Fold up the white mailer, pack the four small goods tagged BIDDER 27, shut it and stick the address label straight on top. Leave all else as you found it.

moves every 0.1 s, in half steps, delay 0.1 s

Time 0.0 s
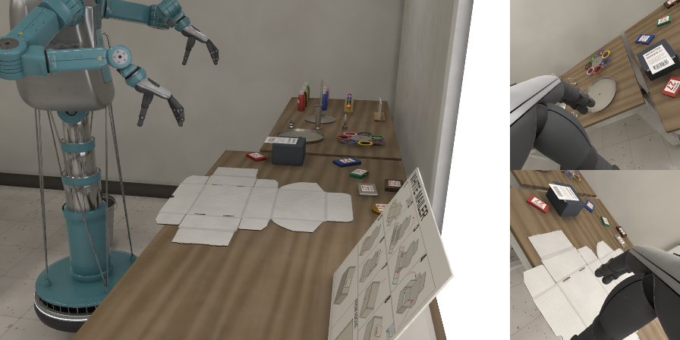C519 R428596631500600500598500518096t515488623i521606624m504606625e336546603 L446567748500600500402500482096t515512623i521394624m504394625e399531813

hold
B501497499
B503491495
B505482490
B508472486
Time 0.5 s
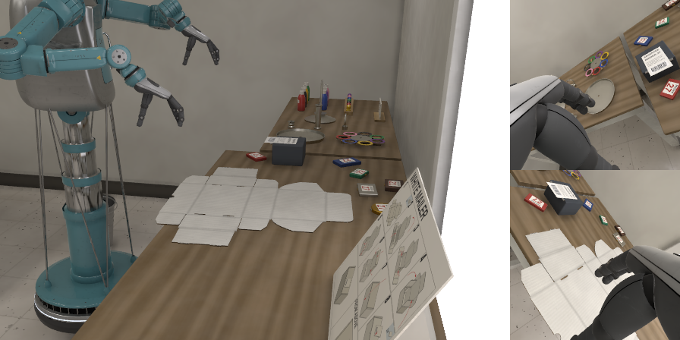C519 R428596628500600500599500517096t515488623i521606624m504606625e336546602 L448567745500600500401500483096t515512623i521394624m504394625e400531811

B511464482
B513457478
B514450474
B515444472
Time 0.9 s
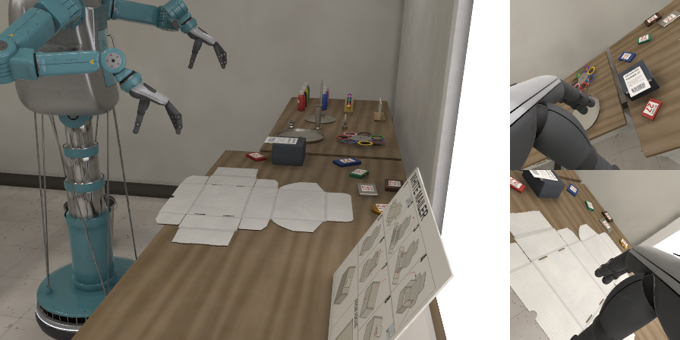C519 R430596606500600500599500511096t515488623i521606624m504606625e336546588 L456567721500600500401500489096t515512623i521394624m504394625e411531792

B516440470
B517438468
B518437467
B518436467
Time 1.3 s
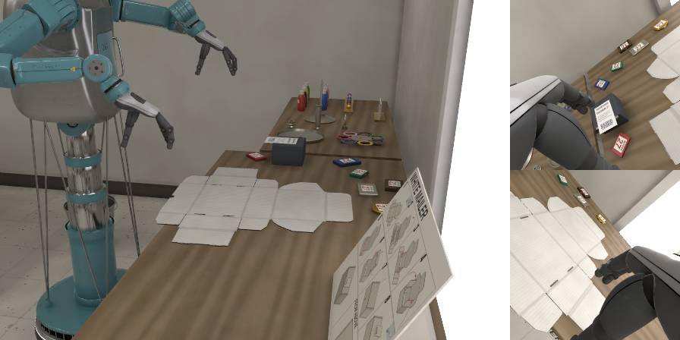C519 R429596571500600500600500502096t515488623i521606624m504606625e334546563 L467567683500600500400500499096t515512623i521394624m504394625e428531759

B517437468
B516440469
B516444471
B515448473
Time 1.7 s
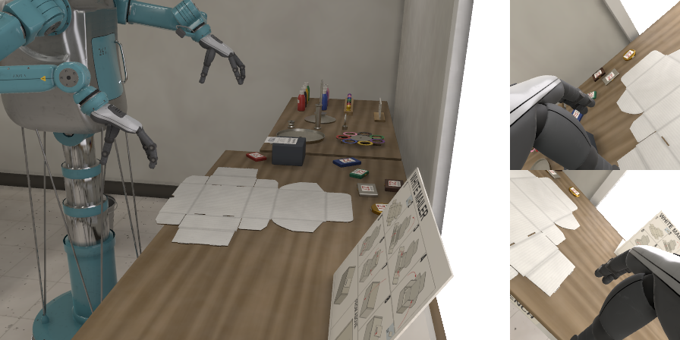C519 R425596535500600500600500492096t515488623i521606624m504606625e329546536 L473567643500600500400500509096t515512623i521394624m504394625e443531723

B513454476
B511461480
B509470484
B506478489
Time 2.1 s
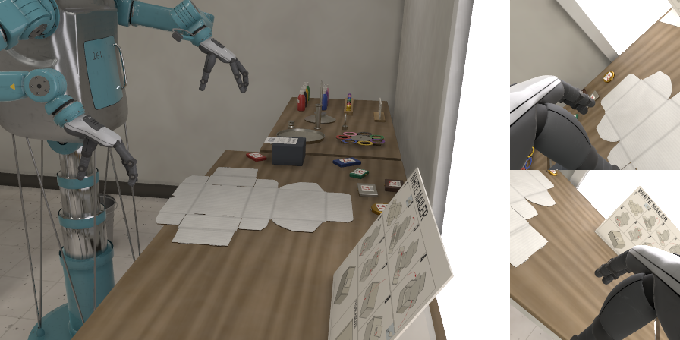C519 R420596510500600500599500485096t515488623i521606624m504606625e324546517 L476567615500600500401500516096t515512623i521394624m504394625e452531694

B504487493
hold
hold
hold
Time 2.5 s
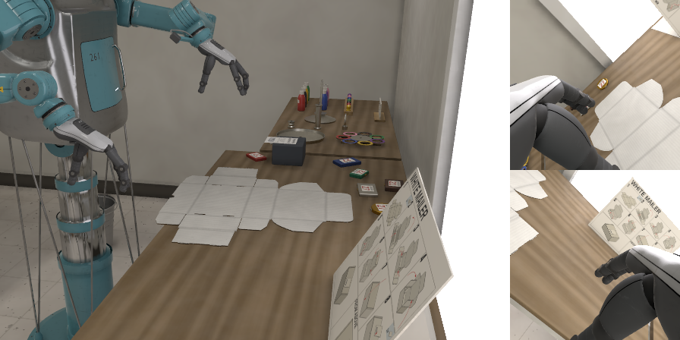C519 R418596504500600500599500483096t515488623i521606624m504606625e322546511 L476567608500600500402500518096t515512623i521394624m504394625e454531685

hold
hold
hold
hold
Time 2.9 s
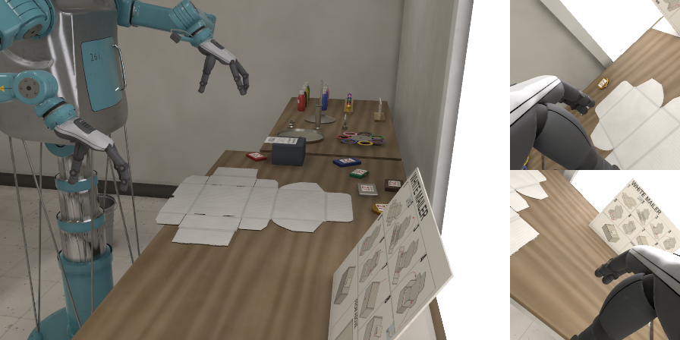C519 R418596505500600500599500483096t515488623i521606624m504606625e322546512 L476567608500600500402500517096t515512623i521394624m504394625e454531686

hold
R500504500e500510502 L500504500e498512498
R500514500e500528508 L500514498e497538495
R500528500e502548511 L500530500e495562493
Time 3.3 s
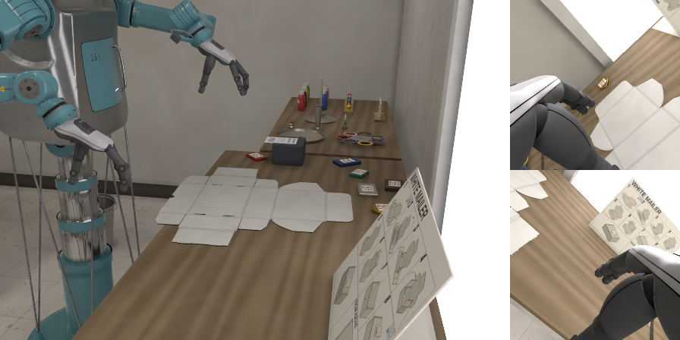C519 R418597505500600500599500483096t515488623i521606624m504606625e322547512 L476568609500600500402500517096t515512623i521394624m504394625e454532686

R502540500e503560513 L500542500e496578491
R500552500e503566513 L500552500e496584491
R500556500e503564513 L500556500e496584491
R500554500e504560511 L500554500e496578491
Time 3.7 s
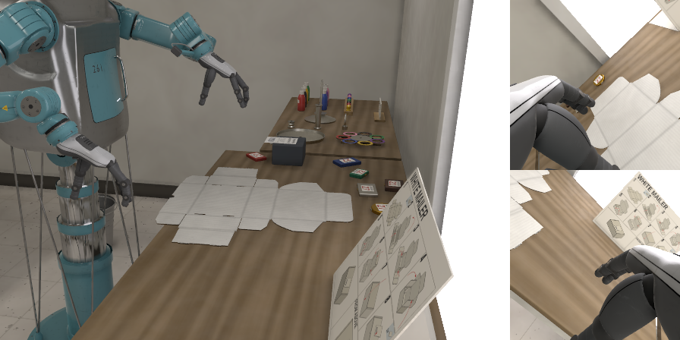C519 R418607505500600500599500483096t515488623i521606624m504606625e322559514 L476578608500600500402500517096t515512623i521394624m504394625e453547684

R500546500e504554509 L502546500e498568491
R500540500e505550507 L502542500e500562492
R500540500e505550507 L500542500e500562492
R500540500e505548507 L498542498e500562490
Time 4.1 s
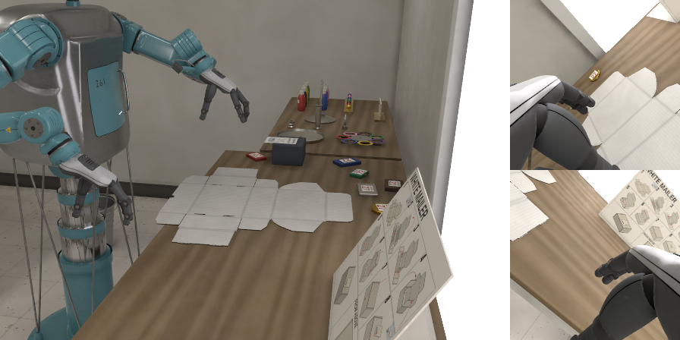C519 R418616505500600500599500483096t515488623i521606624m504606625e323571517 L476588609500600500402500517096t515512623i521394624m504394625e453563682

R500542500e505548507 L500542500e500562490
R500542500e505548507 L500542500e500564490
R500544500e504550509 L500544500e499566487
R500542500e504552509 L500540500e497568485
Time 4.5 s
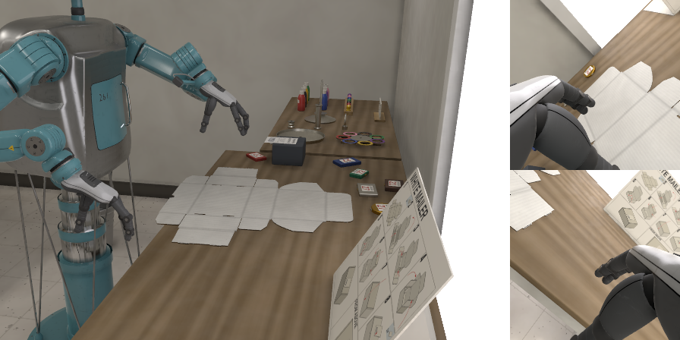C519 R418626505500600500599500483096t515488623i521606624m504606625e323581518 L476597608500600500402500517096t515512623i521394624m504394625e453577680

R500534500e504550509 L498534500e498566481
R500522500e503540507 L498522500e500552482
Re503522505 Le500526490
hold
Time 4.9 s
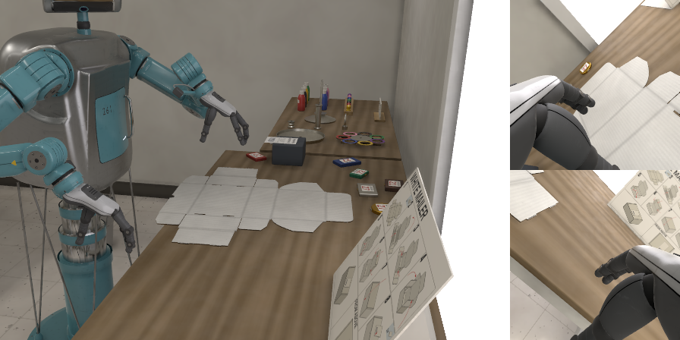C519 R418632505500600500599500483096t515488623i521606624m504606625e324591520 L476603608500600500402500517096t515512623i521394624m504394625e453590677

hold
hold
R500502500
hold
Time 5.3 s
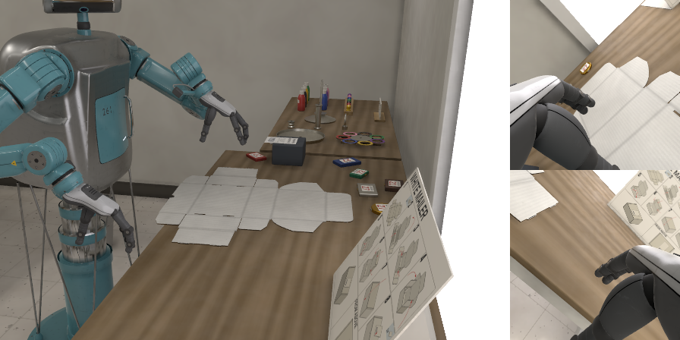C519 R418632505500600500599500483096t515488623i521606624m504606625e324592521 L476603608500600500402500517096t515512623i521394624m504394625e452591677

Rt518509502i501507497m500503500
Rt548539497i502520490m500516497
Rt558569479i504529482m500529491 L500500500
Rt536587459i505530476m500537482
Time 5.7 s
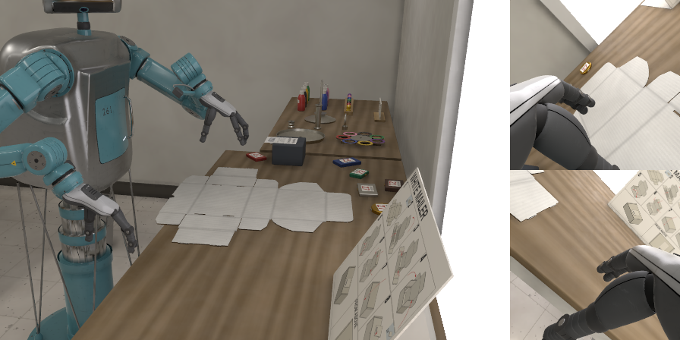C519 R418632505500600500599500483093t550510624i523618619m504617624e324592521 L476603608500600500402500517096t515512623i521394624m504394625e452591677

Rt498578456m500529481
Rt481549470
Rt483522487i500503496
Rt490506498i501501499m500494506
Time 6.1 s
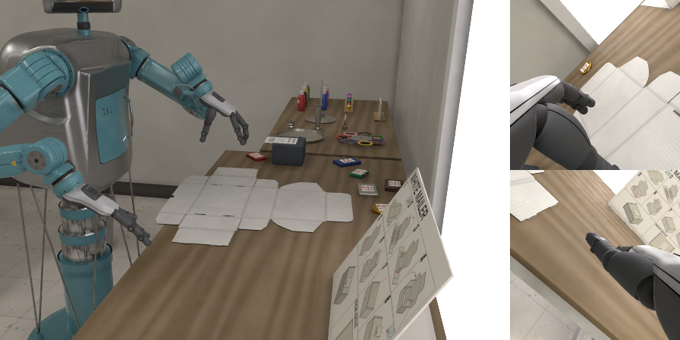C519 R418632505500600500599500483033t564598577i526640602m504651604e324592521 L476603608500600500402500517096t515512623i521394624m504394625e453591677

Rt493495508i502492507m501447524
Rt488486515i503483513m501400502
Rt481481516i502480514m501404457
Rt479484511i501484509m501445441
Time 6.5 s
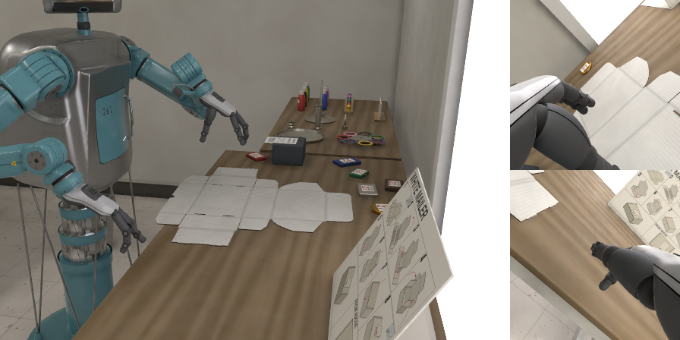C519 R418632505500600500599500483000t551592588i529625614m504570620e324592521 L476603608500600500402500517096t515512623i521394624m504394625e453591677

Rt486491503
Rt493498499i500498500m500499488
Rt499497500i500500499m500500494
R505498503t500497501i500500499m500501495 L503502505t500498501i500502501m500503500
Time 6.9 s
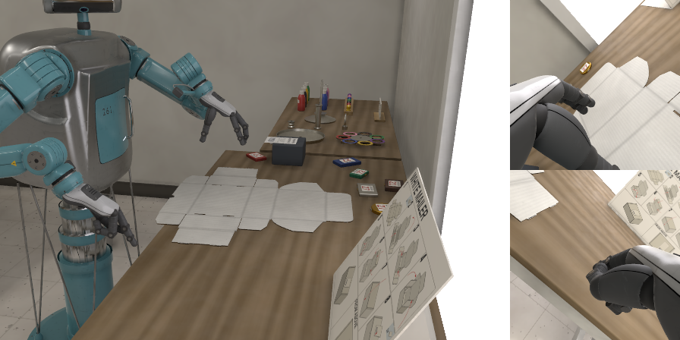C519 R418632505500600500599500483000t533581593i528609623m505539568e324592521 L476603608500600500402500517096t515512623i521394624m504394625e453591677

R530490521500494500500i501502499 L513516532500504502500t500492501i500508501m500508500e512492548
R556480542500488502500t499499500i500498500 L525532561502506502500t500489501i500511501m500512500e518482590
R576474554499486504500i501504498 L533540581501508504500t500488500i500513500m500512500e506490606
R585474560501484504500i500504498 L533542588501508504500t500488500i500511500m500512500e488506604
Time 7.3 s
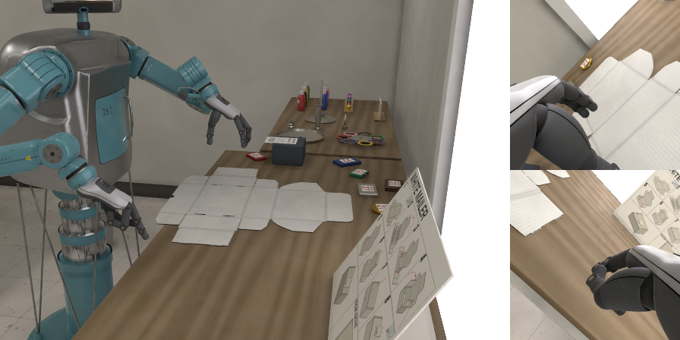C519 R426629511499600500599501488000t533578594i528605625m505540564e329592516 L480607617499600501402499520083t515503624i521405626m504404625e454589686

R586482563502482502500 L533546588501508504500t500488500i500511500m500512500e479512602
R587490561502484502500 L535546588501508504500t500486500i500512500m500512500
R580500555500486502500e599478463 L534542584501508504500t500487500i500511500m500512500
R571506549500486502500e589524496 L530538575502508502500t500497500i500501500m500501500
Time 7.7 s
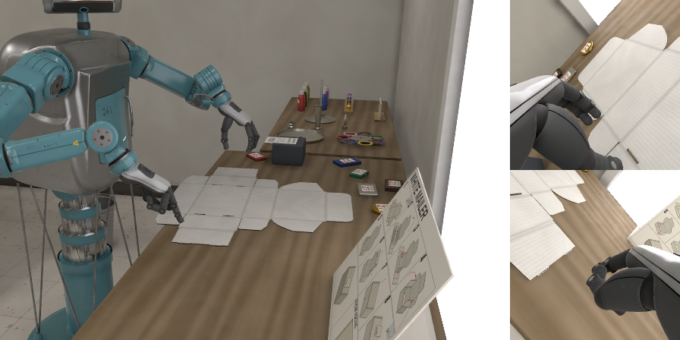C519 R444626524496600499600504500000t533578594i528606624m505540564e350584502 L487617636496600501404496526053t515487624i521420626m504419625e451590708

R572514553502486500500e590560521 L528538574500508502500t500490499i500506499m500503499e464506566
R581520560502484500500e596568536 L533542581502508502500t500499500i500503500m500503500e460504567
R586524563502482502500 L535544588501508504500t500496500i500505500m500503500
R586524563500482502500 L535544588501508504500t501487497i500510498m500507499
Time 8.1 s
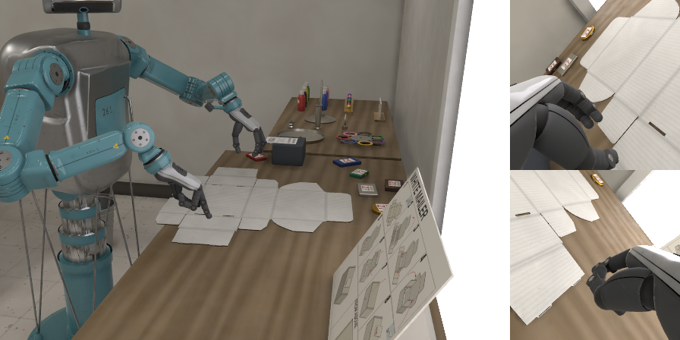C519 R460629535494600499599506511000t532578594i528606624m505540564e370593505 L493625653494600503406494532040t515480624i521425625m504424625e443591723

R579522557500484500500 L531540581502508502500t500499500i500501500m500501500
R565518548500488500500 L528534568500506502500t499504501i500497501
R544512533500492500500 L518524545500504502500
R519506515 L508510520i500498500
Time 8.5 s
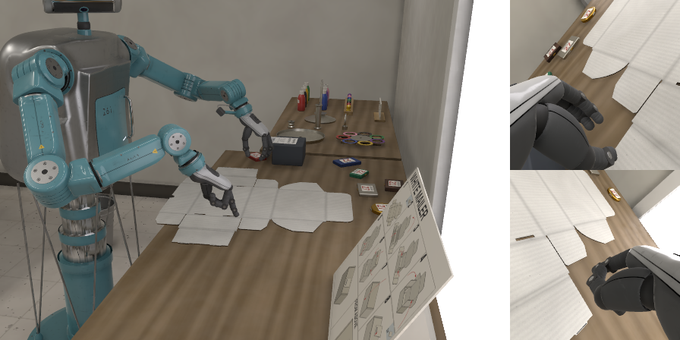C519 R475634547493600498597507522000t532578594i528606624m505540564e389601515 L499633669492600503408491537037t515478624i521427626m504426625e436589734

hold
hold
hold
Le497510495
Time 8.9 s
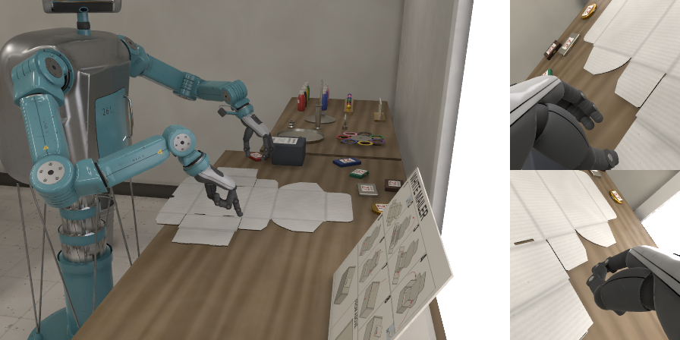C519 R477634548493600498597507522000t532578594i528606624m505540564e392601517 L500634670492600503408491537040t515480625i521426625m504425625e436588735

Le489532485
Le483550476
Le481556467
Le480556463
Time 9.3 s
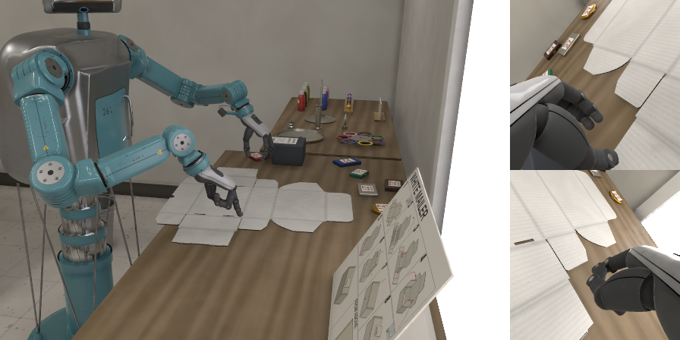C519 R476634548493600498597507522000t532578594i528606624m505540564e391602517 L500634670492600503408491537040t515480625i521426625m504425625e434594732

Le479554456
Le479554450
Le480552444
Le481548438
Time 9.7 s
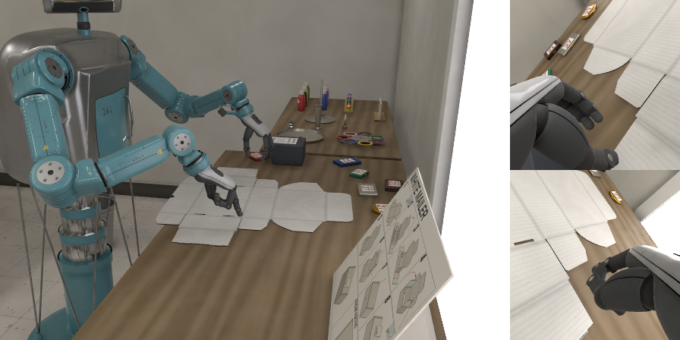C519 R477634548493600498597507522000t532578594i528606624m505540564e391601517 L500634670492600503408491537040t515480625i521426625m504425625e429606723

Le485536447
hold
hold
R500504498 L500504498
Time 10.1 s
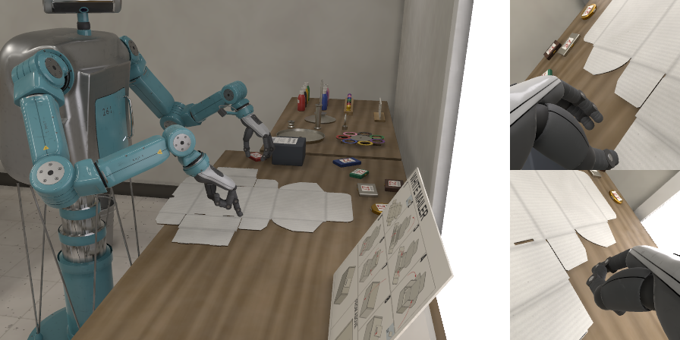C519 R476634548493600498597507522000t532578594i528606624m505540564e391602517 L500634670492600503408491537040t515480625i521426625m504425625e426613713

R499526494 L499526494
R496548489 L497548487500502500500
R494552488 L497552487
R496544491 L498542489
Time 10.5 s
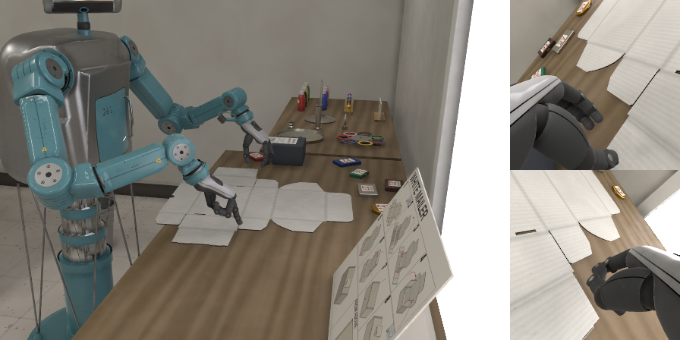C519 R476641546493600498597507522000t532578594i528606624m505540564e390603517 L499641669492600504408491538040t515480625i521426625m504425625e424615713

R497532495 L499532496
R498524500 L500524498
R500518500 L500520500
R502516500i501504498 L500518500
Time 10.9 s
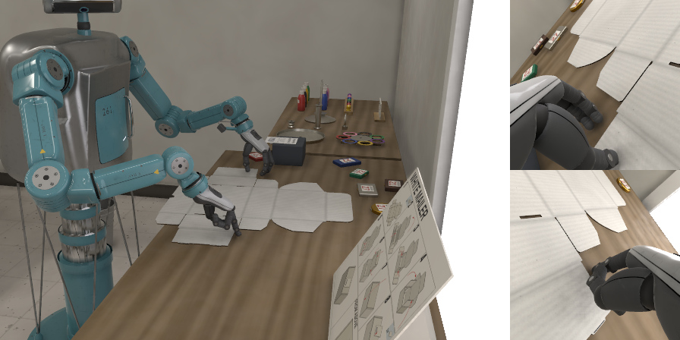C519 R476647545493600498597507522000t532578594i528606624m505540564e388605518 L500646667492600503408492538039t515480625i521427625m504426625e422616712

Ri501504497 Li500498501
Ri501504497 Li500497501
R500510500i501505496 Lm500499501
Li500496501
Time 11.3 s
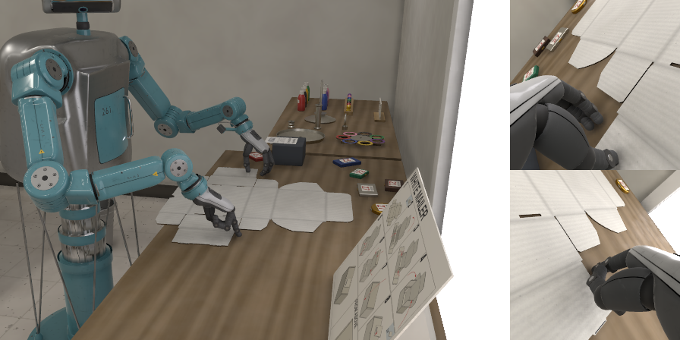C519 R476648545495600499597505522000t532578594i528606624m505540564e387605518 L500647667494600503408493538038t515481625i521428625m504426625e422616711

Ri501505496 L496516501t501500499i501495501
R496504501i501504496 L491514502i501494501m500498501
R489500504i500501497 L487510503
R480498506499502504500i500498499 L478510505i501494501
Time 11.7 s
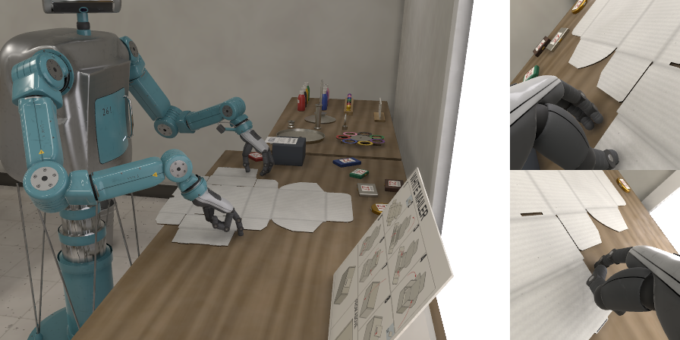C519 R475648545494600499597506522000t532578594i529612619m505540564e387605518 L499647667494600503408493538040t515480624i521427625m504425625e421617712

R470498505 L470510505
R462498506500502500500i500498502 L462512504501504504500t500500501
R454500506500502500500i500500503 L460512505i500504501m500501500
R449500509500504500500 L457512507503504505500i500506500
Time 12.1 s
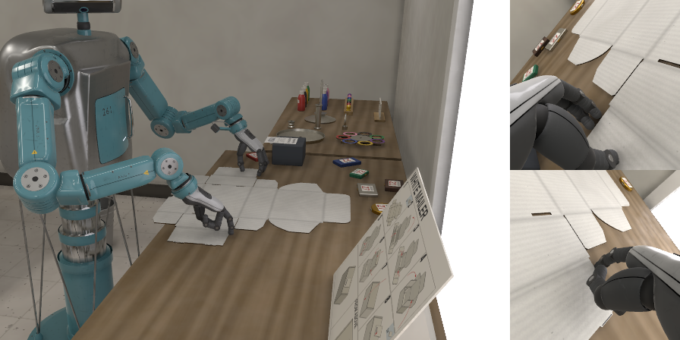C519 R468648546493600499598507521000t532578594i529610619m505540564e382605516 L494646668494600502408494539045t515481624i521418626m504424626e418618714

R446502510500504502500 L455512508503504507500i500509500
R447502508500504502500 L455514506503504507500i500510499m500501499
R451502507i499496502 L459512507503504505500i500510499
R461504508500502502500 L466512506503504505500i500510499
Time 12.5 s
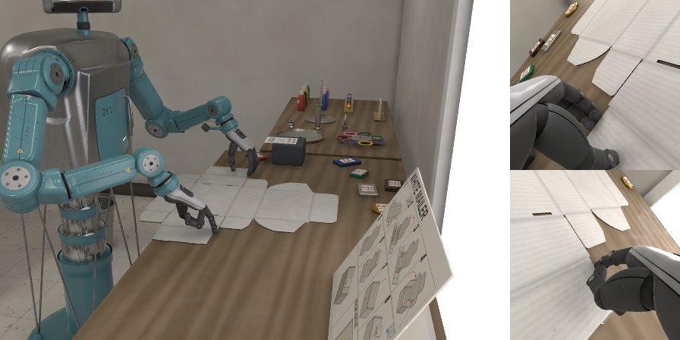C519 R457647548494600499598506518000t532578594i529613620m505540564e372604513 L486646669494600502409494541042t515481625i521421626m504426625e412618718

R474502504i499495502 L476512505i500509499
R491502502i500496502 L491510502
R504502499 L500508500
hold
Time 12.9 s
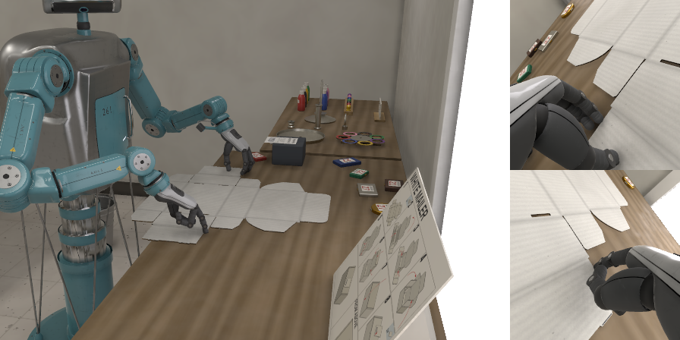C519 R453647549494600499598507517000t532578594i529611622m505540564e368602512 L483647670494600503410493542039t515481625i521428625m504426625e409619720

Ri500499500
Ri500499500 Li500502501m500500501
Li500501501
R502500498i500498500 L498504500
R508496494500494500500 L495484493i500499500
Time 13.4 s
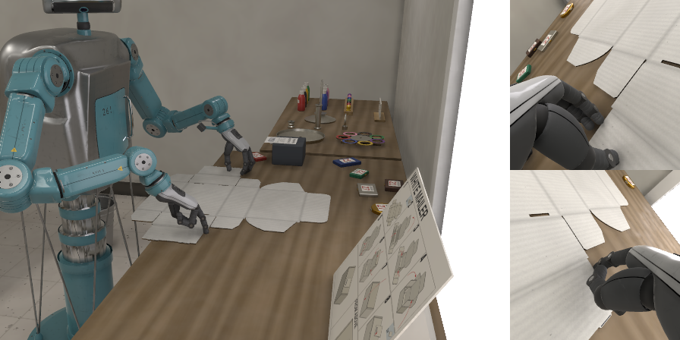C519 R453647549493600499598507517000t532578594i529610622m505540564e368602512 L484646670494600503410493542038t515481625i521429626m504426625e410619719

R515494489500488500500 L491464477498498502500
R518490484500484502500 L474466451490496500500i500498500e495514470
R521488482500482502500i500502500 L454486430484492498500i500497500
R521486482500480500500 L443498419482492498500
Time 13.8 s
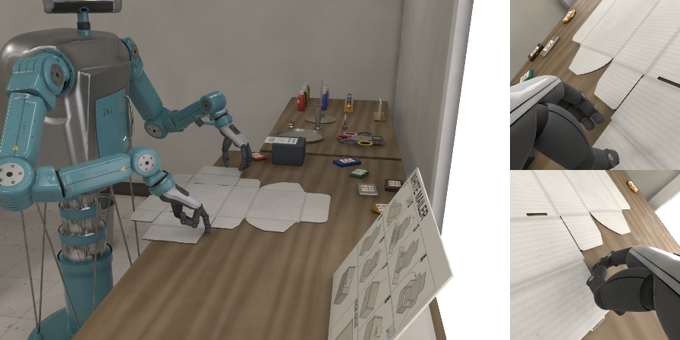C519 R456646547493600498597508524000t532578594i529608622m505540564e371601511 L481641664493600500409494541039t515481625i521428626m504426626e410620716

R521486482500478500500 L441498417482492496500
R522488483500478500500 L443498417482490496500
R522488483500480500500 L443500417482490496500
R524492485502482498500 L441500417482492498500
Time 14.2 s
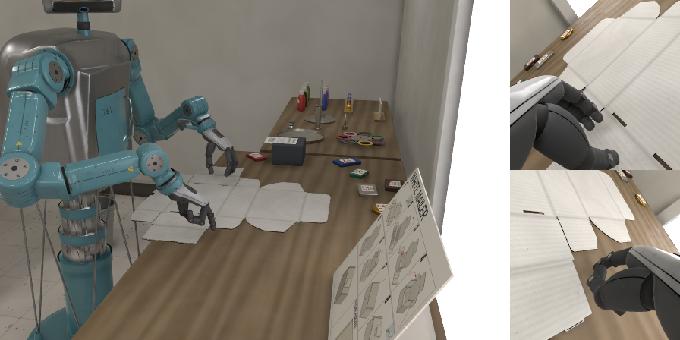C519 R460643543493600497592508539000t532578594i529610622m505540564e375597509 L469641646496599487406501535040t515481625i521426626m504426626e401625706

R526496485505482497500 L441500417482492498500e462510471
R525502489510482494500 L441500417482492496500e476504486
R524506493512484492500 L443502419482492496500e489502493
R523508497512488491500 L449506427484492498500e498500498
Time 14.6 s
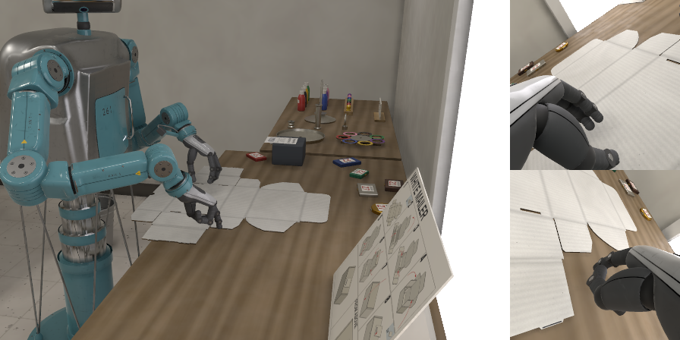C519 R466643540495600500585504552000t532578594i529610622m505540564e380597509 L457641628500597474404508529040t515481625i521426626m504426626e393628699

R523510497513490489500 L459512439486494499500e504500499
R523512497515490489500 L474522463492496498500e497500503
R521512497514488491500 L487530485496498499500
R523510497515488489500 L497530497
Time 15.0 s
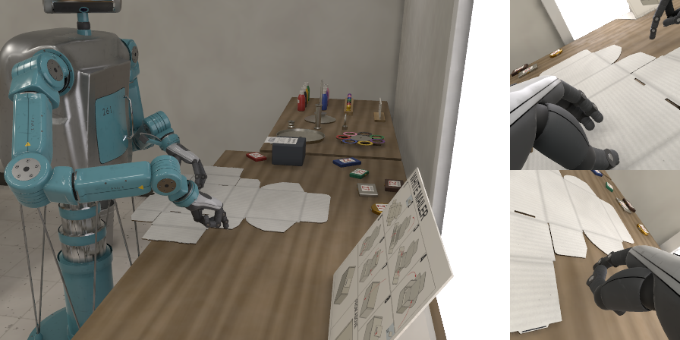C519 R471645540502600510580493559000t532578594i529610622m505540564e382599511 L448643615503594465403512523040t515481625i521426626m504426626e392628699

R523512499515488489500 L498526500498502500500
R523512497512488491500 L498520502499502494500e476500507
R523512497512488491500 L496520501499500485500
R523514497514490491500 L496520501497498477500t499500500
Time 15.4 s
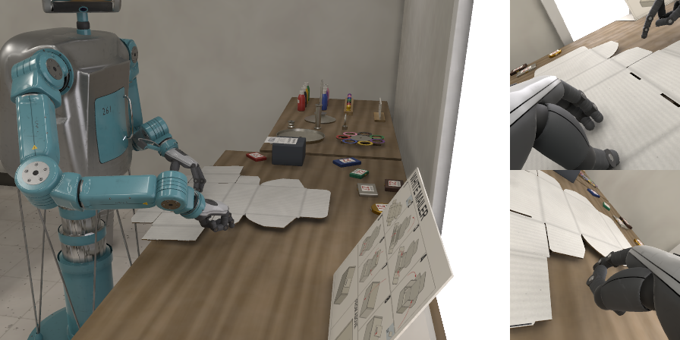C519 R476647540508598521574480565000t532578594i529610622m505540564e386601514 L448646614505593463404515523040t516481625i521426626m505426625e389628700

R524512495514490491500 L493522503496500472500
R524512495512490491500 L493522503497500470500m499499501
R521510497510490492500 L496522501497500470500
R516508500508492494500 L498522502496500474500t499500500
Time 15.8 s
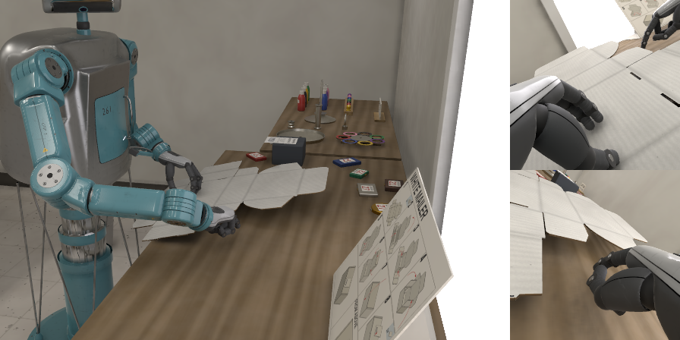C519 R481649540513594532567468567000t532578594i529610622m505540564e392603519 L447646614523589460409534522040t516481624i521426626m505426625e381627704

R516508504507494495500 L500522502497500479500
R524512520506496493500 L502520500
R531516542506498491500 Lt499500500
R535518555506500493500 L506518499502498500500
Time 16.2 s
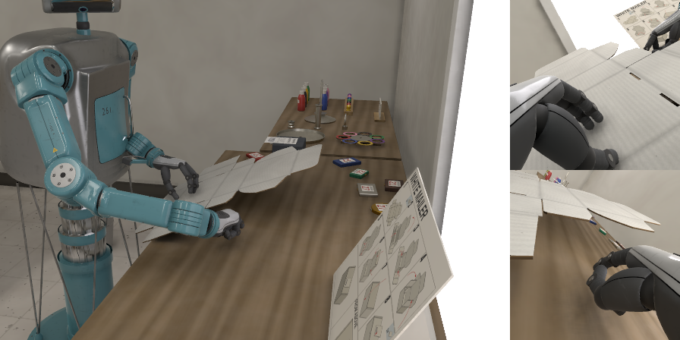C519 R485651542515591538562461569000t532578594i529610622m505540564e399604523 L446646614537583457415548521040t515480624i521426626m504425625e374625705

R534516559503500495500 Lt499501500
R529510560501500494500
R523506561
R520504558501502496500
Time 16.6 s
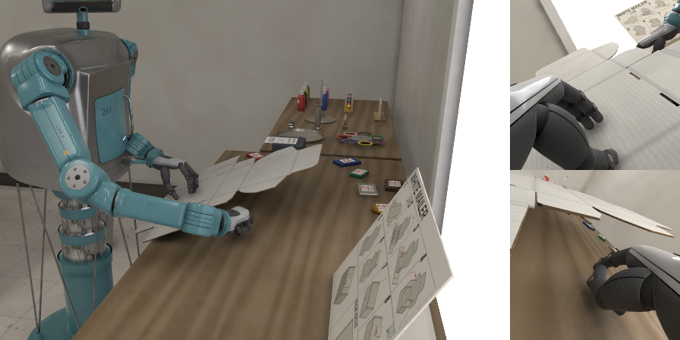C519 R491653554520589540559456568000t532578594i529610622m505540564e403607530 L445646614537583458415549521040t515480624i521426626m504425625e374626705

R519502552
R511504531 Lt499502501
Lm500501501
hold
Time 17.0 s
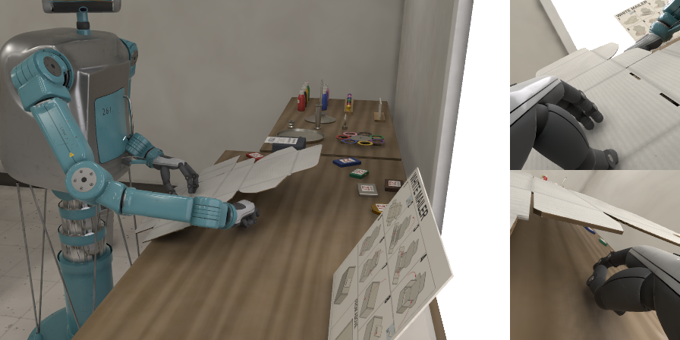C519 R495654565522589540559455567000t532578594i529610622m505540564e404609535 L445646614537583458415549521040t515480624i521426626m504425625e374626705

hold
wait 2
R502502498 Lt499503501
Lm500501501
R504502499
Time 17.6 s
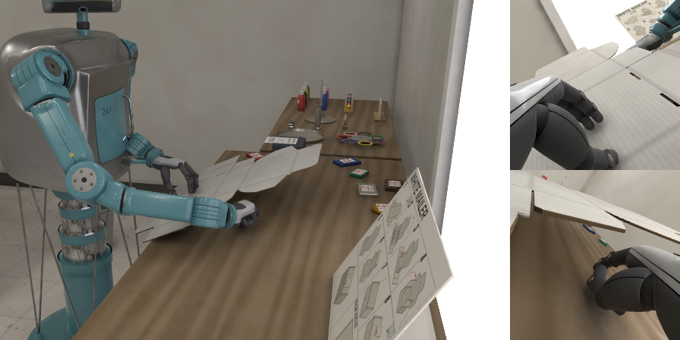C519 R495654565522589540559455567000t532578594i529610622m505540564e404609535 L446646614537583458415549521040t515480625i521426626m504425625e374626705

Lm500501500
R502502498 Lt499503500
Lm500501500
R502498500497502495500 L510518500502500509500
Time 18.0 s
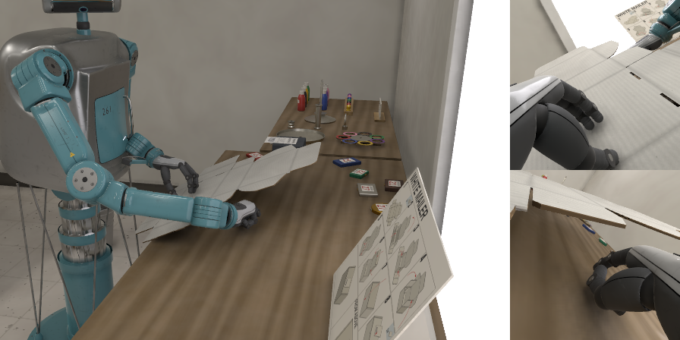C519 R495654565522589540559455567000t532578594i529610622m505540564e404609535 L446646614537583458415549521040t515480625i521426626m504425625e374626705

R503488503493508486500 L513518499505500522500t499503500
R501476506493510484500 L515518499509500533500
R496466507498506489500e471506481 L515520499508500537500e551510483
R493458511503498495500i500501499 L513522499506500538500e551508485
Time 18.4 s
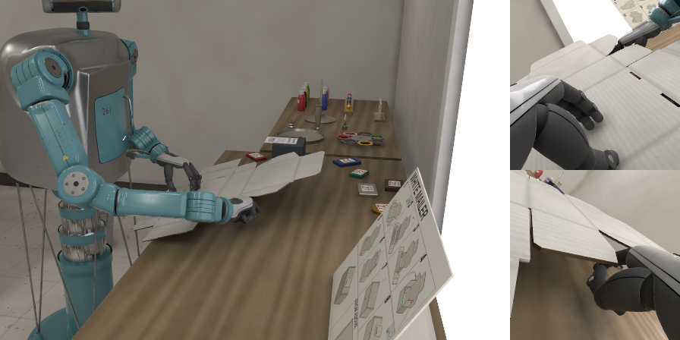C519 R495650565531588536558452566000t532578594i529609622m505540564e399611534 L447646614523589460409534522041t515482624i521426626m504426624e379627703

R489448514503492497500i500502499 L510524500502502544500m499500503
R480442514502488498500i500501499 L507524504494504544500t500499500m499499504
R472440514502484500500 L503526507485504540500t501498500
R470446514501478504500i501502499 L500532510476502532500m499495505
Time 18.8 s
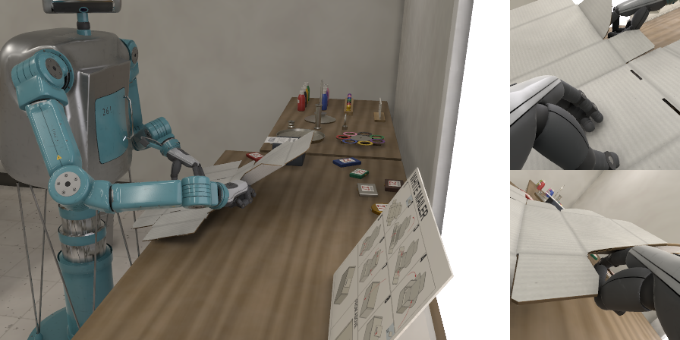C519 R491639568531587539553450568000t532578594i528609622m505540564e396610529 L448645614500590456403511523039t514483624i521426626m505433621e389628701

R472456508500474508500 L500534510468502521500m498491506
R474466506498470510500 L498536510466504515500t500499500m498489506
R474472506497468512500 L496536509466504513500m498487507
R474476506499468514500 L496536509466502513500m498486507
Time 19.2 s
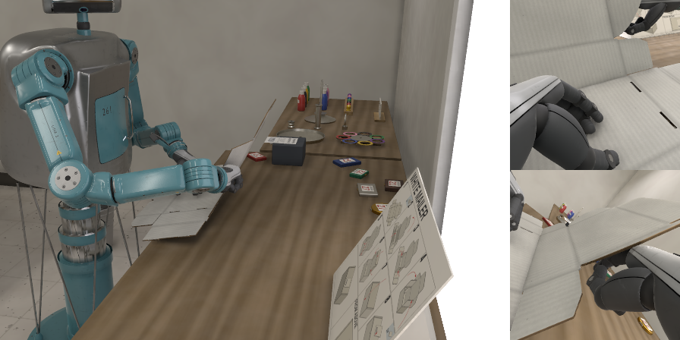C519 R485631570518588543541453578000t532578594i528609622m505540564e398606525 L449645615491576435403508523036t515481624i521426626m505434621e389626710

R472480506497468514500i501502499 L496534507464502512500m497485508
R467484509495468513500 L497532505467504511500m497483508
R458488511495472513500 L497534503471504512500m497481507
R450494511493480511500i502501499 L497534503475504513500m496481506
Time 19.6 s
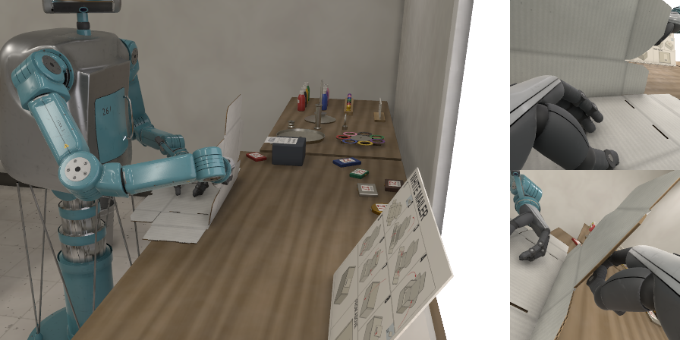C519 R477626572499590543527459587000t532578594i528611621m505540564e404601525 L448646616486555417403511523038t515481624i521426626m505431624e389622720

R442502511492492506500 L498534502477504511500m496480506
R438508510489502504500i502501500 L500532500486502509500m495481505
R436512510484510500500i502500500 L502530498494502509500m495482504
R440514511482514498500
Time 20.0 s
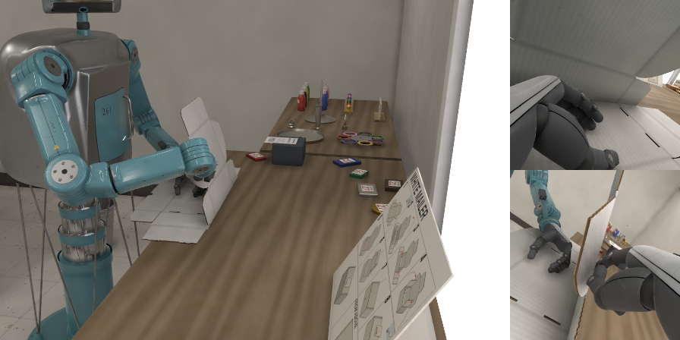C519 R464626574494593536525467591000t532578594i529611621m505540564e398602521 L448646617484539409403512522040t515481624i521426626m506427626e395618726

R448518511484514496500e437494469 Lm494482503
R459518507488512497500
R470516505490510498500i500499501 Lm493482503
R480514506494506499500 L502528498
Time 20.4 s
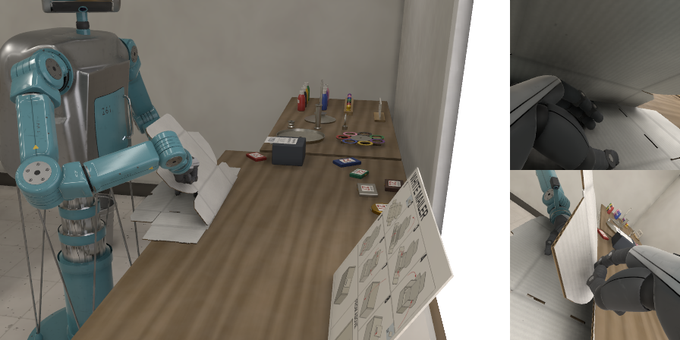C519 R453630576500597526534476591000t532578594i530610621m505540564e385601514 L448646617483537409403512523040t515481624i521426626m506425626e397617726

R489510502i500500501 Lm493484502
R498508500498502502500 Lm492484502
R500504498
R500504500
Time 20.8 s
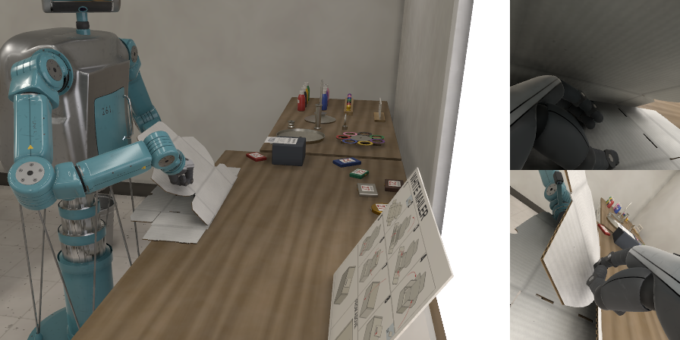C519 R451631576501597523537478590000t532578594i529611622m505540564e381601513 L448646617483537409403512523041t515481624i521426626m506425626e397617727

Ri500499500 Lm491485502
R500504500500500500500 Lm491486502
R500504500 Lm491486502
Ri501500499 Lm491486502
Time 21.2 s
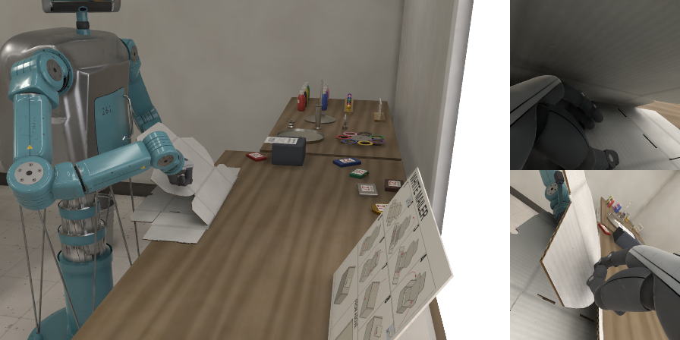C519 R450631576501597523537478590000t532578594i529610621m505540564e381601513 L448646617483537408403512523041t515481624i521426626m505424626e397617726

R502504498
Lm491487502
R500504498i501499501
R500504500
Ri501498501
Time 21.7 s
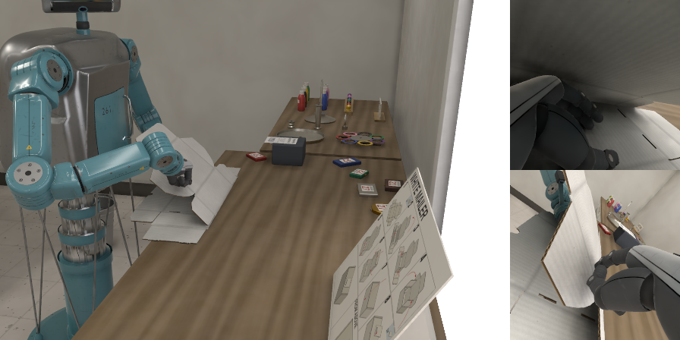C519 R450632576501597523537478590000t532578594i529611621m505540564e380601513 L448646616483537408403513523041t515481624i521426626m504425625e398617726

hold
Ri501498501 Lm492488503
R502504498
R502504498498500500500
Ri501498500
hold
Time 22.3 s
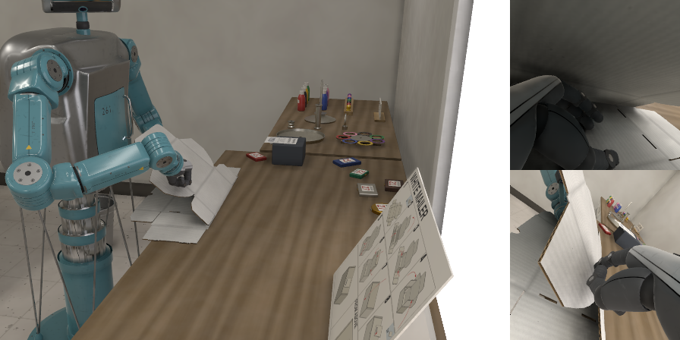C519 R450632576501597523537478590000t532578594i529611621m505540564e380601513 L448646616483537408403513523041t515481624i521426626m504425625e398617726

hold
Lm492489503
hold
Ri500497501
hold
R511496496502498500500 Lm493489503
R528486492508492502500
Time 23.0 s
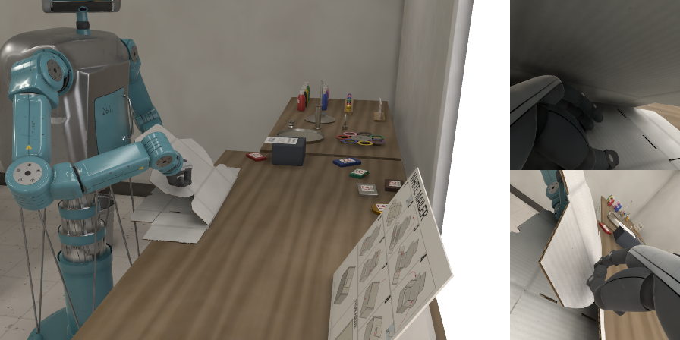C519 R450632576501597523537478590000t532578594i529610621m505540564e380601513 L448646616483536408403513523040t515481624i521426626m504425625e398617726

R554478488514486503500i500497502
R575476484521480505500
R588480485524480503500i500499501
R590488484520484501500
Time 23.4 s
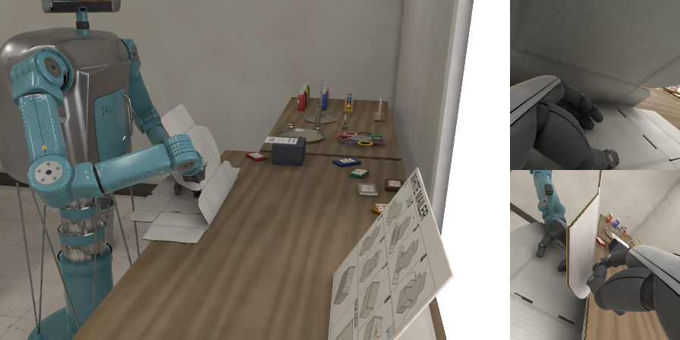C519 R462627574496594534527468591000t532578594i529608622m505540564e391602517 L448646616483537408403513523040t515481624i521426626m504425625e398617726

R582502472512490501500 L502528500513500507500
R570516453506496501500i500501500 L500524498521500505500
R551522432502502498500i500502499 L499522496532498503500
R529524416498506498500 L499522494539496501500m493489502
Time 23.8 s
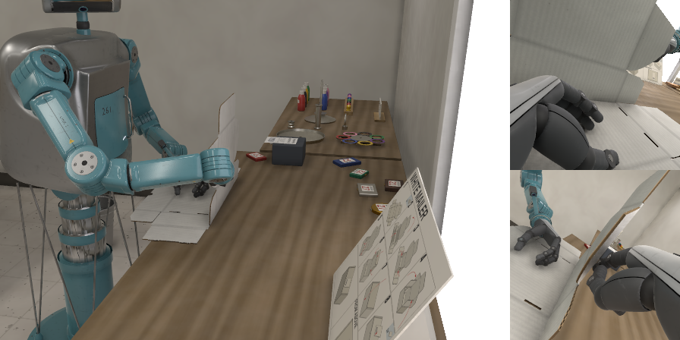C519 R477627567493590543521460589000t532578594i529609622m505540564e408598525 L448645616484543411403512523040t515481624i521426626m504425625e395618725

R506522403495512495500 L499524494543496500500
R489518397494516492500 L501524496545498500500e484522455
R471518401494518492500 L501524496545498502500e498518456
R459516413494520492500 L503526497545498502500m494490503
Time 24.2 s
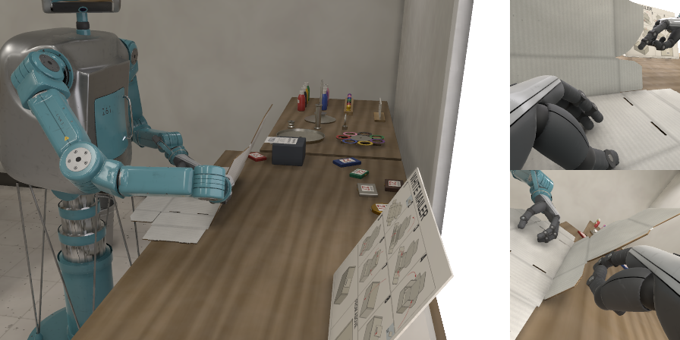C519 R478631547501591541527461588000t532578594i529610622m505540564e408595521 L448645615488565425403510524041t515481624i521426626m503425625e387623716

R439518443494520492500 L500520498543496500500
R415518485497520495500 L500510500539496499500
R400516516501520496500e353508460 L505500503534502495500m495490503
R395516527501520496500e354490466 L509494504531514489500
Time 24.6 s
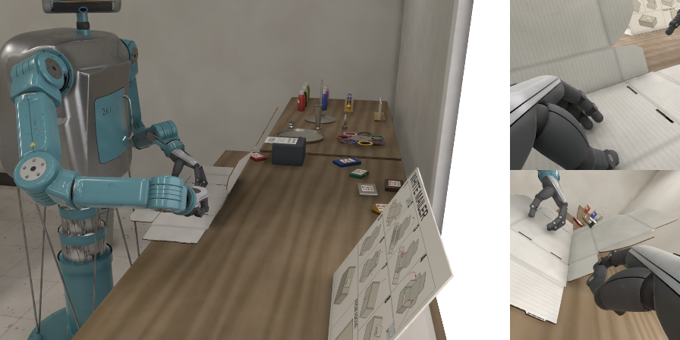C519 R463635538511592537539462584000t532578594i529610622m505540564e387598512 L447645614493583444403507524042t515481624i521426626m502422626e387627706

R395516529501518496500 L516492504526526485500m497495502
R397516528503516497500 L518494502518534486500m501500500
R397516530502516498500e376480511 L519498504513540487500m504508498
R395518529502516498500e375498537 L519500504513542487500m505509498
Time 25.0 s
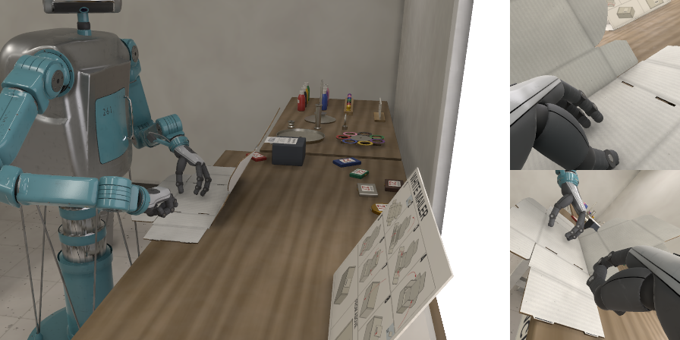C519 R442638543519592535549460578000t532578594i529610622m505540564e357594506 L450644615493592460411512544044t515481624i521426626m499417628e398626706

R393520529503518497500 L519498504513542487500m504507498
R394522531501518496500 L520500503514544485500m502503499
R402524541500518498500 L520500503512544484500
R418528555503514497500 L520500503511542486500
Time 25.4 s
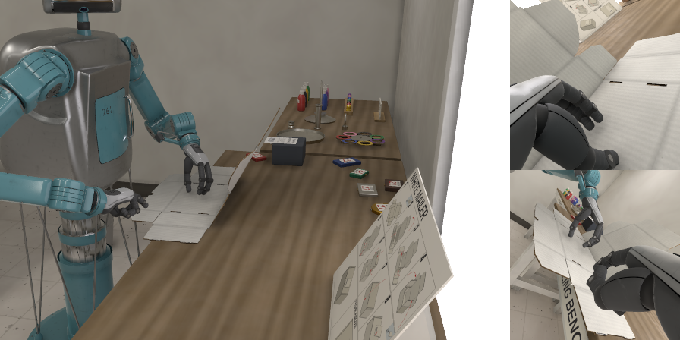C519 R420641550527591532557458570000t532578594i529610622m505540564e330593517 L455644616493596473431515571040t515481624i521426626m504425625e413620712

R435532569505512495500 L519500504513542487500
R453536581505508495500 L519500504514542485500
R468538587505506495500 L518500502514542485500
R476538589507504495500e479514557 L518500502513542487500
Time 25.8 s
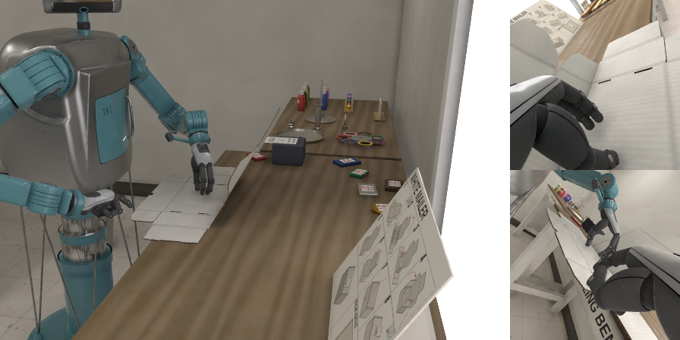C519 R407648565533589533561454564000t532578594i529610622m505540564e313593534 L459644618497599484458513590040t515481624i521426626m504425625e425613714

R477538589507504495500 L518500504513542487500
R480538588507504495500 L518500504511544486500
R488536581505504495500 L518500504511542486500
R501536568503502497500 L516500504511538486500
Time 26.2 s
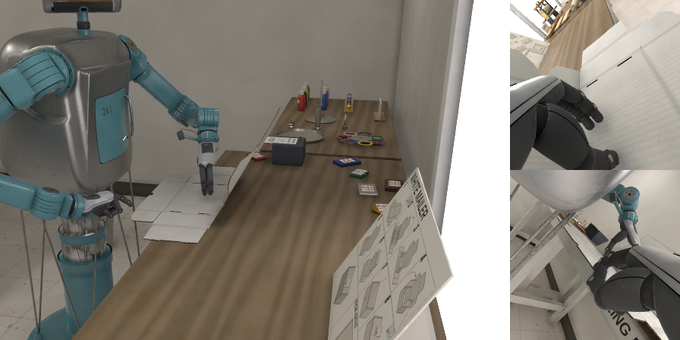C519 R403656584537586536562448559000t532578594i529610622m505540564e309596547 L463644619504600494490507599040t515481624i521426626m504425625e435607713

R512536554503500497500 L512504503511532488500
R519536541 L508514502508522492500
R518528529502500498500 L504522501503512497500
L502524500
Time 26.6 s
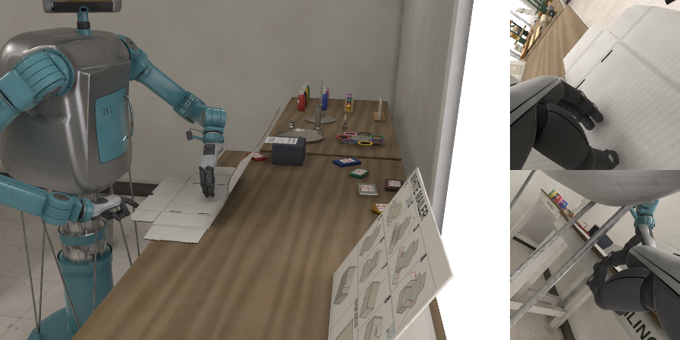C519 R406664596540584537561446558000t532578594i529610622m505540564e312604557 L465646619510599498511500599040t515481624i521426625m504425625e440603710

R503502503 L502522500
L502522502
hold
Li500497500
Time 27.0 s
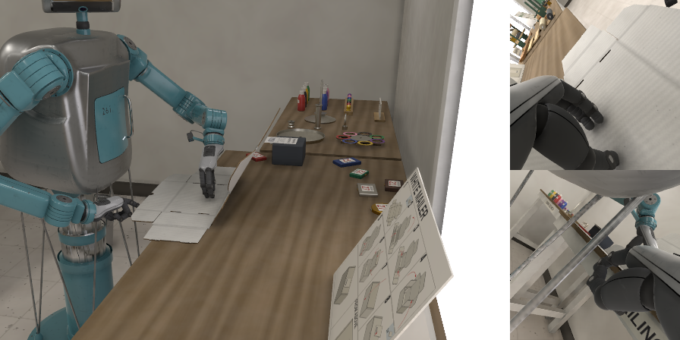C519 R406664596540584537561445558000t532578594i529610622m505540564e312604558 L466646619511599498511501599040t515482624i521428625m504425625e440603710

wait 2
Lt500499500i499497501
L499522504502500500500
R500500500
L501522504t500498500i500496501
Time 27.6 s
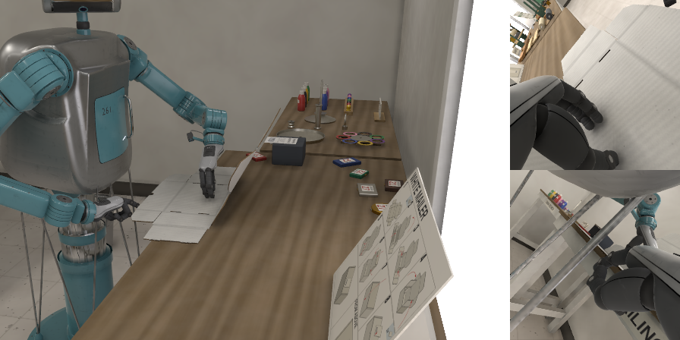C519 R406664596540584537561445558000t532578594i529610622m505540564e312604558 L465646619511599498512501599040t515481624i521427625m504425625e440603709

L501522504502498500500t501498500
hold
R506500499
R531500499500496502500 Li500495502
R560498499497490503500
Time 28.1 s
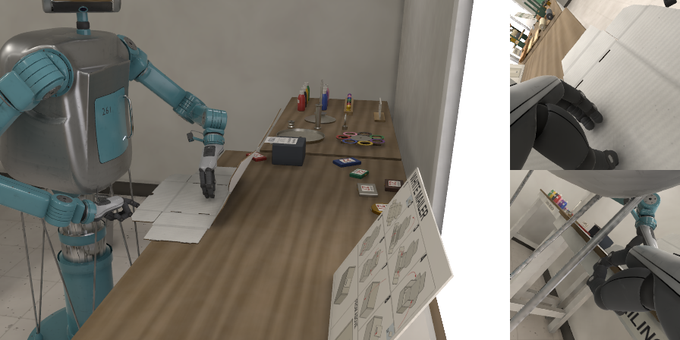C519 R407664596539584538561446558000t532578594i529610622m505540564e313604558 L466646619511599498512501599040t515481624i521427625m504425625e440603710

R548484497494490507500 Lt501498501
R517464496492494508500
R506448499489494512500 Li502495501
R509440498487492513500m500501501e506504491 Lt501500500i502495500
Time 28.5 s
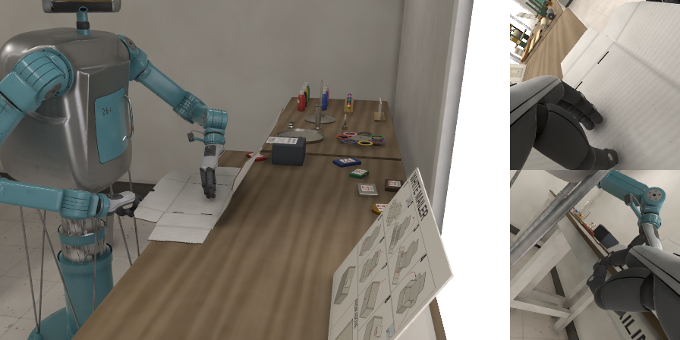C519 R413660596533587536559451564000t532578594i529609622m505540563e319609551 L466646619511599497511501599038t515479625i520426626m504425625e440603710

R515436495487494511500
R524436493489496512500i500501499 Lt501501500i503495500
R535438492489498512500m500501502
R543444489490498510500i499502499 Lt501502500
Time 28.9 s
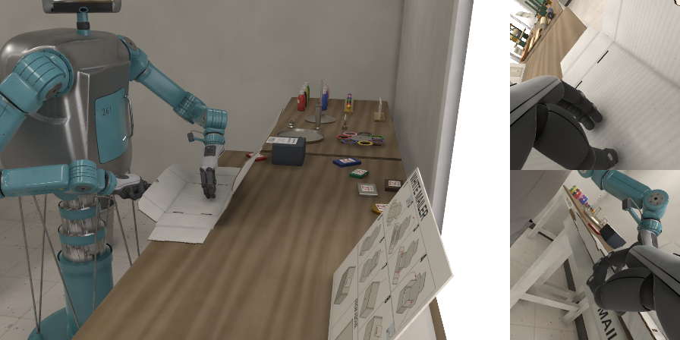C519 R416647595524593529559463571000t532578594i529608622m505540563e322611549 L466646619511599498511501599039t515479624i521425625m504425625e440603710

R551452491490498510500e581546496
R558460491490498510500e597548496 Li501498501
R562470490487500511500i500502500e606542494 Li501499501
R562482490485502513500m501500500 Li501500501
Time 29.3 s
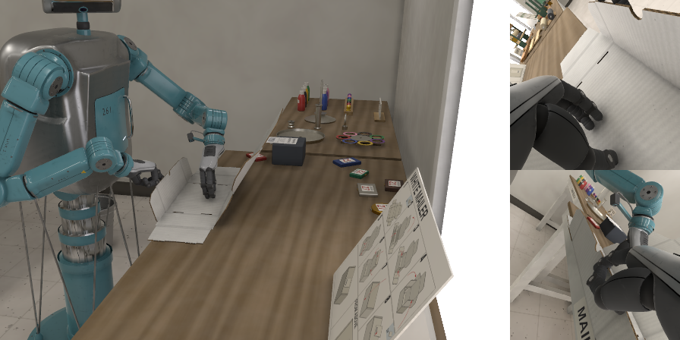C519 R427638592517596521561473575000t532578594i529609621m505541565e338620548 L466646619511599497511502599041t514480624i522423625m504425625e440603710

R560494491487504513500 Lt502501500
R553502494487504511500i498503499m500499499 Li501500500
R542508495490504510500i497503498
R531510497492504506500i497504498 Li500501500
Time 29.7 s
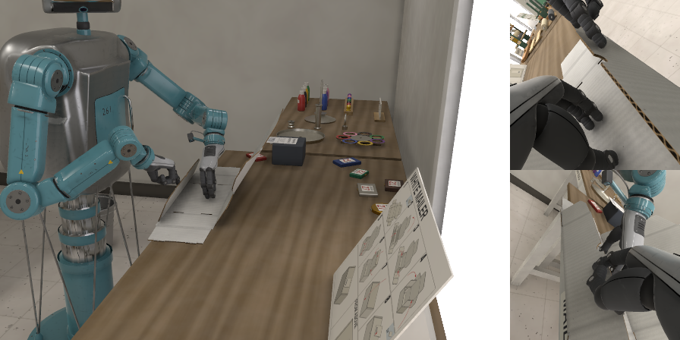C519 R437637590509599511563486576000t532578594i531610622m506540564e358625547 L466646619511599497511502599041t514481624i522424626m504425625e440603710

R521508497495504505500i496502499 Lt503501501
R513506497 Lt502499500m500501500
R508506500498502502500 Lt501494499i500504499m500502499
Ri496500500 Lt501493499i500505499m500503499
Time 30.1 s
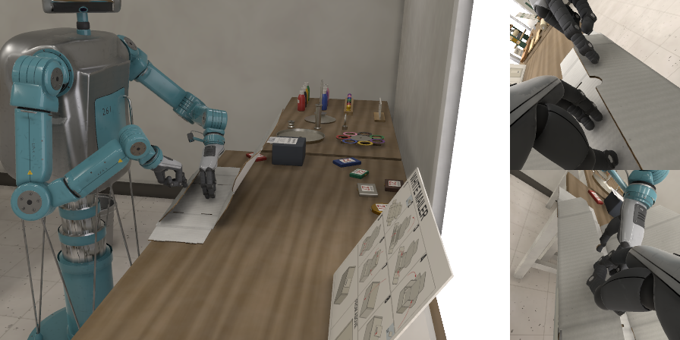C519 R441638590506599508565490575000t532578594i529611621m505540564e364625547 L466646619511599497511501599041t514481624i521424625m504426625e440603710

R504504499
Ri497500500 Lt502493499i500506500
R504504499
Ri497499500
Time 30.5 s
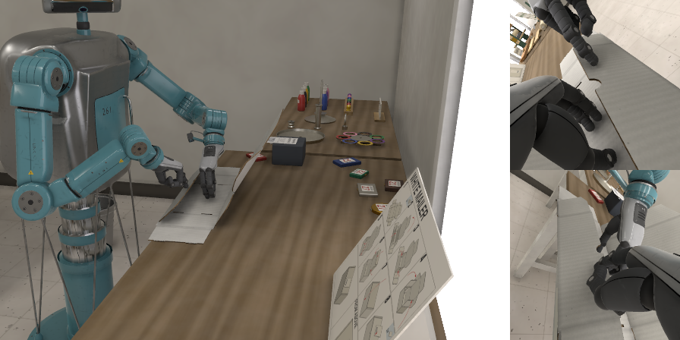C519 R441638590506600507565490575000t532578594i529611621m505540564e365625547 L466646619511599497511501599036t514477623i521424625m504428624e440603710

Lt501499500m500499500
R502504498 Lt500501501i501503500
Ri498499501 Lt500502501
Ri498498501 Lt500503501i501502500m500499500
Lt500504501
R502506498 Lm500499501
Lt500505501
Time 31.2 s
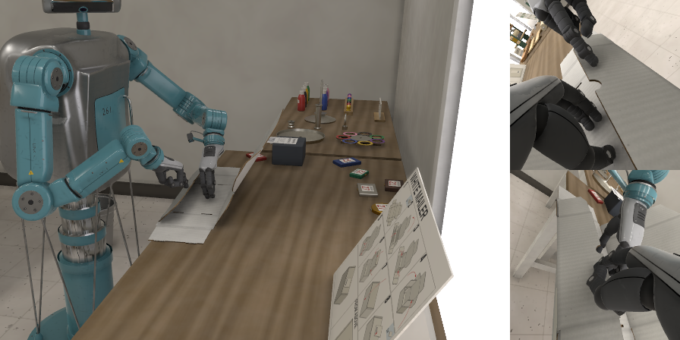C519 R441638590507599507565490575000t532578594i529610621m505540564e365625547 L466646618511599497511502599034t515475623i521424625m504427625e440603710

hold
R500504498
R492498500500500500500i498498501 Li501501501
R479492501505500497500
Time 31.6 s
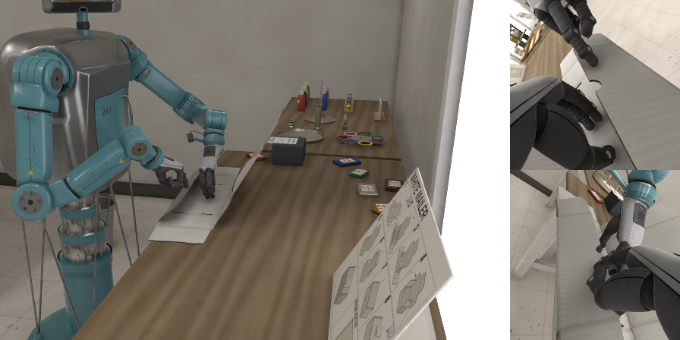C519 R441638590507599508565489576000t532578594i528610621m505540564e364625547 L466646618511599497511502599034t515475623i521424625m504426626e440603709

R462492504510498492500e444496502
R452494505513496489500i499498501e420490502
R445502508515496487500e405482503
R443510507515498489500 Li500501500
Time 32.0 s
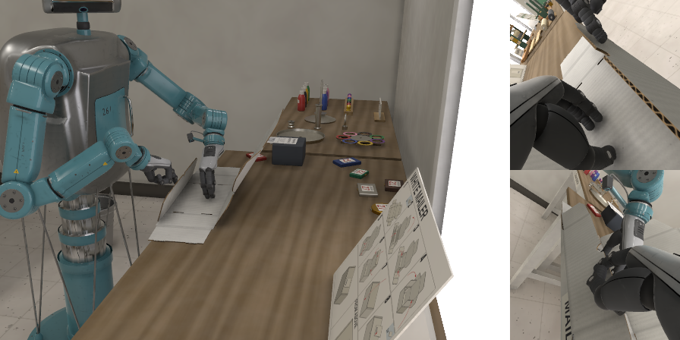C519 R433636591513598516562479576000t532578594i527608622m505540564e354624547 L466646618511599497511502599035t515475624i521425625m504426626e440603710

R443526497512500491500
R451540483509500490500i501501500
R467536464498490491500i502502499
R485522447485478493500
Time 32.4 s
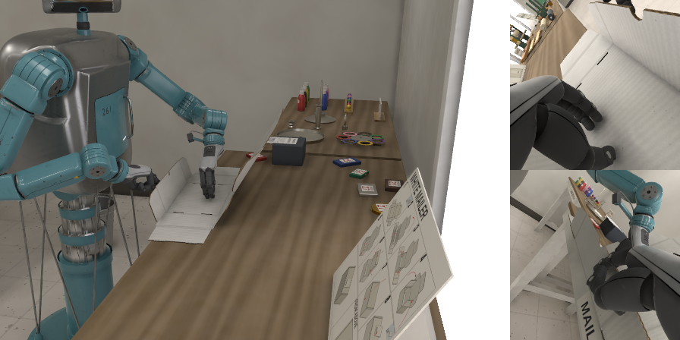C519 R422642589521595523559469574000t532578594i528609622m505540564e333617546 L466646618511599497511502599035t515475624i520425625m504426626e440603710

R500510436477470493500e525476428
R507506432473466494500e537478428
R509504432471464493500e541476429
R509504434471464493500e540472435
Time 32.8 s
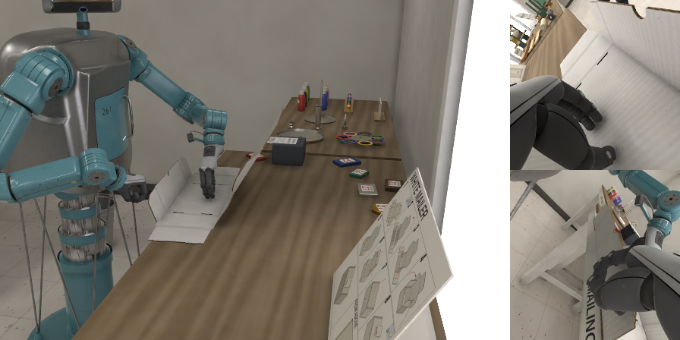C519 R422644574523597510536482592000t532578594i529610621m505540564e338609528 L466646618511599497511502599035t515475624i520425625m504426626e440603710

R507502442475470494500e532474448
R506502454480478497500e523478462
R504502474488486499500e513488480
R502500490e506496493
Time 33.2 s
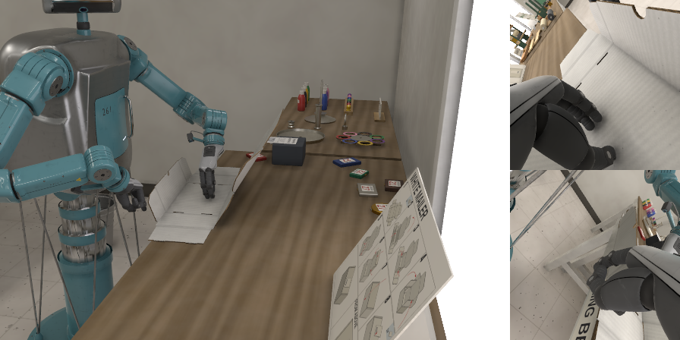C519 R423645564525597500519495598000t532578594i529610621m505540564e342605520 L466646618511599497511502599035t515475624i520425625m504426626e440603710

hold
hold
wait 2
R502502502
hold
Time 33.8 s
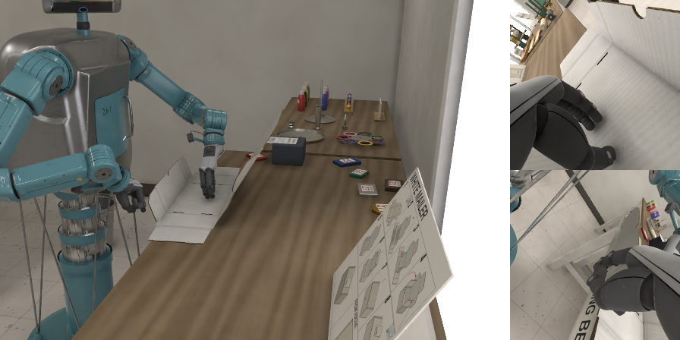C519 R423645563525597500518496598000t532578594i529610621m505540564e343605520 L466646618511599497512502599035t515475624i520425625m504426626e440603710

hold
hold
R524492485496498501500
R548486470493496505500
R558482472492498508500
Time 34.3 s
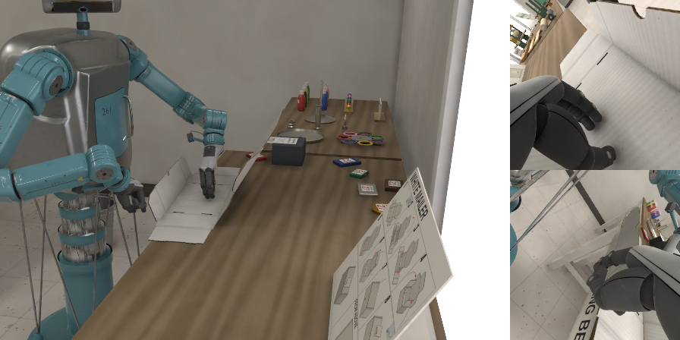C519 R425644562525597499518497598000t532578594i529610621m505540564e345605519 L466646618511599497511502599035t515475623i520425625m504426626e440603710

R556480486491502512500
R557482501491502514500
R560486514490502516500
R557492528494502517500i499500500
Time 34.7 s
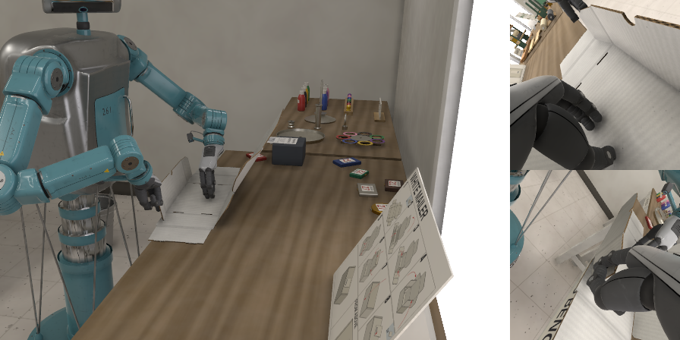C519 R436640559517598492517505598000t532578594i530610621m505540564e363606515 L466646618511599497511502599035t515475624i520425625m504426626e440603710

R553496537500502516500
R541502546503500515500
R529504554503500515500
R514508556502500511500i499502500e538520540
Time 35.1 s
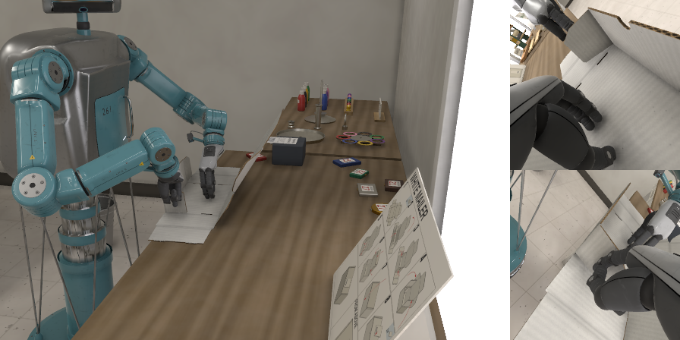C519 R446639566504599490517509598000t532578594i529609622m505540564e381609521 L466646618511599497511502599035t515475624i520425625m504426626e440603710

R504512554501502506500
R491514549
R482514543i500502499
R478512532i500503499
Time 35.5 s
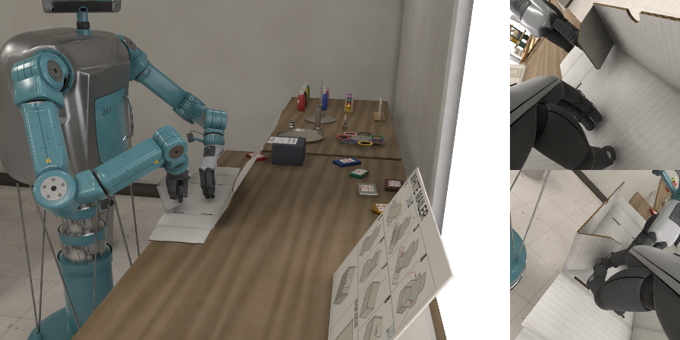C519 R447642577498600491517509598000t532578594i528609622m505540564e387613528 L466646618511599497511502599035t515475624i520425625m504426626e440603709

R481510522
R485508513i501502499
R490506508i501500499
R495504505
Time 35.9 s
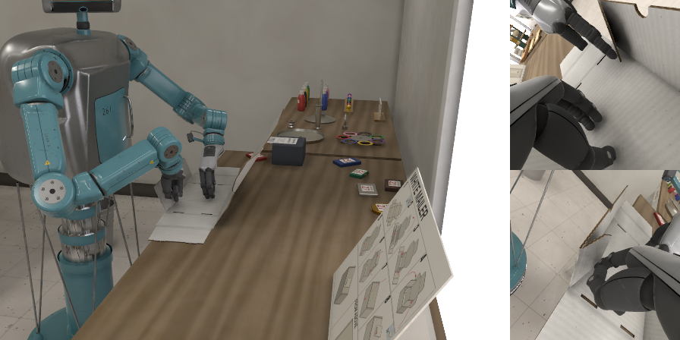C519 R443644582499600491517509598000t532578594i528612621m505540564e384615530 L466646618511599497511502599035t515475624i520425625m504426626e440603709

hold
R500502502i501500500
hold
Ri501499500
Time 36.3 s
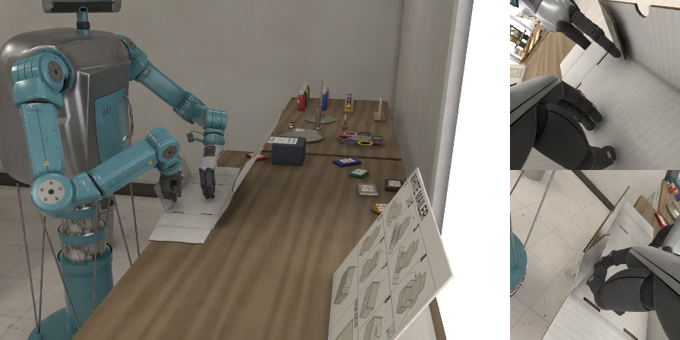C519 R442644583499600491517509598000t532578594i528611621m505540564e384615530 L466646618511599497511502599035t515475624i520425625m504426626e440603709

R500502500i501499500
hold
Ri501499501
R500500500i501498501
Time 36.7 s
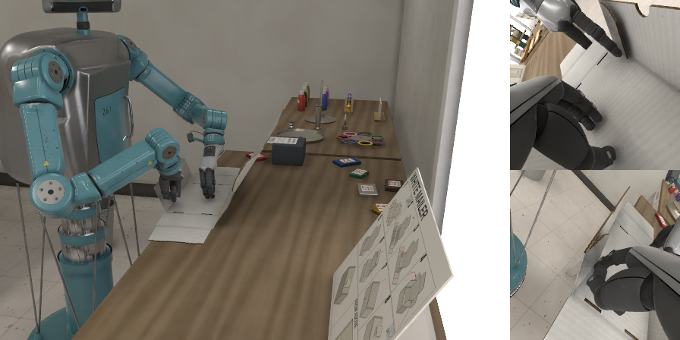C519 R442644583499600491517509598000t532578594i529610621m505540564e383615530 L466646618511599497511502599035t515475624i520425625m504426626e440603709

Ri501499501
hold
hold
hold
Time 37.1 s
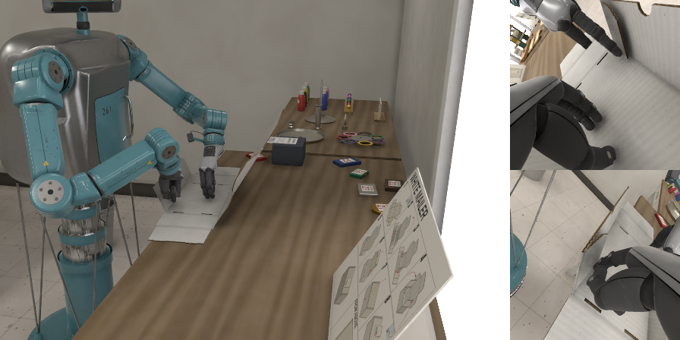C519 R441644583499600491517509598000t532578594i529610622m505540564e383615530 L466646618511599497511502599035t515475624i520425625m504426626e440603709

R510498494
R519494488
R529488474
R530486460
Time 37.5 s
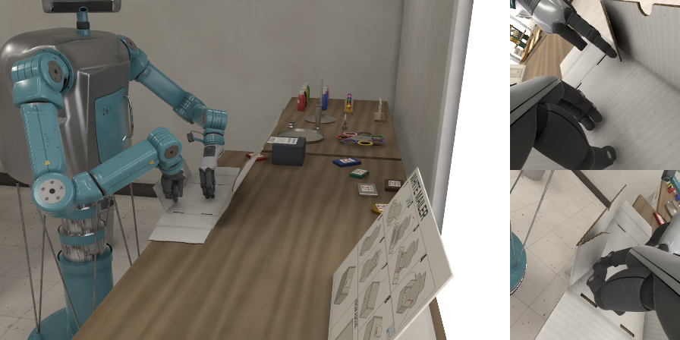C519 R444643581499600491517509598000t532578594i529610622m505540564e385615529 L466646618511599497511502599035t515475624i520425625m504426626e440603709

R523484446500498498500
R511486441499500496500i499500500
R495490439498500489500
R485494439499500487500e452488466
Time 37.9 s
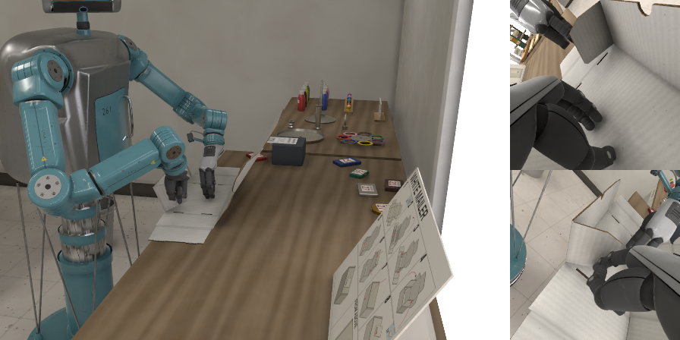C519 R448640570501600491517509598000t532578594i529610622m505540564e386611524 L466646618511599497512502599035t515475624i520425625m504426626e440603709

R503500433499506496500
R529504427500514508500
R547506429502520519500
R554508436502520527500
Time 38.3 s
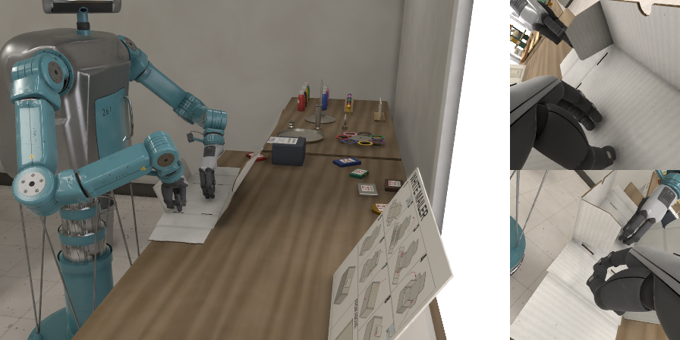C519 R450640555500600491523509597000t532578594i529610622m505540564e381608519 L466646618511599497512502599035t515475624i520425625m504426626e440604710

R556508451501520531500
R556506464501518533500
R558506470501518533500
R564508474501516531500
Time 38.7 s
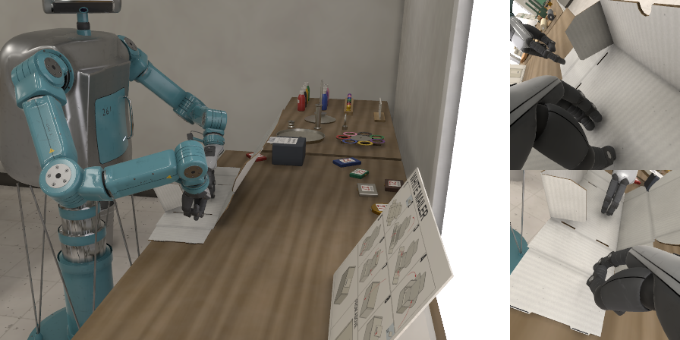C519 R461641545476597494534514593000t532578594i529610622m505540564e396604521 L466646618511599497511502599035t515475624i520425625m504426626e440604710

R572510482499510520500
R577512493498506510500
R566512517
R548510540
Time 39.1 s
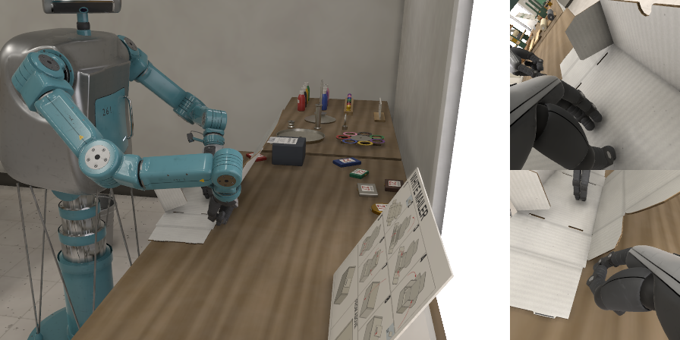C519 R475643543463593497538518591000t532578594i529610622m505540564e415595529 L466646618511599497512502599035t515475624i520425625m504426626e440604710

R531508554
R520506556
R510506537500500500500
hold
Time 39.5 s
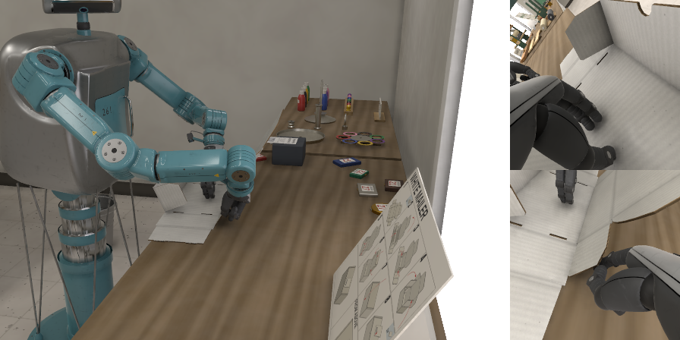C519 R481644554463593496538519590000t532578594i529610622m505540564e422593536 L466646618511599497511502599035t515475624i520425625m504426626e440604710

hold
hold
R489494495
R476488490
R461482493499502494500
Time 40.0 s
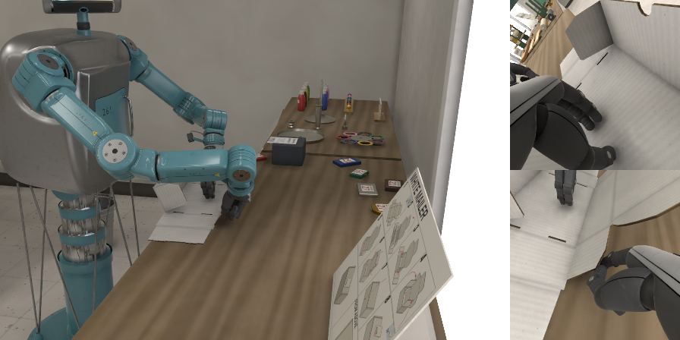C519 R480644554463593496538519590000t532578594i529610622m505540564e421594536 L466646618511599497512502599035t515475623i520425625m504426626e440604710

R451478501497504487500
R443478516496506483500
R442484528496508481500
R449488542497508479500
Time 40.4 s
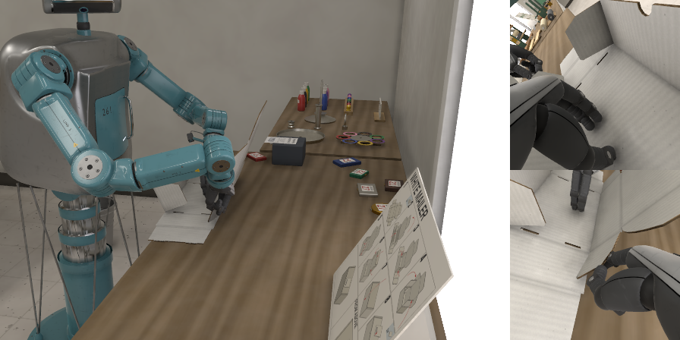C519 R470639554471596495543517589000t532578594i528609622m505540564e408602528 L466646618511599497512502599035t515475624i520425625m504426626e440603710

R457492552497508479500i501501499
R470498559497508479500
R479504563497508479500i502502499
R494510560498508483500
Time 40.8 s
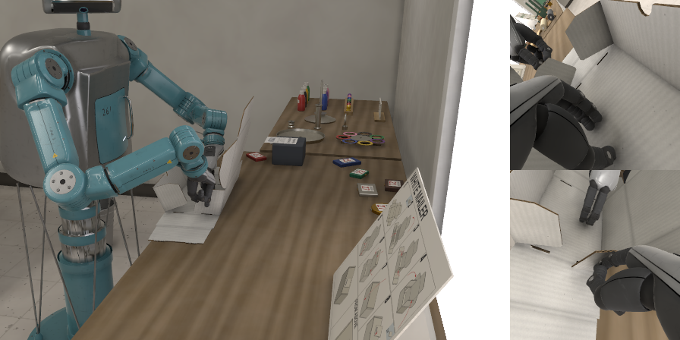C519 R461638564487599494551512585000t532578594i528609622m505540564e394609526 L466646618511599497512502599035t515475624i520425625m504426626e440603710

R505516557500510490500
R516518547499510496500i501502499
R524518538500510500500
R525516526500508500500
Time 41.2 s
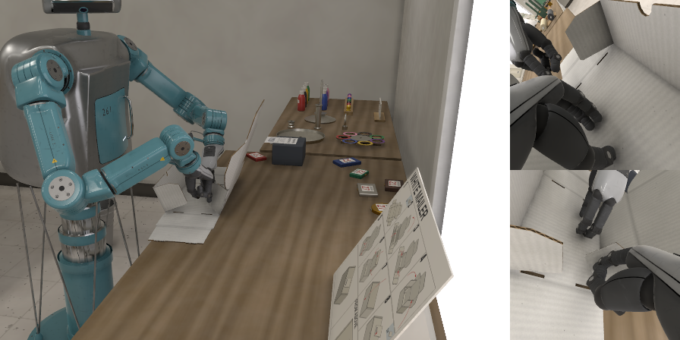C519 R462641576495600493558509581000t532578594i529609621m505540564e391614531 L466646618511599497511502599035t515475624i520425625m504426626e440604710

R520514519500506500500
R516510510500504500500
R513508505
R508506502500502500500i499501500
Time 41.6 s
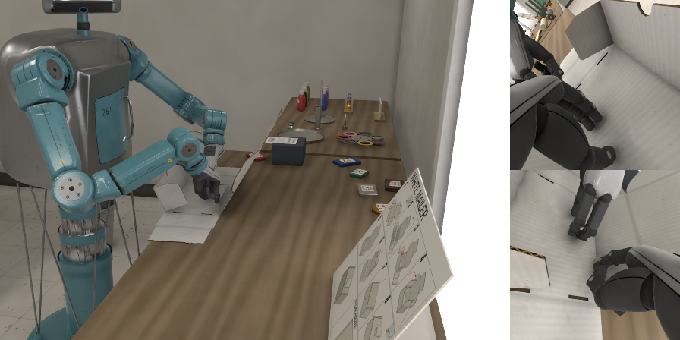C519 R466643580495600493562509578000t532578594i530610621m505540564e395615535 L466646618511599497512502599035t515475624i520425625m504426626e440604710

R506504501
hold
hold
R502502500
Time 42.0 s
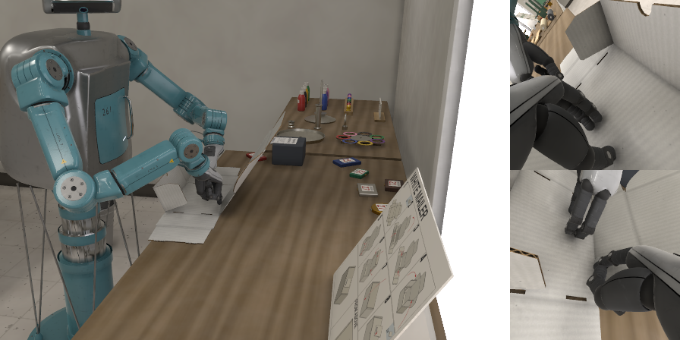C519 R467644580494600493563509578000t532578594i529611621m505540564e395615535 L466646618511599497512502599035t515475624i520425625m504426626e440604710

Ri499500500
hold
R502502500
Ri499500500
R504502501
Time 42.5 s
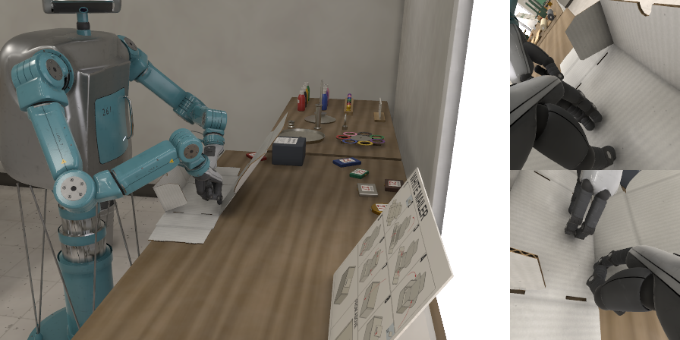C519 R467644581495600493562508578000t532578594i529610621m505540564e395615535 L466646618511599497512502599035t515475624i520425625m504426626e440604710

hold
hold
hold
hold
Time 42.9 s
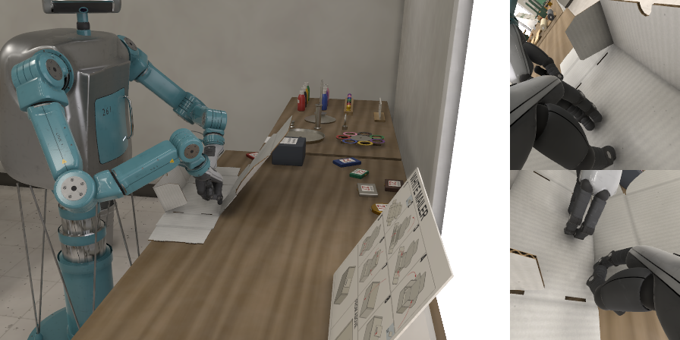C519 R467644581495600494562508578000t532578594i529610621m505540564e395615536 L466646618511599497511502599035t515475624i520425625m504426626e440604710

R495498497
R486492491500496502500
R474484478500492500500
R469480466500490500500 L500520510
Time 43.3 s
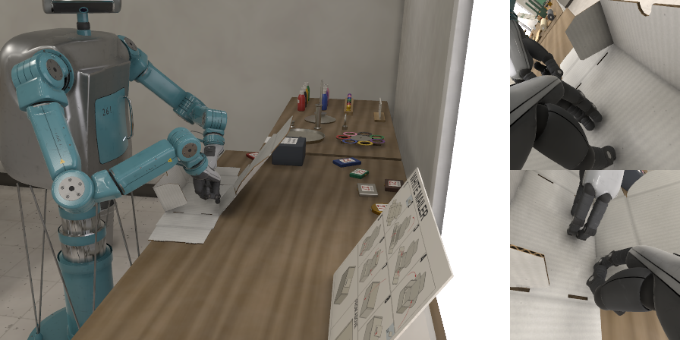C519 R465643579495600494561508579000t532578594i528610621m505540564e394615534 L466646618511599497512502599035t515475624i520425625m504426626e440604710

R476478453499488504500 L497504520505496503500
R489480442500486508500 L494488534505494505500
R503486435503488515500e515476479 L497472551503492505500i501503500
R507490436504488517500i501500500 L499464566503494505500t500502500m500499500
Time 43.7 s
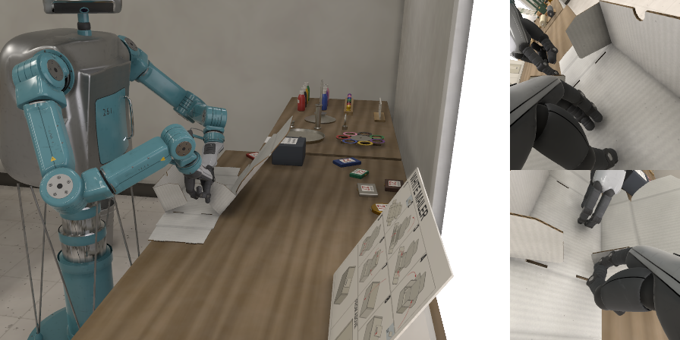C519 R461638568492599493553510584000t532578594i528610621m505540564e391611527 L465644623509600499509500600038t515479624i521425625m504426626e440603712

R484480445509488498500 L503474585503498505500
R459464462511486478500 L506486598503500505500
R464456514507480477500 L505490604503500505500
R486454569503474486500 L507492604503502505500
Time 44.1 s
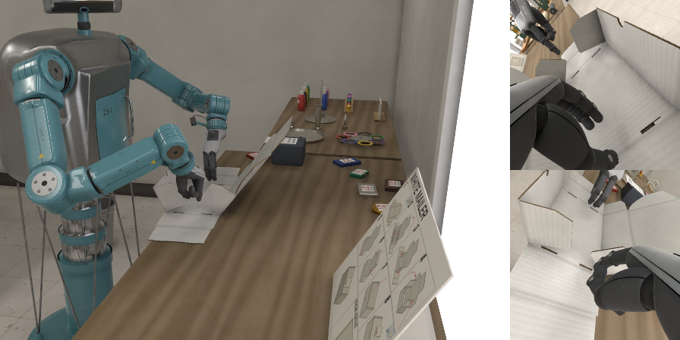C519 R456632559497600499544502590000t532578594i529610621m505540564e387608521 L465639642506600501507498600040t515481624i521426625m504425626e436597727

R506458600501472494500 L511494605505502505500
R510460601498474498500 L511494605505502505500
R509464586498478498500 L505494604
R507472569500482498500 L496494600503502503500
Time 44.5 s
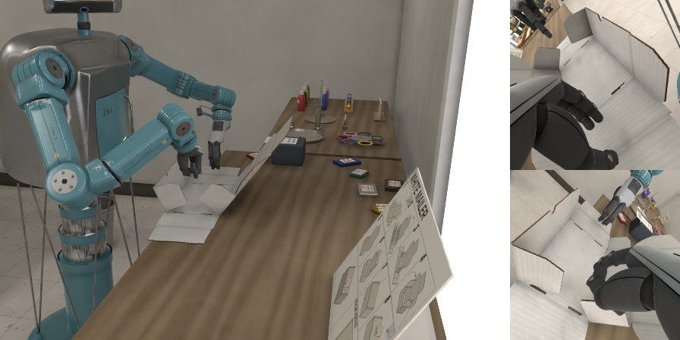C519 R457623579502600499526501597000t532578594i529610621m505540564e395608526 L467638664502600504509496600040t515481624i521426625m504425626e429588741

R503486540 L464498578501502504500
R501496513500496500500 L431500552497500503500
L407502530493500503500
L400504516492500500500
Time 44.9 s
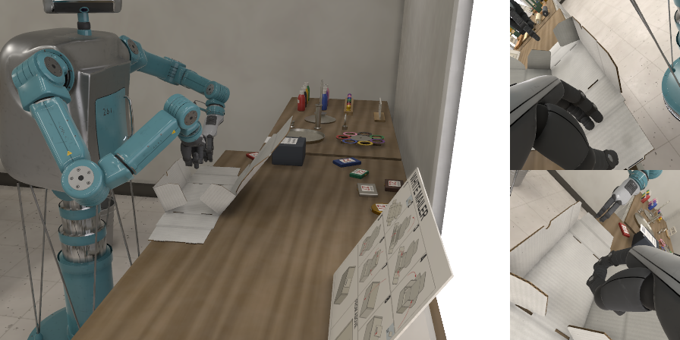C519 R458621586503600499520501598000t532578594i529610621m505540564e402608531 L457637679501600503509497600040t515481624i521426625m504425626e418577753

L397508509491500502500
L402506508493500503500
L414504507494500501500
R500500500 L433504505496500501500
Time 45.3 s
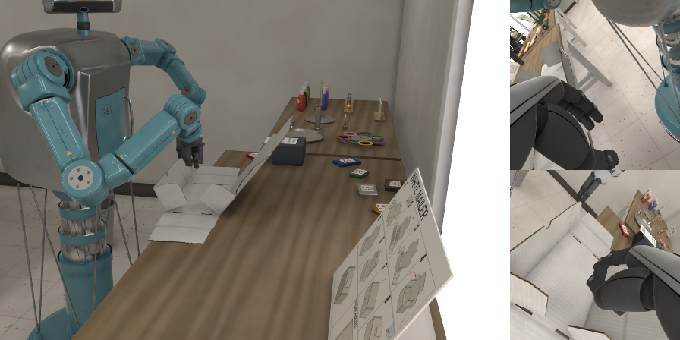C519 R458621586503600499520500598000t532578594i529610621m505540564e402607531 L436638681500600497509503600040t515481624i521426625m504425626e408562760

L462502504
L487502501
hold
hold
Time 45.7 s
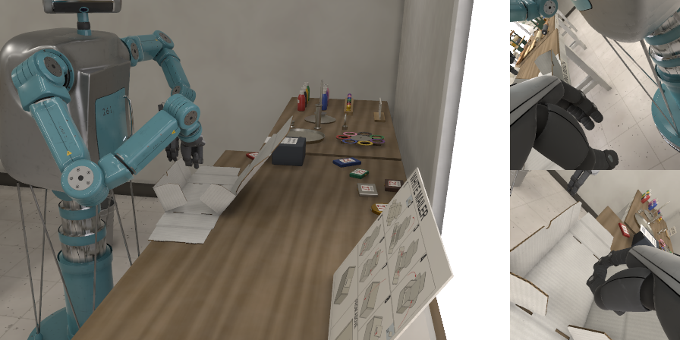C519 R458621586503600499520500598000t532578594i529610621m505540564e402607530 L429639681500600495509505599040t515481624i521426625m504425626e405555761

hold
Rt500494508i499499501m500499504
Rt498473523i496498502m500500523
Rt490436531i494497502m499526552
Rt487426521i494496502m499559554
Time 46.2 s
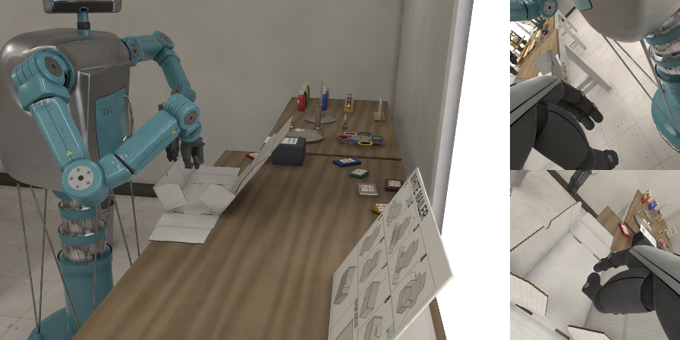C519 R458621586503600499520500598000t532562611i526609622m505538580e402607530 L429639681500600496509504599040t515481624i521426625m504425626e405555761

Rt486440506m499557534
Rt491465497m500537509
Rm500519500
Rt498494498
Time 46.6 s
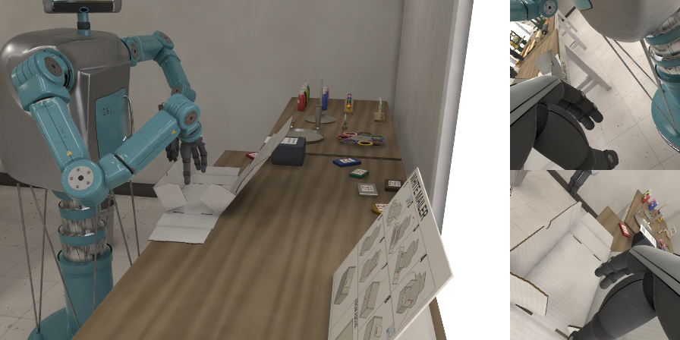C519 R458621586503600499520500598096t517491624i522606624m504598626e402607530 L429639681500600496509504599040t515481624i521426625m504425626e405555761

hold
hold
hold
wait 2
Lt512494501i500490500m500497501
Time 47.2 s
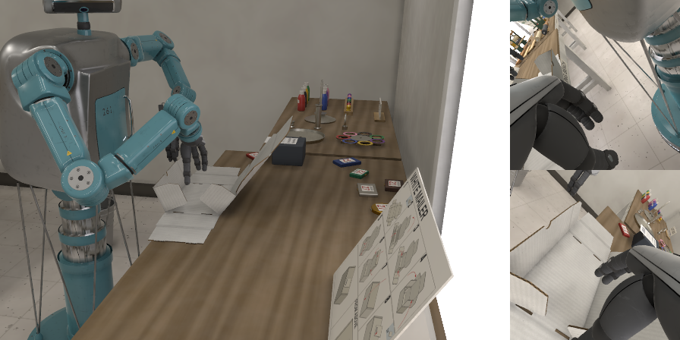C519 R458621586503600499520500598096t515488623i522606624m504606625e402607531 L429639681500600496509504599040t515481624i521426625m504425626e406555761

Lt539475494i502472498m500477503
Lt551455479i504450486m500454498
Lt538440462i505446474m500438484
Lt503438455i503465479m500452479
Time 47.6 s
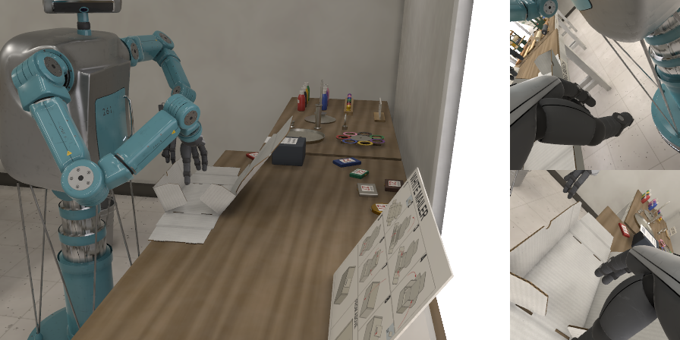C519 R458621586503600499520500598096t515488623i522606624m504606625e402607531 L429639681500600496509504599046t569439606i525376613m504378624e405555761

Lt487457467
Lt490480483i501494494m500491493
Lt496496497i501500500m500504503
Lt498507509i502507506m500544519
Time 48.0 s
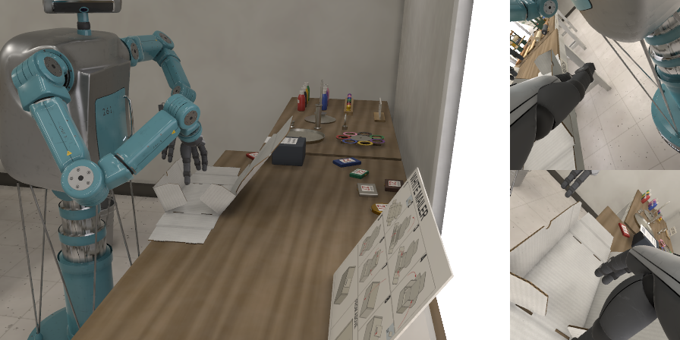C519 R458621586503600499520500598096t515488623i522606624m504606625e402607531 L429639681500600496509504599026t560398574i526360600m504353608e405555761

Lt490515517i502520516m501593501
Lt480520517i502523517m501595454
Lt479516510i501517511m501557438
Lt484509504
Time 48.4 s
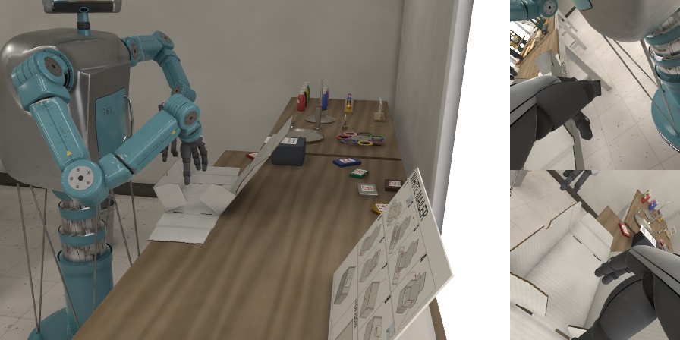C519 R458621586503600499520500598096t515488623i522606624m504606625e402607531 L429639681500600496509504599000t544415592i529381617m505457591e405555761

Lt493503500i500507503
Lt498503501m500499496
hold
hold
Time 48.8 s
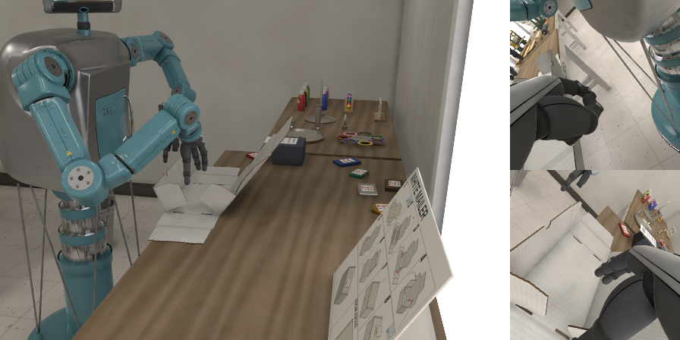C519 R458621586503600499520500598096t515488623i522606624m504606625e402607531 L429639681500600496509504599000t533421594i529389621m505460564e405555761

hold
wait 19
R502504517t500504501i499497501m500499500 L503502497498500498500
R504508536t500512502i499489502m500494500 L506504493497500493500
R505510550t500517501i500484501m500488500 L506508493498500491500
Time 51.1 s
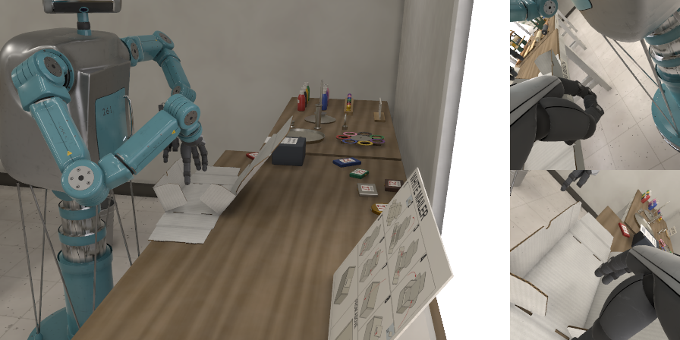C519 R458621587503600499520500598096t515489623i521605624m504606625e403608531 L429639681500600495509505599000t533422595i529390621m505460564e406555761

R506510555m500488500 L506508491500500492500
R506516555t500510500i500491500m500488500 L507508489500500490500
R507524551i500496500m500489500e506516536 L509508490500500490500
R505534540i500496500m500495500 L509508490498500489500
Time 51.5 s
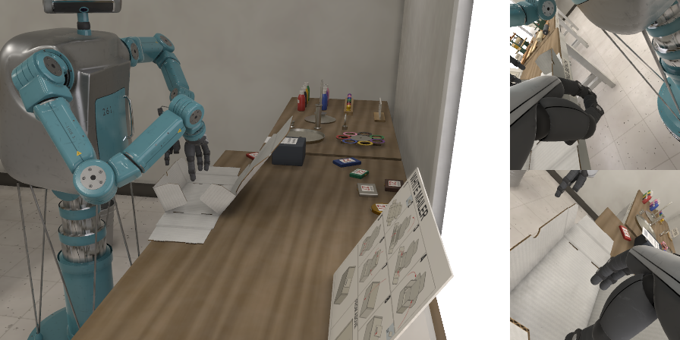C519 R459624598503600499520501598069t516506624i521589626m504592625e406610538 L431640679507600495510505599000t533422595i529390621m505460564e406558761

R503542530t500502500i500501500m500501500 L509510490498500489500
R502546517t500506500i500498500m500500499 L507510489499500487500
R500548508t499500500m500498500 L509508488501500488500
R500548502t500503500i500497500 L509508490500500490500
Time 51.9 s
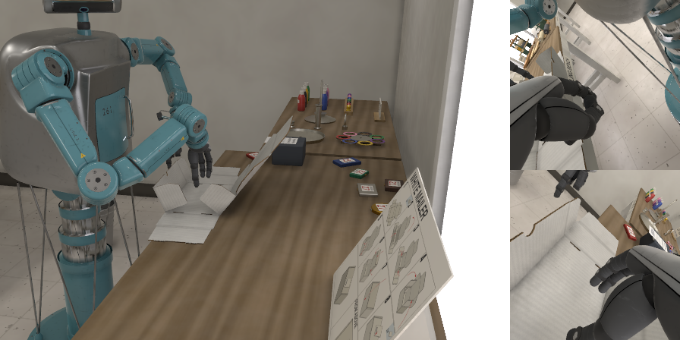C519 R460632605503600499520501598062t516510625i521586626m504587625e405613543 L433642677515599494510505599000t533422595i529390621m505460564e406561761

R500548500t500498500i500499500 L508508492498500491500
R500542500 L506508491498500491500
R500534500 L508506492500500492500
R500526500 L510506492500500492500
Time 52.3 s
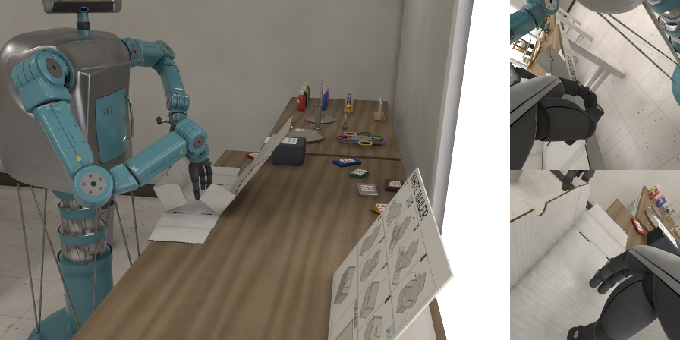C519 R460642605503600499520500598059t515511625i521584626m504585625e402615543 L435644675522597493510505599000t533422595i529390621m505460564e406564761

R500522500 L512504492499500494500
R498520500 L512504494
R498518500 L513502497500500498500
R498518498i500501500 L515500497
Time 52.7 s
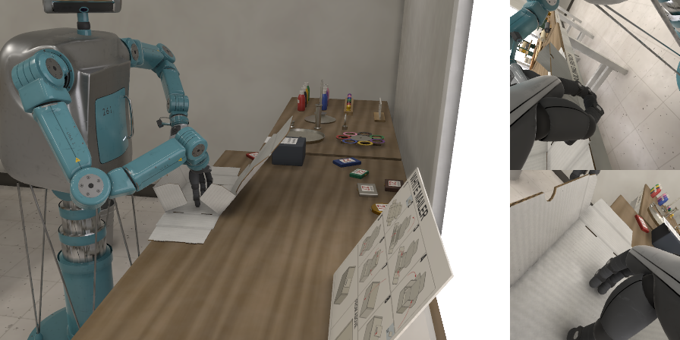C519 R460646605503600499520500598059t515510625i521583626m504585625e400616543 L437645673526596493511504599000t533422595i529390621m505460564e406567760

R500522498 L516498500
R498524498i500502500 L525492506504498499500
L537486510508498500500
Ri500503500 L548480507509496504500
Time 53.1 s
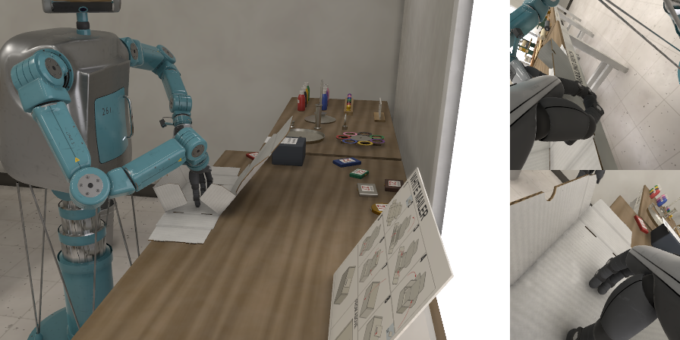C519 R460646606504600500520500598060t515509624i521582625m504585625e400616544 L441644674527596494510503599000t533422595i529390621m505460564e407568760

L552478498512496509500
Ri500504500m499500500 L555480484513498513500e541544474
L553484473513498515500
L536490479508498510500i499500500
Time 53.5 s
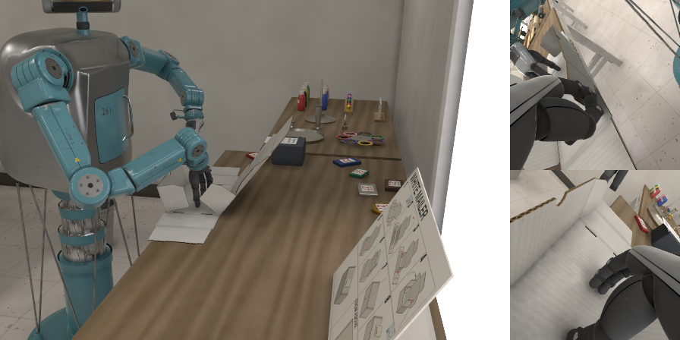C519 R460646606504600499520500598060t515509624i521583625m504585625e400616544 L451640674522598503508495600000t533422595i530390621m505460564e412573756

Ri500505501m500499500
hold
Rt499500500 L502500498500500500500i499499500
L502500498
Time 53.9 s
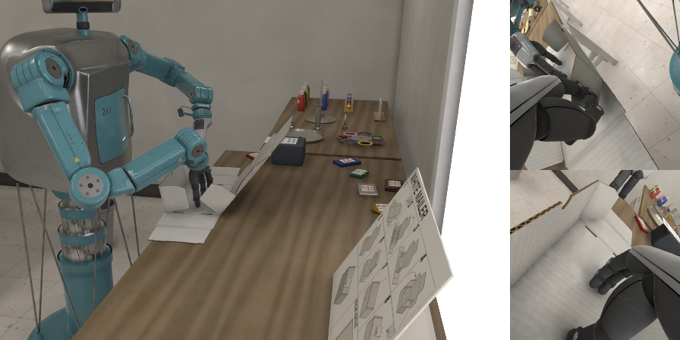C519 R460646606504600500520500598059t515509624i521583625m504584625e400616543 L455639671517598507508492599000t533422595i529391622m505460564e417578753

Ri500506500
Li499499499
Rm500501500
Ri500507500 Li499498499
hold
L504500501
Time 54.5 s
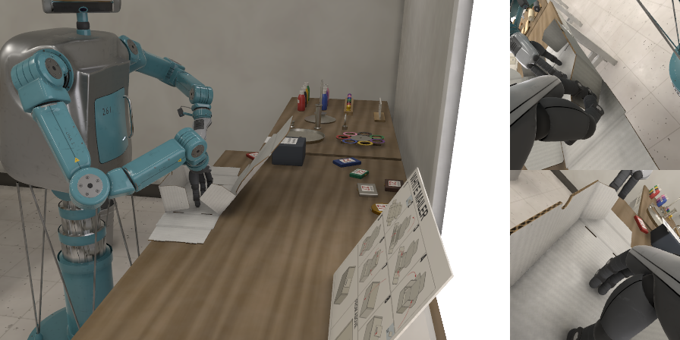C519 R460646606504600500520499598060t515509624i521583625m504584625e400616543 L455639671517598507508492599000t533422595i529391621m505460564e417578753

Ri500507500
hold
Ri500508500 L502502498
L511502488501500504500
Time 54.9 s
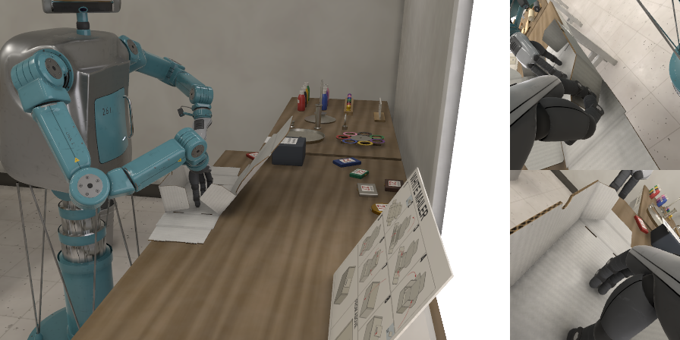C519 R460646605504600500520499598060t515509624i521583625m504585625e400616543 L455639671517598507508492599000t533422595i529390621m505460564e417578753

L524500467501500513500
L530500449502498519500
L522502441504498519500
Ri500509500 L507506442503500515500
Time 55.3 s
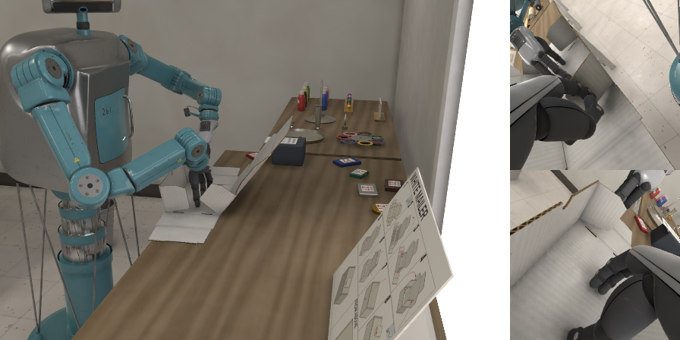C519 R460646605504600500520499598060t515510624i521583625m504585625e400616543 L459639664508599508509491599000t533422595i528390621m505460564e423585747

L496512446502500511500i500499500
L485514451
L474516459500500502500
L472514469
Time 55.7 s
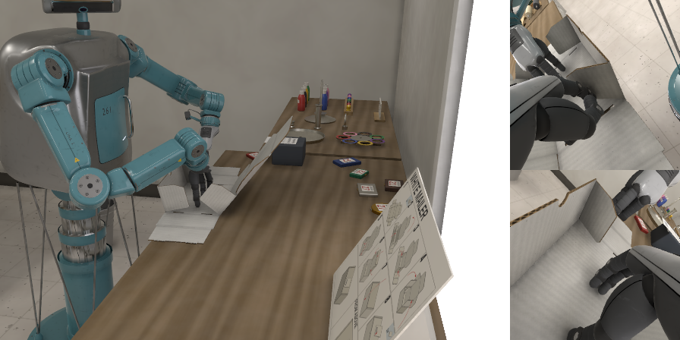C519 R460646605504600500520499598059t515510624i521583625m504585625e400616543 L456641653501600509509491599000t533422595i528390622m505460564e430592737

Rt500499500i501509500 L474512480
Ri501510500 L480510487
L487508495
Ri500510500 L490506498i501499500
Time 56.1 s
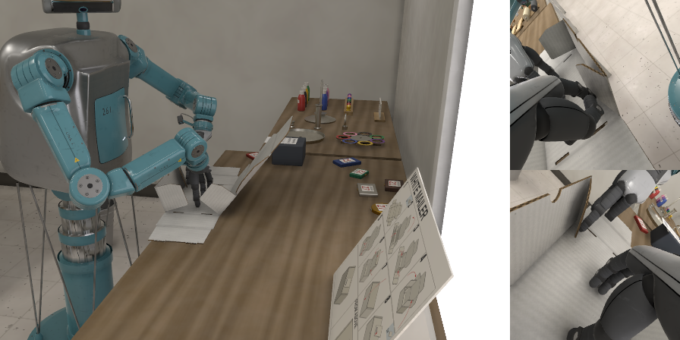C519 R460646605504600500520499598059t515510624i521584625m504585625e400616543 L451643649501600509509491599000t533422595i528390622m505460564e430595734

L496504499
Li502499499
L500502498i502498499
hold
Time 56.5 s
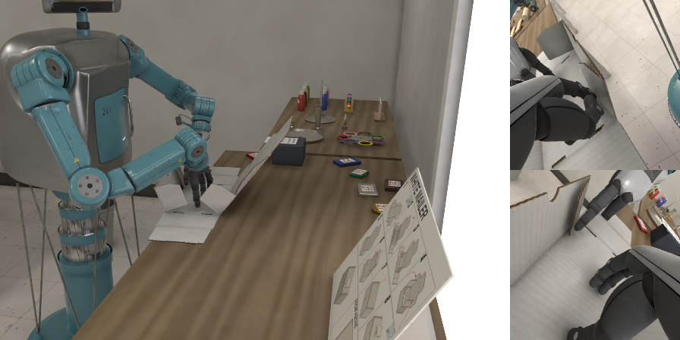C519 R460646605504600500520499598060t515510624i521584626m504585625e400616543 L450644649501600509509491599000t533422595i529389621m505460564e429596735

Rt499498501 L500502500i501500500
Ri500509499 Li500500499
hold
Rt500501500i500505499 L500502500i500502500
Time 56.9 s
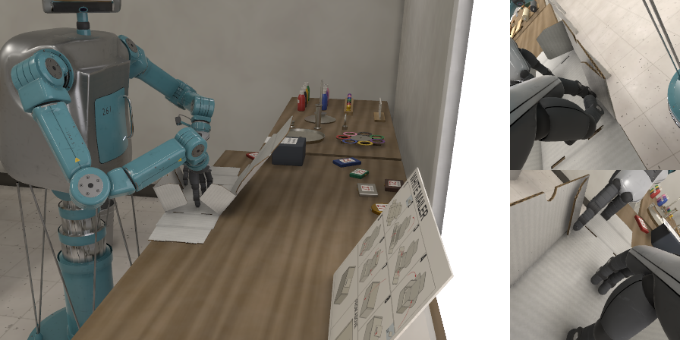C519 R460646606504600499520500598064t515509625i521590625m504584625e400616544 L450644649501600509509491599000t533422595i529388620m505460564e429596735

Rt500508500i500496501m500498500
Rt501515499i500489501m500496500
R499522496t501520498i499485501m500494500 Li500502501
hold
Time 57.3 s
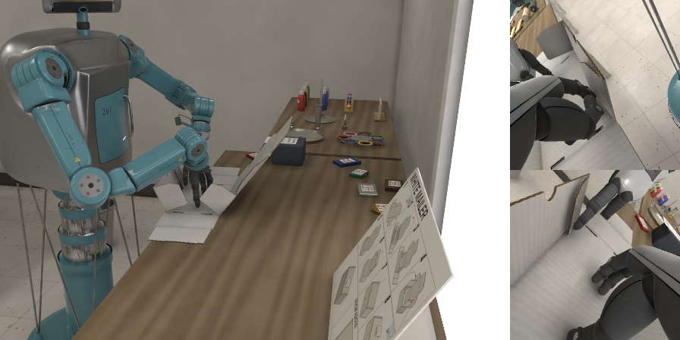C519 R460647606504600499520500598063t515510625i521592625m504582625e400616544 L450644649501600509509491599000t533422595i529389620m505460564e429596735

Rt501516498i500486500 Li500502501
Rt501505500i500488500m500501500 Li501502501
Rt500499500i500490499m500502500
Rt500496501i500493500m500503500
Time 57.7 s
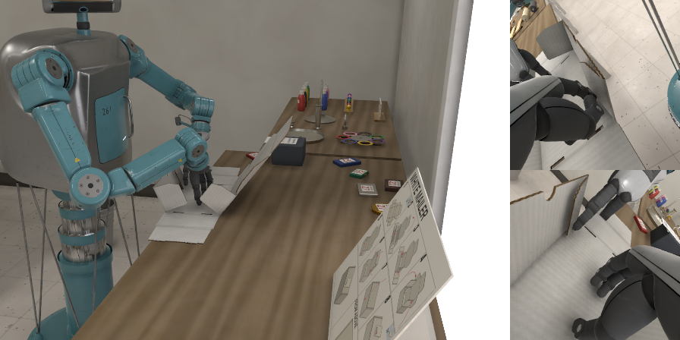C519 R460647606504600500520499598047t515521623i521587625m504579625e400616544 L450644649501600509509491599000t533422595i529391621m505460564e429596735

Rt500493501i500495500m500503500 L506500501i501500500
Rt500493501i500497500 L516494504
Rt500492501 L528490513
Ri500498500m500501500 L538486523
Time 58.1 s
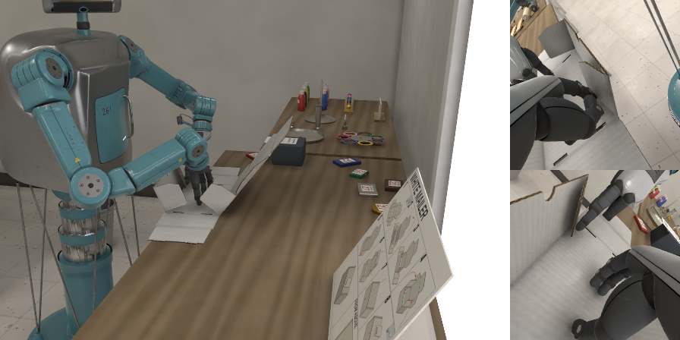C519 R460647606504600500520499598049t515520623i521585625m504583625e400616544 L452643649501600509509491599000t533422595i529391622m505460564e429596735

Rt500491501 L539484538i500499500
L532482548501500496500
Ri500499501 L518486557500500492500
L502492562497500485500
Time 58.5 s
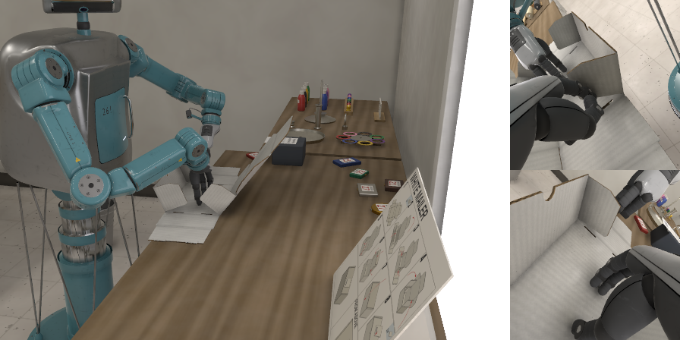C519 R460647606504600500520499598049t515520623i521584625m504583625e400616544 L459640658503600509509491599000t533422595i529390621m505460564e429591739

Rt500491501 L508498561498496489500
Rm500501501 L532504557500490502500
L553508553501486513500
Rt500492501i500499500 L563508549504484519500
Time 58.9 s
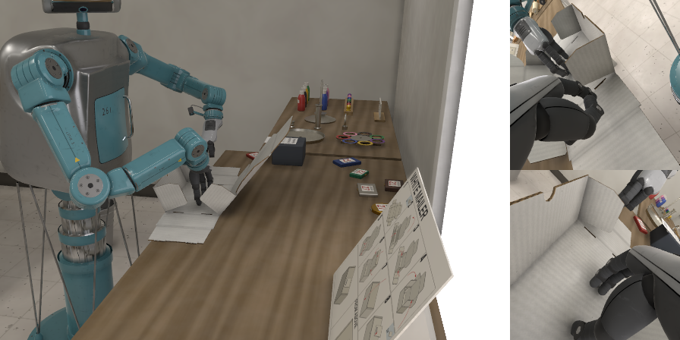C519 R460646606504600500520499598051t515518624i521584626m504584625e400616544 L463639671506600508504492600000t533422595i529390621m505460564e422583748

L562508541505482524500
L562508526506484526500
L558508517508484528500
L557508513508484528500
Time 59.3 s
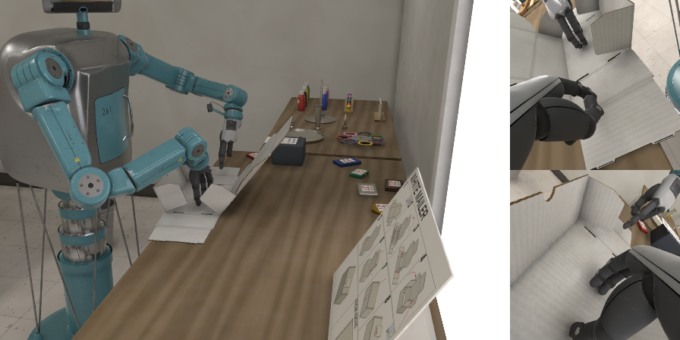C519 R460646606504600500520499598054t516516624i521585625m504584626e400616544 L475641679487599511494488599000t533422595i529390621m505460564e427584744

L560508508506486526500
L567510503507488524500
L571512494506492518500
L569512485
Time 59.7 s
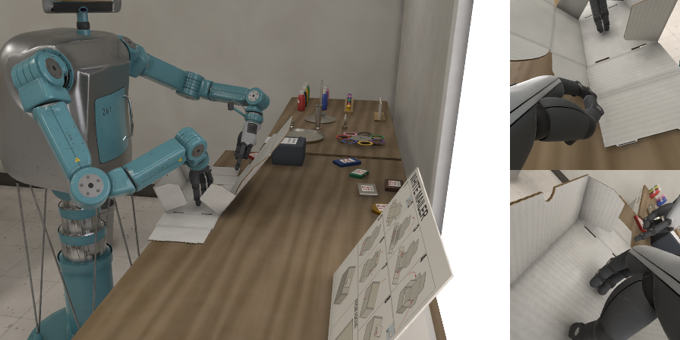C519 R460646606504600500520499598054t516515624i521585625m504584626e400616544 L487642681467594513487482598000t533422595i529390621m505460564e439587732

L554512471502498500500
L533510454
L515508444
L503506443
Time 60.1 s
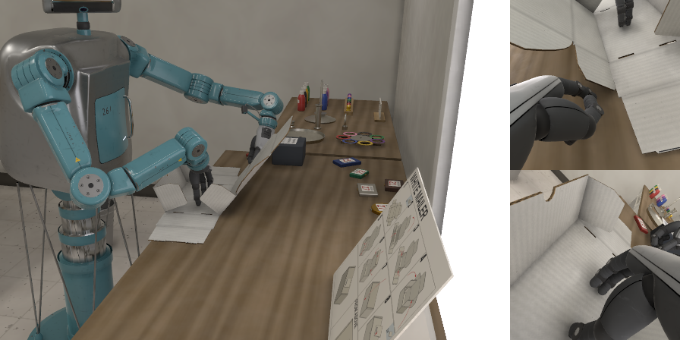C519 R460646606504600500520499598054t516515624i521585625m504584626e400616544 L497644673465593513486481597000t533422595i529390621m505460564e448587718

L500504457
L501502478
hold
hold
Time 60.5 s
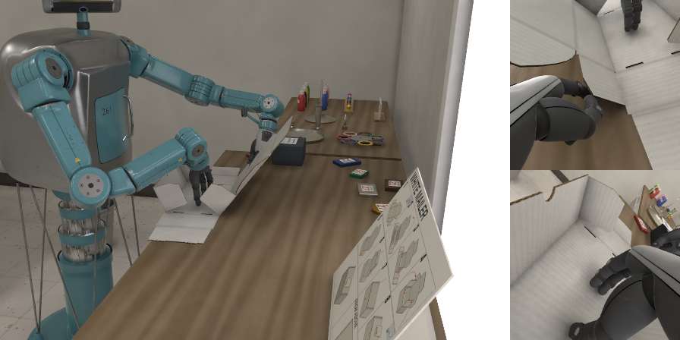C519 R460646606504600500520500598054t516515624i521585625m504584626e400616544 L497645666465593513486481597000t533422595i529390621m505460564e450588714

L490492506e495494521
L476484513
L466476515499498494500
L455474510499496487500
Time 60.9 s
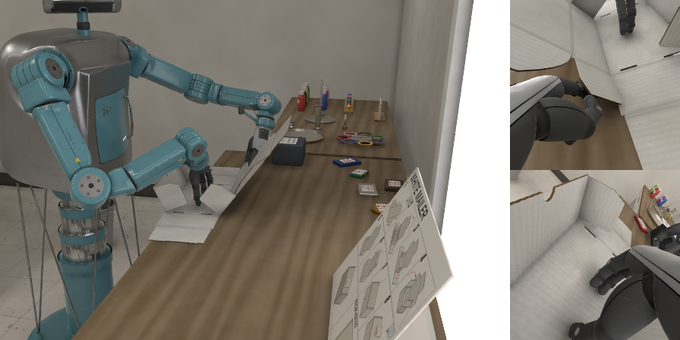C519 R460646606504600500520500598054t516515624i521585625m504584626e400616544 L493642668466593513486481597000t533422595i529390621m505460564e448588718

L445476500500492482500
L439480488499492479500
L440484474499492479500
L445490461497492479500
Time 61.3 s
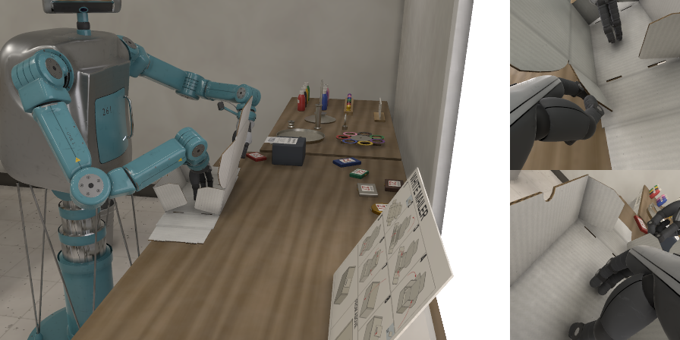C519 R460646606504600500520500598054t516515624i521584625m504584626e400616544 L482638668480597512478484596000t533423595i528391622m505460564e438587732

L454498450497492479500t499499499
L464504444497492479500i501498499
L474512443498490483500
L486518444498490491500
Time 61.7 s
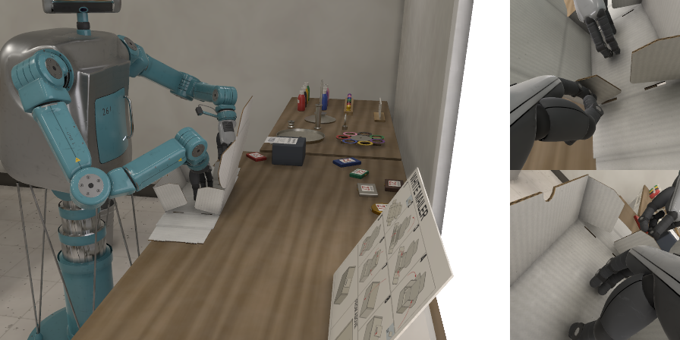C519 R460646606504600500520500598054t516515624i521585625m504584626e400616544 L473637657495599509469490595000t532422595i528391622m505460564e433589737

L501520449499490496500i501498499
L510522457500492500500
L513520468500492500500i501497499
L516516477500494500500i500498499
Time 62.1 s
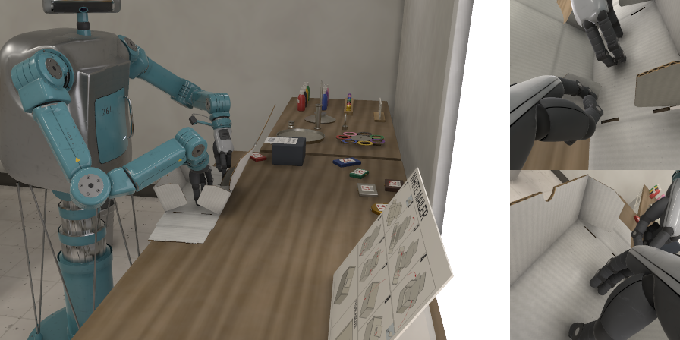C519 R460646606504600500520500598054t516515624i521585625m504584626e400616544 L473641647497600508462491592000t532422595i529391621m505460564e435595731

L514512485500496500500i500498499
L512510492
L508508494500498500500
L505506495i499499500
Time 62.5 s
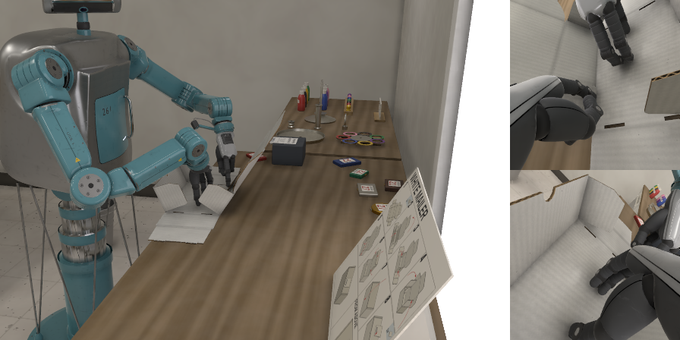C519 R460646606504600500520500598054t516515624i521585625m504584626e400616544 L475644644497600508460491591000t532422595i530389621m505460564e436597727

Li499499500
L504504501502498500500
hold
Li499499500
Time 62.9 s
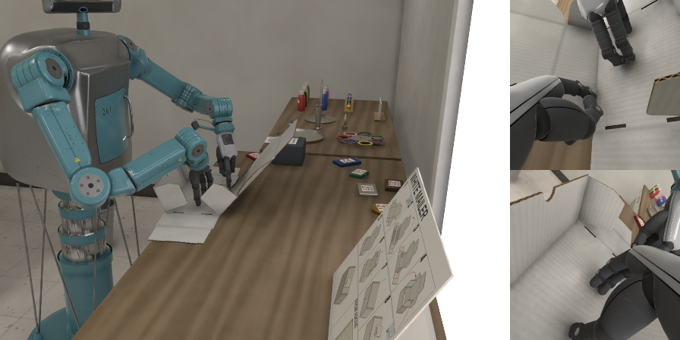C519 R460646606504600500520500598054t516515624i521585625m504584626e400616544 L476644644497600508459492591000t532422595i530389621m505460564e436597726

Li498500500
hold
hold
L502504500
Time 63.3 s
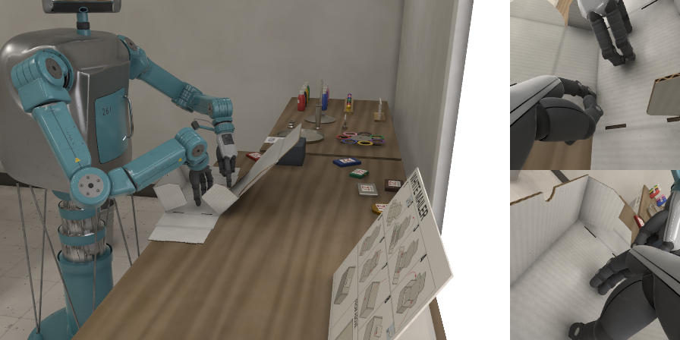C519 R460646606504600500520500598054t516515624i521585625m504584626e400616544 L476644644497600508459492591000t532422595i529389621m505460564e436597726

hold
L502504498e492514492
L502504498502500500500e478538481
Li499501500e467552472
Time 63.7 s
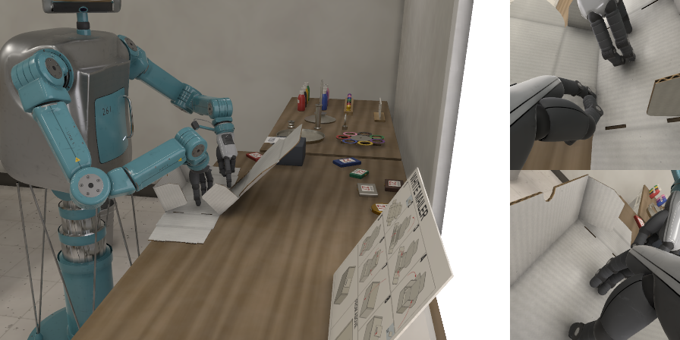C519 R460646606504600500520500598054t516515624i521585625m504584626e400616544 L476644644497600507459492591000t532422595i529390621m505460564e435598726

Li499500500e465556465
Le462554459
Le462552452
Le461550446
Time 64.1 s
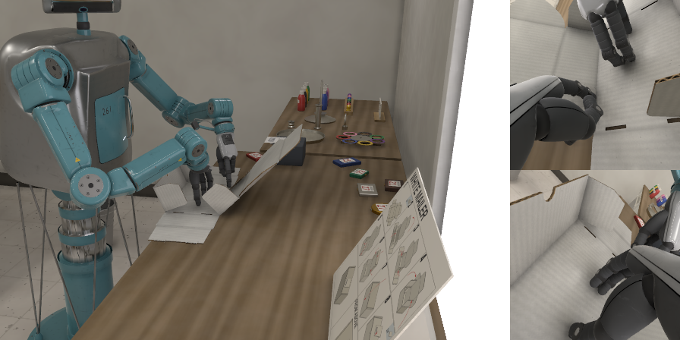C519 R460646606504600500520500598054t516515624i521585625m504584626e400616544 L476644644497600507459492591000t532422595i529390621m505460564e428609719

Le462546442
Le470534450
L502504500
hold
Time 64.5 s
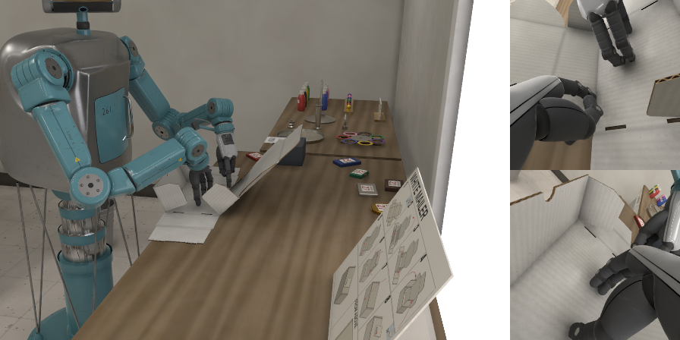C519 R460646606504600500520500598054t516515624i521585625m504584626e400616544 L476644644497600507459492591000t532422595i528390621m505460564e421618708

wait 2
R497526493 L502506500
Re485496505 Li499501501e493490496
Re482484508 Le489480495
Re480476506 Le488472497
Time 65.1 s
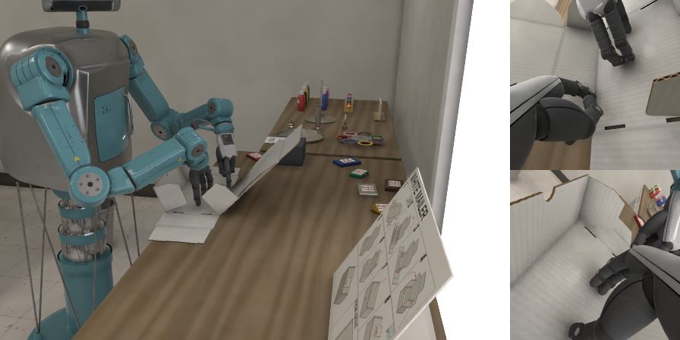C519 R460646606504600500520500598054t516515624i521584625m504584626e400616544 L476644644497600507459492591000t532422595i529390622m505460564e420618707

R497524493e483478504 L502504500i499500500e490474500
Re485482505 Li499499500e492478498
hold
Li499499499
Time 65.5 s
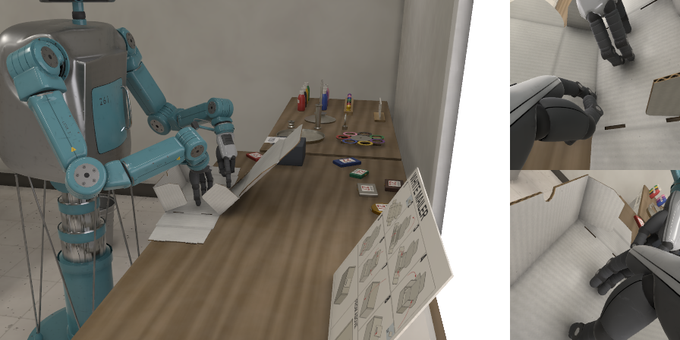C519 R460646606504600500520500598054t516515624i521584625m504584626e397610545 L476644644497600508459492591000t532422595i529390622m505460564e417613707

hold
Li500499499
Li499500500
hold
R496528489 L500500502
R495538485 L494494507502502502500
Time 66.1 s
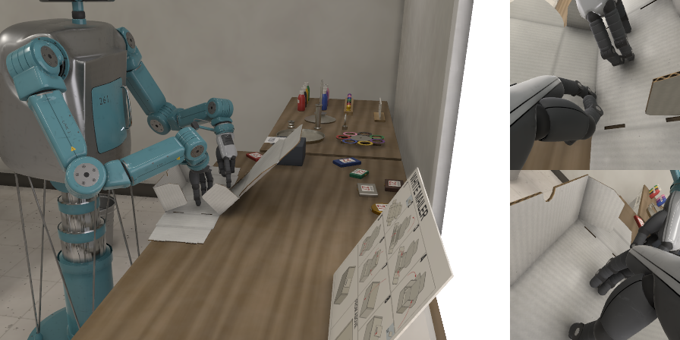C519 R460646606504600500520500598054t516515624i521584625m504584626e397610546 L476644644497600508459492591000t532422595i529390621m505460564e417612707

R494542482 L488486516502506502500i500501500
R493544484 L485478531502508500500
L488476544502510502500
L500476553501512504500
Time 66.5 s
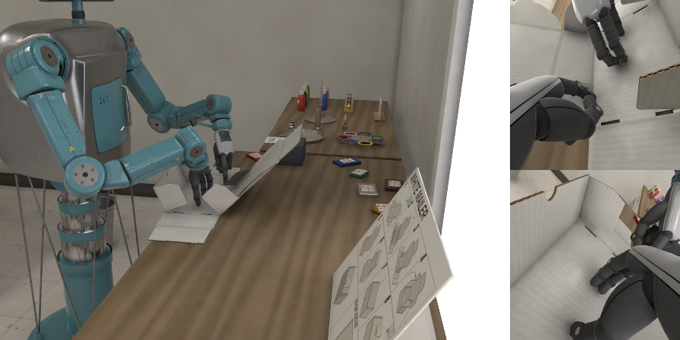C519 R460646606505600500520499598054t516517624i521586625m504586625e397610545 L473641648497600509462491592000t532422595i528391621m505460564e416611711

R495530487 L516482557502514511500
R495504485 L530488558502512519500
R497470485 L519496560498508516500
R500426492500500502500 L482506561494500501500
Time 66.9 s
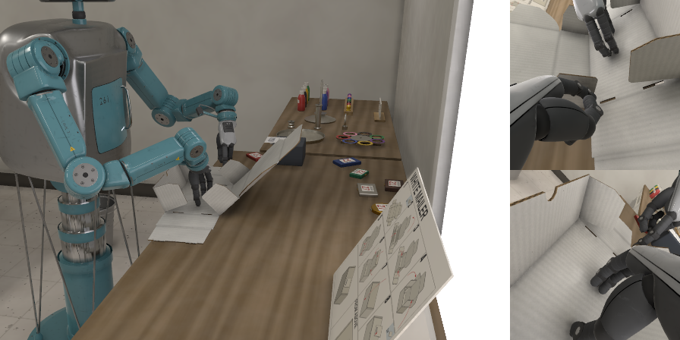C519 R460646605503600499520500598057t515514624i521586625m504586625e397610544 L475637660490599510472488595000t532422595i528391621m505460564e420607718

R501400496503504503500t500498500i501500500 L446514566489496485500
R504404491512512509500 L428514565488496483500e382498569
R509426479523522518500i500501500 L416508553487506485500e384488559
R511458472533530526500 L404498533488520491500e400480553
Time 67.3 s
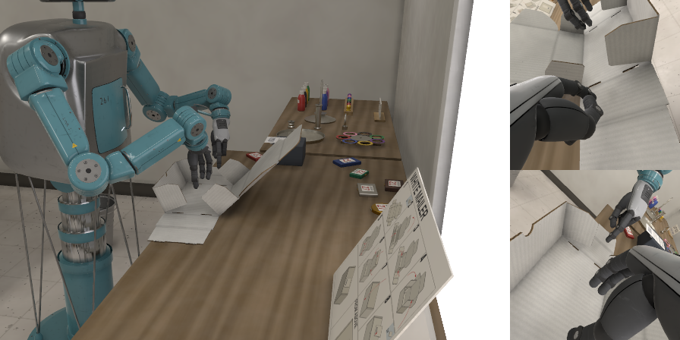C519 R460629603500600503524497597059t515510625i521584626m504584626e401606542 L466639673496600503471496596000t532422595i528391621m505460564e404606730

R511484470538536529500 L394492517489532495500e418474545
R511494470538538529500 L388486505490538498500e430470537
R511496470538538529500 L397486483494536499500e448478523
R509498469538538529500 L418488446499530496500e478500497
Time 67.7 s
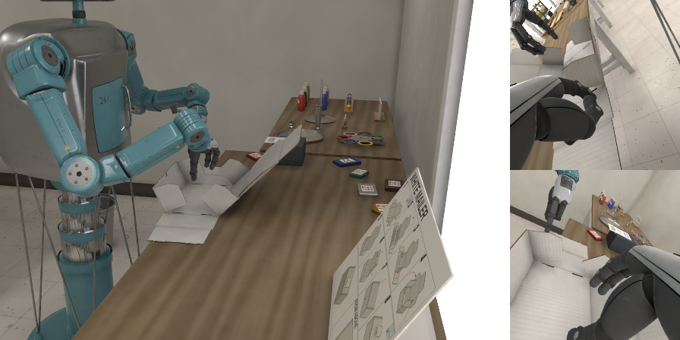C519 R462622598485594530549481585060t515510625i521585626m504584626e397607540 L445637678501600494491506599000t532422595i528391621m505460564e385601740

R510498467538538529500 L446492414504522493500e511526472
R510498467538538529500 L473496395506512491500e535548444
R509498471538538529500 L489498389509506490500e549560421
R508498473538538529500 L495496386510504490500e553562403
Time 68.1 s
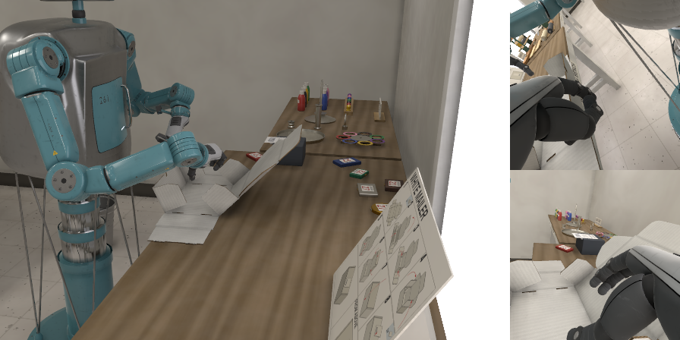C519 R464621592479576561575473560060t515510625i521585626m504584626e389611541 L432635662506600496507504600000t532422595i528391621m505460564e385605735

R507498471538538529500 L495494386511502488500e549554394
R505500470538538529500 L495496388509502488500e542542391
R504500472538538529500 L495498396509504490500e534530395
R504498474538538529500 L496498411506504491500
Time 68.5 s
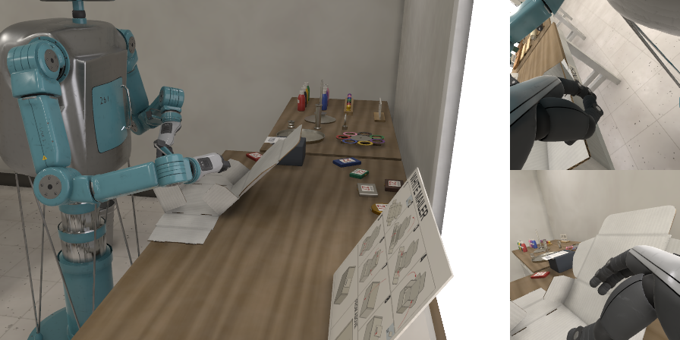C519 R465619587485551585593479529060t515510625i521585626m504584626e381615544 L432634638514599504509495599000t532422595i528391621m505460564e396616713

R504498474536538529500 L498498438504502493500
R503500476535536526500 L498498471
R502510482530528521500
R502530490518518512500
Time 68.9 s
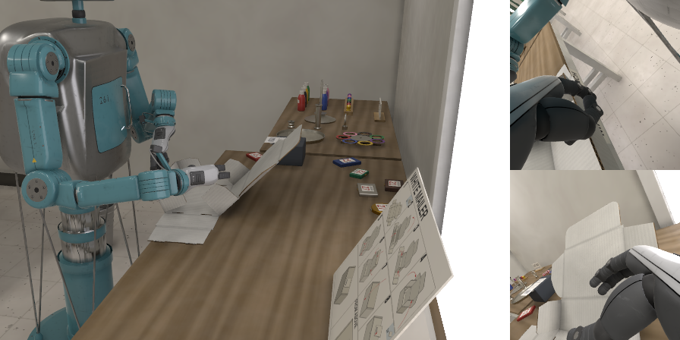C519 R467618582503524597600496498060t515510625i521585626m504584626e372618549 L431634624519598507511491599000t532422595i528391621m505460564e400619699

R500536498507508506500 L500502500500500500500
R500522500 L500502500
hold
hold
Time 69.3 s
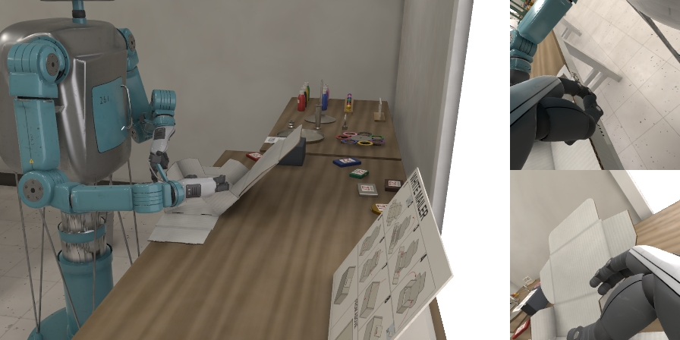C519 R467623580509516598599503490060t515510625i521585626m504584626e369619552 L431634624519598507511491599000t532422595i528391621m505460564e400619699

hold
hold
hold
Rm500500499
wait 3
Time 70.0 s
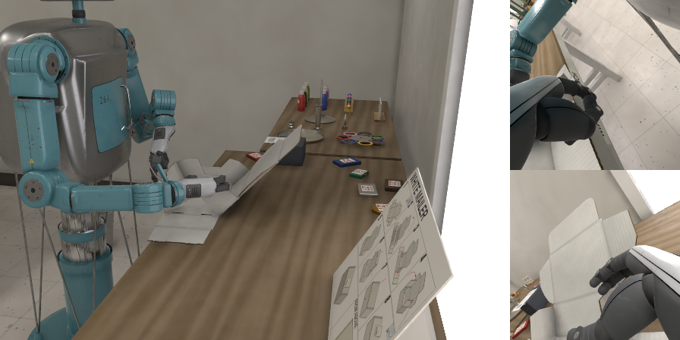C519 R467623580509517598599503490060t515510625i521585626m504584625e369619552 L431634624519598507511491599000t532422595i528391621m505460564e400619699

R516504512501500506500 L503502497
R530510523502502511500m500500501 L508504494
R525514518 L510502494500500502500
R509516506 L509500496501500504500
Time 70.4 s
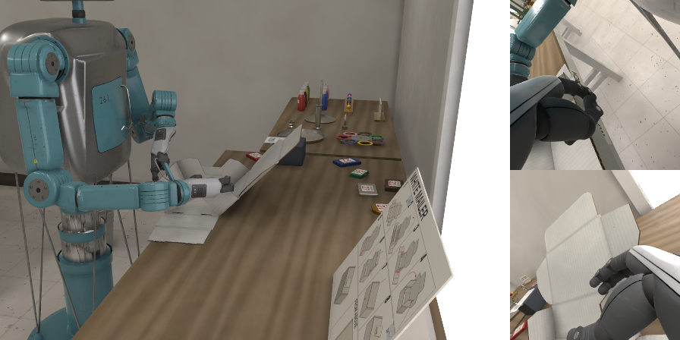C519 R471624583509516598599507490060t515510625i521585626m504584625e372619553 L432634624519598507511491599000t532422595i528391621m505460564e400619699

R500516500e498500491 L507498497501500504500
R498514500500500502500e495498485 L506496499
R492504500500500508500e488496479 L508496500500500502500
R483496504503500513500e481494477 L509496498499500504500
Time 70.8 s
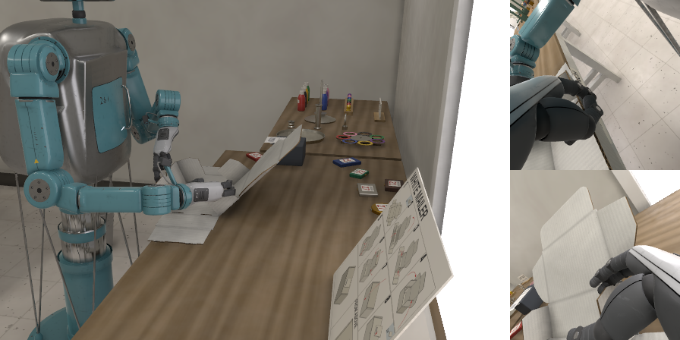C519 R471627584509517598599510489060t515510625i521585626m504585626e372618551 L434634623516598507511491599000t532422595i528391621m505460564e403619697

R476496505502500511500 L511494498501500506500
R476500505m499499499 L517490498502500509500e532492493
R474504504 L517492498502500509500e537490500
R474504504 L513496499501500506500e528492502
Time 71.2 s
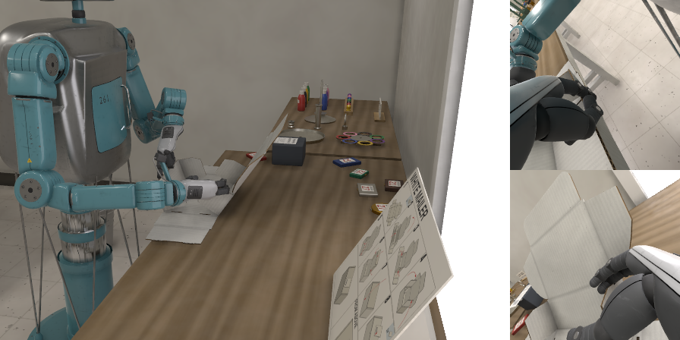C519 R467625584508516598599513489060t515510625i521585626m505585625e368618548 L436632623512599508512491599000t532422595i529391621m505460564e406618696

R474506504 L509498498501500504500e518496500
R475508502501500506500 L511496498501500504500i500500501e515496497
R475510502502500509500m497499500 L513496499501500504500e515494499
R475510502502500511500 L511496498499500506500e520492503
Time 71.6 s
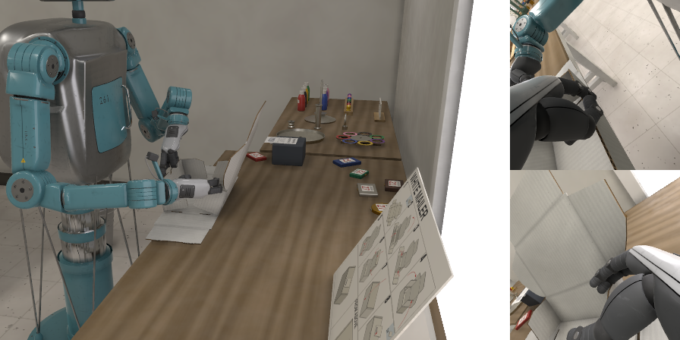C519 R462625585508516598598514489060t515510625i521585626m506584625e363618549 L438632623508599509512490599000t532422595i529390621m505460564e411616696

R477512503503500515500 L511498498499498506500i500499500e521492505
R479516503501500515500m496500501 L513498499501498504500e521492505
R485520503500500500500m496502501 L513498499501500504500i500498499e518492500
R491522502497500485500 L511500498501500504500
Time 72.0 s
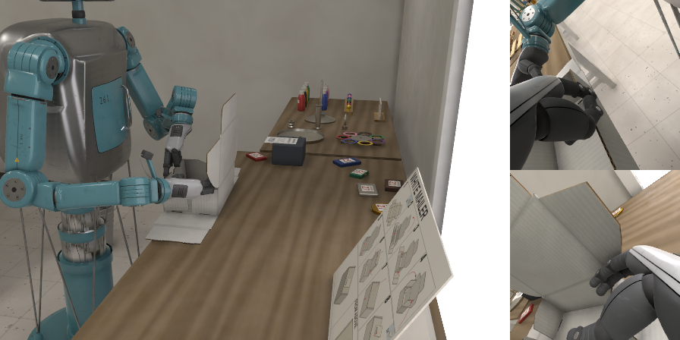C519 R457626586508516598598519489057t515510625i521585626m506580625e358618548 L440631622505599509512490599000t532422595i529389622m505460564e415615697

R495522503497500479500m495506501 L513500499501500504500
R498522502497498479500m495507501 L513498497501500504500
R498524500497498479500m494507500 L509498498499500504500
R498524500497500479500m494507500 L504500499i499500500
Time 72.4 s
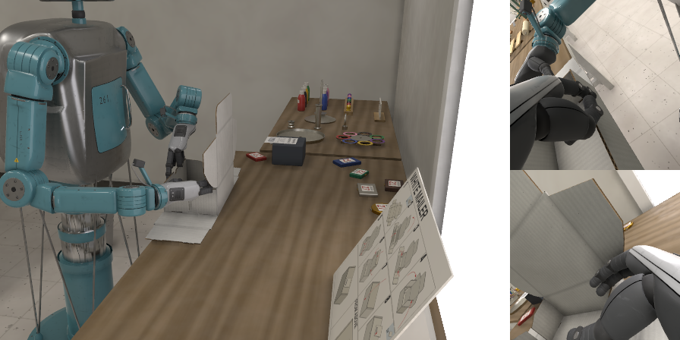C519 R456628586510517598599500489058t515510625i521585626m505581626e356619552 L442631622502600510513490599000t532422595i530388621m505460564e418614696

R498524500498500481500m494507500
R500522498499500487500e503500505 Li499501500
R501520496499500496500e501498496 Li499501500
R500518498t497498500m494501500e498500498 Li500502500
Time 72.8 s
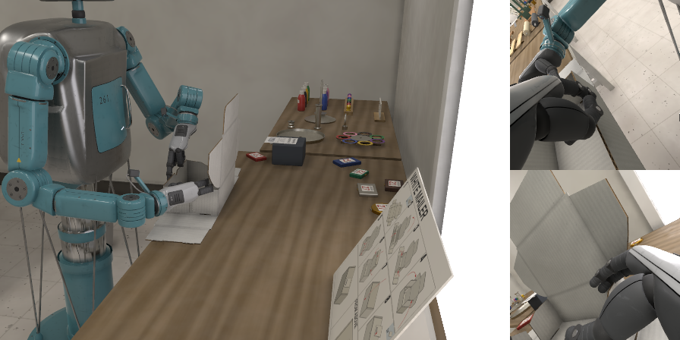C519 R456629587513517598598484490061t518511625i521585626m505588626e357619556 L442631622501600509513491599000t532422595i529389621m505460564e418614696

Rt495498499m494499499e498500500 Li500501500
Rt494497499m494498499
Rt493497499m494497499
hold
Rt492496500m495497500 L496502501501500496500
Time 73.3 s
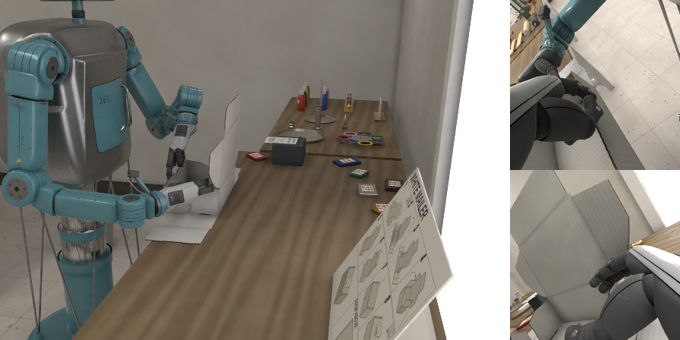C519 R456629587513517598598483490060t518511624i521585626m504587625e357619555 L442631622501600509513491599000t532422595i529391621m505460564e418614696

L483506502500500492500
Rt492496500 L473510512497498487500
Rt491496499m495499500 L466514531493496486500
L474516560488492491500
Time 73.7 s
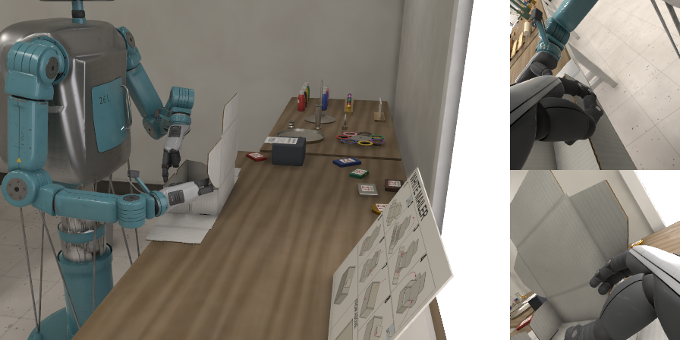C519 R456629586513517598598483490060t518510625i521585626m504584625e357619555 L438632624508599508511492599000t532422595i529391621m505460564e414615699

Rt490496499 L488516590482488500500
Rt490496499 L498518608480486506500e419468629
Rt490496499 L503520613480486508500e415450628
Rt490496499m496500501 L503520613480486508500e417434620
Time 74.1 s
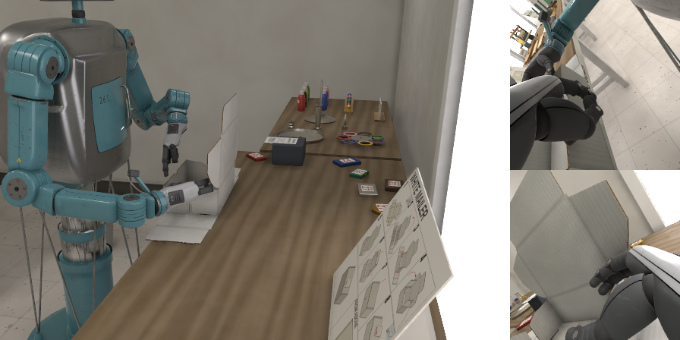C519 R456629587513517598598484490059t517510625i521585626m503584625e357619555 L435636643508600495502505600000t532422595i529390621m505460564e399612722

Rt489496499 L501518613478486507500e422422607
L501520611478484507500e425418587
L504524608476484505500e426426561
Rt489496498m497501500 L507530594473482502500e428454527
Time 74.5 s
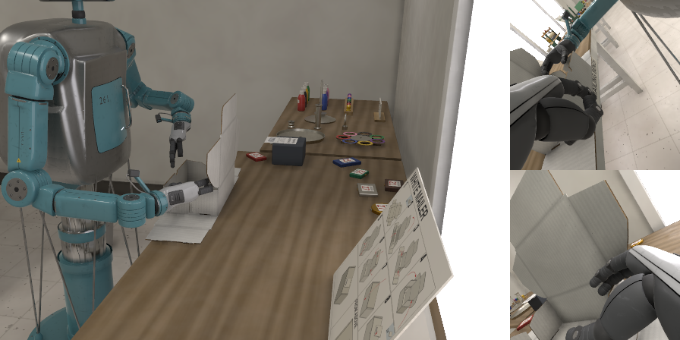C519 R456629586513517598598484490060t516510625i521585626m503584626e357620555 L435640667504598479491521597000t532422595i529390621m505460564e382596745

L510536572470482497500
Rt488495498m497501499 L512540554467482492500
L512542544468482488500
L512542538468482488500
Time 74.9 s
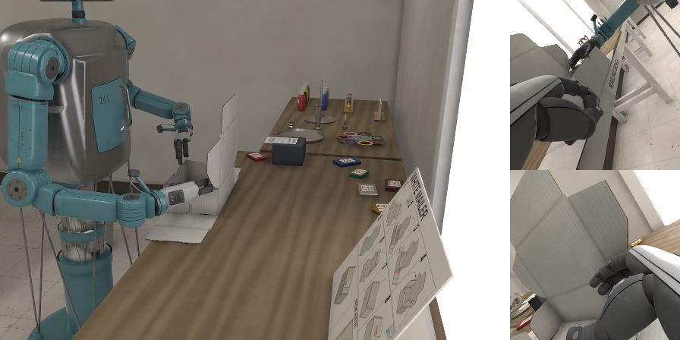C519 R456629586513517598598484490059t516510624i521585626m504584625e357619555 L437647681512590458480544588000t532422595i529390621m505460564e367592745

L512542538467484490500
Rt487494499m497501500 L512542538469484491500
L512542536470484489500
L514546536470484489500
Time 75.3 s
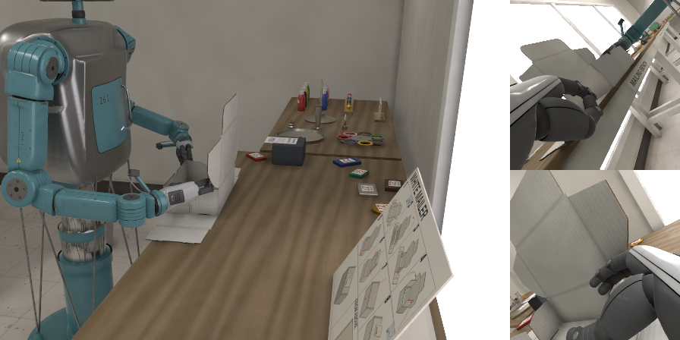C519 R456629586513517598598485490060t516510624i521585626m504584625e357619555 L440655689524576440474565572000t532422595i529390621m505460564e363601734

Rm497501500 L516552537469484491500
Rt487495498 L520558527475486492500
L526562512485492494500
Rt486495498m497501501 L524550503
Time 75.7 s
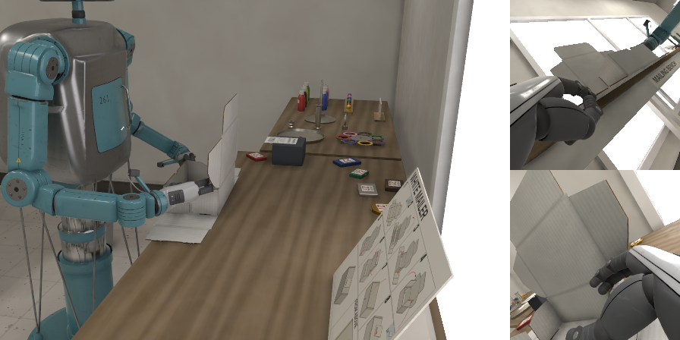C519 R456629586513517598598485490060t516509625i521585626m504584625e357619555 L444666695537560429473580553000t532422595i529390621m505460564e372610725

L512526501502498502500
hold
L500502500502500502500
hold
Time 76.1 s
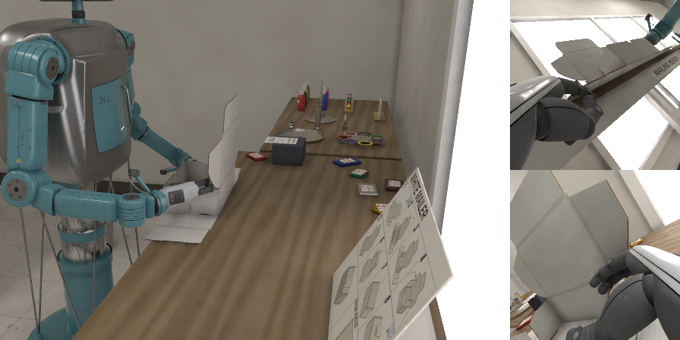C519 R456629586513517598598485489061t516509625i521585626m504585626e357619555 L446670695538559429472581552000t532422595i529390621m505460564e380613722

hold
Rt486495497m497499499
Le500508484
Le501514467
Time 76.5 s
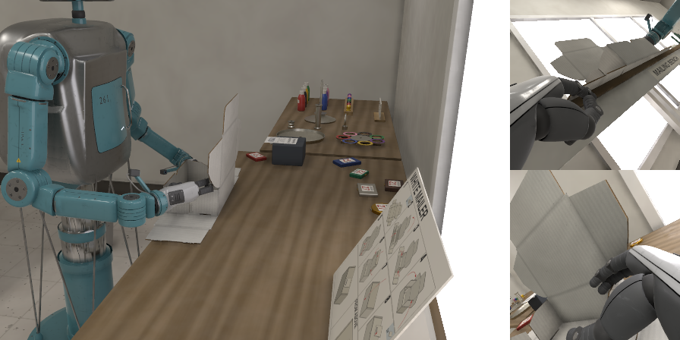C519 R456629586513517598598485489060t516510624i521585626m504585625e357619555 L446670695537559429472580553000t532422595i529390621m505460564e380613722

Rt485494498 Le504516464
Le508514467
Le510514467
Rt485494498 L500500498e509510471
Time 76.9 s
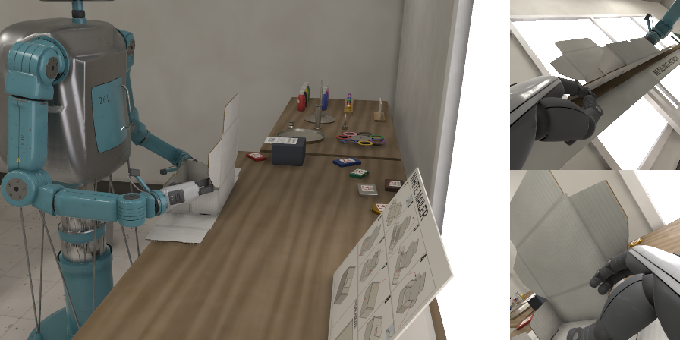C519 R456629586513517598598485489060t515510624i521585626m504584625e357619555 L446670695537559429472580552000t532422595i529390621m505460564e381616716

Le506506485
hold
hold
Rm497500501 L532498485500502500500
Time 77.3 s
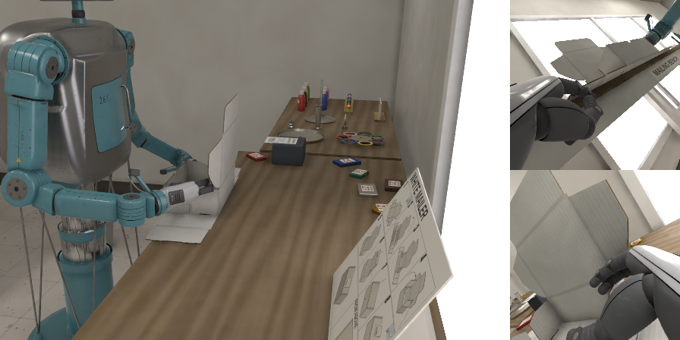C519 R456629586513517598598485489061t515509625i521585626m504584625e357619555 L446670695537559429472580552000t532422595i529390621m505460564e382617712

L556492472500504500500
Rt485494497 L544472479500504500500
L518448494502504500500
L513434499506518501500
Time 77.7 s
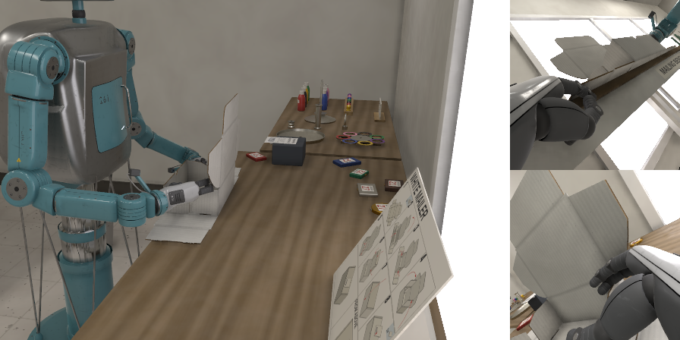C519 R457629586513517598598485489060t515509624i521585626m504584626e357619555 L454666692535560428473580553000t532422595i529391621m505460564e387618711

L524428495509534504500
L534424487513544505500
Rm497500499 L536424479518546504500
L536428469520548503500i500499500e566478536
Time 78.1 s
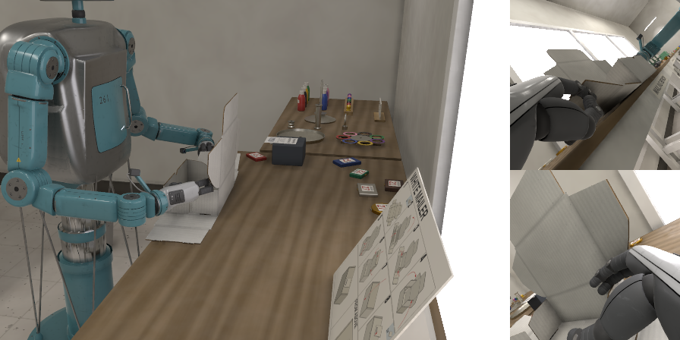C519 R456629586513517598598485489060t515509624i521585626m504584626e357619555 L458651690515566427486575565000t532422595i529391621m505460564e389616715

Rt485495498 L536434461520546501500e571472539
L531440456520538501500e562472533
L525444452521528499500e549474526
Rt486496497 L514452450519516498500i500498499e527484515
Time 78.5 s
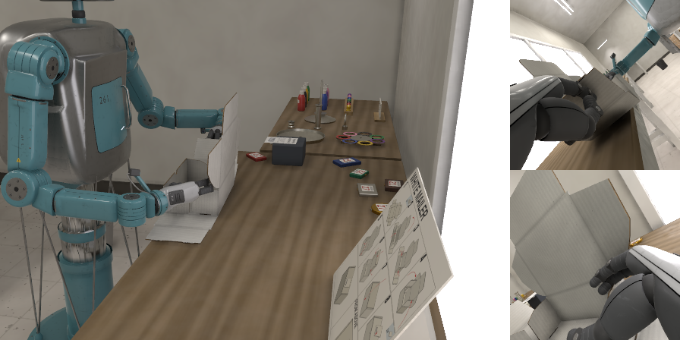C519 R456629586513517598598485490060t515509624i521585626m504584625e357619554 L464637682493578437508563577000t532422595i529391622m505460564e402611723

L505460450517506498500
L498466448517500498500
Rt486496498 L495470450517498498500
Rt486496498 L495478452517498498500i500498500
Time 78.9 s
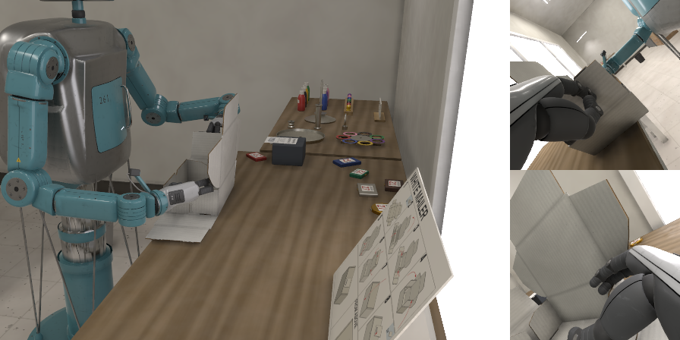C519 R456629586513517598598485490059t515511623i521585626m504584625e357619554 L464629672492586449513551585000t532422595i529390621m505460564e406609725

Rt486497498 L496484456515500497500
L495488458513500499500
Rm497500501 L495492460513500499500i501498499
L497494467511500498500i501497499
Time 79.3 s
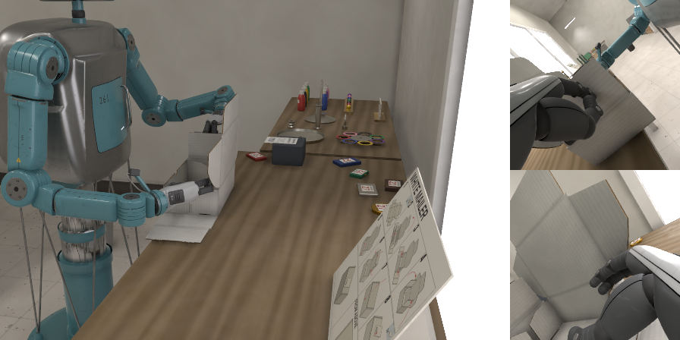C519 R456629587513517598598485490058t515511623i521585626m504584625e357619555 L463626663493591459513542590000t532422595i529389621m505460564e407609723

L500496475509500498500
Rt486497498 L499498485
Li500500499
Li500501499
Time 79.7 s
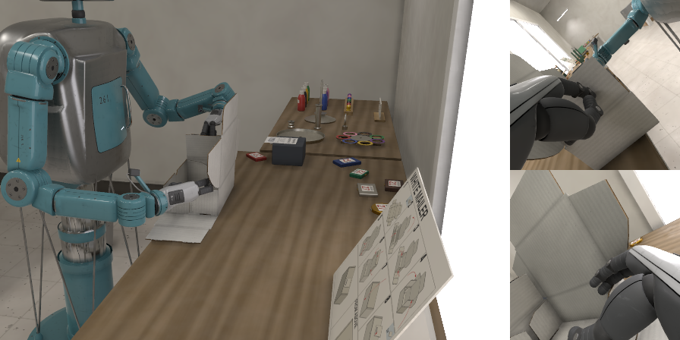C519 R456629586513517598598485489058t515511623i521585626m504585626e357619555 L462625659495593464514537592000t532422595i529387621m505460564e409609722

Rm498500499 Li500499499
Li500501500
hold
Rt486497498 L502502498i500502500
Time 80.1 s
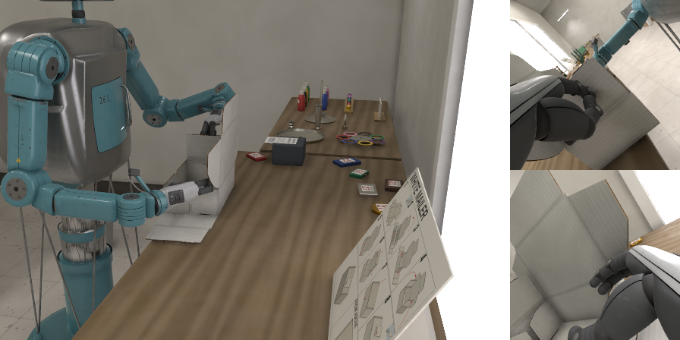C519 R456629587513517598598486489058t515512623i521585626m504584625e357619555 L462625659495593463514537592000t532422595i529389621m505460564e409609722

Rm497500500 L505502497i500501500
Rt486498498 Li500501500
hold
hold
Lt500502502i499499501m500500501
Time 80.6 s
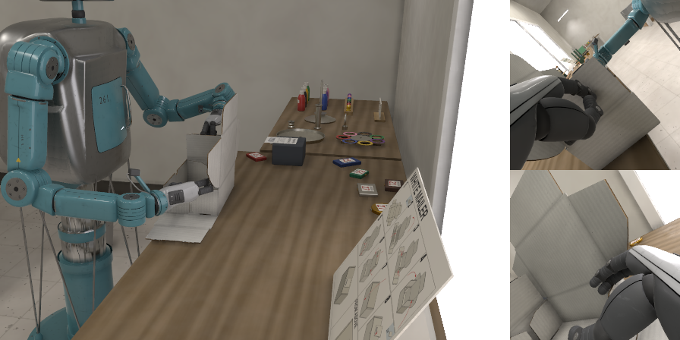C519 R456629587513517598598486490057t515512623i521585626m504584625e357619555 L463625659495593463514537592000t532422595i529391621m505460564e409609722

Lt499516516i497501502m500502512
Rt486497499m497500501 Lt494547531i496504503m500490541
Lt488573527i496503502m499459556
Rt486498499 Lt487565513i497502501m499436544
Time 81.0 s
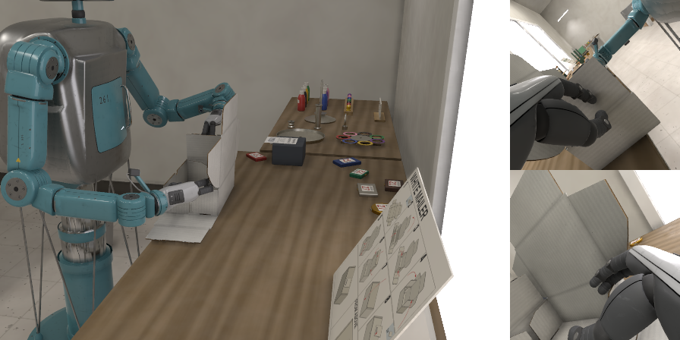C519 R456629587513517598598485489058t516511624i521585626m504584626e357619555 L463625659495593463514537592027t527464625i525394624m505450606e409609722

Rm497500500 Lt488545499i497501500m499446519
Lt493523496i497500500m499471503
Rt486498499 Lt496512497i497500500m500489499
Lt499506499i497498500
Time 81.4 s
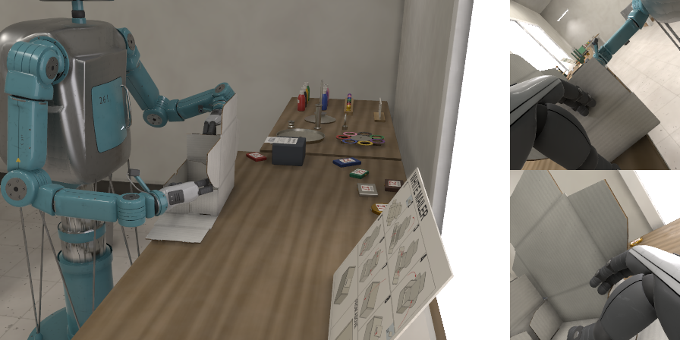C519 R456629587513517598598485489058t516511624i521585626m504584626e357619555 L463625659495593464514537592096t516508624i522395624m504397626e409609722

Rt485497498 Lm500498500
hold
Rt485497498m497500499
L502498492502500500500t500494501i501509501m500506500
Rt485496498 L503492480506500499500t500488501i501515501m500512500
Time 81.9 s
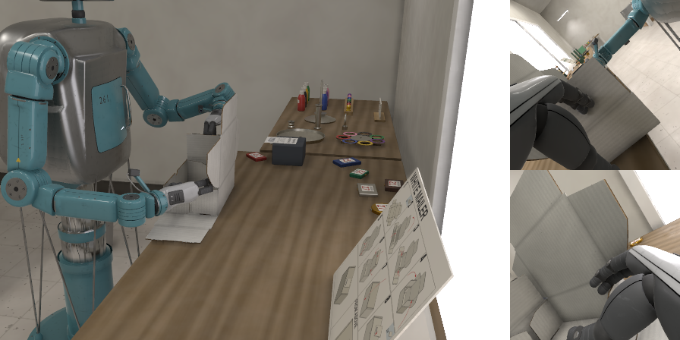C519 R456629586513517598598485490059t516511624i521585626m504584625e357619555 L463625659495593464514537592096t515512623i520394624m504394625e409609722

L504492481t500486501i501514501m500512500
Rt485496498 Li501512500m500512500
Li500505500m500511500
R502502498500500500500t485495498m496501500 Li500504500m500505500
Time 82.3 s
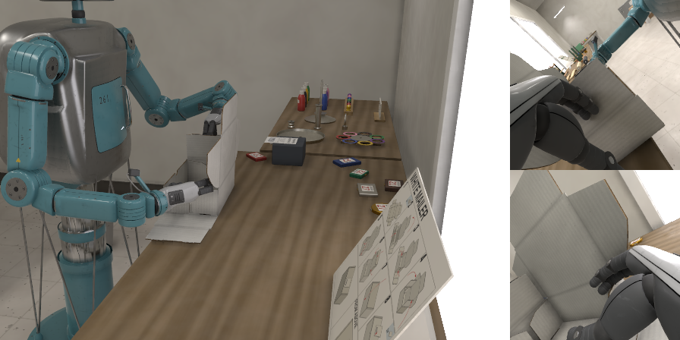C519 R456629586513517598598485490059t516511624i521585626m504584625e357619555 L463624656495594466514534593073t516498626i521412626m504408625e411609721

Lt499497498m500503500
Rt487496498m497501501 Lt500502500
Rt490497499 Lt500498500i500504500m500503500
Rt491498499 Lt500498500
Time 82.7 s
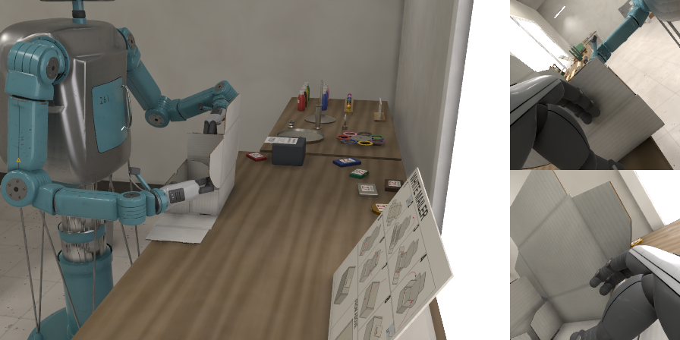C519 R457628587513517598598486489062t511508624i521585626m502585625e357619554 L463624656495594466514534593065t515495624i521415626m504415625e411609721

Rt492498499m499499500 Lt500496500
Rt493499499m500499500 Lt500492500i500504500m500502500
L498500489t500497500i500497500m500498500
Rt494499499m500499500 L497498477m500497500
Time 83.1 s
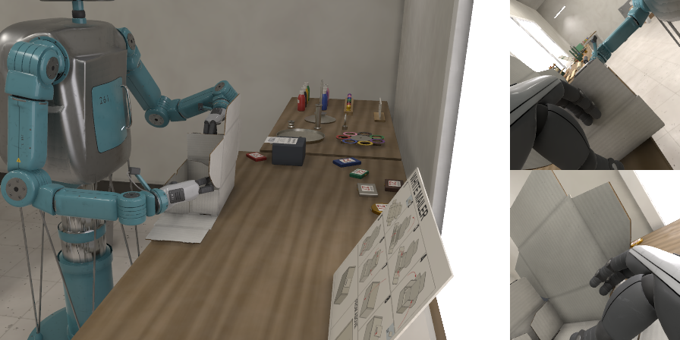C519 R457628587513517598598486489062t511508624i521585626m502585626e357619554 L463624656495594466514534593058t515492625i521419626m504418625e411609721

Rt495499499m501498500 L495498470m500496500
Rt495500499 L495500470
Rt495500499 L495504470
Rt495500499m501499499 L495508470m500497500
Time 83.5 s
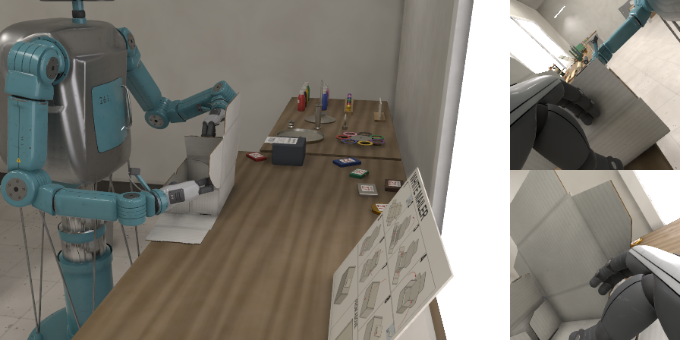C519 R457628586513517598598486489061t512508624i521585626m503584626e357619554 L462623651495594466514534593059t515490625i521416626m504417625e412610718

Rt496500499 L495510468m500496500
L494512466i500495500
R500506502t496499500 L493514468i500494500
Rt496499500 L493516470
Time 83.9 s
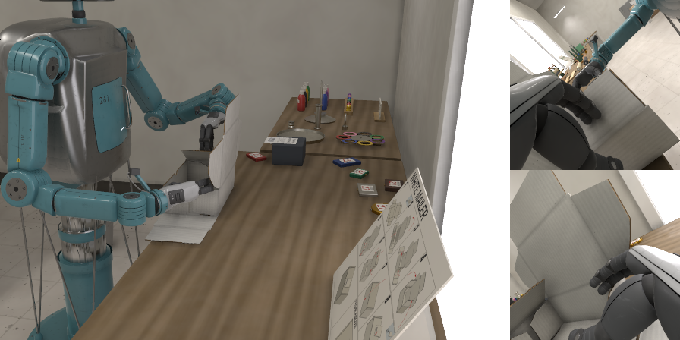C519 R456629586513517598598486490060t513509624i521585626m505584625e357619554 L461625645495594466514534593058t515490625i521419625m504415625e412611715

Rt497499500 L495516476i500495500
Rt497499500 L494516480
L495514485i500501500
Rt497499500m499500501 L496512489i500503500m500499501
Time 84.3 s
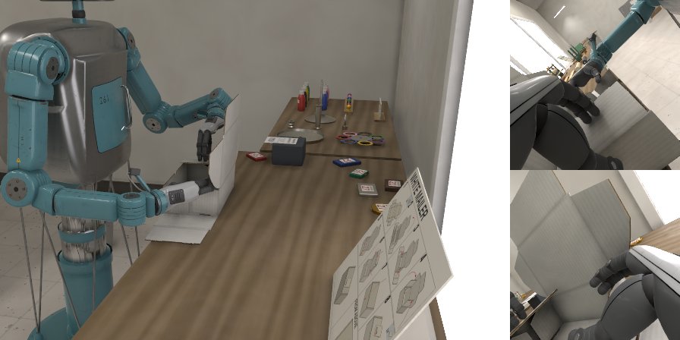C519 R456629586513517598598486490060t514509624i521585626m505584625e357619554 L460627640495594466514535593062t515490625i521413625m504415625e411613712

L497510493
Lm499500501
Rt498500500m499500500
hold
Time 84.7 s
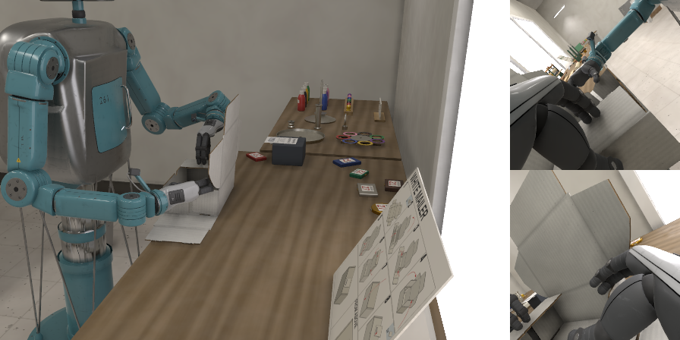C519 R456629586513517598598486490061t514509624i521585626m504584626e357619554 L459629638495594466514535593060t515490625i521416625m504414625e411613711

Li500501500m500501501
L503504495508500492500t500496500i500505500m501505500
L509508490515500481500
L510514490518498473500t500496500i500505500m500505500
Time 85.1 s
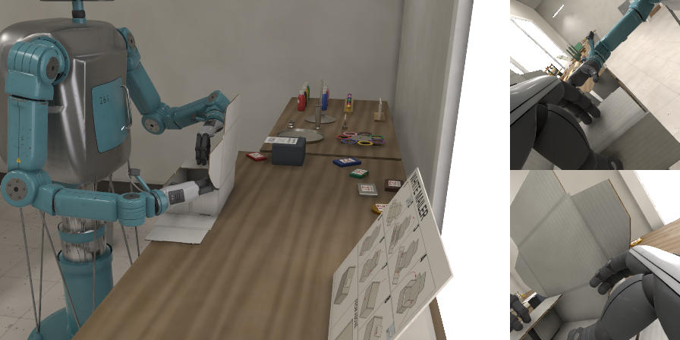C519 R456629586513517598598485490061t514509624i521585626m504585626e357619554 L459629638497594467515533593058t515490625i521417625m504416626e411613711

Rt498500500 L512518494519498470500t500496500i500505500m500505500
R500504500 L513518497517496469500t500501500m500505500
R496504501502500502500t498500500m499499499 L515516499515496469500i500505500m500505500
R494506501 L514516501513496468500i500500499m500505500e482506500
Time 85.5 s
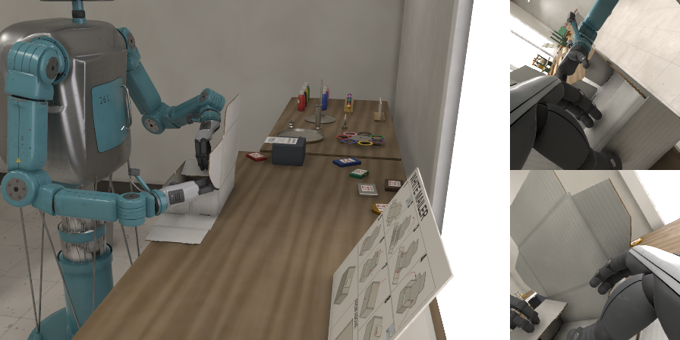C519 R456629586513517598598485490061t515509625i521585626m504585626e357619555 L462632636517596480518517597050t516487625i521421626m504422625e411613711

R494506501500500502500 L512516503511494470500i500499500m500505500
R496506501500500502500m499499500 L509516504511494470500t500499500i500501500m500501500
L509514504511494470500t500492499i500505500m500502499
Rt498497500 L509514504506494473500
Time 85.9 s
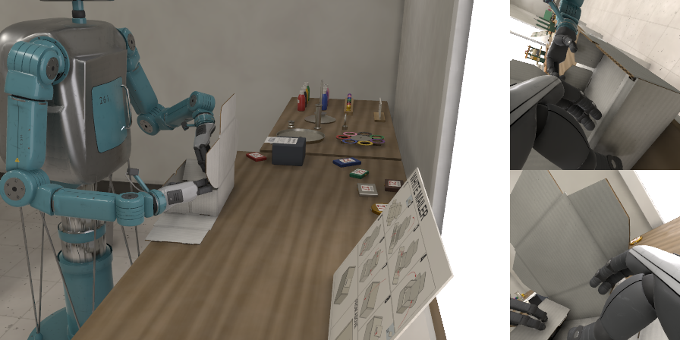C519 R455629586513517598599487490059t515511625i521585626m504585625e356619554 L465634637539591489517504598049t515488625i521421625m504427626e406614712

L511514505500498475500t500493499i500506499m500503499
L509514506497500477500t500496500i500506500m500503500
Rt497497499m499499501 L506512508497500479500t500497500i500506500m500503500
L506510508498500483500t500497500m500502500
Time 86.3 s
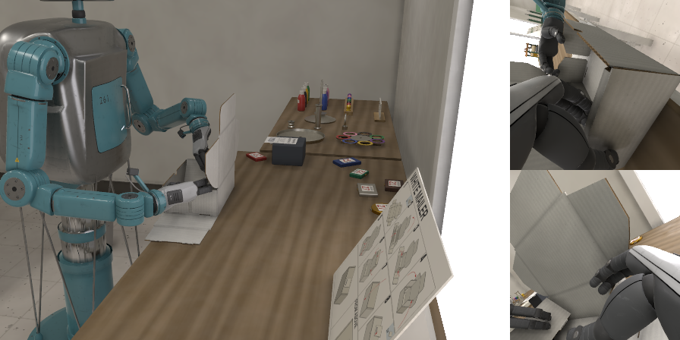C519 R455629586512517598599487490060t516510625i521585626m504584625e356619554 L468637638556583491515500599038t516480624i521425625m504429625e400615715

L506508508499500487500t500497500i499506499m500503500
L505506505t500497500m500503500
L503508505t500497500i500506499m500503500
Rt496498500 L503508507t500497500m500503500
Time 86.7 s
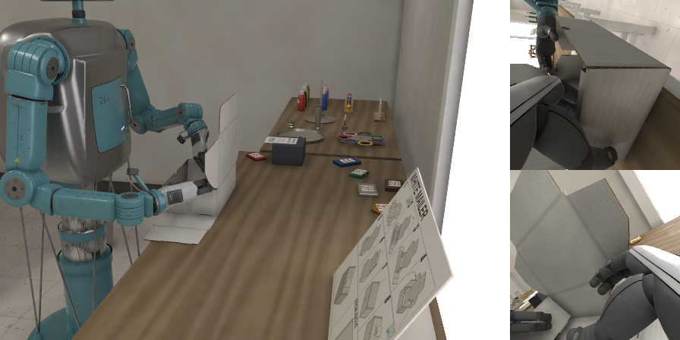C519 R455629586512517598599487490060t516509624i521585626m504584626e356619554 L469638639563577490515500599032t516477624i521428625m504432625e396615717

L503506507t500496500i500506500m500503500
Lt500495499i500506499m500504499
L502498502t500494499i500507499m500504499
Rm499499499 L502494502t500494499i500507499m500505500
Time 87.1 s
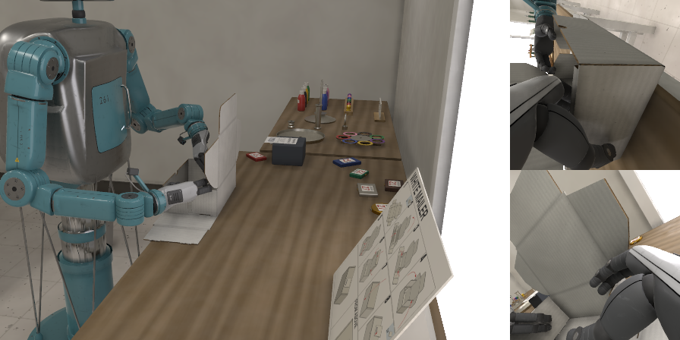C519 R455629586512517598599487490060t516509624i521585626m504584626e356619554 L469639640563577490515500599023t516472624i521433625m504435625e396614718

L502492500t500494499i499507499m500505500
L500492500t500494499i499507499m500505499
L500494500t500493498i499508498m500506498
Rm499500500 L500496500t500492498i500508498m500506498
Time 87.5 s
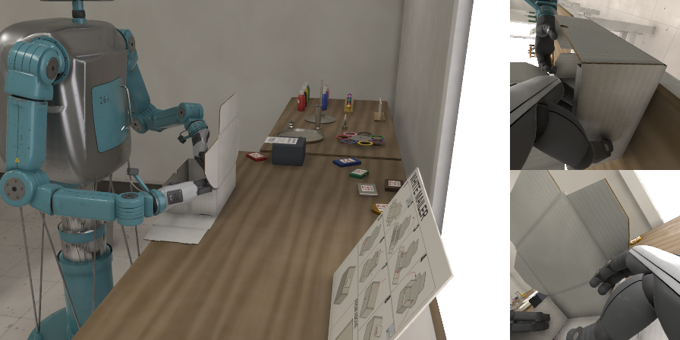C519 R455629586512517598599487490060t516509624i521585626m504584625e356619554 L469638640563577491515499599013t516466623i521438624m504439625e397614718

Lt501491497i500508498m500506498
Lt501489497i500508498m500506498
Lt501488496i500509497m500507498
Rt495499499m499501500 Lt501487496m500507498
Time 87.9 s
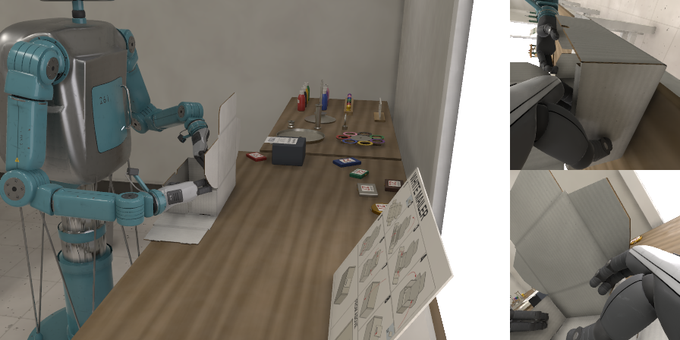C519 R455629586512517598599487490060t515509624i521585626m504584625e356619554 L469637640563577491515500599009t516465623i521441624m504441625e397614718

Rm499501501 Lt501486495i499509497m500507498
Lt501485495m500507498
hold
Li500507498m501507497
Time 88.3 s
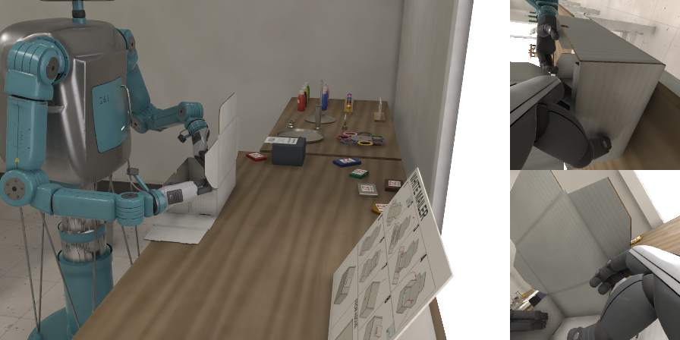C519 R455629587512517598599487490060t515510624i521585626m504585626e356619554 L469637641563577491515499599005t516464622i520444624m504443625e397614718

hold
Rt496497500 L499508496500502500500t501493498i500503499m500503499
L498518489500506500500t500500499i499500500m499500500
Rm500499500 L498524489t500501500i500498500m499499500
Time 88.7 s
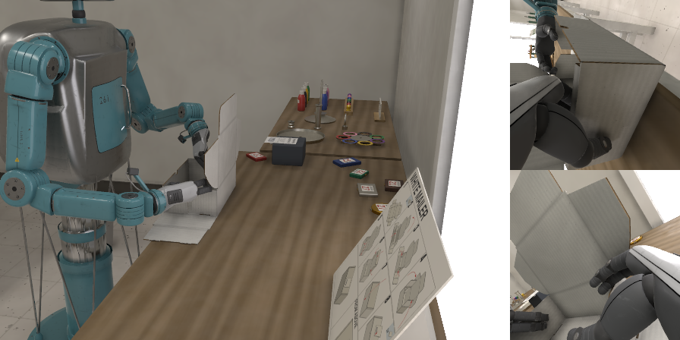C519 R455629587512517598599487490061t515509624i521585626m504585626e356619554 L469639640563577490516499599005t515464623i521444624m504444625e397614718

Rm500499499 L497528493500502500500t500501500i500497500m500497500
L499520496t501500500i500497500m500496500e489506493
Lt501501499i500496500m500495500
Rt496499500m499500500 Lt501504500i500494501m500491500
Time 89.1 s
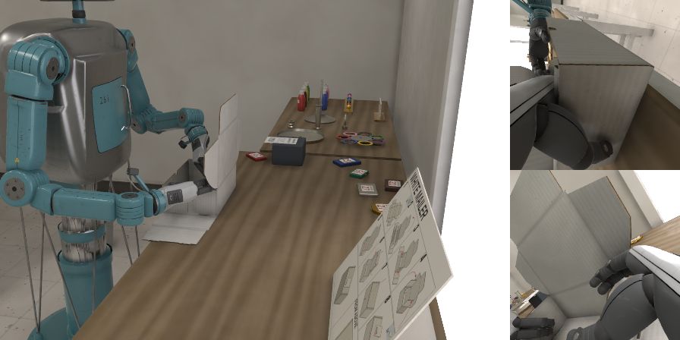C519 R455629587512517598599487490061t515509624i521585626m505584625e356619554 L469642639563577489518500598013t514469623i520441624m504441625e396615717

Lt502505500i501494501
Lt501503501i501497501m501501500
Lt500502501i501502501
hold
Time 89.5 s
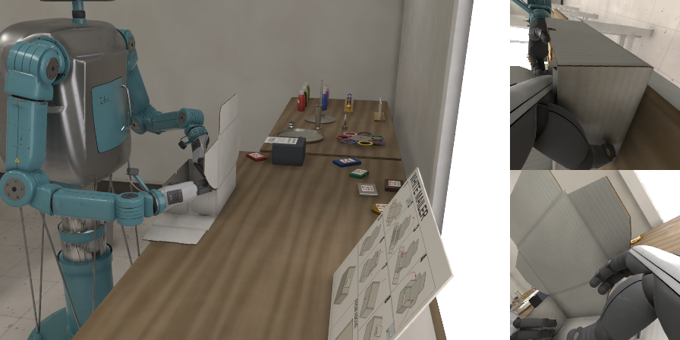C519 R455629586512517598599487490060t515509625i521585626m504584625e356619554 L469643639563577489518500598023t515474624i521436625m504436625e396615717

Li500505500m500505500
Rm498500501 Li500506500
Li500506500m500505500
Li500506500m500505500
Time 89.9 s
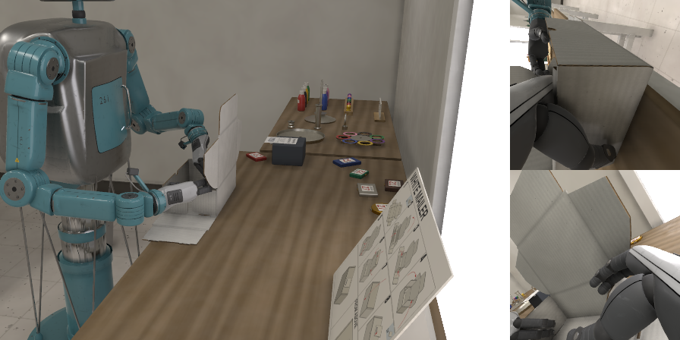C519 R455629586512517598599487490061t515509625i521585626m504585625e356619554 L469643639563577489518500598018t515474624i522442626m504441625e396615717

Li500506500m500505500
Li500505500m500505500
Lt500498500i499502499m499500500
Rm499499499 Lt501488498i499507497m500502499
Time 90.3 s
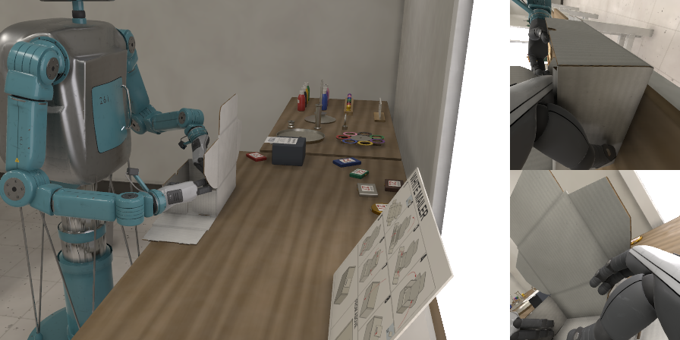C519 R455629587512517598599487490061t515509625i521585626m504585626e356619554 L469643639563577489518500598012t515474624i522447626m504447625e396615717

Lt502476493i498514493m500506496
Rt497499499 Lt503468487i498521489m501510495
Li498521488
Lt504469486i499523488m501510495
Rm499500500
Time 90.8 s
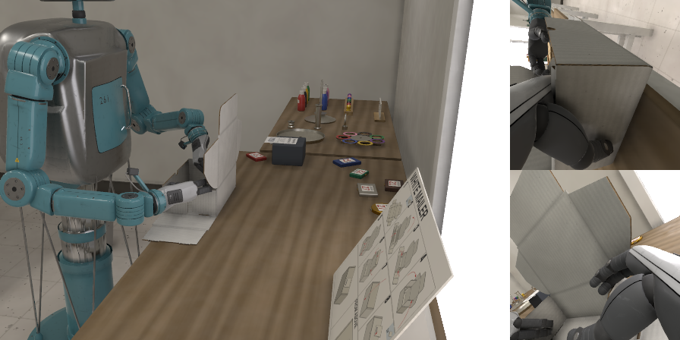C519 R455629587512517598599487490060t515509624i521585626m504584625e356619554 L469643639563577489518500598003t515468623i521450625m505449624e396615717

L500500500i497522489
hold
L502500502
Rm500501501
L501498504
hold
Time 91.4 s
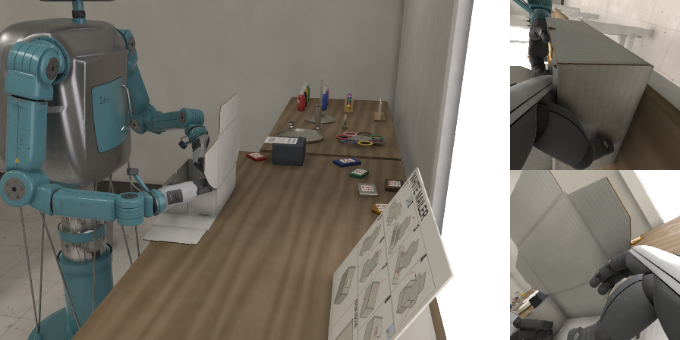C519 R455629586512517598599487490060t515510624i521585626m504585625e356619554 L469643639563577488518500598003t516468623i522450625m506449624e396615717

Rt497498500m499500500
L502500502
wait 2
L501506504
Rt497499500m499499499 L501512506500498500500t502474490i497519491m499508496
L501516504t502478492i497517492m499507497
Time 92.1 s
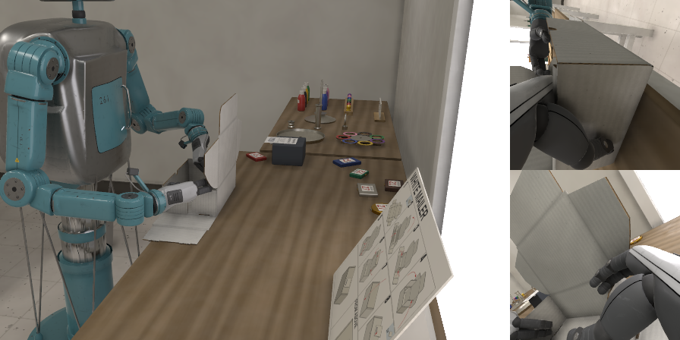C519 R455629586512517598599487490061t515509624i521585626m504585626e356619554 L469643639563577488518500598003t516467623i522450625m506449624e396615718

L501522504t502481493i498515493m499506497
L501526504t502482494i497514493
Rt497498500m498500500 L501530504t502483494i499513494m500505497
Lt503484495i503512495m500504498
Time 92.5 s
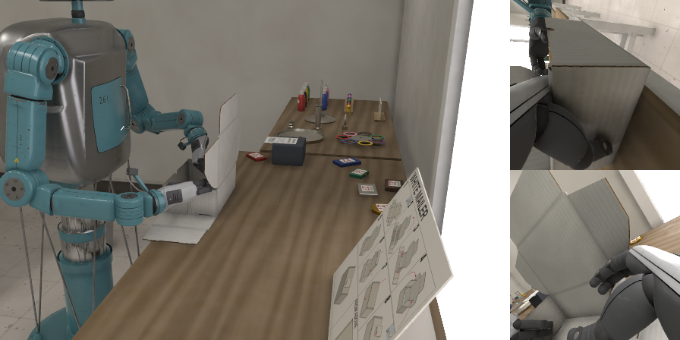C519 R455629586512517598599487490059t515510624i521585626m504584625e356619554 L468643639564576488517501598004t513468623i517450625m504449624e395615718

Rt497497500
Lt504485496i499511495
Rm499500501
hold
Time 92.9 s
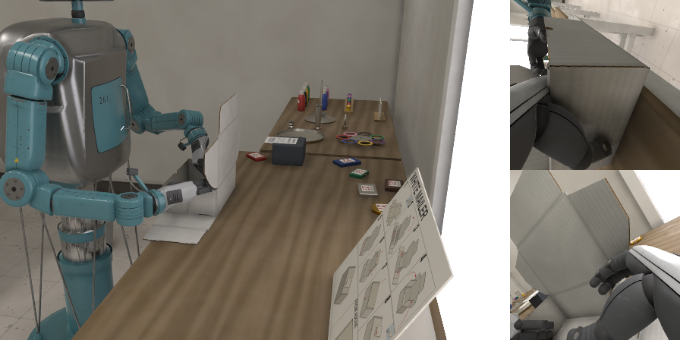C519 R455629586512517598599487490060t515509625i521585626m504584625e356619554 L469644639563577489517501599004t513468623i521450625m504449624e395615718

Lt503489497i500508497m500503499
L503526505t501496499i500503499m500501500
L503528505t500501500i500499500m500499500
L503530505t500501500i500499500m500499500
L503530507t500501500i500498500m500498500
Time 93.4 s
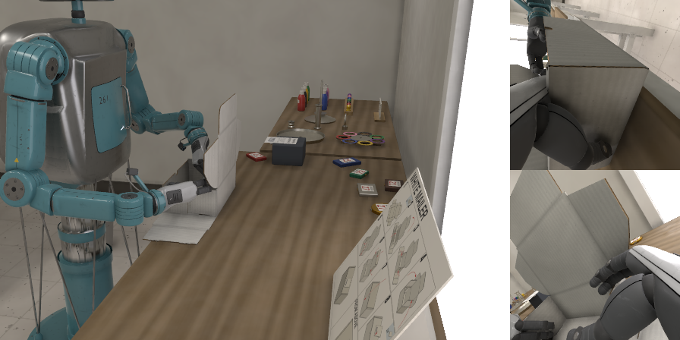C519 R455629586513517598599487490060t515509625i521585626m504585626e356619554 L469644639563577489517501599006t512470624i521449625m504448625e395615717

L503530507t501502500i500498500m500497500
Rm500499500 L505530505t501504500i500493500m500493500
L505530505t502504500i500490500m500491500
Rm500500499 Lt502501501
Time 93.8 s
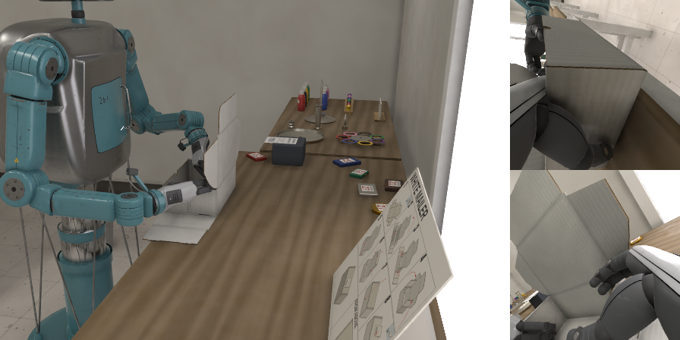C519 R455629586512517598599487490060t515509625i521585626m504584626e356619554 L468645639561579490516500599013t513473624i521446625m504444624e396615717

Lt501498501m500496501
Lt501496501
Rt497498499 Lt501496500
Rm499500500
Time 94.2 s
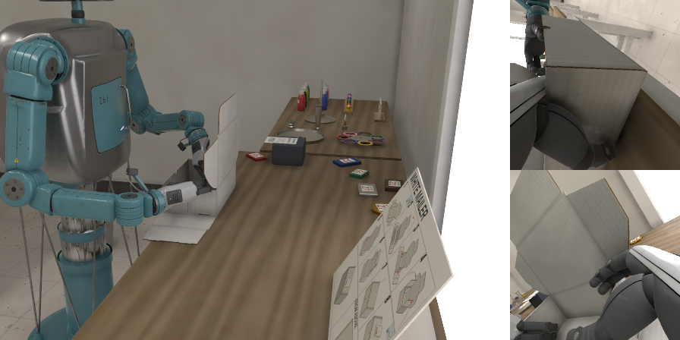C519 R455629586512517598599487490060t515509625i521585626m504584625e356619554 L468645639561579490516500599020t514473625i521437625m504437625e396615717

R502502500 Lt500501500i500497500m500497500
R502488500 L505516507t500508500i500491500m500492500
R500474498 L505504507t500515499i500486500m500487500
R493462486 L505496505t500517500i500484500m500484500
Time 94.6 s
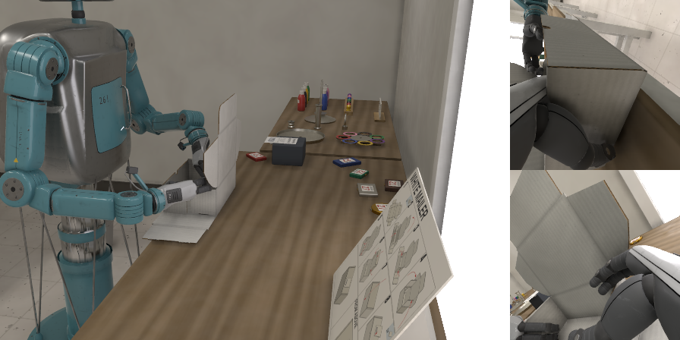C519 R455627586512517598599487490061t513508624i521585626m504584625e356619554 L468645640561579491516499599029t515475625i521431625m504432625e396615717

R483460465t502501501 L504490501t500513500i500487500m500486500
R471468440m501500501 L500484498m500492500
R460482423497500495500 L500478498
R452502421485500484500t501501500 L500472500501500506500
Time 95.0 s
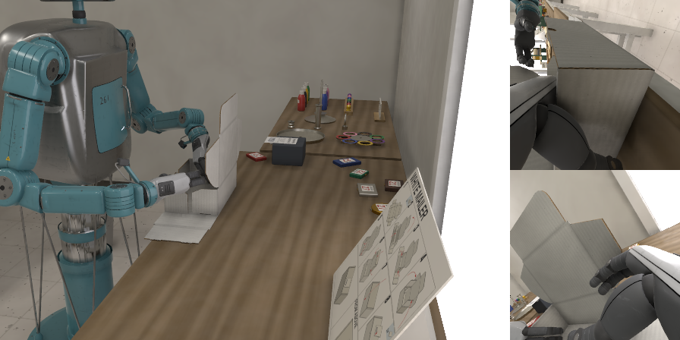C519 R450620577513517598599487490061t514509625i521585626m504584625e352617549 L469642640563577489517500599059t515490625i521416625m504416626e396614718

R450522431474500471500 L500466500504500517500e529498488
R453534444469498464500 L502458500504500528500e550496481
R455538453466498461500 L502450498505500534500e565492478
R456540457466498461500 L502446498506500536500e573488476
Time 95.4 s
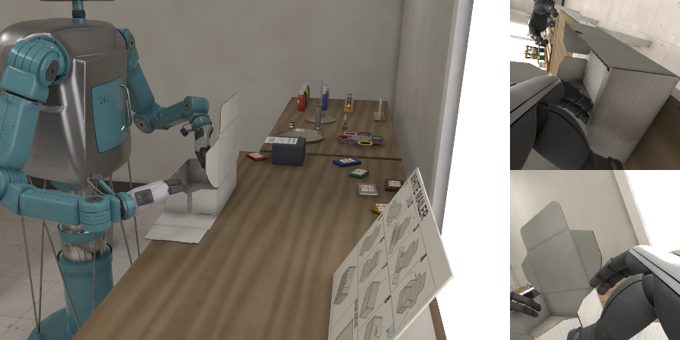C519 R440625563518532593593464494060t515509624i521585626m504584626e346615546 L469635640551586491517500599060t515491625i521416625m504416626e402614716

R456542459464498461500 L502444498508500537500e574482472
R456542459464500461500 L500444500508500537500e573478469
R458542460464500461500 L499450496506500536500
R458542460466498461500 L495474468505494534500
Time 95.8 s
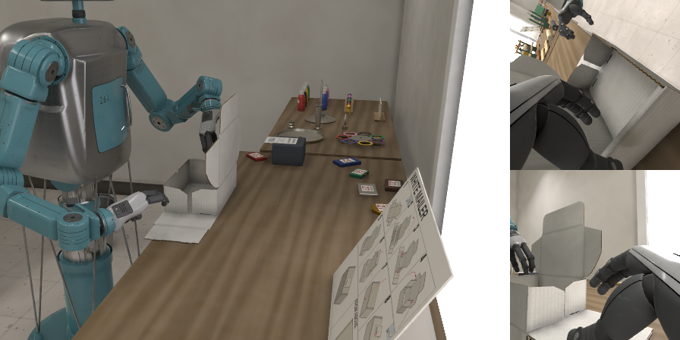C519 R431634553530548582579439507060t515509624i521585626m504584626e342614548 L468623640527596496517500599060t515491625i521416625m504416626e418610711

R456542459465498463500 L489500442505490532500
R456542459463498463500 L486528435504490526500
R456544461464498461500 L489550448502494517500
R458548462464500461500 L494566466500496508500
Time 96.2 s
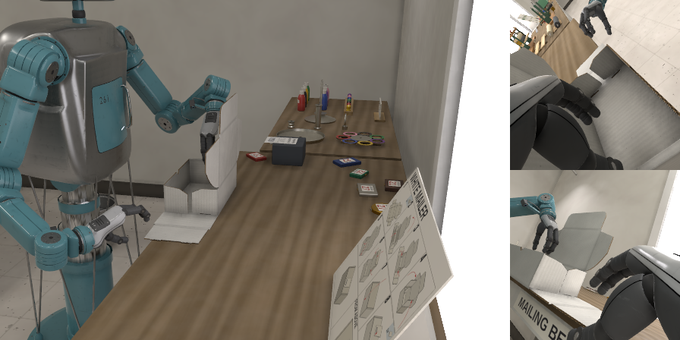C519 R423643544544557569559424526060t515509624i521585626m504584626e341614548 L465625629506600500511500599060t515491625i521416625m504416626e425609700

R461554464467500466500 L495574476
R474562478478500479500 L496572483
R489566493490498490500 L497566487
R497566503 L499552494
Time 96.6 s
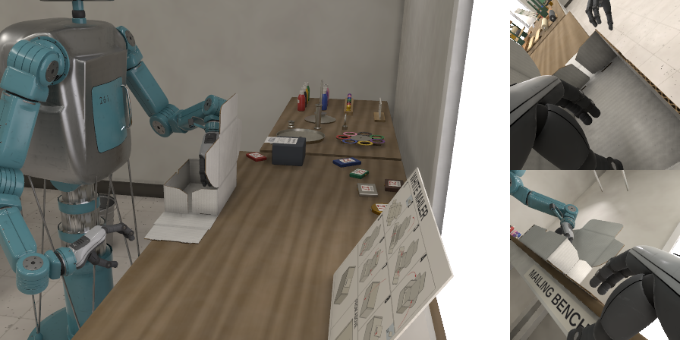C519 R416656538557558558542419540060t515509624i521585626m504584626e344614546 L464640624503600500510500599060t515491625i521416625m504416626e421612697

R501560504 L499538496e485508493
R502538502498500502500 L498528498
L500522500
L500520502t500499500m500499500
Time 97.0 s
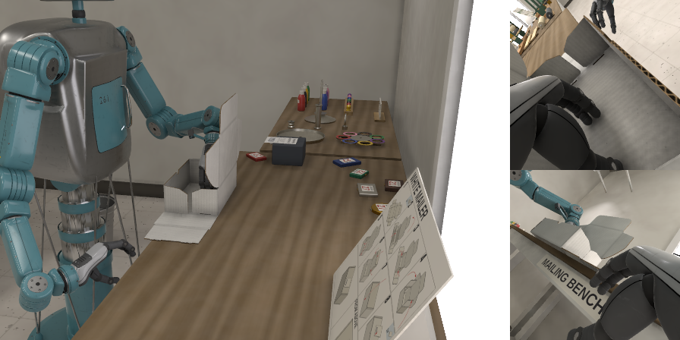C519 R416665538557558558541419542060t515509624i521585626m504584626e351615543 L464646623504600499510501599060t515492624i521417625m504417625e418613696

Li500498500
hold
Lt500498500i500497500
Lt500497500m500498500
hold
Li500496501
R502502498
Lt501497500
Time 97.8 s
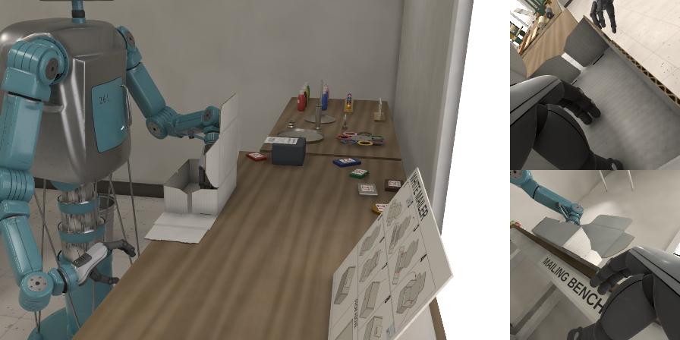C519 R416665538557559557541419542060t515509624i521585626m504584626e351615543 L464646623504600499510500599061t515492624i521417625m504415625e418613696

Lt500496500m500501500
Li500495500
hold
Rt505502501i500503500m500501500
Rt531519499i501519497m500511501 Lt500496501
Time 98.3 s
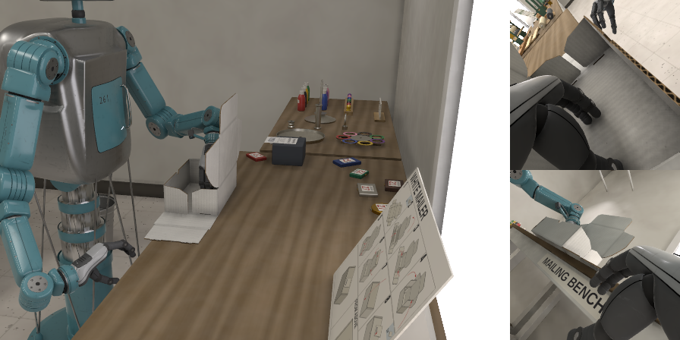C519 R416666538557559557541419542060t515509625i521585626m504584626e351615543 L464646623504600499510501599060t515492624i521417625m504416625e418613696

Rt551542486i503538488m500534499 Li500495500
Rt548563468i505547477m500552488 Lt500495501
Rt518570455i504537476m500552478 L500520502i499494500
Rt491555462i503520484m500533479
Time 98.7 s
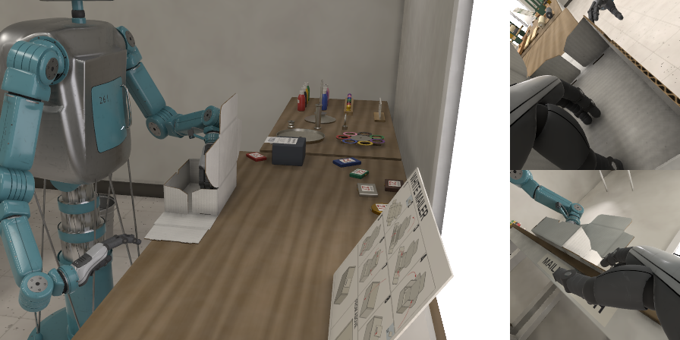C519 R416666538557559557541419542050t575572596i525634605m504637616e351615543 L464646623504600500510500599060t515491625i521416625m504416625e419613696

Rt484531478i501508492 Lt500496500
Rt490512492i501501499m500503497
Rt496498505i501494507m500475517
Rt492488514i502484515m500419517
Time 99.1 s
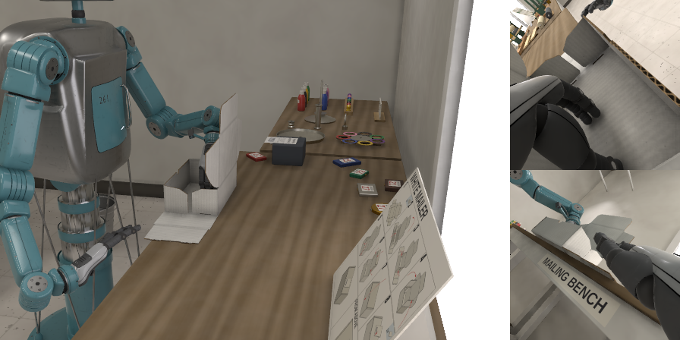C519 R416666538557559557541419542029t560602575i527641599m504650605e351615543 L464646624504600500510500599060t515491625i521416625m504416625e419613696

Rt483482517i502478517m501395477 Lt501496499
Rt476484512i501477515m501423441
Rt483489505i501485508m501471446
Rt492494502i500490504
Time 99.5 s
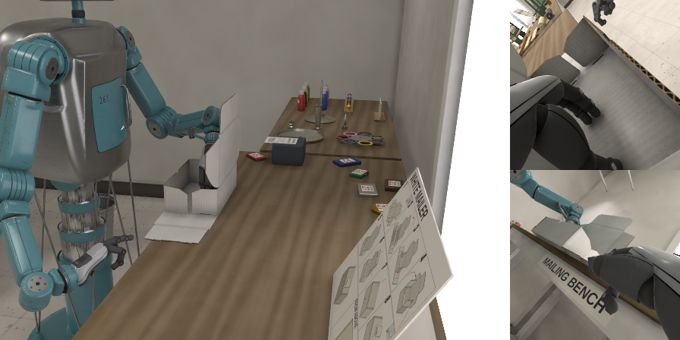C519 R416666538557559557541419542000t538584594i529616619m505540578e351615543 L464646624504600499511501599060t515491624i521416625m504416625e418613696

Rt498497501m500501493 Li500494500
Rt499497501
R510508502
R521520509500502500500t499498500 Lt501496501
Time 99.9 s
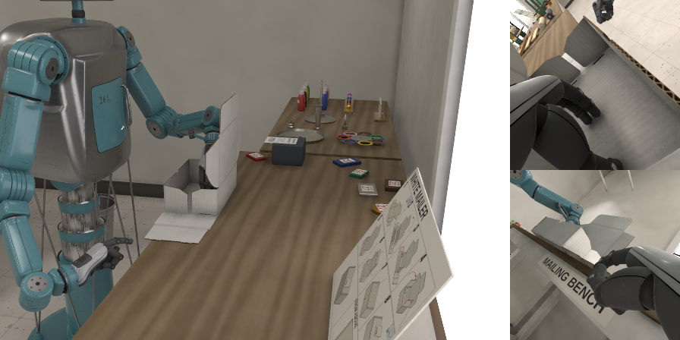C519 R416666538557559557541419542000t533579595i529609621m505541564e351615543 L464646624504600499511501599060t515491624i521416625m504416625e418613696

R538520513
R558510515
R553486510
R528460504
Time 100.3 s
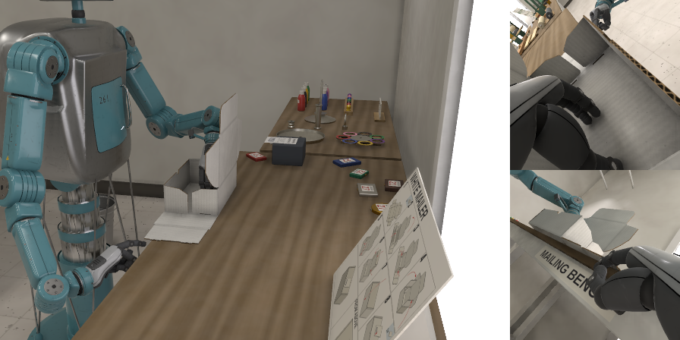C519 R426668541558559557541419542000t533578594i529609621m505541564e358616544 L464646624504600499510500599060t515491624i521416625m504416625e418613696

R513444499499492504500 Lt500496500
R520438494495474505500
R534434495490460508500i500500501
R545428502486454509500
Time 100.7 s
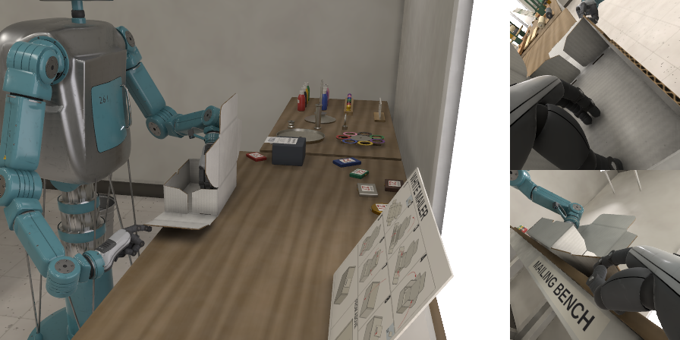C519 R429656541548562562538422549000t533578594i529609621m505541564e356616543 L464646624504600499510500599060t515491624i521416625m504416625e419613696

R549428511483454511500i500501500
R551430518481454510500e562474446
R551436526482458508500e560468446
R548442532482466506500e553472459
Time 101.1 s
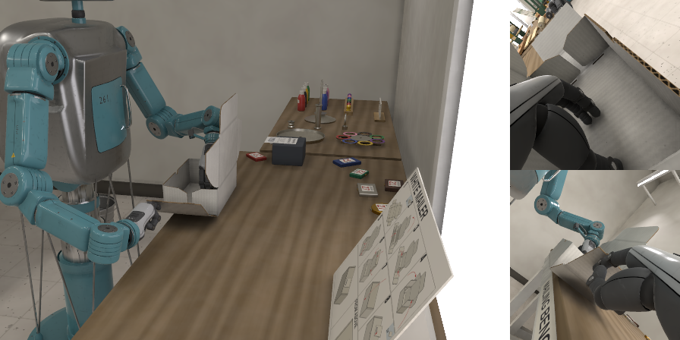C519 R440640545519575564521433572000t533578594i529608622m505541564e370609529 L464646624504600499510500599060t515491624i521416625m504416625e418613696

R539450538482478506500i500503499
R529456542481490504500 Li499494501
R520462546481498502500
R515468549483500502500i499503498
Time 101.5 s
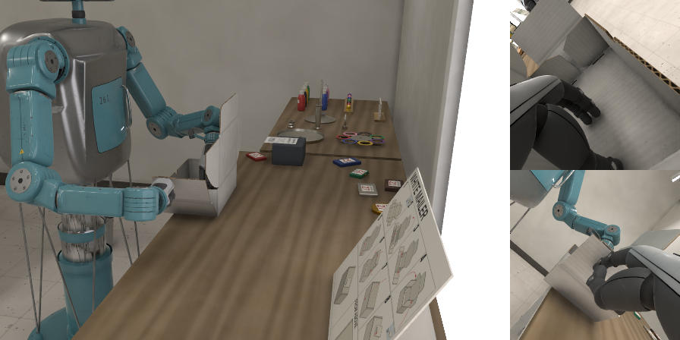C519 R445631552510583555515444582000t533578594i529610622m505541564e375607527 L464646624504600499511501599060t515491624i521416626m504416625e419613696

R512476548485502505500 Li499494500
R512482544485502503500
R511486543487500503500i500504498
R511490543487500503500i501508497
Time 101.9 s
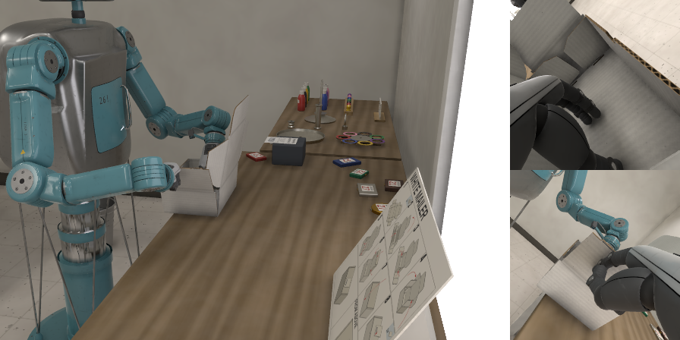C519 R447626561508589544516455588000t533578594i528604623m505541564e375608527 L464646623504600498511501599060t515491624i521417626m504416625e418613696

R509492541489500502500i501510497 Li500493499
R509496533491500502500i501510497
R506498520494500501500 Li500493499
R504498509
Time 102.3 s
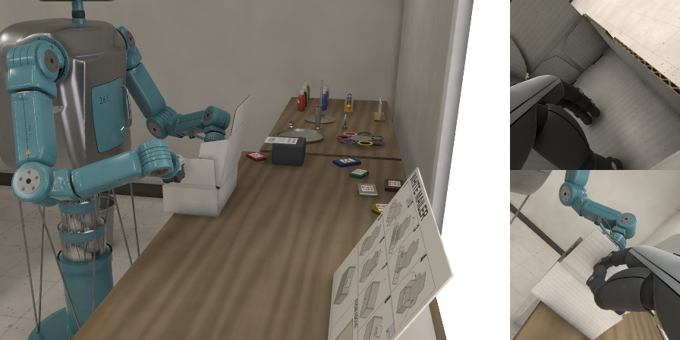C519 R448625568507593537517462591000t533578594i528609622m505541564e377608528 L464646624504600499510500599060t515491624i521415625m504416625e419613696

Ri501506498 Lt500496501
Ri501507497 Li500495500
Ri501507497 Li500497500
Li500499500
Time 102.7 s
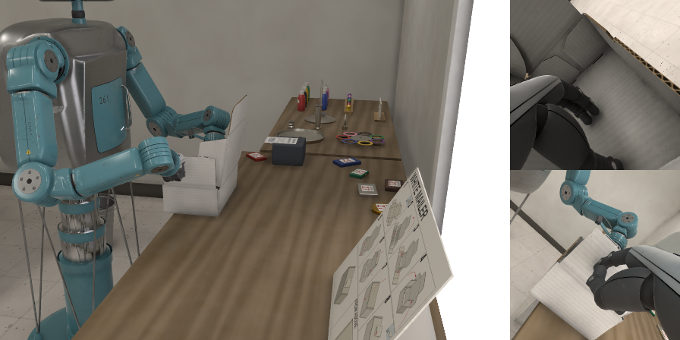C519 R448624569507593536517463591000t533578594i528610621m505541564e377608529 L464646623504600500510499599062t515491625i521412625m504416625e419613695

Rt500499502i500500501m500499500 Li500502500m500501500
Rt499485515i498499501m500498511 Lt500493499i500506500m500502500
Rt494456530i496497502m500510540 Lt500491499i500508500m500503500
Rt489430528i496495502m499541556 Lm500502500
Rt487434514i497499501m499564545 Lt500489500
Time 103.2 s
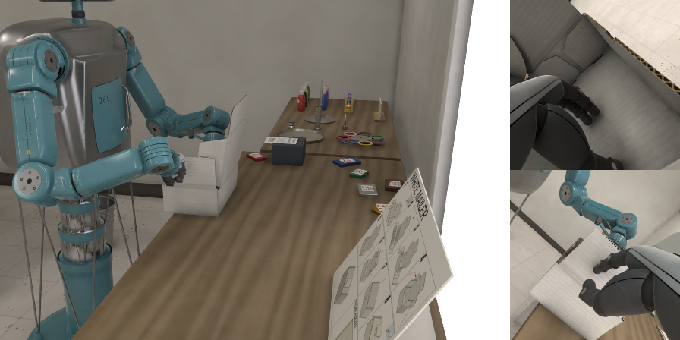C519 R448624569507593537516462591008t530551618i526606624m505542593e377608529 L464646623504600500510500599061t515492624i521413625m504418625e419613695

Rt488452500i497501500m499555520 Li500508501
Rt492474496i497502500
Rt496487497i496503499m500511499
hold
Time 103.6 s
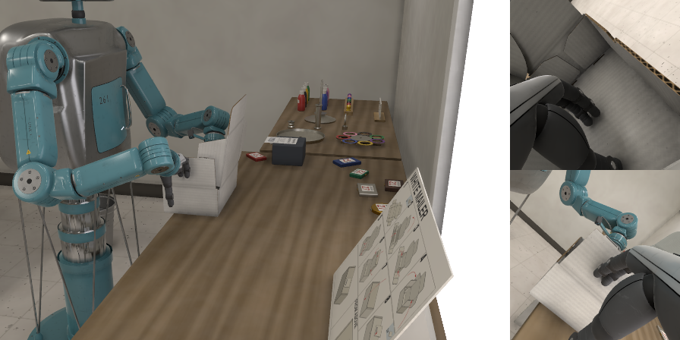C519 R448625569507593537516462591096t516491624i522604625m504603626e377608529 L464646623504600499510500599057t515489625i521415626m504419625e419613695

Rm500504500 Lt501494499
Ri499503499 Lt500497500i500504500m500499500
Rm500504500 Lt500499500i500503500
Rm500503499 Lm500498500
Ri500502499 Lt500501500i500502500
R504498509498502502500t500510501i501495501m500495499
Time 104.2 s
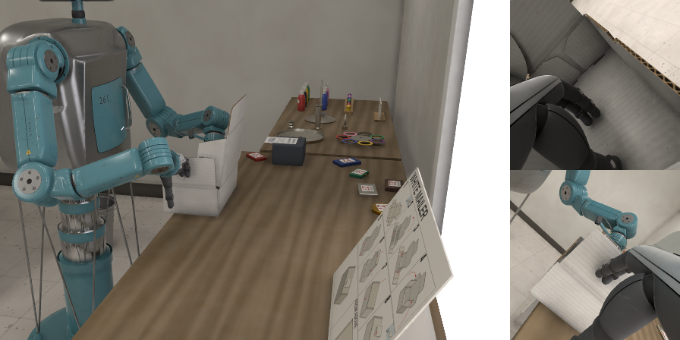C519 R449625569507593537517462591096t515488623i520606624m504606626e377608529 L464646623504600499510501599056t515487624i521416626m504418625e418613695

R510490521495502503500t500511501i501489501m500489499 Li500501500
R512490529493500503500t500513501i501489501m500488500 Lt500501500
R510496529496500501500t500512500i500492499m499488500 Lt500502500
R507504530t499506500i500492499
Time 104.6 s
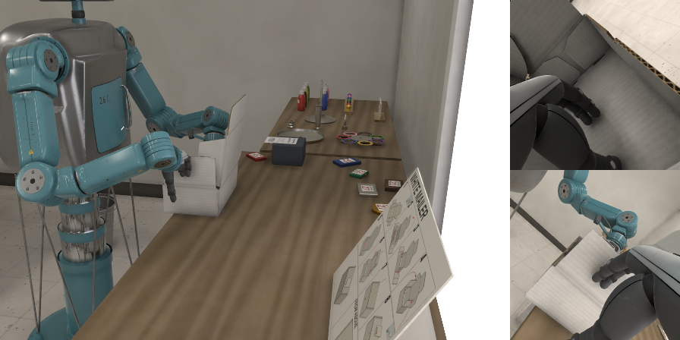C519 R450623572506594534518465592079t516499624i521594626m505593625e379608529 L464646623504600499510501599057t515488624i521416625m504417625e418613695

R507506532t499505500i500492500m499497501
R506510534t500504500i500496500m500501501 Lm500499500
R506512534i501500500m500502500
R506514536i500502500m500504500
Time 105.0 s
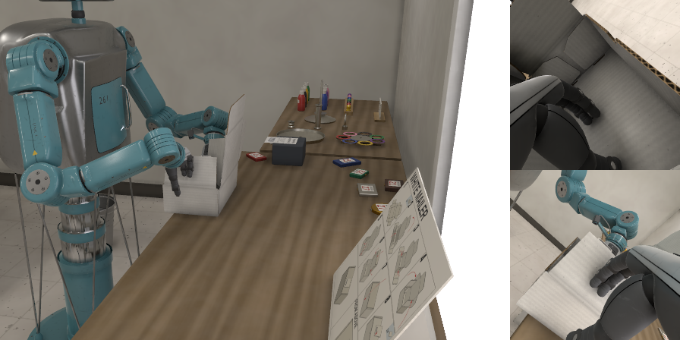C519 R451623577507594534518465592059t515507624i521583626m504580625e381609532 L464646623504600499510501599057t515489624i521417625m504417625e418613695

R506516536m500505500
R504518536i500508500m500505501
R505516534i501510500m500505501
R503516530i501508500
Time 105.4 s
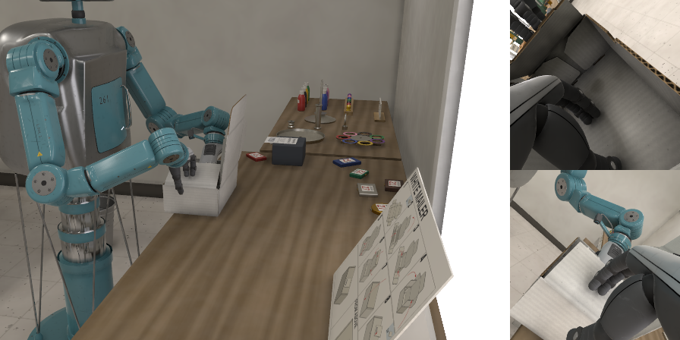C519 R452625584506594534518465592058t515509624i521581625m504584625e382610535 L464646623504600499510501599057t515488624i521416625m504416625e418613695

R503518523i500502500
R502516519i500498500
R501512513i500497500
R500508508
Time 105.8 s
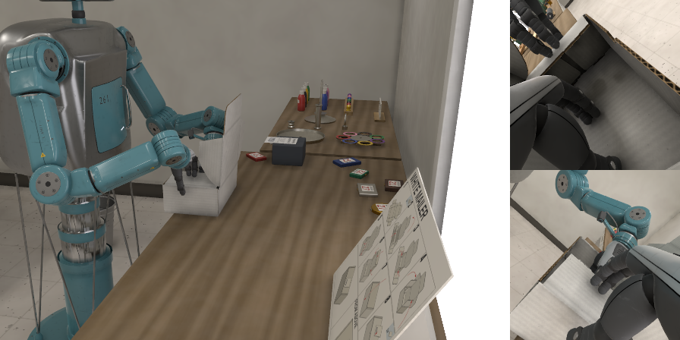C519 R452628589506594534518466592062t515509624i521587625m504585625e382612537 L464646623504600499510501599057t515488624i521416625m504416625e418613695

hold
Ri500499500
hold
Rm500499500
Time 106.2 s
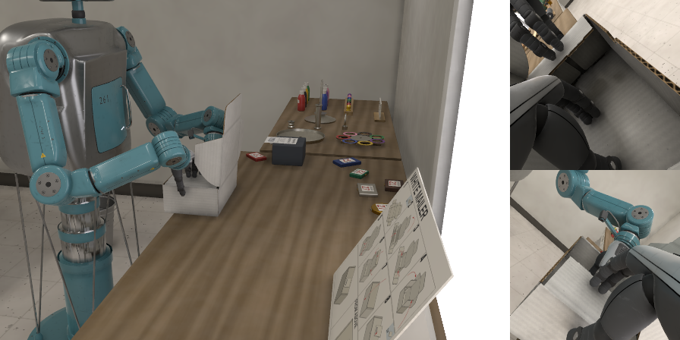C519 R452629590506594534518466592061t515509624i521585625m504586625e382612538 L464646623504600499510501599057t515488624i521416625m504416625e418613695

hold
R506504501495500497500t500505500i500495500m500495500
R511508507484500488500
R515512507475502482500i500495500m500495500
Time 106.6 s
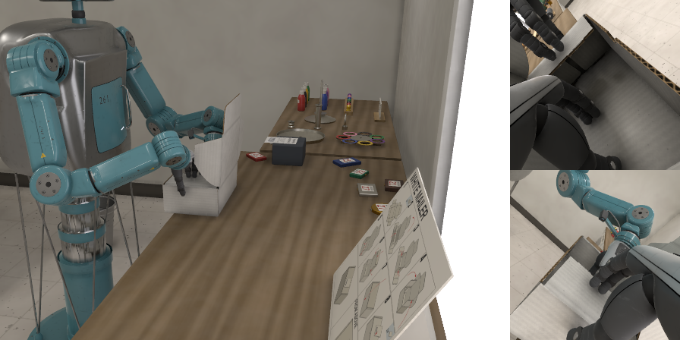C519 R452629590507594533517467593059t515510624i521583625m504585625e382612538 L464646623504600499510501599057t515488624i521416625m504416625e418613695

R516516504472504479500t500504500i500495500m500495500
R515516499472504477500t499499500i500495500m500495500e490504506
R513516497475504476500i500495500m500495500
R511516496477504476500i500495500m500495500
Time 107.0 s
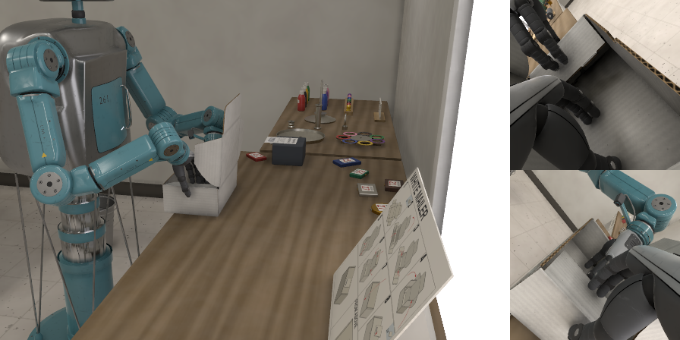C519 R455632590522597514515482597050t516514625i522578625m504578625e381612538 L464646623504600499510501599057t515488624i521416625m504416625e418613695

R512518494479506475500t500499500i499500500m500495500
R512516494479506475500m500495500
R510516494479506475500m500495500
R508514492483504476500t500506500i500496500m500498500
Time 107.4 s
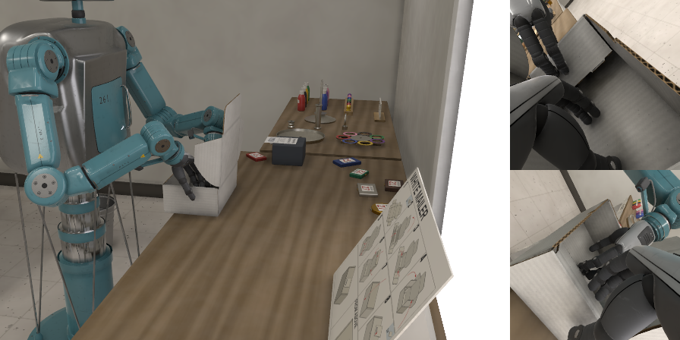C519 R458634589540592498517495598049t515512625i521578625m504573625e377613539 L464646623504600499510501599057t515488624i521416625m504416625e418613695

R508516492491502477500t500508499i500495499m500498499
R508514492495502478500
R506514491496502481500t500506499i500494499m500497499
R506512491496500483500m500497500
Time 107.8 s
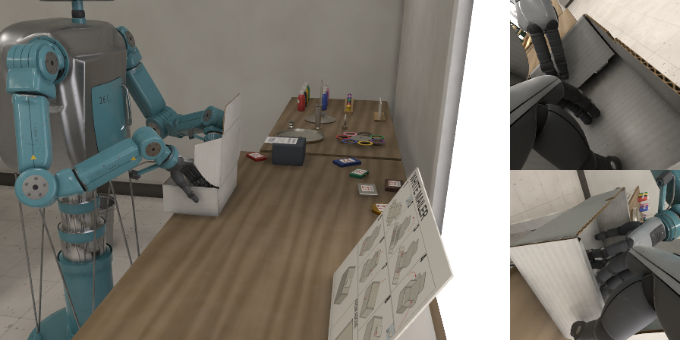C519 R460637587555583490519500598040t515519624i521575625m504570625e370614539 L464646623504600499510501599057t515488624i521416625m504416625e418613695

R504510491497500487500i500495500m500497500
R504508491498500491500t500502500i500495500m500497500
R504508493t500503500i500495500m500497500
R502508492i500495500
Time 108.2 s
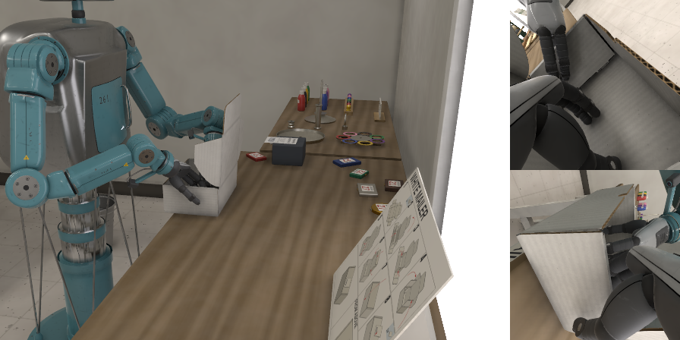C519 R461638586563577488519500598033t515522623i521572625m504568625e366614538 L464646623504600499510501599057t515488624i521416625m504416625e418613695

R502508492t500504500i500494500m500496500
Rt500505499i500494499m500496499
R503500497t501506499i500493499m500495499
R503498497t501507499i500492499m500494499
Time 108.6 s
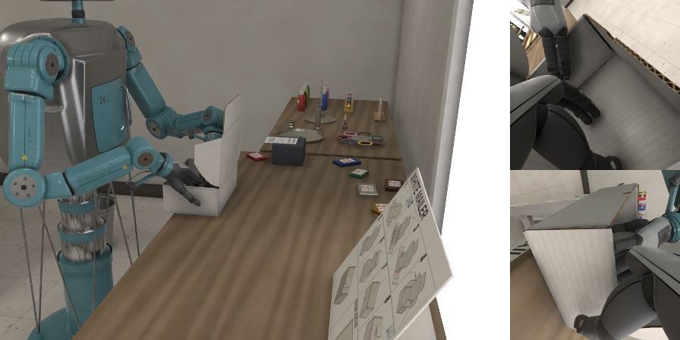C519 R461639585564576488518500598026t515526623i521568625m504565625e365614537 L464646623504600499510501599057t515488624i521416625m504416625e418613695

R503496497t500506499i500492498
R501494496t500506499i499491498m500494499
R503492497t500507499i499490498m500493498
Rt500508498i499490497m500492497
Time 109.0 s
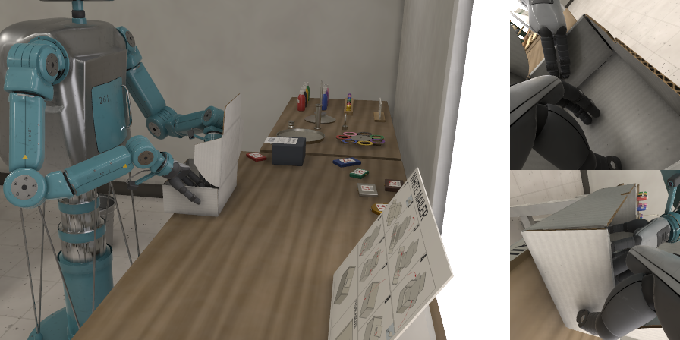C519 R460638585564576488518500598017t516532623i521566625m504563626e365614537 L464646623504600499510501599057t515488624i521416625m504416625e418613695

Rt500509497i500488497m500491497
Rt500511497i500487497m501491497
Rt500512496i500487496m501491497
Rt500513496i499487496
R503504497t500507498i499493498m500495498
R502514500t499500500i500501500m499500500e498504508
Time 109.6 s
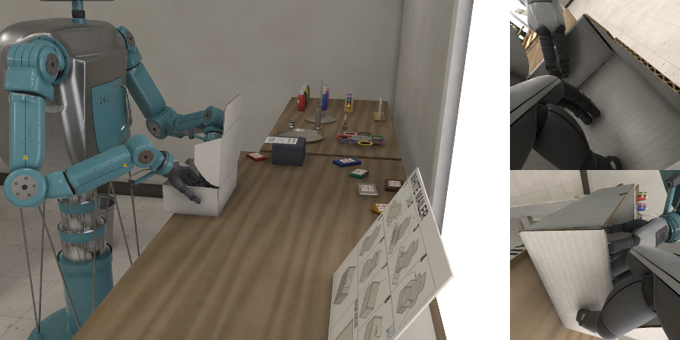C519 R461638585563576488518500598015t516533623i522564625m504562626e365614537 L464646623504600499510501599057t515488624i521416625m504416625e418613695

R504524501500500502500t500499500m500501500e496506509
R504532501t500499500i500502500m500502500e496504509
R502528500t501499500i500502500m500502500
R500516500
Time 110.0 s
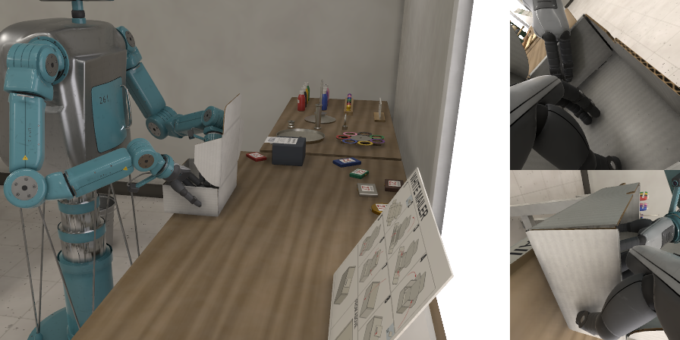C519 R461641585564576488518500598021t515530623i521568626m504564626e365614539 L464646623504600499510501599057t515488624i521416625m504416625e418613695

hold
Ri500498499m500498499
Rt501500499
Rt500509498i500490498m501494498
Rt501521493i499482495m501490496
Rt503531488i499476492m501486495
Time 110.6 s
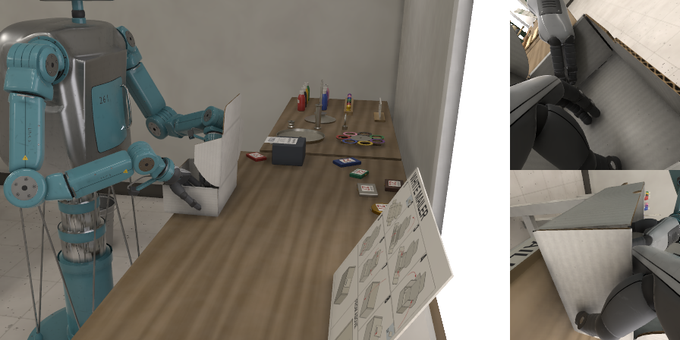C519 R461643585564576488518500598023t516530623i521569625m504566626e364614539 L464646623504600499510501599057t515488624i521416625m504416625e418613695

hold
hold
Ri499482494
R499502504t503528487i499485494m500491496
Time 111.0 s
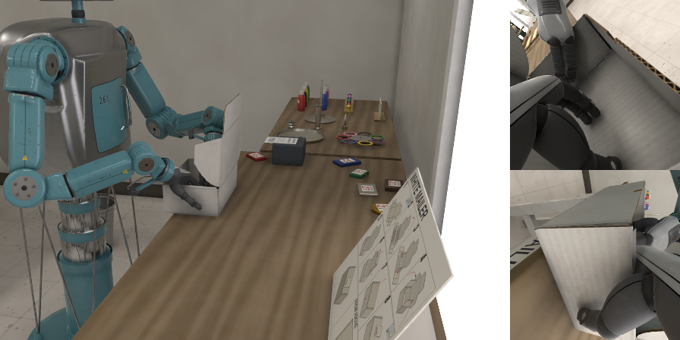C519 R461643584563576487519501598005t516537622i521556623m504557623e364614538 L464646623504600499510501599057t515489624i521416625m504416625e418613695

R501500506502498500500i499489496m500493498
R501500504t503527488
R499498504
R501498504i500488495m501492496
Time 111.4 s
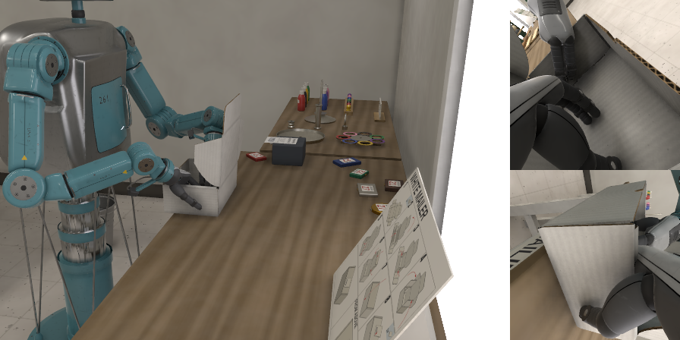C519 R461643584563576488518501598004t516538622i520556623m504557624e364614538 L464646623504600499510501599057t515489624i521416625m504416625e418613695

R501498504
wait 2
R501506504t503523489i499489495m500492496
R501512504t502519492i499492497m500494498
R499518504t502516493i499494498m500495498
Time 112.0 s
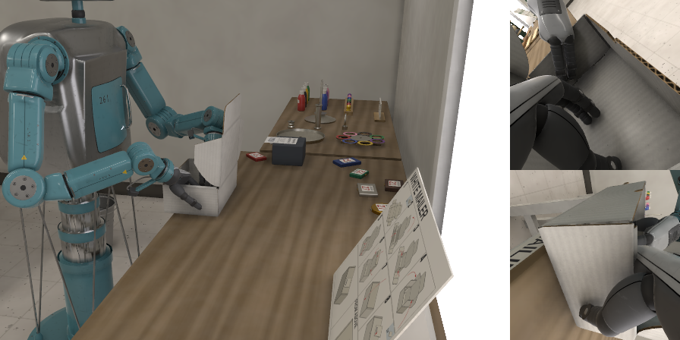C519 R461643584564576488518500598004t516538622i521557623m505557624e364614538 L464646623504600499510501599057t515488624i521416625m504416625e418613695

R500524502t502514494i500495498m500496498
R502528502t503513495i500496498m500496498
R502530502t502511496i500495498
R500530502t502511497m500497499
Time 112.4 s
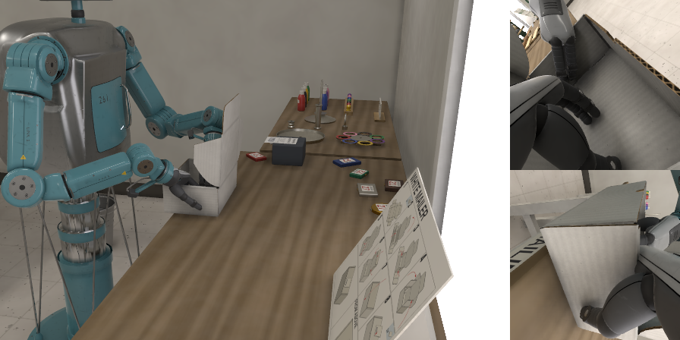C519 R461643584564576488519500598005t514538622i521557623m504557624e364614538 L464646623504600499510501599057t515488624i520416625m504416625e418613695

Rt503510497i500496499
hold
hold
R502528500t502508498i500498499m500498499
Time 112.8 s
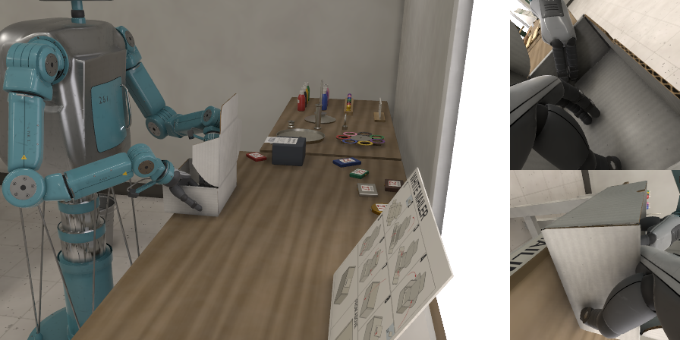C519 R461644584563577488519500598005t513536622i521556623m504557624e364614538 L464646623504600499510501599057t515488624i520416625m504416625e418613695

Rt501503500i500499500m500499500
R500532500t500499500i500501500m500501500
R502534500i500502500m500502500
R502534498t500500499
R501536496i500501500
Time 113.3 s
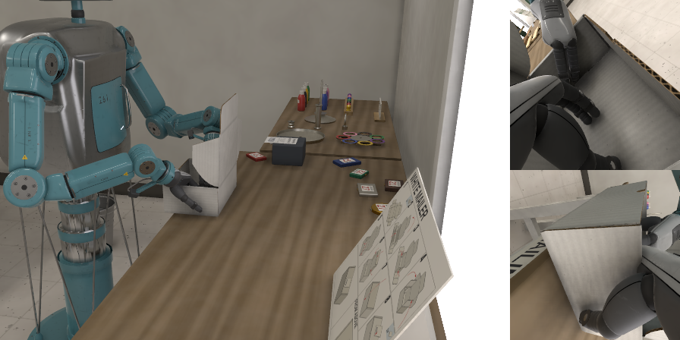C519 R461645585561578489519499598010t512533623i521558623m504558624e365614538 L464646623504600499510501599057t515488624i520416625m504416625e418613695

R501536496t501502499i500499500
R501536496
hold
Rt502503499
Rt502504499
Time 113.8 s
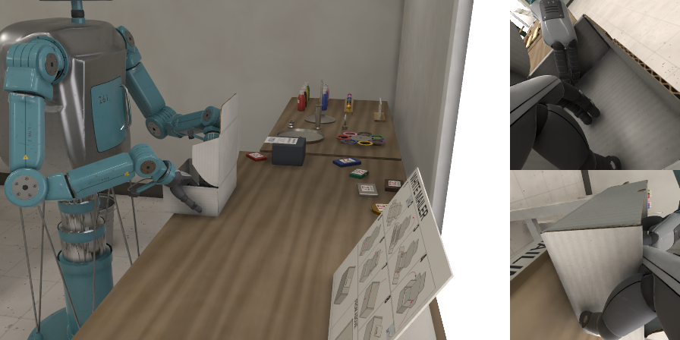C519 R461645585560579488519500598011t512532623i521557623m504559624e365614539 L464646623504600499510501599057t515488624i520415625m504416625e418613695

hold
Rt503498501i500504502m500500501 L501516506
R503526495t503497502i500502502m500498501 L504496511
R503516495t502497502i500500502m500497501 L506472518502502500500
R503510495i500497501m500496501 L510434519t500502500i501501500
R503504497t500499500i500495500m500495500 L508408520
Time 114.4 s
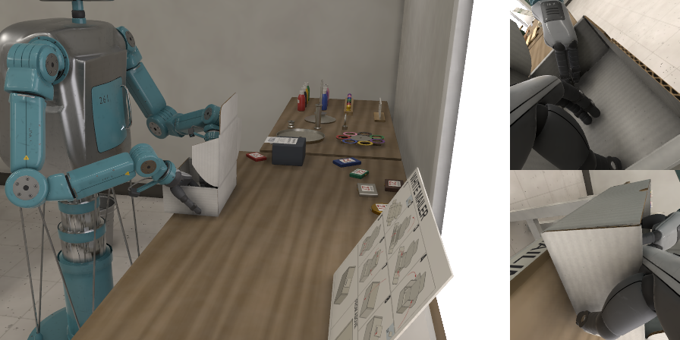C519 R461645585560579488519500598014t515530624i521559625m504557625e365614538 L464644625504600499511500599058t515489624i521416625m504416625e419613697

R502500498i500494500m500495500 L505396522
R502498500i500494500m500499500 L503396530502498502500e534478504
R500498500t501505499i500498499m500498499 L493414556502486502500e512488527
R500498500t501514497i499494497m500496498 L480438586500474502500e491488574
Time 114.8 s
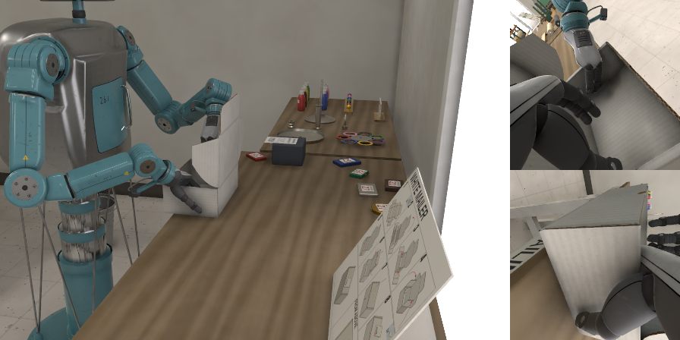C519 R461644584562577488518500598010t515529624i521554626m504553626e365614538 L465623630504600500510500599059t515490624i521416625m504416625e426609699

Rt502522493i499489494m501493496 L470462606499466504500e467490601
Rt502524492i499486494m501492496 L468476612499464504500e445494596
R501498496i499487494 L466484611501462504500e431496587
R501496486i498487494m500492496 L466484611501462504500e422494581
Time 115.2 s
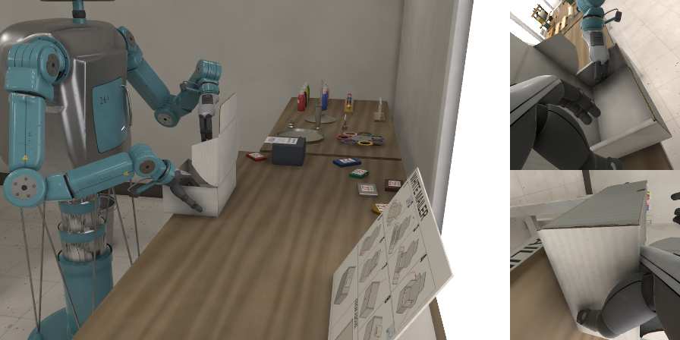C519 R461644584563577488518500598004t515533624i522552625m505552625e364614537 L460613651503600500488501599059t515490624i521416625m504416625e420607716

R504496474m500491496 L466484611502462502500e415490575
R506498464 L469486608502464502500e413484568
R509498453e500486475 L473488592502468502500e419472568
R511498443 L479492573500474502500e432468554
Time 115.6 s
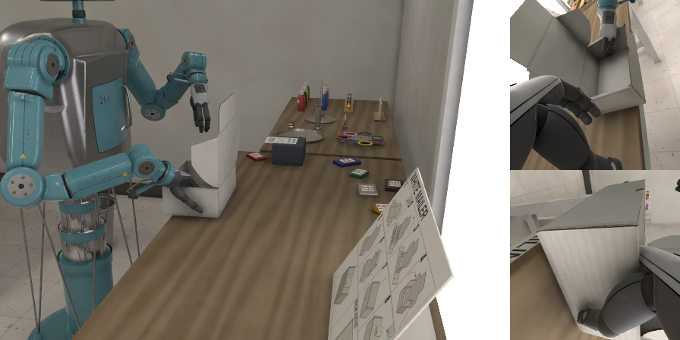C519 R462643579563577489518500598004t514533624i519552625m504552625e365612534 L452609674501600500461500592059t515490624i521416625m504416625e402605732

R511498433 L489496540500486502500e463484528
R513500425 L497500514e490496508
R514500419 Le502500500
R515500415
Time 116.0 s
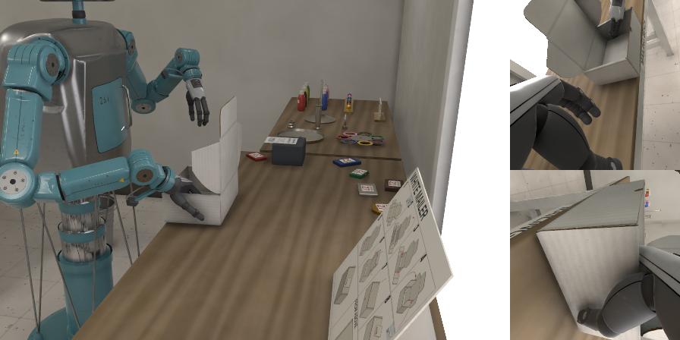C519 R464643565563577489518500598004t514533624i519552625m504552626e365607526 L449607684500600499450501587059t515490624i521416625m504416625e393601739

R514500413
R515500409
R515500409
R515500409
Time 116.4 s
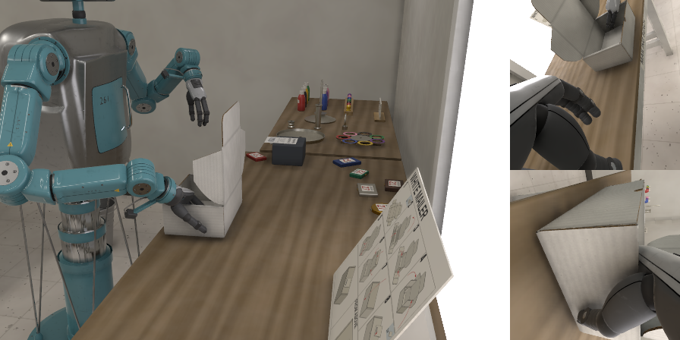C519 R468643547563577489518500598004t514533624i519552625m504552626e366601518 L449608684500600500450500587059t515490624i521416625m504416625e393601739

R516500411
R516502413
R514502419500502500500
R511502425
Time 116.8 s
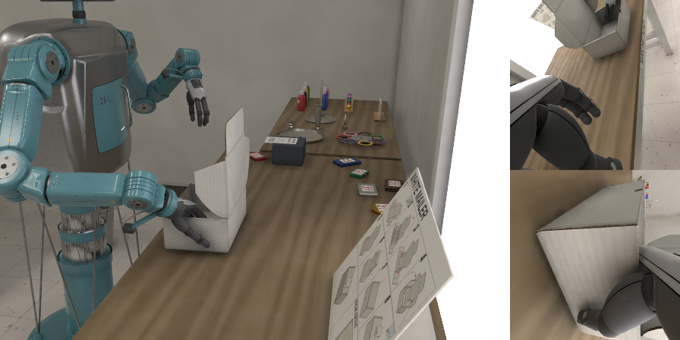C519 R471643528563577489518500598004t514533624i519552625m504552626e369597514 L449608684500600500450500587059t515490624i521416625m504416625e393601739

R509502432
R510502439
R510502449
R507504459
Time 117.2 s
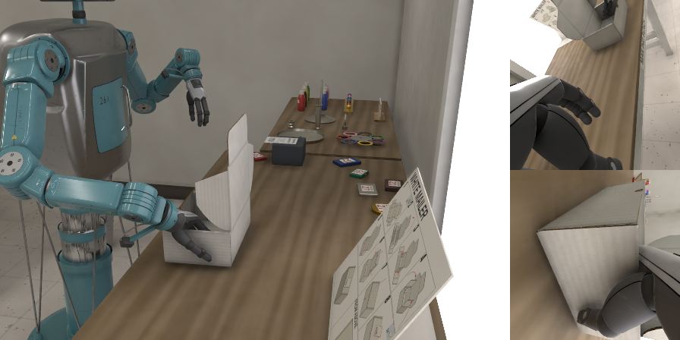C519 R474643513563577489518500598004t514533624i519552625m504552625e375595513 L449608684500600500450500587059t515490624i521416625m504416625e393601739

R505504470
R504506481
hold
hold
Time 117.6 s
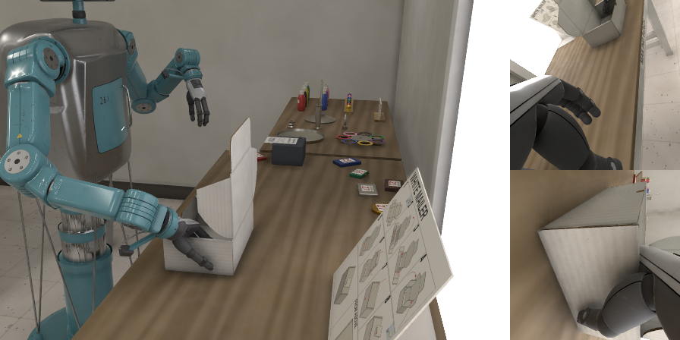C519 R475644506563577489518500598004t515533624i519552625m504552625e379594513 L449608684500600500450500587059t515490624i521416625m504416625e393601739

hold
hold
hold
Rt502523492i501488495m501491495 L500498500
hold
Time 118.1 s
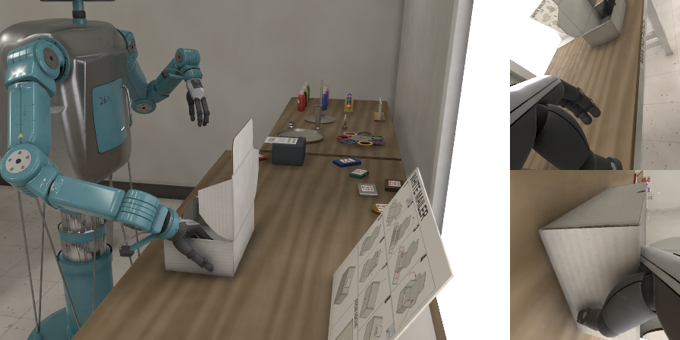C519 R475644506563577488519500598004t515533624i519552625m504552625e379594513 L449608684500600500450500587059t515490624i521416625m504416625e393601739

hold
hold
R498502498t500512496i499494497m500495497 L524508514500476500500t500505500i500495500m500495500
R499502496500498500500t499500500i499500500m499500500 L549516528500454500500
R499500496t500499500i500501500m500501500 L560518534500446500500
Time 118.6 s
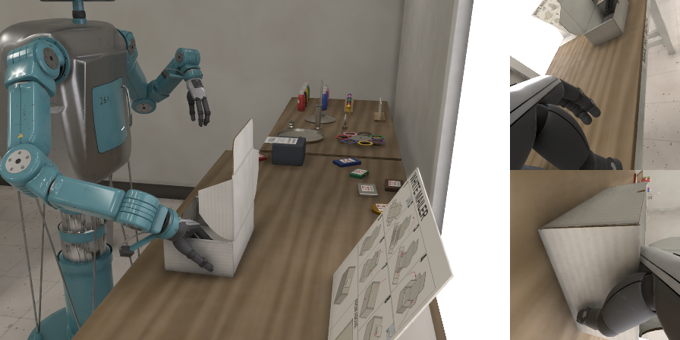C519 R475644505563577488519500598005t515533624i522552625m504553626e379594513 L453608686500600500441500581064t515492624i522413625m504413625e392602739

R500498498t500499500i500501500m500501500 L562518533502444500500
R500490498t500498500i500502500m501502500 L562518533502444500500e513516478
R500482500500500500500t500498500i500503500m500503500 L562518533500444498500
R500472500503500507500t500493500i500511500m500511500 L562518533500444498500
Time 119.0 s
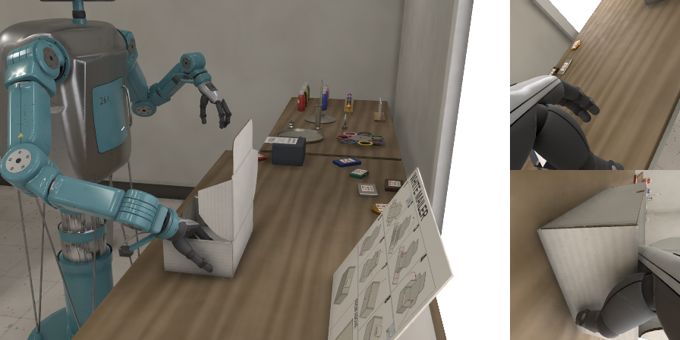C519 R475643505563577489518500598009t515531625i522554625m504555626e379594513 L464612692499600500416499555069t515495624i522411625m504411625e394604736

R498466500504500517500t500489500i500516500m500516500 L562518533500444500500
R500456500506500528500t500485500i499519500m500517500 L562518533500444500500
R498448502506500534500t500484500i499518500m500518500 L562518533502444498500
R498444502506500536500t500487500i499514500m500514500 L562518533502444498500
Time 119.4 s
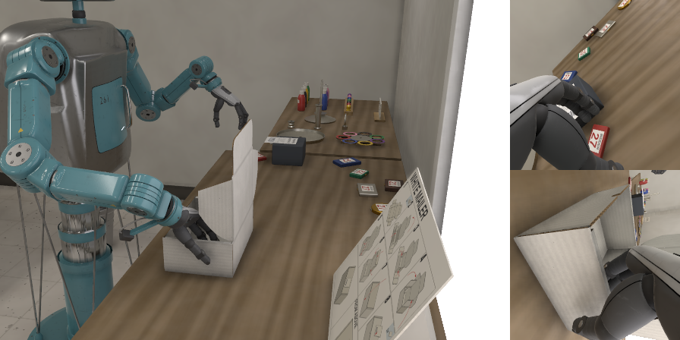C519 R474636505553584490518500598036t515520625i522570625m504570626e382589510 L477616700499600499401499516069t515495624i522411625m504411625e400607731

R498444500506500536500t500494500 L562518533500444498500
R498446500508500537500 L562518533500444500500
R495448505508502535500 L560518532502446500500
R474462533508514528500 L553516529502452498500
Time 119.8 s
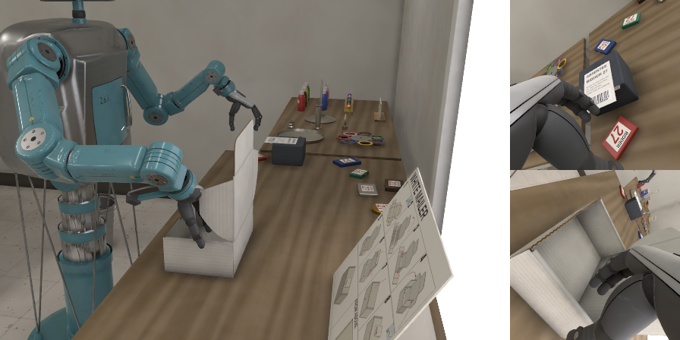C519 R473625505529595495518500598060t515509625i521584625m504584626e393580509 L491620707499600499403499475069t515495624i522411625m504411625e409608724

R449478562507528522500 L542512522502462498500
R427484584508538520500 L522506511500478498500
R418482596510544521500
R412482605511546517500
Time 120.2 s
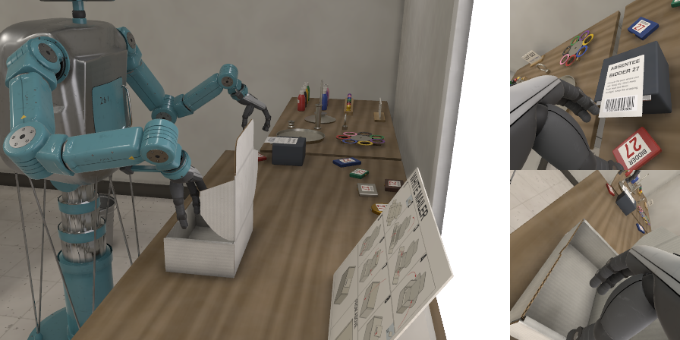C519 R462619516510599496536500593061t515509625i521584625m504584626e384580505 L500622712500600500414500449069t515495624i522411625m504411625e417608718

R410482605508546512500 L500500500
R414482599505544507500
R424484591503540503500
R440486574504530499500
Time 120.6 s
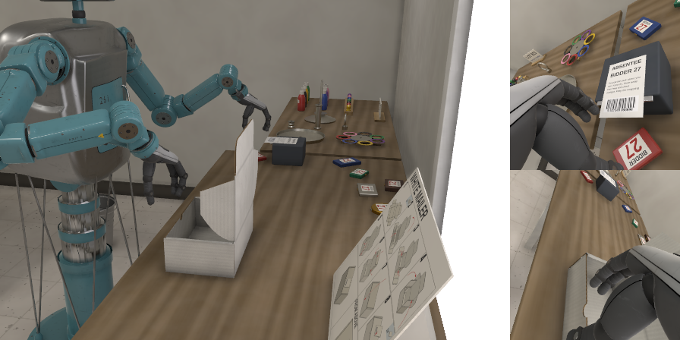C519 R444615538500600498565501576061t515509625i521584625m504584626e362574500 L500622712500600500414500449069t515495624i522411625m504411625e416608718

R456490556504522499500
R477494530
R491498510502504500500
hold
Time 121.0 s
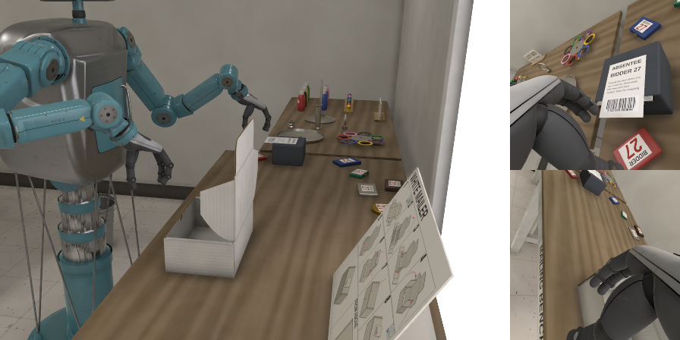C519 R434613550500600500576500564061t515509625i521584625m504584626e354568498 L500622712500600500414500449069t515495624i522411625m504411625e416608718

hold
hold
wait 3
R498500500
hold
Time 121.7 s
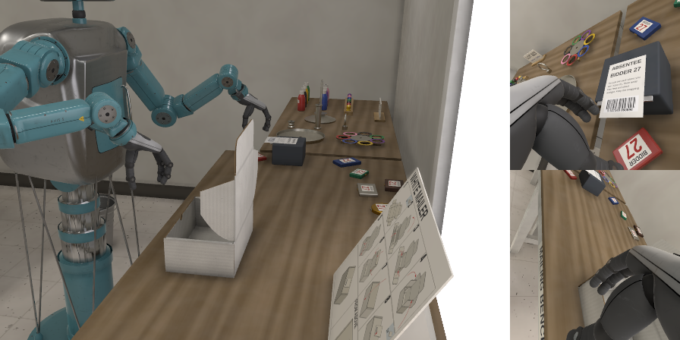C519 R434613550500600500577500564061t515509625i521584625m504584626e354568498 L500622712500600500414500449069t515495624i522411625m504411625e416608718

hold
hold
L500532500
L502564500
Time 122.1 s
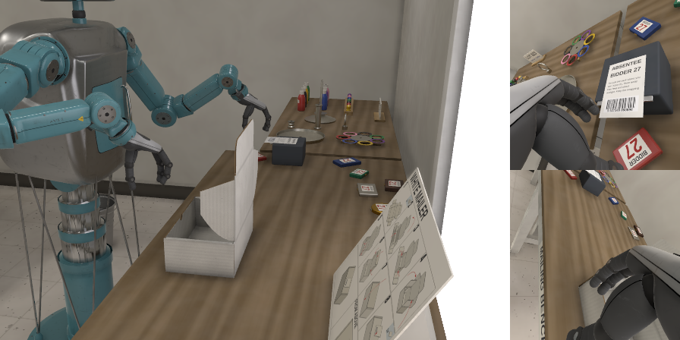C519 R433613550500600500577500564061t515509625i521584625m504584626e353568498 L500623712500600500414500449069t515495624i522411625m504411625e416608718

L502576500
L500574500i500499500
L497594497
L507506504500500502500t501498500i501497501m500503500
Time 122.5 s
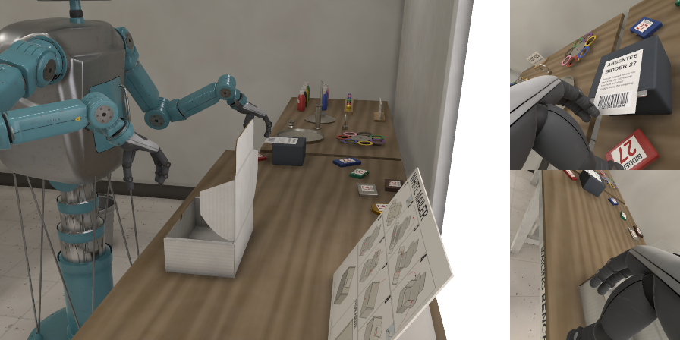C519 R432613549501600501577499564061t515509625i521584625m504584626e353568498 L501629712509600502414508449067t515495624i520416624m504411625e412610717

L507506504499500506500i502496503
hold
Li500499501m500499501
hold
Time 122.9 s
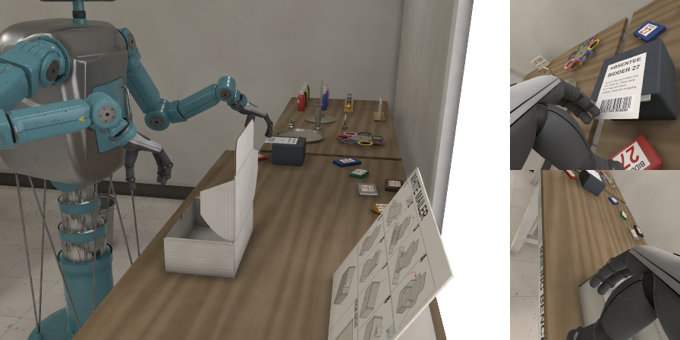C519 R433613550500600500577500564061t515509625i521584625m504584626e353568498 L502629712510599503415510449065t515493624i521412626m504415625e411611717

L502508500
Li501502500
L498506500
L498504500
L498502500i500503500
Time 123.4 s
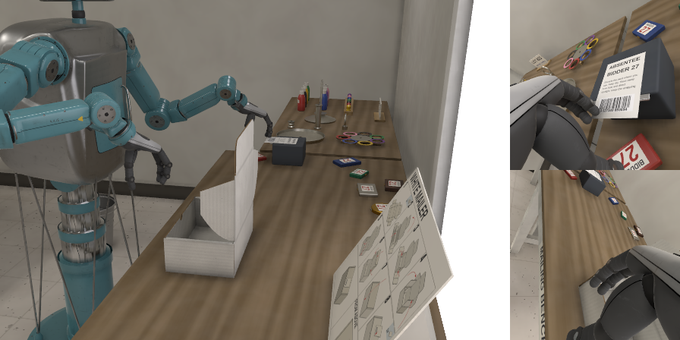C519 R433613550500600500577500564061t515509625i521584625m504584626e353568498 L502629712509600502415509449065t515493624i521412626m504414625e411611717

L498500500
L493500503499500504500t500501501i500503500m500499500
L486498509499500506500i500503499
L474502517498502510500
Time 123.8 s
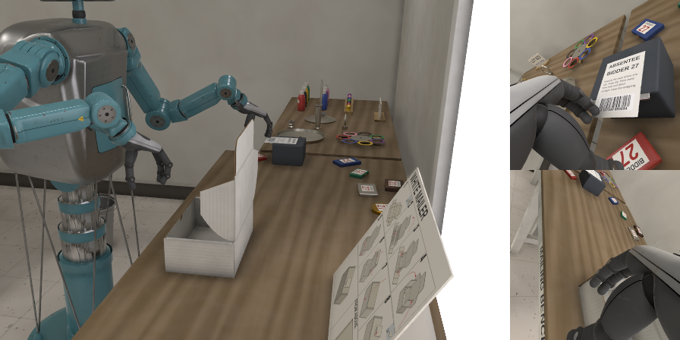C519 R433613550500600500577500564061t515509625i521584625m504584626e353568498 L502629713508600502415508449065t515493624i522412626m504414625e411611717

L465512527497502514500m500499500
L469526528497500514500i499500500
L483538519498500508500i500499501
L494548507499500504500i500498501
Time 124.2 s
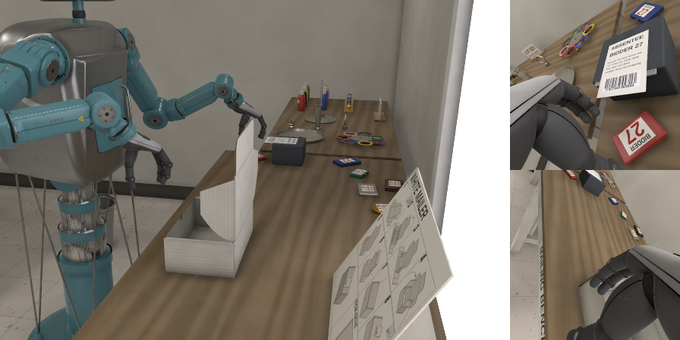C519 R433613550500600500577500564061t515509625i521584625m504584626e353568498 L495632717500600500414500449066t515494625i521414625m504413625e408610720

L502550498
L506544493
L509538490
L509530488
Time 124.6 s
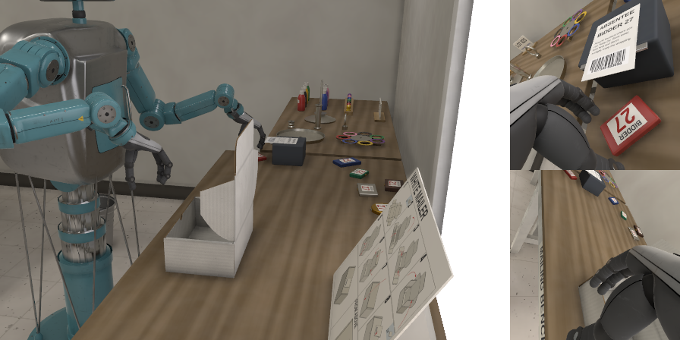C519 R433613550500600500577500564061t515509625i521584625m504584626e353568498 L495642717498600499414498449067t515494625i521412626m504413625e405612719

L509524488
L504518491
hold
hold
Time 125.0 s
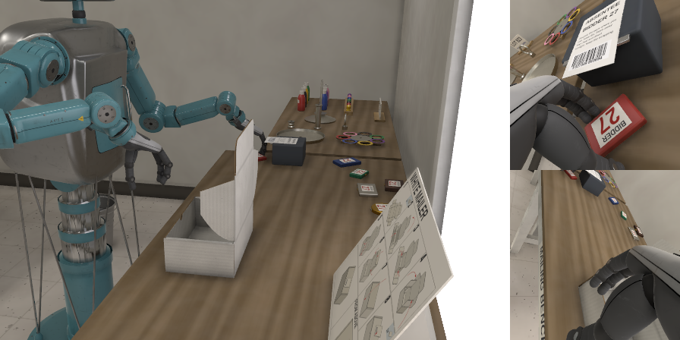C519 R433613550500600500577500564061t515509625i521584625m504584626e353568498 L497647715499600500414499449066t515494625i521412626m504413625e406613717

hold
Lt500497499i500504499m500505500
hold
Lt500497500i500505500
Lt500495500i500506500m500505500
L498504500t500495500
Li500505500m500505500
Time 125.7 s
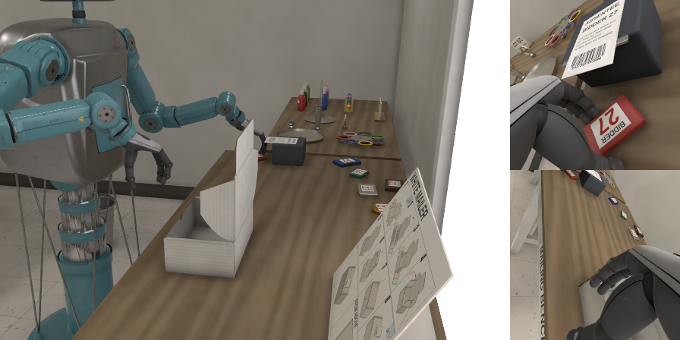C519 R433613550500600500577500564061t515509625i521584625m504584626e353568498 L497647715499600500414499449058t516490624i521418625m504417625e406613716

Lt500496500i500505500m500505500
L498504500t500496500
Lt499496500i500505500m500505500
Lt499496500m500505500
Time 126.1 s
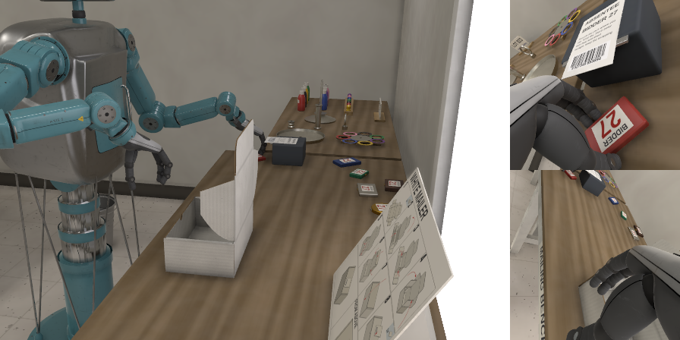C519 R433613550500600500577500564061t515509625i521584625m504584626e353568498 L497647715499600500414499449047t516484624i521422625m504422625e406613716

Lt500501500m500501500
Lt500495500i500502500
Lt501488498i500506499m501502499
Lt501483497i500509499m501504499
Lm500505499
Lt501485498i499511499m500507499
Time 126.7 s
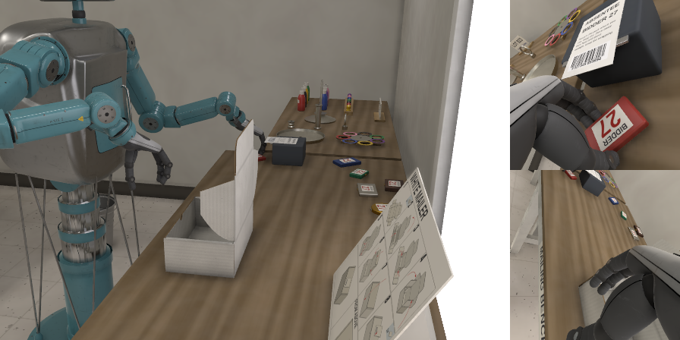C519 R433613550500600500577500564061t515509625i521584625m504584626e353568498 L497647715499600500414499449043t515482624i521424625m504423625e406613716

Li499512498
hold
hold
L491498502
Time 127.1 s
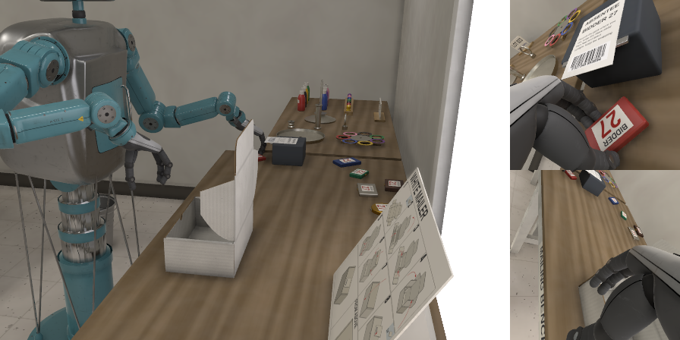C519 R433613550500600500577500564061t515509625i521584625m504584626e353568498 L497647715499600500414499449043t515482624i521424625m504424625e406613716

L485488503
L478474505
L470464505
L464454506e481492522
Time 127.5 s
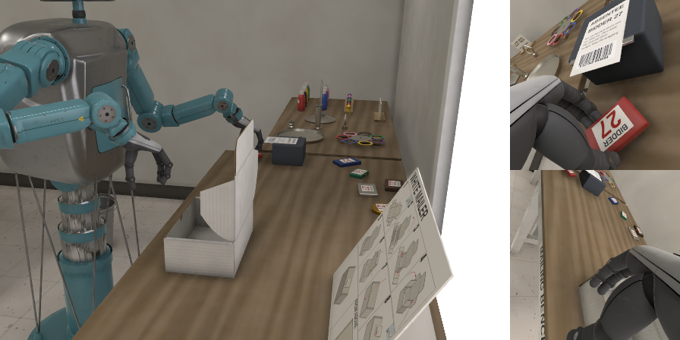C519 R433613550500600500577500564061t515509625i521584625m504584626e353568498 L494643716499600499414499449043t515483625i521425625m504424625e404613718

L463446508
L465436508
L469434503500504502500
L471450485500522502500
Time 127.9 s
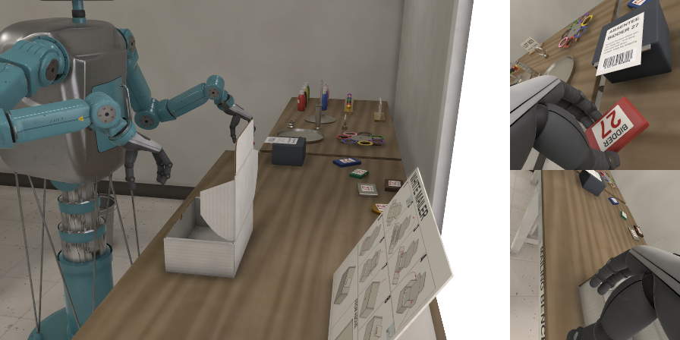C519 R433613550500600500577500564061t515509625i521584625m504584626e353568498 L486631717499600499414499450043t515483625i521425625m504424625e400611722

L468470470500542500500
L466480461500554500500
L466482459500556500500
L467482457500556502500
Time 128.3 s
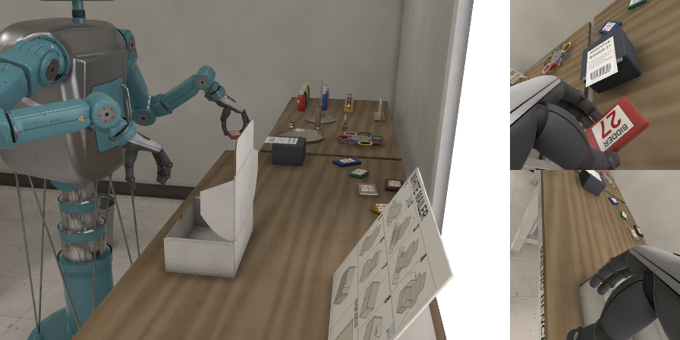C519 R433613550500600500577500564061t515509625i521584625m504584626e353568498 L479624710499600500402499479043t515483625i521425625m504424625e396609727

L467482457500556502500
L465482457498556500500
L465482457498556500500
L466482459500554502500
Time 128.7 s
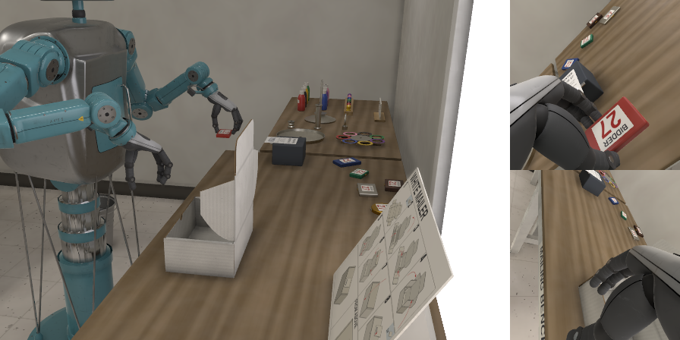C519 R433613550500600500577500564061t515509625i521584625m504584626e353568498 L471620701499600501402499520043t515483625i521425625m504424625e391606734

L466482459500554502500t501484497i500510499
L466482459498556500500
L465482457498556500500
L467482457500554502500
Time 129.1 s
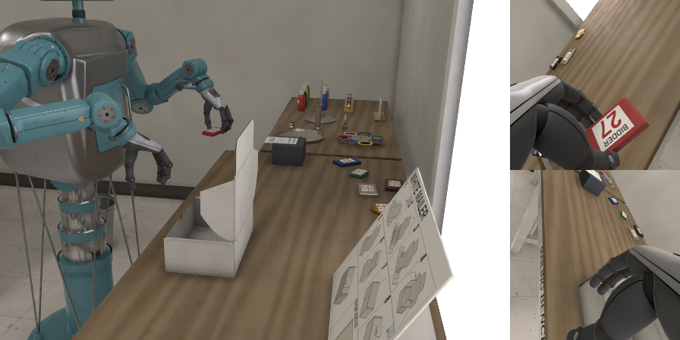C519 R433613550500600500577500564061t515509625i521584625m504584626e353568498 L464617692499600502418499558043t515482624i521425626m504424625e391601739

L466482459500554502500
L471484465498548500500
L476488472498538500500
L487494485500522502500
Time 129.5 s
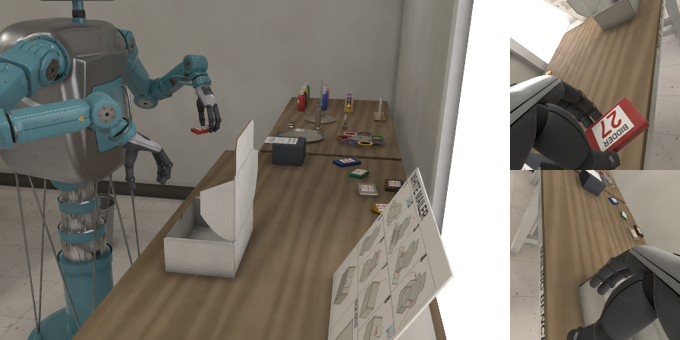C519 R433613550500600500577500564061t515509625i521584625m504584626e353568498 L457613684500600502445499583043t515482624i521425626m504424625e395597743

L497498495
hold
L500500500
hold
B501502494
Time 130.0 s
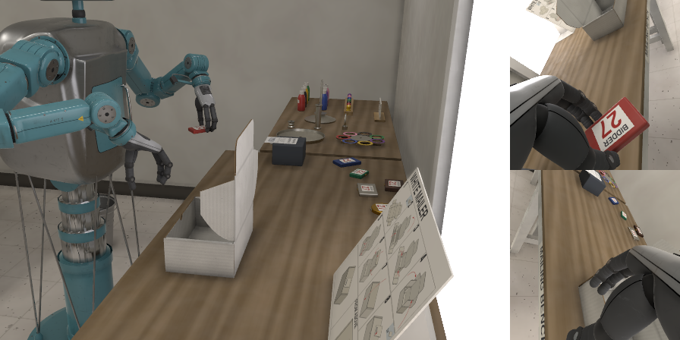C519 R433613550500600500577500564061t515509625i521584625m504584626e353568498 L456613683499600502450498587043t515482624i521425626m504424625e397596743

B503506484
B506510473
B509514463
B511517453
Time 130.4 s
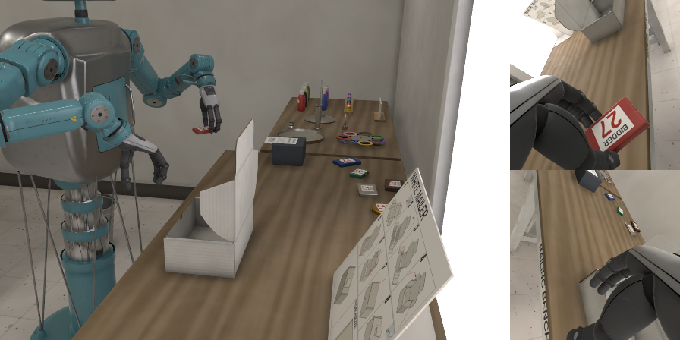C519 R430613548500600500580500559061t515509625i521584625m504584626e349568501 L462612680499600502456498590043t515482624i521425626m504424625e404596743

B513520445
B515522438
B516524432
B517525427
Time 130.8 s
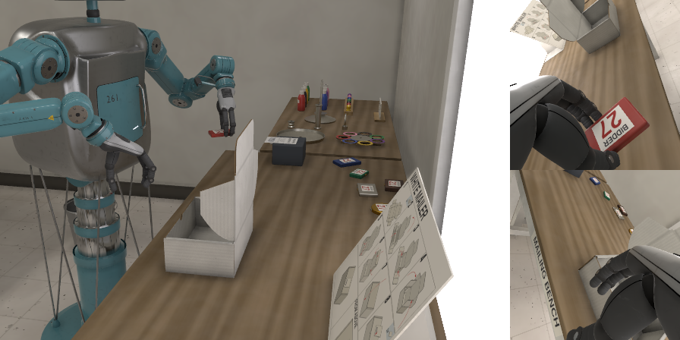C519 R422613545500600500590500544061t515509625i521584625m504584626e335568512 L476613669499600502472498596043t515482624i521425626m504424625e429596742

B518526425
B518527424
B518527425
B518526427
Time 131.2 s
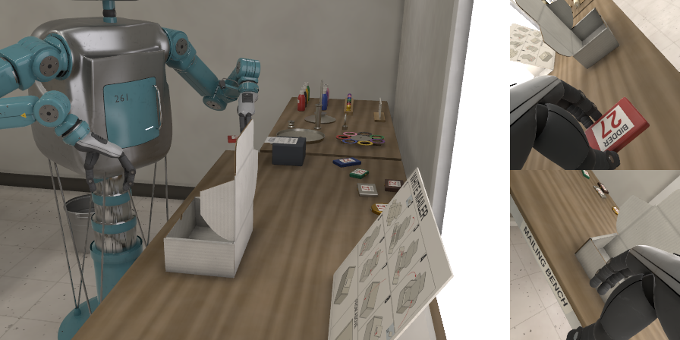C519 R411613543500600500598500522061t515509625i521584625m504584626e318568531 L492613650500600502496498600043t515482624i521425626m504424625e463596733

B517524431
B515522437
B513520444
L500498502498500500500 B511517452
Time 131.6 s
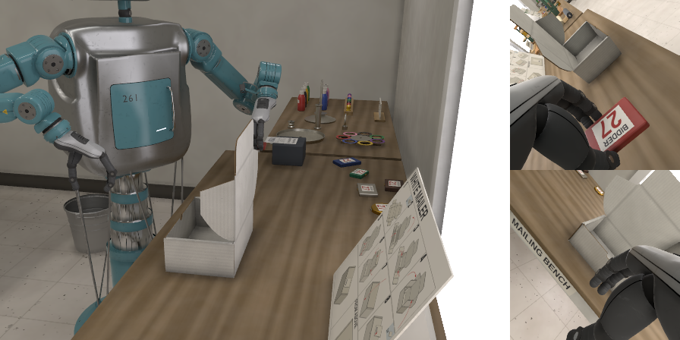C519 R401613543500600500600500501061t515509625i521584625m504584626e307568551 L503613631500600502516498599043t515482624i521425626m504424625e492596717

L500500500 B509514462
B506510472
L498500500 B503506483
B501502493
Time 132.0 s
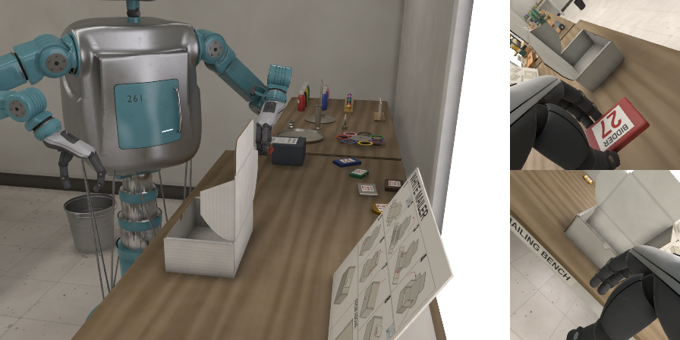C519 R395613544500600500600500490061t515509625i521584625m504584626e303568564 L507613620500600501527499596043t515482624i521425626m504424625e507596706

hold
hold
hold
hold
L482488455500498500500
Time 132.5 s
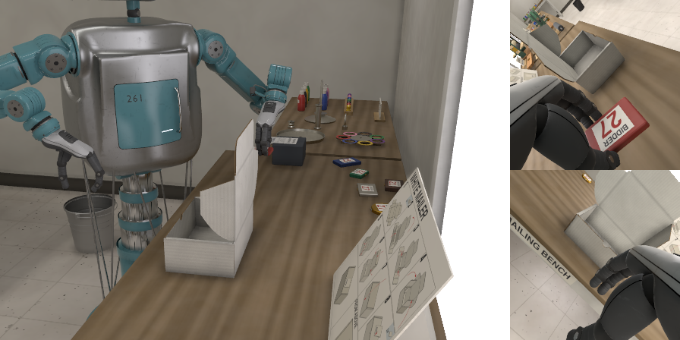C519 R395613544500600500599500490061t515509625i521584625m504584626e302568565 L506613620501600501528499596043t515482624i521425626m504424625e508596705

L464476406500494500500e535516391
L453466372498492500500e527522346
L448466359498492502500e509518328
L443478354498492502500e488510331
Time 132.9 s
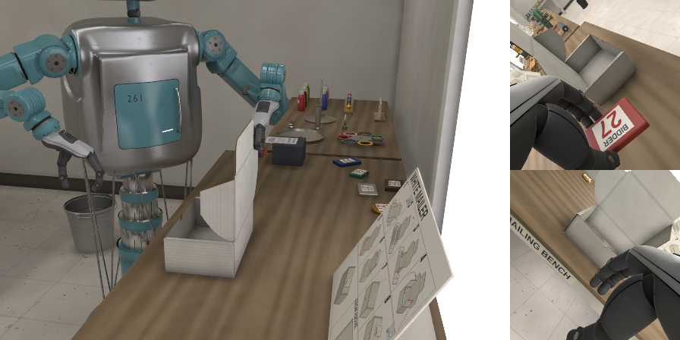C519 R395613544500600500599500490061t515509625i521584625m504584626e302568565 L500609603501600501524499597043t515482624i521425626m504424625e513599685

L442496351498492502500e467504347
L443522354498490500500e451504372
L445544356498490500500
L447558363498492500500
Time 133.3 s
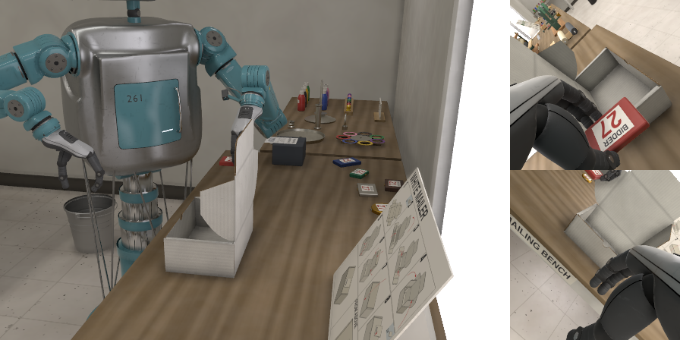C519 R395613544500600500599500490061t515509625i521584625m504584626e302568565 L489607572500600501518499598043t515482624i521425626m504424625e508600652

L451566374498494500500e458484423
L465580412498494500500e487482458
L484592453e494500492
L496598483e487520513
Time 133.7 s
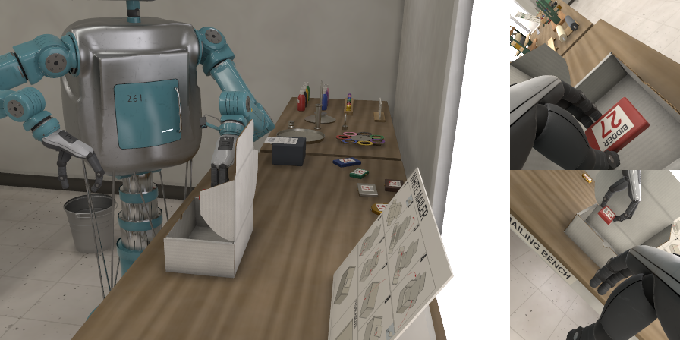C519 R395613544500600500599500490061t515509625i521584625m504584626e302568565 L479621546501600501513498599043t515482624i521425626m504424625e500597635

L499594496e483526521
L500576502
L500558502
L502542502
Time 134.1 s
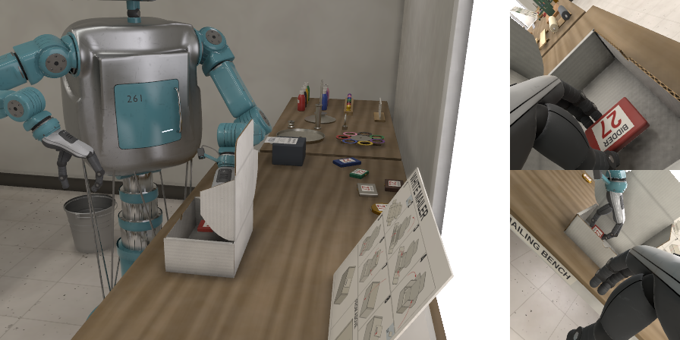C519 R395613544500600500599500490061t515509625i521584625m504584626e302568565 L478639544500600501513499599043t515482624i521425626m504424625e497601637

L502530502
L500516500
L500506500
hold
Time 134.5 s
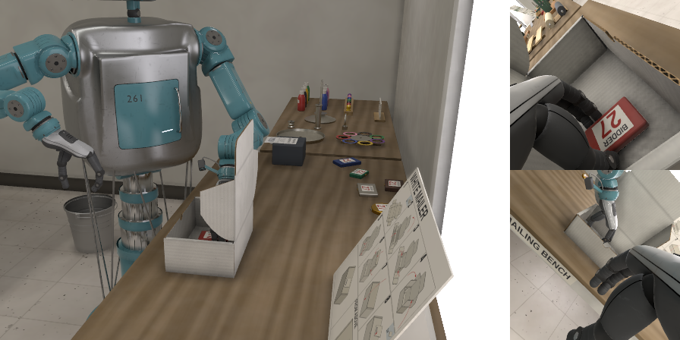C519 R395613544500600500599500490061t515509625i521584625m504584626e302568565 L478646544500600500513500599043t515482624i521425626m504424625e495602638

hold
Lt501492499i500505499m500503499
Lt501500500i500501500m500501500
L500502500500500500500t500501500i500499500m500499500
Lt500501500i500498500m500498500
Lt500501500i500497500m500497500
Lt500502500i500497500m500497500
Lt500507500i500490500m500492500
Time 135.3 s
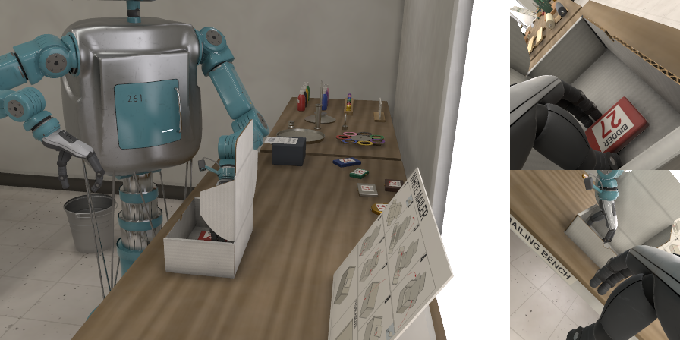C519 R395613544500600500599500490061t515509625i521584625m504584626e302568565 L478646544500600500513500599047t516485625i521423626m504422625e495603639

Li500490500m500491500
Li500491500m500492500
Li500495499m500495500
hold
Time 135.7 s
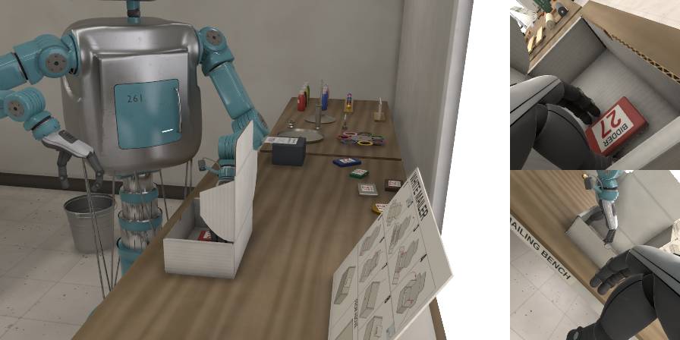C519 R395613544500600500599500490061t515509625i521584625m504584626e302568565 L478646544500600500513500599062t516491625i521413626m504414625e495603639

Lt499500500i500502500
Li500504500
hold
Li500502500m500499500
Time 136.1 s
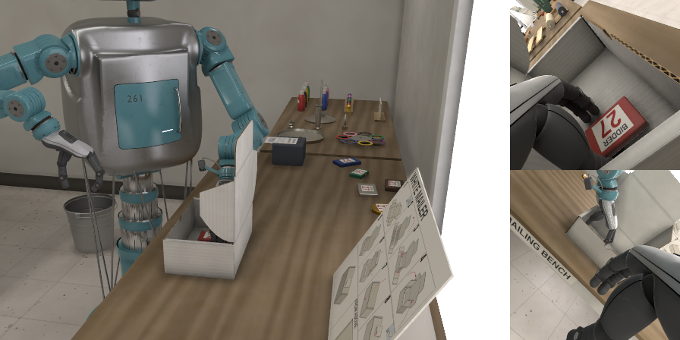C519 R395613544500600500599500490061t515509625i521584625m504584626e302568565 L478646544500600500513500599064t515492625i521413625m504412625e495603639

L500498500t500507500i500494500m500492500
L500494500t500508500i500492500m500489500
L500488500m500493500
L500486500i500497500m500501500
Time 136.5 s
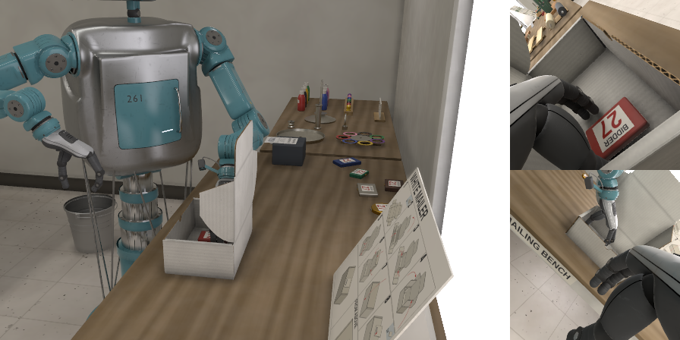C519 R395613544500600500599500490061t515509625i521584625m504584626e302568565 L478645544500600500513500599077t515498625i521408625m504404625e496602639

L500478500
L500464500
L500444500
L500424498
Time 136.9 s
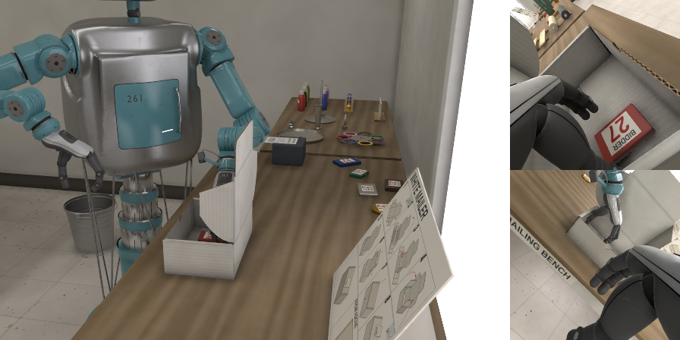C519 R395613544500600500599500490061t515509625i521584625m504584626e302568565 L478639544500600500513500599078t515500625i521407625m504406625e497601638

L500412498
L500410500
L508428527
L524460573500502500500
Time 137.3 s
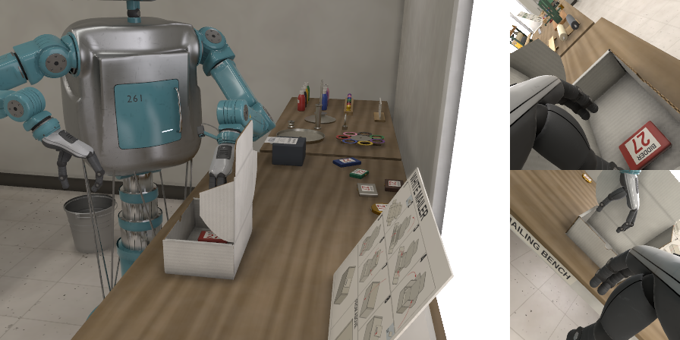C519 R395613544500600500599500490061t515509625i521584625m504584626e302568565 L478621545500600500513500599078t515500625i521407625m504406625e500597635

L541486616500506500500
L547494642502506500500
L551492653502506500500
L551492655502508500500
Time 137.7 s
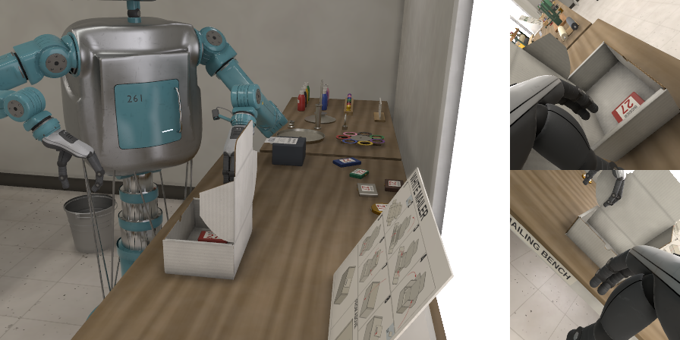C519 R395613544500600500599500490061t515509625i521584625m504584626e302568565 L487617570500600499516501599078t515500625i521407625m504406625e510599652

L552492658502508500500
L554494658502506502500
L543494633502506502500
L529494589502504500500
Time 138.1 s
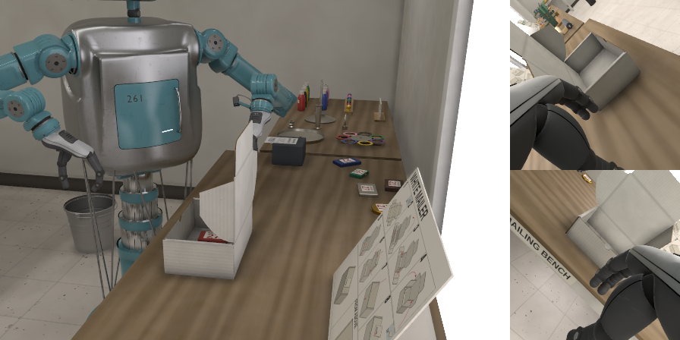C519 R395613544500600500599500490061t515509625i521584625m504584626e302568565 L498615606500600499521501598078t515500625i521407625m504406625e521586697

L520496558502502500500
L518498547502502500500e511426560
L518498547e512408556
L516498547500502500500e501420551
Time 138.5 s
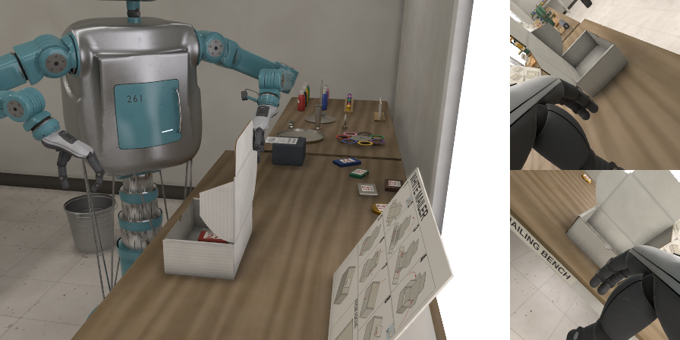C519 R395613544500600500599500490061t515509625i521584625m504584626e302568565 L502614616500600500523500597078t515500625i521407625m504406625e522575708

L514498546500504500500e478470550
L520498558e441538560
L530496577e412564570
L533496588e403556566
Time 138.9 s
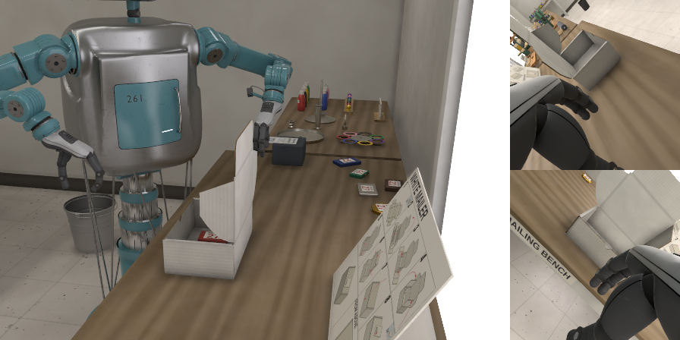C519 R395613544500600500599500490061t515509625i521584625m504584626e302568565 L505614627500600499525501597078t515500625i521407625m504406625e517569720

L544498594502498498500e403548556
L572504607502490498500e403540546
L601510615502480500500
L620514612502470500500
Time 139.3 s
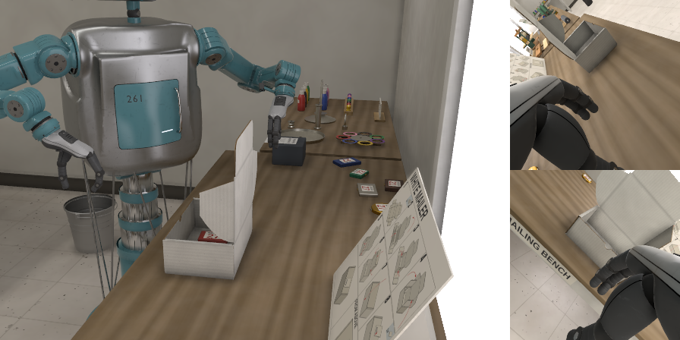C519 R395613544500600500599500490061t515509625i521584625m504584626e302568565 L518614648500600499520501598078t515500625i521407625m504406625e496580732

L628518603502464500500
L631520598502462500500
L631520598502460498500
L631520598502460498500e528488492
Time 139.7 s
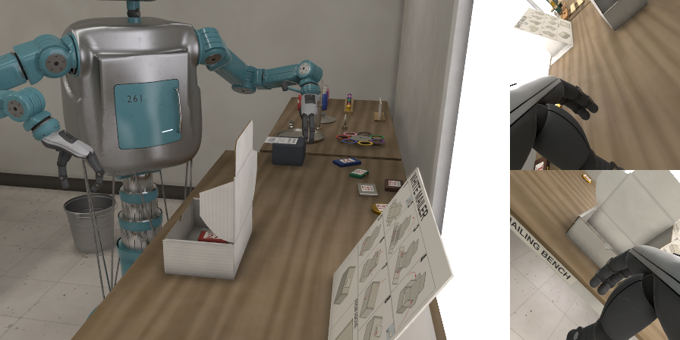C519 R395613544500600500599500490061t515509625i521584625m504584626e302567565 L544617670499600499494501600078t515500625i521407625m504406625e489582735

L630520595500462498500
L625518590500464498500
L611518579502466498500
L588514563502472500500
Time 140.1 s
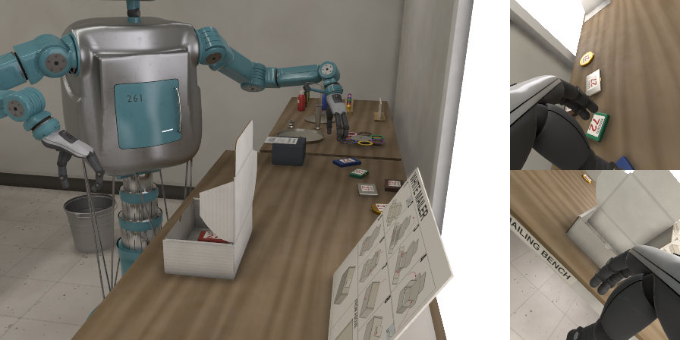C519 R395613544500600500599500490061t515509625i521584625m504584626e302567565 L573621692500600499465501594078t515500625i521407625m504406625e499578731

L562510543502480500500
L530506521
hold
hold
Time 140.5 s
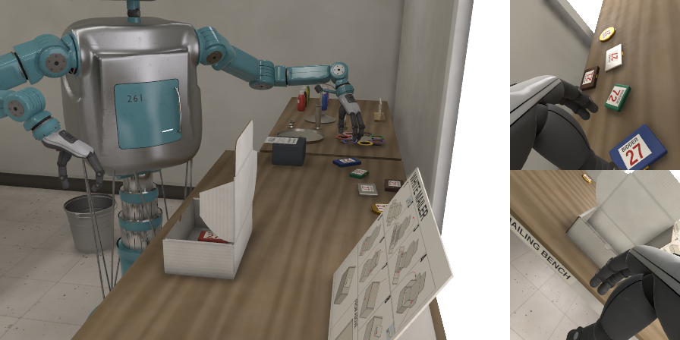C519 R395613544500600500599500490061t515509625i521584625m504584626e302567565 L581622698499600500457500590078t515500625i521407625m504406625e504576728

L500532498
L503564497
L501578496
L501572496500502498500
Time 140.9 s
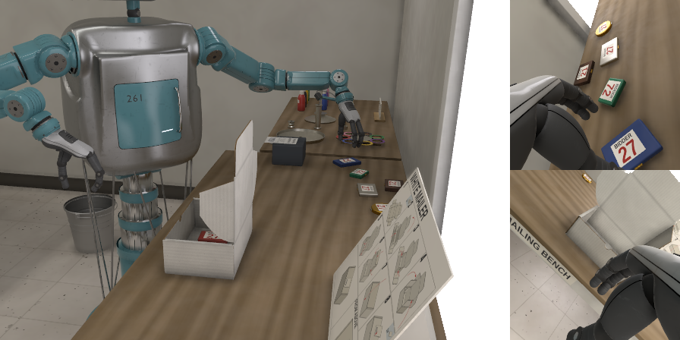C519 R395613544500600500599500490061t515509625i521584625m504584626e302567565 L582633698499600500457500590078t515500625i521407625m504406625e504580726

L500562498e503516486
L500552500
L500544500
L500536500
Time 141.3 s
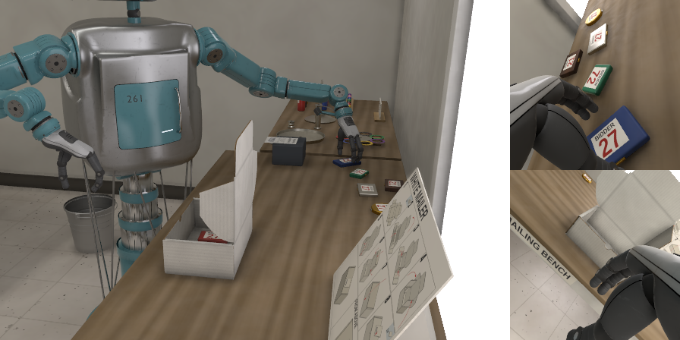C519 R395613544500600500599500490061t515509625i521584625m504584626e302568565 L582644698500600500458500591078t515500625i521407625m504406625e505583724

L500520500
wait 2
L500502500t500499500i500504500m500503500
Lt500496500i500506500m500505500
Li500506500m500505500
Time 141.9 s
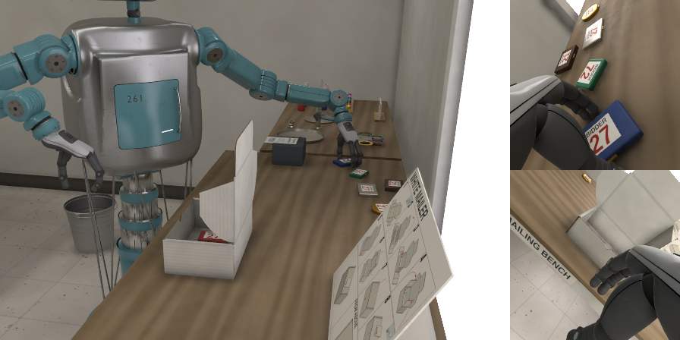C519 R395613544500600500599500490061t515509625i521584625m504584626e302567565 L582647697500600500458500591077t515499625i521408625m504407625e505584722

Lt500496499i500506500m500505500
Lt500496499i500506500m500505500
Lt500496500i500506500m500505500
Lt500494500i500505500m500505500
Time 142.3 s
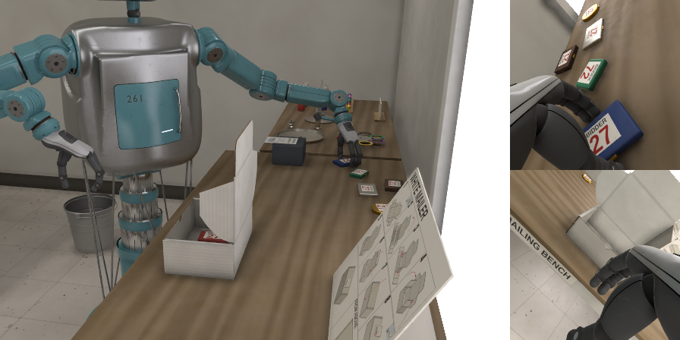C519 R395613544500600500599500490061t515509625i521584625m504584626e302567565 L582647697500600500458500591066t515494624i521416625m504412625e505584722

Lt500494500i500505500m500505500
Lt500495500i500505500m500505500
Lt500500501i500505500m500505500
Li500500501m500505500
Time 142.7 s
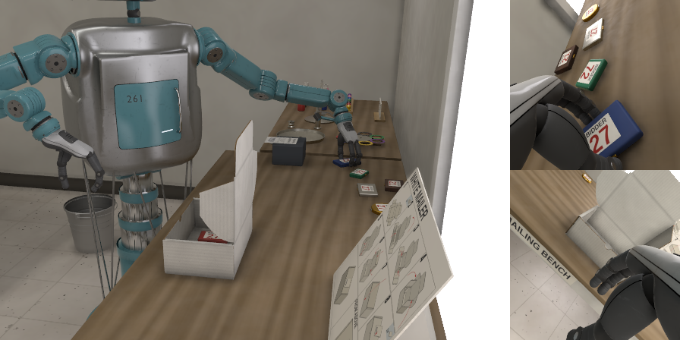C519 R395613544500600500599500490061t515509625i521584625m504584626e302567565 L582647697500600500458500591056t515489624i521420625m504418625e505584722

Li500499500m500504500
Lt500497500i500502500m500500501
Lt501490499i500506499m500501500
Lt501484498i500510499m500503499
Lt501483498i500510499m500504499
Lt501483498i499512498m500506499
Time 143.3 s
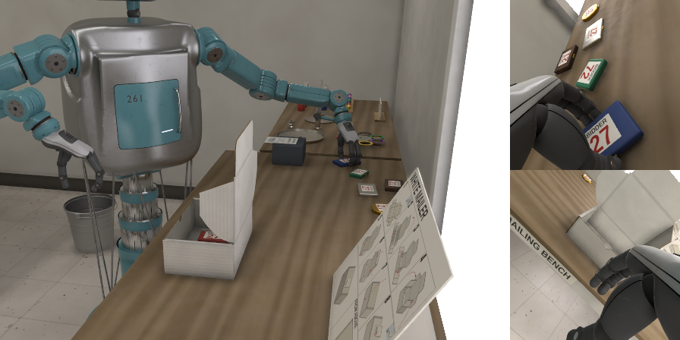C519 R395613544500600500599500490061t515509625i521584625m504584626e302567565 L582647698500600500458500591052t515488624i521421625m504421625e505584722

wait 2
L500488500
L500474500
L502454500
L500442500
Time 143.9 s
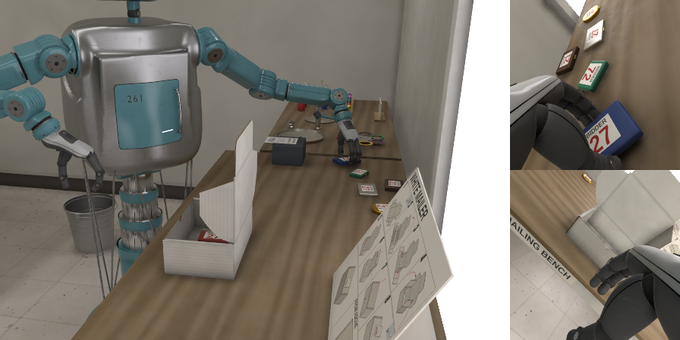C519 R395613544500600500599500490061t515509625i521584625m504584626e302567565 L582645698500600500458500591051t515488624i521422625m504421625e505584723

L500434500
L495434495
L465450465500506502500
L432470431500514500500e461506526
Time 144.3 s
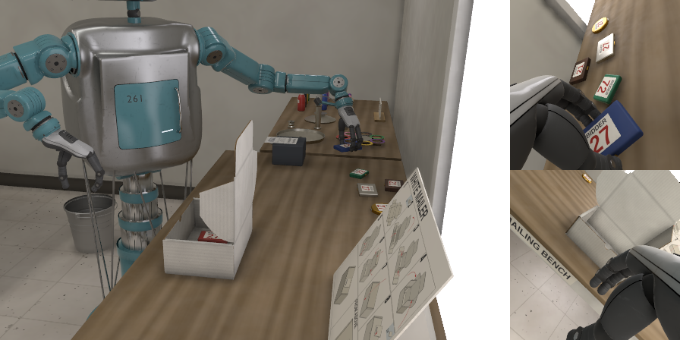C519 R395613544500600500599500490061t515509625i521584625m504584626e302567565 L581631697500600500458500591051t515488624i521422625m504421625e504579727

L408480409500520500500e451512526
L395478396498522502500e456510521
L390476391498522502500
L388476390500522502500
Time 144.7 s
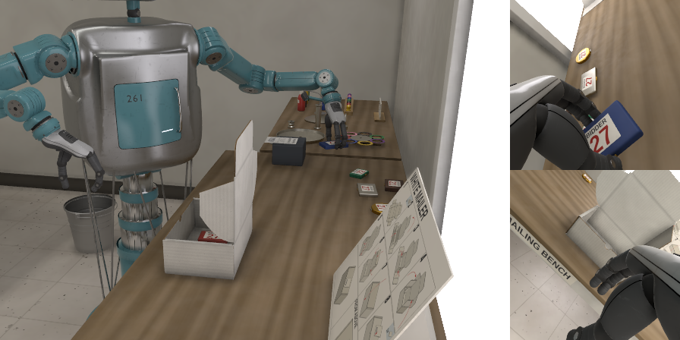C519 R395613544500600500599500490061t515509625i521584625m504584626e302567565 L564626680501600501470500595051t515488624i521422625m504421625e495581732

L388476390500522502500t500483498
L388476388498522502500
L391476387498522502500
L391480387498520502500
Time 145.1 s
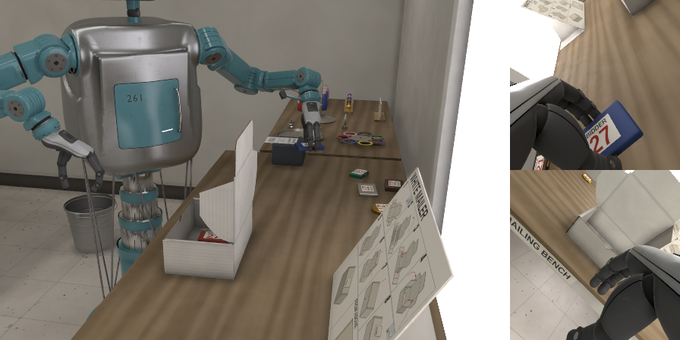C519 R395613544500600500599500490061t515509625i521584625m504584626e302567565 L537620653501600501487499599051t515488624i521422625m504421625e494582732

L391484385498514502500
L394488388498510502500
L412492402e587468444
L430496420
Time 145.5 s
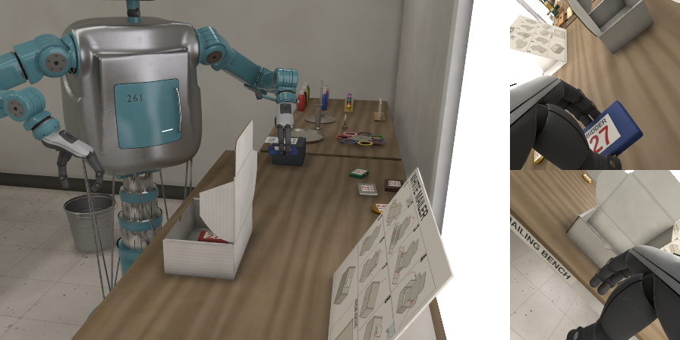C519 R395613544500600500599500490061t515509625i521584625m504584626e302567565 L517617632500600500496500600051t514488624i521422625m504421625e504580726

L440498431e559498431
L438500428500498500500e525564409
L432500419500498500500e498604385
L424500411e483604367
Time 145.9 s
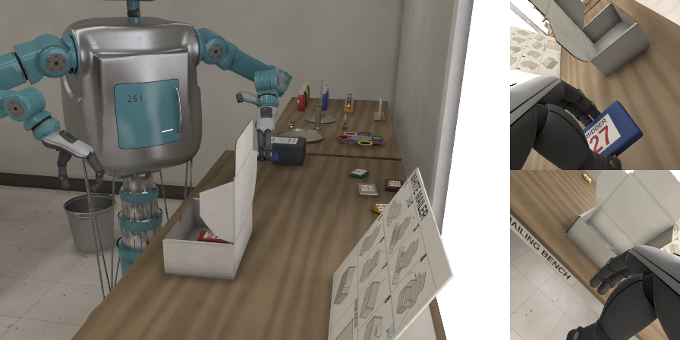C519 R395613544500600500599500490061t515509625i521584625m504584626e302567565 L501617614500600501496499600051t514488624i521422625m504421625e516588703

L419500397500498500500e472592346
L417500380498496500500e457576328
L427500362498494500500e449550328
L445502354500492500500
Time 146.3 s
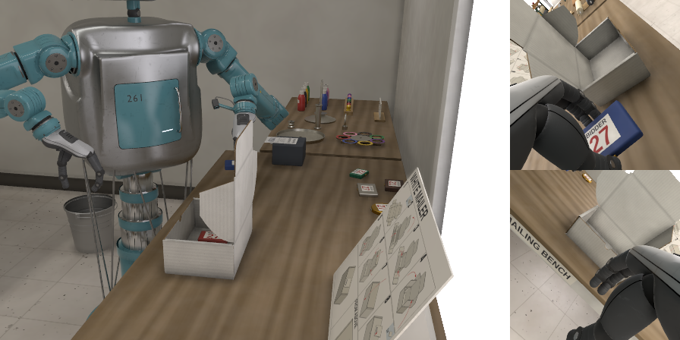C519 R395613544500600500599500490061t515509625i521584625m504584626e302567565 L487617595500600500494500600051t514488624i521422625m504421625e511602678

L463502348500492502500
L474506346498490502500
L478506345498490500500e456466379
L480506344498488500500e455452383
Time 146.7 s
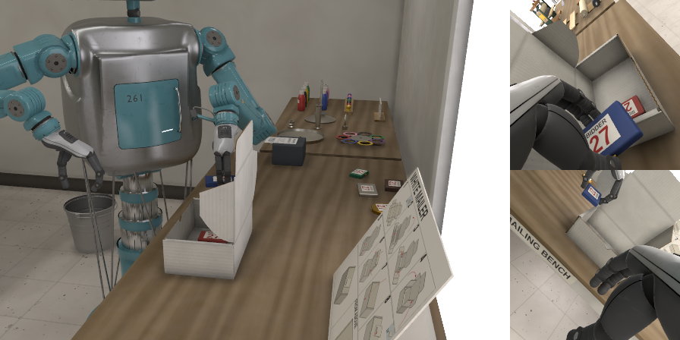C519 R395613544500600500599500490061t515509625i521584625m504584626e302567565 L477617559500600501487499599051t514488624i521422625m504421625e498601638

L482508348498488502500
L482514356498490502500e447434402
L486538392496492501500e471436430
L496568436e492458465
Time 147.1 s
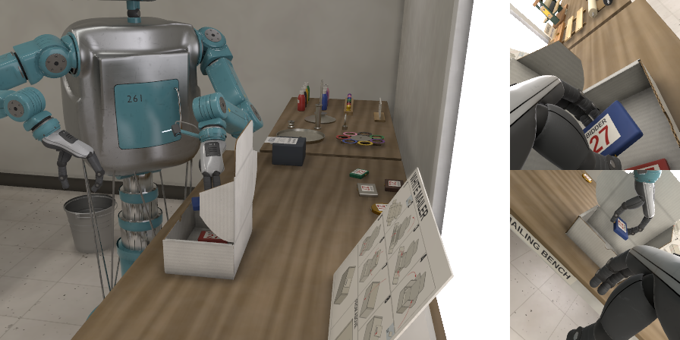C519 R395613544500600500599500490061t515509625i521584625m504584626e302567565 L473619531500600502480498598051t514488624i521422625m504421625e489590620

L504588472e500484490
L504592493498498502500e502498498
L504580501e502504502
L504560501e500502500
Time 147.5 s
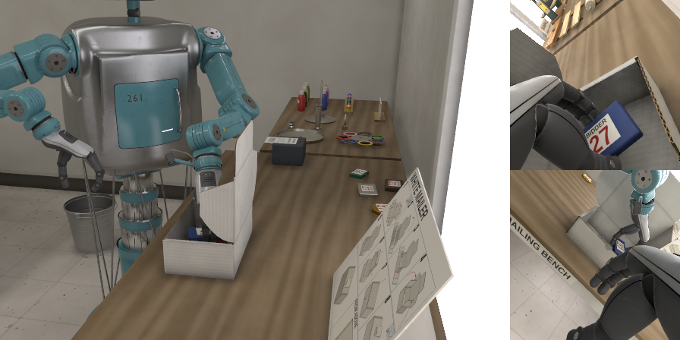C519 R395613544500600500599500490061t515509625i521584625m504584626e302567565 L472635522501600501478500597051t514488624i521422625m504421625e487584615

L502542500e498500498
L500532500e496500499
L502520500e496500499
L500508502
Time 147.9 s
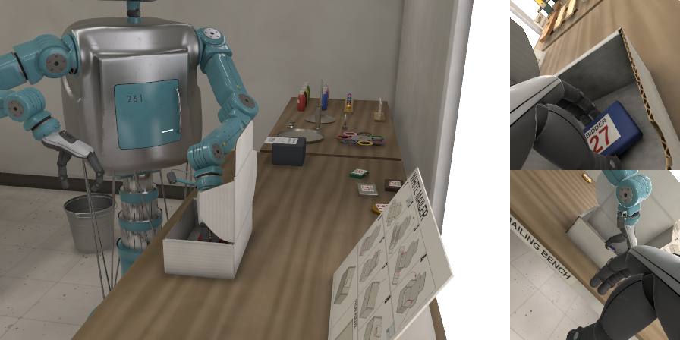C519 R395613544500600500599500490061t515509625i521584625m504584626e302567565 L472645522501600500477500597051t514488624i521422625m504421625e487584615

L500502502
hold
Lt500485498i500510499
Lt500493500i500505500m500503500
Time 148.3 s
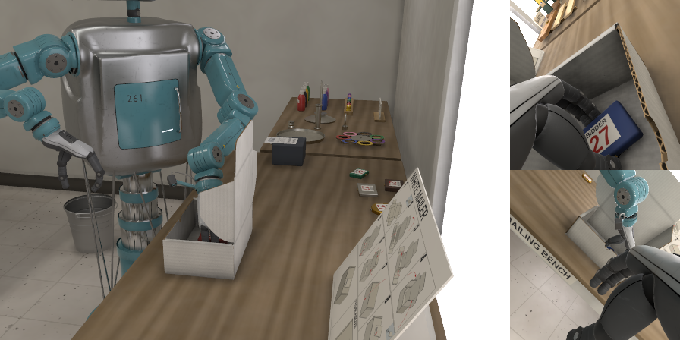C519 R395613544500600500599500490061t515509625i521584625m504584626e302567565 L472646522500600500477500597051t514488624i521422625m504421625e486584615

Lt500501500i500499500m500499500
hold
Lt500501500i500498500m500498500
Lt500501500i500498500m500498500
Lt500503500i500496500m500496500
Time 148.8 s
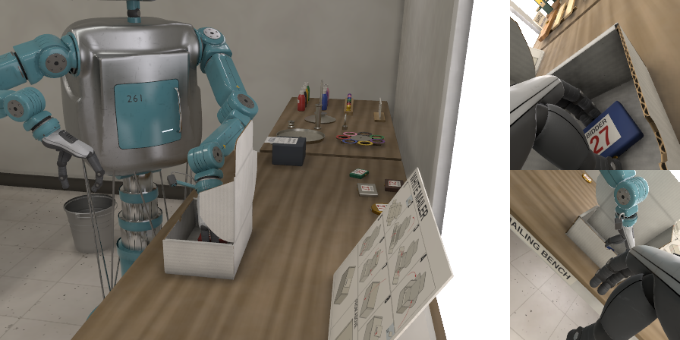C519 R395613544500600500599500490061t515509625i521584625m504584626e302567565 L472646522500600500477500597056t514491625i521420625m504419625e486584615

Lt501505500i500493500m500493500
Lt501504500
Lt501502500
hold
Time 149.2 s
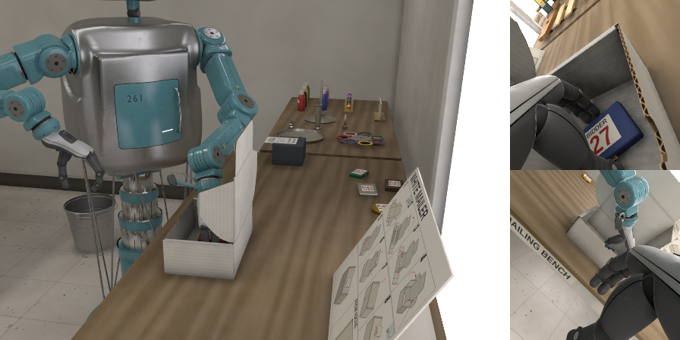C519 R395613544500600500599500490061t515509625i521584625m504584626e302567565 L472646522500600500477500597067t515495625i521413625m504412625e487584615

hold
L500496500t500504500i500495500m500496500
L500490500t500509500i500490500m500490500e509490498
L500486500t500510500i500489500m500489500e513486497
L500484500e511488496
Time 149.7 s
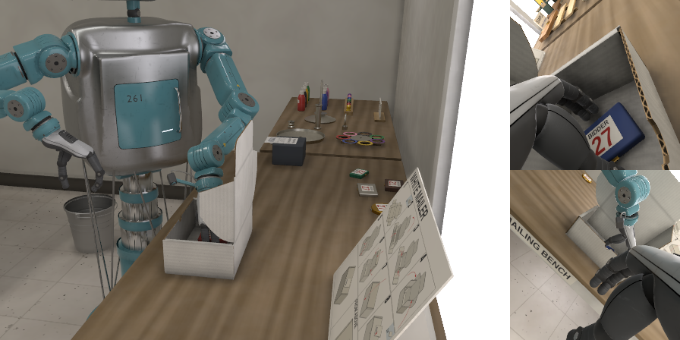C519 R395613544500600500599500490061t515509625i521584625m504584626e302567565 L472645522500600500477500597081t515501625i521405626m504405626e487584615

L500472500i500498500e510492500
L502456500
L500436500
L500418498
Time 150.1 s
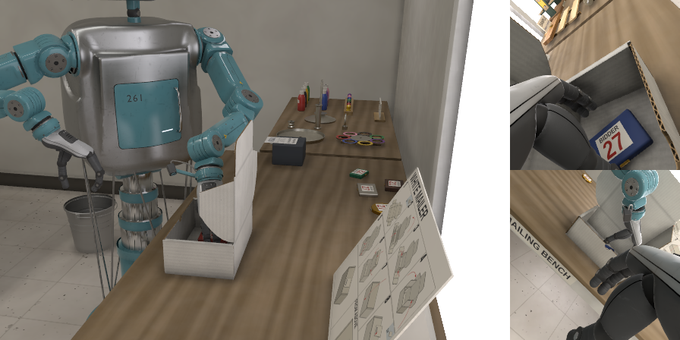C519 R395613544500600500599500490061t515509625i521584625m504584626e302567565 L472637522500600500477500597090t515506625i521401625m504400625e490581615

L500410498
L502416509
L509446551500504500500
L521480597500506500500e585516567
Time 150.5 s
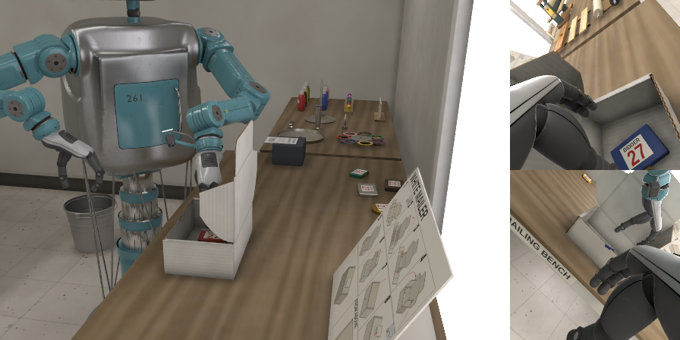C519 R395613544500600500599500490061t515509625i521584625m504584626e302567565 L472619524500600499478501597090t515506625i521401625m504400625e495576614

L531498634502508500500e599524597
L533500653502510500500e597520615
L533500659502510500500
L535500660502510500500
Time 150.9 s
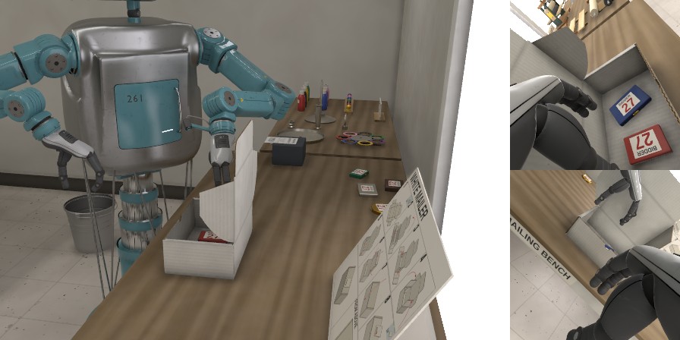C519 R395613544500600500599500490061t515509625i521584625m504584626e302567565 L479618552501600499484501599090t515506625i521401625m504400625e514580633

L544500658503508503500
L557502653
L582504636502496500500e545450662
L607506615502488500500e531430659
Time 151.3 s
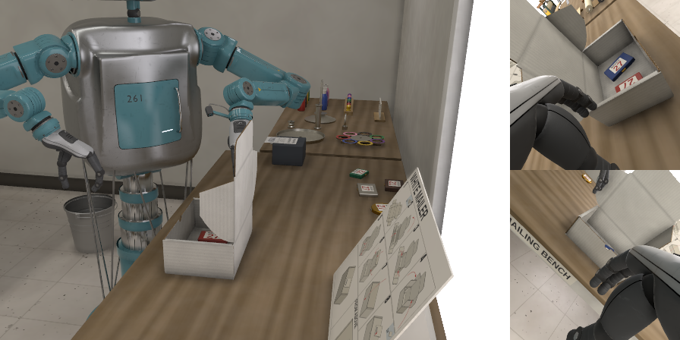C519 R395613544500600500599500490061t515509625i521584625m504584626e302567565 L489618585500600499488501599090t515506625i521401625m504400625e528578664

L631506590502478500500
L645506566502470500500
L655508538502464500500
L659508512502458500500
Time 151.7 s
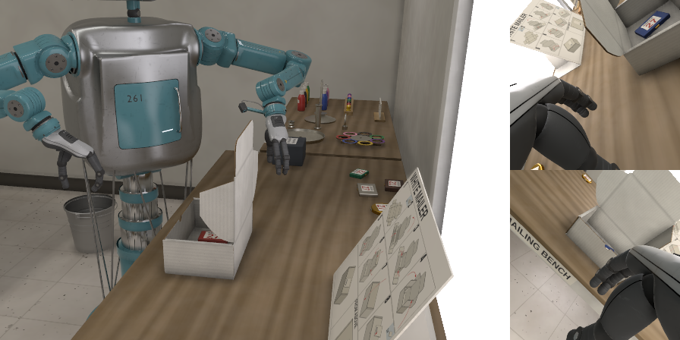C519 R395613544500600500599500490061t515509625i521584625m504584626e302567565 L517619602500600500470500595090t515506625i521401625m504400625e532564693

L660508490500454500500
L661508477500452498500
L660508473500450498500
L659508471500450498500e509518432
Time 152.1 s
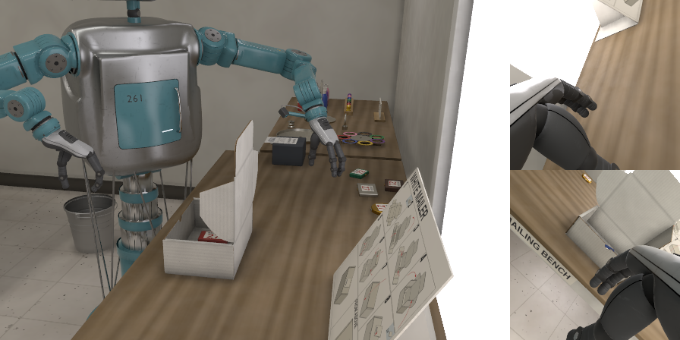C519 R395613544500600500599500490061t515509625i521584625m504584626e302567565 L552620600499600500440499580090t515506625i521401625m504400625e532562694

L650508471500454498500e505520423
L638506472500456498500e501520414
L610506478500464498500
L580504483501474496500
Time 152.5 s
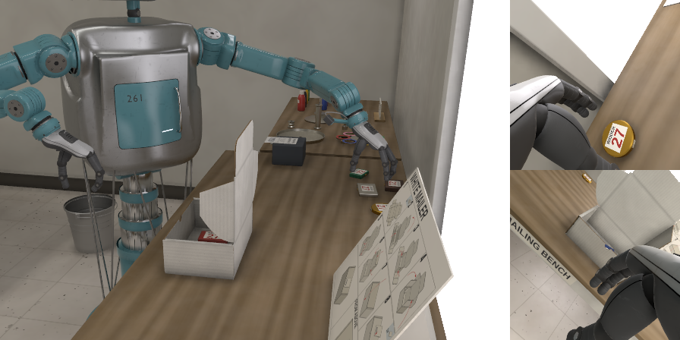C519 R395613544500600500599500490061t515509625i521584625m504584626e302567565 L583622595499600500417499556090t515506625i521401625m504400625e534566678

L543502489501486496500
hold
L501500496
hold
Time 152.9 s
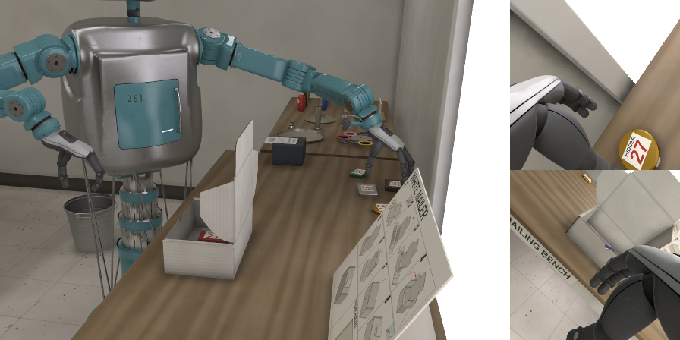C519 R395613544500600500599500490061t515509625i521584625m504584626e302567565 L591622594500600500413500549090t515506625i521401625m504400625e533567669

L498506498
L498532498
L499560496
L499574496
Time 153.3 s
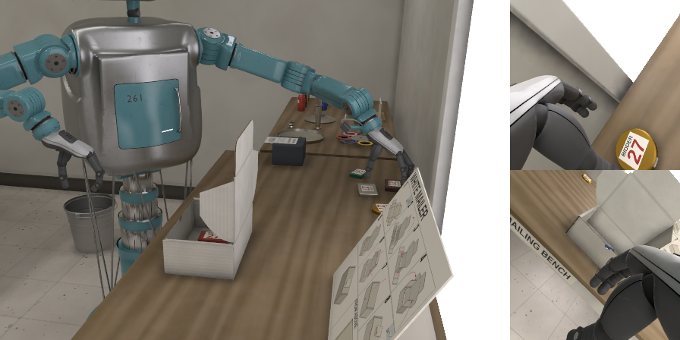C519 R395613544500600500599500490061t515509625i521584625m504584626e302567565 L591627593500600500413500549090t515506625i521401625m504400625e533569668

L499572496
L498564498
L500554498
L500544500
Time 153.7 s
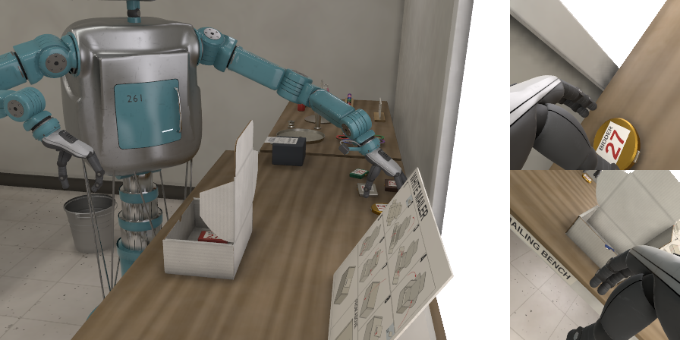C519 R395613544500600500599500490061t515509625i521584625m504584626e302567565 L591641592500600500413500549090t515506625i521401625m504400625e530575664

L500536500
L500522500
hold
hold
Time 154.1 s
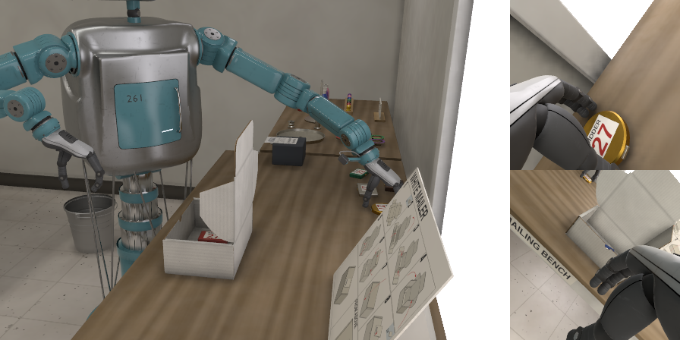C519 R395613544500600500599500490061t515509625i521584625m504584626e302567565 L591647592500600500413500549090t515506625i521401625m504401625e528578660

hold
Lt500496500i500505500m500505500
hold
Lt500496500i500504500m500505500
Lt500496500i500504500m500506501
Lt500496500i500504500
Lt500496500i500504500m500505500
Lt500497500i500504500m500505500
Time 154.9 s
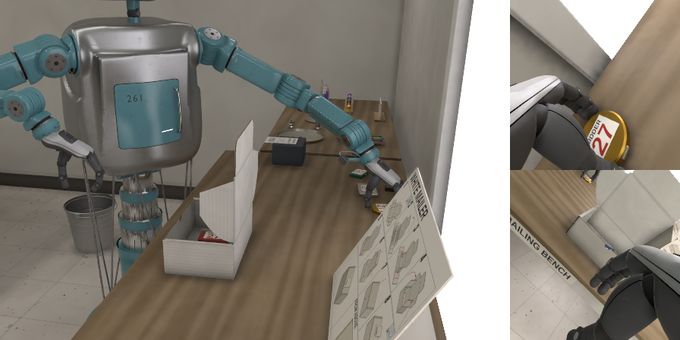C519 R395613544500600500599500490061t515509625i521584625m504584626e302567565 L591647592501600500413501549076t515498625i521409626m504406625e528578660

Lt500497500i500504500m500505500
Lt500497500i500504500m500505500
Lt500497500i500504500m500505500
Lt500500499i500499500m500505500
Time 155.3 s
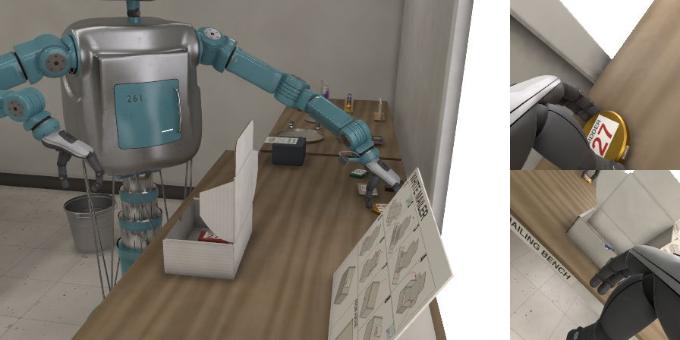C519 R395613544500600500599500490061t515509625i521584625m504584626e302567565 L591647592501600500413501549069t515495625i521413625m504410625e528578660

Lt500502500i500499500m500505500
Lm500505500
Lm500505500
Lm500505500
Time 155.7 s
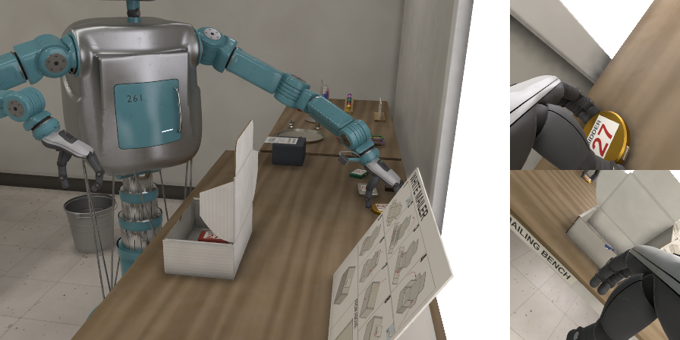C519 R395613544500600500599500490061t515509625i521584625m504584626e302567565 L591647592501600500413501549069t515497625i521413625m504414625e528578660

Lm500505500
Lt500498500i500502500m500501500
Lt500491500i500506500m500502500
Lt500484500i500509500m500503500
Lt500484500i500509500m500505500
Lt500483499i500510499m501508499
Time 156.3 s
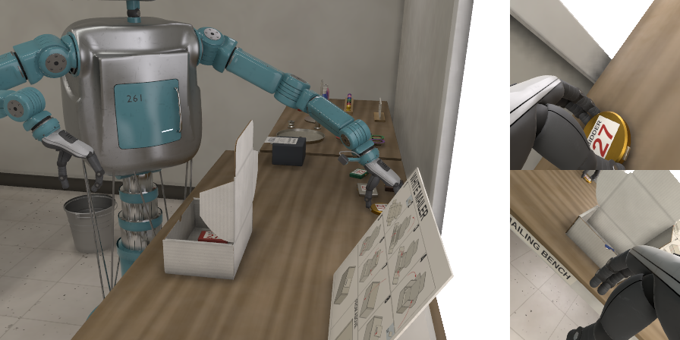C519 R395613544500600500599500490061t515509625i521584625m504584626e302567565 L591647592501600500413501549064t515495625i521415625m504416625e528578661

hold
hold
Lm500508499
hold
L498494500
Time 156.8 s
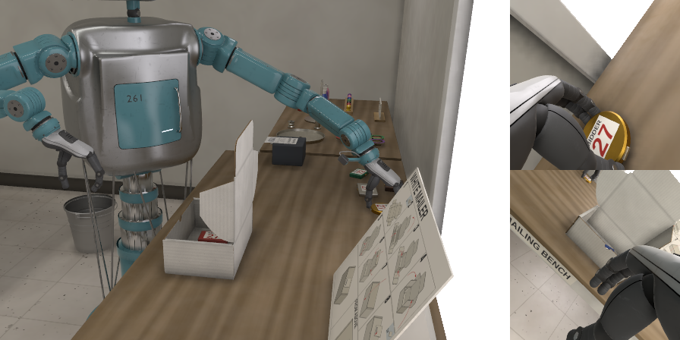C519 R395613544500600500599500490061t515509625i521584625m504584626e302567565 L591647592501600500413501549063t515495624i521416625m504416625e528578661

L500482500
L502464500
L500448500
L498436500e516470520
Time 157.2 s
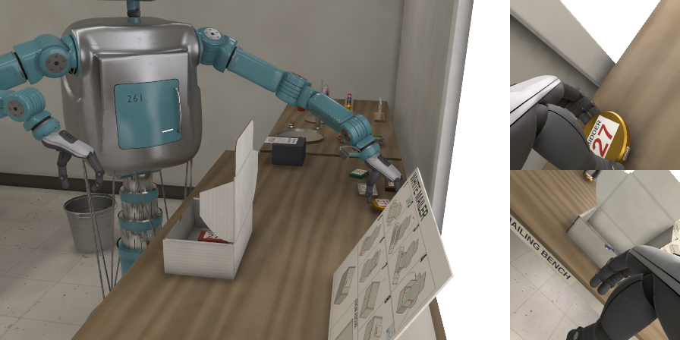C519 R395613544500600500599500490061t515509625i521584625m504584626e302567565 L591642592500600500413500549063t515495624i521416625m504417625e529576662

Re502508502 L500430500e516466520
L474440504500508502500
L429464513500522502500
L388478524500536500500
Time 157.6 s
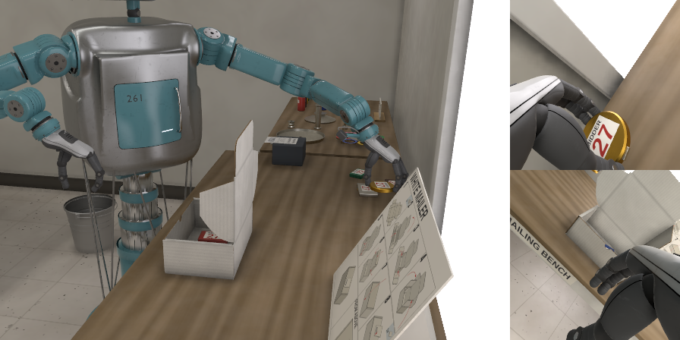C519 R395613544500600500599500490061t515509625i521584625m504584626e302568566 L587629593500600500415500552063t515495624i521416625m504417625e532571668

L360480527500544500500
L348478529500546502500
L344478528502548502500t502484500i499509500
L344478528502548502500
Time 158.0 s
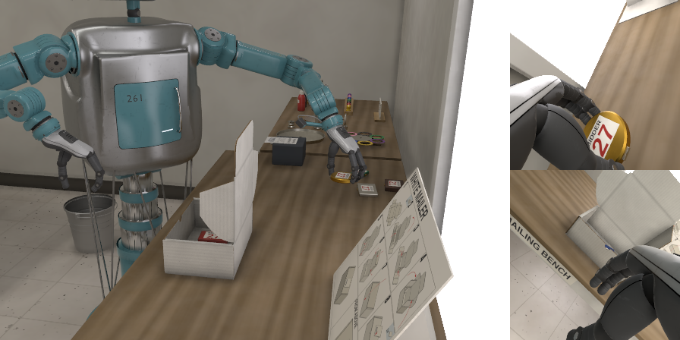C519 R395613544500600500599500490061t515509625i521584625m504584626e302568566 L557625598501600500435501576063t515495624i521416625m504417625e532566687

L344478528502548502500
L342480519500546502500
L341482505500544502500e501500496
L344486481502538502500t499483499e505526458
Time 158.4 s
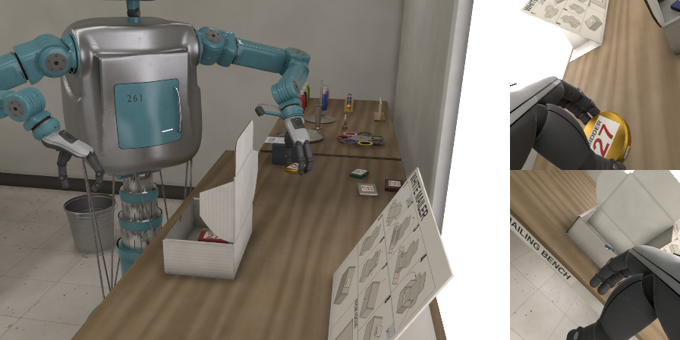C519 R395613544500600500599500490061t515509625i521584625m504584626e302568566 L524620603501600500464501593063t516495625i521416626m504417625e531562697

L348490455502532502500e505554417
L358494432500526502500
L371494411500520502500
L394496389500514502500
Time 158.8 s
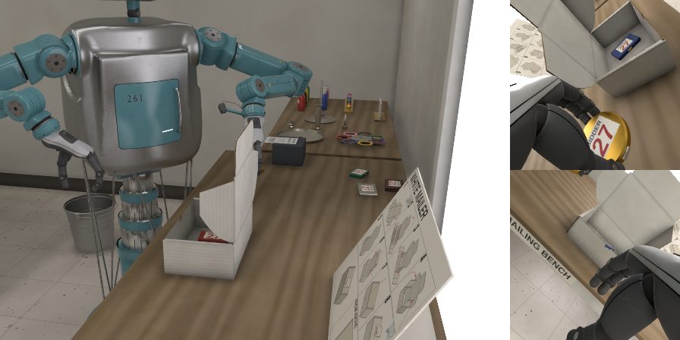C519 R395613544500600500599500490061t515509625i521584625m504584626e302568565 L493618592500600500485500599063t516495624i521416626m504417625e532572681

L421500369
L447502355e445518354
L465502346500498500500e441500365
L477516359e439498392
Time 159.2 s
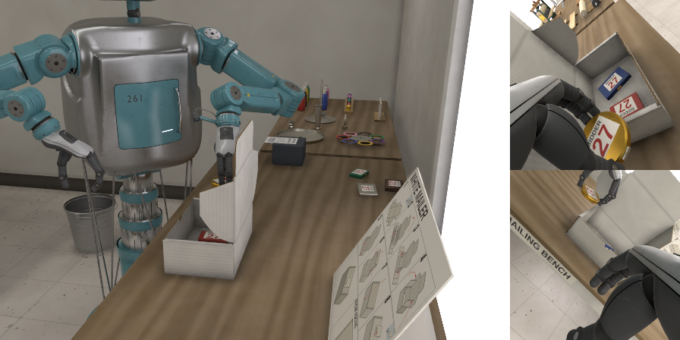C519 R395613544500600500599500490061t515509625i521584625m504584626e302568565 L478618564500600501489499599063t515495624i521416626m504417625e522581649

L484542390e441508425
L491566430e456520461
L498580471498498502500e471530493
L501578494e481532510
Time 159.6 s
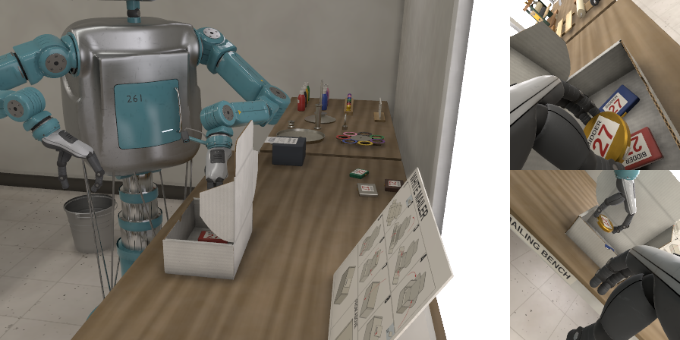C519 R395613544500600500599500490061t515509625i521584625m504584626e302568565 L475628544500600501489499599063t515495624i521416626m504417625e510583631

L504564501e489526512
L502548500498500500500e492518508
L502536500
L500522500
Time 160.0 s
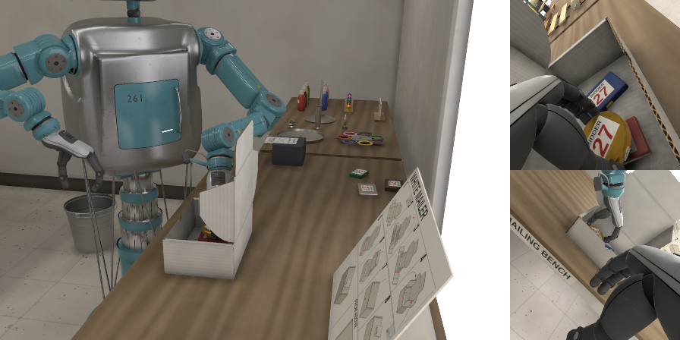C519 R395613544500600500599500490061t515509625i521584625m504584626e302568565 L475641543500600500488500599063t515495624i521416626m504417625e507588632

hold
hold
L502500500
hold
Lt500492500i500505500m501504500
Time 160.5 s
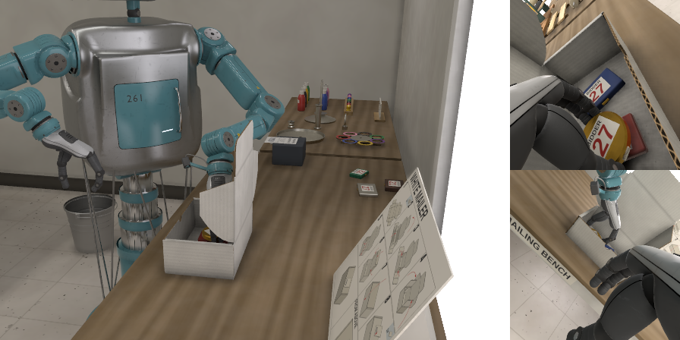C519 R395613544500600500599500490061t515509625i521584625m504584626e302568565 L475643543500600500488500599063t515495624i521416626m504417625e506589632

Lt501500500i500501500m500501500
Lt500501500i500499500m500499500
Lt500501500i500498500m500498500
Lt500501500i500497500m500497500
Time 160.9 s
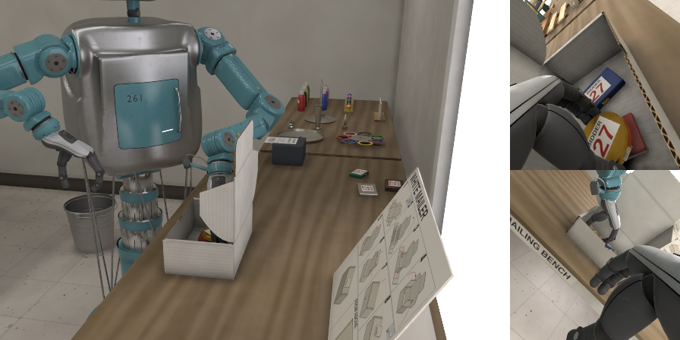C519 R395613544500600500599500490061t515509625i521584625m504584626e302568565 L475643543500600500488500599066t516497624i521416626m504416625e506589633

Lt500502500i500497500m500497500
Lt500505500i500493500m500492500
Lt499504500
Lt499501500
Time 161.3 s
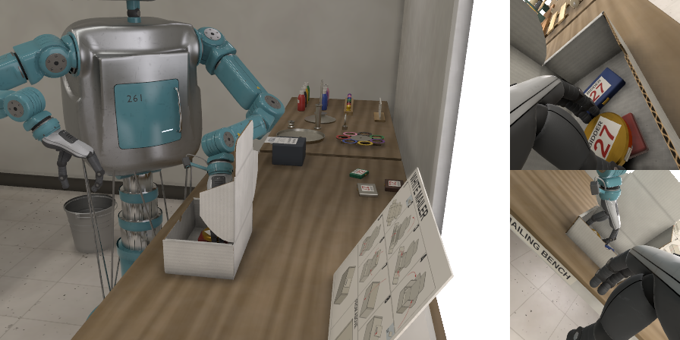C519 R395613544500600500599500490061t515509625i521584625m504584626e302568566 L475643543500600500488500599073t516500624i521411626m504412626e506589633

Li500498500
Lt500498500
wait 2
L500496500t500499500i500499500
L500490500t500494501i500502500m500502500
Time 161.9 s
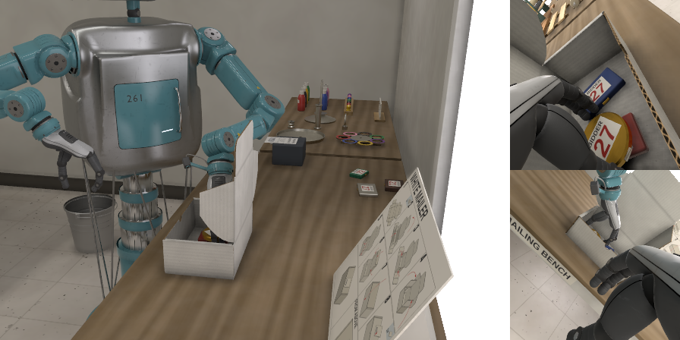C519 R395613544500600500599500490061t515509625i521584625m504584626e302568566 L475643543500600500488500599078t515500624i521406626m504407625e506589633

L500488500t500498500i500501500
L500488500t500497500m500501500
L500478500t500492500i500504500m500503500
L500464500t500499500i499500500m500501500
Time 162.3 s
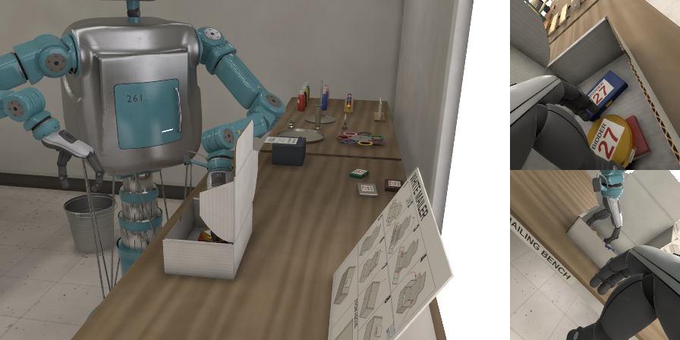C519 R395613544500600500599500490061t515509625i521584625m504584626e302568566 L475640543500600500488500599073t515496625i521407626m504408625e507588632

L498444500t500503500i500501500m501500500
L500430500m500499500
L500420500m500499500
L503422507e520464492
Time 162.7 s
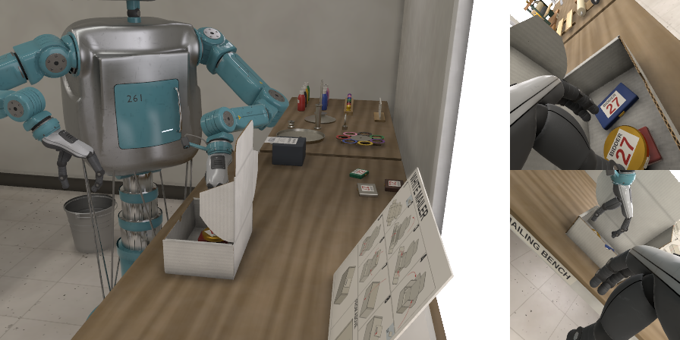C519 R395613544500600500599500490061t515509625i521584625m504584626e302568566 L475627543500600500488500599073t515497625i521409626m504409625e509585631

L512450548
L524480592500502500500
L534496627500504500500
L539498644
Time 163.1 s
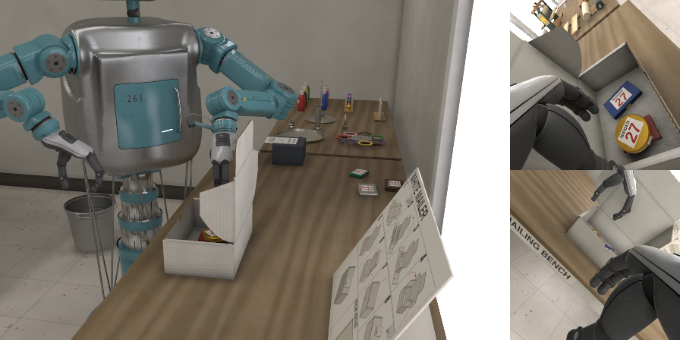C519 R395613544500600500599500490061t515509625i521584625m504584626e302568566 L479618556500600499489501599073t515497625i521409626m504409625e517581637

L548498649e560482641
L564500642502496500500e553464652
L588502627502488500500e540448655
L608504611502480500500e524434653
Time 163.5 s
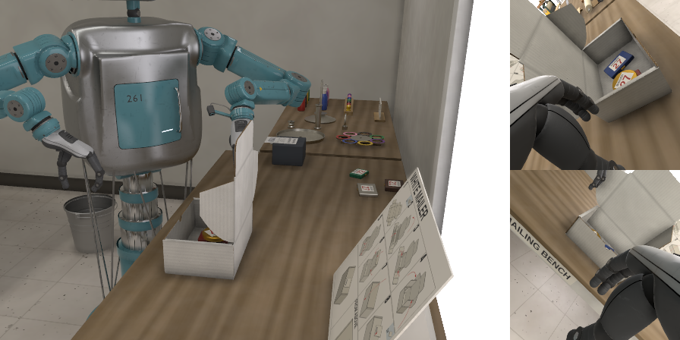C519 R395613544500600500599500490061t515509625i521584625m504584626e302568566 L490618587500600499487501599073t515497625i521409626m504409625e529577667

L621506598502472500500e509422642
L629506589502468500500
L634506578502460500500
L636506568500452500500
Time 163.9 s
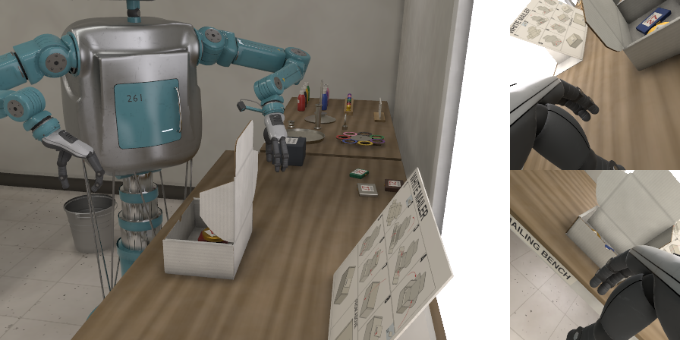C519 R395613544500600500599500490061t515509625i521584625m504584626e302568566 L516619607500600500467500594073t515497625i521409626m504409625e531562697

L631506555500446498500
L625506545500444498500
L619506536500444500500
L614508532500444500500
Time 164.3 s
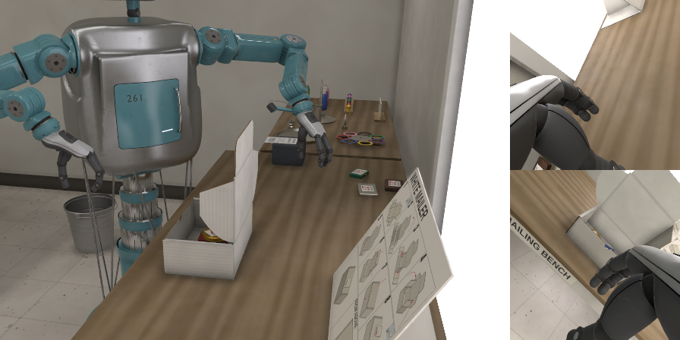C519 R395613544500600500599500490061t515509625i521584625m504584626e302568565 L544620619500600500433500574073t515497625i521409626m504409625e529552708

L612506532500444498500
L612506532502444498500
L610506529502444498500
L606506529500444498500
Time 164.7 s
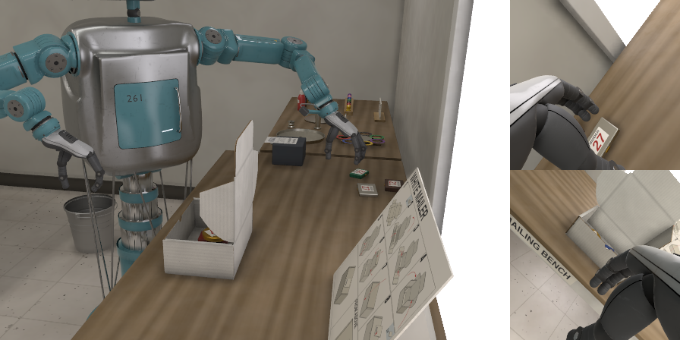C519 R395613544500600500599500490061t515509625i521584625m504584626e302568565 L568621626499600500409499541073t515497625i521409626m504409625e529554706

L593506525500452498500
L572504519500464498500
L539502509500480500500
L512502503
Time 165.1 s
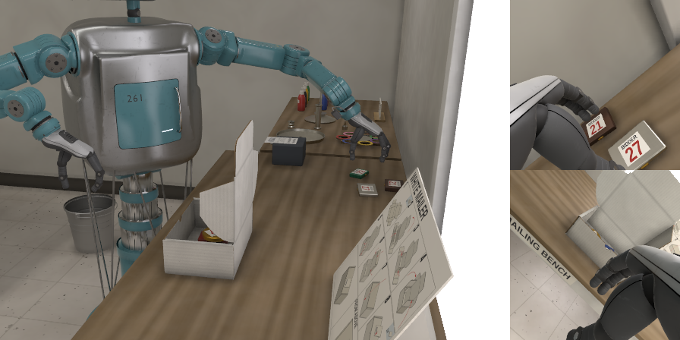C519 R395613544500600500599500490061t515509625i521584625m504584626e302568565 L586622631500600500401500510073t515497625i521409626m504409625e531559700

L500500500500500498500
hold
hold
L500532492e503508488
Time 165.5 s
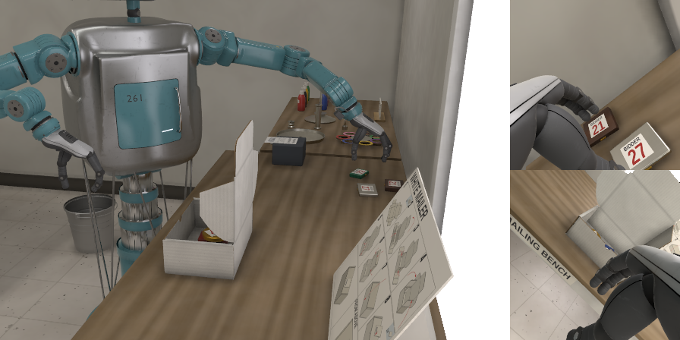C519 R395613544500600500599500490061t515509625i521584625m504584626e302568565 L586622631500600500400500509073t515497625i521409626m504409625e531559699

L498562483
L496574481500502500500
L497572485
L498564491
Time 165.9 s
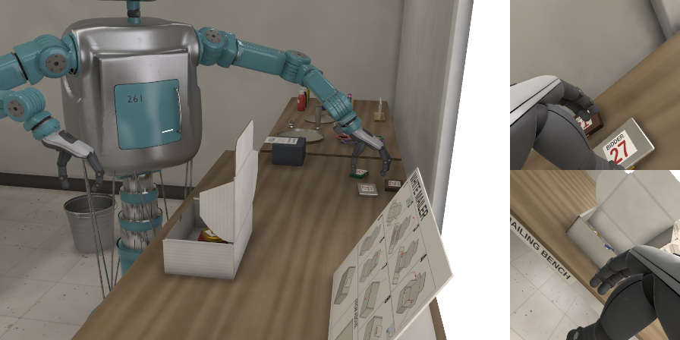C519 R395613544500600500599500490061t515509625i521584625m504584626e302568565 L586634628500600500400500510073t515497625i521409626m504409625e532564695

L499554496
L500544500
L500536500
L500522500
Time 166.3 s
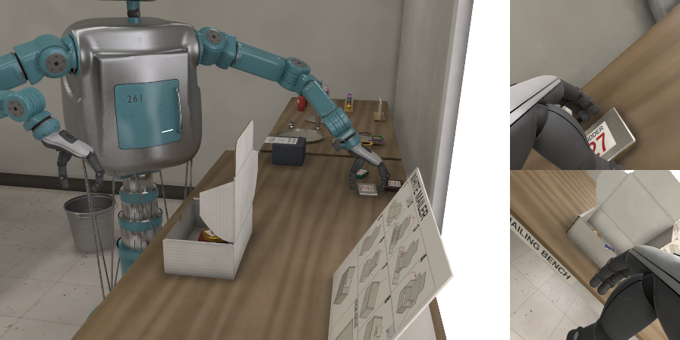C519 R395613544500600500599500490061t515509625i521584625m504584626e302568565 L586646627500600500400500510073t515497625i521409626m504409625e531571691

hold
hold
Lt500497500i500503500m500505500
hold
Lt500496500i500504500
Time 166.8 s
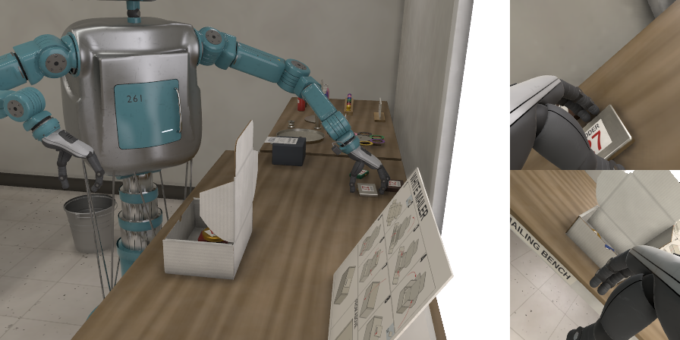C519 R395613544500600500599500490061t515509625i521584625m504584626e302568565 L586647627501600500401501510071t515496625i521411626m504410625e530571690

Lt500496500i500504500m500505500
Li500504500m500505500
Lt500496500i500504500m500505500
Lt500496500i500504500m500505500
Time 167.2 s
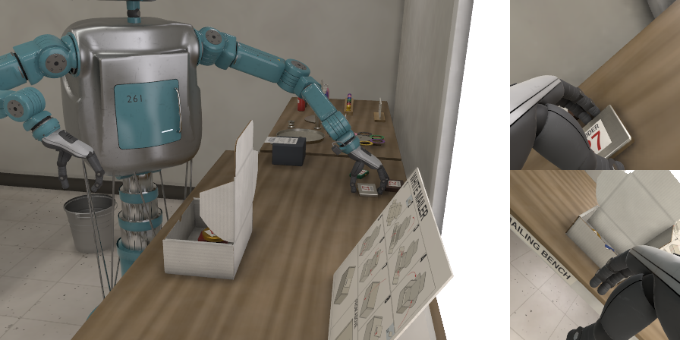C519 R395613544500600500599500490061t515509625i521584625m504584626e302568565 L586647627500600500401500510063t515493625i521414626m504415625e530571690

Lt500496500i500504500m500505500
L500502502t500496500i500504500m500505500
Lt500496500i500504500m500505500
Lt500501500i500505500m500499500
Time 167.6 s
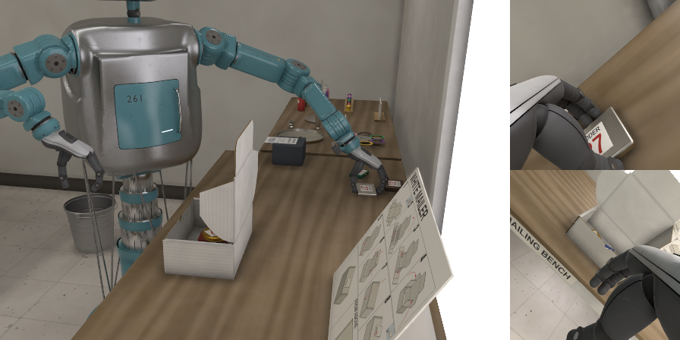C519 R395613544500600500599500490061t515509625i521584625m504584626e302568565 L586647627500600500401500510057t515491625i521417626m504420625e530571690

Li500505500
Li500505500
Li500505500
Lt500499500i500501500
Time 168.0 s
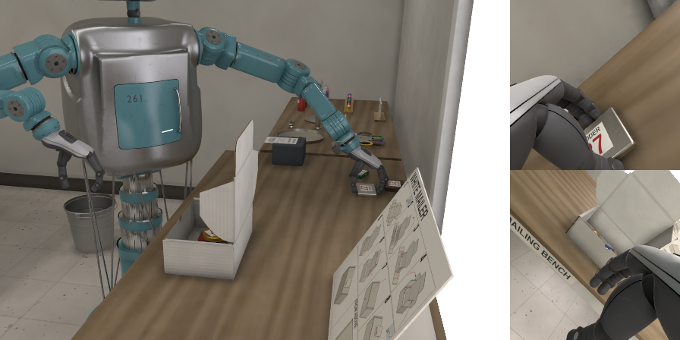C519 R395613544500600500599500490061t515509625i521584625m504584626e302568565 L586647627501600500401501510057t515492625i521421626m504419625e530571690

Lt500493500i500504500m500502500
Lt501486499i500508499m500504499
Lt501483498i500511498m501506499
hold
Lt501484498i499513498m500507499
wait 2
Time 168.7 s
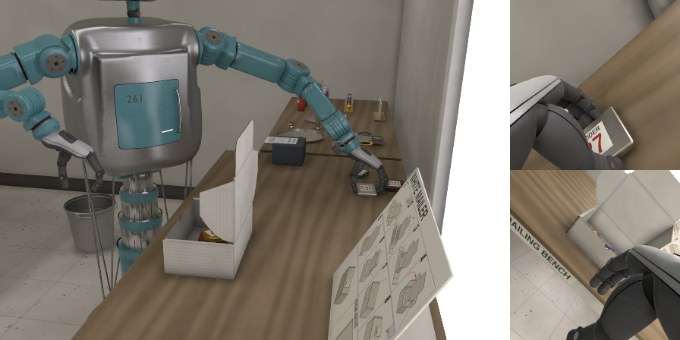C519 R395613544500600500599500490061t515509625i521584625m504584626e302568565 L586647627500600500401500510053t516489624i521421625m504420625e530571690

L498488500
L498474502
L502454500
L500442500
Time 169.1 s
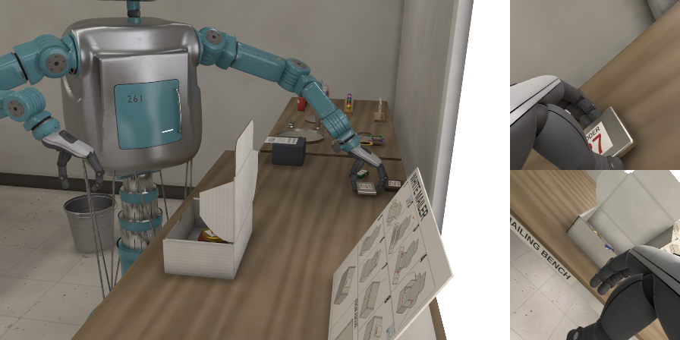C519 R395613544500600500599500490061t515509625i521584625m504584626e302568565 L586645627500600500401500510053t516489624i521422625m504421625e531570691

L500432500
L492434498500504500500
L455450490500522500500
L414470480500544500500
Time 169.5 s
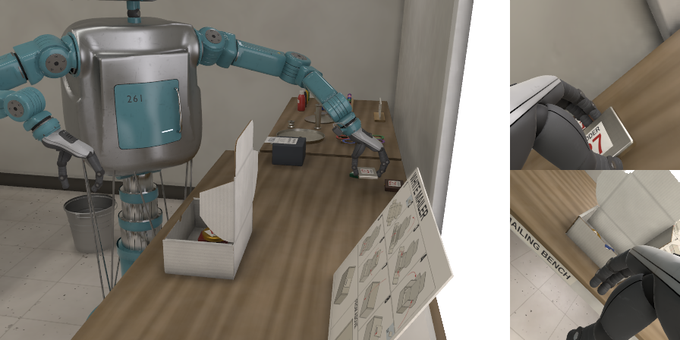C519 R395613544500600500599500490061t515509625i521584625m504584626e302568565 L585632627500600500401500511053t516489624i521422625m504421625e531564695

L391480475500556500500
L385480474500558502500
L383480475502558502500
L381482475502560502500
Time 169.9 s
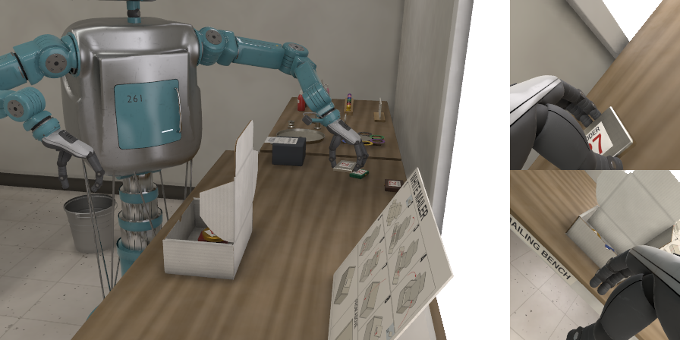C519 R395613544500600500599500490061t515509625i521584625m504584626e302568565 L564626622501600500411501546053t516489624i521422625m504421625e530558703

L381482473500560502500
L380482470500560502500
L372480467500560502500t500483498
L364480458500558502500e507518477
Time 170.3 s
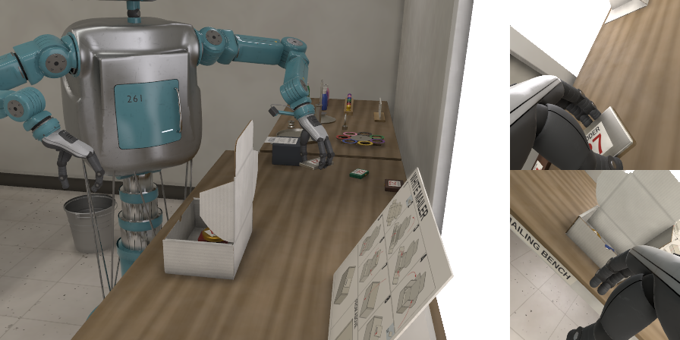C519 R395613544500600500599500490061t515509625i521584625m504584626e302568565 L539622616501600500439500579053t516489624i521422625m504421625e529554706

L356484448500550502500e512542447
L352488437500542500500e515564417
L354490432500534500500
L359490425500528502500
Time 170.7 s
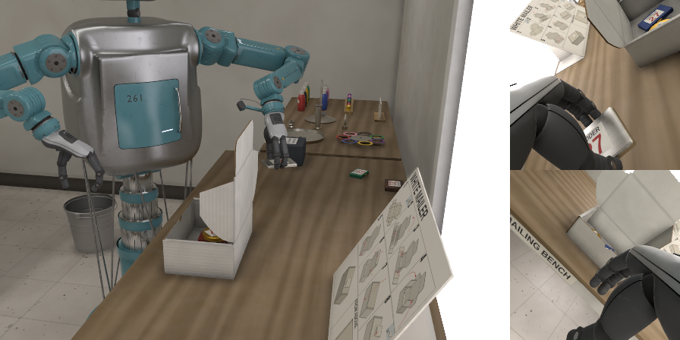C519 R395613544500600500599500490061t515509625i521584625m504584626e302568565 L509618606500600500472500596053t515489624i521422625m504421625e531563696

L372494407500520502500
L391496387500514500500e463564331
L422500365e452538335
L451502349500498502500e444520352
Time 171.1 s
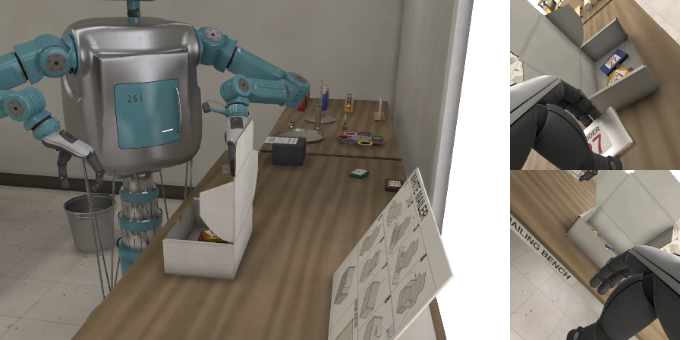C519 R395613544500600500599500490061t515509625i521584625m504584626e302568565 L482617586500600500487500599053t515489624i521422625m504421625e528580664

L467504341500494502500e434506366
L476504338498492502500e426494376
L477504339498490500500e418484385
L480510344498490500500e410478391
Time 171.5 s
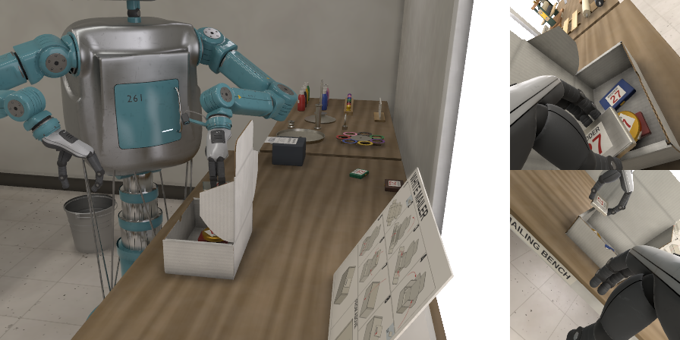C519 R395613544500600500599500490061t515509625i521584625m504584626e302567565 L474618553500600501485499599053t515489624i521422625m504421625e514581634

L484528365496492499500e409482413
L487552396496494501500e415492440
L495572441496496501500e439510472
L501582480e469520493
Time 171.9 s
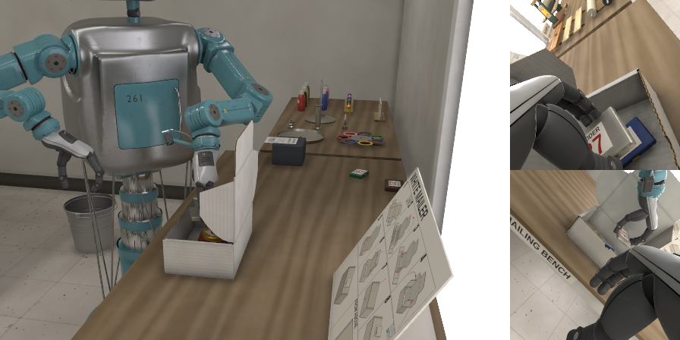C519 R395613544500600500599500490061t515509625i521584625m504584626e302567565 L470624525500600502479498598053t515489624i521422625m504421625e495577615

L505576497e489514502
L504558501e494506499
L502542500e494502499
L502532500e494502499
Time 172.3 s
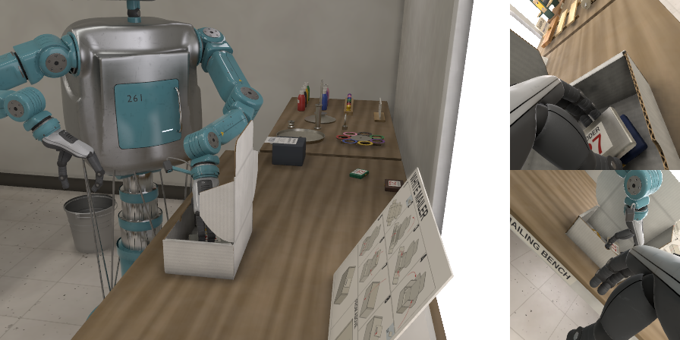C519 R395613544500600500599500490061t515509625i521584625m504584626e302567565 L470638522500600500478500598053t515489624i521422625m504421625e490579614

L502516500e498502500
hold
hold
L502500500t500487499i500509499m500504499
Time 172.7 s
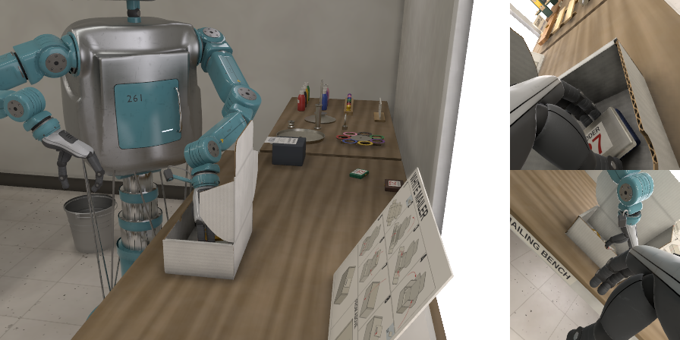C519 R395613544500600500599500490061t515509625i521584625m504584626e302568565 L470643522500600500478500598053t515489624i521422625m504421625e489580613

Lt500496500i500503500m500501500
Lt500501500i500499500m500499500
L500500500t500501500i500499500m500499500
Lt500501500i500498500m500498500
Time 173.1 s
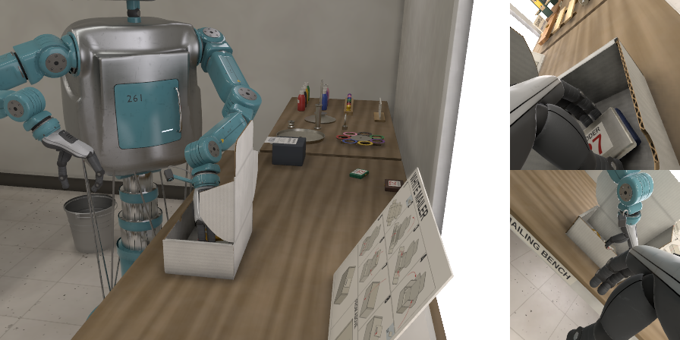C519 R395613544500600500599500490061t515509625i521584625m504584626e302568565 L470643522500600500478500598056t515491624i521420625m504420625e489580613

Lt500502500i500498500m500497500
Lt500505500i500493500m500494500
Li500493500m500493500
Lt500502500
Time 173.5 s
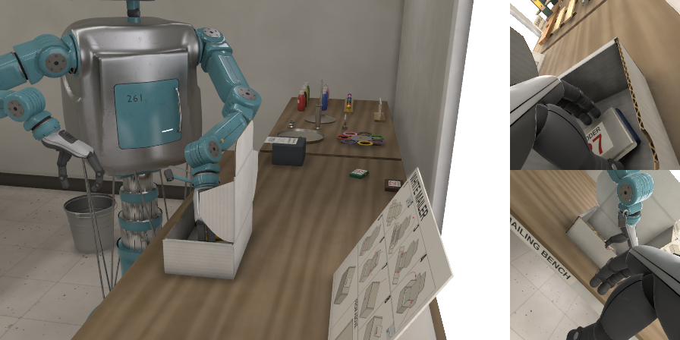C519 R395613544500600500599500490061t515509625i521584625m504584626e302568565 L470643522500600500478500598064t515494624i521415626m504415625e489580613

hold
Lt500499500i500499500
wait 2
R503498505 L500494500
R504498509 L500490500m501500500e505488495
R502498509 L500488500e507486495
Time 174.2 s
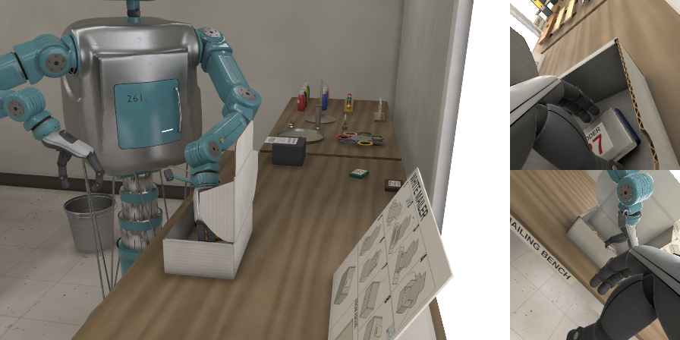C519 R395613544500600500599500490061t515509625i521584625m504584626e302567565 L470642522500600500478500598068t515495624i521412625m504412625e490579613

L500488500
L500478500
L500464500
L500446500
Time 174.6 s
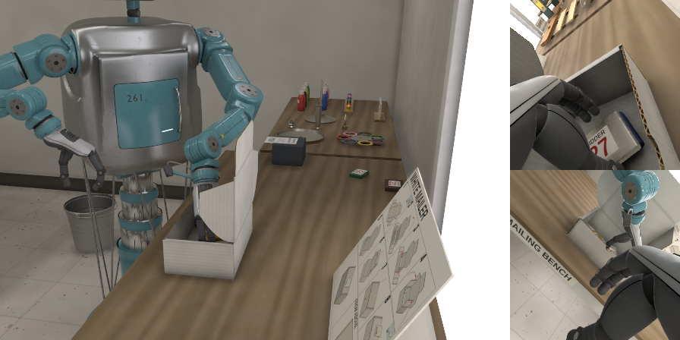C519 R395612545500600500599500490061t515509625i521584625m504584626e302567565 L470639522500600500478500598068t515495624i521412625m504412625e491577613

L500430500
L500420500
L502422509
L513448550500504500500e559482528
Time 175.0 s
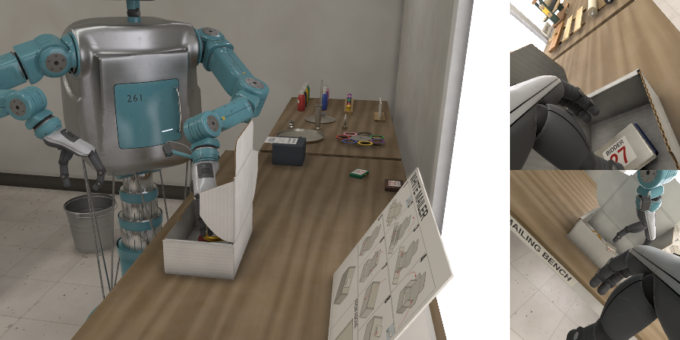C519 R395612545500600500599500490061t515509625i521584625m504584626e302567565 L470625522500600500478500598068t515495624i521412625m504412625e495572613

L527478597500508498500e592500564
L537496634502510500500e606512594
L541496653502512500500e603510614
L541496659502514500500e594502628
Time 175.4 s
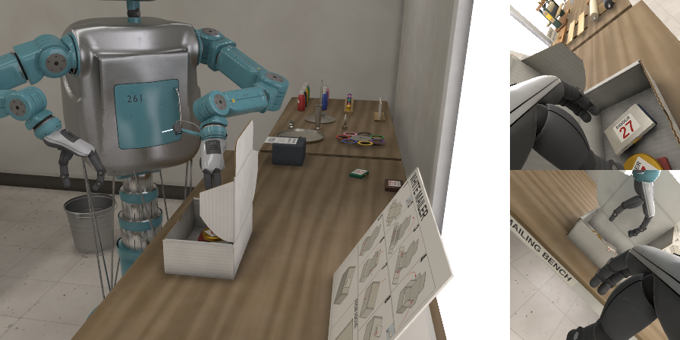C519 R395612545500600500599500490061t515509625i521584625m504584626e302568565 L475618540500600499483501598068t515495624i521412625m504412625e512571625

L541496659502516500500e581492638
L548496659502518500500e568480649
L554494656504520501500
L564492652504526501500
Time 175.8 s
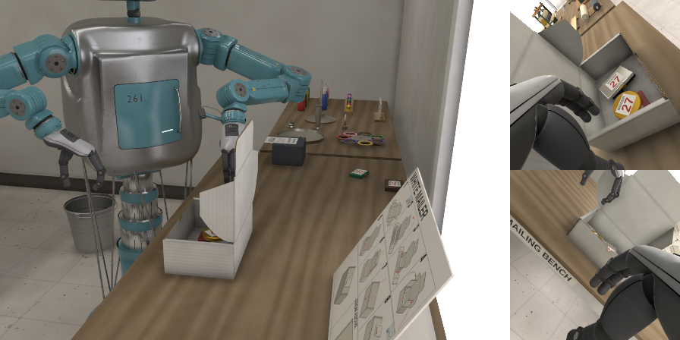C519 R395612545500600500599500490061t515509625i521584625m504584626e302567565 L485616577501600499496501600068t515495624i521412625m504412625e532568663

L571490648502530500500
L573488638502530500500
L569488627502530500500
L557490601502524502500
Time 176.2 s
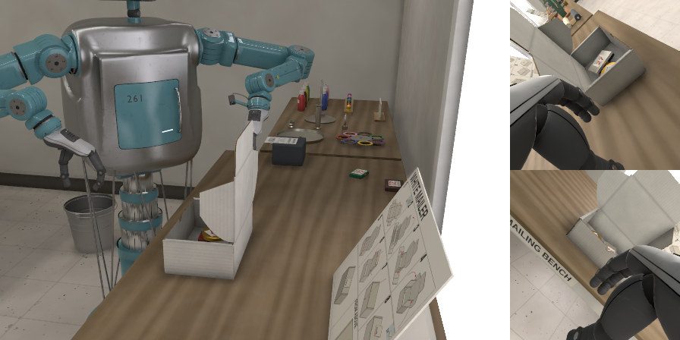C519 R395612545500600500599500490061t515509625i521584625m504584626e302567565 L498614604501600499514500599068t515495624i521412625m504412625e533557693

L543494573500518502500
L526498539
hold
L502500500
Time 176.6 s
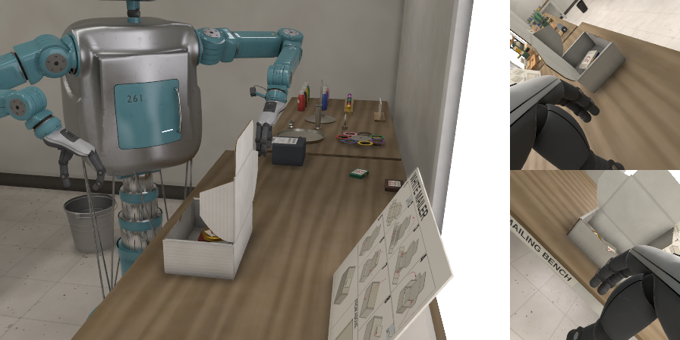C519 R395612545500600500599500490061t515509625i521584625m504584626e302567565 L507612621500600499527501596068t515495624i521412625m504412625e527547712

hold
hold
B500495505
B501487513
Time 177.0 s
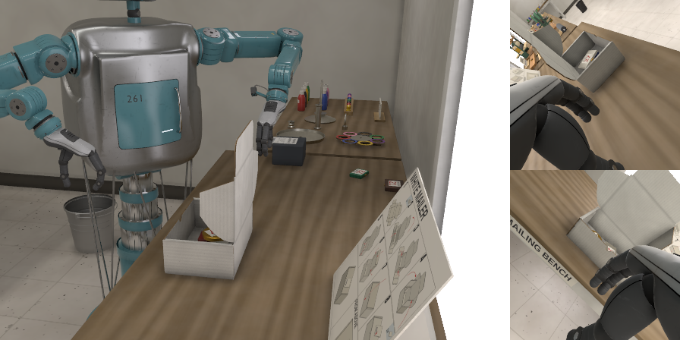C519 R395612545500600500599500490061t515509625i521584625m504584626e302567565 L507612621500600499527501596068t515495624i521412625m504412625e526547712

B502479522
B504470530
B505462538
B506455546
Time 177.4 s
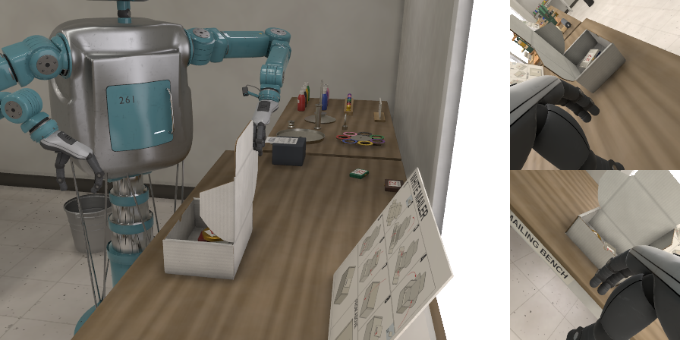C519 R396612538500600500600500497061t515509625i521584625m504584626e301567553 L501612622500600499519501598068t515495624i521412625m504412625e516547714

B507449552
B508444557
B508440562
B509437566
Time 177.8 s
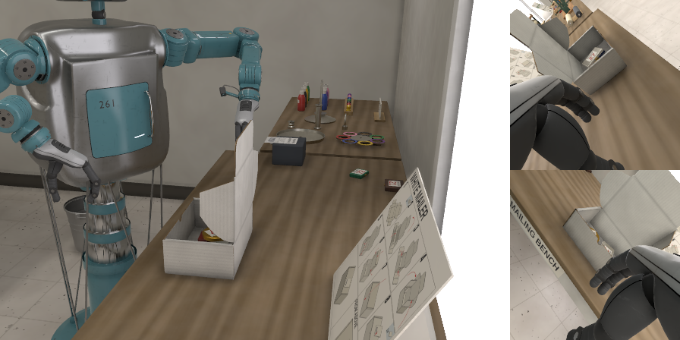C519 R398612522500600500599500514061t515509625i521584625m504584626e302567523 L488612622500600499503501600068t515495624i521412625m504412625e488547716

B510435568
B510433569
B510433568
B510435567
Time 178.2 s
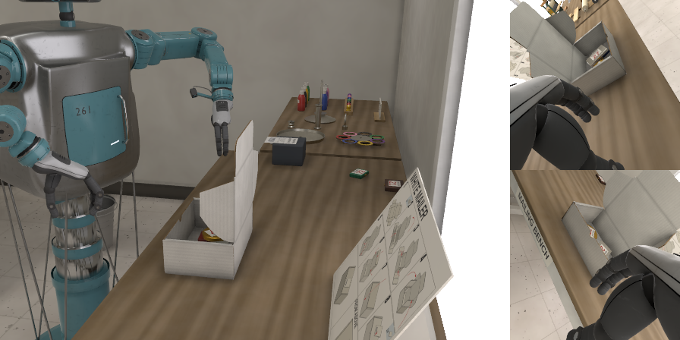C519 R405612502500600500594500535061t515509625i521584625m504584626e311567484 L471612620500600499481501598068t515495624i521412625m504412625e452547712

B510437565
B509440562
B508445557
B507451551
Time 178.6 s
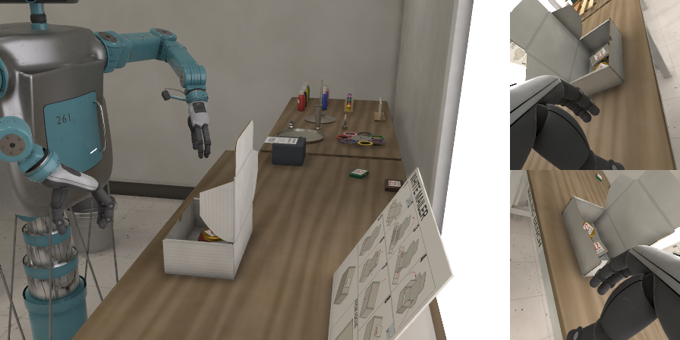C519 R415612486500600500585500553061t515509625i521584625m504584626e327567448 L456612614500600500462501593068t515495624i521412625m504412625e419547700

B506457545
B504464538
B503471529
B502479521
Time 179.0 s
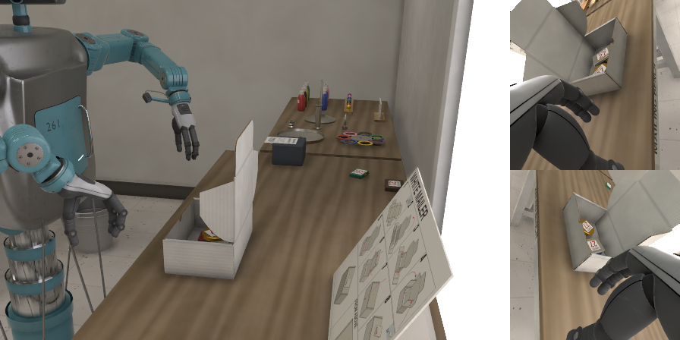C519 R423613476500600500577500564061t515509625i521584625m504584626e342567426 L448612609500600500450500587068t515495624i521412625m504412625e398547688

B501488512
hold
hold
hold
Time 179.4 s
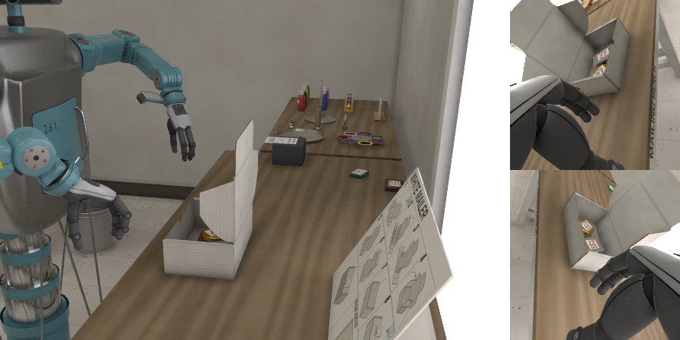C519 R425612474500600500575500566061t515509625i521584625m504584626e347567419 L446612607500600500448500585068t515495624i521412625m504412625e392547684

L500500500
hold
hold
hold
R500502500 L500502500
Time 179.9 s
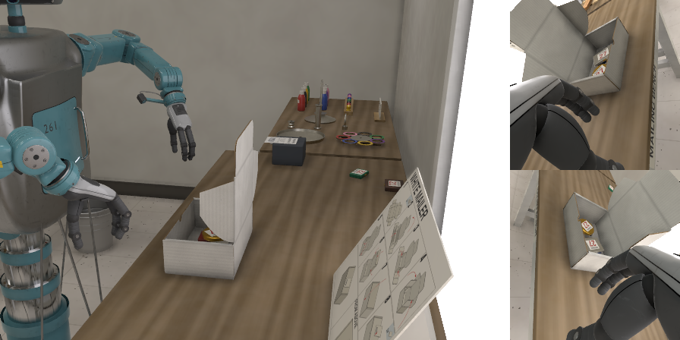C519 R425612474500600500575500566061t515509625i521584625m504584626e347567419 L446612608500600500448500585068t515495624i521412625m504412625e392547684

R500514500e503504497 L500514500e502510500
R500530500e503514495 L500530500e504522499
R502536500e503528497 L500536500e506526499
R502530500e502532500 L500528500e504518499
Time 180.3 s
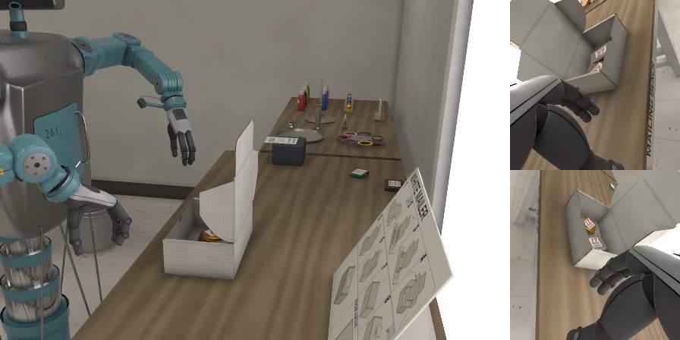C519 R425617474500600500575500566061t515509625i521584625m504584626e347569419 L446617608500600500448500585068t515495624i521412625m504412625e392549684

Re500520500 L500514500e504506499
hold
hold
hold
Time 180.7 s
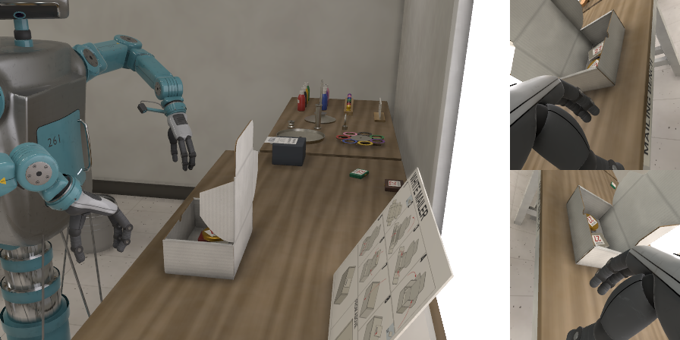C519 R425619474500600500575500566061t515509625i521584625m504584626e348573419 L446619607500600500448500585068t515495624i521412625m504412625e393551684

hold
R511498515506510501500t500501500i500498500m500498500 L513476472498490498500t500498500i500501500m500502500
R521496532509520504500t500507500i500493500m500492500 L528448443497478495500t500492500i500507500m500507500
R529496542513526505500t500511500i500488500m500489500 L539428421497470493500t500488500i500512500m500512500
R534496547516528504500t500510500i500495500m500494500 L543418409495466493500t500488500i500512500m500512500
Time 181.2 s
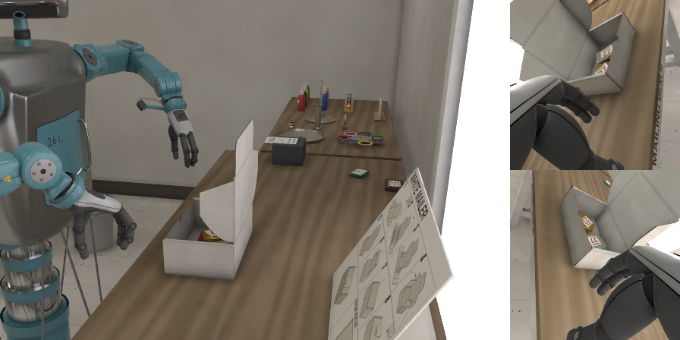C519 R427619478499600504580499560056t515510625i521582625m504581626e351573418 L448614602502600499441502581063t515492624i521414625m504414625e396556683

R535494551518528504500t500503500i500495500m500495500 L545412404495464493500t501500500i500501500m499500500
R535494553517530506500t500503500 L545412402495464493500t501494499i500504499m500502499
R533494551515530506500t500504499i500495499m500497499 L547414402495464493500t499500500i500503500m500503500
R533494551516530504500t500502500i500499500m500500499 L545414402495464493500t499496500i500505500
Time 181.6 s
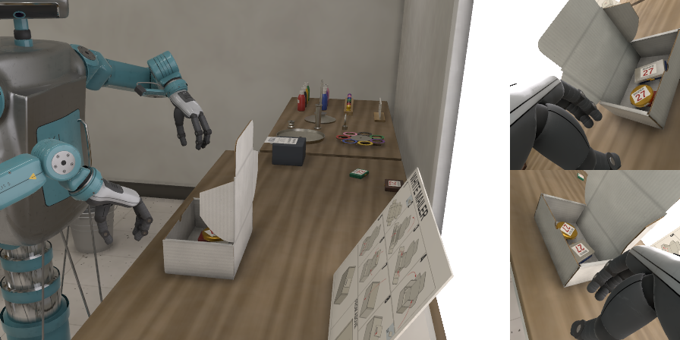C519 R434618489497599516591496542039t515519625i521573625m504573626e361589424 L458596582508600497423508563047t516484624i521423625m504422625e422575666

R533494551516530504500t500501500 L543412401497464493500t499500500i500500501m500501500e610458359
R533494551518530504500 L545416402497466493500t501489499i500506499m500502500e586412376
R533494551517530506500 L553424405497470493500t500499500i500501500e559388403
R532496550515530506500 L559434411497476493500t501496500i500504499m500502500e539406412
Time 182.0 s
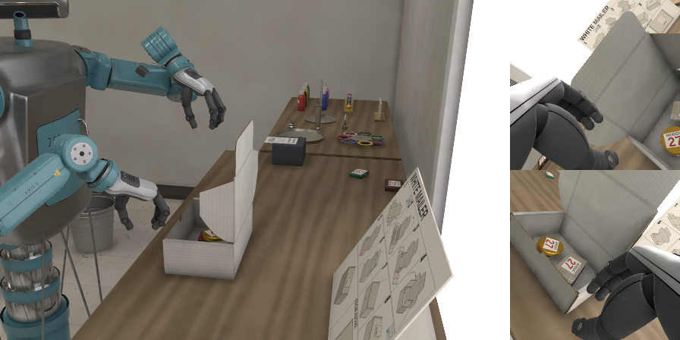C519 R443616501498596530598496517037t515521625i521572625m504573625e374604438 L470576558514599497409514538034t515477624i521429625m504426625e449560632

R530496548514528503500 L568450417497486495500t500502500i500498500e523440417
R529496544514526503500 L575466423497494497500
R524496536512522503500 L570478436t500502500
R518496529510516502500 L556486453
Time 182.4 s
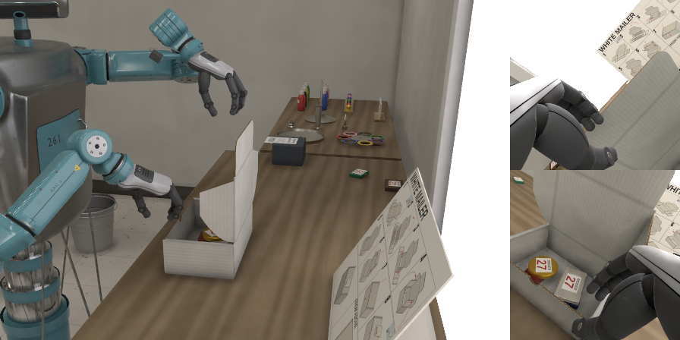C519 R448615511502592538600499499037t515521625i521572625m504573625e380610446 L483566543516599498406516529034t515478624i521428625m504428625e452552619

R509498516506508501500 L531494474
R503500507 L510500490
hold
hold
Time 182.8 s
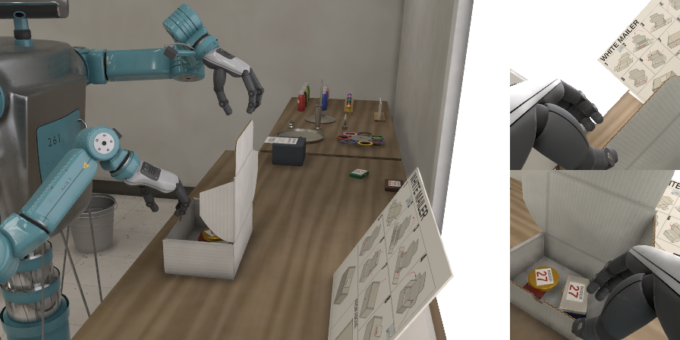C519 R451615515503591542600500491037t515521625i521572625m504573625e383612451 L490564536517599497406517529036t515478624i521428625m504428625e453550612

hold
hold
R506526512 L506532501501500496500
R510554521500502500500 L510562500500500492500
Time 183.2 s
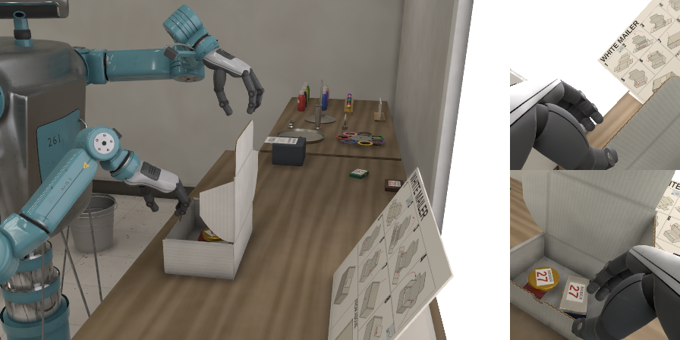C519 R451615515504591542600500492037t515521625i521572625m504573625e383612451 L491565536517598497406517529036t515478624i521428625m504428625e453550612

R509566523 L513576499
R508560518 L513570497
R504556509 L513566497e496534507
R502548502 L513560499e496526507
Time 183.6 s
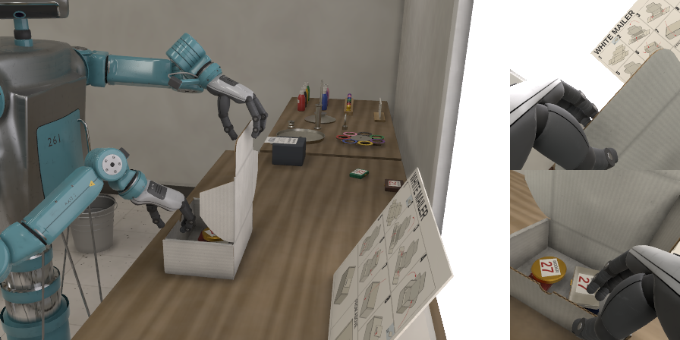C519 R453628519504591542600500491037t515521625i521572625m504573625e379616455 L493580536520598497407520529036t515478624i521428625m504428625e452559614

R500530500 L508536500
L502512498
hold
hold
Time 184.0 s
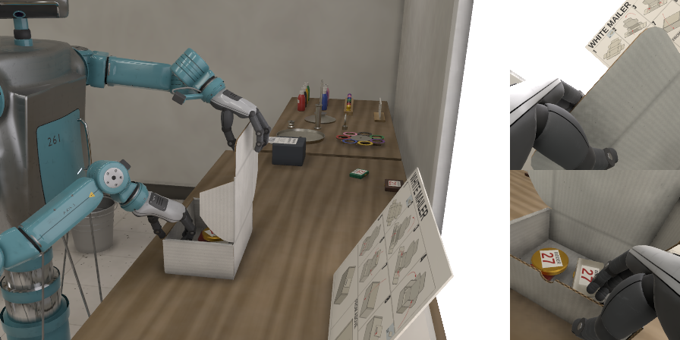C519 R453634519504591542600500491037t515521625i521572625m504573625e376617455 L495586536520598497407520529036t515478624i521428625m504428625e452562615

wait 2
Rt500506500i500495500m500496501 Lt500496500i500504500m500504500
hold
Rt500506500i500495500m500495500 Lt500496500i500504500m500504500
Rt500505500i500495500m500494500 Lt500497500i500504500m500504500
Rt500505500i500495500m500494500 Lt500497500i500504500m500504500
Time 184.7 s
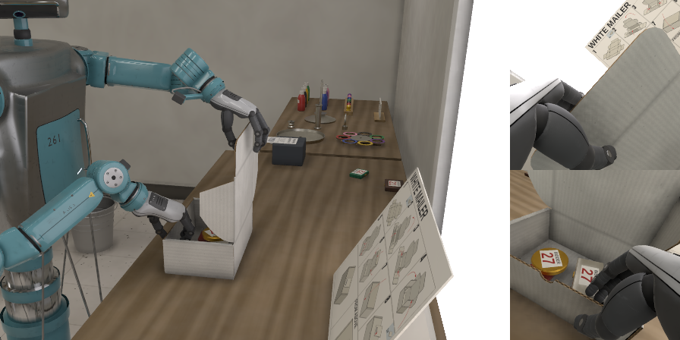C519 R453634519504591542600500491027t515527625i521568625m504569626e376617455 L495586536520598497407520529028t515475624i521432625m504432625e452562615

Rt500505500i500494500m500494500 Lt500497500i500504500m500504500
Rt500505500i500494500m500494500 Lt500497500i500504500m500504500
Rt500505500i500494500m500494500 Lt500497500i500504500m500504500
Rt500505500i500494500m500494500 Lt500497500i500504500m500505500
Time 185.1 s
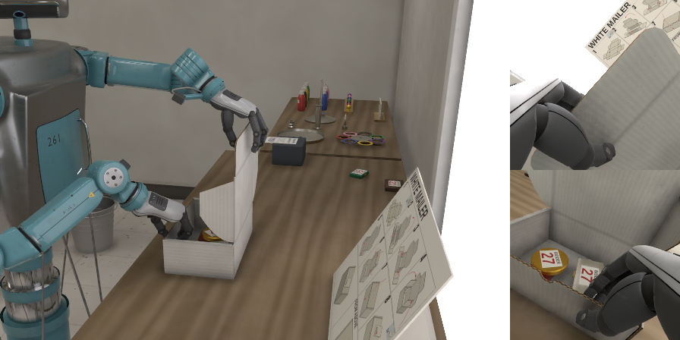C519 R453634519504591542600500491013t515533625i521561626m504561626e376617455 L495586536520598497407520529020t516472624i521436625m504436625e452562615

Rt500505500i500494500m500494500 Lt499497500i500504500m500505500
Rt500506500i500494500m500494500 Lt499497500i500504500m500505500
Rt500503499i500498499m500499499 Lt500496500i500504500m500505500
Rt501510496i500494497m500498498 Lt500496500i500505500m500505500
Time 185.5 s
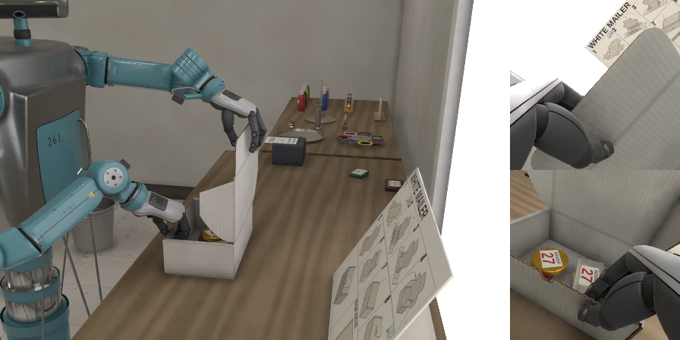C519 R453634519504591542600500491002t515537625i521554626m505554626e376617455 L495586536520598497407520529011t515468624i521441625m504442625e452562615

Rt502519491i499489494m500495496 Lt500496500i500505500m500505500
Rt503525488i499484492m500493496 Lt500496500i500505500m500504500
Rt503523490 Lt500496500i500504500
Rt502523490m500493497 Lt500497499i500503499m500501499
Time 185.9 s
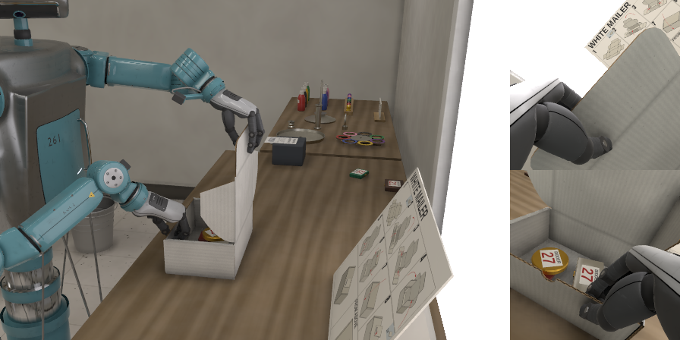C519 R453634519504591542600500491000t516540624i523553625m504553624e376617455 L495586536520598497407520529001t515464624i521446626m504448625e452562615

Rm500495497 Lt501487495i499509496m500504497
Lt503478491i499514493m500507496
Lt503476489i499516492m500507496
Lm501508496
Lt503477490
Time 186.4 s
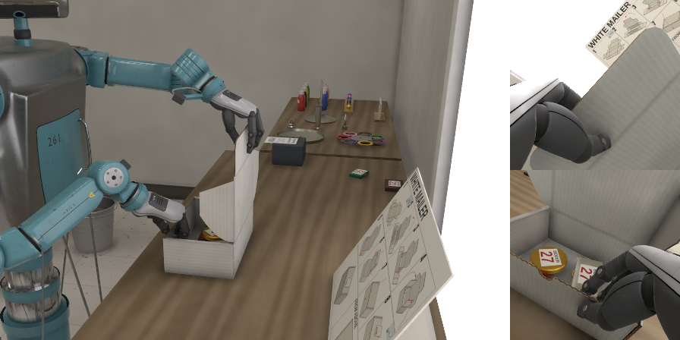C519 R453634519504591542600500490000t518539624i528551624m504551623e376617455 L495586536520598497407520529000t515461623i520448625m504450624e452562615

Ri492485492m501495498 Li503516493
R500498502
hold
hold
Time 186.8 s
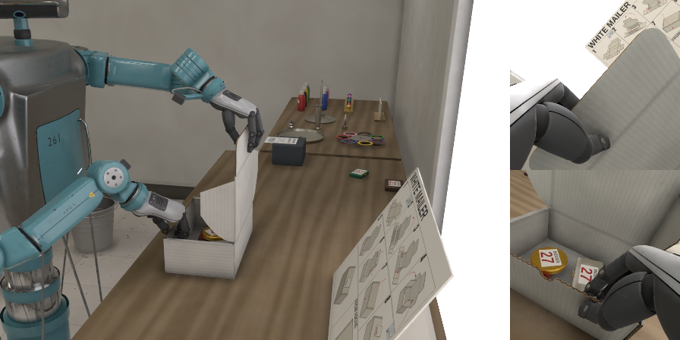C519 R453634520504591542600500491000t516540624i522552625m504552624e376617456 L495586536520598497407520529000t515461623i518449625m505450625e452562615

R500498500
hold
L500500500498500498500
R500500500 L506500499497500485500
R500502500 L513502499496500474500
L513504499496500472500
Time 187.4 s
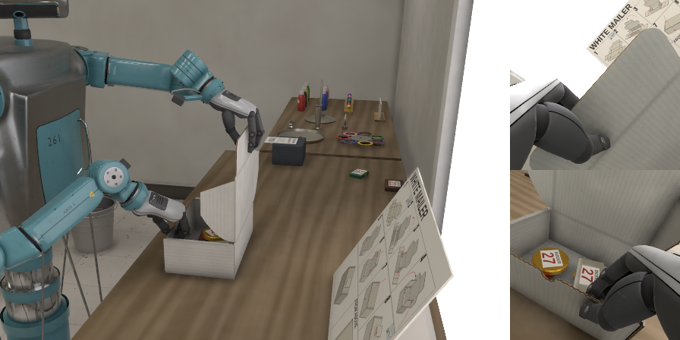C519 R453634520504591542600500491000t516540624i521552625m504552624e376617456 L495586536524597496408525529000t515461623i518449625m505450625e452563616

L510504500496500474500
R498502500 L508504500495500476500
L513506499496500474500
L523512497497500470500
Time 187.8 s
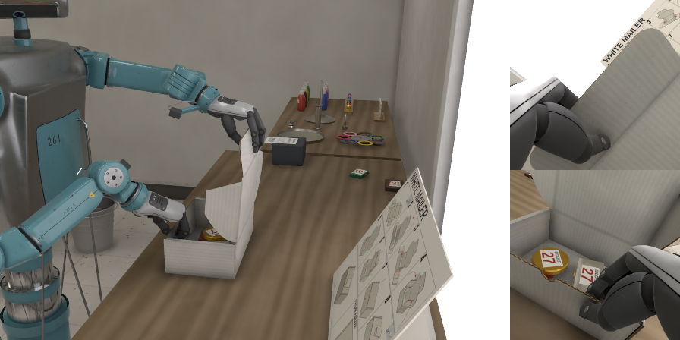C519 R453634520504591542600500491000t516540624i521552625m504552624e376617456 L498587535542591493414542528000t515461623i518449625m505450625e451567618

L536518496495500468500e495522505
L540526495494500466500e493528503
L538530496494500464500t502477490e492534500
L527528498495500466500
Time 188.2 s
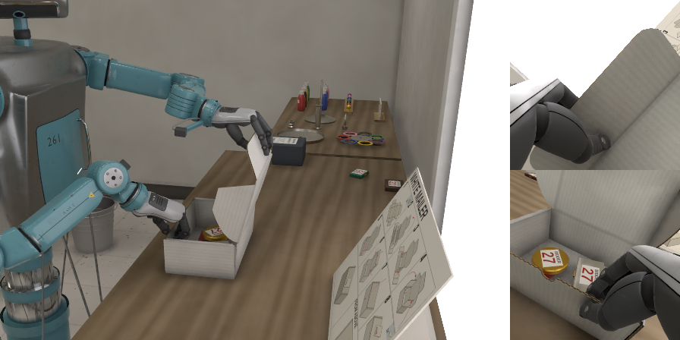C519 R453634520504591542600500491000t516540624i521553625m504552624e376617456 L505589534561579490425561526000t515461623i518449625m505450625e450571619

Ri498484493m500493496 L516526500496500472500
L512524501496500474500
L512524501496500474500i502517492
L510526500497500477500
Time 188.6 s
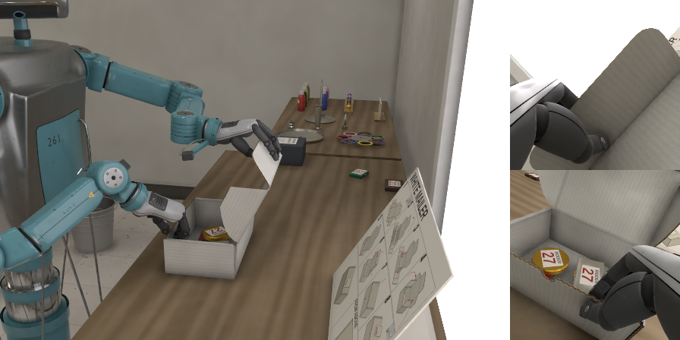C519 R453634520504590542600500491000t515540624i517553625m504552624e376617456 L509592533576564487440576524000t515461623i518448625m505450625e448577618

L510524500497500477500
L510526500497500477500e492520490
L510526500497498477500
Rt501522490i503485493m501492496 L508526502497498477500
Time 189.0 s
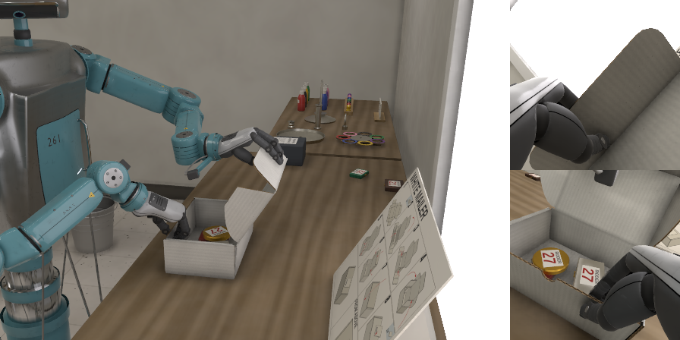C519 R453634520504590542600500491000t515540624i517553625m504552624e376617456 L512594533586549486455586522000t515461623i518448625m505449625e446582617

L508526502497500479500
L508526500497500479500
L508526500497500479500t501479491i502519491
L506522501498500483500
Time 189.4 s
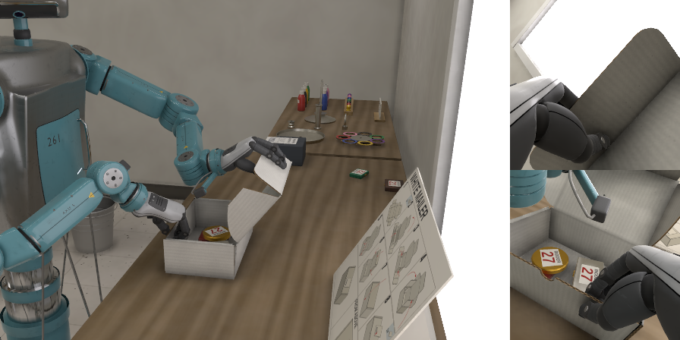C519 R453634519504591542600500491000t516540624i522552625m504552624e376617456 L514597532593533485470593519000t515460623i518448625m505449625e444587614

L502516500498500489500
L500512502499500494500i500518492
L500510502499500496500
Li499517492
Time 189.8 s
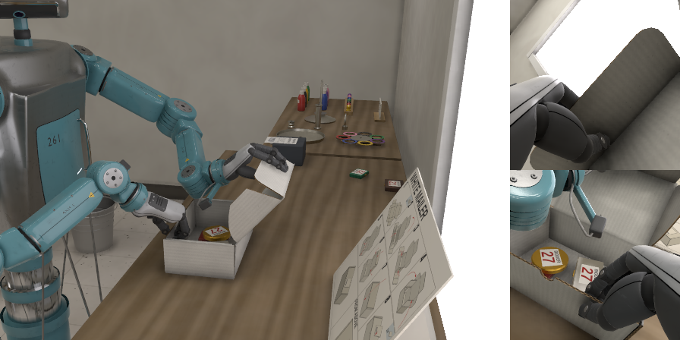C519 R453634520504591542600500491000t517540624i523552625m504552624e376617456 L514599533596524484479596517000t515460623i521448625m505449625e443589611

L500510500500500498500i497514494
L500508500500500498500
L500508500i498516493
hold
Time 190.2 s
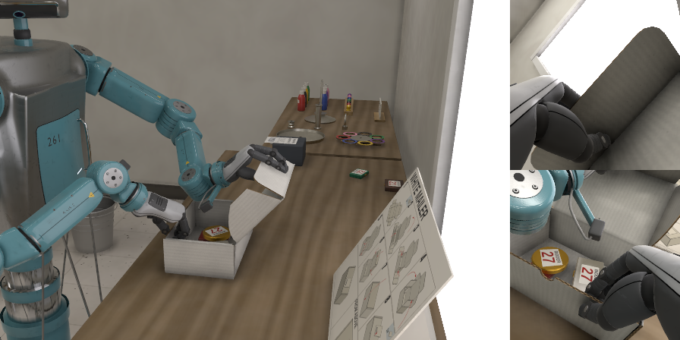C519 R453634520504591542600500491000t517540624i523552625m504552624e376617456 L514599533596521484482597517000t516460623i523447626m505449625e443589611

Li495513494
Lt498478490i492510495
Li493512495
Lt499480491i495516493
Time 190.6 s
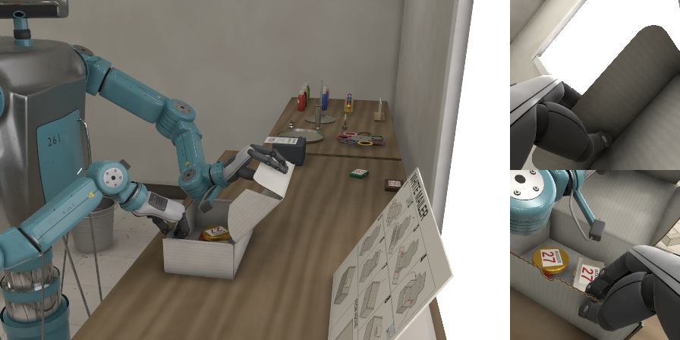C519 R453634520504591542600500491000t517540624i523552625m504552624e376617456 L514599533596521484482597517000t517460623i524447626m505449625e443590611

R502502498
Li498518492m500510495
Rt498523490i497485493 Li500520491
Li502521490
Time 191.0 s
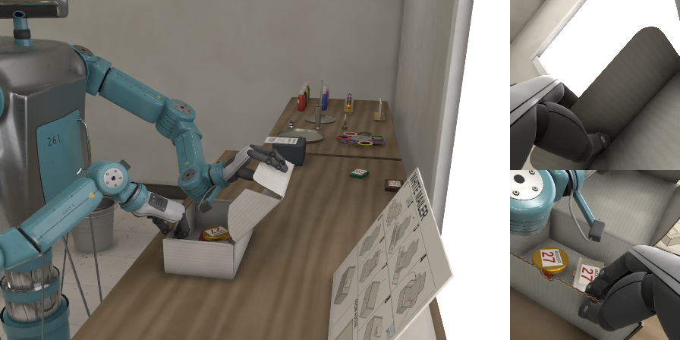C519 R453634520504591542600500491000t517540624i523552625m504552624e376617456 L514599532596521484482597517000t515459623i517447625m505448625e443590611

hold
R500500498t499512496i500492497m500497499 L485496503501498504500t500490496i499511495m499505497
R500498498t501500500i501500500m500499500 L455480508502500509500t499500500i498501500m499500500e505492532
Rt501499500i501501500m500501500 L431468513502500511500t499501500i499499500m500499500e505488542
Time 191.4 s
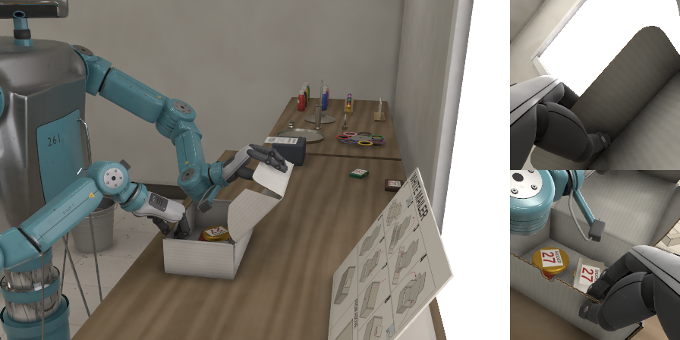C519 R453634520504591542600500491000t516539624i521552625m504552624e376617456 L513599533596522484481597517000t516460623i520447626m505448625e443589612

R500498500t500499500i501502500m500502500 L419466514503500513500t499502500i498499500m501499500e501492541
Rt500499499m500502499 L412470515t500503500i499500499m501500499e497500532
Rt500498500i500503500m500503500 L408484516t500503500i499500499m501499499e491510522
Rt499491500i500509500m500509501 L406492515t500509501i500489500m500490499e488516516
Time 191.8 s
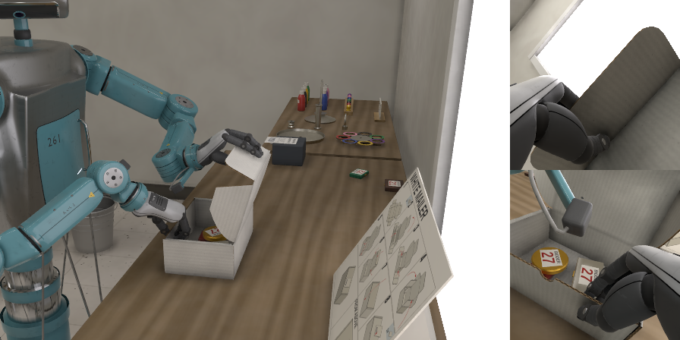C519 R453634519504591542600500491002t517537624i522555625m504554624e376617455 L497591535595529484474595518003t515461623i518443626m505445626e443588620

Rt499490500i500511500m500512501 L404490515501498504500t500515501i501482499m499486499e488518509
R500500500i499509501 L414476515501498513500t500519501i502485499m499484500e493510503
L431458513502498525500t500520501i501485499m499485500e503498497
Rm500502500 L447448508505500532500t500519500i502485500m499482499
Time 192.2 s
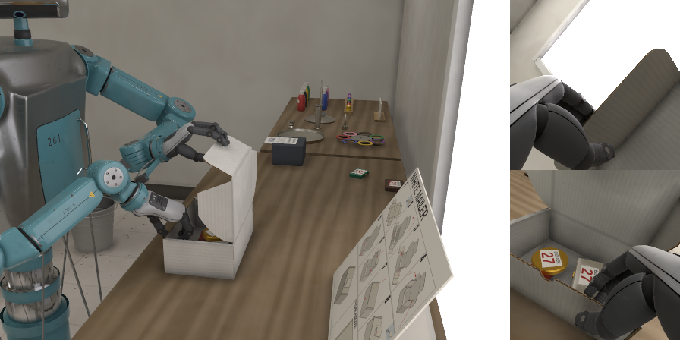C519 R453634519504591542600500491022t516528624i522565625m504565625e376617455 L477588539593533485470594519032t515476624i519428625m505430626e441591622

L454448506505500530500t500515500i502486500m499484499e503502478
L466460505505500522500t500508500m500490500e495512476
Rt499500500i500501499 L485482503504500511500e495510487
Li500499500
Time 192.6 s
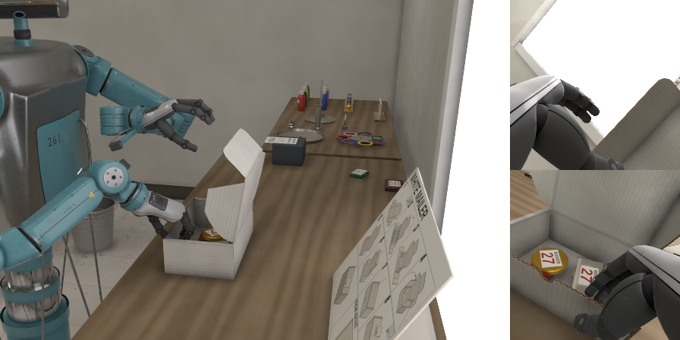C519 R453633519504591542600500491025t516527624i521567626m504567625e376617455 L467579540584552486452585522069t515495625i521412625m504411625e442591619

L500502500
hold
Le490518500
Le472546498
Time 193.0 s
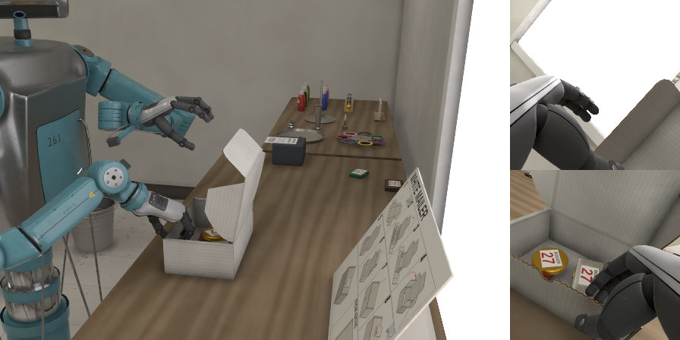C519 R453634519504591542600500491026t515527624i521568625m504567625e376617455 L466578540584553487451584522071t515496625i521410625m504410625e441591618

Le454564496
Le445568491
Le439566488
Le434564483
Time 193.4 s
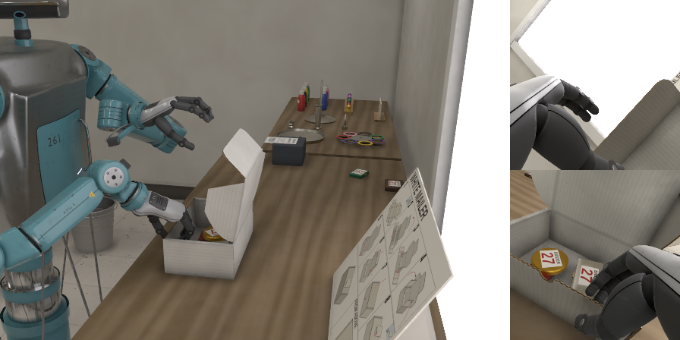C519 R453633519504591542600500491026t515527624i521568625m504567625e376617455 L466578540584553487450584522071t515496625i521410625m504410625e433603617

Le431560478
Le428556475
Le425550470
Le420544465
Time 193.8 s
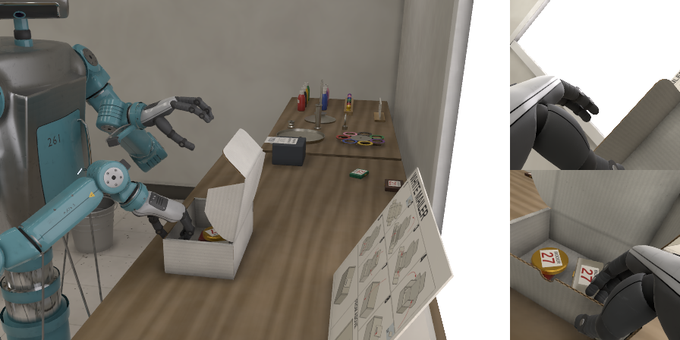C519 R453634519504591542600500491026t515527624i521568625m504567625e376617455 L466578541584553487450584522071t515496625i521410625m504410625e419616612

Le418536463
Le443522472
hold
hold
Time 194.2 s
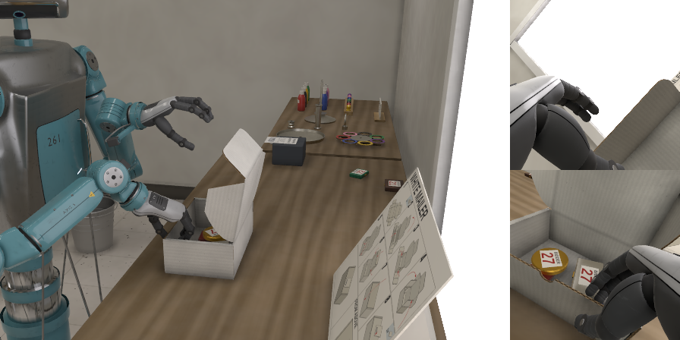C519 R453633519504591542600500491026t515527624i521568625m504567625e376617455 L466578541584553487450584522071t515496625i521410625m504410625e403623605

hold
hold
R499482494 L499530514
R499464487498498500500 L501564531
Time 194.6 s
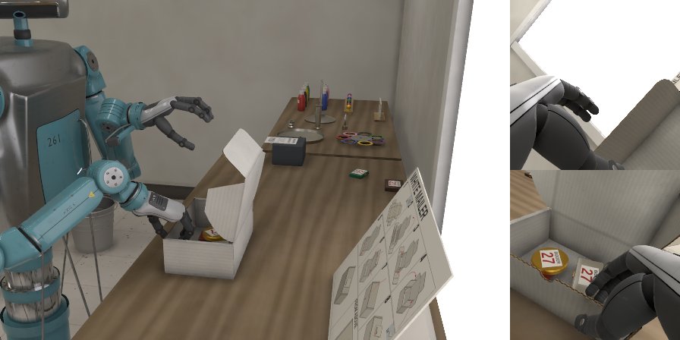C519 R453633519504591542600500491026t515527624i521568625m504567625e376617455 L466579541584553487451584522071t515496625i521410625m504410625e403623605

R501458488496492499500 L500584543
R504462491492482498500 L501586548500502500500
R509472496485470494500 L514578556500504502500e471490600
R511484505481462494500 L528564566501508506500e492476605
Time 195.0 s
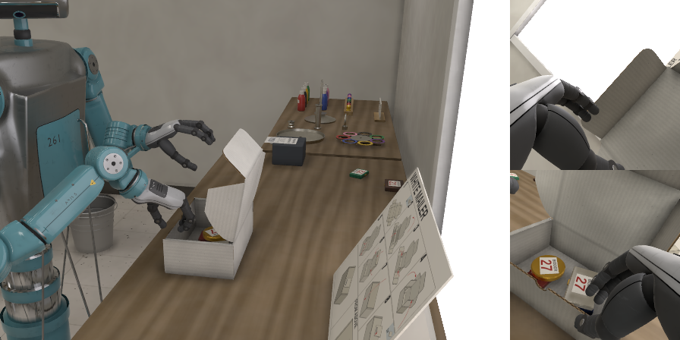C519 R453625517501592538600498500026t515527624i521568625m504567625e380614452 L467596550584553486451584523071t515496625i521410625m504410625e393626621

R513492507479458493500 L547534574500512508500e519460607
R515492507479456493500 L560504577502516509500e539442607
R515490507479456491500 L566486579502518511500e548426605
R513490507479456491500 L568480577502518511500e547412601
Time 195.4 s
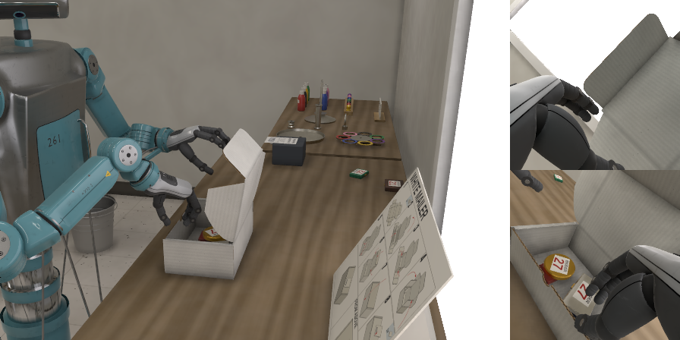C519 R456623518497597523595495531026t515527624i521568625m504567625e389608449 L477602565579558478449581529071t515496625i521410625m504410625e396617644

R511492507479456493500 L575482568501520513500
R513494507479456493500 L584488556503522515500
R521500509481458494500 L593496534502526517500
R529508509483464494500 L595504514502530517500
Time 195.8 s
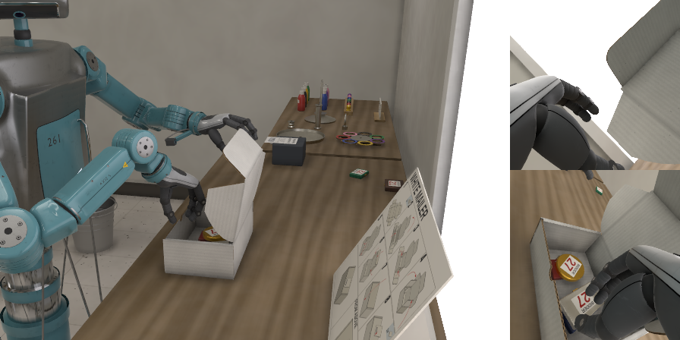C519 R459622519498600507579498561026t515527624i521568625m504567625e397602449 L493599578568565468446575539071t515496625i521410625m504410625e406598663

R535520508489478495500 L586506501503526515500
R537532507 L573506496503522513500
R538536505 L563508492501520513500
R530544503500500500500 L559506483501520513500
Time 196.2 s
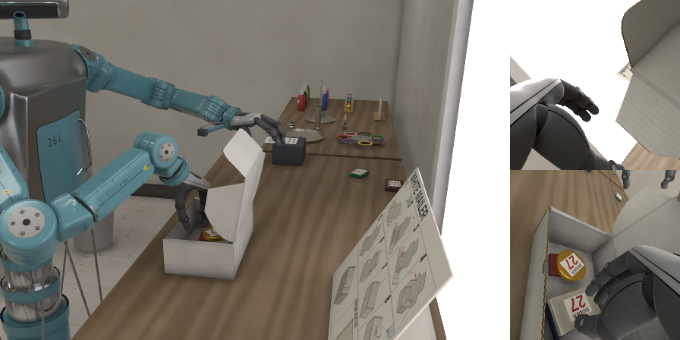C519 R466627520500600500570500571026t515527624i521568625m504567625e403600452 L510601578554573457447569550071t515496625i521410625m504410625e421582664

R520554503 L558504470502518511500
R512554501 L543500463502512509500
R506544501 L515500454501506504500
R502532500 L497502460
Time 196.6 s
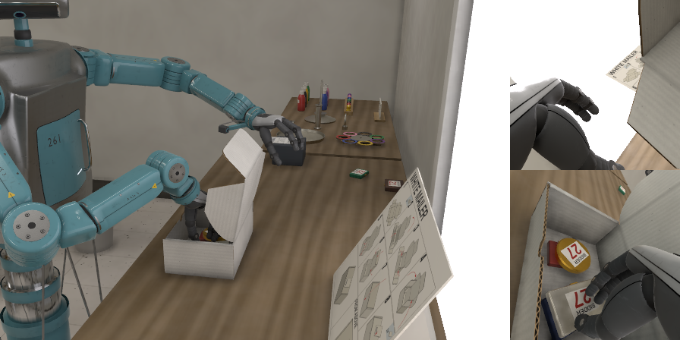C519 R471638520500600500570501571026t515527624i521568625m504567625e403603456 L520602570544576452448565556071t515496625i521410625m504410625e436565655

R500526500 L495502478
R500520500
Ri500501500
Rt501504500i500499500m500499500
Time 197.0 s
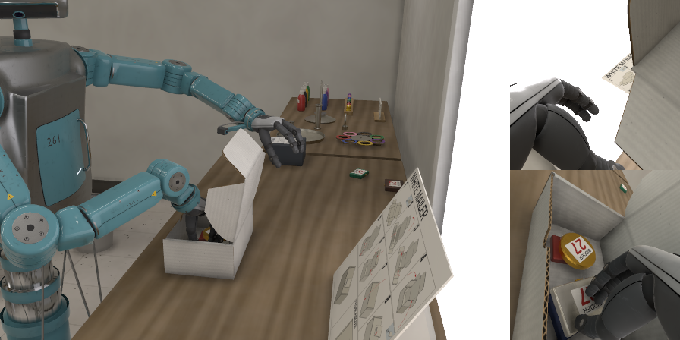C519 R471641521500600500570500571026t515526624i521567625m504567625e402604456 L519601568544576452448565556071t515496625i521410625m504410625e437566654

Rt501508498i500496499m500498499
Rt501510498i500495499m500497499
Rt501509498 L489502495500496500500
Rt501505499i500499500m500499500 L469500493500488500500
R497512497t500501501m500501501 L459498499502476500500
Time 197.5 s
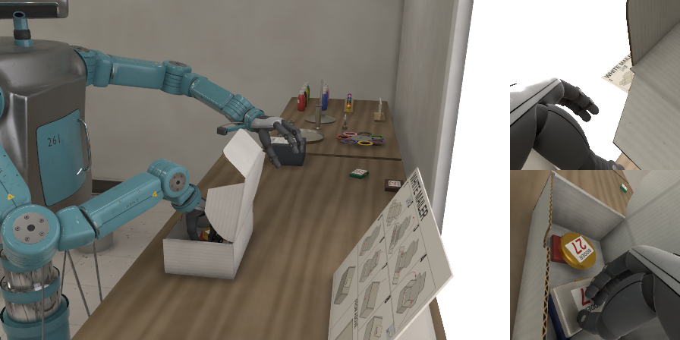C519 R471641521500600500570500571016t516533622i521564624m504564624e402604456 L518602567544576453448565556071t515496625i521410625m504410625e436568654

Rt500498501i500501501 L465498510502466500500
Rt500496501m500502501 L474498517500460500500e464572494
Rt500494501i500502501 L478498515498456500500e473560485
Rm500502501 L473498510498456500500e480554479
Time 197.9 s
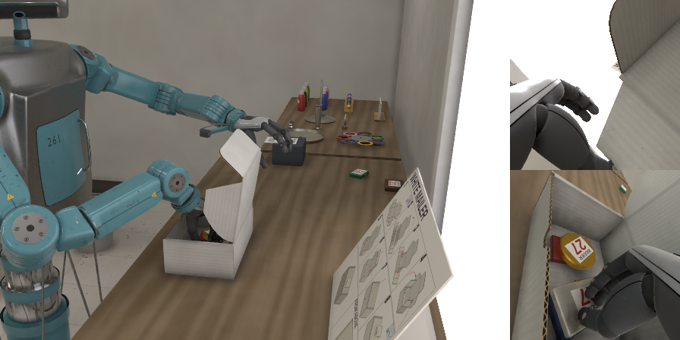C519 R471641521501600500570499571014t516535622i521563624m504564624e402604456 L511602569553577464436564543071t514496625i521410625m504410625e428585656

Rt499494502 L462500506498458502500t501500500e483548474
Ri500503501m500502501 L458500495490472508500t502500500e489536477
L460496477479492518500e496516489
L469494464474510525500t505500500
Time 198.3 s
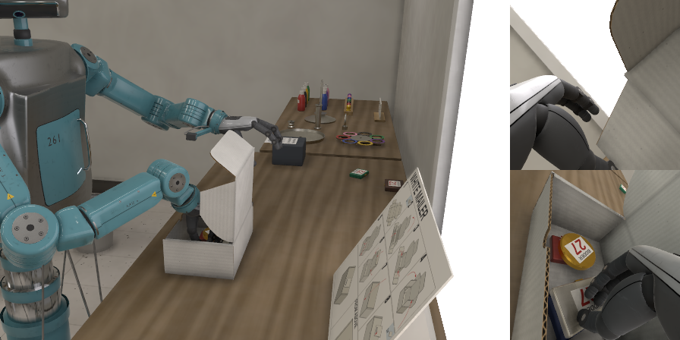C519 R471641521501600500570499571016t516533623i521563624m504565625e402604456 L504601572559577478426563521070t512495624i521410625m504410625e424595651

L481490459473518527500t506500500
Rt500494501 L493488459473524527500t506500500
Ri500503501 L500484463475528527500t505500500
L505484470480530524500t504499500
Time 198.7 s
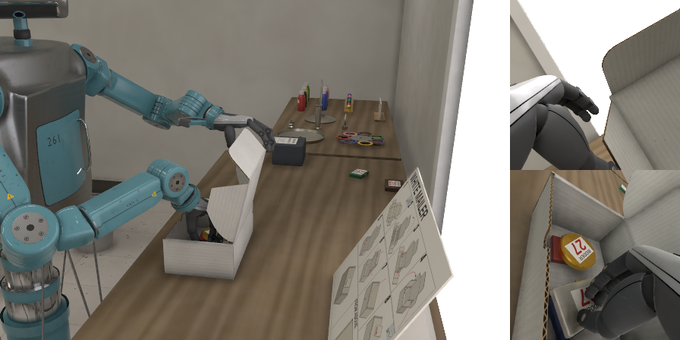C519 R471641521500600500570499571017t516533623i521564624m504565625e402604456 L499600564541581458417552519071t514496624i521410625m504410625e425593652

L506486475483530521500t504499500
L506490481486522515500
hold
hold
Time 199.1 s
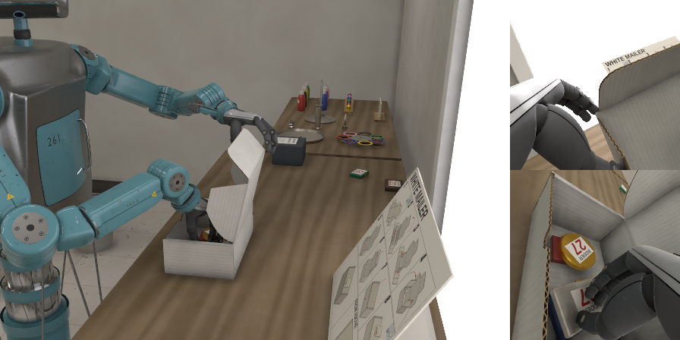C519 R471641521500600500570499571019t516531623i521564625m504565625e402604456 L499597558519579442415543530071t516496624i521410625m504410625e430586653

hold
L499506494494510509500t501495500i500503500m500503500
L498512489486520515500t499490500i500508500m500508500
L499514487483522519500t499486500i500512500m500512500
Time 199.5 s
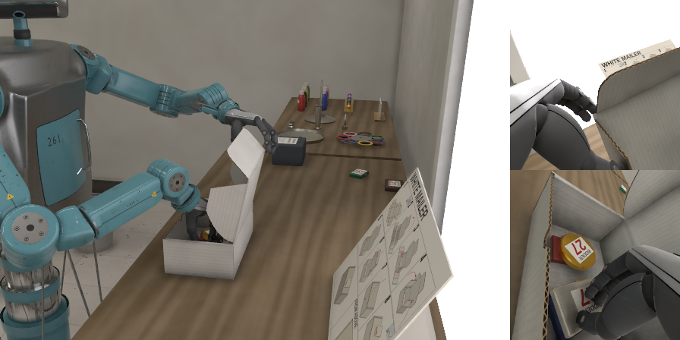C519 R471641521501600500570499571019t515531623i521564625m504565625e402604456 L498597557514578439415541532069t516495624i521411625m504411625e430585653

L497516485483520521500t500487500i500499500m500512500
L494520482481516522500t501489500m500512500
L492526482480510526500t501491500m500506500
L494528482480506526500t501498500m500504500
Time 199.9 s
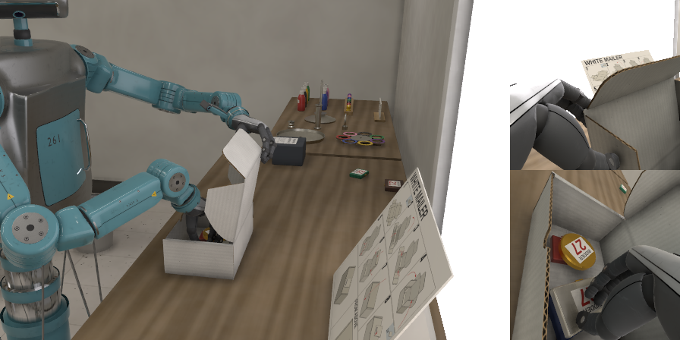C519 R471641521500600500570499571019t515530623i521564625m504565625e402604456 L497600554494570429415533540048t514482624i521414625m504425626e432583652

L494528480480506524500t500502500i500501500m500501499
L497526479483506521500t501499500i500505500m500503499
L499522479485504519500t501496499
L502518482488504516500t501494499i500504500
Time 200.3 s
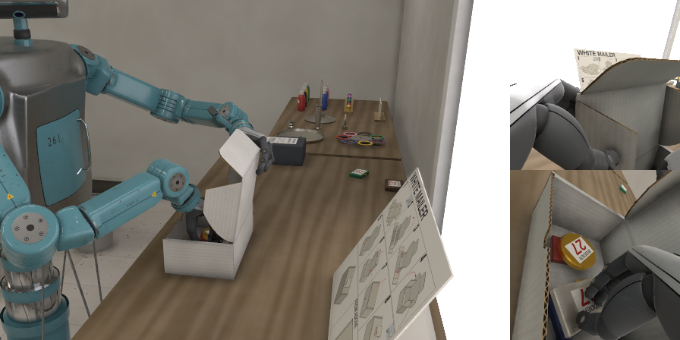C519 R471641521500600500570499571020t515530623i521564625m504565625e402604456 L495605550479557421412524541045t515481624i521414625m504428625e432589647

L501514486491502514500i500503500m500503500
L503508488t500497500i500503500m500503500
L502506490t500497500m500503500e505496495
Lt500496500i500503500m500503500
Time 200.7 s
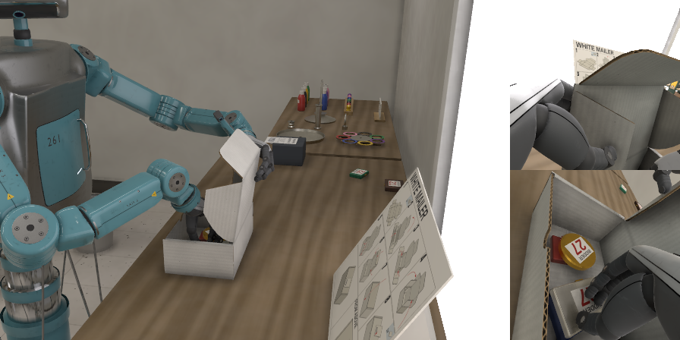C519 R471641521500600500570499571020t515530623i521564625m504565625e402604456 L495607547472549417410518541036t516476623i521419625m504431625e432592643

L501502496t500495500i500504500m500504500
L500502498t500494499i500505499m500505499
Lt499497500i500502500
hold
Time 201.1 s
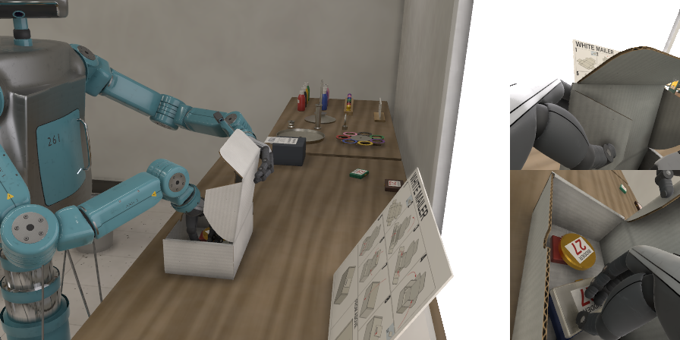C519 R471641521500600500570499571020t515530623i521564625m504565625e402604456 L495607547473549417410518540030t516473624i521423625m504433625e432592643

Lt499500500i500499500
Li500499500m500503500
Lt499499500
Lt499498500
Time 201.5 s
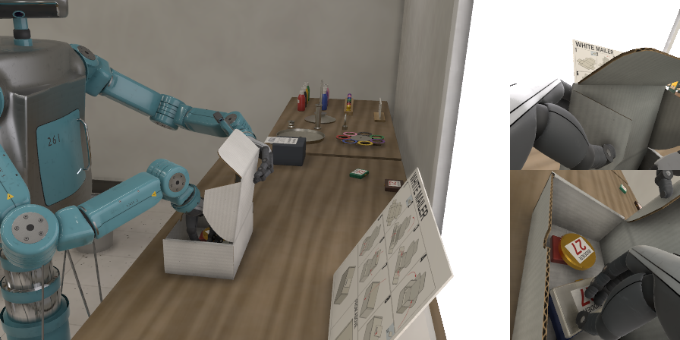C519 R471641521500600500570499571020t515530623i521564625m504565625e402604456 L495607546473549417410518540031t515474624i521423625m504434625e432592643

Lt499499500
Rm500502501 L502502500m500502500
Rt500491501i500508501m500507501 L504502511t500499500m500501500
Rt500481501i500518501m500513501 L509502525t500501500m500499500
Rt500475501i500524501m500519501 L512500536t500501500i500498500m500499499
Rt500477500i500522500m500516500 L513500540t500502500i500497500m500498499
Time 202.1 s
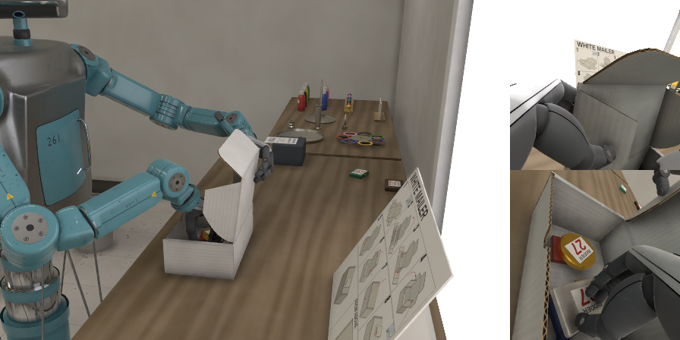C519 R471641521501600500570499571029t516525624i521569625m504570625e402604456 L495608549473549417410518540032t515475624i521423625m504433626e432592644

Rt500482499i501517499m500518499 L513502542t500502500i500497500
R498512498t500492500i501513499m500515500 L515502542t500507500i500494500m500493500
R498494500t499499500i501510499m500513500 L515500542t500514500i500489500m500485500
R496472499t500503501 L513500540502500500500t500517500i500485500m500482500
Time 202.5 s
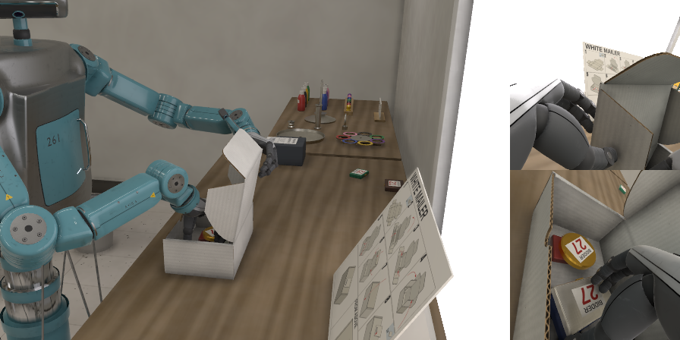C519 R471641521501600501570499571074t516501624i521592625m504588624e401604456 L498607558473549417410518540040t515479624i521419625m504429625e430592647

R492438498i500496500m500503500 L506494526510494492500i500490500m500487500
R484412496t500502500i499494501m500495500 L502486511516488483500i500497500
R472404489i499494501m500493501 L498480502521482478500i500502500
R458410476 L500480500522480476500i500504500
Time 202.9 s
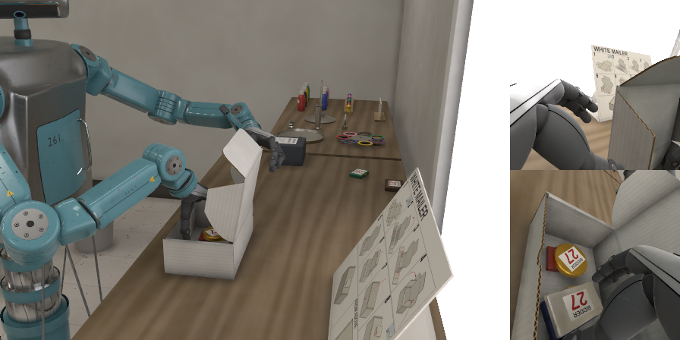C519 R469629520500600500570500571075t515504625i521592625m504595625e404601454 L500606564479556420410520538071t515495624i521406625m504412626e429589651

R438430459 L498480500522480474500i500504500
R425450444502502500500m500499500 L496480499524482475500
R427460432507508497500 L496480499524482475500
R443462427514518493500 L498482500524480475500
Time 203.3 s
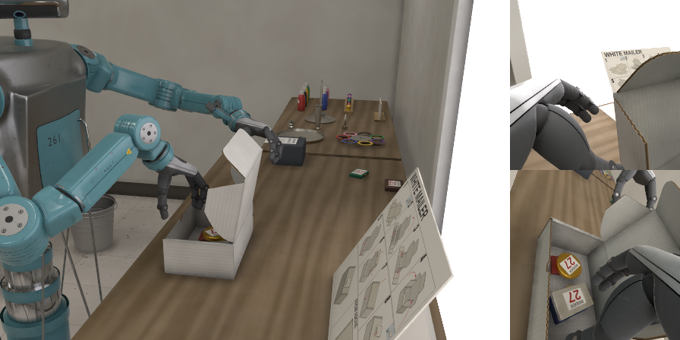C519 R457614512501600500571499571070t515505624i521589625m504590626e399596444 L500603564501571429410531529070t515496624i521410625m504411626e428581658

R470468434521530488500 L500482500522480474500
R493474443526536483500 L500482498522480474500
R504478448529540482500 L502484498519482478500
R505478450529540482500 L502488500516486483500
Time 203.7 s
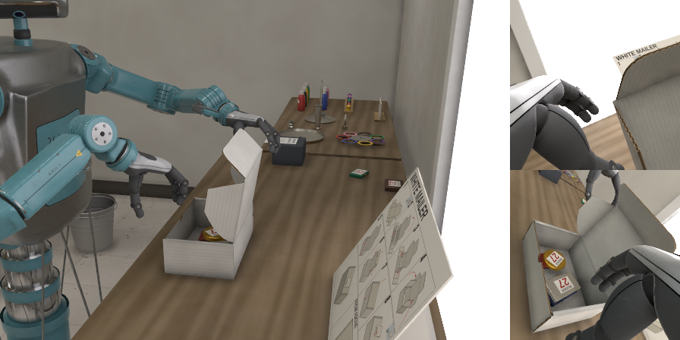C519 R450606499511598514582483554070t515505624i521589625m504590625e380593430 L501599564524579444413543523070t515496624i521410625m504411626e427585657

R507480450529540482500 L500494500508492492500
R507480450529540482500 L500498500503498497500
R513480452529542482500
R527480455529540482500
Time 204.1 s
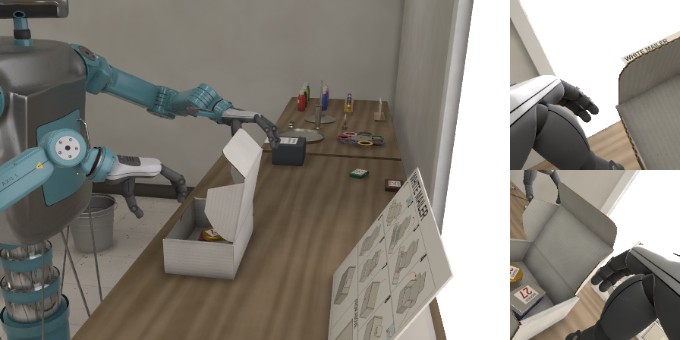C519 R452601489530591529590463522070t515505624i521589625m504590625e362591426 L501597564534580451415549520070t515496624i521410625m504411626e427587655

R558486464524532485500
R589490477515522489500
R606496494507512495500
R610498505
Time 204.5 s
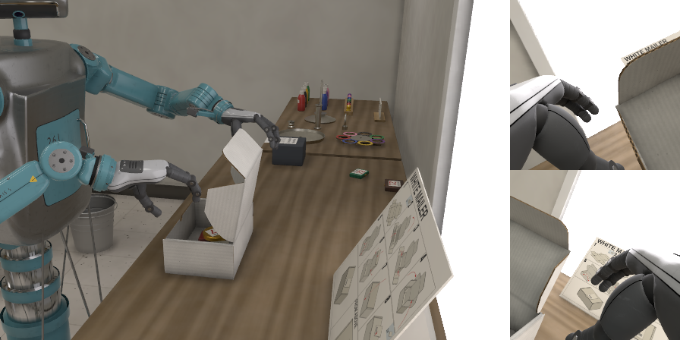C519 R464597481547581535588452494070t515505624i521589625m504590625e363601433 L501597565534580452415549521070t515496624i521410625m504411626e427587655

R600500519
R585500532
R555500547
R527500553
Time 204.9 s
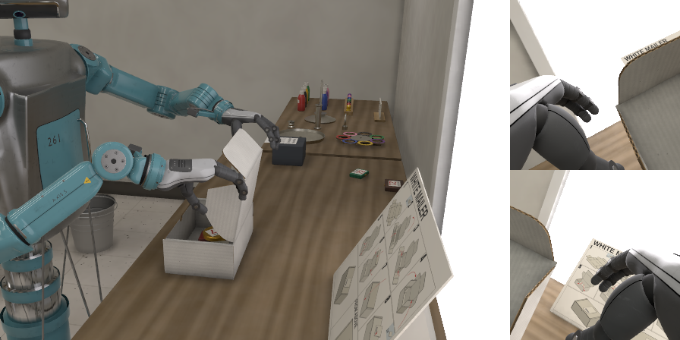C519 R485597485548581535587452491070t515505624i521589625m504590625e383604441 L501597564534580452415549521070t515496624i521410625m504411626e427587655

R508500537
hold
R500500502
hold
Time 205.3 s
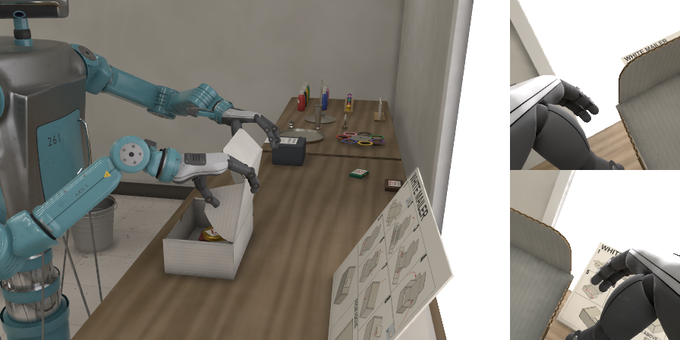C519 R489597492548581535587452491070t515505624i521589625m504590625e389606446 L501597565534580451415549521070t515496624i521410625m504411626e427587655

hold
hold
R505500513502496500500 L500500484500502502500
R510498527504492501500 L497498469497506505500
R510498527509486506500 L497498469492514508500
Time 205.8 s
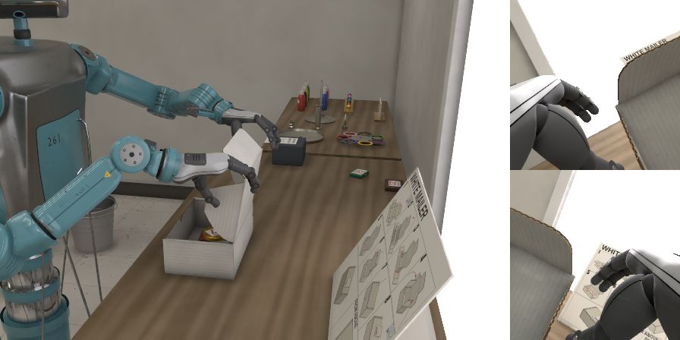C519 R489597493547581535587452492070t515505624i521589625m504590625e389606447 L501597563534581451415548521070t515496624i521410625m504411626e428587654

R508496520516478510500 L499496477489522514500
R506496518518472510500 L501496480488528516500
R506496518516470510500 L501494480488530516500e521456505
R506496518514472509500 L500496482489530514500t501500500
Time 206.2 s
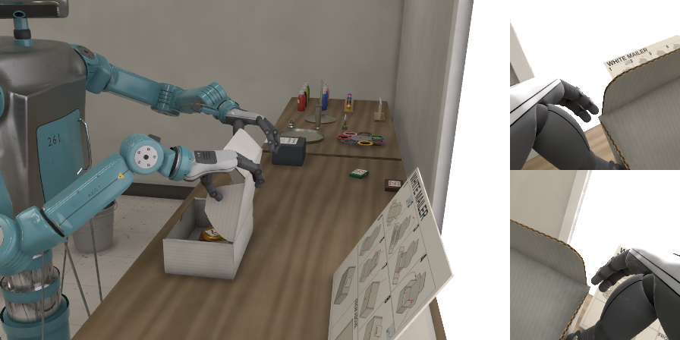C519 R490597499536579549591458501070t515505624i521589625m504590625e393603446 L500597557518579442415542531070t514496624i521410625m504411626e431583653

R505496515512476509500 L500496484489526512500
R502498511509484506500 L498496489494514509500
hold
Rt501500501
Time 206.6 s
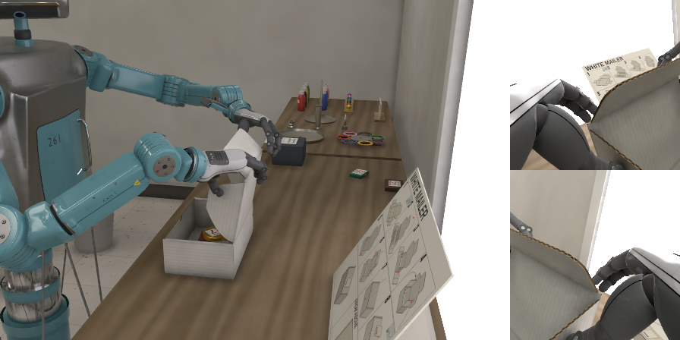C519 R491596502522576561592463513070t514504624i521589625m504590625e397599445 L500596554501576435418538542071t514496624i521410625m504411626e435577652

Lt502499501
R500500500
Lt502499500
Rt501500500
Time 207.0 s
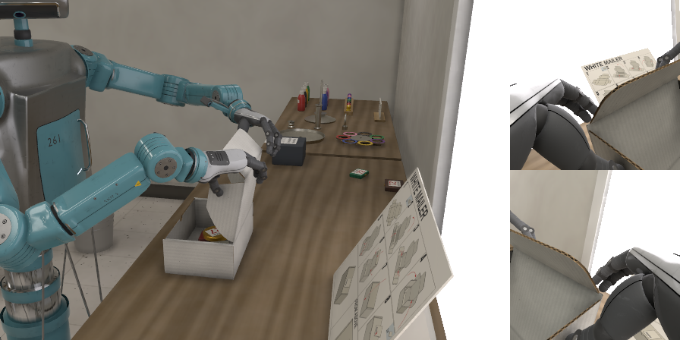C519 R491596502522576561592463514070t515504625i521589625m504590625e397599445 L499596554501576435418537543070t515496625i521410625m504411626e435577652

hold
R499500504494496499500t501500499 L498500498503506497500
R498498510486488497500 L495498493510514494500
R487500513484484496500 L485500493514516493500
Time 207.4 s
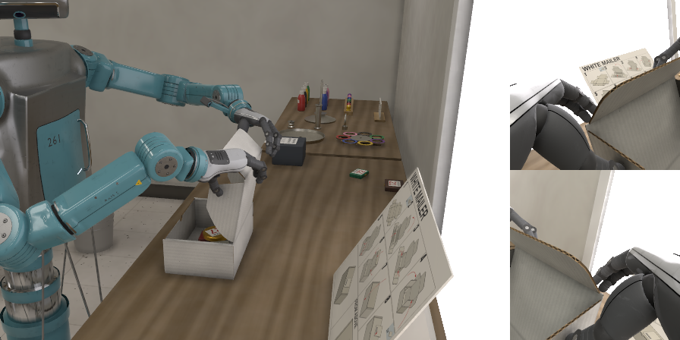C519 R491596503521578560591463517070t515505625i521589625m504590625e398599445 L499596553500577436420538546070t515495624i521410625m504411626e435577652

R470506516488486499500t501499500 L470506497512514494500
R457512517492488498500 L454512502508512494500
R451516515495490497500 L448516504503512495500
R452520514495486493500t501500500 L450520505502516492500
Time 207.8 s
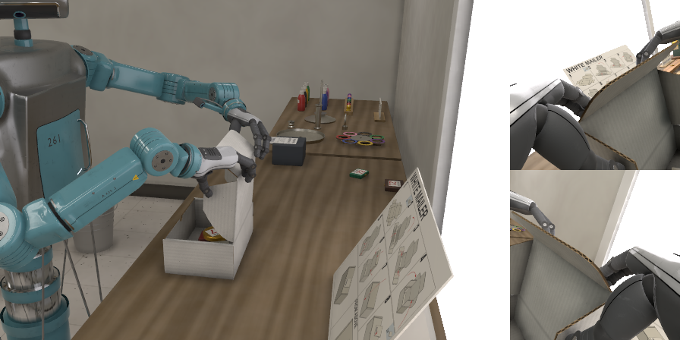C519 R484598506517582555588463529071t515504624i521590625m504590625e397598443 L492597553498582443427538557070t516495624i521410625m504411626e435575653

R456522512496478489500 L456522502501522488500t501500500e483502519
R458530511495476485500i501499500 L458528503500522484500e484506517
R457540511493482484500t500501500 L456538504500516484500e477512519
R457548509494490488500t499501500 L455548508501508488500
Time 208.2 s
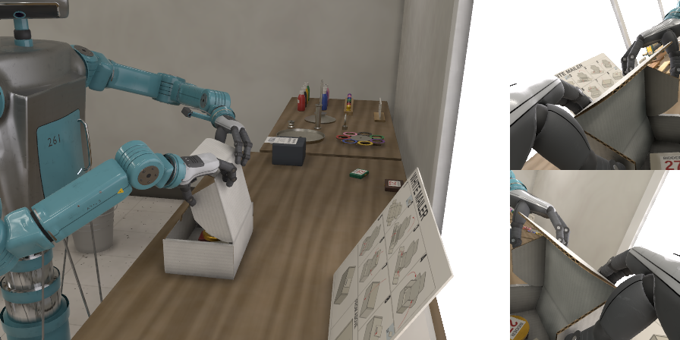C519 R473604509517582554578455544072t516504624i521591625m504590625e387601440 L481604554498582443441545567070t516496624i521410625m504411626e430577658

R461554508497496493500 L461554508500504492500t499500500
R470562505i500497501 L470562505
R479564503 L479564503i500501500
R487550501 L487548503
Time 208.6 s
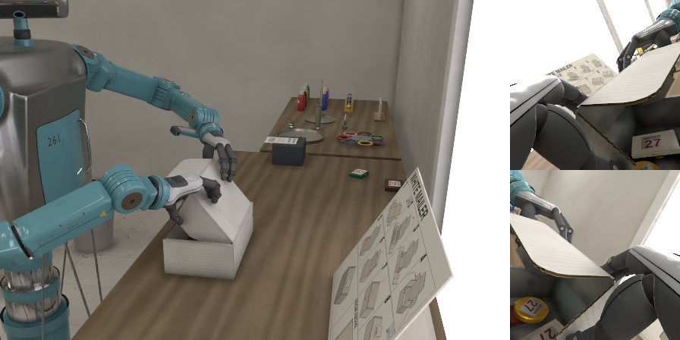C519 R467615510519582553576453545071t515504624i521591625m504590625e380604440 L475615555501582443444547568070t516496624i521410625m504411626e426581661

R494524501i500496500 L494524501i500502500
hold
R500502500
hold
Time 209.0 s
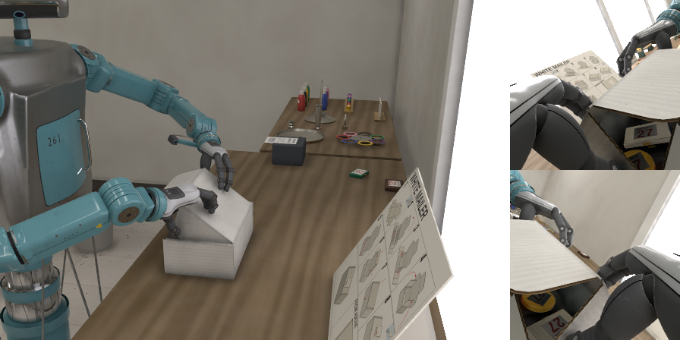C519 R466619510519582553576453545071t515504624i522590625m504590625e377606440 L474619555501582443444547568070t515496624i521410625m504411626e424583661

R492498498499500506500t500494500i499503500m500505500 L493498503503500505500t500506500i500496500m500494499
R481492496498498516500t501487500i499507501m500511500 L483492511507502514500t500513500i500492501m500489500
R469486493496496526500t501485499i499513500m500515500 L474484517511504523500t500516498i500486499m500484500
R463482491496496534500i500512498 L467480519516504530500t500510498i500488498
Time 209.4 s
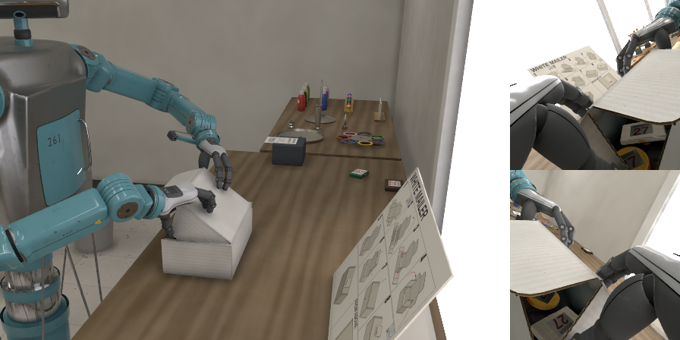C519 R463618509512584553579460546088t515494625i521597626m504597626e377605439 L471619557495584446441541570088t515506625i521403626m504403626e424582661

R473480494497496538500t500496499i500510497m500506500 L474480515516504537500i501490497
R491480494499494541500i501506497 L492482508516504539500i501494497
R503480495498496543500i500502499 L505482503515504540500i500498499
R507480497498500543500i500498501 L508482500515502540500i500502501
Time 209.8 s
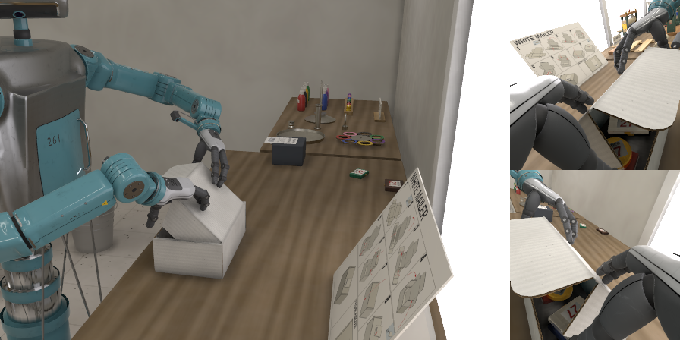C519 R457615508486585551585484550096t515488623i521609623m504607626e382599436 L466615560471585456436516575096t515512623i522391622m504392625e427577661

R507482497498504543500i500497502 L506482499515496540500i500504502
R506484499498508543500 L504482499516492539500m500502500
R506484501497514538500m500499500 L505484497517486535500e525476479
R505486507492522533500 L501486494518478529500m500503500
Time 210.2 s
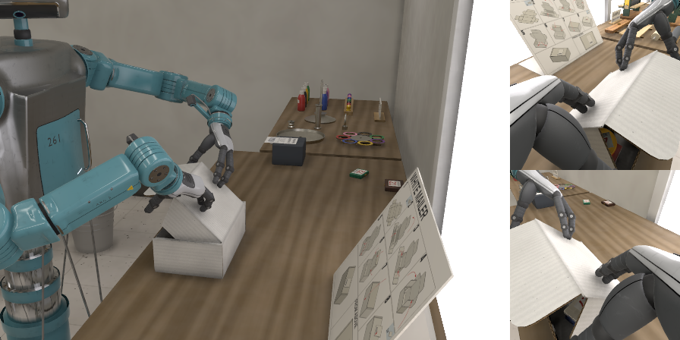C519 R458610507462577551588512546096t515488623i521606624m504607625e393595439 L467610560448577464432489573096t515513623i522394624m504392625e433574655

R502488511490530526500 L496488491520470521500
R499490514488534518500 L493492486520466513500
R497494514488532509500 L493496486517468506500m499503501
R497496514488528506500m499499500 L492498488512472501500
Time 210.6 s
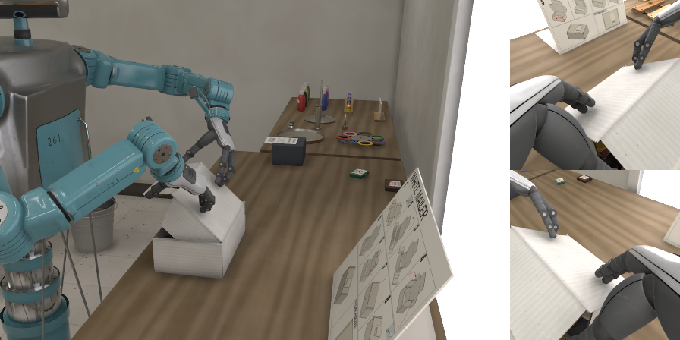C519 R458608510461575554592530525096t515488623i521605624m504607625e398592439 L466608558446575462421470554096t515512623i522394624m505393625e437569653

R498498510491520502500 L494498492508480500500
L497500497504490501500
hold
Rm500499500
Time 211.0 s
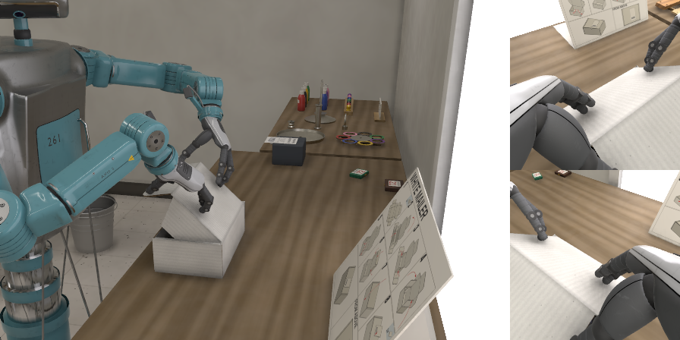C519 R458608511466577554594532512096t515488623i521605624m504606625e398591439 L465607556451577459415468542096t515512623i522394624m504394625e438567653

hold
hold
hold
hold
hold
hold
Rm501500500
hold
hold
Rm499500500
Rm499500500
Lm498502500
hold
hold
Lm499502501
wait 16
Lm499501500
hold
hold
hold
hold
hold
hold
hold
hold
hold
Lm500501500
hold
hold
L500500500
hold
Lm499501500
hold
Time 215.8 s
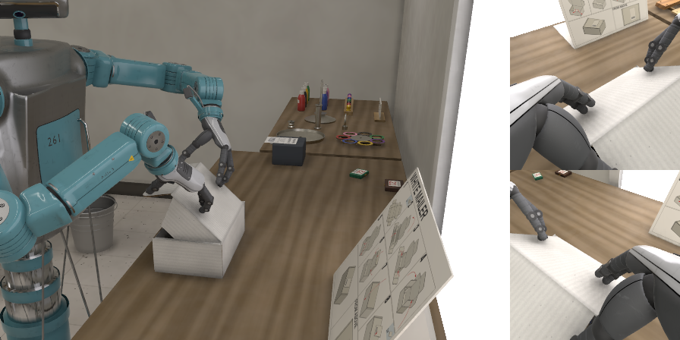C519 R458608511466577554594532513096t515488623i521605624m504606625e398591439 L465608556450577459415468542096t515512623i522394624m504394625e438567653

hold
hold
Lm499501501
hold
hold
hold
hold
hold
hold
hold
hold
Rm501501500
Lm499501500
hold
hold
Rm499500500
hold
hold
hold
hold
Lm499501500
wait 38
Lm499502501
hold
hold
R498502502498500498500 L496506501500500498500
R493506503497500493500 L494510501499500494500
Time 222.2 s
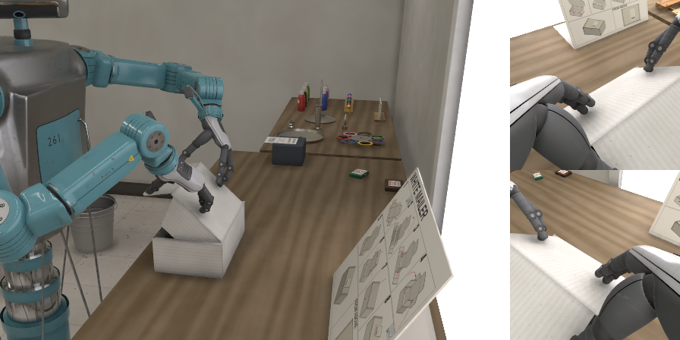C519 R458608511466577554594532513096t515488623i521605624m504607625e398591439 L466607556451577459415468542096t515512623i522394624m504394626e438567653

R491512502498500489500 L491514502498500491500m499501500
R489514502499500487500 L489516502499500487500
R489514502497500485500 L489518502499500485500
R489516502497500485500m500499500 L487518503497500487500
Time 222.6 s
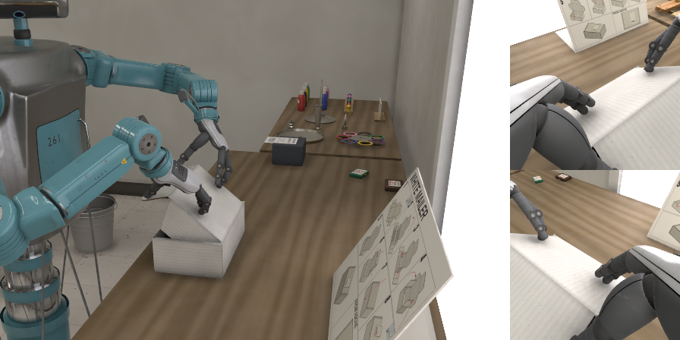C519 R456610512472580553596526512096t515488623i521605624m504607625e395593438 L464610556456580458413475543096t515512623i522394624m504394626e436568655

R491516502497500487500 L489516502497500487500
R491514502496500489500 L489516502498500489500
R494510501498500491500 L492512500500500492500m499501500
R496506501499500494500 L494510501499500494500
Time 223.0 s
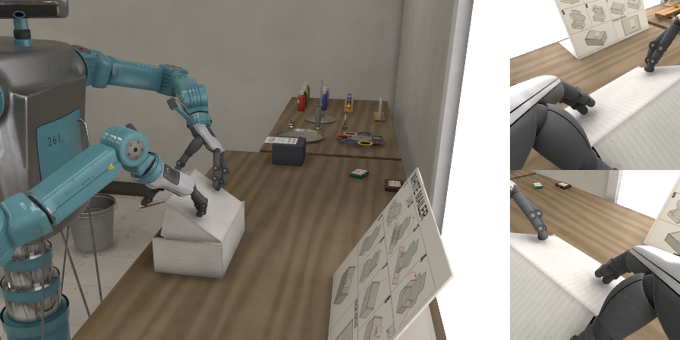C519 R455613512480583551598516512096t515488623i521605624m504607625e390594436 L463613557465583457411485543096t515512623i522394624m504394625e433570658

R502498500
R506488501
R506480512500504508500
R500478525500510516500
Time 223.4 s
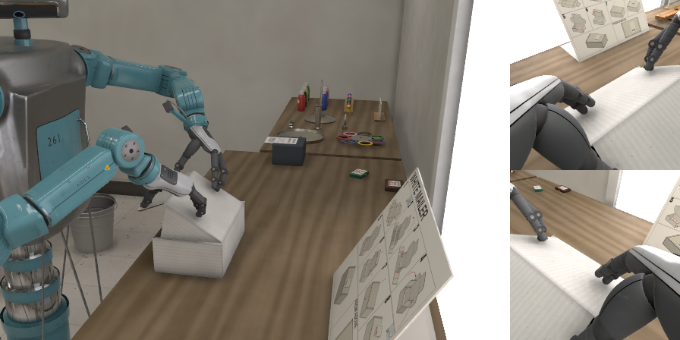C519 R455613512483584551598513512096t515488623i521605624m504606625e390595436 L462614557468584456410488543096t515512623i522394624m504393625e432571658

R496476534501512521500
R493476537503512523500
R492484533501510521500
R492492525501508515500
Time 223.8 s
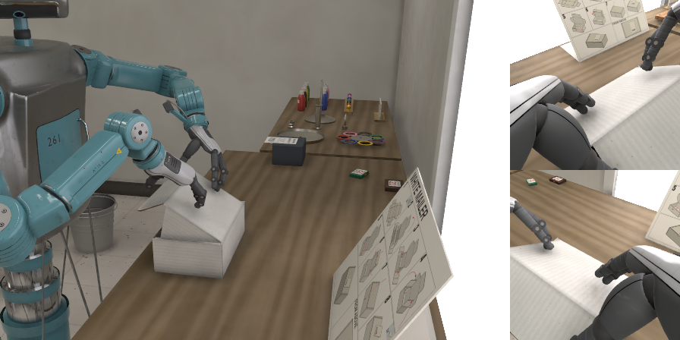C519 R454607519475581554596527504096t515488623i521605624m504606625e398594442 L462614557468584456410488543096t515512623i522394624m504393625e432571658

R493500515500504508500
R492506506
R496506501
hold
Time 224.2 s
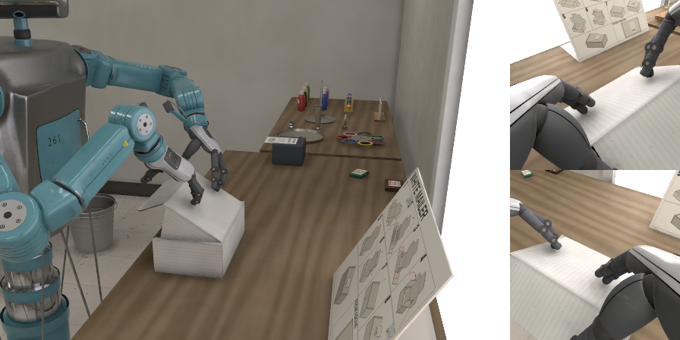C519 R452607522471579555594534501096t515488623i521605624m504606625e401594444 L462614557468584456410488543096t515512623i522394624m504394625e432571658

hold
hold
Lm500501501
hold
hold
hold
hold
Rm500501500
Lm499502500
hold
hold
hold
Rm500499500
Lm499502501
hold
hold
hold
hold
hold
hold
Lm499502500
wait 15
Lm499503501
hold
hold
hold
hold
hold
hold
hold
hold
hold
Lm499503500
hold
hold
hold
hold
hold
hold
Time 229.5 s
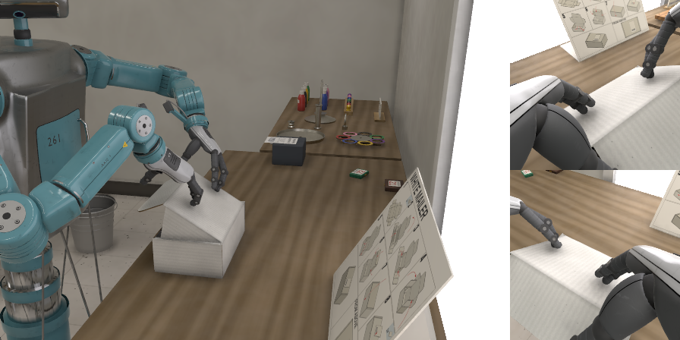C519 R452607522471579555594534501096t515488623i521605624m504606625e401594444 L462614557468584456411488543096t515512623i522394624m504394625e432571658

hold
hold
Lm499503501
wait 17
L509484514t500494501i500505501m499504500
L520466529500502500500t500487501i500512501m500508500
L538456531501512494500t500483501i500515501m501511500
L548464521505524489500t500486501i500513500m501512500
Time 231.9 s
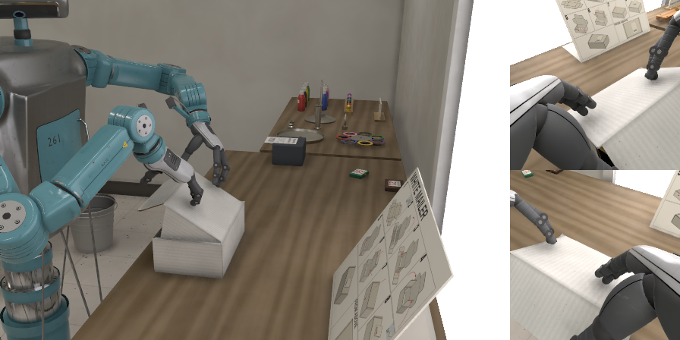C519 R452607522471579555594534501096t515488623i521605624m504606625e401594444 L464611560467584457411488543092t515506624i521401625m503398625e431569660

L558480507508536483500t500487500i500512500m500512500
L561496493509544479500t500488500i500512500m500512500
L562504488510548476500t500489500i500512500m500512500e537496453
L562504488508550475500t500490500i500512500m500512500
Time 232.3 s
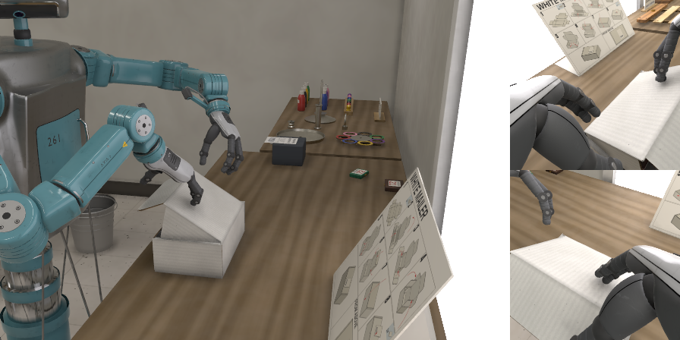C519 R452607522472579555594534501096t515488623i521605624m504606625e401594444 L475606563468589469423494563058t515488624i521418625m504413625e435566656

L562504490510550474500t500491500i500512500m500512500
Rm499500501 L562506490510548474500t500491500i500512500m500512500
L562506490510548474500t500491500i500511500m500512500
L558508487510550476500t500490500i500505500m500511500
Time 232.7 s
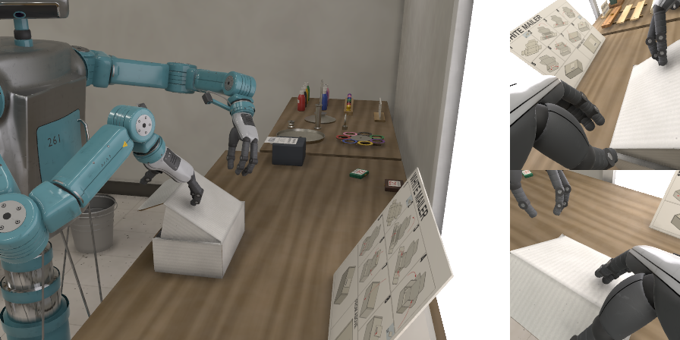C519 R452607522472579555594533501096t515488623i521605624m504606625e401594444 L489607561477596486450501586031t515477624i521433625m504429626e443566644

L549518474508550475500t500497500i500503500m500506500
L536532459507548477500t500496500m500504500
L516546446504540481500t500499499i500503499m500501499
L498552436503530486500t501493498i499505498m500503499
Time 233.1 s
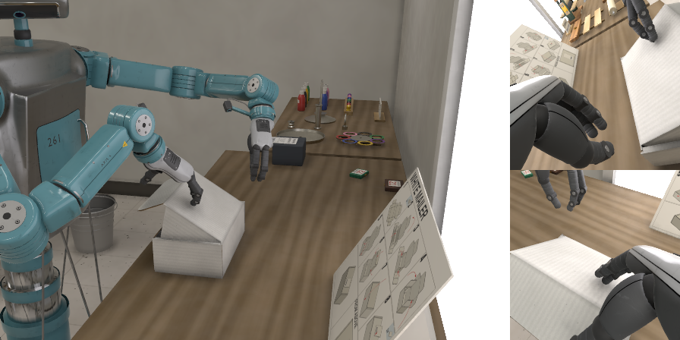C519 R452607522472579555594533501096t515488623i521605624m504606626e401594444 L500611556490599497484501599016t515470625i521439626m504439626e449567627

L490554434500524490500t500499500i500501500m500501500
Rm499500500 L486554437500522490500t500496500i500502500m500502500
L486552445500518492500t501492498i500504499m500503499e498516448
Rm500500499 L486550454501510496500t500501500i500498500m500499500
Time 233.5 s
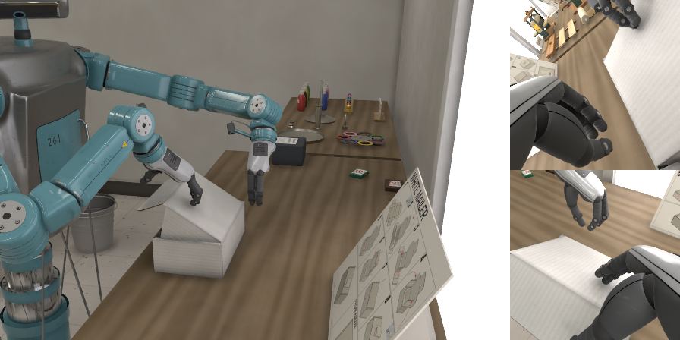C519 R452607522472579555594533501096t515488623i521605624m504606626e401594444 L499623542498600500504501600009t515466624i521442625m504441625e450572612

L484544461500504498500i500496501
L485540468t499505502
Rm499500500 L492524482
hold
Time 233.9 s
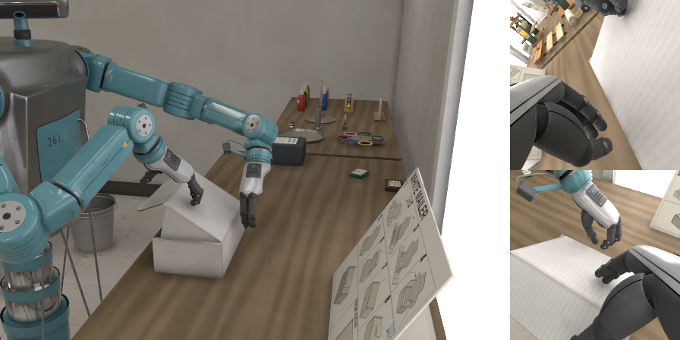C519 R452607522472579555594534501096t515488623i521605624m504607625e401594444 L496632534500600500509500600011t515466624i521440625m504440625e449575604

L500500500
hold
R500502502500502500500
R501506506500502492500 L494504499
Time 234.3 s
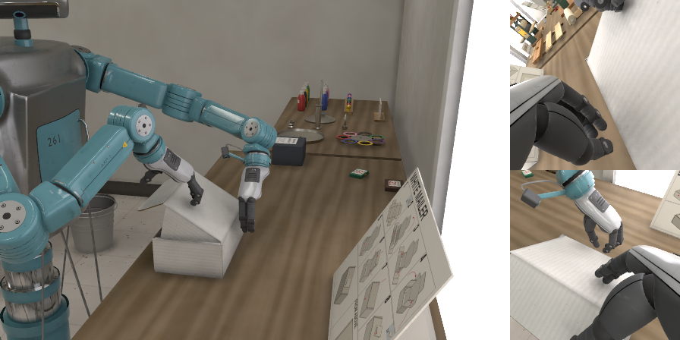C519 R452607522472579555594534501096t515488623i521605624m504607625e401594444 L495634533500600500509500600012t515467625i521440625m504440625e449576604

R501510515497504485500m499499501 L486510497
R503516521493506476500m500499501 L483512494
R504518526492506472500 L485512494
R503520523493508470500 L486512497
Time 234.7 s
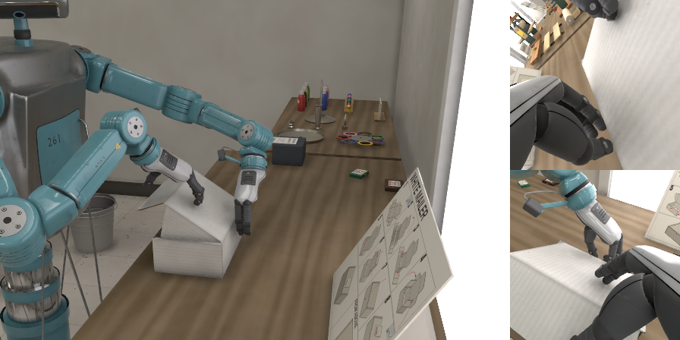C519 R453610526485583553598520496096t515488623i521605624m504607625e400597445 L493635532500600500509500600012t515467625i521440625m504440625e448577605

R504520517493512470500 L488510497
R508522508496512474500 L492504498
R515522499497512479500
R518520494497512487500
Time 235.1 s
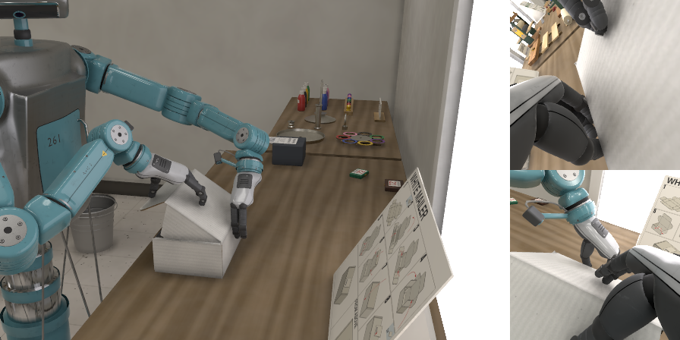C519 R455614528506587550599499488096t515487623i521605624m504606626e396602448 L491637531500600500509500600012t515467625i521440625m504440625e448578606

R516516493499510494500
R512510494
Rt500503501
hold
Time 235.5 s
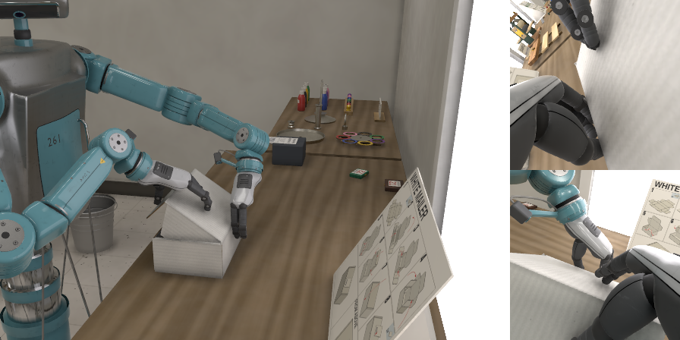C519 R458617527513586549598495483096t515485622i521605624m504606626e394604448 L491637531500600500509500600012t515467625i521440625m504440625e448578606

Rt500504502
hold
Rt500503501i500497501
R502502498499502496500t500502501i500495501
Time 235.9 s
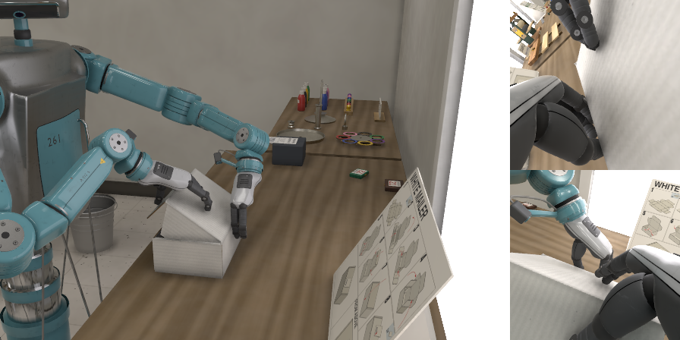C519 R458617527513586549598495483096t515486622i521605624m504606626e394604448 L491637531500600500509500600012t515467625i521440625m504440625e448578606

R506504499497502493500i500495501
R506504499499502494500
R507504497501502496500
R507504497499502496500
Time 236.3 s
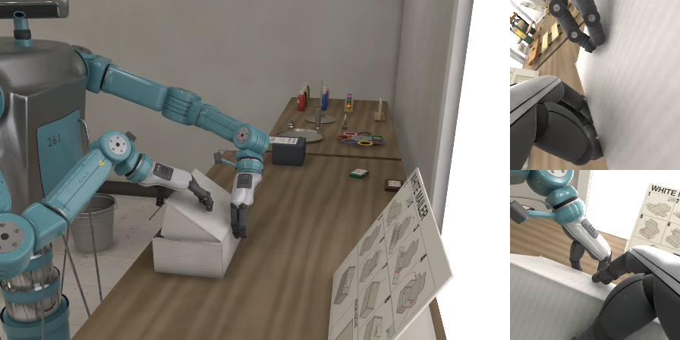C519 R459617527517586548598491481096t516485622i521596627m504606626e393605448 L491637531500600500509500600011t515467625i521440625m504440625e448578606

R509502498499502496500
R511504498500504500500
R513504497501504506500t499504502i501508498
R515504495502502509500t500510503i500504499m500498500
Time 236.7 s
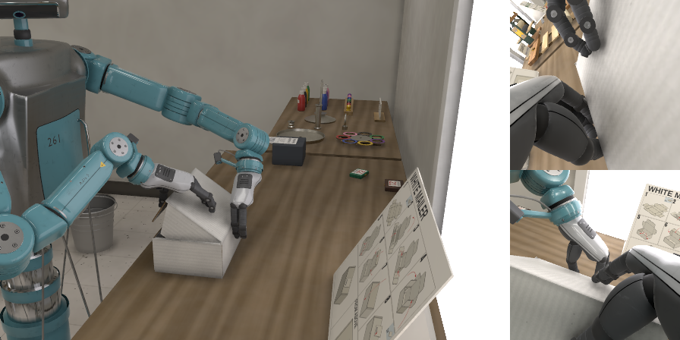C519 R461618526518586547597491479096t516484622i521595627m504606626e393606449 L491637531500600500509500600011t515467625i521440625m504440625e448578606

R515502497502502509500
R509502498503502507500t500510503i500499500m500498500 Li501499500
Rt500508502i500499500m500498500
R502502500500500500500t500507502
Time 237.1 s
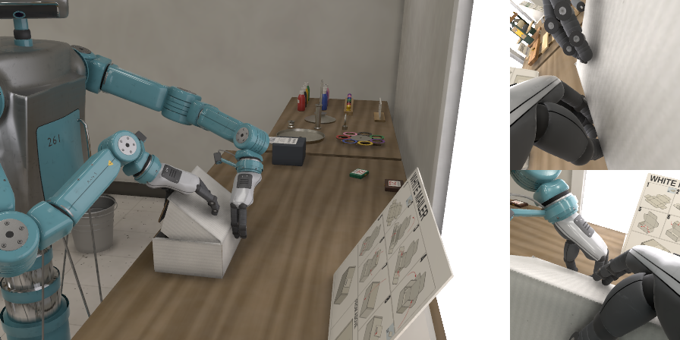C519 R463618526513586549598497478096t515489623i521599626m504604626e395605450 L491637531500600500509500600012t515467625i521440625m504440625e448578606

hold
R504502499
R504502499500500502500t499507502i500498500m500497500
R504504499
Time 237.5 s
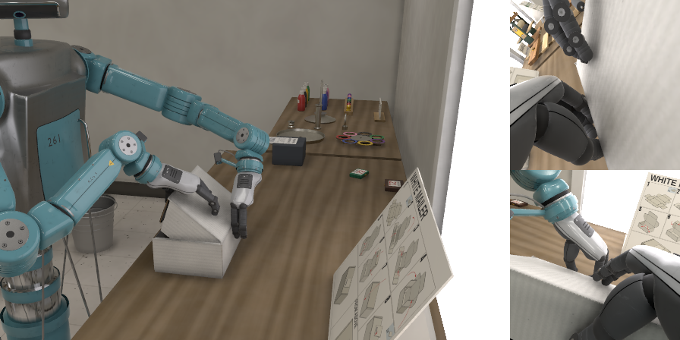C519 R463618526513587548598497479094t516491624i521598626m504603626e395605450 L491637531500600500509500600012t515467625i522440625m504440625e448578606

R506504499501500504500t499507502i500498500
R507506497503500507500m500498500
R509508498e509492498 Li500500501
R509510498501500506500
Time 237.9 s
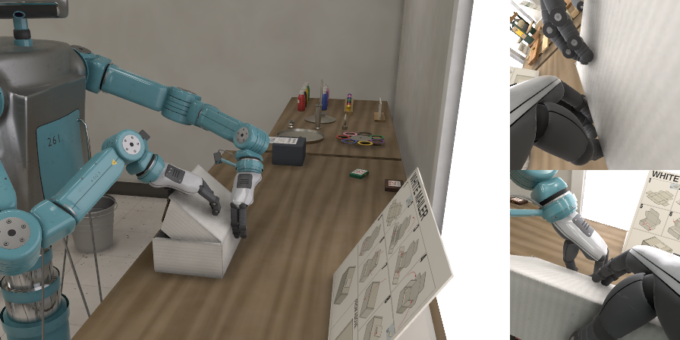C519 R464618525511586549598500479091t516493625i521596626m504602625e396604450 L491637531500600500509500600012t515467625i522440625m504440625e448578606

R509510498
R509512498501500506500t499507502
Rt499508502i500499500m499498501 Li500501499
Rt499510502i500498501m499497501 L498502500t501500499
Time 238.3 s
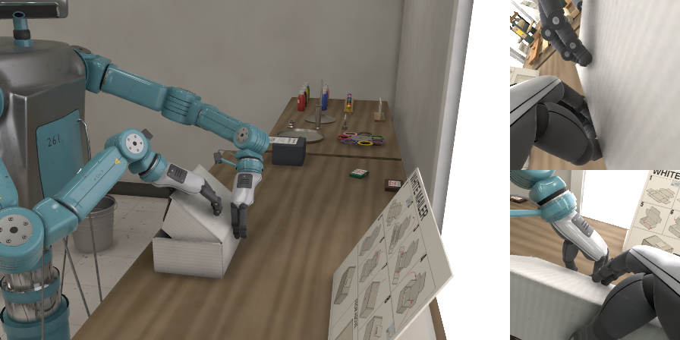C519 R465618525509586549598502478092t516492624i521595626m505602625e398603450 L491637531500600500509500600012t514467625i521439626m504440625e448578606

R504512499i500498501
Rt499511502i500497500m499496500
Rt499511502i500497500m499495500 Lt501501500
hold
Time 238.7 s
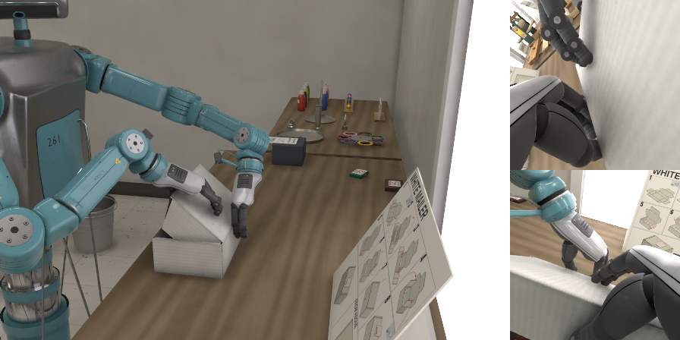C519 R465618525510587549598502478087t516496625i521593627m505601625e398603450 L491637531500600500509500600011t515466624i521440625m504440625e448578606

Rt500511502i500496501m499494501
Rt500512502i500495501
Rt500513502i500494501m499493501 Lt502502501
Rt500513502 Li501499500
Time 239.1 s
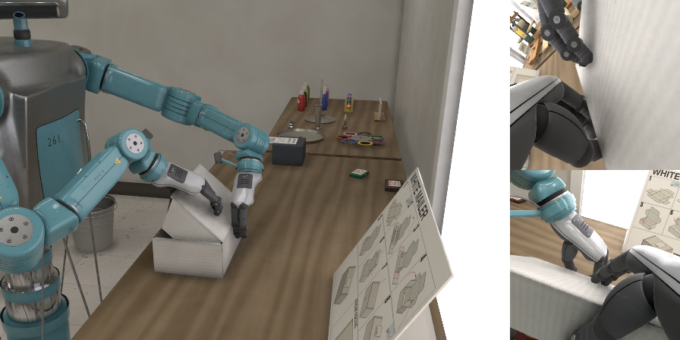C519 R465618525510587549598501478084t516498626i521593627m505601625e398603450 L491637531500600500509500600011t515466624i521440625m504440625e448578606

Rt500513502i500493501m500492501
Rt499513502
Rt499513502i499492501m500491501
Rt500516501m499493500
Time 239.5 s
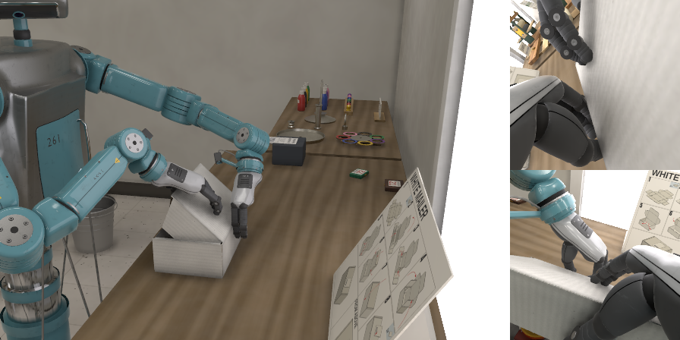C519 R465618525510587549598501478080t516501626i521592627m505601626e398603450 L491637531500600500509500600012t515467624i521440625m504440625e448578606

Rt500517501i499491500
Rm499493500
Rt500514500i500491500 Li501499501
Rt500514501i500490501m499493501
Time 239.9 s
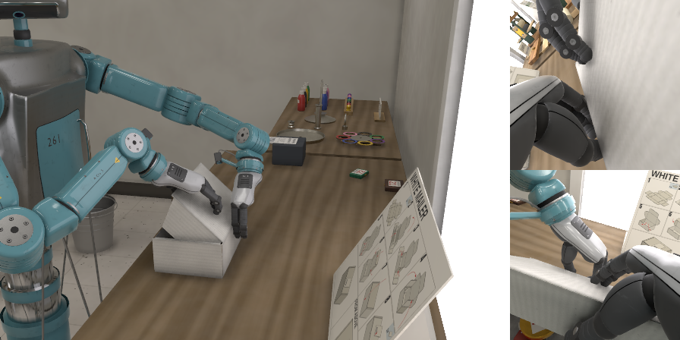C519 R465617525511587549598500478072t516508627i521591627m505599625e398603450 L491637531500600500509500600012t515467624i521440625m504440625e448578606

Rt499512501
Rt499508501i499493501m499494501
Rt499509500i499492500m500493500 Lt501500501
Rt500515499i499488500m500491500
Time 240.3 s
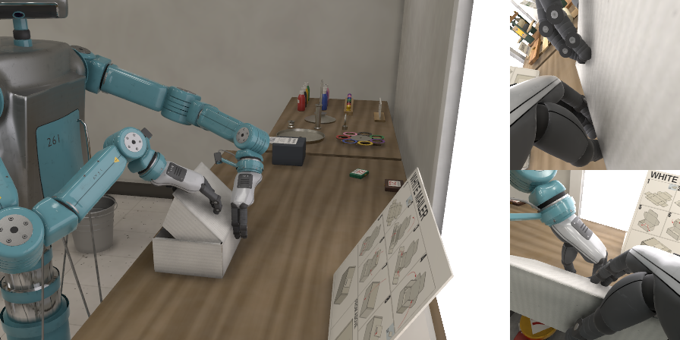C519 R465617525511586549598500478071t516510628i521591627m505600626e398603450 L491637531500600500508500600013t515467624i521439626m504440625e448578606

Rt500517499i499486500m500490500 Lt501500500
R500522500499498504500t499513500i499488501m499492501 Li501501499
R496526499498498498500t499506500i499492501m499493501 Lt501499499
R494532501499498494500t499501500i499495500m499495500
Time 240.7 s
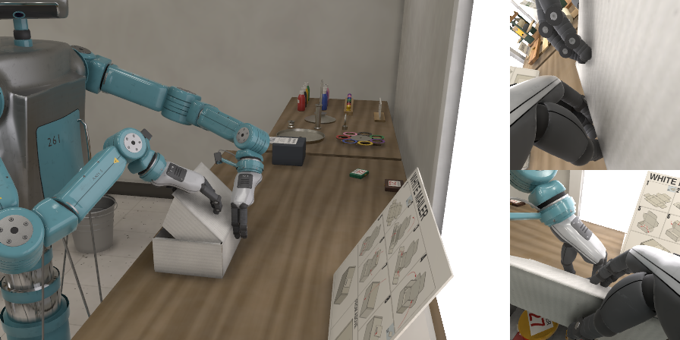C519 R465618525513587548597497478063t517516628i521590627m505598626e398603450 L491637531500600500509500600012t515467625i521440625m504440625e448578606

R494536501498498489500t499500500m500496500
R494538501497498485500t499501500i499496500
R494538501495498485500t499502500
R496536499497498487500t499502500i500498500m499497500
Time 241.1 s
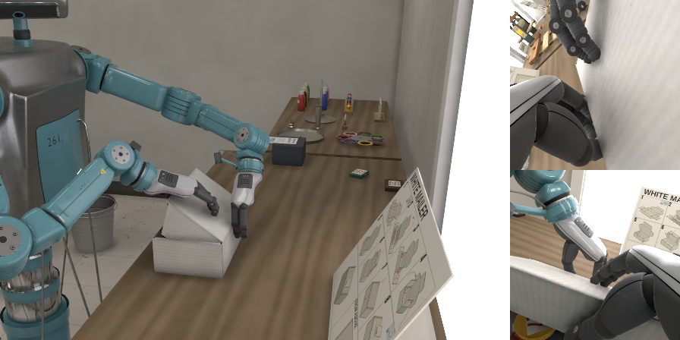C519 R464621526526585546596483478070t517509627i521590627m505599625e392607449 L491637531500600500508500600011t515466624i521440625m504440625e448578606

R498532500498498489500t499502500 Li500499500
R500528500499500494500t499502500i499499500
Rt499502501m499498501
Rt499502501i499500501 Lt501501501i500499501
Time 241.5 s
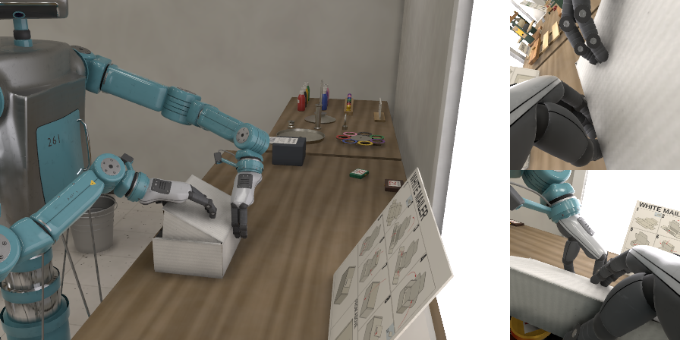C519 R463624526535582545594472478075t516505627i521590627m505599625e385610449 L491637531500600500509500600011t515466624i521440625m504440625e448578606

hold
Rt500508501i499496501m499495501
R504510499501500513500t500504501i500497500m500498500
R502502500503500523500t500499500i500500499m500500499
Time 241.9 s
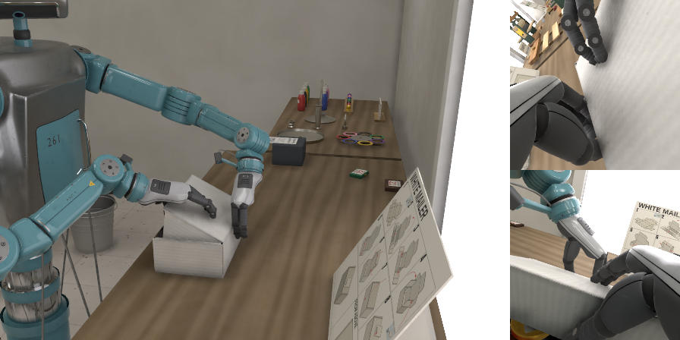C519 R463624526535582545594472478078t516504627i521592627m505601625e385610449 L491637531500600500509500600013t515467625i521439626m504440625e448578606

R500498502504500528500t500497500i500501500m500501500 Li501501500
R497496503503500530500t500498500i499501501m499501501 Lt501499499
R492498506504500526500t500499500i499501501m499501501
R488504509504500519500i499501500m499501501e518490502
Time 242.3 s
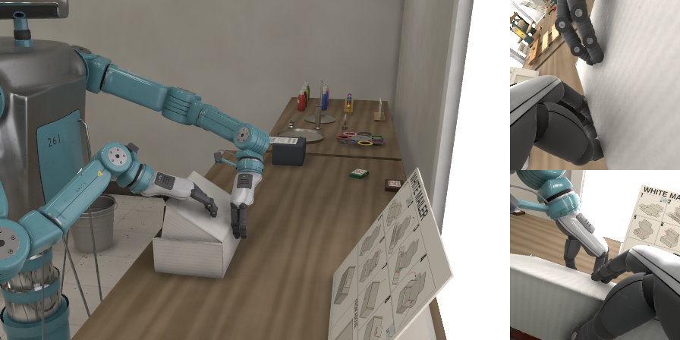C519 R462622526522586547596487477089t515498626i522597627m506605625e390608450 L491637531500600500509500600012t516467625i521440626m504440625e448578606

R487510511503498515500e514494503
R491510512501496513500e511498507
R495510513501496513500t501503501i500498501 Lt499500500
R497510514503496513500m499494502
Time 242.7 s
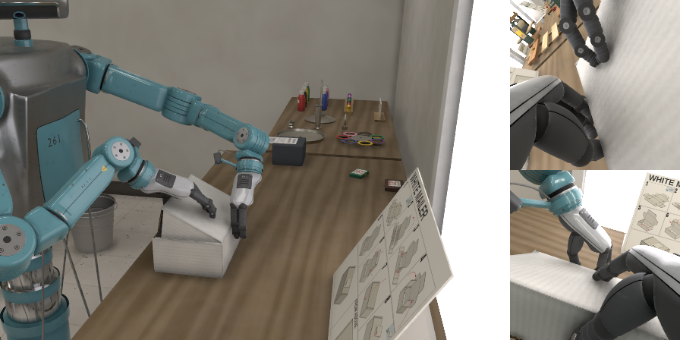C519 R460622527516586548597495477092t515497626i521599626m506610624e393607450 L491637531500600500509500600011t516466624i521441626m504440625e448579606

R494514515503494515500t502503501i500497501 Li500499499
R494518519504492517500m498491502
R492522519504492517500i500496501m498489502 Li500498500
R492526517502494517500i500495501m498486503
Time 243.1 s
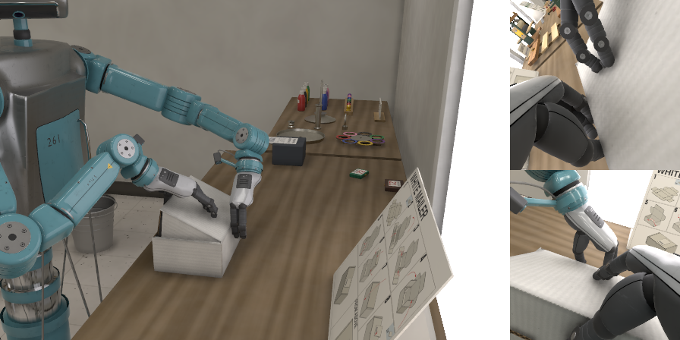C519 R460622529510586549598500479094t516498626i521599626m506613624e395607452 L491637531500600500509500600011t515466624i521440625m504440625e448579606

R493526515503494515500t501504501m498484503
Rm497483504
Ri500503499m498483503
Rt499500500i500506499m498488502 Li500501500
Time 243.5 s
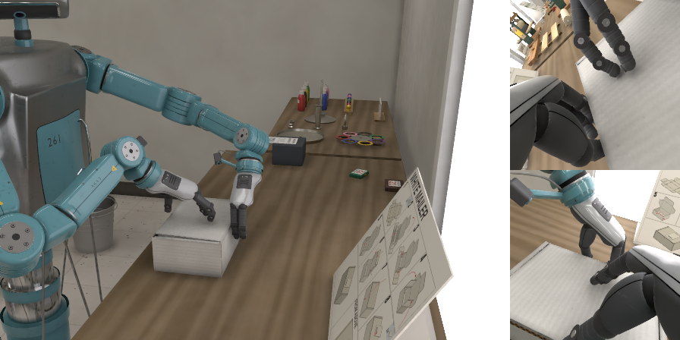C519 R459624531505586550598505482082t517501626i521591628m505604626e395607453 L491637531500600500509500600012t515466624i521439625m504440625e448579606

Rt499498500m499493501
Rm499496501
Rm499498500
Rm499500500
Rm499501500
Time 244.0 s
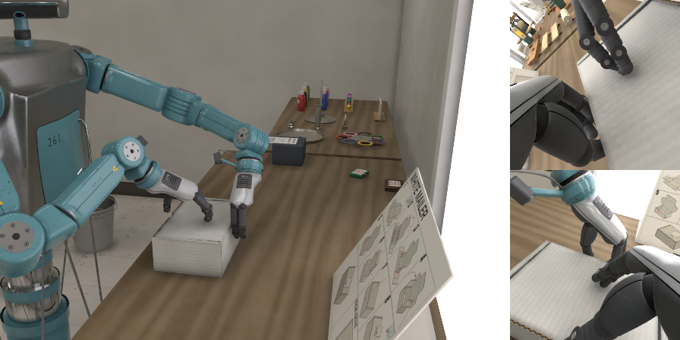C519 R459624531504586550598506482084t516499626i521596627m505599626e396607453 L491637531500600500509500600011t515466624i521440625m504440625e448579606

Rm499502500
Rm499503500
Rm499504500
R498506502m499505499
Rm499506499
Rm499507499
R500506500500500502500
Rm499506500
Rm499506500
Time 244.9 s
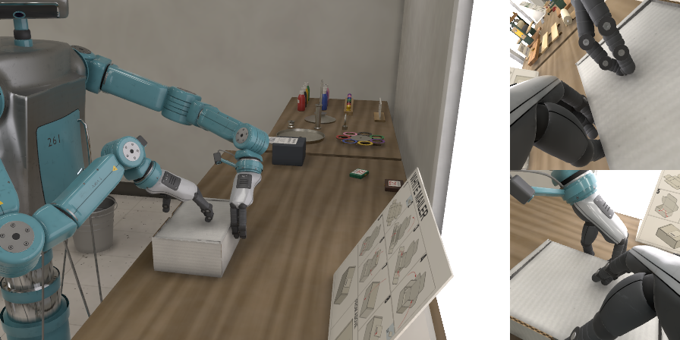C519 R459624531504586550598506482086t516499626i521597627m505604625e396607453 L491637531500600500509500600011t515466624i521440625m504440625e448579606

hold
R500504500t499496499i500507498m498503499 Lt500502500i500498500m500498500
R498496498t499499498i500501498m499494499 L507490504t500507500i500493500m500492500
R495482495t499505499i500494499m499488500 L515474507t500509500i500491500m500491500
R492464492t500508499i500490499m500487500 L518458521500496502500
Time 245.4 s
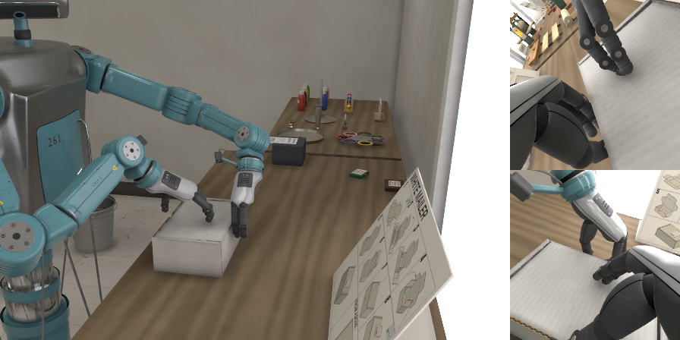C519 R459624531503586550598507482087t515498625i521598626m504603625e396607453 L492635532500600500509500600020t515470624i521436625m504435625e448578606

R491456488t500509499i500490499m500488500 L516448537500492502500
R483464467494488499500t500509500i500489500m500488500 L508446555499484504500e507472567
R468480441485472494500t500511500i500487500m500488500 L498446571501478506500
R457490420478462491500t500511500i500487500m500488500 L492448578500474508500
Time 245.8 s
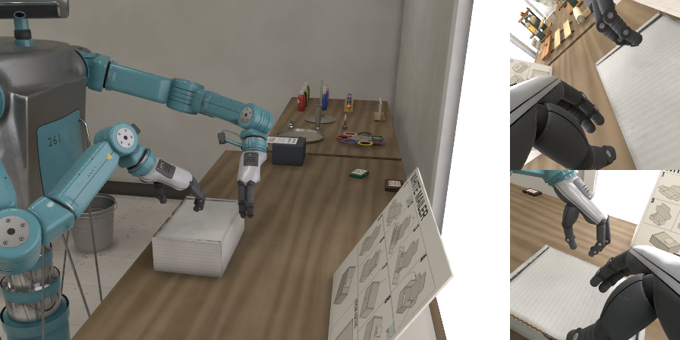C519 R456616525501588548599505488061t515509625i521584625m504586625e397603449 L494625541498600499501501600030t515475624i521431625m504431625e450573614

R451494411476456490500t500509500i500488500m500488500 L490446578498474508500
R449492408476454490500t500509500i500488500m500488500 L490448578498474508500
R450492406476454490500t500509500i500488500m500488500 L490450578500474508500
R448494406476456490500t500510500i500495500m500488500 L474466576501478504500
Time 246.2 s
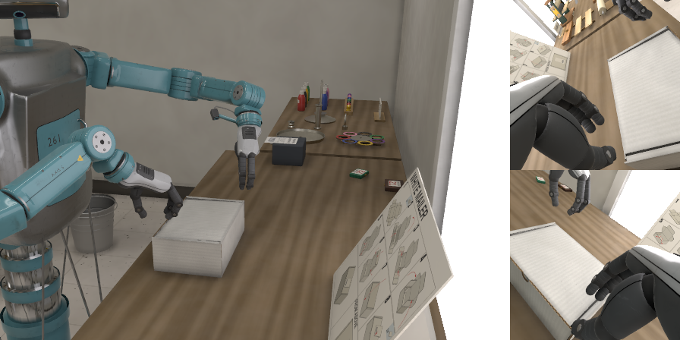C519 R445615506496595530598498520033t515521625i521568625m504571625e384590430 L492613558493600498481501598030t515476624i521431625m504431625e447569634

R448494406474456490500t500510500i500495500m500495500 L450488575502482500500e456484593
R449492408474454490500t500505500i500497500m500495500 L425502583503484497500e437486607
R450494413476456490500t500504500 L408506596503482497500e416484614
R456494422479462493500t500504498i500497499m500497499 L398508604503482497500
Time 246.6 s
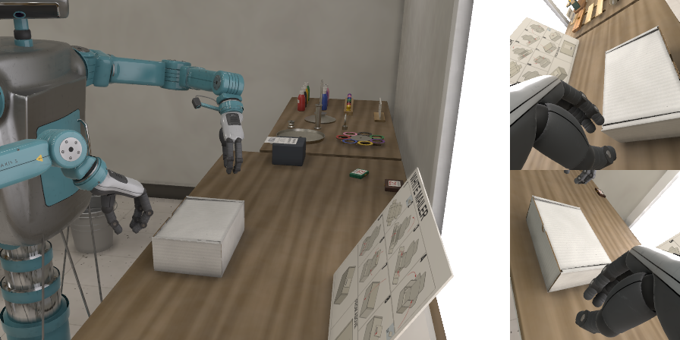C519 R434613485497599511586497551016t515531625i521561625m504562625e365569417 L480611575495600498467500594030t515476624i521431625m504431625e437565654

R463496436483470494500t500502500i500499500m500499500 L393506607501480496500
R478498460489482495500 L401506600501482496500
R491500484494492499500 L412506590503484497500
L428506574502486498500
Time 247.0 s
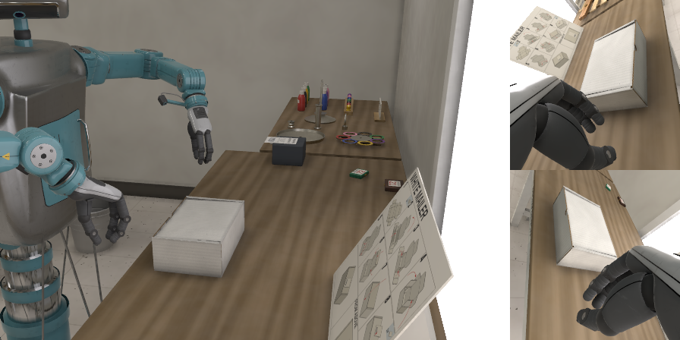C519 R428612474501600500575499566012t515533625i521560625m504560625e353552415 L458612597499600499454501589030t515476624i521431625m504431625e412560677

L444504557502490498500
L468502534502494500500
L487502513
hold
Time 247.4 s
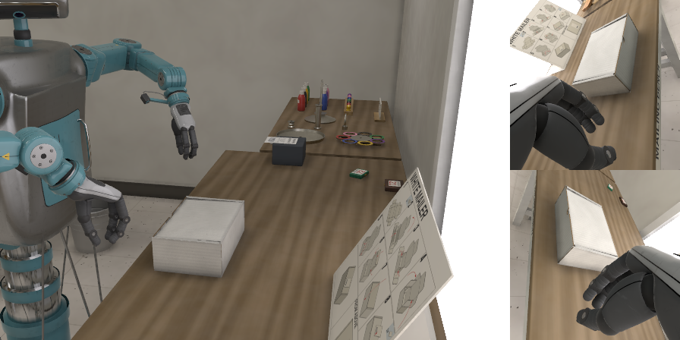C519 R428612473500600500575500566012t515533625i521560625m504560625e353552415 L448612607500600500448500585030t515476624i521431625m504431625e393553684

L502500500500500500500
hold
hold
hold
B500502498
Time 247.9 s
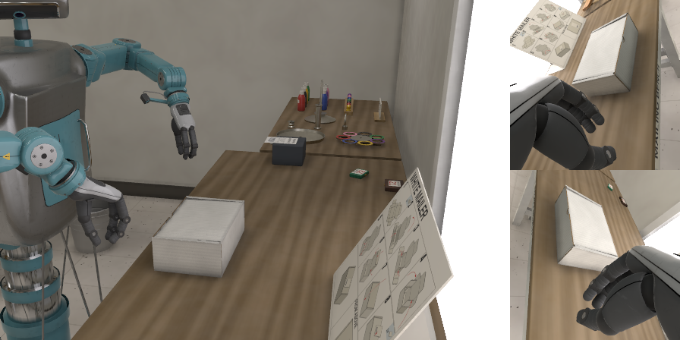C519 R428612473500600500575500566012t515533625i521560625m504560625e353552415 L448612607500600500448500585030t515476624i521431625m504431625e393553684

B501511490
B502525477
B503540464
B505550455
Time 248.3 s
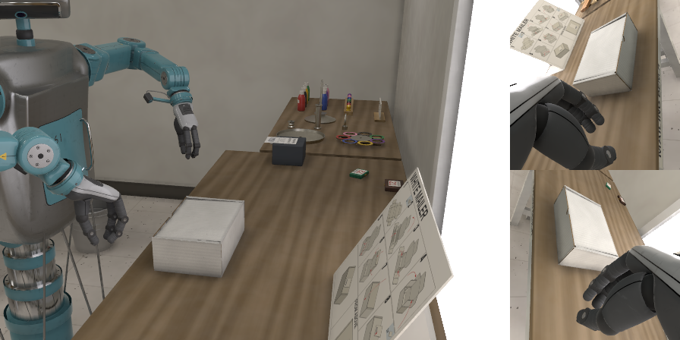C519 R426613475500600500577500563012t515533625i521560625m504560625e350552420 L451612608500600500451500587030t515476624i521431625m504431625e399553687

B506554451
B505553452
B504547457
B503537466
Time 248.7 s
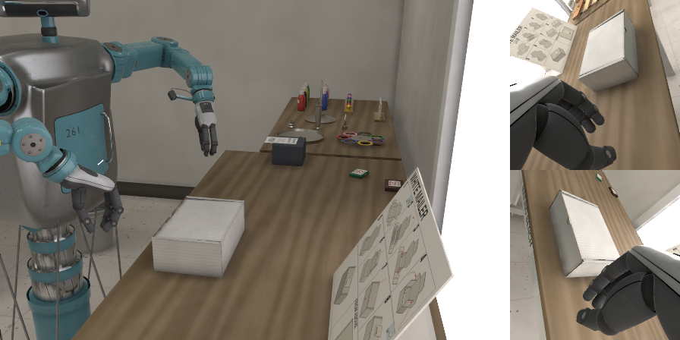C519 R421612488500600500586500552012t515533625i521560625m504560625e337552444 L465612616500600500464500593030t515476624i521431625m504431625e424553701

L498500498 B502523478
hold
hold
hold
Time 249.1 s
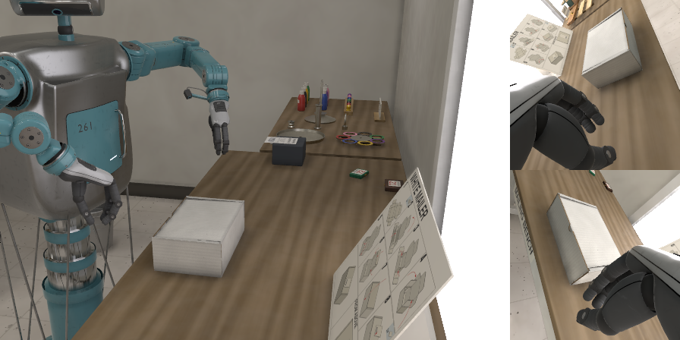C519 R419612495500600499589500545012t515533625i521560625m504560625e332552457 L472613619500600500471500596030t515476624i521431625m504431625e437553707

hold
hold
hold
hold
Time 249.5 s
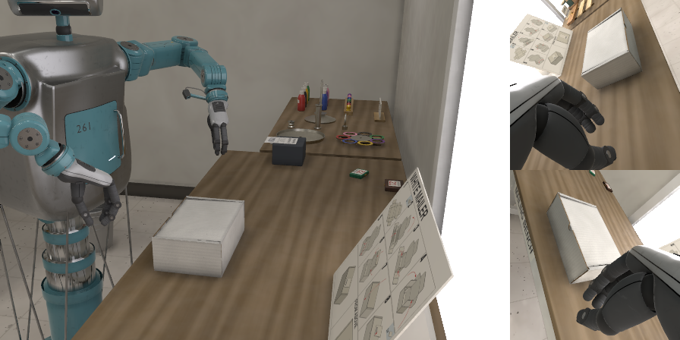C519 R419612494500600500589500545012t515533625i521560625m504560625e332552456 L471613618500600500471500596030t515476624i521431625m504431625e437553706

L538496523504502481500
L579494551509506459500
L602490573515508444500
L611486587521510437500
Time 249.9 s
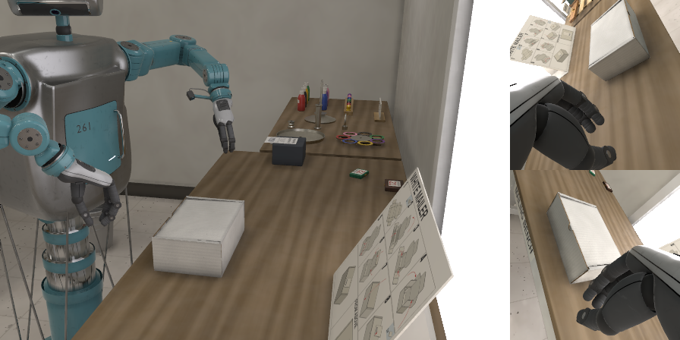C519 R419612494500600500589500545012t515533625i521560625m504560625e332552456 L480612623514599503473501596030t515476624i521431625m504431625e434552708

L611482599527512434500
L604478608532514433500
L592474620540518435500e458482511
L577474629549522437500e454484512
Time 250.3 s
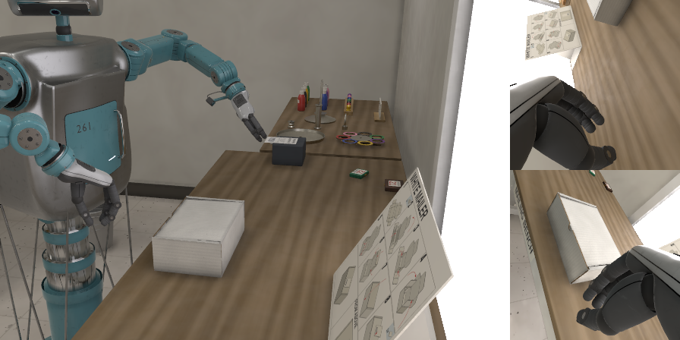C519 R419612494500600500589500545012t515533625i521560625m504560625e332552456 L505607644558580516480494598030t515476624i521431625m504431625e426547711

L560474631557524439500
L544480631562526444500
L524490627567528452500
L507498621570530456500
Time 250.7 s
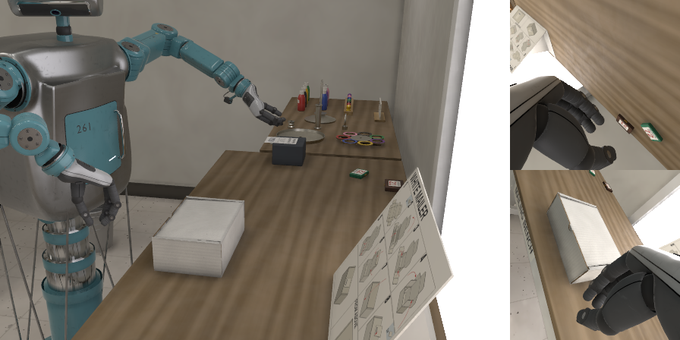C519 R419612494500600500589500545012t515533625i521560625m504560625e332552456 L519601672589538527489462592030t515476624i521431625m504431625e417543713

L491510613572532463500
L474526605575534470500
L456544594575538476500
L441560585573542484500
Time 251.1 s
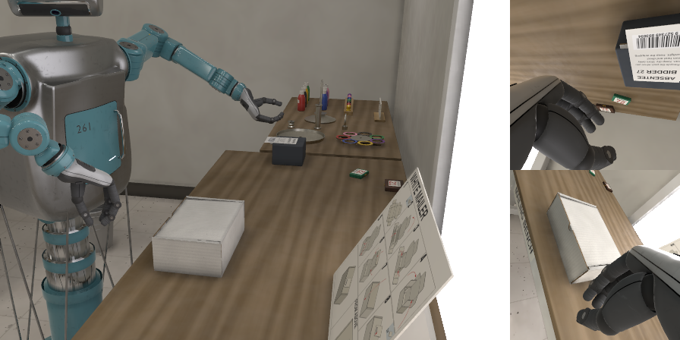C519 R419612494500600500589500545012t515533625i521560625m504560625e332552456 L518601696599500513492423563030t515476624i521431625m504431625e407546714

L426576573572544492500
L418584561566542497500
L428576547553536502500
L445558533536526502500
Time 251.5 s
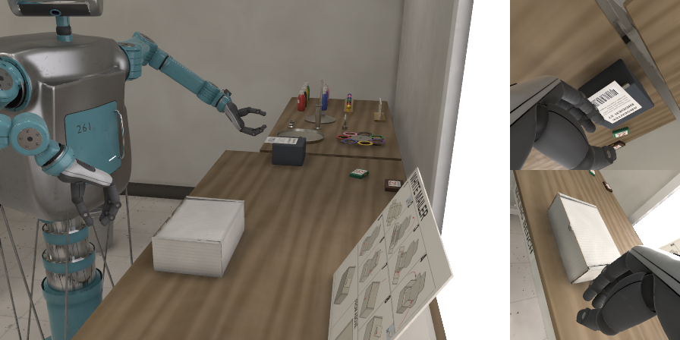C519 R419612494500600500589500545012t515533625i521560625m504560625e332552456 L503616711597494478497402517030t515476624i521431625m504431625e397553714

L470532516520514503500
hold
hold
hold
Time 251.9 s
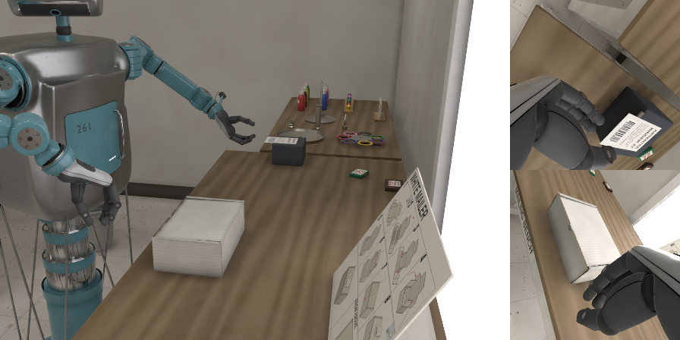C519 R419612494500600500589500545012t515533625i521560625m504560625e332552456 L495625715594500465500400500030t515476624i521431625m504431625e395555714

L500500500500500500500
L502502498t500498500i500502500m500502500
L519516496t500496500i500504500m500505500
L535530490t500496500i500504500
L542532487i500501500m500501500
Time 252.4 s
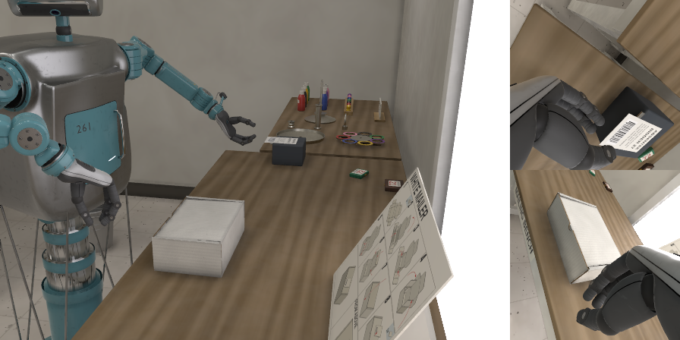C519 R418612494500600500589500545012t515533625i521560625m504560625e332552456 L497626714594500465500400500026t515474624i521433625m504433625e396557714

L540528487t501490498i500506499m500502499
L536518488t501500500i500501500m500501500
L533508489t501494499i500505499m500503500
L529502490t500503501i500498500m500500501
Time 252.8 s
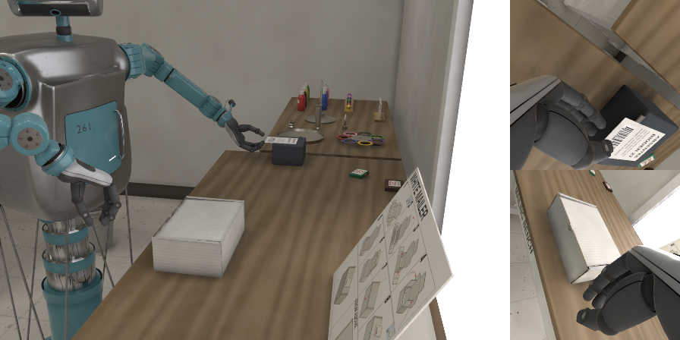C519 R419612494500600500589500545012t515533625i521560625m504560625e332552456 L506632711594500465500400500017t516468623i521437625m504436625e406562714

L527500490i500498501
L516500493m500499500
hold
hold
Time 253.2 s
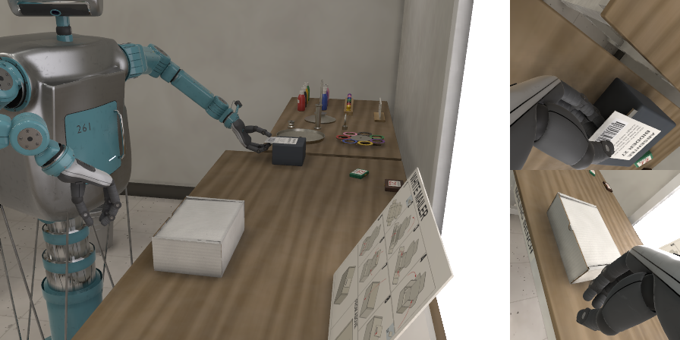C519 R419612494500600500589500545012t515533625i521560625m504560625e332552456 L511632710594500465500400500019t516470624i521435626m504436625e410562714

L500500500
hold
Lt500496500i500506499m500505500
hold
Lt500496500i500506500m500505500
Lt500496500i500504500m500505500
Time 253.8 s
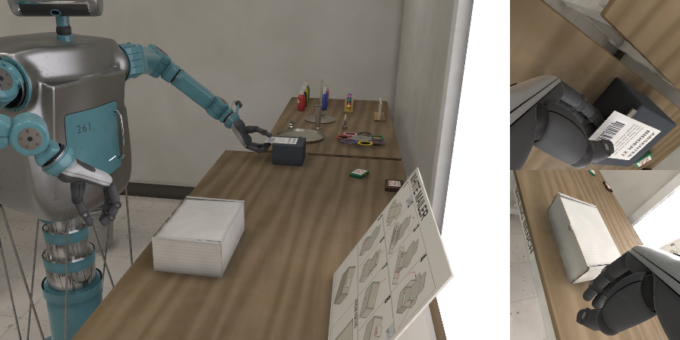C519 R419612494500600500589500545012t515533625i521560625m504560625e332552456 L511632710594500465500400500011t516467624i521440625m504440625e410562714

Li500504500m500505500
Lt499496500i500505500m500505500
Lt499496500i500505500m500505500
Lt500496500i500505500m500504500
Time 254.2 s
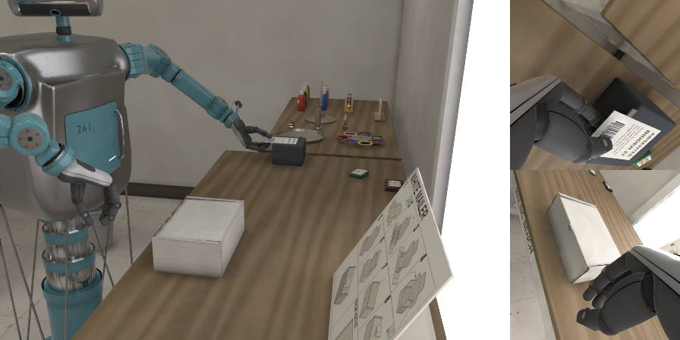C519 R419612494500600500589500545012t515533625i521560625m504560625e332552456 L511632710594500465500400500003t515463624i521445625m504445625e410562714

Lt500496500m500503500
Lt500498499i500501499m500501499
Lt501494498i499504498m500501499
Lt501490496i499506497m500503498
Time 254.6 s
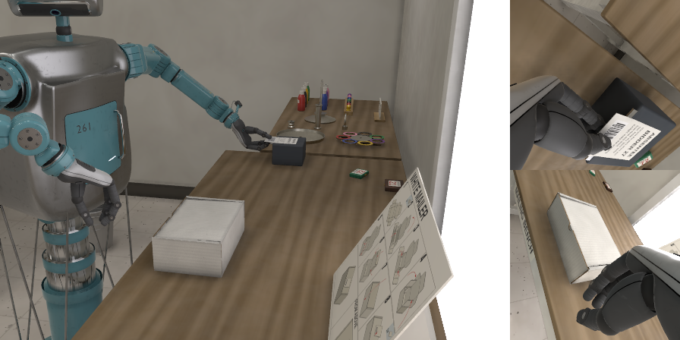C519 R419612494500600500589500545012t515533625i521560625m504560625e332552456 L511632710594500465500400500000t515461625i522448626m504448626e410562714

hold
Lt501490497i499506498m500504498e504492501
Lt501491497e512486501
Le514484501
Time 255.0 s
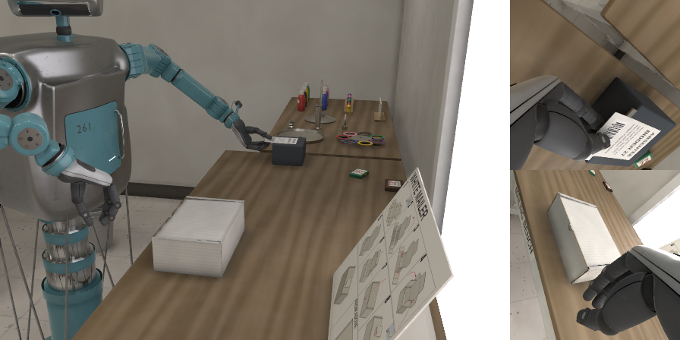C519 R419613494500600500589500545012t515533625i521560625m504560625e332552456 L511632710594500466500400500000t515460624i521448625m504448625e410562714

Le514486501
Re498500500 Le515484499
Le515484497
Re498500500 Le517484498
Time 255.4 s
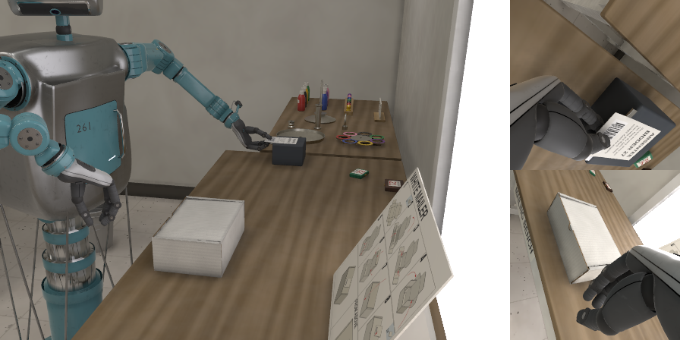C519 R419613494500600500589500545012t515533625i521560625m504560625e332552456 L511632710594500466500400500000t515460624i520449625m504448625e413558714

Le515484497
Le519484496
hold
Le517486496
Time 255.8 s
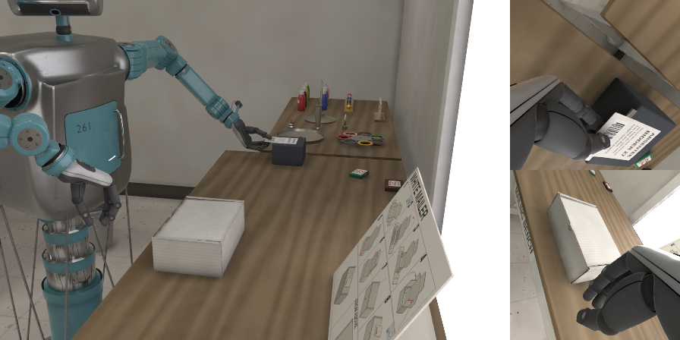C519 R419613494500600500589500545012t515533625i521560625m504560625e332552456 L511632710594500466500400500000t515460624i520449625m504448625e417555713

Le519486496
Le522484495
Le522486495
hold
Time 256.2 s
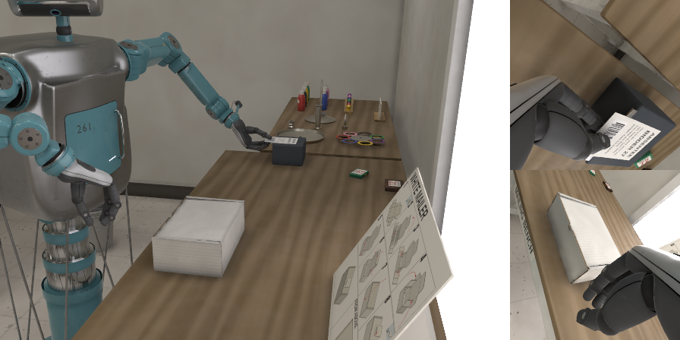C519 R419612494500600500589500545012t515533625i521560625m504560625e332552456 L511632710594500466500400500000t515460624i520449625m504448625e420552712

Le515490495
Le520488494
Le518488494
Le518490494
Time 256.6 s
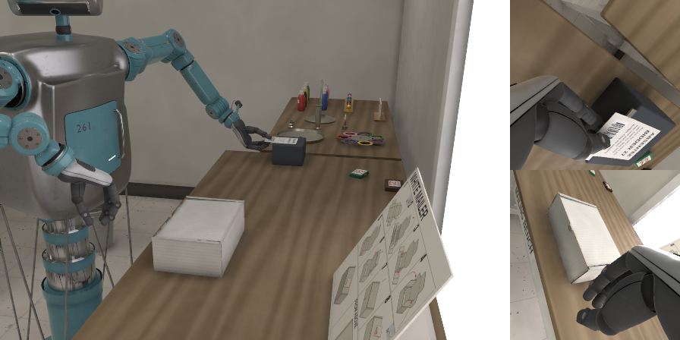C519 R419612494500600500589500545012t515533625i521560625m504560625e332552456 L511632710594500466500400500000t515460624i520449625m504448625e424549711

hold
Le516490493
Lt500491497
Le516492493
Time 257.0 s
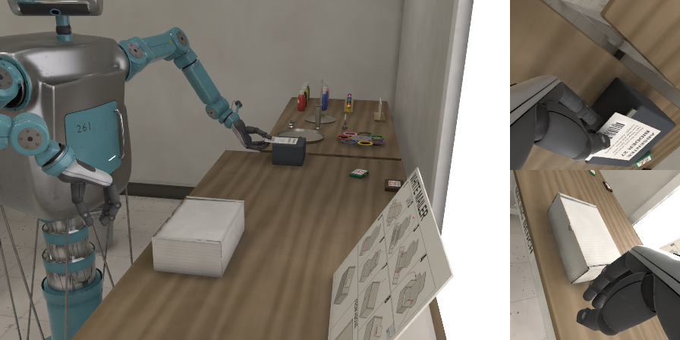C519 R419612494500600500589500545012t515533625i521560625m504560625e332552456 L511632710594500466500400500000t515460624i520449625m504448625e427547710

Le520492492
hold
Le512494494
L500496500502502502500
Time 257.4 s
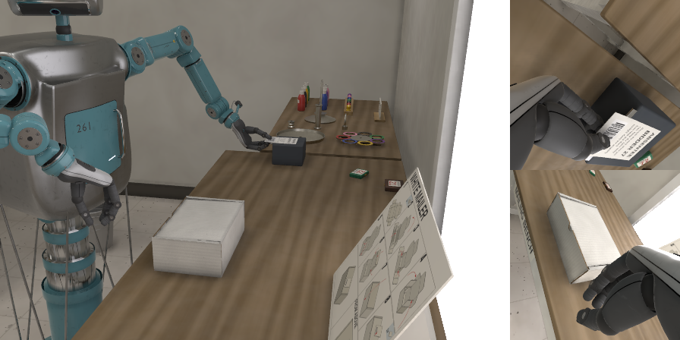C519 R419612494500600500589500545012t515533625i521560625m504560625e332552456 L511632710594500466500400500000t515460624i520449625m504448625e431546709

L500492500502502509500
L500484498501500513500
L500478500503500515500
L498472502504500517500
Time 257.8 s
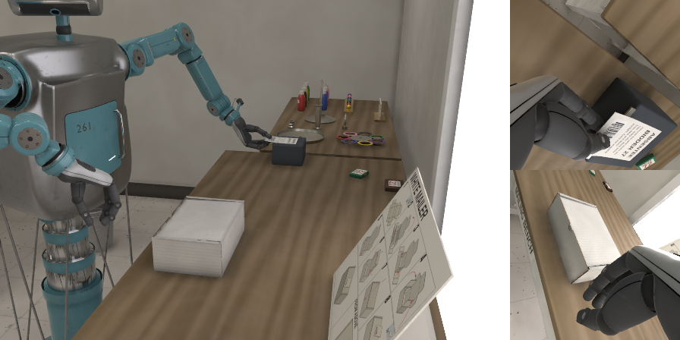C519 R419612494500600500589500545012t515533625i521560625m504560625e332552456 L511631710594506465506400499000t515460624i520449625m504448625e431542708

L493464503503500515500
L488452506502500511500
L484446507502500509500
L482446506502500509500
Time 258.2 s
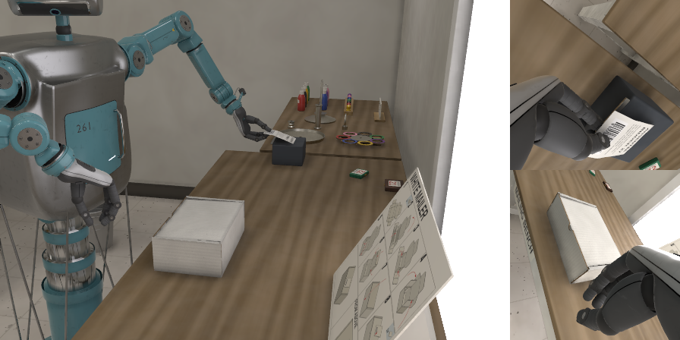C519 R419612494500600500589500545012t515533625i521560625m504560625e332552456 L509623710592516465516401497000t515460624i520449625m504448625e431532706

L488460483501500506500
L497482450
L503496416500500502500
L506500393
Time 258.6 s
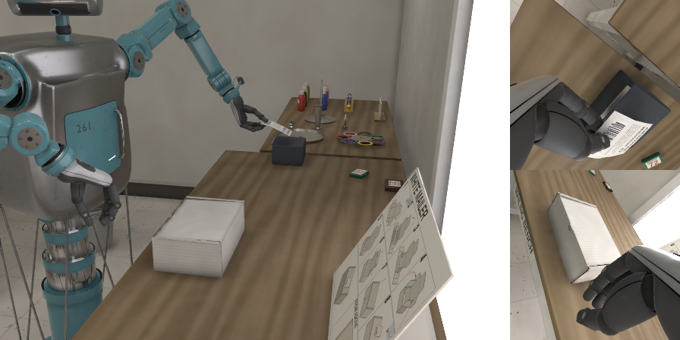C519 R419612494500600500589500545012t515533625i521560625m504560625e332552456 L507615706592521466521402496000t515460624i520449625m504448625e430522703

L505498378499502504500
L504500374501500504500
L504500374501500504500
L507498372
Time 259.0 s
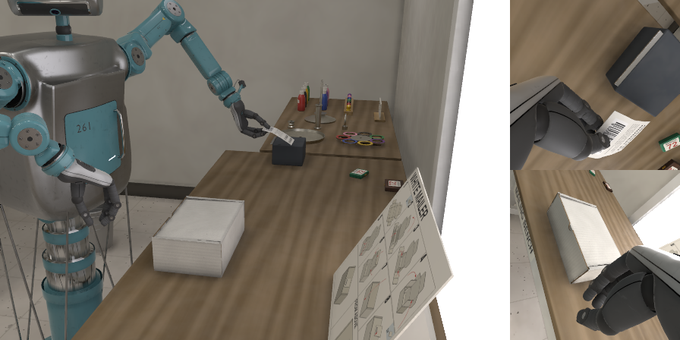C519 R419613494500600500589500545012t515533625i521560625m504560625e332552456 L508615682591523466523403496000t515460624i520449625m504448625e423527707

L506500376502500502500
L508500377501500504500
L506498376
L504498376500500502500
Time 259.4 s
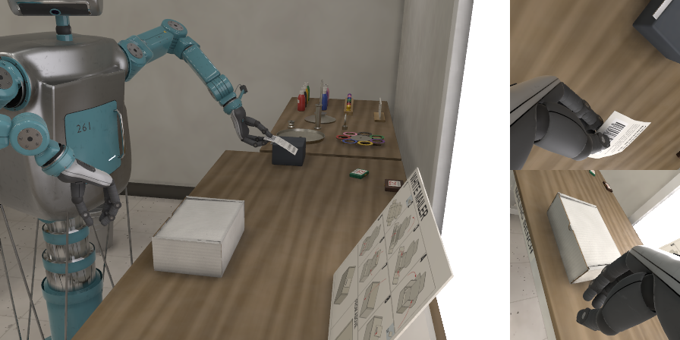C519 R419612494500600500589500545012t515533625i521560625m504560625e332552456 L509615655590525466525403495000t515460624i520449625m504448625e428543710

L496498376500500502500
L483498377499500504500
L468496382501500504500
L454496387
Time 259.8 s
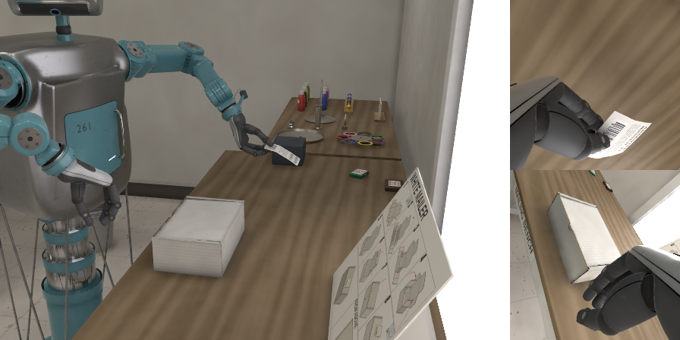C519 R419612494500600500589500545012t515533625i521560625m504560625e332552456 L508614625590527466528404496000t515460624i520449625m504448625e447565699

L445494389502500502500t499491497
L439494390e565570404
R524498501502490500500 L439494392500500502500e562562389
R563494504503476503500 L439494392501500504500e557552378
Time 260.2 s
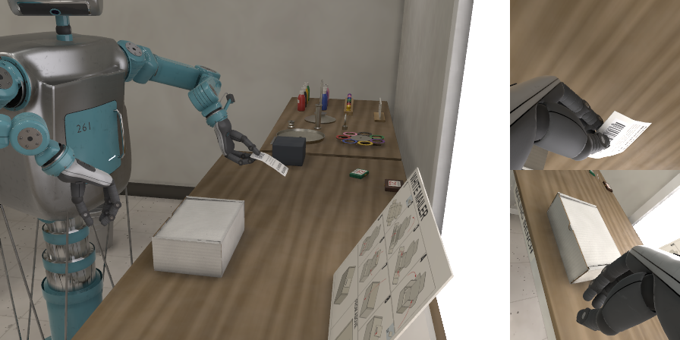C519 R419612494500600500589500545012t515533625i521560625m504560625e332552456 L497613604589529466529404495000t514460624i520449625m504448625e457577685

R599490506503464503500 L439496392e547546365
R623486510505454505500 L439494392
R630486513505450505500 L437494391500500502500
R627484517505450505500 L437494391499500504500
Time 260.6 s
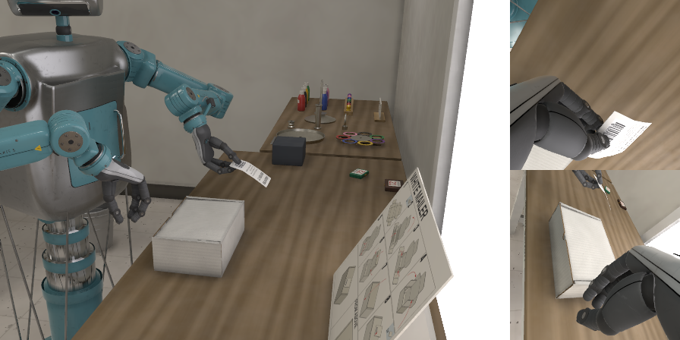C519 R437611495497600502576501565012t515533625i521560625m504560625e355574455 L484612581589531466531405494000t514460624i520449625m504448625e468587658

R609488515503458503500 L437494391501502504500e509488361
R588490512503466503500 L437494391501502504500e515448364
R554494504502480500500 L438492393e510428369
R522498501500492500500 L440494396499500504500e496422376
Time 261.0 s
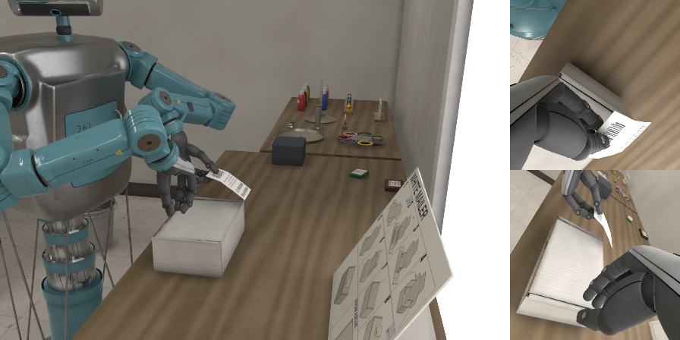C519 R460608499492600505551500586012t515533625i521560625m504560625e387580465 L471611557588533466533406494000t514460624i520449625m504448625e470585627

L445494407e485428396
L455494426e477456421
L473496455502502502500
L490500481
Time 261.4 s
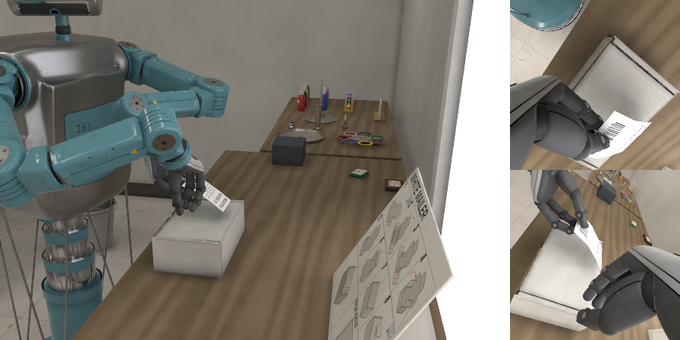C519 R463607499492600504547500588012t515533625i521560625m504560625e391579466 L460609538588534467534406494000t514460624i520449625m504448625e468572604

hold
hold
L500502502
L502522502500502502500
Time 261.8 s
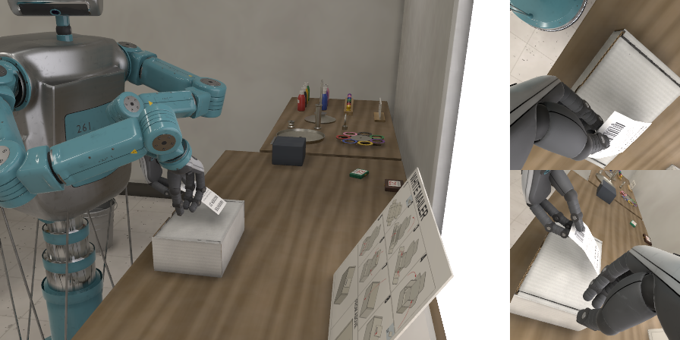C519 R463607499492600504548500588012t515533625i521560625m504560625e391579466 L459609535587535466535407493000t514460624i520449625m504448625e466571602

R501502504 L503540505500504502500
R507510532498496498500 L503540507500504508500
R512518562499492496500 L499530506502502517500
R515522577497492495500 L495524503504502526500
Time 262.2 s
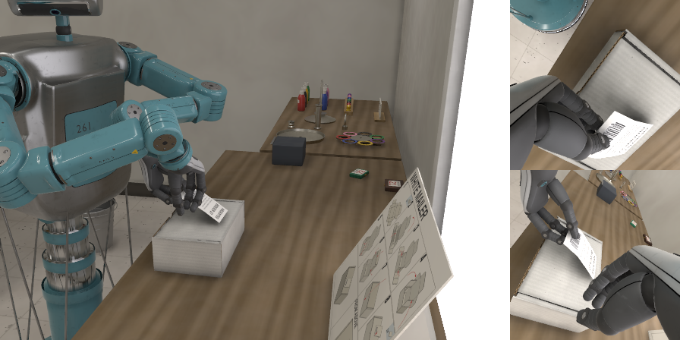C519 R464608501493600504547500588012t515533625i521560625m504560625e392580467 L459616536586537465537408492000t514460624i520449625m504448625e467575604

R515524579497492495500 L496520501507502530500
R516524582497490493500 L496518499507500532500
R516526582499490494500 L498514500507500532500
R515526577499492496500 L500512500506500528500
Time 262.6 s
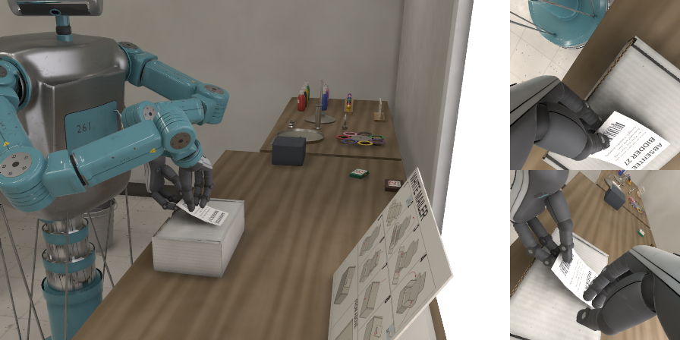C519 R467613518496600501541500591012t515533625i521560625m504560625e397584473 L457621537576556466556418488000t514460624i520449625m504448625e467577608

R513528571499492496500 L500510500505500524500
R509532549499494496500 L500506500505500515500
R506536528 L500502500502500509500
R502536511 L500502500501500504500
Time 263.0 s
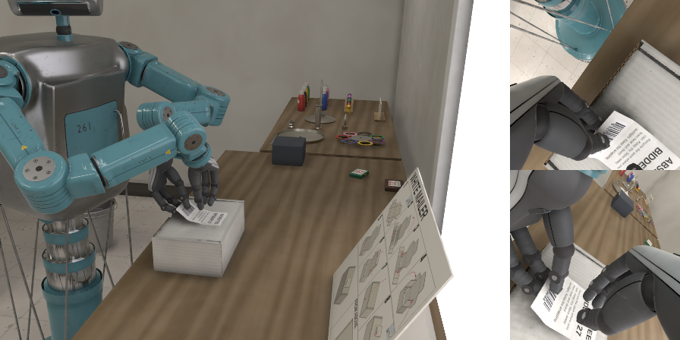C519 R470619532499600500536500593012t515533625i521560625m504560625e402588479 L457624537565569469569429485000t514460624i520449625m504448625e468579609

R499532504
R500528500 L500500500
R500522498
R500518498
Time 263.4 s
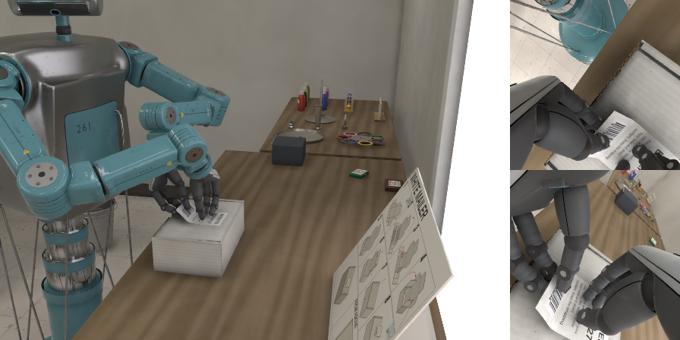C519 R470626534500600501536500593012t516533625i521560625m504560625e401591481 L457624537563571469570431485000t514460624i520448625m504448625e468579610

R498516500
Rt498500500
R498516500500498500500t498500499
Rt498500499
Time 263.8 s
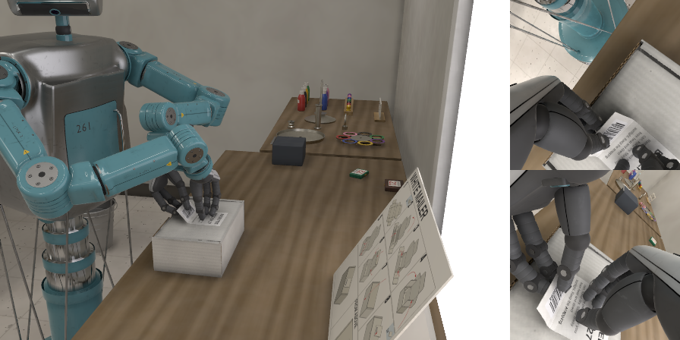C519 R470626534500600500536500593012t516533625i521560625m504560625e401591481 L457624537563571469570431485000t514460624i520448625m504448625e468579610

hold
Rt497501500
Rt498500500
Rt499504499i500498499m500498499
Rt500507499i500495499m500497499
hold
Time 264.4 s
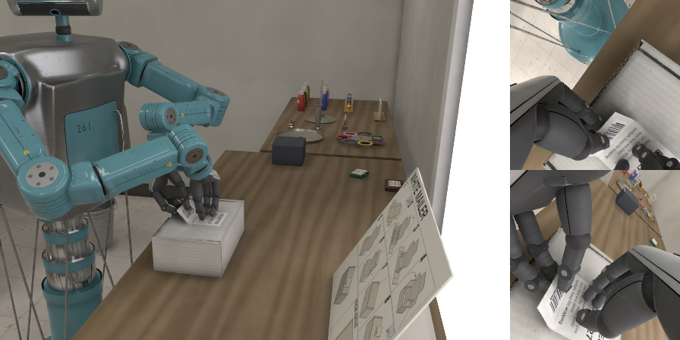C519 R470626534500600500535500594011t516533624i521559625m504559625e401591481 L457624537563571469570431485000t514460624i520448625m504448625e468579610

Rt500507498i500497499
Rt498499501i500505501m500503501 Lt500493498i500505498m500502499
L498496500t500498499i500502499m500501499
Rt498497501 L498494500t500501500i500499500m500499500
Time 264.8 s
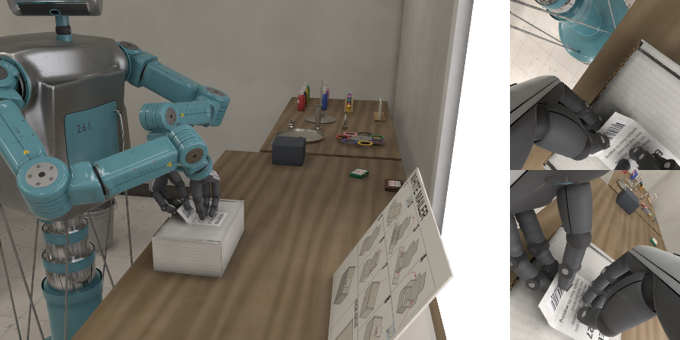C519 R470626534500600500535500594009t516535624i521558625m504559625e401591481 L457624537563571469570431485000t514460624i521448625m504448625e468579610

Lt500501500i500499500m500499500
Rt498498501 Lt500502500i500498500m500498500
L498496502t500503500i500498500m500498500
Lt500506500i500493499m500494499
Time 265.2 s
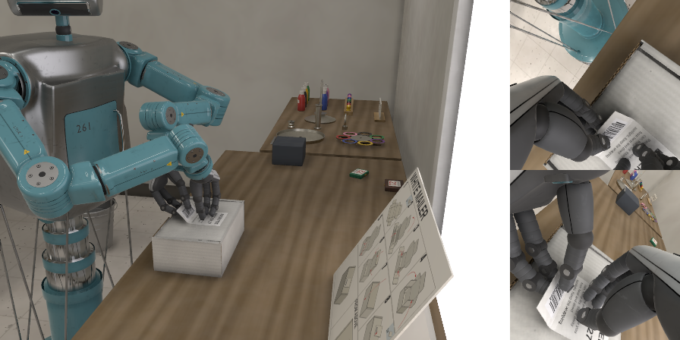C519 R470626534500600500535500594012t516534624i521560625m504561625e402591481 L457624537563571469570431485001t514462624i521445626m504445626e468579610

Rt497498501 Lt501508500i500489499m500490499
Lt501506500i500490499m501490499
Rt497497500 Li500493499
Rt497497500
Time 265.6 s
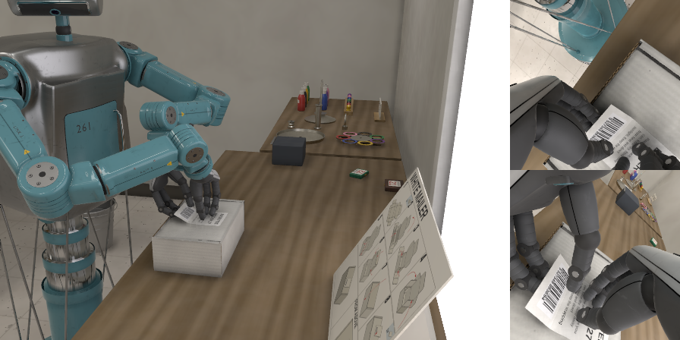C519 R470626534500600500535500594012t516534625i521560625m504561625e402591481 L458624537564571469570430485020t515469624i521435625m504434625e468579610

Lm500502500
L494498501i501502500m500503500
L492500500i500504501
L489500502m500502500
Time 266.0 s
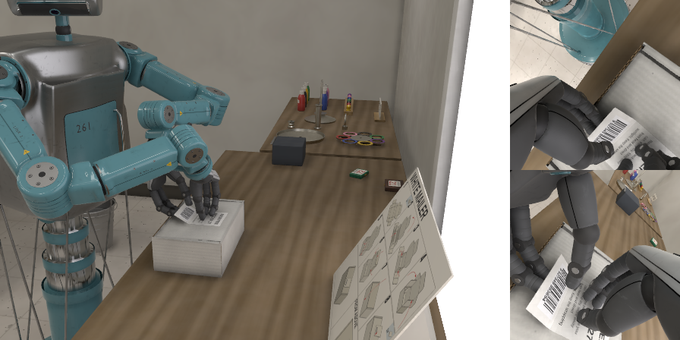C519 R470626534500600500535500594012t515533624i521560625m504560625e401591481 L456623537563571469570430485020t515470624i521434624m504435625e468579609

Rt497497501 L489498502
L485494501i500501500
Ri501500500m499500500 L483490502
L480486506
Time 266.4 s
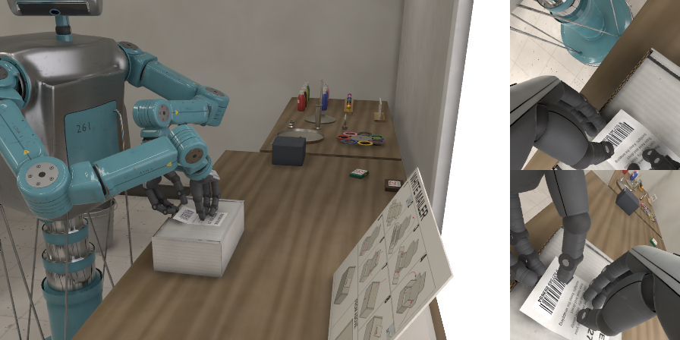C519 R470626534500600500535500594012t515533625i521560625m504560625e401591481 L453622537563571469570430485018t515470624i521436625m504437625e467579609

L480482514500502500500
L490476533500508500500
Rt497497500i499500500 L502470554500514500500
L514468573500520500500e535470570
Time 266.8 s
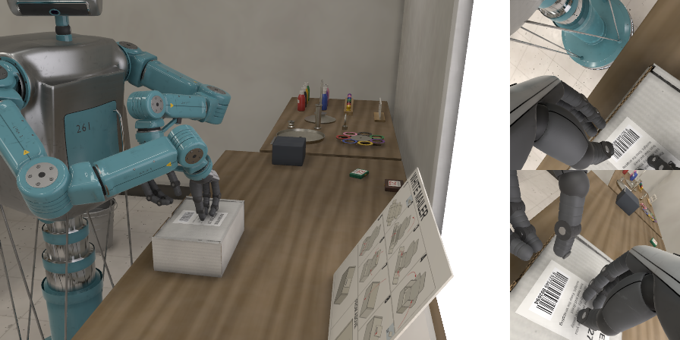C519 R470626534500600500535500594012t515534625i522560625m503560625e401591481 L450618543562571466569430483018t515470624i521437625m504437625e468578610

Rm501500500 L523470585500526500500e541456589
L526470590502528500500e534462600
L526470592502528502500
L528468591502526502500
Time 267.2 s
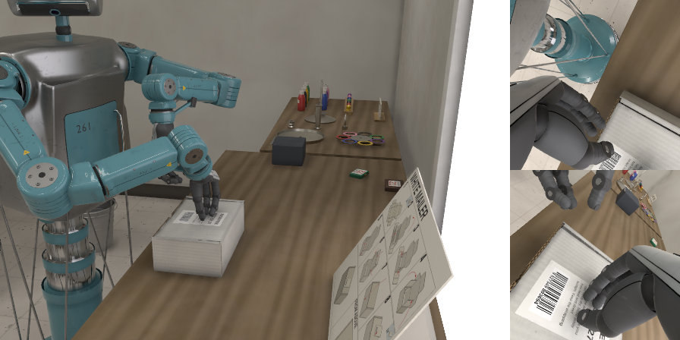C519 R470627534500600500535500594012t515533624i521560625m504560625e401591481 L453611560555570455565430470018t515470624i521437625m504437625e476571628

L527470586502526500500
Rm500501501 L524476573502524500500
Ri501501500 L520482558500518500500
Rt498498501 L511490531500510500500
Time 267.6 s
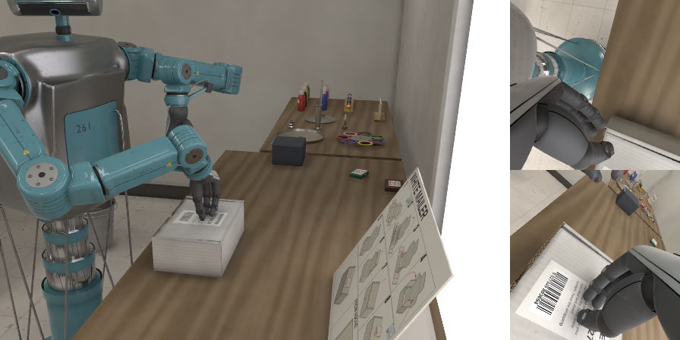C519 R470627534500600500535500594012t515533624i521560625m504560625e401591481 L458605577546571446559430458018t515470624i521437625m504437625e477567650

L504496509
L502500498
Ri499500500
hold
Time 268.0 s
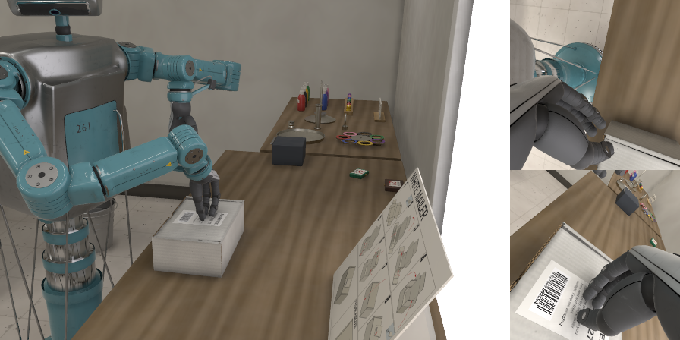C519 R470626534500600500535500594012t515533624i521561625m504560625e401591481 L459604580544571445557430457018t515470624i521437625m504437625e476566656

Rm499502500
L502502498
hold
Rm500501501 L502502498
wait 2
R501502496500510500500
R499492496500522500500
R498490498500538500500
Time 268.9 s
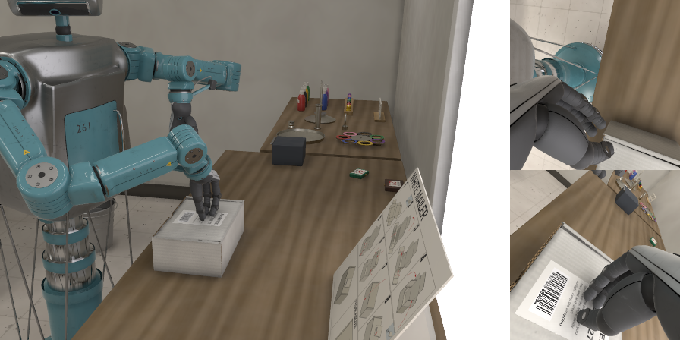C519 R470626534500600500537500593013t514533625i521561625m504561625e401591481 L459604580544571445557430457018t515470624i521437625m504437625e476566656

R496492501500552500500t501501500m500499500e473504482
R494498501500560500500
R496498501502562500500t502502499m500499499
R496500501502564500500
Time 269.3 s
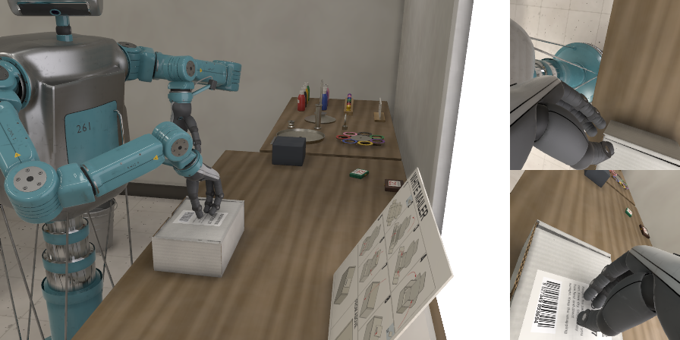C519 R469625534500600499567500574014t514532625i521561625m504561626e396592477 L459604580544571445557430457018t515470624i521437625m504437625e476566656

R496498501500564500500
R496500501500564500500
R498500502500562500500
R498500502500556500500
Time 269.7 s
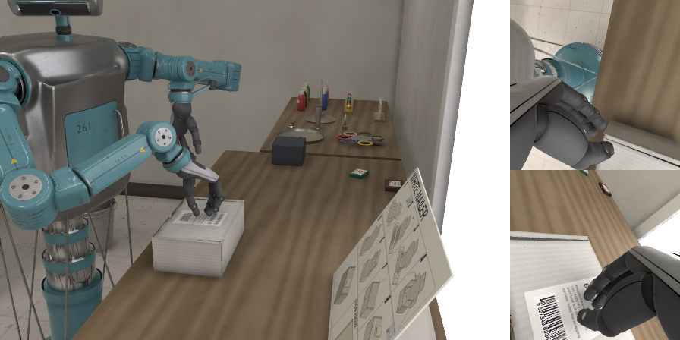C519 R468625534500600500593500536012t515534624i521561625m504560625e393597479 L459604580544571445557430457018t515470624i521437625m504437625e476566656

R496500501500548500500
R498506502500532500500
R500512500500518500500
R500516500
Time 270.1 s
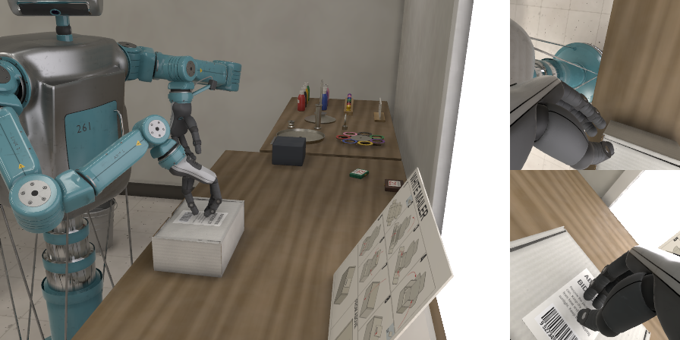C519 R468625534500600500600500503012t515534624i521561625m504560625e395600484 L459604580544571445557431457018t515470624i521437625m504437625e476566656

R498514500498502500500
hold
R498508500500500502500
hold
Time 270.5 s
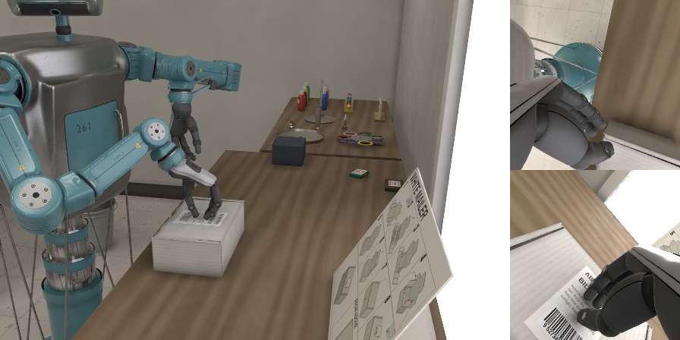C519 R468627534501600500600499499012t515534624i521560625m504560625e394602485 L459604580544571445557430457018t515470624i521437625m504437625e476566656

hold
Rt500493500i501508500m500507500
Rt500488500i501515500m500512500
Rt500482500i501523500m500514500
Rt500477500i501529500m501519501
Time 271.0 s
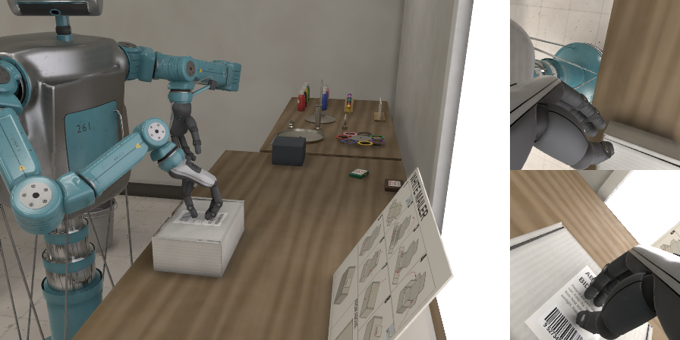C519 R468627534501600500600499499021t515529624i521564624m504565624e394602485 L459604580544571445557430457018t515470624i521437625m504437625e476566656

Rt500478500i501533498m501525500
Rt500482500i500533496m501528499
Rt500488500m501531497
Rt500494500i499499502m500526497
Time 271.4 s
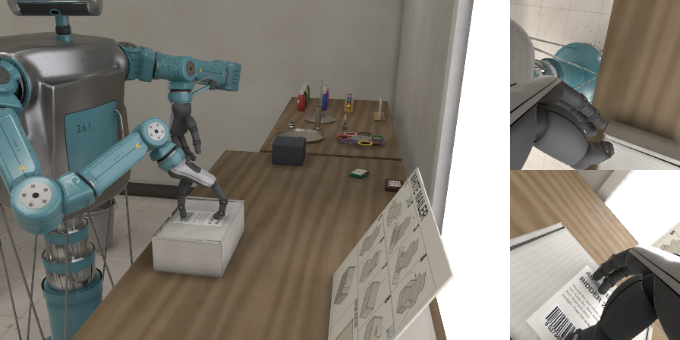C519 R468627534501600500600499499078t515503624i522602623m505588624e394602485 L459604580544571445557430457018t515470624i521437625m504437625e476566656

Ri499489504m500517498
Ri499488504m499502501
Ri500492502m499496503
Rm499489503
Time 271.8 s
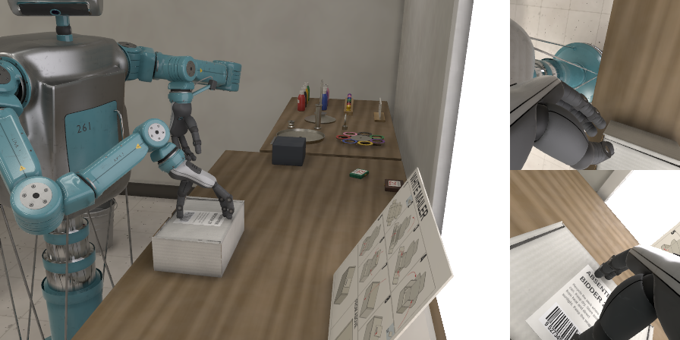C519 R468627534501600500600499499096t515496624i521603624m505613622e394602485 L459604580544571445557430457018t515470624i521437625m504437625e476566656

Rm500490503
R498506500i500498500m500491502
Rm500491501
Rm500492501
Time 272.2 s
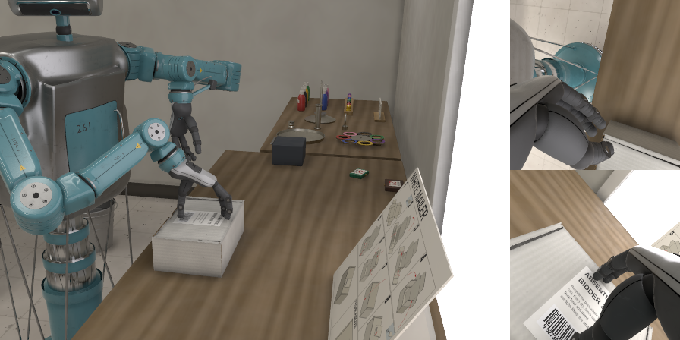C519 R468627534502600500600498499091t515497624i521598625m504607624e394602485 L459604580544571445557430457018t515470624i521437625m504437625e476566656

Rm500492501
Rm500492501
hold
Rt500503501i500497501m500497502
Rt500501500i500498500m500493501
Rm500492502
Rm500490501
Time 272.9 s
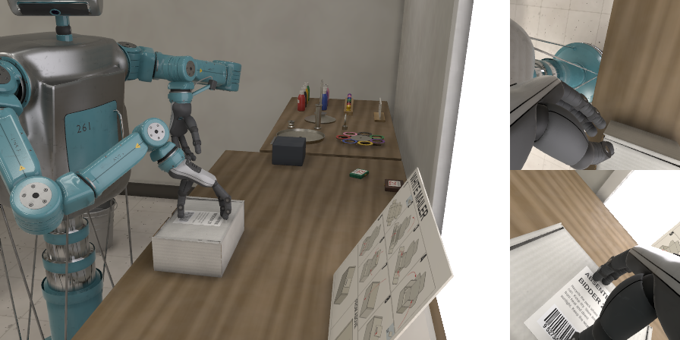C519 R468627534502600500600498499087t515498625i521596625m504603624e394602485 L459604580544571445557430457018t515470624i521437625m504437625e476566656

R498494500t500499500m500490501
R496470499m500489501
R497444493502498502500m500492501
R494436480502494502500m500501500
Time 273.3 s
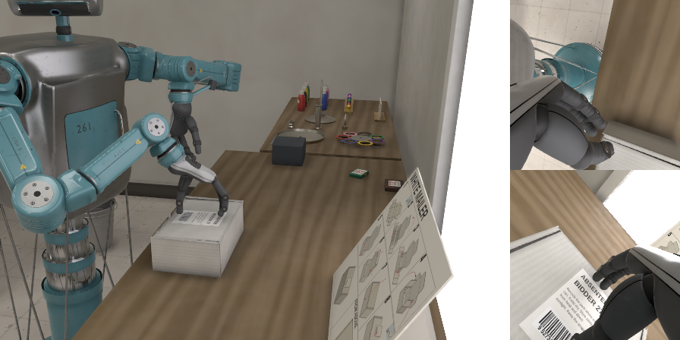C519 R468623534500600500600500499083t515497625i521596625m504593626e395601484 L459604580544571445557431457018t515470624i521437625m504437625e476566656

R488442456504486501500m500504500
R479458430508478502500m500505500
R475468412510472502500m500503500
R474472408509472504500
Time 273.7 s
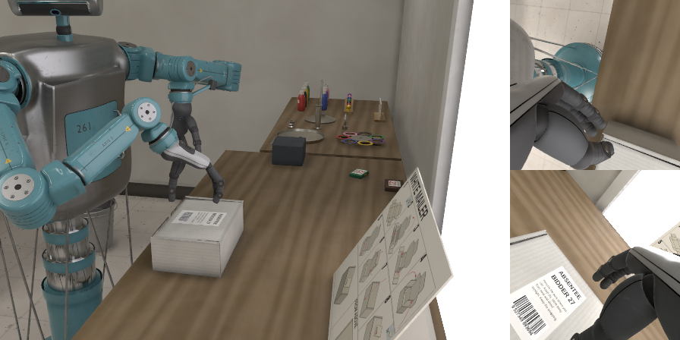C519 R464612523499600504599500511085t515497625i521596625m504596626e392595477 L459604580544571445557430457018t515470624i521437625m504437625e476566656

R474470406509472504500
R474470408510472502500
R474472408510472502500
R474472410510472502500
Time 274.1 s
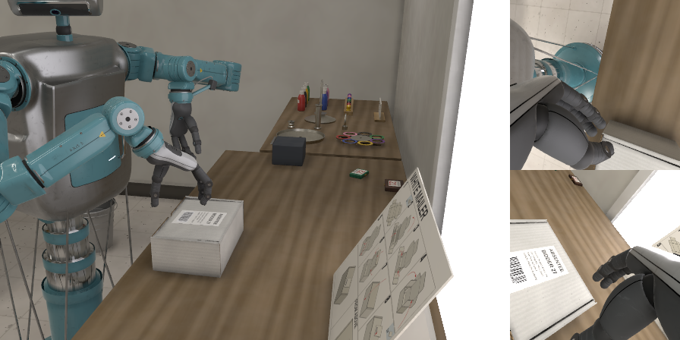C519 R459605503496599510595501532085t515497625i521596625m504597626e379588465 L459604580544571445557430457018t515470624i521437625m504437625e476566656

R478474419508474502500
R481480432508478502500
R486486454503484503500
R495494478
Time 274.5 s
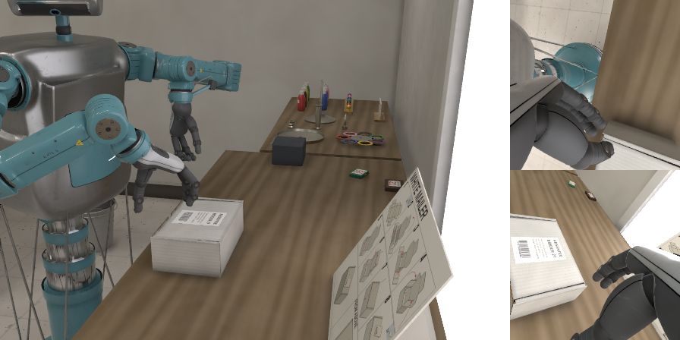C519 R454600486492598515587500549085t515497625i521596625m504597626e373582460 L459604580544571445557430457018t515470624i521437625m504437625e476566656

hold
R500502502500500500500
hold
R500500500
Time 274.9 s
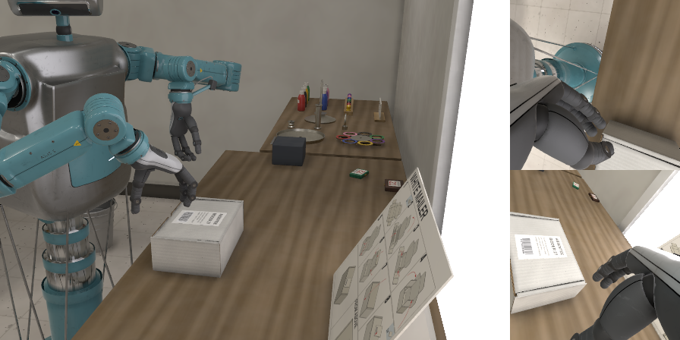C519 R454600486492599515587500549085t515497625i521596625m504597626e373581460 L459604580544571445557431457018t515470624i521437625m504437625e476566656

hold
hold
hold
hold
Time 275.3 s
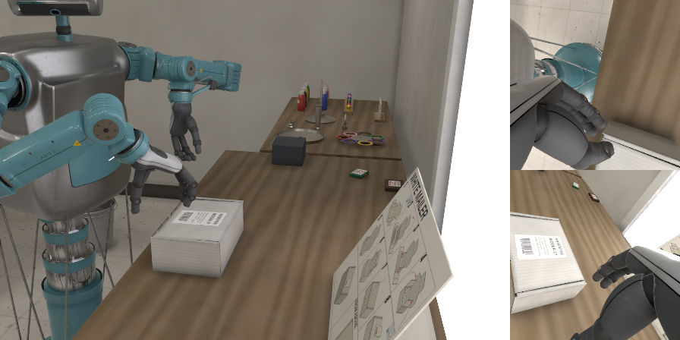C519 R454600486492599515587500549085t515497625i521596625m504597626e373581460 L459604580544571445557430457018t515470624i521437625m504437625e476566656

hold
hold
hold
hold
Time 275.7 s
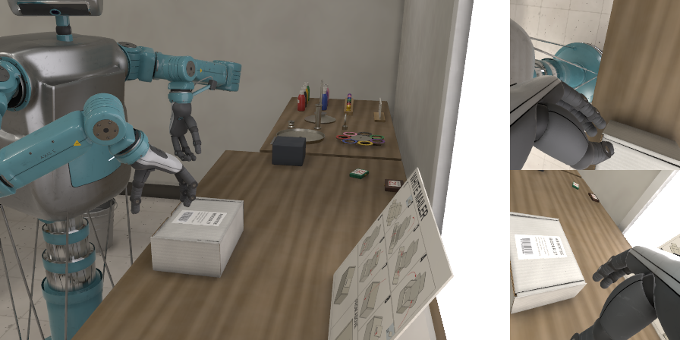C519 R454600486492599515587500549085t515497625i521596625m504597626e373581460 L459604580544571445557430457018t515470624i521437625m504437625e476566656

done
